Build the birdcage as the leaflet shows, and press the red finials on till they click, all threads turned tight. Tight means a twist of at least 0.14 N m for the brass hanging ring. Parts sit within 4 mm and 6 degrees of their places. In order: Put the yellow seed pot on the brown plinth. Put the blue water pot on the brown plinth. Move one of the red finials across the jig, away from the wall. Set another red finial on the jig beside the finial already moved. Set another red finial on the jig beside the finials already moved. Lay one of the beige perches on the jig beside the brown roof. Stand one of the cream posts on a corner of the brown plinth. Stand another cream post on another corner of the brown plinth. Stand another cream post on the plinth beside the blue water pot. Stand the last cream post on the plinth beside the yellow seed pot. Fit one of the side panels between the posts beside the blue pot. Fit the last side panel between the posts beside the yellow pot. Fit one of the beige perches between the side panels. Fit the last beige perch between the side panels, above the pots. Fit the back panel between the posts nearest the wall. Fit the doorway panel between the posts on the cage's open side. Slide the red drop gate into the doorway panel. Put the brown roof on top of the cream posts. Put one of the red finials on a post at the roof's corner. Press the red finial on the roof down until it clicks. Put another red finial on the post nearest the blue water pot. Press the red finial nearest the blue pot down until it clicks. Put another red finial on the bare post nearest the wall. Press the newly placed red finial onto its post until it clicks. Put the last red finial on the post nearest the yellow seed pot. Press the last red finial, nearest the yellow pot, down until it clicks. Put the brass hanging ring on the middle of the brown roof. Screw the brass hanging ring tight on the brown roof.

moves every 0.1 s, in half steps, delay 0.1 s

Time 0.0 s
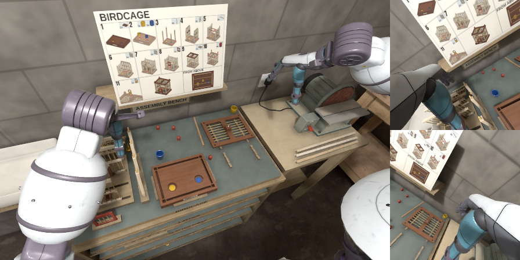C550 R589615405500600500462500592119t521486652i530630654m506630655e705604381 L445635355501600500538500408119t522514652i530370654m506370654e434648240

hold
R500496500 L500496500
R501484499e491506508 L500484500e503498509
R501470499e486504511 L501470499e504490513
R500458500e481496512 L501456499e505482517
R500450500500500500500e480486511 L501448499500500500500e507476521
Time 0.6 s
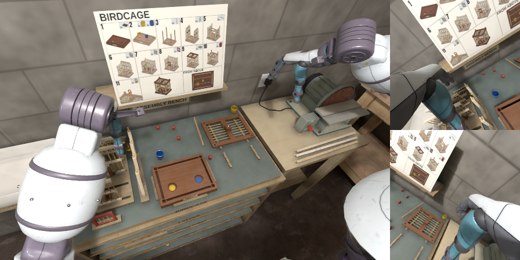C550 R589610405500600500462500592119t521486652i530630654m506630655e703604383 L445631355501600500538500408119t522514652i530370654m506370654e434646243

R499446499e484476507 L500446500e507468516
R501450499e490468501 L500452500e507464510
R501452499e492466500 L499452499e505462509
R500452500e492466500 L500450500e504462507
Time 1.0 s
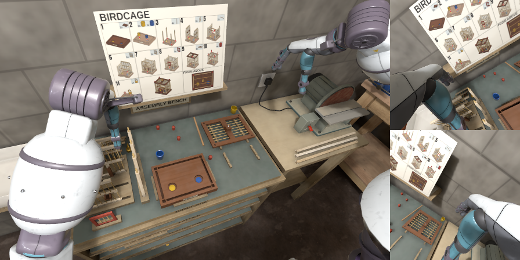C550 R589600404500600500462500592119t521486652i530630654m506630655e701599383 L445620355501600500538500408119t522514652i530370654m506370654e436639246

R497458500e493468501 L500458500e504464504
R500456500e494464500 L500456500e506462506
R500452500e496462498 L500450500501500501500e506460506
R500448500e494460497 L500448500e504458507
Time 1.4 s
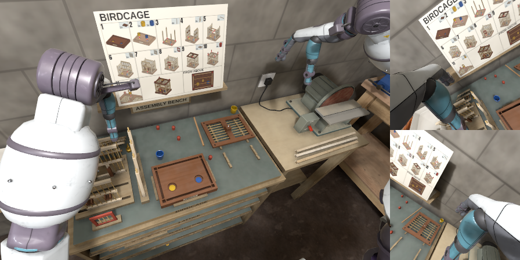C550 R589590404500600500462500592119t521486652i530630654m506630655e699591383 L445611355501600500538500408119t522514652i530370654m506370654e437631247

R500460500e496468498 L500460500e504466504
R500464500e497470497 L500464500e504468504
R499462501e497470497 L500464503e506466506
R500462500e496468498 L500462500e506464506
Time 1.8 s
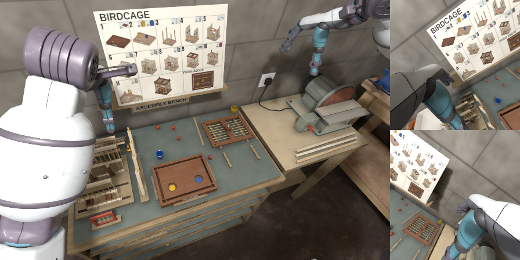C550 R589582404500600500462500592119t521486652i530630654m506630655e698585383 L445602355500600501538501408119t522514652i530370654m506370654e437624248

R500466500e497472497 L500466500e507468504
R499478501e502476496 L500476500499500499500e507470499
R498490504e499488499 L500492503e507484502
R500502503
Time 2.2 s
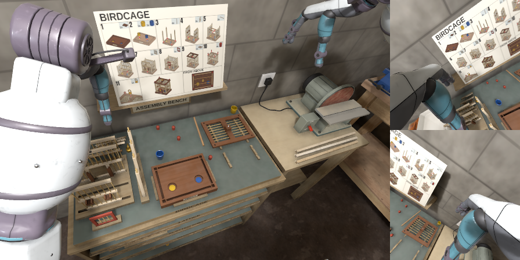C550 R589575404500600500462500592119t521486652i530630654m506630655e698580382 L445596355501600500538500408119t522514652i530370654m506370654e439618248

L500506503
hold
hold
hold
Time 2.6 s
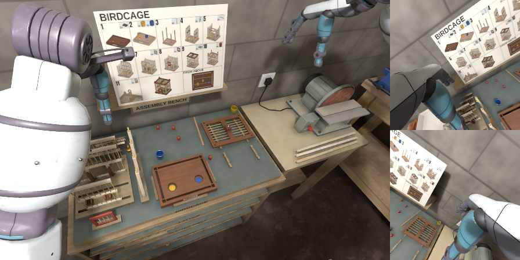C550 R589576405500600500462500592119t521486652i530630654m506630655e698580382 L444597356501600500538500408119t522514652i530370654m506370654e439619248

hold
B499503500
B498508499
B496513499
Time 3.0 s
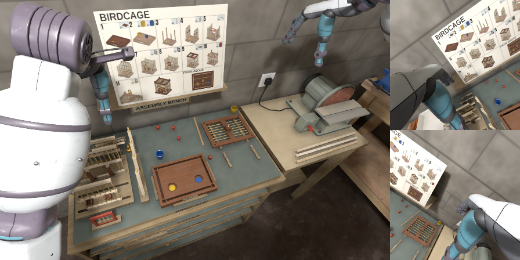C550 R589576405500600500462500592119t521486652i530630654m506630655e697580382 L444597355501600500538500408119t522514652i530370654m506370654e438619247

L496500496500500500500 B495518499
B494522499
B493526498
B492530497
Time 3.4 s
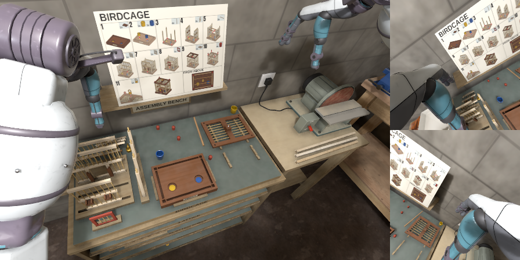C550 R583576400500600500462500593119t521486652i530630654m506630655e691580376 L438596351501600500538500407119t522514652i530370654m506370654e431619243

B491533497
B490536497
B489538497
B489539497
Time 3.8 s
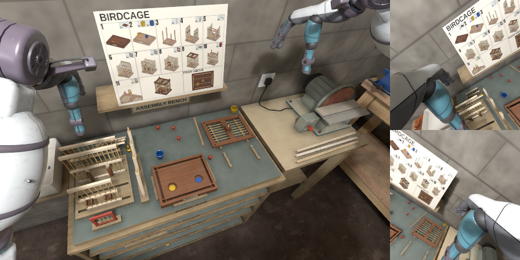C550 R573576391500600500463500593119t521486652i530630654m506630655e680580366 L428597344501600500537500407119t522514652i530370654m506370654e419619235

B488540497
B488540497
L500500500 B489540497
B490538497
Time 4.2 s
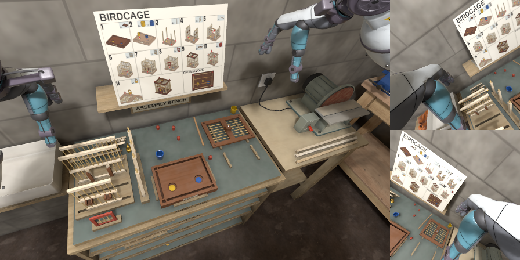C550 R561576381500600500464500593119t521486652i530630654m506630655e668580355 L416597334501600500536500407119t522514652i530370654m506370654e406619226

B490537497
B490535497
B491532497
B492528498
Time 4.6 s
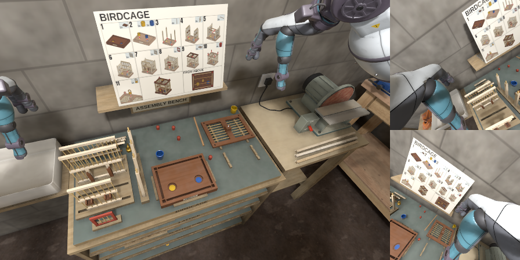C550 R550576372500600500464500593119t521486652i530630654m506630655e657580345 L404597326501600500535500406119t522514652i530370654m506370654e395619219

B493524498
B494520498
B496515498
B497511499
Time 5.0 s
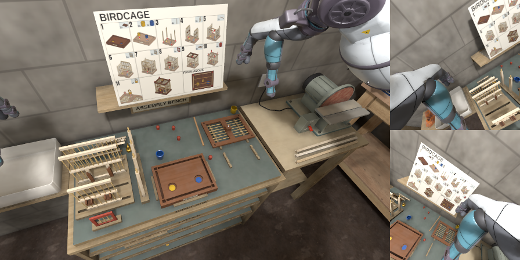C550 R543576366500600500465500594119t521486652i530630654m506630655e651580340 L397597321501600500535500406119t522514652i530370654m506370654e388619215

hold
hold
hold
hold
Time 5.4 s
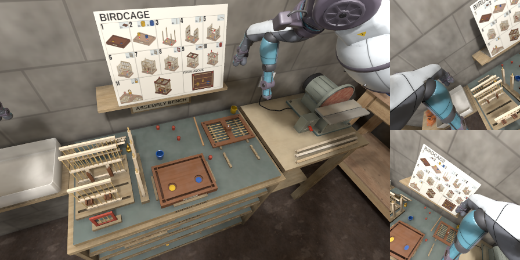C550 R542576365500600500465500594119t521486652i530630654m506630655e650580339 L396597320501600500535500406119t522514652i530370654m506370654e386619214

hold
hold
hold
E490497
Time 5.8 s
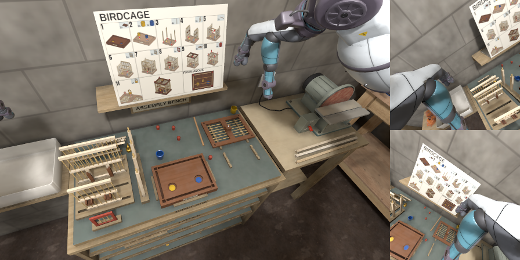C550 R542576365500600500465500594119t521486652i530630654m506630655e650580339 L396597321501600500535500406119t522514652i530370654m506370654e386619214

E465490
E435481
E414475
E414475
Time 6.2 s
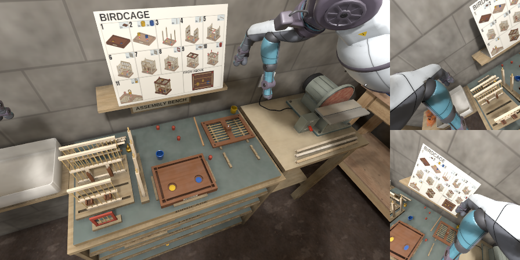C550 R542576365500600500465500594119t521486652i530630654m506630655e650580339 L396597321501600500535500406119t522514652i530370654m506370654e386619214

E437481
hold
hold
hold
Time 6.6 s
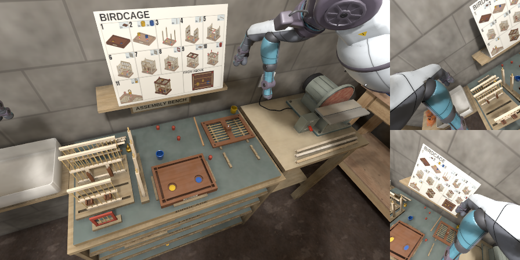C550 R542576365500600500465500594119t521486652i530630654m506630655e650580339 L396597321501600500535500406119t522514652i530370654m506370654e386619214

hold
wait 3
L502500501
L509500504501500503500e499494497
L522502508501502503500e496484494
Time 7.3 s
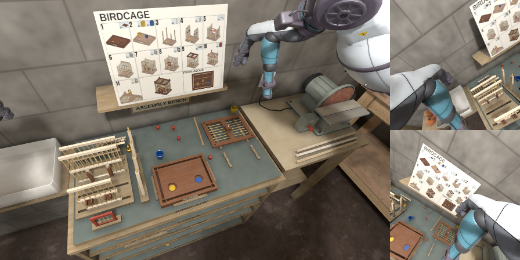C550 R542576365500600500465500594119t521486652i530630654m506630655e650580339 L397597321500600500535500406119t522514652i530370654m506370654e386618214

L534504511502504505500e493476489
L546510513502504505500e492472482
L555516514504504508500e491466478
L560526510502506505500e491462473
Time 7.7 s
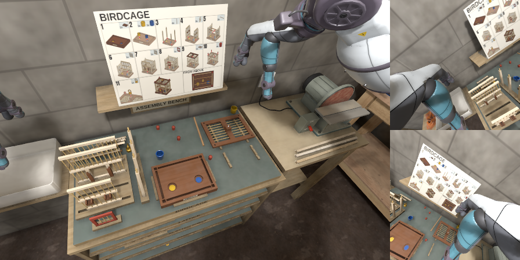C550 R542576365500600500465500594119t521486652i530630654m506630655e650580339 L404598323497600501533502406119t522514652i530370654m506370654e385613211

L566536506503506503500e490462469
L566544499502506501500e491462462
L566552495501506498500e492462463
L562556487500506496500e493466461
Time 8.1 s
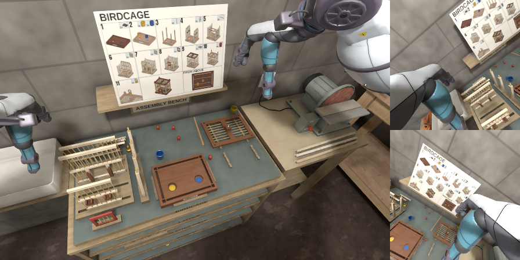C550 R542576365500600500465500594119t521486652i530630654m506630655e650580339 L417605324493600502529504404119t522514652i530370654m506370654e383605205

L556558481500506496500e495470457
L551556478498504493500e496472460
L543550478498502493500e497476467
L534544478496502492500e497488473
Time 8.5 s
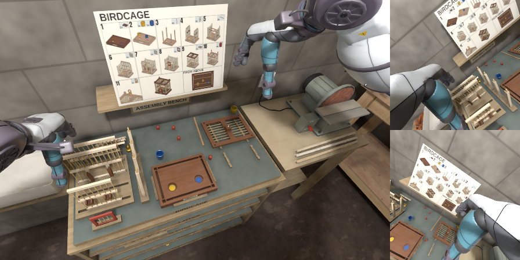C550 R542576365500600500465500594119t521486652i530630654m506630655e650580339 L428617320496600501526502403119t522514652i530370654m506370654e382599198

L525532484498502493500e500488478
L514518490
L507508494
hold
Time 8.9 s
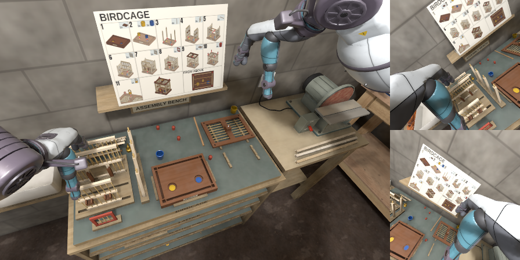C550 R542576365500600500465500594119t521486652i530630654m506630655e650580339 L433622317499600500525501403119t522514652i530370654m506370654e382598195

hold
hold
hold
hold
R496502499499500504500
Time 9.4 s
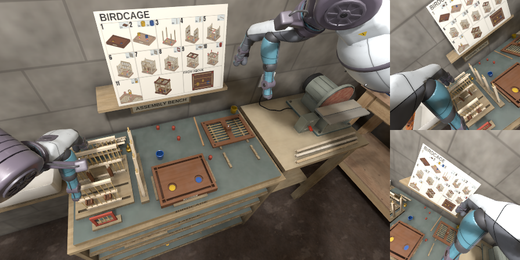C550 R542576365500600500465500594119t521486652i530630654m506630655e650580339 L433623317500600500525500403119t522514652i530370654m506370654e382598195

R493504495495500507500
R488508493492502510500e507506498
R483510489491502514500e508502496
R479512488489502519500e513506494
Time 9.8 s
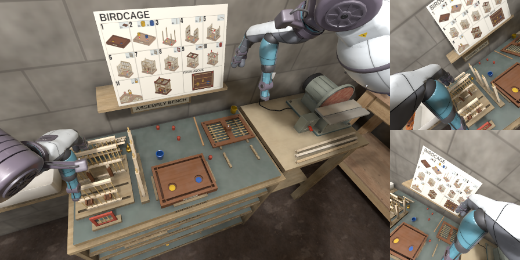C550 R539577363494600496466502594119t521486652i530630654m506630655e651581338 L433623317500600500525500403119t522514652i530370654m506370654e382598195

R475512482485504522500e515512495
R474510479481506527500e517516494
R469510475476506530500e522514491
R467510473472506534500e526516488
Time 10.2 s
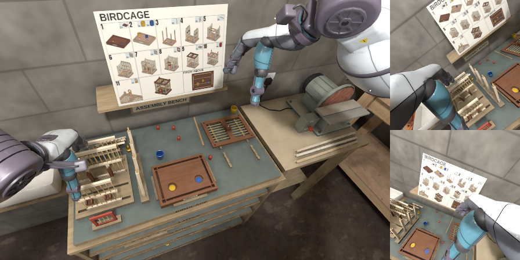C550 R533579359476596484468508595119t521486652i530630654m506630655e654583337 L433623317500600500525500403119t522514652i530370654m506370654e382598195

R464506470467508537500e523518489
R464502465462512539500e526520488
R463496463457514541500e526518486
R463488461452516544500e534520483
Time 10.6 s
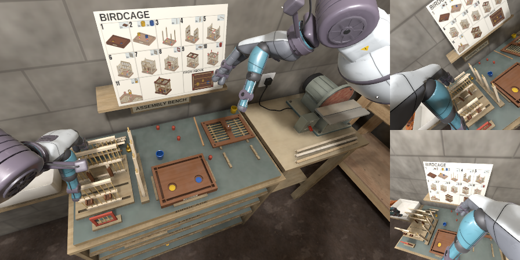C550 R523579350448577462472526592119t521486652i530630654m506630655e659587335 L433622317500600500525500403119t522514652i530370654m506370654e382598195

R467482462445516544500e534524483
R473474464440518546500e535526481
R476464467434522546500e536522479
R482458474426524545500e539520476
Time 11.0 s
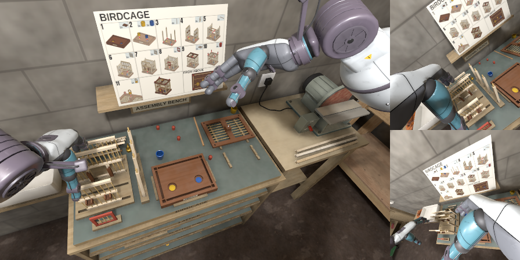C550 R516572342424537447472555579119t521486652i530630654m506630654e665591331 L433623317500600500525500403119t522514652i530370654m506370654e382598195

R487448482420524547500e537522475
R494444493414524547500e540526474
R501440503409524545500e538520474
R508434512402522545500e533514474
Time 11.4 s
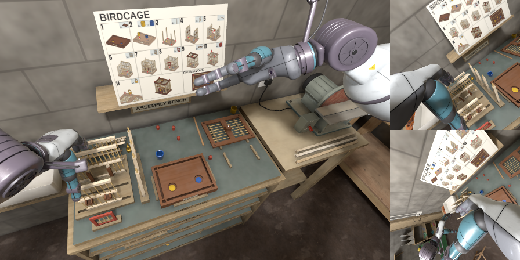C550 R514559341412487453463579548119t521486652i530630654m506630654e673595327 L433623317500600500525500403119t522514652i530370654m506370654e382598195

R514434520398520545500e531516475
R517434528392516543500e527514478
R522436534388512543500e520510482
R521442540386508543500e516510487
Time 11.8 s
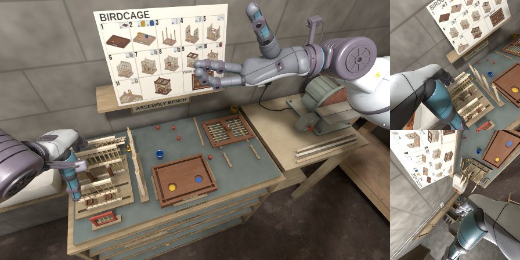C550 R518542349423437500437577485119t521486652i530630654m506630654e678596322 L433622317500600500525500403119t522514652i530370654m506370654e382598195

R520456544385506538500e510506491
R519464546388502537500e507504494
R517478545390500536500
R516496549391500534500
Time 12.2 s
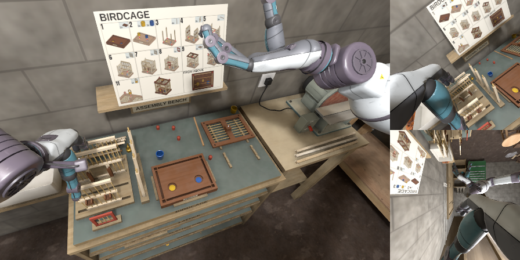C550 R522536359438437547424535446119t521486652i530630654m506630654e680597321 L433623317500600500525500403119t522514652i530370654m506370654e382598195

R512512547392498532500
R512526547393500530500
R510542542393500528500
R510554536396502527500
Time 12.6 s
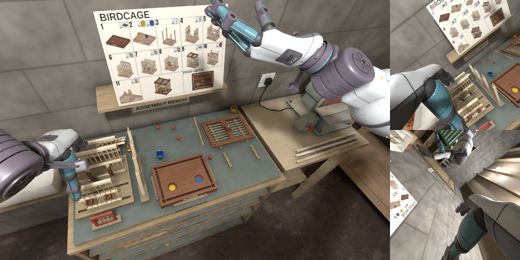C550 R525542370447476582423473442119t521486652i530630654m506630654e680597320 L433623317500600500525500403119t522514652i530370654m506370654e382598195

R508566529397504525500
R509576522400506522500
R508582512403508519500e501494498
R509588504406512516500e503494499
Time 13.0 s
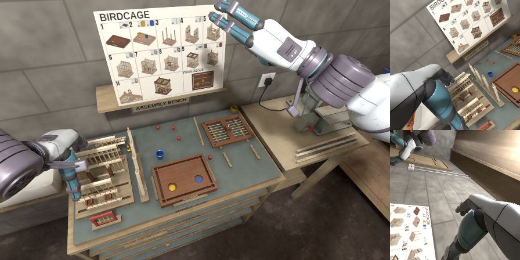C550 R527562375451534580431429487119t521486652i530630654m506630654e680597320 L433623317500600500525500403119t522514652i530370654m506370654e382598195

R512588496412514514500e503498499
R518592492415518511500e501500498
R526592493421522507500e508498495
R536594494427524501500
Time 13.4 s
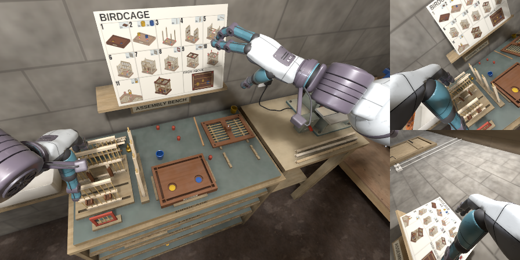C550 R531579373455567558437429533119t521486652i530630654m506630654e681597320 L433622317500600501525501403119t522514652i530370654m506370654e382598195

R548598497434526494500
R558590498443528487500
R566586501451528482500
R571580505458524480500
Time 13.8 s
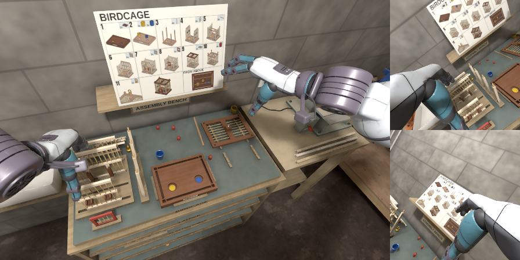C550 R543599371468589533444454569119t521486652i530630654m506630654e684597317 L433623317500600500525500403119t522514652i530370654m506370654e382598195

R573572506463522478500
R575564505470520478500
R572554501474516478500
R568548500478514479500
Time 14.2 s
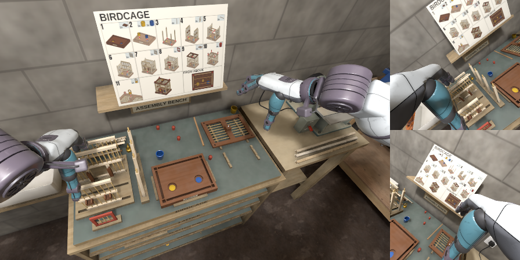C550 R558614371484598515450479584119t521486652i530630654m506630654e688597313 L433623317500600500525500403119t522514652i530370654m506370654e382598195

R560540499480510480500
R552532498483508483500
R541524498486506486500
R531518497491506490500e504506495
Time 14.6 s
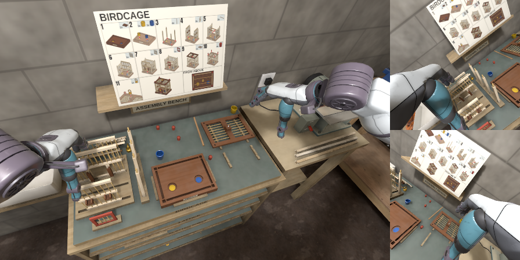C550 R571621370497600502454497589119t521486652i530630654m506630654e691597310 L433623317500600500525500403119t522514652i530370654m506370654e382598195

R522514498492504493500e501508498
R513508499496502494500
hold
hold
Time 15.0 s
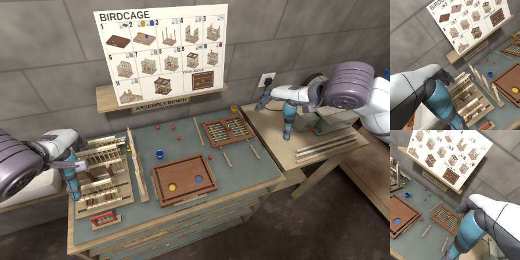C550 R573623370500600500456500590119t521486652i530630654m506630654e691598310 L433623317500600500525500403119t522514652i530370654m506370654e382598195

hold
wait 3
Ri501500500
Ri502500500m502500500
Ri503500500m503500500
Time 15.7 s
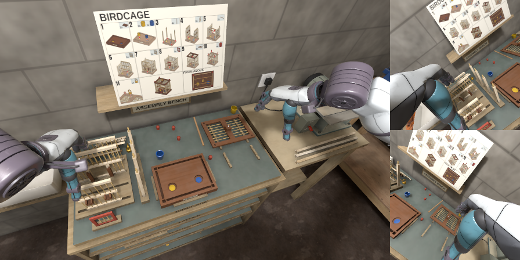C550 R573623370500600500456500590119t521486652i531629654m506630654e691598310 L433623317500600500525500403119t522514652i530370654m506370654e382598195

hold
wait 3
Ri501500500
R500506506500498500500t500503501i501494501m500496500
R499514519503492499500t500506501i500490501m500493500
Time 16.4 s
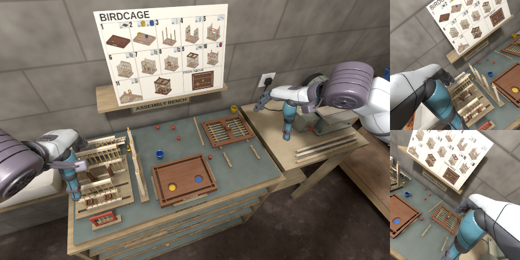C550 R573623370500600500455500589119t521487652i534627654m509629654e691598310 L433623317500600500525500403119t522514652i530370654m506370654e382598195

R497526535503486499500t500509501i500489500m500490500
R496538550505480498500t500510500i500490500m500490500
R494546562507478498500t500510500i500491500m500490500
R494550568508476496500t500510500i500490500m500490500
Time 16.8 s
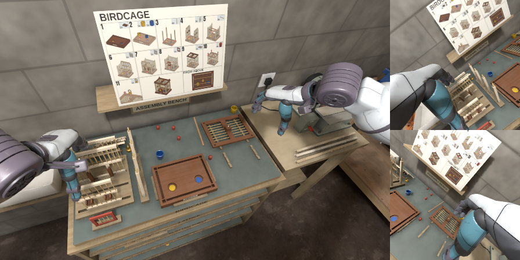C550 R573630379502600503444498583094t522500653i534613655m509616654e689601311 L433623317500600500525500403119t522514652i530370654m506370654e382598195

R495552571508474496500t500511500i500490500m500489500
R495554571510472497500t500511500i500489500m500489500
R496554569509474499500t500511500i500489500m500489500e487514512
R496552569509474499500t500511500i500489500m500490500
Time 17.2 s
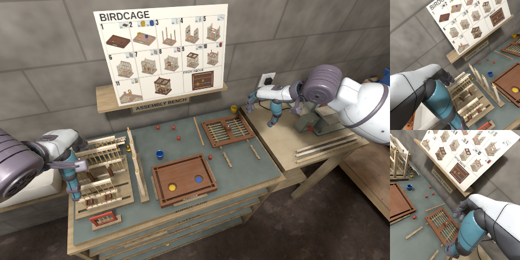C550 R571640394503600509430496571067t522513653i534599655m509602654e686605314 L433623317500600500525500403119t522514652i530370654m506370654e382598195

R497550571510474497500t500510500i500495500m500490500
R495552571510474497500t500509500i500495500m501495500
R495554571510474497500t500502500m501495500
R495554571510474497500t500502500
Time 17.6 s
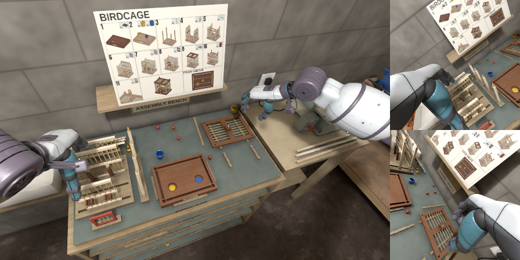C550 R571651408503599515418494556048t522524653i534591655m509593654e681609319 L433623317500600500525500403119t522514652i530370654m506370654e382598195

R495554571508472496500t500502500i500498500m500498500
R495552571508472496500t501513498i500493499m499494498
R495552571510474497500t500502500i500501500m500499500e456520531
R496552569510474497500i500502500
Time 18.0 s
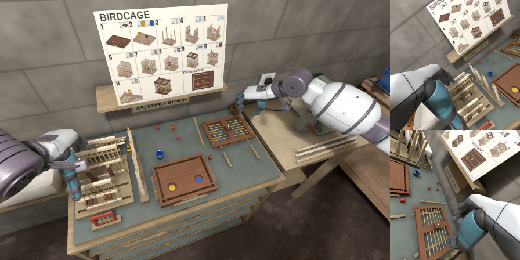C550 R570662423502598520408494539036t522531652i534587654m509588653e672615325 L433623317500600500525500403119t522514652i530370654m506370654e382598195

R496550569510474497500t499495501
R496554569508474496500i500501500
R495554571508474496500
R495554571510474497500
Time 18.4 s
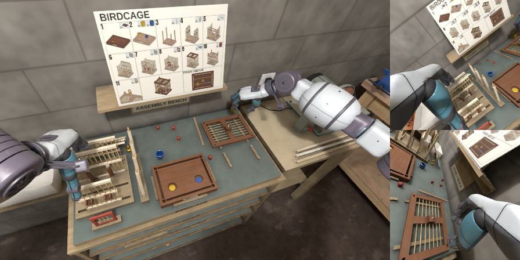C550 R568673439499597526402494519043t521526653i534590654m509590654e661621331 L433623317500600500525500403119t522514652i530370654m506370654e382598195

R497554571510474495500
R497552571510474495500
R496550569508474495500
R495550564508476495500e399506537
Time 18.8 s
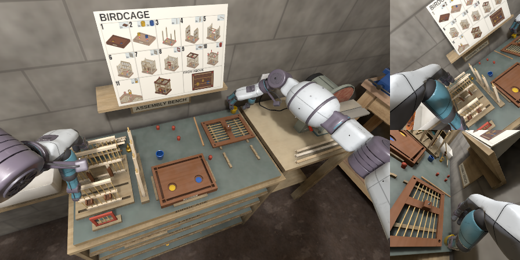C550 R568683452496595531400496502043t521526653i534590654m509590654e643626338 L433623317499600500525500403119t522514652i530370654m506370654e382598195

R496542556508480496500
R496532545506484496500 L500500500
R498520527503490497500
R498508512503496497500
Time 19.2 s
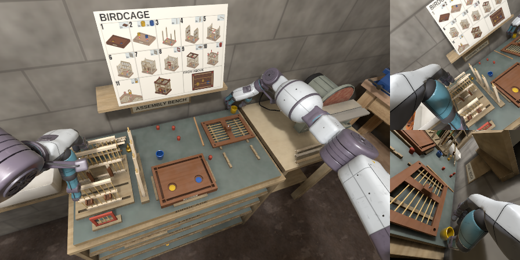C550 R567690462494594533401497489043t521526653i534590654m509590654e624626344 L433623317500600500525500403119t522514652i530370654m506370654e382598195

hold
R500498500
hold
hold
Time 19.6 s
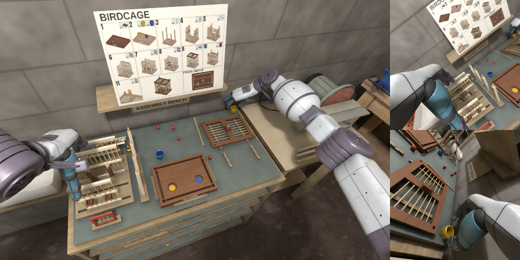C550 R567690462494594534401498489043t521526653i534590654m509590654e624626344 L433622317500600500525500403119t522514652i530370654m506370654e382598195

hold
hold
hold
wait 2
R498514499
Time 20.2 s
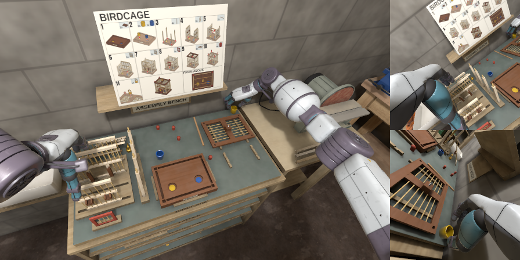C550 R567690462495594534401498489043t521526653i534590654m509590654e624626344 L433623317500600500525500403119t522514652i530370654m506370654e382598195

R496526499
R496536499
R497534503
R499534504
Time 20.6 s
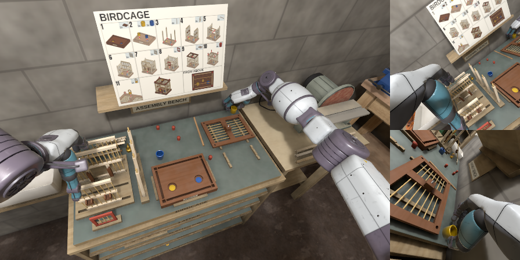C550 R566696462494594534401498489043t521526653i534590654m509590654e621628344 L433623317500600500525500403119t522514652i530370654m506370654e382598195

R499530504
R499518504
hold
R501508503
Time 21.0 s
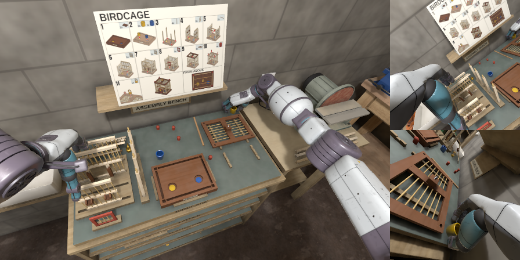C550 R566699462494594534401498489043t521526653i533590654m509590654e617629344 L433622317500600500525501403119t522514652i530370654m506370654e382598195

hold
hold
Rt500505500i500498501m500497500
Rt500506500i500496501m500495500
Rt500506500i500496500m500495500
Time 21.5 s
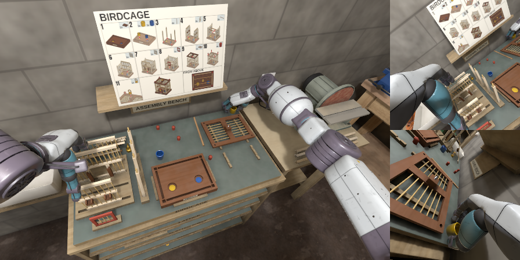C550 R566699462494594534401497489037t521530653i534588655m509587654e617629344 L433622317500600500525500403119t522514652i530370654m506370654e382598195

Rt500505500i500494500m500495500
Rt500505500i500493500m500495500
R504510501t500499500m499500500
Ri500492499
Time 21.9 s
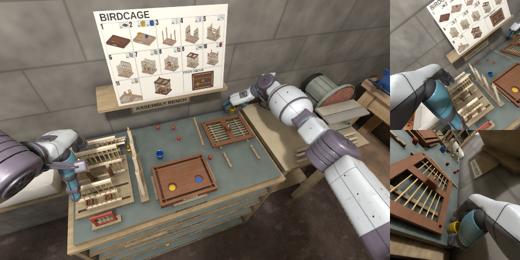C550 R565698462493594534401497489032t522532654i534586656m509584655e617629344 L433623317500600500525500403119t522514652i530370654m506370654e382598195

Ri500491499
Ri500491499
Ri500490499m501500500
Ri500490499
Rt500501500i499489499
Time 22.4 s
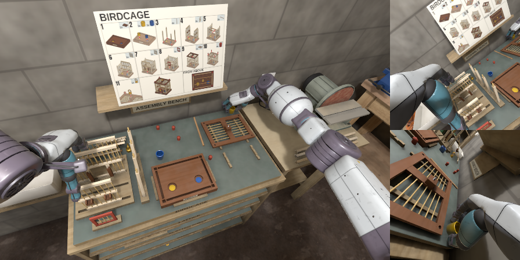C550 R565698462493594534401497489032t521531654i534583656m509584655e617629344 L433623317500600500525500403119t522514652i530370654m506370654e382598195

Rt500506499i499493498m500498500
Rt501510498i499491497m499496499
Rt501513497i499489496m499494498
hold
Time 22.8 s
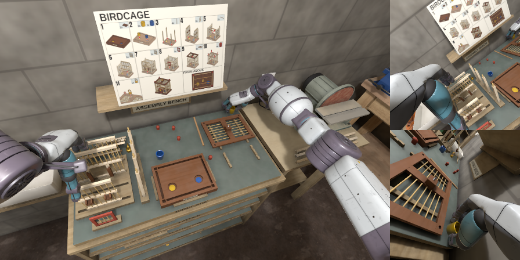C550 R565698462493594534401497489029t521533653i534582656m509583654e617629344 L433623317500600500525500403119t522514652i530370654m506370654e382598195

hold
hold
R506492496
R505472487
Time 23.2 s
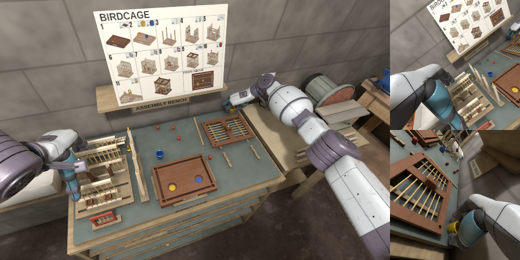C550 R566698462494594534401498490027t521533653i535581655m509582654e619629344 L433623317500600500525500403119t522514652i530370654m506370654e382598195

R494452466e587494484
R479446441500500500500t501509498i498492498m500497499e603494476
R468448420500502500500e607494472
R460452406499504502500t501511498i498491498e602494468
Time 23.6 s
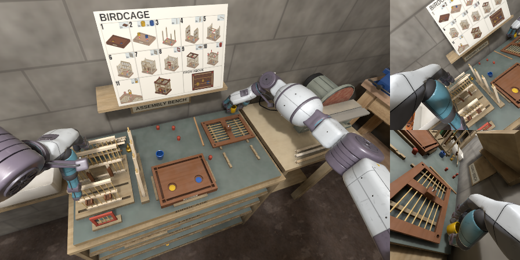C550 R563689452496594535400499491028t521533653i534580655m509582654e638628340 L433622317500600500525500403119t522514652i530370654m506370654e382598195

R455456402499504502500t501512498m500496499e588488469
R454462400497504501500t502513497i499490497
R450466400497506501500
R448472399499510502500
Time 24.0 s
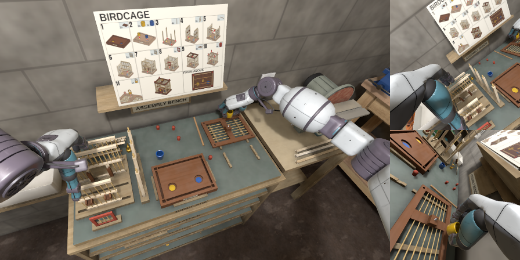C550 R553681432497594535400499495027t521533653i535580655m509582654e653625334 L433622317500600500525500403119t522514652i530370654m506370654e382598195

R444478400499512502500i498491498
R441484401499516502500e528486489
R438494404497518501500
R435502405497522501500
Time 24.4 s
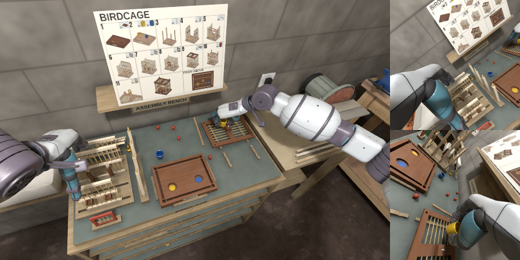C550 R542677412501594535400499506027t521533653i534580656m509582654e660623331 L433622317500600500525500403119t522514652i530370654m506370654e382598195

R438512404497526501500
R438516402499528502500
R438516404499526502500
R435514405499524502500
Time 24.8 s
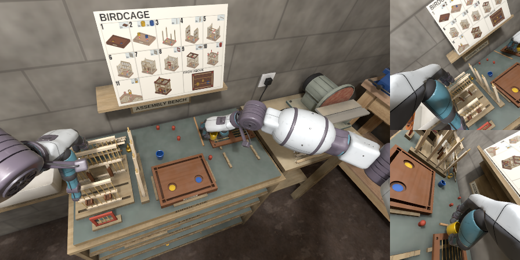C550 R528680390507594533404498526027t521533653i534580656m509582654e658627331 L433622317500600500525500403119t522514652i530370654m506370654e382598195

R433512406500524500500e455532513
R430510408500522500500e442534517
R429510409500522500500e434536518
R429510411500522500500
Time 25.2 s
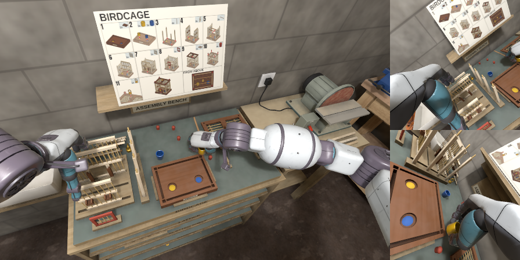C550 R516683374511594532408498540027t521533653i534580656m509582654e647635334 L433623317500600500525500403119t522514652i530370654m506370654e382598195

R429506411500520500500
R427510409498520499500
R427512409499520497500e400540512
R429512411501520498500e394536509
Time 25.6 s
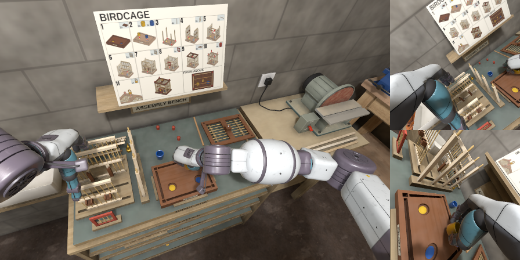C550 R501684356516594529415498553027t521533653i534580656m509582654e629644336 L433622317500600500525500403119t522514652i530370654m506370654e382598195

R434512420501518498500
R443516430500514500500
R460518453500510500500
R478522473
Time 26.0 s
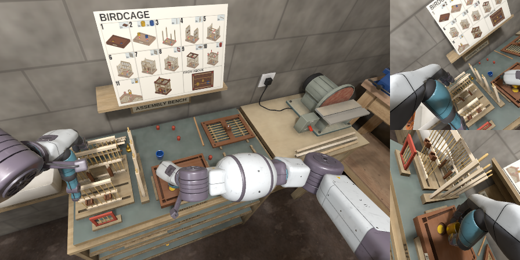C550 R490687342519594528421497561027t521533653i534580656m509582654e612651336 L433623317500600500525500403119t522514652i530370654m506370654e382598195

R493516489501502498500
Rt502509498i499492498m500498499
R500500500
hold
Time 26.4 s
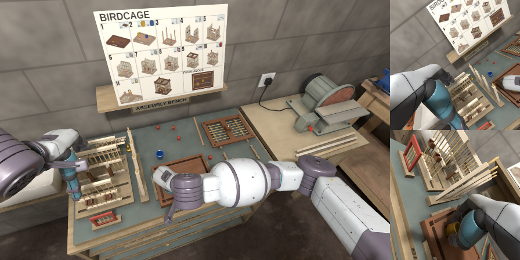C550 R489689340520594528422498562028t521533653i535580656m509582654e611652335 L433623317500600500525500403119t522514652i530370654m506370654e382598195

hold
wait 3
R500500500500502500500
hold
hold
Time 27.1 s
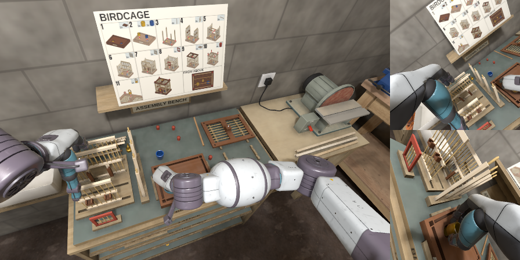C550 R489689340520594528422498563028t521533653i535580656m509582654e610652335 L433623317500600500525500403119t522514652i530370654m506370654e382598195

hold
R500502500
R497506501
R496510500
R496512500
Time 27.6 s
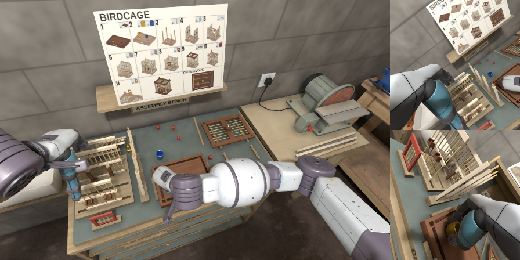C550 R489690340520594528422498563028t521533653i535580656m509582654e610653335 L433623317500600500525500403119t522514652i530370654m506370654e382598195

R497512501
R500512500e502498501
R500512500
R500500500
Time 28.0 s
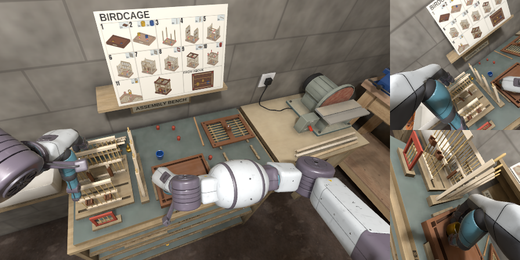C550 R488692340519594528422497563028t521532653i534580655m509582654e610653335 L433622317500600500525500403119t522514652i530370654m506370654e382598195

Rt502511498i498492498m500497499
hold
hold
hold
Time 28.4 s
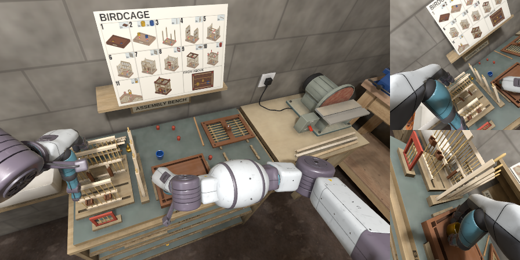C550 R488692340520594528422498563028t521532653i534580656m509582654e610653335 L433623317500600500525500403119t522514652i530370654m506370654e382598195

hold
R502490501t502510498m500498500
R502482501
R500482500
Rm500498499
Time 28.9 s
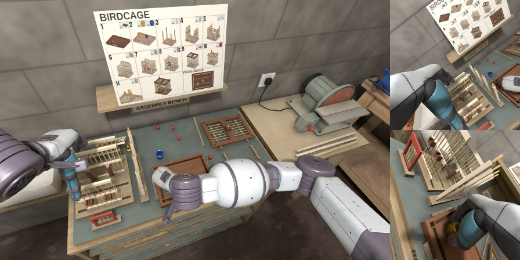C550 R488690341520594528422498563028t521532653i534580656m509582654e610652336 L433623317500600500525500403119t522514652i530370654m506370654e382598195

hold
hold
hold
R500502500
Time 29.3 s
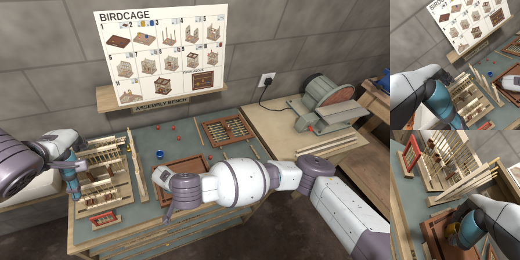C550 R488689340520594528422498563028t521532653i534580656m509582654e610652336 L433623317500600500525500403119t522514652i530370654m506370654e382598195

R500508500
R501512498
R501514498
R500512500
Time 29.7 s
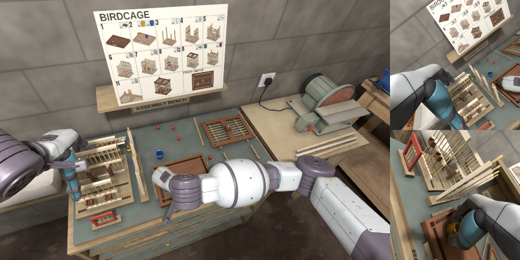C550 R488691340520594528422498563028t521532653i534580656m509582654e610653335 L433623317500600500525500403119t522514652i530370654m506370654e382598195

R500512500
R500510500
R500500500t502512497m500497499
hold
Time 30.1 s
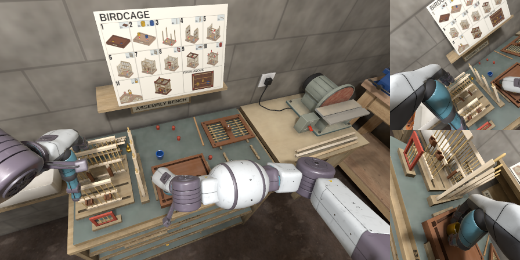C550 R488692340520594528422498563028t521533653i533580656m509582654e610654335 L433623317500600500525500403119t522514652i530370654m506370654e382598195

hold
hold
hold
hold
R499488502t501510499i499492498m500498500
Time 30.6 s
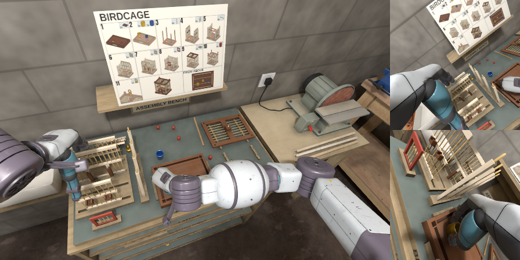C550 R488692340520594528422498563028t521533653i534580656m509582654e610653335 L433623317500600500525500403119t522514652i530370654m506370654e382598195

R500478500
R500480500t501510498
Rm500498499
hold
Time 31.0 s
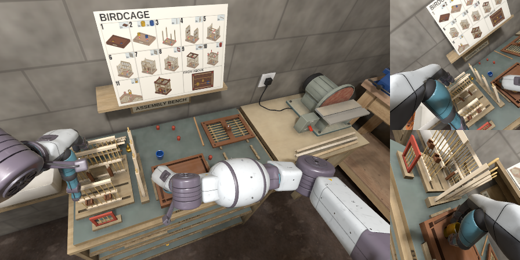C550 R488689340520594528422498563028t521533653i534580656m509582654e610652335 L433623317500600500525500403119t522514652i530370654m506370654e382598195

hold
hold
R500502500
R499506502
R501510503
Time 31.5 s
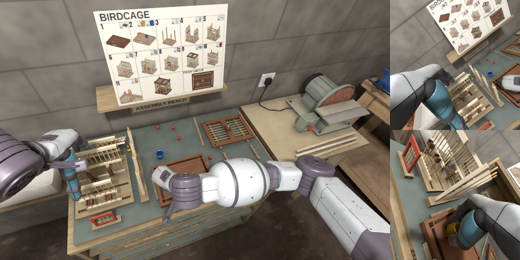C550 R488689340520594528422498563028t521533653i534580656m509582654e610653335 L433623317500600500525500403119t522514652i530370654m506370654e382598195

R501512503
R500512500
R500512500
R500512500
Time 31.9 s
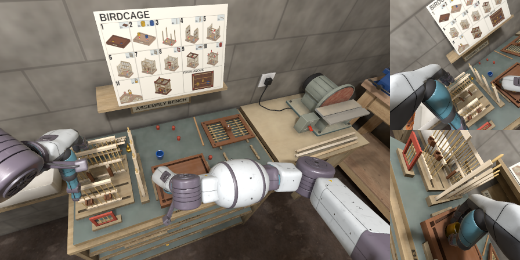C550 R488691341520594528422498563028t521533653i534580656m509582654e610654334 L433623317500600500525500403119t522514652i530370654m506370654e382598195

R500512500
R500500500t502512497m500497499
hold
hold
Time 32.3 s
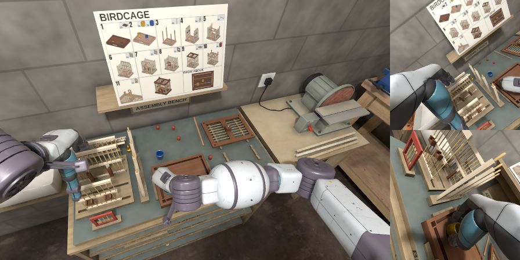C550 R488692340520594528422498563028t521533653i534580656m509582654e610654334 L433623317500600500525500403119t522514652i530370654m506370654e382598195

hold
hold
hold
R500490500t502510498m500498499
R500480500
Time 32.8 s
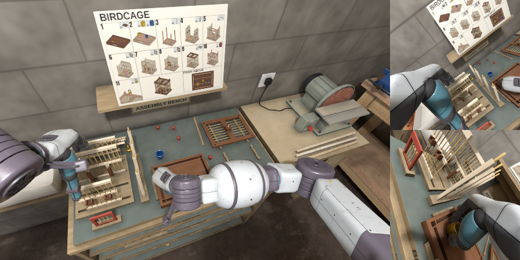C550 R488692341520594528422498563028t521533653i534580656m509582654e610654334 L433623317500600500525500403119t522514652i530370654m506370654e382598195

R500482500
hold
hold
hold
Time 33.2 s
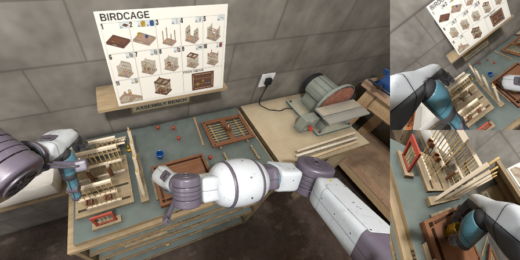C550 R488689341520594528422498563028t521533653i534580656m509582654e610653335 L433623317500600500525500403119t522514652i530370654m506370654e382598195

hold
R500502500
R500506500
R502510501
R502512501
R502514501
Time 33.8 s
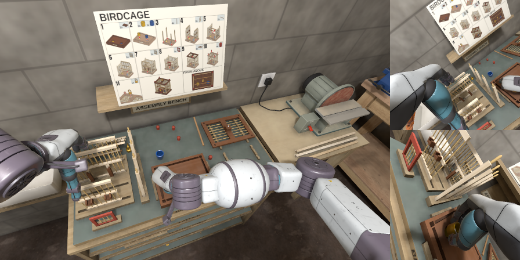C550 R489691341520594528422498563028t521533653i534580656m509582654e610654334 L433623317500600500525500403119t522514652i530370654m506370654e382598195

R500514500
R500514500
R500500500
Rt502512498
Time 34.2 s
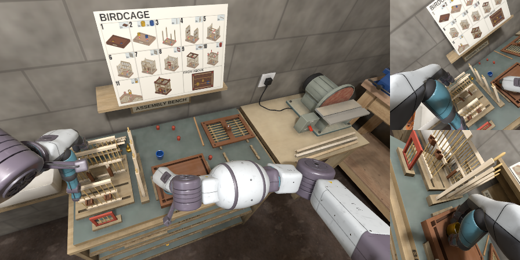C550 R489692341519594528422497563028t521532653i534580656m509582654e610655334 L433622317500600500525500403119t522514652i530370654m506370654e382598195

hold
hold
hold
hold
R500490500t502510498
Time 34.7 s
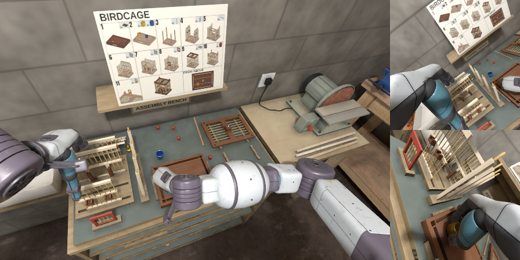C550 R489692341520594528422498563028t521533653i534580656m509582654e610655334 L433623317500600500525500403119t522514652i530370654m506370654e382598195

R500482500
R500482500m500498500
hold
R500498500
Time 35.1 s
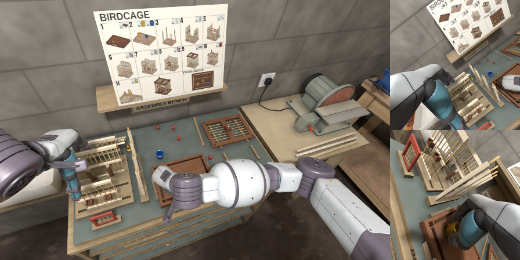C550 R489689341520594528422498563028t521533653i534580656m509582654e610654334 L433623317500600500525500403119t522514652i530370654m506370654e382598195

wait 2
R500502500
R499508502
R497512501
R499512502
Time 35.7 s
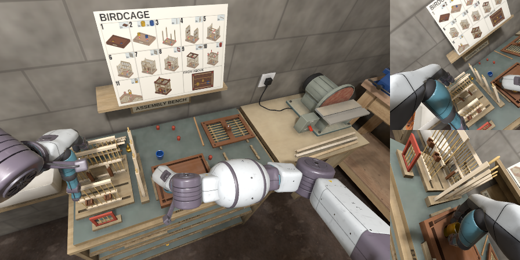C550 R489690341520594528422498563028t521533653i534580656m509582654e610654334 L433623317500600500525500403119t522514652i530370654m506370654e382598195

R500512500
R500512500
R501512498
R500500500t502511498m500497499
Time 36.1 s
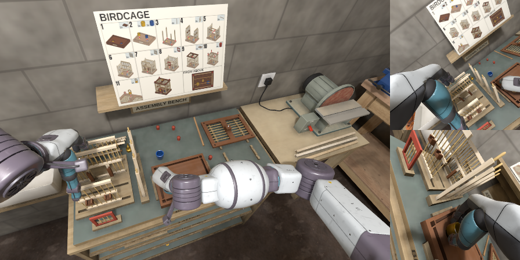C550 R488692341520594528422498563028t521533653i534580656m509582654e610655334 L433622317500600500525500403119t522514652i530370654m506370654e382598195

Rt502512497
hold
R500500500
hold
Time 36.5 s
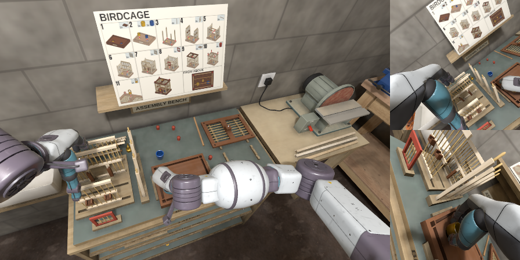C550 R488692341520594528422498563028t521533653i534580656m509582654e610655334 L433623317500600500525500403119t522514652i530370654m506370654e382598195

hold
R500488500t502510498m500498499
R500480500
R500482500
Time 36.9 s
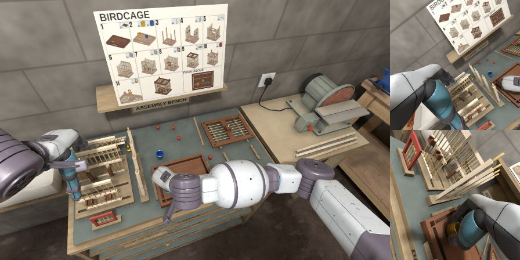C550 R488690341520594528422498563028t521533653i534580656m509582654e610654334 L433623317500600500525500403119t522514652i530370654m506370654e382598195

hold
R500498500
hold
hold
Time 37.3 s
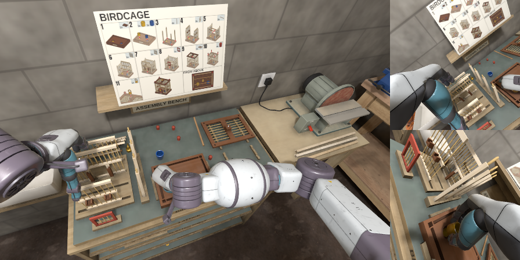C550 R488689341520594528422498563028t521533653i534580656m509582654e610654334 L433623317500600500525500403119t522514652i530370654m506370654e382598195

hold
R501504498
R501508498
R503512499
R502512501
R502512501
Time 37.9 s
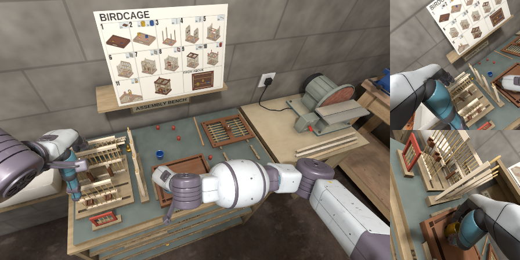C550 R489690341520594528422498563028t521533653i534580656m509582654e610655334 L433623317500600500525500403119t522514652i530370654m506370654e382598195

R500512500
R500512500
R500500500t502511498m500497499
Rt502512497
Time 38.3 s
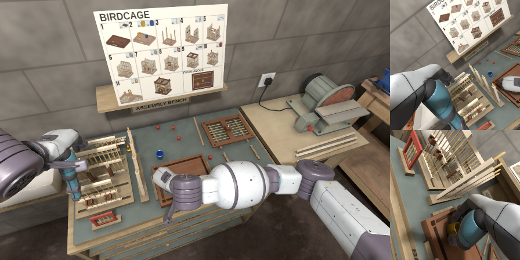C550 R489692341520594528422497563028t521533653i534580656m509582654e611656333 L433622317500600500525500403119t522514652i530370654m506370654e382598195

hold
hold
hold
hold
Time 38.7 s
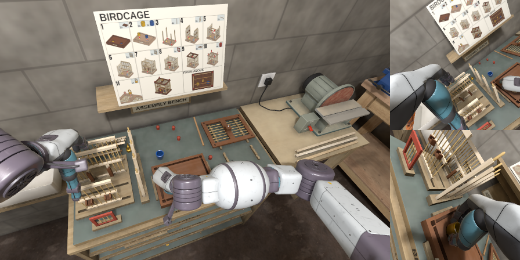C550 R489692341520594528422498563028t521533653i534580656m509582654e610656333 L433623317500600500525500403119t522514652i530370654m506370654e382598195

R500490500t502510498
R500480500i499492498m500498500
R499482502
Rt501510498
R500500500
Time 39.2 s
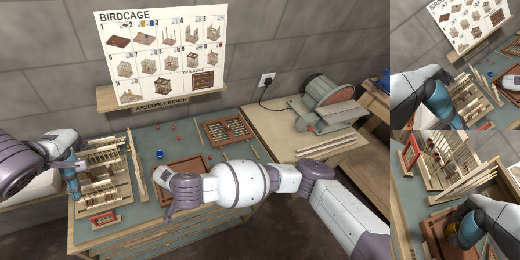C550 R489689341520594528422498563028t521533653i534580656m509582655e610655334 L433623317500600500525500403119t522514652i530370654m506370654e382598195

hold
hold
R501500498504498500500
R501502496508498501500
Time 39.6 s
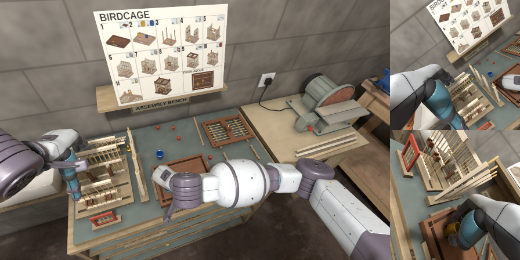C550 R489689341520594529422497562028t521533653i534580656m509582655e610655334 L433623317500600500525500403119t522514652i530370654m506370654e382598195

R500502494510498502500
R500502494510500502500
hold
R501500498503500499500
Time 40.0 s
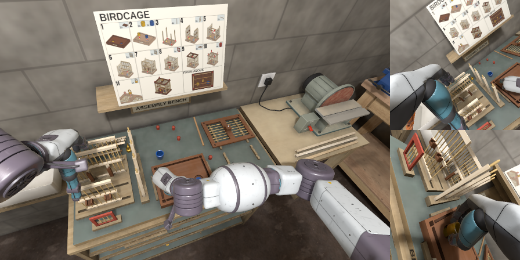C550 R489689340519592535422493562028t521533653i534580656m509582655e610656333 L433623317500600500525500403119t522514652i530370654m506370654e382598195

R500500500
hold
hold
R500502500
R499506502
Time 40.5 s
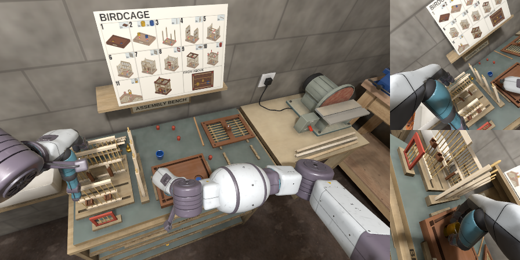C550 R489689340519592535421493561028t521533653i534580656m509582655e610655333 L433623317500600500525500403119t522514652i530370654m506370654e382598195

R500512504
R500512504
R499512502
R500512500
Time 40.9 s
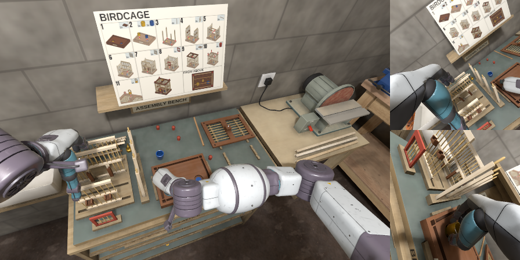C550 R489692341519592535421493561028t521533653i534580656m509582655e610656333 L433623317500600500525500403119t522514652i530370654m506370654e382598195

R500512500
R500500500t503511498m500497499
hold
hold
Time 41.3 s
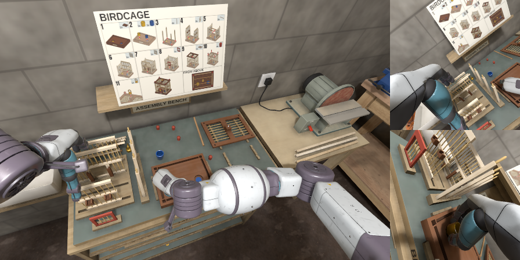C550 R489692341519592535421493561028t522533653i534580656m509582654e610657333 L433623317500600500525500403119t522514652i530370654m506370654e382598195

Rt502511498
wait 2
R500500500t501510498
R501498498
R502496494
R502500494
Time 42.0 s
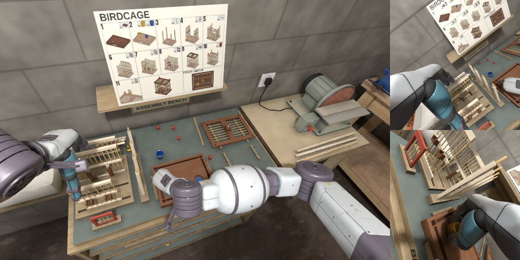C550 R489692340519592535421493561028t521533653i534580656m509582654e610657333 L433623317500600500525500403119t522514652i530370654m506370654e382598195

R501506496
R501512498
R500514500
R500500500t502512498
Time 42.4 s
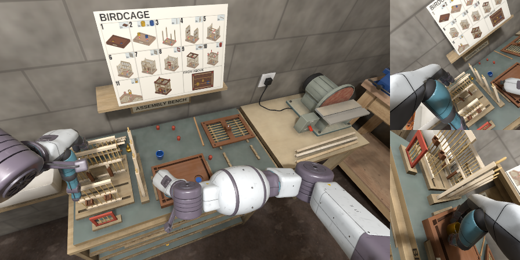C550 R489692340519592535421492561028t521533653i534580656m509582654e611657332 L433622317500600500525500403119t522514652i530370654m506370654e382598195

Rt502512497m500497498
hold
Rm500497499
hold
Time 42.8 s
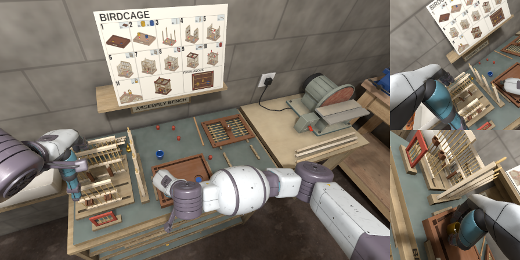C550 R489692340519592535421493561028t521533653i534580656m509582654e610657332 L433623317500600500525500403119t522514652i530370654m506370654e382598195

hold
R502500501t501510498m500497499
R504500501
R506500502
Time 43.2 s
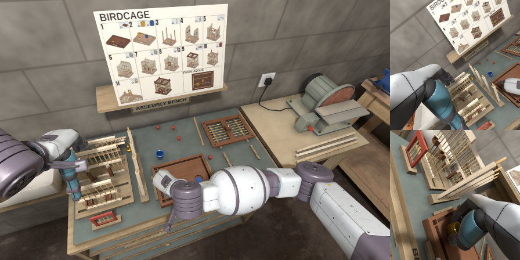C550 R489692340519592535421493561028t521533653i534580656m509582654e611657332 L433623317500600500525500403119t522514652i530370654m506370654e382598195

R504506501
R502510501
R500500500
Rt502511498
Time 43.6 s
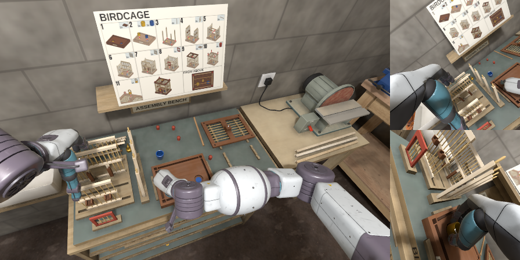C550 R490692340519592535421492561028t521533653i534580656m509582654e611658332 L433622317500600500525500403119t522514652i530370654m506370654e382598195

hold
hold
hold
hold
R507494509t502510498i499493498
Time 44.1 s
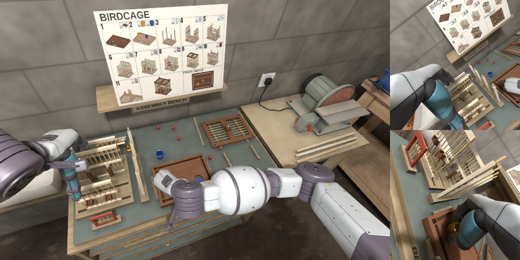C550 R490692340519592535421493561028t521533653i534580656m509582654e611658332 L433623317500600500525500403119t522514652i530370654m506370654e382598195

R516490521
R527490531
R530496535
R525504531
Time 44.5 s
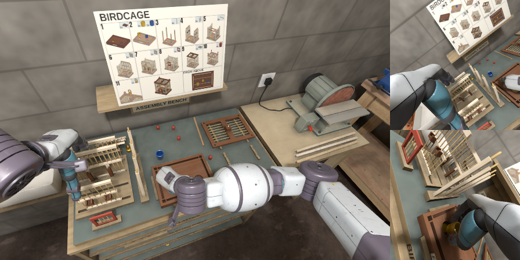C550 R494690345519592535421493561028t521533653i534580656m509582654e617656333 L433623317500600500525500403119t522514652i530370654m506370654e382598195

R515510518
R505510508
R501504503
hold
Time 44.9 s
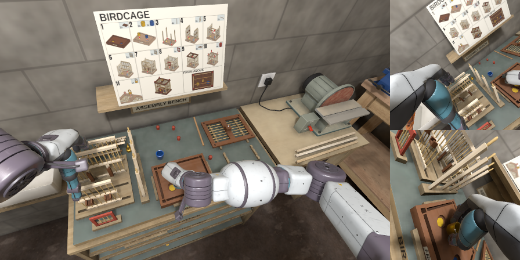C550 R496692348519592535421493561028t521533653i534580656m509582654e619656332 L433623317500600500525500403119t522514652i530370654m506370654e382598195

hold
hold
Rt501505499i499496499m500499500
Rt499500500i500499500m500499500
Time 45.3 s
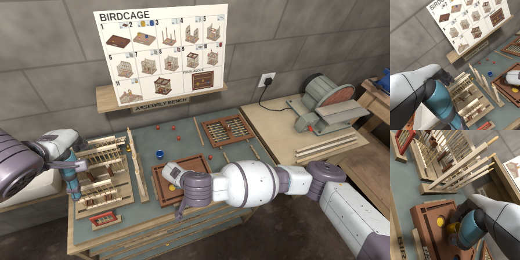C550 R496692348519592535421493561028t521533653i534580656m509582654e619656332 L433623317500600500525500403119t522514652i530370654m506370654e382598195

Rt500499500i500501500m500501500
hold
Rt500499500i500501500m500501500
Ri500501500m500502500
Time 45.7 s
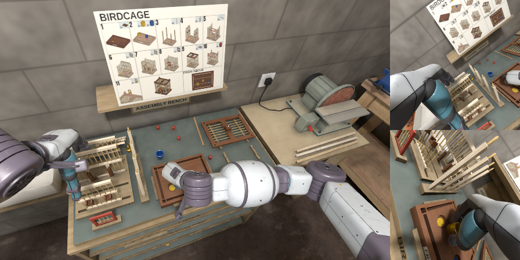C550 R496692348519592535421493561031t521531653i534582656m509583654e619656332 L433623317500600500525500403119t522514652i530370654m506370654e382598195

Rt501495500i500505500m500505500
Rt501493500i499509499m500508500
Rt500496500m500505500
hold
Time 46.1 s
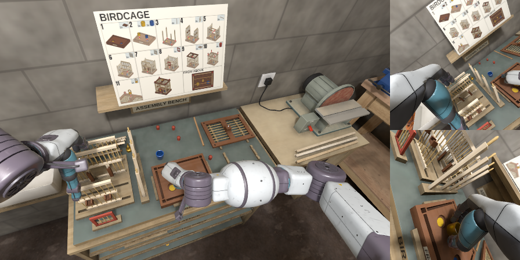C550 R496692348519592535421493561043t522525653i534589655m509590654e619656332 L433623317500600500525500403119t522514652i530370654m506370654e382598195

Rt500501500i500501500
hold
Ri500499500
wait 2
R500490500497500503500
R502480501491500507500e513488505
R502478505482500513500
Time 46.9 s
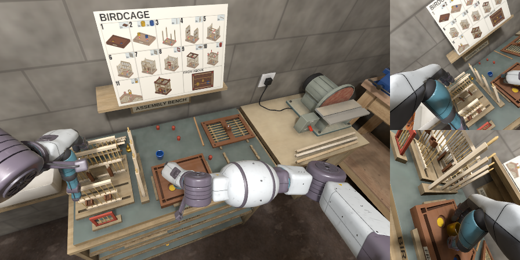C550 R496691348518592533421493562044t521526653i534590655m509591654e620655333 L433623317500600500525500403119t522514652i530370654m506370654e382598195

R504482508475500516500
R505484508470500519500
R505484508467500520500
R504486506471500519500
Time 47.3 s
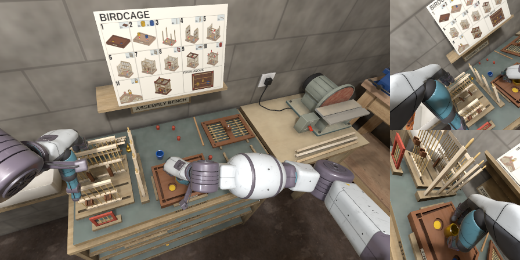C550 R496687348508598517422495562044t521526653i534590655m509591654e627654332 L433623317500600500525500403119t522514652i530370654m506370654e382598195

R502490505477500515500
R501494503488500510500
R501498503494500504500
hold
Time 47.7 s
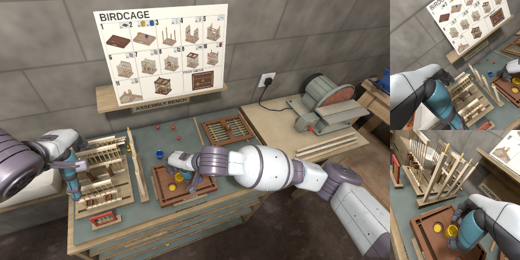C550 R496685348498600503422497563044t521526653i534590655m509591654e631654330 L433623317500600500525500403119t522514652i530370654m506370654e382598195

hold
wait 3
R499518502
R501534503500502500500e505508493
R501530503
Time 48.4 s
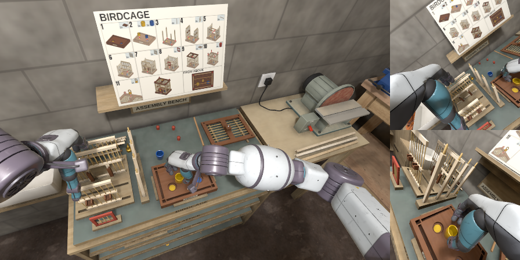C550 R496688349499600503422497563044t521526653i534590655m509591654e631655329 L433622317500600500525500403119t522514652i530370654m506370654e382598195

hold
hold
hold
Rt500504500i500496500m500497500
Rt500506500i500494500m500495500
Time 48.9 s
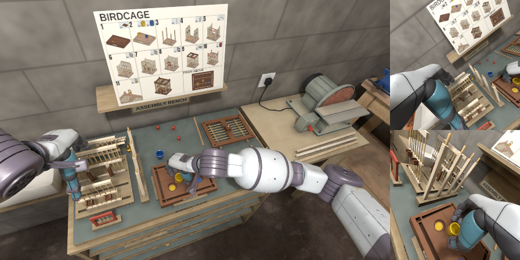C550 R496690349499600503423497564042t521527653i534589655m509590654e632655329 L433623317500600500525500403119t522514652i530370654m506370654e382598195

Ri500494500m500495500
Rt500505500i500494500m500495500
Rt500504500i500494500m500495500
Rt500500499i500497500m500495500
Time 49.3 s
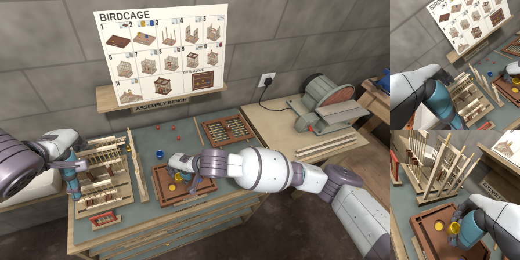C550 R496690349498600503423497564030t522532654i534583655m509584654e632655329 L433623317500600500525500403119t522514652i530370654m506370654e382598195

Rt500501499m499500500
Rt500507499i500496499m500499499
Rt501512498i499495498m500497498
Rt501513497i499493498m500495498
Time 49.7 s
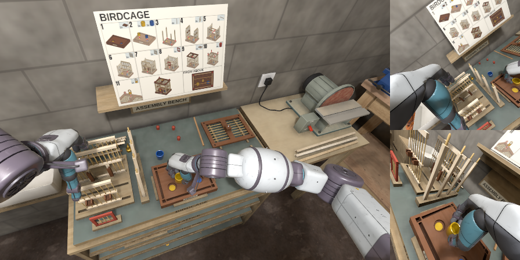C550 R496690349498600503423497564029t521533653i534581655m509582654e632656329 L433623317500600500525500403119t522514652i530370654m506370654e382598195

hold
hold
R497488497
R493478491
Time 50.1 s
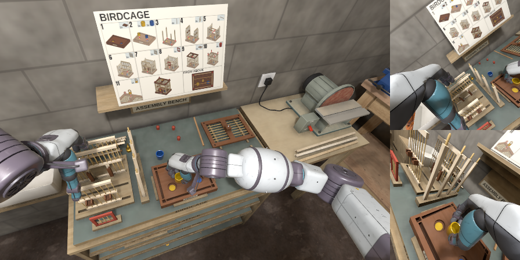C550 R496690349499600503423497564027t521534653i534581655m509582654e631655329 L433623317500600500525500403119t522514652i530370654m506370654e382598195

R484480481
R476492472
R470500467
R471502468
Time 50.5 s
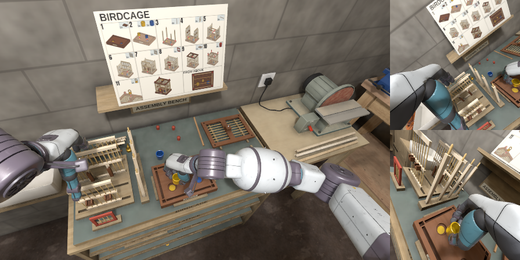C550 R493687345498600503423497564027t521534653i534581655m509582654e626656330 L433623317500600500525500403119t522514652i530370654m506370654e382598195

R482502480
R493500491
hold
hold
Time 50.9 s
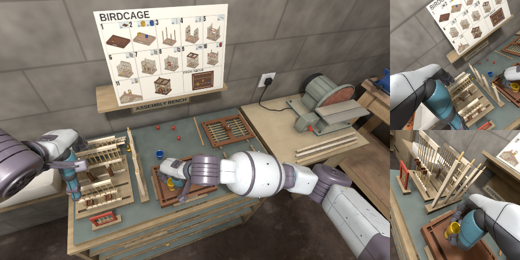C550 R489687341499600503423497564027t521534653i534581655m509582654e624658330 L433623317500600500525500403119t522514652i530370654m506370654e382598195

hold
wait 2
R502502501
R503506499
R503510499
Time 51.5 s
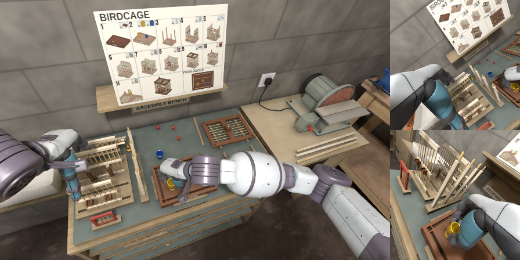C550 R490688341499600503423497564027t521534653i534581655m509582654e624658330 L433623317500600500525500403119t522514652i530370654m506370654e382598195

R501512498
R500512500
R500514500
R500514500
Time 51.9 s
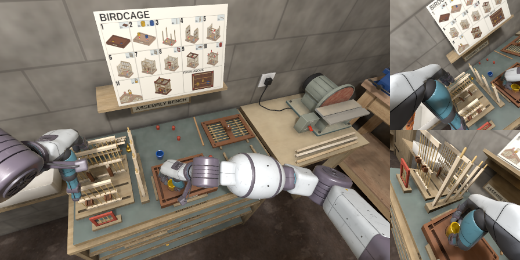C550 R490690341498600503423497564027t521534653i534581655m509582654e624659329 L433623317500600500525500403119t522514652i530370654m506370654e382598195

R502512501
R500512500
R500512500
R500510500e501496503
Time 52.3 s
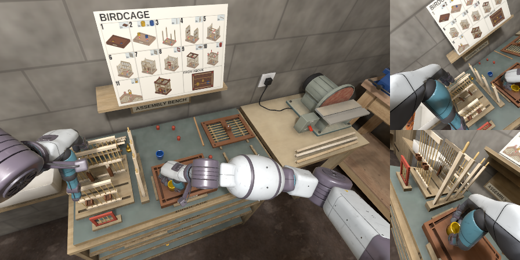C550 R490692341498600503423497564027t521534653i534581655m509582654e625660328 L433622317500600500525500403119t522514652i530370654m506370654e382598195

R500500500t502512498i499493498e500500500
hold
hold
hold
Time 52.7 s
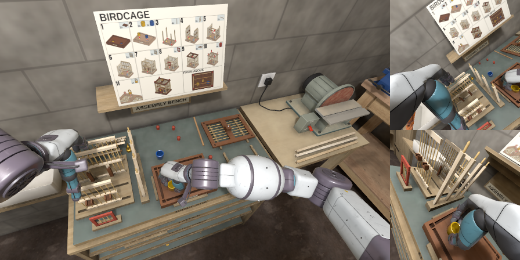C550 R490692341498600503423497564027t522534653i534581655m509582654e625660328 L433623317500600500525500403119t522514652i530370654m506370654e382598195

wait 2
Rt502509498i499494499m500496499
Rt500503500i500498500m500499500
Rt500499500i500501500m500501500
hold
Rt500499500m500501500
Ri500501500m500501500
Rt500497500i500503500m500503500
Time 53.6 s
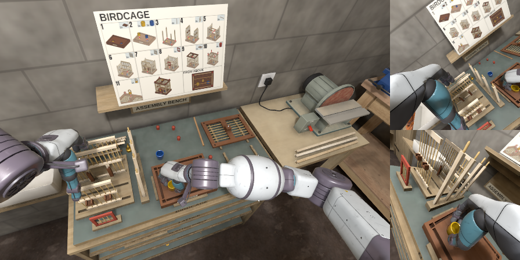C550 R490692341499600503423497564031t521531654i534583655m509584654e625660328 L433623317500600500525500403119t522514652i530370654m506370654e382598195

Rt500495500i500505500m500504500
Rt500497500m500503500
Rm500501500
hold
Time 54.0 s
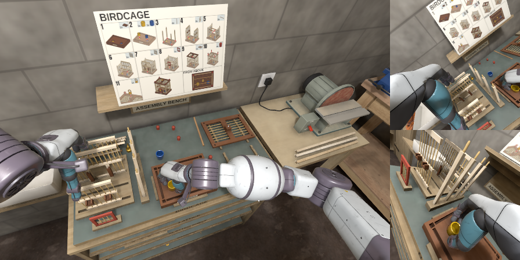C550 R490692341498600503423497564039t521528654i534587655m509587654e625660328 L433623317500600500525500403119t522514652i530370654m506370654e382598195

hold
R499480502t500498500i499503500m500503501
R498458506
R494442515m500502500
R488444526
R481450544
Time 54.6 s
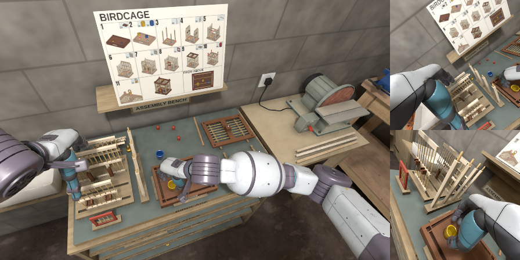C550 R489684343498600503423497563043t521526654i533590655m509590655e622656331 L433622317500600500525500403119t522514652i530370654m506370654e382598195

R475462557e472468524
R467478571
R462492580
R461512588500500500500
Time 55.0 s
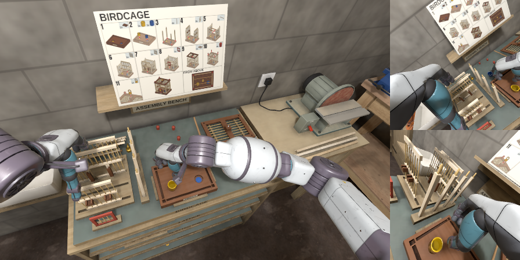C550 R484677355499600503423497564044t521526654i533590655m509590654e616651335 L433623317500600500525500403119t522514652i530370654m506370654e382598195

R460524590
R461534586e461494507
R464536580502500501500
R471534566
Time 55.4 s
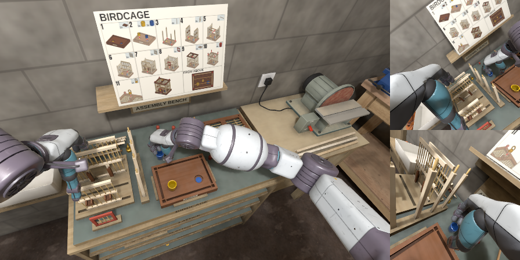C550 R476682373500600502423498563044t521526654i533590655m509590654e607650337 L433623317500600500525500403119t522514652i530370654m506370654e382598195

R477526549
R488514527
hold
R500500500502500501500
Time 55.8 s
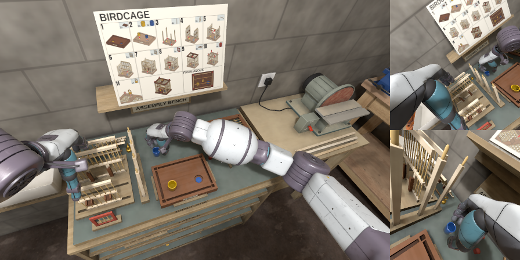C550 R472687381499600502423498563044t521526654i533590655m509590654e603650337 L433623317500600500525500403119t522514652i530370654m506370654e382598195

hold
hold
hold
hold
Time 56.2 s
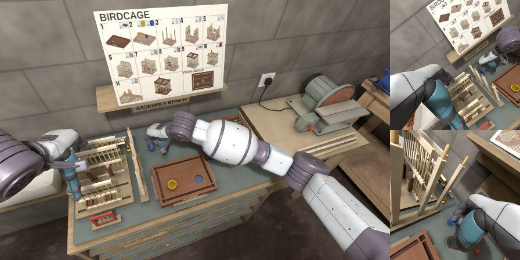C550 R472686381499600503423498563044t521526654i533590655m509590654e603650337 L433623317500600500525500403119t522514652i530370654m506370654e382598195

R483500517
R464500533
R453500545
R457502541
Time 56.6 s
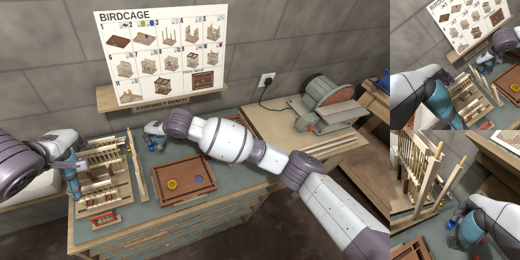C550 R466686387499600503423498563044t521526654i533590655m509590654e596648337 L433622317500600500525500403119t522514652i530370654m506370654e382598195

R473500526
R490498509
hold
hold
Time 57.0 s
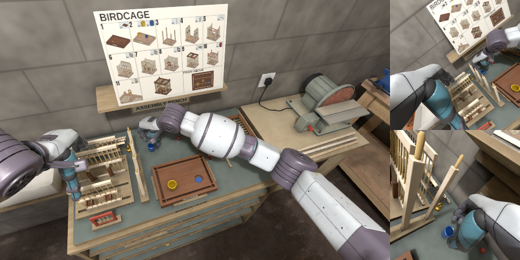C550 R463686390499600503423498563044t521526654i533590655m509590654e592647338 L433623317500600500525500403119t522514652i530370654m506370654e382598195

hold
hold
hold
hold
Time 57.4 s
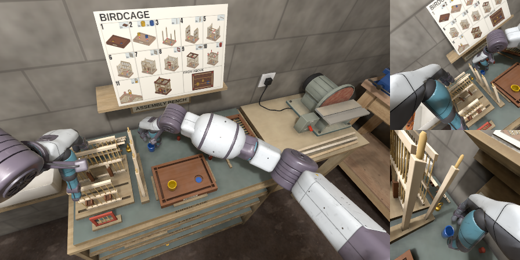C550 R463687390499600503423497563044t521526654i533590655m509590654e592648338 L433623317500600500525500403119t522514652i530370654m506370654e382598195

hold
R495514502
R489528507499500502500e493504497
R490538505
R493534506
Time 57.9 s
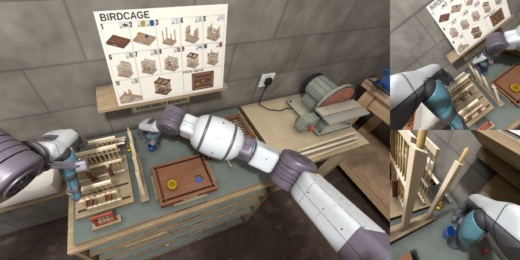C550 R461691391499600503423497563044t521526654i533590655m509590654e591648337 L433623317500600500525500403119t522514652i530370654m506370654e382598195

R497536501
R500532500
R501522498
R500508500
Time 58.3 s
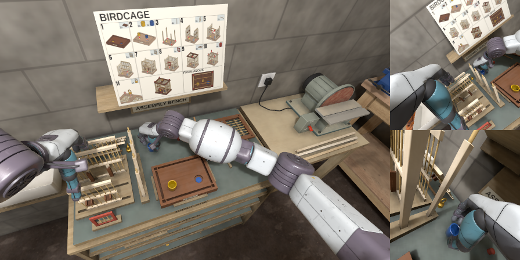C550 R461697391499600503423497563044t521526654i533590655m509590654e590651336 L433623317500600500525500403119t522514652i530370654m506370654e382598195

hold
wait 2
Rt500505500i500495500m500497500
Rt500506500i500494500m500495500
Rt500506500i500494500m500495500
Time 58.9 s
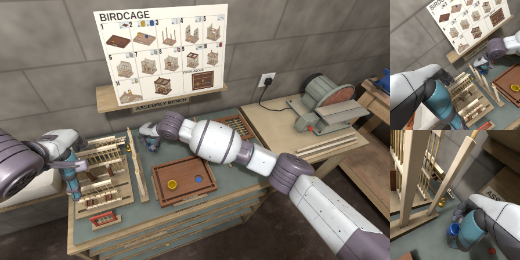C550 R461697391498600503423497563037t521530654i533586655m509587654e590651336 L433623317500600500525500403119t522514652i530370654m506370654e382598195

Rt500505500i500494500m500495500
Rt500505500i500494500m500495500
Rt500500499i500498500m500499500
Rt500505499i500497499m500499499
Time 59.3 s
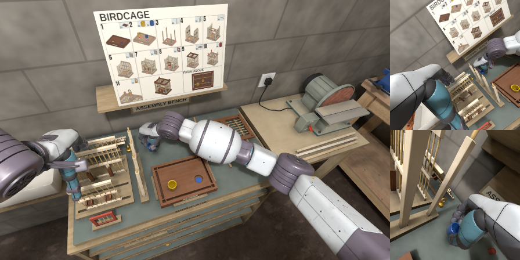C550 R461697391498600503423497563030t521532654i534582655m509583655e590651336 L433623317500600500525500403119t522514652i530370654m506370654e382598195

Rt501510497i500495498m500497498
Rt501514497i499494498m500495498
Rt502512497
Ri499494499
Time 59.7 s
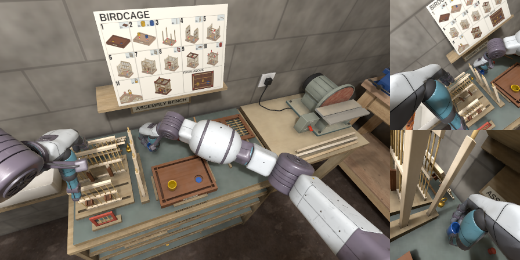C550 R461697391498600503423497563028t521534653i534581655m509583654e590651336 L433623317500600500525500403119t522514652i530370654m506370654e382598195

hold
hold
R503478499
R508458495
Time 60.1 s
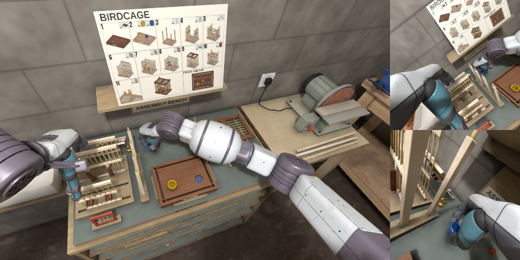C550 R461695391498600503423497563028t521534653i534582655m509583654e591651336 L433623317500600500525500403119t522514652i530370654m506370654e382598195

R525438486
R542438473
R562434461e569482511
R573438453e580482509
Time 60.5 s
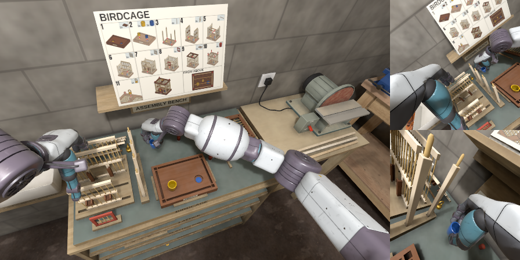C550 R468683386498600503423496563028t522534653i534582655m509583654e599648338 L433623317500600500525500403119t522514652i530370654m506370654e382598195

R579446448e584486504
R580460445e582494497
R581480443e584500491
R583498439
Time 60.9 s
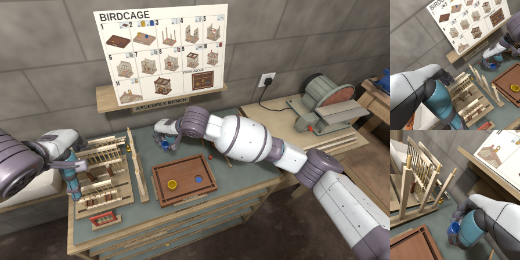C550 R484675375498600504423496563028t522534653i534582655m509583654e617646337 L433623317500600500525500403119t522514652i530370654m506370654e382598195

R583514437i499493498
R586520436
R588526435
R587528434e592504466
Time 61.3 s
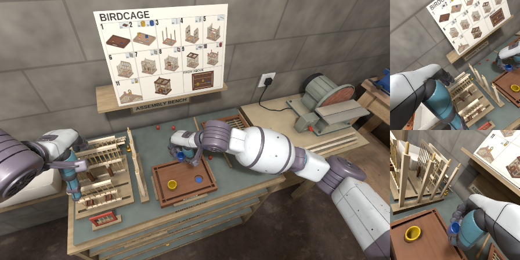C550 R504679361498600504423496563028t521534653i534581655m509583654e635650332 L433623317500600500525500403119t522514652i530370654m506370654e382598195

R578530440e585500466
R568530449
R547532464
R527532480
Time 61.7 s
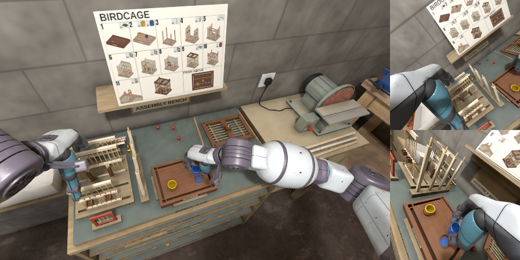C550 R515684352498600503423496563028t521534653i534581655m509583654e650650325 L433622317500600500525500403119t522514652i530370654m506370654e382598195

R509520493
R503510497
hold
hold
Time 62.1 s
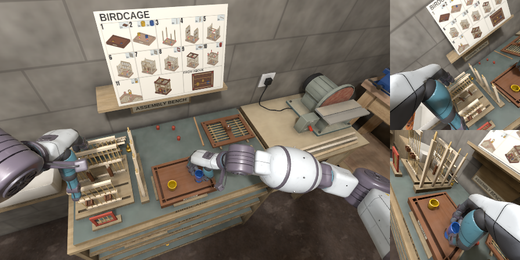C550 R517687351498600503423497563028t521534653i534581655m509583654e652651323 L433623317500600500525500403119t522514652i530370654m506370654e382598195

hold
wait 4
R500502500
R503506499
R503510499
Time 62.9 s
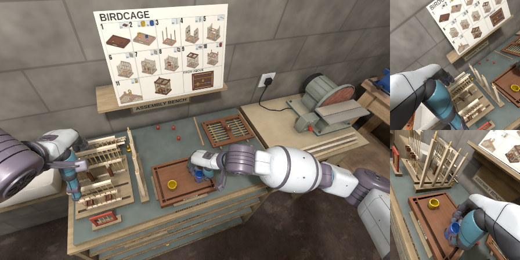C550 R517688351498600503423497563028t521534653i534581655m509583654e652651323 L433623317500600500525500403119t522514652i530370654m506370654e382598195

R503512499
R500512500
R500512500
R500512500
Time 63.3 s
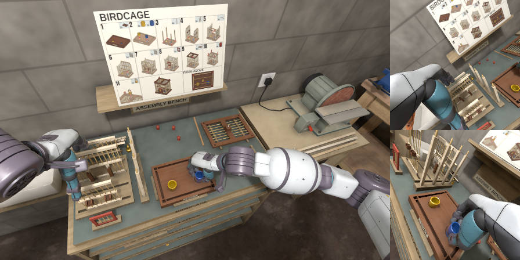C550 R517690351498600503423497563028t521534653i534581655m509583654e652652323 L433623317500600500525500403119t522514652i530370654m506370654e382598195

R500514500
R500514500
R500512500
R500510500
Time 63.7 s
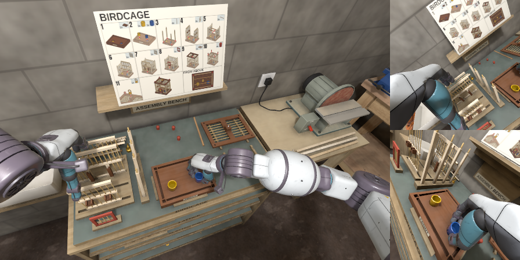C550 R517692351498600502423497563028t521534653i534581655m509583654e652653322 L433623317500600500525500403119t522514652i530370654m506370654e382598195

R500508500
R500500500
hold
hold
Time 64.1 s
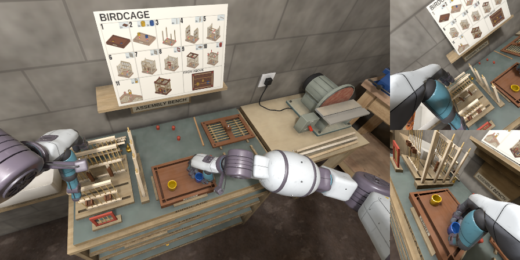C550 R517692351498600503423497563028t521534653i534581655m509583654e652653322 L433623317500600500525500403119t522514652i530370654m506370654e382598195

hold
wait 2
Rt502509498i499494498m500496499
Rt501503500i500498500m500499500
Rt500499500i500501500m500501500
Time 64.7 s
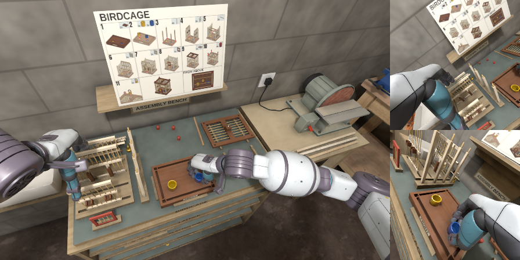C550 R517692351498600503423497563031t521532653i534582655m509584654e652653322 L433623317500600500525500403119t522514652i530370654m506370654e382598195

hold
Ri500501500m500501500
Rt500499500i500501500m500501500
Rt500498500i500503500m500503500
Rt500496500i500504500m500504500
Rt500497500m500502500
Rt500499500i500503500
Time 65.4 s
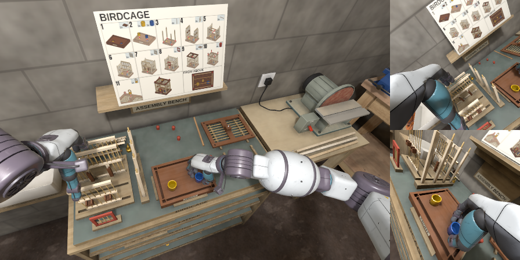C550 R517693351498600503423497563038t521528653i534587655m509587654e652653322 L433623317500600500525500403119t522514652i530370654m506370654e382598195

hold
Ri499501500
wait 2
R499480502t500503500i500496499m500498500
R497460507t500505500i500494499m500496500
R490446522500502500500i500495500m500496500
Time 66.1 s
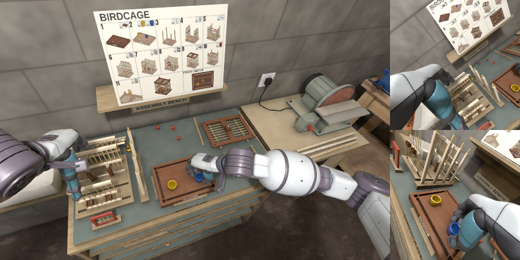C550 R517689352498600503423497563033t521531653i533585654m509585654e652652323 L433623317500600500525500403119t522514652i530370654m506370654e382598195

R482450538t500504500i500497500m500496500
R472452562500504500500i500501500m500499500
R466458579500506500500t500499500i500499500
R460466590500508500500t500500499i500500501e444480535
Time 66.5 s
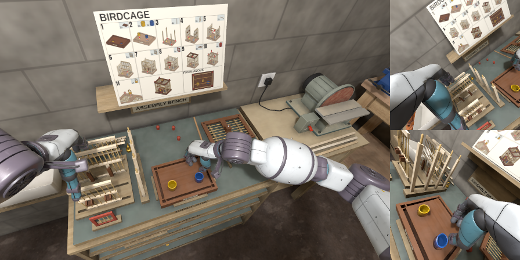C550 R512679363498600502425497566028t521534653i533583654m509582654e644649328 L433623317500600500525500403119t522514652i530370654m506370654e382598195

R458478595t500505499i500498500m500498500e442480534
R457494597502506501500t500499500i501500500m500501500e441488527
R458510595502508501500t500502500i500498499m500499500e439498520
R459524593502510501500t500498501i500499500e439504515
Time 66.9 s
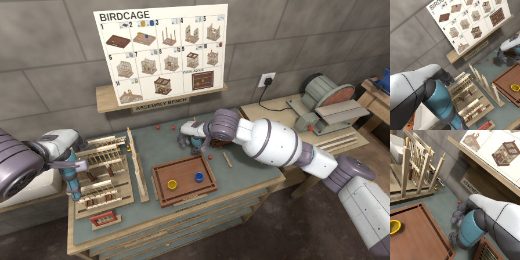C550 R503677382499600502428498569026t521535653i534581654m509582654e632646334 L433622317500600500525500403119t522514652i530370654m506370654e382598195

R459538592502512501500t500501500e438508513
R461546588502518501500t500506499i499497499m499497499
R463546582504522500500t500499500i500501500m500500501
R471542566504520500500t500498501
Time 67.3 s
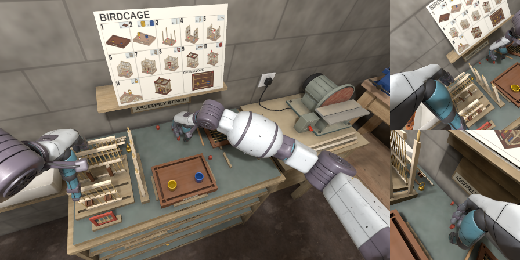C550 R495686402500600502437498578023t521537653i533580654m509581654e619648337 L433623317500600500525500403119t522514652i530370654m506370654e382598195

R477534549504516501500
R488520526
R496508509502504501500
hold
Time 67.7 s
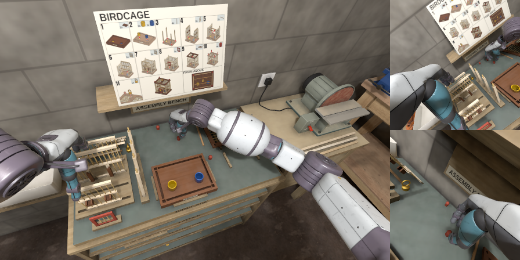C550 R492689407499600503442497581026t521535653i534581654m509581655e613649337 L433623317500600500525500403119t522514652i530370654m506370654e382598195

hold
R501502498
hold
hold
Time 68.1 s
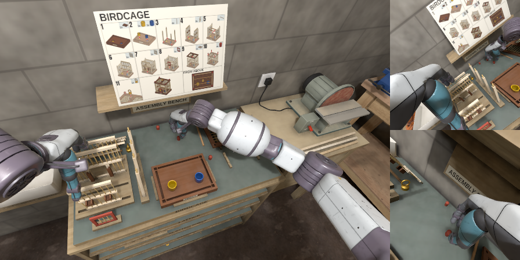C550 R492689407499600503442497581026t521535653i534581654m509581655e613649337 L433623317500600500525500403119t522514652i530370654m506370654e382598195

hold
R499514502
R499528502
R499538502
R499534502e500508496
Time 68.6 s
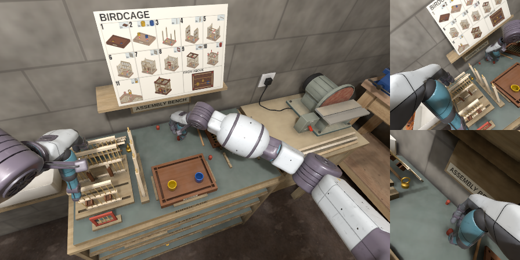C550 R492694407499600503442497581026t521535653i534581654m509581655e612651336 L433623317500600500525500403119t522514652i530370654m506370654e382598195

R500532500
R502530501
R500522500
hold
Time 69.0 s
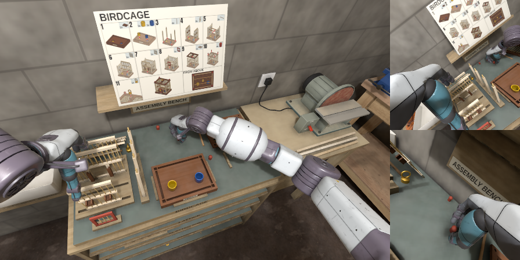C550 R493700407499600503442497581026t521535653i534581654m509581655e612653335 L433623317500600500525500403119t522514652i530370654m506370654e382598195

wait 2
Rt500505499i500497500m500495499
Rt500506499i500496500m500494499
Rt500505500i500496500m500494500
Rt500503500i500496500m500495500
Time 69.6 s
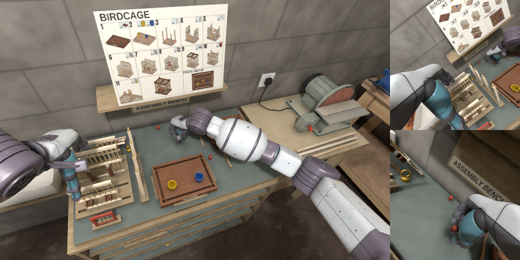C550 R492700407499600503442497581017t521540653i534578654m509576654e612653335 L433623317500600500525500403119t522514652i530370654m506370654e382598195

Rt500503500i500496500m500495500
Rt500504500i500495500m500495500
Ri500495500m500495500
Rt500498500i500495500m500495500
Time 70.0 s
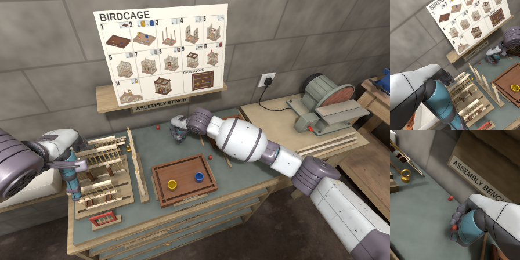C550 R492700407499600503442497581008t522543653i534573655m509570655e612653335 L433623317500600500525500403119t522514652i530370654m506370654e382598195

Rt500502499i500499499m500499499
Rt501508498i499499499m499499499
Rt501513497i499498499m499498498
Ri499496499m499496498
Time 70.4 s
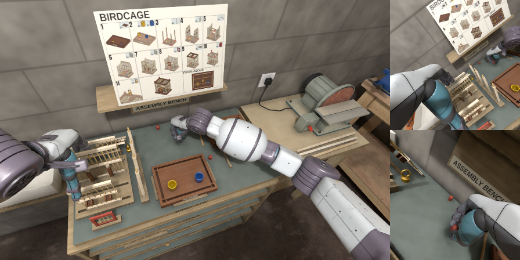C550 R492700407499600503442497581004t522546653i534573655m509569654e612653335 L433623317500600500525500403119t522514652i530370654m506370654e382598195

Ri499493498m500495498
hold
Rt501508497i498491497
Rt501509497
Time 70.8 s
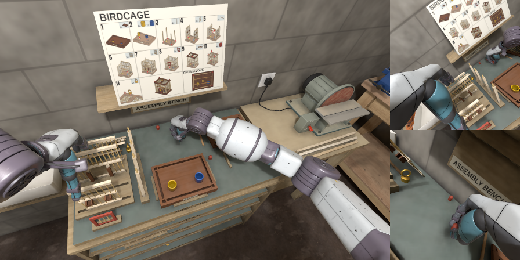C550 R492700407499600503442497581002t521547652i534572655m509566653e612653335 L433623317500600500525500403119t522514652i530370654m506370654e382598195

hold
R501496498
R503482497
R508464495
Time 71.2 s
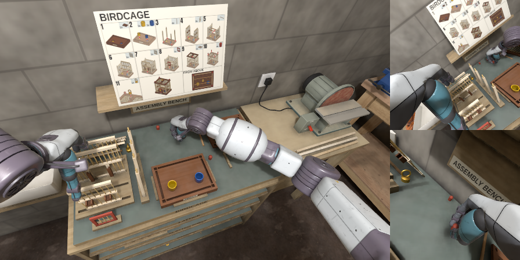C550 R493698407499600503442497581002t521547652i534572655m509566653e613653335 L433623317500600500525500403119t522514652i530370654m506370654e382598195

R524454488
R541454475
R565458463e572486495
R578458452e587484490
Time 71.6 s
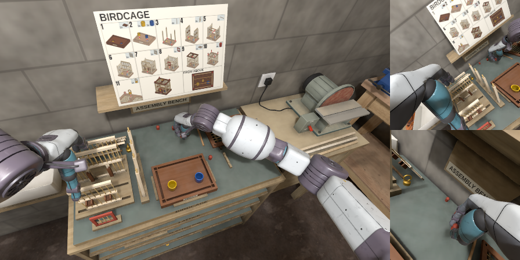C550 R500689402499600504442497581002t521547652i534572655m509566653e622650335 L433623317500600500525500403119t522514652i530370654m506370654e382598195

R588462448e595484484
R589466446e596484478
R591472444m500499500e597484474
R591476444e597482470
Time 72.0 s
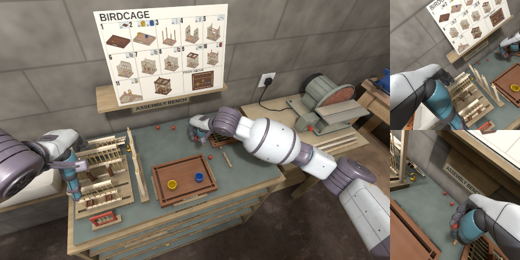C550 R518682391499600504442496581002t521547652i534572655m509566653e642647330 L433622317500600501525501403119t522514652i530370654m506370654e382598195

R594492443e597484464
R594504443e597482457
R592518443e597482451
R592524443
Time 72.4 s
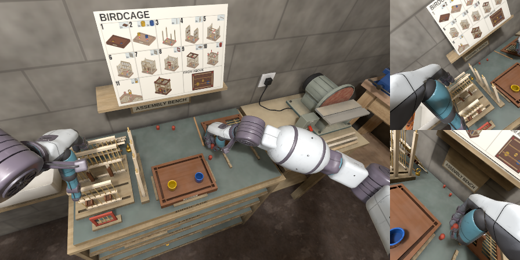C550 R536682380499600504442496581002t521547652i534572655m509566654e662644322 L433623317500600500525500403119t522514652i530370654m506370654e382598195

R590528442
R590530442
R588530443
R585532444
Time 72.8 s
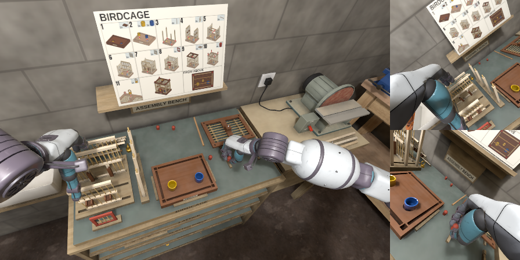C550 R554688368499600504442496581002t521547652i534572655m509566654e680639309 L433623317500600500525500403119t522514652i530370654m506370654e382598195

R574534451
R560532460e555460456
R539532476e531474473
R519532490e514492486
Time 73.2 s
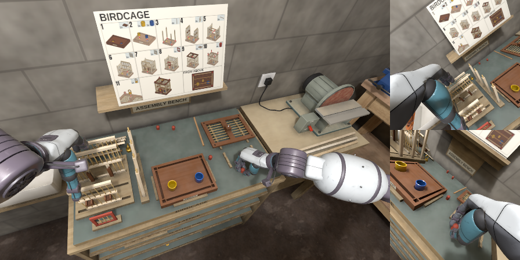C550 R567694360499600503442497581002t521547652i534572655m509566654e692631300 L433622317500600500525501403119t522514652i530370654m506370654e382598195

R505524498
hold
hold
hold
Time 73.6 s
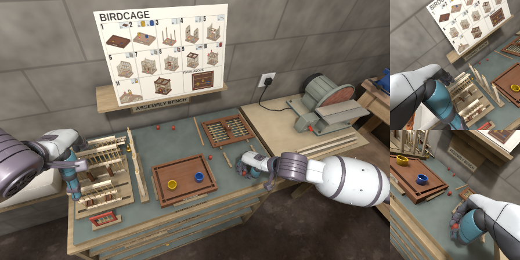C550 R568697360499600503442497581002t521547652i534572655m509566654e692632299 L433623317500600500525500403119t522514652i530370654m506370654e382598195

R500500500
R500506500
R500510500
R500512500
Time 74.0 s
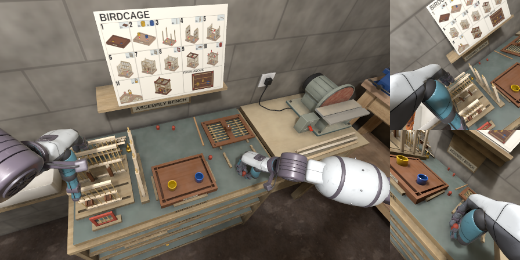C550 R568698359499600503442497581002t521547652i534572655m509566654e692632299 L433623317500600500525500403119t522514652i530370654m506370654e382598195

R500512500i498491497
R500514500
R501514498
hold
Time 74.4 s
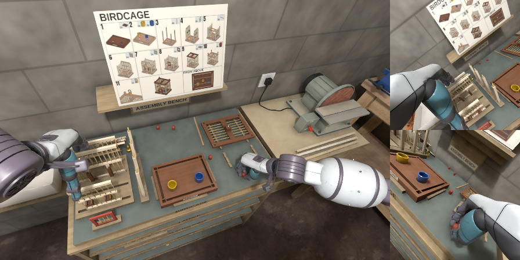C550 R568700359499600503442497581001t521547652i534572655m509566654e692633299 L433622317500600500525500403119t522514652i530370654m506370654e382598195

R500500500
hold
hold
hold
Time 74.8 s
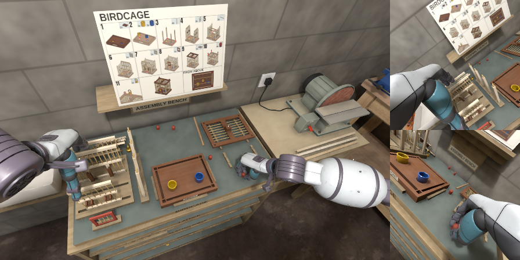C550 R568700359499600503442497581002t521547652i534572655m509566654e692633299 L433623317500600500525500403119t522514652i530370654m506370654e382598195

Rt503508498i498490497m500499500
hold
Rt501505499i499494498
Rt500501500i500499500m500500499
Rt500500499i500501500m500501500
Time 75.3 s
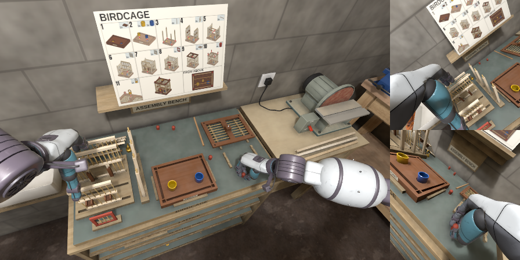C550 R567700360499600503442497581002t521546653i534572655m509566654e692633299 L433623317500600500525500403119t522514652i530370654m506370654e382598195

Rt500499500
Ri499501499m500502500
Rt500499500
Rt500496499i499504499m500505500
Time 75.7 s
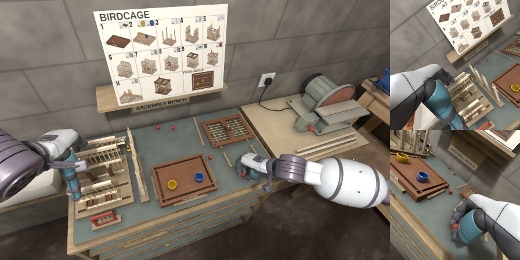C550 R568700359499600503442497581005t521545652i534575655m508568653e692633299 L433623317500600500525500403119t522514652i530370654m506370654e382598195

Rt500489500i500507499m500513500
Rt500485501i500511500m500517501
Rt500489501i500506501m500510501
Rt501492501i500501501
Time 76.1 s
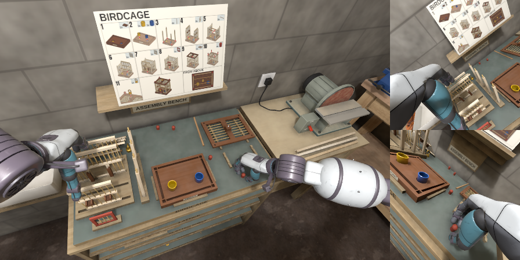C550 R568700359499600503442497581031t521533653i534585655m509584654e692633299 L433623317500600500525500403119t522514652i530370654m506370654e382598195

Rt501495501i500498500
hold
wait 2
R500482500t500501500i500498500m501498500
R497462503i500499500m500499500
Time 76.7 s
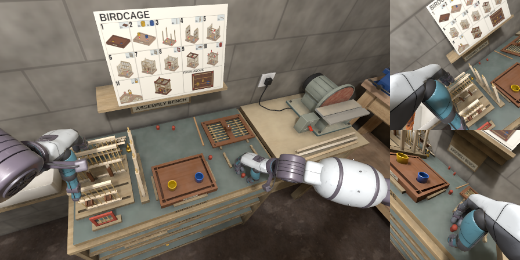C550 R568699359499600503442498581032t521530653i534582655m509583654e692633299 L433623317500600500525500403119t522514652i530370654m506370654e382598195

R482454515t500506499i500498499m500498499
R464462529t501510498i500496499m500496499
R440468546t500502500i500500501m500499500
R424472561t500499500i500501500
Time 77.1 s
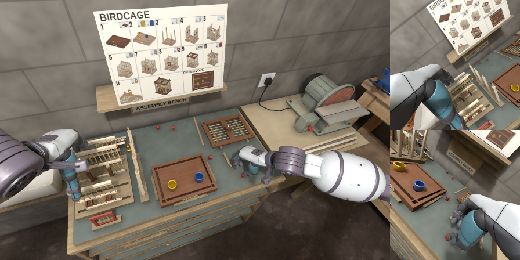C550 R559690366499600503442497581023t522537652i534580655m509580654e686635304 L433622317500600500525500403119t522514652i530370654m506370654e382598195

R413478568t500503500i500498500m500498500
R410482569503502499500t500499501i500501500m500501501e405538565
R408484568e404532562
R408486568e401526559
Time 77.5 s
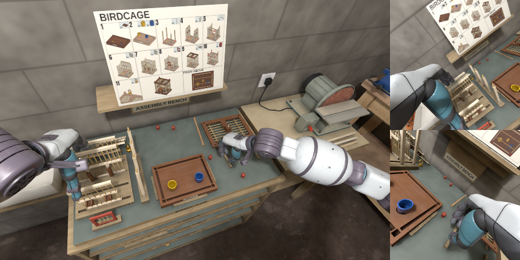C550 R543687379500600503442497582024t522536653i534580654m509581655e667644318 L433622317500600500525500403119t522514652i530370654m506370654e382598195

R410490569502502501500e401524553
R409490571504504501500e401518548
R409490571504504501500
R408492570504504501500
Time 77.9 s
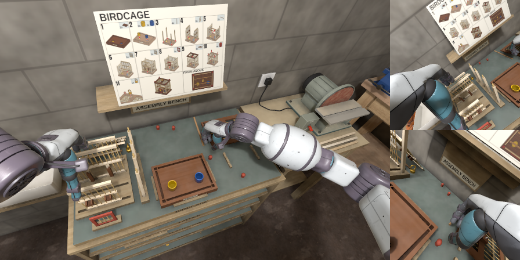C550 R525685393500600503444497583025t522535653i534581654m509581655e647647328 L433623317500600500525500403119t522514652i530370654m506370654e382598195

R409496571506508502500
R410502569509512504500
R411508567512518507500e401512520
R411516567514524507500e398512515
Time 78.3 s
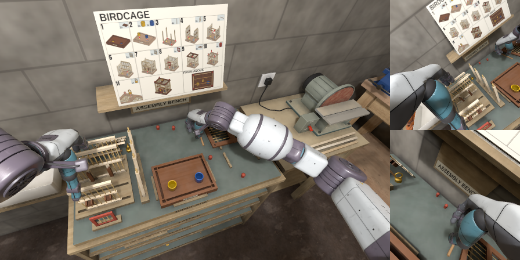C550 R507685407498600507450493587026t522535653i534581654m509581655e625650334 L433623317500600500525500403119t522514652i530370654m506370654e382598195

R410518564514524507500
R412520559513520505500
R424516548509514504500
R444512537507510503500
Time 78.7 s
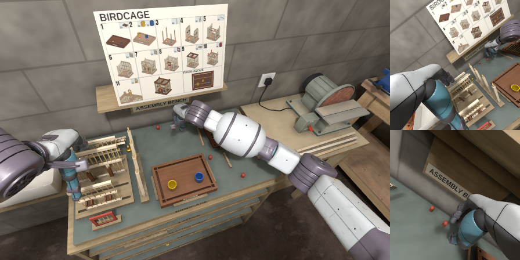C550 R489688419496599514463486592026t522535653i534581654m509581655e604651336 L433623317500600500525500403119t522514652i530370654m506370654e382598195

R471506521
hold
hold
hold
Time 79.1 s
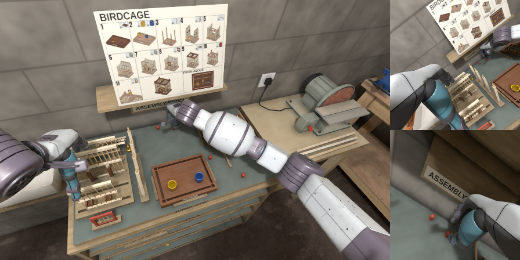C550 R485689422496599516465484592026t522535653i534581654m509581655e599651336 L433623317500600500525500403119t522514652i530370654m506370654e382598195

hold
hold
hold
hold
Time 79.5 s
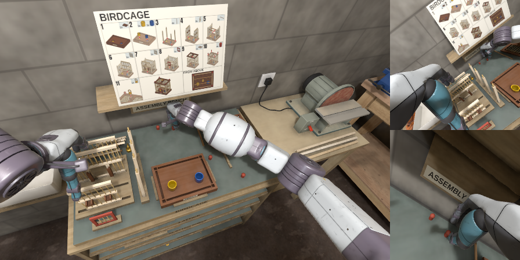C550 R485689422496599516465483592026t522535653i534581654m509581655e600651336 L433623317500600500525500403119t522514652i530370654m506370654e382598195

hold
R499514504
R498528506
R498538506e497508497
R498534506
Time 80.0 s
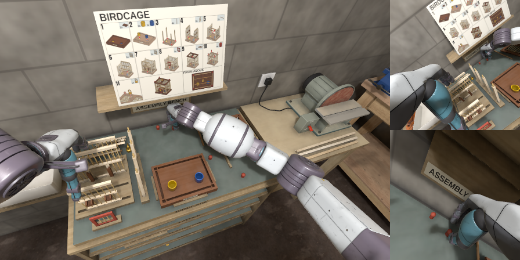C550 R485693423496599516465483592026t522535653i534581654m509581655e599653335 L433623317500600500525500403119t522514652i530370654m506370654e382598195

R499534504502500501500
R499532502
R500520500
hold
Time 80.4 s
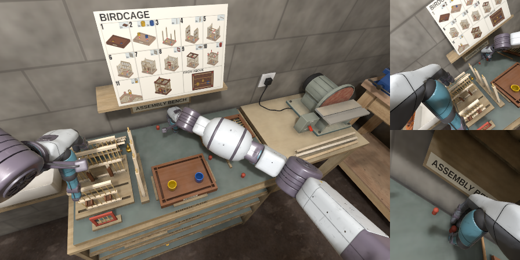C550 R485699423495598517465483592026t521535653i534581654m509581655e598654334 L433622317500600500525500403119t522514652i530370654m506370654e382598195

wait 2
Rt500502500i500499500m500498500
Rt500505500i500495500m500494500
hold
Rt500506500i500495500m500494500
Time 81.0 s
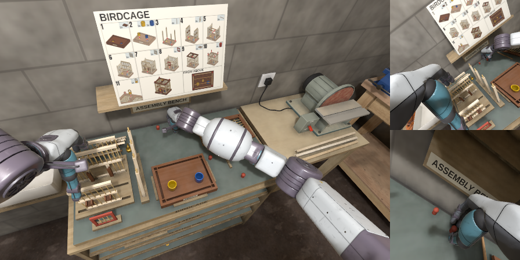C550 R485699423495598517465483592020t521537653i534578655m509577655e598655334 L433623317500600500525500403119t522514652i530370654m506370654e382598195

R499504502t500505500i500495500m500494500
Rt500505500i500495500m500494500
Rt500506500i500495500m500494500
Rt500504499i500499500m500498499
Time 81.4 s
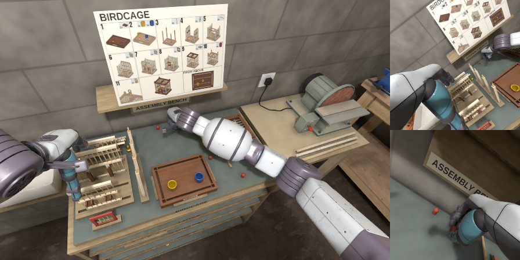C550 R485699423495598517465483592010t521541654i534573655m509570656e598655334 L433622317500600500525500403119t522514652i530370654m506370654e382598195

Rt501508497i499498499m500497498
Rt501513496i499496498m500496497
Rt501513496i499494498
Rt501511497i499494498
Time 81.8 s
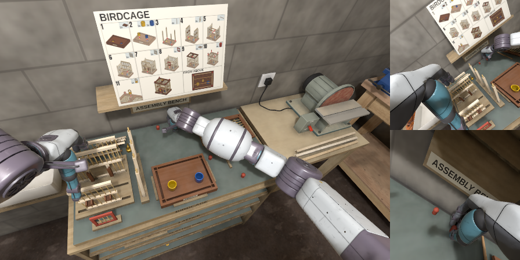C550 R485699423495598517465483592008t521543653i534573655m509570654e598655334 L433623317500600500525500403119t522514652i530370654m506370654e382598195

hold
hold
R505484498
R512468492
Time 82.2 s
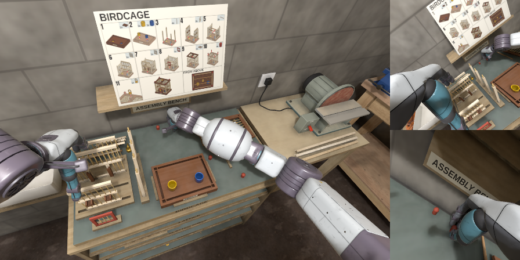C550 R485697423495598517465483592008t521543653i534573655m509570654e599655334 L433623317500600500525500403119t522514652i530370654m506370654e382598195

R532460482500498500500
R556468470e570494501
R581474460500496500500
R597476451498494499500
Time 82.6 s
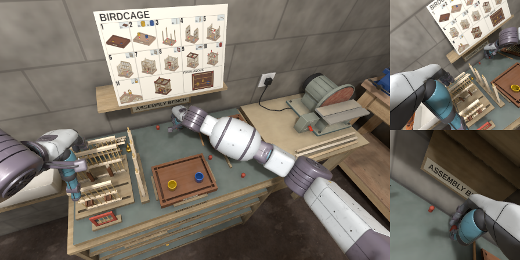C550 R495691418495598518464482592008t521543653i534573655m509570654e611654334 L433623317500600500525500403119t522514652i530370654m506370654e382598195

R605482448498494499500
R608482446498494499500e622492475
R606484446498494499500e624486472
R606484446498492499500e621480468
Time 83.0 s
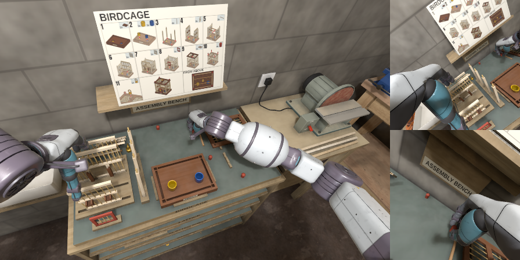C550 R516687407495598518460482590008t521543653i534573655m509570654e636653329 L433623317500600500525501403119t522514652i530370654m506370654e382598195

R605488443497492501500e619478461
R606488444498490499500e619470457
R605490441496486499500e621462451
R604494439496484499500e623452446
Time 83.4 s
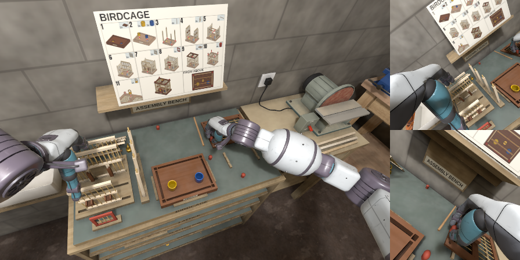C550 R537685395494598517454482587008t521543653i534573655m509570654e660648320 L433623317500600500525500403119t522514652i530370654m506370654e382598195

R603502436497484501500
R601510435497486501500
R600516433498490499500
R598520432498492499500
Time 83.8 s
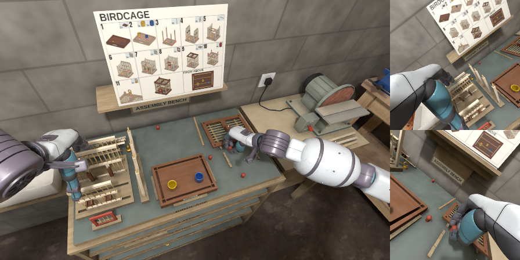C550 R557687382492598516446482582008t521543653i534573655m509570654e683638307 L433623317500600500525500403119t522514652i530370654m506370654e382598195

R596522431
R595522433497496501500
R584522440497496501500
R569524451498496499500
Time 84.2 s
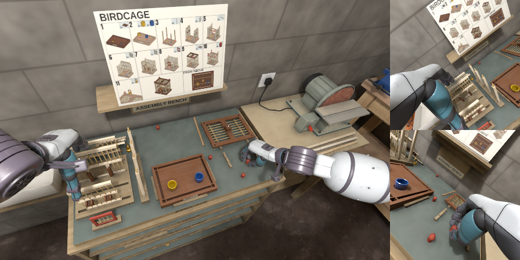C550 R576691369491598516443482580008t521543653i534573655m509570654e700623293 L433622317500600500525501403119t522514652i530370654m506370654e382598195

R542532469
R521536484
R507526494
hold
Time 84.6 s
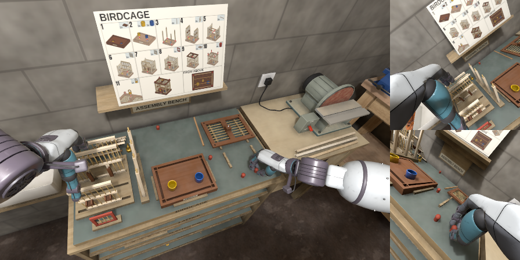C550 R582697364491598515443483580008t521543653i534573655m509570654e703619288 L433623317500600500525500403119t522514652i530370654m506370654e382598195

hold
R500500500
hold
R500504500
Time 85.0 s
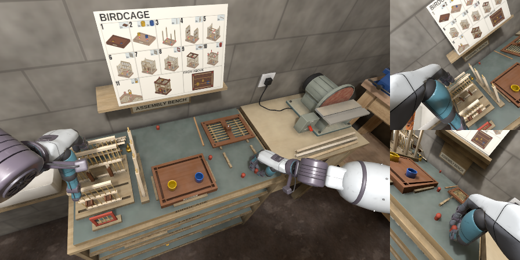C550 R582697364491599515443483580008t521543653i534573655m509570654e703619288 L433622317500600500525500403119t522514652i530370654m506370654e382598195

R500508500
R500512500
R500512500e499500504
R500512500
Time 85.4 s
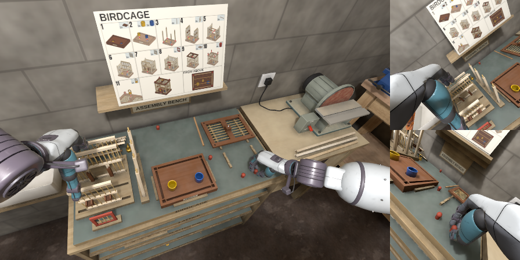C550 R582699364491599515442483580008t521543653i534573655m509570654e703620289 L433623317500600500525500403119t522514652i530370654m506370654e382598195

R501510503
R500500500
hold
hold
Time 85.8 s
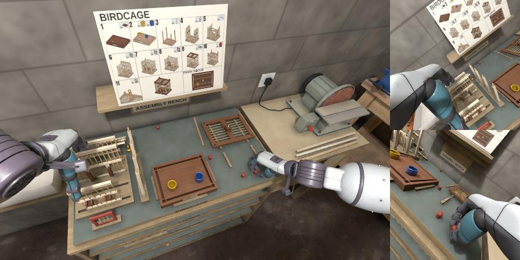C550 R582699364491599515443483580008t521543653i534573655m509570654e703619289 L433623317500600500525500403119t522514652i530370654m506370654e382598195

hold
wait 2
Rt502510497
Rt501504499i499497499m500498499
Rt500499500i500501500m500501500
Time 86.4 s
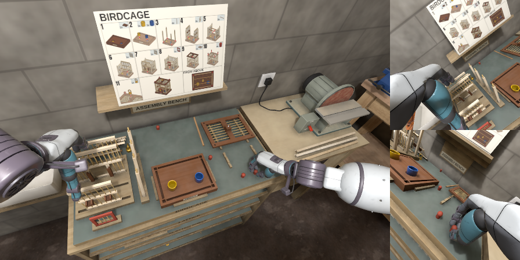C550 R582699364491599515443483580008t522543653i534573655m509570654e703619289 L433623317500600500525500403119t522514652i530370654m506370654e382598195

hold
Rt500499500i500501500m500501500
Rt500499500i500501500m500501500
Rt500498500i500502500m500502500
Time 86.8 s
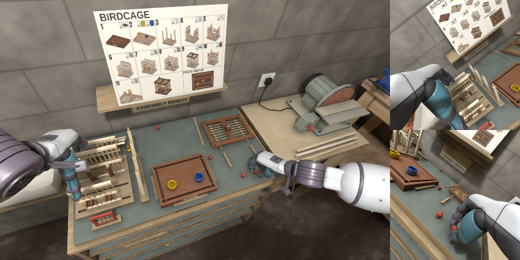C550 R582699364491599515443483580011t521542653i534575655m509572655e703619289 L433623317500600500525500403119t522514652i530370654m506370654e382598195

Rt500494500i500505500m500507500
Rt500489500i500509500m500512500
Rt500488500i500506500m500509500
Rt500489500
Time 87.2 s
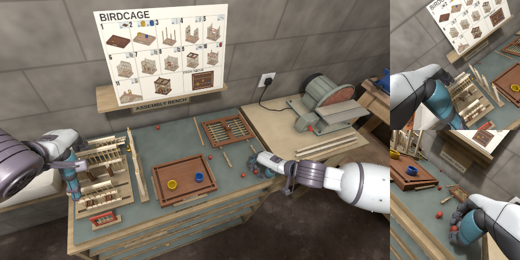C550 R582699364491599515443483580025t521536653i534582655m509581655e703619289 L433623317500600500525500403119t522514652i530370654m506370654e382598195

hold
hold
hold
Rt500496501
hold
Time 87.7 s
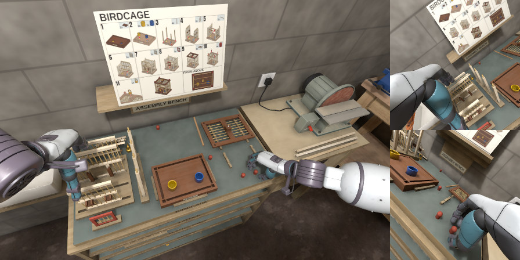C550 R582699364491599515443483580032t521530653i534583655m509583655e703619289 L433623317500600500525500403119t522514652i530370654m506370654e382598195

Rt500497502
hold
R502498501t500499501i500498500m500498500
R499480502t500503500
R492460504t500504499i499498499
R472454511t500509498i499496499m500497499
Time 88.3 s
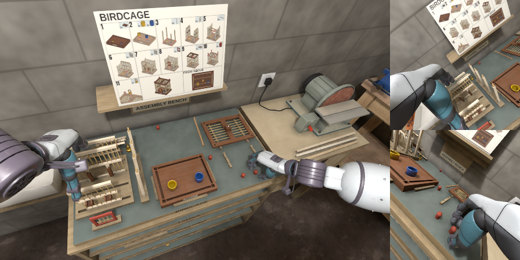C550 R582696365491599515443483580029t521532654i534581655m509582655e703618289 L433623317500600500525500403119t522514652i530370654m506370654e382598195

R450462520t500502500i500501500m500499500
R423468533i500501500m500501500
R405472541
R395476546m500501500 L499502502
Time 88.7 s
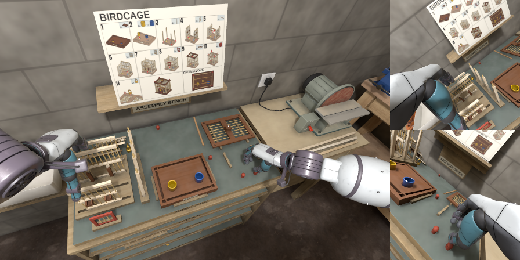C550 R571689369491599515443483580025t521535653i533581654m509581654e694629298 L433622317500600500525500403119t522514652i530370654m506370654e382598195

R393480545e409570573
R393482545e404560573
R393484545502502501500e399552569
R393488545
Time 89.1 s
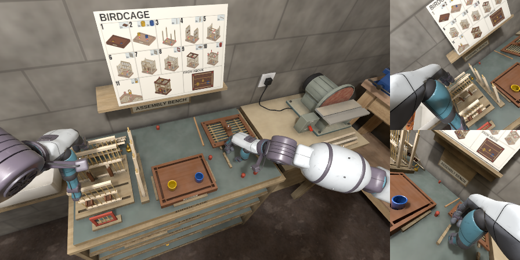C550 R549685379491599514443483580026t521535653i533581654m509581654e675642313 L433623317500600500525500403119t522514652i530370654m506370654e382598195

R394488548
R394492550502502501500
R396494551
R395498553504504501500
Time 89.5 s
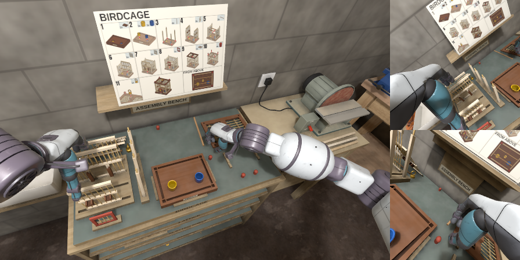C550 R527682389491599515444483581026t521535653i533581654m509581654e653649324 L433623317500600500525500403119t522514652i530370654m506370654e382598195

R397502553504506501500e391518540
R398510556506510502500e391518534
R402514557507512503500e392518526
R401518555507512505500e389520518
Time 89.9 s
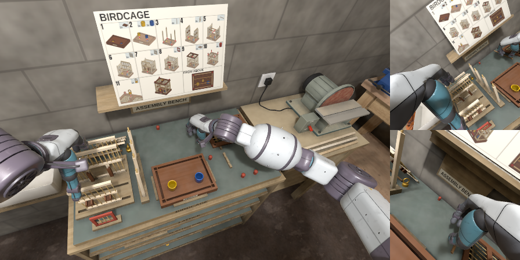C550 R504684401491598517449481584026t521535653i533581654m509581654e630653331 L433623317500600500525500403119t522514652i530370654m506370654e382598195

R399516552507514505500e386516515
R396514551509516504500e381512511
R396514549509516504500e380508506
R396512549509516504500e380502502
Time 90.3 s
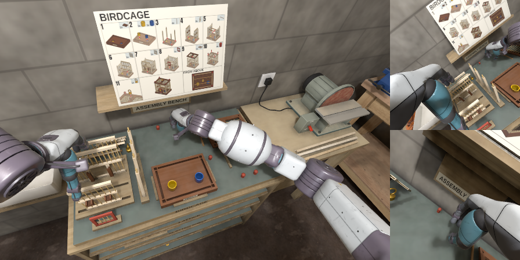C550 R486686411491597521456477587026t521535653i533581654m509581654e606655334 L433623317500600500525500403119t522514652i530370654m506370654e382598195

R404514545509514504500e386498498
R420514536507512503500e405496497
R443510526507510503500
R474506514
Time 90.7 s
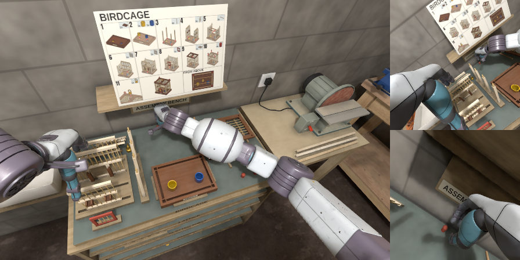C550 R467688419492596525465473590026t521535653i533581654m509581654e585654334 L433623317500600500525500403119t522514652i530370654m506370654e382598195

hold
hold
Rm500503501
Rm500504501
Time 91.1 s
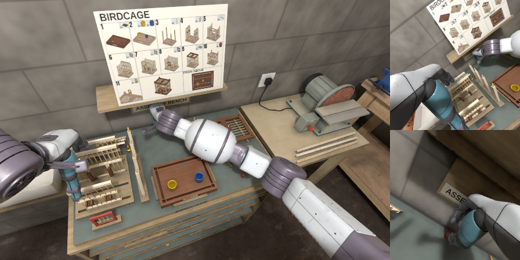C550 R465688420491596528466471590024t521535653i533581654m509579654e584654333 L433622317500600500525500403119t522514652i530370654m506370654e382598195

hold
Rm500504501
hold
Rm500505501
R502502505
hold
R505510510
R504524517m500505500
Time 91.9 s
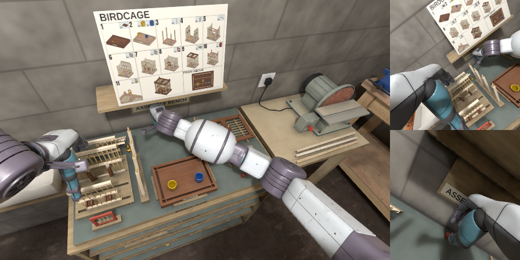C550 R465688420491595528467470589025t521535653i533581654m509580655e584654333 L433622317500600500525501403119t522514652i530370654m506370654e382598195

R506536519496500500500
R505548521
R502550522m501507501
R502552522
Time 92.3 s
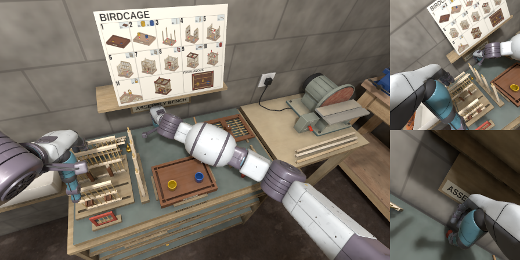C550 R465695421490595530467469589025t521535653i533581654m509581654e584657332 L433622316500600501525501403119t522514652i530370654m506370654e382598195

R501538520m501508502
R504520512
Rm500508501
Rm500507501
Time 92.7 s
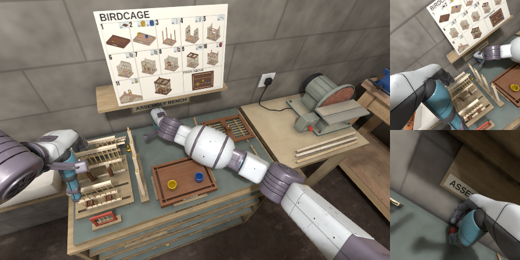C550 R465697422490595530467468589026t521535653i533581654m509581655e583658331 L433622316500600501525501403119t522514652i530370654m506370654e382598195

hold
Rm500507501
hold
Rt500503500i500499500m500499500
Rt500506500i500497501m500495500
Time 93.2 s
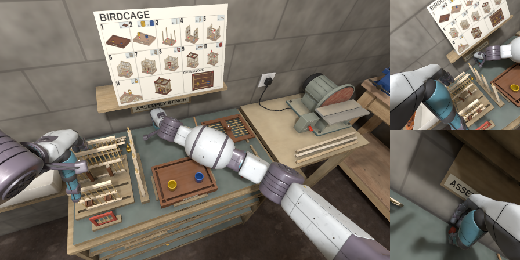C550 R465697422490595531467468589025t521535653i533580654m509581655e583658331 L433622316500600501525501403119t522514652i530370654m506370654e382598195

Rm500495500
Rt500505500i500495500m500495500
Rt500505500i500494500m500496501
Rt500505500i500494500m500496501
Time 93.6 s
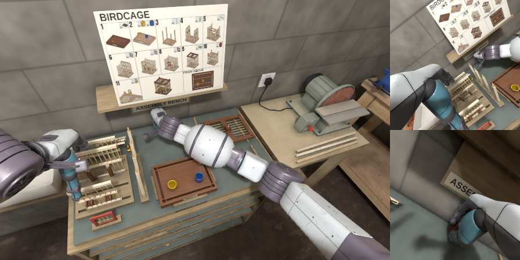C550 R465698423490595528467470589011t522542653i533575655m509572655e583657331 L433623317500600500525500403119t522514652i530370654m506370654e382598195

Rt500500499i500499500m500495500
Rt500504499i500498499m500498499
Rt501509497i499496498m500498498
Rt501511497i499495498m500498498
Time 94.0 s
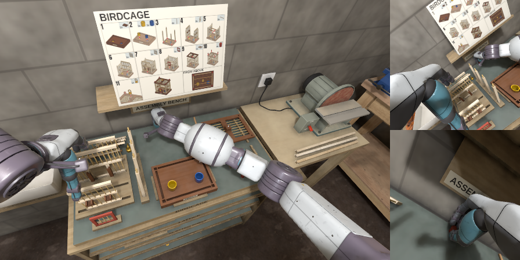C550 R465698423491596527467472590008t522543653i534574655m509570655e582657331 L433623317500600500525500403119t522514652i530370654m506370654e382598195

Rt501508498
hold
hold
R503484497t501508498
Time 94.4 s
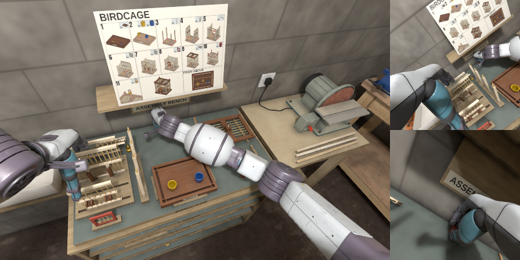C550 R465698423491596527467472590008t522544653i534574655m509570654e582657331 L433623317500600500525500403119t522514652i530370654m506370654e382598195

R511468493e518488509
R531462486t501509497m499497498
R555470480
R583480473i499494498m500496498
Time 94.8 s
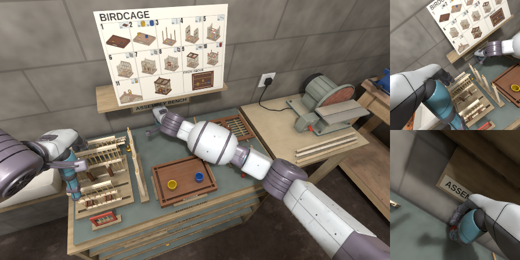C550 R471692420491596527467471590007t522545653i534574655m508569653e590656333 L433623317500600500525500403119t522514652i530370654m506370654e382598195

R599480471t501510497i499493498e607510499
R606484467e615506496
R607484465e614502491
R608488463
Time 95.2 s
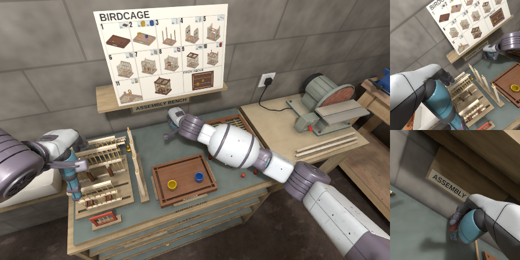C550 R491689414490596527467471590006t522545653i534574655m509569653e612658332 L433623317500600500525500403119t522514652i530370654m506370654e382598195

R609488466
R609490466
R610490464e612486476
R608488463e610480473
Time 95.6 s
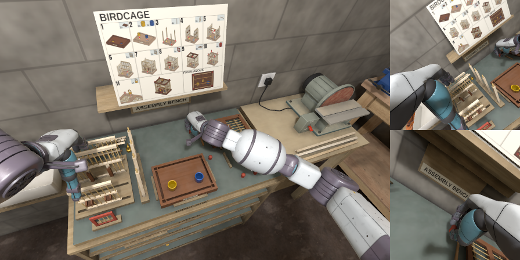C550 R513686406490596527467471590006t522545653i534574655m509569653e635658327 L433623317500600500525500403119t522514652i530370654m506370654e382598195

R608490463e610476469
R608492463
R608494462
R607498459
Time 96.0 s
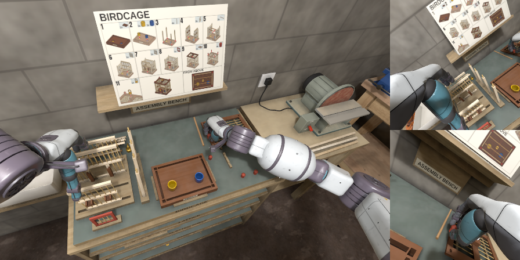C550 R534684399490596527467471590006t522545653i534574655m509569653e656654319 L433623317500600500525500403119t522514652i530370654m506370654e382598195

R605506458e606460450
R606510456
R605514454
R602514451
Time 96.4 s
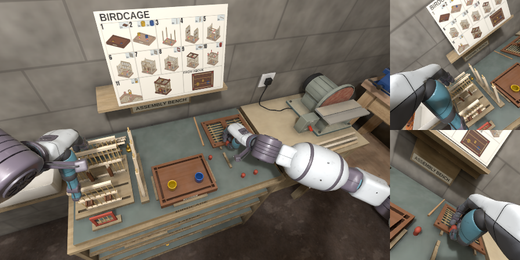C550 R556686390491596527467472590006t522545653i534574655m509569653e677645308 L433623317500600500525500403119t522514652i530370654m506370654e382598195

R601512452
R602514451
R602516451e586412436
R599516452e576404439
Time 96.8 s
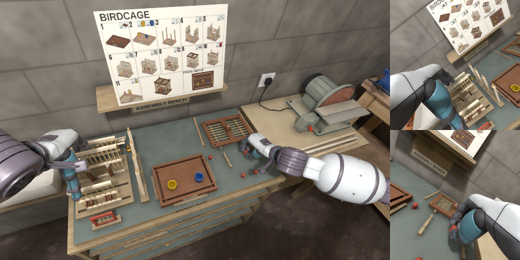C550 R576689380491596527467472590006t522545653i534574655m509569653e696631295 L433623317500600500525500403119t522514652i530370654m506370654e382598195

R597516453e567398442
R584518459
R568520466498498499500i498492497m500497499
R542526479
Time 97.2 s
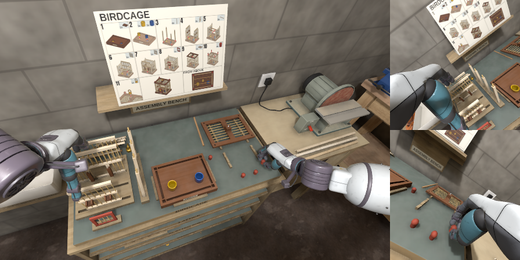C550 R593692371491596527466472590006t522545653i534574655m509569653e707613284 L433623317500600500525500403119t522514652i530370654m506370654e382598195

R521530491
R507524498
hold
hold
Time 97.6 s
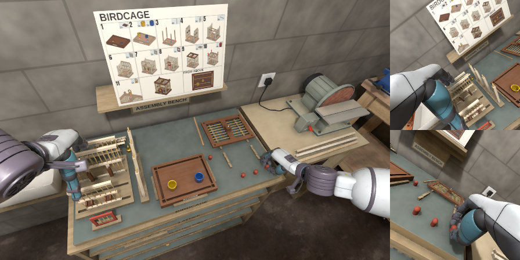C550 R596696370491596526466472590006t521544653i534574654m509569654e708612283 L433623317500600500525500403119t522514652i530370654m506370654e382598195

hold
hold
R498502499
R500508500
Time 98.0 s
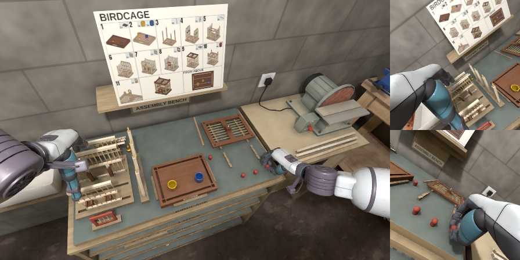C550 R596696370491596526466472590006t521544653i534574654m509569654e708612283 L433623317500600500525500403119t522514652i530370654m506370654e382598195

R500512500
R500512500
R500512500
R500512500
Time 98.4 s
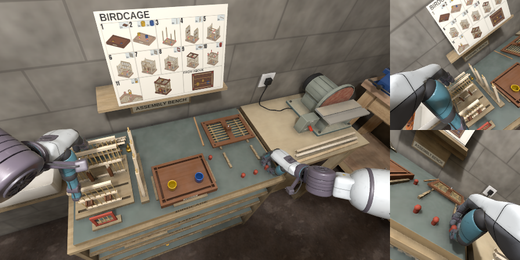C550 R596699370491596526466472590006t521544653i534574654m509569654e707613283 L433623317500600500525500403119t522514652i530370654m506370654e382598195

R500512500
R500500500
hold
hold
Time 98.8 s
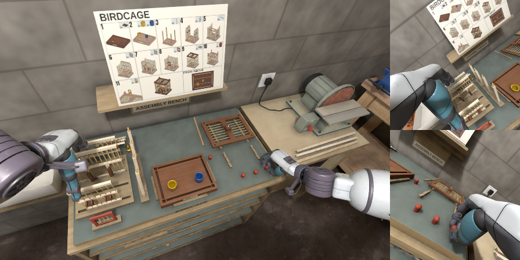C550 R596699370491596526466472590006t521544653i534574654m509569654e707613283 L433623317500600500525500403119t522514652i530370654m506370654e382598195

hold
hold
hold
Rt502507499i499495499m500499500
Rt500502500i500499500
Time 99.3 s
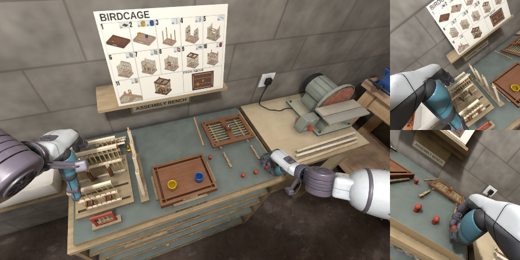C550 R596699370491596526466472590006t521544653i534574654m509569654e707613283 L433623317500600500525500403119t522514652i530370654m506370654e382598195

Rt500499500i500501500m500501500
hold
Rm500501500
Rt500499500i500501500m500502500
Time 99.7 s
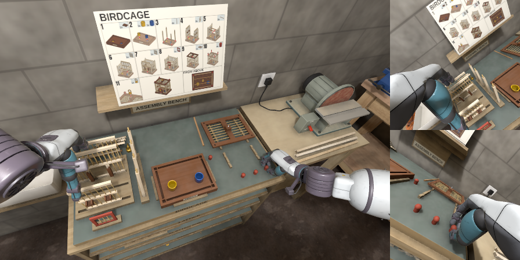C550 R596699370491596526466472590009t522543653i534576655m509570654e707613283 L433623317500600500525500403119t522514652i530370654m506370654e382598195

Rt500496500i500504500m500505500
Rt500491500i499507499m500512500
Rt500490500
Rt500490500i500502500m500505501
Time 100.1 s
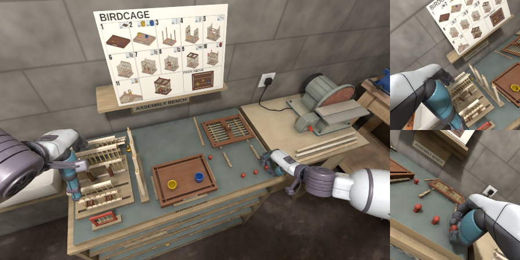C550 R596699370491596526466472590020t522540652i533581654m509579654e707613283 L433623317500600500525500403119t522514652i530370654m506370654e382598195

Rt500491501
Rt500492501
Ri500499500
Rt499493502
hold
R501502498
R501490498
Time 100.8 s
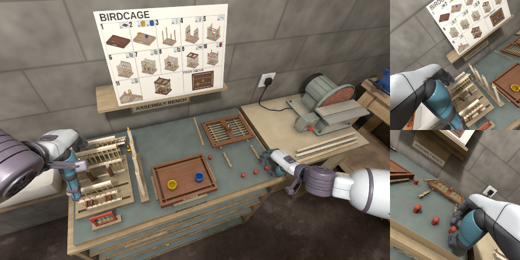C550 R596698370491596526466472590026t522535653i534581654m509581655e707613283 L433623317500600500525500403119t522514652i530370654m506370654e382598195

R501472498
R500456500t500498501
R500450500t501504500
R500462500t501506499
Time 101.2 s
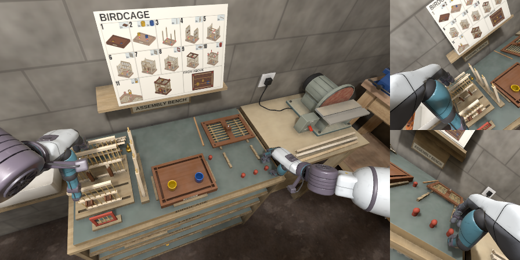C550 R596692370491596526466473590031t521529654i534581654m509581655e708609283 L433623317500600500525500403119t522514652i530370654m506370654e382598195

hold
hold
hold
hold
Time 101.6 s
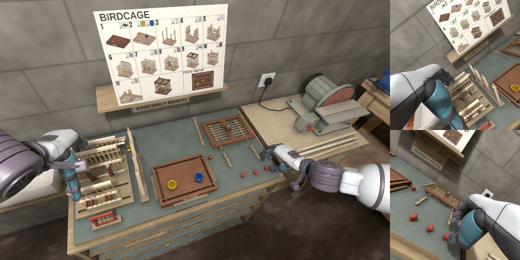C550 R596689370491596526466472590026t522535653i534581654m509581655e709608282 L433623317500600500525500403119t522514652i530370654m506370654e382598195

Ri500501500
Rt499493502i499510503m499494496
Rt499477503i496526504m498479478
Rt500466501i494537500m499474457
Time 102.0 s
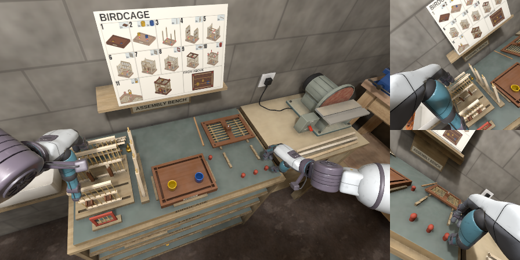C550 R596689370491596526466472590037t521525655i532594658m508571646e709608282 L433623317500600500525500403119t522514652i530370654m506370654e382598195

Rt501465498i492534496m500483451
Rt501473496i493521495m501496470
Ri494509497m501499487
Rm501500494
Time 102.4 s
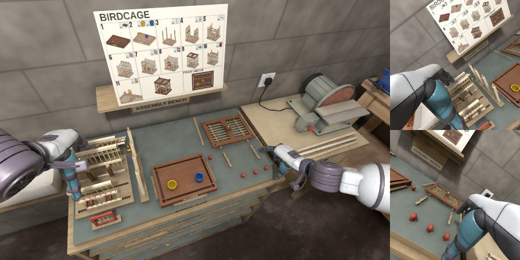C550 R596689370491596526466472590083t522488652i523629653m508554598e709608282 L433623317500600500525500403119t522514652i530370654m506370654e382598195

Rm500500495
R497500501t500506501i500498500
R492500504t500510502i500495502
R486500508t500512501i500493501
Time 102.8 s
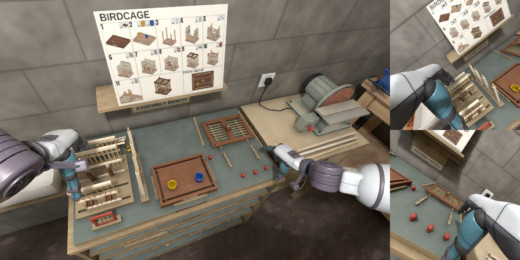C550 R595689370491596526466472590077t522492653i521627653m508554593e708608283 L433623317500600500525500403119t522514652i530370654m506370654e382598195

R481500510t500511500i500491501
R476500512t499510499i500490500
R473500515t499510500i500490500
R468500518t500509499i500490500
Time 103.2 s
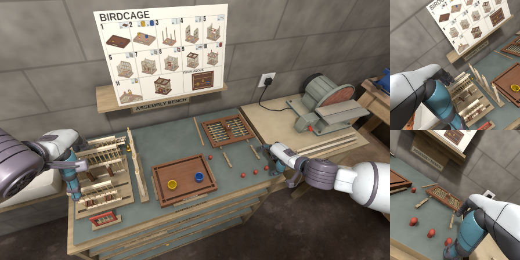C550 R591689373491596526466473590057t521506653i522613654m508554593e706615285 L433623317500600500525500403119t522514652i530370654m506370654e382598195

R465500519498502499500t501509494i500490499
R460500521t502511486i500490493
R459500523499500497500t502510483i501490487
R457502522497500497500i502491484
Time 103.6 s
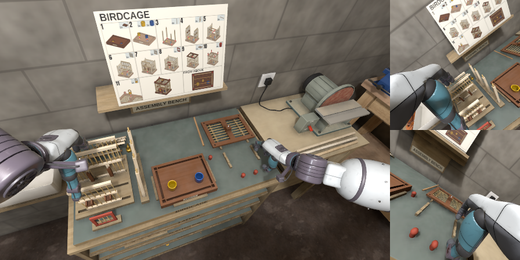C550 R582689377492597525466474590032t524522637i523596644m508554593e701625291 L433623317500600500525500403119t522514652i530370654m506370654e382598195

R459502523496500499500t501506493i503492488
R460504521496500499500t500507497i502491494
R460502521496502499500t500510499i501491499
R459502523496502499500i501490500e460534534
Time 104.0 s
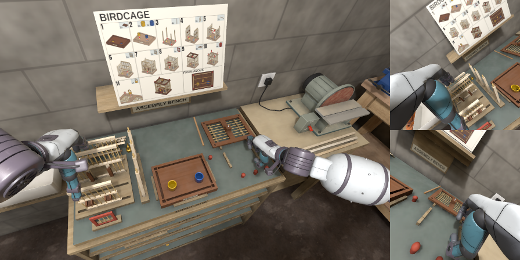C550 R575690381493597522466477591020t524530633i525586635m508554593e693634297 L433623317500600500525500403119t522514652i530370654m506370654e382598195

R457502522494500498500i501490500
R459504523494500498500t500505500i501495500
R460504521494500498500t500507500i501495500
R461504524497502497500t500500499i500499500
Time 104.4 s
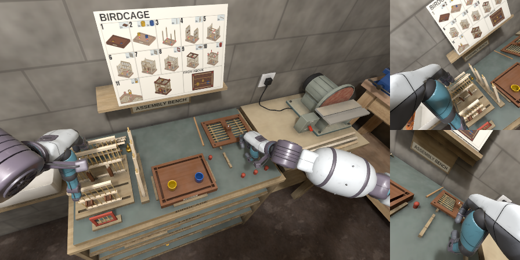C550 R567690386494598518466481592008t524538634i527577636m508554593e685640303 L433623317500600500525500403119t522514652i530370654m506370654e382598195

R459502523496502499500i500496499m500500498
R457504522494502498500t500498500i500499500m500500499
R459504523494500498500t500503500i500499500
R459504523496500499500t500504500m500500501
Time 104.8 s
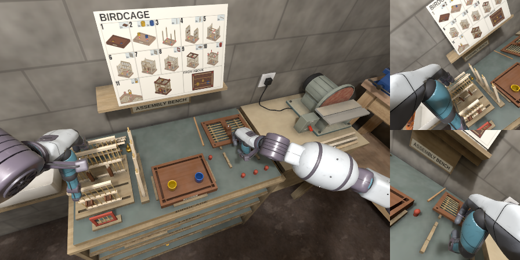C550 R559691390496599514467485593007t524537633i527575635m508554592e675646310 L433623317500600500525500403119t522514652i530370654m506370654e382598195

R461504524496500499500t500501500i500499500
R459502523496502499500t500502499i500497499m500500499
R459504523497502497500t500502500i500501500m500501500
R461504524497500497500t500501500i500499500e455510530
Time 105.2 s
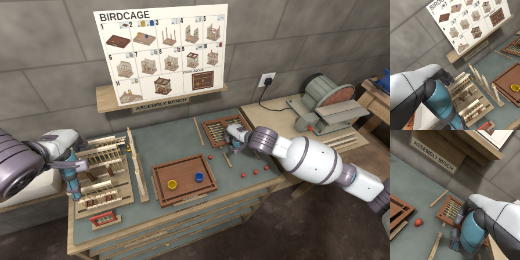C550 R551692395497599511467489594003t524540633i527574635m508554592e666650315 L433623317500600500525500403119t522514652i530370654m506370654e382598195

R461506524496500499500t500502501i500501501m500500501e455506528
R461506524496500499500
R459506523496502499500i500501500
R461508524496502499500
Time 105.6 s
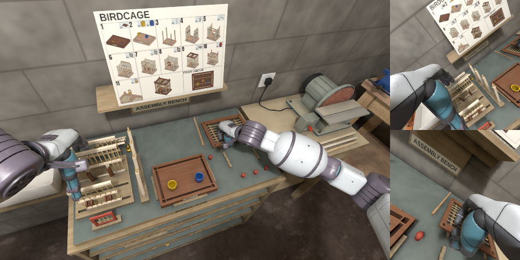C550 R543693400499600508467492594002t524542633i527575636m508554593e657651321 L433623317500600500525500403119t522514652i530370654m506370654e382598195

R461510524496500499500
R461510524496500499500
R462510522496500499500
R463512520
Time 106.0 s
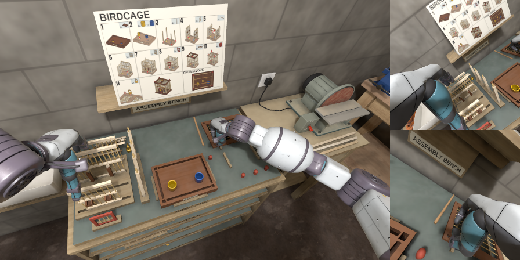C550 R535695404500600505468495595002t524542633i527575635m508554593e647653325 L433623317500600500525500403119t522514652i530370654m506370654e382598195

R464512521498500499500
R469510520498502499500
R474508518498502499500
R478508513498500499500
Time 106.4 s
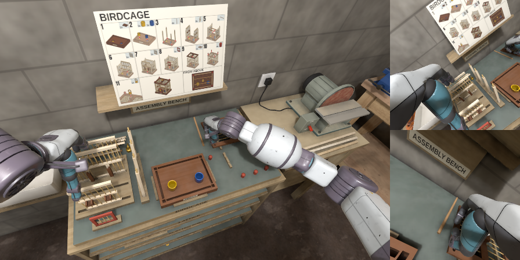C550 R529698408501600503468498595002t524542633i527575635m508554593e639655327 L433623317500600500525500403119t522514652i530370654m506370654e382598195

R483506511
R486504508
R492502504500500500500
hold
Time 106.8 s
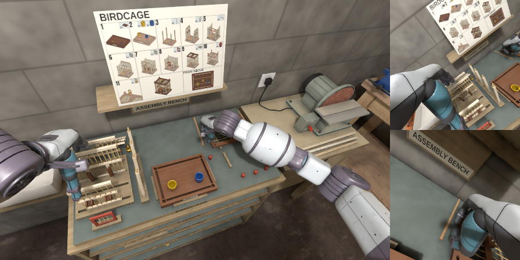C550 R526699410501600502468498595002t524542633i527575635m508554593e635655328 L433623317500600500525500403119t522514652i530370654m506370654e382598195

hold
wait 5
R501502496500502500500e503496503
R503504493
R504506491498504499500
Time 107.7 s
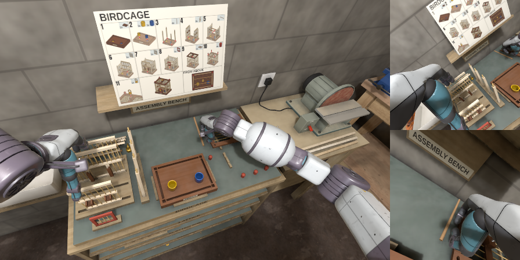C550 R526699409501600502469498595002t524542633i527575635m508554593e636655329 L433623317500600500525500403119t522514652i530370654m506370654e382598195

R504508489
R504508491
R502510494500502500500
R501510496
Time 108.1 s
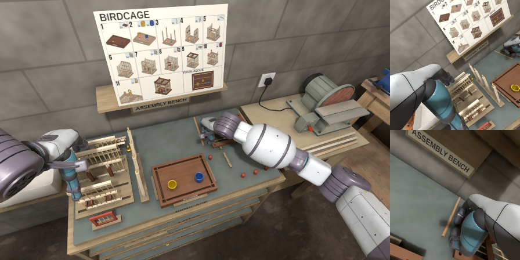C550 R527700408501600501470499595002t524542633i527575635m508554593e637656328 L433623317500600500525500403119t522514652i530370654m506370654e382598195

R501514498
R500514500
R498514499
R500512500
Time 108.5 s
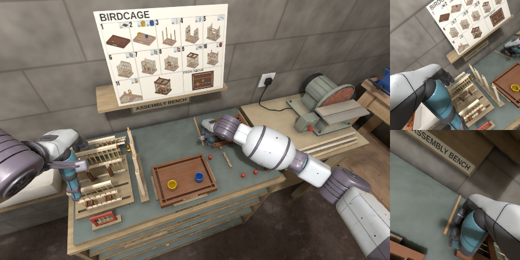C550 R527703407501600501471499596002t524542633i527575635m508554593e636657327 L433623317500600500525500403119t522514652i530370654m506370654e382598195

R500512500
R500512500
R500512500
R500512500
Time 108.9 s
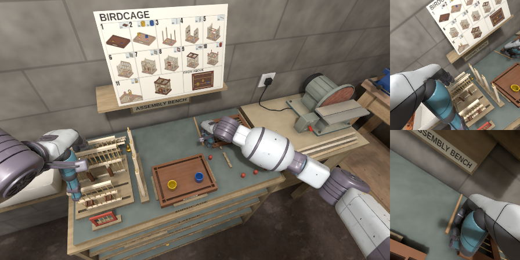C550 R527705407501600501471499596002t524542633i527575635m508554593e636658327 L433623317500600500525500403119t522514652i530370654m506370654e382598195

R500500500
hold
hold
hold
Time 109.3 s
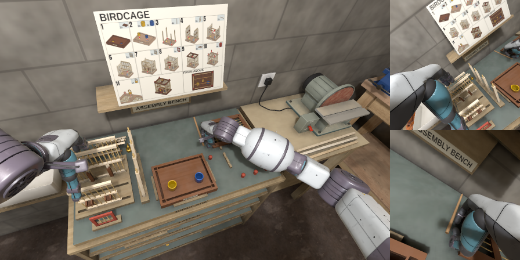C550 R527705407501600501471499596002t524542633i527575635m508554593e636658327 L433623317500600500525500403119t522514652i530370654m506370654e382598195

hold
hold
R494498500
R486498497
R480498497
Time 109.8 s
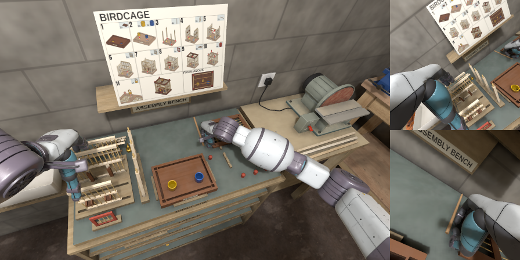C550 R526705407501600501471499596002t524542633i527575635m508554593e635658327 L433623317500600500525500403119t522514652i530370654m506370654e382598195

R478500496
R478500496
R479500494
R481500495
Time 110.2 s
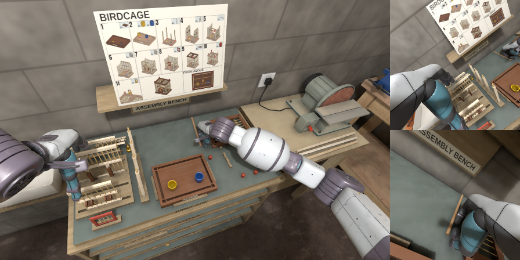C550 R521705406501600501471499596002t524542633i527575635m508554593e631659327 L433623317500600500525500403119t522514652i530370654m506370654e382598195

R480500497
R478500496
R478498496
R484492496
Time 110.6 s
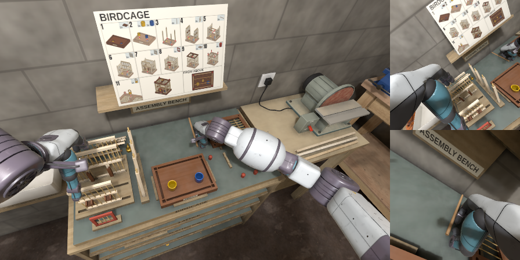C550 R517705405501600501471499596002t524542633i527575635m508554593e628660328 L433623317500600500525500403119t522514652i530370654m506370654e382598195

R490484498
R498472499
R504468500
R506476502e507484509
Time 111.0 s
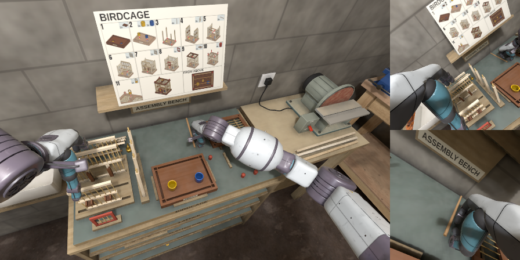C550 R516701405501600501471499596002t524542633i527575635m508554593e627658329 L433623317500600500525500403119t522514652i530370654m506370654e382598195

Re504490506
hold
hold
hold
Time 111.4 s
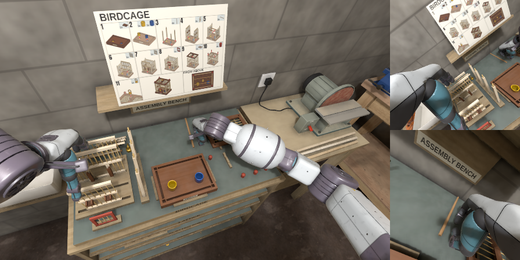C550 R516699405501600501471499596002t524542633i527575635m508554593e628657330 L433623317500600500525500403119t522514652i530370654m506370654e382598195

hold
hold
R498496499503492499500t500496500i499503500
R496494500503482497500t500494500i499505500
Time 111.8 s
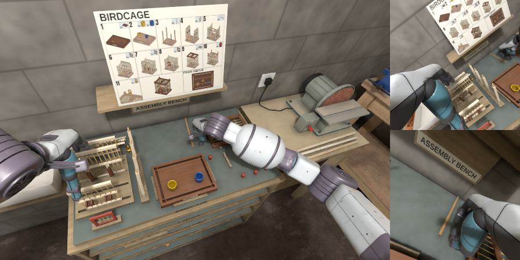C550 R516699405501600501471499596002t524542633i527575635m508554593e628657330 L433623317500600500525500403119t522514652i530370654m506370654e382598195

R493490502506472496500
R491490501506466496500
R491488501508464496500
R493490502508462496500
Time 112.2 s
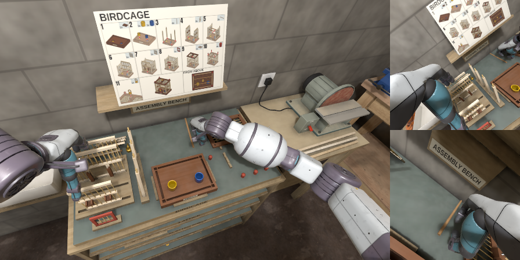C550 R515697406504600506452497588010t524536633i526580635m508554593e630654331 L433623317500600500525500403119t522514652i530370654m506370654e382598195

R494492500508460496500
R494492500507460498500
R492494499507462498500e517476506
R494496500506462496500e514476507
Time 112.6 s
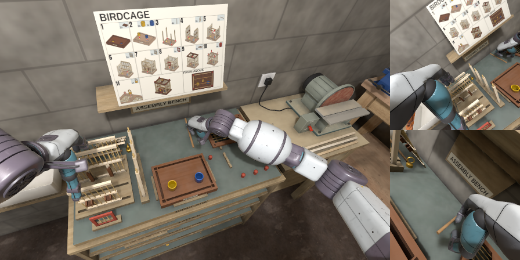C550 R513695406504599513430493571010t524536633i526580635m508554593e634651332 L433623317500600500525500403119t522514652i530370654m506370654e382598195

R496496500506462496500
R494500498506460496500
R494500500507460498500
R493502502507462498500
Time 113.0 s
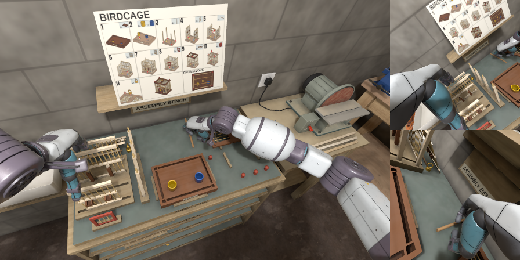C550 R512695406503598520411493546010t524536633i526580635m508554593e635647333 L433623317500600500525500403119t522514652i530370654m506370654e382598195

R493504502508462496500
R494504500508462496500
R494506500506460496500
R495504502506460496500
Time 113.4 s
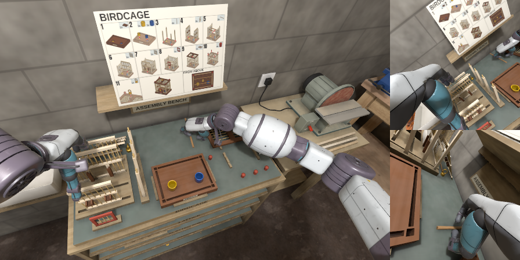C550 R511696406500597525403494523010t524536633i526580635m508554593e635645334 L433623317500600500525500403119t522514652i530370654m506370654e382598195

R493506502506462496500
R494508500508462496500e488490508
R494508500508462496500
R495506502508464496500
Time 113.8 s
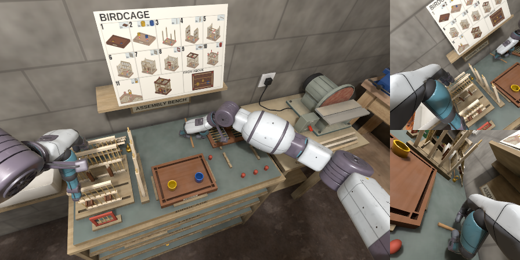C550 R509697407495595530400497493010t524536633i526580635m508554593e633643336 L433623317500600500525500403119t522514652i530370654m506370654e382598195

R496508500503468497500
R497506501503476497500
hold
R500502500501496498500
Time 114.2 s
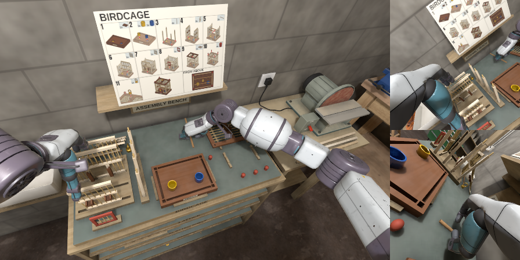C550 R508698407491594531403499476010t524536633i526580635m508554593e630643337 L433623317500600500525500403119t522514652i530370654m506370654e382598195

hold
hold
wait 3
R500502500
R499506497
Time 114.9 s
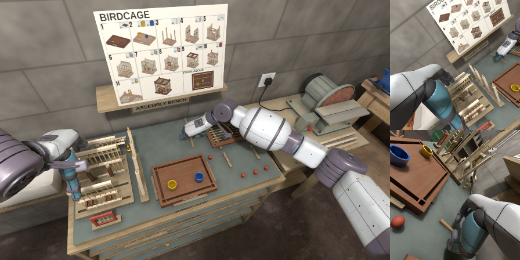C550 R508698407491595531403499475010t524536633i526580635m508554593e629643337 L433623317500600500525500403119t522514652i530370654m506370654e382598195

R499512497
R499514497
R498512499
R498512499
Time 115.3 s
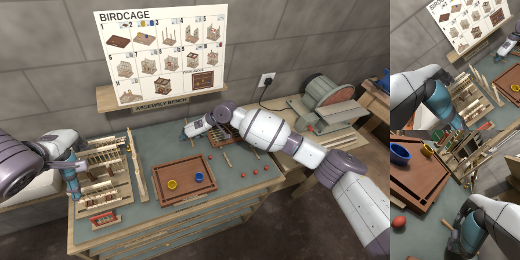C550 R508700407491595531403499475010t524536633i526580635m508554593e629644336 L433623317500600500525500403119t522514652i530370654m506370654e382598195

R500512500498500499500
R501512498
R500512500
R500512500
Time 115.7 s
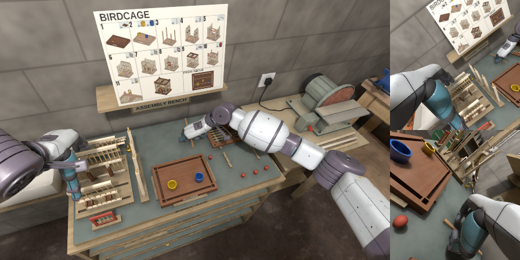C550 R508703406492595530403499475010t524536633i526580635m508554593e628645336 L433623317500600500525500403119t522514652i530370654m506370654e382598195

R500512500
R500512500
R500514500
R500500500
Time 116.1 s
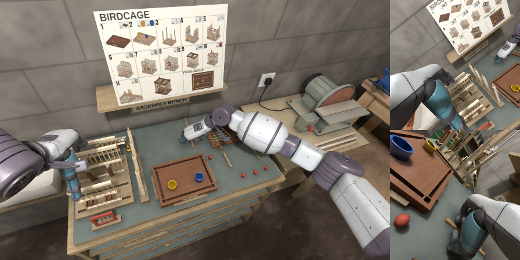C550 R508705406491595531403499475010t524536633i526579635m508554593e628646336 L433623317500600500525500403119t522514652i530370654m506370654e382598195

Ri500501501
hold
hold
hold
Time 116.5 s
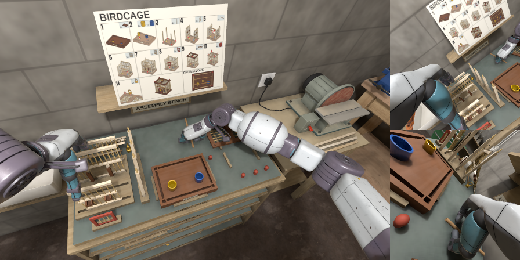C550 R508704406492595530403499475011t524536633i526580635m508554593e628646336 L433623317500600500525500403119t522514652i530370654m506370654e382598195

hold
Rt500502500i500498500
Rt500505500i500495500
R502500501
Ri501495500
Rt500502500i501495500
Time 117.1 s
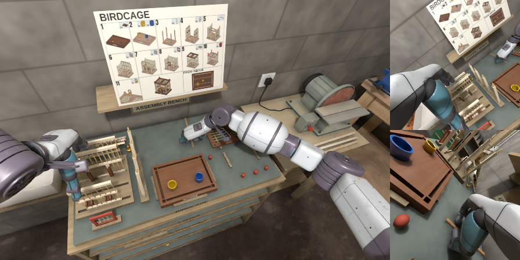C550 R508704406492595530403499475003t524541634i527575635m508554593e628646336 L433623317500600500525500403119t522514652i530370654m506370654e382598195

Rt500502500i501495500
Rt500503500i500495500
Rt500504500i500495500
Rt500504500i500495500
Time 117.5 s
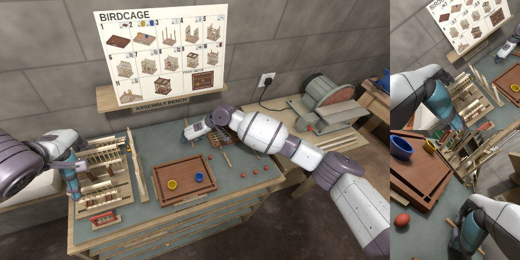C550 R508704406492595530403499475000t524544634i527569636m508554593e628646336 L433623317500600500525500403119t522514652i530370654m506370654e382598195

Rt500501500
R500502500t500502498i500498498m500500499
R500504500t501504497i501497497m500500497
Rt501506497i501495497m500499496
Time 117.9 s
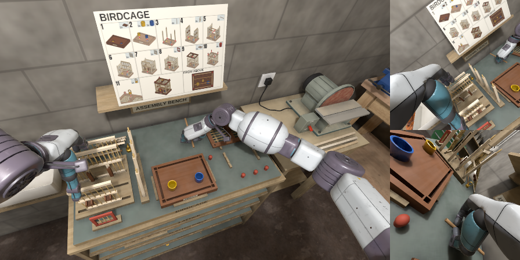C550 R508704406492595530403499475000t524544633i527569635m508554592e628646336 L433623317500600500525500403119t522514652i530370654m506370654e382598195

Rm500500496
Rm500500496
Rm500500496
R500504500m500500496
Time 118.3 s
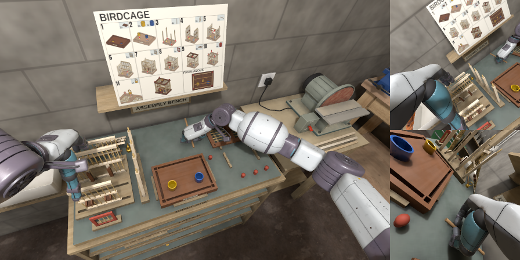C550 R508704406492595530403499475000t524544634i527568635m508554585e628646336 L433623317500600500525500403119t522514652i530370654m506370654e382598195

hold
Rm500500496
hold
Rm500501497
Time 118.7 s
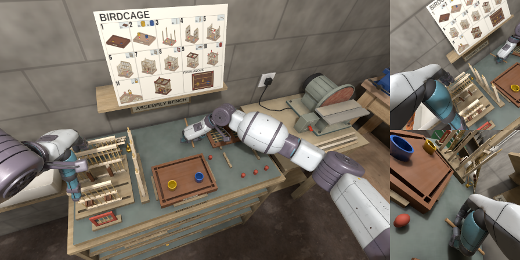C550 R508704406492595530403499475000t524544634i527568635m508554581e628646336 L433623317500600500525500403119t522514652i530370654m506370654e382598195

hold
Rm500501498
R500500500
R500492500
R500478500
R506456496501508503500t501504498i501496498
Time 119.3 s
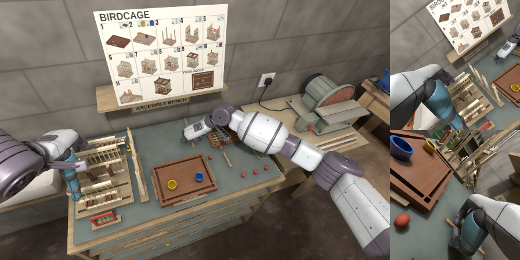C550 R508703406492595530403499475000t524544634i527568636m508555579e628645336 L433623317500600500525500403119t522514652i530370654m506370654e382598195

R516438487501518503500t500503499i500498499m500500501
R526426478501528503500m500500503
R534422472501534503500t501504498i501497498
R537426469502540505500
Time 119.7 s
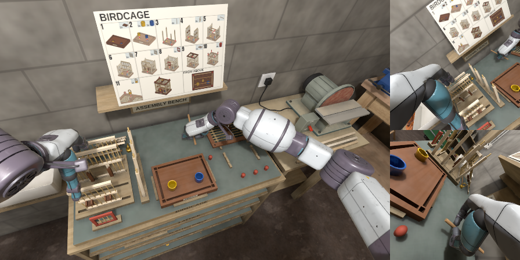C550 R513689403496594532400498493000t524544634i527569636m508555581e638641335 L433623317500600500525500403119t522514652i530370654m506370654e382598195

R540432468502542505500i501496498m500500499
R542442469502540505500t501505498m500500498e557478485
R544450474501540503500i501495497
R545462476501542503500t501506497
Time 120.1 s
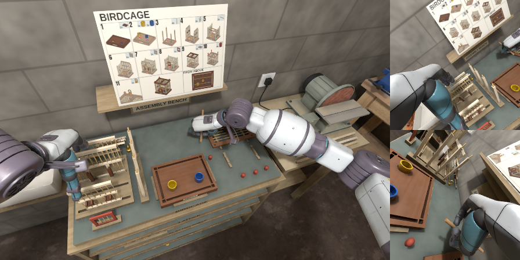C550 R520678397501594535402495518000t524544633i528569635m508555580e650637332 L433623317500600500525500403119t522514652i530370654m506370654e382598195

R544476478501542503500i501494497m500501499
R546486479501540503500
R545494483501540503500
R544502485503542503500
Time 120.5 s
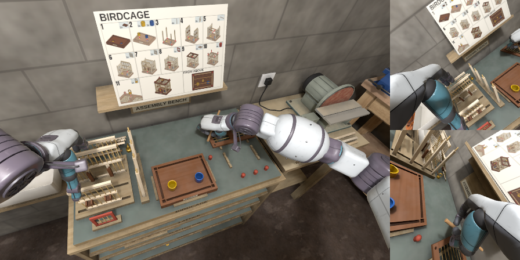C550 R530673393509594534411492545000t524544633i528568635m508556579e657638328 L433623317500600500525500403119t522514652i530370654m506370654e382598195

R544510486503542503500
R544520486501542503500
R544530486501542503500
R544544486502542501500
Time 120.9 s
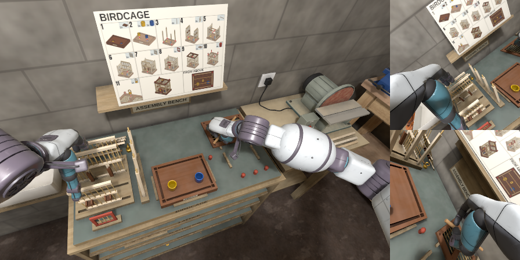C550 R540676389516594531431488571000t524544633i528568636m508556579e660642324 L433623317500600500525500403119t522514652i530370654m506370654e382598195

R545556489502542501500e504528482
R547568490502540501500
R548576492502540501500
R540578491502534501500
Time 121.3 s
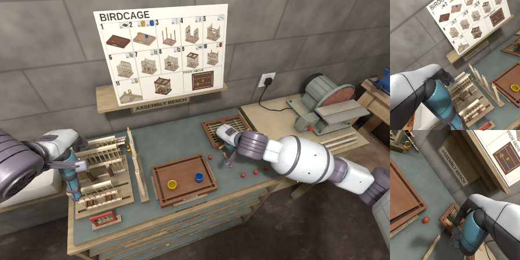C550 R549686387521594527451486586000t524544633i528568636m508556579e662649319 L433623317500600500525500403119t522514652i530370654m506370654e382598195

R527570495502524501500
R514550497503514499500
R505526498501506498500t501505498i500495498
Ri500496498
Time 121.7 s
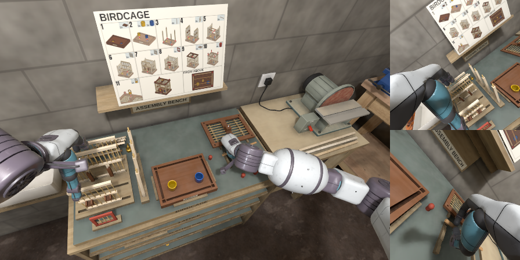C550 R554698386525594525465485592000t524544633i528568636m508556579e661654316 L433623317500600500525500403119t522514652i530370654m506370654e382598195

Rt501503499i500497499m500499501
Rm500499503
hold
Rm500500503
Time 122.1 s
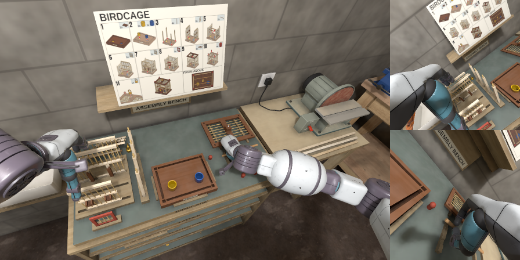C550 R554698386525594525465485592000t524544634i527568636m508555581e661654316 L433623317500600500525500403119t522514652i530370654m506370654e382598195

hold
hold
R501502503
R500506504500504500500e496498505
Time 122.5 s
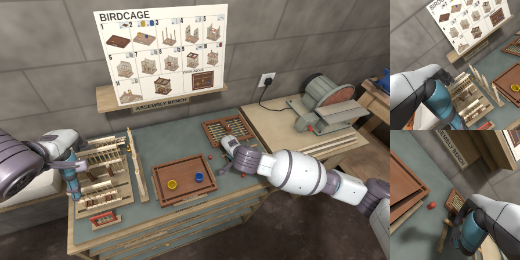C550 R554698386525594525465485592000t524544634i527568636m508555583e661654316 L433623317500600500525500403119t522514652i530370654m506370654e382598195

R500508504500508500500
R499510504500508500500
R499512504501506498500
R499512502501504498500
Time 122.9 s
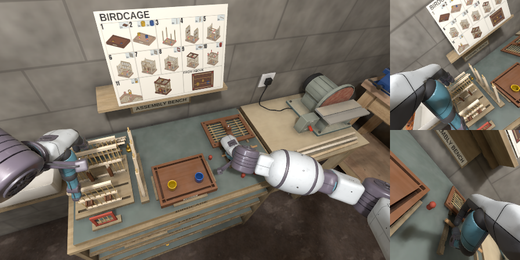C550 R554701387527594524469485594000t524544634i527568636m508555583e659655317 L433623317500600500525500403119t522514652i530370654m506370654e382598195

R500512500
R500510500
R500512500
R500500500i501496498
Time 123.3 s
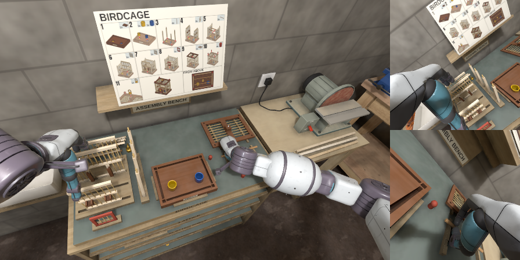C550 R554702387527593524470485594000t524544633i527568636m508555583e658656317 L433623317500600500525500403119t522514652i530370654m506370654e382598195

hold
Rm500500499
hold
hold
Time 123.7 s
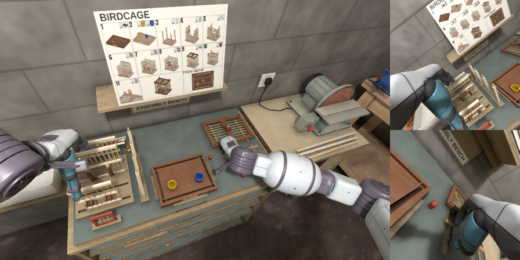C550 R554702387527593523470485594000t524544633i528568636m508555582e659656317 L433623317500600500525500403119t522514652i530370654m506370654e382598195

hold
Rt500502500i500498499
Rt500501500i500499500
Rt500499500i500501500
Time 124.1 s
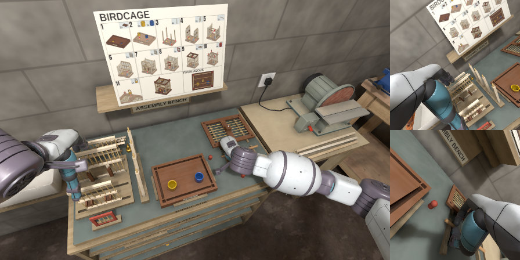C550 R554702387527593524470485594000t524544634i527568636m509555582e659656317 L433623317500600500525500403119t522514652i530370654m506370654e382598195

hold
Rt500498500i500502500
hold
Rt500495500i499505500m500500502
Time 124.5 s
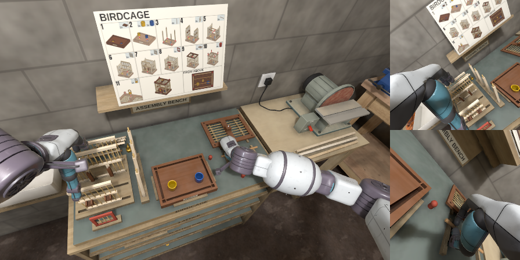C550 R554702387527593524470485594000t524542634i527570636m509555582e659656317 L433623317500600500525500403119t522514652i530370654m506370654e382598195

Ri499507499m500499506
Rt500497499m500500507
Rt500500499m500500507
Rt500501500
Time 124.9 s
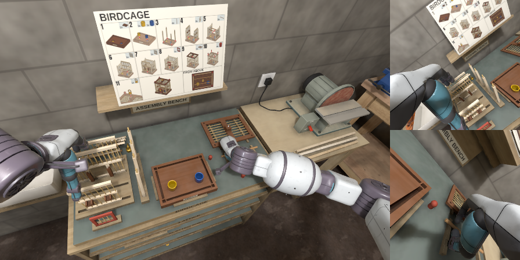C550 R554702387527593524470485594007t524538633i527577635m509555590e659656317 L433623317500600500525500403119t522514652i530370654m506370654e382598195

Rm500500503
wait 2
Lm500501500
Li498500500m500515501
Li495500500m500552485
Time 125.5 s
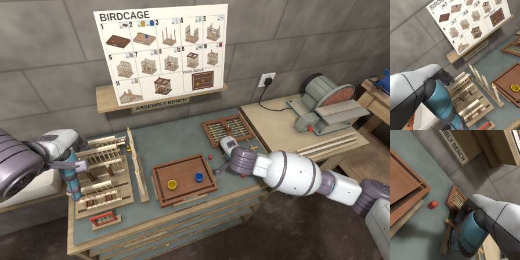C550 R554702387527593524470485594006t524539634i526577635m509555593e659656317 L433623317500600500525500403117t522514652i529370653m506382655e382598195

Li493500499m502569456
Li494500499m503551447
Lm502520462
Lm501505484
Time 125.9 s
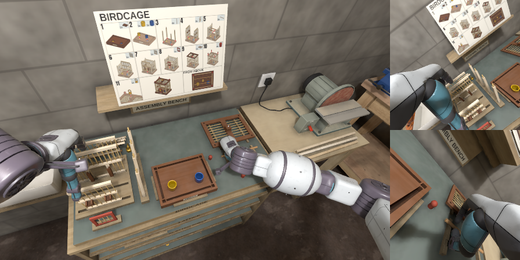C550 R554702387527593524470485594006t524539634i526577635m509555593e659656317 L433623317500600500525500403086t522514652i522371653m508445602e382598195

Lm500502492
Lm500500495
hold
R502490501 L501500503t500497501i500510502
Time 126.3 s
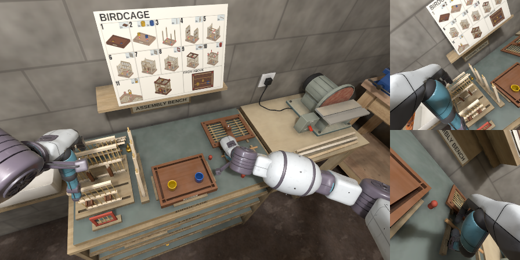C550 R554702387527593524470485594006t524539634i526577635m509555593e659656317 L433623317500600500525500403085t522514652i522371653m508446594e382598195

R503470499499500502500 L502502507t500494501i500513502
R511446498496500505500 L503504514500498500500t500491501i500514501
R528426493493498508500 L504504518t500490500i500511500
R547414488489496513500e563442492 L507504522500498500500t500490500i500510500
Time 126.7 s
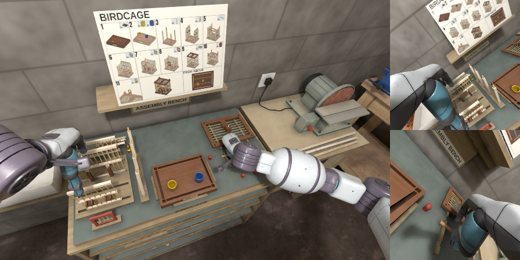C550 R556693386524595521470486594006t524539634i526577635m509555593e662652317 L433623320500600500526500403067t522504653i522388654m508446593e382599198

R564412483485494518500e582428480 L507506526500496500500t500490500i500510500
R574416479482494519500e592422466 L508508531t500490500i500511500
R579422476480496520500e596420455 L506508534500496500500t500489500i500511500
R583428473480496520500 L508510537t499489500i500510500
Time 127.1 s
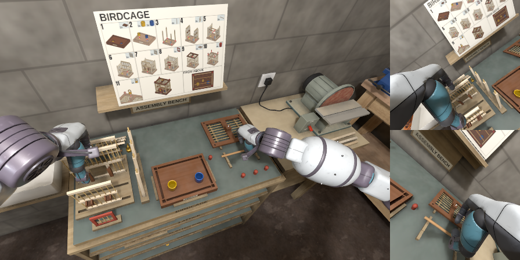C550 R569676382512599512468492594006t524539634i526577635m509555593e680637311 L435624326500600500528500404047t522491653i522402654m508446593e383600205

R585436472480496518500 L508512537500496500500t500489500i501510500
R580442474484496515500 L509510540502496501500t500489500i501511500
R566454478489496511500 L509510540502496501500t500490500i501511500
R547470483493498508500 L508512541500496500500t500490500i500504500
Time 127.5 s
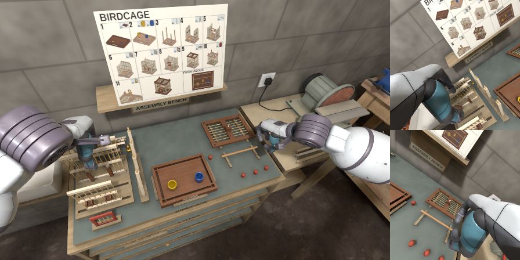C550 R585664376501600502465498594006t524539634i526577635m509555593e696621299 L436627333500600501531500405027t521477653i523415655m508446593e384602213

R522486491 L509512540500496500500t500490500i500504500
L508512541t500501500i500501500
L508512541499496502500t501491498i502513497m500500497
L508512541t500498500i500501500m500500499
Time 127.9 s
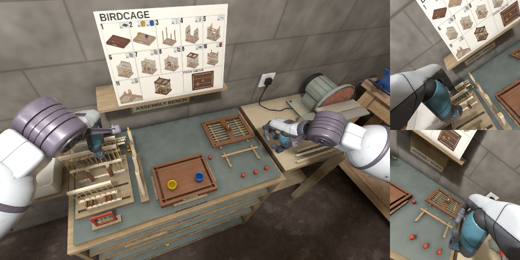C550 R587662375500600500465499594006t524539634i526577635m509555593e699617296 L438629342500600500533500406017t521470653i523421654m508446592e386604222

L511510540502496501500t500496500m500500501e509500538
L509510538502496501500i500498501m500500501
L509510538502494501500t501485496i502514496m500500498
L509510540t500499500i500499500m500501500
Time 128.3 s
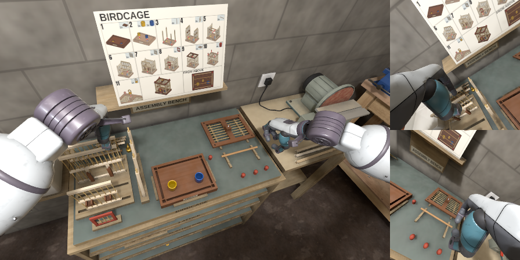C550 R587662375500600500465500594006t524539634i526577635m509555593e699618296 L440631350500600500536500407007t522463652i524425653m508446592e388604230

L511512540500496500500m500500501
L509512540500496500500t499506502
L511510540500494500500i499497501
L511512538
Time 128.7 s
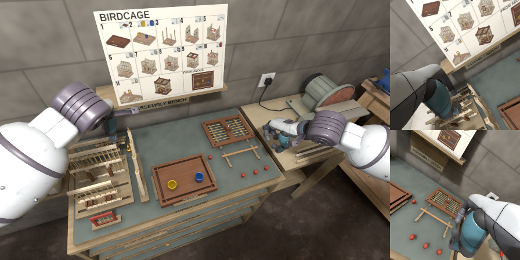C550 R587662375500600500465500594006t524539634i526577635m509555593e699618297 L442634358500600500539499408012t521465653i523419655m508446593e391606238

L513512539502496501500
L511512538502496501500
L511512538502496501500
L513512535500496500500
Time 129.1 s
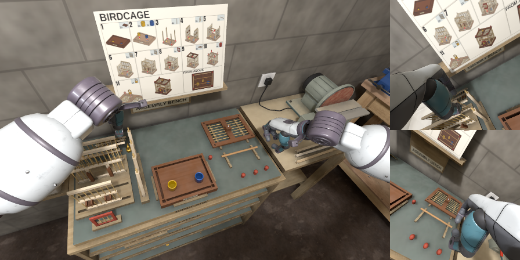C550 R587662375500600500465500594006t524539634i526577635m509555593e699618296 L445636367500600500542500409013t521465653i523419655m508446593e395607245

L510512531e514498526
L508510529500498500500
L508508524502498501500
L509508521
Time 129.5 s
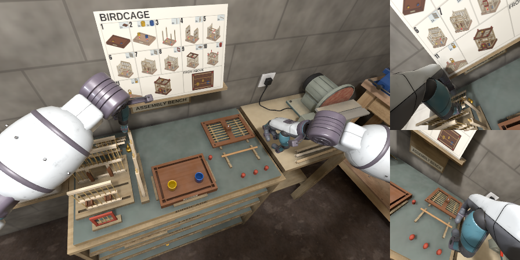C550 R587662375500600500465500594006t524539634i526577635m509555593e699617296 L446638372500600500543499410013t521465653i523419655m508446593e398607251

L506506517502498501500
L503504514
hold
hold
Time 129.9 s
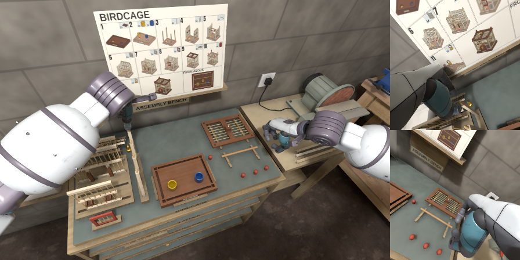C550 R587662375500600500465500594006t524539634i526577635m509555593e699617296 L447639374500600500544500410013t521465653i523419655m508446593e399608253

hold
hold
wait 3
L499516497t500497500i500503500
L499534497t500494500i501505500
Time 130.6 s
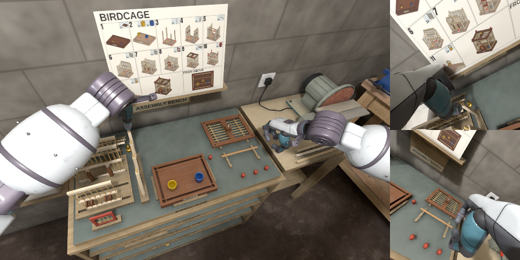C550 R587662375500600500465500594006t524539634i526577635m509555593e699617296 L447639374500600500544500410013t521465653i523419655m508446593e399608253

R500500500 L499548497i501506500
L499548497t500495500i501506500
L498546499t500496500i500505500
L500540500t500496500i501505500e500512496
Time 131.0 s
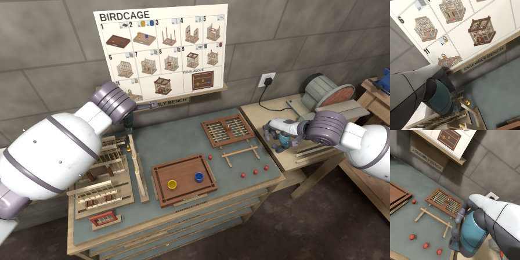C550 R587662375500600500465500594006t524539634i526577635m509555593e699617296 L447649374500600500544500410001t522458653i524427655m508446593e399613251

L500526500t500496500i501505500
Lt500496499i501505499
Lt501488496i502513495m500500496
Lt502480492i503520491
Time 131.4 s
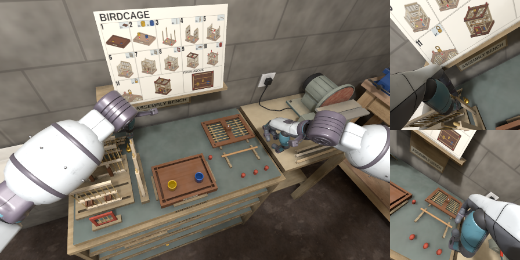C550 R587662375500600500465500594006t524539634i526577635m509555593e699617296 L447653374500600500544500410000t521457654i525429656m508446593e399614251

Lt503478492i503521491m500500496
Li504521492m500500496
Lm500500496
Lm500500496
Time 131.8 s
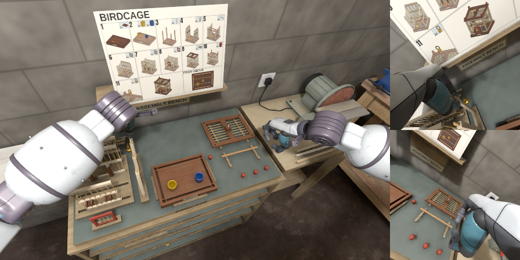C550 R587662375500600500465500594006t524539634i526577635m509555593e699617296 L447653374500600500544500410000t521456653i526430655m508445586e399614251

Lt504478492m500500496
L500488500
L500468500m500500496
L511450500
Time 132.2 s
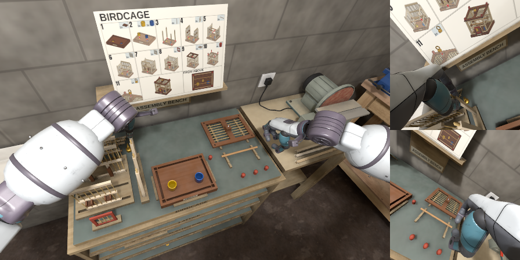C550 R587662375500600500465500594006t524539634i526577635m509555593e699617296 L447652374500600500544500410000t521456653i527430655m508445582e399613251

L529446496503500499500
L553448494505500498500t504479492m500499498e509480521
L577450493508498496500e514482526
L593448492510498495500e519484535
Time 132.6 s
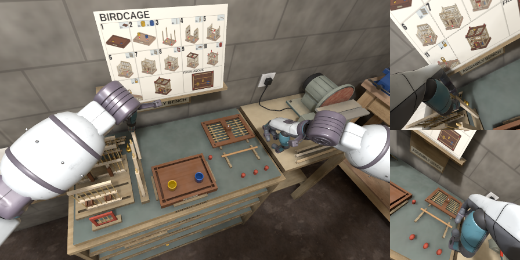C550 R587662375500600500465500594006t524539634i526577635m509555593e699617296 L454641373501600503544502410000t521455652i527430655m508445579e400609255

L600450490510498495500t505479493i501522491e524488539
L602456489510500495500e527492542
L604460490512500496500e532492546
L607482489510500495500e534504547
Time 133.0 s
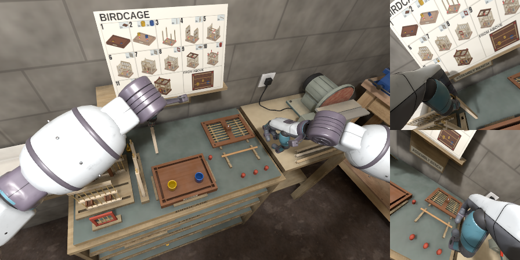C550 R587662375500600500465500594006t524539634i526577635m509555593e699617296 L474631371504599511545508411000t521455653i524430655m508444578e405607263

L609498489510500495500e539510549
L608520491510498495500t506479493i504521492e542520548
L607536493510498497500e546528549
L600544495507500498500e548530548
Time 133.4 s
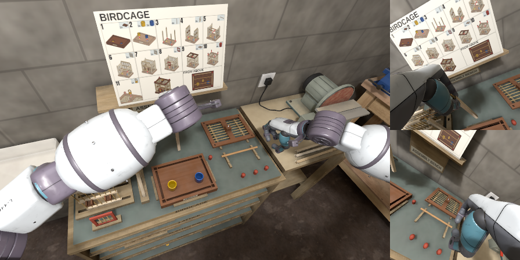C550 R587662375500600500465500594006t524539634i526577635m509555593e699617296 L496632370507598519547514413000t521455653i525429655m508444578e414611272

L589550495505500498500e547534541
L568546496505500498500e536530529
L542544496
L520534499
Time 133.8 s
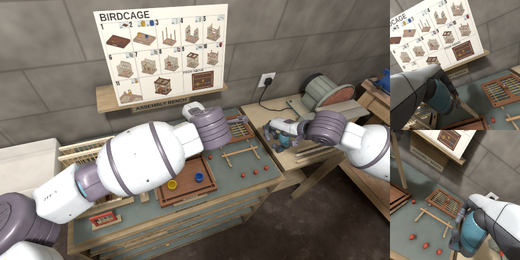C550 R587662375500600500465500594006t524539634i526577635m509555593e699617296 L513641369508597523547517413000t522455653i526429655m508444578e421617279

L506518500
L500504500
hold
hold
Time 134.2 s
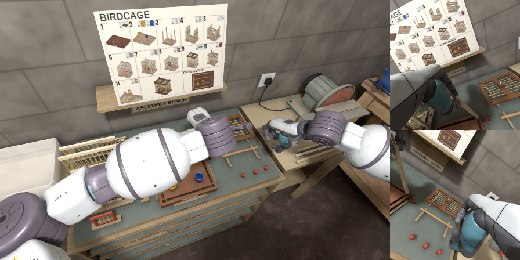C550 R587662375500600500465500594006t524539634i526577635m509555593e699617296 L514644369508597523547517413000t522455653i526429655m508444578e422618279

hold
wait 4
L500502500t506479493i503522491
L500508500504498500500
L500512500506496500500
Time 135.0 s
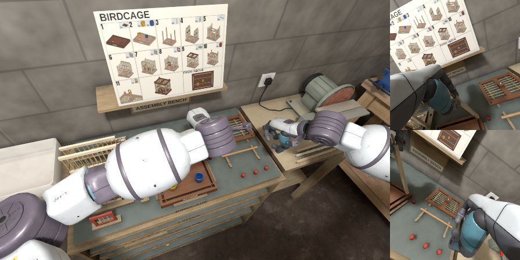C550 R587662375500600500465500594006t524539634i526577635m509555593e699617296 L514645369508597524547517414000t523455653i527429655m508444578e422619279

L499514497504496501500
L500512500502496501500
L500512500502498501500
L500512500
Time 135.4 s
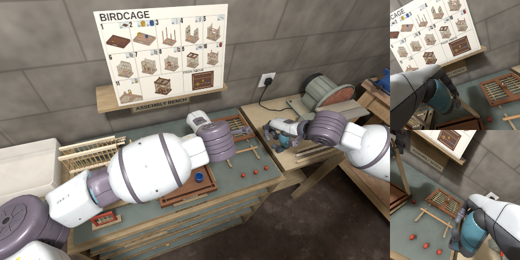C550 R587662375500600500465500594006t524539634i526577635m509555593e699617296 L514648369507596526549520415000t523455653i528429655m508444578e422621279

L500510500
L500500500
hold
hold
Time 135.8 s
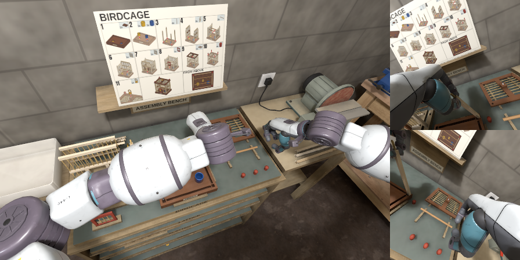C550 R587662375500600500465500594006t524539634i526577635m509555593e699617296 L514648369507596527549520415000t523455653i528429655m508444578e422621279

hold
hold
Lt506480492i501523490
hold
L500500500
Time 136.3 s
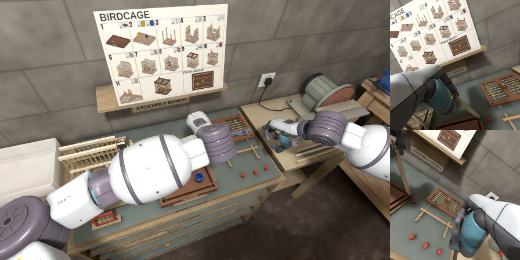C550 R587662375500600500465500594006t524539634i526577635m509555593e699617296 L514648369507596526549520415000t524455653i527430655m508444578e422621279

L500498500497500501500
L504498508492500504500i502521491
L509496521487500506500
L517498534482500508500
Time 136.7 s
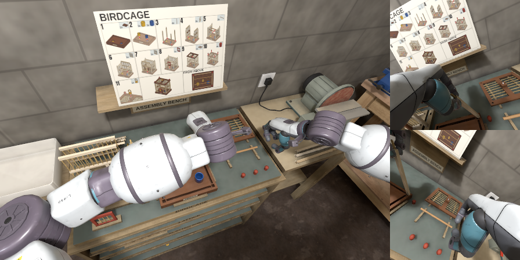C550 R587662375500600500465500594006t524539634i526577635m509555593e699617296 L515647370505597522549517414000t525456653i526430655m508444578e424620281

L519498539481500510500
L521502542481500510500
L517506540482500508500e545476538
L511508528487500506500
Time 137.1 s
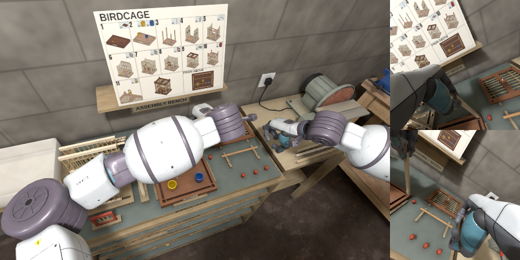C550 R587662375500600500465500594006t524539634i526577635m509555593e699617296 L518647377499599511548510413000t525455653i525429655m508444578e434615290

L504508512
hold
hold
L497496497503500499500t503480493
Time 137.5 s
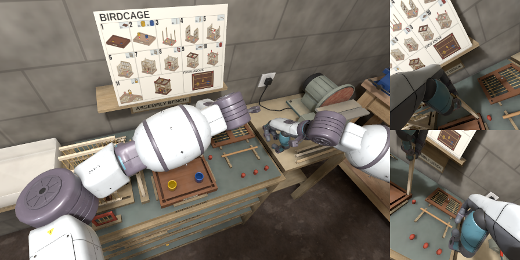C550 R587662375500600500465500594006t524539634i526577635m509555593e699617296 L519647379497600507548507412000t525455653i525429655m508444578e436614291

L496488494503500497500
L491488484508500495500
L487494472513500494500
L482500461518500492500
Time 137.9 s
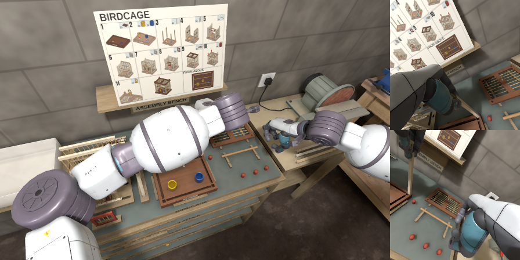C550 R587662375499600500465500594006t524539634i526577635m509555593e699617296 L518645377500599510548509413000t524455653i525429655m508444578e432615288

L481502459521500491500
L482506463519500490500e454522457
L486506469515500493500
L492502482508500495500
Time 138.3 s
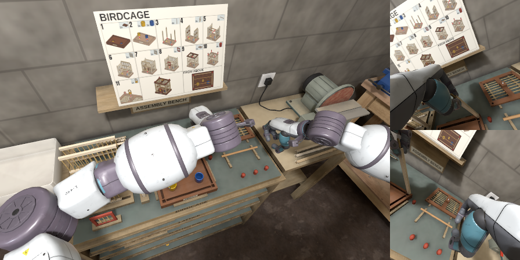C550 R587662375500600500465500594006t524539634i526577635m509555593e699617296 L515645370506597524549518415000t524455653i525429655m508444578e423619280

hold
L500500500500500500500
hold
hold
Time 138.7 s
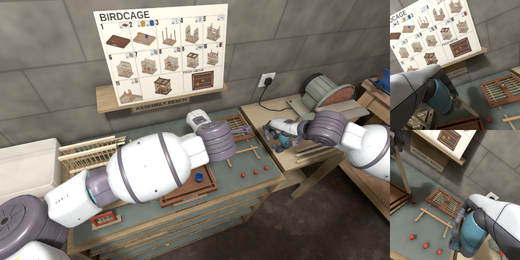C550 R587662375500600500465500594006t524539634i526577635m509555593e699617296 L514645369507596526549520415000t524455653i525429655m508444578e422620279

hold
L500500500
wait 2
L501502503t502480493i503522491
L502506505497502501500
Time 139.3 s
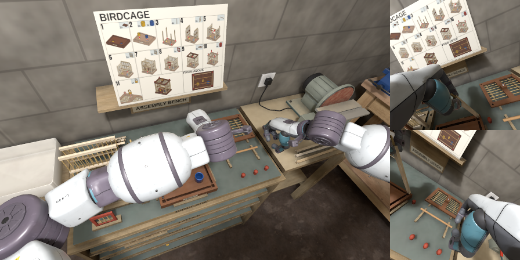C550 R587662375500600500465500594006t524539634i526577635m509555593e699617296 L514645369507596526549520415000t524455653i525429655m508444578e422620279

L504508506497504503500
L503510503497504503500
L501512503
L500514500
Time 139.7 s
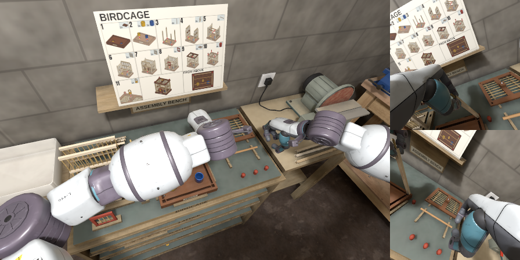C550 R587662375500600500465500594006t524539634i526577635m509555593e699617296 L515648370506597524547519414000t524455653i525429655m508444578e423620279

L500512500
L500500500
hold
hold
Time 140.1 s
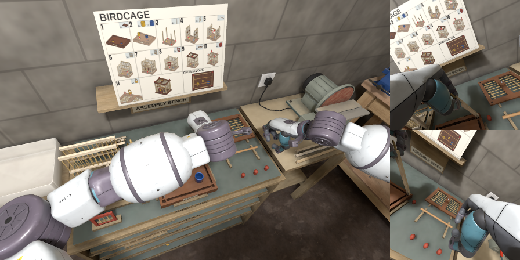C550 R587662375500600500465500594006t524539634i526577635m509555593e699617296 L515648369506597524547519414000t524456653i525429655m508444578e423621279

hold
hold
hold
L497500497497500501500
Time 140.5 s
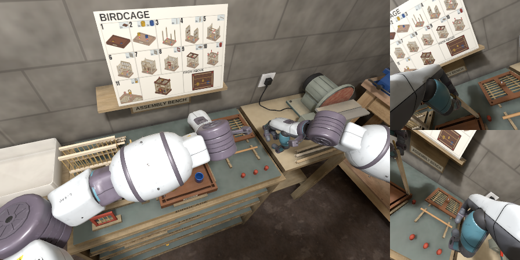C550 R587662375500600500465500594006t524539634i526577635m509555593e699617296 L515648369506597524547519414000t524456653i525429655m508444578e423621279

hold
L504498508492500504500
L511498521487500506500
L519498535482500508500
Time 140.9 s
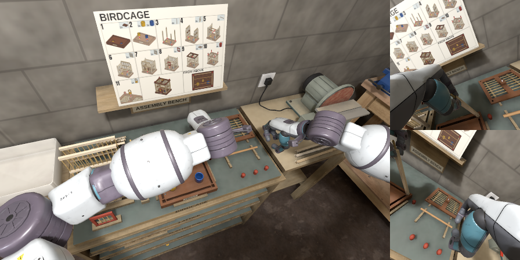C550 R587662375500600500465500594006t524539634i526577635m509555593e699617296 L515647371504598519546515413000t524456653i525430655m508444578e425619282

L520500544479500509500
L522502544479500509500
L519506541484500509500e545476538
L512504526492500505500
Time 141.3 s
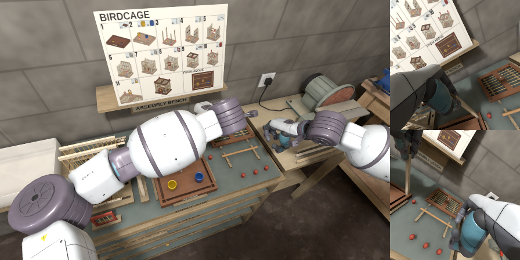C550 R587662375500600500465500594006t524539634i526577635m509555593e699617296 L519648379497600505546506411000t523455653i525430655m508444578e435615291

hold
L499500497500500500500
hold
hold
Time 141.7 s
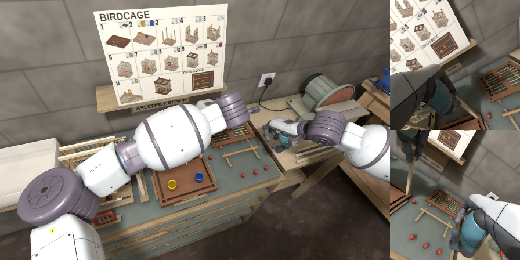C550 R587662375500600500465500594006t524539634i526577635m509555593e699617296 L519648379497600504546505411000t523455653i525430655m508444578e436614292

L500502500
L499504497
L496508494
L496512494
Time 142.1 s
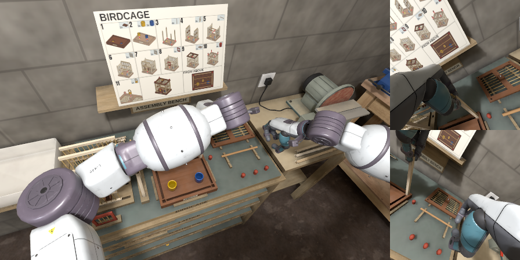C550 R587662375500600500465500594006t524539634i526577635m509555593e699617296 L519649379497600504546505411000t523455653i525430655m508444578e436614291

L497514497500498500500
L499512497
L500512500
L500512500
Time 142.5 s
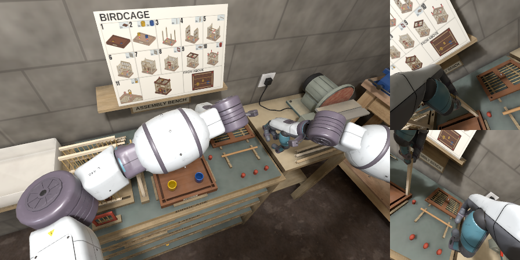C550 R587662375500600500465500594006t524539634i526577635m509555593e699617296 L518651378497600504546505412000t523455653i525430655m508444578e436616291

L500512500
L500500500
hold
hold
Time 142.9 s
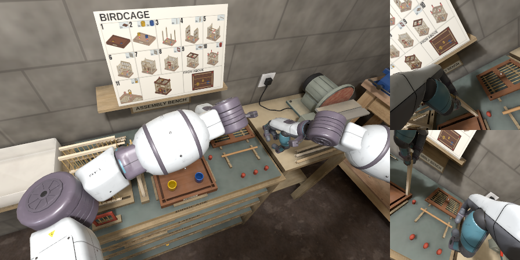C550 R587662375500600500465500594006t524539634i526577635m509555593e699617296 L518651378497600504546506412000t523455653i525430655m508444578e436616291

hold
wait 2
Lt502482494i503520492
Lt501492498i501509497
Lt500501500i499500500
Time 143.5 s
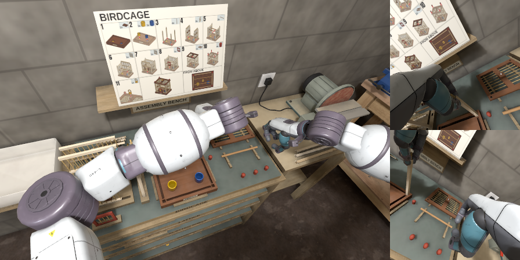C550 R587662375500600500465500594006t524539634i526577635m509555593e699617296 L518651378497600504546506412000t523456653i526429655m508444578e436616291

Li499499500
hold
Lt501500500i500499500
Lt500501500i500499500
Lt500506500i500494500m500500502
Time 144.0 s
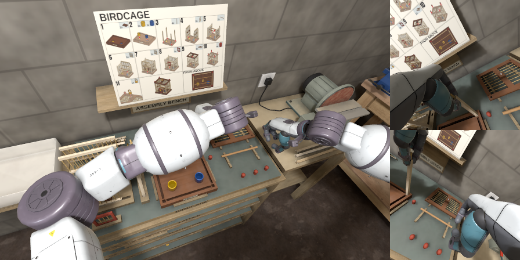C550 R587662375500600500465500594006t524539634i526577635m509555593e699617296 L518652378497600504546505412002t523458653i525427655m508444578e436616291

Lt499507500i499492499
Lt499504500i499495499m500501509
Li499498500m500501505
Lm500501508
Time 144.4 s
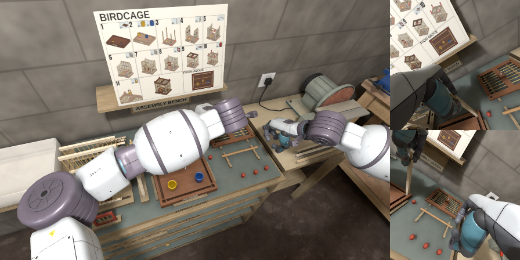C550 R587662375500600500465500594006t524539634i526577635m509555593e699617296 L518652378497600504546505412011t522464653i524420655m509445585e436616291

Li500501500m500500507
Lm500500506
hold
Lm500500501
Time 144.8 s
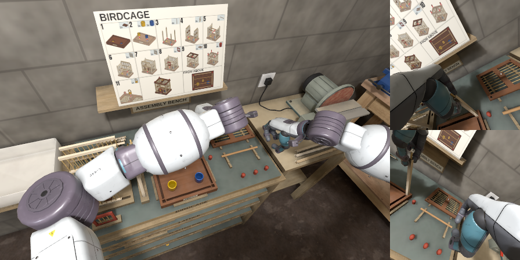C550 R587662375500600500465500594006t524539634i526577635m509555593e699617296 L518652378497600504546505412010t522464653i524421655m509446592e436616291

L500492500t500502500i500498500
L500472500
L496450499t500501500
L481444493i499499500
L460452487e467474481
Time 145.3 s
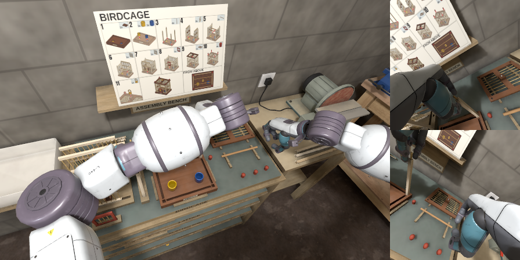C550 R587662375500600500465500594006t524539634i526577635m509555593e699617296 L518645378496600505546506412013t522465653i524419655m509446592e435613291

L430464480e446480463
L407474474e429488445
L392482468e420494434
L387486466e420496427
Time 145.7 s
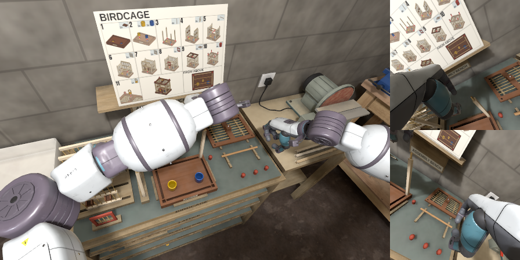C550 R587662375499600500465500594006t524539634i526577635m509555593e699617296 L503638374497600505546506412013t522465653i523419655m509446592e422610281

L386488468498500499500e421496421
L387490466e426496417
L384494467e430498414
L384498467498502499500e435498412
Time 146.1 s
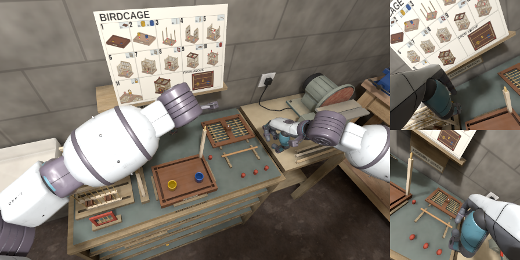C550 R587662375499600500465499594006t524539634i526577635m509555593e699617296 L480636367497600504546505411013t522465653i523419655m509446592e407609265

L385510472495502496500e441504412
L394516475495502496500e450502417
L412522478495502496500
L438520483495502496500
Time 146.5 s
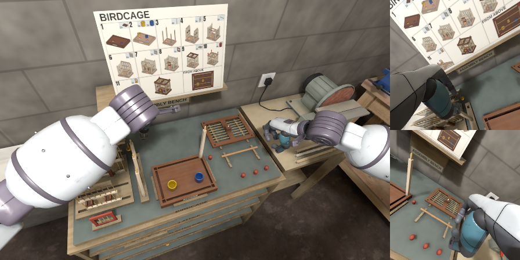C550 R587662375499600500465499594006t524539634i526577635m509555593e699617296 L458638361499600502545502411013t522465653i523419655m509446592e397610248

L469508493
hold
hold
hold
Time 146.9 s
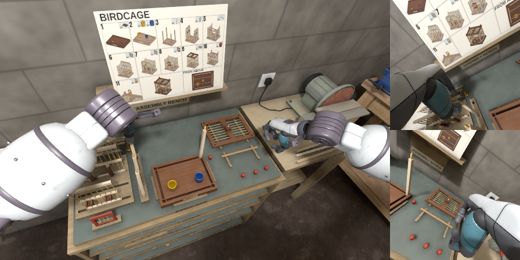C550 R587662375500600500465500594006t524539634i526577635m509555593e699617296 L452639360501600500544500410013t522465653i523419655m509446592e395610245

hold
hold
hold
hold
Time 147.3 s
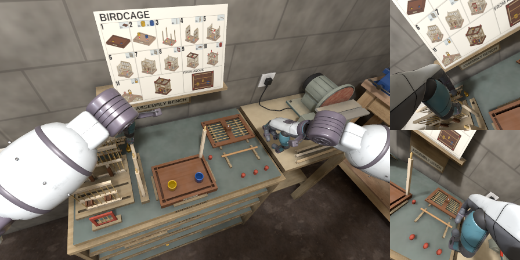C550 R587662375500600500465500594006t524539634i526577635m509555593e699617296 L452639360500600500544500410013t522465653i523419655m509446592e395610245

L500518500499500502500
L498534499t500496500i500503500
L499548497i501504500
L496546499t500496500
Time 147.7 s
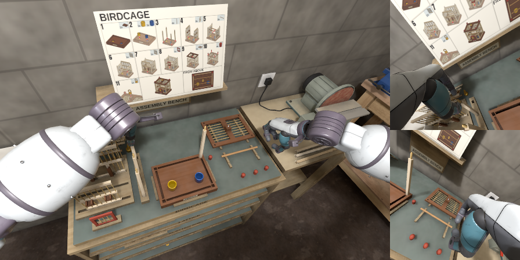C550 R587662375500600500465500594006t524539634i526577635m509555593e699617296 L452645360500600500544500410009t522462653i523421655m509446592e395613244

L498546499t500496500i501504500
L500540500i500504500
L500524500t500496500i500504500
Lt500496500i500504500
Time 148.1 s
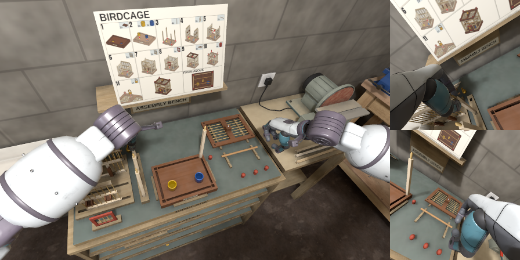C550 R587662375500600500465500594006t524539634i526577635m509555593e699617296 L452653360500600500544500410001t522457653i524426655m509446592e395617243

Li500504500
Lt500498499
Lt501490496i502510496m500500497
Lt501481493i503517493m500501496
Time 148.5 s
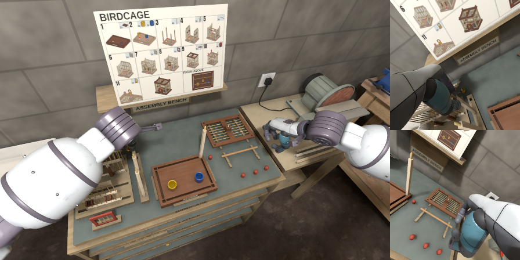C550 R587662375500600500465500594006t524539634i526577635m509555593e699617296 L452653359500600500544500410000t522456653i524428655m509446592e395617243

Lt502479493i504519492m500500496
Li503519493m500500496
Lm500500496
L500490500m500500496e499490502
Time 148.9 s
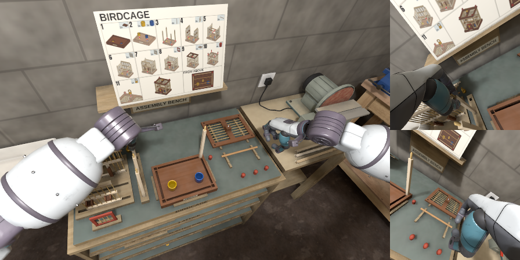C550 R587662375500600500465500594006t524539634i526577635m509555593e699617296 L452653359500600500544500410000t521455652i524429654m509446585e395617243

L500470500m500500496e499480504
L504448500e499474508
L512434496502500501500m500500496e500472511
L523432489505500498500e500476506
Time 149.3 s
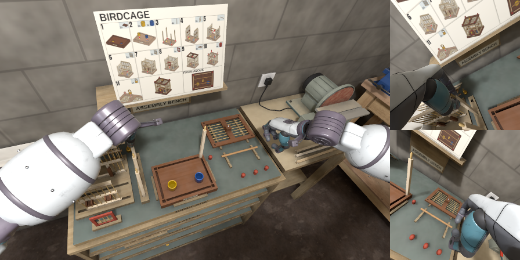C550 R587662375500600500465500594006t524539634i526577635m509555593e699617296 L452644359500600501544501410000t521455652i524428654m509446582e395612244

L533438480510500497500e499482502
L537458475515500495500m500498498e492494486
L536480473517498494500
L532504471520498492500
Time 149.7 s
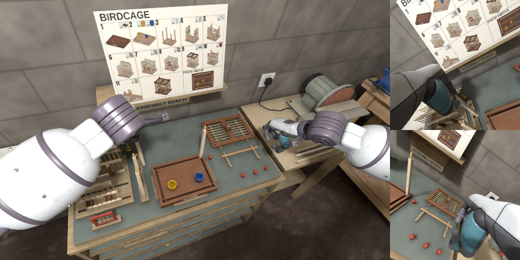C550 R587662375500600500465500594006t524539634i526577635m509555593e699617296 L459635355502599510545508411000t521455652i524428654m509444578e394610242

L529526473520498493500
L524542477517498494500
L516550485513500494500
L510542491
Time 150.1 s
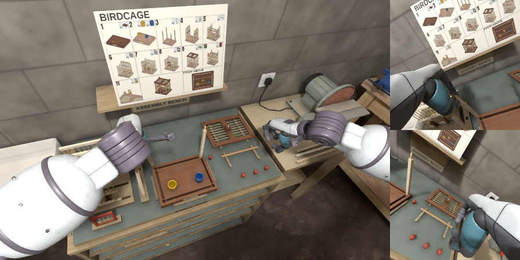C550 R587662375500600500465500594006t524539634i526577635m509555593e699617296 L465641351507597522547517413000t521454652i524428654m509444578e392617236

L503524497
hold
hold
hold
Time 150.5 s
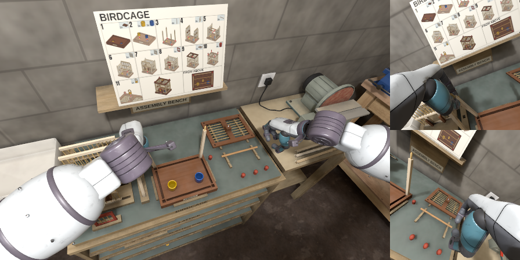C550 R587662375500600500465500594006t524539634i526577635m509555593e699617296 L465645351507597523546517413000t521454652i524428654m509444578e392619235

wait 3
Lt504481493
hold
hold
L500502500501500498500
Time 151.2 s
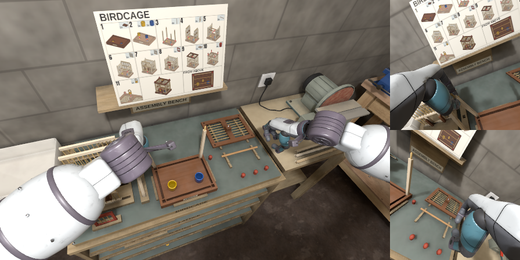C550 R587662375500600500465500594006t524539634i526577635m509555593e699617296 L465644351507597523546517413000t522454652i524428654m509444578e392619235

L500506500
L498510499501498498500
L498512499501498498500
L500512500501500498500
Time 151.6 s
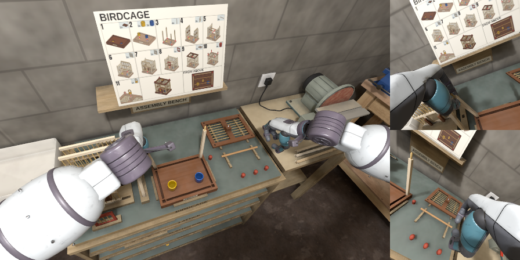C550 R587662375500600500465500594006t524539634i526577635m509555593e699617296 L465646351508597523547517414000t522454652i524428654m509444578e392620234

L500512500e498498495
L500512500
L500512500
L500500500
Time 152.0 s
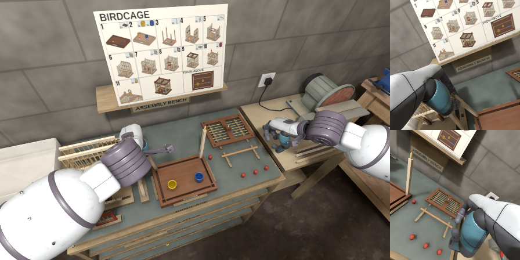C550 R587662375500600500465500594006t524539634i526577635m509555593e699617296 L465648351509597524547517413000t522454652i524428654m509444578e392620233

hold
hold
hold
hold
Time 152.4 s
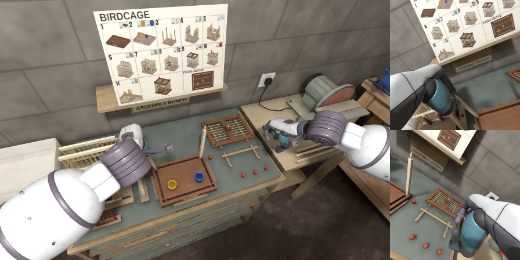C550 R587662375500600500465500594006t524539634i526577635m509555593e699617296 L465648351509597523547517413000t522454652i524428654m509444578e392620233

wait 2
L500500500497500501500
hold
L507498511492500504500
L511498523487500506500
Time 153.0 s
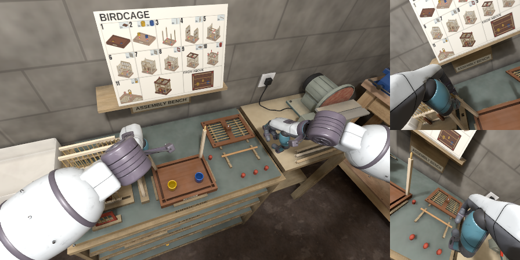C550 R587662375500600500465500594006t524539634i526577635m509555593e699617296 L465648351508597521547515413000t522454652i524428654m509444578e392620235

L516498536482500508500
L518500543479500509500
L520504544479500509500
L518506537482500508500
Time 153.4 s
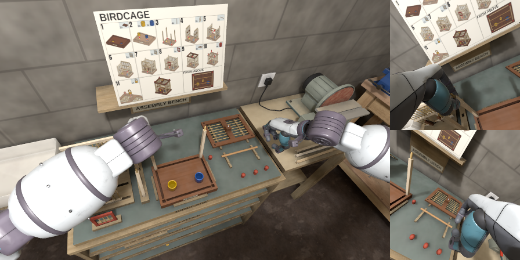C550 R587662375500600500465500594006t524539634i526577635m509555593e699617296 L468647358502600508546506412000t522454652i524428654m509444578e398617249

L511508521489500507500
hold
L499510502
hold
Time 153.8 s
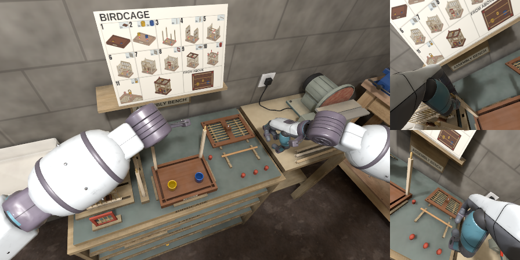C550 R587662375500600500465500594006t524539634i526577635m509555593e699617296 L470647361499600504546504411000t522454652i524428654m509444578e401616255

hold
L498498499t504482494i504520492e495492496
L496488494503500499500
L491488484508500495500
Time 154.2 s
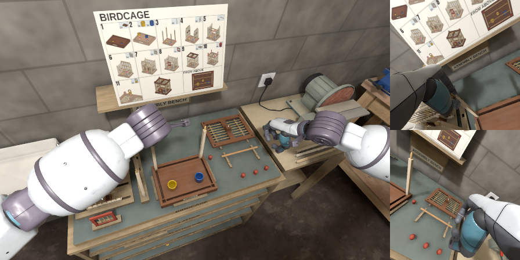C550 R587663375500600500465500594006t524539634i526577635m509555593e699618296 L470646361500600504546504411000t522455652i526428654m509444578e401615254

L487494472514500492500
L482500463518500492500
L481502461521500491500
L482504463519500490500
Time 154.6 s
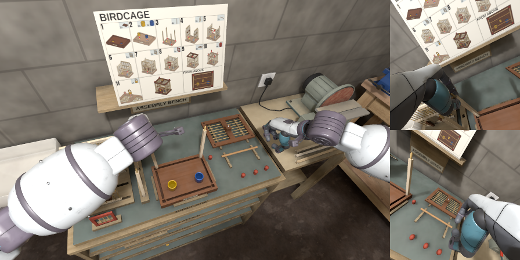C550 R587662375499600500465500594006t524539634i526577635m509555593e699617296 L467645355505599516546512412000t523455652i526429654m509444578e395618242

L485504471514500490500
L494504483508500495500
hold
hold
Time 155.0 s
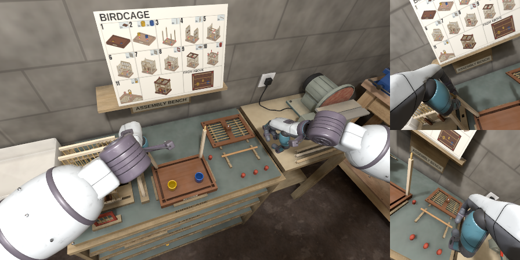C550 R587662375500600500465500594006t524539634i526577635m509555593e699617296 L465646351509597523547516413000t523455652i526429654m509444578e392620234

L499500502
hold
hold
hold
hold
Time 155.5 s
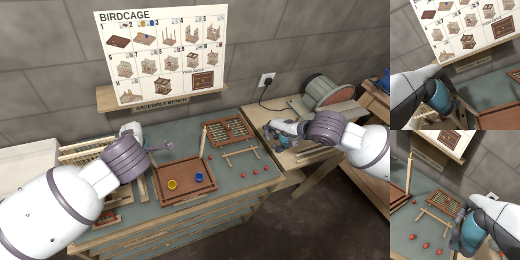C550 R587662375500600500465500594006t524539634i526577635m509555593e699617296 L465646351509597523547516413000t523455652i526429654m509444578e392620234

hold
L500502500499502502500
L502506501500504504500
L501510503502504505500
L502512501t505482494
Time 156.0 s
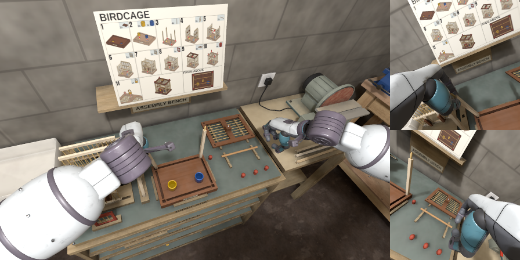C550 R587662375500600500465500594006t524539634i526577635m509555593e699617296 L465647351507597523545517412000t523455652i526429654m509444578e392620234

L500512500
L500512500
L499510497e501498498
L500500500
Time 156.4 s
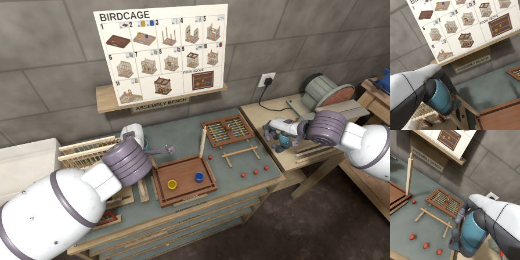C550 R587662375500600500465500594006t524539634i526577635m509555593e699617296 L465648351507597523545518412000t524455653i526429654m509444578e392620234

hold
hold
hold
hold
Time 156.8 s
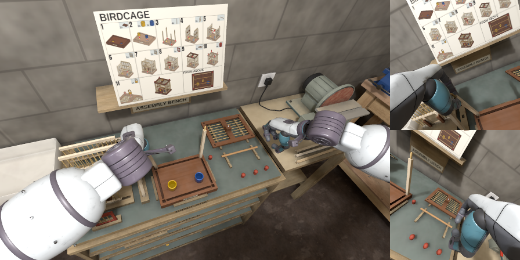C550 R587662375500600500465500594006t524539634i526577635m509555593e699617296 L465648351507597523545518412000t524455653i526429654m509444578e392620234

hold
L499500497497500501500
L498500495
L504498506492500504500
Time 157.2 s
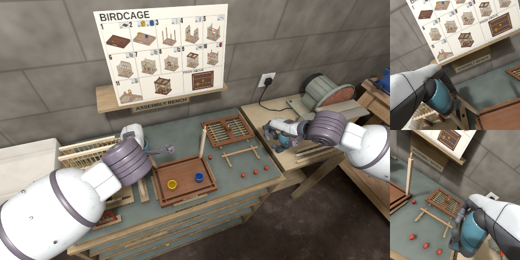C550 R587662375500600500465500594006t524539634i526577635m509555593e699617296 L465648351506597522545517412000t524455653i526429654m509444578e392620234

L509498521487500506500
L518498537482500508500
L519500546479500509500
L521504546479500509500
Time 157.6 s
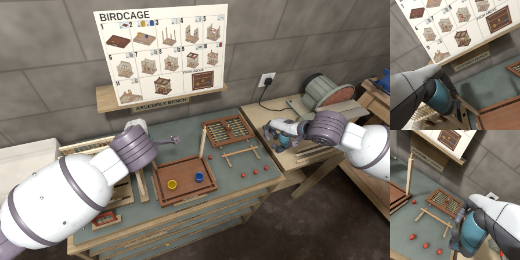C550 R587662375500600500465500594006t524539634i526577635m509555593e699617296 L467647356502599512544510411000t524455653i526429654m509444578e397618245

L519508539482500508500
L512508524489500507500
hold
hold
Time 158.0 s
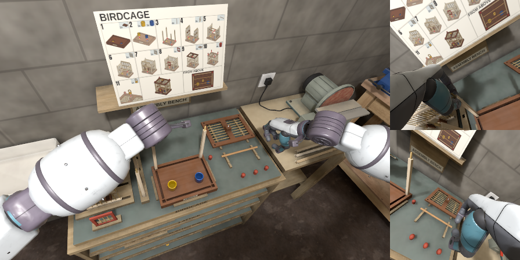C550 R588662375500600500465500594006t524539634i526577635m509555593e699617296 L470647361498600503544504410000t524455653i526429654m509444578e401616255

L498510499
hold
L502502501
L502492501
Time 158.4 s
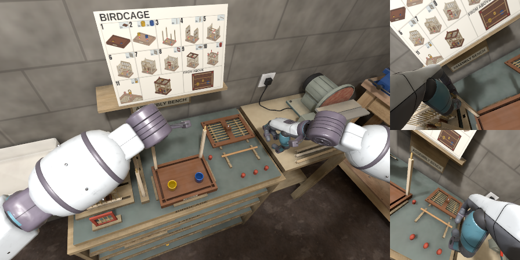C550 R587662375500600500465500594006t524539634i526577635m509555593e699617296 L470647361498600503544504410000t524455653i526429654m509444578e401616255

L508488496502500505500
L519488490506500513500
L530496481508500518500
L537500480509498521500
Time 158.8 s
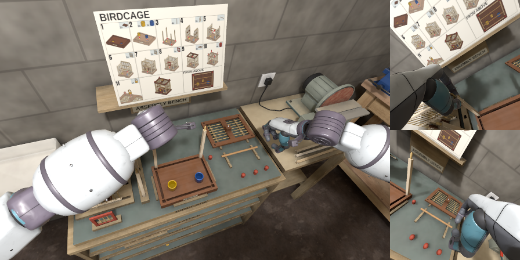C550 R587662375500600500465500594006t524539634i526577635m509555593e699617296 L474645359489599508543512411000t524455653i526429654m509444578e403615257

L536504479508498520500
L532504484506498517500e517492528
L519504488506500513500
L511502493
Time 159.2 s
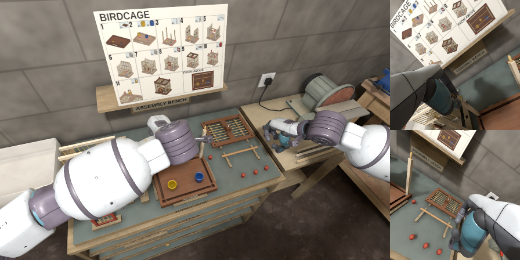C550 R587662375500600500465500594006t524539634i526577635m509555593e699618296 L478645356479597512542520412000t524455653i526429654m509444578e406614262

L503500497499500502500
Lt502481493
hold
L500502500
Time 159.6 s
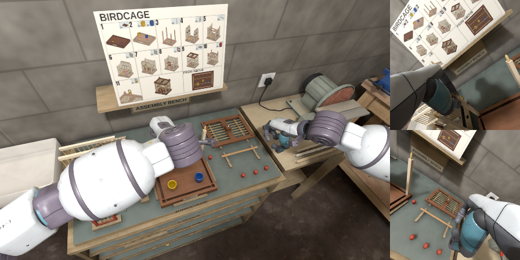C550 R587662375500600500465500594006t524539634i526577635m509555593e699618296 L479645356478597512542521412000t524455653i526429654m509444578e406614262

hold
hold
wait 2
L500502500499502502500
L503506499499504504500
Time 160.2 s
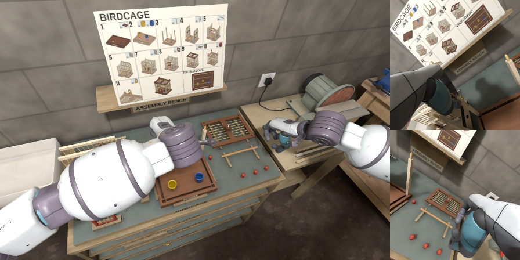C550 R587662375500600500465500594006t524539634i526577635m509555593e699618296 L479646356478597512542520411000t524455653i526429654m509444578e406614262

L503510499499506504500
L503512499
L500512500
L500512500
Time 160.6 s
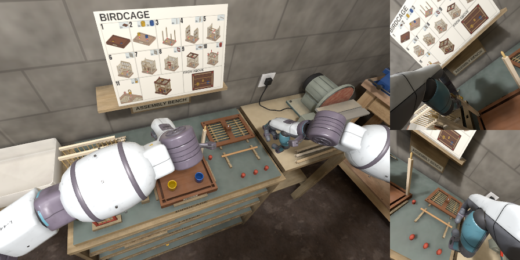C550 R587662375500600500465500594006t524539634i526577635m509555593e699618296 L479648356476596512539521410000t524455653i526429654m509444578e406615262

L502510501
L500500500
hold
hold
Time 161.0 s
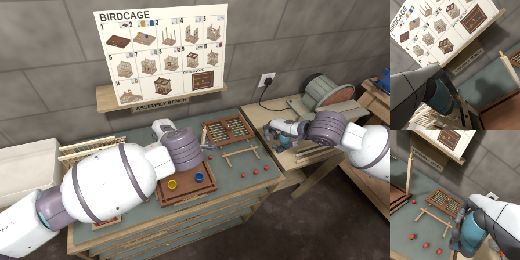C550 R587662375500600500465500594006t524539634i526577635m509555593e699618296 L479648356476596512539521410000t524455653i526429654m509444578e406615262

hold
hold
hold
hold
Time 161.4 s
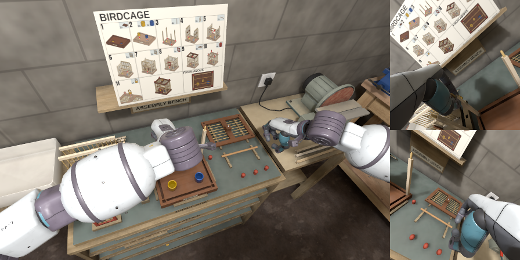C550 R587662375500600500465500594006t524539634i526577635m509555593e699618296 L479648356476596512539521410000t524455653i526429654m509444578e406615262

L499498502497500497500
L490498505495500490500
L475498510495500485500
L463498514494500483500
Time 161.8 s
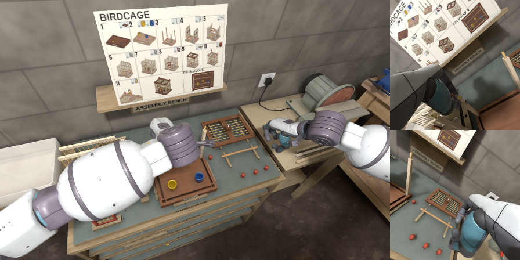C550 R587662375500600500465500594006t524539634i526577635m509555593e699618296 L477648357483598509540515410000t524455653i526429654m509444578e405616260

L460498517492500482500
L459502519490500481500
L463504518492500482500
L476502512496500488500e489496483
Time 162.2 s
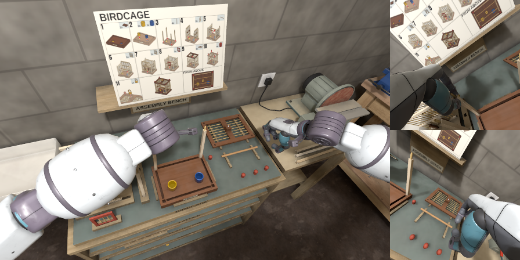C550 R587662375500600500465500594006t524539634i526577635m509555593e699617296 L470648360494600503541505409000t524455653i526429654m509444578e401616255

hold
hold
L501500498
hold
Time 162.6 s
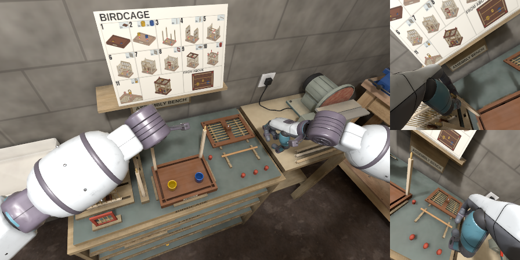C550 R587662375500600500465500594006t524539634i526577635m509555593e699617296 L469648360496600503541504409000t524455653i526429654m509444578e401616254

L500502500
L503508499
L503512499
L503512499
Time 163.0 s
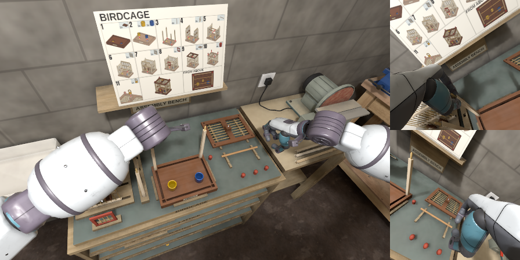C550 R587662375500600500465500594006t524539634i526577635m509555593e699617296 L469650360496600503541504409000t524455653i526429654m509444578e401616254

L501510498
L501512498
L500512500
L500512500
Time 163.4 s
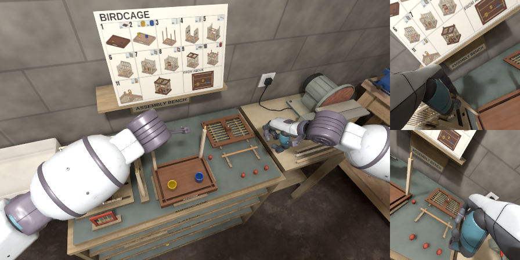C550 R587662375500600500465500594006t524539634i526577635m509555593e699617296 L469652360496600503542504409000t524455653i526429654m509444578e401618253

L500510500
L500500500
hold
hold
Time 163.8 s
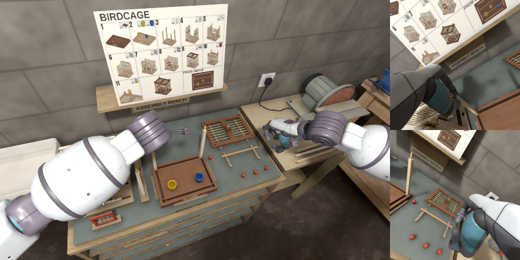C550 R587662375500600500465500594006t524539634i526577635m509555593e699617296 L469652360496600503542504409000t524455653i526429654m509444578e401618253

hold
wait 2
Lt503483494i502517493
Lt501492498i500508497
Lt500501500i499500500
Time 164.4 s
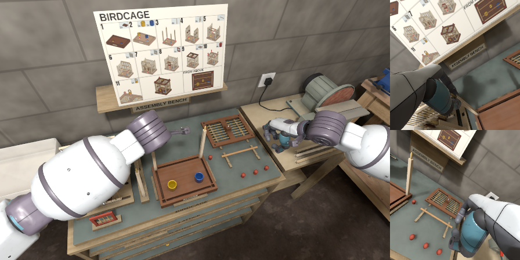C550 R587662375500600500465500594006t524539634i526577635m509555593e699617296 L469652360496600503541504409000t524455653i525428654m509444578e401618253

Li500499500
hold
Lt501500500i501500500
Lt500502500i500499500
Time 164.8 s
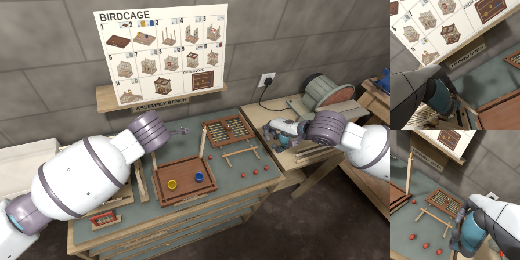C550 R587662375500600500465500594006t524539634i526577635m509555593e699617296 L469652360496600503541504409002t524457653i526427655m509444578e401618253

Lt500504500i500496500
Lt500504500
Lt499503500i499497500m500501504
Lt499502500m500502509
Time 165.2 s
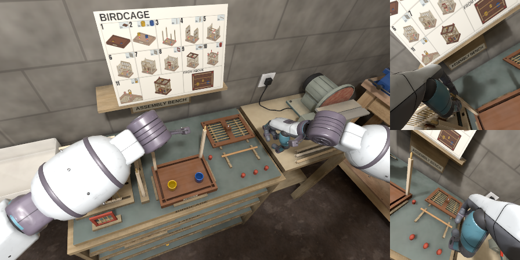C550 R587662375500600500465500594006t524539634i526577635m509555593e699617296 L469652360496600503541504409007t523461653i525423655m509444579e401618253

Li498499500m500502509
Lt499501500i499499500m500500507
Li499499500m500500503
Lt499501500m500500503
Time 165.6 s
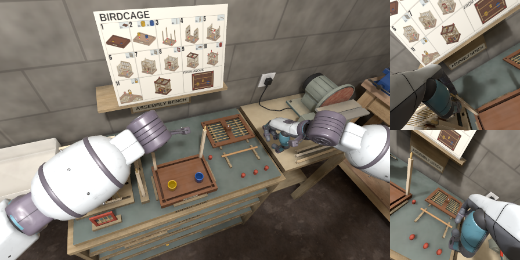C550 R587662375500600500465500594006t524539634i526577635m509555593e699617296 L469652360496600503541504409008t522462653i524421655m509446589e401618253

Lm500500503
hold
L500494500t499502500i499498500m500500502
L500476500
L500452500
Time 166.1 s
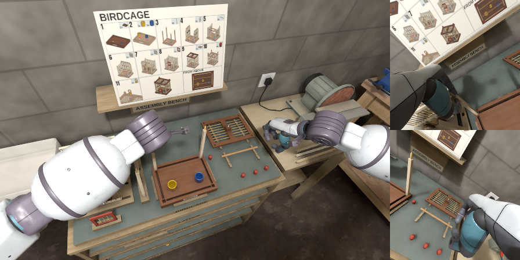C550 R587662375500600500465500594006t524539634i526577635m509555593e699617296 L469651360496600503542504409010t521464653i523420655m509446593e401617254

L498434495i500499500
L492428488498498499500e495462502
L481442478496498499500
L471462468497496497500
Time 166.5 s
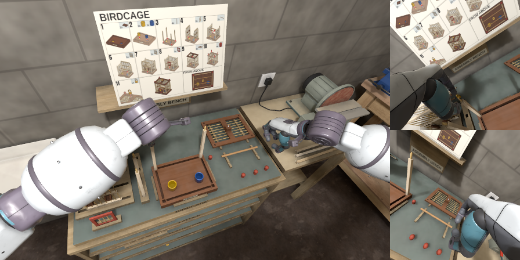C550 R587662375500600500465500594006t524539634i526577635m509555593e699617296 L468638359496600502542504409012t521464653i523419655m509446593e400611254

L461492456497496497500
L457510450497498497500
L456522452497498497500
L466524460
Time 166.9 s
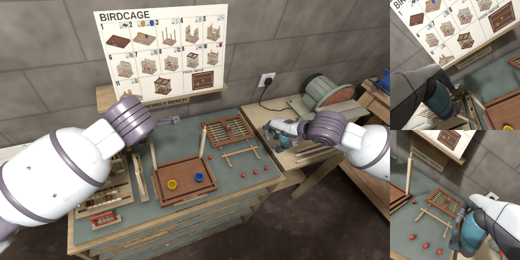C550 R587662375499600500465500594006t524539634i526577635m509555593e699617296 L461637350499600501544501410012t521464653i523419655m509446593e394612243

L483516477
hold
hold
hold
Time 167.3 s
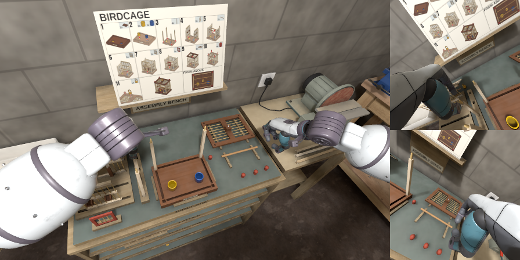C550 R587662375500600500465500594006t524539634i526577635m509555593e699617296 L457639345499600500544500410012t521464653i523419655m509446593e393613239

hold
hold
hold
hold
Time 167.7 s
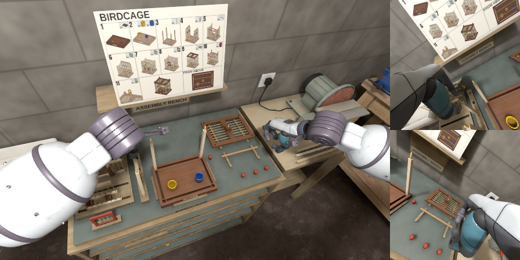C550 R587662375500600500465500594006t524539634i526577635m509555593e699617296 L457639345499600500544500410012t521464653i523419655m509446593e393612239

L499504502t500501500
L498518499t500497500i500503500e498500495
L498534499t500496500i500504500
L498544499i500504500
L498546499501500498500t500497500i500504500
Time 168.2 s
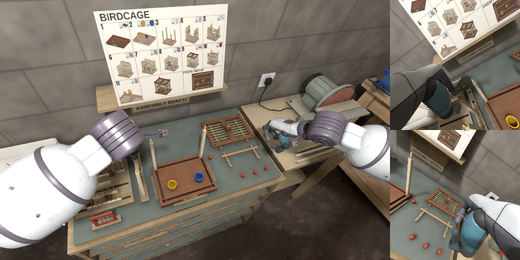C550 R587662375500600500465500594006t524539634i526577635m509555593e699618296 L457644345499600500545500410007t521462653i523422655m509446593e392614238

L498544499t500497500i500504500
L501540498t500497500i500504500
L502524501t500497500i501505500
Lt500497500i501505500
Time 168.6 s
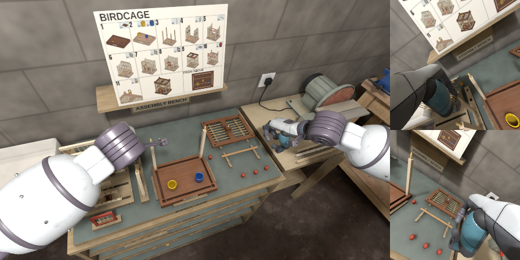C550 R587662375500600500465500594006t524539634i526577635m509555593e699618296 L457652345500600500545500410002t521458653i524427655m509446593e392618236

L500500500t500501500i500501500
Lt501493498i501507497m500500498
Lt502484495i503515494m500501496
Lt503478493i504520492
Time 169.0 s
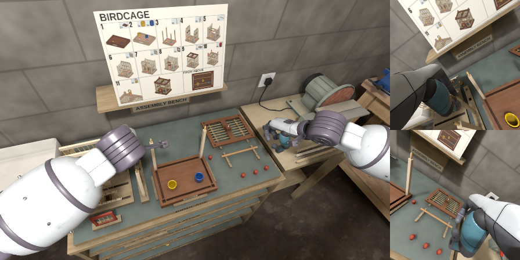C550 R587662375500600500465500594006t524539634i526577635m509555593e699618296 L457653345500600500545500410000t521457653i524430654m509446592e392618236

Lm500500496
Li502520492m500500496
Lm500500496
L500488500m500500496
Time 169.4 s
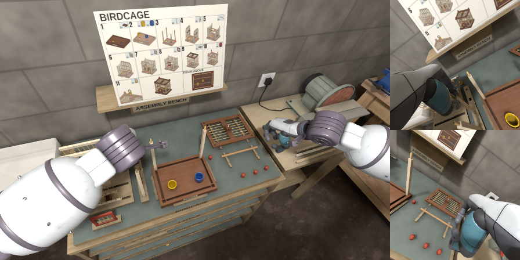C550 R587662375500600500465500594006t524539634i526577635m509555593e699618296 L457653345500600500545500410000t521456653i524430654m509447586e392618236

L500466500
L511450500t503480493m500500496e501474513
L531448497e505472526
L555448495
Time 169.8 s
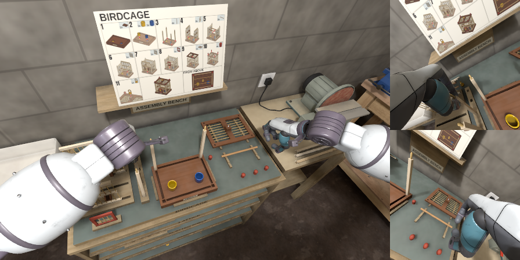C550 R587662375500600500465499594006t524539634i526577635m509555593e699617296 L459644345500600500545500411000t521456653i524430654m509446581e393614239

L582450492501500498500m500499498
L597446492503500499500
L605448488504500500500e538482576
L607454487507500498500t504480493m500499499e540482575
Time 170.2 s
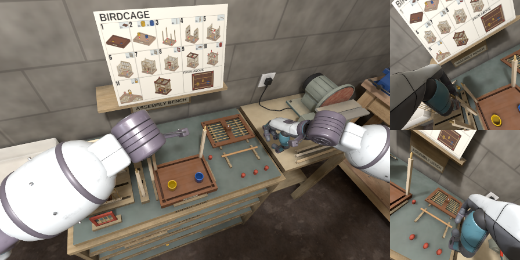C550 R587662375500600500465500594006t524539634i526577635m509555593e699617296 L475636344501600502545501410000t521456653i524430654m509445579e399611252

L608466485510500495500e544490572
L610488481513498494500e542484565
L610508479515498495500e540478560
L611522477515498495500e543470561
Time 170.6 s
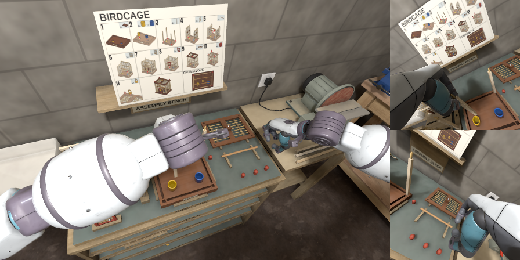C550 R587662375500600500465500594006t524539634i526577635m509555593e699617296 L497630341504599510546507411000t521456653i524430654m509445579e407607265

L610536475513500494500e548472561
L603540477510500495500e550464561
L593542479510500495500e555480559
L571544482508500496500e546508547
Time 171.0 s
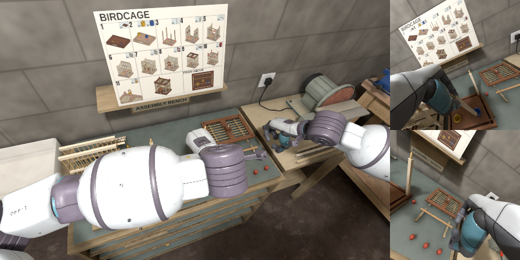C550 R587662375500600500465500594006t524539634i526577635m509555593e699618296 L519637336506598519547514413000t521456653i524430654m509445579e417602278

L543542488e533526527
L519532494501500498500e515522512
L505516498
hold
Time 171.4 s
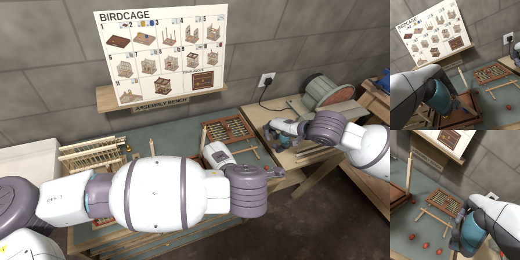C550 R587662375500600500465500594006t524539634i526577635m509555593e699618296 L527645334508597522547516413000t521456653i524430654m509445579e422606282

hold
hold
hold
hold
hold
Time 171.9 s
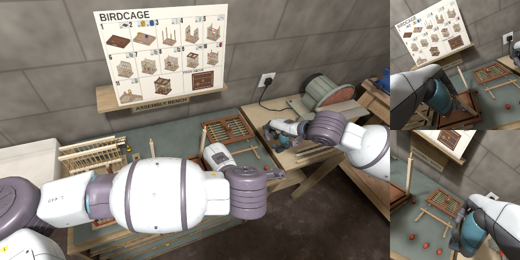C550 R587662375500600500465500594006t524539634i526577635m509555593e699618296 L527645334508597522547516413000t521456653i524430654m509445579e422606282

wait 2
L499504502500498500500
L499508502501498498500
L499512502501496498500
L500512500499496497500
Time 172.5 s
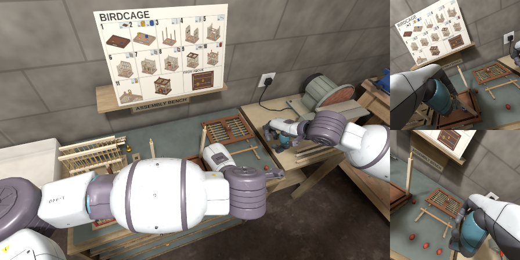C550 R587662375500600500465500594006t524539634i526577635m509555593e699618296 L527646334508597522548516414000t521456653i524430654m509445579e422607282

L500512500499498497500
L500512500
L500512500
L500512500
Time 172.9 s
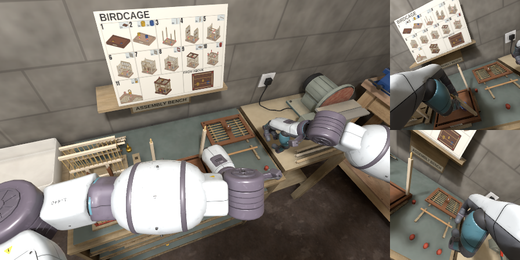C550 R587662375500600500465500594006t524539634i526577635m509555593e699618296 L527648334509597522549515414000t521456653i524430654m509445579e422609281

L500500500
hold
hold
hold
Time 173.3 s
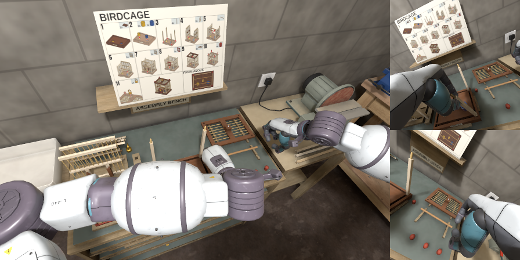C550 R587662375500600500465500594006t524539634i526577635m509555593e699618296 L527648334509597522549515414000t521456653i524430654m509445579e422609281

hold
hold
L497500497
L496500494
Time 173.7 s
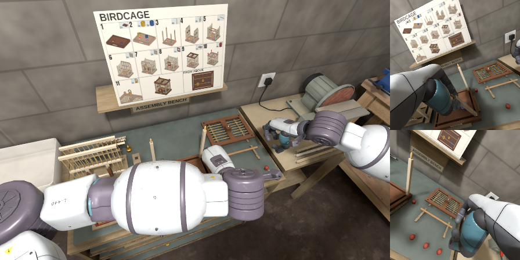C550 R587662375500600500465500594006t524539634i526577635m509555593e699618296 L527648334509597522549515414000t521456653i524430654m509445579e422609281

L496500494e497486497
L499498497497500501500e501472503
L505496510492500505500t505480493i503519493e511462515
L512498524485500507500e524456526
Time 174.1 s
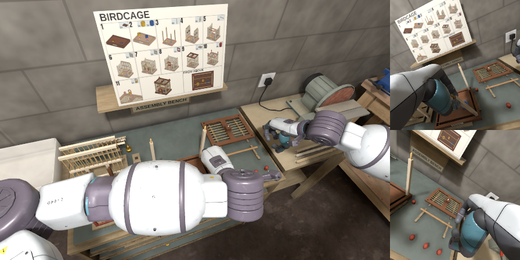C550 R587662375500600500465500594006t524539634i526577635m509555593e699618296 L527648334507598518549513414000t522456653i524429655m509445579e422605282

L519498535482500508500e530442533
L521498540480500508500e537436533
L519500541480500508500e537452531
L516500538483500506500e537472527
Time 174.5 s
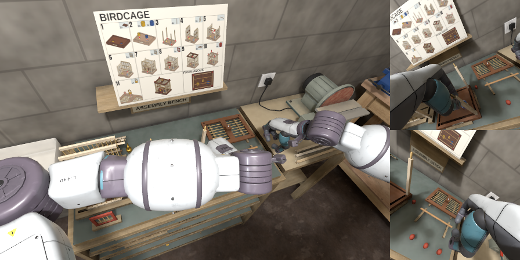C550 R587662375500600500465500594006t524539634i526577635m509555593e699618297 L530648341502600507549505413000t522456653i524429655m509445579e429594288

L509502521490500505500
L503498510
hold
hold
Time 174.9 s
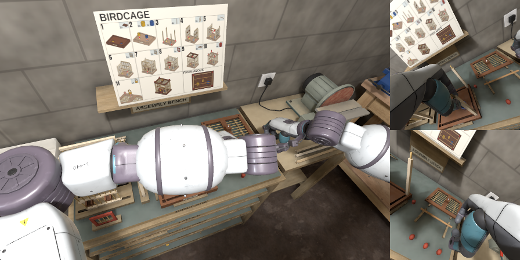C550 R587662375500600500465500594006t524539634i526577635m509555593e699618296 L531648344500600502549502413000t522456653i524429655m509445579e432593291

hold
L500502500
L499506502
L499510502
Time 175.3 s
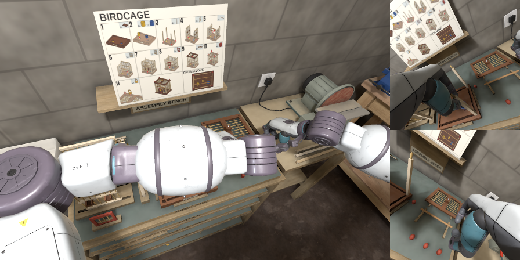C550 R587662375500600500465500594006t524539634i526577635m509555593e699618296 L531648344500600502549502413000t522456653i524429655m509445579e432593290

L499512502
L500514500
L500514500
L500512500
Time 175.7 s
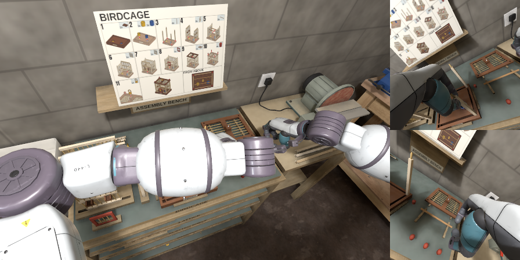C550 R587662375500600500465500594006t524539634i526577635m509555593e699618296 L531651344500600502549502413000t522456653i524429655m509445579e432595290

L500512500
L500510500
L500500500
hold
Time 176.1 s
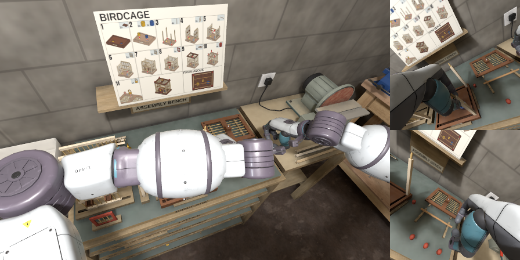C550 R587662375500600500465500594006t524539634i526577635m509555593e699618296 L531652344500600502549502413000t522456653i524429655m509445579e432595290

hold
hold
hold
hold
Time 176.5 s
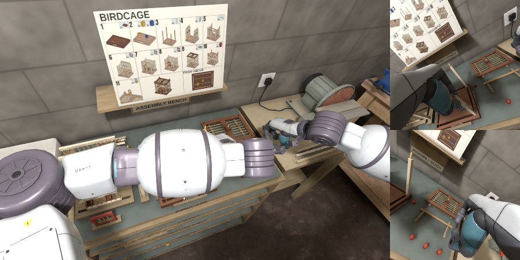C550 R587662375500600500465500594006t524539634i526577635m509555593e699618296 L531652344500600502549502413000t522456653i524429655m509445579e432595291

Lt502485495i502515495
Lt501495499i501505499
Lt500501500i500499500
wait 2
Lt501501500i500499500
Lt501503500i500497500
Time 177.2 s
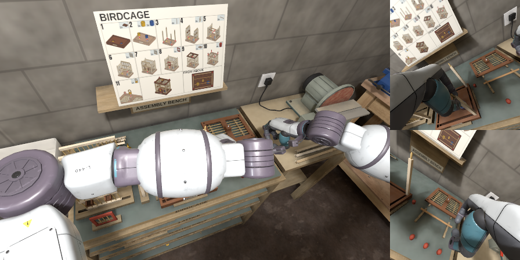C550 R587662375500600500465500594006t524539634i526577635m509555593e699618296 L531652344500600502549502413002t522458653i524427655m509445579e432595290

Lt500506500i499493500m500501503
Lm500500505
Lt499502500i499497500m500503507
Lm500501508
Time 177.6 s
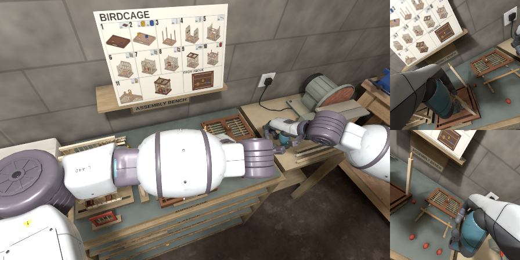C550 R587662375500600500465500594006t524539634i526577635m509555593e699618296 L531652344500600502549502413010t522463653i523421655m509446584e432595290

Lm500499505
Lm500498504
Lm500500503
Lm499500503
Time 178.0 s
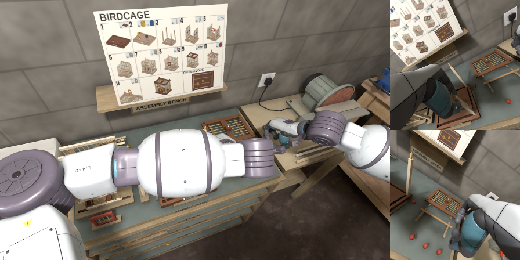C550 R587662375500600500465500594006t524539634i526577635m509555593e699618296 L531652344500600502549502413009t521463653i523421655m509446590e432595290

Lm499500502
L500488500t500502501i500498500m500500502
L501468498e498472499
L494452498t500502500e494440493
L484450496e485428484
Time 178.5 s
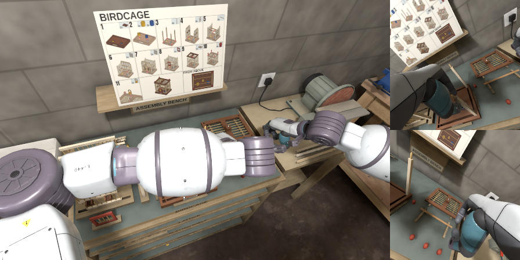C550 R587662375500600500465500594006t524539634i526577635m509555593e699618297 L531647344500600502549502413012t521465654i523419655m509446593e432590290

L464454493
L443464487
L419476482
L404480481e422492428
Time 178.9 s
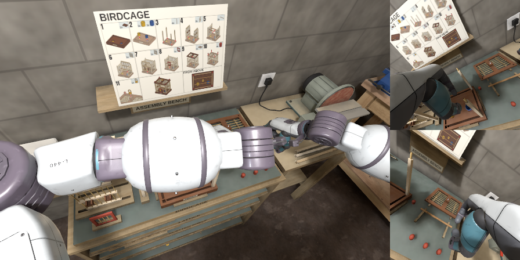C550 R588662375499600500465500594006t524539634i526577635m509555593e699617296 L523639342500600502549502413012t521465653i523419655m509446593e423583282

L396484480e415490415
L395484478e420496410
L395486478500502500500e421502402
L395492478e428504401
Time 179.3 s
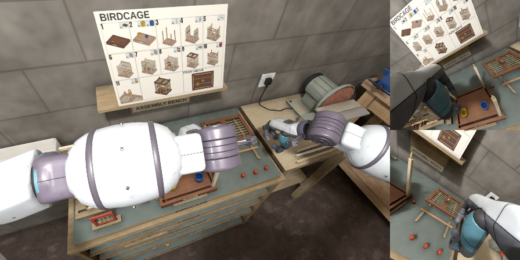C550 R587662375499600500465499594006t524539634i526577635m509555593e699618296 L499636337501600503548502412012t521465653i523419655m509446593e406582264

L394494482e437508401
L394500482
L397506485497502501500
L399516486497506501500
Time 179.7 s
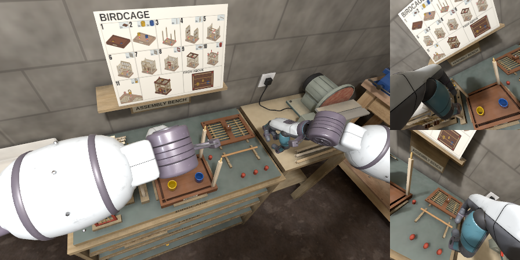C550 R587662375499600500465499594006t524539634i526577635m509555593e699618296 L478635334501600502547502412012t521465653i523419655m509446593e394585244

L411522488497506501500
L430520489497504501500
L455514494
L479506499
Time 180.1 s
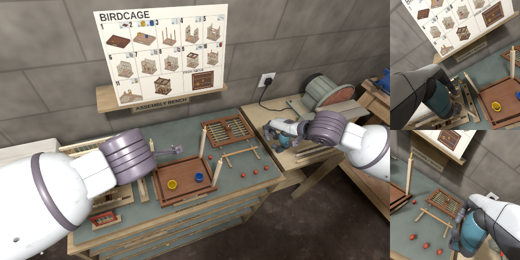C550 R587662375500600500465500594006t524539634i526577635m509555593e699618296 L464639331500600500544500410012t521465653i523419655m509446593e388589230

L496502500500500500500
hold
hold
hold
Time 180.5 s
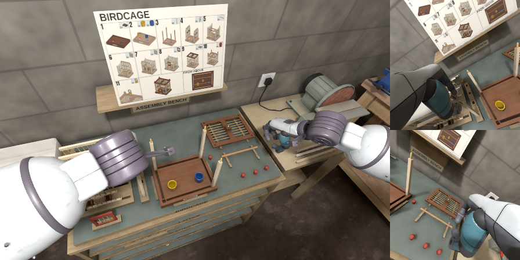C550 R587662375500600500465500594006t524539634i526577635m509555593e699618296 L462639331500600500544500410012t521465653i523419655m509446593e388590229

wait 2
L500518500t500498500i500502500
L499534502t500495500i500506500
L497548501t500495500
L497546501t500495500i501506500
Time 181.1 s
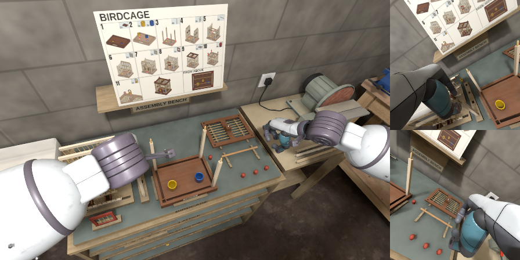C550 R587662375500600500465500594006t524539634i526577635m509555593e699618296 L462644332500600500544500410007t521462653i523423655m509446593e388592229

L500544500t500496500i501506500
L501540498t500496500i501506500
L501526498t500496500i501506500
Lt501496499i501505498m500500499
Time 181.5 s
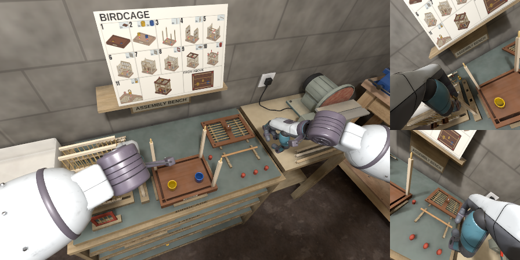C550 R587662375500600500465500594006t524539634i526577635m509555593e699618296 L462652331500600500544500410000t521458653i524429656m509446593e388597229

Lt501488496i502513495m500500497
Lt502480493i503520492m500501496
Lt503478492i504521491m500500496
Lt503478492i504522491m500500496
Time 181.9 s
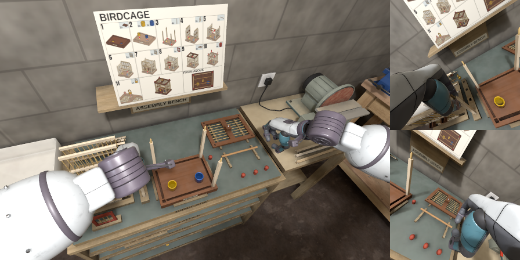C550 R587662375500600500465500594006t524539634i526577635m509555593e699618296 L462653331500600500544500410000t521456653i525431655m509446589e388597229

Lm500500496
Lm500500496
Lt505478492m500500496
L500488500e500486500
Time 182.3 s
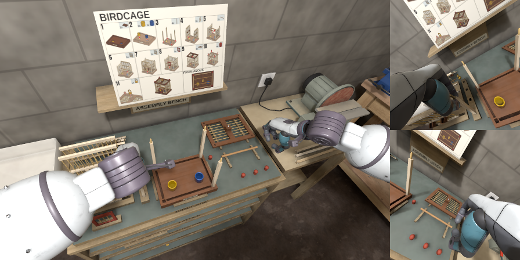C550 R587662375500600500465500594006t524539634i526577635m509555593e699618296 L462653331500600500544500410000t520456653i524431655m509446584e388597229

L500466500m500500496
L507442503497500501500
L520430503495500502500
L537428510492500505500m500498498e519454552
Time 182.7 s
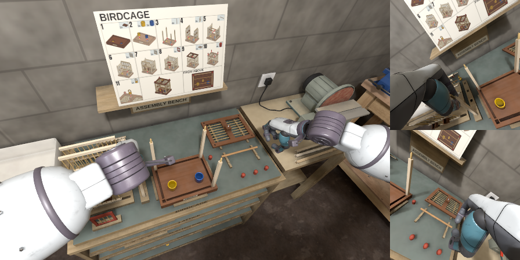C550 R587662375500600500465500594006t524539634i526577635m509555593e699618296 L463645332500600499544500410000t520456653i524431655m509446580e388592231

L551438513492500505500
L565458516489500507500
L572482514489500507500
L572506514488498508500
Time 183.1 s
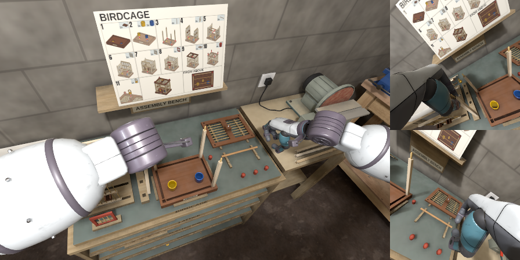C550 R587662375500600500465500594006t524539634i526577635m509555593e699618296 L474634334496600493544496410000t520456653i524431655m509444579e395584246

L566530512486498510500e549488587
L554548510486500510500
L536550507489500507500
L518540503
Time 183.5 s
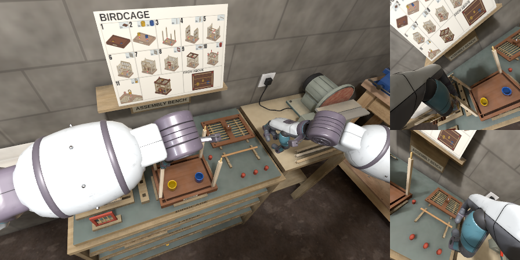C550 R587662375500600500465500594006t524539634i526577635m509555593e699618297 L486641335490598484545491411000t520456653i524431655m509444579e404584261

L506520502
hold
hold
hold
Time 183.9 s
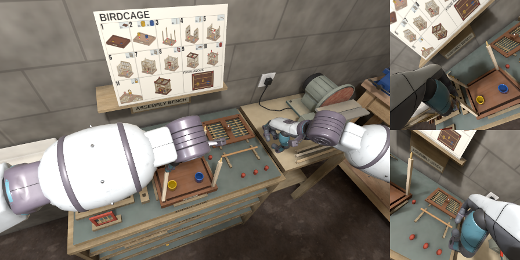C550 R587662375500600500465500594006t524539634i526577635m509555593e699618296 L487644336490598483546490412000t520456653i524431655m509444579e405586262

L500500500
hold
hold
hold
Lt506478493i504521492
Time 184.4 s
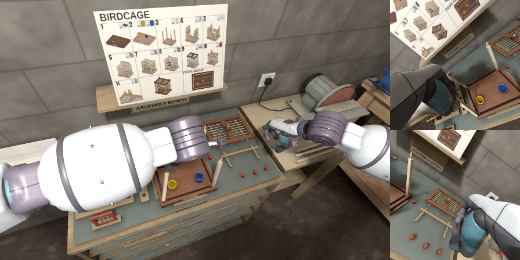C550 R587662375500600500465500594006t524539634i526577635m509555593e699618296 L487644336490598483546490412000t520456653i524431655m509444579e405586262

hold
hold
hold
hold
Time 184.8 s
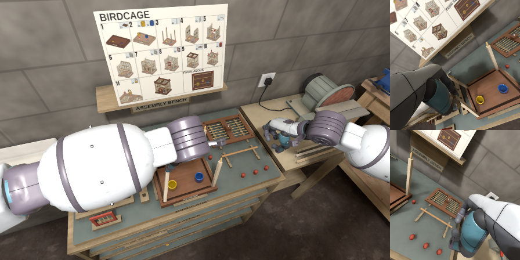C550 R587662375500600500465500594006t524539634i526577635m509555593e699618296 L487644336490598483546490412000t522455653i526430655m509444579e405586262

L500504500499496502500
L500510500499494502500
L502514501499494502500
L502514501500494500500
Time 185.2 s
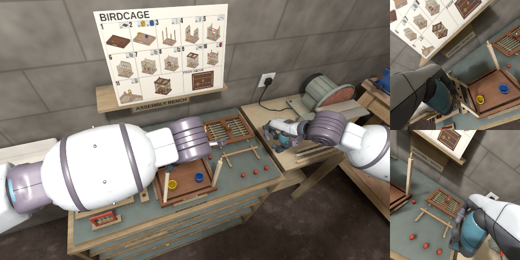C550 R587662375500600500465500594006t524539634i526577635m509555593e699618296 L487646336489598482548490413000t522455653i526430655m509444579e405587264

L500512500
L498512499
L500512500
L501500498
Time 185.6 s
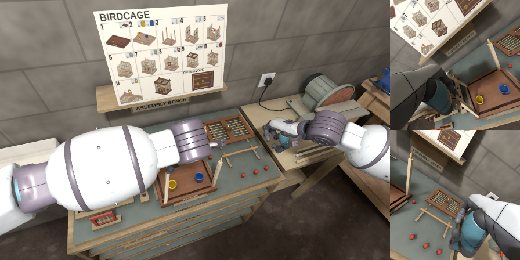C550 R587662375500600500465500594006t524539634i526577635m509555593e699618296 L487648336490598483550490414000t522455653i526430655m509444579e406588264

hold
L498500499t506479492i502523490
hold
hold
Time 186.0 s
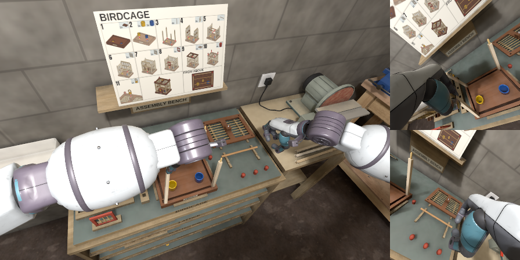C550 R587662375500600500465500594006t524539634i526577635m509555593e699618296 L487647336490598482550490414000t522456653i524430655m509444579e406588264

Li504521491
L501500503
L502500505
L504500508
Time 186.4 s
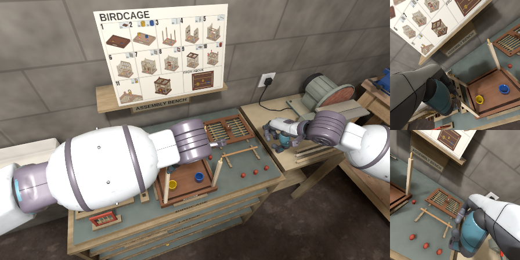C550 R587662375500600500465500594006t524539634i526577635m509555593e699618296 L488647336490598482550490414000t523456653i525430655m509444579e406588264

L502498505502500501500
L497498497505500498500
L492498482511500493500
L486498469516500491500
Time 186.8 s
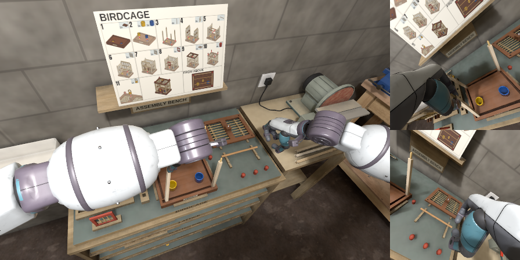C550 R588662375500600500465500594006t524539634i526577635m509555593e699618296 L487647336491599486550492414000t523456653i525430655m509444579e404588262

L483500460520500492500
L479502458520500492500
L481504459518500492500
L486506469514500492500
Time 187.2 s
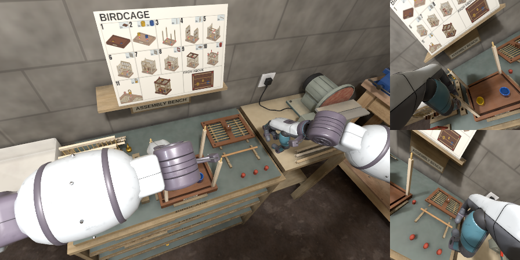C550 R587662375499600500465499594006t524539634i526577635m509555593e699618296 L483647327498600501550502413000t523455653i525430655m509444579e397592250

L493506485
Le495498492
hold
hold
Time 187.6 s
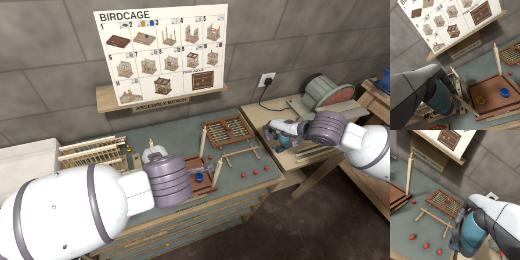C550 R587662375500600500465500594006t524539634i526577635m509555593e699618296 L483647326499600503550503413000t523455653i525430655m509444579e395592246

L501494503497500501500
L502486505495500502500
L506486517490500505500
L514494526485500507500
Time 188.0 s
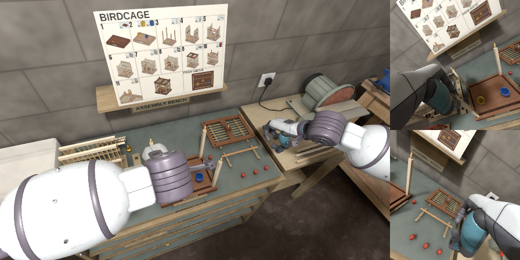C550 R587662375500600500465500594006t524539634i526577635m509555593e699618297 L484645328497600498550500413000t523455653i525430655m509444579e396590249

L519502535480500507500
L518504537479500509500
L515504535481500510500e538480557
L511502528485500507500t503480493i503523491
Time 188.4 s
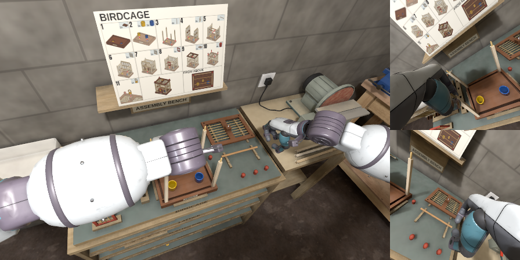C550 R587662375500600500465500594006t524539634i526577635m509555593e699618297 L486645334491599486550492414000t523455653i525430655m509444579e403588261

L507500515492500505500
hold
L500498500500500500500
hold
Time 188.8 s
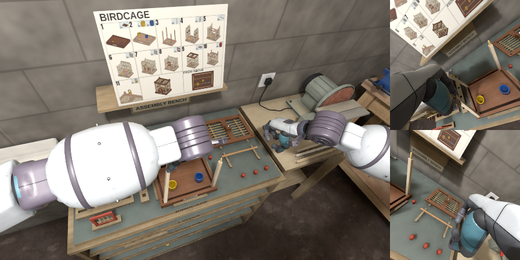C550 R587662375500600500465500594006t524539634i526577635m509555593e699618297 L487645336489598482550489414000t523456653i525430655m509444579e406586264

L500500500
hold
hold
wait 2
L499502497502502501500
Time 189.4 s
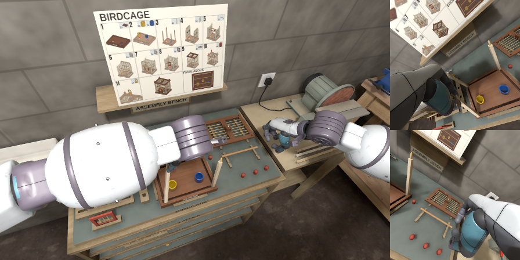C550 R587662375500600500465500594006t524539634i526577635m509555593e699618296 L487645336490598482550489414000t523456653i525430655m509444579e406586264

L498504495502508501500
L496508492503510503500
L496510492503508503500
L498512495502506501500
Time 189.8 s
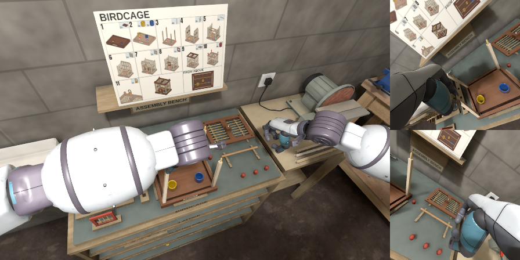C550 R587662375500600500465500594006t524539634i526577635m509555593e699618296 L487647335487598484546492411000t523456653i525430655m509444579e405587263

L498512499
L500512500
L500500500
hold
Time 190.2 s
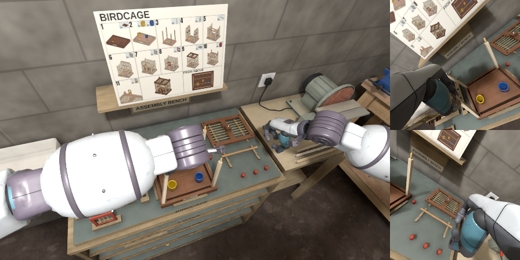C550 R587662375500600500465500594006t524539634i526577635m509555593e699618296 L487648335487598485544492411000t523456653i525430655m509444579e404588262

hold
hold
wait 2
L504500508
L506500513
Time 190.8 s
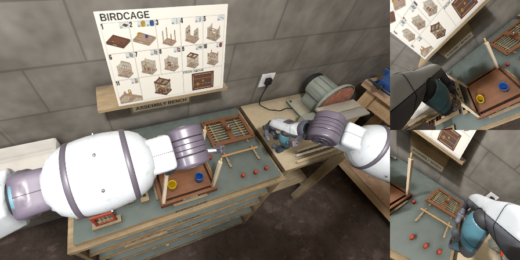C550 R587662375500600500465500594006t524539634i526577635m509555593e699618296 L487648335487598485544492411000t523456653i525430655m509444579e404588262

L507500515
L505500508504500500500
L498498493510500495500
L489498477515500493500
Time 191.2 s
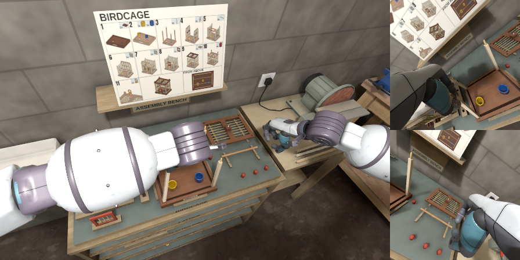C550 R587662375500600500465500594006t524539634i526577635m509555593e699618296 L488648337488598486544493411000t523456653i525430655m509444579e404589262

L482498461518500492500
L480502456518500492500
L478504456518500492500
L481504461516500491500e463512433
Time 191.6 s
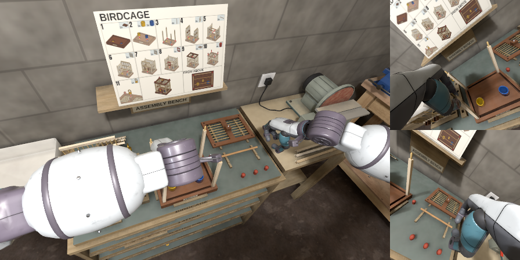C550 R587662375499600500465500594006t524539634i526577635m509555593e699618296 L485648330493600498544501410000t523456653i525430655m509444579e397592250

L488502474511500493500
hold
hold
hold
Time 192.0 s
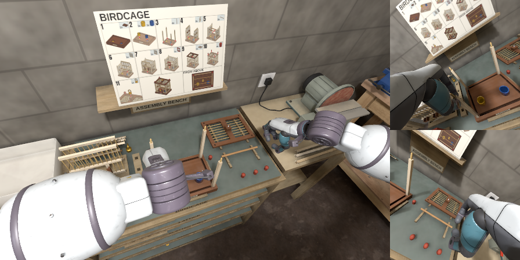C550 R587662375500600500465499594006t524539634i526577635m509555593e699618296 L483648326497600505544506411000t523456653i525430655m509444579e394593245

hold
hold
hold
L498500499
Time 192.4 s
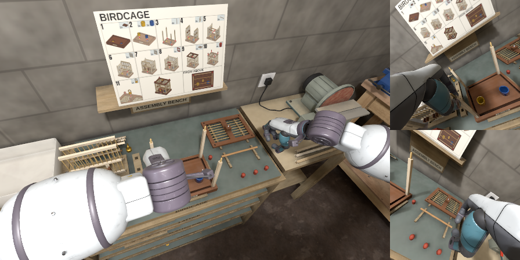C550 R587662375500600500465500594006t524539634i526577635m509555593e699618296 L483648326497600505544506411000t523456653i525430655m509444579e394593245

hold
hold
hold
L501502498
L499506497500502500500
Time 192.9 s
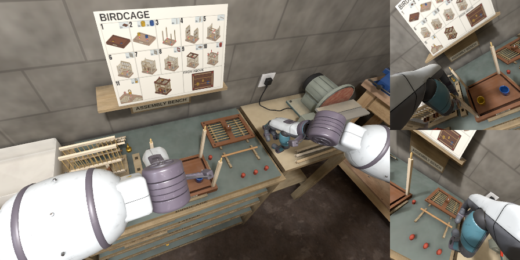C550 R587662375500600500465500594006t524539634i526577635m509555593e699618296 L483648326497600505544506411000t523456653i525430655m509444579e394593244

L499510497
L499512497
L499514497502500501500
L501514498
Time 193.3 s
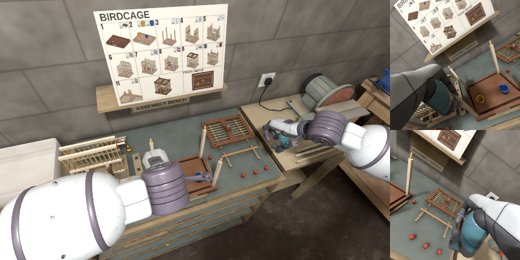C550 R587662375500600500465500594006t524539634i526577635m509555593e699618296 L482650326496600505544506410000t523456653i525430655m509444579e393594244

L501512498
L500512500
L500510500
L500500500
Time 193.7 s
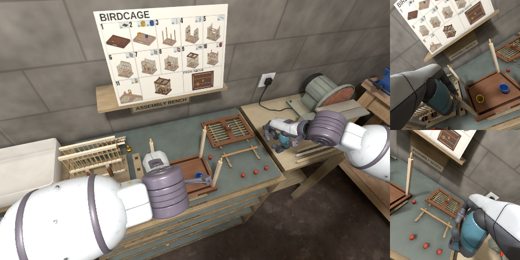C550 R587662375500600500465500594006t524539634i526577635m509555593e699618296 L482652325496600506544507410000t523455653i525430655m509444579e393595244

hold
hold
hold
hold
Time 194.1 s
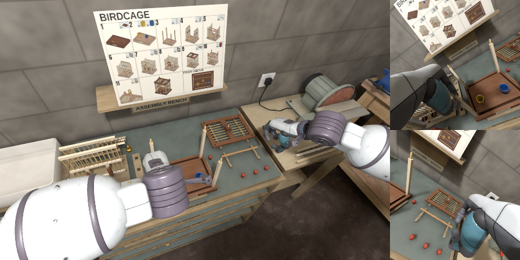C550 R587662375500600500465500594006t524539634i526577635m509555593e699618297 L482652325496600506544507410000t523456653i525430655m509444579e393595244

hold
Lt503485495i502518493
Lt501495498i500506498
Lt500501500i501500500
Li500499500
Li500499500
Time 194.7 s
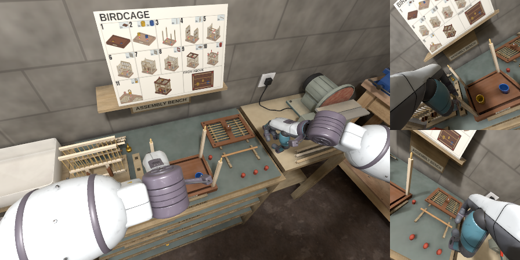C550 R587662375500600500465500594006t524539634i526577635m509555593e699618296 L482652325496600506544507410001t522457653i525428656m509444579e393595244

Lt501500500i500499500
Lt500503500i500498500
Lt500507500i499492499m500501504
Lt499507500m500502508
Lt499503500i498496500m500502509
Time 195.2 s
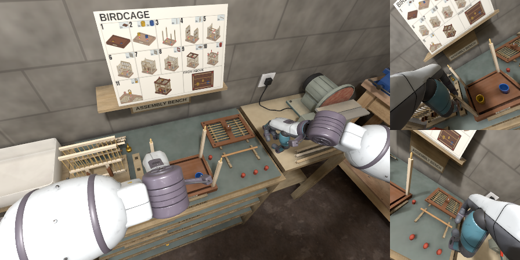C550 R587662375500600500465500594006t524539634i526577635m509555593e699618296 L482652325496600506544507410008t522462653i525423655m509445581e393595244

Lm500500508
Lt500499500m500500503
Lm500500503
Lm500500503
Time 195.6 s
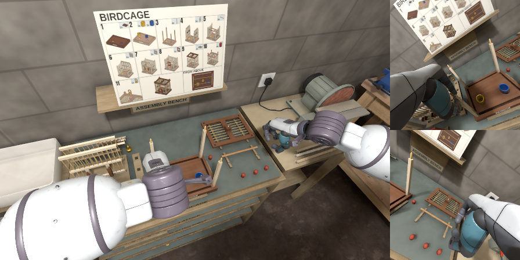C550 R587662375500600500465500594006t524539634i526577635m509555593e699618296 L482652325496600506544507410010t522464653i523420655m509446590e393595244

hold
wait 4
L502500501
hold
hold
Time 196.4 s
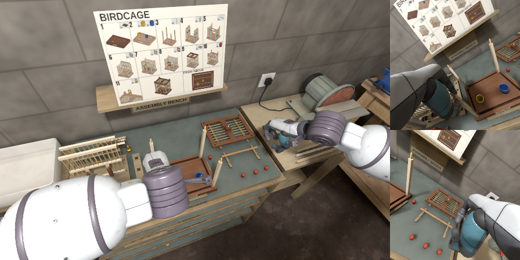C550 R587662375500600500465500594006t524539634i526577635m509555593e699618296 L482652326496600506544507410010t522463653i523420655m509446592e393595244

hold
L500482500
L500462500
L500438500
L500428500e501458498
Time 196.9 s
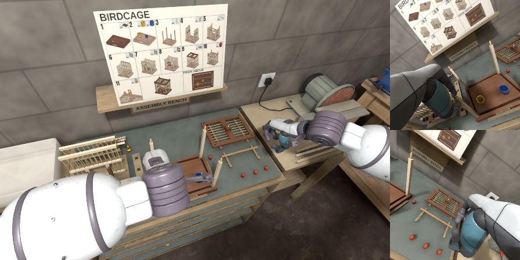C550 R587662375500600500465500594006t524539634i526577635m509555593e699618296 L482645326496600506544507410010t522463653i523420655m509446592e393593244

L500434500
L500448500
L500472500
hold
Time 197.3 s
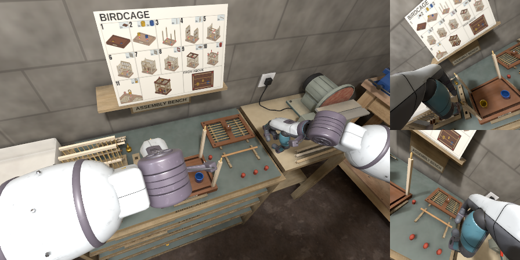C550 R587662375500600500465500594006t524539634i526577635m509555593e699618296 L483635325496600506544507410010t522463653i523420655m509446592e394587243

hold
hold
hold
Lt500501500i500498500m500500501
Lt499512503i500485503m499499511
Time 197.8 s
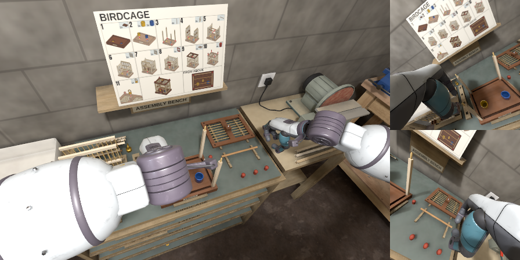C550 R587662375500600500465500594006t524539634i526577635m509555593e699618296 L483634326496600506544507410010t522464653i523420655m509446593e394587244

Lt499529503i504468502m497484540
Lt500538500i508464500m497451556
Lt501537496i508468496m501427544
Li507481496m503451518
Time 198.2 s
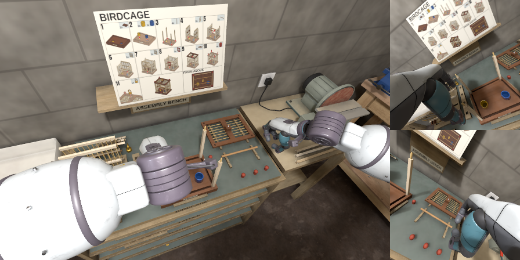C550 R587662375500600500465500594006t524539634i526577635m509555593e699618297 L482634326496600506544507410094t521503655i530379656m506398653e394587244

Lm503473501
Lm501490499
hold
L496500499t500497501i500504501m500507500
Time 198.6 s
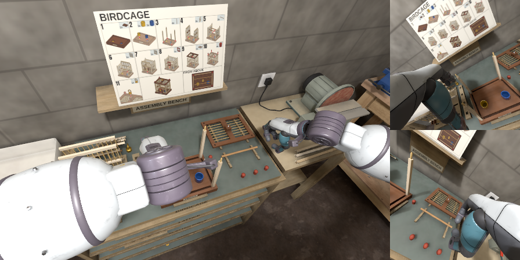C550 R587662375500600500465500594006t524539634i526577635m509555593e699618296 L483634326496600506544507410119t522514652i534370654m509371654e394587244

L492500499t500494501i500507501m500512500
L485502499t500491501i500509500m500512500
L479504499500502500500t500490500i500509499m500510500
L475504497t499490500i500510500m500510500
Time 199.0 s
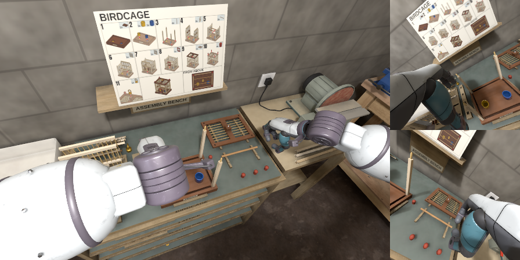C550 R587662375500600500465500594006t524539634i526577635m509555593e699618296 L480635325496600505543507410100t522504653i534382654m509385654e392587241

L474504497t499490500i500510500m500510500
L469504497500502500500t500489500i500510500m500510500
L465506497t500489500i500510500m500510500e485502460
L463506497498502499500t500489500i500510500m500511500
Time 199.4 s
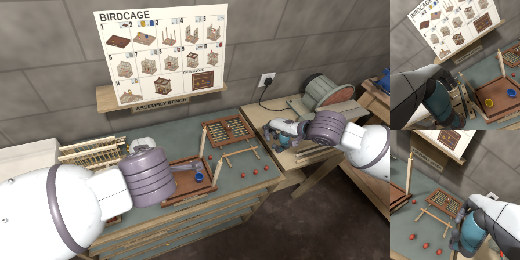C550 R587662375500600500465500594006t524539634i526577635m509555593e699618296 L474636325496600505542506409073t521490653i534395654m509398654e390588234

L459506495t500489500i500511500m500511500
L459506495500502500500t500490500i500511500m500511500
L459506495500502500500t500490500i500511500m500510500
L461506496500502500500t500491500i500510500m500505500
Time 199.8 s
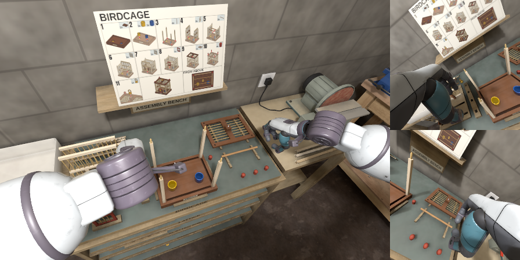C550 R587662375500600500465500594006t524539634i526577635m509555593e699618296 L466637324497600505541506409046t521477653i534409655m509413654e387590225

L459506495500502500500t500491500i500505500m500503500
L459506495500502500500t500497500i500503500
L460506493500502500500t500497500e491502456
L461508496501502498500t501496499i500503499m500503499e493498457
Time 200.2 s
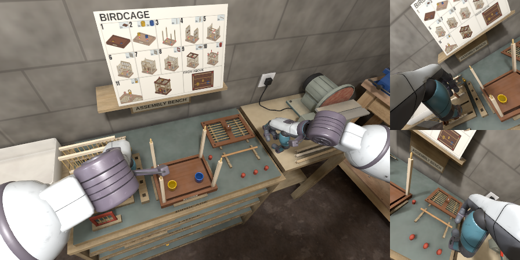C550 R587662375500600500465500594006t524539634i526577635m509555593e699618296 L458638323497600504539505408034t521470653i534415655m509416654e385591217

L459506495501502498500t500499500i500501500m501500500e495500457
L459506495500502500500t500499500m500499500
L459506495500502500500
L459506495500502500500
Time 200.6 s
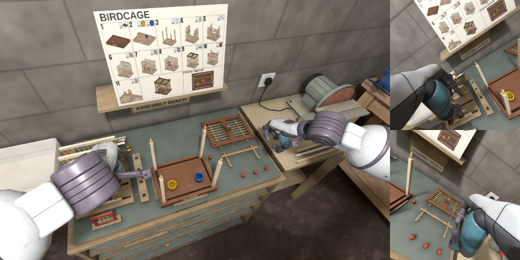C550 R587662375500600500465500594006t524539634i526577635m509555593e699618296 L449639322497600504538505408032t521468653i534416654m509416654e383592208

L459506495500502500500
L459506495500502500500
L461506496500502500500
L461506496500502500500
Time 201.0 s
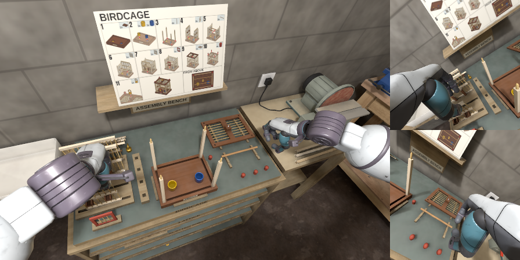C550 R587662375500600500465500594006t524539634i526577635m509555593e699618296 L441641321497600504537505407032t521468653i534416655m509415654e382593201

L461506496500502500500
L463506497500502500500
L465506496501502498500
L472504496
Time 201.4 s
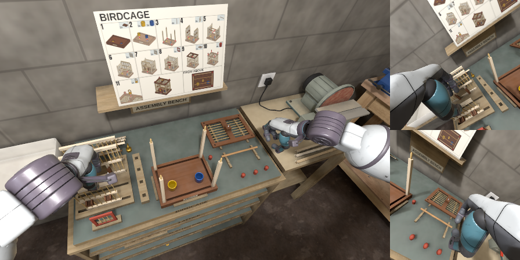C550 R587662375500600500465500594006t524539634i526577635m509555593e699618296 L434642320498600504535505407032t521468653i534416655m509415654e382594195

L474504497500502500500
L479504499
L483504500
L489502500
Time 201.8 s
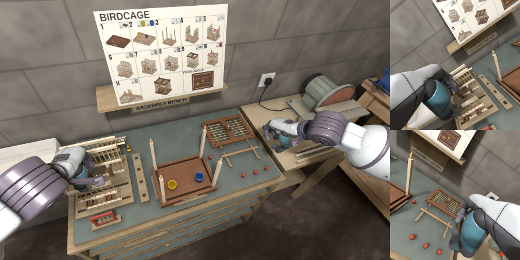C550 R587662375500600500465500594006t524539634i526577635m509555593e699618296 L429643320498600504534505406032t521468653i534416655m509415654e382595191

hold
hold
L501500498
hold
hold
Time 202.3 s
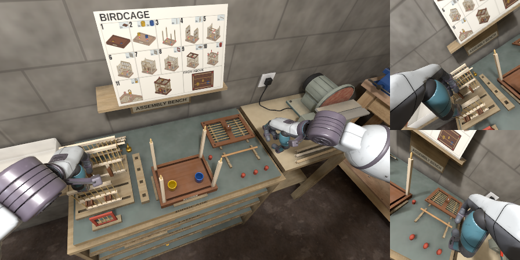C550 R587662375500600500465500594006t524539634i526577635m509555593e699618296 L428643320498600504534505406032t521468653i534416655m509415654e382595191

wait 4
L500516496t500497500i500503500m500503500
L499534491498500499500t500496500i500505500m500504500
L500548489t500496500i500505500m500504500e499506487
L500546494t500496500i500505500m500504500e499504491
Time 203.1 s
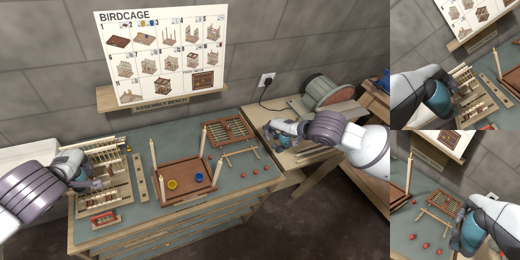C550 R587662375500600500465500594006t524539634i526577635m509555593e699618296 L429647319498600503534504406025t522465653i534420655m509419654e382596189

L499536502501500498500t500496500i500505500m500504500
L497526507t500496500i500505500m500504500
L496516509t500496500i500505500m500504500
L496508509t500496500i500505500m500504500
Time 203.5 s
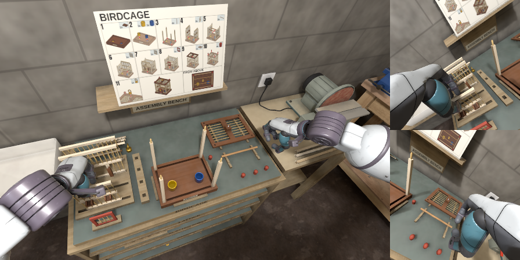C550 R587662375500600500465500594006t524539634i526577635m509555593e699618296 L428654319499600504534504406015t522460653i534426655m509424654e382597190

L496502511t500496500i500505500m500504500
L496502511t499496500i500505500m500504500
L496502511t499498500m500504500
L496502511t500501500i500500499m500505500
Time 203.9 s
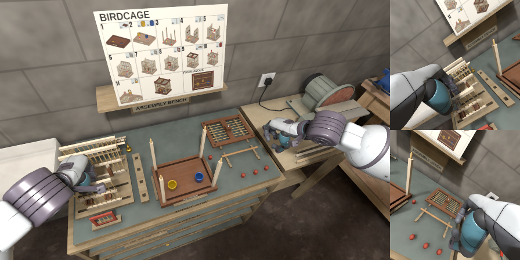C550 R587662375500600500465500594006t524539634i526577635m509555593e699618296 L427655321499600504534504406007t521457653i534431655m509429654e382597192

L497502507m500505500
Lm500502500
Lt500492498i499504499m500500499
L500500500t501487497i499506499m500502498
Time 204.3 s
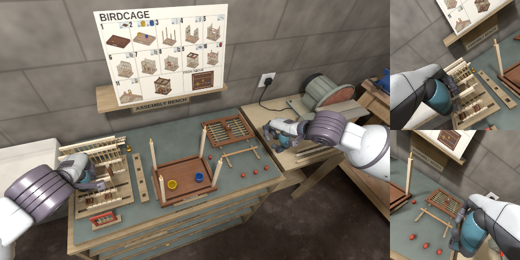C550 R587662375500600500465500594006t524539634i526577635m509555593e699618296 L427655322499600504534504406006t521458653i534431654m509432655e382598192

Lt501485495i498507498m500505497
Lt501487496
Li498508497
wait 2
L502480501
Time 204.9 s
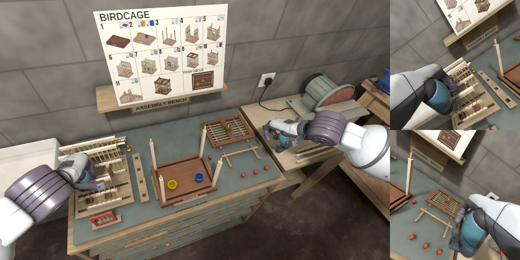C550 R587662375500600500465500594006t524539634i526577635m509555593e699618296 L427655322499600504535504406003t521455653i533432654m509431654e382598192

L507462503500502500500
L528454511500510500500
L552460522499518502500
L575462533499528502500e502482556
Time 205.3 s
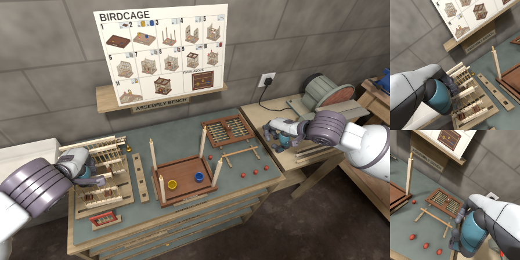C550 R587662375500600500465500594006t524539634i526577635m509555593e699618296 L432647324499600504529504404003t521455653i533432654m509431654e382596196

L592462541500532500500e504478568
L602462542500536500500
L606466542500538500500
L607468540500540500500
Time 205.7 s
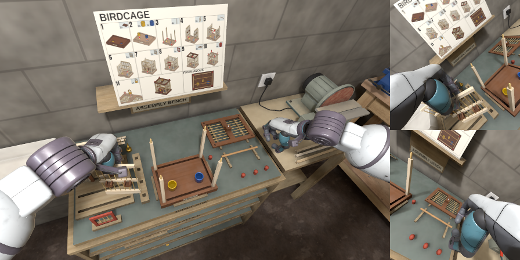C550 R587662375500600500465500594006t524539634i526577635m509555593e699617296 L452640333499600504504504400003t521455653i533432654m509431654e384593211

L607470540501540498500e515484580
L606476537501540498500e520482582
L604480537500540500500e521484581
L601482533503540499500
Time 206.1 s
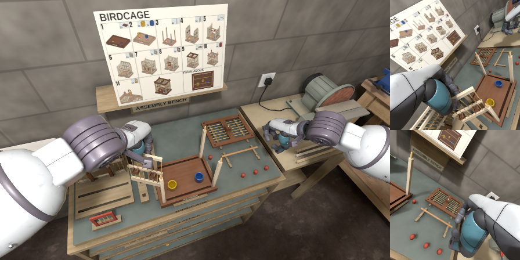C550 R587662375500600500465500594006t524539634i526577635m509555593e699618297 L473635340500600504476504403003t521455653i533432654m509431654e388589229

L596490529501540498500
L589496525501542498500
L583502523500542500500e529500566
L577504522500540500500
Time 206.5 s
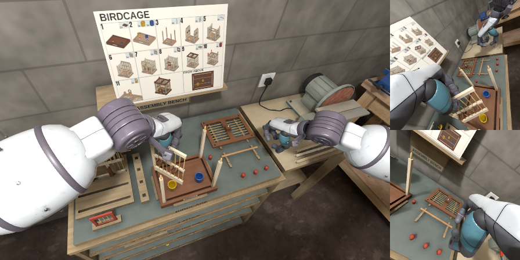C550 R587662375500600500465500594006t524539634i526577635m509555593e699618297 L492634346501600504449504414003t521455653i533432654m509431654e393590244

L570502524501540498500
L564504528501540498500
L559502531501542498500
L556506532500542500500e537512561
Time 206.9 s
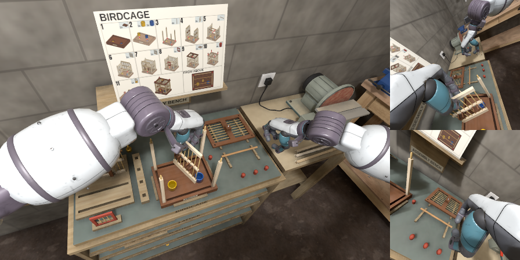C550 R587662375500600500465500594006t524539634i526577635m509555593e699618297 L506634351502600504427504432003t521455653i533432654m509431654e400592256

L554514533500540500500
L555520531502540501500
L553526529500538500500
L547528524500532500500
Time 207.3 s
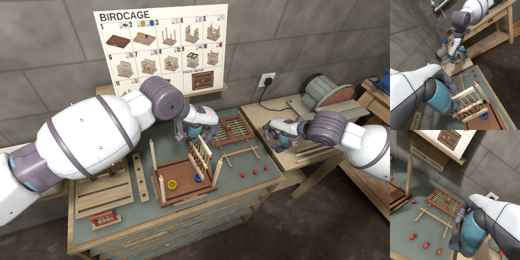C550 R587662375500600500465500594006t524539634i526577635m509555593e699618297 L518638358503600503409504458003t521455653i533432654m509431654e409596269

L534524517500524500500
L518512509503514499500
L506502502
hold
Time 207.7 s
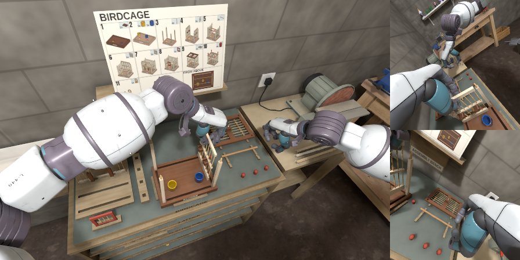C550 R587662375500600500465500594006t524539634i526577635m509555593e699618297 L522641360504600504406505466003t521455653i533432654m509431654e413600274

hold
hold
hold
hold
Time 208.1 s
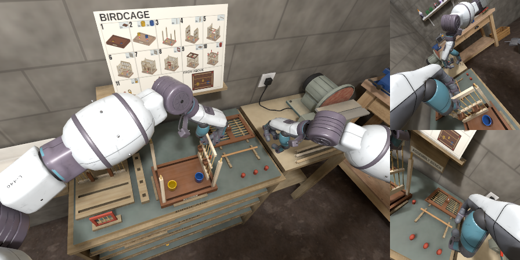C550 R587662375500600500465500594006t524539634i526577635m509555593e699618296 L522641360504600504406505466003t521455653i533432654m509431654e413600274

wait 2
L503504503497496501500e503492503
L504510506496494500500e506492507
L512514509496494500500
L516518508
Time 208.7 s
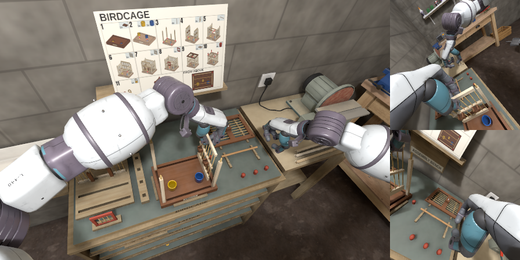C550 R587662375500600500465500594006t524539634i526577635m509555593e699618296 L522642360503600502407504463003t521455653i533432654m509431654e414599275

L521518508
L519516507
L511510504
L504504501501500498500
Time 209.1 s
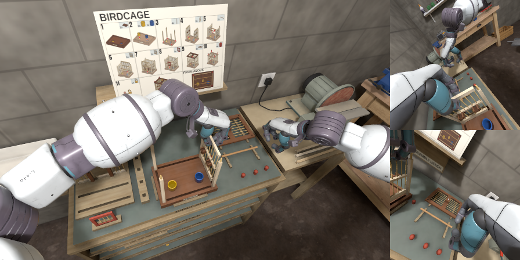C550 R587662375500600500465500594006t524539634i526577635m509555593e699618296 L526645362503600502407504462003t521455653i533432654m509431654e417601277

hold
hold
hold
hold
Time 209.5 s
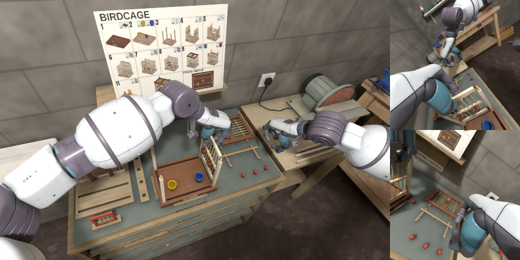C550 R587662375500600500465500594006t524539634i526577635m509555593e699618296 L526646362504600502408504462003t521455653i533432654m509431654e416601277

hold
hold
hold
L500502500
L500506500
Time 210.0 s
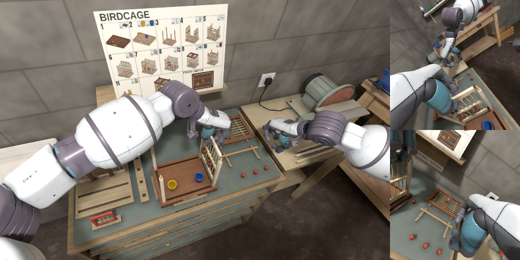C550 R587662375500600500465500594006t524539634i526577635m509555593e699618296 L526646362504600502407504462003t521455653i533432654m509431654e416601277

L500510500
L501512498
L501512496
L501512496
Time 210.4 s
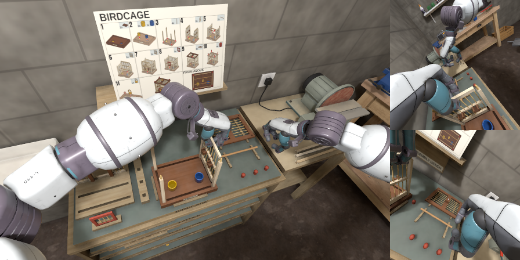C550 R587662375500600500465500594006t524539634i526577635m509555593e699618296 L526648361504600502407504462003t521455653i533432654m509431654e416603277

L501510496
L501510498
L502510501
L502510505t502488497
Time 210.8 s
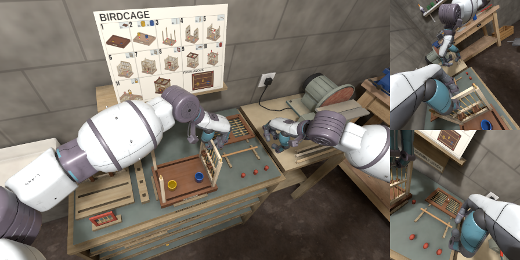C550 R587662375500600500465500594006t524539634i526577635m509555593e699618296 L526650361504600502408504462003t521455653i533432654m509431654e416604277

L505508508
L507506509
L508508507e509498510
L507508505e506496507
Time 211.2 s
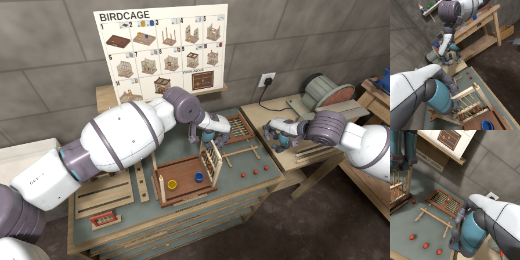C550 R587662375500600500465500594006t524539634i526577635m509555593e699618296 L528651362504600502408504462003t521455653i533432654m509431654e418604278

L503510503
L499510502
L500514500
L500498500
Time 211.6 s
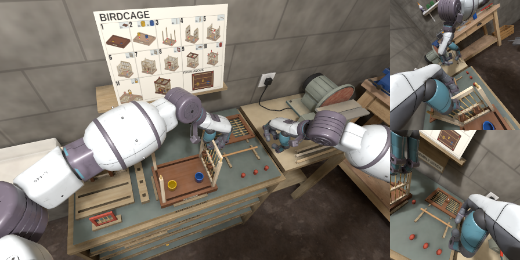C550 R587662375500600500465500594006t524539634i526577635m509555593e699618296 L528653363504600502407504462003t521455653i533432654m509431654e418604278

L500498500
hold
R500498500
hold
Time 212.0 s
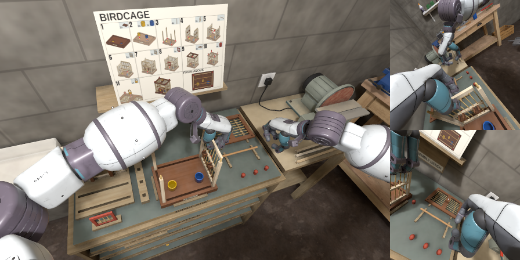C550 R587662375500600500465500594006t524539634i526577635m509555593e699618296 L528653363504600502407504462003t521456653i533433654m509432654e418604278

hold
L496500499
L493500497
L489500496
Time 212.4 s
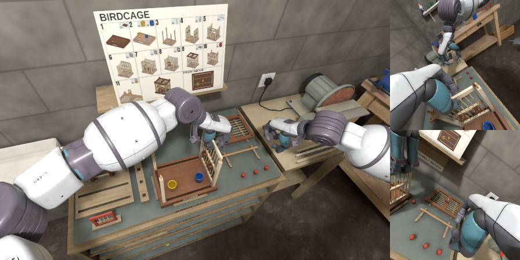C550 R587662375500600500465500594006t524539634i526577635m509555593e699618297 L528653363504600502408504462003t521456653i533433654m509432654e417605278

L489500496
hold
hold
hold
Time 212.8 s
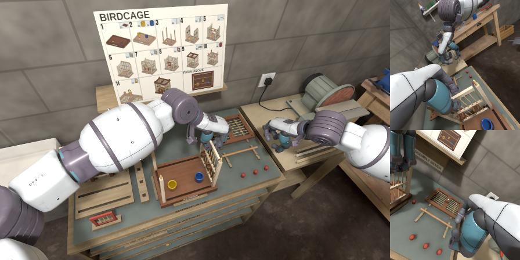C550 R587662375500600500465500594006t524539634i526577635m509555593e699618296 L526653362504600502408505462003t521456653i533433654m509432654e417605277

Lt501491497i499505498m499504498
Lt500497499i500502499m500501499
Lt500501500i500499500m500499500
hold
Li500499500m500499500
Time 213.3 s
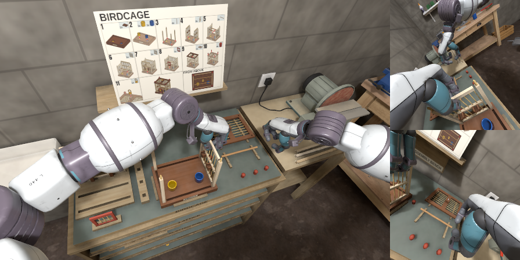C550 R587662375500600500465500594006t524539634i526577635m509555593e699618296 L526653362504600502408504462007t521458654i533431654m509430654e417605277

Lt500501500i500499500m500499500
Lt500503500i500497500m500497500
Lt500507500i500492500m500493500
Li500490500m500491500
hold
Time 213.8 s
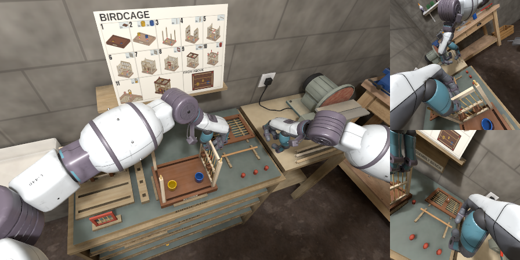C550 R587662375500600500465500594006t524539634i526577635m509555593e699618297 L526653362504600502408504462017t521462654i533426654m509425654e417605277

hold
hold
hold
hold
L500476500t500503499i500497500m500497500
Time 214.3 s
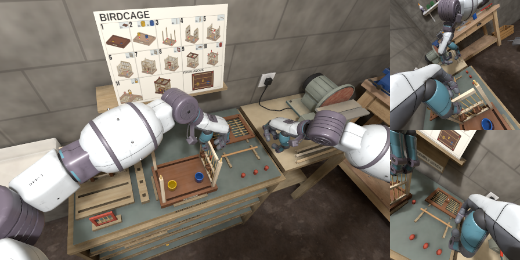C550 R587662375500600500465500594006t524539634i526577635m509555593e699618297 L526653362504600502408504462024t521465654i533420654m509420654e417605277

L498454499t500506499i500494500m500494500
L485444499t500505500e490470492
L469454497499498497500e483476483
L437462496500496496500e467488464
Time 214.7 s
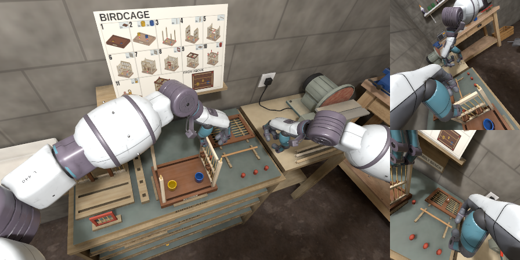C550 R587662375500600500465500594006t524539634i526577635m509555593e699618296 L523643362505600502408505462035t521470653i533414654m509414654e415600276

L410472494500496494500e455502449
L391478494500496494500e448508438
L385478493499494491500e450510434
L383480493499494491500e451510430
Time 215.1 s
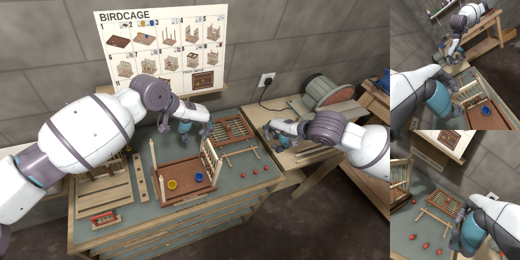C550 R587662375500600500465500594006t524539634i526577635m509555593e699618296 L503638361509600503409510459036t521470653i533414654m509414654e405601264

L383482493499494491500e455510432
L383486493501494492500e462510437
L382488494501494492500e467512441
L381488494499494491500e470510442
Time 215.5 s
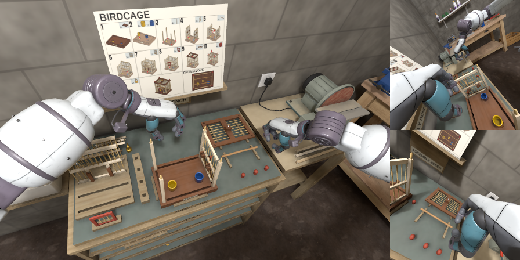C550 R587662375499600500465499594006t524539634i526577635m509555593e699618296 L480634359516599504412516455036t521470653i533414654m509414654e397603250

L380490496499492491500e475510448
L382490496499492491500e478508451
L384492497499492491500e481506459
L384492497499494491500e485506465
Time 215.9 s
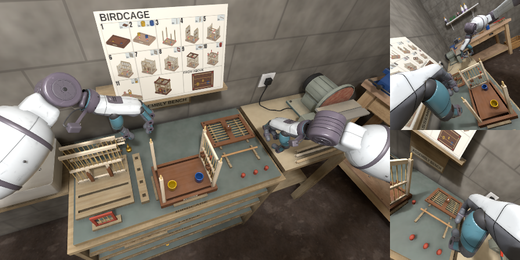C550 R587662375500600500465500594006t524539634i526577635m509555593e699618296 L456632359522597505416522450036t521470653i533414654m509414654e392605240

L381496498500492489500e488506470
L382500501500492489500e491506473
L381504505500490487500e494510483
L382510512501490485500e500514496
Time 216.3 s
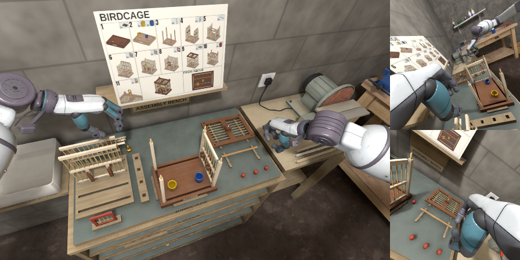C550 R587662375500600500465500594006t524539634i526577635m509555593e699618296 L432632359530595507421529446036t521470653i533414654m509414654e390607235

L385520517501488485500e503518503
L393534528500486483500e511524517
L402550540501484479500e517532534
L417568550500482477500e526540546
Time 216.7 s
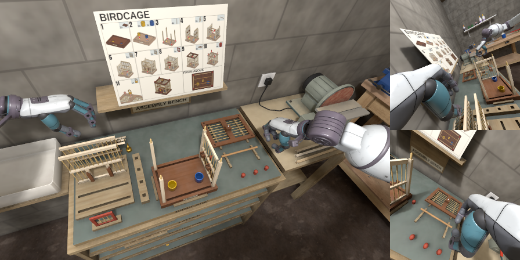C550 R587662375500600500465499594006t524539634i526577635m509555593e699618297 L411637364542590511431540439036t521470653i533414654m509414654e392612238

L431582553501480475500e530546550
L450598548502480473500e534556545
L463608537503480474500
L476616525503478474500e534586523
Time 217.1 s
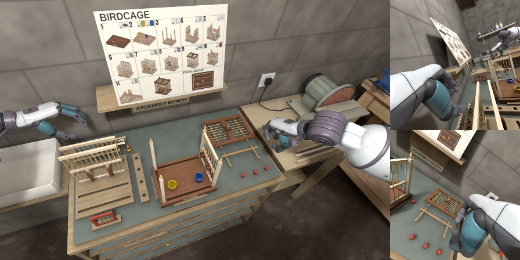C550 R587662375500600500465500594006t524539634i526577635m509555593e699618297 L399655373557580518449552432036t521470653i533414654m509414654e399623247

L484614515501478475500e536594513
L491598507501482479500e531582507
L496574505502486484500
L499540504
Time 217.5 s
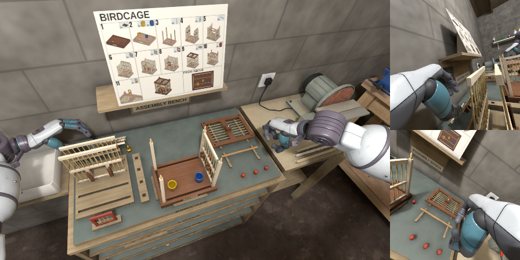C550 R587662375500600500465500594006t524539634i526577635m509555593e699618297 L397674376566570527466560427036t521470653i533414654m509414654e405638250

L502518501
L502500501500500500500
hold
hold
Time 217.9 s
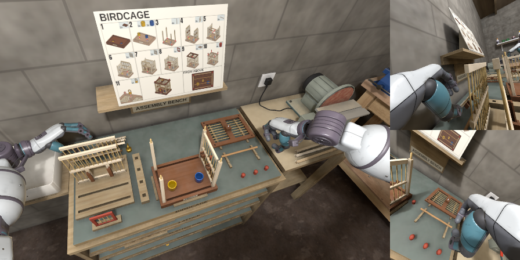C550 R587662375500600500465500594006t524539634i526577635m509555593e699618297 L397676376567569528468560427036t521470653i533414654m509414654e406640250

hold
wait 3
L513512505t500495500i500503500m500503500
L526524512t500493500i500504500m500504500
L535534515i500504500m500504500
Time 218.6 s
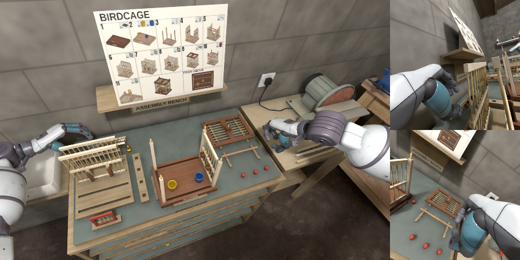C550 R587662375500600500465500594006t524539634i526577635m509555593e699618296 L399679377567569528468560427029t521466653i533417654m509417654e407641250

L532532516t500495500i500504500m500504500
L533532514t500496500i500504500m500504500
L529528513502502501500t500496500i500504500m500504500
L519518507t500495500i500504500m500504500
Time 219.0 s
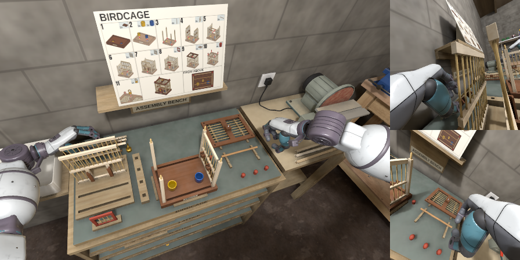C550 R587662375500600500465500594006t524539634i526577635m509555593e699618297 L406685380567569528468560427019t521461653i533422654m509422654e409645252

Lt500495500i500504500m500504500
Lt500495500i500504500m500504500
Lt500495500i500504500m500504500
Lt500495500i500505500m500504500
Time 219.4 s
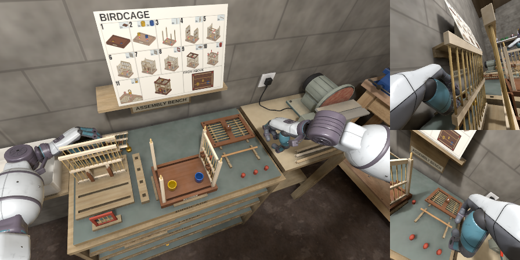C550 R587662375500600500465500594006t524539634i526577635m509555593e699618297 L407686380567569528467560427006t521454654i533427655m509427654e410645252

Lt500495500i500505500m500504500
Lt500500499i500505500m500502500
Lt501489496i499504498m499504498
Lt502478491i498508496m499508495
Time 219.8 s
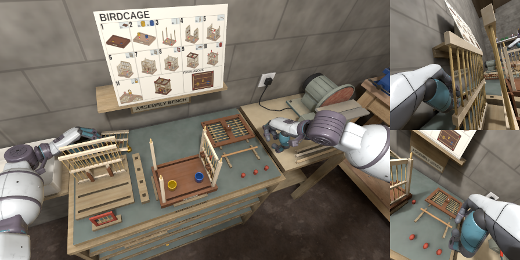C550 R587662375500600500465500594006t524539634i526577635m509555593e699618297 L407686380567569528467561427003t521454653i534431655m509429654e410645252

Lt504469488i497512495m499512494
Lt504472488i498512495
hold
hold
hold
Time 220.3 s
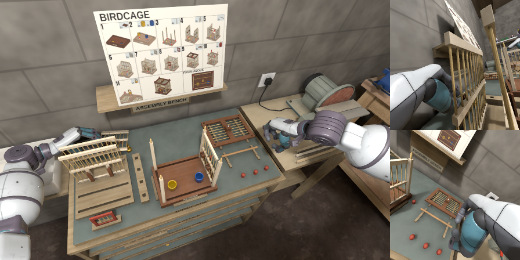C550 R587662375500600500465500594006t524539634i526577635m509555593e699618296 L407686380567569528468561428000t521451653i534431654m509430653e410646252

hold
L499502502
hold
hold
L499494504
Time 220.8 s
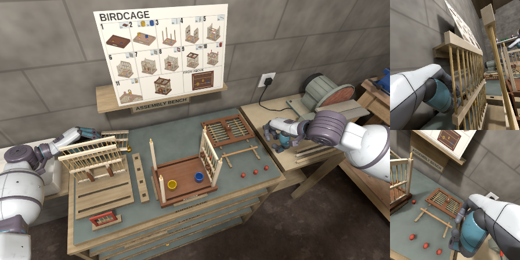C550 R587662375500600500465500594006t524539634i526577635m509555593e699618296 L407686380567569528468561428000t521451653i534431654m509430653e410646252

L495484507
L493478508
L493478508
L493478508
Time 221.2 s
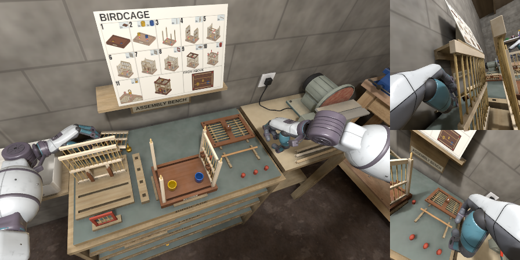C550 R587662375500600500465500594006t524539634i526577635m509555593e699618297 L406682381567569528468561428000t522450652i534431654m509431653e410644254

L493478508
Le495482502
L499496502
hold
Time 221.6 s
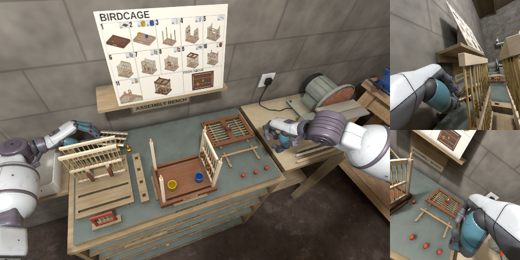C550 R587662375500600500465500594006t524539634i526577635m509555593e699618297 L405679382567569528468561427000t522450652i534431654m509431653e409641255

L500500500499500502500
hold
hold
hold
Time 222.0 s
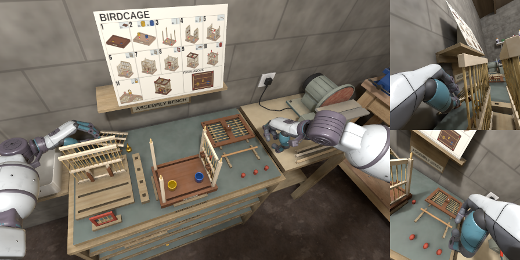C550 R587662375500600500465500594006t524539634i526577635m509555593e699618296 L405679382567569528467561427000t522449652i534431654m509431653e409641254

L498488499496500500500
L498474499494500500500
L496464499493500497500
L496464499491500496500
L493460497489500496500t503476490i499506498m498512494
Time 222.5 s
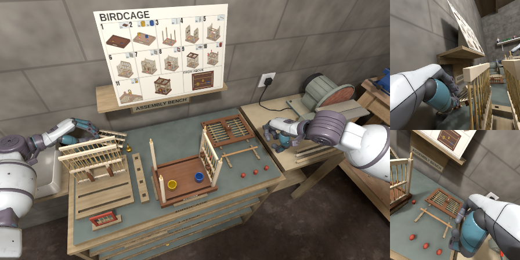C550 R587662375500600500465500594006t524539634i526577635m509555593e699618297 L404674382568569525468558425000t522449652i533435652m509430653e407638253

L491456496486500497500
L489454496484500496500
L486450497485500494500
L485452494485500494500t500477490i498508497m500510495
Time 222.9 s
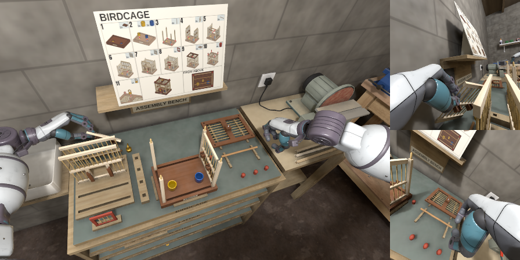C550 R587662375500600500465500594006t524539634i526577635m509555593e699618296 L403665381570569518470551420000t523448652i533434653m508432653e406633254

L485456494485500494500
L491474496
hold
hold
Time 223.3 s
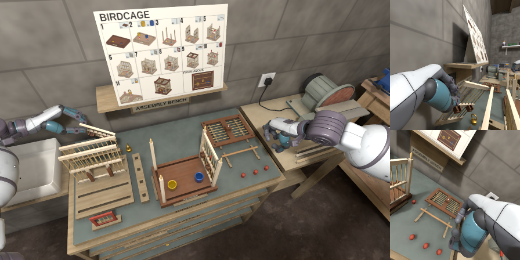C550 R587662375500600500465500594006t524539634i526577635m509555593e699618296 L400658380572569513472546416000t523448652i533434653m509432653e405629256

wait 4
Lt499477490
hold
hold
hold
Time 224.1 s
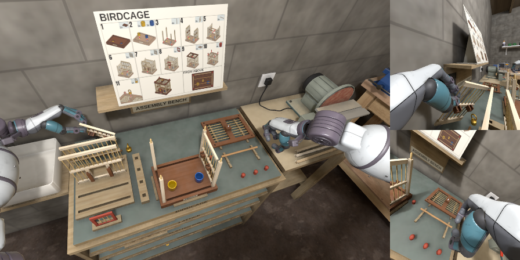C550 R587662375500600500465500594006t524539634i526577635m509555593e699618296 L400658380572569513472546416000t522448652i533434653m509432653e405629256

hold
L500498500
hold
hold
Lt498477490
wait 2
Rt500499501i500502502m500500501
Rt500492508i498512512m499500513
Rt500474519i500532520m498518542
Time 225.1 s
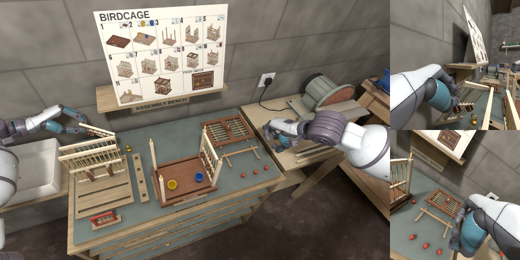C550 R587662375500600500465500594008t524538634i526579637m508554594e699618296 L400658380572569513472546416000t522448652i533434653m509432653e405629256

Rt502457517i506543514m499545555
Rt501462509i505533504m501570542
Rt498476500i506514499m502549517
Rt496489498i504507499m502528502
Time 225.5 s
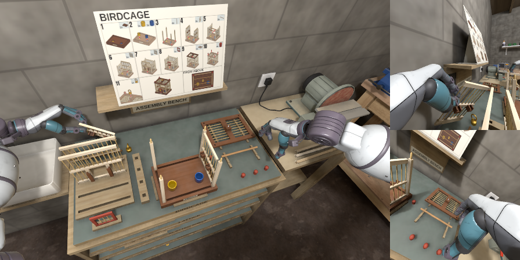C550 R587662375500600500465500594111t525491653i531626655m508618655e699618297 L400658380572569513472546416000t522448652i533434653m509432653e405629256

Ri503504499m501512499
hold
hold
R482492491t500504501i500493501m500495500 L489480496
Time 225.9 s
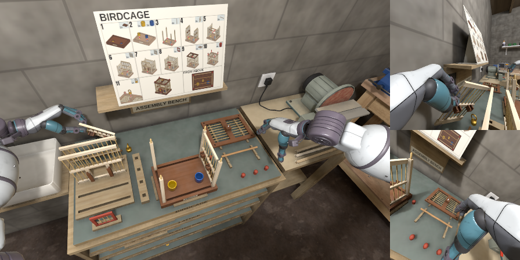C550 R587662375500600500465500594119t522486652i534630654m509630654e699618296 L400658380572569513472546416000t522448652i533434653m509432653e405629256

R458482480t500507501i500490501m500490500 L474460488498500499500
R432470470t500510501i500489500m500488500 L458434480499498497500t497477490i499507497e482460491
R417464465t500510500i500490499m500489500 L450422473497498497500
R406458460t500510500i500490500m500490500 L450408468497496497500
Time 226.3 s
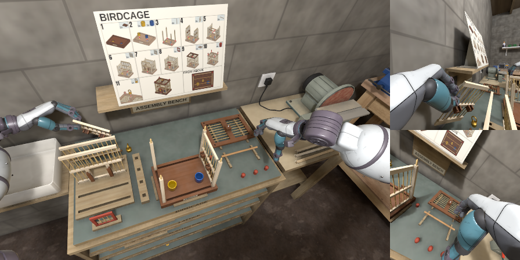C550 R578658371499600500465499594102t522496653i533617655m509618654e692625304 L395649377572568513473546415000t521448652i533434653m509432653e402622254

R404456460t500510500i500490500m500490500 L458404465
R405458458502500501500t500510500i500490500m500489500e409536573 L469404456497496497500
R404458460t500511500i500490500m500489500e404528573 L480404450497496497500
R402458459t500511500i500490500m500489500e395524574 L496406441495496496500
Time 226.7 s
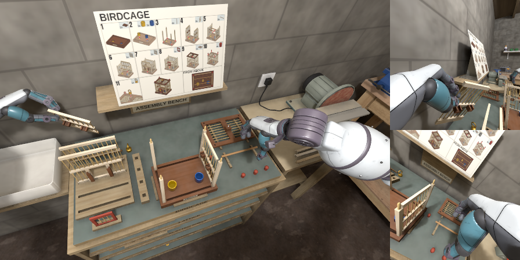C550 R559650363499600501466498594075t522509653i533604654m509605654e674633318 L387630370573567513476544413000t520448652i533434653m509432653e396615245

R401458461501500498500t500511500i500490500m500490500e385520572 L511412436496496494500e458480407
R401460463503500499500t500510500i500489500m500490500e382512569 L529424430494494493500e457486392
R400462465t500510500i500495500m500495500e382500565 L541434426495492492500e461490383
R400464465t500508500i500496500m500496500e393466564 L557454421491490490500e466496374
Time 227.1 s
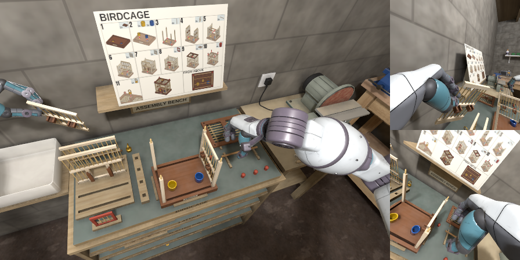C550 R539641355499600503466497594048t522522653i533591654m509591654e651635332 L390612356574565514480541411000t520448652i533434653m509432653e387612225

R397462466t500502500i500497500m500497500e406426563 L566470422490488488500e474496371
R397464466503498499500t500503500e412400559 L574496423489486485500e481496369
R397468466i500499500e413392551 L576516428487482482500e488492372
R397470468t499500500e410396541 L578540435484480481500e492490379
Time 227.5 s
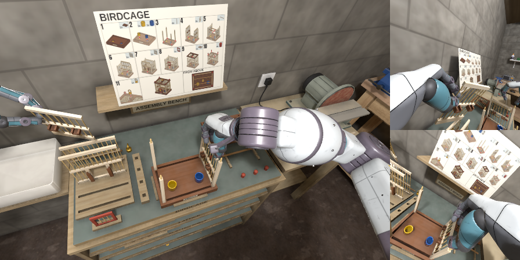C550 R518634349500600504465496594039t522528653i533587654m509588654e632618344 L404608341578561516492535407000t520448652i533434653m509432653e383610199

R397470468t500501500e405402533 L579552444484480481500e498486390
R396472470501500503500e401412525 L579568455484482481500
R396472470t500501500e400410516 L578574463485482482500
R395472471e394432509 L576580473487484484500
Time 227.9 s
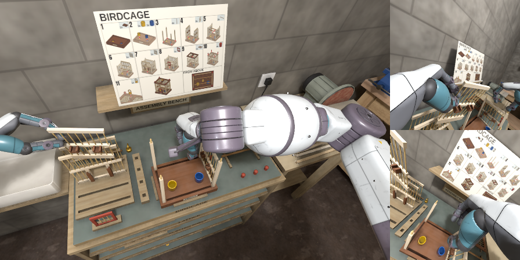C550 R495628342500600504465496594038t522529653i533587654m509588654e611599350 L422620330583552521510523403000t520448652i533434653m509432653e383608180

R395472472e392448502 L576582479488484487500
R397476472e397440496 L576584490487486489500
R400474475504500501500e403440491 L574580496489488489500
R419480478e421460490 L575582500491490490500
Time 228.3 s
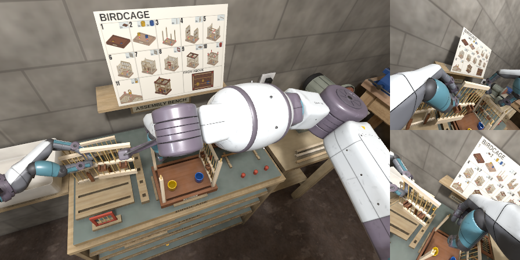C550 R476623337500600505466496594038t522529653i533587654m509588654e590586349 L435634327584548525520514403000t520448652i533434653m509432653e384608175

R438488483 L573578504493490491500
R467488492 L562560506494492493500
R490500498 L547550505495494496500t500478490
L526524503
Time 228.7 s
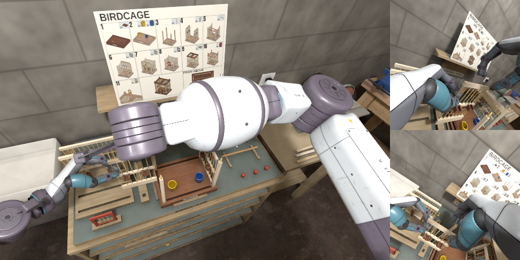C550 R465621334500600506466494594038t522529653i533587654m509588654e581584348 L450649328586543528527507404000t520448652i533434653m509432653e384612178

R502500501
hold
hold
hold
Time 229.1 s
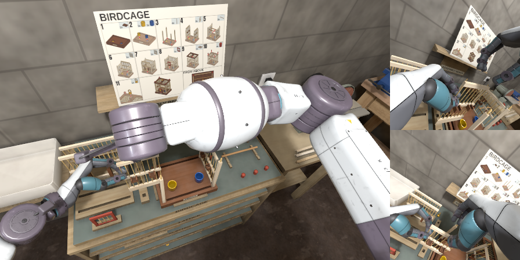C550 R465621334499600506466494594038t522529653i533587654m509588654e581584348 L451651328585544528528507404000t520448652i533434653m509432653e384612178

hold
hold
hold
hold
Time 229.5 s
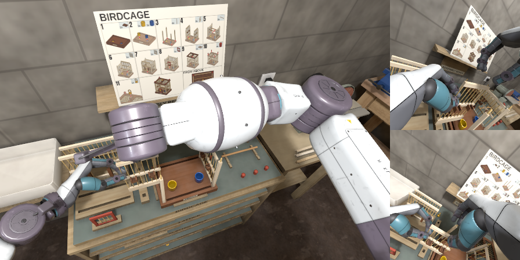C550 R465621334499600506466494594038t522529653i533587654m509588654e581584348 L451651328585544528528507404000t520448652i533434653m509432653e384612178

R500516496503500499500t500502500i500499500m500499500
R498534493t500505500i500496500m500496500
R498550493503500499500m500496500
R501552498503502499500t500505500i500496500m500496500e497518501
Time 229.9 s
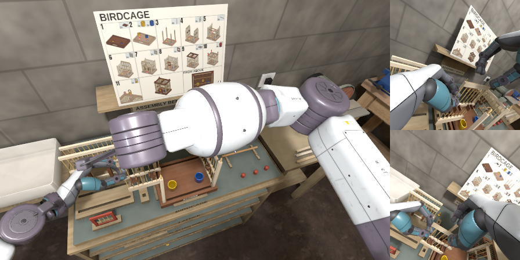C550 R465626333500600507466493594031t522533653i533584654m509585654e581587348 L451651328585544528528507404000t520448652i533434653m509432653e384612178

R501548503t500504500i500496500m500496500e499518502
R499540504t500504500i500496500m500496500e501518503
R499526502t500504500i500496500m500496500
R500508500t500504500i500496500m500496500
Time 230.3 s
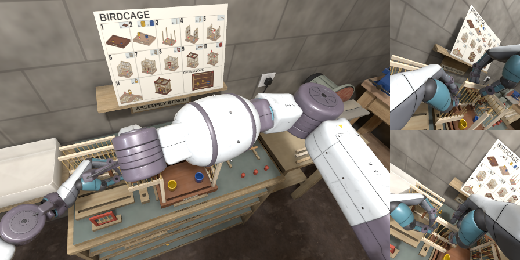C550 R465635334500600508466492594021t522538653i533579654m509580654e581591348 L451651328585544528528507404000t520448652i533434653m509432653e384613178

Rt499504500i500496500m500496500
Rt499504500i500495500m500496500
Rt500504500i500495500m500496500
Rt500505500i500495500m500496500
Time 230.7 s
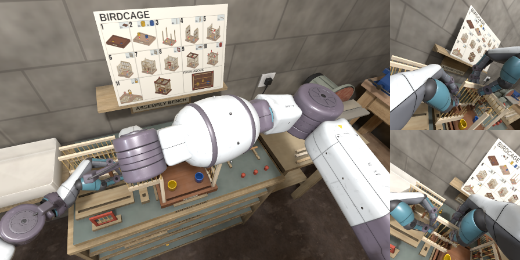C550 R465635333500600508466492594011t521543653i533573655m509574654e581591348 L451650328585544528528507404000t520448652i533434653m509432653e384613178

Rt500505500i500495500m500496500
Rt500505500i500495500m500496500
Rt500500499i500500499m500495500
Rt500504498i500498499m500499499
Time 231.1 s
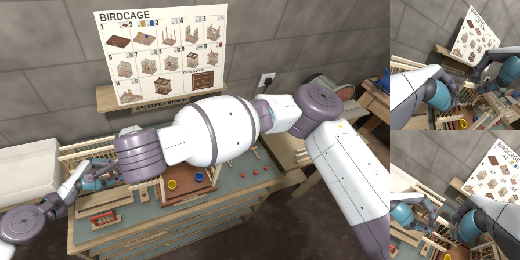C550 R465635334500600508466492594005t521545654i534571655m509570655e581591348 L451651328585544528528507404000t520448652i533434653m509431653e384613178

Rt501510497i499495498m500498498
Rt501515496i499493498m500497498
Rm500495498
hold
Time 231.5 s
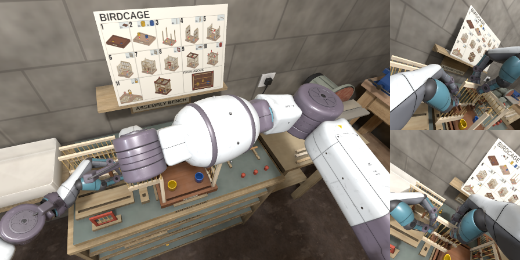C550 R465635333500600508466492594003t521547653i534570655m509571654e581591348 L451651328585544528528507404000t520448652i533434653m509431653e384613178

Rt501512496i498492498
Lt501478491m499512494
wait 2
Lt500489496i499504499m500506497
Lt500500499i500501500m501500500
Lt500501500i500499500m500499500
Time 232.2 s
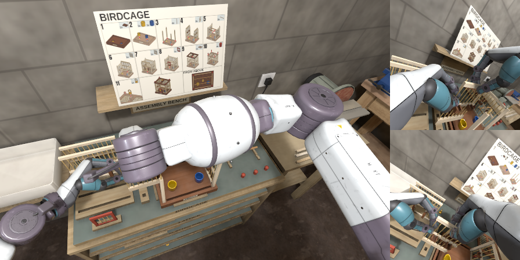C550 R465635333500600508466492594003t521547653i533570655m509571654e581591348 L451651328585544528528507404000t521450652i533433653m509431653e384613178

hold
Lt500499500i500498500m499499500
Lt500500499m500498500
Lt500504499i500495500m500495500
Lt500512500i500488501m500491501
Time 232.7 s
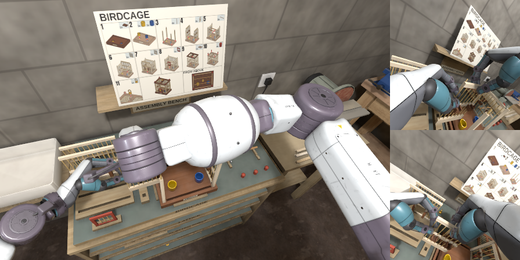C550 R465635333500600508466492594003t521547653i534570655m509571654e581591348 L451650328586544528528507404003t521452652i533430653m509428653e384613178

Lt501514501i501487501m500491501
Lt501509501i501493501
hold
hold
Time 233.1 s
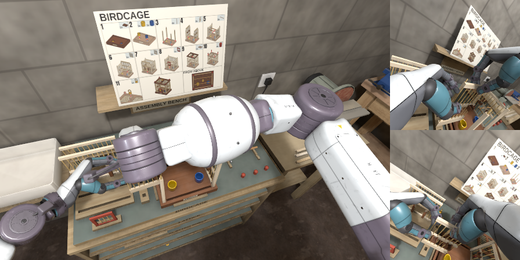C550 R465635333500600508466492594003t521547653i533570655m509571654e581591348 L451650328586544528528507404025t521465653i534419654m509419654e384613178

hold
hold
R500500500500490500500 L481490495
R500500500500482500500 L460480487499500502500
R502500501500472500500 L440472478496498511500
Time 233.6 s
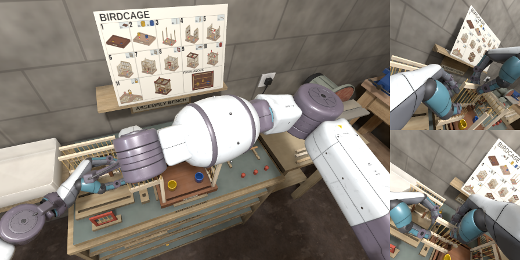C550 R465635334500600508462492592003t521547653i533570655m509571654e583591349 L448649328585544528528507404026t521465653i534419654m509419654e384611176

R503500499500466500500 L436474472492498521500
R504502500499460502500 L437476470488498527500
R504502500499460502500e554506505 L443484470486498533500
R502502501497460501500 L450488473485496535500
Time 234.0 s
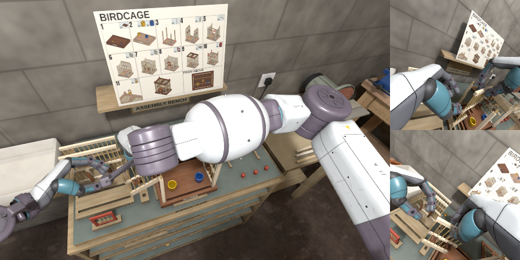C550 R466635333498600508441492581003t521547653i533570655m509571654e591593350 L436645322578557526528505404026t521465653i534419654m509419654e385603169

R500500500497460501500 L456490475486496537500
R502504501497460501500t503512496m499494497 L463496478484496537500
R502502501499460502500 L468496482486496537500
R502502501499460502500 L476498485486496537500
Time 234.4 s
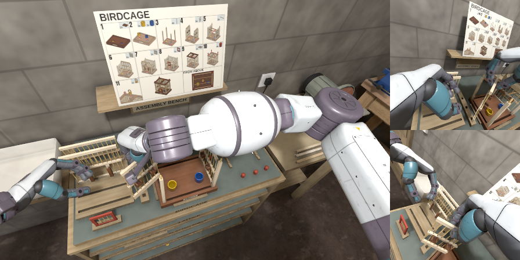C550 R466635333496600507422493562003t521547653i533570655m509571654e599595350 L426644317560577521530503405026t521465653i534419654m509419654e385600166

R502502501497458501500 L481502487484496537500
R501502503497458501500e536508501 L489506489484498537500
R503504503497460501500 L493508491484498537500
R502504505497460501500 L496510494486498537500
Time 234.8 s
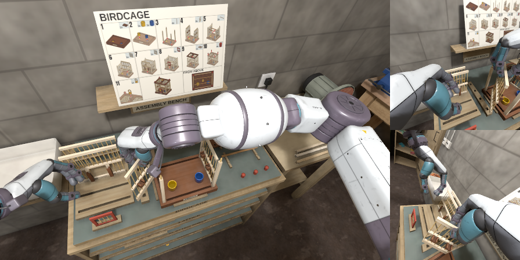C550 R466636333495600505407493537003t522547653i533570655m509570654e605597350 L422646314538591514532501405026t521465653i534419654m509419654e385600168

R502504507497460501500 L497508497486496537500
R501506513497460501500 L501512498484496537500
R504510517497460501500 L498514499485498535500e492506544
R509512521497460501500 L500514500487498529500
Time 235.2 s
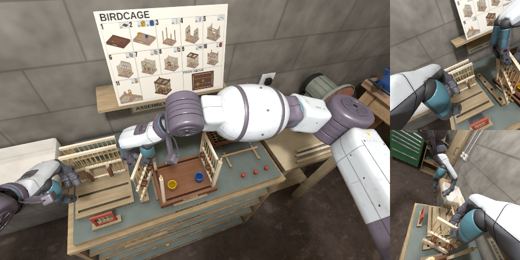C550 R466637335494600502401493510003t522547653i533570655m509570654e608600350 L420648312514599505534500406026t521465653i534419654m509419654e384602176

R515514523499460502500e511520498 L498508499490498522500
R519514522500462500500 L501506498493500512500
R522514521500462500500
R522516517498468499500
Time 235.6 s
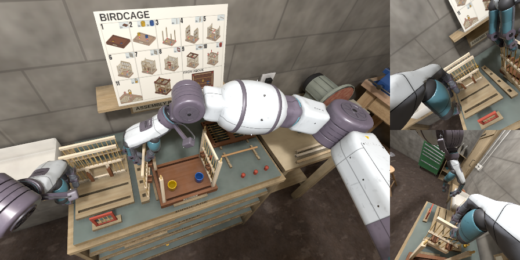C550 R470640340493600500403493479003t522547653i533570655m509570654e610605350 L419650312501600500535499406026t521465653i534419654m509419654e383602180

R516512515498476499500
R509506510498486499500
hold
hold
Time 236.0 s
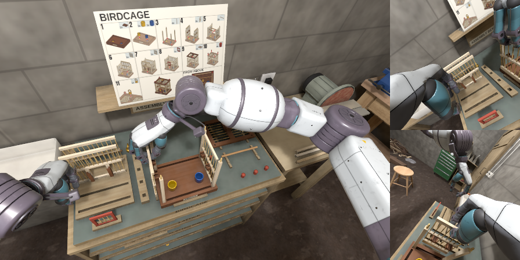C550 R472642342493600498406492468003t522547653i533570655m509570654e611608349 L419650312501600499535499406026t521465653i534419654m509419654e383602180

hold
hold
hold
hold
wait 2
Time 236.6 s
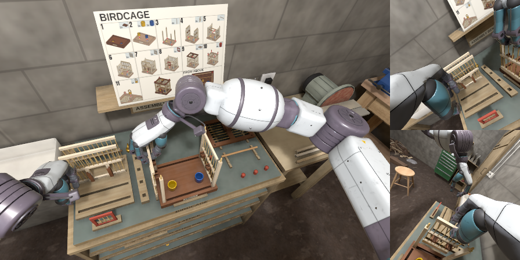C550 R472642342493600498406493468003t522547653i533570655m509570654e611608349 L419650312501600499535499406026t521465653i534419654m509419654e383602180

R505506498503500499500
R511512498505498498500
R520514503
R524512509
R521506508
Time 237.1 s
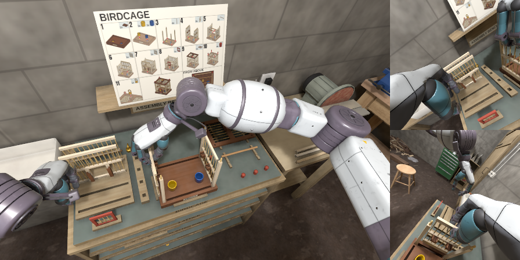C550 R475644342494600500406494467003t522547653i533570655m509570654e614609349 L419650312501600499535499406026t521465653i534419654m509419654e383602180

R509502504
R500500500
hold
hold
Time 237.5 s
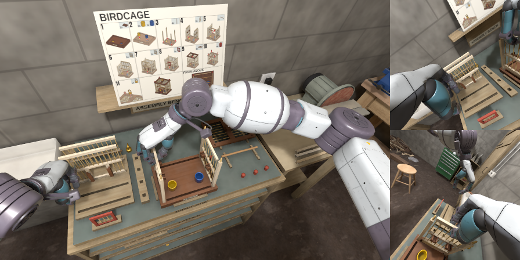C550 R477645343494600500406494467003t522547653i533570655m509570654e615609349 L419650312501600499535499406026t521465653i534419654m509419654e383602180

hold
hold
Rt502512496i499493497m500496498
hold
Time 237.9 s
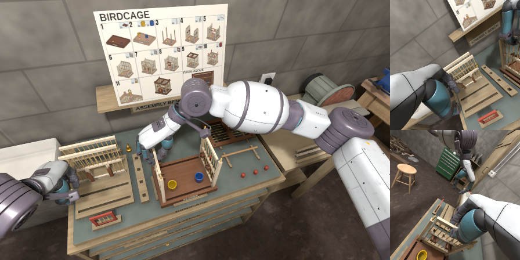C550 R477645343494600500406494467003t522547653i533570655m509570654e615609349 L419650312501600499535499406026t521465653i534419654m509419654e383602180

hold
hold
hold
R500500500502502501500
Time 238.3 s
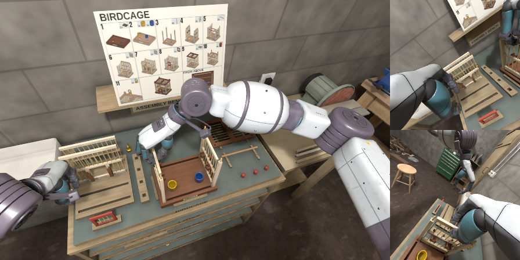C550 R477645343494600500406494467003t522547653i534570655m509571654e615609349 L419650312501600499535499406026t521465653i534419654m509419654e383602180

R499500497
hold
R501498498502500501500
hold
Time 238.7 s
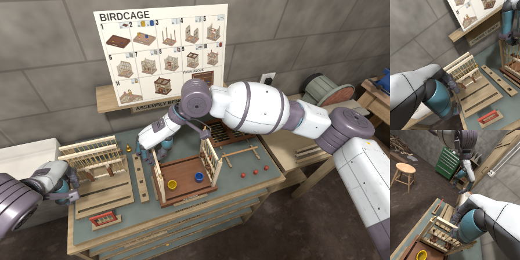C550 R477645342494600501406494468003t522547653i534570655m509571654e615609349 L419650312501600499535499406026t521465653i534419654m509419654e383602180

hold
hold
hold
hold
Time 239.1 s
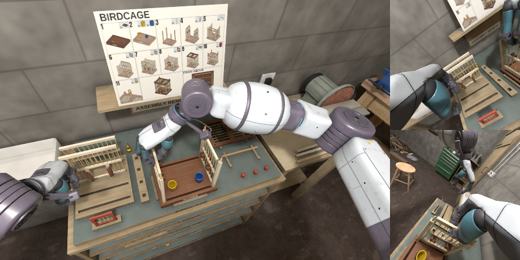C550 R477645343493600502406494468003t522547653i534570655m509571654e615609349 L419650312501600499535499406026t521465653i534419654m509419654e383602180

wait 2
R500502500502502501500e502492501
R500502500504504501500
R501500498504504501500
hold
R500500500
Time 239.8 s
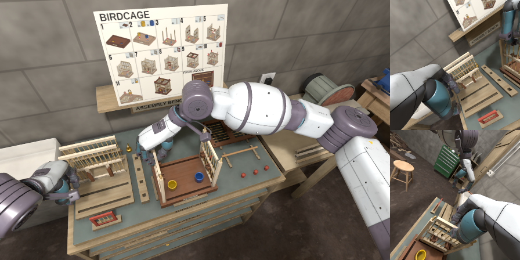C550 R477645342493600504405494469003t522547653i534570655m509571654e616608349 L419650312501600499535499406026t521465653i534419654m509419654e383602180

hold
hold
hold
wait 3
R500500500502502501500
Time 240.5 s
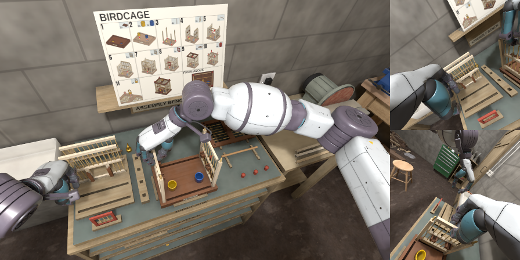C550 R477645342493600504405494470003t522547653i534570655m509571654e616608349 L419650312501600499535499406026t521465653i534419654m509419654e383602180

R503498499504502501500
R503498499
Rm499494497
hold
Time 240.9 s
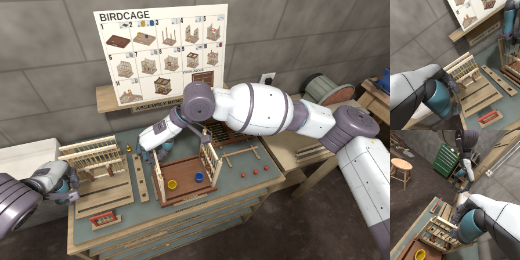C550 R477645342492600506405494470003t521547653i534570655m509571654e617607349 L419650312501600499535499406026t521465653i534419654m509419654e383602180

hold
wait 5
R500500500502500501500
hold
R500500500502500501500
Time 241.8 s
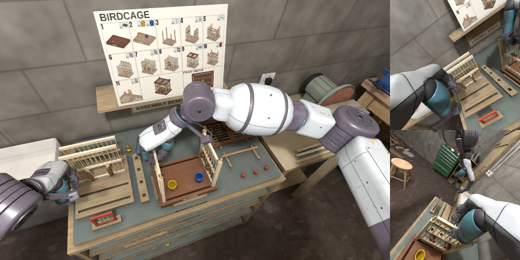C550 R477645342492599506405494470003t521547653i534569655m509571654e617607349 L419650312501600499535499406026t521465653i534419654m509419654e383602180

hold
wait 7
R500498500502498501500
hold
R501500498502500501500
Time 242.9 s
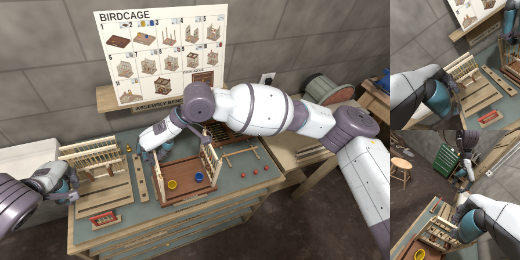C550 R477645342491599507405494469003t521547653i534569655m509571654e617607349 L419650312501600499535499406026t521465653i534419654m509419654e383602180

hold
R500500500
hold
hold
hold
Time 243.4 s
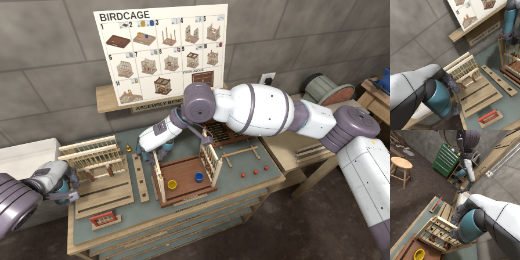C550 R477645342491599508405494470003t521547653i534569655m509571654e617607349 L419650312501600499535499406026t521465653i534419654m509419654e383602180

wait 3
R498500499502500501500
hold
R500500500502500501500
R500500500
hold
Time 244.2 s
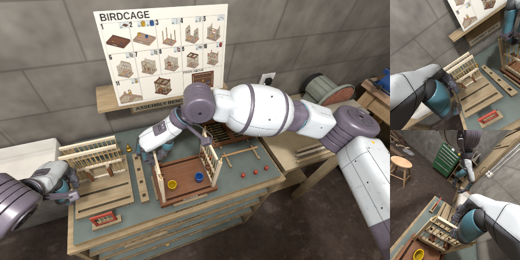C550 R477645342491599509405494470003t521547653i534569654m509571654e617607349 L419650312501600499535499406026t521465653i534419654m509419654e383602180

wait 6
R500500500502500501500
R500500500504500501500
hold
hold
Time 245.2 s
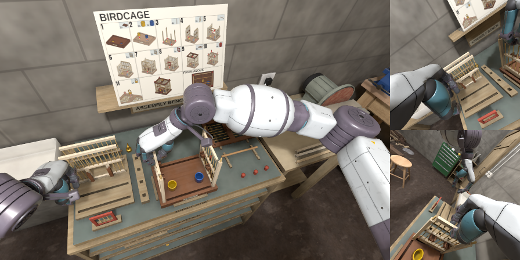C550 R477645342490599510405494470003t521547653i534569654m509571654e617607349 L419650312501600499535499406026t521465653i534419654m509419654e383602180

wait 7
R503500499502502501500
R503500499504502501500
hold
hold
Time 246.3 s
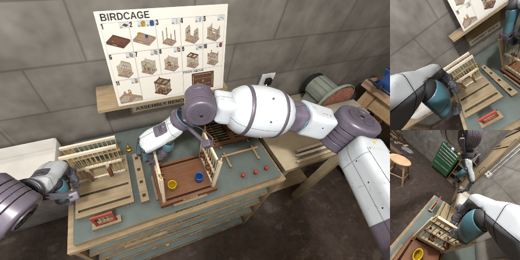C550 R477645342490599512405494470003t521546653i534569654m509571654e618607349 L419650312501600499535499406026t521465653i534419654m509419654e383602180

R500500500
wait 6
R500500500502500501500
hold
R499500502
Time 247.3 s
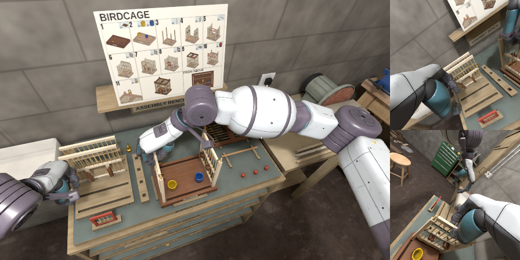C550 R477645342490599512405494470003t521547653i534569654m509571654e618607349 L419650312501600499535499406026t521465653i534419654m509419654e383602180

hold
hold
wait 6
R499500497504500500500
hold
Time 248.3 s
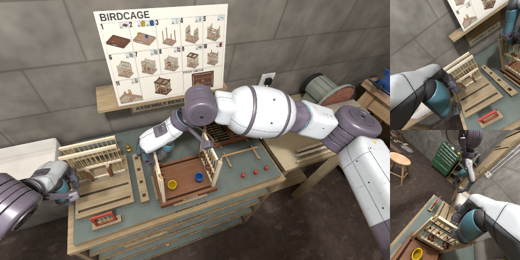C550 R477645342490599512405494470003t522546653i534569654m509571654e618607349 L419650312501600499535499406026t521465653i534419654m509419654e383602180

hold
R500500500502500501500
hold
hold
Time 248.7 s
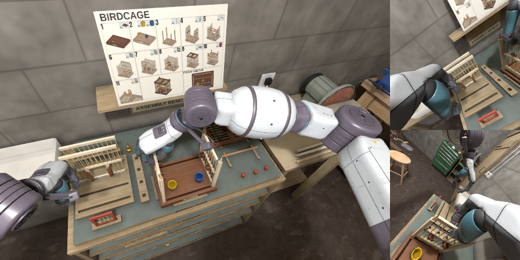C550 R477645342490598515405494470003t522546653i534569654m509571654e618607349 L419650312501600499535499406026t521465653i534419654m509419654e383602180

hold
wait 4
R501500498502500501500
hold
R500500500502500501500
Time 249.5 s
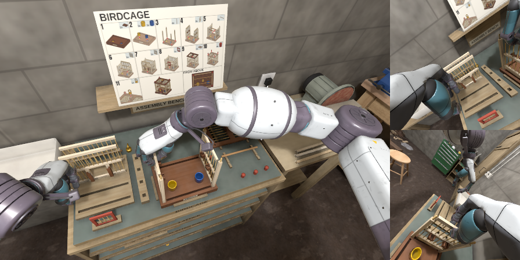C550 R477645342489598515405494470003t522546653i534569654m509571654e618607349 L419650312501600499535499406026t521465653i534419654m509419654e383602180

hold
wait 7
R502500501502502501500
R502500501503502503500
hold
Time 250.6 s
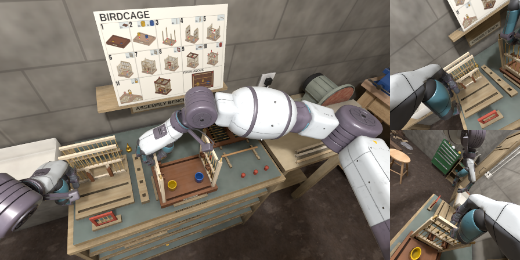C550 R477645342489598516405494471003t522546653i534569654m509571654e619607349 L419650312501600499535499406026t521465653i534419654m509419654e383602180

hold
R500500500
hold
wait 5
R500500500503498499500
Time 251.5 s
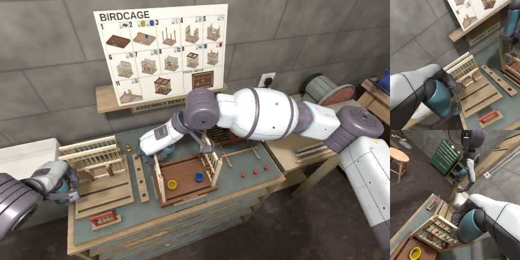C550 R477645342488598517405493471003t522546653i534569654m509571654e619607348 L419650312501600499535499406026t521465653i534419654m509419654e383602180

hold
hold
R499500502502500501500
hold
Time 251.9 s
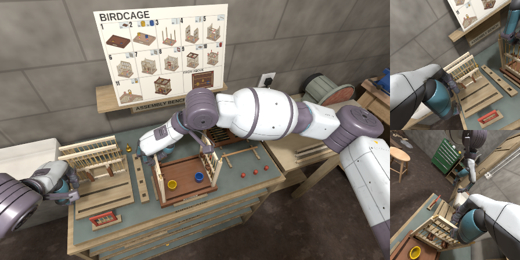C550 R477645342488598518405494470003t522546653i534569654m509571654e619607349 L419650312501600499535499406026t521465653i534419654m509419654e383602180

hold
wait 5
R499500497502500501500
R499500497504500501500
hold
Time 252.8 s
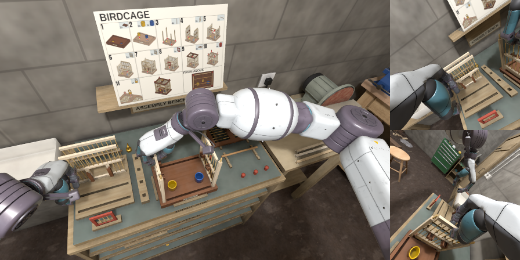C550 R477645342488597519405494470003t522546653i534569654m509571654e619607349 L419650312501600499535499406026t521465653i534419654m509419654e383602180

hold
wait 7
R500500500502500501500
hold
hold
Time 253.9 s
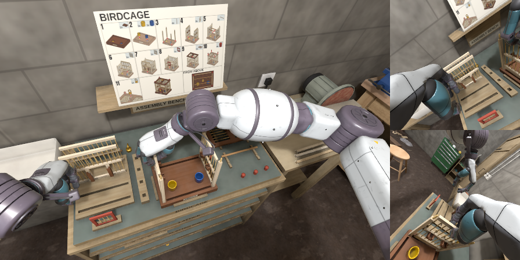C550 R477645342487597520405494470003t522546653i534569654m509571654e619607348 L419650312501600499535499406026t521465653i534419654m509419654e383602180

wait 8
R502498505497500501500
R504496508495498502500
hold
R501498503
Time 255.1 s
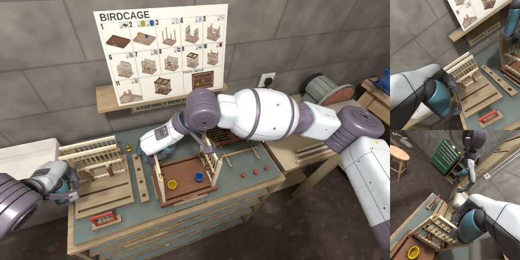C550 R477644343486597518405492469003t522546653i534569654m509571654e620607348 L419650312501600499535499406026t521465653i534419654m509419654e383602180

hold
L500500500
hold
hold
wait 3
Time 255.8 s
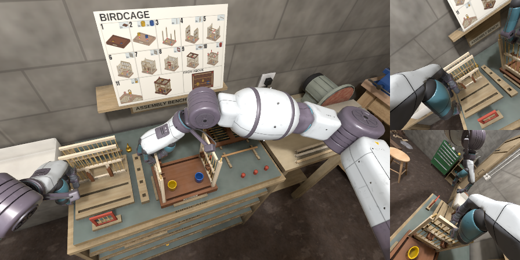C550 R477644343486597518405492469003t522546653i534569654m509571654e620607348 L419650312501600499535499406026t521465653i534419654m509419654e383602180

R497500501496498499500
R497502501493496497500e493494502
R499502502493498497500
R500500500
hold
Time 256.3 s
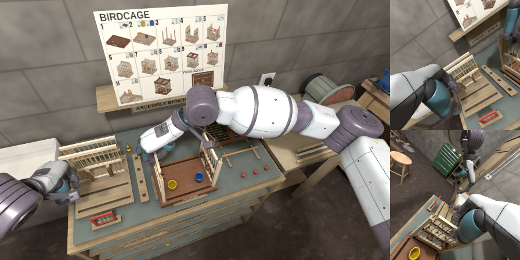C550 R477645343488598514406493468003t522546653i534569654m509571654e619607349 L419650312501600499535499406026t521465653i534419654m509419654e383602180

hold
hold
hold
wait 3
R499500502494500498500
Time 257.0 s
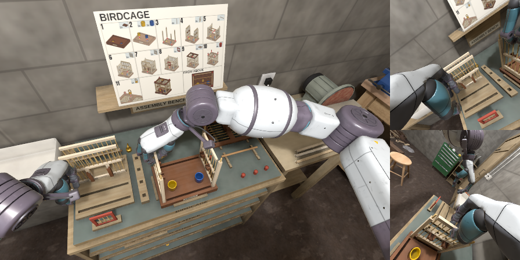C550 R477645343488598514406493468003t522546653i534569654m509571654e619607349 L419650312501600499535499406026t521465653i534419654m509419654e383602180

R499500504489500496500
R498500506485500494500
R499500504487500495500
R499498504493500497500
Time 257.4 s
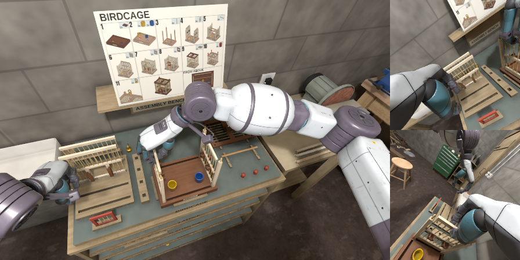C550 R477645344491599505405493469003t522546653i534569654m509571653e617608349 L419650312501600499535499406026t521465653i534419654m509419654e383602180

hold
hold
hold
hold
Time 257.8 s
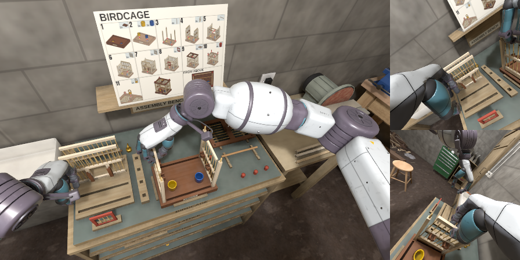C550 R477644344491600504405493469003t522546653i534569654m509570653e617608349 L419650312501600499535499406026t521465653i534419654m509419654e383602180

hold
Rm500496498
hold
hold
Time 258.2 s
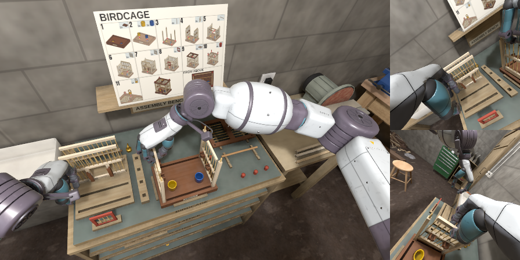C550 R477644344491600504405493469003t522546653i534569654m509571653e617608349 L419650312501600499535499406026t521465653i534419654m509419654e383602180

R499502502
R500506506
R502508507
R500510504
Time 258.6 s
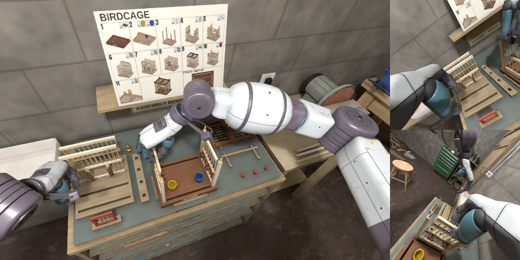C550 R477645345491600504405493469003t522546653i534569654m509571653e617608349 L419650312501600499535499406026t521465653i534419654m509419654e383602180

R499510504
R499512504
R499510504
R499512504
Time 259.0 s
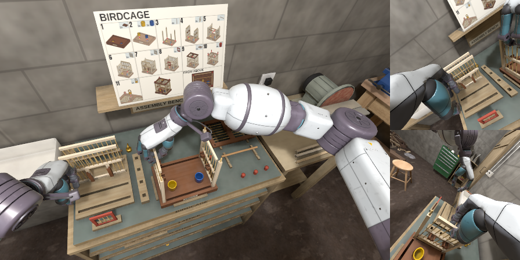C550 R477648345491600504405493469003t522546653i534569654m509571653e617610349 L419650312501600499535499406026t521465653i534419654m509419654e383602180

R499512502
R498510499
R496508494
R493506491
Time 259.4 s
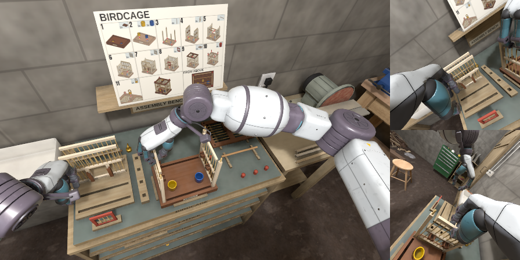C550 R476650345491600504405493469003t522546653i534569654m509571653e616611348 L419650312501600499535499406026t521465653i534419654m509419654e383602180

R493506491
R495504492
R495506492
R495506492
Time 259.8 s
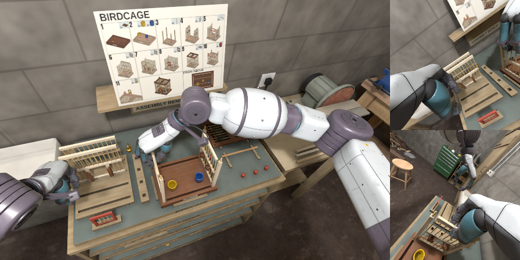C550 R475651344491600504405493469003t522547653i534569655m509571653e615611349 L419650312501600499535499406026t521465653i534419654m509419654e383602180

R498510495
R499512497
R500514500
R499500502
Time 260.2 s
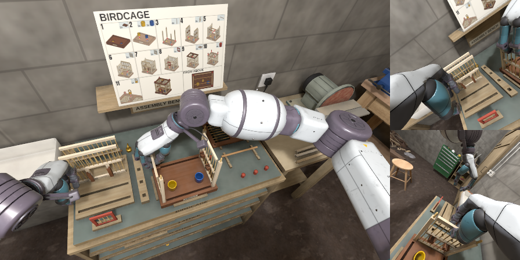C550 R474652343491599504405493469003t522547653i534570655m509571653e615612348 L419650312501600500535499406026t521465653i534419654m509419654e383602180

hold
hold
R500500500
hold
hold
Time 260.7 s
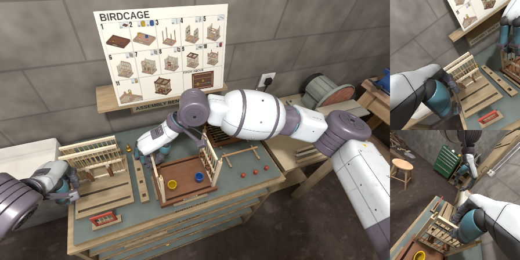C550 R475652343491600504405493469003t522547653i534570655m509571654e615612349 L419650312501600499535499406026t521465653i534419654m509419654e383602180

R504500501
R509500504
R511500504
R511500506
hold
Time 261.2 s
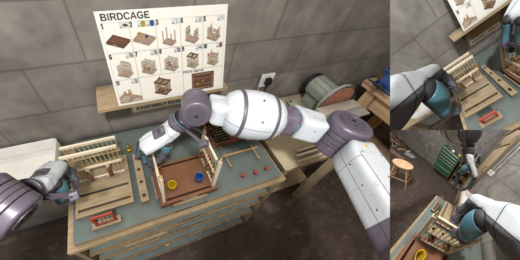C550 R476652343491600504405493469003t522547653i534570655m509571654e616612348 L419650312501600499535499406026t521465653i534419654m509419654e383602180

hold
R500500500
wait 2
Rt501506499i499496499m500497500
Rt500501500i500499500m500499500
Rt500499500i500501500m500501500
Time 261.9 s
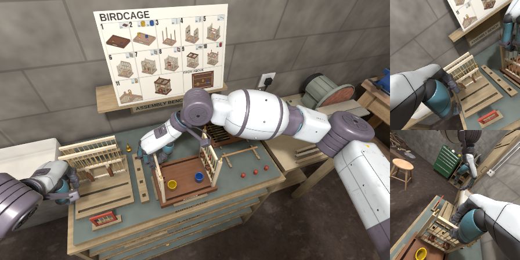C550 R477652344491600504405493469006t522545654i534570655m509572654e617612348 L419650312501600499535499406026t521465653i534419654m509419654e383602180

hold
Rt500500499i500501499m500502499
Rt500499500i500501500
Rt500495500i500506500m500505500
Rt500491500i500509500m500508501
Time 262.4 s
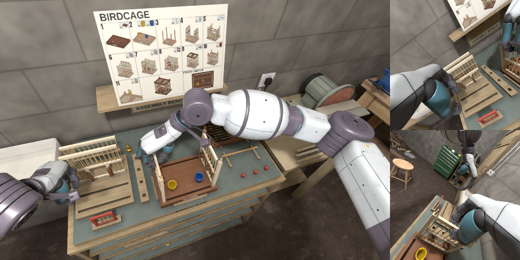C550 R477652344491600504405493469010t521543653i534573655m509575653e617612348 L419650312501600499535499406026t521465653i534419654m509419654e383602180

Rm500506501
Rt500496500m500502501
Ri500501500
hold
hold
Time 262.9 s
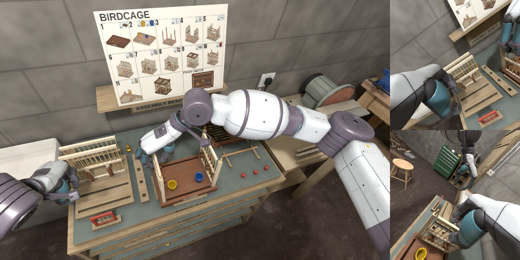C550 R477652344491600504405493469024t521536653i534580654m509580655e617612348 L419650312501600499535499406026t521465653i534419654m509419654e383602180

hold
Lt500502501i500497501m500501500
Lt500512502i498485503m499508495
Lt499528503i495471503m499525472
Lt500538500i492462499m500526451
Lt501535497i494470496m502514455
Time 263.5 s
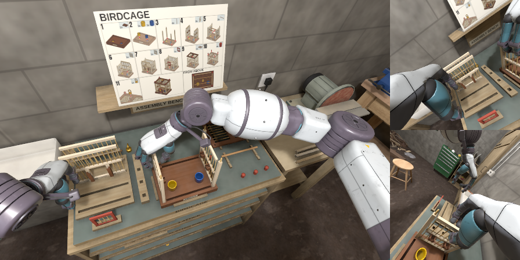C550 R477652344491600504405493469024t521536653i534580654m509580655e617612348 L419650312501600499535499406056t521493656i529388658m508445623e383602180

Lt501521496i493483495m501500472
Li495493497m500499488
Lm500500494
hold
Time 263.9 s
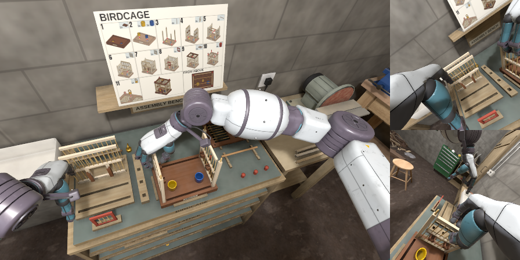C550 R477652344491600504405493469024t521536653i534580654m509580655e617612348 L419650312501600499535499406085t522513652i522371653m508446594e383602180

Lm500500499
R500488500 L499498504500502500500t500493501i500510502
R500466500 L493496514500506500500t500490501i500514502
R506448500501502498500 L486494525500512500500t500488501i500514501
R518450503499506497500e516468502 L478492535502516501500t499489500i499511500
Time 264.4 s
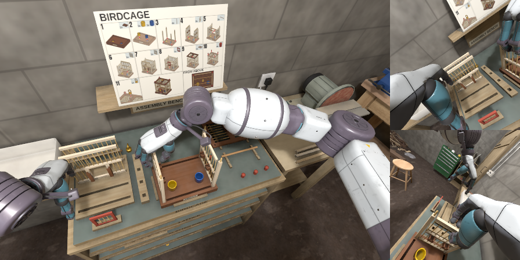C550 R477646344491600504405493469024t521536653i534580654m509580655e617610349 L418649314501600499531499405068t522503653i522385655m508446593e383603182

R541460509498512499500e542470496 L473490543502520501500t499489500i499510500
R571466516498522499500e577474488 L468488550501522503500t500490500i500510496
R597472521498530499500e599478480 L466486556501524503500t500491498i501510490
R611478522496534499500e613480472 L466488556501524503500t501490492i502509486
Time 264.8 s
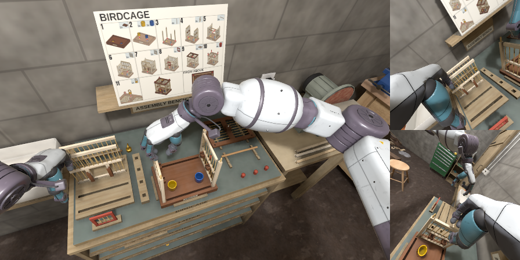C550 R487639346493600505402494480024t521536653i534580654m509580655e630604346 L412648323500600500518500402049t521491653i521398652m508446593e383604188

R616482522496536499500e616482464 L464490555502526501500t502489485i503509486
R615484524497536497500e616482458 L461492554502526501500t502491483i502509491
R615488524497536497500e612484452 L457494552501526503500t501493488i501509496
R615488524497536497500e607486448 L458496550501524503500t500492494i501509499
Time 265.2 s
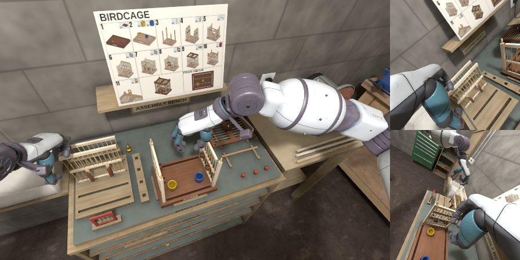C550 R510635350494600504400494505024t521536653i534580654m509580655e654601338 L405645334499600501500501400029t524477636i525410636m508446593e383605197

R617490525497536497500e600488444 L460500551501524503500t500491499i501510500
R617490525497536497500e598488438 L460500551502524501500t500492500i501510500
R614494526497536497500e595490435 L460502549502526501500i501505500
R614502526497536497500e590490431 L462508545501526503500t500494500i500504500
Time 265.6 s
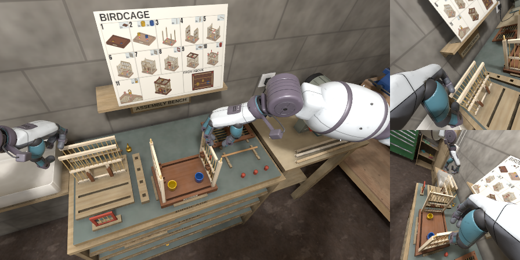C550 R534633355496600503405496530024t521536653i534580654m509580655e674598326 L396645344498600501482501402013t524467634i526423635m508446593e384607207

R614506526497534497500 L464510544501526503500t500492500i500502500
R616506526496532499500 L467512541501524503500t501500499i501505499m500500499
R616510526496530499500 L471520538501524503500i500501500m500500501
R615506524497530497500 L476524536501524503500t500500499i500499500m500500501
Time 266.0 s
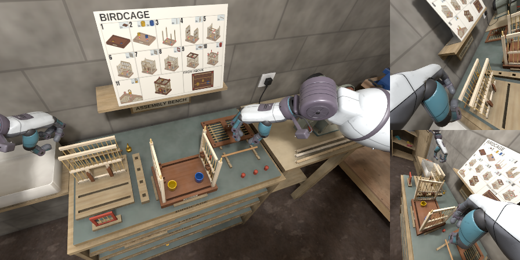C550 R561635361498600501416497554024t521536653i534580654m509580655e691598310 L389648354498600503463502407007t525464633i527427635m509446592e386609218

R614506519497530497500 L478528535499526502500t500497500
R615508517497530497500 L482534532499526502500t500496500
R605512516499528497500 L487536529501524503500i500503499m500500499
R585512513499524497500 L493540525501524503500t500492497i501508496m500500496
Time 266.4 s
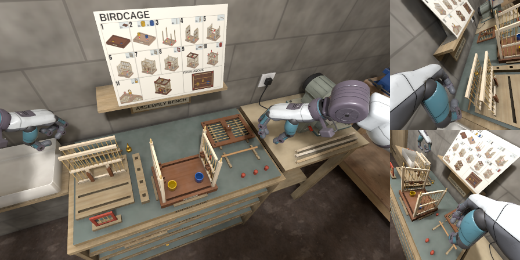C550 R581636364499600500428500569024t521536653i534580654m509580655e703597294 L385654360497600503448502414005t525461633i527425635m509446593e389613229

R557508508499518497500 L495544524501524503500t500498500i500499500m500500499
R526504503 L498548523501526503500m500500501
L499552521499526502500e520514544
R499500502 L504554518499526502500e520514544
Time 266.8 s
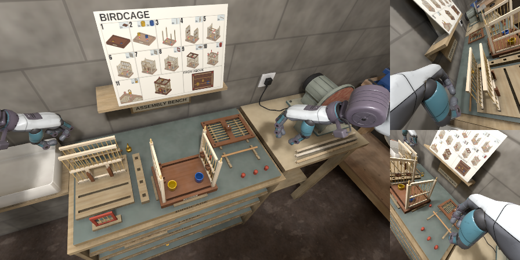C550 R591638365500600499435500576024t521536653i534580654m509580655e706596288 L385662365497600505434502425002t525458633i527426635m509446592e393617238

L507556515499524502500e521516540
L511558515501524503500
L513560511501524503500
L515564510501526503500
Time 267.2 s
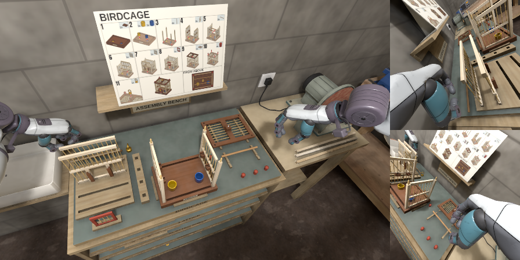C550 R591637366500600499435501576024t521536653i534580654m509580655e706596289 L386674368497600506422501438003t524458633i527425635m509446593e397621246

L516566508499526502500
L521568508499526502500
L521566508499524502500
L519560505501522503500
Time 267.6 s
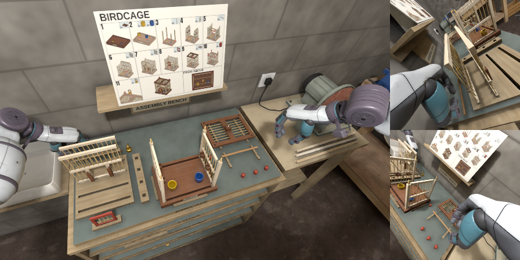C550 R591638366500600499435501576024t521536653i534580654m509580655e706596289 L390688369497600507412501453003t525458633i527425635m509446593e403627254

L518552503499518502500e520514527
L515540501499514502500e516508521
L507526503500510500500
L504512501500504500500
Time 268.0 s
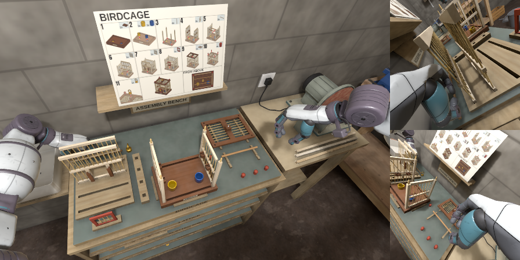C550 R591637366500600499435501576024t521536653i534580654m509580655e706596289 L393697370497600508407500464003t525458633i527425635m509446593e407629258

hold
hold
hold
hold
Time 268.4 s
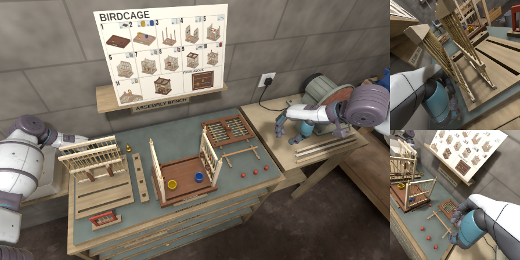C550 R591637366500600499435501576024t521536653i534580654m509580655e706596289 L393698370497600508406500465003t525458633i527425635m509446593e407629259

L500502500
hold
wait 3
L500504500
L501508498
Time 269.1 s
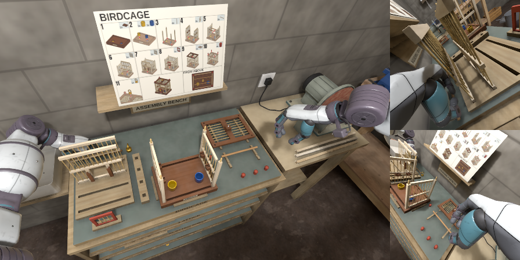C550 R591638366500600499435501576024t521536653i534580654m509580655e706596289 L393698370497600508406500465003t525458633i527425635m509446593e407629259

L501512498
L498512499
L498512499503500499500
L500512500
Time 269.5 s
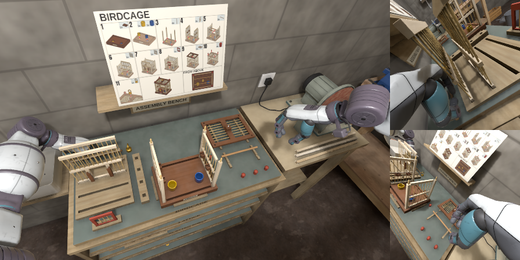C550 R591638366500600499435501576024t521536653i534580654m509580655e706596289 L393701370497600508406500465003t525458633i527425635m509446593e408631259

L500512500
L500512500
L500514500
L500514500
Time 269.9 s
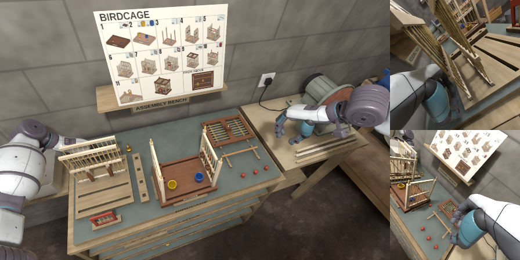C550 R591638366500600499435501576024t521536653i534580654m509580655e706596289 L393703370498600509406501465003t525458633i527425635m509446593e408632259

L500514500
L500512500
L502512501
L502512501
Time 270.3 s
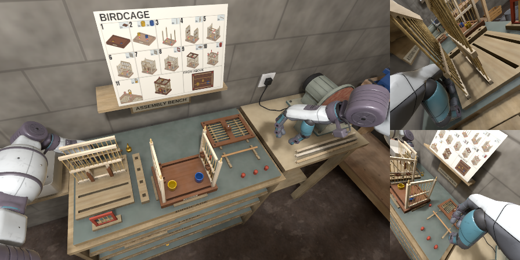C550 R591638366500600499435501576024t521536653i534580654m509580655e706596289 L393706370498600509406501465002t525458633i527425635m509446593e409633260

L500500500
hold
Li499499502
L500500500
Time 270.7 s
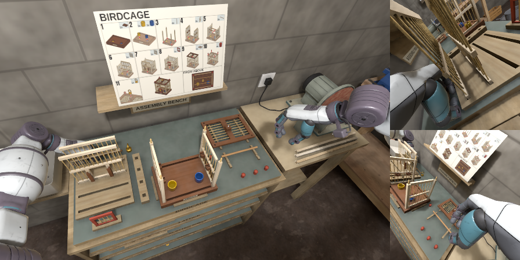C550 R591638366500600499435501576024t521536653i534580654m509580655e706596289 L393706370498600509406501465002t525458633i527425635m509446593e409633259

hold
hold
L496500509502502501500
L494500517506502502500
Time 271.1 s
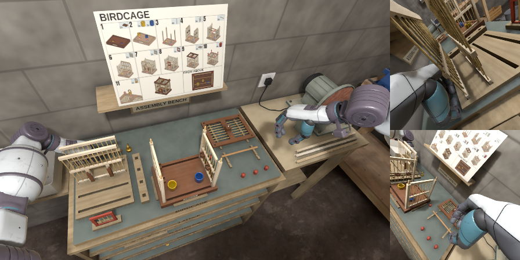C550 R591638366500600499435501576024t521536653i534580654m509580655e706596289 L393705370498600509406501465003t525458633i527425635m509446593e409633260

L492500521507500503500
L492500521507500503500
L492500521509500504500
L492500522509500504500
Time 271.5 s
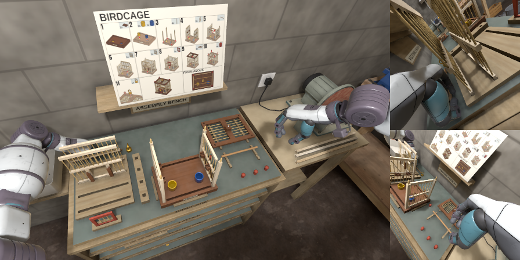C550 R591638366500600499435501576024t521536653i534580654m509580655e706596289 L392705374496599514406501466003t525458633i526425636m509446593e411632263

L492500521509500504500i500500499
L494498521507500503500
L493494519507500503500
L494484515507500503500
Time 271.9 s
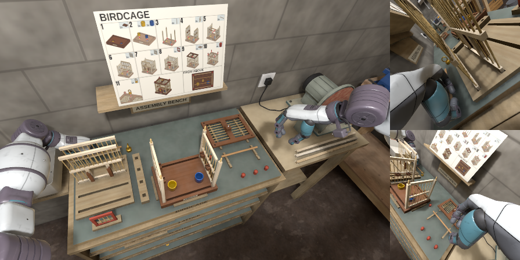C550 R591638366500600499435501576024t521536653i534580654m509580655e706596289 L390705379494598519406501466003t525458633i527425635m509446593e413632265

L498472506
L501464496
L500472494
hold
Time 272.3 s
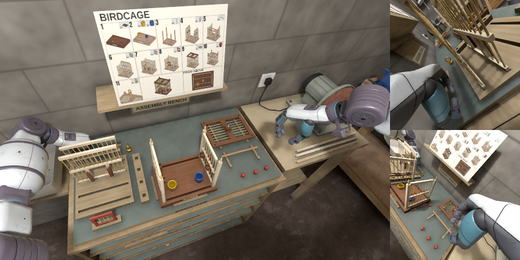C550 R591637366500600499435501576024t521536653i534580654m509580655e706596289 L390699380493597522406501466003t525458633i527425635m509446593e410631262

hold
hold
hold
hold
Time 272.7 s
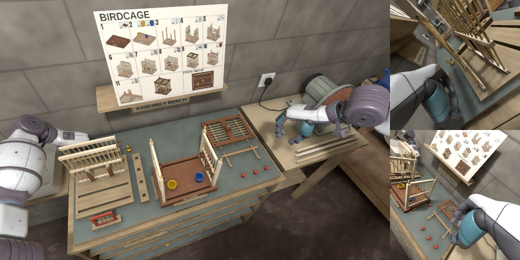C550 R591638366500600499435501576024t521536653i534580654m509580655e706596289 L390699379493597522406501466003t525458633i527425635m509446593e410631262

L497496501497492497500t500502500i500498500
L496494500494482493500t499505500i499495500
L493490502491474490500
L491488501490468488500e489492489
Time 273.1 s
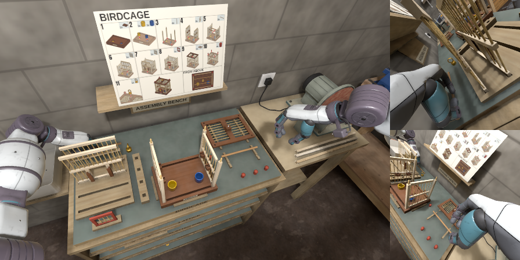C550 R591638366500600499435501576024t521536653i534580654m509580655e706596289 L389698379494598519409503458008t524461633i526422635m509446593e410631262

L489486500490464486500i500499500
L487486500490464486500t500501500
L489486500489464483500
L491486501489464483500
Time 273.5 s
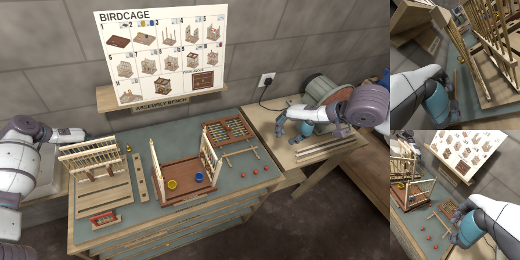C550 R591637366500600499435501576024t521536653i534580654m509580655e706596289 L387695379502600509425508435010t524464633i526420635m509446593e408629260

L491488501489462485500
L491488501490462486500
L492486499490464486500
L492488499490464486500
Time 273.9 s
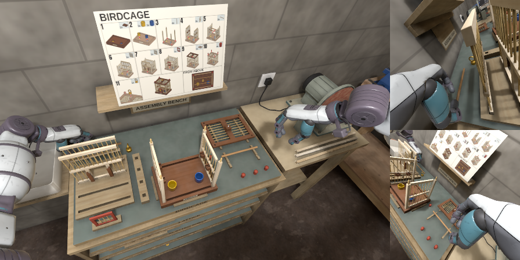C550 R591638366500600499435501576024t521536653i534580654m509580655e706596289 L386693379510599504443509419011t524464633i526420635m509446593e405629256

L494490500489464485500e486492480
L492492499489464485500
L494494500490464486500
L494498500490464486500
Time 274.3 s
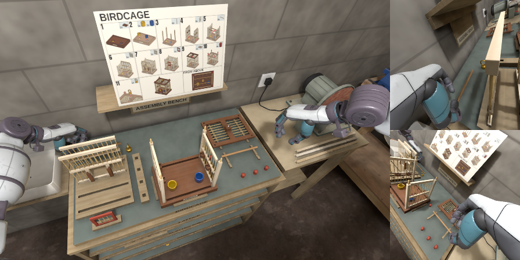C550 R591638366500600499435501576024t521536653i534580654m509580655e706596289 L385690379520598499466506406011t524464633i526420635m509446593e403628252

L495502502491464484500
L496506505490464486500
L500516506489464485500
L501520509489462485500
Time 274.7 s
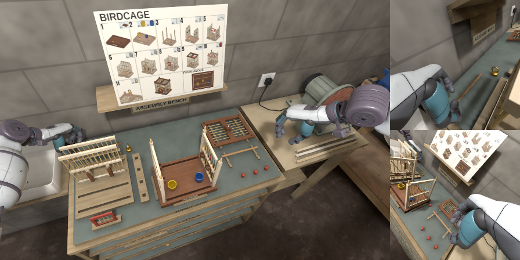C550 R591638366500600499435501576024t521536653i534580654m509580655e706596289 L384691379530595498491501400011t524464633i526420635m509446593e402629250

L502528511489462485500e500502496
L502528511490464486500e499500497
L504526512492472488500
L503522510495478492500
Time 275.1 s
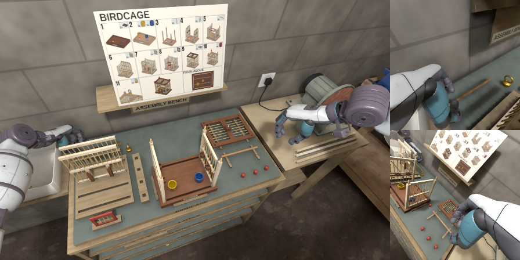C550 R591637366500600499435501576024t521536653i534580654m509580655e706596289 L385696382541591500516492402011t524464633i526420635m509446593e402629250

L502514505497488497500
hold
L500498500
hold
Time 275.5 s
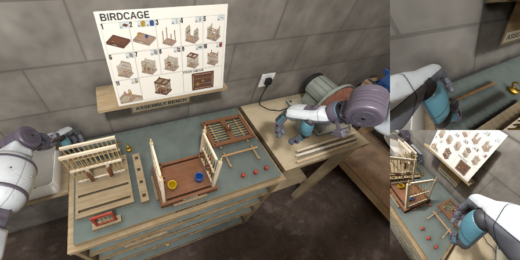C550 R591638366500600499435501576024t521536653i534580654m509580655e706596289 L386698383543590501523490403011t524464633i526420635m509446593e402630250

hold
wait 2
L500504500
L501508503
L501512503
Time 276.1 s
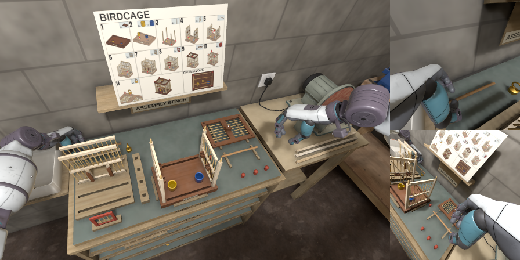C550 R591638366500600499435501576024t521536653i534580654m509580655e706596289 L386699383543590501523490403011t524464633i526420635m509446593e402630250

L501512503500498500500
L501512503
L501510503
L501510503
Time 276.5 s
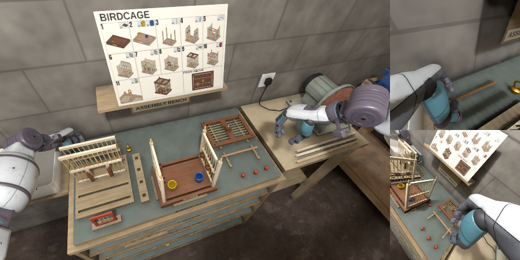C550 R591638366500600499435501576024t521536653i534580654m509580655e706596289 L386701383543590501524490403011t524464633i526420635m509446593e403631251

L501512503
L502514501
L500512500
L498512499
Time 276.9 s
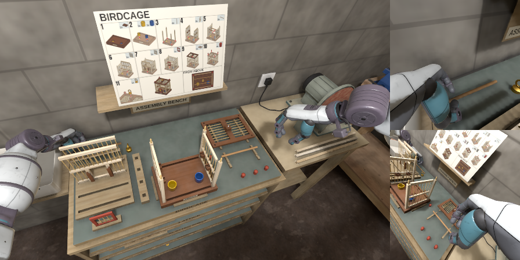C550 R591638366500600499435501576024t521536653i534580654m509580655e706596289 L386704384543590501524490403011t524464633i526420635m509446593e404633252

L498512499
L500514500
L502514501
L500500500
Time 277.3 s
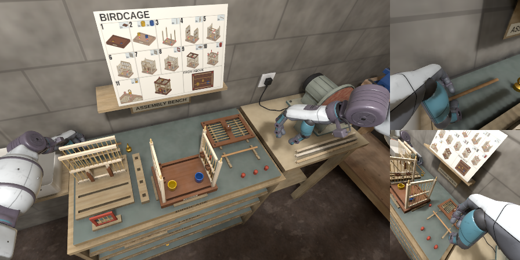C550 R591637366500600499435501576024t521536653i534580654m509580655e706596289 L386706384543590501524490403010t524464633i526420635m509446593e405634253

hold
hold
hold
hold
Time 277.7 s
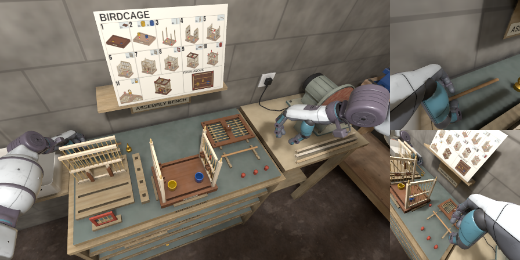C550 R591638366500600499435501576024t521536653i534580654m509580655e706596289 L386705384543590501524490403010t524464633i526420635m509446593e405634252

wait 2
L502500501t500496500i500504500
Lt500495500
Li500505500
Li500505500
Lt500498500i500505500
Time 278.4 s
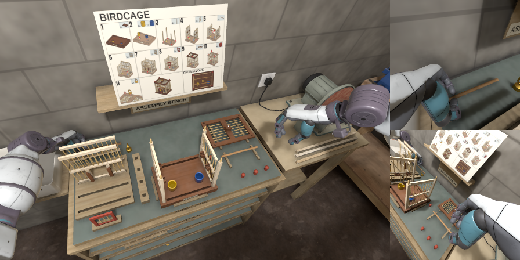C550 R591638366500600499435501576024t521536653i534580654m509580655e706596289 L386705384543590501524490403003t524459633i527426635m509446593e405634252

Lt500498500i500505500
Lt500497500i500505500
Lt500496500i500505500
Lt500496500i500505500
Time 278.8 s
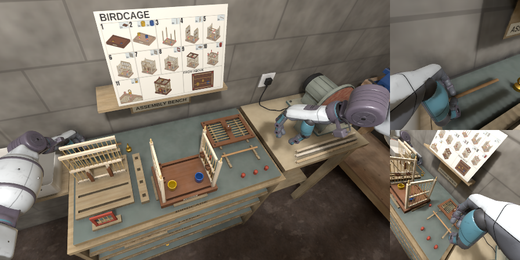C550 R591638366500600499435501576024t521536653i534580654m509580655e706596289 L386705384543590501524490403000t524456633i527431636m509446593e405634252

Lt501500500i500501499
L500502500t501498499i501502498m500500499
L500504500t501496498i501504497m500501496
Lt501495497i501505497
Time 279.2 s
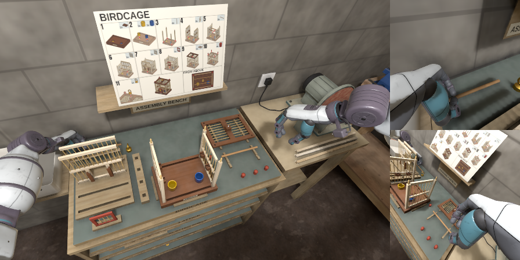C550 R591638366500600499435501576024t521536653i534580654m509580655e706596289 L386705384543590501524490403000t524456633i528432635m509446591e405634252

Lt501494497i501506497m500500496
Lt500495498m500500496
L500504500t500496499i501504499m500500496
Lt500498499i500503499m500500496
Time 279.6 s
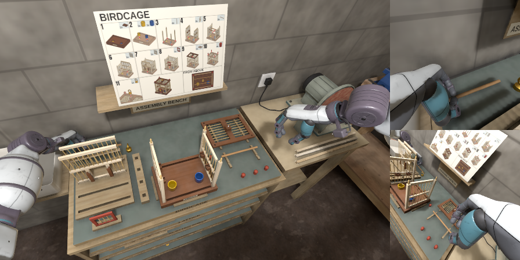C550 R591638366500600499435501576024t521536653i534580654m509580655e706596289 L386706384543590501524490403000t524456633i528432635m509446586e405634252

L500502500t500497499
Lt500496498i500503498m500499498
Li501504498m500499498
Lt500495498m500499497
Li501505498m500499497
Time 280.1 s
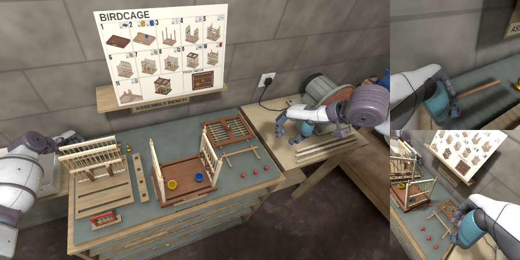C550 R591638366500600499435501576024t521536653i534580654m509580655e706596289 L386706384543590501524490403000t524456633i528432636m509445581e405634253

Lt500494497i501505497
L500498500
L500492500m500500499
L500484500t501495498
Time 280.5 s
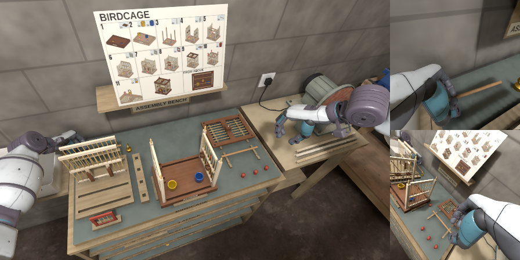C550 R591638366500600499435501576024t521536653i534580654m509580655e706596289 L386705384543590501524490403000t524456633i528432636m509444579e405634252

L500478500t500497498i500504498
L500476500t500498499i500503499m500500502
L500478500m500501503
L500480500m500501503
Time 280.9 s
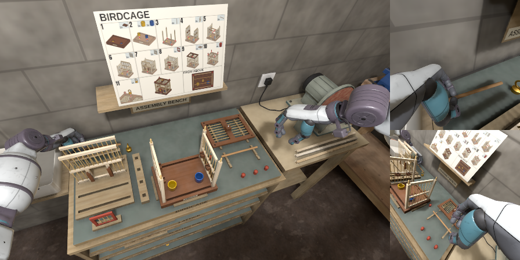C550 R591637366500600499435501576024t521536653i534580654m509580655e706596289 L386701384543590501524490403000t524456633i527432636m509445580e403632251

Lm500500503
hold
hold
Lt501497499
hold
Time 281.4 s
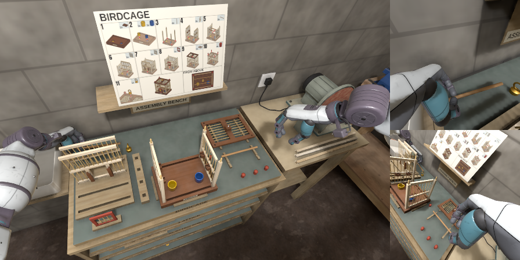C550 R591638366500600499435501576024t521536653i534580654m509580655e706596289 L386699384543590501524490403000t524456633i527432636m509445583e403631251

Li501503498
Lm500500499
hold
hold
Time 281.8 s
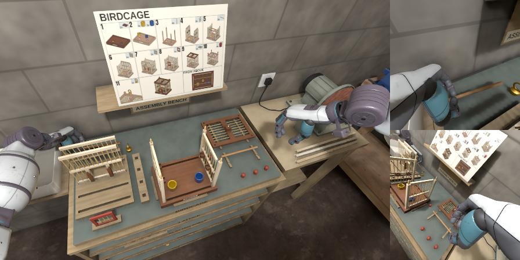C550 R591638366500600499435501576024t521536653i534580654m509580655e706596289 L386699384543590501524490403000t524456633i528432636m509445583e403631251

L494478493m500500499
L487452484
L478422475502498501500t500496499
L478406468m500500499e464456454
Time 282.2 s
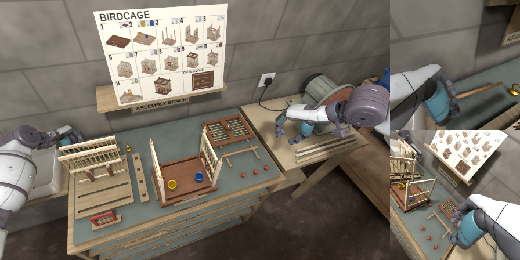C550 R591638366500600499435501576024t521536653i534580654m509580655e706596289 L385693382543590501524490403000t524456633i528432636m509445582e400628247

L477396464503498499500i500504498e461450449
L480392463503496499500t501496498m500500498
L486396456503496499500t501495498i501505497
L494396453502496501500i501506497
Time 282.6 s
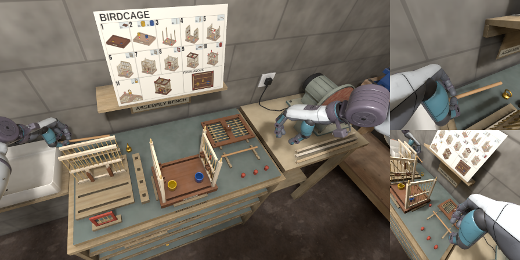C550 R591638366500600499435501576024t521536653i534580654m509580655e706596289 L380673375543590504527492404000t524456633i527432636m509445580e392619235

L499400444504496501500t501495497m500499499
L507406436504496500500e471460419
L513424426504496500500
L520438418503496499500
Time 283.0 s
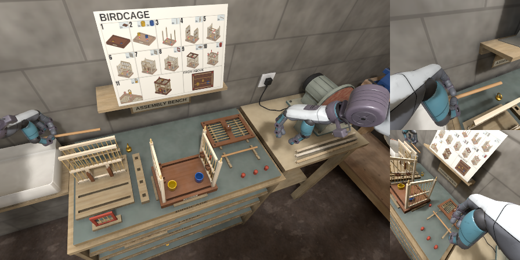C550 R591637366500600499435501576024t521536653i534580654m509580655e706596289 L381653363541591509530495405000t524456633i527432636m509444579e386611219

L525464409503496499500
L530480402
L532502397501498498500
L534518397e496480392
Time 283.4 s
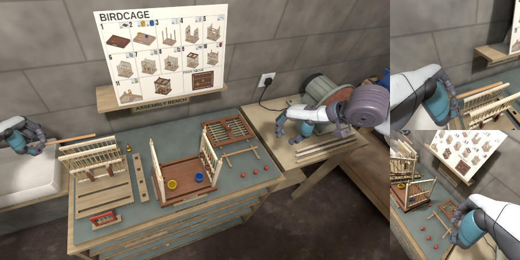C550 R591638366500600499435501576024t521536653i534580654m509580655e706596289 L386646345540591512533498406000t524456633i527432636m509444579e383608197

L536534404501500498500e501478396
L538548416
L539564431
L539576446499500497500
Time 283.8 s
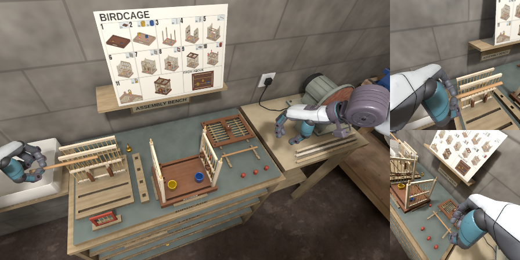C550 R591637366500600499435501576024t521536653i534580654m509580655e706596289 L393653326540591513534499406000t524456633i527432636m509444579e383604178

L540586462
L541592477t501497499i501503498
L541600492m500501502
L541604505t500498499m500501503
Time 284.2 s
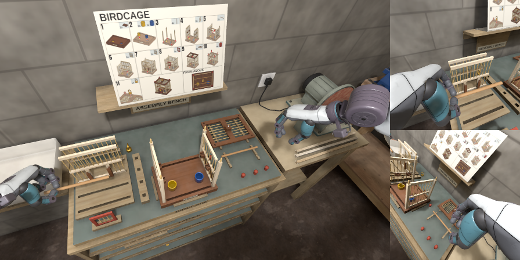C550 R591637366500600499435501576024t521536653i534580654m509580655e706596289 L401670319541590513534498406000t524456633i528432636m509444579e384606174

L538606512m500501503
L534602517m500500502e498528533
L526586516t500497499
L517564513i500504498
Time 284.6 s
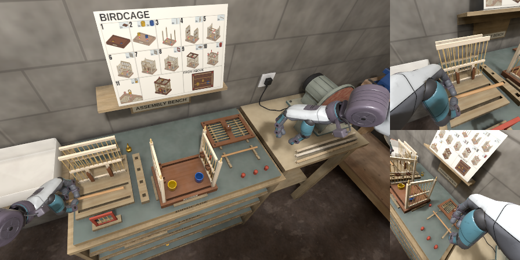C550 R591638366500600499435501576024t521536653i534580654m509580655e706596289 L409691322541590512533498406000t524456633i528432636m509445582e384612180

L507538503t501496498m500500498
Lm500500497
Li501505497
L500498500
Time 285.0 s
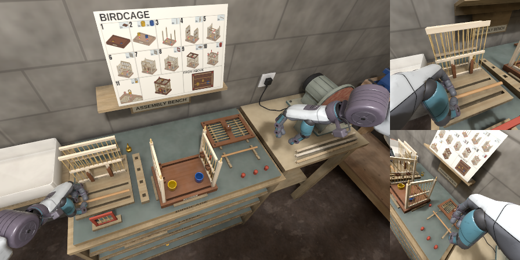C550 R591637366500600499435501576024t521536653i534580654m509580655e706596289 L410698322541590513534498406000t524456633i527432636m509445580e384614182

hold
Lt501496499i501504498m500499499
Lt500498499i500503498m500500501
L500500500m500500502
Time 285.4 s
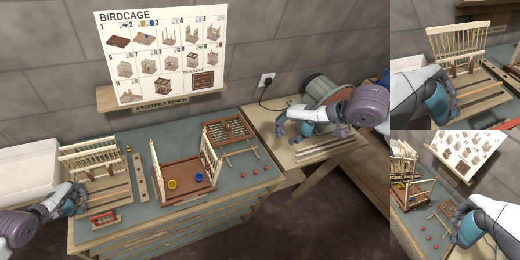C550 R591638366500600499435501576024t521536653i534580654m509580655e706596289 L410698323541590513534498406000t524456633i527432636m509444580e384614182

Lm500501503
hold
hold
L500502500
L500508500502498501500
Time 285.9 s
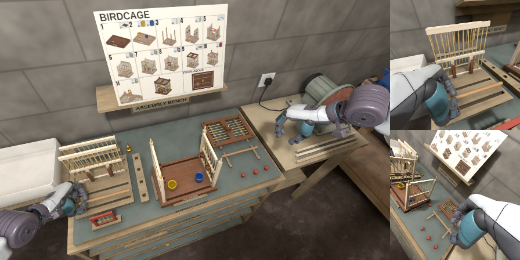C550 R591638366500600499435501576024t521536653i534580654m509580655e706596289 L410698323541590513534498406000t524456633i527432636m509445582e384614182

L499512497
L499512497
L498512499m500500501
L500512500
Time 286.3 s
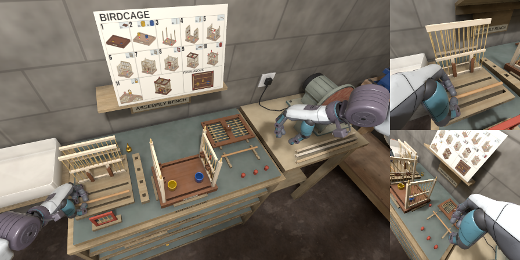C550 R591637366500600499435501576024t521536653i534580654m509580655e706596289 L410700322541590514534499406000t524456633i527432636m509445583e384615182

L500514500
L500512500
L500512500
L500498500t501496499i501503498
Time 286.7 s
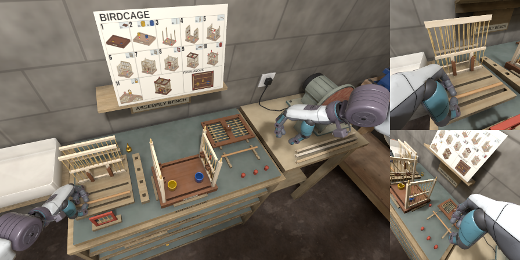C550 R591637366500600499435501576024t521536653i534580654m509580655e706596289 L410702322541590514535499406000t524456632i528433635m509445583e384615182

L500498500m500500499
hold
Lt500497499
hold
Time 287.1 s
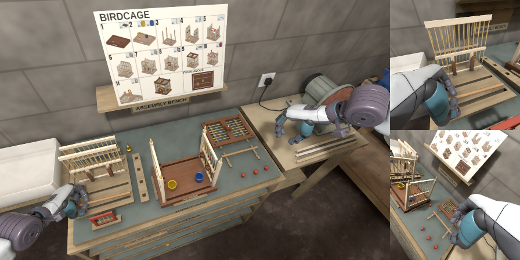C550 R591638366500600499435501576024t521536653i534580654m509580655e706596289 L410702322541590514534499406000t524456633i528432635m509445582e384615182

hold
Lt500498499i500502499
Lt500499500i500501500
Lt500501500i500499500
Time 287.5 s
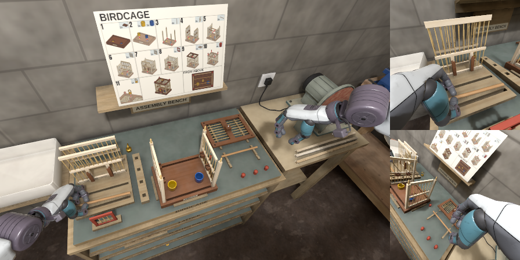C550 R591638366500600499435501576024t521536653i534580654m509580655e706596289 L410702322541590514534499406000t524456633i528432635m509445582e384615182

hold
Lt500502500i500498500
Lt500502500i500498500
Lt500505500i499495500
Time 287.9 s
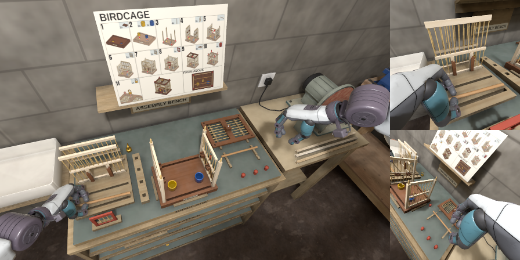C550 R591638366500600499435501576024t521536653i534580654m509580655e706596289 L410702322541590514534499406000t524458633i528430635m509445582e384615182

Lt500507500i499490500m500500505
Li499491500m500500507
Lt500503500m500500507
Lt500500501i499498500m500500505
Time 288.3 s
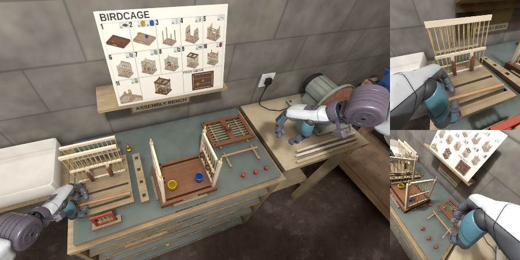C550 R591638366500600499435501576024t521536653i534580654m509580655e706596289 L410702322541590514534499406011t524464633i527420635m509446589e384615182

Lt500499500m500500503
Lt500499500m500500502
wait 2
L504486501499500502500
L510474502498500506500
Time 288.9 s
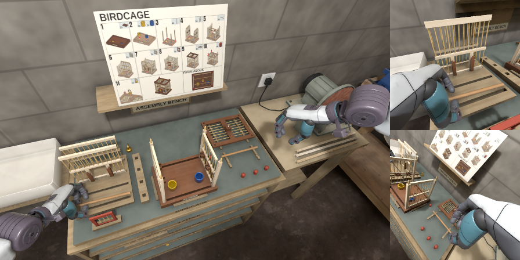C550 R591638366500600499435501576024t521536653i534580654m509580655e706596289 L410701322540591513534499406011t524464633i526420635m509446592e384615182

L519476505495502513500
L529492509492502521500
L538500512489502528500
L544500514489504534500
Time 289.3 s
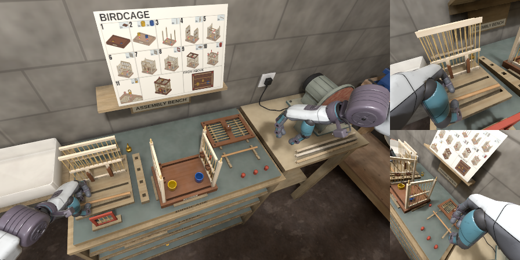C550 R591637366500600499435501576024t521536653i534580654m509580655e706596289 L415698324528595509534499406011t524464633i526420635m509446592e384616185

L547498518489504536500
L545498517489502534500
L538498512491502529500
L529498509493502523500
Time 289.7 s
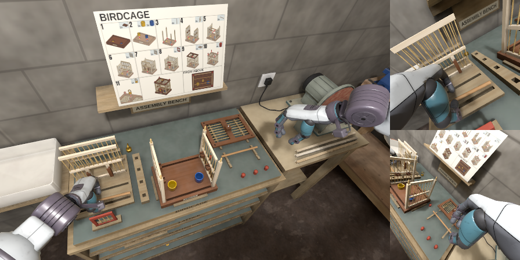C550 R591638366500600499435501576024t521536653i534580654m509580655e706596289 L423698326506600502532500405011t524464633i526420635m509446592e385620195

L518500504495502513500
L506500502
hold
hold
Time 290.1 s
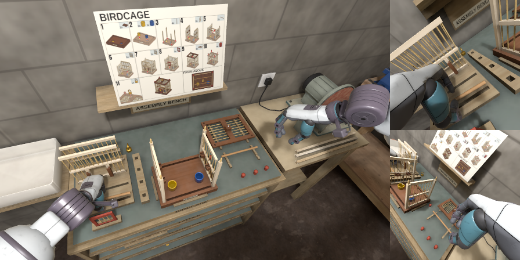C550 R591637366500600499435501576024t521536653i534580654m509580655e706596289 L424698327500600500531500405011t524464633i526420635m509446592e385621198

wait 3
L500504500
L500508500
L498512499e499496502
L498512499
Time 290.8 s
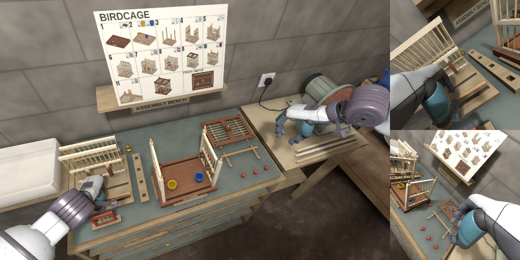C550 R591638366500600499435501576024t521536653i534580654m509580655e706596289 L425699327501600500531499405011t524464633i526420635m509446592e385622198

L498512499
L501512498
L500512500
L500512500502500501500
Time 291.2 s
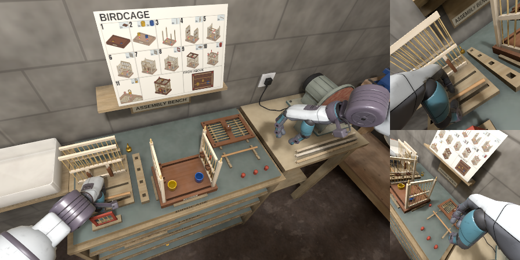C550 R591638366500600499435501576024t521536653i534580654m509580655e706596289 L424701326500600499531499405011t524464633i526420635m509446592e385622198

L500500500500500500500
hold
hold
hold
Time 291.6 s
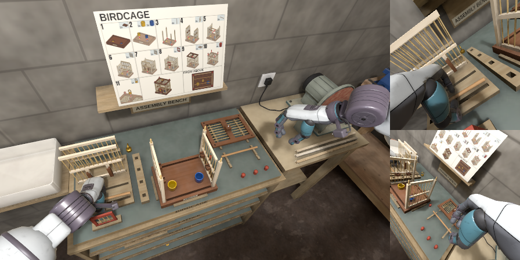C550 R591638366500600499435501576024t521536653i534580654m509580655e706596289 L424702327500600500531500405011t524464633i526420635m509446592e385622198

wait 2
Li500501500
Lt500497500i500504500
Lt500496500i500505500
Li501505500
Lt500497500i501505500
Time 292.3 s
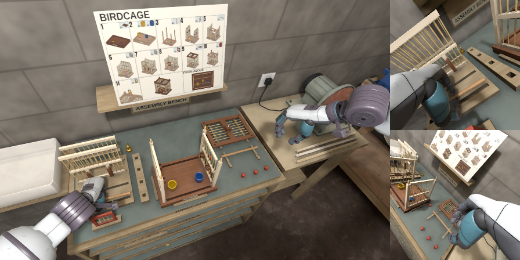C550 R591638366500600499435501576024t521536653i534580654m509580655e706596289 L424702327500600500531499405005t524460633i526425635m509446592e385622198

Li501505500
Lt500497500i500505500
Lt500497500i500505500
Lt500496500i500505500
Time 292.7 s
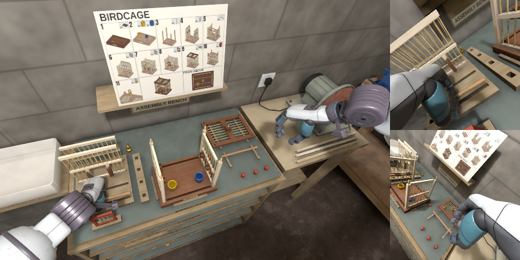C550 R591638366500600499435501576024t521536653i534580654m509580655e706596289 L424702327500600500531499405000t524457633i527431635m509446592e385622198

Lt500499500i500501500
Lt500499499i500501499
L500502500t501497498i501503498m500500497
L500502500m500501496
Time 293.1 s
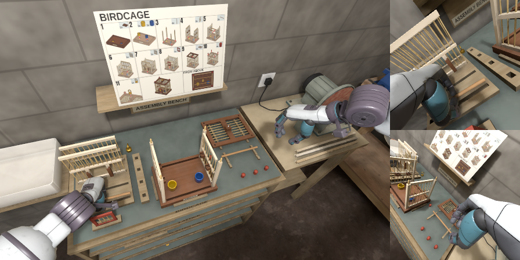C550 R591638366500600499435501576024t521536653i534580654m509580655e706596289 L424702327500600500531499405000t524456633i527432635m509446592e385622198

Li501504499m500500496
L502502501t500497499m500500496
Lm500500497
Lm500500497
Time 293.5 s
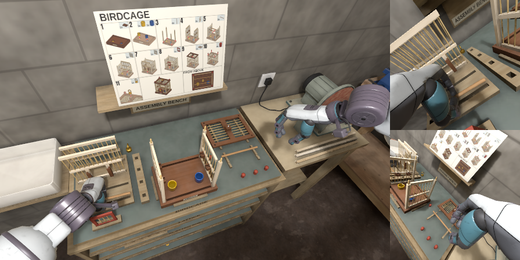C550 R591637366500600499435501576024t521536653i534580654m509580655e706596289 L424702327500600500531500405000t524456633i528432635m509446586e385622198

hold
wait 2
L500486500
L503468499
L508442501502504501500t500496499i500504498
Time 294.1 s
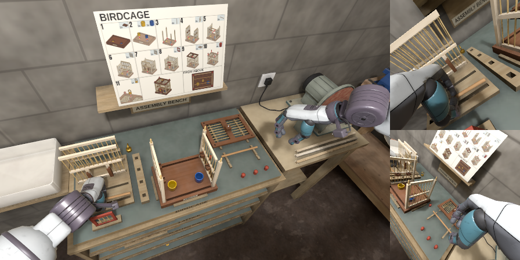C550 R591638366500600499435501576024t521536653i534580654m509580655e706596289 L424700327501600500531499405000t524456633i528433636m509446585e385621198

L516422502500510500500t501495498i500505497m500499498
L526402505500516500500
L533392508499522502500t501494498i501506497m500499497e495464509
L543392510499528502500e494462515
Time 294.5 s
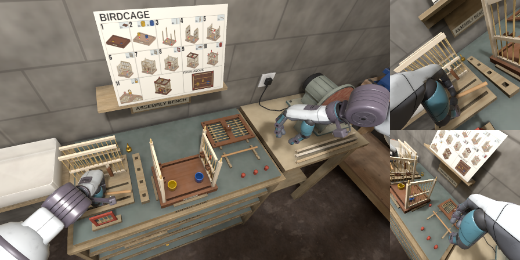C550 R591637366500600499435501576024t521536653i534580654m509580655e706596289 L428684327500600500524500403000t524456633i527433636m509445583e384616198

L550392514498532499500m500500497
L555396514498532499500
L558396517499528497500
L566406523499522497500
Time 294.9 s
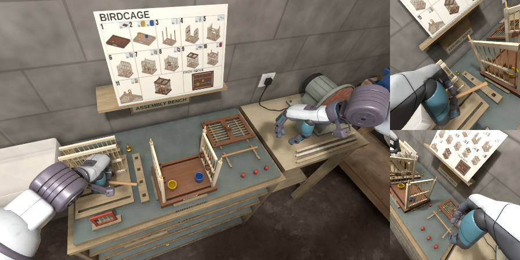C550 R591637366500600499435501576024t521536653i534580654m509580655e706596289 L438662330499600500502500400000t524456633i527432636m509445579e383610203

L577416529498516499500e506480570
L589432536500512500500
L599446539500510500500
L606466542498508499500
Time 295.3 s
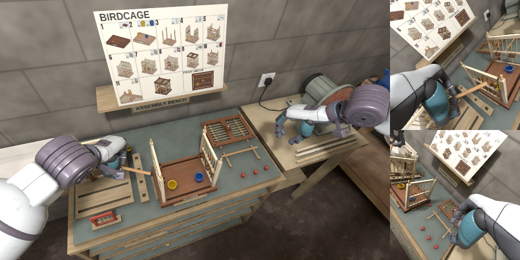C550 R591638366500600499435501576024t521536653i534580654m509580655e706596289 L457645337500600500491500400000t524456633i527432636m509445579e386608219

L607476544500506500500e530500607
L608490547500504500500e537502608
L608500547e543506608
L608508547500502500500e548510606
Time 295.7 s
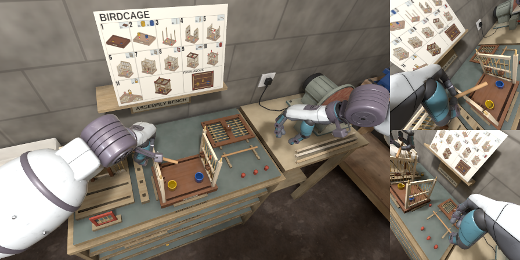C550 R591637366500600499435501576024t521536653i534580654m509580655e706596289 L476642345500600500488500401000t524456633i527432636m509445579e393608241

L605516546e551512598
L588520539
L566530529
L537544516
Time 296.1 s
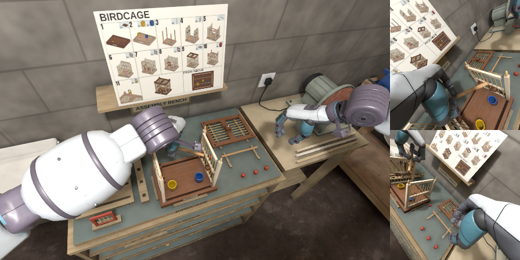C550 R591638366500600499435501576024t521536653i534580654m509580655e706596289 L496645353499600499487499401000t524456633i527432636m509445579e403611259

L515558506
L502568501e501534492
L500568500501496498500e500532489
L498550506501486496500e502528494
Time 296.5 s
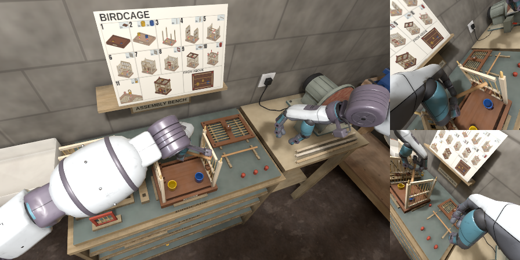C550 R591637366500600499435501576024t521536653i534580654m509580655e706596289 L499659355500600500488499401000t524456633i527432636m509445579e404618259

L497534507502474494500e506528500
L494526511502466494500e510524508
L494526511502462494500e515522512
L493528512500460494500e518524515
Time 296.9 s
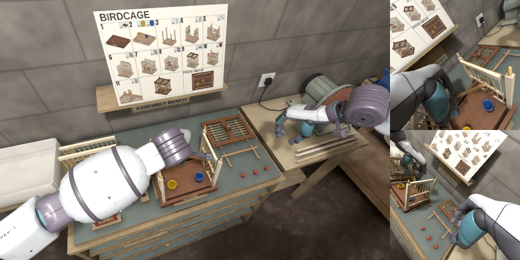C550 R591638366500600499435501576024t521536653i534580654m509580655e706596289 L498664356503600500506500400000t524456633i527432636m509445579e406623260

L496524511500460494500e520524516
L496522509502466494500e518522515
L497516507501474496500
L499510504
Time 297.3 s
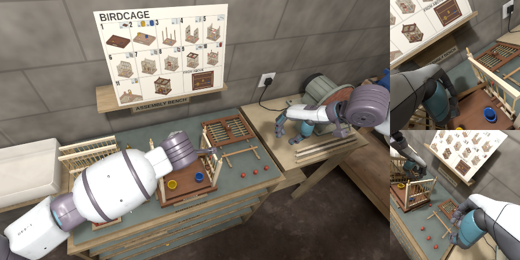C550 R591638366500600499435501576024t521536653i534580654m509580655e706596289 L498669359508600503531500405000t524456633i527432636m509445579e409627262

L501502503500496500500
hold
hold
hold
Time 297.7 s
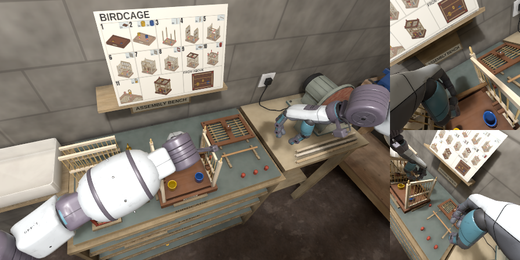C550 R591638366500600499435501576024t521536653i534580654m509580655e706596289 L498670359508600503534500406000t524456633i527432636m509445579e410628263

hold
Lt502495498i502507496m500499499
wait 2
L496500499499498502500
L494500498
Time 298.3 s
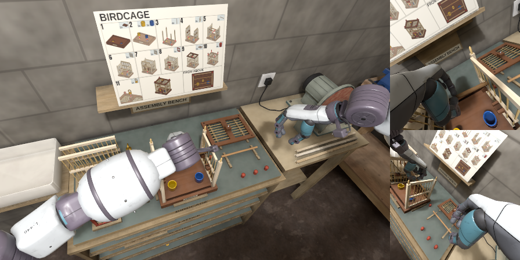C550 R591638366500600499435501576024t521536653i534580654m509580655e706596289 L497670359508600503535500406000t525456633i529433636m509444578e410628263

L496500499498496506500
L497500501497492507500
L501498503498490512500
L500498504498490512500
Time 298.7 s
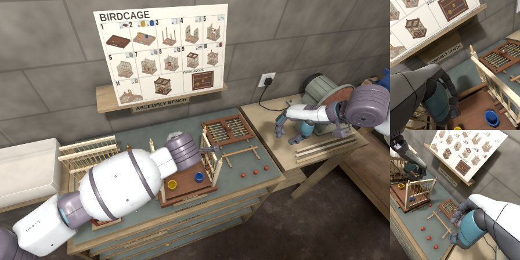C550 R591638366500600499435501576024t521536653i534580654m509580655e706596289 L496670359503600501539500408000t525456633i529433636m509444578e411627265

L501498503496492509500
L500500500497494507500
L500500500498496506500
hold
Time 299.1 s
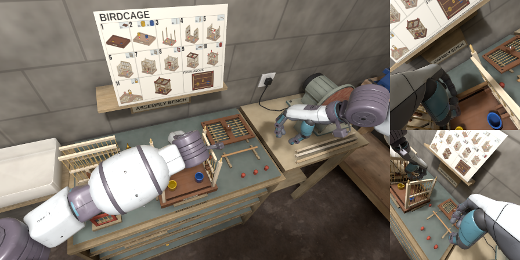C550 R591638366500600499435501576024t521536653i534580654m509580655e706596289 L496670359498600500543501410000t525456633i529433636m509444578e414626269

L500500500
hold
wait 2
L498502499
L498506499500502500500
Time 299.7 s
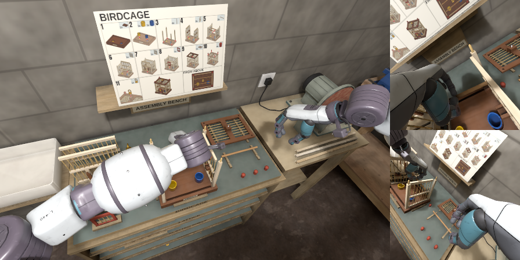C550 R591638366500600499435501576024t521536653i534580654m509580655e706596289 L496670359497600500544501410000t525456633i529433636m509444578e414626269

L496510499
L496512499500502500500
L498514499
L500514500
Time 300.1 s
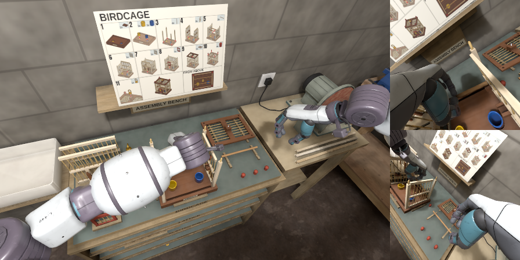C550 R591638366500600499435501576024t521536653i534580654m509580655e706596289 L496672359497600500542501409000t525456633i529433636m509444578e414627268

L502512501
L504508501501500498500
L507506503501500496500
L507508503502500494500e498502495
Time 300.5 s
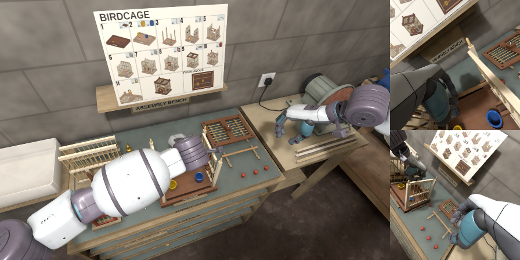C550 R591638366500600499435501576024t521536653i534580654m509580655e706596289 L497674359498600500542501409000t525456633i529433636m509444578e414629268

L504510501503500493500
L500512500503500493500
L499514497503500493500
L498510499503500493500
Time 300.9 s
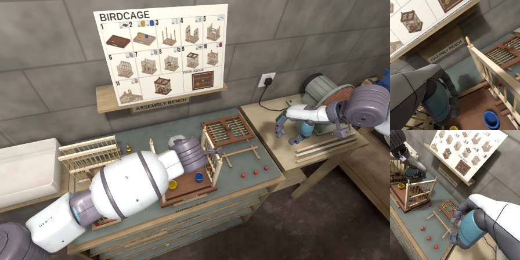C550 R591638366500600499435501576024t521536653i534580654m509580655e706596289 L497676359503600502543500409000t525456633i529433636m509444578e413630266

hold
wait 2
Lt501496499i500505497
Lt500499500i500502499
Lt500501500i500499500
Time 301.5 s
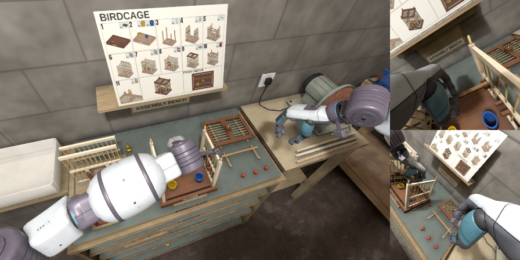C550 R591638366500600499435501576024t521536653i534580654m509580655e706596289 L497677359505600502543500409000t524456633i528433636m509444578e412631265

hold
Lt500501500i500499500
Lt500502500i500499500
Lt500504500i500496500
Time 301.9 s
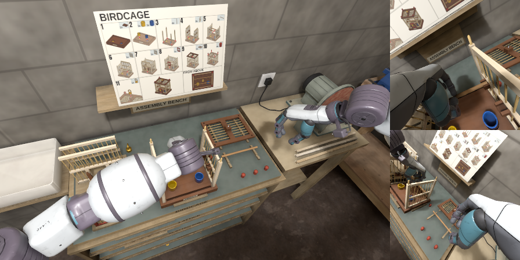C550 R591638366500600499435501576024t521536653i534580654m509580655e706596289 L497677359505600502543500409000t524457633i528432636m509444578e412631265

Lt500508500i499491499m500501504
Lt500505500i499491500m500502509
Lt500502500i499495500m500502509
Lt500498500i499499500m500501508
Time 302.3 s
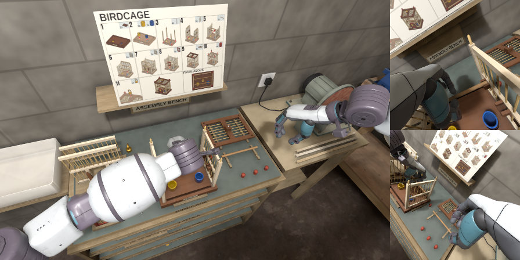C550 R591638366500600499435501576024t521536653i534580654m509580655e706596289 L497677359505600502543500409009t524464633i527423636m509446585e412631265

Lm500500505
Lm500499504
hold
hold
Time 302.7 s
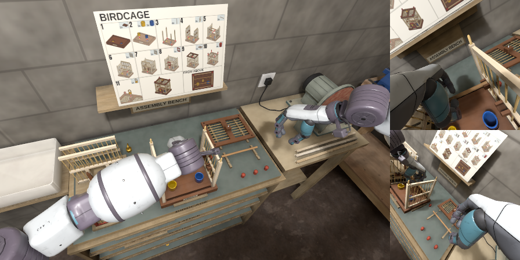C550 R591638366500600499435501576024t521536653i534580654m509580655e706596289 L497677359505600502543500409007t524462633i527422636m509446592e412631265

R493518508500504500500m500499500 L499478497
R485540518500508500500t500504499i499498500m499498499 L496452494
R474564531502510501500t500501500i500499500m500499500 L485426484e481460495
R466578539502514501500t500501500m500499500 L472414472e471452485
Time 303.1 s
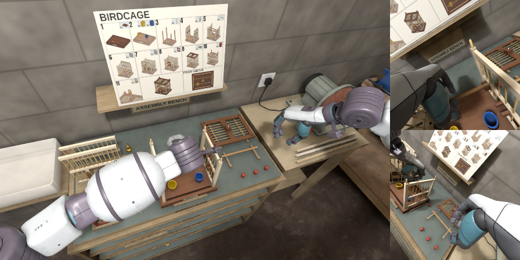C550 R589642368500600499438501578021t522538653i534579654m509579654e704598292 L497671358505600503543500409008t524462633i527422636m509445593e411627264

R462590539502516501500t500505499i500498499m500497499 L461408462e464450471
R459590540503516499500t500500501i500499500m500499500 L452412456e460452459
R461592541504516500500t500501500m500499500 L441418452497502501500
R460592543504518501500t500498501m500502501 L433428449
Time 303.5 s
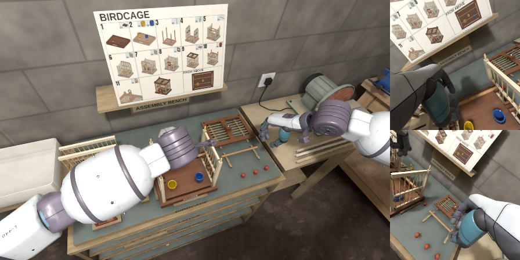C550 R582660376500600500446500584018t521539653i534578654m509577654e697604302 L488653351505600503542501409008t524462633i527422636m509445593e403617257

R462594544504518501500t500499500 L423440448497502501500
R460592543504516501500m500501500 L417454448e448468412
R461592541504516500500e453540546 L406470448497502501500e448472399
R462586539504516500500 L402482448499504502500e455478393
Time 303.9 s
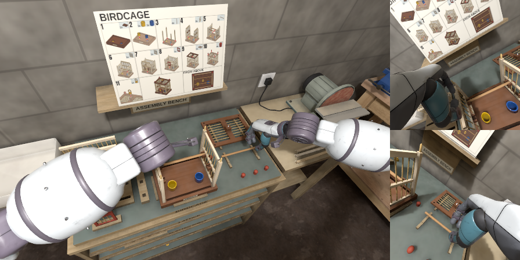C550 R574679385499600501456499590020t521538653i534578654m509578654e688612312 L473642341504600502541501409008t524462633i527422636m509445593e393611240

R468570533504514500500 L402496448499504502500e459486386
R478554526502510501500 L402506448497504503500e462488383
R488528515502506501500 L403514446497504503500e473488385
L405518445499504504500e478490383
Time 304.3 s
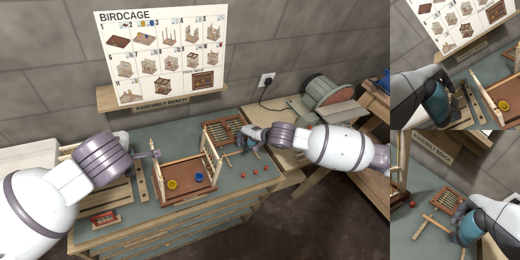C550 R568693392500600502465498593020t521538653i534578654m509578654e681618317 L450642329502600501538500407008t524462633i527422636m509445593e385608216

L406522448499504502500e484488383
L406526448499504502500e490486385
R500500500 L406526450e496482392
L411528452499502502500e499482399
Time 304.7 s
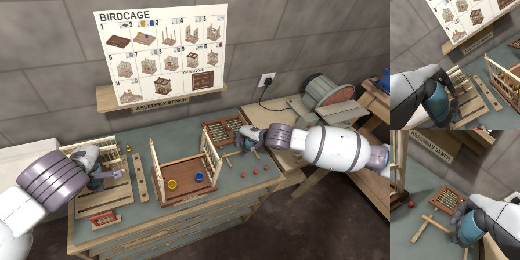C550 R568692392500600503465497594020t521538653i534578654m509578654e681618317 L434646319500600501536501407008t524462633i527422636m509445593e383606193

L425522461
L443514470
L468508484
hold
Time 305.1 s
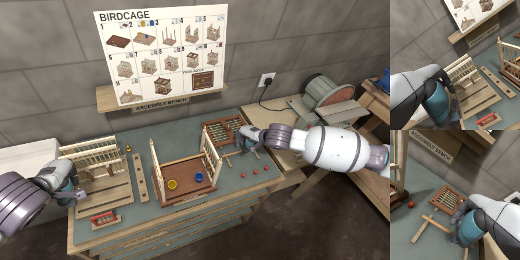C550 R568693392500600503465497594020t521538653i534578654m509578654e681618317 L419650312500600501535501406008t524462633i527422636m509445593e383603180

hold
hold
hold
R496514499502502501500
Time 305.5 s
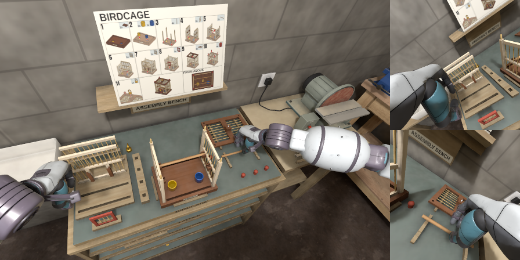C550 R568693392500600503465497594020t521538653i534578654m509578654e681618317 L419650312500600501535501406008t524462633i527422636m509445593e383603180

R493528497503506499500
R493536495
R496532499
R500522500
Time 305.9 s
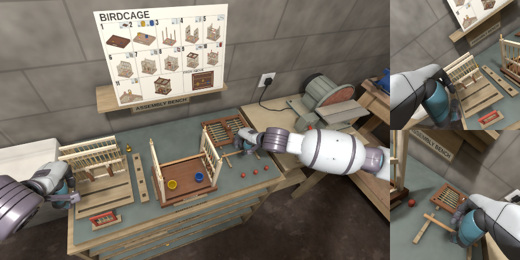C550 R567698391500600504467497594020t521538653i534578654m509578654e679621318 L419650312500600501535501406008t524462633i527422636m509445593e383603180

hold
hold
hold
hold
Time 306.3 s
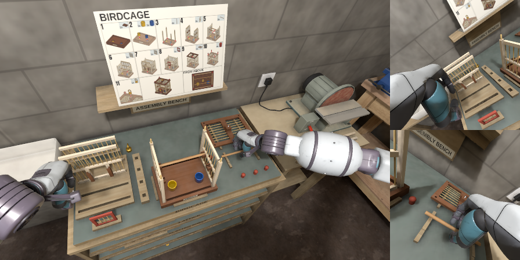C550 R567700391500600504467496594020t521538653i534578654m509578654e679622318 L419650312500600501535501406008t524462633i527422636m509445593e383603180

Rt500504500i500497500m500497500
Rt500505500i500496500m500495500
Rt500505500i500495500m500495500
Rt500505500i500495500m500495500
Rt500504500i500495500m500495500
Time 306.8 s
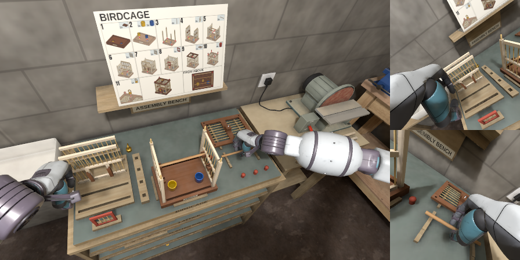C550 R567700391500600504467496594009t521543653i534573655m509573655e679622318 L419650312500600501535501406008t524462633i527422636m509445593e383603180

Rt500499500i500495500m500499500
Rt500502499i500499499m500499499
Rt500506498i499499499m500498499
Rt501511497i499498499m500496498
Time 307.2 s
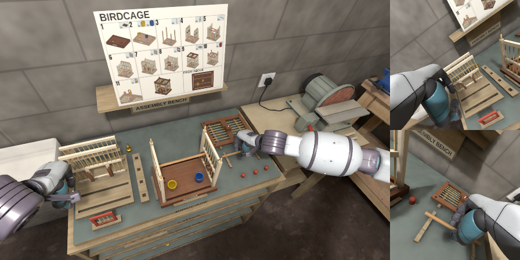C550 R567700391500600504467496594007t521544653i534571654m509571654e679622318 L419650312500600501535501406008t524462633i527422636m509445593e383603180

Rt501511497i499496499m499495498
hold
hold
R500484500
R500466500
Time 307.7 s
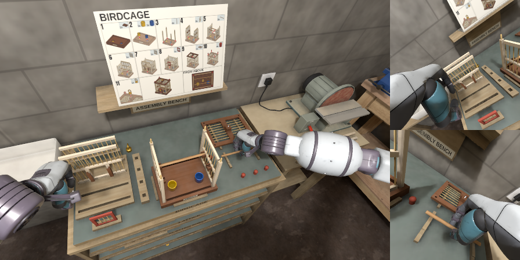C550 R567700391500600504467497594005t521545653i534571655m509571654e679622318 L419650312500600501535501406008t524462633i527422636m509445593e383603180

R497444497500496500500
R493428491500492500500e509468499
R486408486500486500500e511460500
R482396485500482500500e511458500
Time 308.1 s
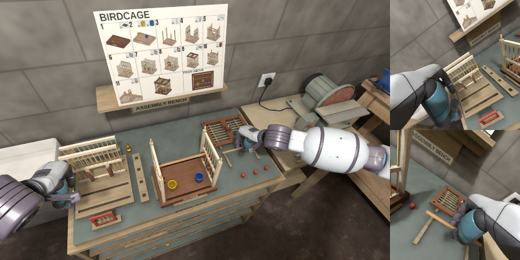C550 R566688390500600504464496593005t521545653i534571655m509571654e681616317 L419650312500600501535501406008t524462633i527422636m509445593e383603180

R479392482498478499500e508462501
R477390481498478499500e503462503
R471394474498476499500e497464507
R462396471497476501500
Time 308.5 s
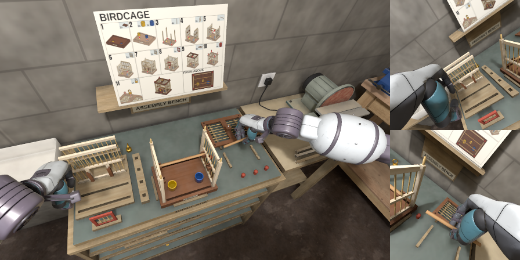C550 R562666386500600504451496587005t521545653i534571655m509571654e682608318 L419650312500600501535501406008t524462633i527422636m509445593e383603180

R454404464497474501500
R446410461498474499500
R433426456498476499500
R422440452498480499500e453482540
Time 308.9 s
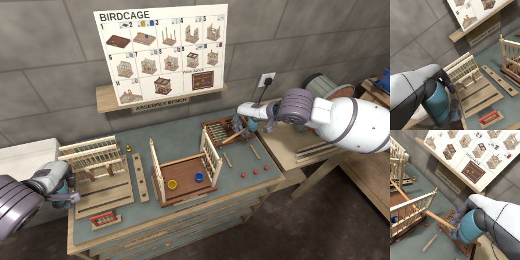C550 R552647379499600504436497577005t521545653i534571655m509571654e678604322 L419650312500600500535501406008t524462633i527422636m509445593e383603180

R411458447498484499500e445486545
R405470445500488500500e435490548
R401486444500490500500e423498550
R401494444499492502500e418502548
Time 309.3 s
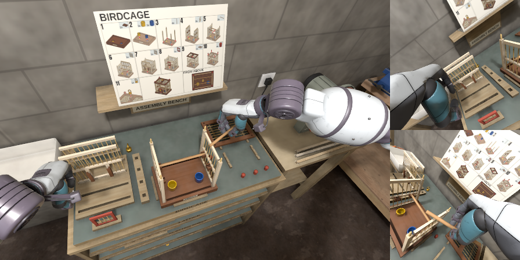C550 R534639368499600503428497570005t521545653i534571655m509571654e665602332 L419650312500600500535501406008t524462633i527422636m509445593e383603180

R401500446499494502500e417504546
R403504446499496502500e411504544
R406510448500496500500e408506540
R413518453e415510534
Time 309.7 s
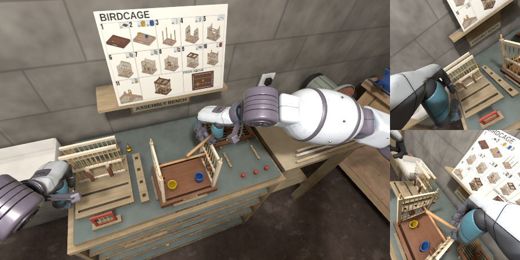C550 R514639357498600503426497567005t521545653i534571655m509571654e647603341 L419650312500600500535501406008t524462633i527422636m509445593e383603180

R432524464500498500500
R456532475
R481548489
R495560496
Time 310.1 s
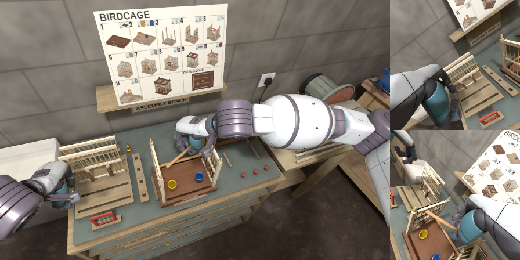C550 R502646350499600503425498566005t521545653i534571655m509571654e637606344 L419650312500600500535501406008t524462633i527422636m509445593e383603180

R502566501499502502500e508532495
R503558499499508504500
R504542495499518504500
R504530491498528506500
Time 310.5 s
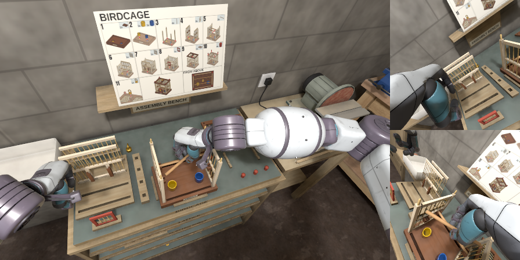C550 R502657350498600502427497569005t521545653i534571655m509571654e637613343 L419650312500600500535501406008t524462633i527422636m509445593e383603180

R506524489498534506500t500509497i499495498
R507524488498536506500
R507524488498538506500
R505524487496538505500e478520502
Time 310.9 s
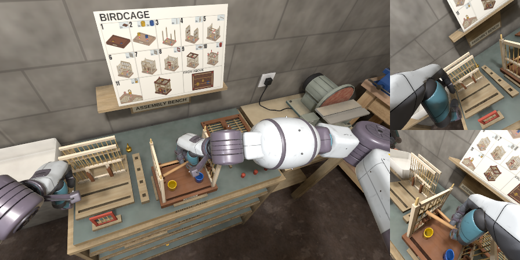C550 R503662348494600501446496584005t521545653i534570654m509571654e635619343 L419650312500600501535501406008t524462633i527422636m509445593e383603180

R504522489497532503500
R503516493499522502500
R502510494500512500500
hold
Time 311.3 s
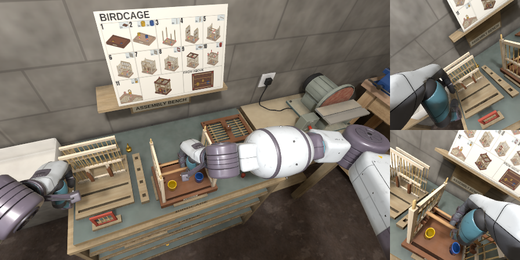C550 R504666346491600501463496593005t521545653i534570654m509571654e632622343 L419650312500600500535501406008t524462633i527422636m509445593e383603180

hold
hold
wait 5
R500502500
R498508499500502500500
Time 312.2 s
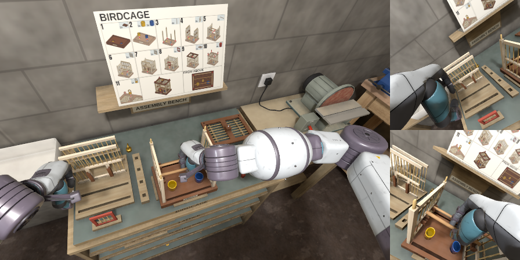C550 R504666346491600501464496593005t521545653i534570654m509571654e632622343 L419650312500600501535501406008t524462633i527422636m509445593e383603180

R498512499
R496514499500502500500
R498512499500502500500
R498512499
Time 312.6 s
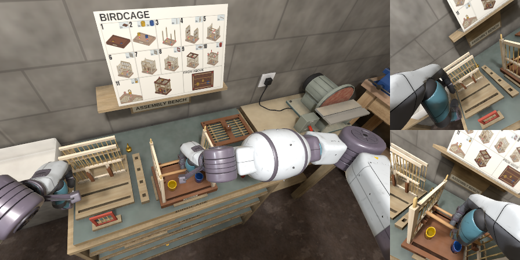C550 R503668346491600501465496594005t521545653i534570654m509571654e631623343 L419650312500600501535501406008t524462633i527422636m509445593e383603180

R500510500500502500500
R500512500
R500512500
R502512501501500498500
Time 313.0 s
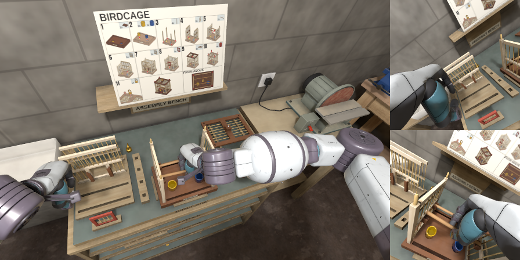C550 R503670346491600501467496594005t521545653i534570654m509571654e631625343 L419650312500600501535501406008t524462633i527422636m509445593e383603180

R504512501501500496500
R504512501503500493500
R502512501504500491500
R498512499504500491500e480492508
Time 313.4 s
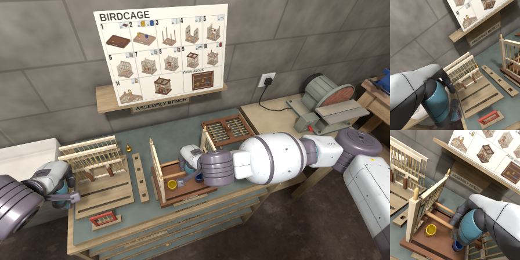C550 R504673346496600503466496594005t521545653i534570654m509571654e629625343 L419650312500600501535501406008t524462633i527422636m509445593e383603180

R496512499503500493500
hold
hold
Rt501503499i500499500
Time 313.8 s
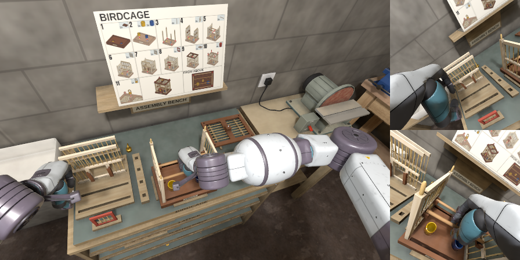C550 R504675346499600504466496594000t521552651i533567653m508567653e627624344 L419650312500600501535501406008t524462633i527422636m509445593e383603180

hold
Rt500495503i501502502m501500502
Rt500489503i501508502m501508502
Rt500488502i500509501m500510501
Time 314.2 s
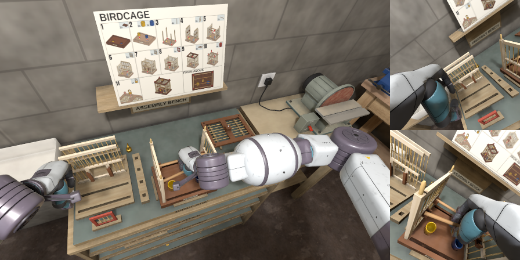C550 R504675346499600504466496594000t521549652i534569654m509568654e627624344 L419650312500600501535501406008t524462633i527422636m509445593e383603180

Ri500507500m500508500
Rt500496500
hold
hold
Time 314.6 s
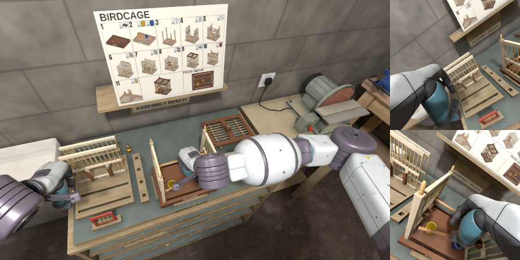C550 R504675346499600504466496594017t521539653i534577655m509577654e627624344 L419650312500600501535501406008t524462633i527422636m509445593e383603180

hold
hold
hold
hold
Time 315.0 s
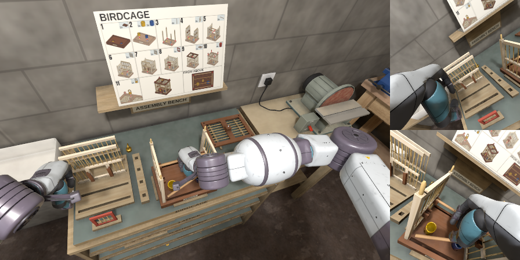C550 R504675346499600504466496594017t521539653i534577655m509577654e627624344 L419650312500600501535501406008t524462633i527422636m509445593e383603180

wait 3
R501498498
R501496498
R501496496
R501496496
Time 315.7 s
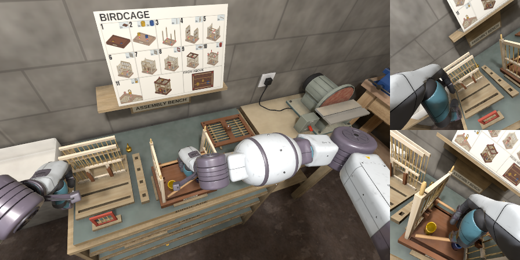C550 R504674346499600504466496594017t521539653i534577655m509577654e627624344 L419650312500600501535501406008t524462633i527422636m509445593e383603180

R501496496
R501496498
hold
hold
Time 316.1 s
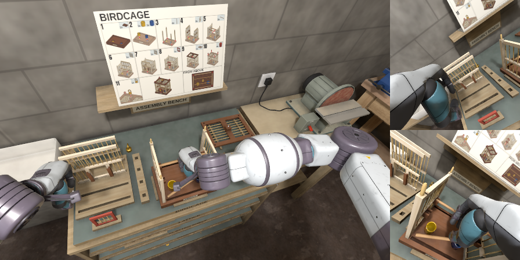C550 R504673345499600504466496594017t521539653i534577655m509577654e627624344 L419650312500600501535501406008t524462633i527422636m509445593e383603180

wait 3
R500502500500508500500t500498500i500502500m500502500
R501504498502518501500
R501508498506528502500t500498500
R501510498506534502500
R503512499506538502500e457522501
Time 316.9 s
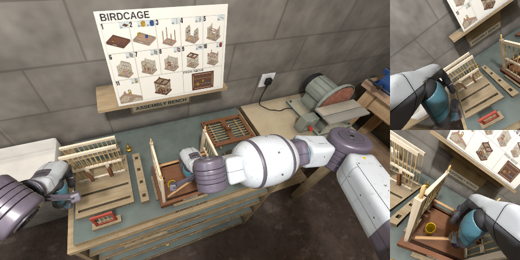C550 R504674345498600506480494598021t521537653i534579655m509579654e622627344 L419650312500600500535501406008t524462633i527422636m509445593e383603180

R501512498506538502500e452518501
R501510498508538501500e451518501
R501512498508538501500e450512503
R499512497506540502500e448492508
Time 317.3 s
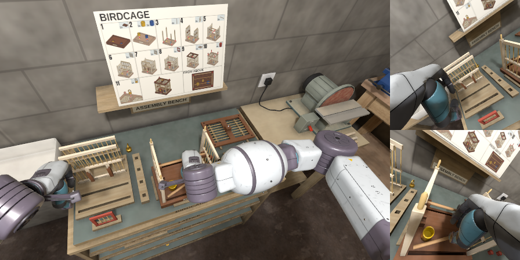C550 R505676345498599510506490599021t521537653i534579655m509579654e613631344 L419650312500600500535501406008t524462633i527422636m509445593e383603180

R499512497506540502500e444444519
R499510497506538502500e435404525
R501508498506538500500e431388523
R501510498506540500500e430400516
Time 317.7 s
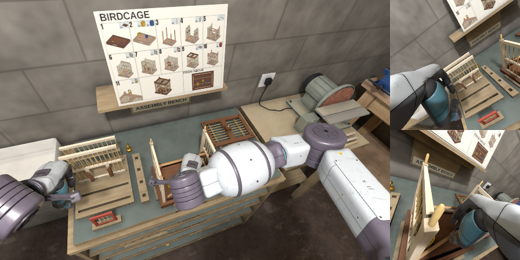C550 R505679345499599515533486594021t521537653i534579655m509579654e602616349 L419650312500600500535501406008t524462633i527422636m509445593e383603180

R501508498506540502500e431416508
R501510498504540501500e435432503
R501510498504540501500e439446498
R500508500506540502500e442454495
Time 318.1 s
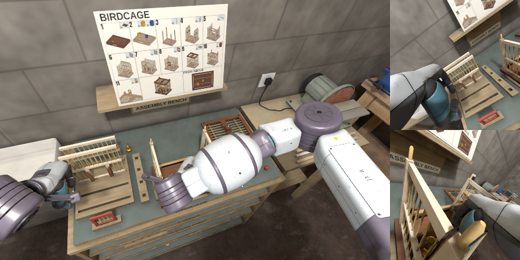C550 R505681345502598519557483580021t521537653i534579655m509579654e589602349 L419650312500600500535501406008t524462633i527422636m509445593e383603180

R500508500506538502500e447464493
R501510498504532501500e455476494
R500510500502526501500e466486494
R500516500502516501500e474492495
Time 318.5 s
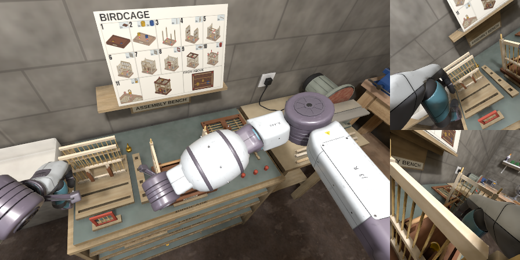C550 R506683345505597522575482563021t521537653i534579655m509579654e580597348 L419650312500600500535501406008t524462633i527422636m509445593e383603180

R500520500500508500500e478490496
R501526498e485498499
R500524500e492506499
R500526500501500498500e494516498
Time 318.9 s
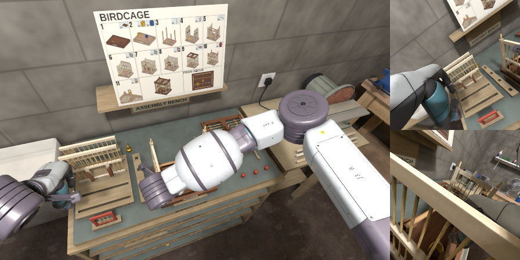C550 R505686344506597522579482559020t521538653i534579655m509579654e577596348 L419650312500600501535501406008t524462633i527422636m509445593e383603180

R502532501
R503534503t499497501
Rt499494502
Rt498492502
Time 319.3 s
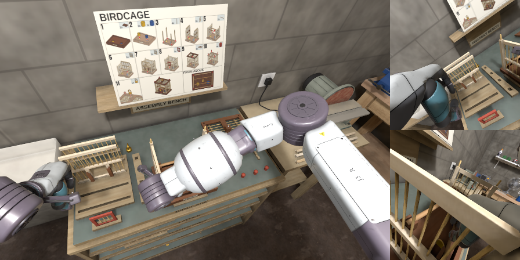C550 R505687343505597522579482559016t523542652i534579655m509579654e577597348 L419650311500600501535501406008t524462633i527422636m509445593e383603180

R505530508t497491503m500501501
Rt497490503
Rt497489503
Rt497488503
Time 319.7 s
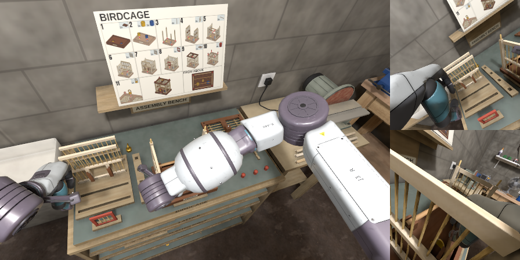C550 R505687344505597522579483558017t523542652i534579655m509578654e577597348 L419650311500600501535501406008t524462633i527422636m509445593e383603180

Rt496487503
Rt496486503
R505522508t496485503
R504506506t496484503m501503501e492488499
R502490505e486460497
R501474503t496486502e487446495
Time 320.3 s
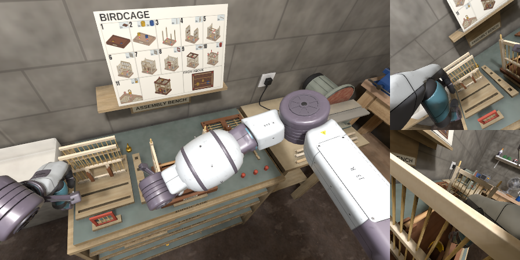C550 R506685345506597522579482558031t519529655i534579655m510581655e577593348 L419650312500600500535500406008t524462633i527422636m509445593e383603180

R500458500t498493501m499500500e493452495
R499452497t502507499m500499500e501464498
R501454498t503511498e501460496
R499456502m500499499e496440492
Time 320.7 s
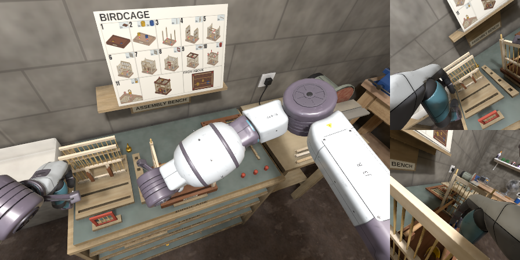C550 R506677344506597522579481559027t520532654i534579655m509580655e577585347 L419650312500600500535501406008t524462633i527422636m509445593e383603180

R499464502e493442491
R501488498e495474496
Rt500501500e498494499
hold
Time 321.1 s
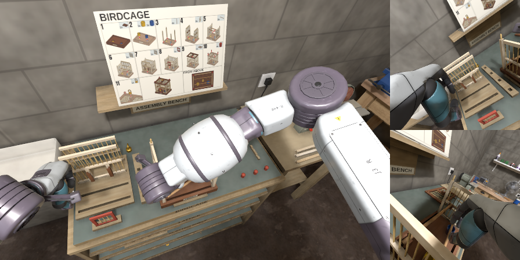C550 R506673345506597523579481559023t521536653i534579655m509579654e576577346 L419650312500600501535501406008t524462633i527422636m509445593e383603180

hold
hold
hold
hold
hold
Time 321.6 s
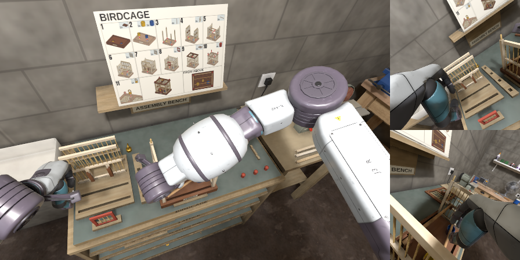C550 R506673345506597522579481558022t521536653i534579655m509579654e576577346 L419650312500600501535501406008t524462633i527422636m509445593e383603180

R500500500499492497500
R500500500500482496500
R500500500498470495500
R500502500498464493500
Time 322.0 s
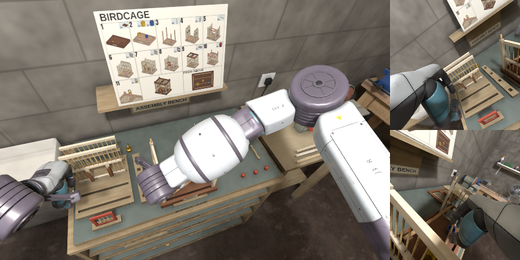C550 R505673345506597522571480567022t521536653i534579655m509579654e576576346 L419650312500600501535501406008t524462633i527422636m509445593e383603180

R501502498498462493500e511470498
R501502498499460491500
R500500500497460490500
R501502498496460492500
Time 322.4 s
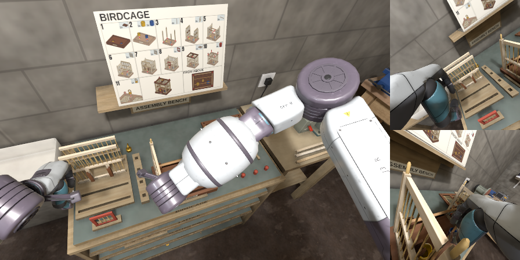C550 R506673344507597523549477584022t521536653i534579655m509579654e579570345 L419650312500600501535501406008t524462633i527422636m509445593e383604180

R501502498496460492500e520472497
R503500499498460493500
R500500500498460493500
R503502499496460492500
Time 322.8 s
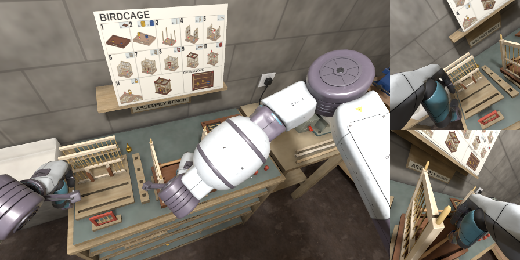C550 R506673344506597523522477595022t521536653i534579655m509579654e583565345 L419650312500600501535501406008t524462633i527422636m509445593e383603180

R500502500496460492500e529472496
R502502501496460492500
R500500500498460493500
R503500499498460493500
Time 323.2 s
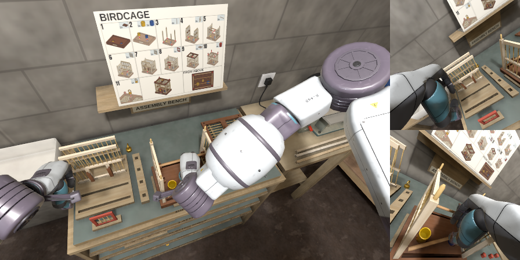C550 R506674344506597522493478597022t521536653i534579655m509579654e589560344 L419650312500600501535501406008t524462633i527422636m509445593e383604180

R503500499496460492500
R503502499496460492500e559510507
R500500500496460492500e569526511
R500502500496460492500e576540514
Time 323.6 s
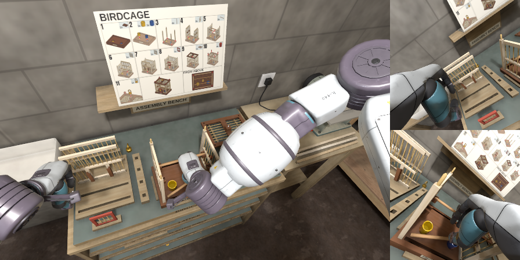C550 R506673344506597523465481592022t521536653i534579655m509579654e599561345 L419650312500600501535501406008t524462633i527422636m509445593e383603180

R502504501496464492500
R502504501498468495500
R501516498497476497500
R498526499498484499500e528536506
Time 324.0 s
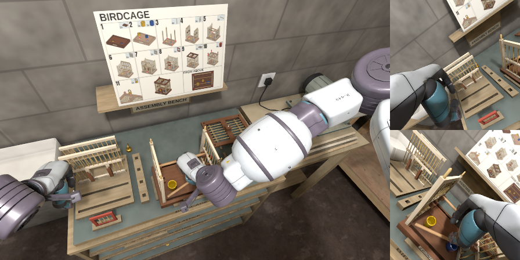C550 R506675344506597522444485581022t521536653i534579655m509579654e608564346 L419650312500600500535501406008t524462633i527422636m509445593e383602180

R499538502498492499500e525562514 Le499506502
R502546501
R500534506
R503546497
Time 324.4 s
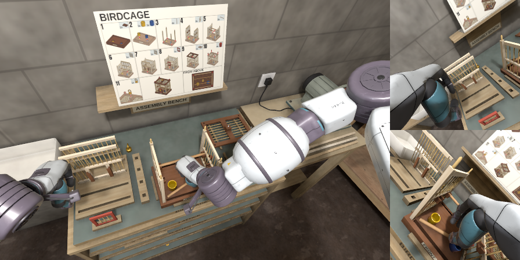C550 R506683344506597522441486579022t521536653i534579655m509579654e611574348 L419650312500600500535501406008t524462633i527422636m509445593e383603180

R499528497
hold
hold
R502500501
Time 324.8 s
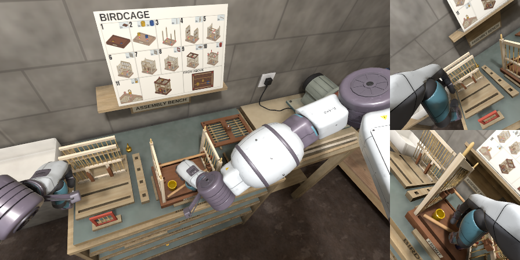C550 R506686344506597522441486579022t521536653i534579655m509579654e610577348 L419650312500600501535501406008t524462633i527422636m509445593e383603180

hold
hold
hold
R499508502
R501516503
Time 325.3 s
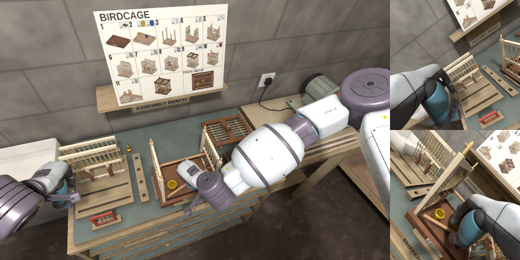C550 R506686344505597522441486579022t521536653i534579655m509579654e610578348 L419650312500600501535501406008t524462633i527422636m509445593e383603180

R501520503
R501516503e507526503
R501510503
hold
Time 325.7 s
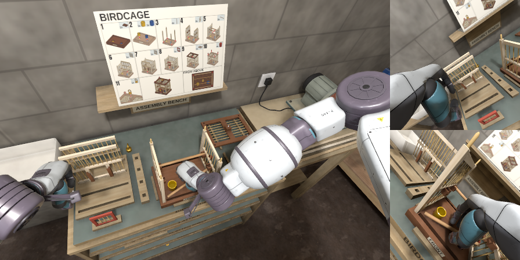C550 R506690344505597522441486580022t521536653i534579655m509579654e611582349 L419650312500600501535501406008t524462633i527422636m509445593e383603180

hold
hold
Rt500502500i500497500m500499501
Rt500506500i500494500m500496501
Ri500494500m500495500
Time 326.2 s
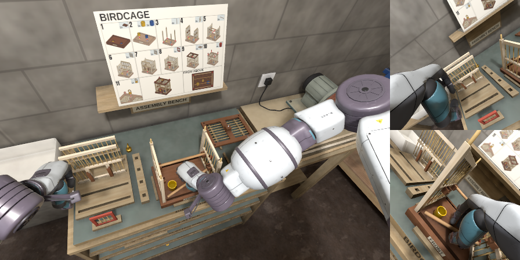C550 R506690345505597522441486579020t521538653i534577655m509579655e611582349 L419650312500600501535501406008t524462633i527422636m509445593e383603180

Rt500505500i500494500m500494500
Rt500505500i500494500m500494500
Rt500505500i500494500m500494500
Rt500500499i500499499m500494499
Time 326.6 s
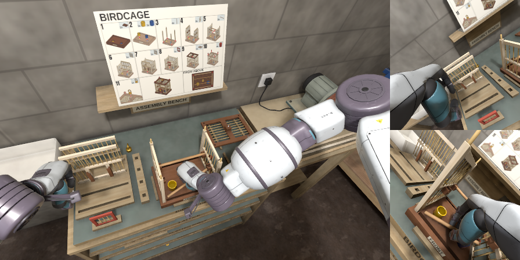C550 R506690345505597522441486579007t521543654i534571655m509572655e611582349 L419650312500600501535501406008t524462633i527422636m509445593e383603180

Rt500504499i499497499m500498499
Rt501509497i499496498m500498498
Rt501513496i499494498m499497498
hold
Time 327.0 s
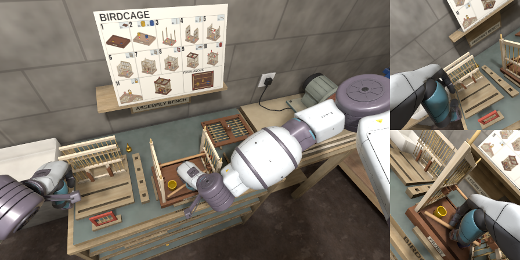C550 R506690345505597522441486579006t521544653i534569655m509571655e611582349 L419650312500600501535501406008t524462633i527422636m509445593e383603180

Rt501510497
hold
hold
R499488497501500503500
R499478497502500505500
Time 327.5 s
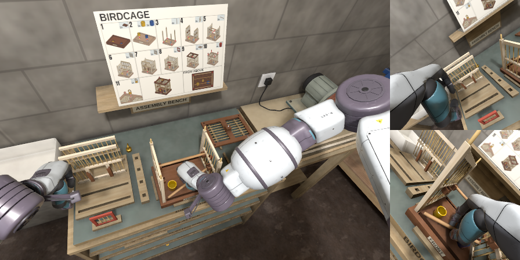C550 R506689344504597522441485579005t521544653i534569655m509571655e612582349 L419650312500600500535501406008t524462633i527422636m509445593e383603180

R501470498499498508500
R500472500496494509500
R499470502494490511500e548484492
R499470502489486511500e551480489
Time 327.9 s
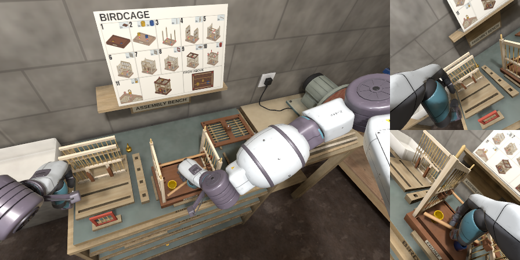C550 R506684344498598520439483577005t521544653i534569655m509571655e618580348 L419650312500600500535501406008t524462633i527422636m509445593e383602180

R499464504489486511500e552476487
R500466500490488509500e547482488
R497452503495494509500e537472488
R502458501e522474491
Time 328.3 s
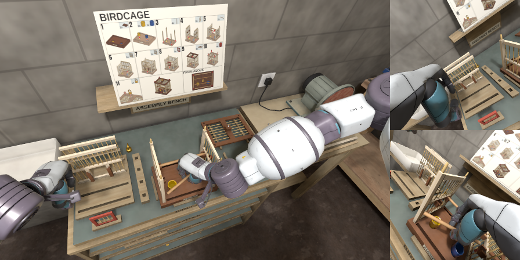C550 R505676344491599514434483574005t521544653i534569655m509571655e627575345 L419650312500600501535501406008t524462633i527422636m509445593e383602180

R503456499497500503500e519472490 Le500498500
R500454500497502503500e519468490
R500468500497508503500
R499484502497514503500
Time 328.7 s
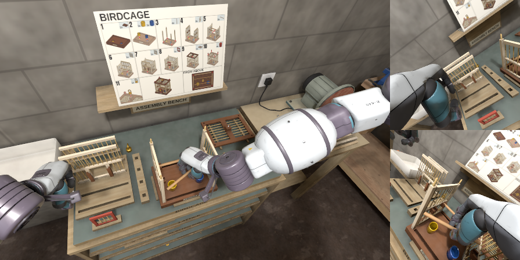C550 R505668344489599512436483575005t521544653i534569655m509571655e630570344 L419650312500600500535500406008t524462633i527422636m509445593e383603180

R499494504497520503500
R499500504499526504500
R497498503499528504500e469504508
R497496503499528504500
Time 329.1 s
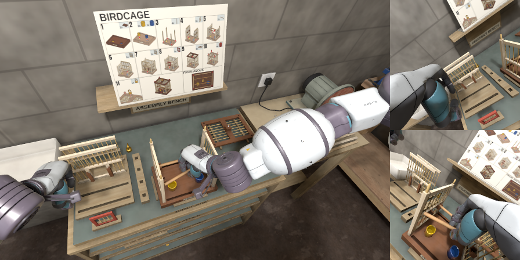C550 R505667345488598512450483585005t521544653i534569655m509571655e627572345 L419650312500600500535501406008t524462633i527422636m509445593e383603180

R497496503499528504500
R499498502497528503500
R499498504499524504500
R499498504499518502500
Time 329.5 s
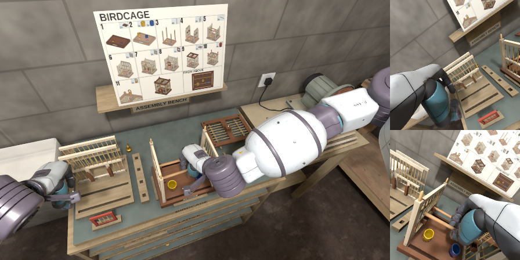C550 R505666345487598513467483593005t521544653i534569655m509571655e622573346 L419650312500600500535501406008t524462633i527422636m509445593e383603180

R500500500500510500500
hold
hold
R500500500
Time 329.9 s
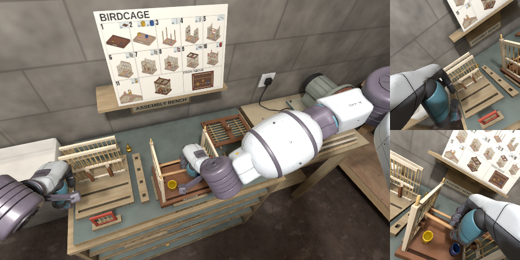C550 R505666345488598513472484594005t521544653i534569655m509571655e620574347 L419650312500600501535501406008t524462633i527422636m509445593e383603180

Rt502510497m500495497
hold
hold
hold
hold
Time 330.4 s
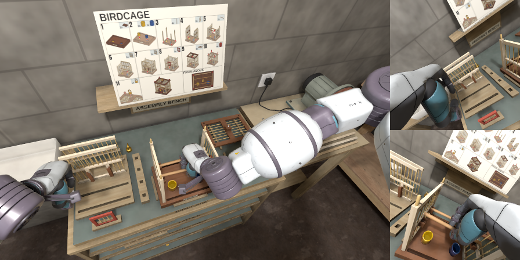C550 R505666346488598513471483594005t521544653i534569655m509571654e620574347 L419650312500600501535501406008t524462633i527422636m509445593e383603180

R500502500
R499508502
R499512502499500502500e496502500
R499512502e497502501
R500510500
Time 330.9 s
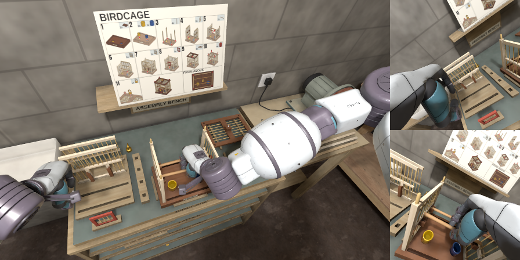C550 R504668346487598513472483594005t521544653i534569655m509571654e620574347 L419650312500600500535501406008t524462633i527422636m509445593e383603180

R500512500
R500512500
R502512501501500496500
R504510501503500493500
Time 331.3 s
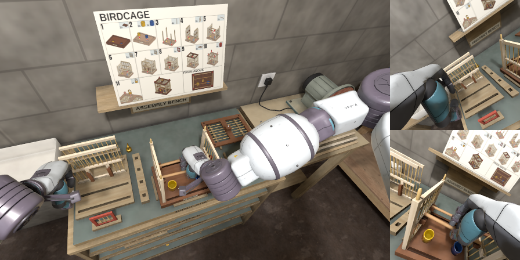C550 R505670346488598513471483594005t521544653i534569655m509571654e619576347 L419650312500600501535501406008t524462633i527422636m509445593e383603180

R500512500504500491500
R498512499504500491500
R496510499503500493500
hold
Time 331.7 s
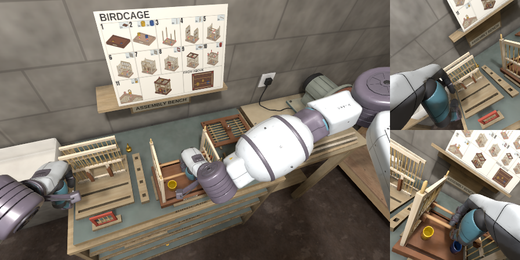C550 R505672346494599516470483594005t521544653i534569655m509571654e615576348 L419650312500600500535501406008t524462633i527422636m509445593e383603180

hold
hold
R498500499
R496500499
R496502499499500502500
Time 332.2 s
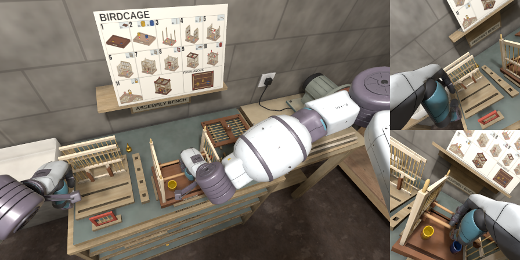C550 R504673346494599516470483594005t521544653i534569655m509571654e614576348 L419650312500600501535501406008t524462633i527422636m509445593e383603180

R498504499499500504500
R500504500499500504500
hold
hold
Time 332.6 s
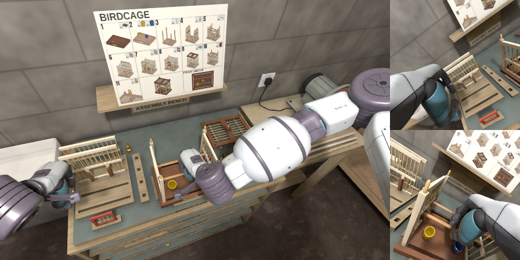C550 R504673346492599515471483594005t521544653i534569655m509571654e615577348 L419650312500600501535501406008t524462633i527422636m509445593e383603180

hold
R502500501
R504500501
R504500501
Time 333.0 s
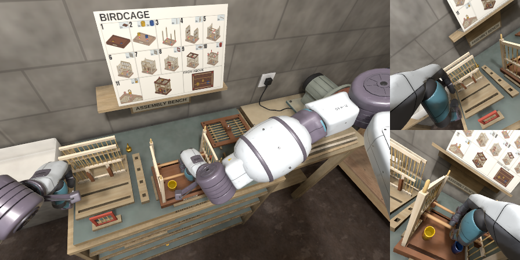C550 R504673346492599515471483594005t521544653i534569655m509571654e616577348 L419650312500600501535501406008t524462633i527422636m509445593e383603180

R504500501
hold
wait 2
Rt501505499i499497499m500498499
Rt500501500i500499500m500499500
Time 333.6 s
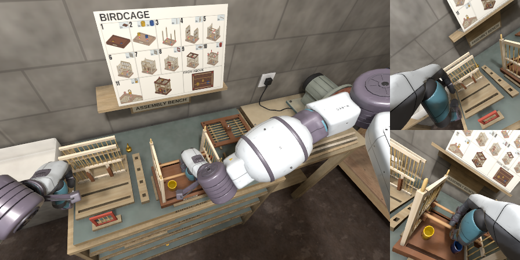C550 R505673346492599515471483594005t521544653i534569655m509571654e616577348 L419650312500600501535501406008t524462633i527422636m509445593e383603180

Rt500499500i500501500m500501500
hold
Rt500499500i500501500m500501500
Ri500502500m500501500
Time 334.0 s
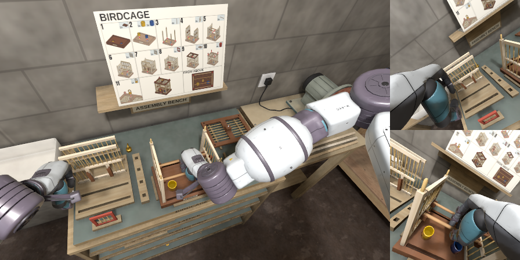C550 R505673346492599515471483594009t521542653i534571655m509572654e616577348 L419650312500600501535501406008t524462633i527422636m509445593e383603180

Rt500495500i500505500m500505500
Ri500506500
Rt501497500
Rt501500500i499502500
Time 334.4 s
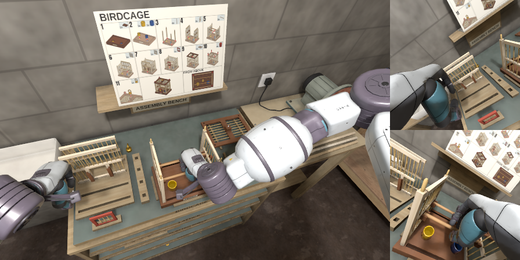C550 R505673346492599515471483594018t521538653i534576655m509577654e616577348 L419650312500600501535501406008t524462633i527422636m509445593e383603180

hold
Rt500501500
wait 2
Lt500501501i499498502m500500501
Lt500508509i499488512m499499514
Lt500526519i500468519m498487538
Lt501538518i505457514m499452555
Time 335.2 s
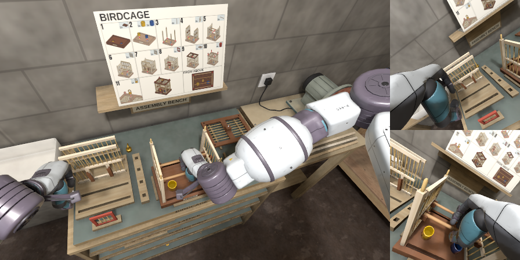C550 R505673346492599515471483594018t522539653i533577655m509577655e616577348 L419650312500600501535501406028t524473645i525406650m508444612e383603180

Lt500537509i508466504m501430543
Lt497526500m502450519
Lt497513497i504494498m502472501
Li501497499m501488499
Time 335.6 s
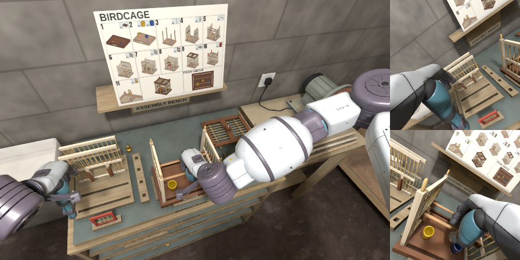C550 R505673346492599515471483594018t522539653i533577655m509577655e616577348 L419650312500600500535501406115t523511653i533372654m509379655e383603180

hold
hold
R502478501e504480495 L500498504t499492501i500508501m500506500e500490504
R505454504e514460492 L498496510t500488501i500511501m500510500
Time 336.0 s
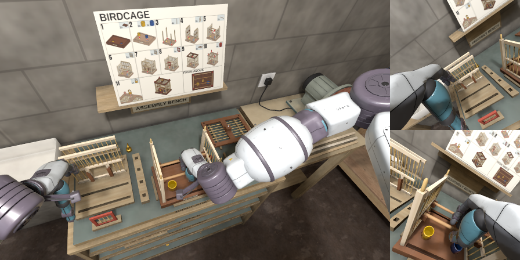C550 R505673346492599515471483594018t522539653i533577655m509577655e616576348 L419650312500600501535501406119t522513652i533370653m509370654e383603180

R513424511e532448484 L498494516t500487501i500512500m500511500
R526418516496500499500e553448479 L498498516t500489500i500510500m500510500
R536402529e571438471 L498488523t500490500i500510500m500510500
R548408533496498499500e579448466 L498492523t500489500i500510500m500511500
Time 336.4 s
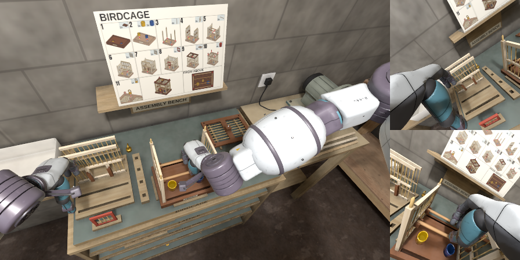C550 R508658349492599514471484594018t522539653i533577655m509577655e626565344 L418649315500600500535500406091t522497653i533386654m509384654e383603184

R557412536496498499500e591456462 L496488528t500489500i500510500m500511500
R570426537493498495500e595470459 L495490530t500489500i500510500m500511500
R580444538491498495500e602480455 L494488532t500489500i500510500m500510500
R590462540491498495500e607496453 L496488535502500501500t500490500i500511500m500510500
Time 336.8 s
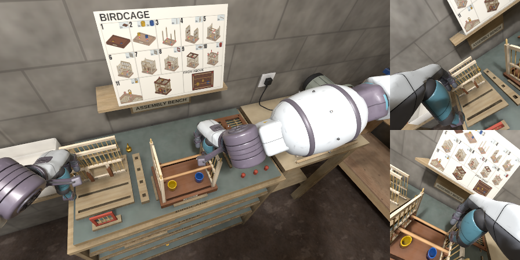C550 R520641355494599511469488594018t522539653i533577655m509577655e645558335 L417647321500600500535501406064t522483653i533400654m509399654e383603190

R599480539491496495500e609508449 L496488535t500491500i500511500m500511500
R604494537491496495500e603522449 L497486537t500492500i500511500m500511500
R605508533491498495500e601532448 L497488535t500492500i500510500m500511500
R604516530493498495500e594542448 L495490537t500492500i500504500m500505500
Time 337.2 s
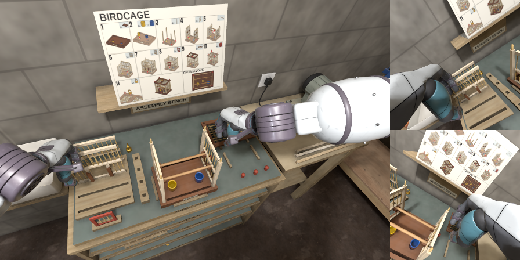C550 R540638363497600505466494594018t522539653i533577655m509577655e667562325 L417644328500600501535501406038t522472653i533414654m509413654e383604196

R602522530495498496500e592558447 L495494537502500501500t500498500i500503500m500504500
R602524530e589566444 L495492537t500497500
R603530528496500499500 L497494537t500499500
R603528528496500499500 L497492537501500503500t500495499i500503499m500503499
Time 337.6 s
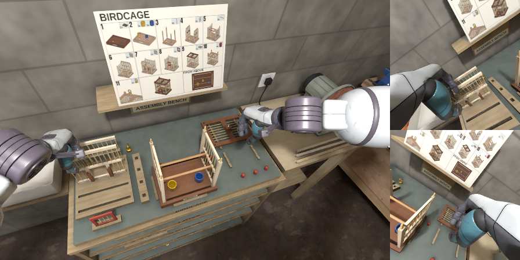C550 R561643368499600502465498594018t522539653i533577655m509577655e685574313 L416643335500600502535502406028t522467653i533418654m509418654e383605203

R601528527 L497496537t500499500i500501500m500501500
R596528528 L495498537t500499500
R580524521 L495500537502500501500t500501501
R560518516 L495502537i500499500
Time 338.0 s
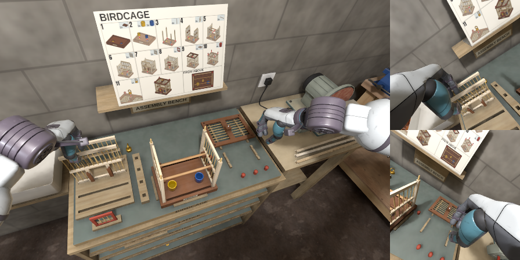C550 R581648374499600500465500594018t522539653i533577655m509577655e698584301 L415642343499600502535502406025t522465653i533419654m509419654e384606210

R531508509 L494502538502500501500
R511504504499500497500 L494502538502500501500
L497502537
L496504533502500501500
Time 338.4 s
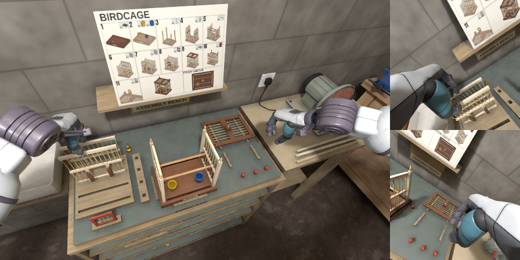C550 R587650375500600500465500594018t521539653i533577655m509577655e699585298 L414642351499600503535503406026t522465654i533419654m509419654e385608217

L497502531
L498502527
L500502523502500501500
L499502521e503496514
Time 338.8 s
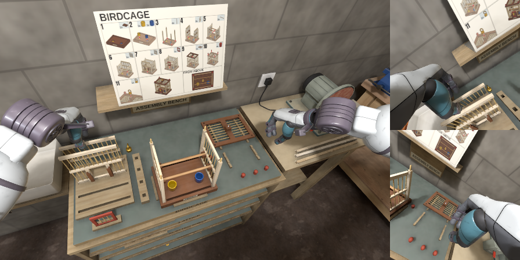C550 R587650375500600500465500594018t521539653i533577655m509577655e699585298 L414643357498600503535504406026t522465654i533419654m509419654e387609222

L498502516
L497500514
hold
hold
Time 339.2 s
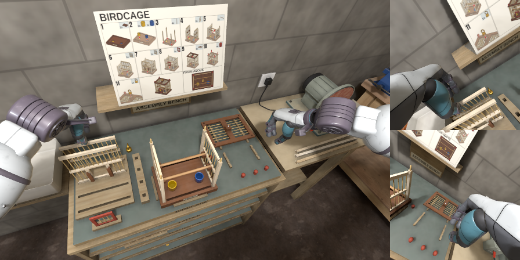C550 R587650375500600500465500594018t521539653i533577655m509577655e699585299 L413643360498600504535504406026t522465654i533419654m509419654e387608224

L502500501
hold
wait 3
L500514500
L503528499
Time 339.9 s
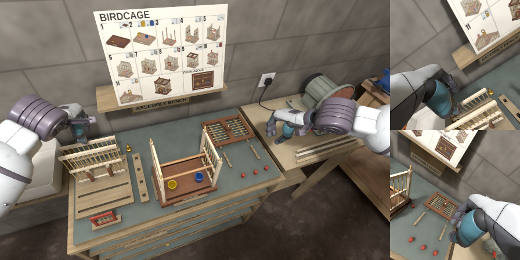C550 R587650375500600500465500594018t521539653i533577655m509577655e699585299 L413643360498600504535505406026t522465654i533419654m509419654e387609224

L503538499
L502536501
L499534502
L500532500
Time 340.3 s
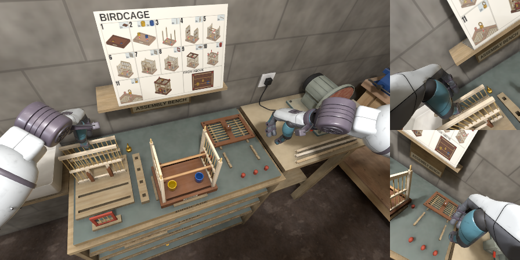C550 R587650375500600500465500594018t521539653i533577655m509577655e699585298 L414650360498600504535504406026t522465654i533419654m509419654e387612224

L500520500
hold
hold
hold
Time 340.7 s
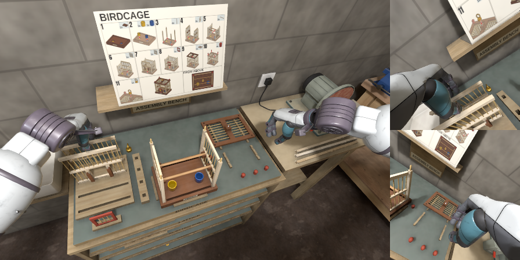C550 R587650375500600500465500594018t521539653i533577655m509577655e699585298 L414654360498600504535504406026t522465654i533419654m509419654e388613223

hold
L498502506t500495499i500503500m500503500
L496502511t500494499i500504500m500505500
L494502515t500495500i500504500m500505500
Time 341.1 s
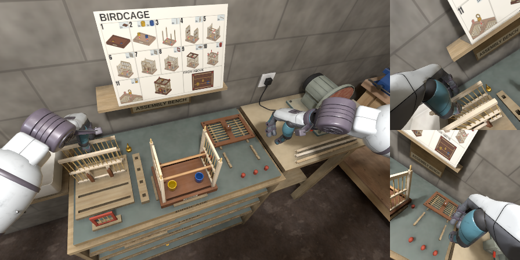C550 R587650375500600500465500594018t521539653i533577655m509577655e699585299 L413654361498600504535505406022t522463653i533420654m509421654e388613224

L494502517t500497500i500504500m500505500
L494502517501500498500t500497500i500504500m500505500
L495502513t500496500i500504500m500505500
L497502507i500504500m500505500
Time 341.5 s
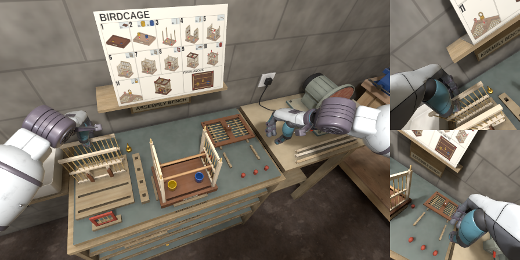C550 R587650375500600500465500594018t521539653i533577655m509577655e699585299 L412654364499600504535504406010t522457653i533426654m509428654e389613227

Lt499496500i500504500m500505500
Lt499501500i500505500m500500499
Li500505500m500499500
Li500505500
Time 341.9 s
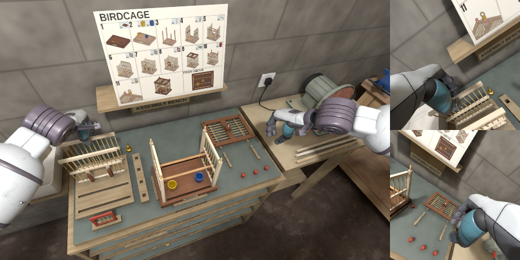C550 R587650375500600500465500594018t521539653i533577655m509577655e699585299 L412655365499600504535504406007t521457654i533431655m509430654e389614227

Lt501494499i500500499m500502500
Lt501489497i499501498m500505498
Lt502485496i499504498m499506497
Lt501487496i499506498m499506497
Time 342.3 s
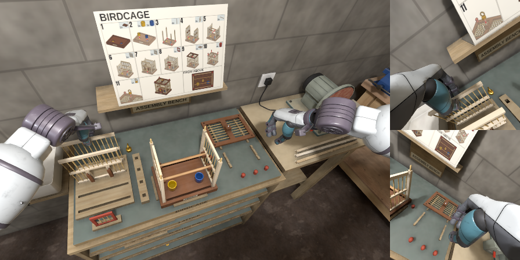C550 R587650375500600500465500594018t521539653i533577655m509577655e699585299 L412655365499600504535504406004t522455653i533430654m509431654e389614227

hold
hold
L500478500e497486501
Re501494498 L503456499e497476503
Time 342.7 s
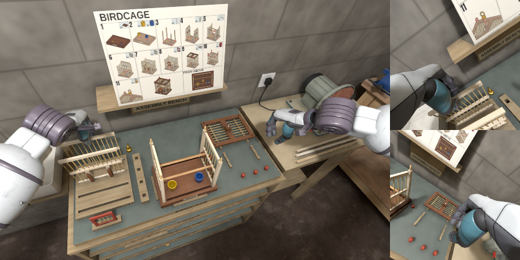C550 R587650375500600500465500594018t521539653i533577655m509577655e699585298 L412654365499600504535504406003t521455653i534431654m509431654e389613227

L510428495
L525418490
L545414489
L565422492499500502500
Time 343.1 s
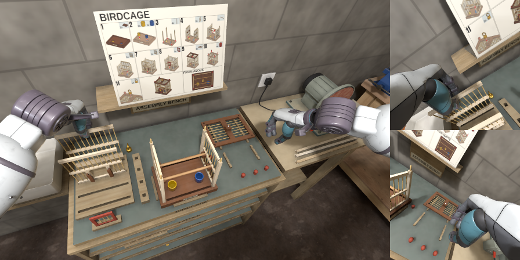C550 R587650375500600500465500594018t521539653i533577655m509577655e699584299 L416638363499600505535505406003t521455653i534431654m509431654e388607228

L580440502e511476538
L591460513e517480551
L602480525e523488564
L607498534e531500576
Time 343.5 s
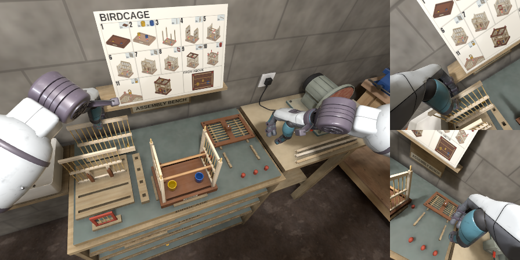C550 R587650375500600500465500594018t521539653i533577655m509577655e699584299 L434629365498600505535505406003t521455653i534431654m509431654e391604238

L610510537e535504577
L610518537499500502500
L610528531
R500498500 L610528524
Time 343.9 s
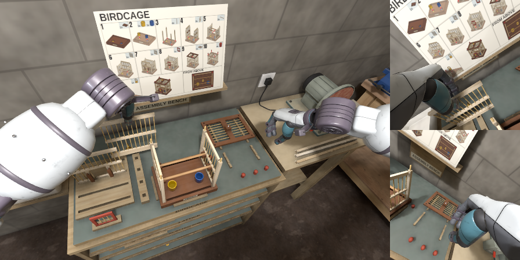C550 R587650375501600500465500594018t521539653i533577655m509577655e699584299 L456632372497600504535505406003t521455653i534431654m509431654e399605254

L611530516e546514566
L612532510e545510562
L611530505500502500500e546510560
L607532499e547514556
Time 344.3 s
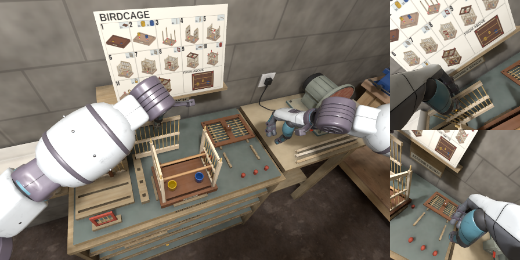C550 R587650375501600500465500594018t521539653i533577655m509577655e699584299 L479639375497600504535505406003t521455653i534431654m509431654e409608267

L591526498
L568518496
L536510496
hold
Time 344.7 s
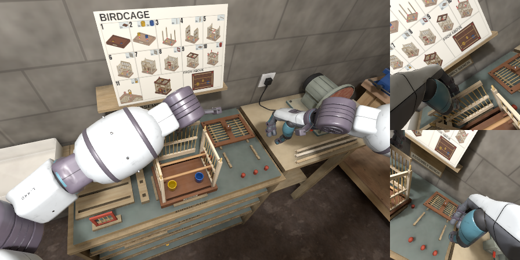C550 R587650375500600500465500594018t521539653i533577655m509577655e699584299 L494643374497600504534505406003t521455653i534431654m509431654e415611274

L500500500
hold
hold
hold
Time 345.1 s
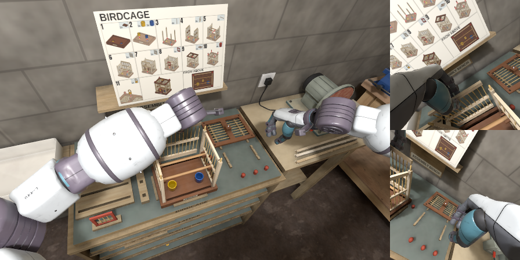C550 R587650375500600500465500594018t521539653i533577655m509577655e699584299 L494643374497600504534504406003t521455653i534431654m509431654e415611274

hold
hold
hold
L503504493499500502500
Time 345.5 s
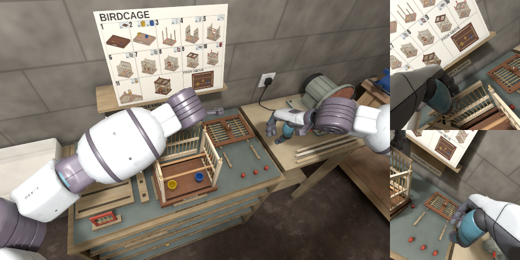C550 R587650375500600500465500594018t521539653i533577655m509577655e699584298 L494643374497600504534504406003t521455653i534431654m509431654e415611274

L507508486
L511512483
L508510484t501489496i498507497
L504506489
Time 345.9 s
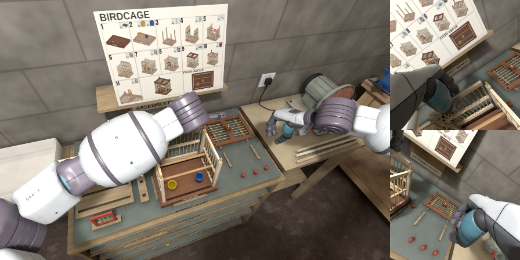C550 R587650375500600500465500594018t521539653i533577655m509577655e699584298 L495645371496600504534505406003t521455653i533431654m509431654e415612274

hold
hold
hold
hold
hold
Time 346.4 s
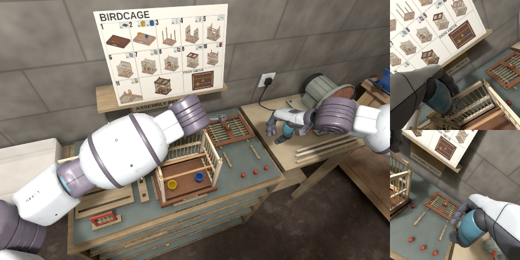C550 R587650375500600500465500594018t521539653i533577655m509577655e699584298 L495645370496600503534504406003t521455653i533431654m509431654e415612274

L500500500
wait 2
L500502500
L502506501
L502510501
L502512501
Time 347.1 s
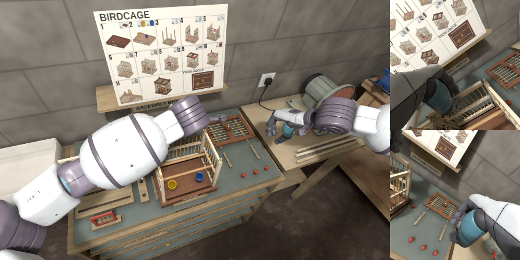C550 R587650375500600500465500594018t521539653i533577655m509577655e699584298 L495646370496600503534504406003t521455653i533431654m509431654e415613274

L502512501
L504512501e503500503
L506512502e501500503
L502510501e500502500
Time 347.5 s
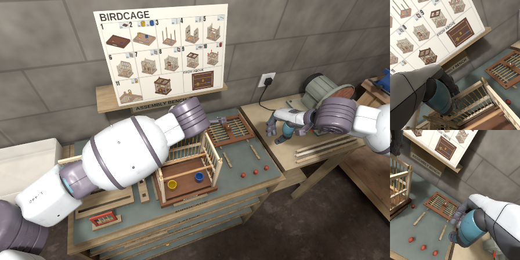C550 R587650375500600500465500594018t521539653i533577655m509577655e699584299 L496649371496600503534504406003t521455653i533431654m509431654e416614274

L498510499e499506497
L496510499e496504494
L494512498
L496510499
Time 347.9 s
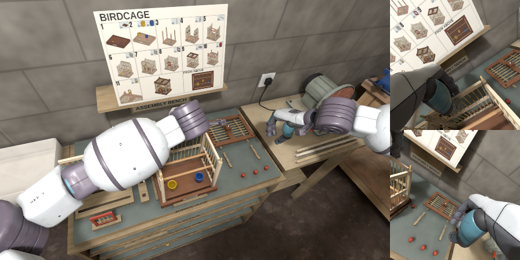C550 R587650375500600500465500594018t521539653i533577655m509577655e699584298 L496651371496600503534504406003t521455653i533431654m509431654e415614273

L498512499
L500512500
L500512500
L501514498
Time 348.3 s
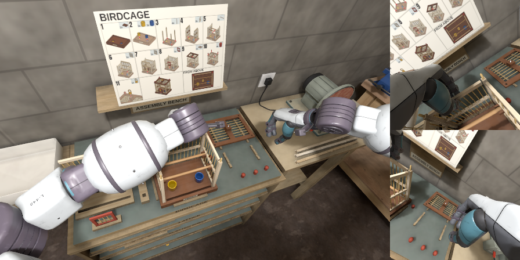C550 R587650375500600500465500594018t521539653i533577655m509577655e699584299 L495652371496600504534505406003t521455653i533432654m509431654e415615273

L500500500
hold
hold
hold
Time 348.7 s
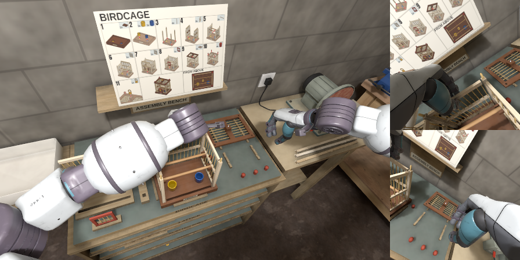C550 R587650375500600500465500594018t521539653i533577655m509577655e699584299 L495653371496600503534504406003t521455653i533432654m509431654e415616273

hold
hold
Lt500494498i500503499m500503498
Lt500499500i500501500m500501500
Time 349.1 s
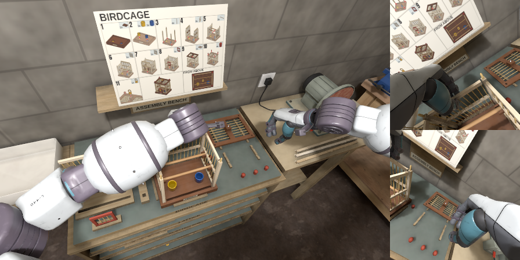C550 R587650375500600500465500594018t521539653i533577655m509577655e699584298 L495653370496600503534504406005t521456653i533431654m509431654e415616273

Lt500501500i500499500m500499500
hold
Li500499500m500499500
Lt500501500i500499500m500499500
Lt500504500i500495500m500496500
Lt500508500i500492500m500491500
Lt500506500i500492500
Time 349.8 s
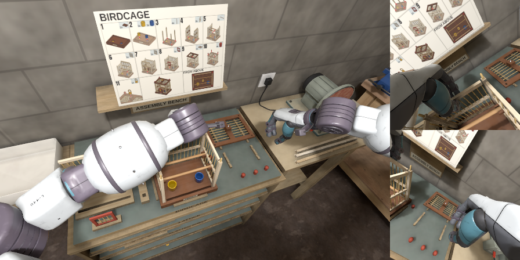C550 R587650375500600500465500594018t521539653i533577655m509577655e699584298 L495653370496600503534504406016t521461653i533425654m509425654e415616273

hold
Lm500498500
hold
hold
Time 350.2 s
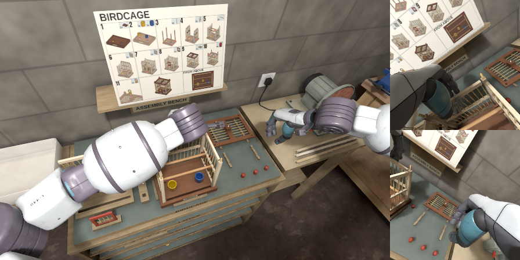C550 R587650375500600500465500594018t521539653i533577655m509577655e699584298 L495653370496600503534504406024t521464653i533421654m509420654e415616273

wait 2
L501478498t500504500i501495500m500496500
L498456499
L491442496
L475448493
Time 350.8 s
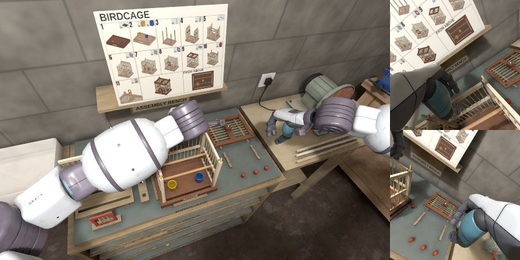C550 R587650375500600500465500594018t521539653i533577655m509577655e699584298 L495647370497600504534505406031t521468653i534416654m509417654e415613273

L450454486e467472468
L427460479e454474451
L408468472e445480435
L401472469e444486426
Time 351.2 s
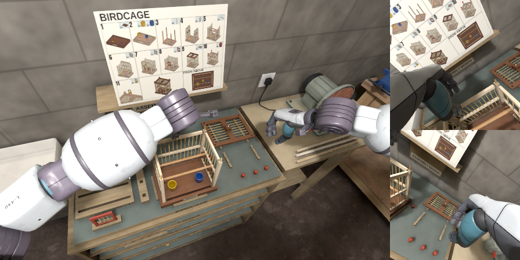C550 R587650375500600500465500594018t521539653i533577655m509577655e699584298 L484638367496600504534505406032t521468653i534416654m509416654e407608264

L396474470e446488422
L396478470e449490419
L396484470e454492419
L395486471e459492421
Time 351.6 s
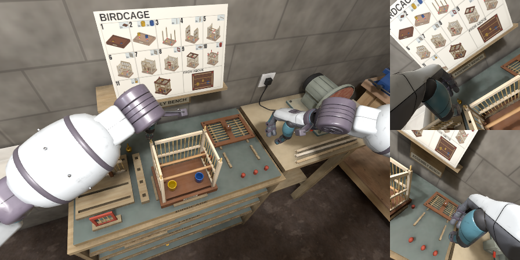C550 R587650375500600500465500594018t521539653i533577655m509577655e699584298 L463633361496600504534505406032t521468653i534416654m509416654e396606248

L395492471e462494419
L395500472501500498500e466498419
L397512474e469502418
L398528477501498498500e474508422
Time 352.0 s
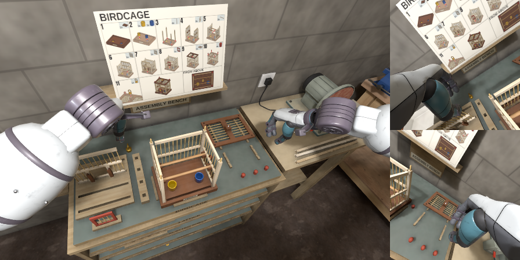C550 R587650375500600500465500594018t521539653i533577655m509577655e699584298 L442632355497600504534505406032t521468653i534416654m509416654e389605232

L401540480e480512428
L408542483501500498500e484510434
L424538486
L442530489
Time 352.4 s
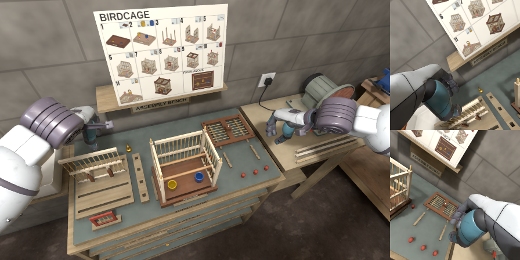C550 R587650375500600500465500594018t521539653i533577655m509577655e699584298 L423640351498600504534504406032t521468653i534416654m509416654e386607219

L468514494
hold
L502500501
hold
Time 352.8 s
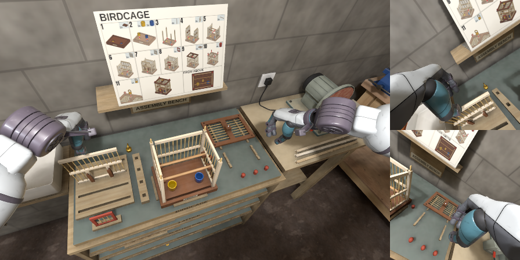C550 R587650375500600500465500594018t521539653i533577655m509577655e699584298 L417642350499600504534505406032t521468653i534416654m509416654e385608216

hold
hold
hold
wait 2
L504518491t501497500i500502500m500503500
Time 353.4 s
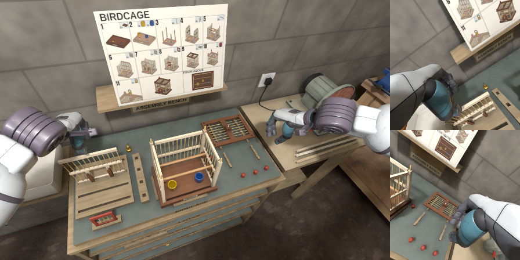C550 R587650375500600500465500594018t521539653i533577655m509577655e699584299 L417642350498600504534505406032t521468653i534416654m509416654e385608216

L506534483t501495500i500503500m500505500
L504550482
L502548490500498500500t500497500i500503500m500505500
L501540498t500497500i500503500m500505500
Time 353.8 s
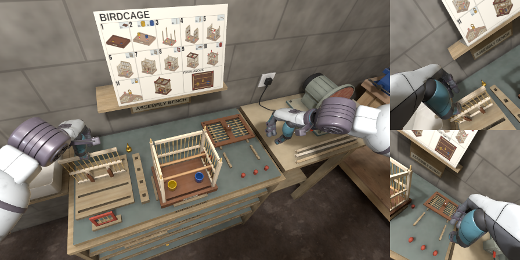C550 R587650375500600500465500594018t521539653i533577655m509577655e699584298 L418651347498600504535505406023t522463653i534419654m509422654e385611213

L500526506i500503500m500505500
L498512512t500497500i500503500m500505500
L496508511t500497500i500503500m500505500
L496504511t500497500i500503500m500505500e501496509
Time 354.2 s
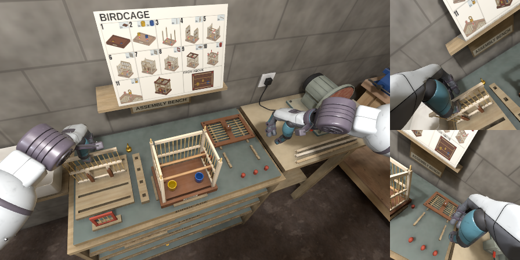C550 R587650375500600500465500594018t521539653i533577655m509577655e699584298 L418654349499600504535504406014t522460653i534423654m509428654e385612214

L494504511t500497500i500503500m500505500
Lt500497500i500503500m500505500
L499500504t499501501i500503501m500501500
Lt499502500i500504500
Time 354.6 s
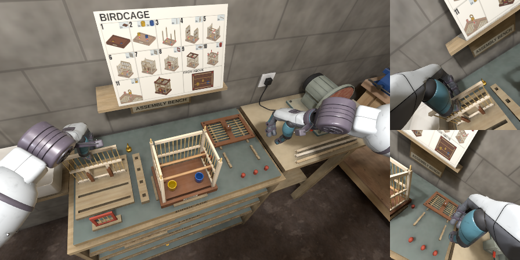C550 R587650375500600500465500594018t521539653i533577655m509577655e699584299 L417655351499600504535504406009t522459653i534426655m509432655e386612215

Li500505500
Li500505500
Li500505500
Lt500498500i499501500m500501500
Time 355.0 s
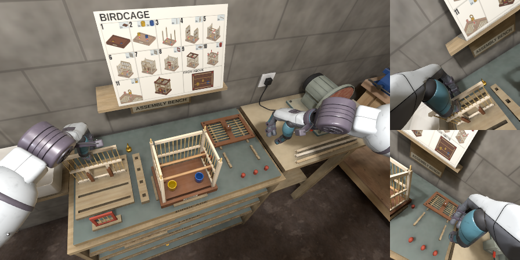C550 R587650375500600500465500594018t521539653i533577655m509577655e699584299 L417655351498600504535505406008t521460653i534432655m509432655e386612215

Lt501493499i499502499m500503499
Lt501488497i499503498m500505497
Lt501487496i499505498m499507497
hold
L501488498i499506498m499507497
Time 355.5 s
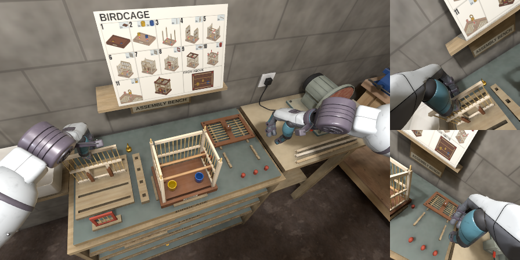C550 R587650375500600500465500594018t521539653i533577655m509577655e699584299 L417655351498600504535505406004t521457653i534433654m509433654e386612215

L501470496
L509452486
L523442468
L536436449499500502500
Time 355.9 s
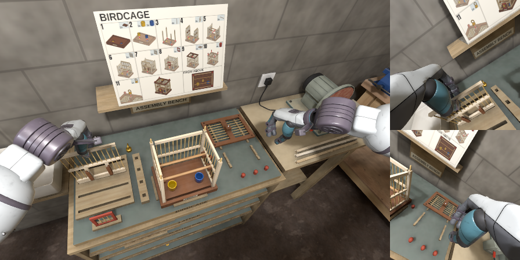C550 R587650375500600500465500594018t521539653i533577655m509577655e699584298 L418648349498600504535505406003t521457653i534433654m509434654e385609214

L548432435e492470471
L555432427e492468469
L557432423e493468467
L558430424
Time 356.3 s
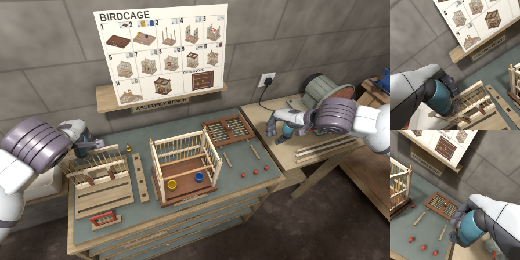C550 R587650375500600500465500594018t521539653i533577655m509577655e699584298 L429633334497600505535506406003t521457653i534433654m509434654e383603207

L558430426
L563432430
L565432435
L575436443496500500500
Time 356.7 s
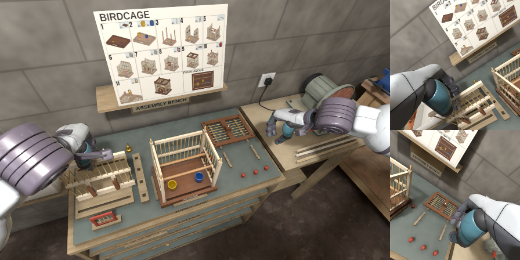C550 R587650375500600500465500594018t521539653i533577655m509577655e699584298 L440621321497600505535506406003t521457653i534433654m509434654e383599204

L586440453e503468544
L598450466
L608462480
L615478496
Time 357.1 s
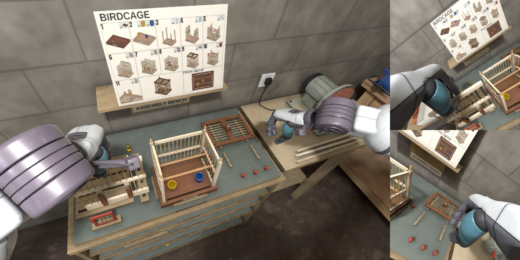C550 R587650375500600500465500594018t521539653i533577655m509577655e699584299 L457610312497600504535505406003t521457653i534433654m509434654e385593216

L617492507e532480625
L616508516e539464619
L611524522e546454611
L605540528e548450599
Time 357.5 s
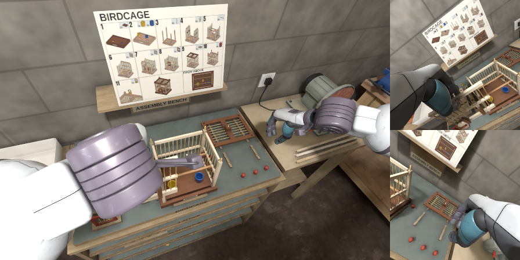C550 R587650375501600500465501594018t521539653i533577655m509577655e699584299 L480609313497600503535504406003t521457653i534433654m509434654e392587240

L594556535e550472594
L579568540e549504587
L567582544500500500500e546530581
L558588545
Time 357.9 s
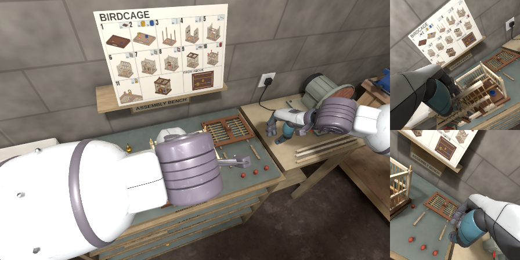C550 R587650375501600500465500594018t521539653i533577655m509577655e699584299 L498621320496600503535504406003t521457653i534433654m509434654e402585259

L549592546
L540584541
L529570532e521540529
L518546522
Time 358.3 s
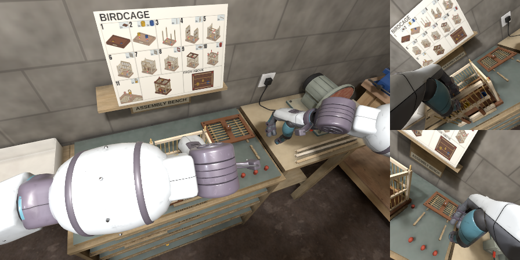C550 R587650375500600500465500594018t521539653i533577655m509577655e699584299 L508639329496600502535504406003t521457653i534433654m509434654e410595269

L507522511
L501506503
hold
hold
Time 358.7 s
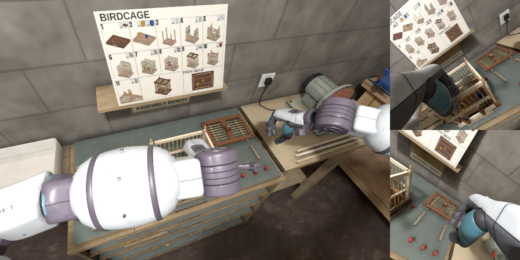C550 R587650375500600500465500594018t521539653i533577655m509577655e699584299 L510643331496600503535504406003t521457653i534433654m509434654e411596270

hold
hold
hold
hold
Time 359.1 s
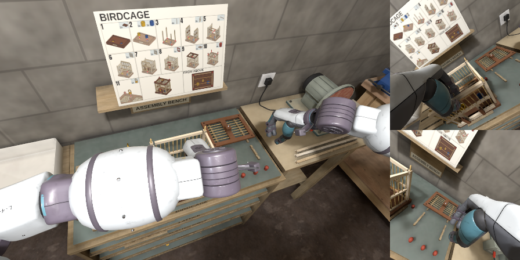C550 R587650375500600500465500594018t521539653i533577655m509577655e699584299 L510643331496600503535504406003t521457653i534433654m509434654e410596270

hold
L496504509499502502500
L493508519499504502500
L491512524
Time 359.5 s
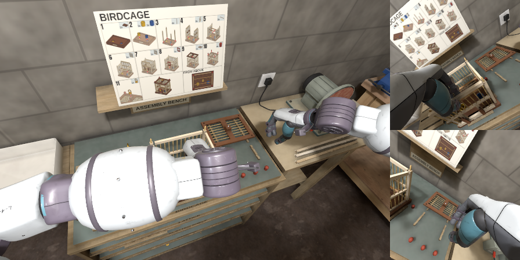C550 R587650375500600500465500594018t521539653i533577655m509577655e699584298 L509644333495600503534504406003t521457653i534433654m509434654e410597270

L490510522500502500500
L494506515
hold
hold
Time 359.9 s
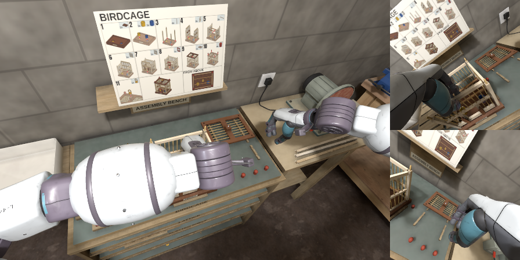C550 R587650375500600500465500594018t521539653i533577655m509577655e699584299 L508645336495600503533504406003t521457653i534433654m509434654e410598270

hold
hold
hold
hold
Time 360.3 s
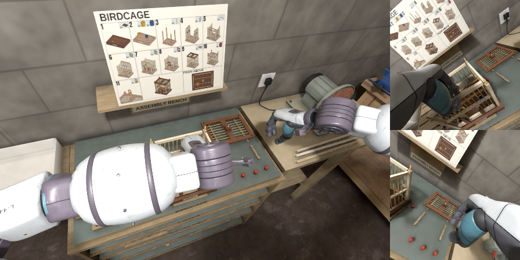C550 R587650375500600500465500594018t521539653i533577655m509577655e699584299 L508645336495600503533504406003t521457653i534433654m509434654e410598270

L500502500
L502506501
L502510501
L504512501
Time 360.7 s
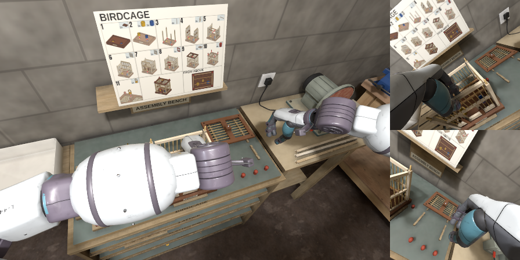C550 R587650375500600500465500594018t521539653i533577655m509577655e699584299 L508646336495600503533504406003t521457653i534433654m509434654e410598270

L504512501
L506512502
L506510502
L503510503
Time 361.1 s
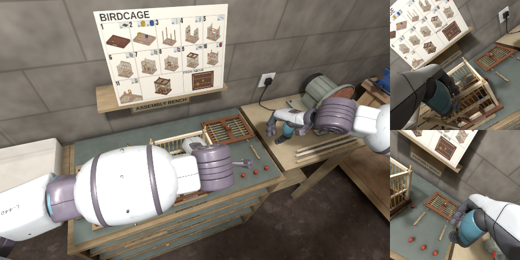C550 R587650375500600500465500594018t521539653i533577655m509577655e699584299 L509648337495600503533504406003t521457653i534433654m509434654e411600271

L499510502e498498499
L495510502
L492508504
L492506505
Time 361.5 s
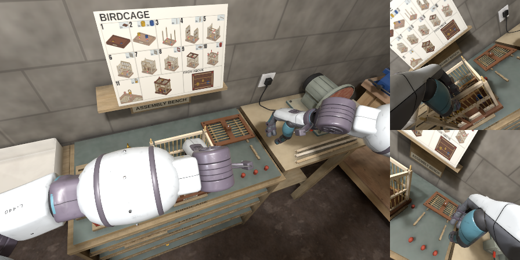C550 R587650375500600500465500594018t521539653i533577655m509577655e699584299 L508650337495600503533504406003t521457653i534433654m509434654e411600270

L492506505
L492508505
L495510502
L497510501
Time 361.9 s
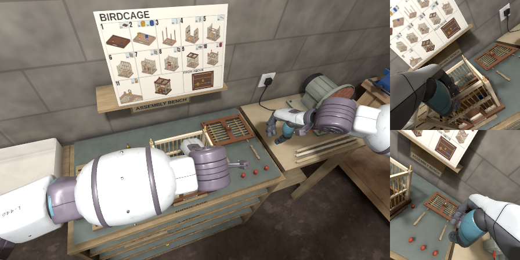C550 R587650375500600500465500594018t521539653i533577655m509577655e699584298 L507652338495600503533504406003t521457653i534433654m509434654e410601269

L500512500
L500500500
L502498501
hold
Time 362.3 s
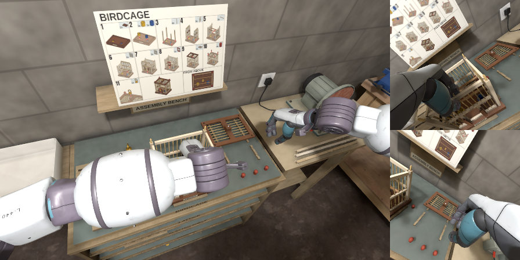C550 R587650375500600500465500594018t521539653i533577655m509577655e699584298 L507652338495600503533504406003t521457653i534433654m509434654e410602269

hold
hold
hold
L501500496
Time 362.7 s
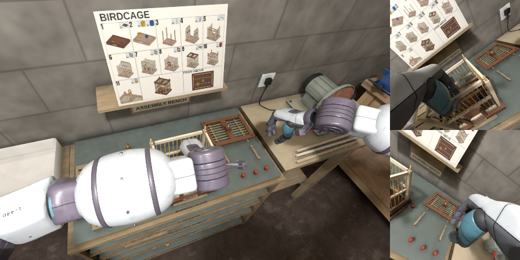C550 R587650375500600500465500594018t521539653i533577655m509577655e699584299 L507652338495600503533504406003t521457653i534433654m509434654e410602269

L503500493
L504500489
L504498489
Lt500489497i499505498
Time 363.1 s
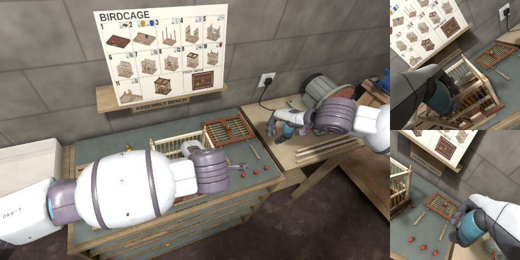C550 R587650375500600500465500594018t521539653i533577655m509577655e699584299 L507652336495600503533504406003t521457653i534434654m509434654e410602269

hold
hold
L500502500t500491498i499503499m500505498
Lt500497499i500501499m500502499
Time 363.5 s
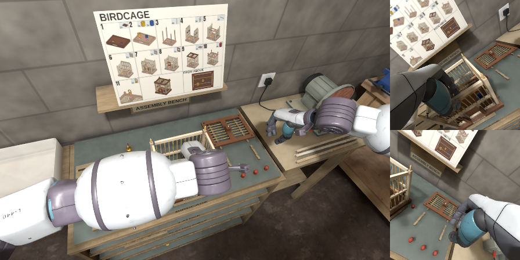C550 R587650375500600500465500594018t521539653i533577655m509577655e699584298 L507653336495600503533504406004t521458653i534433654m509434654e410602269

Lt500500499i500499500m499500500
Lm500499500
Lt500500499i500499500
Lt500501500i500499500m500499500
Lt500503500i500497500m500497499
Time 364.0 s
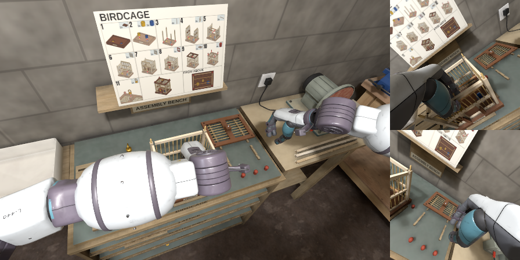C550 R587650375500600500465500594018t521539653i533577655m509577655e699584299 L507653336495600503533504406007t521460652i534432654m509432655e410602269

Lt500507500i500491500m500491499
Lt500507500i500490500m500488500
Lt501504501i500492501
Lt501500501
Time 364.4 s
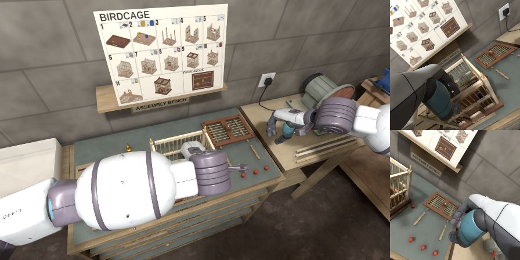C550 R587650375500600500465500594018t521539653i533577655m509577655e699584299 L508653336495600503533504406026t521467653i534421655m509420654e410602269

Lt500498500
Lt500498500
hold
hold
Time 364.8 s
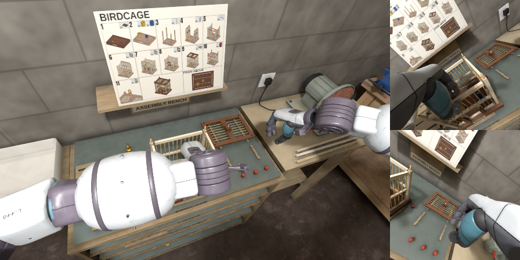C550 R587650375500600500465500594018t521539653i533577655m509577655e699584299 L507653336495600503533504406025t521465653i534420655m509420654e410602269

L500476500
L500450500
L500436500e501460503
L501442498e501460503
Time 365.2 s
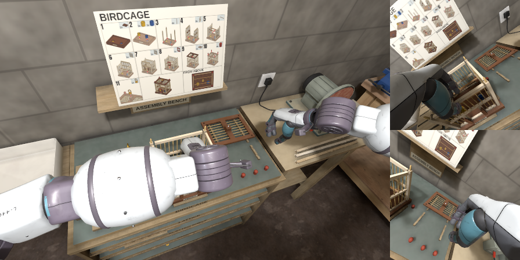C550 R587650375500600500465500594018t521539653i533577655m509577655e699584299 L507645336495600503533504406024t521465653i534420655m509420654e410598269

L500462500
hold
hold
hold
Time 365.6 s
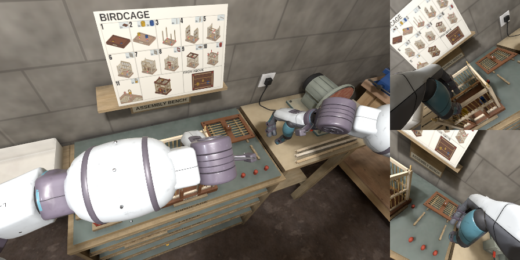C550 R587650375500600500465500594018t521539653i533577655m509577655e699584298 L507640336495600503533504406024t521465653i534420655m509420654e410595270

hold
Lt500501500i500497500m500501500
Lt500511502i498485503m499508495
Lt500529503i496469503m498524471
Lt500541500i492461499m499525451
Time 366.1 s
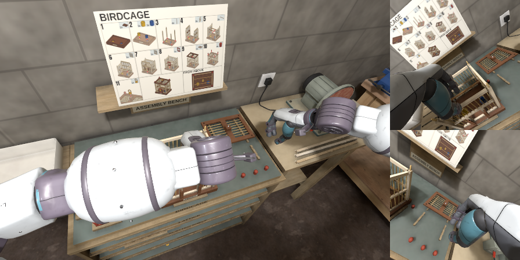C550 R587650375500600500465500594018t521539653i533577655m509577655e699584298 L507640336495600503533504406034t521472655i533409657m508426650e410595270

Lt501534497i494468495m500513453
Lt500521496i492483495m501501471
Lm501499488
hold
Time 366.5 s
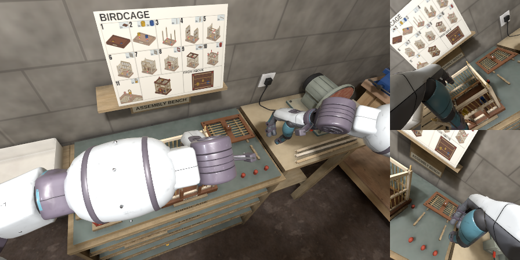C550 R587650375500600500465500594018t521539653i533577655m509577655e699584298 L507640336495600503533504406084t521512652i522371653m508446594e410595270

hold
hold
L482498496501508503500t500498501i500509502
L463496490502516507500t500494502i500512502
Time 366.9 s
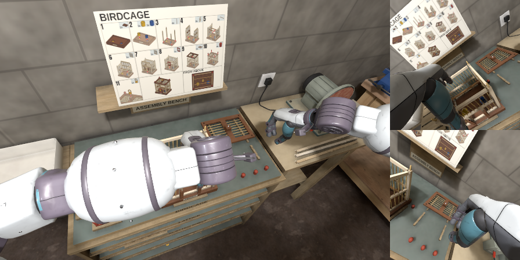C550 R587650375500600500465500594018t521539653i533577655m509577655e699584298 L507640336495600503531504405083t521513652i522374654m508446593e409595268

L441494482505524510500t500491501i500513501
L427494479506530513500t500489501i500510500e438492409
L419496476508534514500t500490500i500504500e433492389
L419496478508534514500t500496500
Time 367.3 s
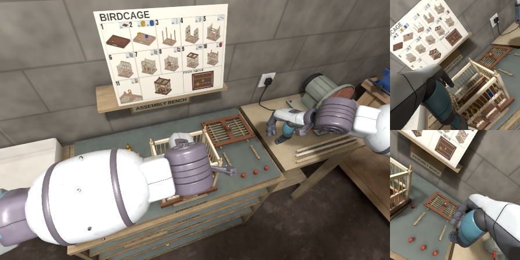C550 R587650375500600500465500594018t521539653i533577655m509577655e699584298 L493639333487599509512510401063t522500654i522388655m508446593e398593252

L419502476505534515500t500499500i500505500m500500499
L421506477505536515500i500501500m500499500
L425512478505536515500t500497500m500499500
L427516479506534513500m500500501e464506380
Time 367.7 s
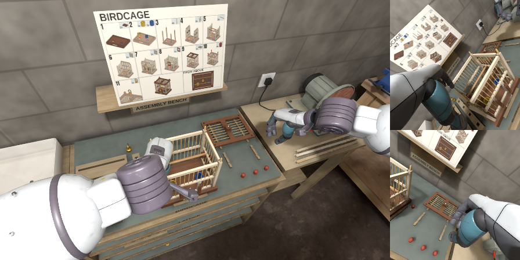C550 R587650375500600500465500594018t521539653i533577655m509577655e699584298 L475640328479596518482514403060t522498654i522389655m508445593e387595228

L434524477506534513500e474504388
L437530474508534514500t499500500i500502500m500501500e480508388
L445536469508536514500t500495500i500507500m500500497
L449540466505536515500t500499500i499500500m500500499
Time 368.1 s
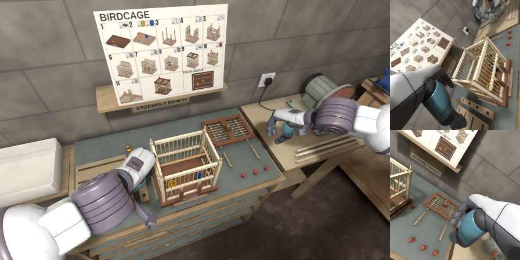C550 R587650375500600500465500594018t521539653i533577655m509577655e699584298 L464645324475593527461516409056t521495654i522392655m508446592e383596205

L452542463505534515500t500498500i500501500
L455542462506534513500t500501500i500496500
L459546457506534513500m500500501
L459546457505536515500
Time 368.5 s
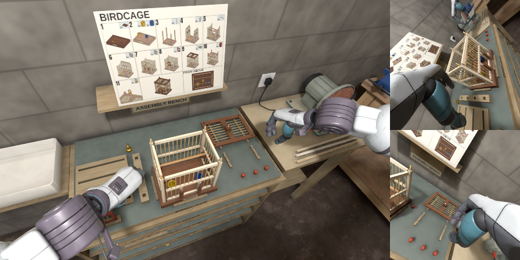C550 R587650375500600500465500594018t521539653i533577655m509577655e699584298 L454653316474589538438514423056t522494654i521390655m508446592e383598186

L459550455505536515500
L457550456505536515500
L457552456506534513500
L459552457506534513500
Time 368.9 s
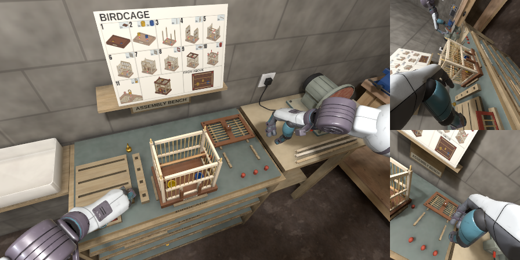C550 R587650375500600500465500594018t521539653i533577655m509577655e699584298 L446663307475584548420510441057t521494654i521389655m508446593e385598169

L460552457505534515500
L462550460505532515500
L466542466504528512500
L473532475503522510500
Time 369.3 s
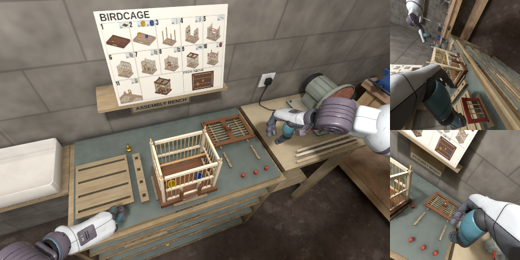C550 R587650375500600500465500594018t521539653i533577655m509577655e699584298 L439673300479580557408504460057t521495654i521389655m508446593e387598159

L484520485502514507500
hold
hold
hold
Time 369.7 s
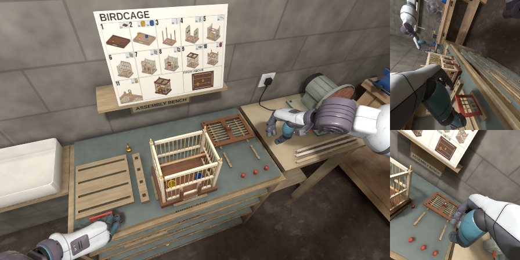C550 R587650375500600500465500594018t521539653i533577655m509577655e699584298 L437675298480579559406502466057t521495654i521389655m508446593e388598158

hold
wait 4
L497514507501498498500
L494526517501496498500
L492536521498494499500
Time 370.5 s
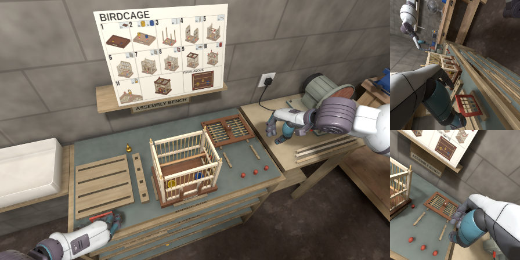C550 R587650375500600500465500594018t521539653i533577655m509577655e699584299 L436677299480579558406502465057t521495654i521389655m508446593e387598160

L492532521500496500500
L495520513
hold
L501498498500498500500
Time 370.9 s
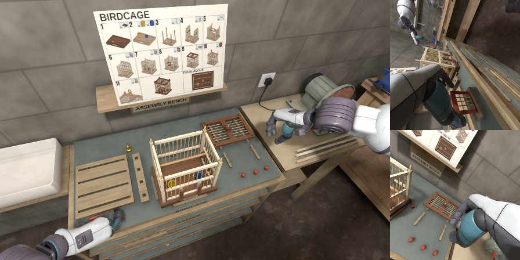C550 R587650375500600500465500594018t521539653i533577655m509577655e699584299 L435682302479579558407502463057t521495654i521389655m508446593e386600163

L501500498
hold
hold
hold
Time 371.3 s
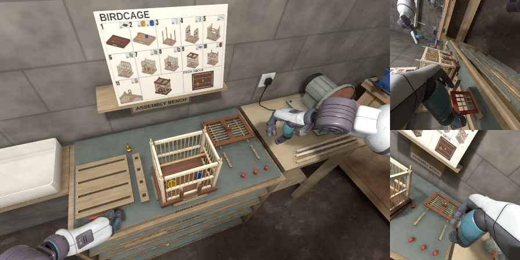C550 R587650375500600500465500594018t521539653i533577655m509577655e699584298 L435682302479579558407502462057t521495654i521389655m508446593e386600163

Lt500499500i500502500
Lt500497500i500503500
Li500503500
Li500503500
Lt500498500i500503500
Lt500498500i500503500
Lt500497500i500504500
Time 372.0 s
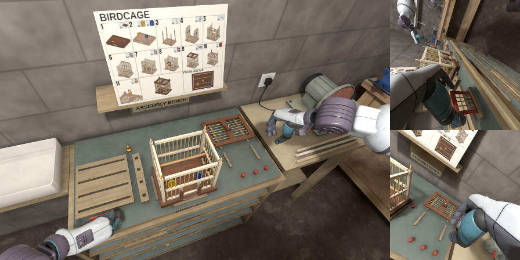C550 R587650375500600500465500594018t521539653i533577655m509577655e699584299 L435682302479579558407502462050t522491654i521395655m508446593e386600163

Li500504500
Lt500497500i500504500
Lt500497500i500504500
Li500505500
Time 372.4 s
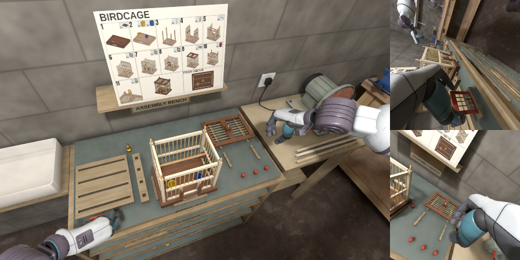C550 R587650375500600500465500594018t521539653i533577655m509577655e699584298 L435682302479579558407502462045t522488654i521400655m508446593e386600163

Lt500497500i500505500
Lt500497500i500505500
Lt500496500i500505500
Lt500496500i501506500
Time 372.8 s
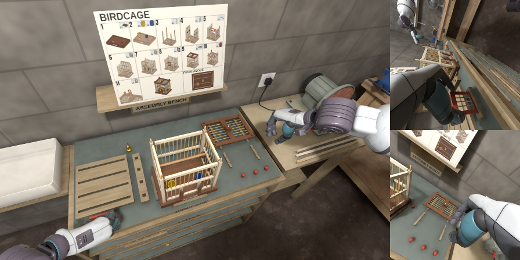C550 R587650375500600500465500594018t521539653i533577655m509577655e699584299 L435682302479579558407502462038t522484654i522406655m508446593e386600163

Lt500496500i501506500
Lt500496500i501506500
Lt500495500i500506500
Lt500495500i500506500
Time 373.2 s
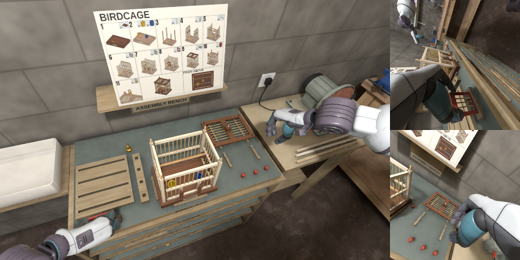C550 R587650375500600500465500594018t521539653i533577655m509577655e699584299 L435682302479579558407502462031t522480654i523412655m508446593e386600163

Lt500498499i500503499
Lt500494499i500506498m500500498
Lt500490499i501510498m500501496
Lt500489499i501511498
Lm500500496
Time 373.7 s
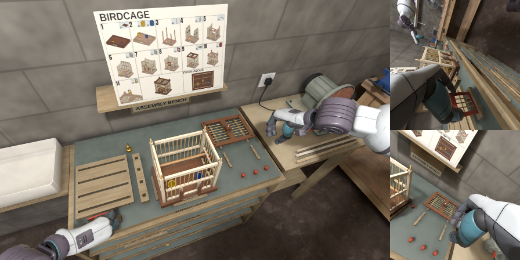C550 R587650375500600500465500594018t521539653i533577655m509577655e699584299 L435682302479579558407503462030t521480654i522413655m508446590e386600163

Lm500500496
Lm500500496
Lm500500496
L500496500
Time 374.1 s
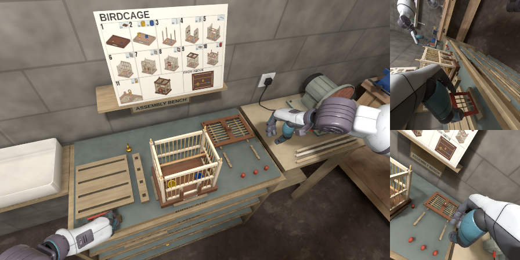C550 R587650375500600500465500594018t521539653i533577655m509577655e699584299 L435682302479579558407502462030t521480654i522413655m509446584e386600163

L502478501m500500496
L506454502
L519428507m500499497
L534412513
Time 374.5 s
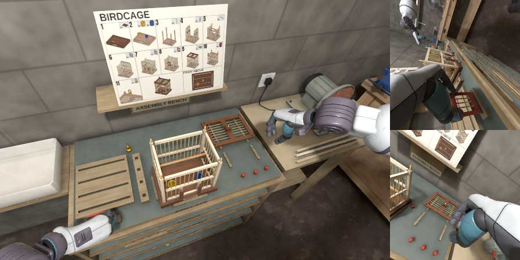C550 R587650375500600500465500594018t521539653i533577655m509577655e699584299 L436674303479579558407503462031t521480654i522413655m509446580e386599162

L547402518
L552398522499500502500m500499499
L555398523e488486538
L555398523e489482545
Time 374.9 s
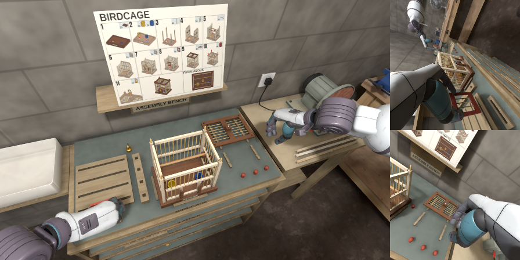C550 R587650375500600500465500594018t521539653i533577655m509577655e699584299 L446654306478579557407501462031t521480654i522413655m509444579e385597167

L557398524e490480554
L559400524e490476562
L564404528501500503500e490474573
L568408530e491472582
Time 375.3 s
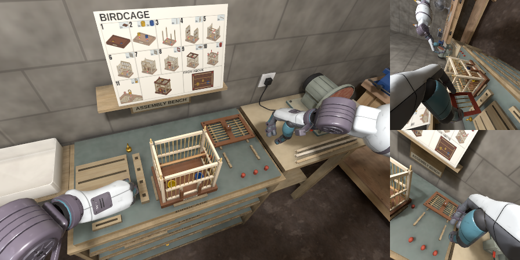C550 R587650375501600500465500594018t521539653i533577655m509577655e699584299 L458633311477579557407501462031t521480654i522413655m509444579e383592179

L574416532e495468592
L580422532e499462600
L592432534502502501500e505458611
L601452532e512460622
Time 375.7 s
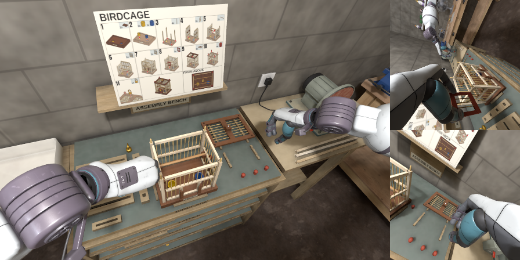C550 R587650375501600500465501594018t521539653i533577655m509577655e699584299 L475618318477578558407500462031t521480654i522413655m509444579e383585199

L608468530e523462628
L612488527501500503500e527468632
L614504526e537472636
L613516523e544478634
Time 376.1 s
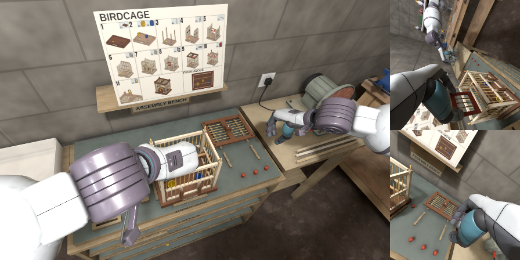C550 R587650375501600500465500594018t521539653i533577655m509577655e699584299 L500614324475578558407499462031t521480654i522413655m509444579e388577226

L607536521502500501500e549490627
L598554517501500503500
L580564515
L558570511501502503500
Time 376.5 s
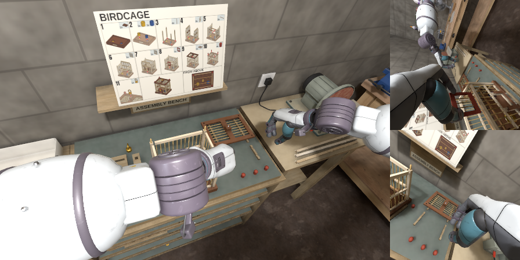C550 R587650375501600500465500594018t521539653i533577655m509577655e699585299 L517623328474577558408497462031t521480654i522413655m509444579e399578251

L528586504501502503500
L506596500501502503500e506560519
L482604497500500504500e491564495
L467602498502500505500e483566477
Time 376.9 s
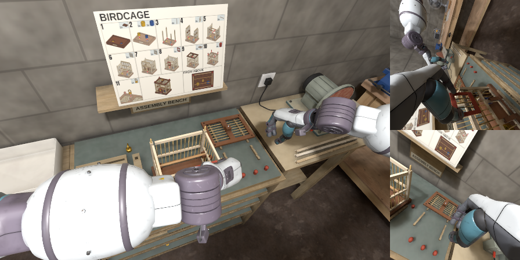C550 R587650375500600500465500594018t521539653i533577655m509577655e699584298 L520641328472577558407495462031t521480654i522413655m509444579e401589257

L463588497e478560466
L467566496
L482534497
L494512498499500502500
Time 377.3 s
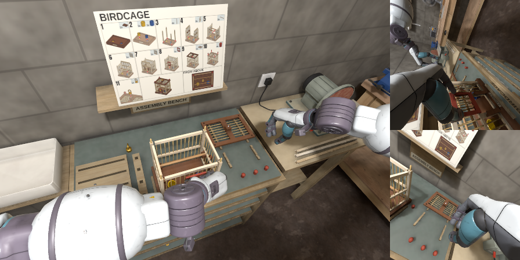C550 R587650375500600500465500594018t521539653i533577655m509577655e699584298 L513655328471576559408494462031t521480654i522413655m509444579e397599251

hold
hold
hold
hold
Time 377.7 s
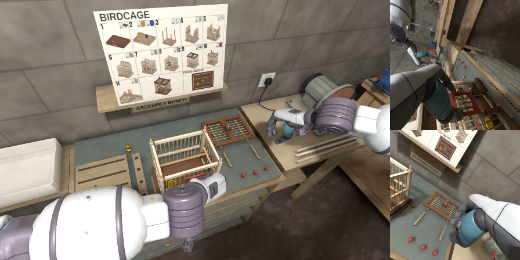C550 R587650375500600500465500594018t521539653i533577655m509577655e699584299 L513656328471576558408493462031t521480654i522413655m509444579e397598251

hold
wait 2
L499502502
L498504506499500502500
L496506509497498503500
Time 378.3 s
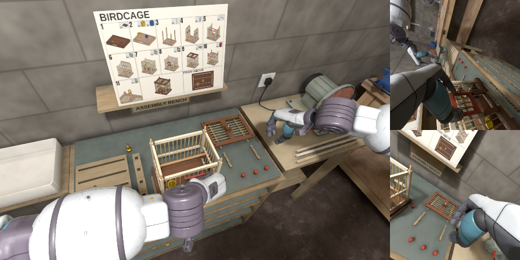C550 R587650375500600500465500594018t521539653i533577655m509577655e699584299 L513656328470576558408493462031t521480654i522413655m509444579e397598251

L498506512496498505500
L498508510496498505500
L499508508497498503500
L500510506497498503500
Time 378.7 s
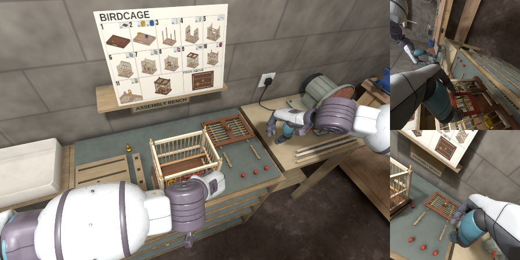C550 R587650375500600500465500594018t521539653i533577655m509577655e699584299 L513657330468576556408489461031t521480654i522413655m509444579e399598254

L500510504
L503512503
L504510501501500498500
L502510501
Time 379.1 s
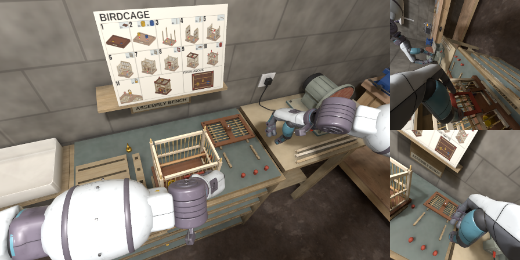C550 R587650375500600500465500594018t521539653i533577655m509577655e699584299 L513659331466577555409488461031t521480654i522413655m509444579e400599255

L498510499501500496500
L496512499500500494500
L494512498500500494500
L494512498500500494500
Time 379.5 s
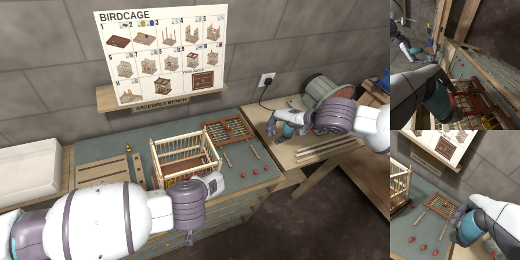C550 R587650375500600500465500594018t521539653i533577655m509577655e699584298 L513662331469577555408491461031t521480654i522413655m509444579e399602253

L496512499
L496512499501500496500
L494512498502500494500
L494512498500500494500
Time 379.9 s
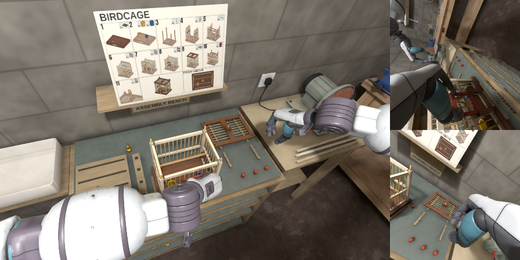C550 R587650375500600500465500594018t521539653i533577655m509577655e699584298 L512664330472578556408495461031t521480654i522413655m509444579e397605250

L496510499
L498512499
L500514500501500498500e501502498
L500514500e499502497
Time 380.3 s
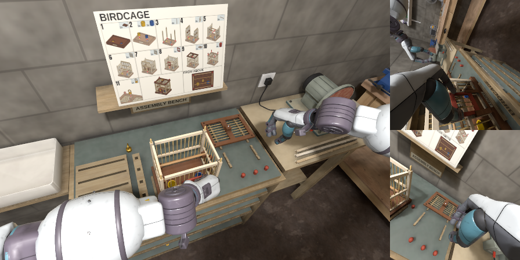C550 R587650375500600500465500594018t521539653i533577655m509577655e699584298 L511667330473579556408496461031t521480654i522413655m509444579e396606249

L500510500e499504497
L498512499e501510498
L500512500
L500514500
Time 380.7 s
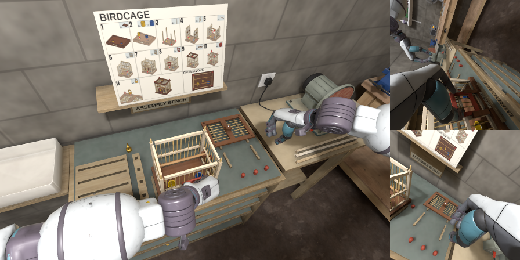C550 R587650375500600500465500594018t521539653i533577655m509577655e699584299 L511669330474579556408497461031t521480654i522413655m509444579e397607248

L500512500
L500512500
L500512500
L500512500
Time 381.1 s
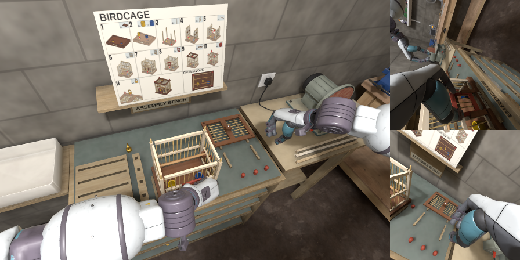C550 R587650375500600500465500594018t521539653i533577655m509577655e699584298 L511672330474579556408497461031t521480654i522413655m509444579e397609248

L500514500
L500514500
L500512500
L500510500
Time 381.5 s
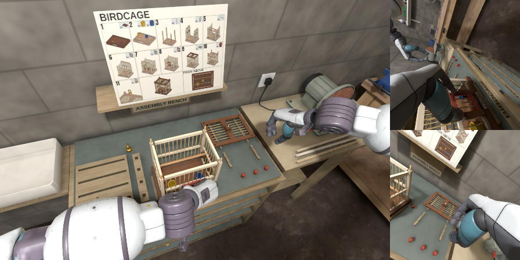C550 R587650375500600500465500594018t521539653i533577655m509577655e699584298 L511674330474579556408497461031t521480654i522413655m509444579e397611248

L500512500
L500512500
L500508500
hold
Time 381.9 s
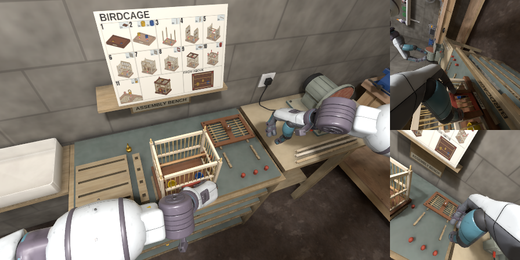C550 R587650375500600500465500594018t521539653i533577655m509577655e699584298 L511676330474579556408497461031t520480654i522413655m509444579e397613248

L500500500
hold
L499500502
hold
hold
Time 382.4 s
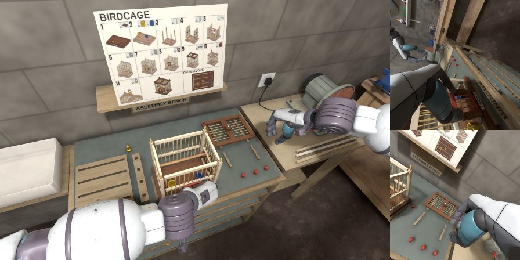C550 R587650375500600500465500594018t521539653i533577655m509577655e699584299 L511676330474579556408497461031t520480654i522413655m509444579e397613248

hold
Lt501491498i501508498m500500501
Lt501498499i500498499m500501506
Lt501505500i499487500m500502510
Lt501508500i499484500m500500508
Lt500508500i499486500m500500508
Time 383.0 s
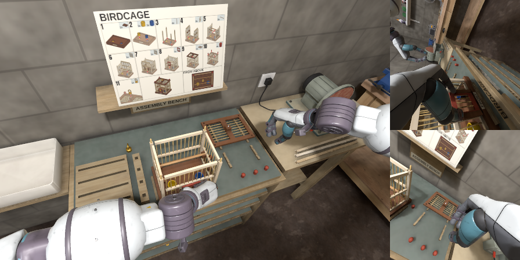C550 R587650375500600500465500594018t521539653i533577655m509577655e699584299 L511676330474579556408497461037t521482653i522405655m509446587e397613248

Li500494500
Li500499500
hold
hold
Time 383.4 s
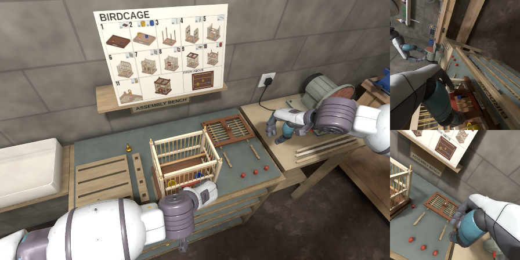C550 R587650375500600500465500594018t521539653i533577655m509577655e699584299 L511676330474579556408497461047t521488653i521396655m509446593e397613248

hold
hold
hold
hold
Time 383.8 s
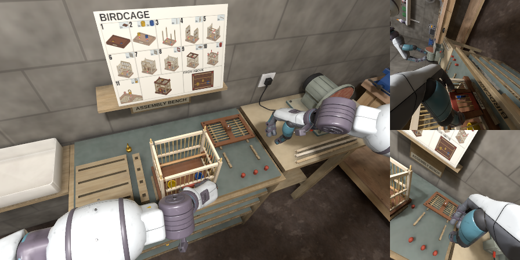C550 R587650375500600500465500594018t521539653i533577655m509577655e699584299 L511676330474579556408497461047t521488653i521396655m509446593e397613248

hold
hold
R489512517t500497500i500502500m500502500 L506480489
R476524536t500494500i500506500m500506500 L514460480
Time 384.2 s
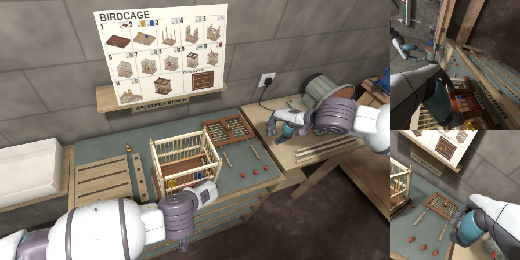C550 R587651376500600500465500594019t521538653i533578655m509578654e699584299 L512675329474579556408497461047t521488653i521396655m509446593e397612248

R461540558t500491500i500509500m500509500 L525432486
R452550572502500501500t500490500i500510500m500510500e441480567 L530418499496496499500e515450540
R448556581t500489500i500511500m500511500e432482573 L533400510497492497500e522436549
R448558583t500492500e428490571 L527396512496490494500e519434539
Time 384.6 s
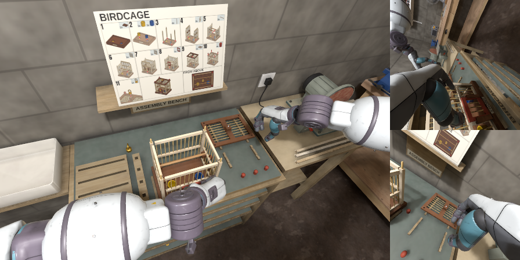C550 R578660390501600500465501594043t521527653i533590655m509590654e687580313 L517659328473579554409498459047t521488653i521396655m509446593e399603254

R448556581504500501500e425498570 L511398511495486492500e511438521
R446556580e424504566 L491408507493482489500e500444500
R445556580e421510562 L466424500494476487500e486456475
R444554581504500500500e417514561 L446436497492472486500
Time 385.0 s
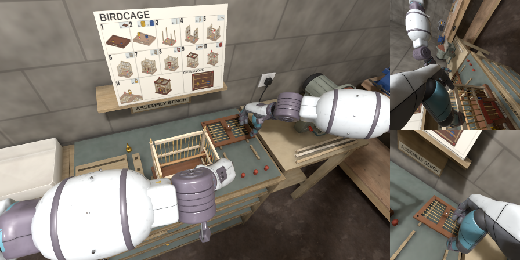C550 R567671406500600500465500594051t521522653i533594655m509594655e671580326 L516640329472583548415502448047t521488653i521396655m509446593e399592255

R446556580e420522555 L424452491489470483500
R449552579e422526550 L412462489489468483500
R456544565504500501500e435520537 L401476484489466483500
R467532549e449518528 L398488481489466483500
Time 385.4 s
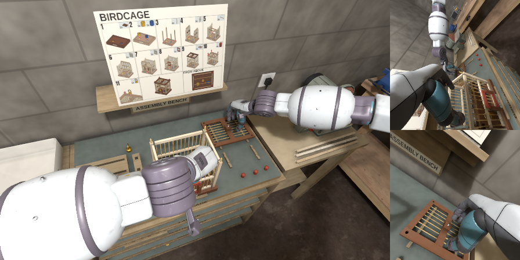C550 R557682421501600501465499594051t521522653i533594655m509594655e655584337 L499633327473590535429506430047t521488653i521396655m509446593e392589239

R483516528504502501500e474510514 L393498477490466481500
Re489506507 L393510473490466481500
L393518473489466483500
L396534470489468485500
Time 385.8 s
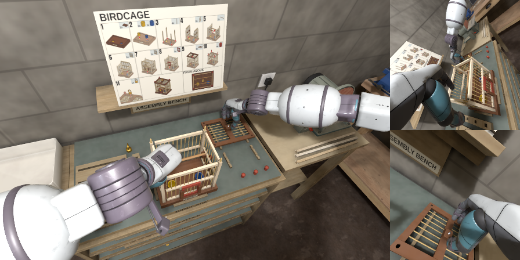C550 R555684425501600502466498594051t521522653i533594655m509594655e651585339 L478634321479595523449509415047t521488653i521396655m509446593e385592217

L398542470490470486500
L399548468490472486500e491514394
R500502500 L399548467490472486500e494508395
L400542465492472486500e499508399
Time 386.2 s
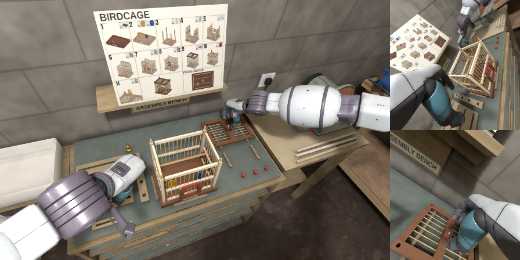C550 R555684425500600503465497594051t521522653i533594655m509594655e652585339 L458643314485598512468507406047t521488653i521396655m509446593e382595195

L396536463492472486500e505506406
L393524466490472486500e505500406
L390514469490472486500
L393510471490472486500
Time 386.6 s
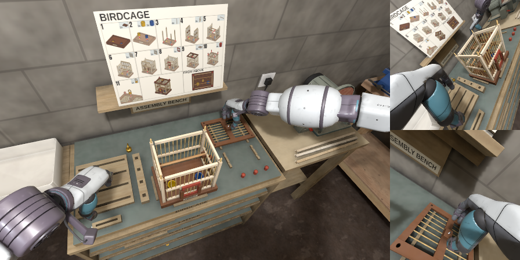C550 R555684425500600503465497594051t521522653i533594655m509594655e652585339 L437649307494600504488504401047t521488653i521396655m509446593e384596176

L411508475493478489500
L434502482495484492500
L463500490497490497500
hold
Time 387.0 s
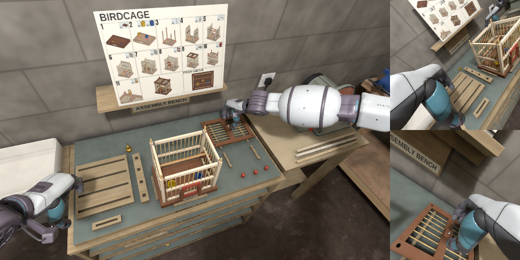C550 R555684425500600503466498594051t521522653i533594655m509594655e652585339 L422650303501600500500500400047t521488653i521396655m509446593e385596167

hold
hold
hold
R501520498t500506500i500496500m500496500
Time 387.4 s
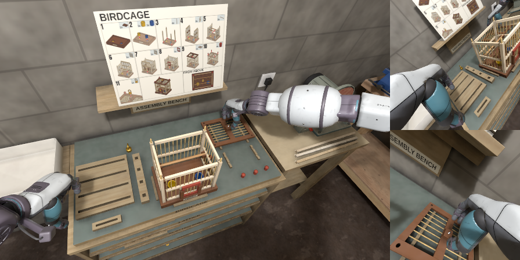C550 R555684425500600503466498594051t521522653i533594655m509594655e652585339 L422650303500600500501500400047t521488653i521396655m509446593e385596167

R501540496502498501500t500507500i500494500m500495500
R501554496t500506500i500494500m500495500
R502546501t500505500i500494500m500495500
R500532500t500505500i500494500m500495500
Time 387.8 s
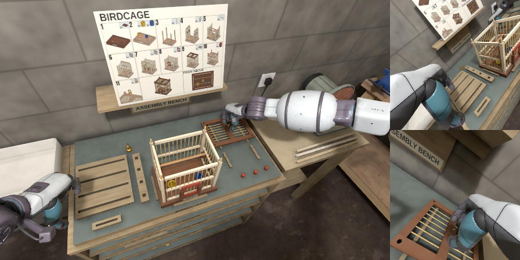C550 R555693425500600503465497593037t521529654i533587655m509588654e651590339 L422650303500600500501500400047t521488653i521396655m509446593e385596167

R500512500t500504500i500494500m500495500
Rt500505500i500494500m500495500
Rt500505500i500494500m500495500
Rt500505500i500499500m500495500
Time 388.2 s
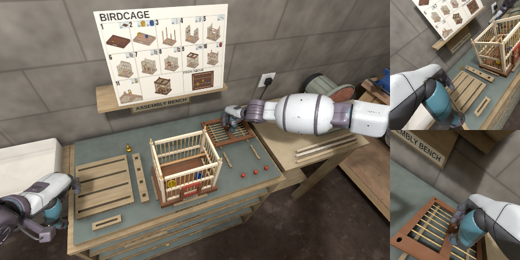C550 R555694425500600503465497594026t521535654i534580655m509581655e651591339 L422650303500600500501500400047t521488653i521396655m509446593e385596167

Rt500500499m500498500 L500500500
Rt501514496i499491497m499494497
Rt503528491i498483495m499488495
Rt504538486i497479493m499484493
hold
Rm499484493
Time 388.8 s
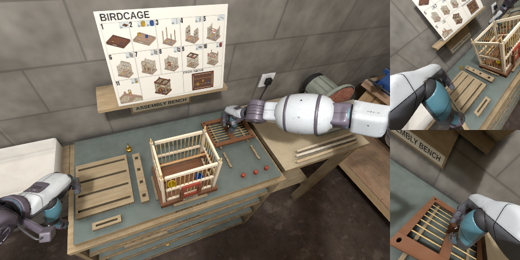C550 R555694425500600503465497594021t521537653i533579655m509579654e651591339 L422650303500600500501500400047t521488653i521396655m509446593e385596167

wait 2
R500478500
R501454496e511472493
R506426483e525458486
R511414466e538458478
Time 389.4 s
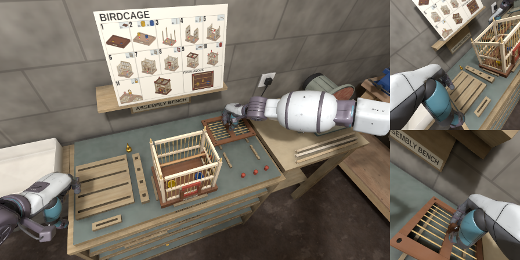C550 R556687423500600504465497594021t521537653i533579655m509579654e653587338 L422650303500600500501500400047t521488653i521396655m509446593e385596167

R515400454e550454470
R515396448e554454465
R515392444e551456466
R511394442e546458464
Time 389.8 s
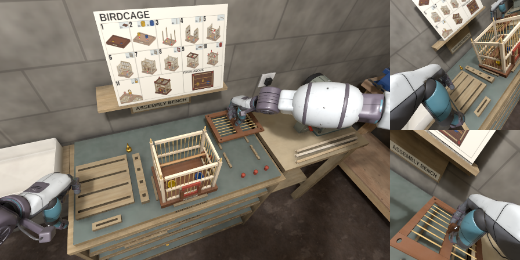C550 R559666414500600504465496594021t521537653i533579655m509579654e664578331 L422650303500600500501500400047t521488653i521396655m509446593e385595167

R505398440e538460467
R497396439e533462470
R487394438e522458474
R476400433e509458482
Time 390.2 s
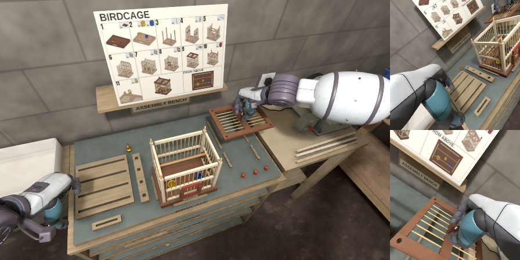C550 R558643400499600504465496594021t521537653i533579655m509579654e671570325 L422650303500600500501500400047t521488653i521396655m509446593e385595167

R459412431e494462493
R442422431e477460504
R425440431e460456515
R416462428e444460524
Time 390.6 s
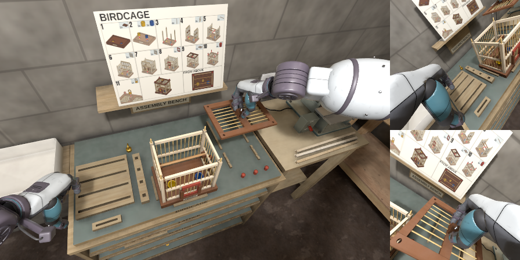C550 R548630388500600504465496594021t521537653i533579655m509579654e667563325 L422650303500600500501500400047t521488653i521396655m509446593e385596167

R408482427e434462529
R405494428e424464531
R403502429e417466533
R403504429e411470533
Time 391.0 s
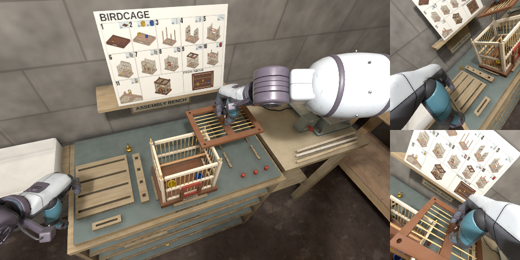C550 R529628373500600504465497594021t521537653i533579655m509579654e652555331 L422650303500600500501500400047t521488653i521396655m509446593e385596167

R403508429e405476533
R404510430e401480529
R410512432e403484526
R418514439e409488521
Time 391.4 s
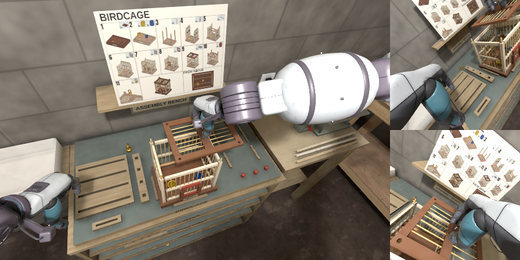C550 R510630359500600503465497594021t521537653i533579655m509579654e633551337 L422650303500600500501500400047t521488653i521396655m509446593e385596167

R440516456e430492515
R463520473e453500510
R485516488
R497504497499500502500
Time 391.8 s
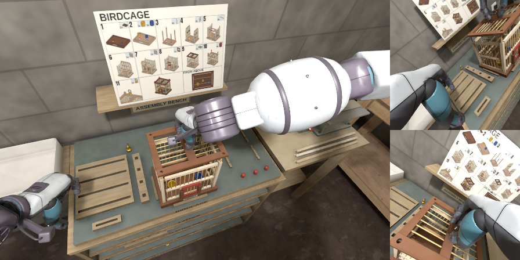C550 R501634353500600504465497594021t521537653i533579655m509579654e622550340 L422650303500600500501500400047t521488653i521396655m509446593e385595167

hold
R500498500
hold
hold
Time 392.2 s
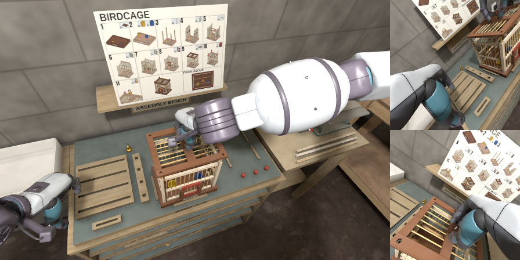C550 R501634353500600503465497594021t521537653i533579655m509579654e622551340 L422650303500600500501500400047t521488653i521396655m509446593e385595167

hold
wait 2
R500502500
R502506501497502501500
R502510501
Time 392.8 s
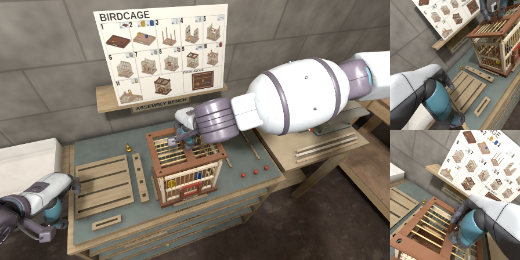C550 R501634353500600503465497594021t521537653i533579655m509579654e622551340 L422650303500600500501500400047t521488653i521396655m509446593e385595167

R501512503
R499512502
R500512500
R500512500
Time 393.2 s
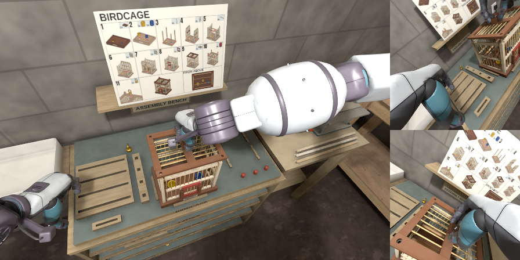C550 R501637353499600502466498594021t521537653i533579655m509579654e622553341 L422650303500600500501500400047t521488653i521396655m509446593e385595167

R501512498
R500510500
R500510500
R500512500
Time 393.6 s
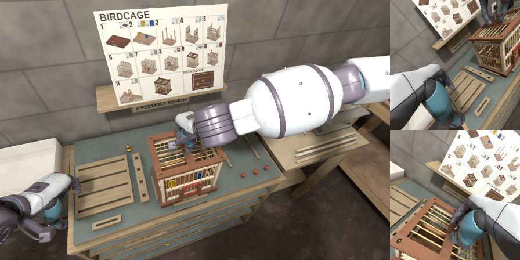C550 R501639353499600502466498594021t521537653i533579655m509579654e622554341 L422650303500600500501500400047t521488653i521396655m509446593e385595167

R500512500e496500500
R500512500
R500510500
R500512500
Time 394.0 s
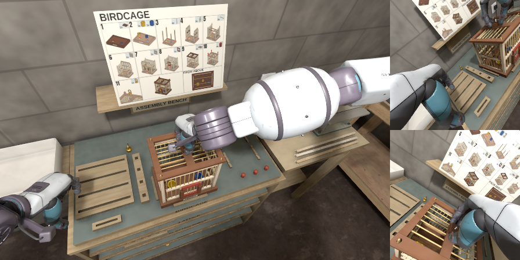C550 R501642353499600502466498594021t521537653i533579655m509579654e621555341 L422650303500600500501500400047t521488653i521396655m509446593e385595167

R502508501
hold
hold
hold
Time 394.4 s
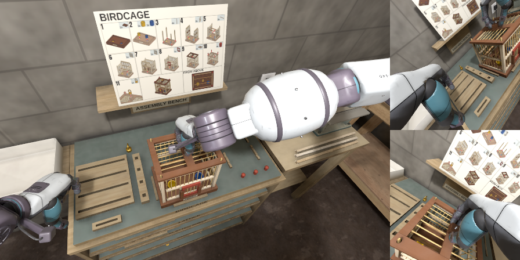C550 R501642353499600502466498594021t521537653i533579655m509579654e621555342 L422650303500600500501500400047t521488653i521396655m509446593e385595167

R500500500
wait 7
Rt504530489i498484495m499487495
Rt501512497i499494498m500495498
Rt500499500i500501500m500501500
hold
hold
Rt500500499i500501500m500501500
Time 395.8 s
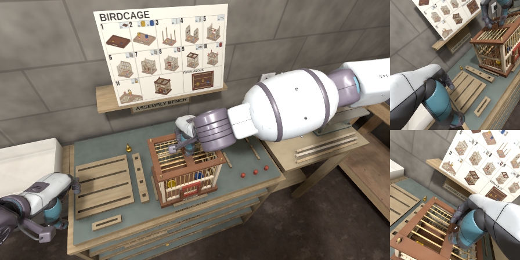C550 R501642353499600502466498594027t521534653i533581655m509582654e621555342 L422650303500600500501500400047t521488653i521396655m509446593e385595167

Rt500498500i500502500m500502500
Rt500494500i500507500m500507500
Ri500506499
Rt500497500i500503499m500503500
Rm500499500
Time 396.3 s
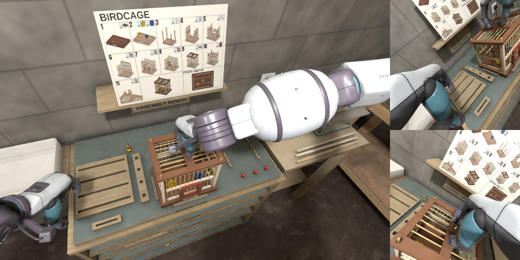C550 R501643353499600502466498594037t521529653i533587654m509587654e621555342 L422650303500600500501500400047t521488653i521396655m509446593e385595167

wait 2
R502484501t501504500i500498500m500498500
R508468501t501505500i500497500m500495500
R526460503t500505500i500497500
R547466505i500497500e554484482
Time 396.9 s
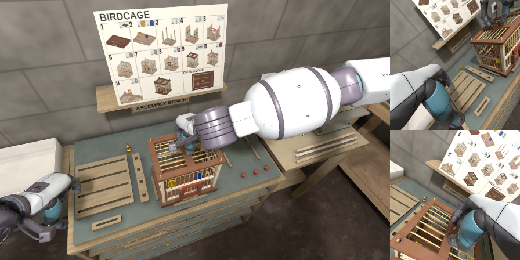C550 R502639353499600502466498594030t521533653i533584654m509583654e624554340 L422650303500600500501500400047t521488653i521396655m509446593e385595167

R574472508t500503499i500499500e577492476
R594480512t501511497i500496499m500495498e601500470
R606490514t500499500i500499500m500500501e613514466
R610502514t500502500i500499500m500499500e613524461
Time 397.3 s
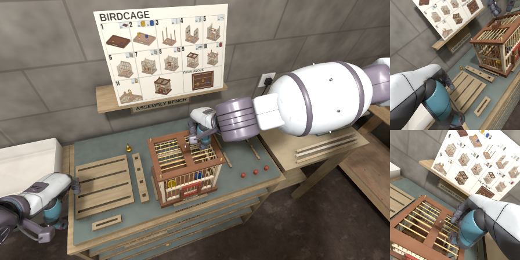C550 R518633355499600502466497594019t522541652i533581654m509579653e643554334 L422650303500600500501500400047t521488653i521396655m509446593e385595167

R608516513t501508498i500496499m499496498e609536460
R602528513t500497501i500500501m500501500e603538458
R594544512m500503501
R588560510t499492502
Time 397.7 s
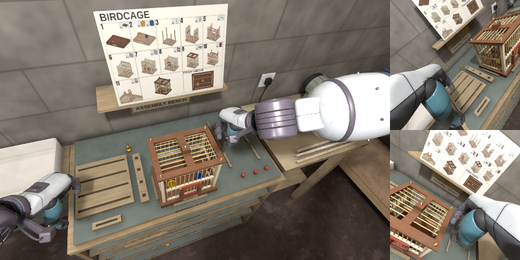C550 R539637357499600502466497594019t522540652i533580654m509579653e665561326 L422650303500600500501500400047t521488653i521396655m509446593e385595167

R576578509
R565588509501500498500e554552475
R553596507e536550484
R543600505e528548489
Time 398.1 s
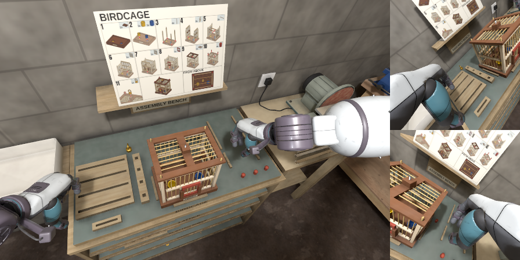C550 R554653359499600502465498594025t521535653i533581655m509581654e677573321 L422650303500600500501500400047t521488653i521396655m509446593e385595167

R537604505e522550493
R535604504e514548497
R536602501e515544493
R537594499e519544490
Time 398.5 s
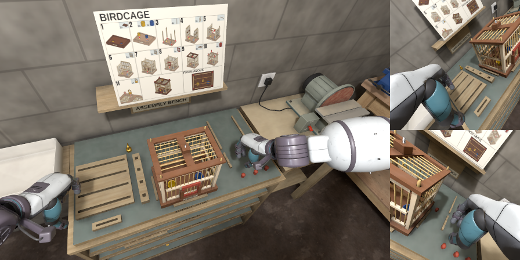C550 R562674360500600502465498594025t521535653i533581655m509581654e680583320 L422650303500600500501500400047t521488653i521396655m509446593e385596167

R533580497e519548488
R525560496e518548487
R513532499e512534490
hold
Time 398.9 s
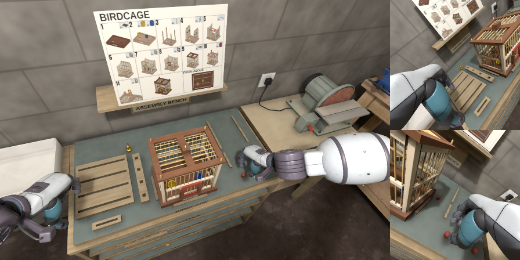C550 R568689359500600502465498594025t521535653i533581655m509581654e683591318 L422650303500600500501500400047t521488653i521396655m509446593e385595167

hold
R500500500
hold
hold
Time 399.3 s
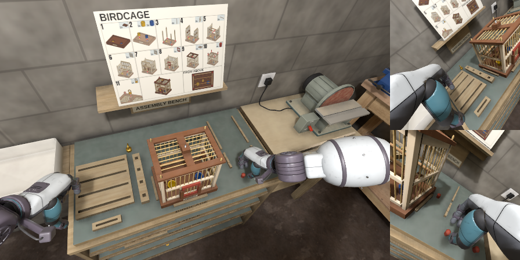C550 R568689360500600502465498594025t521535653i533581655m509581654e684592317 L422650303500600500501500400047t521488653i521396655m509446593e385595167

hold
R498514499501498498500
R496528499e495518507
R497538497e496532505
R498536499e497532503
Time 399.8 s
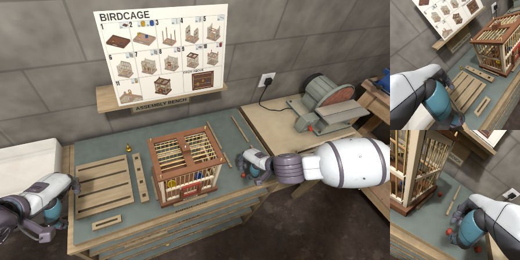C550 R567694359501600502465498593025t521535653i533581655m509581654e683595318 L422650303500600500501500400047t521488653i521396655m509446593e385596167

R500534500502500501500e494522504
R498530499
R499520497
hold
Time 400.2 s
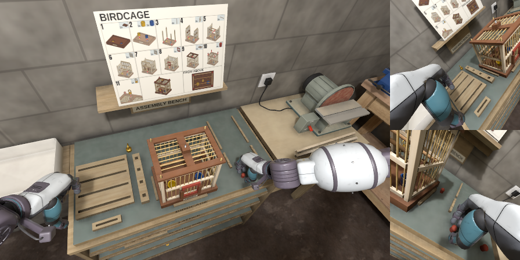C550 R567700359501600503465497593025t521535653i533581655m509581654e681598319 L422650303500600500501500400047t521488653i521396655m509446593e385595167

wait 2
Rt500505500i500495500m500497500
Rt500506500i500494500m500496500
Rt500506500i500494500m500495500
Rt500505500i500494500m500495500
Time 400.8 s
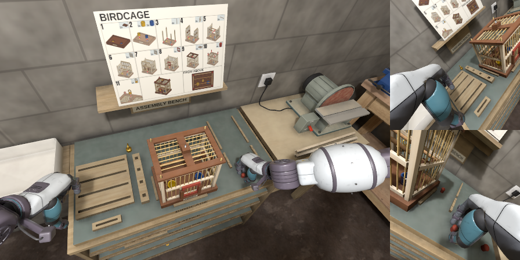C550 R567700359500600503465497593015t521541653i533576655m509577654e682598319 L422650303500600500501500400047t521488653i521396655m509446593e385595167

Rt500505500i500494500m500495500
Rt500505500i500493499m500495500
Rt500503499i500498499m500499500
Rt501506498i499498499m500499499
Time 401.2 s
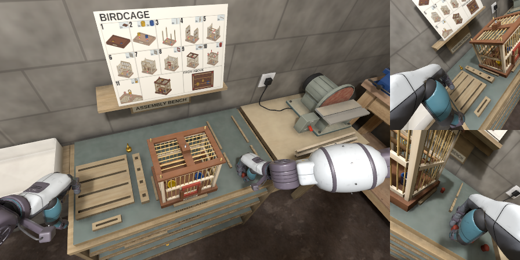C550 R567700359500600503465497593007t521543654i534570655m509573655e682598319 L422650303500600500501500400047t521488653i521396655m509446593e385595167

Rt501511496i499497498m500497497
Ri499495498m500495497
Rt501510497i499494498m500494498
Rt500509497
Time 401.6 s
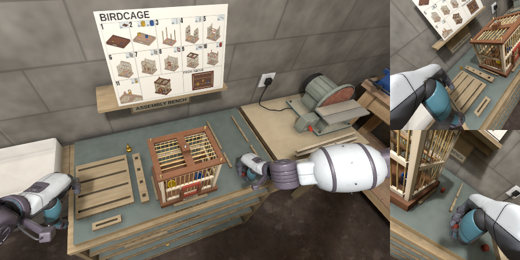C550 R567700359500600503465497593004t522546652i533570654m509573654e682598319 L422650303500600500501500400047t521488653i521396655m509446593e385595167

hold
hold
R500476500
R497448501
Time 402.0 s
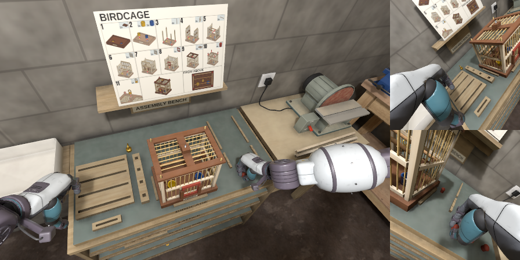C550 R567700359500600503465497593004t522546652i533569654m509573654e682598319 L422650303500600500501500400047t521488653i521396655m509446593e385595167

R492414505e510464491
R484398509e503454497
R478386518
R475386521
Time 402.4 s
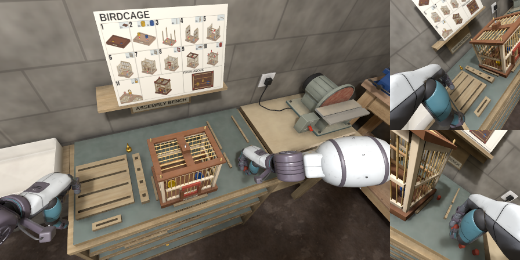C550 R565682360500600504465497593004t522546652i533569654m509573654e683590318 L422650303500600500501500400047t521488653i521396655m509446593e385596167

R469386527e483452511
R462392528e473446520
R448400532
R433408530
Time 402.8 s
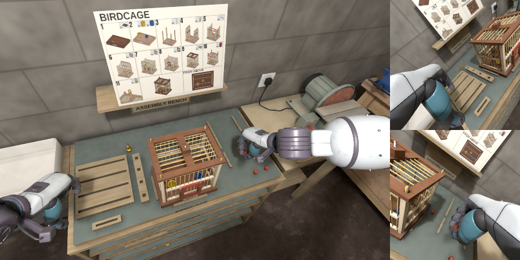C550 R559660366500600503465497593004t522546652i533569654m509573654e679581321 L422650303500600500501500400047t521488653i521396655m509446593e385595167

R418420531
R408430530e415452551
R400444529e401452553
R398450528e401458548
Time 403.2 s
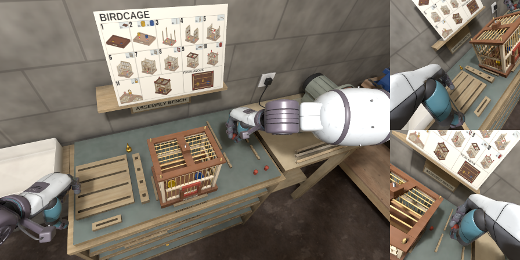C550 R539643373501600503465497594004t522546652i533569654m509573654e662571331 L422650303500600500501500400047t521488653i521396655m509446593e385595167

R403462526e405466541
R412472523e415476534
R436488517e435488525
R460506511
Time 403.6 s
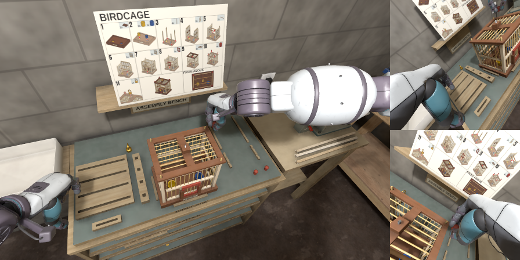C550 R523637377501600503465498594004t522546652i533569654m509573654e645566338 L422650303500600500501500400047t521488653i521396655m509446593e385596167

R483508506i499496499m499494497
hold
hold
R503500499
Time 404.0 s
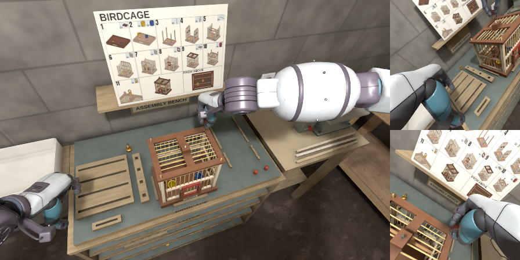C550 R519638378501600503465497594004t522546652i533569655m508572654e643566339 L422650303500600500501500400047t521488653i521396655m509446593e385595167

hold
hold
hold
R500502500
R500506500
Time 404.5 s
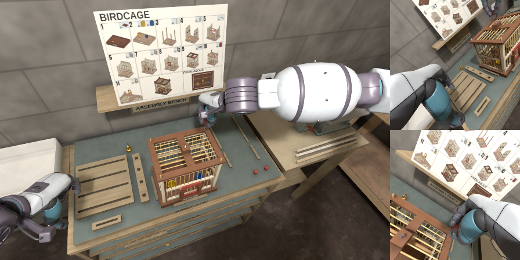C550 R519638378500600503465497594004t522546652i533569655m508572654e643567339 L422650303500600500501500400047t521488653i521396655m509446593e385595167

R500508500
Rt499509497m500495498
R500504500
R500508500
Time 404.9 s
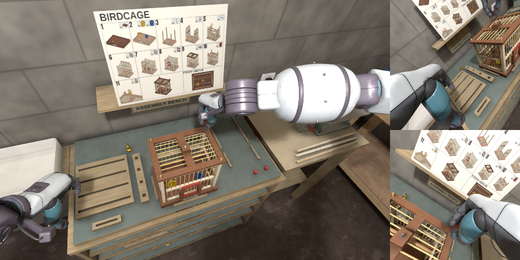C550 R519639378500600503465497593004t522546652i533569655m508572654e643567339 L422650303500600500501500400047t521488653i521396655m509446593e385595167

R500512500
R500514500
R500512500
R500512500
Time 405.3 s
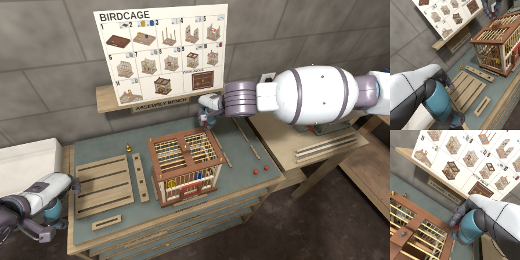C550 R519641378500600503465497593004t521546652i533569654m508572654e643569340 L422650303500600500501500400047t521488653i521396655m509446593e385595167

R500512500
R500512500
R500510500
R500500500
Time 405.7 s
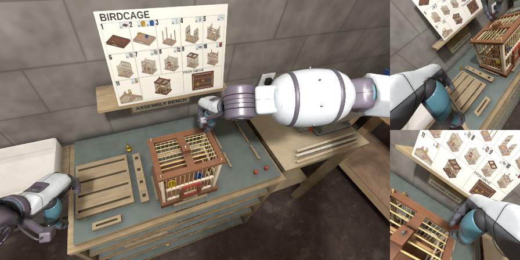C550 R519643378500600503465497594004t521546652i533569655m509572654e642570340 L422650303500600500501500400047t521488653i521396655m509446593e385595167

hold
hold
hold
hold
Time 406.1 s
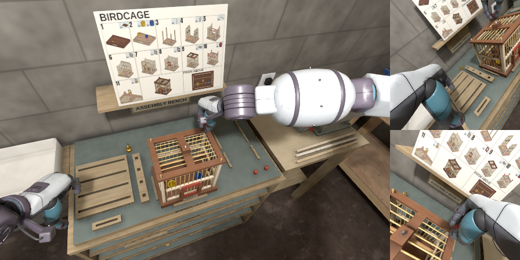C550 R519643378500600503465497594004t521546652i533569655m509573654e643570340 L422650303500600500501500400047t521488653i521396655m509446593e385595167

hold
Rt499506498i500497499m500496498
Rt500502500i500499500m500499500
Rt500499500i500501500m500501500
hold
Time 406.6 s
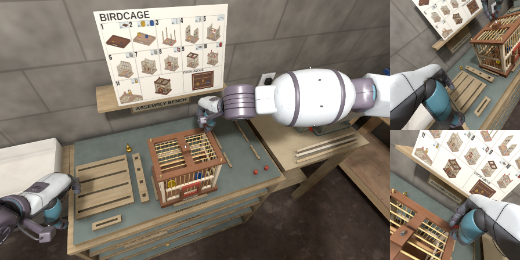C550 R519643378500600503465497593006t521545653i534570655m509574654e643570340 L422650303500600500501500400047t521488653i521396655m509446593e385595167

Rt500499500i500501500m500501500
Rt500499500i500501500
Rt500496500i500504500m500503500
Rt500493500i500508500m500505500
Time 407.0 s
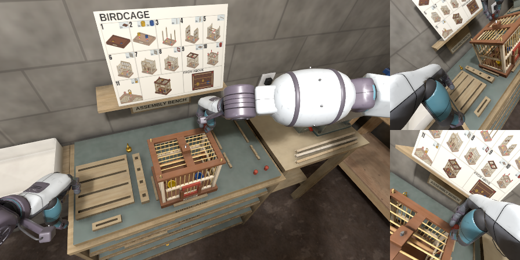C550 R519643378500600503465497594009t521544652i534572655m509575654e643570340 L422650303500600500501500400047t521488653i521396655m509446593e385595167

Rt500492500m500505500
Rt500493501i500504500m500502500
Rt500495501m500499500
hold
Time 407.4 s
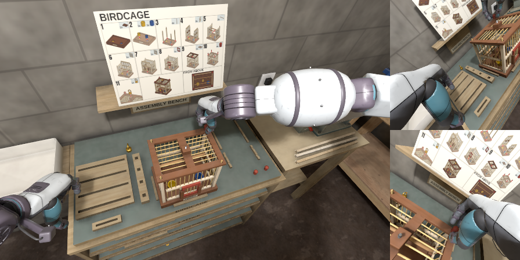C550 R519643378500600503465497594022t521537653i534579655m509579654e643570340 L422650303500600500501500400047t521488653i521396655m509446593e385595167

R500498500
R500484500
R502470501
R502462505t500502500
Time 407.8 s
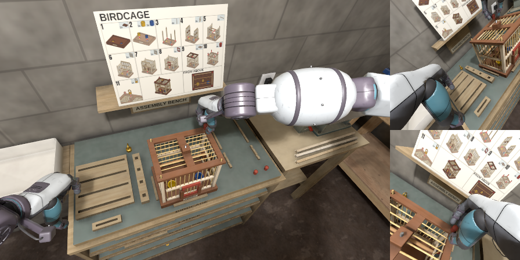C550 R519640378500600503465497593023t521535653i534579655m509578654e643569340 L422650303500600500501500400047t521488653i521396655m509446593e385595167

R501468509t500503500
R501482509
hold
hold
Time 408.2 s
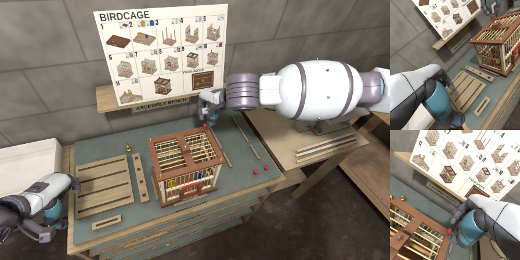C550 R520636379500600503465497593020t521537653i534579655m509578654e643567339 L422650303500600500501500400047t521488653i521396655m509446593e385595167

R500500500499500502500
hold
hold
hold
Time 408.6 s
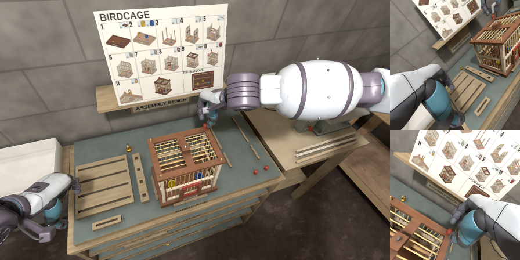C550 R520636379500600503465497594020t521538653i534579655m509578654e644568339 L422650303500600500501500400047t521488653i521396655m509446593e385595167

hold
R498502499t500503500i500496500m501497500
R494500498t500505500i500495500m501496500
R494500498i500495500m500496500
Rt500504500i500495500m500495500
Rt500504500i500495500m500495500
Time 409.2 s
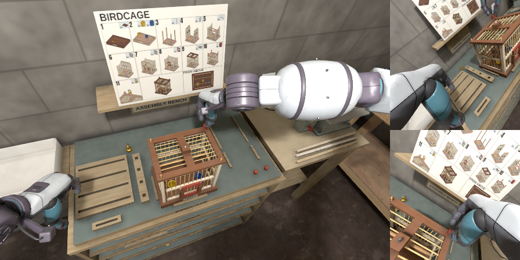C550 R519636379500600503465497593011t521542653i534573655m509574654e643568339 L422650303500600500501500400047t521488653i521396655m509446593e385595167

Rt500504500i500494500m500495500
Rt500504500i500494500m500495500
R500502500t500504500i500495500m500495500
R500508500t500505500m500496500
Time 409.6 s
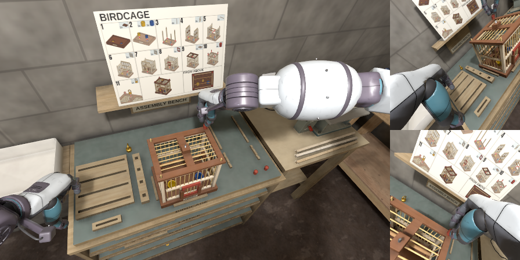C550 R519636379500600503465497594000t522547653i534566655m509567654e643568339 L422650303500600500501500400047t521488653i521396655m509446593e385595167

R500512500t500501500m500499500
R500514500t500504499i499497499m500498499
R500514500t501509497i499495498m499495498
R500514500t500506498m499497499
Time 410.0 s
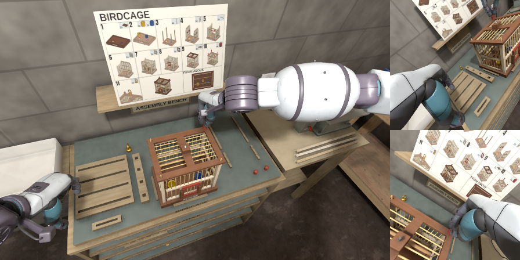C550 R519638379500600503465497594000t522550653i534564655m509564654e643569340 L422650303500600500501500400047t521488653i521396655m509446593e385595167

R500516500i499496499
hold
R502514501
R502516501498502499500
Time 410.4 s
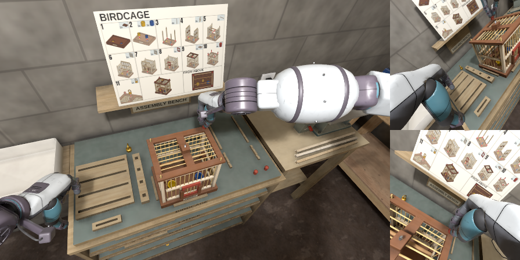C550 R519639379499600504465496593000t521551653i534563655m508563654e643569340 L422650302500600500501500400047t521488653i521396655m509446593e385595167

R502518501
hold
hold
R501500503500500500500
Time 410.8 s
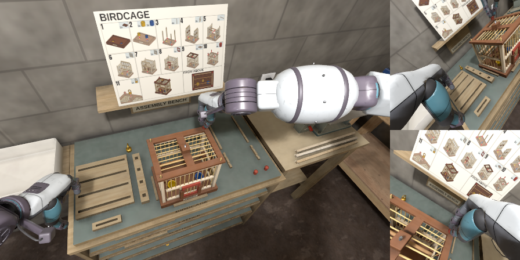C550 R519639379499600503466497594000t521551653i534563655m508563653e643570340 L422650302500600500501500400047t521488653i521396655m509446593e385595167

R506494502t500502500i500498500
R513488499499500497500t500499500i500500499m500500499
R535484492t500497500i500506500m500504500
R559480486t500493500i500506499m500508501
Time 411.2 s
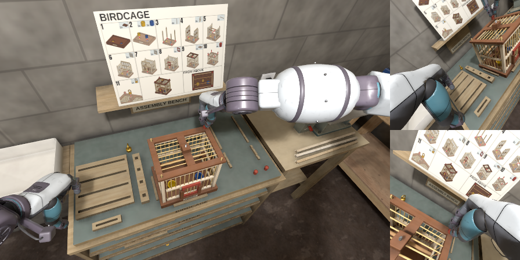C550 R521638379500600503466498594000t521549653i534563655m508563653e646569339 L422650303500600500501500400047t521488653i521396655m509446593e385595167

R586488481t500490500i500512500m501511501e585502461
R604498479t500488500i500512500m501512500e602510451
R611512477t500490500i500511500m500510500e606522444
R609524477t500495500i500506500e606530439
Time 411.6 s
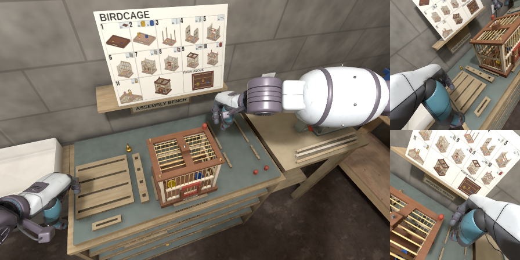C550 R538636375500600503466497594018t521538653i534577654m509577654e665572329 L422650303500600500501500400047t521488653i521396655m509446593e385595167

R605536477e596534438
R598546479
R589568480
R578580485
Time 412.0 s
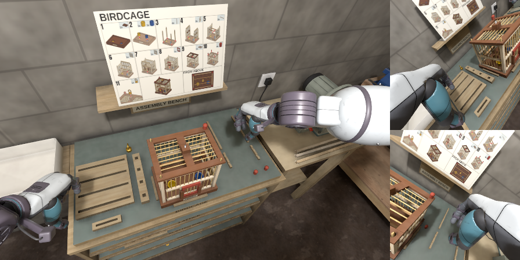C550 R559644370500600503465497594026t521535653i534581654m509581654e683580317 L422650303500600500501500400047t521488653i521396655m509446593e385595167

R566594488e548544456
R555600489e537536465
R547604490
R544606491499498497500
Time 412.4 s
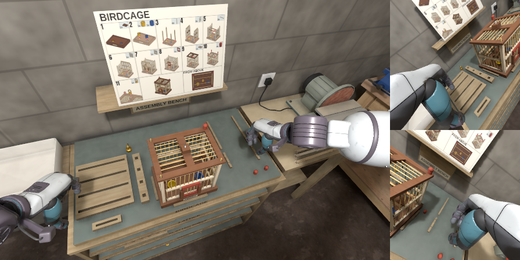C550 R572663367500600503465498594026t521535653i534581654m509581654e692588309 L422650303500600500501500400047t521488653i521396655m509446593e385596167

R541604492
R538602491500500500500e515526484
R531588490
R522564493
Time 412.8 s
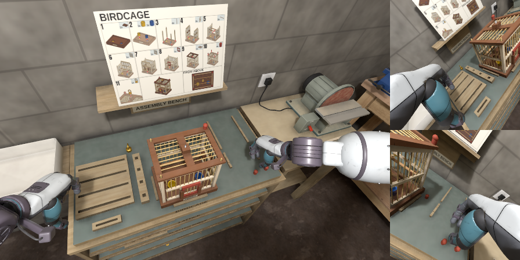C550 R580683366501600502465498594026t521535653i534581654m509581654e694594306 L422650303500600500501500400047t521488653i521396655m509446593e385595167

R513538494
hold
hold
hold
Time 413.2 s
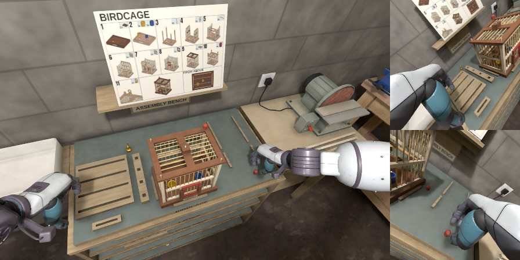C550 R582690365500600502465498594026t521535653i534581654m509581654e695596305 L422650303500600500501500400047t521488653i521396655m509446593e385595167

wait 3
R499520497
R498538495502500501500
R498550495
R499546497
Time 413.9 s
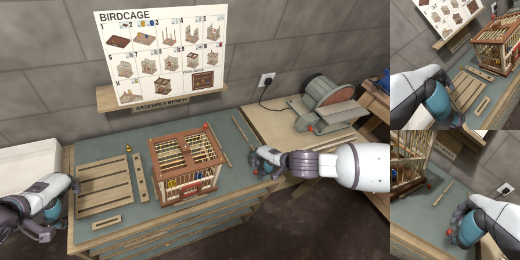C550 R582696364500600503465497594026t521535653i534581654m509581654e694598306 L422650303500600500501500400047t521488653i521396655m509446593e385595167

R500530500
hold
hold
hold
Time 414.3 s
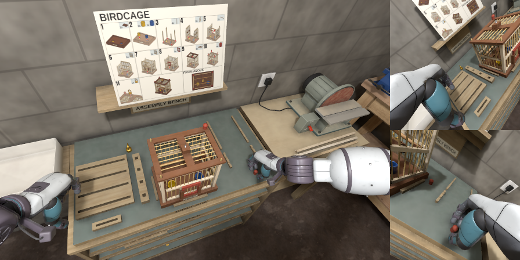C550 R582700364500600503465497594026t521535653i534581654m509581654e693599307 L422650303500600500501500400047t521488653i521396655m509446593e385595167

hold
Rt500502500m500499500
Rt500505500i500496500m500496500
hold
Rt500504500i500496500m500496500
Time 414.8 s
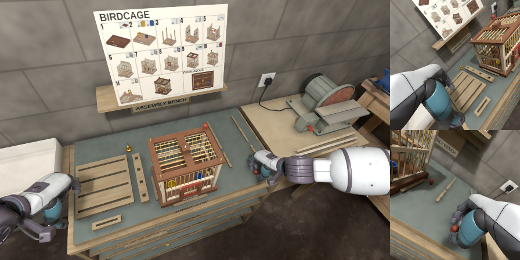C550 R582700364500600503465497594019t521538653i534578654m509578654e693599307 L422650303500600500501500400047t521488653i521396655m509446593e385595167

Rt500504500i500496500m500496500
Rt500504500i500496500m500496500
Rt500504500i500496500m500496500
Rt500504500i500496500m500496500
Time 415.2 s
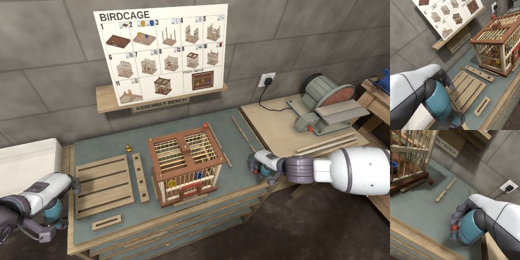C550 R582700364500600503465497594010t521543653i534573654m509573654e693599307 L422650303500600500501500400047t521488653i521396655m509446593e385595167

Rt500504500i500496500m500495500
Rt500499500i500495500m501500500
Rt500504499i499499500m500499499
Rt501509497i499498499m500498498
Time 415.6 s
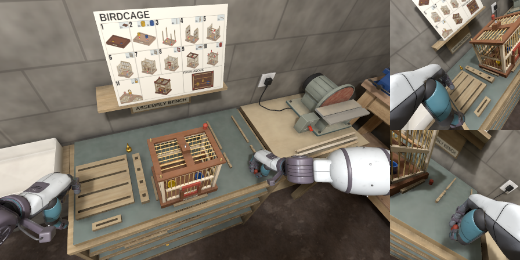C550 R582700364500600503465497594007t521543653i534570655m509571654e693599307 L422650303500600500501500400047t521488653i521396655m509446593e385595167

Rt501513496i499497498m499495498
hold
Ri499494498m500495498
Rm500495498
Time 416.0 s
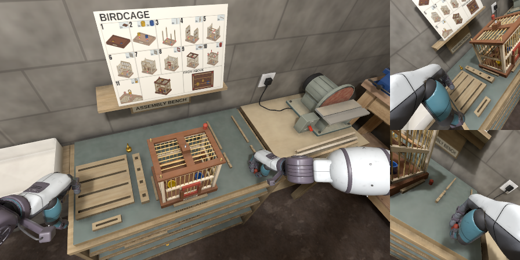C550 R582700364500600503465497594003t522547652i534571654m508570654e693599307 L422650303500600500501500400047t521488653i521396655m509446593e385595167

hold
hold
R500476500
R498446499e511478489
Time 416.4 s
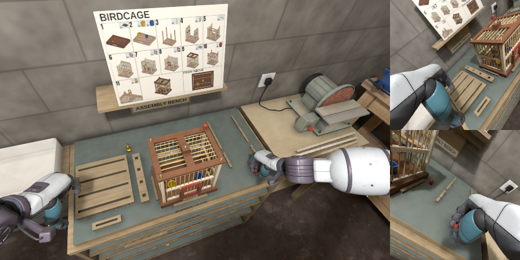C550 R582699364500600503465497594003t522547653i534571654m509570654e693599307 L422650303500600500501500400047t521488653i521396655m509446593e385595167

R495414496
R488396491
R478388490
R467386490e496470505
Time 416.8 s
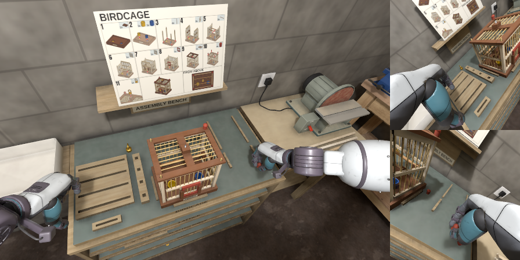C550 R579676362500600504465497594003t522547653i534571654m509570654e696594304 L422650302500600500501500400047t521488653i521396655m509446593e385595167

R456392488e482464521
R442398485e470460536
R427408477e453460551
R419418472e443454562
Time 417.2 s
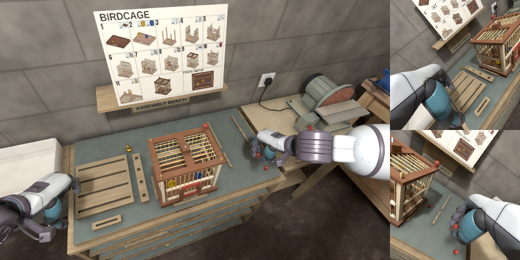C550 R569658359500600503465497594003t522547653i534571654m509570654e691587310 L422650303500600500501500400047t521488653i521396655m509446593e385595167

R411428464e433452565
R408434461e422452567
R405440458e411448567
R403444457e408444564
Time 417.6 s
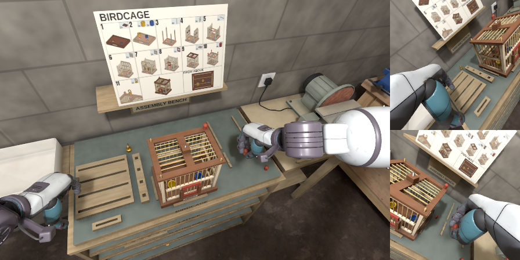C550 R548643351500600503465497594003t522547653i534571654m509570654e675577323 L422650303500600500501500400047t521488653i521396655m509446593e385595167

R409452457e404448556
R420464462e414462547
R441480474e436478534
R463500484e456488522
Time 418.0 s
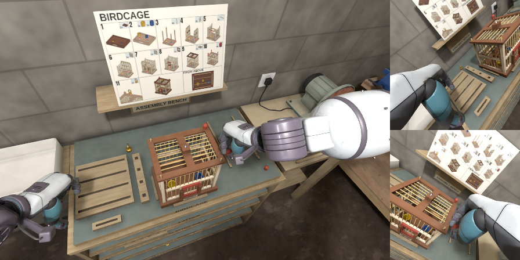C550 R534637344500600504465497594003t522547653i534571654m509570654e658569332 L422650303500600500501500400047t521488653i521396655m509446593e385595167

R484508492
R496502499499500502500
hold
R500500500
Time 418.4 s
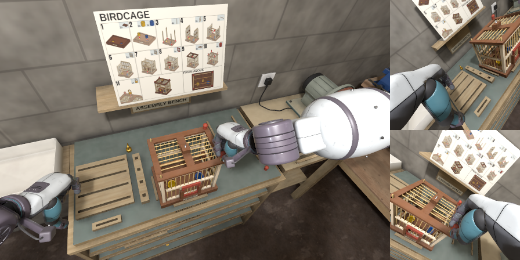C550 R532638344500600503465497594003t522547653i534571654m509570654e656568334 L422650303500600500501500400047t521488653i521396655m509446593e385595167

hold
hold
hold
hold
R500500500502500494500
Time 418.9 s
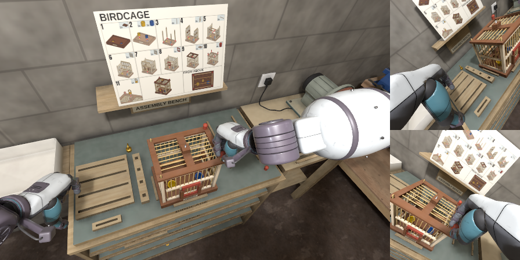C550 R532638343500600503465497594003t522547653i534571654m509570654e656568334 L422650303500600500501500400047t521488653i521396655m509446593e385595167

R498502499505500487500
R496504499508500478500
R494506498510500474500
R493506497513500471500
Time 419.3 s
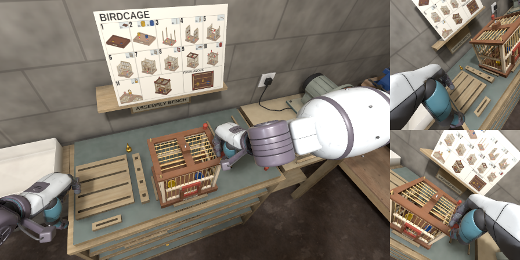C550 R533638344510599507465497594003t522547653i534571654m509570654e647565337 L422650303500600500501500400047t521488653i521396655m509446593e385595167

R494508498513500471500e425464519
R494506498509500476500
R496504499507500481500
R498502499504500489500
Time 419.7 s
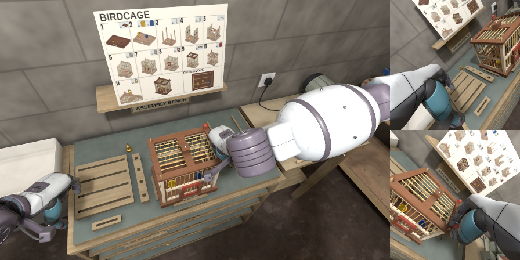C550 R532639343527595514464497593003t522547653i534571654m509570654e634559340 L422650303500600500501500400047t521488653i521396655m509446593e385596167

R500500500
hold
hold
hold
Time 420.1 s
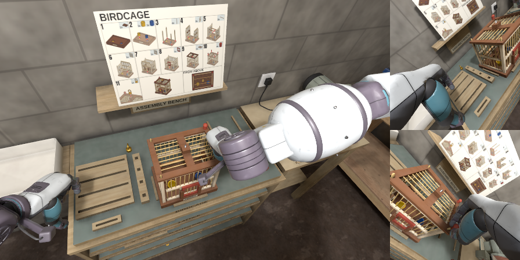C550 R532639344531594515464497593003t522547653i534571654m509570654e633559340 L422650303500600500501500400047t521488653i521396655m509446593e385596167

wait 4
R500504500
R500508500
R500512500
R500512500
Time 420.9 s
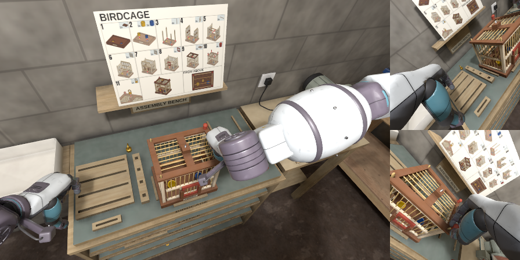C550 R532640344531594515464497593003t522547653i534571654m509570654e633560340 L422650303500600500501500400047t521488653i521396655m509446593e385596167

R500514500
R500498500t501509498i498494498
hold
hold
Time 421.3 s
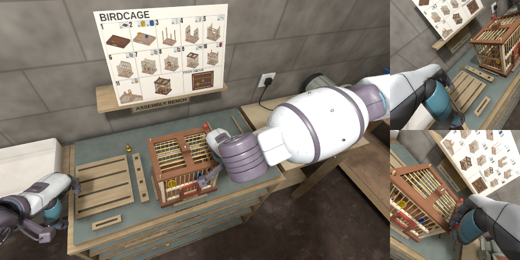C550 R532641344530594515464496593004t521546653i534570654m509570654e633560340 L422650303500600500501500400047t521488653i521396655m509446593e385596167

hold
hold
hold
hold
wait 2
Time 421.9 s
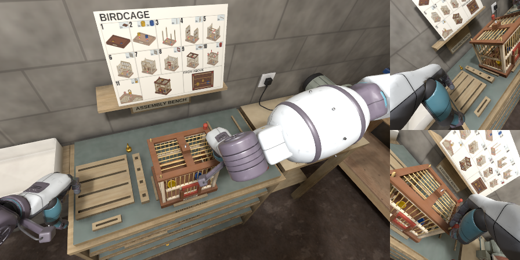C550 R532641344531594515464497593004t521546653i533571654m509570654e633560340 L422650303500600500501500400047t521488653i521396655m509446593e385596167

R502494501499500504500
R502488501497500507500
R504486501494500515500
R504492500491500524500
R507498503488500532500
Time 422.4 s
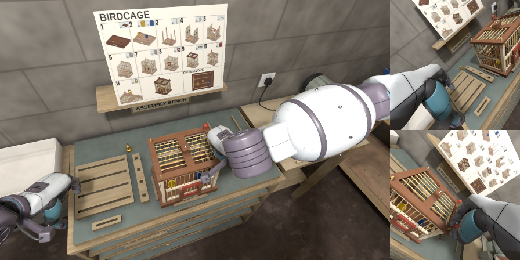C550 R532639344524596513464496593004t521546653i533571654m509570654e640562339 L422650303500600500501500400047t521488653i521396655m509446593e385596167

R507500503487500534500e579538476
R507500503489500530500e571532475
R504498501492500522500e555522480
R500500500495500513500
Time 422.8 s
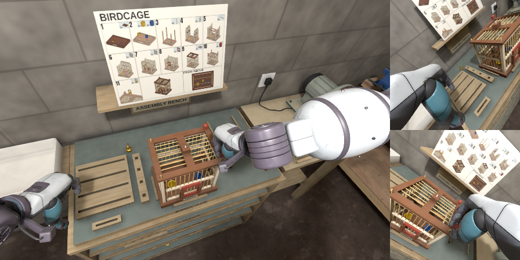C550 R532639344503600505465496594004t521546653i533571654m509570654e654569334 L422650303500600500501500400047t521488653i521396655m509446593e385596167

hold
hold
hold
hold
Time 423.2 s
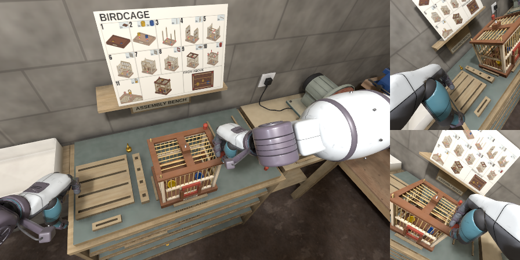C550 R532639343499600504465496594004t521546653i533571654m509570654e656569334 L422650303500600500501500400047t521488653i521396655m509446593e385596167

R502500501
hold
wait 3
R501502498
R503502499
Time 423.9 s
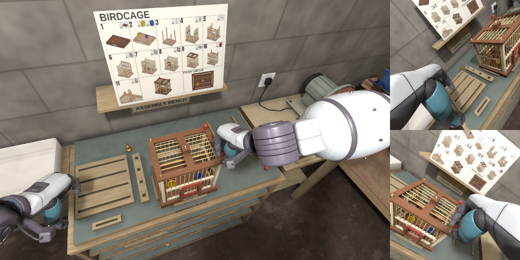C550 R532639344499600504465496594004t521546653i533571654m509570654e656569334 L422650303500600500501500400047t521488653i521396655m509446593e385596167

hold
hold
hold
R500502500
R500508500
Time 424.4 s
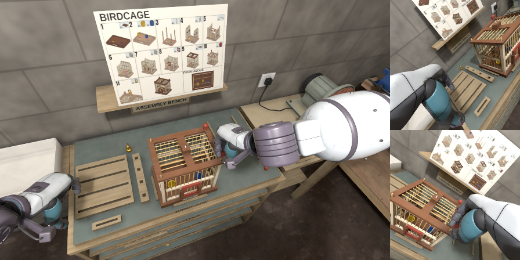C550 R533639343499600504465496594004t521546653i533571654m509570654e656570334 L422650303500600500501500400047t521488653i521396655m509446593e385596167

R500512500
R500512500
R500512500
R500512500
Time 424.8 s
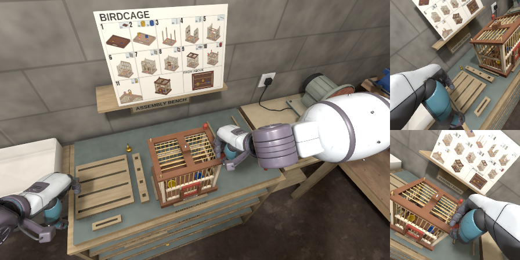C550 R533641343499600503465497594004t521546653i533571654m509570654e656571334 L422650303500600500501500400047t521488653i521396655m509446593e385596167

R500512500
R500500500
hold
R500500500
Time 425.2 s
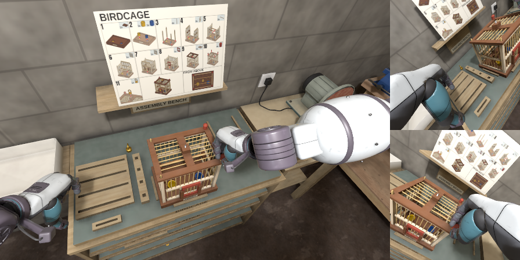C550 R533642343499600504465496594004t521546653i533570654m509570654e656571334 L422650303500600500501500400047t521488653i521396655m509446593e385596167

hold
hold
hold
R500500500
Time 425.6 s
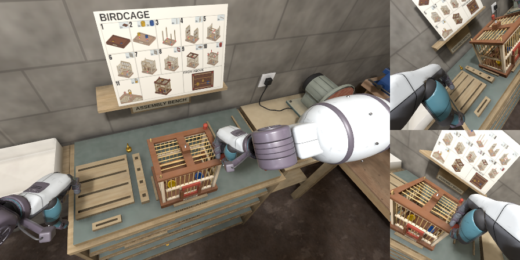C550 R533642343499600504465496594004t521546653i533570654m509570654e656571334 L422650303500600500501500400047t521488653i521396655m509446593e385596167

R500496500
R500494500
R497492501
R496494500
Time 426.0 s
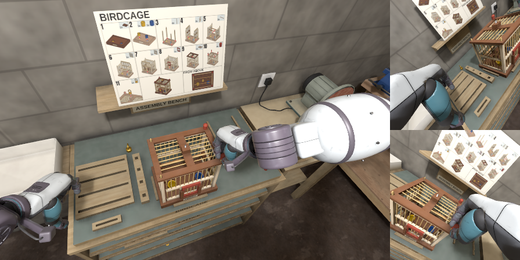C550 R532641343499600503465496594004t521546653i533571654m509570654e656571334 L422650303500600500501500400047t521488653i521396655m509446593e385596167

Rt501510497m500497499
hold
R500506500
R500510500
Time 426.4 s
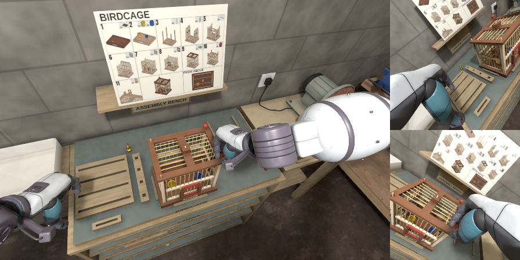C550 R532641343499600504465496594004t521546653i533571654m509570654e655571335 L422650303500600500501500400047t521488653i521396655m509446593e385596167

R500514500
R500512500
R500512500
R500512500
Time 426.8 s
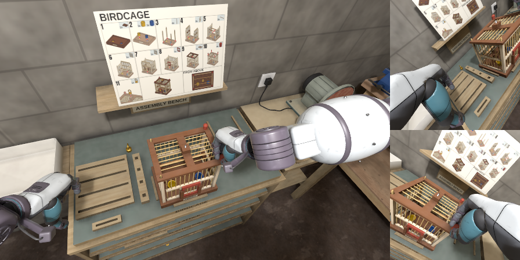C550 R532643343499600504465496594004t521546653i533570654m509570654e655572335 L422650303500600500501500400047t521488653i521396655m509446593e385596167

hold
R500500500
hold
hold
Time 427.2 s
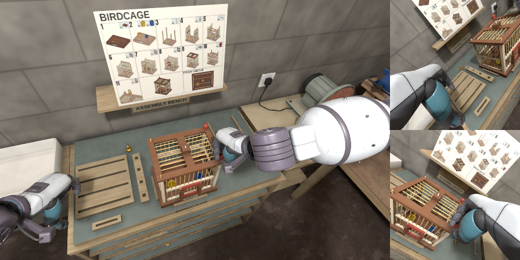C550 R532643343499600504465496594004t521546653i533570654m509570654e655573335 L422650303500600500501500400047t521488653i521396655m509446593e385596167

R500500500
hold
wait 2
Rt501505498i499496498m500498499
Rt500501500i500499500m500499500
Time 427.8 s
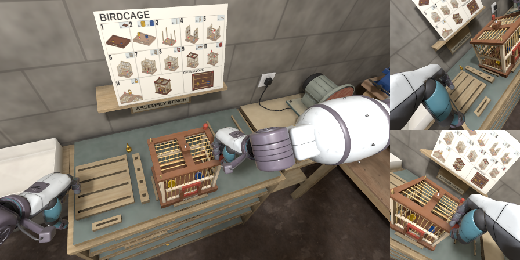C550 R532643343499600504465496594004t521546653i533570654m509570654e655573335 L422650303500600500501500400047t521488653i521396655m509446593e385596167

Rt500499500i500501500m500501500
hold
Rt500499500i500501500m500501500
Ri500501500m500501500
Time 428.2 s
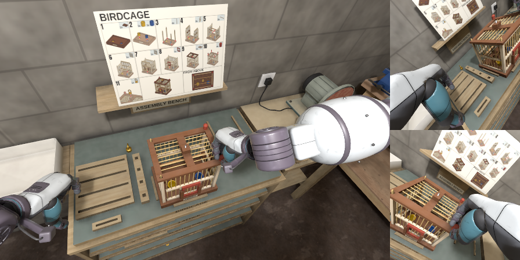C550 R532643343499600504465496594007t521544653i534572655m509572654e655573335 L422650303500600500501500400047t521488653i521396655m509446593e385596167

Rt500496500i500505500m500505500
Rt500493500i500507500m500508500
Rt500495500i500505500m500506500
Ri500502500m500502500
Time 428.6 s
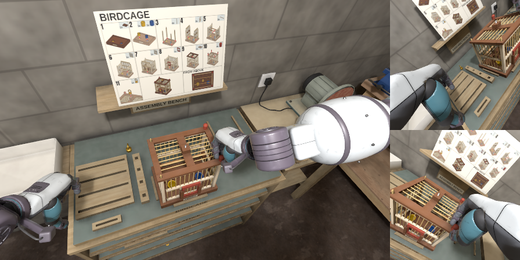C550 R532643343499600504465496594018t521539653i534578655m509578654e655573335 L422650303500600500501500400047t521488653i521396655m509446593e385596167

hold
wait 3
R500494500
R500478500
R501466503
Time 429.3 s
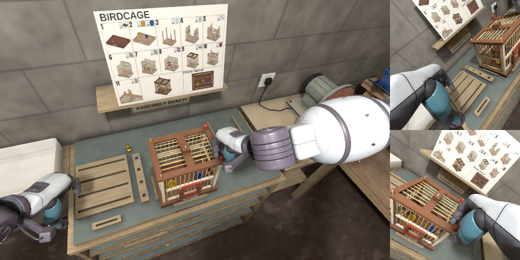C550 R532642343499600504465496594020t521538653i534579655m509579654e655572335 L422650303500600500501500400047t521488653i521396655m509446593e385596167

R502464505498500499500
R502472507
hold
hold
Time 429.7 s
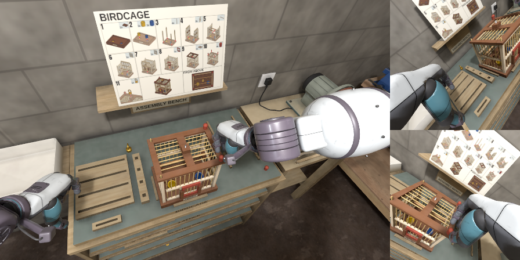C550 R532636344499600503465497594020t521538653i534579655m509579654e656570334 L422650303500600500501500400047t521488653i521396655m509446593e385596167

hold
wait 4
R497500501t500504500i500497500m500497500
R496500500t500506500i500495500m500495500
R496500500501502498500t500506500i500495500
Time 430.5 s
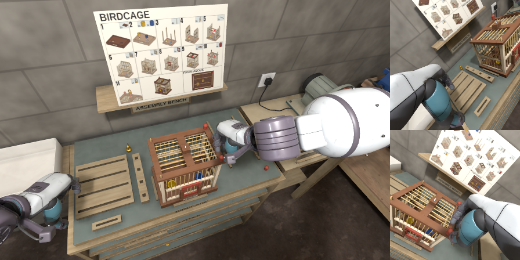C550 R532636344500600503465497594016t521540653i534577655m509577654e656570334 L422650303500600500501500400047t521488653i521396655m509446593e385596167

Rt500505500i500495500m500495500
Rt500505500i500495500m500495500
Rt500505500i500495500m500495500
Rt500505500i500494500m500495500
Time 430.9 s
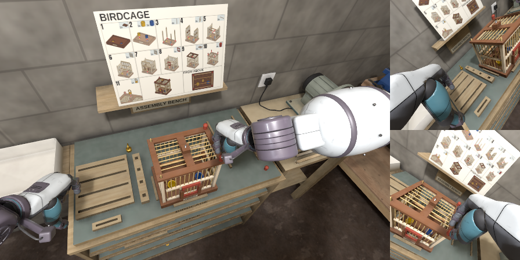C550 R532636345500600503466497594003t521547654i534570655m509570655e655570334 L422650303500600500501500400047t521488653i521396655m509446593e385596167

R500506500t500504500i500495500m500495500
R500512500t500503499i500498499m500499499
R500516500t501507498i499497499m500497499
R500510500t501510497i499495498m500496498
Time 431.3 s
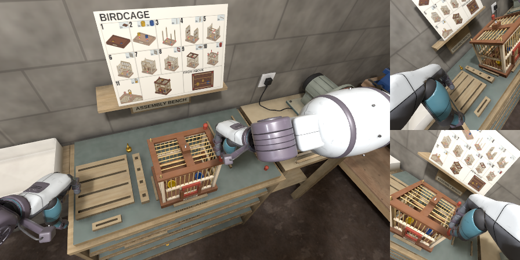C550 R532637345500600503466497594000t521551653i534566654m509566654e655571335 L422650303500600500501500400047t521488653i521396655m509446593e385596167

R500508500
R500510500t500505498i499496499m500498499
R500512500
R500512500
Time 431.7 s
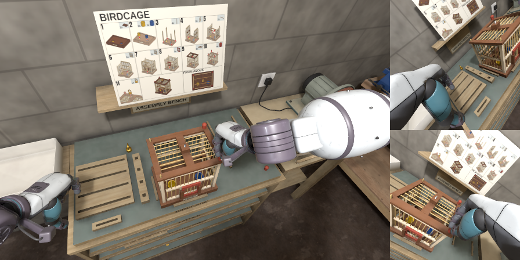C550 R532638344500600503466497594000t521553653i534565655m509565654e655571335 L422650302500600500501500400047t521488653i521396655m509446593e385596167

R500514500
hold
R502516501
hold
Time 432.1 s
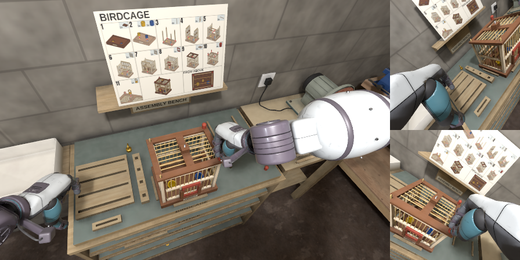C550 R531639344500600504466497594000t521553653i534565655m509565653e654572335 L422650302500600500501500400047t521488653i521396655m509446593e385596167

hold
hold
hold
R505496504t500503499i499498499m500499500
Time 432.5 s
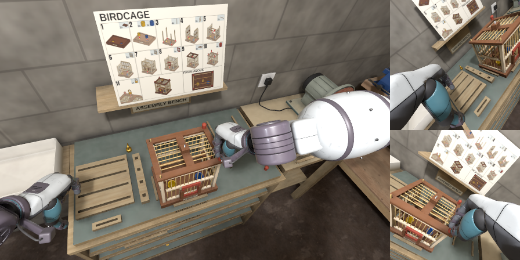C550 R531639344500600504466496594000t521553653i534565655m509565653e655572335 L422650302500600500501500400047t521488653i521396655m509446593e385596167

R512492507t500501500i500499500m500499500
R530494518t500499500i500501500m500500499
R550504525t500496500i500505500m500504500
R574514536t500492500i501511501m500508500e583526456
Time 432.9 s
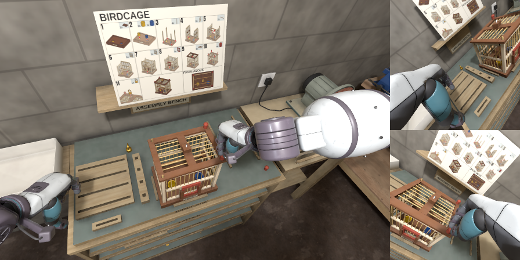C550 R537638347500600503466497594000t521551653i534567655m509566653e661573332 L422650303500600500501500400047t521488653i521396655m509446593e385596167

R590526544t500489501i500510500m500511501e591532444
R597534549t500488501i500509500m500512501e597534436
R596538551t500491500i499506499
R595542548
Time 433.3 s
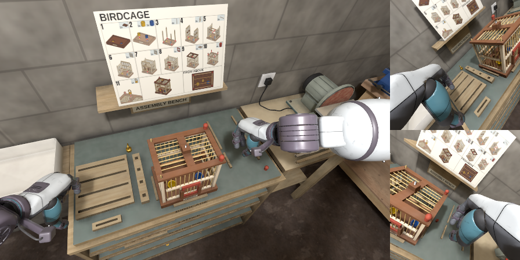C550 R558645358500600503466497594023t521537653i534580655m509581655e680580320 L422650303500600500501500400047t521488653i521396655m509446593e385596167

R594548546t500497500i500502500
R593552543e570534432
R592556541
R585562536
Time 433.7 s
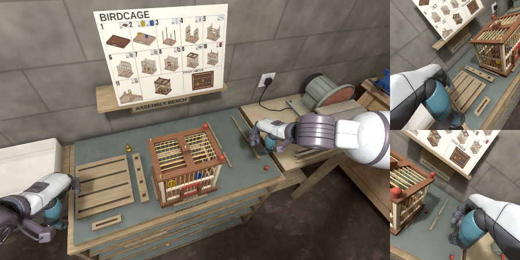C550 R577656366500600503466498594026t521535654i534581655m509581655e694588306 L422650303500600500501500400047t521488653i521396655m509446593e385596167

R580572532500500500500
R567584521
R555594512500498500500
R545600504
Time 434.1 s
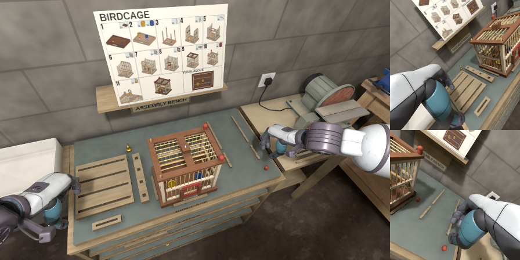C550 R588671370500600502465498594026t521535654i534581655m509581655e701594297 L422650303500600500501500400047t521488653i521396655m509446593e385596167

R540598502e510516485
R533584497e506512489
R527562497e505508491
R516536497
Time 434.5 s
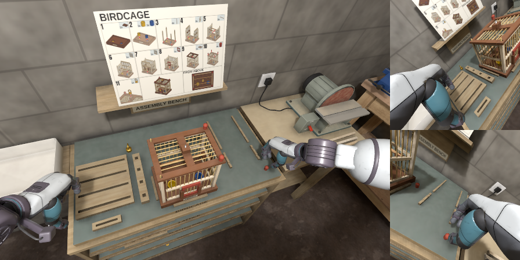C550 R595688370500600502465498594026t521535654i534581655m509581655e703597294 L422650303500600500501500400047t521488653i521396655m509446593e385596167

hold
R501500498
hold
R500500500
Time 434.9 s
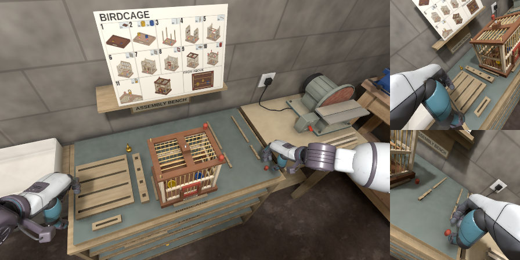C550 R596690370500600503465498594026t521535654i534581655m509581655e703598294 L422650303500600500501500400047t521488653i521396655m509446593e385596167

hold
hold
hold
R498514499499500502500
R496528499
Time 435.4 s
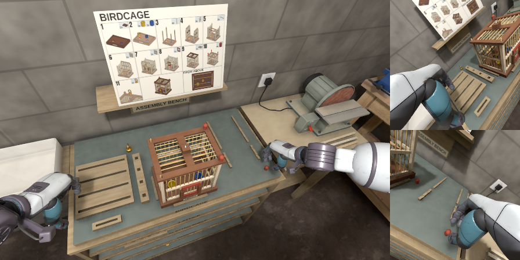C550 R596690370500600503465498594026t521535654i534581655m509581655e703598294 L422650303500600500501500400047t521488653i521396655m509446593e385596167

R496536499
R499534502
R499534502
R500530500
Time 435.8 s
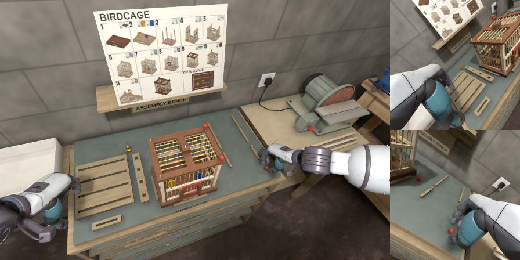C550 R596697370500600502465498594026t521535654i534581655m509581655e701599297 L422650303500600500501500400047t521488653i521396655m509446593e385596167

R498518499
R500508500
hold
hold
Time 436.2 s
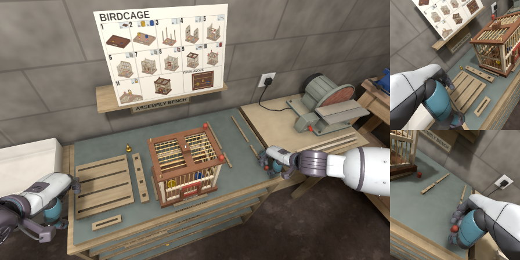C550 R595700370499600502465498594026t521535654i534581655m509581655e700600298 L422650303500600500501500400047t521488653i521396655m509446593e385596167

Rt500505500i500496500m500496500
Rt500507500i500494500m500495500
Ri500494500m500495500
Rt500507500i500494500m500495500
Rt500506500i500494500m500495500
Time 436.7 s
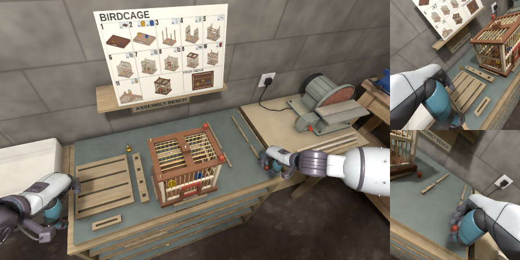C550 R595700370500600502465498594015t521540654i534575655m509576655e701600298 L422650303500600500501500400047t521488653i521396655m509446593e385596167

Rt500507500i500494500m500495500
Rt500503499m500494500
Rt501506498i499498499m500498499
Rt501510497i499496498m500498498
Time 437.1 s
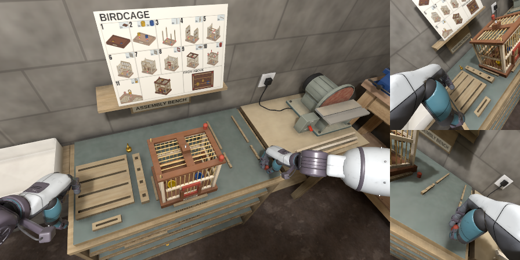C550 R595700370499600502465498594006t521543654i534569655m509570655e700600298 L422650303500600500501500400047t521488653i521396655m509446593e385596167

Rt502515495i499495497m500497497
Rt501513496m500495498
Ri499494498
Rm499494498
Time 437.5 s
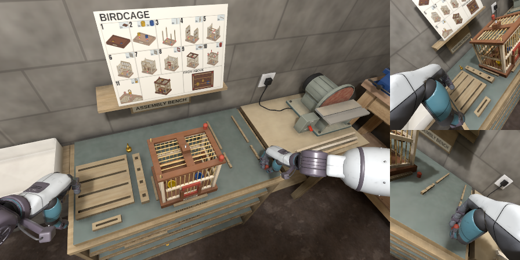C550 R595700370499600502465498594004t521546653i534570654m509571654e700600298 L422650303500600500501500400047t521488653i521396655m509446593e385596167

hold
hold
R498478499
R492454499
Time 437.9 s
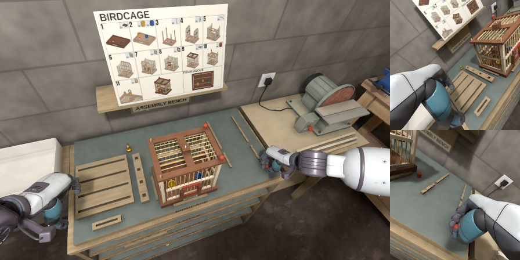C550 R595700370500600502465498594002t521547653i534569654m508571654e701600297 L422650303500600500501500400047t521488653i521396655m509446593e385596167

R475428497
R455420494e490482515
R437412496e480476531
R429414497e469472544
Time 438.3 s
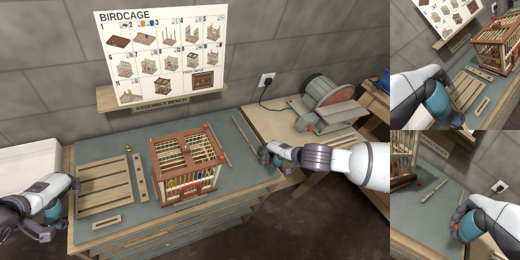C550 R589685369499600503465497594002t521547653i534568654m508571654e699596299 L422650302500600500501500400047t521488653i521396655m509446593e385596167

R425416495
R426416493
R424416493
R421418494e447464557
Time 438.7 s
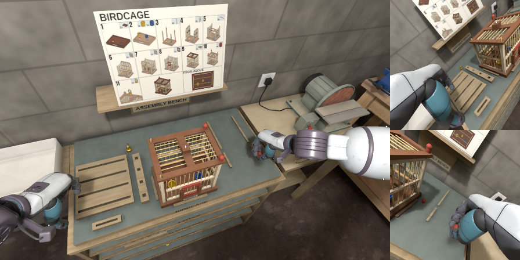C550 R573666368499600503465497594002t521547653i534568654m508571654e692591309 L422650303500600500501500400047t521488653i521396655m509446593e385596167

R416422496e439458560
R413426497e430456561
R409430498e426458562
R409434498e421458558
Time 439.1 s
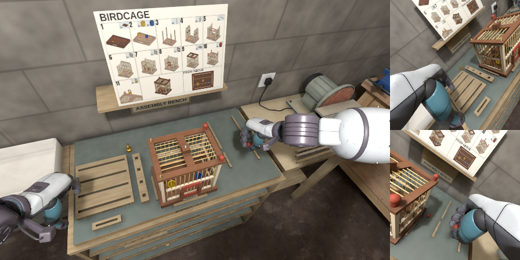C550 R558652368499600502465498594002t521547653i534568654m508571654e679582321 L422650303500600500501500400047t521488653i521396655m509446593e385595167

R406438499e417460556
R404438498e412454552
R400448494e406456550
R396456493
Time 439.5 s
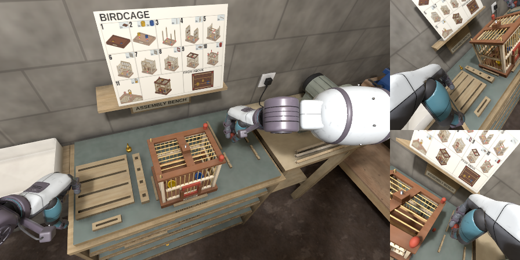C550 R539640367500600502465498594002t521547653i534568654m508571654e661573332 L422650303500600500501500400047t521488653i521396655m509446593e385595167

R392472492
R388476490e390472542
R388486490502500501500e383476538
R387490488e387482533
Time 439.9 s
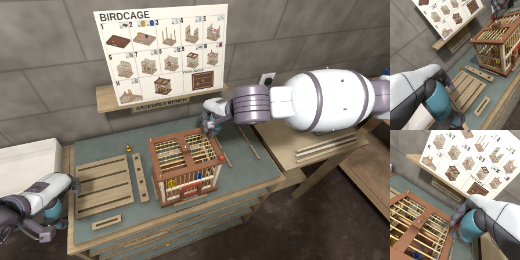C550 R517634366500600502465498594002t521547653i534569654m508571654e639568341 L422650303500600500501500400047t521488653i521396655m509446593e385596167

R388498486e387490528
R388498486e383492522
R388506486e382498518
R388508486t500510497m500494497e384500512
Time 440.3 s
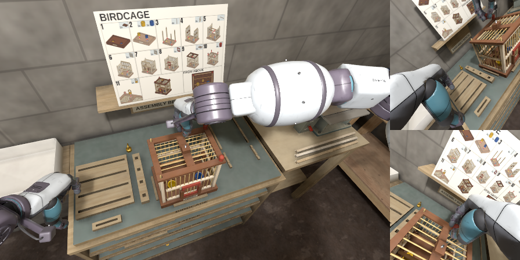C550 R494633363500600503465498594002t521547653i534569654m508571654e615566346 L422650303500600500501500400047t521488653i521396655m509446593e385596167

R398512487e393502507
R412512489e409504502
R439514492
R463524495
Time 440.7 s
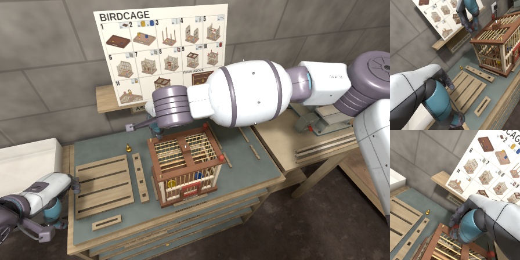C550 R474635361500600503465498594002t521546653i534568654m508570654e597567347 L422650303500600500501500400047t521488653i521396655m509446593e385596167

R485512501
hold
hold
hold
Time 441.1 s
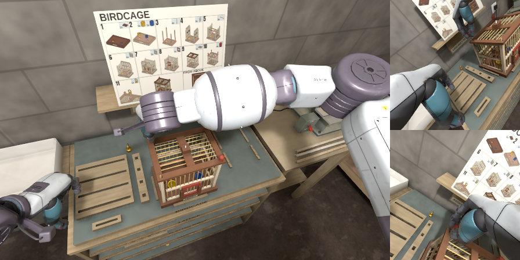C550 R471638360500600503465497594002t521546653i534568654m508570654e595568347 L422650303500600500501500400047t521488653i521396655m509446593e385596167

hold
hold
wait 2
R498502499
R496506499500502500500
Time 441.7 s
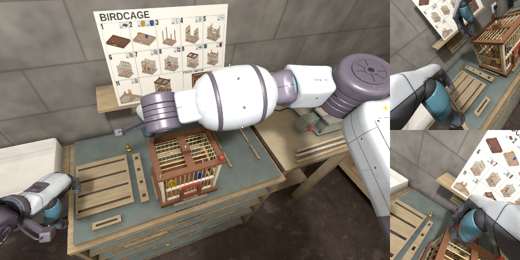C550 R471638360499600503465497594002t521546653i534568654m508570654e595568347 L422650303500600500501500400047t521488653i521396655m509446593e385596167

hold
hold
R500500500
hold
R500506500
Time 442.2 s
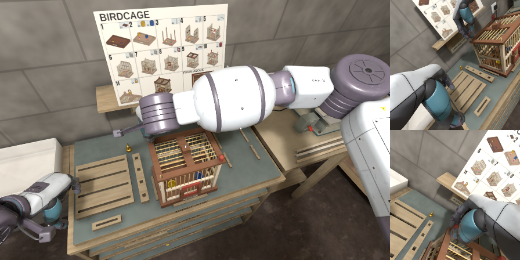C550 R470639360500600503466497594002t521546653i534568654m508570654e594569347 L422650303500600500501500400047t521488653i521396655m509446593e385596167

R500510500
R500512500
R500512500
R500512500
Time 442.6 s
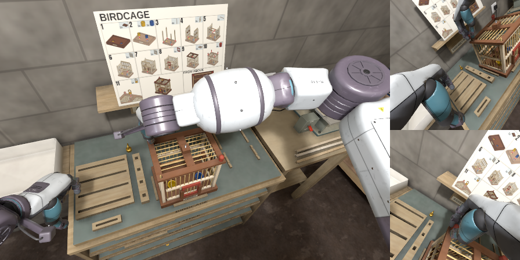C550 R470641360500600503466497594002t521546653i534568654m508570654e594570347 L422650303500600500501500400047t521488653i521396655m509446593e385596167

R500512500
R500512500t499510497i498494498
R500514500
R500510500
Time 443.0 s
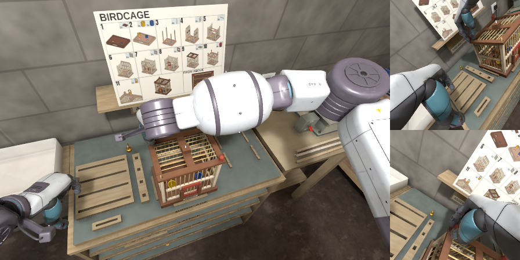C550 R470643360499600503466497594002t521546653i534568654m508571654e594571347 L422650303500600500501500400047t521488653i521396655m509446593e385596167

R500500500
hold
hold
hold
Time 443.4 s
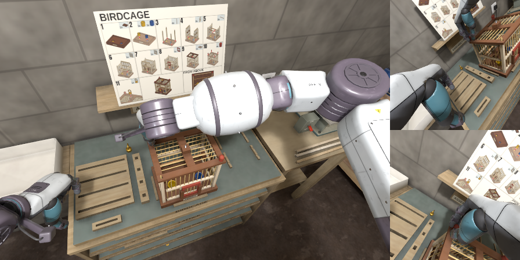C550 R470643360500600503466497594003t520546653i534568654m508571654e594572347 L422650303500600500501500400047t521488653i521396655m509446593e385596167

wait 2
Rt500507498i499497499m500496498
Rt500502500i500499500m500499500
Rt500499500i500501500m500501500
hold
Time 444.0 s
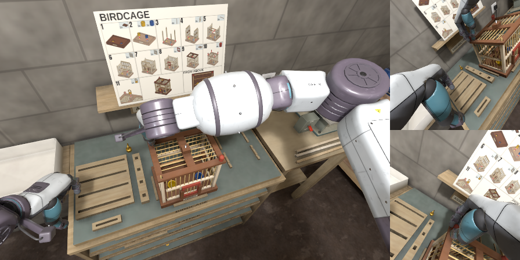C550 R470643360499600503466497594004t520546653i534569655m508571655e594572347 L422650303500600500501500400047t521488653i521396655m509446593e385596167

Rt500499500i500501500m500501500
Rt500499500
Rt500496500i500504500m500504500
Rt500492499i500509499m500508499
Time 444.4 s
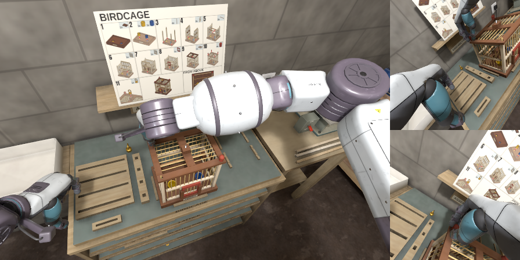C550 R470643360500600503466497594007t520544653i534571655m508573655e594572347 L422650303500600500501500400047t521488653i521396655m509446593e385596167

Rt501491500i499508500m500507500
Rt501493500i500504500m501502500
Rt501495500
hold
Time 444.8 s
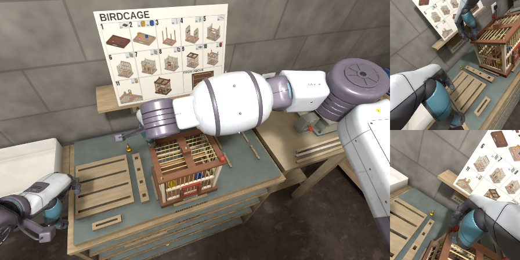C550 R470643360500600503466497594023t521536653i534578654m509579654e594572347 L422650303500600500501500400047t521488653i521396655m509446593e385596167

R500496500t501498500
R500482500t501500500
R502468501t500502500
R502464505t499503500
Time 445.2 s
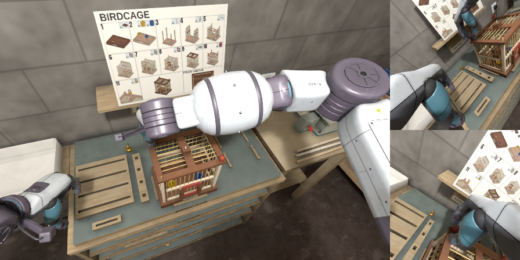C550 R470641360499600503466497594024t522534653i534578654m509579654e594570347 L422650303500600500501500400047t521488653i521396655m509446593e385596167

R504470508
R502482507
hold
hold
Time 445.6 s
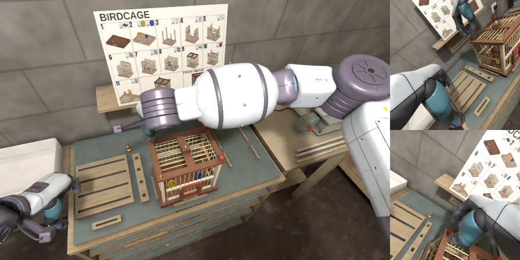C550 R471636361499600503466497594021t521537653i534578654m509579654e595569347 L422650303500600500501500400047t521488653i521396655m509446593e385596167

hold
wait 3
Ri500499500m500498500
R498500499501500498500t500503500i500496500m500496500
R496500499m500495500
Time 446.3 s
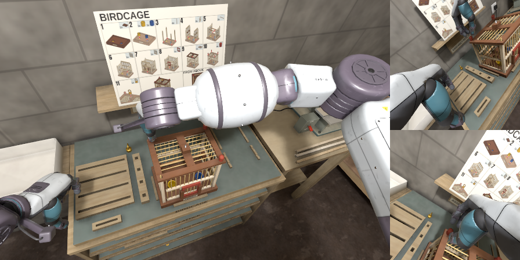C550 R471636361500600503466497594020t521537653i534578654m509577654e595569347 L422650303500600500501500400047t521488653i521396655m509446593e385596167

Ri499496500m500495500
Rt500503500i499496500m500495500
Ri500496500m500495500
Rt500503500i500496500m500495500
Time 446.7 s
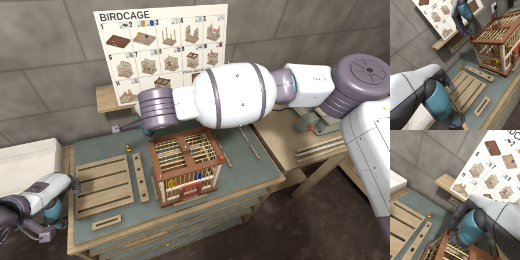C550 R470636361500600503466497594010t521541653i533572654m509571654e594569347 L422650303500600500501500400047t521488653i521396655m509446593e385596167

Rt500503501i500496500m500495500
Rt500503501i500495500m500496500
Rt500504500i500495500
R500504500t500506500
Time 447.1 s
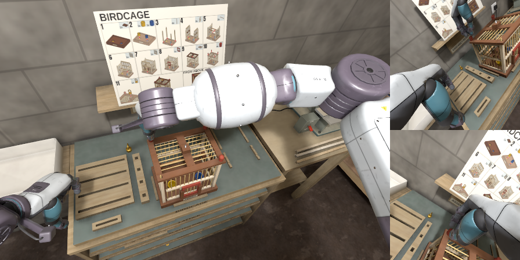C550 R470636361500600503466497594001t522544654i534567655m509565654e594569347 L422650303500600500501500400047t521488653i521396655m509446593e385596167

R500510500t500506500
R500514500t500505500
R500514500t500503499i500498500m500498500
R500512500t500505498i499497499m499497499
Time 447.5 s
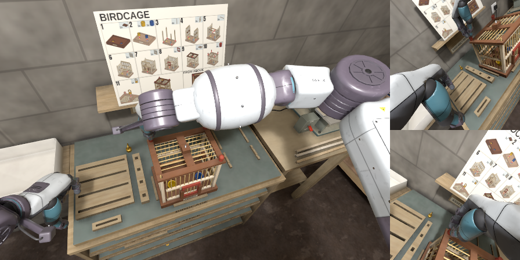C550 R470638361500600503466497594000t522550654i534565655m509565654e594570347 L422650303500600500501500400047t521488653i521396655m509446593e385596167

R500510500t500505498i499495499m499495499
R500510500
R500514500m500497499
Rt501506498
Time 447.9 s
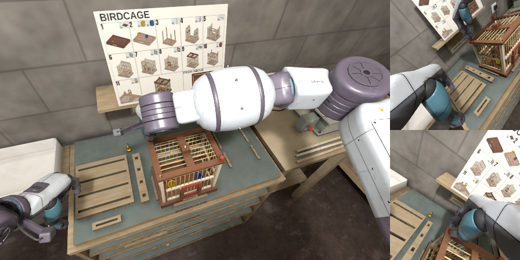C550 R470638361500600504466496594000t521549653i534562655m509562654e594570347 L422650302500600500501500400047t521488653i521396655m509446593e385596167

R499514502
hold
hold
R502514501
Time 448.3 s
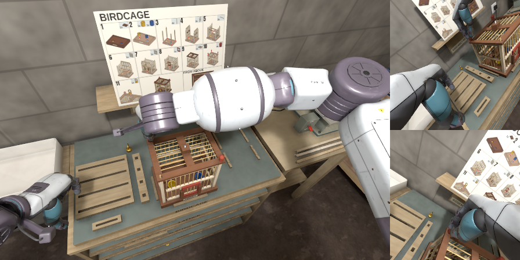C550 R470638361500600504466496594000t521549653i534562655m509562654e594571347 L422650302500600500501500400047t521488653i521396655m509446593e385596167

hold
hold
R500518500
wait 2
R501518503
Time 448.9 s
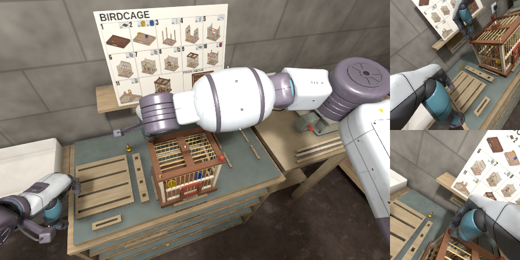C550 R470639361500600504466496594000t521549653i534562655m509562654e594571347 L422650302500600500501500400047t521488653i521396655m509446593e385596167

hold
hold
R500520500
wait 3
R504494506t500504499i500498499
R515482510t500501500i500499500m500499500
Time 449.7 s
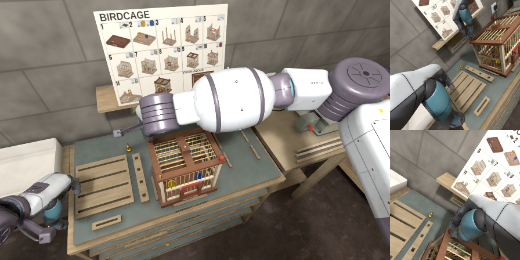C550 R470638361500600504466497594000t521549653i534562655m509562654e594571347 L422650302500600500501500400047t521488653i521396655m509446593e385596167

R538470525498498499500t500499500i500501500m500501500
R561464536497494501500t500496500i500506500m500506500e574486498
R582458548499492504500t500493500i501509500m500510500e598484494
R595460555499492504500t500490500i499507498m500512500e608492491
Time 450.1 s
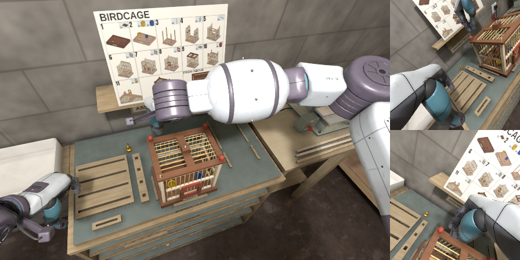C550 R481631368499600503463497593001t521545653i534566655m509568654e607568347 L422650303500600500501500400047t521488653i521396655m509446593e385596167

R599468561497490501500t500489500i500514500m500511500e613506489
R598472562497488503500t500491500m500509500e611508484
R600486563497488503500t500496500e608516481
R600492563497486503500t501500500e607518476
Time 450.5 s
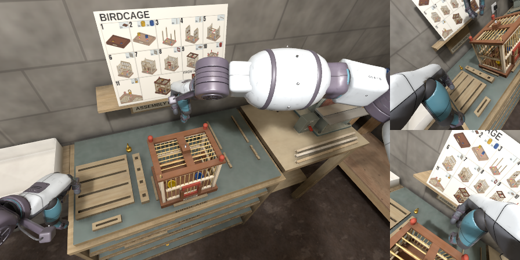C550 R501626380497600501456498590025t521534653i534580655m509580654e630570344 L422650303500600500501500400047t521488653i521396655m509446593e385596167

R598512558496482505500t500501500e601534476
R591528553495480507500e593542475
R584558544493476506500e586554475
R575578534493472506500e576556475
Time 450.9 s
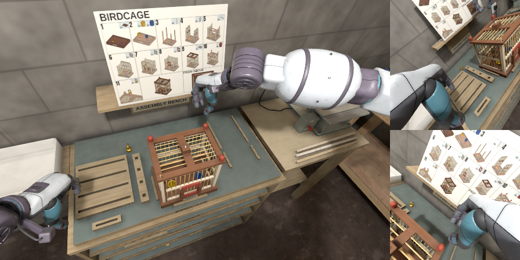C550 R520631390494600497444499583025t521535653i534580655m509581654e649578339 L422650302500600500501500400047t521488653i521396655m509446593e385596167

R563594519493472508500e567560476
R555604506495474509500e555562478
R541612492495478507500e544556480
R529612485496482505500e529550485
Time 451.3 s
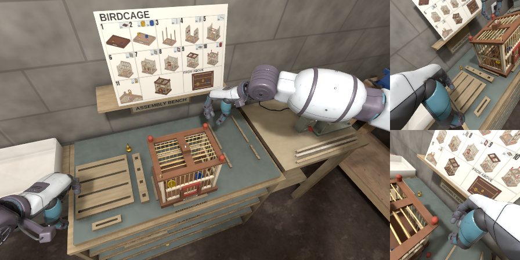C550 R531651392490599492429499571025t521535653i534580655m509581654e661589334 L422650303500600500501500400047t521488653i521396655m509446593e385596167

R517616478496488505500e519548490
R510622474497492503500e513550494
R503614469499494502500e505544498
R500608470499494502500e501544498
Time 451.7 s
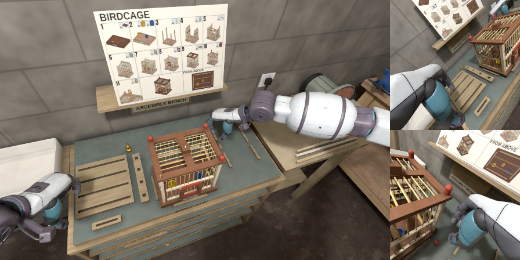C550 R533675387489599490424498565025t521535653i534580655m509581654e663599333 L422650303500600500501500400047t521488653i521396655m509446593e385596167

R499590474e498536499
R499570480
R498540489
R500514496
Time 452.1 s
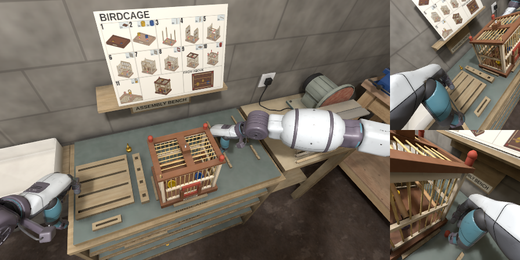C550 R533690383488599489423498564025t521535653i534580655m509581654e662605333 L422650303500600500501500400047t521488653i521396655m509446593e385596167

R500500500
hold
hold
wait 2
R499514497500498500500
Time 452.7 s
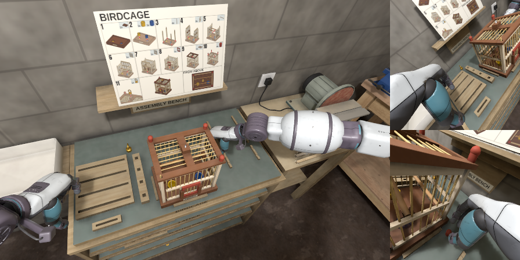C550 R533690383488599489423498564025t521535653i534580655m509581654e663605333 L422650303500600500501500400047t521488653i521396655m509446593e385596167

R498528495499498502500
R498536493
R500534496
R497530497
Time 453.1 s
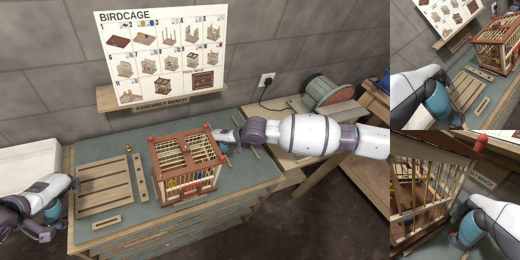C550 R533696382488599489423498564025t521535653i534580655m509581654e662608333 L422650303500600500501500400047t521488653i521396655m509446593e385596167

R497528497
R499518497
hold
Ri500501500
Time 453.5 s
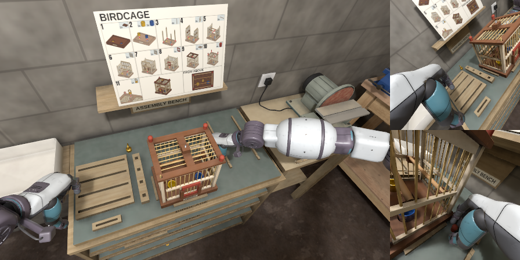C550 R532700381488599489423498564025t521535653i534580655m509581654e661610333 L422650303500600500501500400047t521488653i521396655m509446593e385596167

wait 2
Rt500504500i500496500m500497500
Rt500506500i500495500m500495500
Ri500495500
Rt500505500i500495500m500495500
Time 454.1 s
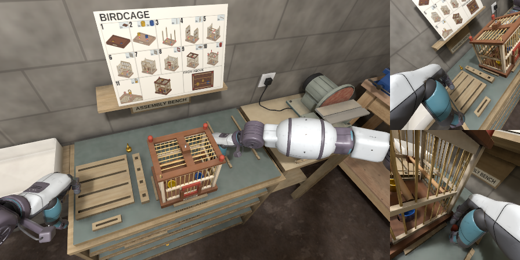C550 R532700381488599489423498564015t521540653i534575655m509576654e661610333 L422650303500600500501500400047t521488653i521396655m509446593e385596167

Rt500505500i500495500m500495500
Rt500505500i500494500m500495500
Rt500500499i500496500m500501500
Rt500505498i499498499m500499499
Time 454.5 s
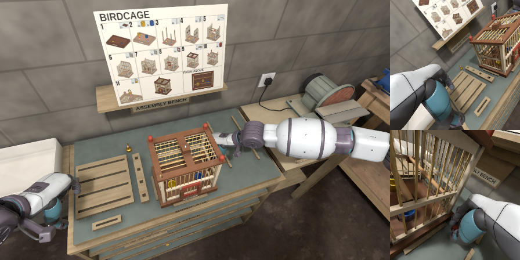C550 R532699381488599489423498564009t521542654i534571655m509573655e661610333 L422650303500600500501500400047t521488653i521396655m509446593e385596167

R500502500t501510497i499497498m500496498
hold
Rt501507499
Ri499497499
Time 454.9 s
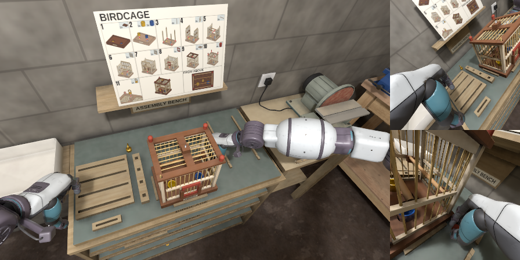C550 R532700381488599489423498564005t522546653i534570654m509572654e661610333 L422650303500600500501500400047t521488653i521396655m509446593e385596167

Rt501506498
hold
hold
R502476501502500501500i499496499m499496498
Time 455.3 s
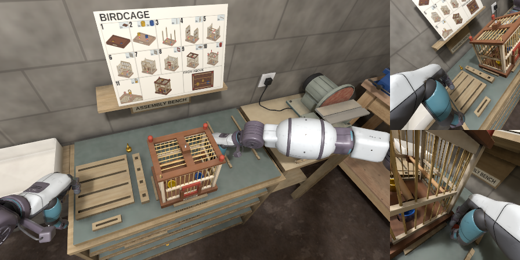C550 R532700381488599489423498564005t522546653i533570654m509572654e661610333 L422650303500600500501500400047t521488653i521396655m509446593e385596167

R506450502t500507498e512472496
R516420502e526458488
R526406499t500508498m500496499e534454483
R532394495500502500500t501509497i500495498m500495498e541454477
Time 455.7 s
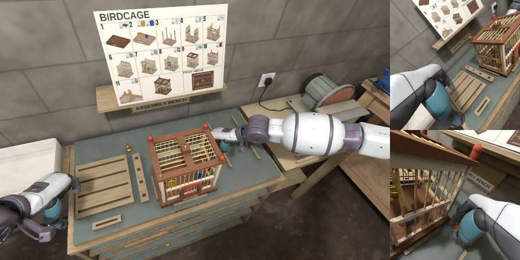C550 R535686381487599490423496564004t521546653i533570654m508572654e666604331 L422650303500600500501500400047t521488653i521396655m509446593e385596167

R533390491e541454475
R530384488501504498500
R523386483501504496500i499496499
R512386474502508494500
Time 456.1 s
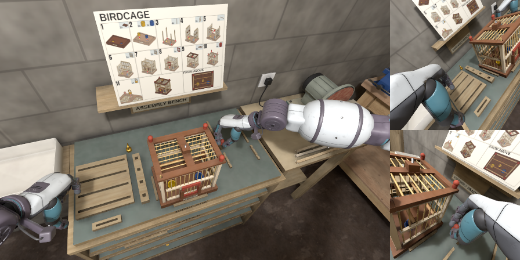C550 R541663379488599492425496566003t522547652i534569654m508572654e674595326 L422650303500600500501500400047t521488653i521396655m509446593e385596167

R500390466504510495500e508452490
R483396455505512493500
R465402444505514491500
R445424435506516489500
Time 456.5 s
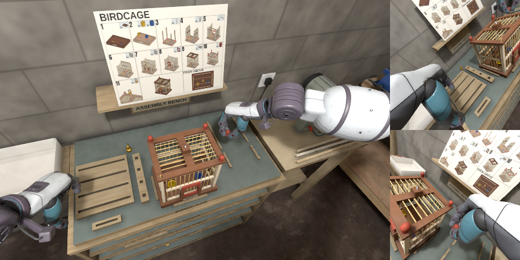C550 R538640369492600497431497573003t522547652i534569654m508572654e674586325 L422650302500600500501500400047t521488653i521396655m509446593e385595167

R432434432508516490500e436452540
R419454427505512491500e418452548
R413472425505510493500e406460550
R409486423504508495500e398466549
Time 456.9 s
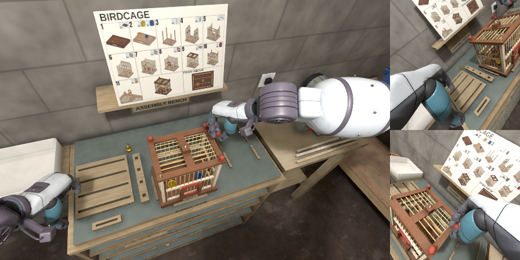C550 R524632356496600501437497578003t522547652i534569654m508572654e659578334 L422650303500600500501500400047t521488653i521396655m509446593e385596167

R407496424503506497500e386470547
R406504426501506496500e381476545
R405508428t499508498m500495498e376482539
R407514429501502498500e377486533
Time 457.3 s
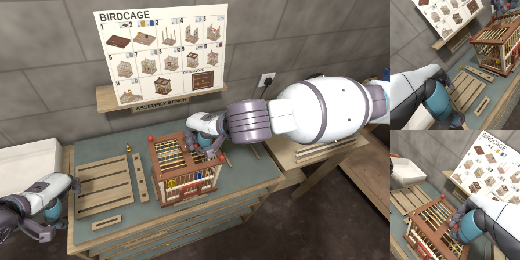C550 R505632342499600502441497581003t522547652i534569654m508572654e636573343 L422650303500600500501500400047t521488653i521396655m509446593e385596167

R409516430503502499500e375486526
R414518434e380488519
R424518442
R445520460
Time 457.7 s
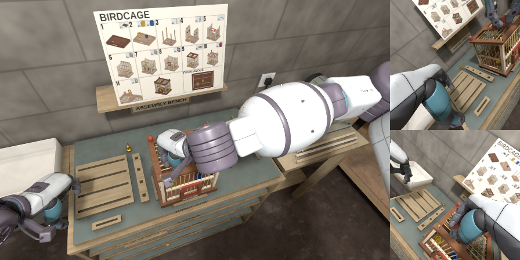C550 R488635329499600504442497581003t521547653i534568654m509572654e612570347 L422650303500600500501500400047t521488653i521396655m509446593e385596167

R469524475
R488518491
R497506497
hold
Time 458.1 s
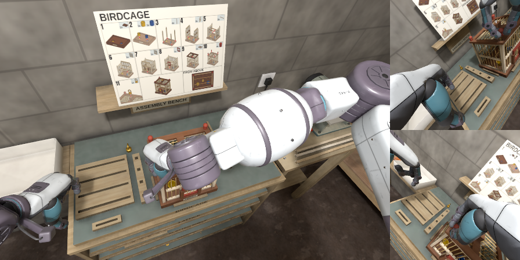C550 R484639325499600504442497581003t521547653i534568654m509572654e605573348 L422650303500600500501500400047t521488653i521396655m509446593e385596167

R500498500500502500500
R500500500
hold
hold
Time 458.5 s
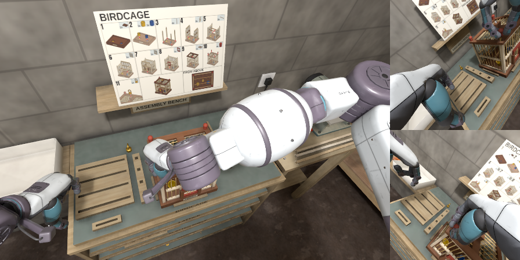C550 R484639325499600504442497582003t521547653i534568654m509572654e605572348 L422650303500600500501500400047t521488653i521396655m509446593e385596167

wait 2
R499500502
R497502503
R499502502499500502500
hold
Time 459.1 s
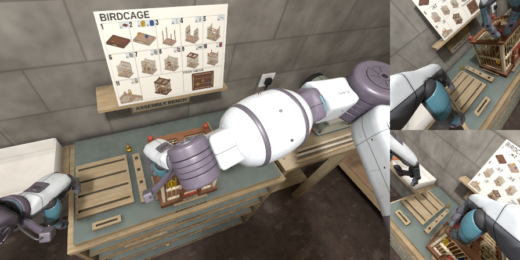C550 R483639326499600504442497582003t522547653i534568654m509572654e605573348 L422650303500600500501500400047t521488653i521396655m509446593e385596167

hold
R500502500
R498506499
R498512499
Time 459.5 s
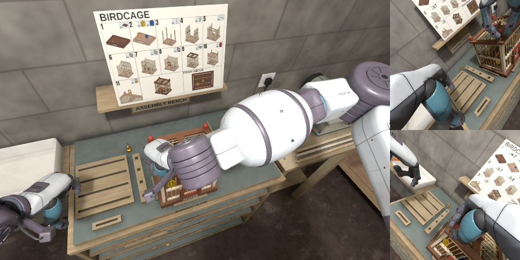C550 R483639326498600503442496582003t522547653i534568654m509572654e605573348 L422650303500600500501500400047t521488653i521396655m509446593e385596167

R500514500
R500512500
R500512500e498498499
R500512500e500498500
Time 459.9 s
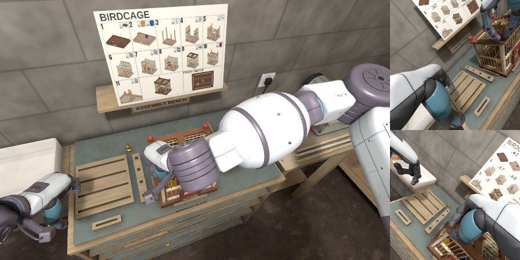C550 R483642326499600503442496582003t521547653i534568654m509572654e605575348 L422650303500600500501500400047t521488653i521396655m509446593e385596167

R500512500e499506502
R502514501e499510502 Le500506500
hold
R499500502t501510497i499497499 L499494504
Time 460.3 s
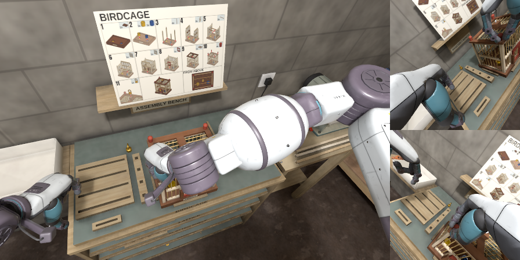C550 R483643326498600504442496582003t521546653i534568654m509572654e605575348 L422650302500600500501500400047t521488653i521396655m509446593e385596167

R500504500
hold
hold
hold
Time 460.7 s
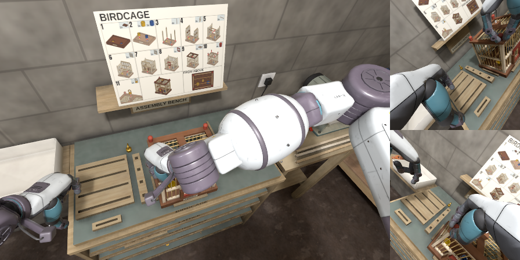C550 R483643326498600503442496582003t522547653i534568654m509572654e605575348 L422650303500600500501500400047t521488653i521396655m509446593e385596167

hold
Rt500505498i499498499m500497499
Rt500501500i500499500m500499500
Rt500499500i500501500m500501500
hold
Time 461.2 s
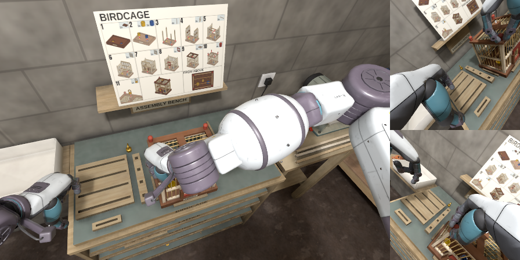C550 R483643326498600503442496582005t521545653i534568654m508572654e605575348 L422650303500600500501500400047t521488653i521396655m509446593e385596167

Rt500499500i500502500m500501500
Ri500502500m500501499
Rt500496499i500506500m500504499
Rt500494500i500510501m500507500
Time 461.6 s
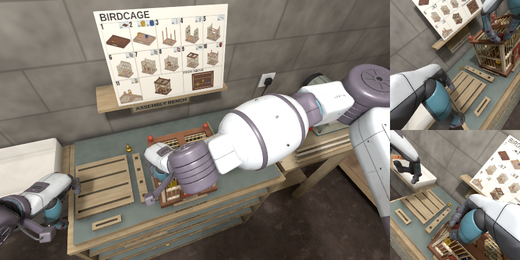C550 R483643326498600503442496582009t521543653i534571653m508575653e605575348 L422650303500600500501500400047t521488653i521396655m509446593e385596167

Ri500510501
Ri500509501m500502501
hold
Rt500499500m501498500
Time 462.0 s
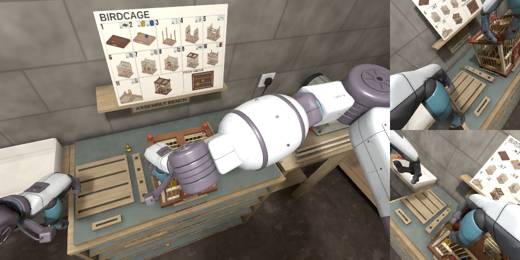C550 R483643326498600503442496582022t521539653i533582654m509580654e605575348 L422650303500600500501500400047t521488653i521396655m509446593e385596167

R500494500
R500480500i500500501m500499500
R499466502i500498500
R500460504499500497500i500496500
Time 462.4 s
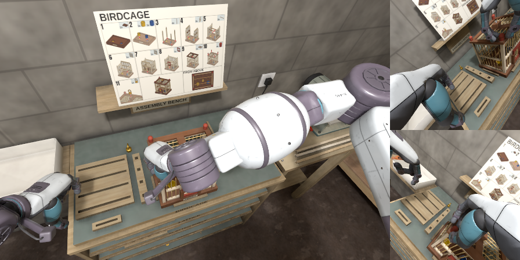C550 R483640326499600503442496582022t521538653i533582655m509579654e605573348 L422650303500600500501500400047t521488653i521396655m509446593e385596167

R500468506
R499484504i500498500
hold
hold
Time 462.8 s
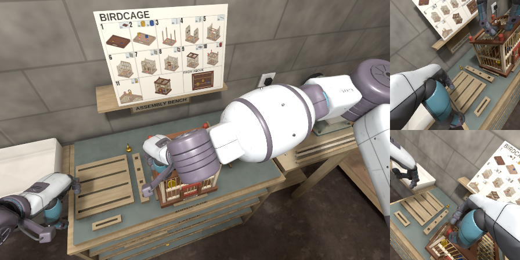C550 R483636327500600503442497582020t521538653i534579655m509579654e606571348 L422650303500600500501500400047t521488653i521396655m509446593e385596167

R500500500
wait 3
Rt500502500i500496500m500497500
Rt500503500i500494500m500495500
R501500498t500503500i500494500m500495500
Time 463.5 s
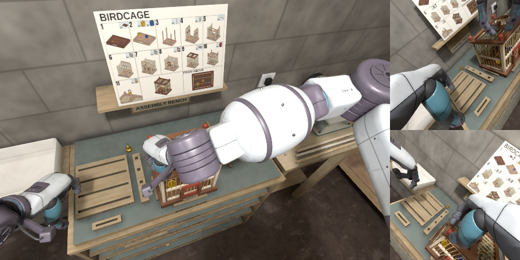C550 R483636327500600503442497582017t521539653i534576655m509577654e606571348 L422650303500600500501500400047t521488653i521396655m509446593e385596167

Rt500503501i500494500m500495500
Rt500503501i500494500m500495500
Rt500504500i500494500m500495500
Rt500506500i500495500m500495500
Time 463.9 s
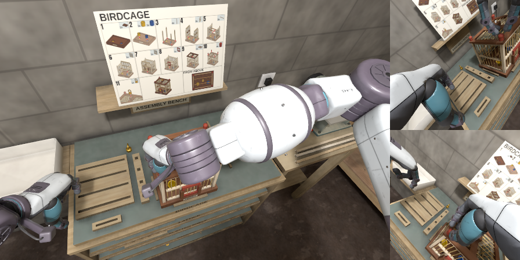C550 R483636326500600503442497582006t522543654i534569655m509570655e606571348 L422650303500600500501500400047t521488653i521396655m509446593e385596167

R498504499t500506500m500495500
R498510499t500506500
R500514500t500503499i500498499m500499499
R502514501t500505498i499497499m500497499
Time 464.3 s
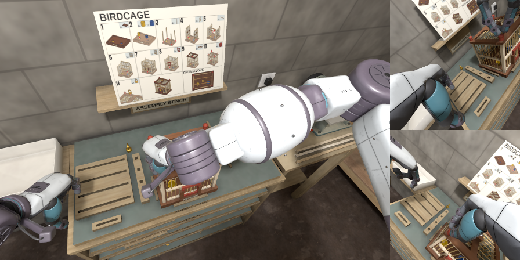C550 R483637326500600503442497582000t522549654i534565655m509565655e605572348 L422650303500600500501500400047t521488653i521396655m509446593e385596167

Rt500508497i499496498m500496498
R500506500t500506498i499494499m500497499
R500508500
R499512502
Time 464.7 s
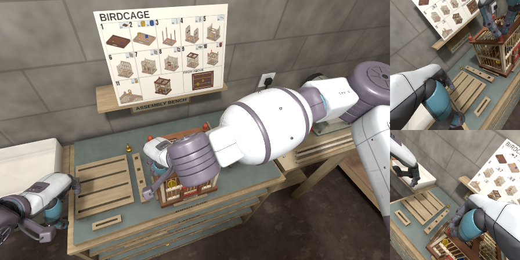C550 R483638326499600503442497582000t522551653i534563655m509563654e605573348 L422650303500600500501500400047t521488653i521396655m509446593e385596167

R499514502
R500514500
R500516500
hold
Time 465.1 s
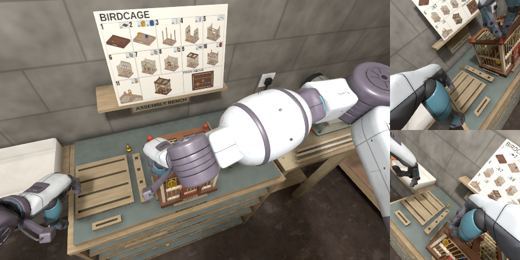C550 R483639326499600503442497582000t521550653i534561655m509563653e605573348 L422650302500600500501500400047t521488653i521396655m509446593e385596167

hold
hold
hold
Li501499500
Lt500505501i503493501m499499511
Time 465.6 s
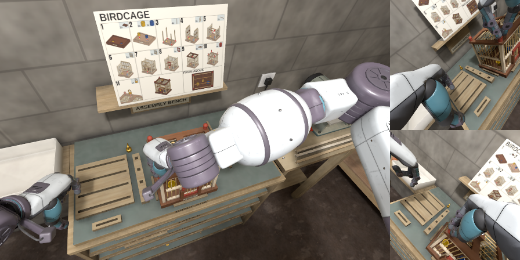C550 R483639326499600503442497582000t521550653i534561655m509563653e605574348 L422650302500600500501500400047t521488653i521396655m509446593e385596167

Lt500514501i506484501m498485539
Lt500521499i508483500m499459554
Lt501519498i507487499m501435544
Li506490498m502444520
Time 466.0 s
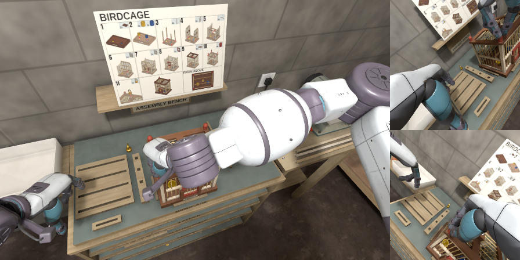C550 R483639326499600503442497582000t521550653i534561655m509563653e605574348 L422650302500600500501500400099t521510653i530376655m507405651e385596167

Lm502466504
Lt500501500m501486500
hold
R502504501t501505499i499498499m500499500 L500502506t500497501i500505501m500505500
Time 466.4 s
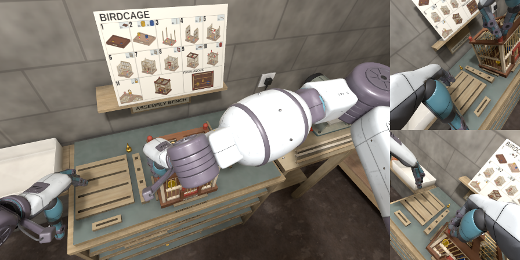C550 R483639326499600503442497582000t521550653i534561655m509563653e605574348 L422650302500600500501500400119t522514652i533370654m509370655e385596167

R503482503500496500500t501500499i500503500m500504500 L501506515t500493502i500508501m500509500
R510458508500488504500t500495500i501510501m500508501 L505510527500498500500t500491501i500510500m500511499
R518436515502476507500t500493500i501513501m500510501 L508514535500496500500t500490501i501510500m500510500
R527434519503468510500i501512501e588486488 L512516543500496500500t500490500i501510500m500510500
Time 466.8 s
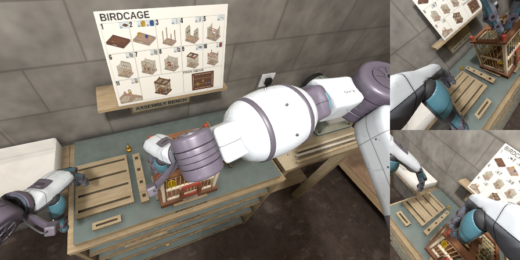C550 R484632328497600504436495577003t521545653i534568655m509570654e612572347 L423652307500600500502500400101t522504654i533383655m509383654e384597173

R532442523502464511500t500497500i500505499 L511520551500496500500t500490500i500510500m500510500
R535454526502462511500 L511522557502496501500t500490500i500510500m500511500
R536464529502462511500 L507524562502496501500t500490500i500510500m500511500
R537476531502462511500 L507526560502496501500t500491500i500510500m500511500
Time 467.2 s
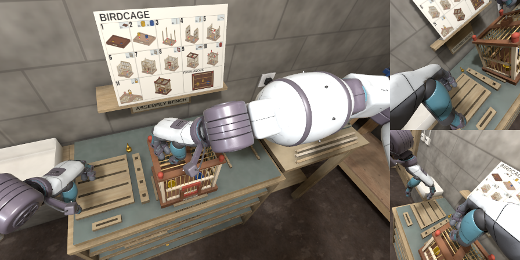C550 R491621332489599504419488557010t521543653i534573654m509574655e631573344 L425656318500600500505500400074t522491654i534396655m509397655e383599185

R541490533502462511500 L505526560t500491500i500511500m500511500
R546500536501462513500e593540473 L507524560502496501500t500491500i500511500m500510500
R550512538501462513500e590538470 L507524560t500491500i500511500m500510500
R553522541502462511500e584544470 L509524561t500491500i500505500m500505500
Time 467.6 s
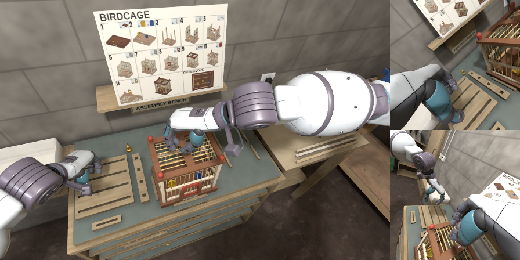C550 R499620339480598503408480534010t521543653i534573654m509574655e649580339 L426661331501600501507501400049t522480654i534411655m509410655e382602198

R554530544502460511500e571550471 L508526559499498502500t500490500i500505500m500505500
R553534546502460511500 L509522561t500499499m500502499e506504564
R556538549502462511500 L509524561502498501500t500496499i500505499m500505499
R560540550502462511500 L509522561502498501500i500501500m500501500
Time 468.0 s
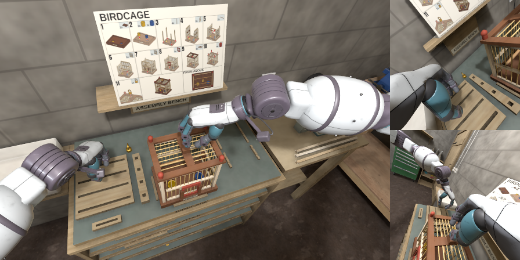C550 R510627348473596499404473507010t521543653i534573654m509574655e662590334 L428666343500600500508500400037t522473653i534416655m509416654e384603211

R563542554501462513500 L508524559t500498500m500499500
R565546554500462511500 L508524559502498501500t500496500i500501500m500501500
R565546554500462511500e516558487 L509526561t500499500i500499500m500499500
R558542550501464509500 L509526561500498500500t500499500i500500499m500501500
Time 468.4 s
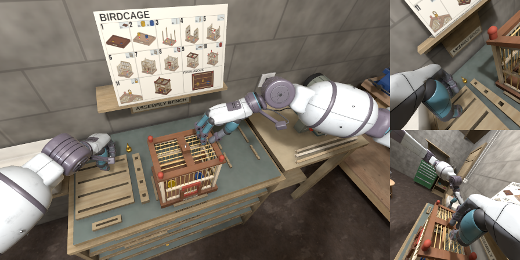C550 R523635358466594492408465482010t521543653i534573654m509574655e668604330 L430671355500600501509501400032t522469653i534417655m509416654e386607222

R548536542502472507500 L508526559500498500500i500499500m500499500
R533526527500480504500 L508526559502498501500e518510554
R517512513 L509526557502498501500
R503504503 L509528557502498501500
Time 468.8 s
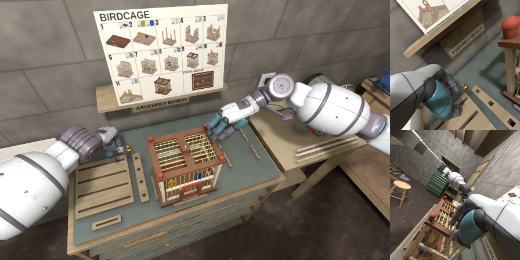C550 R530640364463592488413461468010t521543653i534573654m509574655e668609329 L432676367500600500511500401034t522469653i534416655m509415654e390609234

L507532556502498501500
L507532556502498501500
L507532556502496501500
L506530551
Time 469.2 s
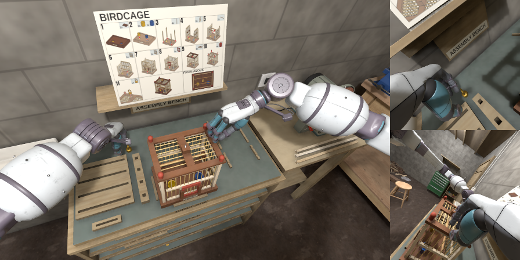C550 R530640364464592488413462469010t521543653i534573654m509574655e668609329 L433683378500600501512500401034t522469653i534416655m509415654e395613245

L505528544e522508543
L503526537502498501500
L502520529
L501514520
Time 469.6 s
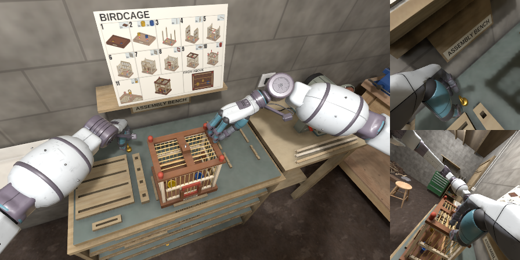C550 R530640364464592488413462469010t521543653i534573654m509574655e668609329 L434688386500600501514501401034t522469653i534416655m509415654e399615252

L500506511
hold
hold
hold
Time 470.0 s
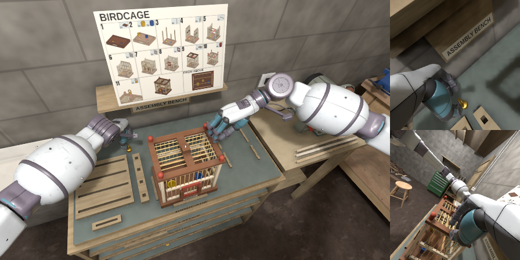C550 R530640364464592488413462469010t521543653i534573654m509574655e668609329 L434689388500600501514501401034t522469653i534416655m509415654e400616253

hold
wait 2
L505508498500498500500
L510516497
L509526499
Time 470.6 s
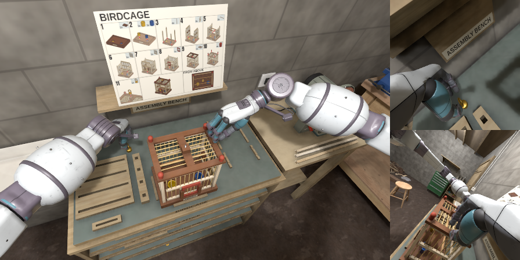C550 R530640364464592488413462469010t521543653i534573654m509574655e668609329 L435690387500600501515501401034t522469653i534416655m509415654e400617253

L504530501
L500534500
L500534500
L499530502
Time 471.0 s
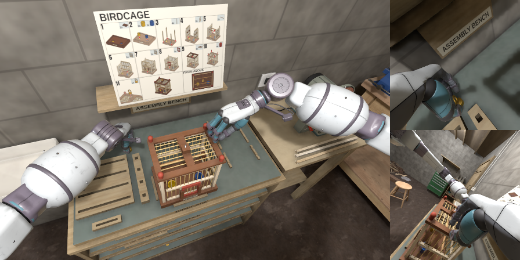C550 R530640364464592488413462469010t521543653i534573654m509574655e668609329 L435697387500600501515501401034t522469653i534416655m509415654e401620254

L501526503
L501516503
hold
hold
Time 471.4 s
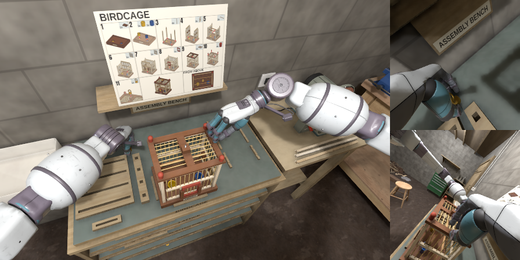C550 R530640364464592488413462469010t521543653i534573654m509574655e668609329 L436700388500600501515501401034t522469653i534416655m509415654e402622254

hold
Lt499497500i500503500m500502500
Lt499496500i500505500m500504500
Lt500496500i500505500
Lt500496500i500505500m500504500
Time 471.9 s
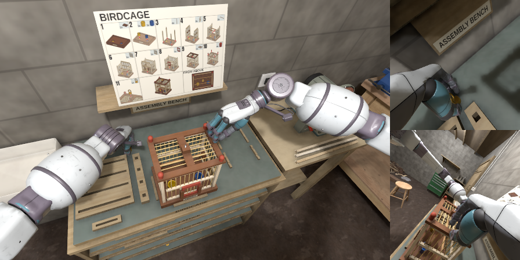C550 R530640364464592488413462469010t521543653i534573654m509574655e668609329 L436700388500600501515501401026t521466653i534420655m509419654e402622254

Lt500501500i500505500m500504500
Li500505500m500504500
Li500505500m500504500
Li500506500m500504500
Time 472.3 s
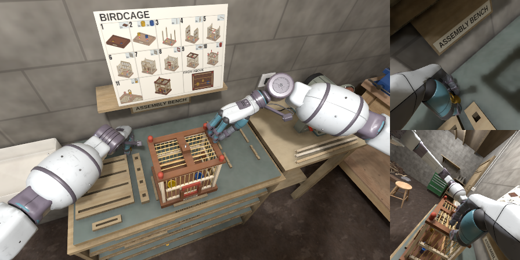C550 R530640364464592488413462469010t521543653i534573654m509574655e668609329 L436700388500600501515501401022t521467653i534426655m509423654e402622254

Li500506500m500504500
Li500501499m500504500
Lt501494499i499502499m500500499
Lt501489498i499503499m500501499
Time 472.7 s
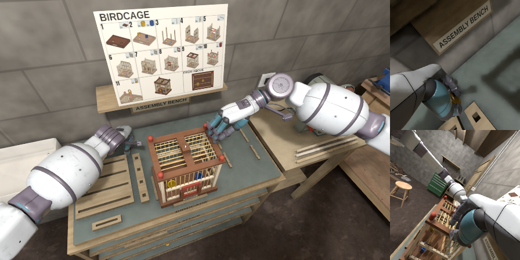C550 R530640364464592488413462469010t521543653i534573654m509574655e668609329 L436700388500600501515501401019t521467653i534429654m509427654e402622254

Lt501489498i499504499
Li499505498m500504499
Lt501491498i499506498
Lt501490498m500505498
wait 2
L498482499e496486499
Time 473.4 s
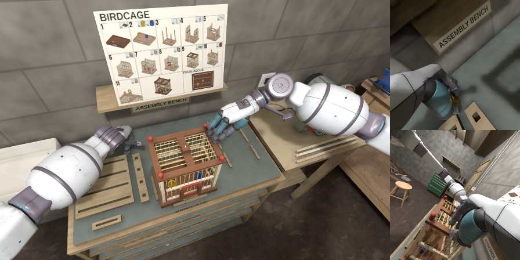C550 R530640364464592488413462469010t521543653i534573654m509574655e668609329 L436700388500600501515501401017t521465653i534430655m509426654e402622254

L497462497e493476497
L492444493t501489497e488470491
L489444483499498502500t501488497e484474481
L494440464500494500500t501487497i498507498m500506498e476472467
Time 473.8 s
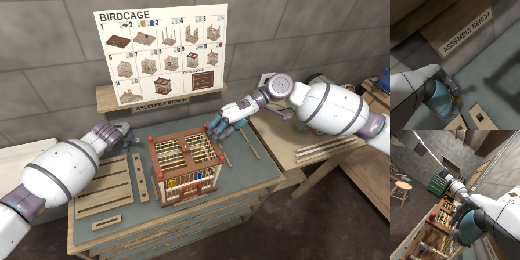C550 R530640364464592488413462469010t521543653i534573654m509574655e668609329 L434691386499600502515502401017t521465653i534430655m509426654e400617252

L507440441500490500500e470472455
L518434423500486500500e467470445
L527432412498484499500m499506497e469474441
L530430409498484499500e472470445
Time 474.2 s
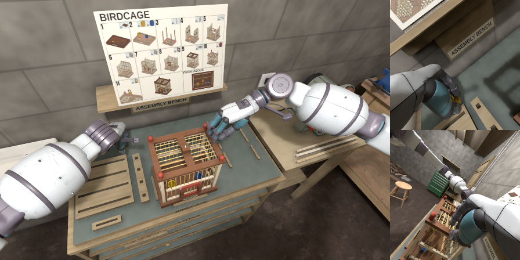C550 R530640364464592488413462469010t521543653i534573654m509574655e668609329 L437678372499600502524502403016t521465653i534430655m509426654e393612241

L531428411498482499500e477468453
L535424419498478499500e483466466
L540418427498474499500
L545412438497472501500
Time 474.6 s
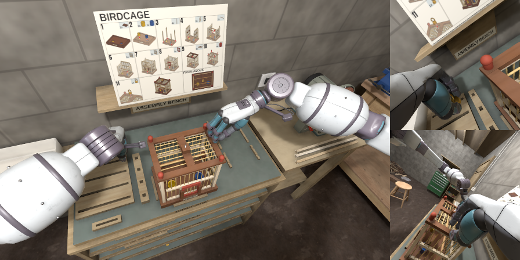C550 R530640364464592488413462469010t521543653i534573654m509574655e668609329 L444663356499600503538503408016t521465653i534430655m509426654e389605233

L552408447496474500500
L563412457496476500500e512460537
L574416468496478499500e519458552
L586428481497478501500e530462573
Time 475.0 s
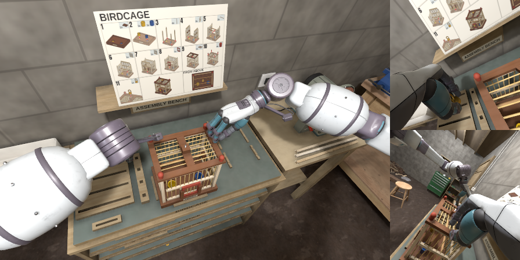C550 R530640364464592488413462469010t521543653i534573654m509574655e668609329 L455645346499600502554502416016t521465653i534430655m509426654e391598237

L598440494497480501500e542468593
L609450507497482501500e552472605
L611462516497484501500e563476611
L614466526497486501500e572454610
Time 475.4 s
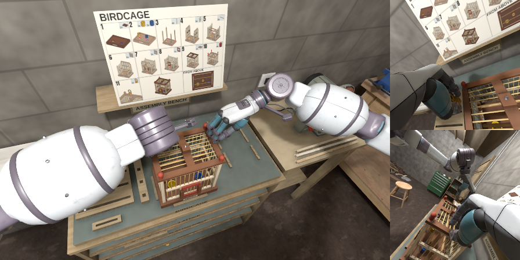C550 R530640364464592488413462469010t521543653i534573654m509574655e668609329 L478634347499600501565502424016t521465653i534430655m509426654e400593256

L613476529498488499500e581426603
L605482529498490499500e579408585
L587490524500490500500e572412565
L559500518500494500500e555446546
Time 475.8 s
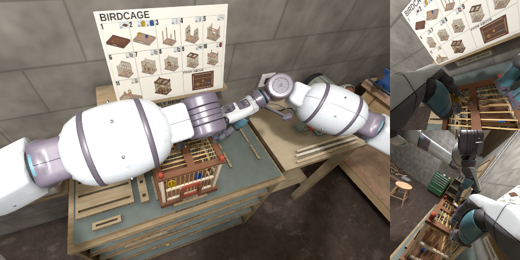C550 R530640364464592488413462469010t521543653i534573654m509574655e668609329 L496631352499600500570501429016t521465653i534430655m509426654e416577274

L534512511500496500500e534484530
L513514505e512502513
Le503502503
hold
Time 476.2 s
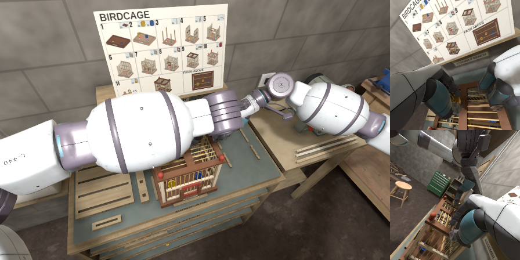C550 R529640364464592488413462469010t521543653i534573654m509574655e668609329 L501633353499600500571501430016t521465653i534430655m509426654e420575278

hold
hold
hold
hold
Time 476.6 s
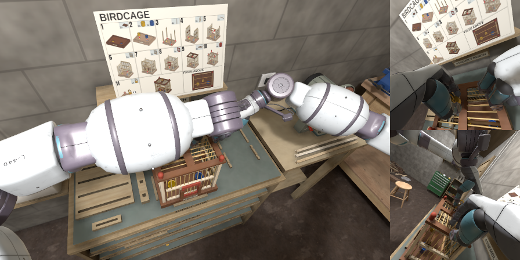C550 R530640364464592488413462469010t521543653i534573654m509574655e668609329 L501633353499600500571501430016t521465653i534430655m509426654e420575278

hold
L500500500499500497500
L499500502496502492500
L499502502497502490500
R500500500
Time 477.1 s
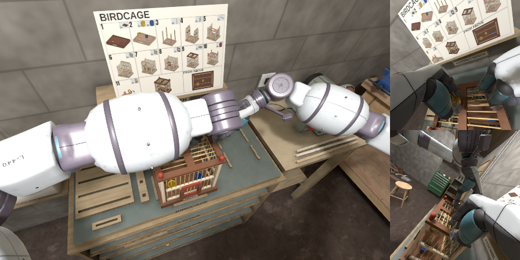C550 R530640364464592488413462469010t521543653i534573654m509574655e668609329 L501633353502600499571498429016t521465653i534430655m509426654e419576277

hold
hold
L502502501
L500506500
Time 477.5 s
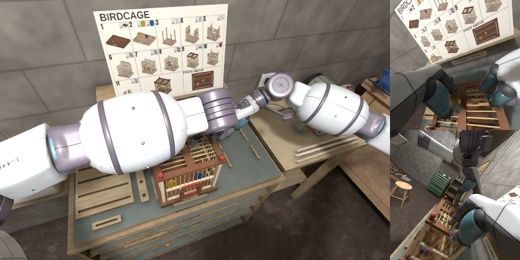C550 R530640364464592488413462469010t521543653i534573654m509574655e668609329 L501633353503600499571497429016t521465653i534430655m509426654e418577277

L500510500
L500512500
L500512500
L500512500
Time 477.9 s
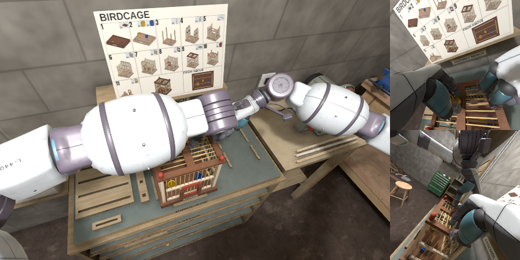C550 R530640364464592488413462469010t521543653i534573654m509574655e668609329 L501635353503600499571497429016t521465653i534430655m509426654e418578277

L500512500
L500512500
L500508500
L500498500
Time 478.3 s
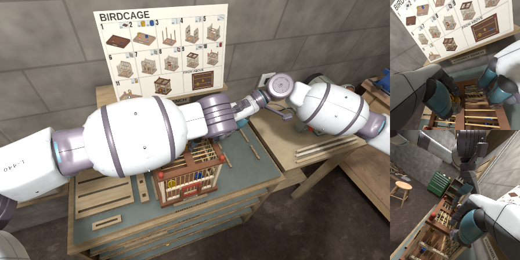C550 R530640364464592488413462469010t521543653i534573654m509574655e668609329 L501637353503600499571497429016t521465653i534430655m509426654e418579277

L500498500
hold
hold
hold
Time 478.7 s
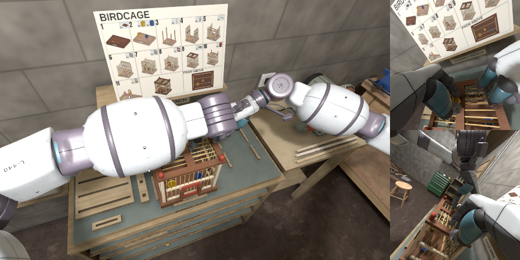C550 R530640364464592488413462469010t521543653i534573654m509574655e668609329 L501637353503600499571497429016t521465653i534430655m509426654e418579277

hold
Lt500493498i500503499m500503499
Lt500499500i500501500m500501500
Lt500501500i500499500m500499500
hold
Lt500501500i500499500m500499500
Li500499500m500499500
Lt500504500i499495500m500495500
Lt501507500i499488500m500489500
Li500486500
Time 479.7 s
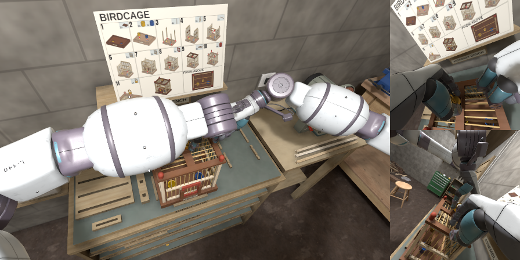C550 R530640364464592488413462469010t521543653i534573654m509574655e668609329 L501637353503600499571497429029t521471653i533423655m509419654e418579277

Lt500502500i500491500
Lt500499500
Lt500497500
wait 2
L500498500
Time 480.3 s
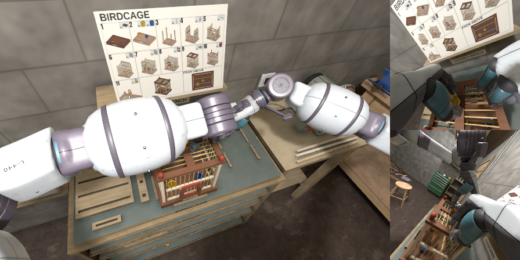C550 R530640364464592488413462469010t521543653i534573654m509574655e668609329 L501637353503600499571497429037t522471653i533414655m509414654e418579277

L498496499
L500496500
L500498500
hold
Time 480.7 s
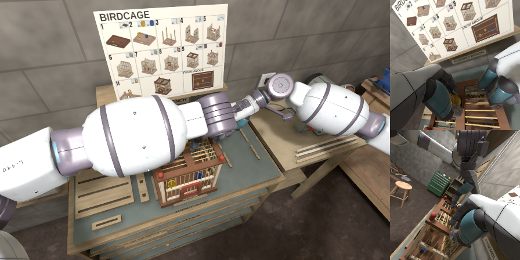C550 R530640364464592488413462469010t521543653i534573654m509574655e668609329 L501636353503600499571497429037t522471653i533414655m509414654e418579277

hold
L500502494500500504500t500499500i500502500
L502504490504500508500t500495499i500503499m500501500
L504504491504500508500t500499500i500501500
L501502496
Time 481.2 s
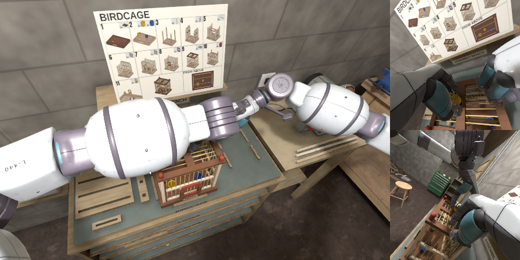C550 R530640364464592488413462469010t521543653i534573654m509574655e668609329 L501637352500600501571501429032t522468653i533416655m509414654e419578278

hold
hold
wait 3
L500502500
L502504501
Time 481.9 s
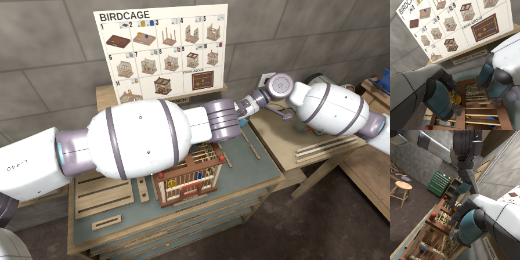C550 R530640364464592488413462469010t521543653i534573654m509574655e668609329 L501637352499600500571501429034t521469653i533415655m509415654e419578278

hold
hold
hold
Lt500497500i500505500m500502501
L500500500500504500500t500495500i500506500m500504501
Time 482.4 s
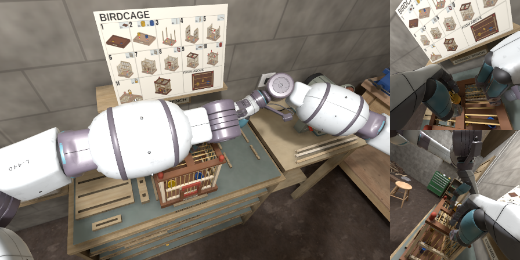C550 R530640364464592488413462469010t521543653i534573654m509574655e668609329 L502638352499600500571501429030t522468653i533418655m509416655e419579278

L500500500500506500500i500507499m501505500
L498500499500508500500t500496500i500507500m501506500
L498500499500510500500t500496500i500506500m500506500
L500500500500518500500t500501500i500501500m500506500
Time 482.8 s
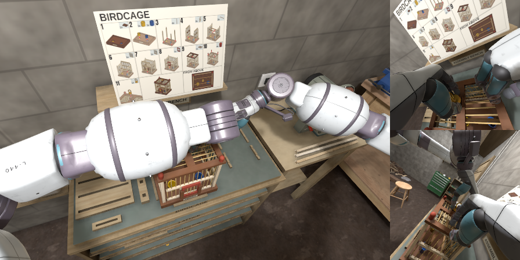C550 R530640364464592488413462469010t521543653i534573654m509574655e668609329 L501638352499600500567501426020t522464653i534424655m509422655e418579277

L500500500498530499500t500501500m500506500
L500502500498546499500t500496499i500504499m500501499e467500464
L498500499498570499500t500488497i499507498m499502498
L496500499500592500500t501482495i499509497m499504497e436514425
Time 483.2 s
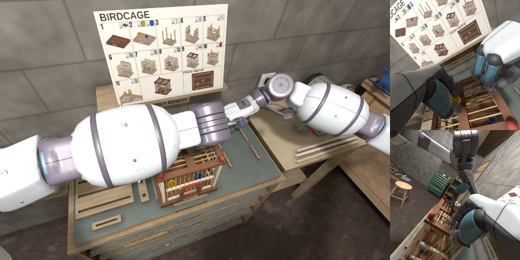C550 R530640364464592488413462469010t521543653i534573654m509574655e668609329 L502638352498600499540500408017t522463653i534426655m509425654e412579270

L496498499501598498500t501483495i499509497m500506497
L496498499501594498500e451508432
L498500499499588497500e461506445
L497496503499584497500t500485496
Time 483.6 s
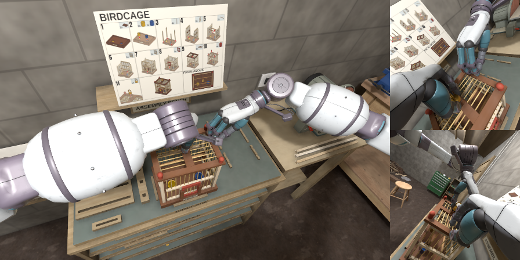C550 R529640364464592488413462469010t521543653i534573654m509574655e668609329 L501638352497600500476499403015t522461653i534427654m509425654e402581258

L499496504497580497500
L497498501497578497500
L497498501499578497500e500526504
L499498502499578497500
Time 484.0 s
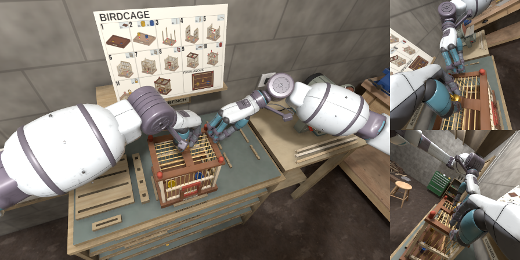C550 R530640364464592488413462469010t521543653i534573654m509574655e668609329 L501638352498600500429499430015t522461653i534427654m509425654e400586256

L501498503498580499500
L501500503496584499500
L501498503496592500500e538536557
L501498503496598500500
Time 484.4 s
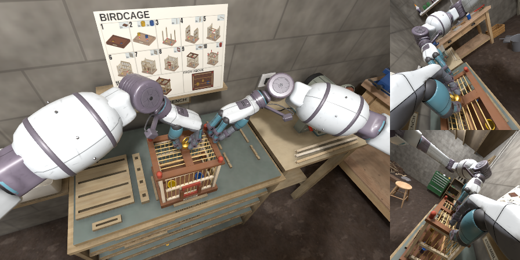C550 R530640364464592488413462469010t521543653i534573654m509574655e668609329 L500638352499600501402499481015t522461653i534427654m509425654e405594264

L501496503497588501500e555516570
L504498501497568501500
L503498499497540501500
hold
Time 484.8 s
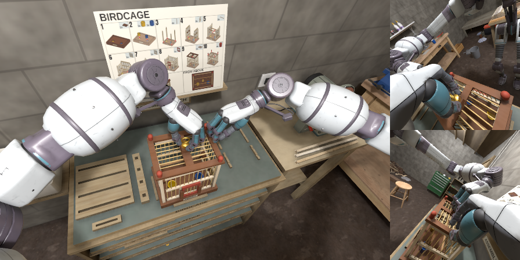C550 R530640364464592488413462469010t521543653i534573654m509574655e668609329 L501638353500600501404499529015t522461653i534427654m509425654e414597274

L498496499
hold
hold
Lt500489497i498507498m500504499
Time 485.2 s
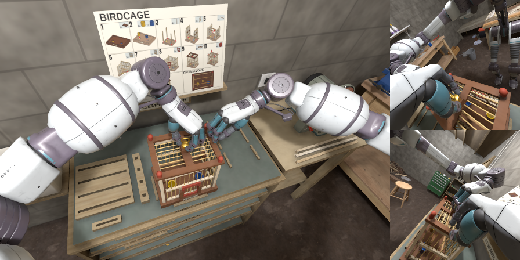C550 R530640364464592488413462469010t521543653i534573654m509574655e668609329 L501638353499600500405499530015t522461653i534427654m509425654e414597275

Lt500490497m500503499
hold
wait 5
L500496500500498500500t500493499i499504499m500502500
L500494500500494500500t500499500i500501500m500501500
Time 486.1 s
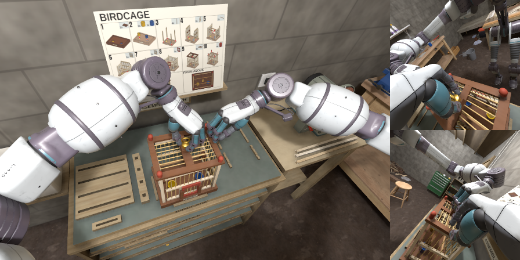C550 R530640364464592488413462469010t521543653i534573654m509574655e668609329 L501638353499600500405499530016t522462653i534426655m509425654e414597275

L500496500500490500500t500501500i500499500m500499500
L499498497500486500500
L499498497500472500500t500500499m500499499e481490478
L498498499502454501500t500500499i500499499m500499499
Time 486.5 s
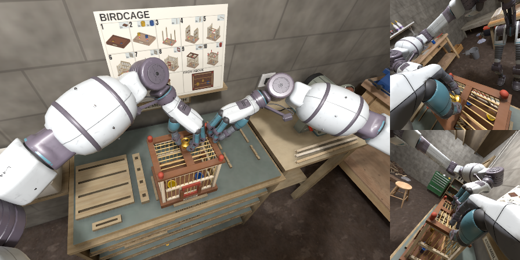C550 R530640364464592488413462469010t521543653i534573654m509574655e668609329 L501637353499600500402499519020t522464653i534424655m509423654e412596272

L498498499502430501500t500503500i500496500m500496500
L499502497503412499500t500505500i500492500m500494500e450472434
L500500496503408499500
L500498496503412497500t500501500i500497500m500498500
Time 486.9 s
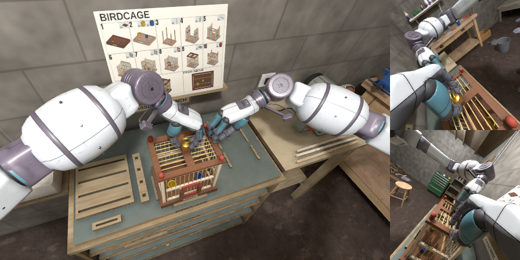C550 R530640364464592488413462469010t521543653i534573654m509574655e668609329 L500637352498600499410498458031t522469653i534417655m509417654e404590261

L503498497503418497500t500498500e474460456
L503500499503422497500
L503500499503424499500
L501500498503424499500e501478496
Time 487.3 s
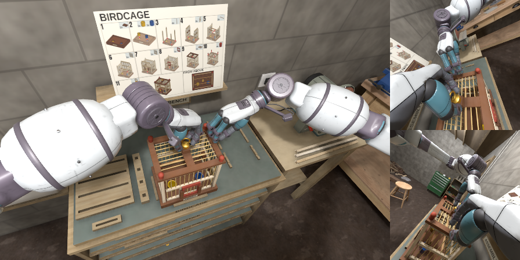C550 R530640364464592488413462469010t521543653i534573654m509574655e668609329 L501637352499600499445499417029t522467653i534417655m509417654e400583255

L501500498504422501500
L500500500504420501500
L502500501502416501500
L504500501502410501500e540478553
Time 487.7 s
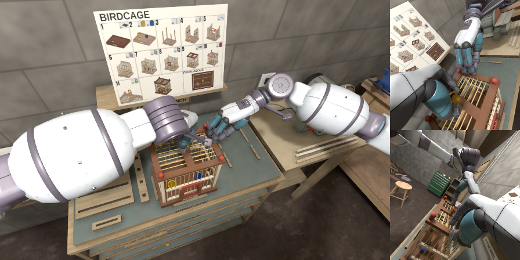C550 R530640364464592488413462469010t521543653i534573654m509574655e668609329 L501637352500600499491499400029t522467653i534417655m509417654e403580259

L504502501501402503500
L504500501501398503500e570474582
L504502501501408503500
L502500501500426504500e563482564
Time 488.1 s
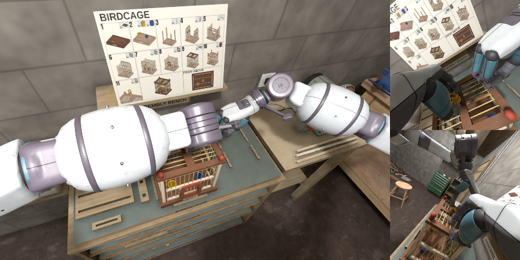C550 R530640364464592488413462469010t521543653i534573654m509574655e668609329 L501637352501600500560500420029t522467653i534417655m509417654e414576272

L500498500500454504500
L500498500500478504500
hold
hold
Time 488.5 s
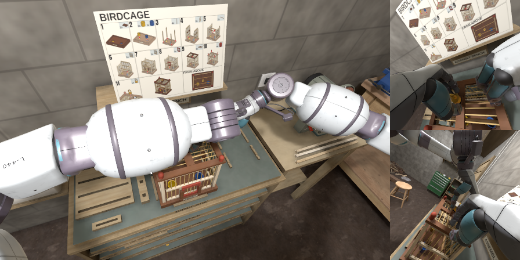C550 R530640364464592488413462469010t521543653i534573654m509574655e668609329 L501637352499600501571501430029t522467653i534417655m509417654e420575278

hold
hold
hold
L500502500
hold
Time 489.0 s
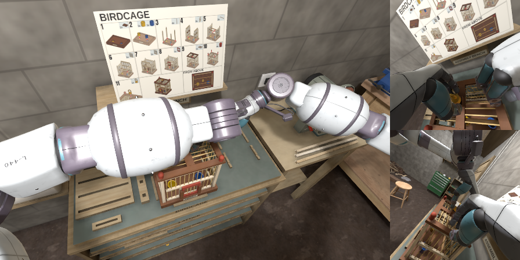C550 R530640364464592488413462469010t521543653i534573654m509574655e668609329 L501637352499600501571501430029t522467653i534417655m509417654e420575278

hold
hold
L500500500500502500500t500499500i499503500m500501500
L500500500500504500500t500496500i499506500m500504500
L500500500500506500500
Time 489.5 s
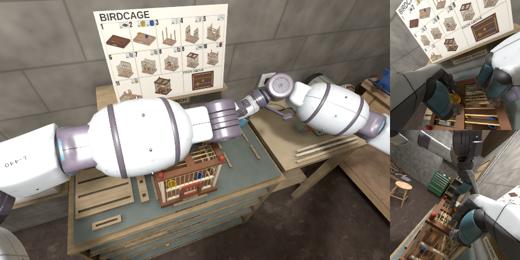C550 R530640364464592488413462469010t521543653i534573654m509574655e668609329 L501637352499600501570501429027t522466653i534419655m509418654e420575278

L500500500498508499500t499497500i500506499m500504500
L500500500498512499500t499497500i500506499m500504500
L498500499500518500500t500502500i501500500m500504500
L498500499500532500500t500498500i499500500m500501500
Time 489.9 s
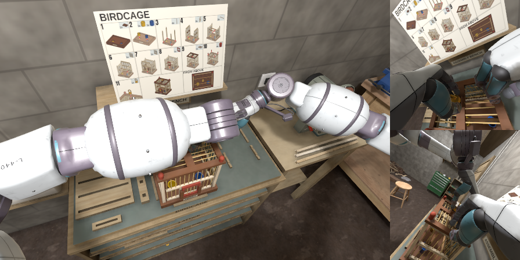C550 R530640364464592488413462469010t521543653i534573654m509574655e668609329 L502637352499600500565500424019t521464653i534425654m509423654e418575276

L498500499500548500500t501491498i499503499m499502499e462504460
L498500499500574500500t501485496i499506498m499504498
L498500499498596499500t501484495i499508497m500505497e434516424
L496500499499602497500t500486496e438512421
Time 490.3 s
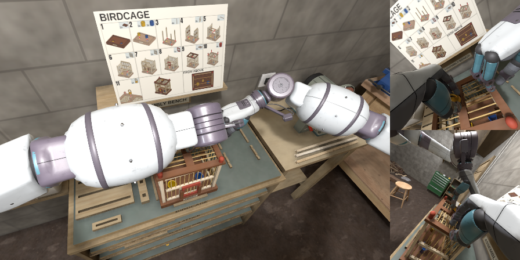C550 R530640364464592488413462469010t521543653i534573654m509574655e668609329 L502638352498600499530500405017t522461653i534424654m508424654e409577266

L496498500500596496500t500486496i499509498m500506498e452506433
L497498501500588496500e465494446
L499498502501580498500e480470463
L499498502499574497500e489480479
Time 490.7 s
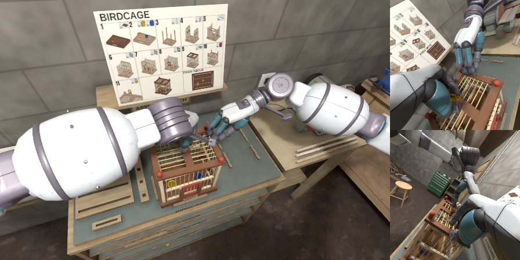C550 R530640364464592488413462469010t521543653i534573654m509574655e668609329 L501638352498600500466499406016t522461653i534425655m509424654e402575256

L497496501499572497500
L497500501499572497500
L497498503499572497500
L499498502496574499500e512544530
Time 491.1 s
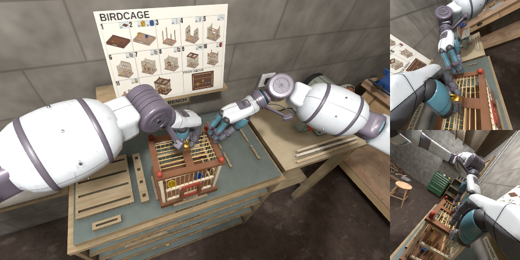C550 R530640364464592488413462469010t521543653i534573654m509574655e668609329 L501637352498600501425499434016t522461653i534426655m509424654e401580256

L501498503496580499500
L503498503498584499500
L503498503498592499500e547538569
L501498503496604500500
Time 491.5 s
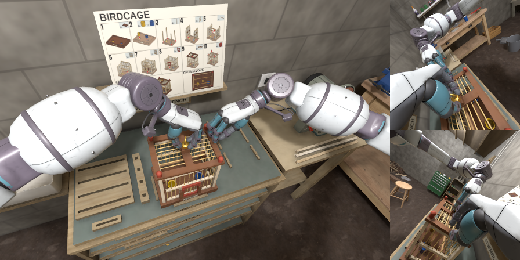C550 R530640364464592488413462469010t521543653i534573654m509574655e668609329 L500638353499600501401499484016t522461653i534426655m509424654e407589265

L502498501495610502500e577516591
L504500501495612502500
L506496502497598503500e578498576
L506498502497576503500
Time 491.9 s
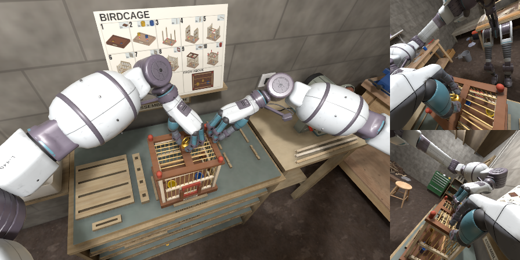C550 R530640364464592488413462469010t521543653i534573654m509574655e668609329 L501638353500600501421499562016t522461653i534426655m509424654e421592281

L502496501497546503500
hold
hold
Lt499487496
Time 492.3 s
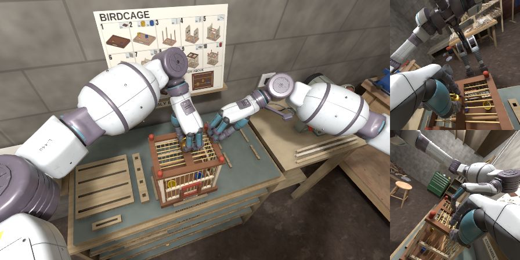C550 R530640364464592488413462469010t521543653i534573654m509574655e668609329 L501637353499600500435499576016t522461653i534426655m509424654e426592286

Lt499491498i498505498m500504499
hold
hold
L501496498i499506498
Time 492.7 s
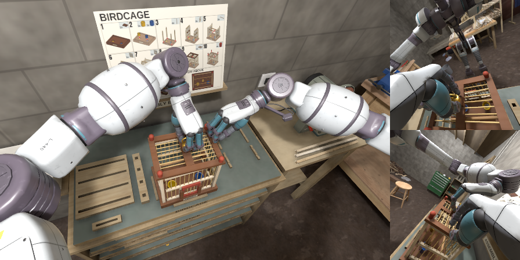C550 R530640364464592488413462469010t521543653i534573654m509574655e668609329 L501637353499600500435499576017t521461653i533425655m509424654e426592286

hold
hold
hold
L500498500500498500500t499494499i499504499m500503499
L500498500500494500500t500499500i500501500m500501500
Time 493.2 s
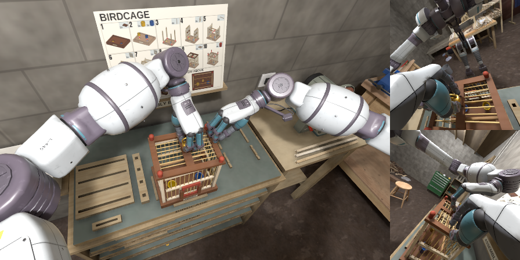C550 R530640364464592488413462469010t521543653i534573654m509574655e668609329 L501637353499600500435499576017t521461653i534425655m509424654e426592286

L498498499500490500500t500501500i500499500m500499500
L499498497500484500500e487494489
L501498498500470500500i500499500m500499500
L500500500503452499500t500500499i500499500m500499500
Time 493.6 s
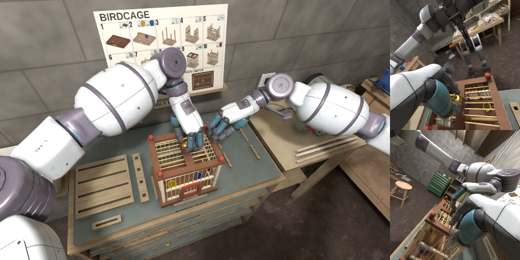C550 R530640364464592488413462469010t521543653i534573654m509574655e668609329 L501637353498600500426499567020t521463653i534423655m509422655e424591284

L498500499503424499500t500503500i500496500m500496500e440498443
L496500499503402499500t500505500i500493500m500495500
L497498497503392497500i500495500e420480410
L498500495503392497500t500501500m500499500
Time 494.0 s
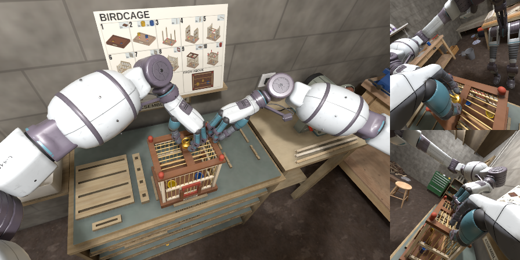C550 R530640364464592488413462469010t521543653i534573654m509574655e668609329 L501637353497600500401497512030t521467653i534417655m509417655e411589271

L500498496503400497500e442464421
L501500498504410495500
L503500499506416496500e471448446
L501502498503422497500
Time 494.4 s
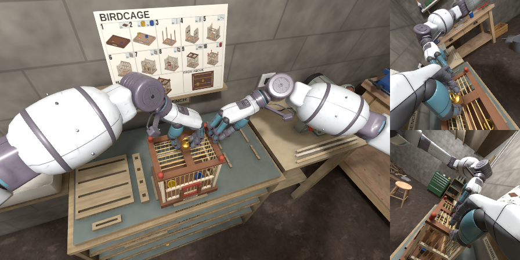C550 R530640364464592488413462469010t521543653i534573654m509574655e668609329 L501637352498600499414498449030t521467653i534417655m509417655e402581258

L501498498503428499500
L501498498503430499500
L503500499504428500500e502474494
L503502499504426500500
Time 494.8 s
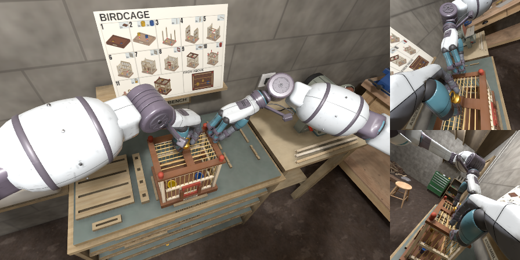C550 R530640364464592488413462469010t521543653i534573654m509574655e668609329 L501637352499600499449499414030t521467653i534417655m509417655e402572254

L502502501502424501500
L502500501502420501500e527472531
L502500501502414501500
L504500501503406503500e557464564
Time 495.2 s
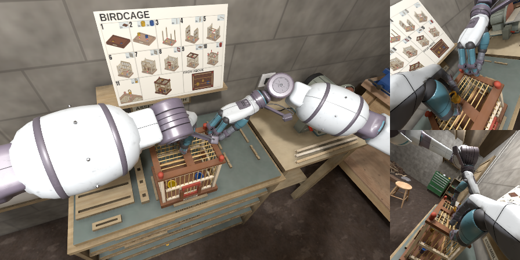C550 R530640364464592488413462469010t521543653i534573654m509574655e668609329 L501637352501600499503499400030t521467653i534417655m509417655e406568260

L504500501501396503500
L504500501501400503500e579470581
L502500501500420504500
L500500500500448504500
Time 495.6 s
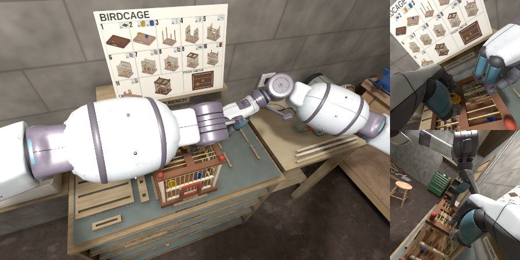C550 R530640364464592488413462469010t521543653i534573654m509574655e668608329 L502637352501600500563500422030t521467653i534417655m509417655e419563273

hold
L498500499499492504500
hold
hold
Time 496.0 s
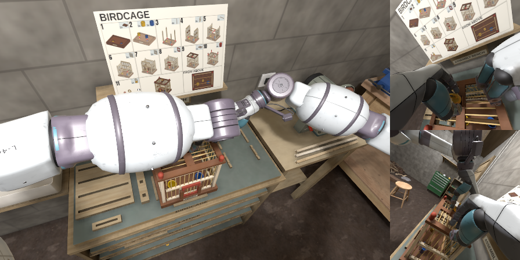C550 R530640364464592488413462469010t521543653i534573654m509574655e668609329 L501637352499600500571501430030t521467653i534417655m509417655e422563276

hold
hold
L498502499
L497502501
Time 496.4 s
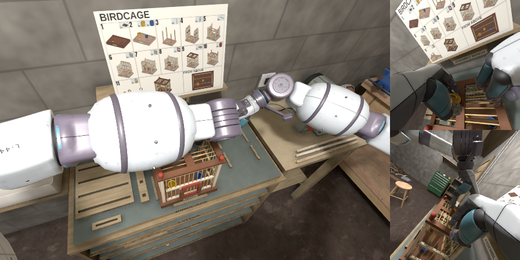C550 R530640364464592488413462469010t521543653i534573654m509574655e668609329 L501637352499600500571501430030t521467653i534417655m509417655e422563276

L499502502
hold
hold
hold
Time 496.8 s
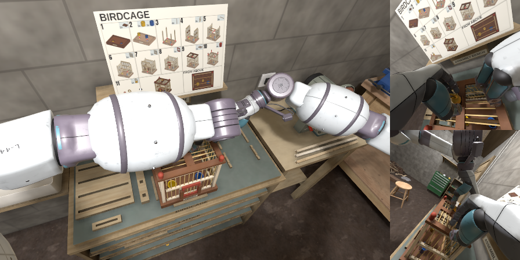C550 R530640364464592488413462469010t521543653i534573654m509574655e668609329 L501637352499600500571501430030t521467653i534417655m509417655e422563277

L500500500500502500500t500498500i500503500m500502500
L500500500500504500500t500495500i500506500m500505500
L500500500501506498500t500495500i500506500m500505500
L500500500501508498500t500496500i500506500m500506500
L498500499500512500500t500499500i500506500m500506500e493498491
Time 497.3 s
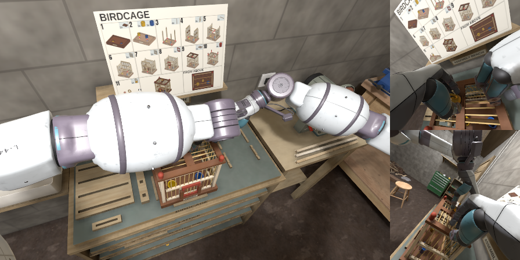C550 R530640364464592488413462469010t521543653i534573654m509574655e668609329 L501637352499600500569501427020t521463653i534423655m509422655e421564276

L501500498500518500500t500498499i500503499m500501499
L501500498500532500500t501490497i499504498m500502498
L498500499500548500500t501484495i499505497m500505497e463508463
L496500500500572500500t501483495i498507497m500507497
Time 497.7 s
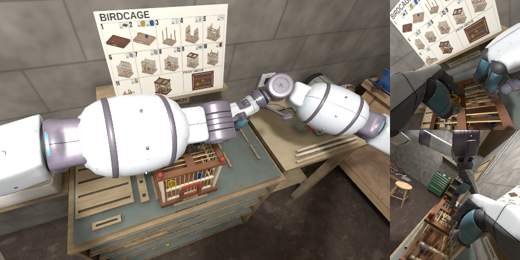C550 R530640364464592488413462469010t521543653i534573654m509574655e668609329 L502638352499600500551501414017t522461652i534425654m509424654e417564271

L496500499498592499500t501485496i498508498e433522428
L496500499498598499500e437520427
L496498499499594497500e450510434
L497498501500586496500t500486496
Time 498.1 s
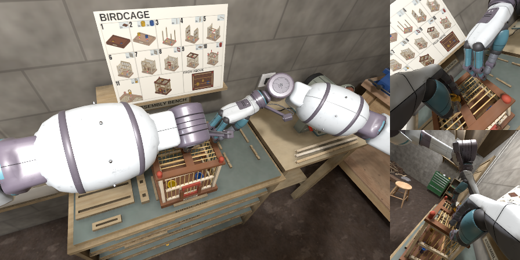C550 R529640364464592488413462469010t521543653i534573654m509574655e668609329 L501638352497600499498499400016t522461652i533425655m509424654e406567259

L499498502501578496500e471520464
L499498504501572498500
L497498501499570497500
L497500501499570497500e489558502
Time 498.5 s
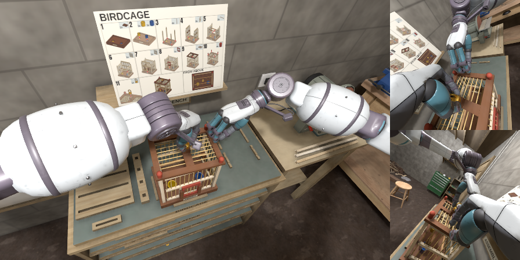C550 R530640364464592488413462469010t521543653i534573654m509574655e668608329 L501638352497600500446499416016t522461652i533425655m509424654e402571254

L499498502499570497500e496584518
L499500502498572499500
L499498502496578499500
L501498503498584499500
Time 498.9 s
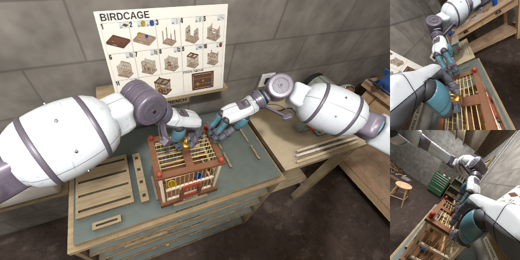C550 R530640364464592488413462469010t521543653i534573654m509574655e668609329 L500638352498600501413499451016t522461652i533425655m509424654e402586259

L501500503497592501500
L501498503497602501500e560534580
L503498503496610500500
L503498503496612500500e583500591
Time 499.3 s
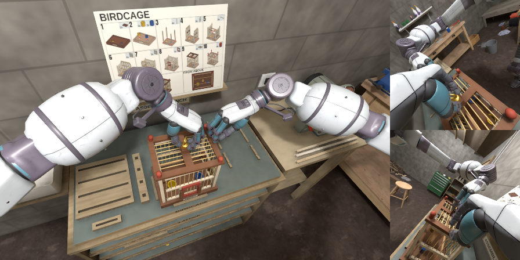C550 R530640364464592488413462469010t521543653i534573654m509574655e668609329 L500637353499600502401499515016t522461652i533425655m509424654e412594272

L506500502495602502500e582484582
L504496501497582503500
L503498499497556503500
L500498500499528504500
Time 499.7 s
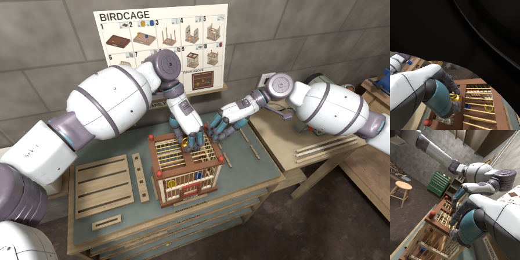C550 R530640364464592488413462469010t521543653i534573654m509574655e668609329 L501638353500600501430500572016t522461652i533425655m509424654e425593285

hold
hold
hold
hold
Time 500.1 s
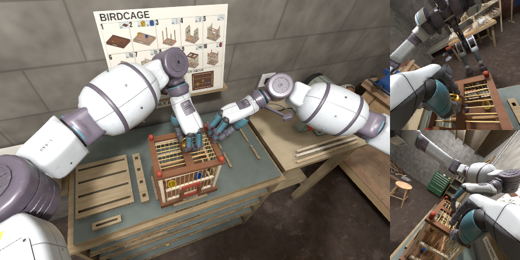C550 R530640364464592488413462469010t521543653i534573654m509574655e668609329 L501638353499600501435499576016t522461652i533425655m509424654e426592286

hold
L501496498
Lt499486496i499508497
hold
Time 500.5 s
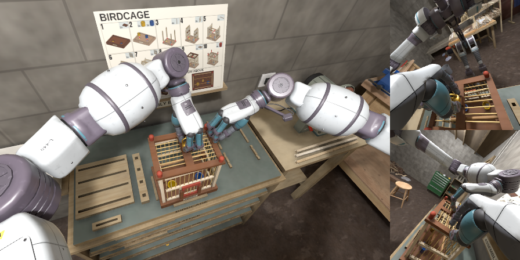C550 R530640364464592488413462469010t521543653i534573654m509574655e668609329 L501637353499600500435499576016t522461652i534425655m509424654e426592286

hold
L500498500500496500500t500492498i499504499m500504499e497492497
L500498500500494500500t500499500i499500500m500501500
L500498500500490500500t501500500i500499500m500499500
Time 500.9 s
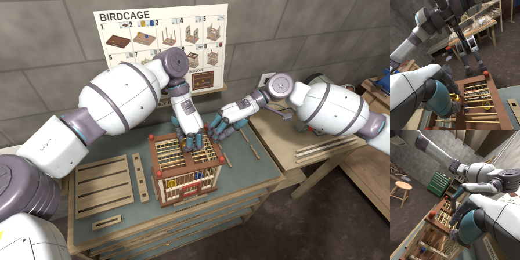C550 R530640364464592488413462469010t521543653i534573654m509574655e668609329 L501638353499600500434499575017t521461653i534425655m509424654e426591285

L501498498500486500500t501500500
L498498499501470498500t500500499i500499500m500499500
L498498499501452498500t500501500e461500466
L496500499501424498500t500504500i500496500m500496500
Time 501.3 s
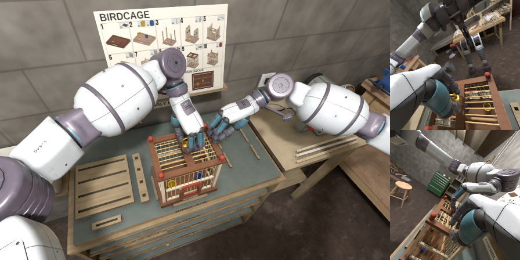C550 R530640364464592488413462469010t521543653i534573654m509574655e668609329 L501637353499600500423499564021t521463653i534423655m509422655e421592282

L499500497503402499500t500504500m500496499e427490426
L497500497503392499500i500496500
L497498497503392497500t500501500i500497500e429470411
L500502496503400497500
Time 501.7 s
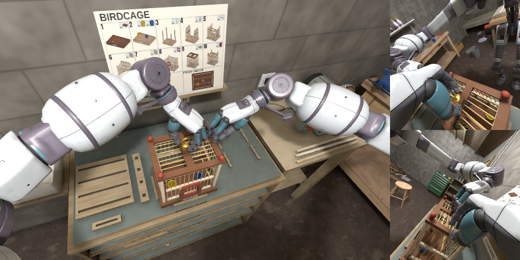C550 R530640364464592488413462469010t521543653i534573654m509574655e668609329 L501637353497600499400497503029t521467653i534419655m509418654e408588267

L501498498505408498500m500499501
L503500499505416498500e469452446
L501498498503422497500
L501498498503428497500e489446468
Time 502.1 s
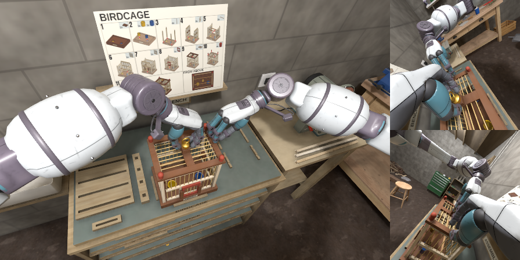C550 R530640364464592488413462469010t521543653i534573654m509574655e668609329 L501637352498600499417498444030t521467653i534417655m509417655e402578256

L501500498505430498500
L503500499504428500500e502472494
L503500499502426501500
L502502501502424501500
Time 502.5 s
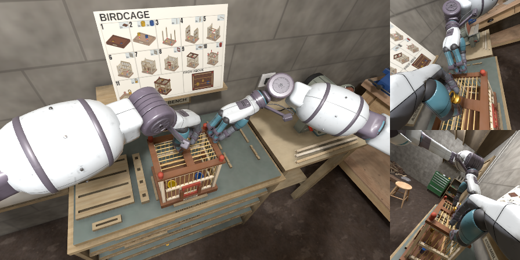C550 R530640364464592488413462469010t521543653i534573654m509574655e668608329 L501637352499600499455499411030t521467653i534417655m509417655e402572255

L502502501502418501500e530474535
L502502501504414501500
L502500501503406503500e555468563
L502500501501396503500e573466579
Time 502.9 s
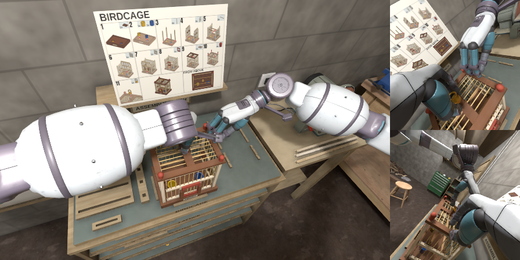C550 R530640364464592488413462469010t521543653i534573654m509574655e668609329 L501638352500600500510500401030t521467653i534417655m509417655e409567263

L504498501501400503500
L504502501501420503500e570484569
L502498501500448504500
L498498499500474504500
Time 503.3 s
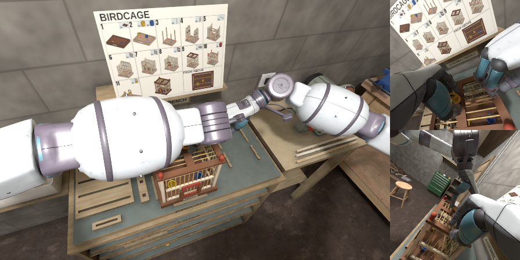C550 R530640364464592488413462469010t521543653i534573654m509574655e668608329 L502637352501600501566500425030t521467653i534417655m509417655e421563275

hold
L500500500499500502500
L499500502
hold
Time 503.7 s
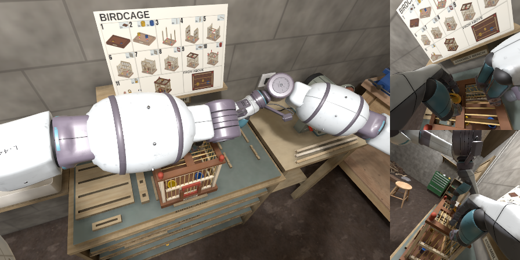C550 R530640364464592488413462469010t521543653i534573654m509574655e668609329 L501637352499600500571501430030t521467653i534417655m509417655e422563276

hold
hold
hold
L498502499
hold
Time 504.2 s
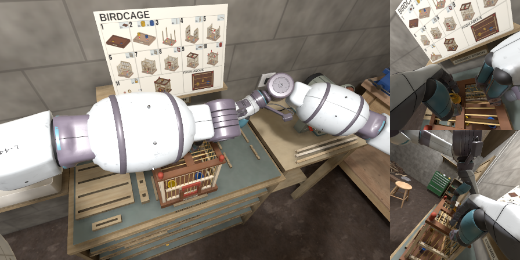C550 R530640364464592488413462469010t521543653i534573654m509574655e668609329 L501637352499600500571501429030t521467653i534417655m509417655e422563276

hold
hold
L500500500500502500500i500503500m500502500
L500500500500504500500t500496501i500506500m500506500
L500500500500506500500i500506500
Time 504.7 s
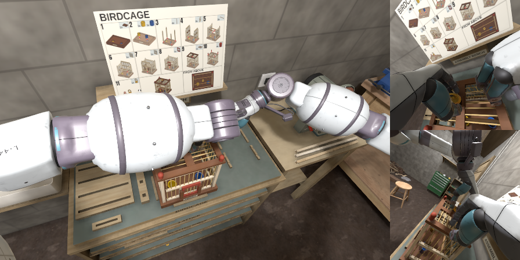C550 R530640364464592488413462469010t521543653i534573654m509574655e668609329 L501638352499600500570501429026t521466653i534420655m509419655e422564276

L500500500500508500500t500496500i500506500m500506500
L500500500500512500500t500494500i500506500m500506500
L500500500500516500500t500499500i500501500m500506500
L500500500500532500500t500495499i499503499m500502499e479502477
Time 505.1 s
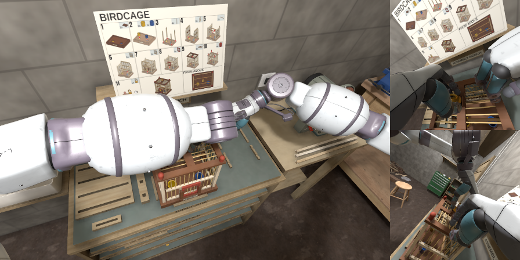C550 R530640364464592488413462469010t521543653i534573654m509574655e668609329 L501638352499600500564501423019t521464654i534425656m509426656e420564274

L500500500500550500500t501489497i499506498m499503498
L498500499498574499500t501483495i498508497m499505497e441514440
L496498499498592499500t501483495i498509497m500506497
L494498498499596497500m500506497e436520425
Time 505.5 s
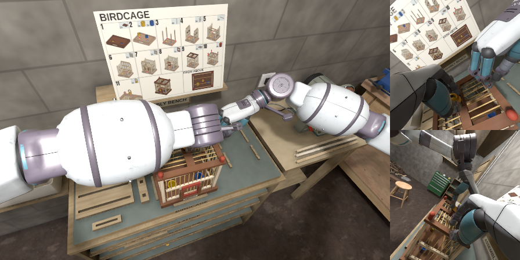C550 R530640364464592488413462469010t521543653i534573654m509574655e668609329 L501638352498600499522500402015t522461653i534425655m509426654e411567265

L496498499501592498500e452506435
L497496501501586498500
L499496502499578497500
L499498504499572497500
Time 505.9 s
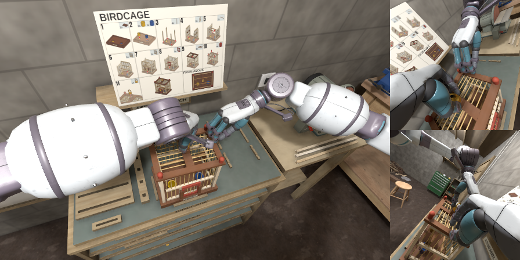C550 R530640364464592488413462469010t521543653i534573654m509574655e668609329 L501638352497600500463499407015t522461653i534425655m509426654e403569255

L497498501499570497500e486530491
L497498501499570497500e490554503
L499496502499570497500e494582515
L499502502496572499500
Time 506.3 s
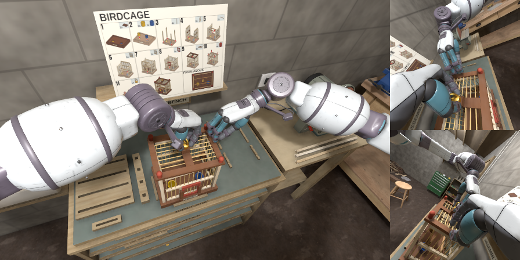C550 R530640364464592488413462469010t521543653i534573654m509574655e668609329 L501638352498600501424499435015t522461653i534425655m509426654e401580255

L499496504496578499500
L501496503498584499500
L502498501498592499500t500485495
L502498501497602501500e560530580
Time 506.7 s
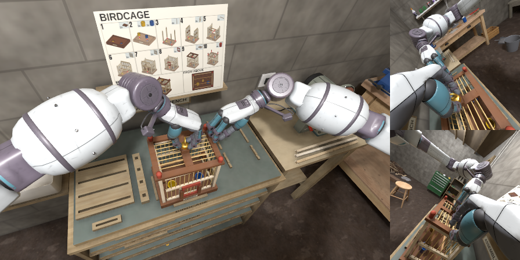C550 R530640364464592488413462469010t521543653i534573654m509574655e668609329 L500638352499600502400499496015t522461653i534425655m509426654e406591264

L503498503495610502500
L505498504495612502500e583498591
L505498504495602502500e582484582
L504494501497582503500
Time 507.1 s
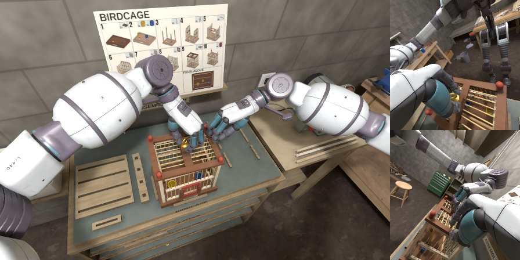C550 R530640364464592488413462469010t521543653i534573654m509574655e668609329 L501638353500600501423500563015t522461653i534425655m509427654e420593280

L503496499499556504500
L501498498499528504500
hold
hold
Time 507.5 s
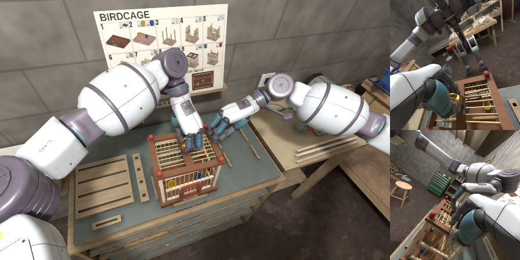C550 R530640364464592488413462469010t521543653i534573654m509574655e668609329 L501638353499600500435499576015t522461653i534425655m509427654e426593286

hold
Lt499485496i499509497m500505498
hold
hold
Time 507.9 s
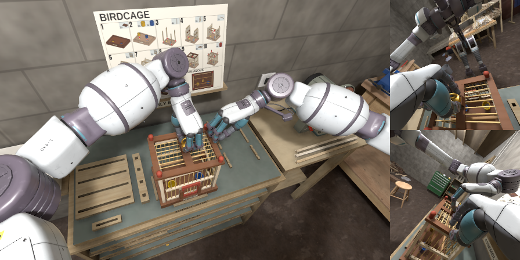C550 R530640364464592488413462469010t521543653i534573654m509574655e668609329 L501638353499600500435499576015t521461653i534426655m509426654e426592286

L501496498
hold
hold
hold
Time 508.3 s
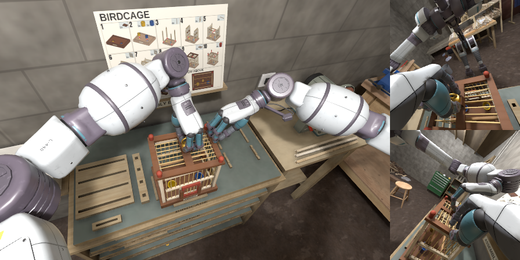C550 R530640364464592488413462469010t521543653i534573654m509574655e668609329 L501637353499600500435499576015t520461653i534426655m509426654e426592286

L500498500500498500500t500492498i499505499m500503499
L500498500500494500500t500499500i500501500m500501500e495492496
L498498499500490500500t500501500i500499500m500499500
L498498499500484500500
L500496500503470499500t500500499i500499499m500499499
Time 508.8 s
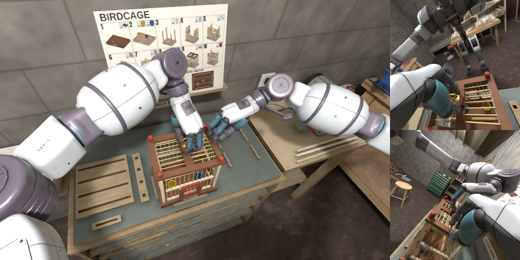C550 R530640364464592488413462469010t521543653i534573654m509574655e668609329 L501637353499600500430499572019t520464653i535424655m509424654e425592285

L500498500503452499500e460500464
L496500499503424499500t500504500i500496500m500496500
L497500497501402498500t501505500i499492500m500493500e427490426
L497500497501392496500
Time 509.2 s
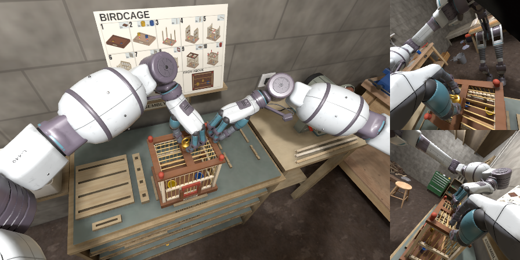C550 R530640364464592488413462469010t521543653i534573654m509574655e668609329 L501637353497600500402498522029t521468653i534418654m509419654e415591275

L499496497503392497500t501500500i499497500m500497500e429474411
L500500496503400497500
L501498498505410498500i500501500e457452433
L501502498503416497500
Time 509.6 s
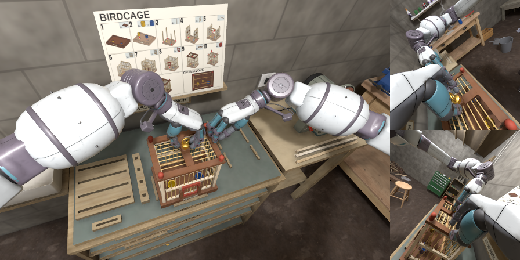C550 R530640364464592488413462469010t521543653i534573654m509574655e668609329 L501637352497600499407497462030t521467653i534417655m509417654e404584260

L503498499505422498500
L503500499503428497500e490450471
L501500498504430500500
L501500498503428499500e502474494
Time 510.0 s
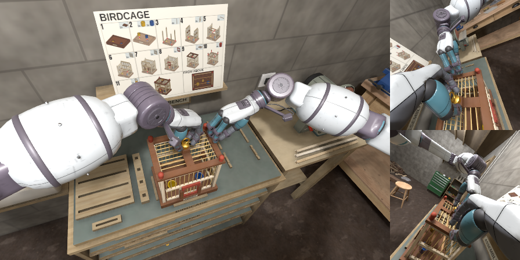C550 R530640364464592488413462469010t521543653i534573654m509574655e668609329 L501637352499600499444499417030t521467653i534417654m509417654e401573254

L503500499503426499500
L502502501502424501500
L502500501504418501500
L503502499504414501500e542470548
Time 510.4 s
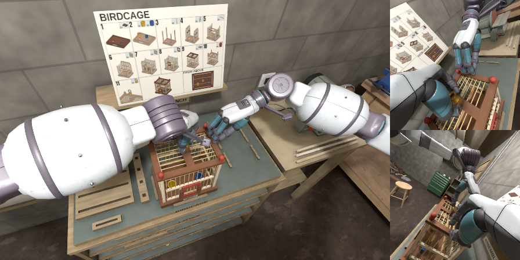C550 R530640364464592488413462469010t521543653i534573654m509574655e668609329 L501637352500600499488499401030t521467653i534417654m509417654e404570258

L503500499501406503500
L502500501501396503500e571464578
L504502501501400503500
L503500503500420504500e570480569
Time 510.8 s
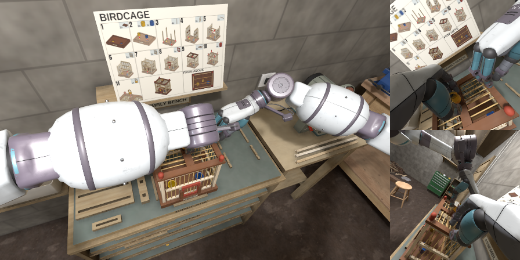C550 R530640364464592488413462469010t521543653i534573654m509574655e668609329 L501637352501600501559500419030t521467653i534417654m509417654e416565270

L501500503500448504500
L500498500500476504500
L499500497
hold
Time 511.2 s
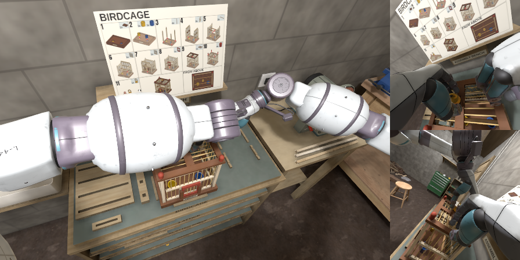C550 R530640364464592488413462469010t521543653i534573654m509574655e668609329 L502637352499600501571501429030t521467653i534417654m509417654e422564276

hold
hold
hold
L499502502
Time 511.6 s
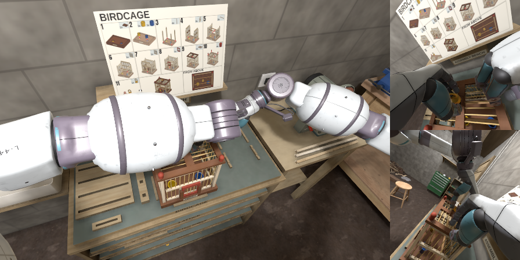C550 R530640364464592488413462469010t521543653i534573654m509574655e668609329 L502637352499600500571501429030t521467653i534417654m509417654e422564276

hold
hold
hold
Lt500497500i500503500m500502500
L500500500498502499500t500496500i500505500m500504500
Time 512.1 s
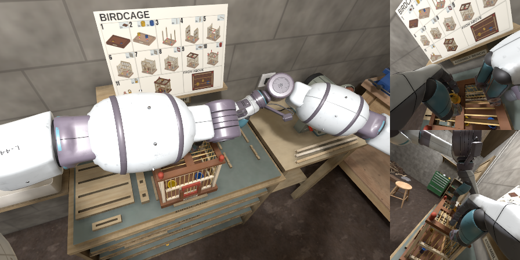C550 R530640364464592488413462469010t521543653i534573654m509574655e668609329 L501638352499600500571501429028t521466653i534418654m509418654e422564276

L500500500498506499500t500496500
L500500500500508500500t500497500i500505500m500504500
L500500500500512500500t500497500i500505500m500504500
L500500500500518500500t500501500i500505500m500501500
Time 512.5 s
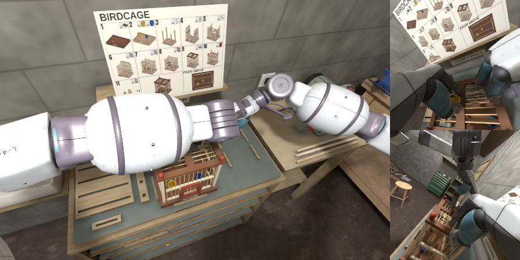C550 R530640364464592488413462469010t521543653i534573654m509574655e668609329 L501638352499600500567501426020t521463653i534424655m509422654e421564275

L500502500500532500500t500497500i499501500e474498473
L499502497500548500500t501490498i499503499m500502499
L496500499500574500500t501484496i499505498m500506498
L496498499498592499500t501485495i499507497m500507497e429526427
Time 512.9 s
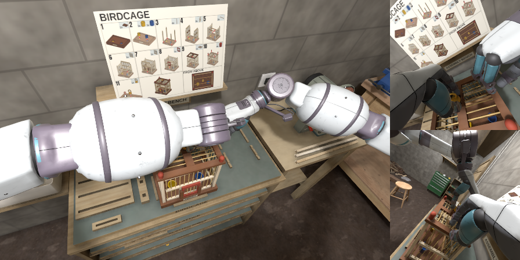C550 R530640364464592488413462469010t521543653i534573654m509574655e668609329 L502638352498600500539500408017t522461653i534424655m509422654e414566269

L496498499499598497500t500485495i499509497m500509497e436518425
L496498499499592497500e450508434
L497498501499586497500t500485496
L499496502499578497500i498507498e472522466
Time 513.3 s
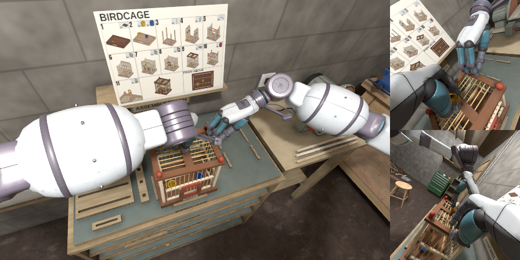C550 R530640364464592488413462469010t521543653i534573654m509574655e668609329 L501638352497600499475499403016t522461653i534425654m509423654e404568257

L499498504500572496500
L497498501500570496500e486530491
L497498501499570497500e495528502
L499498502499570497500e500528511
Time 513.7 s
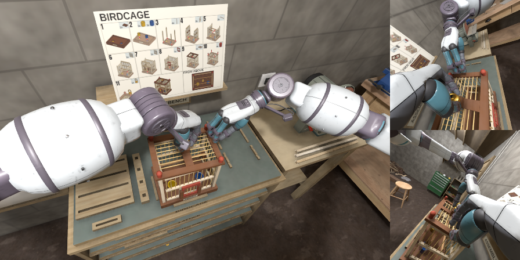C550 R530640364464592488413462469010t521543653i534573654m509574655e668608329 L501638352498600501428499431016t522461653i533425654m509423654e402573254

L501500503498570499500
L500498504498576499500e515546535
L501498503498582499500
L499498502496590499500
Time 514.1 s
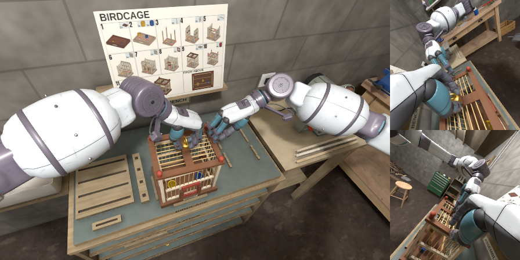C550 R530640364464592488413462469010t521543653i534573654m509574655e668609329 L501638353498600501405499470016t522461653i533425654m509423654e404582261

L501498503496600500500e556538579
L503498503495608502500
L506498502497612503500e583512593
L504500501497604503500
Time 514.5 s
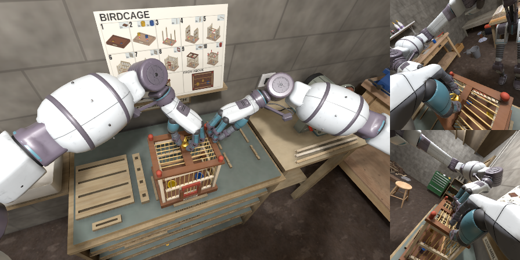C550 R530640364464592488413462469010t521543653i534573654m509574655e668609329 L501638353500600501409499541016t522461653i533425654m509423654e416589276

L504496501497584503500e568500564
L502498501497558503500
L500498500497530503500
hold
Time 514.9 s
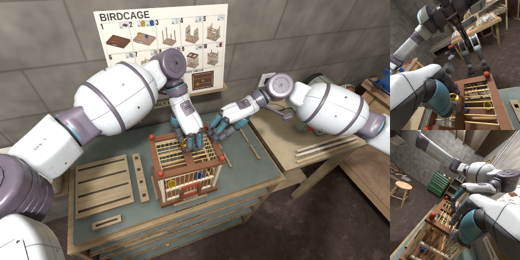C550 R530640364464592488413462469010t521543653i534573654m509574655e668609329 L501638353500600501435499576016t522461653i533425654m509423654e426590285

L501498498499502502500
hold
hold
L500498500500496500500t499487496i500506498m499507497
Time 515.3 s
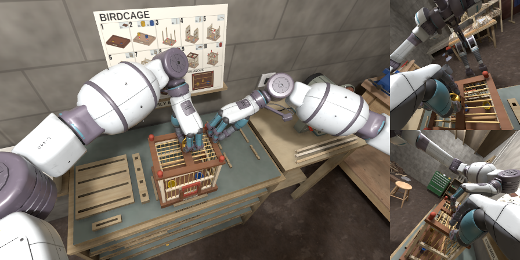C550 R530640364464592488413462469010t521543653i534573654m509574655e668609329 L501638353499600501435499576016t522461653i533425654m509423654e426590285

L500498500500492500500t499494498i500503499m500503499
L498498499500490500500t500501500i499500500m501500500e492492493
L501498498500486500500i499499500m500499500
L500498500500470500500i500499500m500499500
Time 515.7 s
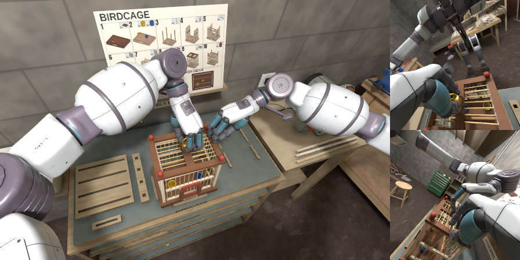C550 R530640364464592488413462469010t521543653i534573654m509574655e668609329 L501638353499600501430499572020t522463653i533424655m510422654e425589284

L498500499500452500500t501500500i500499500m500499500
L496500499502424501500t500502500i500497500m500498500e442492444
L497500497503402499500t500504500i500493500m500495500
L497498497503392497500e423478414
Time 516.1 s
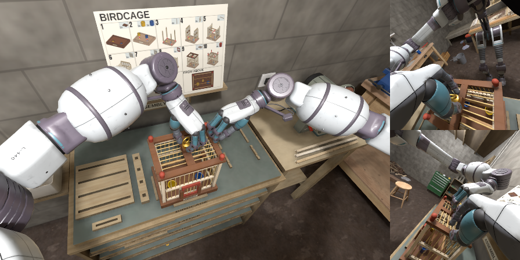C550 R530640364464592488413462469010t521543653i534573654m509574655e668609329 L501638353497600500402497522027t522466653i533419655m509418654e415588275

L498498495503392497500i500497500m500498500
L501498498503400497500e444460421
L503498499506412496500
L501500498506420496500e472444445
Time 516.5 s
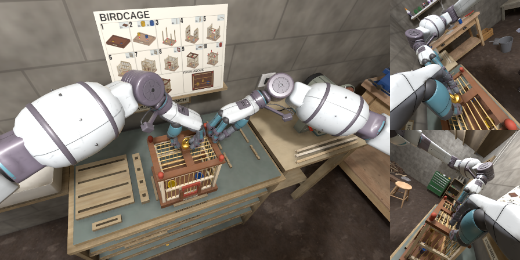C550 R530640364464592488413462469010t521543653i534573654m509574655e668609329 L501638353498600500410498457030t522467653i533417655m509417654e404580260

L501498498503424497500
L501498498503428499500
L501498498504432500500
L501500498504432500500
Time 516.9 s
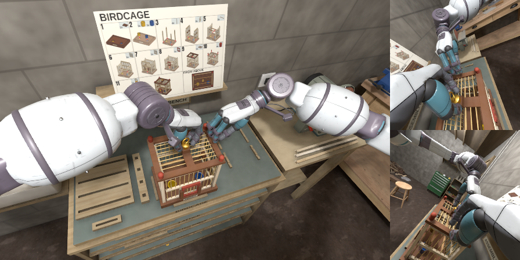C550 R530640364464592488413462469010t521543653i534573654m509574655e668609329 L501638352498600499437498422030t522467653i533417655m509417654e403569254

L501500498503432499500e503498503
L502500501502432501500e504518517
L500502500502426501500
L501500503504418501500
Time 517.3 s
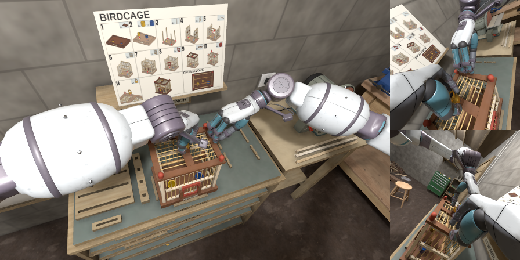C550 R530640364464592488413462469010t521543653i534573654m509574655e668609329 L501638352500600499481499402030t522467653i533417655m509417654e404569257

L504500501504412501500e546472554
L504500501501402503500
L504500501501396503500e580468583
L503500503500410504500
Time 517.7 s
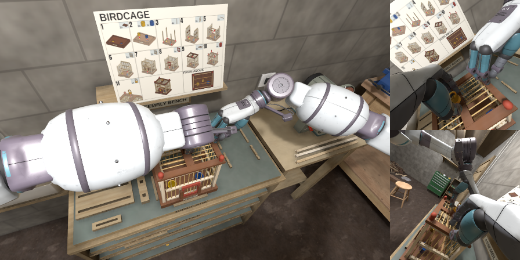C550 R530640364464592488413462469010t521543653i534573654m509574655e668609329 L501638352501600500553500415030t522467653i533417655m509417654e415564269

L501500503500432504500
L498500499499462504500
hold
hold
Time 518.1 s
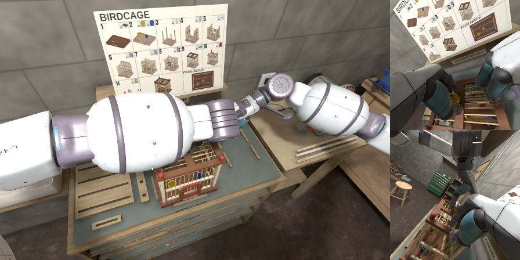C550 R530640364464592488413462469010t521543653i534573654m509574655e668609329 L501638352500600500571500429030t522467653i533417655m509417654e422563276

hold
hold
Lt500496500i500504500m500504500
L500500500500504500500t500494500i500505500m500505500
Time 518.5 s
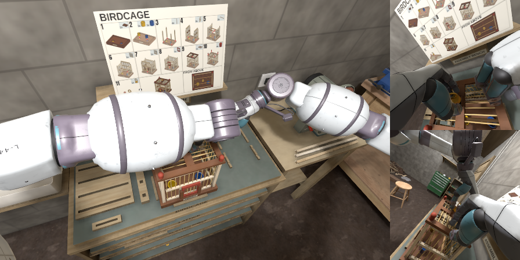C550 R530640364464592488413462469010t521543653i534573654m509574655e668609329 L501638352499600500571501429028t522466653i533418655m509418655e422563276

L500500500500506500500i500505500m500505500
L500500500500508500500t499495500i500505500m500505500e498494495
L500500500500510500500t499501500i500505500m500501500
L500500500500518500500t500497499i500501499m499502499
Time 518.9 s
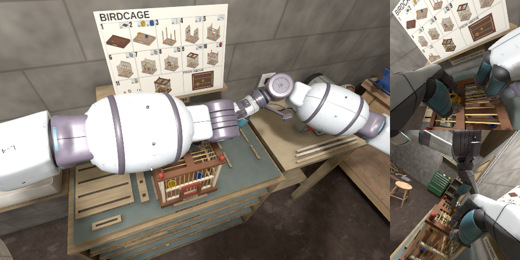C550 R530640364464592488413462469010t521543653i534573654m509574655e668609329 L501638352499600500567501426020t522463654i534424655m510422655e421562275

L500502500500532500500t501490497i500503498m499504498
L498500499500550500500t501483495i499505498m499507497e459512461
L496500499500572500500t501483495i499507498m500507497e443516442
L496500499499592497500t500485496
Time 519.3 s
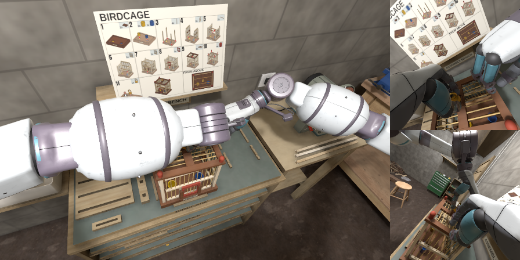C550 R530640364464592488413462469010t521543653i534573654m509574655e668609329 L501638352498600499539500408016t522460653i534424654m509423654e414564269

L496498499499598497500m500508497e436518425
L496500499499592497500e448510434
L497498501501586498500
L499498502501578498500e472522466
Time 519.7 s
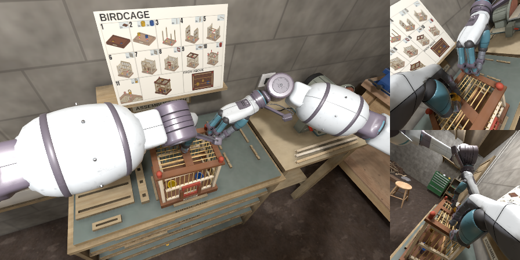C550 R530640364464592488413462469010t521543653i534573654m509574655e668609329 L501638352497600500475499403016t522460653i534424654m509423654e404567257

L497498503499572497500
L497498501499570497500
L497500501499570497500e489558502
L499498502499570497500e496584518
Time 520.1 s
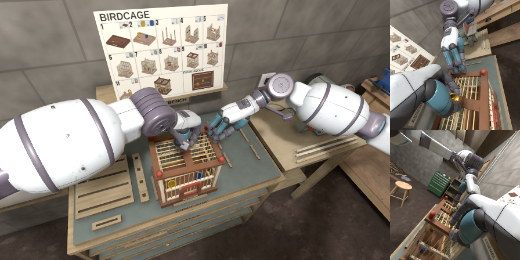C550 R530640364464592488413462469010t521543653i534573654m509574655e668609329 L501638352498600501432499427016t522460653i534424654m509423654e401574254

L499500502496570499500
L499500502496576499500
L501500503498582499500
L501500503498590499500
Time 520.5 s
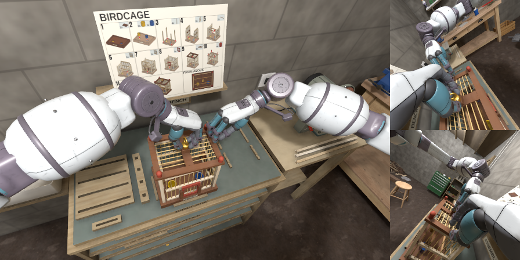C550 R530640364464592488413462469010t521543653i534573654m509574655e668609329 L500638352499600501405499470016t522460653i534424654m509423654e404588261

L503498503496600500500e557532577
L503498503495608502500
L503498503497612503500e582508590
L504500501497604503500e581488581
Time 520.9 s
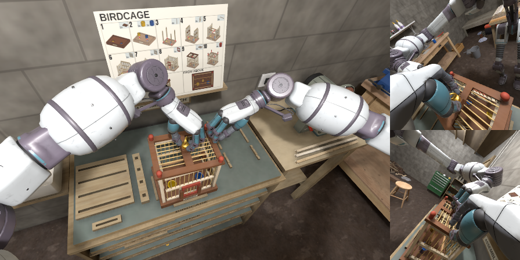C550 R530640364464592488413462469010t521543653i534573654m509574655e668609329 L500638353500600502409499541016t522460653i534424654m509423654e416594276

L504498500497584503500
L503498499497558503500e550486544
L500498500497530503500
hold
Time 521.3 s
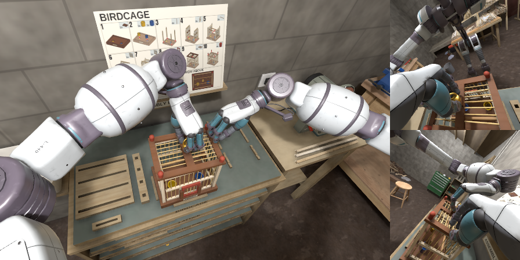C550 R530640364464592488413462469010t521543653i534573654m509574655e668609329 L501638353500600501435499576016t522460653i534424654m509423654e426591285

L500498500499502502500
hold
hold
L501498498500496500500t499487496m500506497
L500498500500492500500t500495498i499503499m500503499
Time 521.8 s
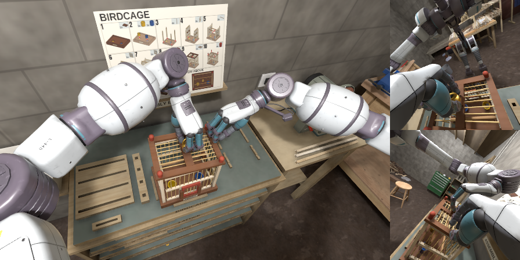C550 R530640364464592488413462469010t521543653i534573654m509574655e668609329 L501638353499600500435499576016t522460653i534424654m509423654e426591286

L500498500500490500500t500501500i500499500m500499500
L500498500500486500500
L501500498500472500500i500499500m500499500
L498500499500452500500t501500500i500499500m500499500e462498464
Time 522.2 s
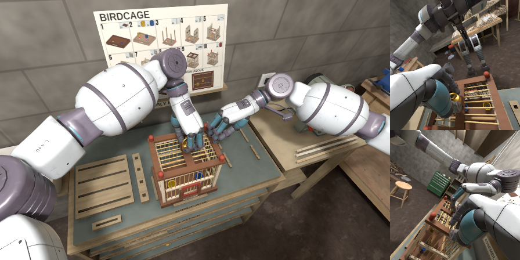C550 R530640364464592488413462469010t521543653i534573654m509574655e668609329 L501638353499600500426499567020t522462653i534422654m509421655e424592284

L496500499503424499500t500502500i500498500m500498500
L497498497503402499500t500504500i500495500m500496500e424488423
L498500495503390497500
L497498497503392497500i500498500e429470411
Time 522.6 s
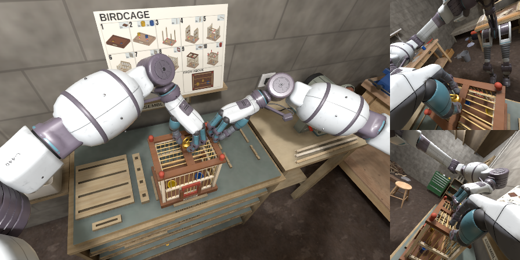C550 R530640364464592488413462469010t521543653i534573654m509574655e668609329 L501638353497600500402497522026t522465653i534419654m509418655e411589271

L501498498504402495500
L501498498503412497500t499501500e458458435
L501502496503418497500
L501500498505424498500e480444456
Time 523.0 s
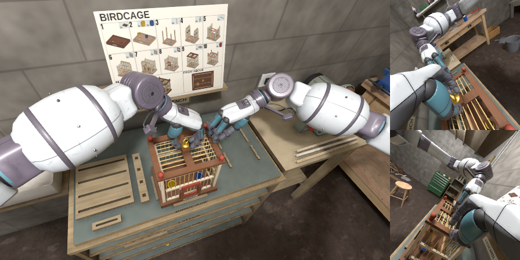C550 R530640364464592488413462469010t521543653i534573654m509574655e668609329 L501638353498600499413498450029t522467653i534418654m509417655e403581258

L501500498505428498500i500499500
L501498498503430499500
L503502497503428499500e500476494
L503500499503426499500
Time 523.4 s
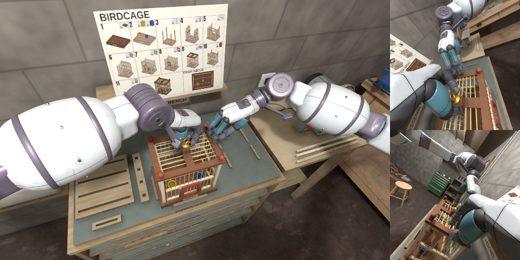C550 R530640364464592488413462469010t521543653i534573654m509574655e668608329 L501638352499600499443499418030t521467653i534417654m509417655e402572254

L502502501502424501500
L502500501502420501500e527474531
L503502499504414501500
L502500501503406503500e554464561
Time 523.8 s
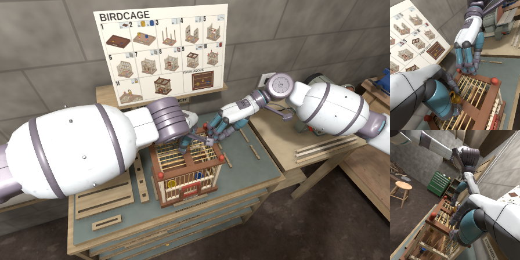C550 R530640364464592488413462469010t521543653i534573654m509574655e668609329 L501638352500600499493499400030t521467653i534417654m509417655e406569260

L504498501501396503500
L503500503501400503500e579468581
L504502501500418504500
L500500500500444504500
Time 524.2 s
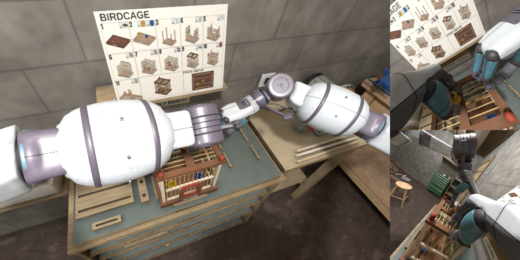C550 R530640364464592488413462469010t521543653i534573654m509574655e668609329 L501638352501600501557500418030t521467653i534417654m509417655e419563273

L498500499499472504500
hold
hold
L500500500
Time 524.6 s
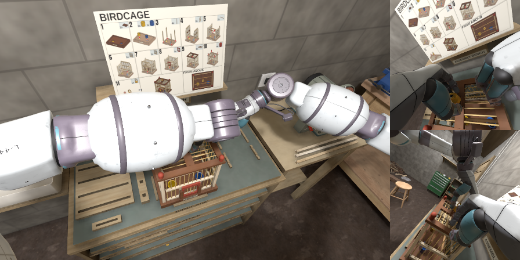C550 R530640364464592488413462469010t521543653i534573654m509574655e668609329 L501638352499600500571501430030t521467653i534417654m509417655e422563276

Lt500499500i500501500m500502500
L502500501500502500500t500495500i500504500m500505500
L500500500500504500500m500505500
L498500499500506500500t500495500i500504500m500505500
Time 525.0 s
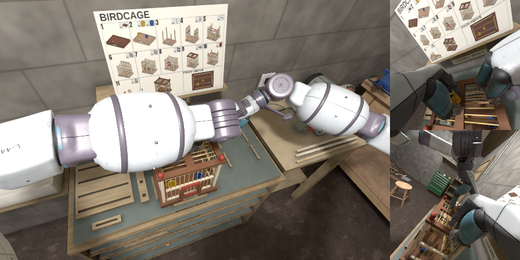C550 R530640364464592488413462469010t521543653i534573654m509574655e668609329 L502638352499600500570501429023t521463653i534420654m509421655e422563276

L498500499500506500500t500496500i500504500m500506500
L500500500500510500500t500501500i500504500m500500499
L502500501500516500500i500505500
L500502500500530500500i500505500m500499499e477500476
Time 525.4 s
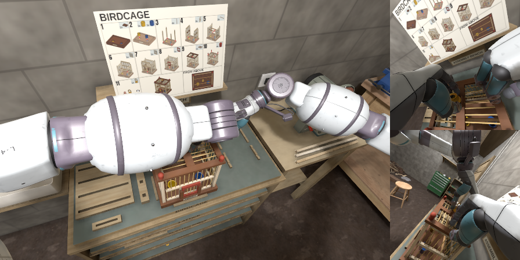C550 R530640364464592488413462469010t521543653i534573654m509574655e668609329 L501638352499600500565501424020t522464654i534424655m509422654e420563275

L498500499500548500500t500492498i499501499m500505499
L496500499500572500500t501486497i499502499m500507499e444514443
L497500497498592499500t501481495i499504498m499509497
L496498499499598497500i499506498e437524427
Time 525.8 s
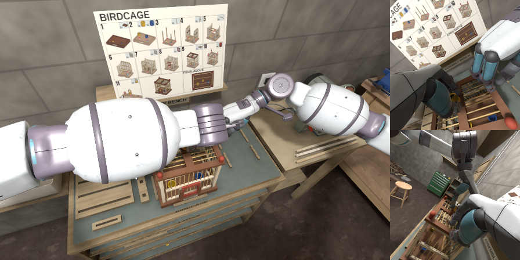C550 R530640364464592488413462469010t521543653i534573654m509574655e668609329 L502638352498600500532500405017t523461653i534425654m509423655e411566265

L496500499499592497500i499507498m499510496e450508434
L497498501501586498500t499485495
L499496502501578496500
Re500502500 L497500501500572496500t498485495e477528476
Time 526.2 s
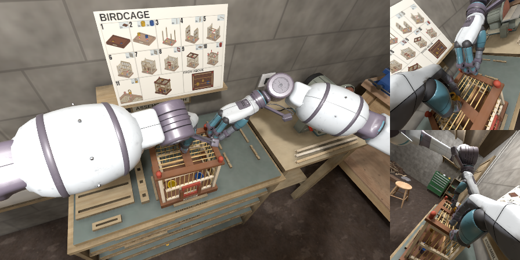C550 R530640364464592488413462469010t521543653i534573654m509574655e668609329 L501638352497600500470499405015t524460653i534426654m508423655e403569255

L497498503499570497500
L497498503499570497500e490552503
L499498502499570497500e493586514
L499498502496572499500
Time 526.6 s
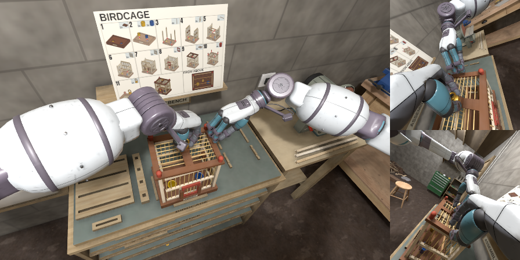C550 R530640364464592488413462469010t521543653i534573654m509574655e668609329 L501638352498600501429499430015t523460653i534426654m508423655e401579255

L499498502498576499500
L501498503498582499500
L501500503496588500500t497485496i499505498
L501498503496598500500e554534573
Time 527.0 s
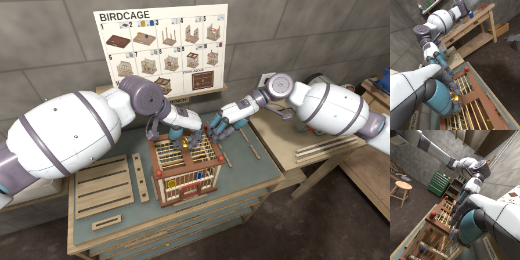C550 R530640364464592488413462469010t521543653i534573654m509574655e668609329 L500638352499600502403499476015t523460653i534426654m508423655e405590264

L503498503496606500500
L503498503497612501500e580512590
L506498502497606503500e585490587
L504496501497588503500e570478565
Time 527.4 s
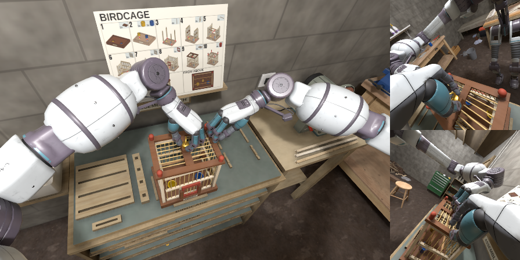C550 R530640364464592488413462469010t521543653i534573654m509574655e668609329 L500638353500600502412499548015t522460653i534426654m508423655e419593280

L504496500497562503500
L500498500497532503500
hold
L498498499499502502500
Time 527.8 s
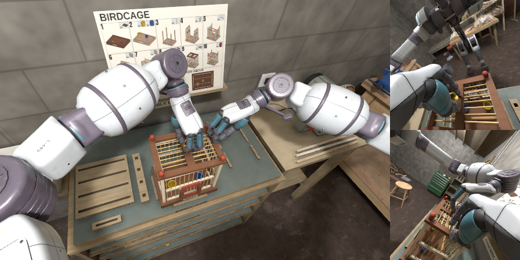C550 R530640364464592488413462469010t521543653i534573654m509574655e668609329 L501638353500600501435499576015t522460653i534426654m508423655e426592285

hold
Lt497485495
Lt497487496
L502498501500498500500t499494498i499502499m500504498
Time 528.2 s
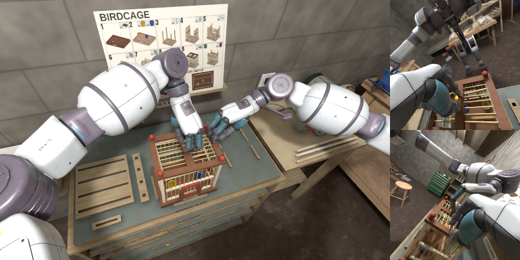C550 R530640364464592488413462469010t521543653i534573654m509574655e668609329 L501638353499600501435499576015t522460653i534426654m508423655e426592286

L500498500500494500500t501500500i500499500m500500501
L500498500500490500500m500499500
L498498499500488500500t500501500i500499500
L501500498500476500500i500499500m500499499e482496485
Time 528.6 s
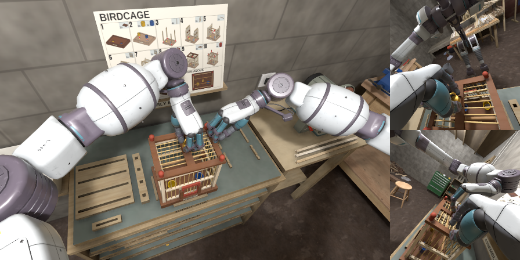C550 R530640364464592488413462469010t521543653i534573654m509574655e668609329 L501638353499600501432499573019t523462654i534425654m508421655e425592285

L500500500500458500500t500501500i500498500m500498500
L498500499501432498500t500505500i500494500m500495500e446496450
L497500497503408499500i500494500
L495498496503392499500t499503500m501498500e420486412
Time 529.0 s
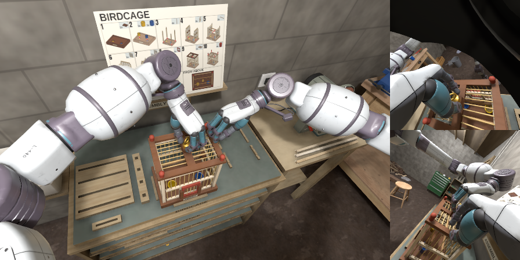C550 R530640364464592488413462469010t521543653i534573654m509574655e668609329 L501638353498600500411498545026t522466654i534420654m508418655e416591276

L497498497503390497500
L499498497504398495500e437468417
L501500496503410497500
L501498498503418497500e466452442
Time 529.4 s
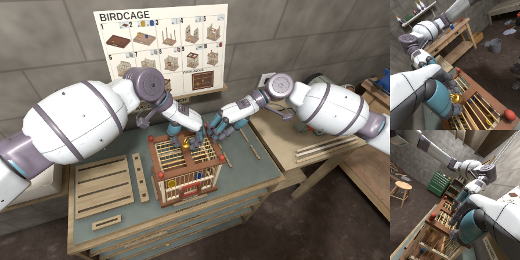C550 R530640364464592488413462469010t521543653i534573654m509574655e668609329 L501638353498600500404498474030t522467654i534418654m509417655e404584261

L503500499505422498500
L501500498505426498500
L501500496503428499500e494452476
L501500498503428499500e500466489
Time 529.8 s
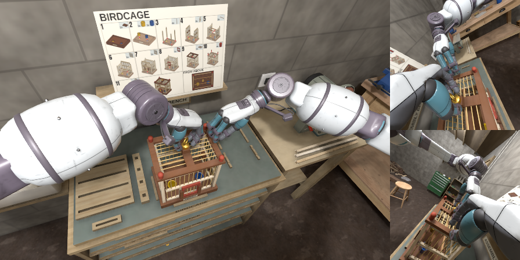C550 R530640364464592488413462469010t521543653i534573654m509574655e668609329 L501638352498600500430499428030t522467654i534418654m509417655e401574255

L503500499503428499500
L502502501502426501500
L502500501504422501500
L502500501504414501500e534472540
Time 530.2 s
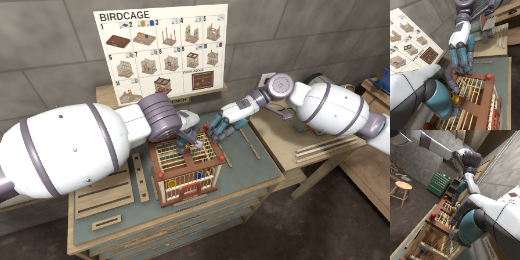C550 R530640364464592488413462469010t521543653i534573654m509574655e668609329 L501638352499600499475499403030t522467654i534418654m509417655e404570257

L502500501502408501500
L502500501501400503500e566468574
L504500501501398503500e580470583
L504498501500412504500
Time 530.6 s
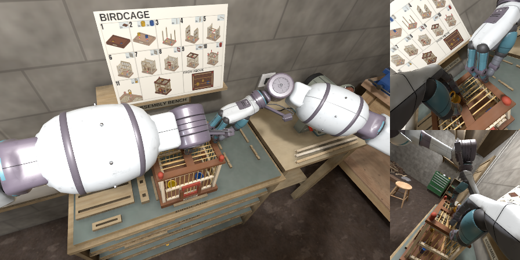C550 R530640364464592488413462469010t521543653i534573654m509574655e668609329 L501638352501600500539500408030t521467654i534418654m509417655e415565269

L502502501500434504500
L499500502500464504500
L498500499e518488513
Le507488503
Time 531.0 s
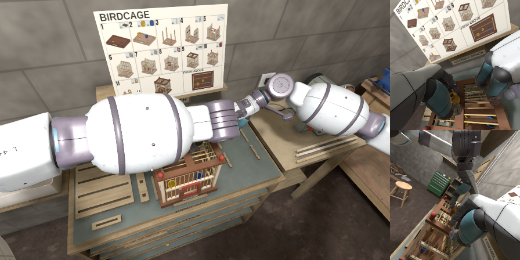C550 R530640364464592488413462469010t521543653i534573654m509574655e668609329 L502638352500600500571501430030t521467654i534418654m509417655e422563276

hold
Lt500498500i500499501m500501500
Lt500494500i500502501m500505500
L499500502500502500500t500493499i500504500m500506499
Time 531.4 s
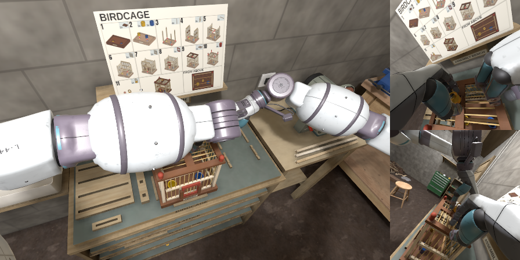C550 R530640364464592488413462469010t521543653i534573654m509574655e668609329 L502638352499600500571501429029t522466654i534417655m509417655e423563276

L500500500500506500500t500494500i500507500m500506500
L498500499500508500500t499500500i500506500m500502500
L500500500500510500500t500501500i500506500m500500499
L500500500500514500500t500495499i499502499m500503499
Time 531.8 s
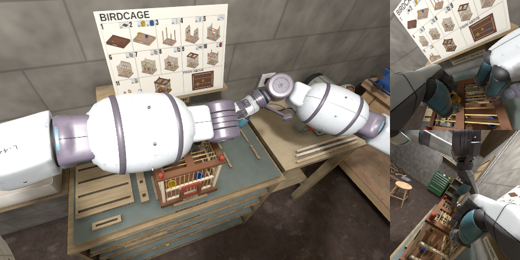C550 R530640364464592488413462469010t521543653i534573654m509574655e668609329 L501638352499600500568501427020t521463654i534424655m509422655e421563275

L501502498500526500500t501488497i499503498m500506498
L499502497498540499500t501485496i499504498m499507498
L496500499498562499500i499505498e451510449
L498500499498586499500t500486496i499506498m500508497
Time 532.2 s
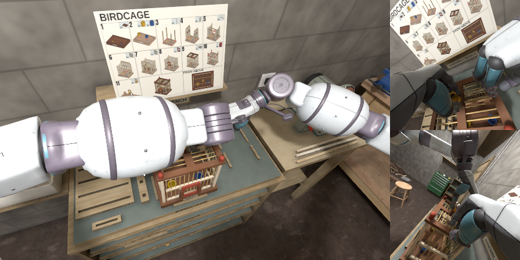C550 R530640364464592488413462469010t521543653i534573654m509574655e668609329 L502638352498600499551500414017t522460653i534424654m509423655e415564270

L496500499500598500500t500484495i499508498m500509497e434524426
L496500499501596498500e445512430
L496500500499588497500
L497500501499580497500
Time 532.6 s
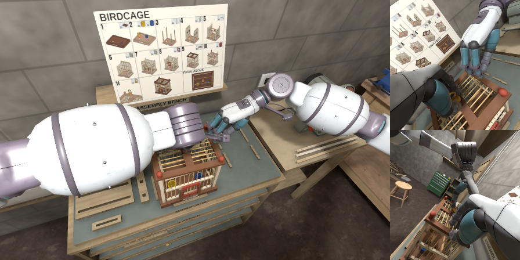C550 R529640364464592488413462469010t521543653i534573654m509574655e668609329 L501638352497600500481499402016t523460653i534425654m509423655e405567257

L499500502500574496500e476524472
L499500504500572496500
L497500503499570497500
L497500501498570499500e498532510
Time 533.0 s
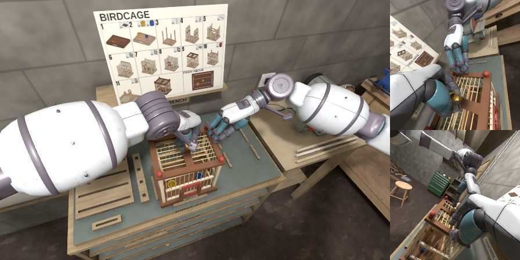C550 R530640364464592488413462469010t521543653i534573654m509574655e668609329 L501638352498600501440499420016t523460653i534425654m509423655e402572254

L499500502498570499500
L501500503496574499500e510542529
L501500503496580499500
L501500503496586499500
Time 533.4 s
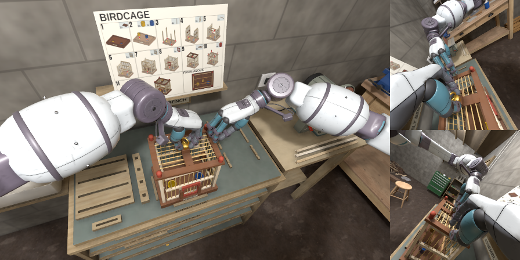C550 R530640364464592488413462469010t521543653i534573654m509574655e668609329 L501638352498600501409499458016t523460653i534425654m509423655e404580260

L501500503496594499500e546548571
L501500503496604500500e562530581
L503500503497612501500
L503500503497610503500e585512592
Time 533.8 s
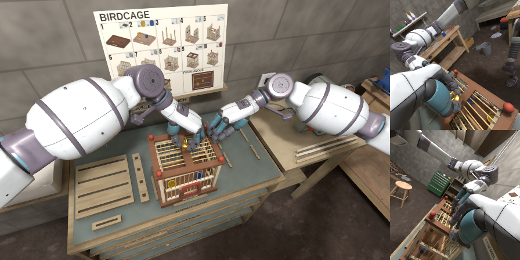C550 R529640364464592488413462469010t521543653i534573654m509574655e668609329 L500638353500600502403499524016t523460653i534425654m509423655e414588274

L504500501497594503500t499484495i498507498
L504498501497570503500e561494555
L503500499497540503500
hold
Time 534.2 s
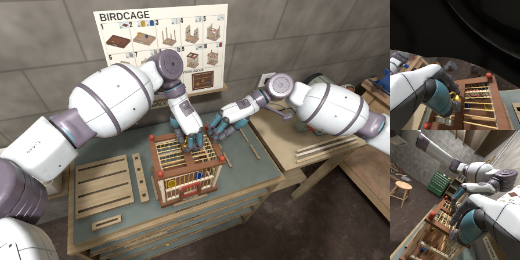C550 R530640364464592488413462469010t521543653i534573654m509574655e668609329 L501638353500600501434499575016t522460653i534425655m509423655e425589285

hold
hold
hold
L500500500500498500500t499491498i499504499m500505498
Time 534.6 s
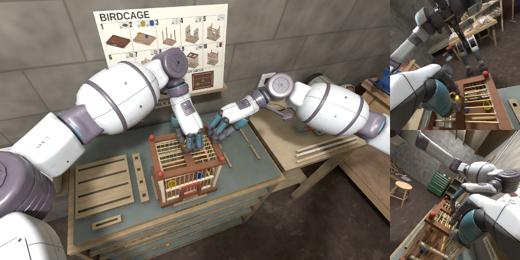C550 R530640364464592488413462469010t521543653i534573654m509574655e668609329 L501638353499600501435499576016t522460653i534425655m509423655e426589285

L500500500500494500500t500499500i500501500m500501500
L498500499500490500500t500501500i500499500m500499500
L500500500500484500500
L498500499500470500500i500499500m500499500
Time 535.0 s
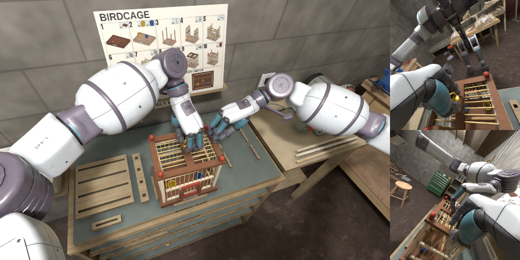C550 R530640364464592488413462469010t521543653i534573654m509574655e668609329 L501638353499600500430499571020t522463654i534423655m509422655e424589284

L498500499500452500500t500500499i500499500m500499500e463494467
L496500499503424499500t500504500i500495500m500495500
L499498497503402499500t500506499i500493499m500494499e426486423
L497498497503392497500t500504500m500497499
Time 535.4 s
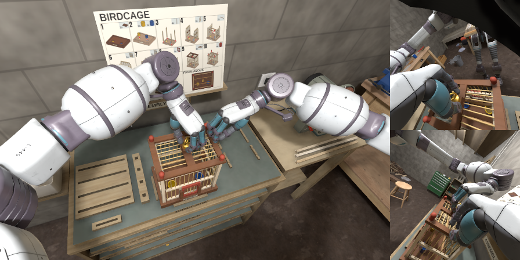C550 R530640364464592488413462469010t521543653i534573654m509574655e668609329 L501638353498600500405498531028t522466653i534419655m509417655e414588274

L499496497503392497500i500498500e433466415
L499500497503402497500m500501500
L501496498505412498500t500499500e462450437
L501500498505418498500i500501500
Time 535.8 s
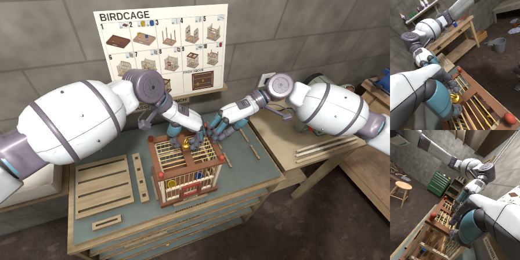C550 R530640364464592488413462469010t521543653i534573654m509574655e668609329 L500638352497600499405497470031t522468653i534417655m509417654e404580260

L503498499505424498500e484440458
L503498497503430497500
L501496498503432497500
L501502498503432499500e501476492
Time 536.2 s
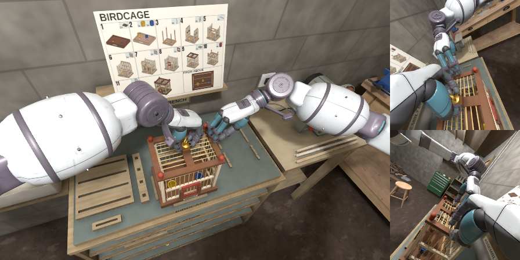C550 R530640364464592488413462469010t521543653i534573654m509574655e668609329 L501638352498600499433498426029t522467653i534417654m509417654e403569254

L500498500504430500500e504504506
L502500501504430501500
L500500500502424501500
L502498501502418501500
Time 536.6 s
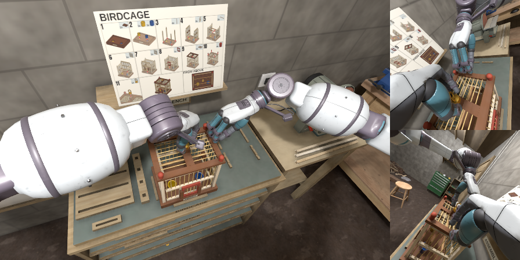C550 R530640364464592488413462469010t521543653i534573654m509574655e668609329 L501638352499600500475500403029t522467653i534417654m509417654e404568257

L504500500502410501500e549472557
L504500501501400503500
L503498503500396504500e582466584
L503498503502412505500
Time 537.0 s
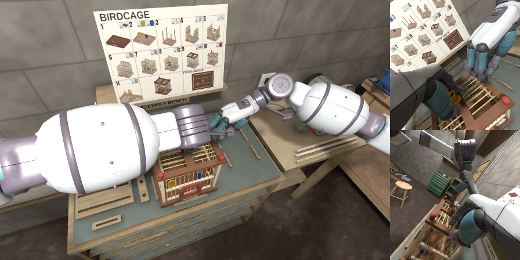C550 R530640364464592488413462469010t521543653i534573654m509574655e668609329 L501638352501600499539499408029t522467653i534417654m509417654e415564269

L502498501500436504500
L500500500500464504500
hold
hold
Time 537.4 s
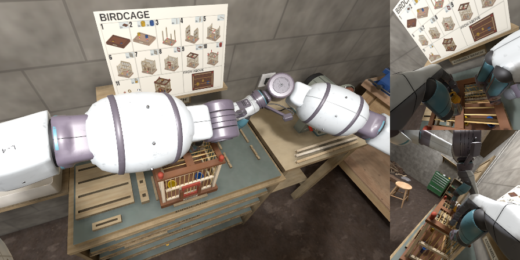C550 R530640364464592488413462469010t521543653i534573654m509574655e668609329 L502638352499600500571501430029t522467653i534417654m509417654e423562277

hold
Lt499501500
L500500500500502500500t499497500i500503500m500504500
L500500500500504500500t500496500i500505500m500505500
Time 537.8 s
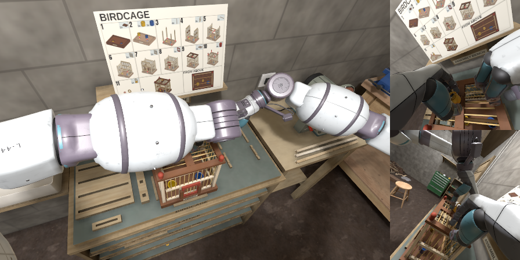C550 R530640364464592488413462469010t521543653i534573654m509574655e668609329 L502638352498600500571501430029t521467653i534418654m509417654e423562277

L498500499500506500500m500505500
L498500499500508500500t500497500i500505500m500505500e495492492
L500500500500512500500t500497500i500505500m500505500
L500498500500518500500t500502500i500505500m501500500
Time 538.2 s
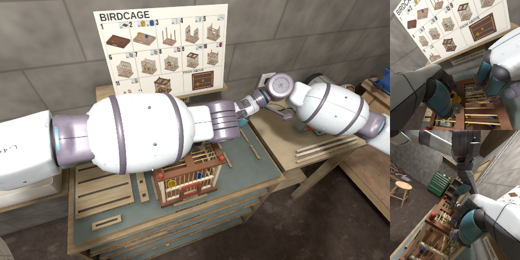C550 R530640364464592488413462469010t521543653i534573654m509574655e668609329 L501638352498600500568501426020t522463653i534423655m509423655e422561275

L500500500498532499500t500497499i499501499m500501499
L498500499498548499500t500490497i499502498m500504498
L496500499498572499500t501484496i499504498m499507497e443516442
L497500497501592498500t501484496i499506498
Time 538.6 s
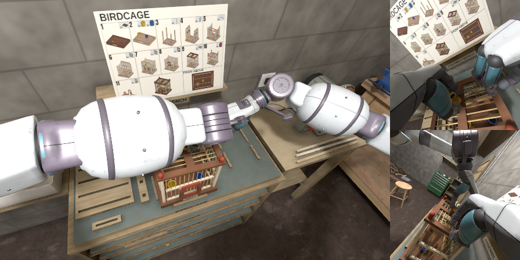C550 R530640364464592488413462469010t521543653i534573654m509574655e668609329 L502638352498600499546500411018t522462653i533424654m509424654e415563269

L497500497501598498500i499507498e434520424
L496500499501592498500m500508497e451512437
L497498501499586497500t500487496
L499500504499578497500e470524465
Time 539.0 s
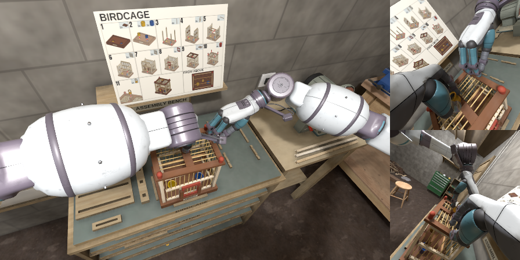C550 R529640364464592488413462469010t521543653i534573654m509574655e668609329 L501638352497600500483500401016t523461653i534424654m509424654e405566257

L499500504499572497500
L497500501499570497500
L497500501499570497500e489556502
L499498502499570497500e493582514
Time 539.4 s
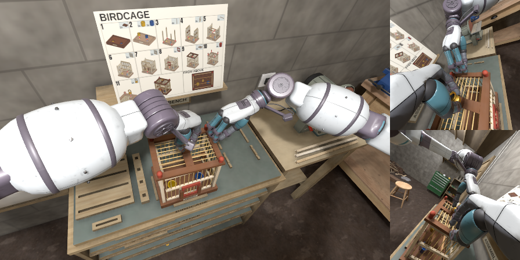C550 R530640364464592488413462469010t521543653i534573654m509574655e668609329 L501638352497600501437499422016t523461653i534425654m509424654e402573254

L499500502496572499500
L499500504496576499500
L501500503498582499500t498486496m500507497
L501500503498588499500
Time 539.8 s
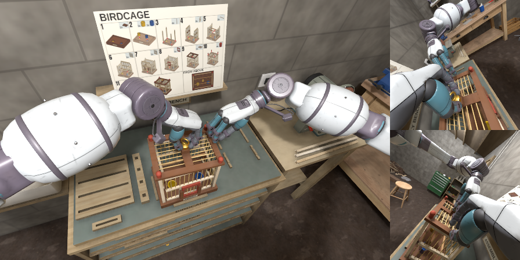C550 R530640364464592488413462469010t521543653i534573654m509574655e668609329 L500638353498600501407499463016t525461653i534424654m509425654e404587261

L502500501496600500500e557536577
L501502503496608500500t495487496m500505498
L503502503495614502500e580512588
L503506503497606503500t495491497i499507498m500502499e582490584
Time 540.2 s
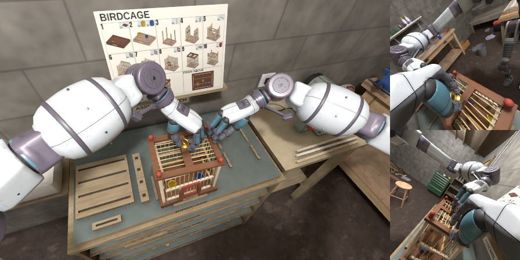C550 R530640364464592488413462469010t521543653i534573654m509574655e668609329 L501637353500600502405499531013t524459652i534424654m509427653e416593276

L504506501497586503500
R500500500 L498500499500468500500t494489496i499509497
Lt498488497i498511497m500500501
hold
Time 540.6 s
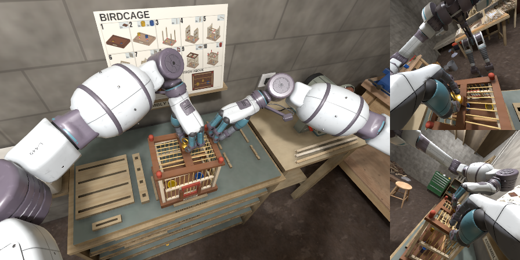C550 R531641365463592488413461469010t521543653i534573654m509574655e668609329 L502637354500600502412499548012t517458651i534424654m509429652e417593277

Lt505489497m500502500
hold
Lt506488497i498510497m500503499
Lt504493499i499506499m500501500
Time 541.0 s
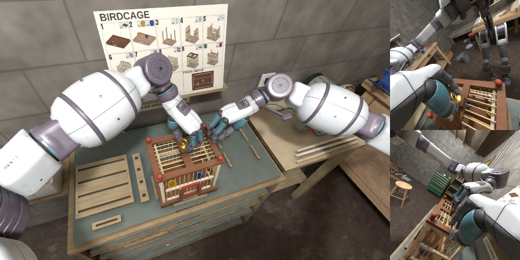C550 R530640364464592488413462469010t521543653i534573654m509574655e668609329 L501637353501600502410500544011t517458651i534424654m509429653e416593277

Lt500499500i500501500m500499500
Lt499500500i500499500
Lt500500499m500499500
Lt500501499i500499499m500498500
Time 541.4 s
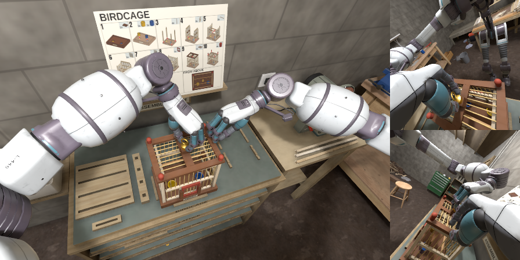C550 R529640364464592488413462469010t521543653i534573654m509574655e668609329 L500637353501600502410500544013t516459652i534423655m509428653e416593277

hold
Lt500504501i500496500m500494501
Lt503510501i499491500m500489501
Lt505513501i499489500m500487501
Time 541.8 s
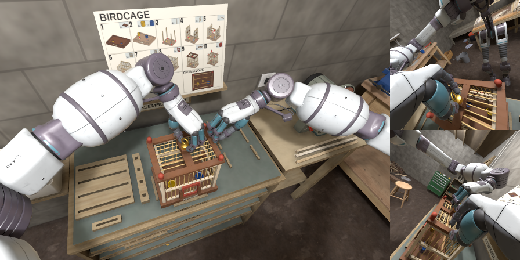C550 R530640364464592488413462469010t521543653i534573654m509574655e668609329 L501637353500600502410499544020t516462652i534420654m509424653e416593277

Lt504508501i500493500m500490501
hold
hold
Lt501500500
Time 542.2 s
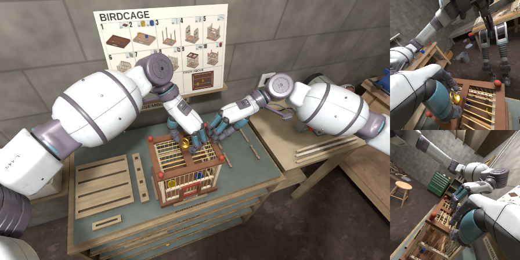C550 R530640364464592488413462469010t521543653i534573654m509574655e668609329 L501637353500600502410499544041t520472653i534411654m509412654e416593277

hold
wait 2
L500500500500498500500
L502500501497492501500
L504496501497488501500
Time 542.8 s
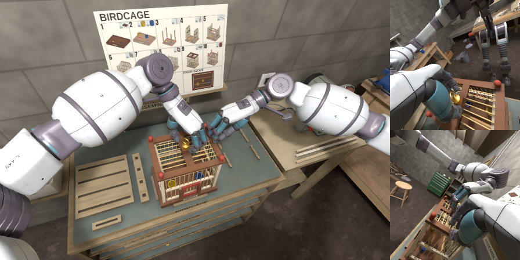C550 R530640364464592488413462469010t521543653i534573654m509574655e668609329 L501637353500600502410499543040t521472653i534411654m509412654e416593277

L504490501497486501500
L504482501499486502500
L500476500499486502500
L500474500500488500500
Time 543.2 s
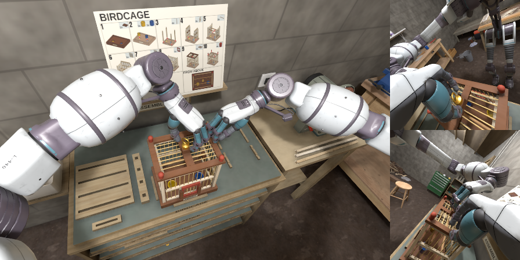C550 R530640364464592488413462469010t521543653i534573654m509574655e668609329 L501635353499600500406499534040t521472653i534411654m509412654e415591276

hold
hold
hold
hold
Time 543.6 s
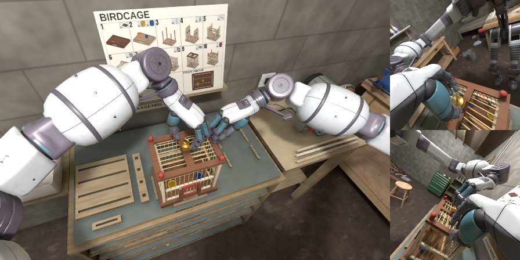C550 R530640364464592488413462469010t521543653i534573654m509574655e668609329 L501632353499600500405499530040t521472653i534411654m509412654e415590275

hold
L500498500
hold
hold
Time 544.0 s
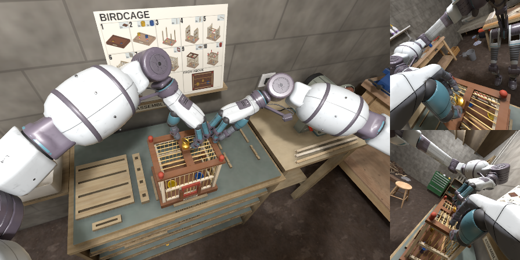C550 R530640364464592488413462469010t521543653i534573654m509574655e668609329 L501632353499600500405499530040t521472653i534411654m509412654e415590275

L500498500
hold
hold
hold
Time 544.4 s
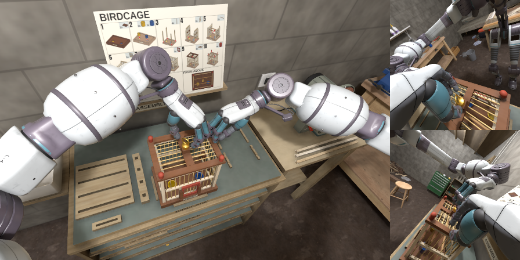C550 R530640364464592488413462469010t521543653i534573654m509574655e668609329 L501632353499600500405499531040t521472653i534411654m509412654e415590275

R500504500
R499516497
R500528496
R500534496
R501532498
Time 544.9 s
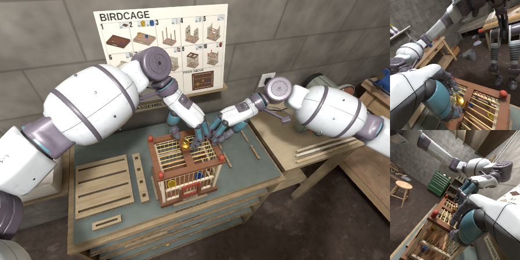C550 R530645363464592488413462469010t521543653i534573654m509574655e668611329 L501632353499600500405499531040t521472653i534411654m509412654e415590275

R501524498
hold
R502520501
R501518503m500498501
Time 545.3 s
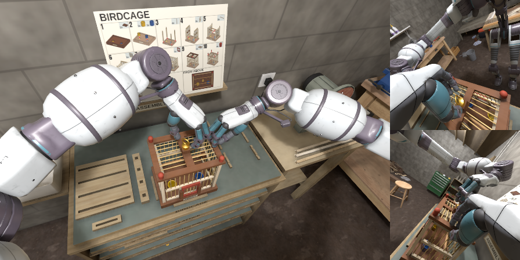C550 R530645363462592488414461469011t521543653i534574654m509575654e669612328 L501631353499600500405499531040t521472653i534411654m509412654e415590275

R501518503 L499502504
R501518503
hold
R502518501
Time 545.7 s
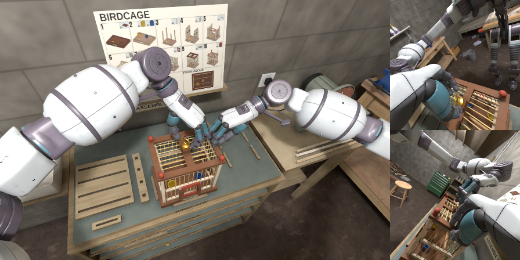C550 R530645363462592488414460468011t521543653i534574654m509575654e669612328 L501631353499600500405499530040t521472653i534411654m509412654e415590275

Ri499499500m500497501
hold
Ri499498500
Ri500499500
Ri501500500 L499502502500498500500
Rm500497500 L502506501500494500500
L504510500500488500500
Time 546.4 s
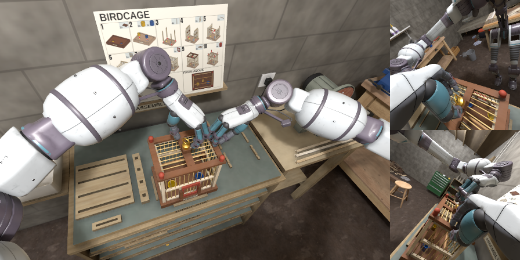C550 R530645363462592488414460468010t521542653i534573655m509574655e669612328 L501632353499600500404499530040t521472653i534411654m509412654e414590275

Ri500501500m500496500 L504508501500476500500e484496481
L501504503500462500500e476488472
L499500502501440498500
L499502502501420498500e454474440
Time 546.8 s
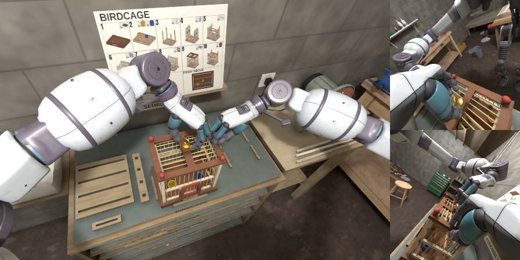C550 R530645363462592488414460468011t521542653i534574655m509574654e669612328 L502633353498600500401498510040t521472653i534411654m509412654e410589270

L497500501503412499500
L499498502503414499500
L499502502503418497500e472450449
L501502503503422497500
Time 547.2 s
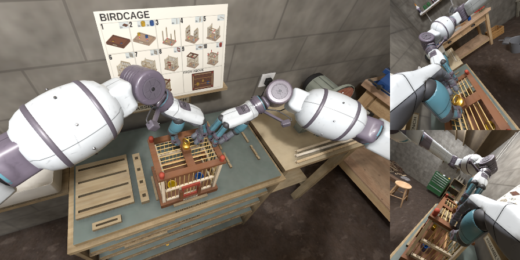C550 R530645363462592488414460468010t521542653i534574655m509573654e669612328 L502633352498600499412498452040t521472653i534411654m509412654e403580259

L499500502504426500500
L499500502504434500500
L499500502503446499500
L501502503503468499500e503478497
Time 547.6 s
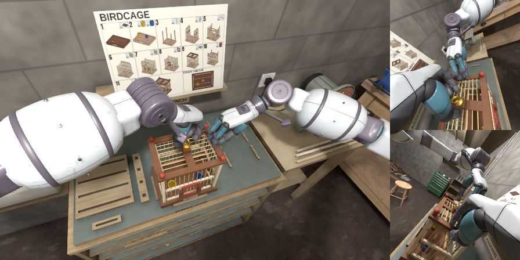C550 R530645363462592488414460468010t521542653i534574655m509573654e669612328 L502633352499600500445499416040t521472653i534411654m509412654e402572255

hold
hold
hold
hold
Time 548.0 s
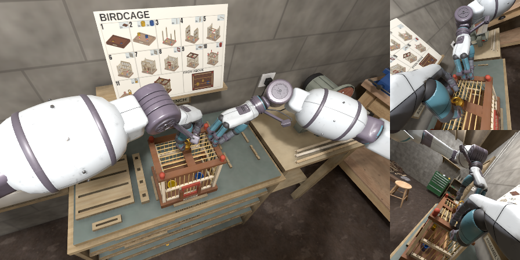C550 R530645363462592488414460468010t521542653i534574655m509573654e669611328 L502633352499600501453500412040t521472653i534411654m509412654e402570255

L499500504
R501518503m499498501
L499502504
L498504506
R500518500
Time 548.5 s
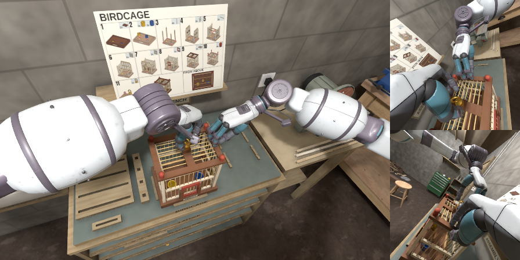C550 R530645363462592488414460468011t521542653i534574655m508574655e669611328 L502633353499600501453500412040t521472653i534411654m509412654e402570255

Rm500497500
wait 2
Lt500498500i500502500m500503500
L498500506t500496500i500504500m500505500
Li500504500
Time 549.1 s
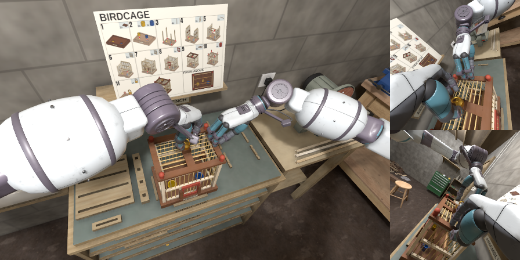C550 R530645363462592488414461468011t521542653i534574655m509574655e669611328 L502633353499600501453500412036t521470653i534413654m509414654e402571255

Lt500497500i500504500m500505500
Rm501497499 Lt500497500i500504500m500505500
Li500504500m500505500
Lt500497500i500504500m500505500
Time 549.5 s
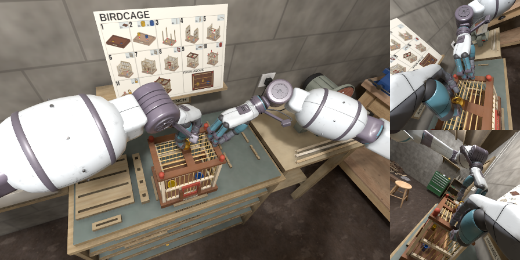C550 R530645363462592488414461468010t521542653i534574655m509573654e669611328 L501633353499600501453500412028t521467653i534418654m509420654e402571255

Lt500497500i500504500m500505500
Ri500499500m500498501 Lt500497500i500504500m500505500
R500518500 Lt500497500i500504500m500505500
Lt500497500i500504500m500505500
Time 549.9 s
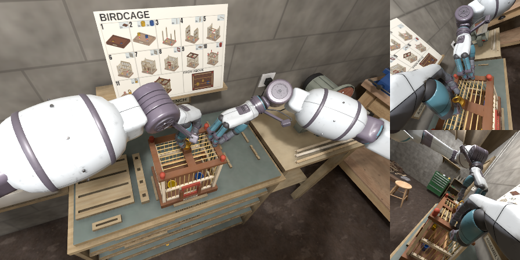C550 R530645363462592488414461468010t521542653i534574655m510573654e669611328 L501633353499600501453500412019t521464653i534423654m509426654e402571255

Rm499498501 Lt500496500i500505500m500505500
L501502503498502499500t500496500i500505500m500505500
L501502503498508499500t500496500i500505500m500505500
L501502503500514500500t500496500i500505500m500504500
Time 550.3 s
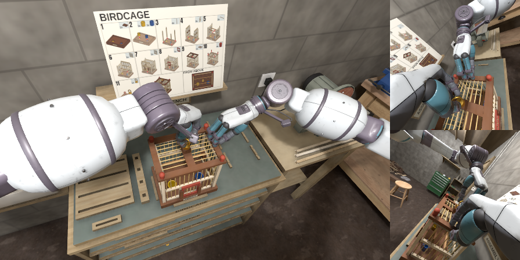C550 R530645363462592488414461468010t521542653i534573655m509574654e669611328 L502633353500600500452500412008t522459653i534429655m509432655e402571255

L499502504500518500500t500496500i500505500m500501500
L499502502499522502500t500496500i500505500
L499502502497526501500t500496501
L499502502498528499500t500497499i499503499m500503499
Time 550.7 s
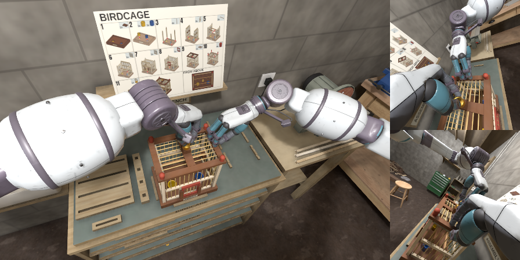C550 R530645363462592488414461468010t521542653i534573655m509574655e669611328 L502633353499600500439499421001t522455654i535433655m509434655e402573255

Rm500497500 L499504504498526499500t501486495i497508496m499507496
L499504504500526500500t502477490i496513494m499511494
Rm500496500 L501502503500528500500t502474489i496516493m499511494e502512507
Rm500496500 L499500502498528499500
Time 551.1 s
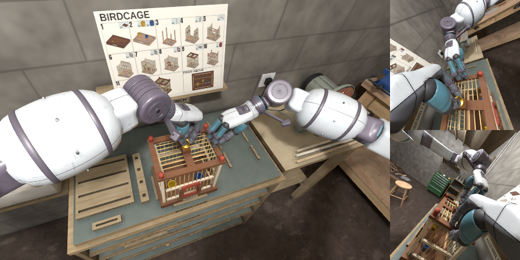C550 R530645363462592488414460468011t521542653i534573655m509574655e669612328 L502633353499600501426500432000t523453652i533432655m509439653e402577256

L499500502497526501500t500476490i497517493m499508496
L499498502497520501500
Rm500495499 L499500502499514502500m499506497
L499500502499512502500
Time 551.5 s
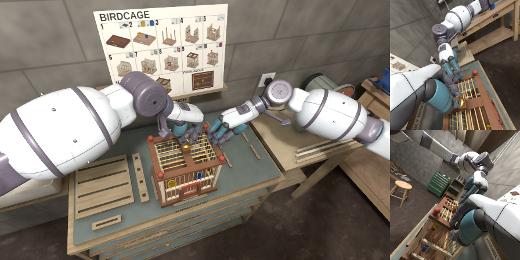C550 R530645363462592488414460468011t521542653i534573655m509575655e669612328 L502633353500600500417500444000t525453652i534432655m509440652e402580258

Rm499494499 L499502502500498500500
R501518503 L499500502
Lt498476490
hold
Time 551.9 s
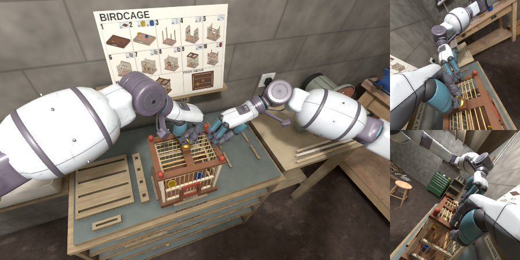C550 R530645363462592488414460468011t521542653i534573655m509574655e669612328 L502633354500600501417501444000t525452652i534433655m509440652e402580257

Rm500494499
L499500502497502501500
L500500500497510501500
L499500502499514502500t497476490
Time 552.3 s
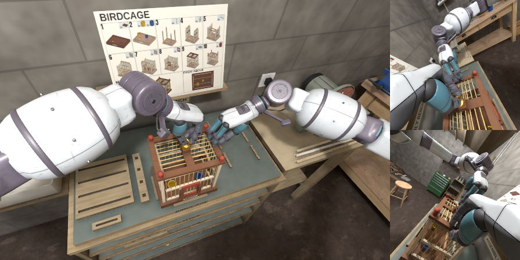C550 R530645363462592488414460468010t521542653i534573655m509574655e669612328 L502633353500600501415501447000t524452652i534433655m509440652e402580258

Rm499494498 L497500501499512502500
Rm499494498 L497500501
hold
Rm500493498
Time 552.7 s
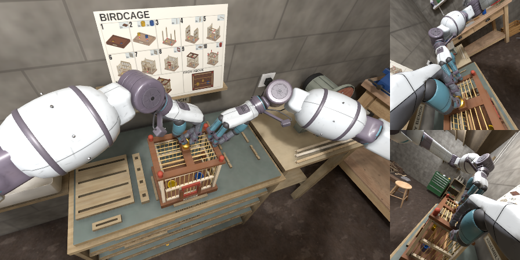C550 R530645363462592488414460468010t521542653i534573655m509574655e669612328 L502633354500600501413501450000t524452652i534432655m509440652e402582258

Lt496476490m499505498
Ri500501500
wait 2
L499502502500500500500
hold
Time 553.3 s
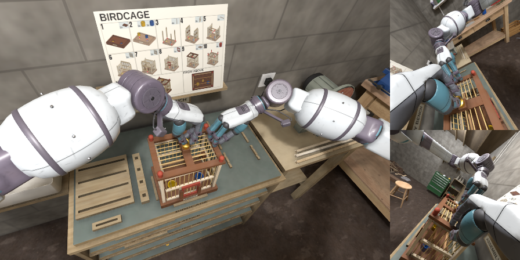C550 R530645363462592488414460468011t521542653i534574655m510573654e669612328 L502633354501600502414502450000t524452652i534432655m508440653e402582258

Rm499493499
Lt495476490
Lt496481493i497514495m500504498
Lt498493497i499505498m500502499
Rm499494499 Lt501500500i499500500m499500500
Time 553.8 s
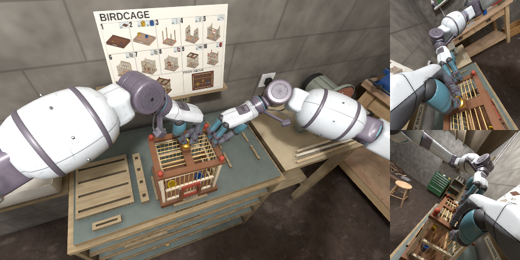C550 R530645363462592488414460468010t521542653i534574655m509573654e669612328 L502633354501600502414502450000t523453653i534432655m509439653e402582258

Li500499500m500499500
Lt500500499m500499500
Lt499500499i500500499m500499499
Lt499502499i500499499m500497499
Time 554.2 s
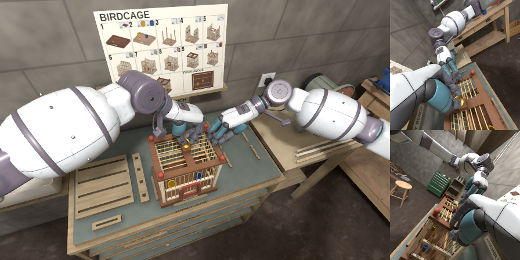C550 R530645363462592488414460468010t521542653i534574655m509572654e669612328 L502633353500600501413501450001t525455653i535429656m509438653e402582258

Rm500495499 Lt498507500i500493499m500491500
Rm500496499 Lt498512501i500490499m500484501
Lt498512501i500487499m500484502
Rm500498500 Lt499511501i499490500m500486501
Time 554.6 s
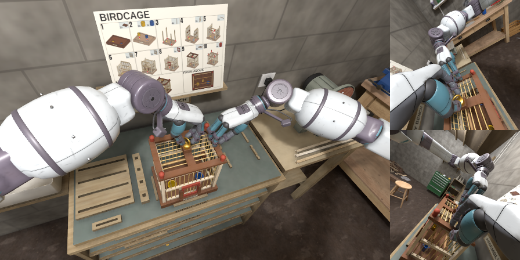C550 R530645363462592488414461468009t521542653i534574655m509570653e669612328 L502633353500600501413501450025t522466653i535419654m508422654e402582258

Rm500499501 Lt499508500i499493500m501490500
Lm501494500
Rm500500501 Lt500501500i500499500
Lt500499500
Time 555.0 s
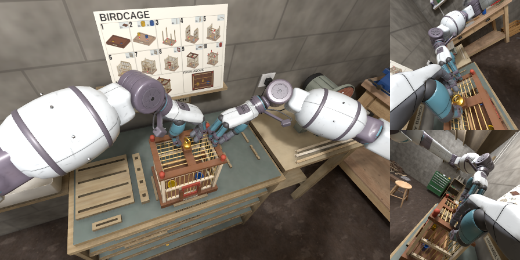C550 R530645363462592488414461468009t521542653i534574655m509571653e669612328 L502633353500600501413501450041t521473653i534412654m509413654e402582258

Rm500501502
hold
hold
R500520500m501500501
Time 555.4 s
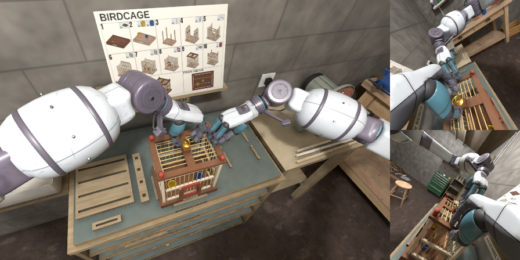C550 R530645363462592488414461468011t521542653i534574655m509573654e669612328 L502633353500600501413501450040t522472653i534412654m509412654e402582258

hold
hold
R502500501t500497500i500503500m500502501 L497480501497500501500t500503500i500497500m500496500
R506484502498502495500t500493500i500507500m500506501 L493458497497498501500t500507500i500493500m500493500
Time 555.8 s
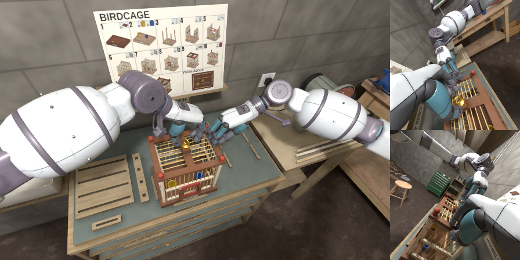C550 R530645363462592488414461468011t521542653i534574655m510575655e669612328 L502633353500600501413501450040t522472653i534412654m509412654e403581258

R518474503498510495500t500490500i500510500m499511501 L479442488499492502500t500510500i500490500m500491500
R533474502498520493500t500489500i500510500m499511499 L461442473500484500500e477464453
R549480499497528490500t500489500i500510500m500510499 L441440457500474500500
R558484500496534488500t500489500i500510500m500510499 L428442447500470500500
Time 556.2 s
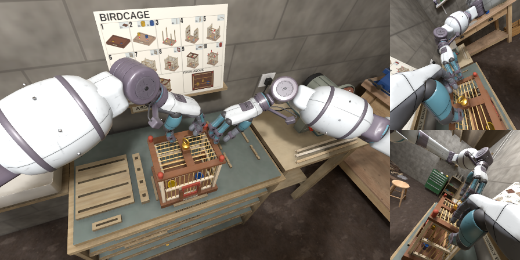C550 R535641364465593490410464477035t521531653i534585655m509586655e675608324 L496622351500600500418500443059t521481653i534402654m509403654e399575250

R563488504497536486500t500489500i500511500m500510500e561464452 L416456445500468500500
R562490506497536486500e556462453 L410472445498466499500
R562494506496536488500e552468451 L408490444498468499500
R562494506496536488500 L408504444498470499500
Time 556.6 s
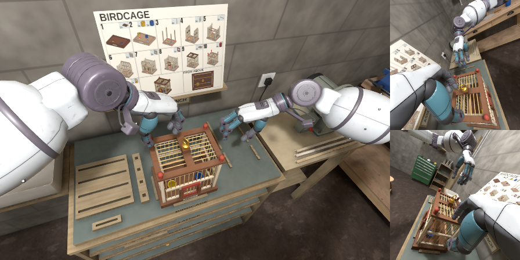C550 R549639365473596496404473505058t521519653i534598655m509598655e687601314 L477613338500600500435500424060t521482653i534402654m509402654e390573229

R564492507497536486500 L410518445499470502500e470514397
R563494504497536486500 L410528445499472502500e476518399
R563496504496536488500 L411536446497472501500
R560492505496538488500 L413540446498470499500
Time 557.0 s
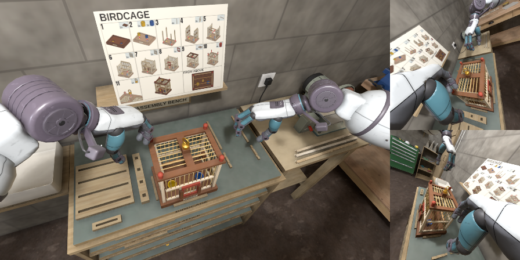C550 R561638366480598499406481527059t521518653i534598655m509598655e695598305 L461617328500600500449500414060t521482653i534402654m509402654e385578208

R559496507497538486500 L416546445498468499500
R558496505497536486500 L416546445499468502500
R559498503497536486500 L416546445499466502500e497530405
R560500499495536485500 L418546446499464502500e503526407
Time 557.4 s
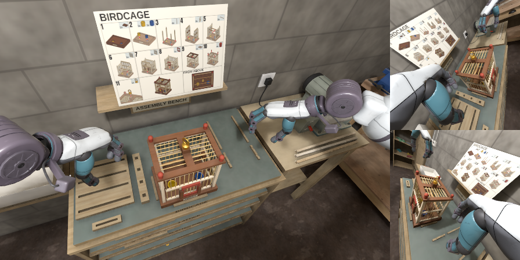C550 R575637367489599500416491554059t521518653i534598655m509598655e701596297 L441627315500600500473500404060t521482653i534402654m509402654e383585189

R565502497497536486500 L418544446498466499500
R566508495497534486500 L422544447498468499500
R557508496498528489500 L435534456499472502500
R543508495497522490500 L452528467499480502500
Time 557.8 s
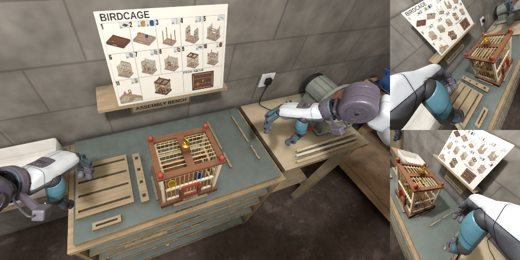C550 R587637367497600499430498571059t521518653i534598655m509598655e705595290 L427635306501600499493499400060t521482653i534402654m509402654e384591172

R525506496498512495500 L474514484499488502500
hold
hold
hold
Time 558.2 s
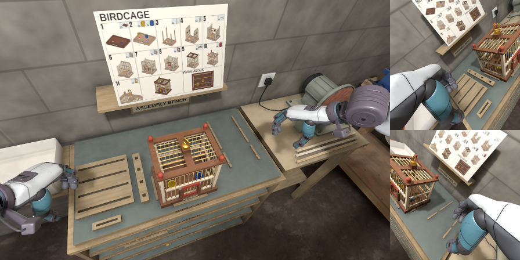C550 R591638366500600498435501576059t521518653i534598655m509598655e706595288 L422637303500600499501499400060t521482653i534402654m509402654e385592168

hold
hold
hold
hold
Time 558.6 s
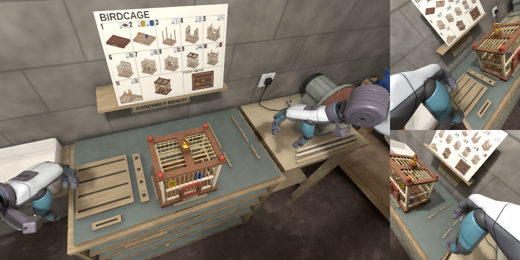C550 R591638366500600498435501576059t521518653i534598655m509598655e706595288 L422637303500600499501499400060t521482653i534402654m509402654e385592168

hold
hold
L501500498
hold
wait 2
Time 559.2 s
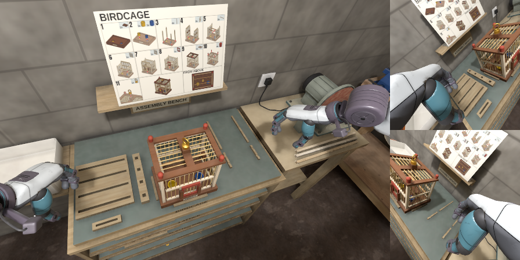C550 R591638366500600498435501576059t521518653i534598655m509598655e706595288 L422637302500600499501499400060t521482653i534402654m509402654e385592168

R489508500502494505500t500503500i500498500m500498500
R477518500503486510500t500506500i500495500m500495500
R463528497504478517500m500495500
R454534498507474522500t500504500i500495500m500495500
R449538498507470526500t500503500i500495500m500495500
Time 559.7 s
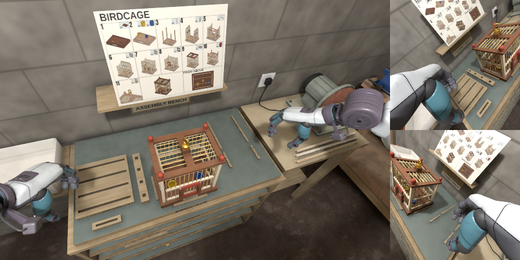C550 R585642366492600500427494568049t521524653i534593655m509593655e706596288 L422637302500600499501499400060t521482653i534402654m509402654e385592168

R448540497507468526500t500503500i500495500m500495500
R448540497505468526500t500503500i500495500m500495500
R448540497505468526500t500503500i500495500m500495500
R448542497507468526500t500504500i500495500m500495500e484512526
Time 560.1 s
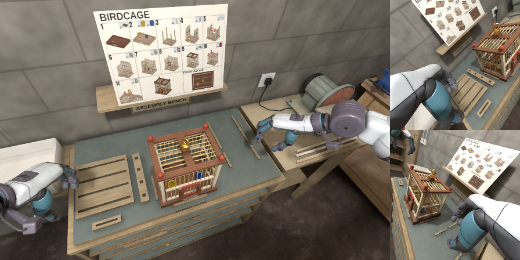C550 R574649365475597501416478550039t521527653i534587655m509586655e704599292 L422637302500600499501499400060t521482653i534402654m509402654e385592168

R448542497507470526500t500504500i500495500m500495500
R448540502507470526500t500504500i500495500m500495500
R447542499507470526500t500504500i500495500m500495500 L500502500
R446540501507468526500t500504500i500495500m500495500
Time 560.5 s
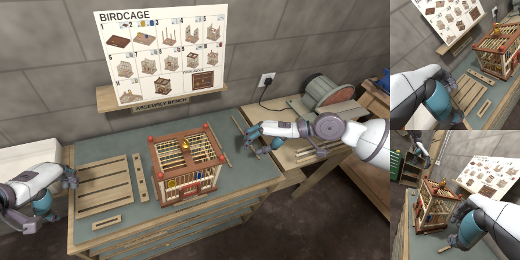C550 R563657365459591499413461530028t521531653i534580655m509580655e700603298 L422637302500600499501499400060t521482653i534402654m509402654e385592168

R447540499505468526500t500504500i500495500m500495500
R447542499505468526500t500504500i500495500m500495500
R447542499507470526500t500504500i500495500m500495500
R446540501507468526500t500505500i500495500m500495500
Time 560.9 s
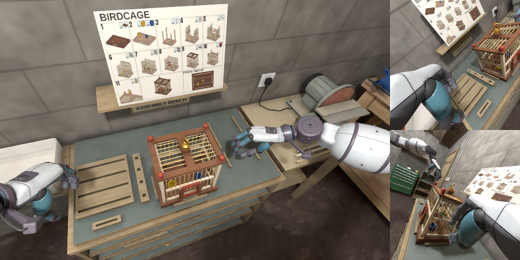C550 R551665364445583492417445509017t522536653i534574655m509573655e691616307 L422638303500600499501499400060t521482653i534402654m509402654e385592168

R446540501507468526500t500505500i500494500m500495500e440594535
R446542501506470524500t500505500i500494500m500495500e431608530
R449542500506472524500t500505500i500494500m500495500e428614520
R455532500506476519500t500505500e432598515
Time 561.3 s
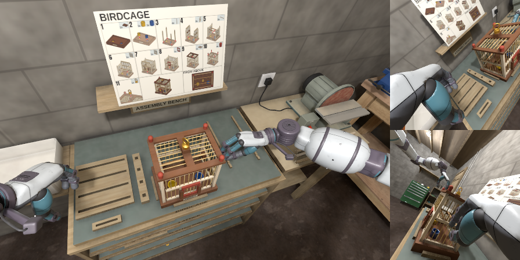C550 R540673364434573483428432489004t522542653i534567655m509567655e678636313 L422638303500600499501499400060t521482653i534402654m509402654e385592168

R466526500505480515500t500505500e443576509
R481514499t500505500e464544504
R494506500501496503500t500505500e487516501
Rt500502499i499499499m500499499
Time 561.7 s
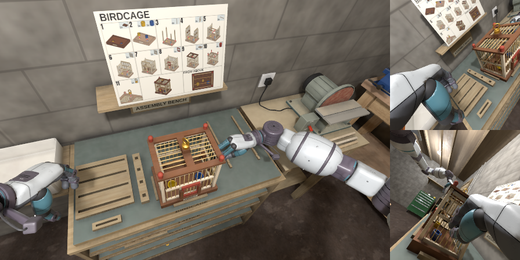C550 R534677364430567477436426479000t522548653i534564655m509565655e670647314 L422638303500600499501499400060t521482653i534402654m509402654e385592168

Rt500505498i499497498m500497498
Rt500509497i499495498m500495498
Rt501508498i499496499m500496499
Rt500501500i500499500m500499500
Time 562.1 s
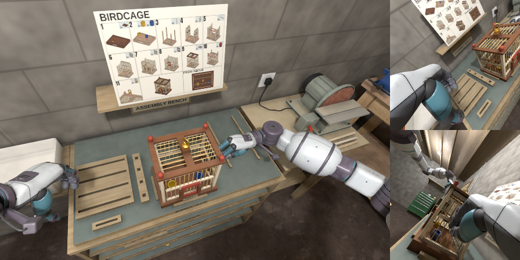C550 R534677364430567477436426479000t522550653i534563654m509563654e670647314 L422638302500600499501499400060t521482653i534402654m509402654e385592168

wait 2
R496500499m500500499
R493498497e495512496
R489498496499500502500e492520493
R491498495e493522491
R491500495499502502500e495520492
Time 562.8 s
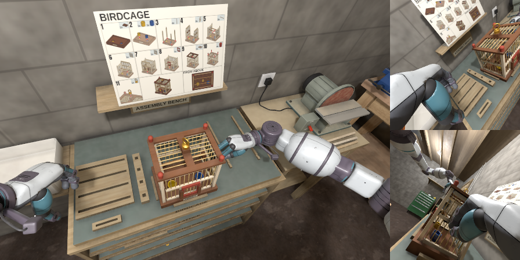C550 R533677363429567476437425479000t522550653i534563654m509564654e669650313 L422638302500600499501499400060t521482653i534402654m509402654e385592168

R491498496e495518492
hold
hold
hold
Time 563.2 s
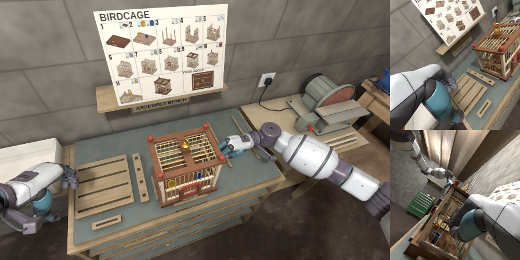C550 R531676363429566477437425480000t522550653i534563654m509564654e668652312 L422637302500600499501499400060t521482653i534402654m509402654e385592168

hold
hold
hold
hold
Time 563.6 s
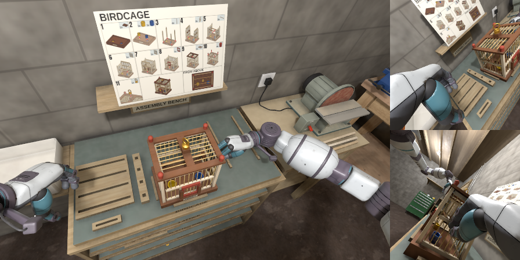C550 R531676363429566477437425480000t522550653i534563654m509564654e668652312 L422638303500600499501499400060t521482653i534402654m509402654e385592168

hold
R498500499e498512495
Re496514494
hold
R500498500
hold
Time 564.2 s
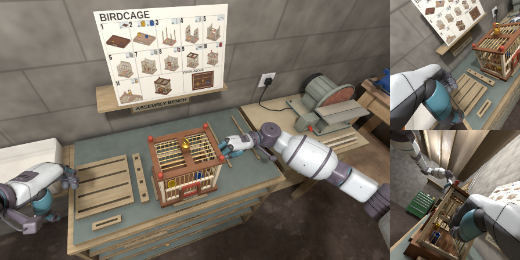C550 R531676363429566477437425480000t522550653i534563654m509564654e668654311 L422638303500600499501499400060t521482653i534402654m509402654e385592168

hold
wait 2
R512500502e503508493
R527498508501502498500e511510483
R548492509498510493500
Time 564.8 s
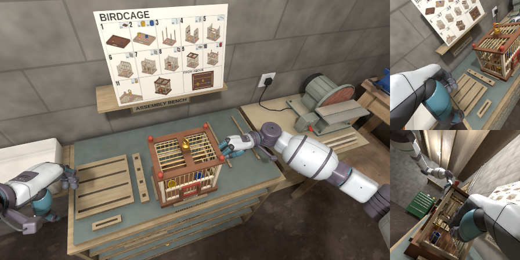C550 R533676363429566477437425480000t522550653i534563654m509564654e669655310 L422638303500600499501499400060t521482653i534402654m509402654e385592168

R565482509497518486500
R580476509494524481500
R583472507493528478500
R583472506492530476500e587406462
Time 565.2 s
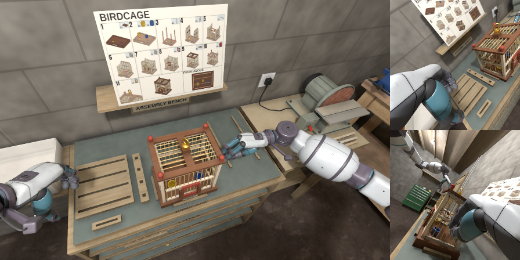C550 R548672366434574485426433493000t522550653i534563654m509564654e683644303 L422638303500600499501499400060t521482653i534402654m509402654e385592168

R579472506494530476500e580398462
R575472505494530476500
R569470504494530476500
R565472503494530476500
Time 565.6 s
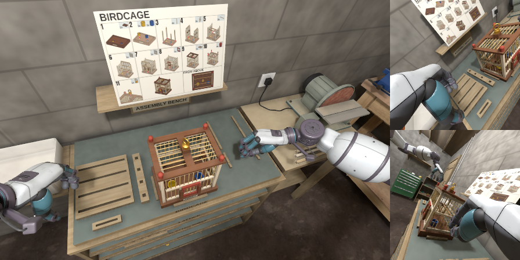C550 R564667367446584495416447513000t522550653i534563654m509564654e698624295 L422638303500600499501499400060t521482653i534402654m509402654e385592168

R559470503494530476500
R551470500492530476500
R544468497492530476500
R540468496494530476500
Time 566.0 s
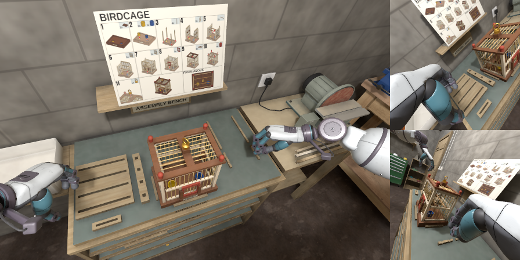C550 R575662367460592500414462534000t522550653i534563654m509564654e705608289 L422638302500600499501499400060t521482653i534402654m509402654e385592168

R538468495494530476500
R536470496494530476500
R531472497494532476500
R527474497494532476500
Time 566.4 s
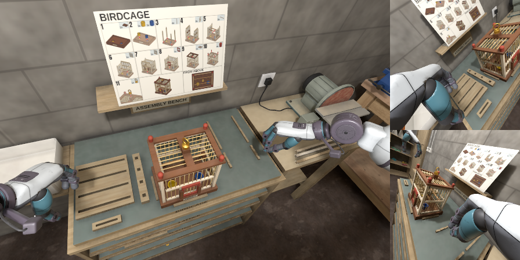C550 R584655366478597503419480555000t522550653i534563654m509564654e708600284 L422638302500600499501499400060t521482653i534402654m509402654e385592168

R524474498492532476500
R522478498493530474500
R520482499494528476500
R517486500495524479500
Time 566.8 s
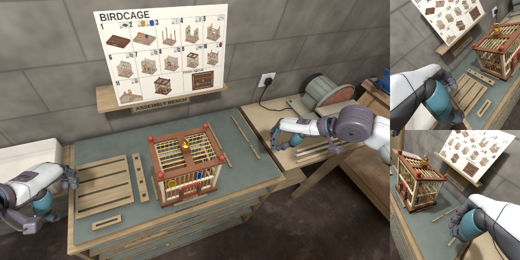C550 R589651366493600502429494570000t522550653i534563654m509564654e708600285 L422638302500600499501499400060t521482653i534402654m509402654e385592168

R511488498497518486500
R505494498497510490500
hold
hold
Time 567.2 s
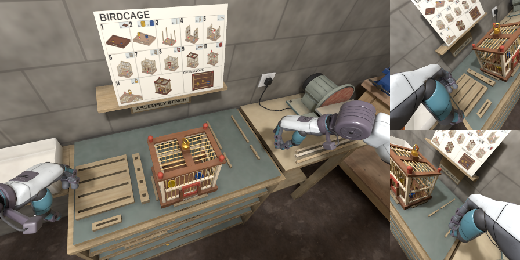C550 R591650366500600500435500576000t522550653i534563654m509564654e707601287 L422638302500600499501499400060t521482653i534402654m509402654e385592168

R500500500500500500500
hold
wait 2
R489506500502494505500 L508510507503508497500t500495500i500503500m500503500
R475512497503486510500 L518522515509514493500t500494500i500505500m500505500
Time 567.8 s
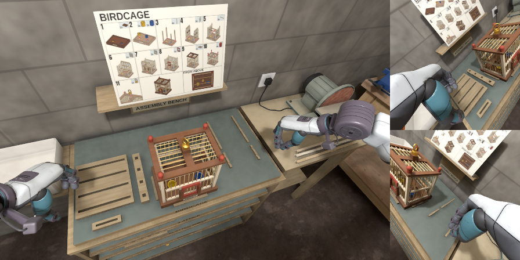C550 R591650366500600500435500576000t522550653i534563654m509564654e707601287 L422638303500600499500499400060t521482653i534402654m509402654e385592168

R463520497504478517500 L530538522515522489500
R454524498505472521500 L536544529519528488500t500496500i500504500m500505500
R449528498507470526500 L541550533522530487500t500497500i500504500m500505500
R448528497507468526500 L543552533523532485500t500497500i500504500m500505500
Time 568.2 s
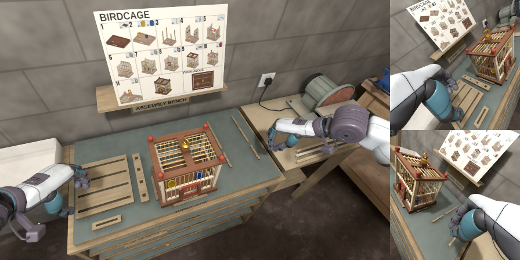C550 R582654365488599503424489564000t522550653i534563654m509564654e706604288 L429645308508599509484510402047t522476653i534408654m509409654e385594169

R448530497507468526500 L545554534521532484500t500497500i500504500m500505500
R447528499507468526500 L543552533521532484500t500497500i500504500m500505500
R447528499507470526500 L543552533521532484500t500496500i500504500m500505500
R447528499505470526500e480540525 L541552534523532485500t500496500i500504500m500505500
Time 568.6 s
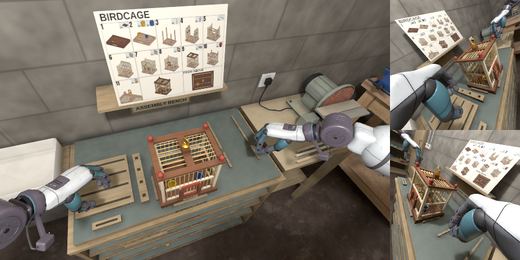C550 R569660365468595503415470543000t522550653i534563654m509564654e704610291 L440656316522595521463528412037t522472653i534414654m509416654e384596175

R447528499505470526500 L542552535523530485500t500496500i500504500m500505500e494520551
R449528500505470526500 L541552534521530484500t499496500i500504500m500505500e495528558
R449528498505470526500 L538550536521530484500t499496500i500504500m500505500
R449526498508470524500 L541552534521530484500t500496500i500504500m500505500
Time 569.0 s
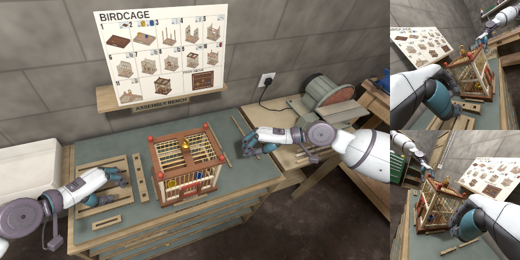C550 R558665364452588498414454523000t522550653i534563654m509564654e698621297 L448666323537589528449544426026t521467653i534419654m509423654e383602186

R447528499508470524500 L541552534523530485500t500496500i500504500m500505500
R447528499508468524500 L542552535523530485500t500496500i500504500m500505500
R446530501505468526500 L542552537523532485500t500496500i500504500m500505500
R446530501505468526500 L544554538522532487500t500496500i500504500m500505500
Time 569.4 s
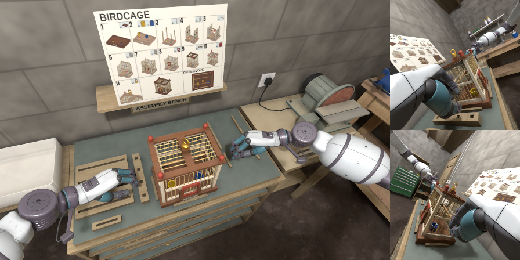C550 R548669364441580492420441504000t522550653i534563654m509564654e687641301 L456675329550581531442558443017t521462653i534423654m509428654e384617199

R446530501506470524500e424584527 L541554539520532486500t500495500i500504500m500505500e528596573
R446528501507470522500e421574528 L542552537520530486500t500495500i500504500m500505500e536604569
R452524501506474519500e426560526 L536546530518526487500t500495500i500504500e540596558
R461518500504480517500 L530534524514520490500t500495500i500504500e536578546
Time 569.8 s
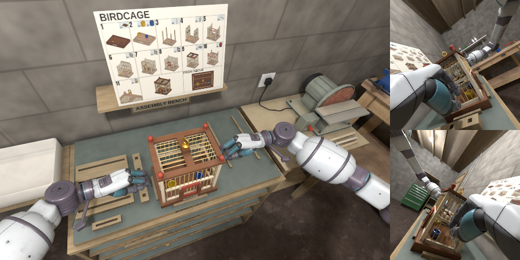C550 R537675364431570481432429485000t522550653i534563654m509564654e671657306 L465685337564571530438571466005t522457653i534428654m509435655e391636212

R479510499503488510500 L516520515508512495500t500495500i500505500e524548526
R493506497 Lt500495500i500505500
Li500503500
Lt500494498i499502499m499503499
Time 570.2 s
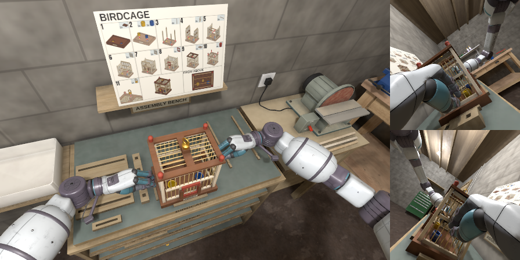C550 R533676364428566477437425479000t522550653i534563654m509564654e667660308 L468689339569567528438574475000t522451653i534434655m509435655e394642216

Lt501486494i498506497m499507496
Lt502480492i498509496m499510495
Lt501489496i499505498m499505497
Lt500497499i500501500m499502499
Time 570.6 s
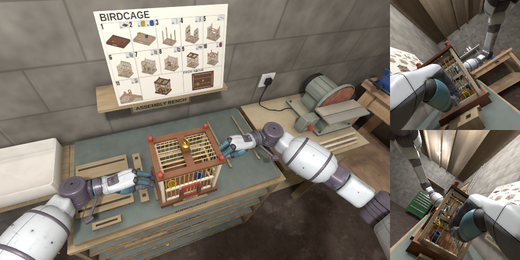C550 R533677363429566477437425480000t522550653i534563654m509564654e667660308 L468689339569567528438574474000t522447652i533436654m509437654e394642216

Lt500501500i500499500m499500500
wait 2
R496500499 Li500501500
R494500498 Lt500498500m501501500
R493500497
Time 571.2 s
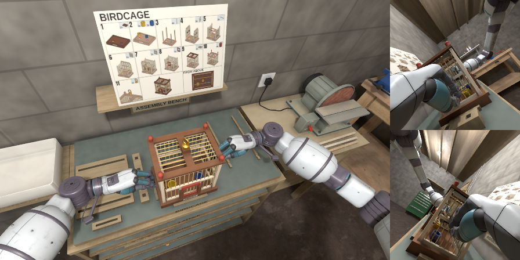C550 R533676363429566477437425480000t522550653i534563654m509564654e666660308 L468689339569567528438574474000t522449652i534434654m508437654e394642216

R493500497
R493500497
R494500498
R496500499
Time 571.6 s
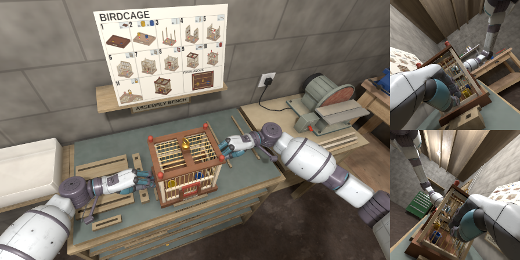C550 R531676363429566477437425480000t522550653i534563654m509564654e666660308 L468689339569567528438574474000t522449653i534434654m509437654e394642216

hold
hold
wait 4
L506500502
L509502504e506514500
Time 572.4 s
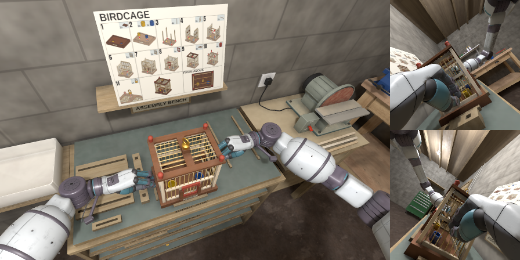C550 R531676363429566477437425480000t522550653i534563654m509564654e666660308 L468689339569567528438574474000t522449653i534434654m509437654e394642216

L511502504e509520499
L511502504e509520499
L511500504e509518499
L512502502501500498500e509518499
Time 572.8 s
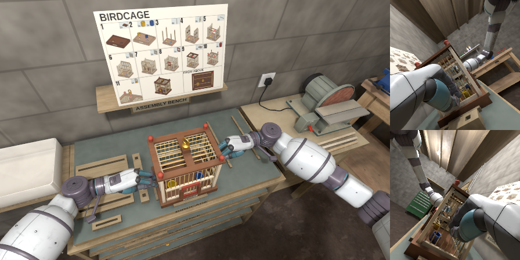C550 R531676363429566477437425480000t522550653i534563654m509564654e666660308 L470689340569567528438574474000t522449653i534434654m509436654e396646216

Le504510500
hold
hold
hold
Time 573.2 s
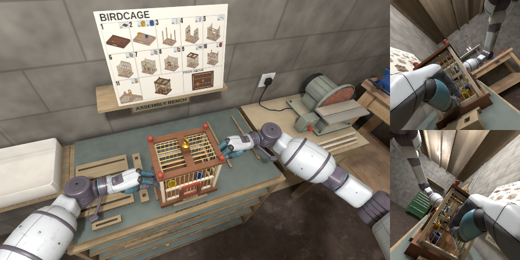C550 R531676363429566477437425480000t522550653i534563654m509564654e666660308 L472689340569566528439575475000t522449653i534434654m509437654e396648216

hold
L502500501
hold
L502500501
L502500501
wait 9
R498500499
hold
hold
hold
hold
Lt500499499m499500500
hold
hold
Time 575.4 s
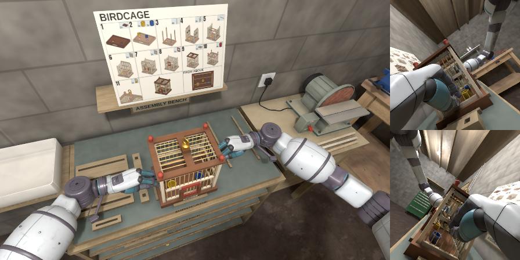C550 R531676362429566477437425480000t522550653i534563654m509563653e666661308 L472689340569566529439575475000t522449652i534435654m508437654e396648216

Lt500498500
Lm501500500
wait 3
L496500499
L493500497e502508494
L491500496e505512491
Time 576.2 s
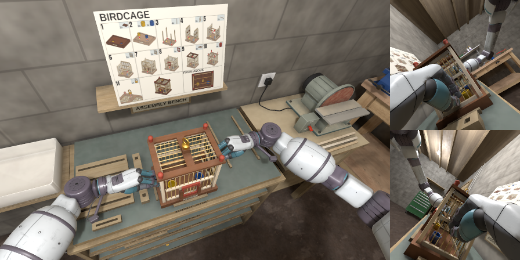C550 R531676362429566477437425480000t522550653i534563654m509564654e666661308 L471689340569566528439575475000t522449653i534435654m509437654e397648215

L491500496e505514491
L489500496e505512491
R502502501 L491502496e505512493
L494500500e504506495
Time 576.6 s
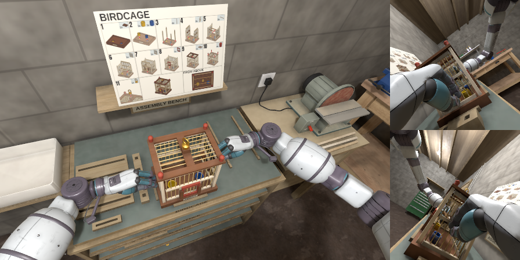C550 R531676363429566477437425480000t522550653i534563654m509564654e666660308 L469689339569566529439575475000t522449653i534435654m509437654e398651214

R504500501 Le501502498
R506500502 L500500500
R509500504
R509498504
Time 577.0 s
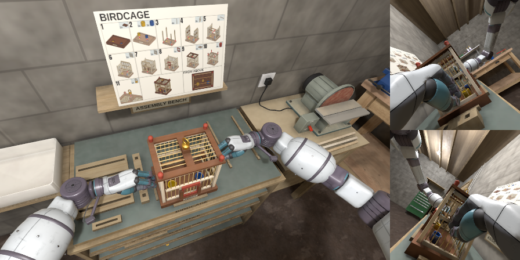C550 R532676363429566477437425480000t522550653i534563654m509564654e666660308 L469689339569566528439575475000t522449653i534435654m509437654e398651213

R509500504
hold
hold
R500500500
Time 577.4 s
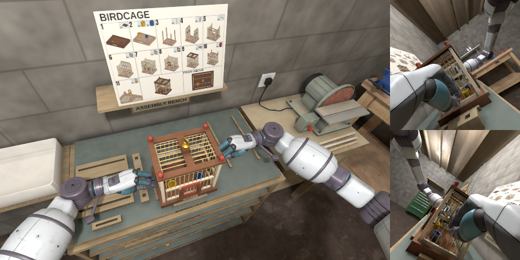C550 R533676363429566477437425480000t522550653i534563654m509564654e667660308 L469689339569566528439575475000t522449653i534435654m509437654e398651213

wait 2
R522494504500504496500t500499500i500502500m500502501 L482486491497496503500t499501500i500498501m500497500e495496479
R548488507497510490500t500486501i502515502m501515502 L462472482494490504500t499514501i501486502m501486501e488490457
R574476508495520485500t500476501i501528501m501526502 L444454468488480508500t499528501i501476501m500470502e480480428
R585470506494526481500t500471500i501529500m499527500 L437446457482474513500t500530500i500477500m499470500e475468412
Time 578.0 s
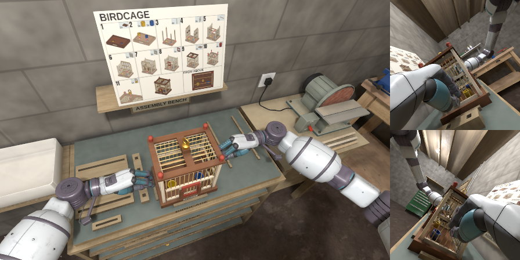C550 R539675365431569479433428484010t522542654i535573656m510573655e675654305 L464686337566569530438573470010t521457654i534426656m510427655e396649206

R588464505494530476500t500481499i498520499m499520499 L432440453480468514500i499481499m499481499
R586466504495532474500e591394462 L434442454480468514500
R578470503494532476500e583392461 L440448456478468513500
R573470504494532476500m500501500 L443450457478468513500
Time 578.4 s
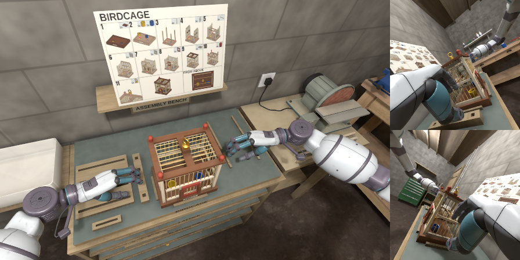C550 R559668366441580492419441505059t521519653i534598655m509598655e693634297 L448674327551580532442559444059t521482653i534402655m509402655e388633188

R566472501492532476500 L448454457480468514500
R560470499492532476500 L452454456480468514500
R553472496494530476500 L459458457480468514500
R545472493495530474500 L462460460480468514500
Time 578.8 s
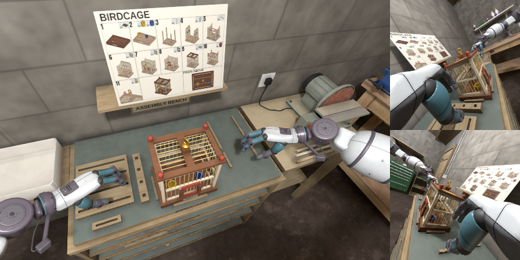C550 R572663367454589499414456527060t521518653i533598655m509598655e704614290 L438665318535589529452544424060t521483653i534402655m509402655e385614175

R538472495493532474500 L465462463477468515500
R534470496493532474500 L468464467477468515500
R531470497492530476500 L471468470477468515500
R529470498494530476500 L474470473480468514500
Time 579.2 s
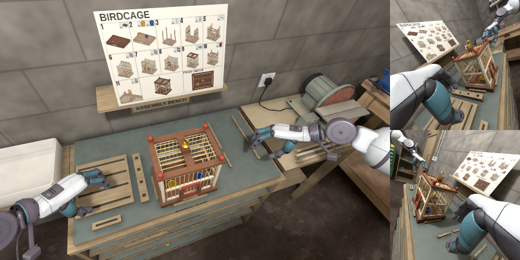C550 R580657366471596502416473547060t521518653i533598655m509598655e708603285 L431658311520596520467526409060t521483653i534402655m509402655e385603167

R528474500493532474500 L477472476479468516500
R528476500493532474500 L479474477477468515500
R527478502495532474500 L479476482477468515500
R525480501494530476500 L479478482480468514500
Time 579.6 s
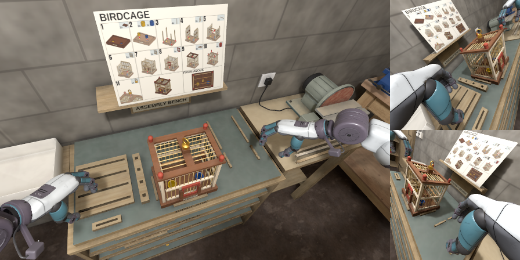C550 R586653365486599502424488563060t521518653i533598655m509598655e708600284 L426654306509599510484512402060t521483653i534402655m509402655e386600165

R521484501495526479500 L484482485482474513500
R515486501496520483500 L489486489486480510500
R508494501497512490500 L493492495492490505500
hold
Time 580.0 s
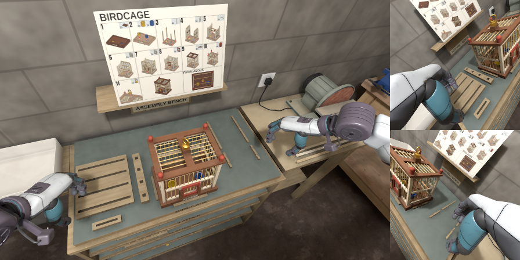C550 R591650366499600500435499576060t521518653i533598655m509598655e707602287 L422650303500600501501501400060t521483653i534402655m509402655e385601168

hold
L503500499
hold
hold
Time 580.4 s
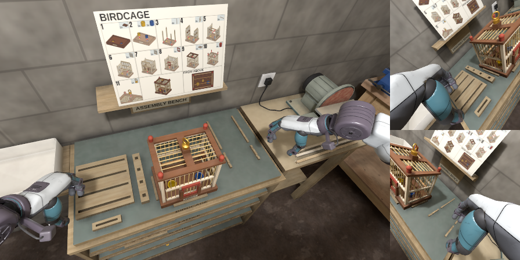C550 R591650366500600500435500576060t521518653i533598655m509598655e707602287 L422650303500600500501500400060t521483653i534402655m509402655e385601168

hold
hold
hold
hold
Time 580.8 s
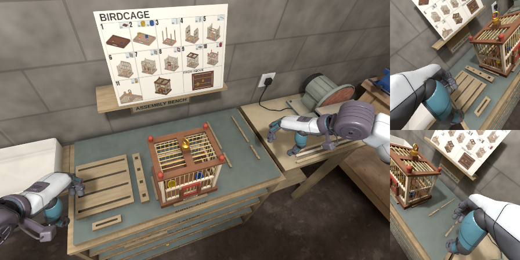C550 R591650366500600500435500576060t521518653i533598655m509598655e707602287 L422650303500600500501500400060t521483653i534402655m509402655e385601168

hold
hold
hold
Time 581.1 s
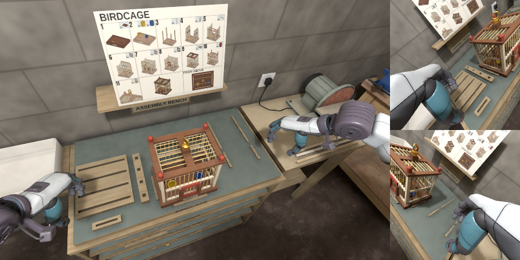C550 R591650366500600500435500576060t521518653i533598655m509598655e707602287 L422650303500600500501500400060t521483653i534402655m509402655e385601168

hold
hold
hold
hold
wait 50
done
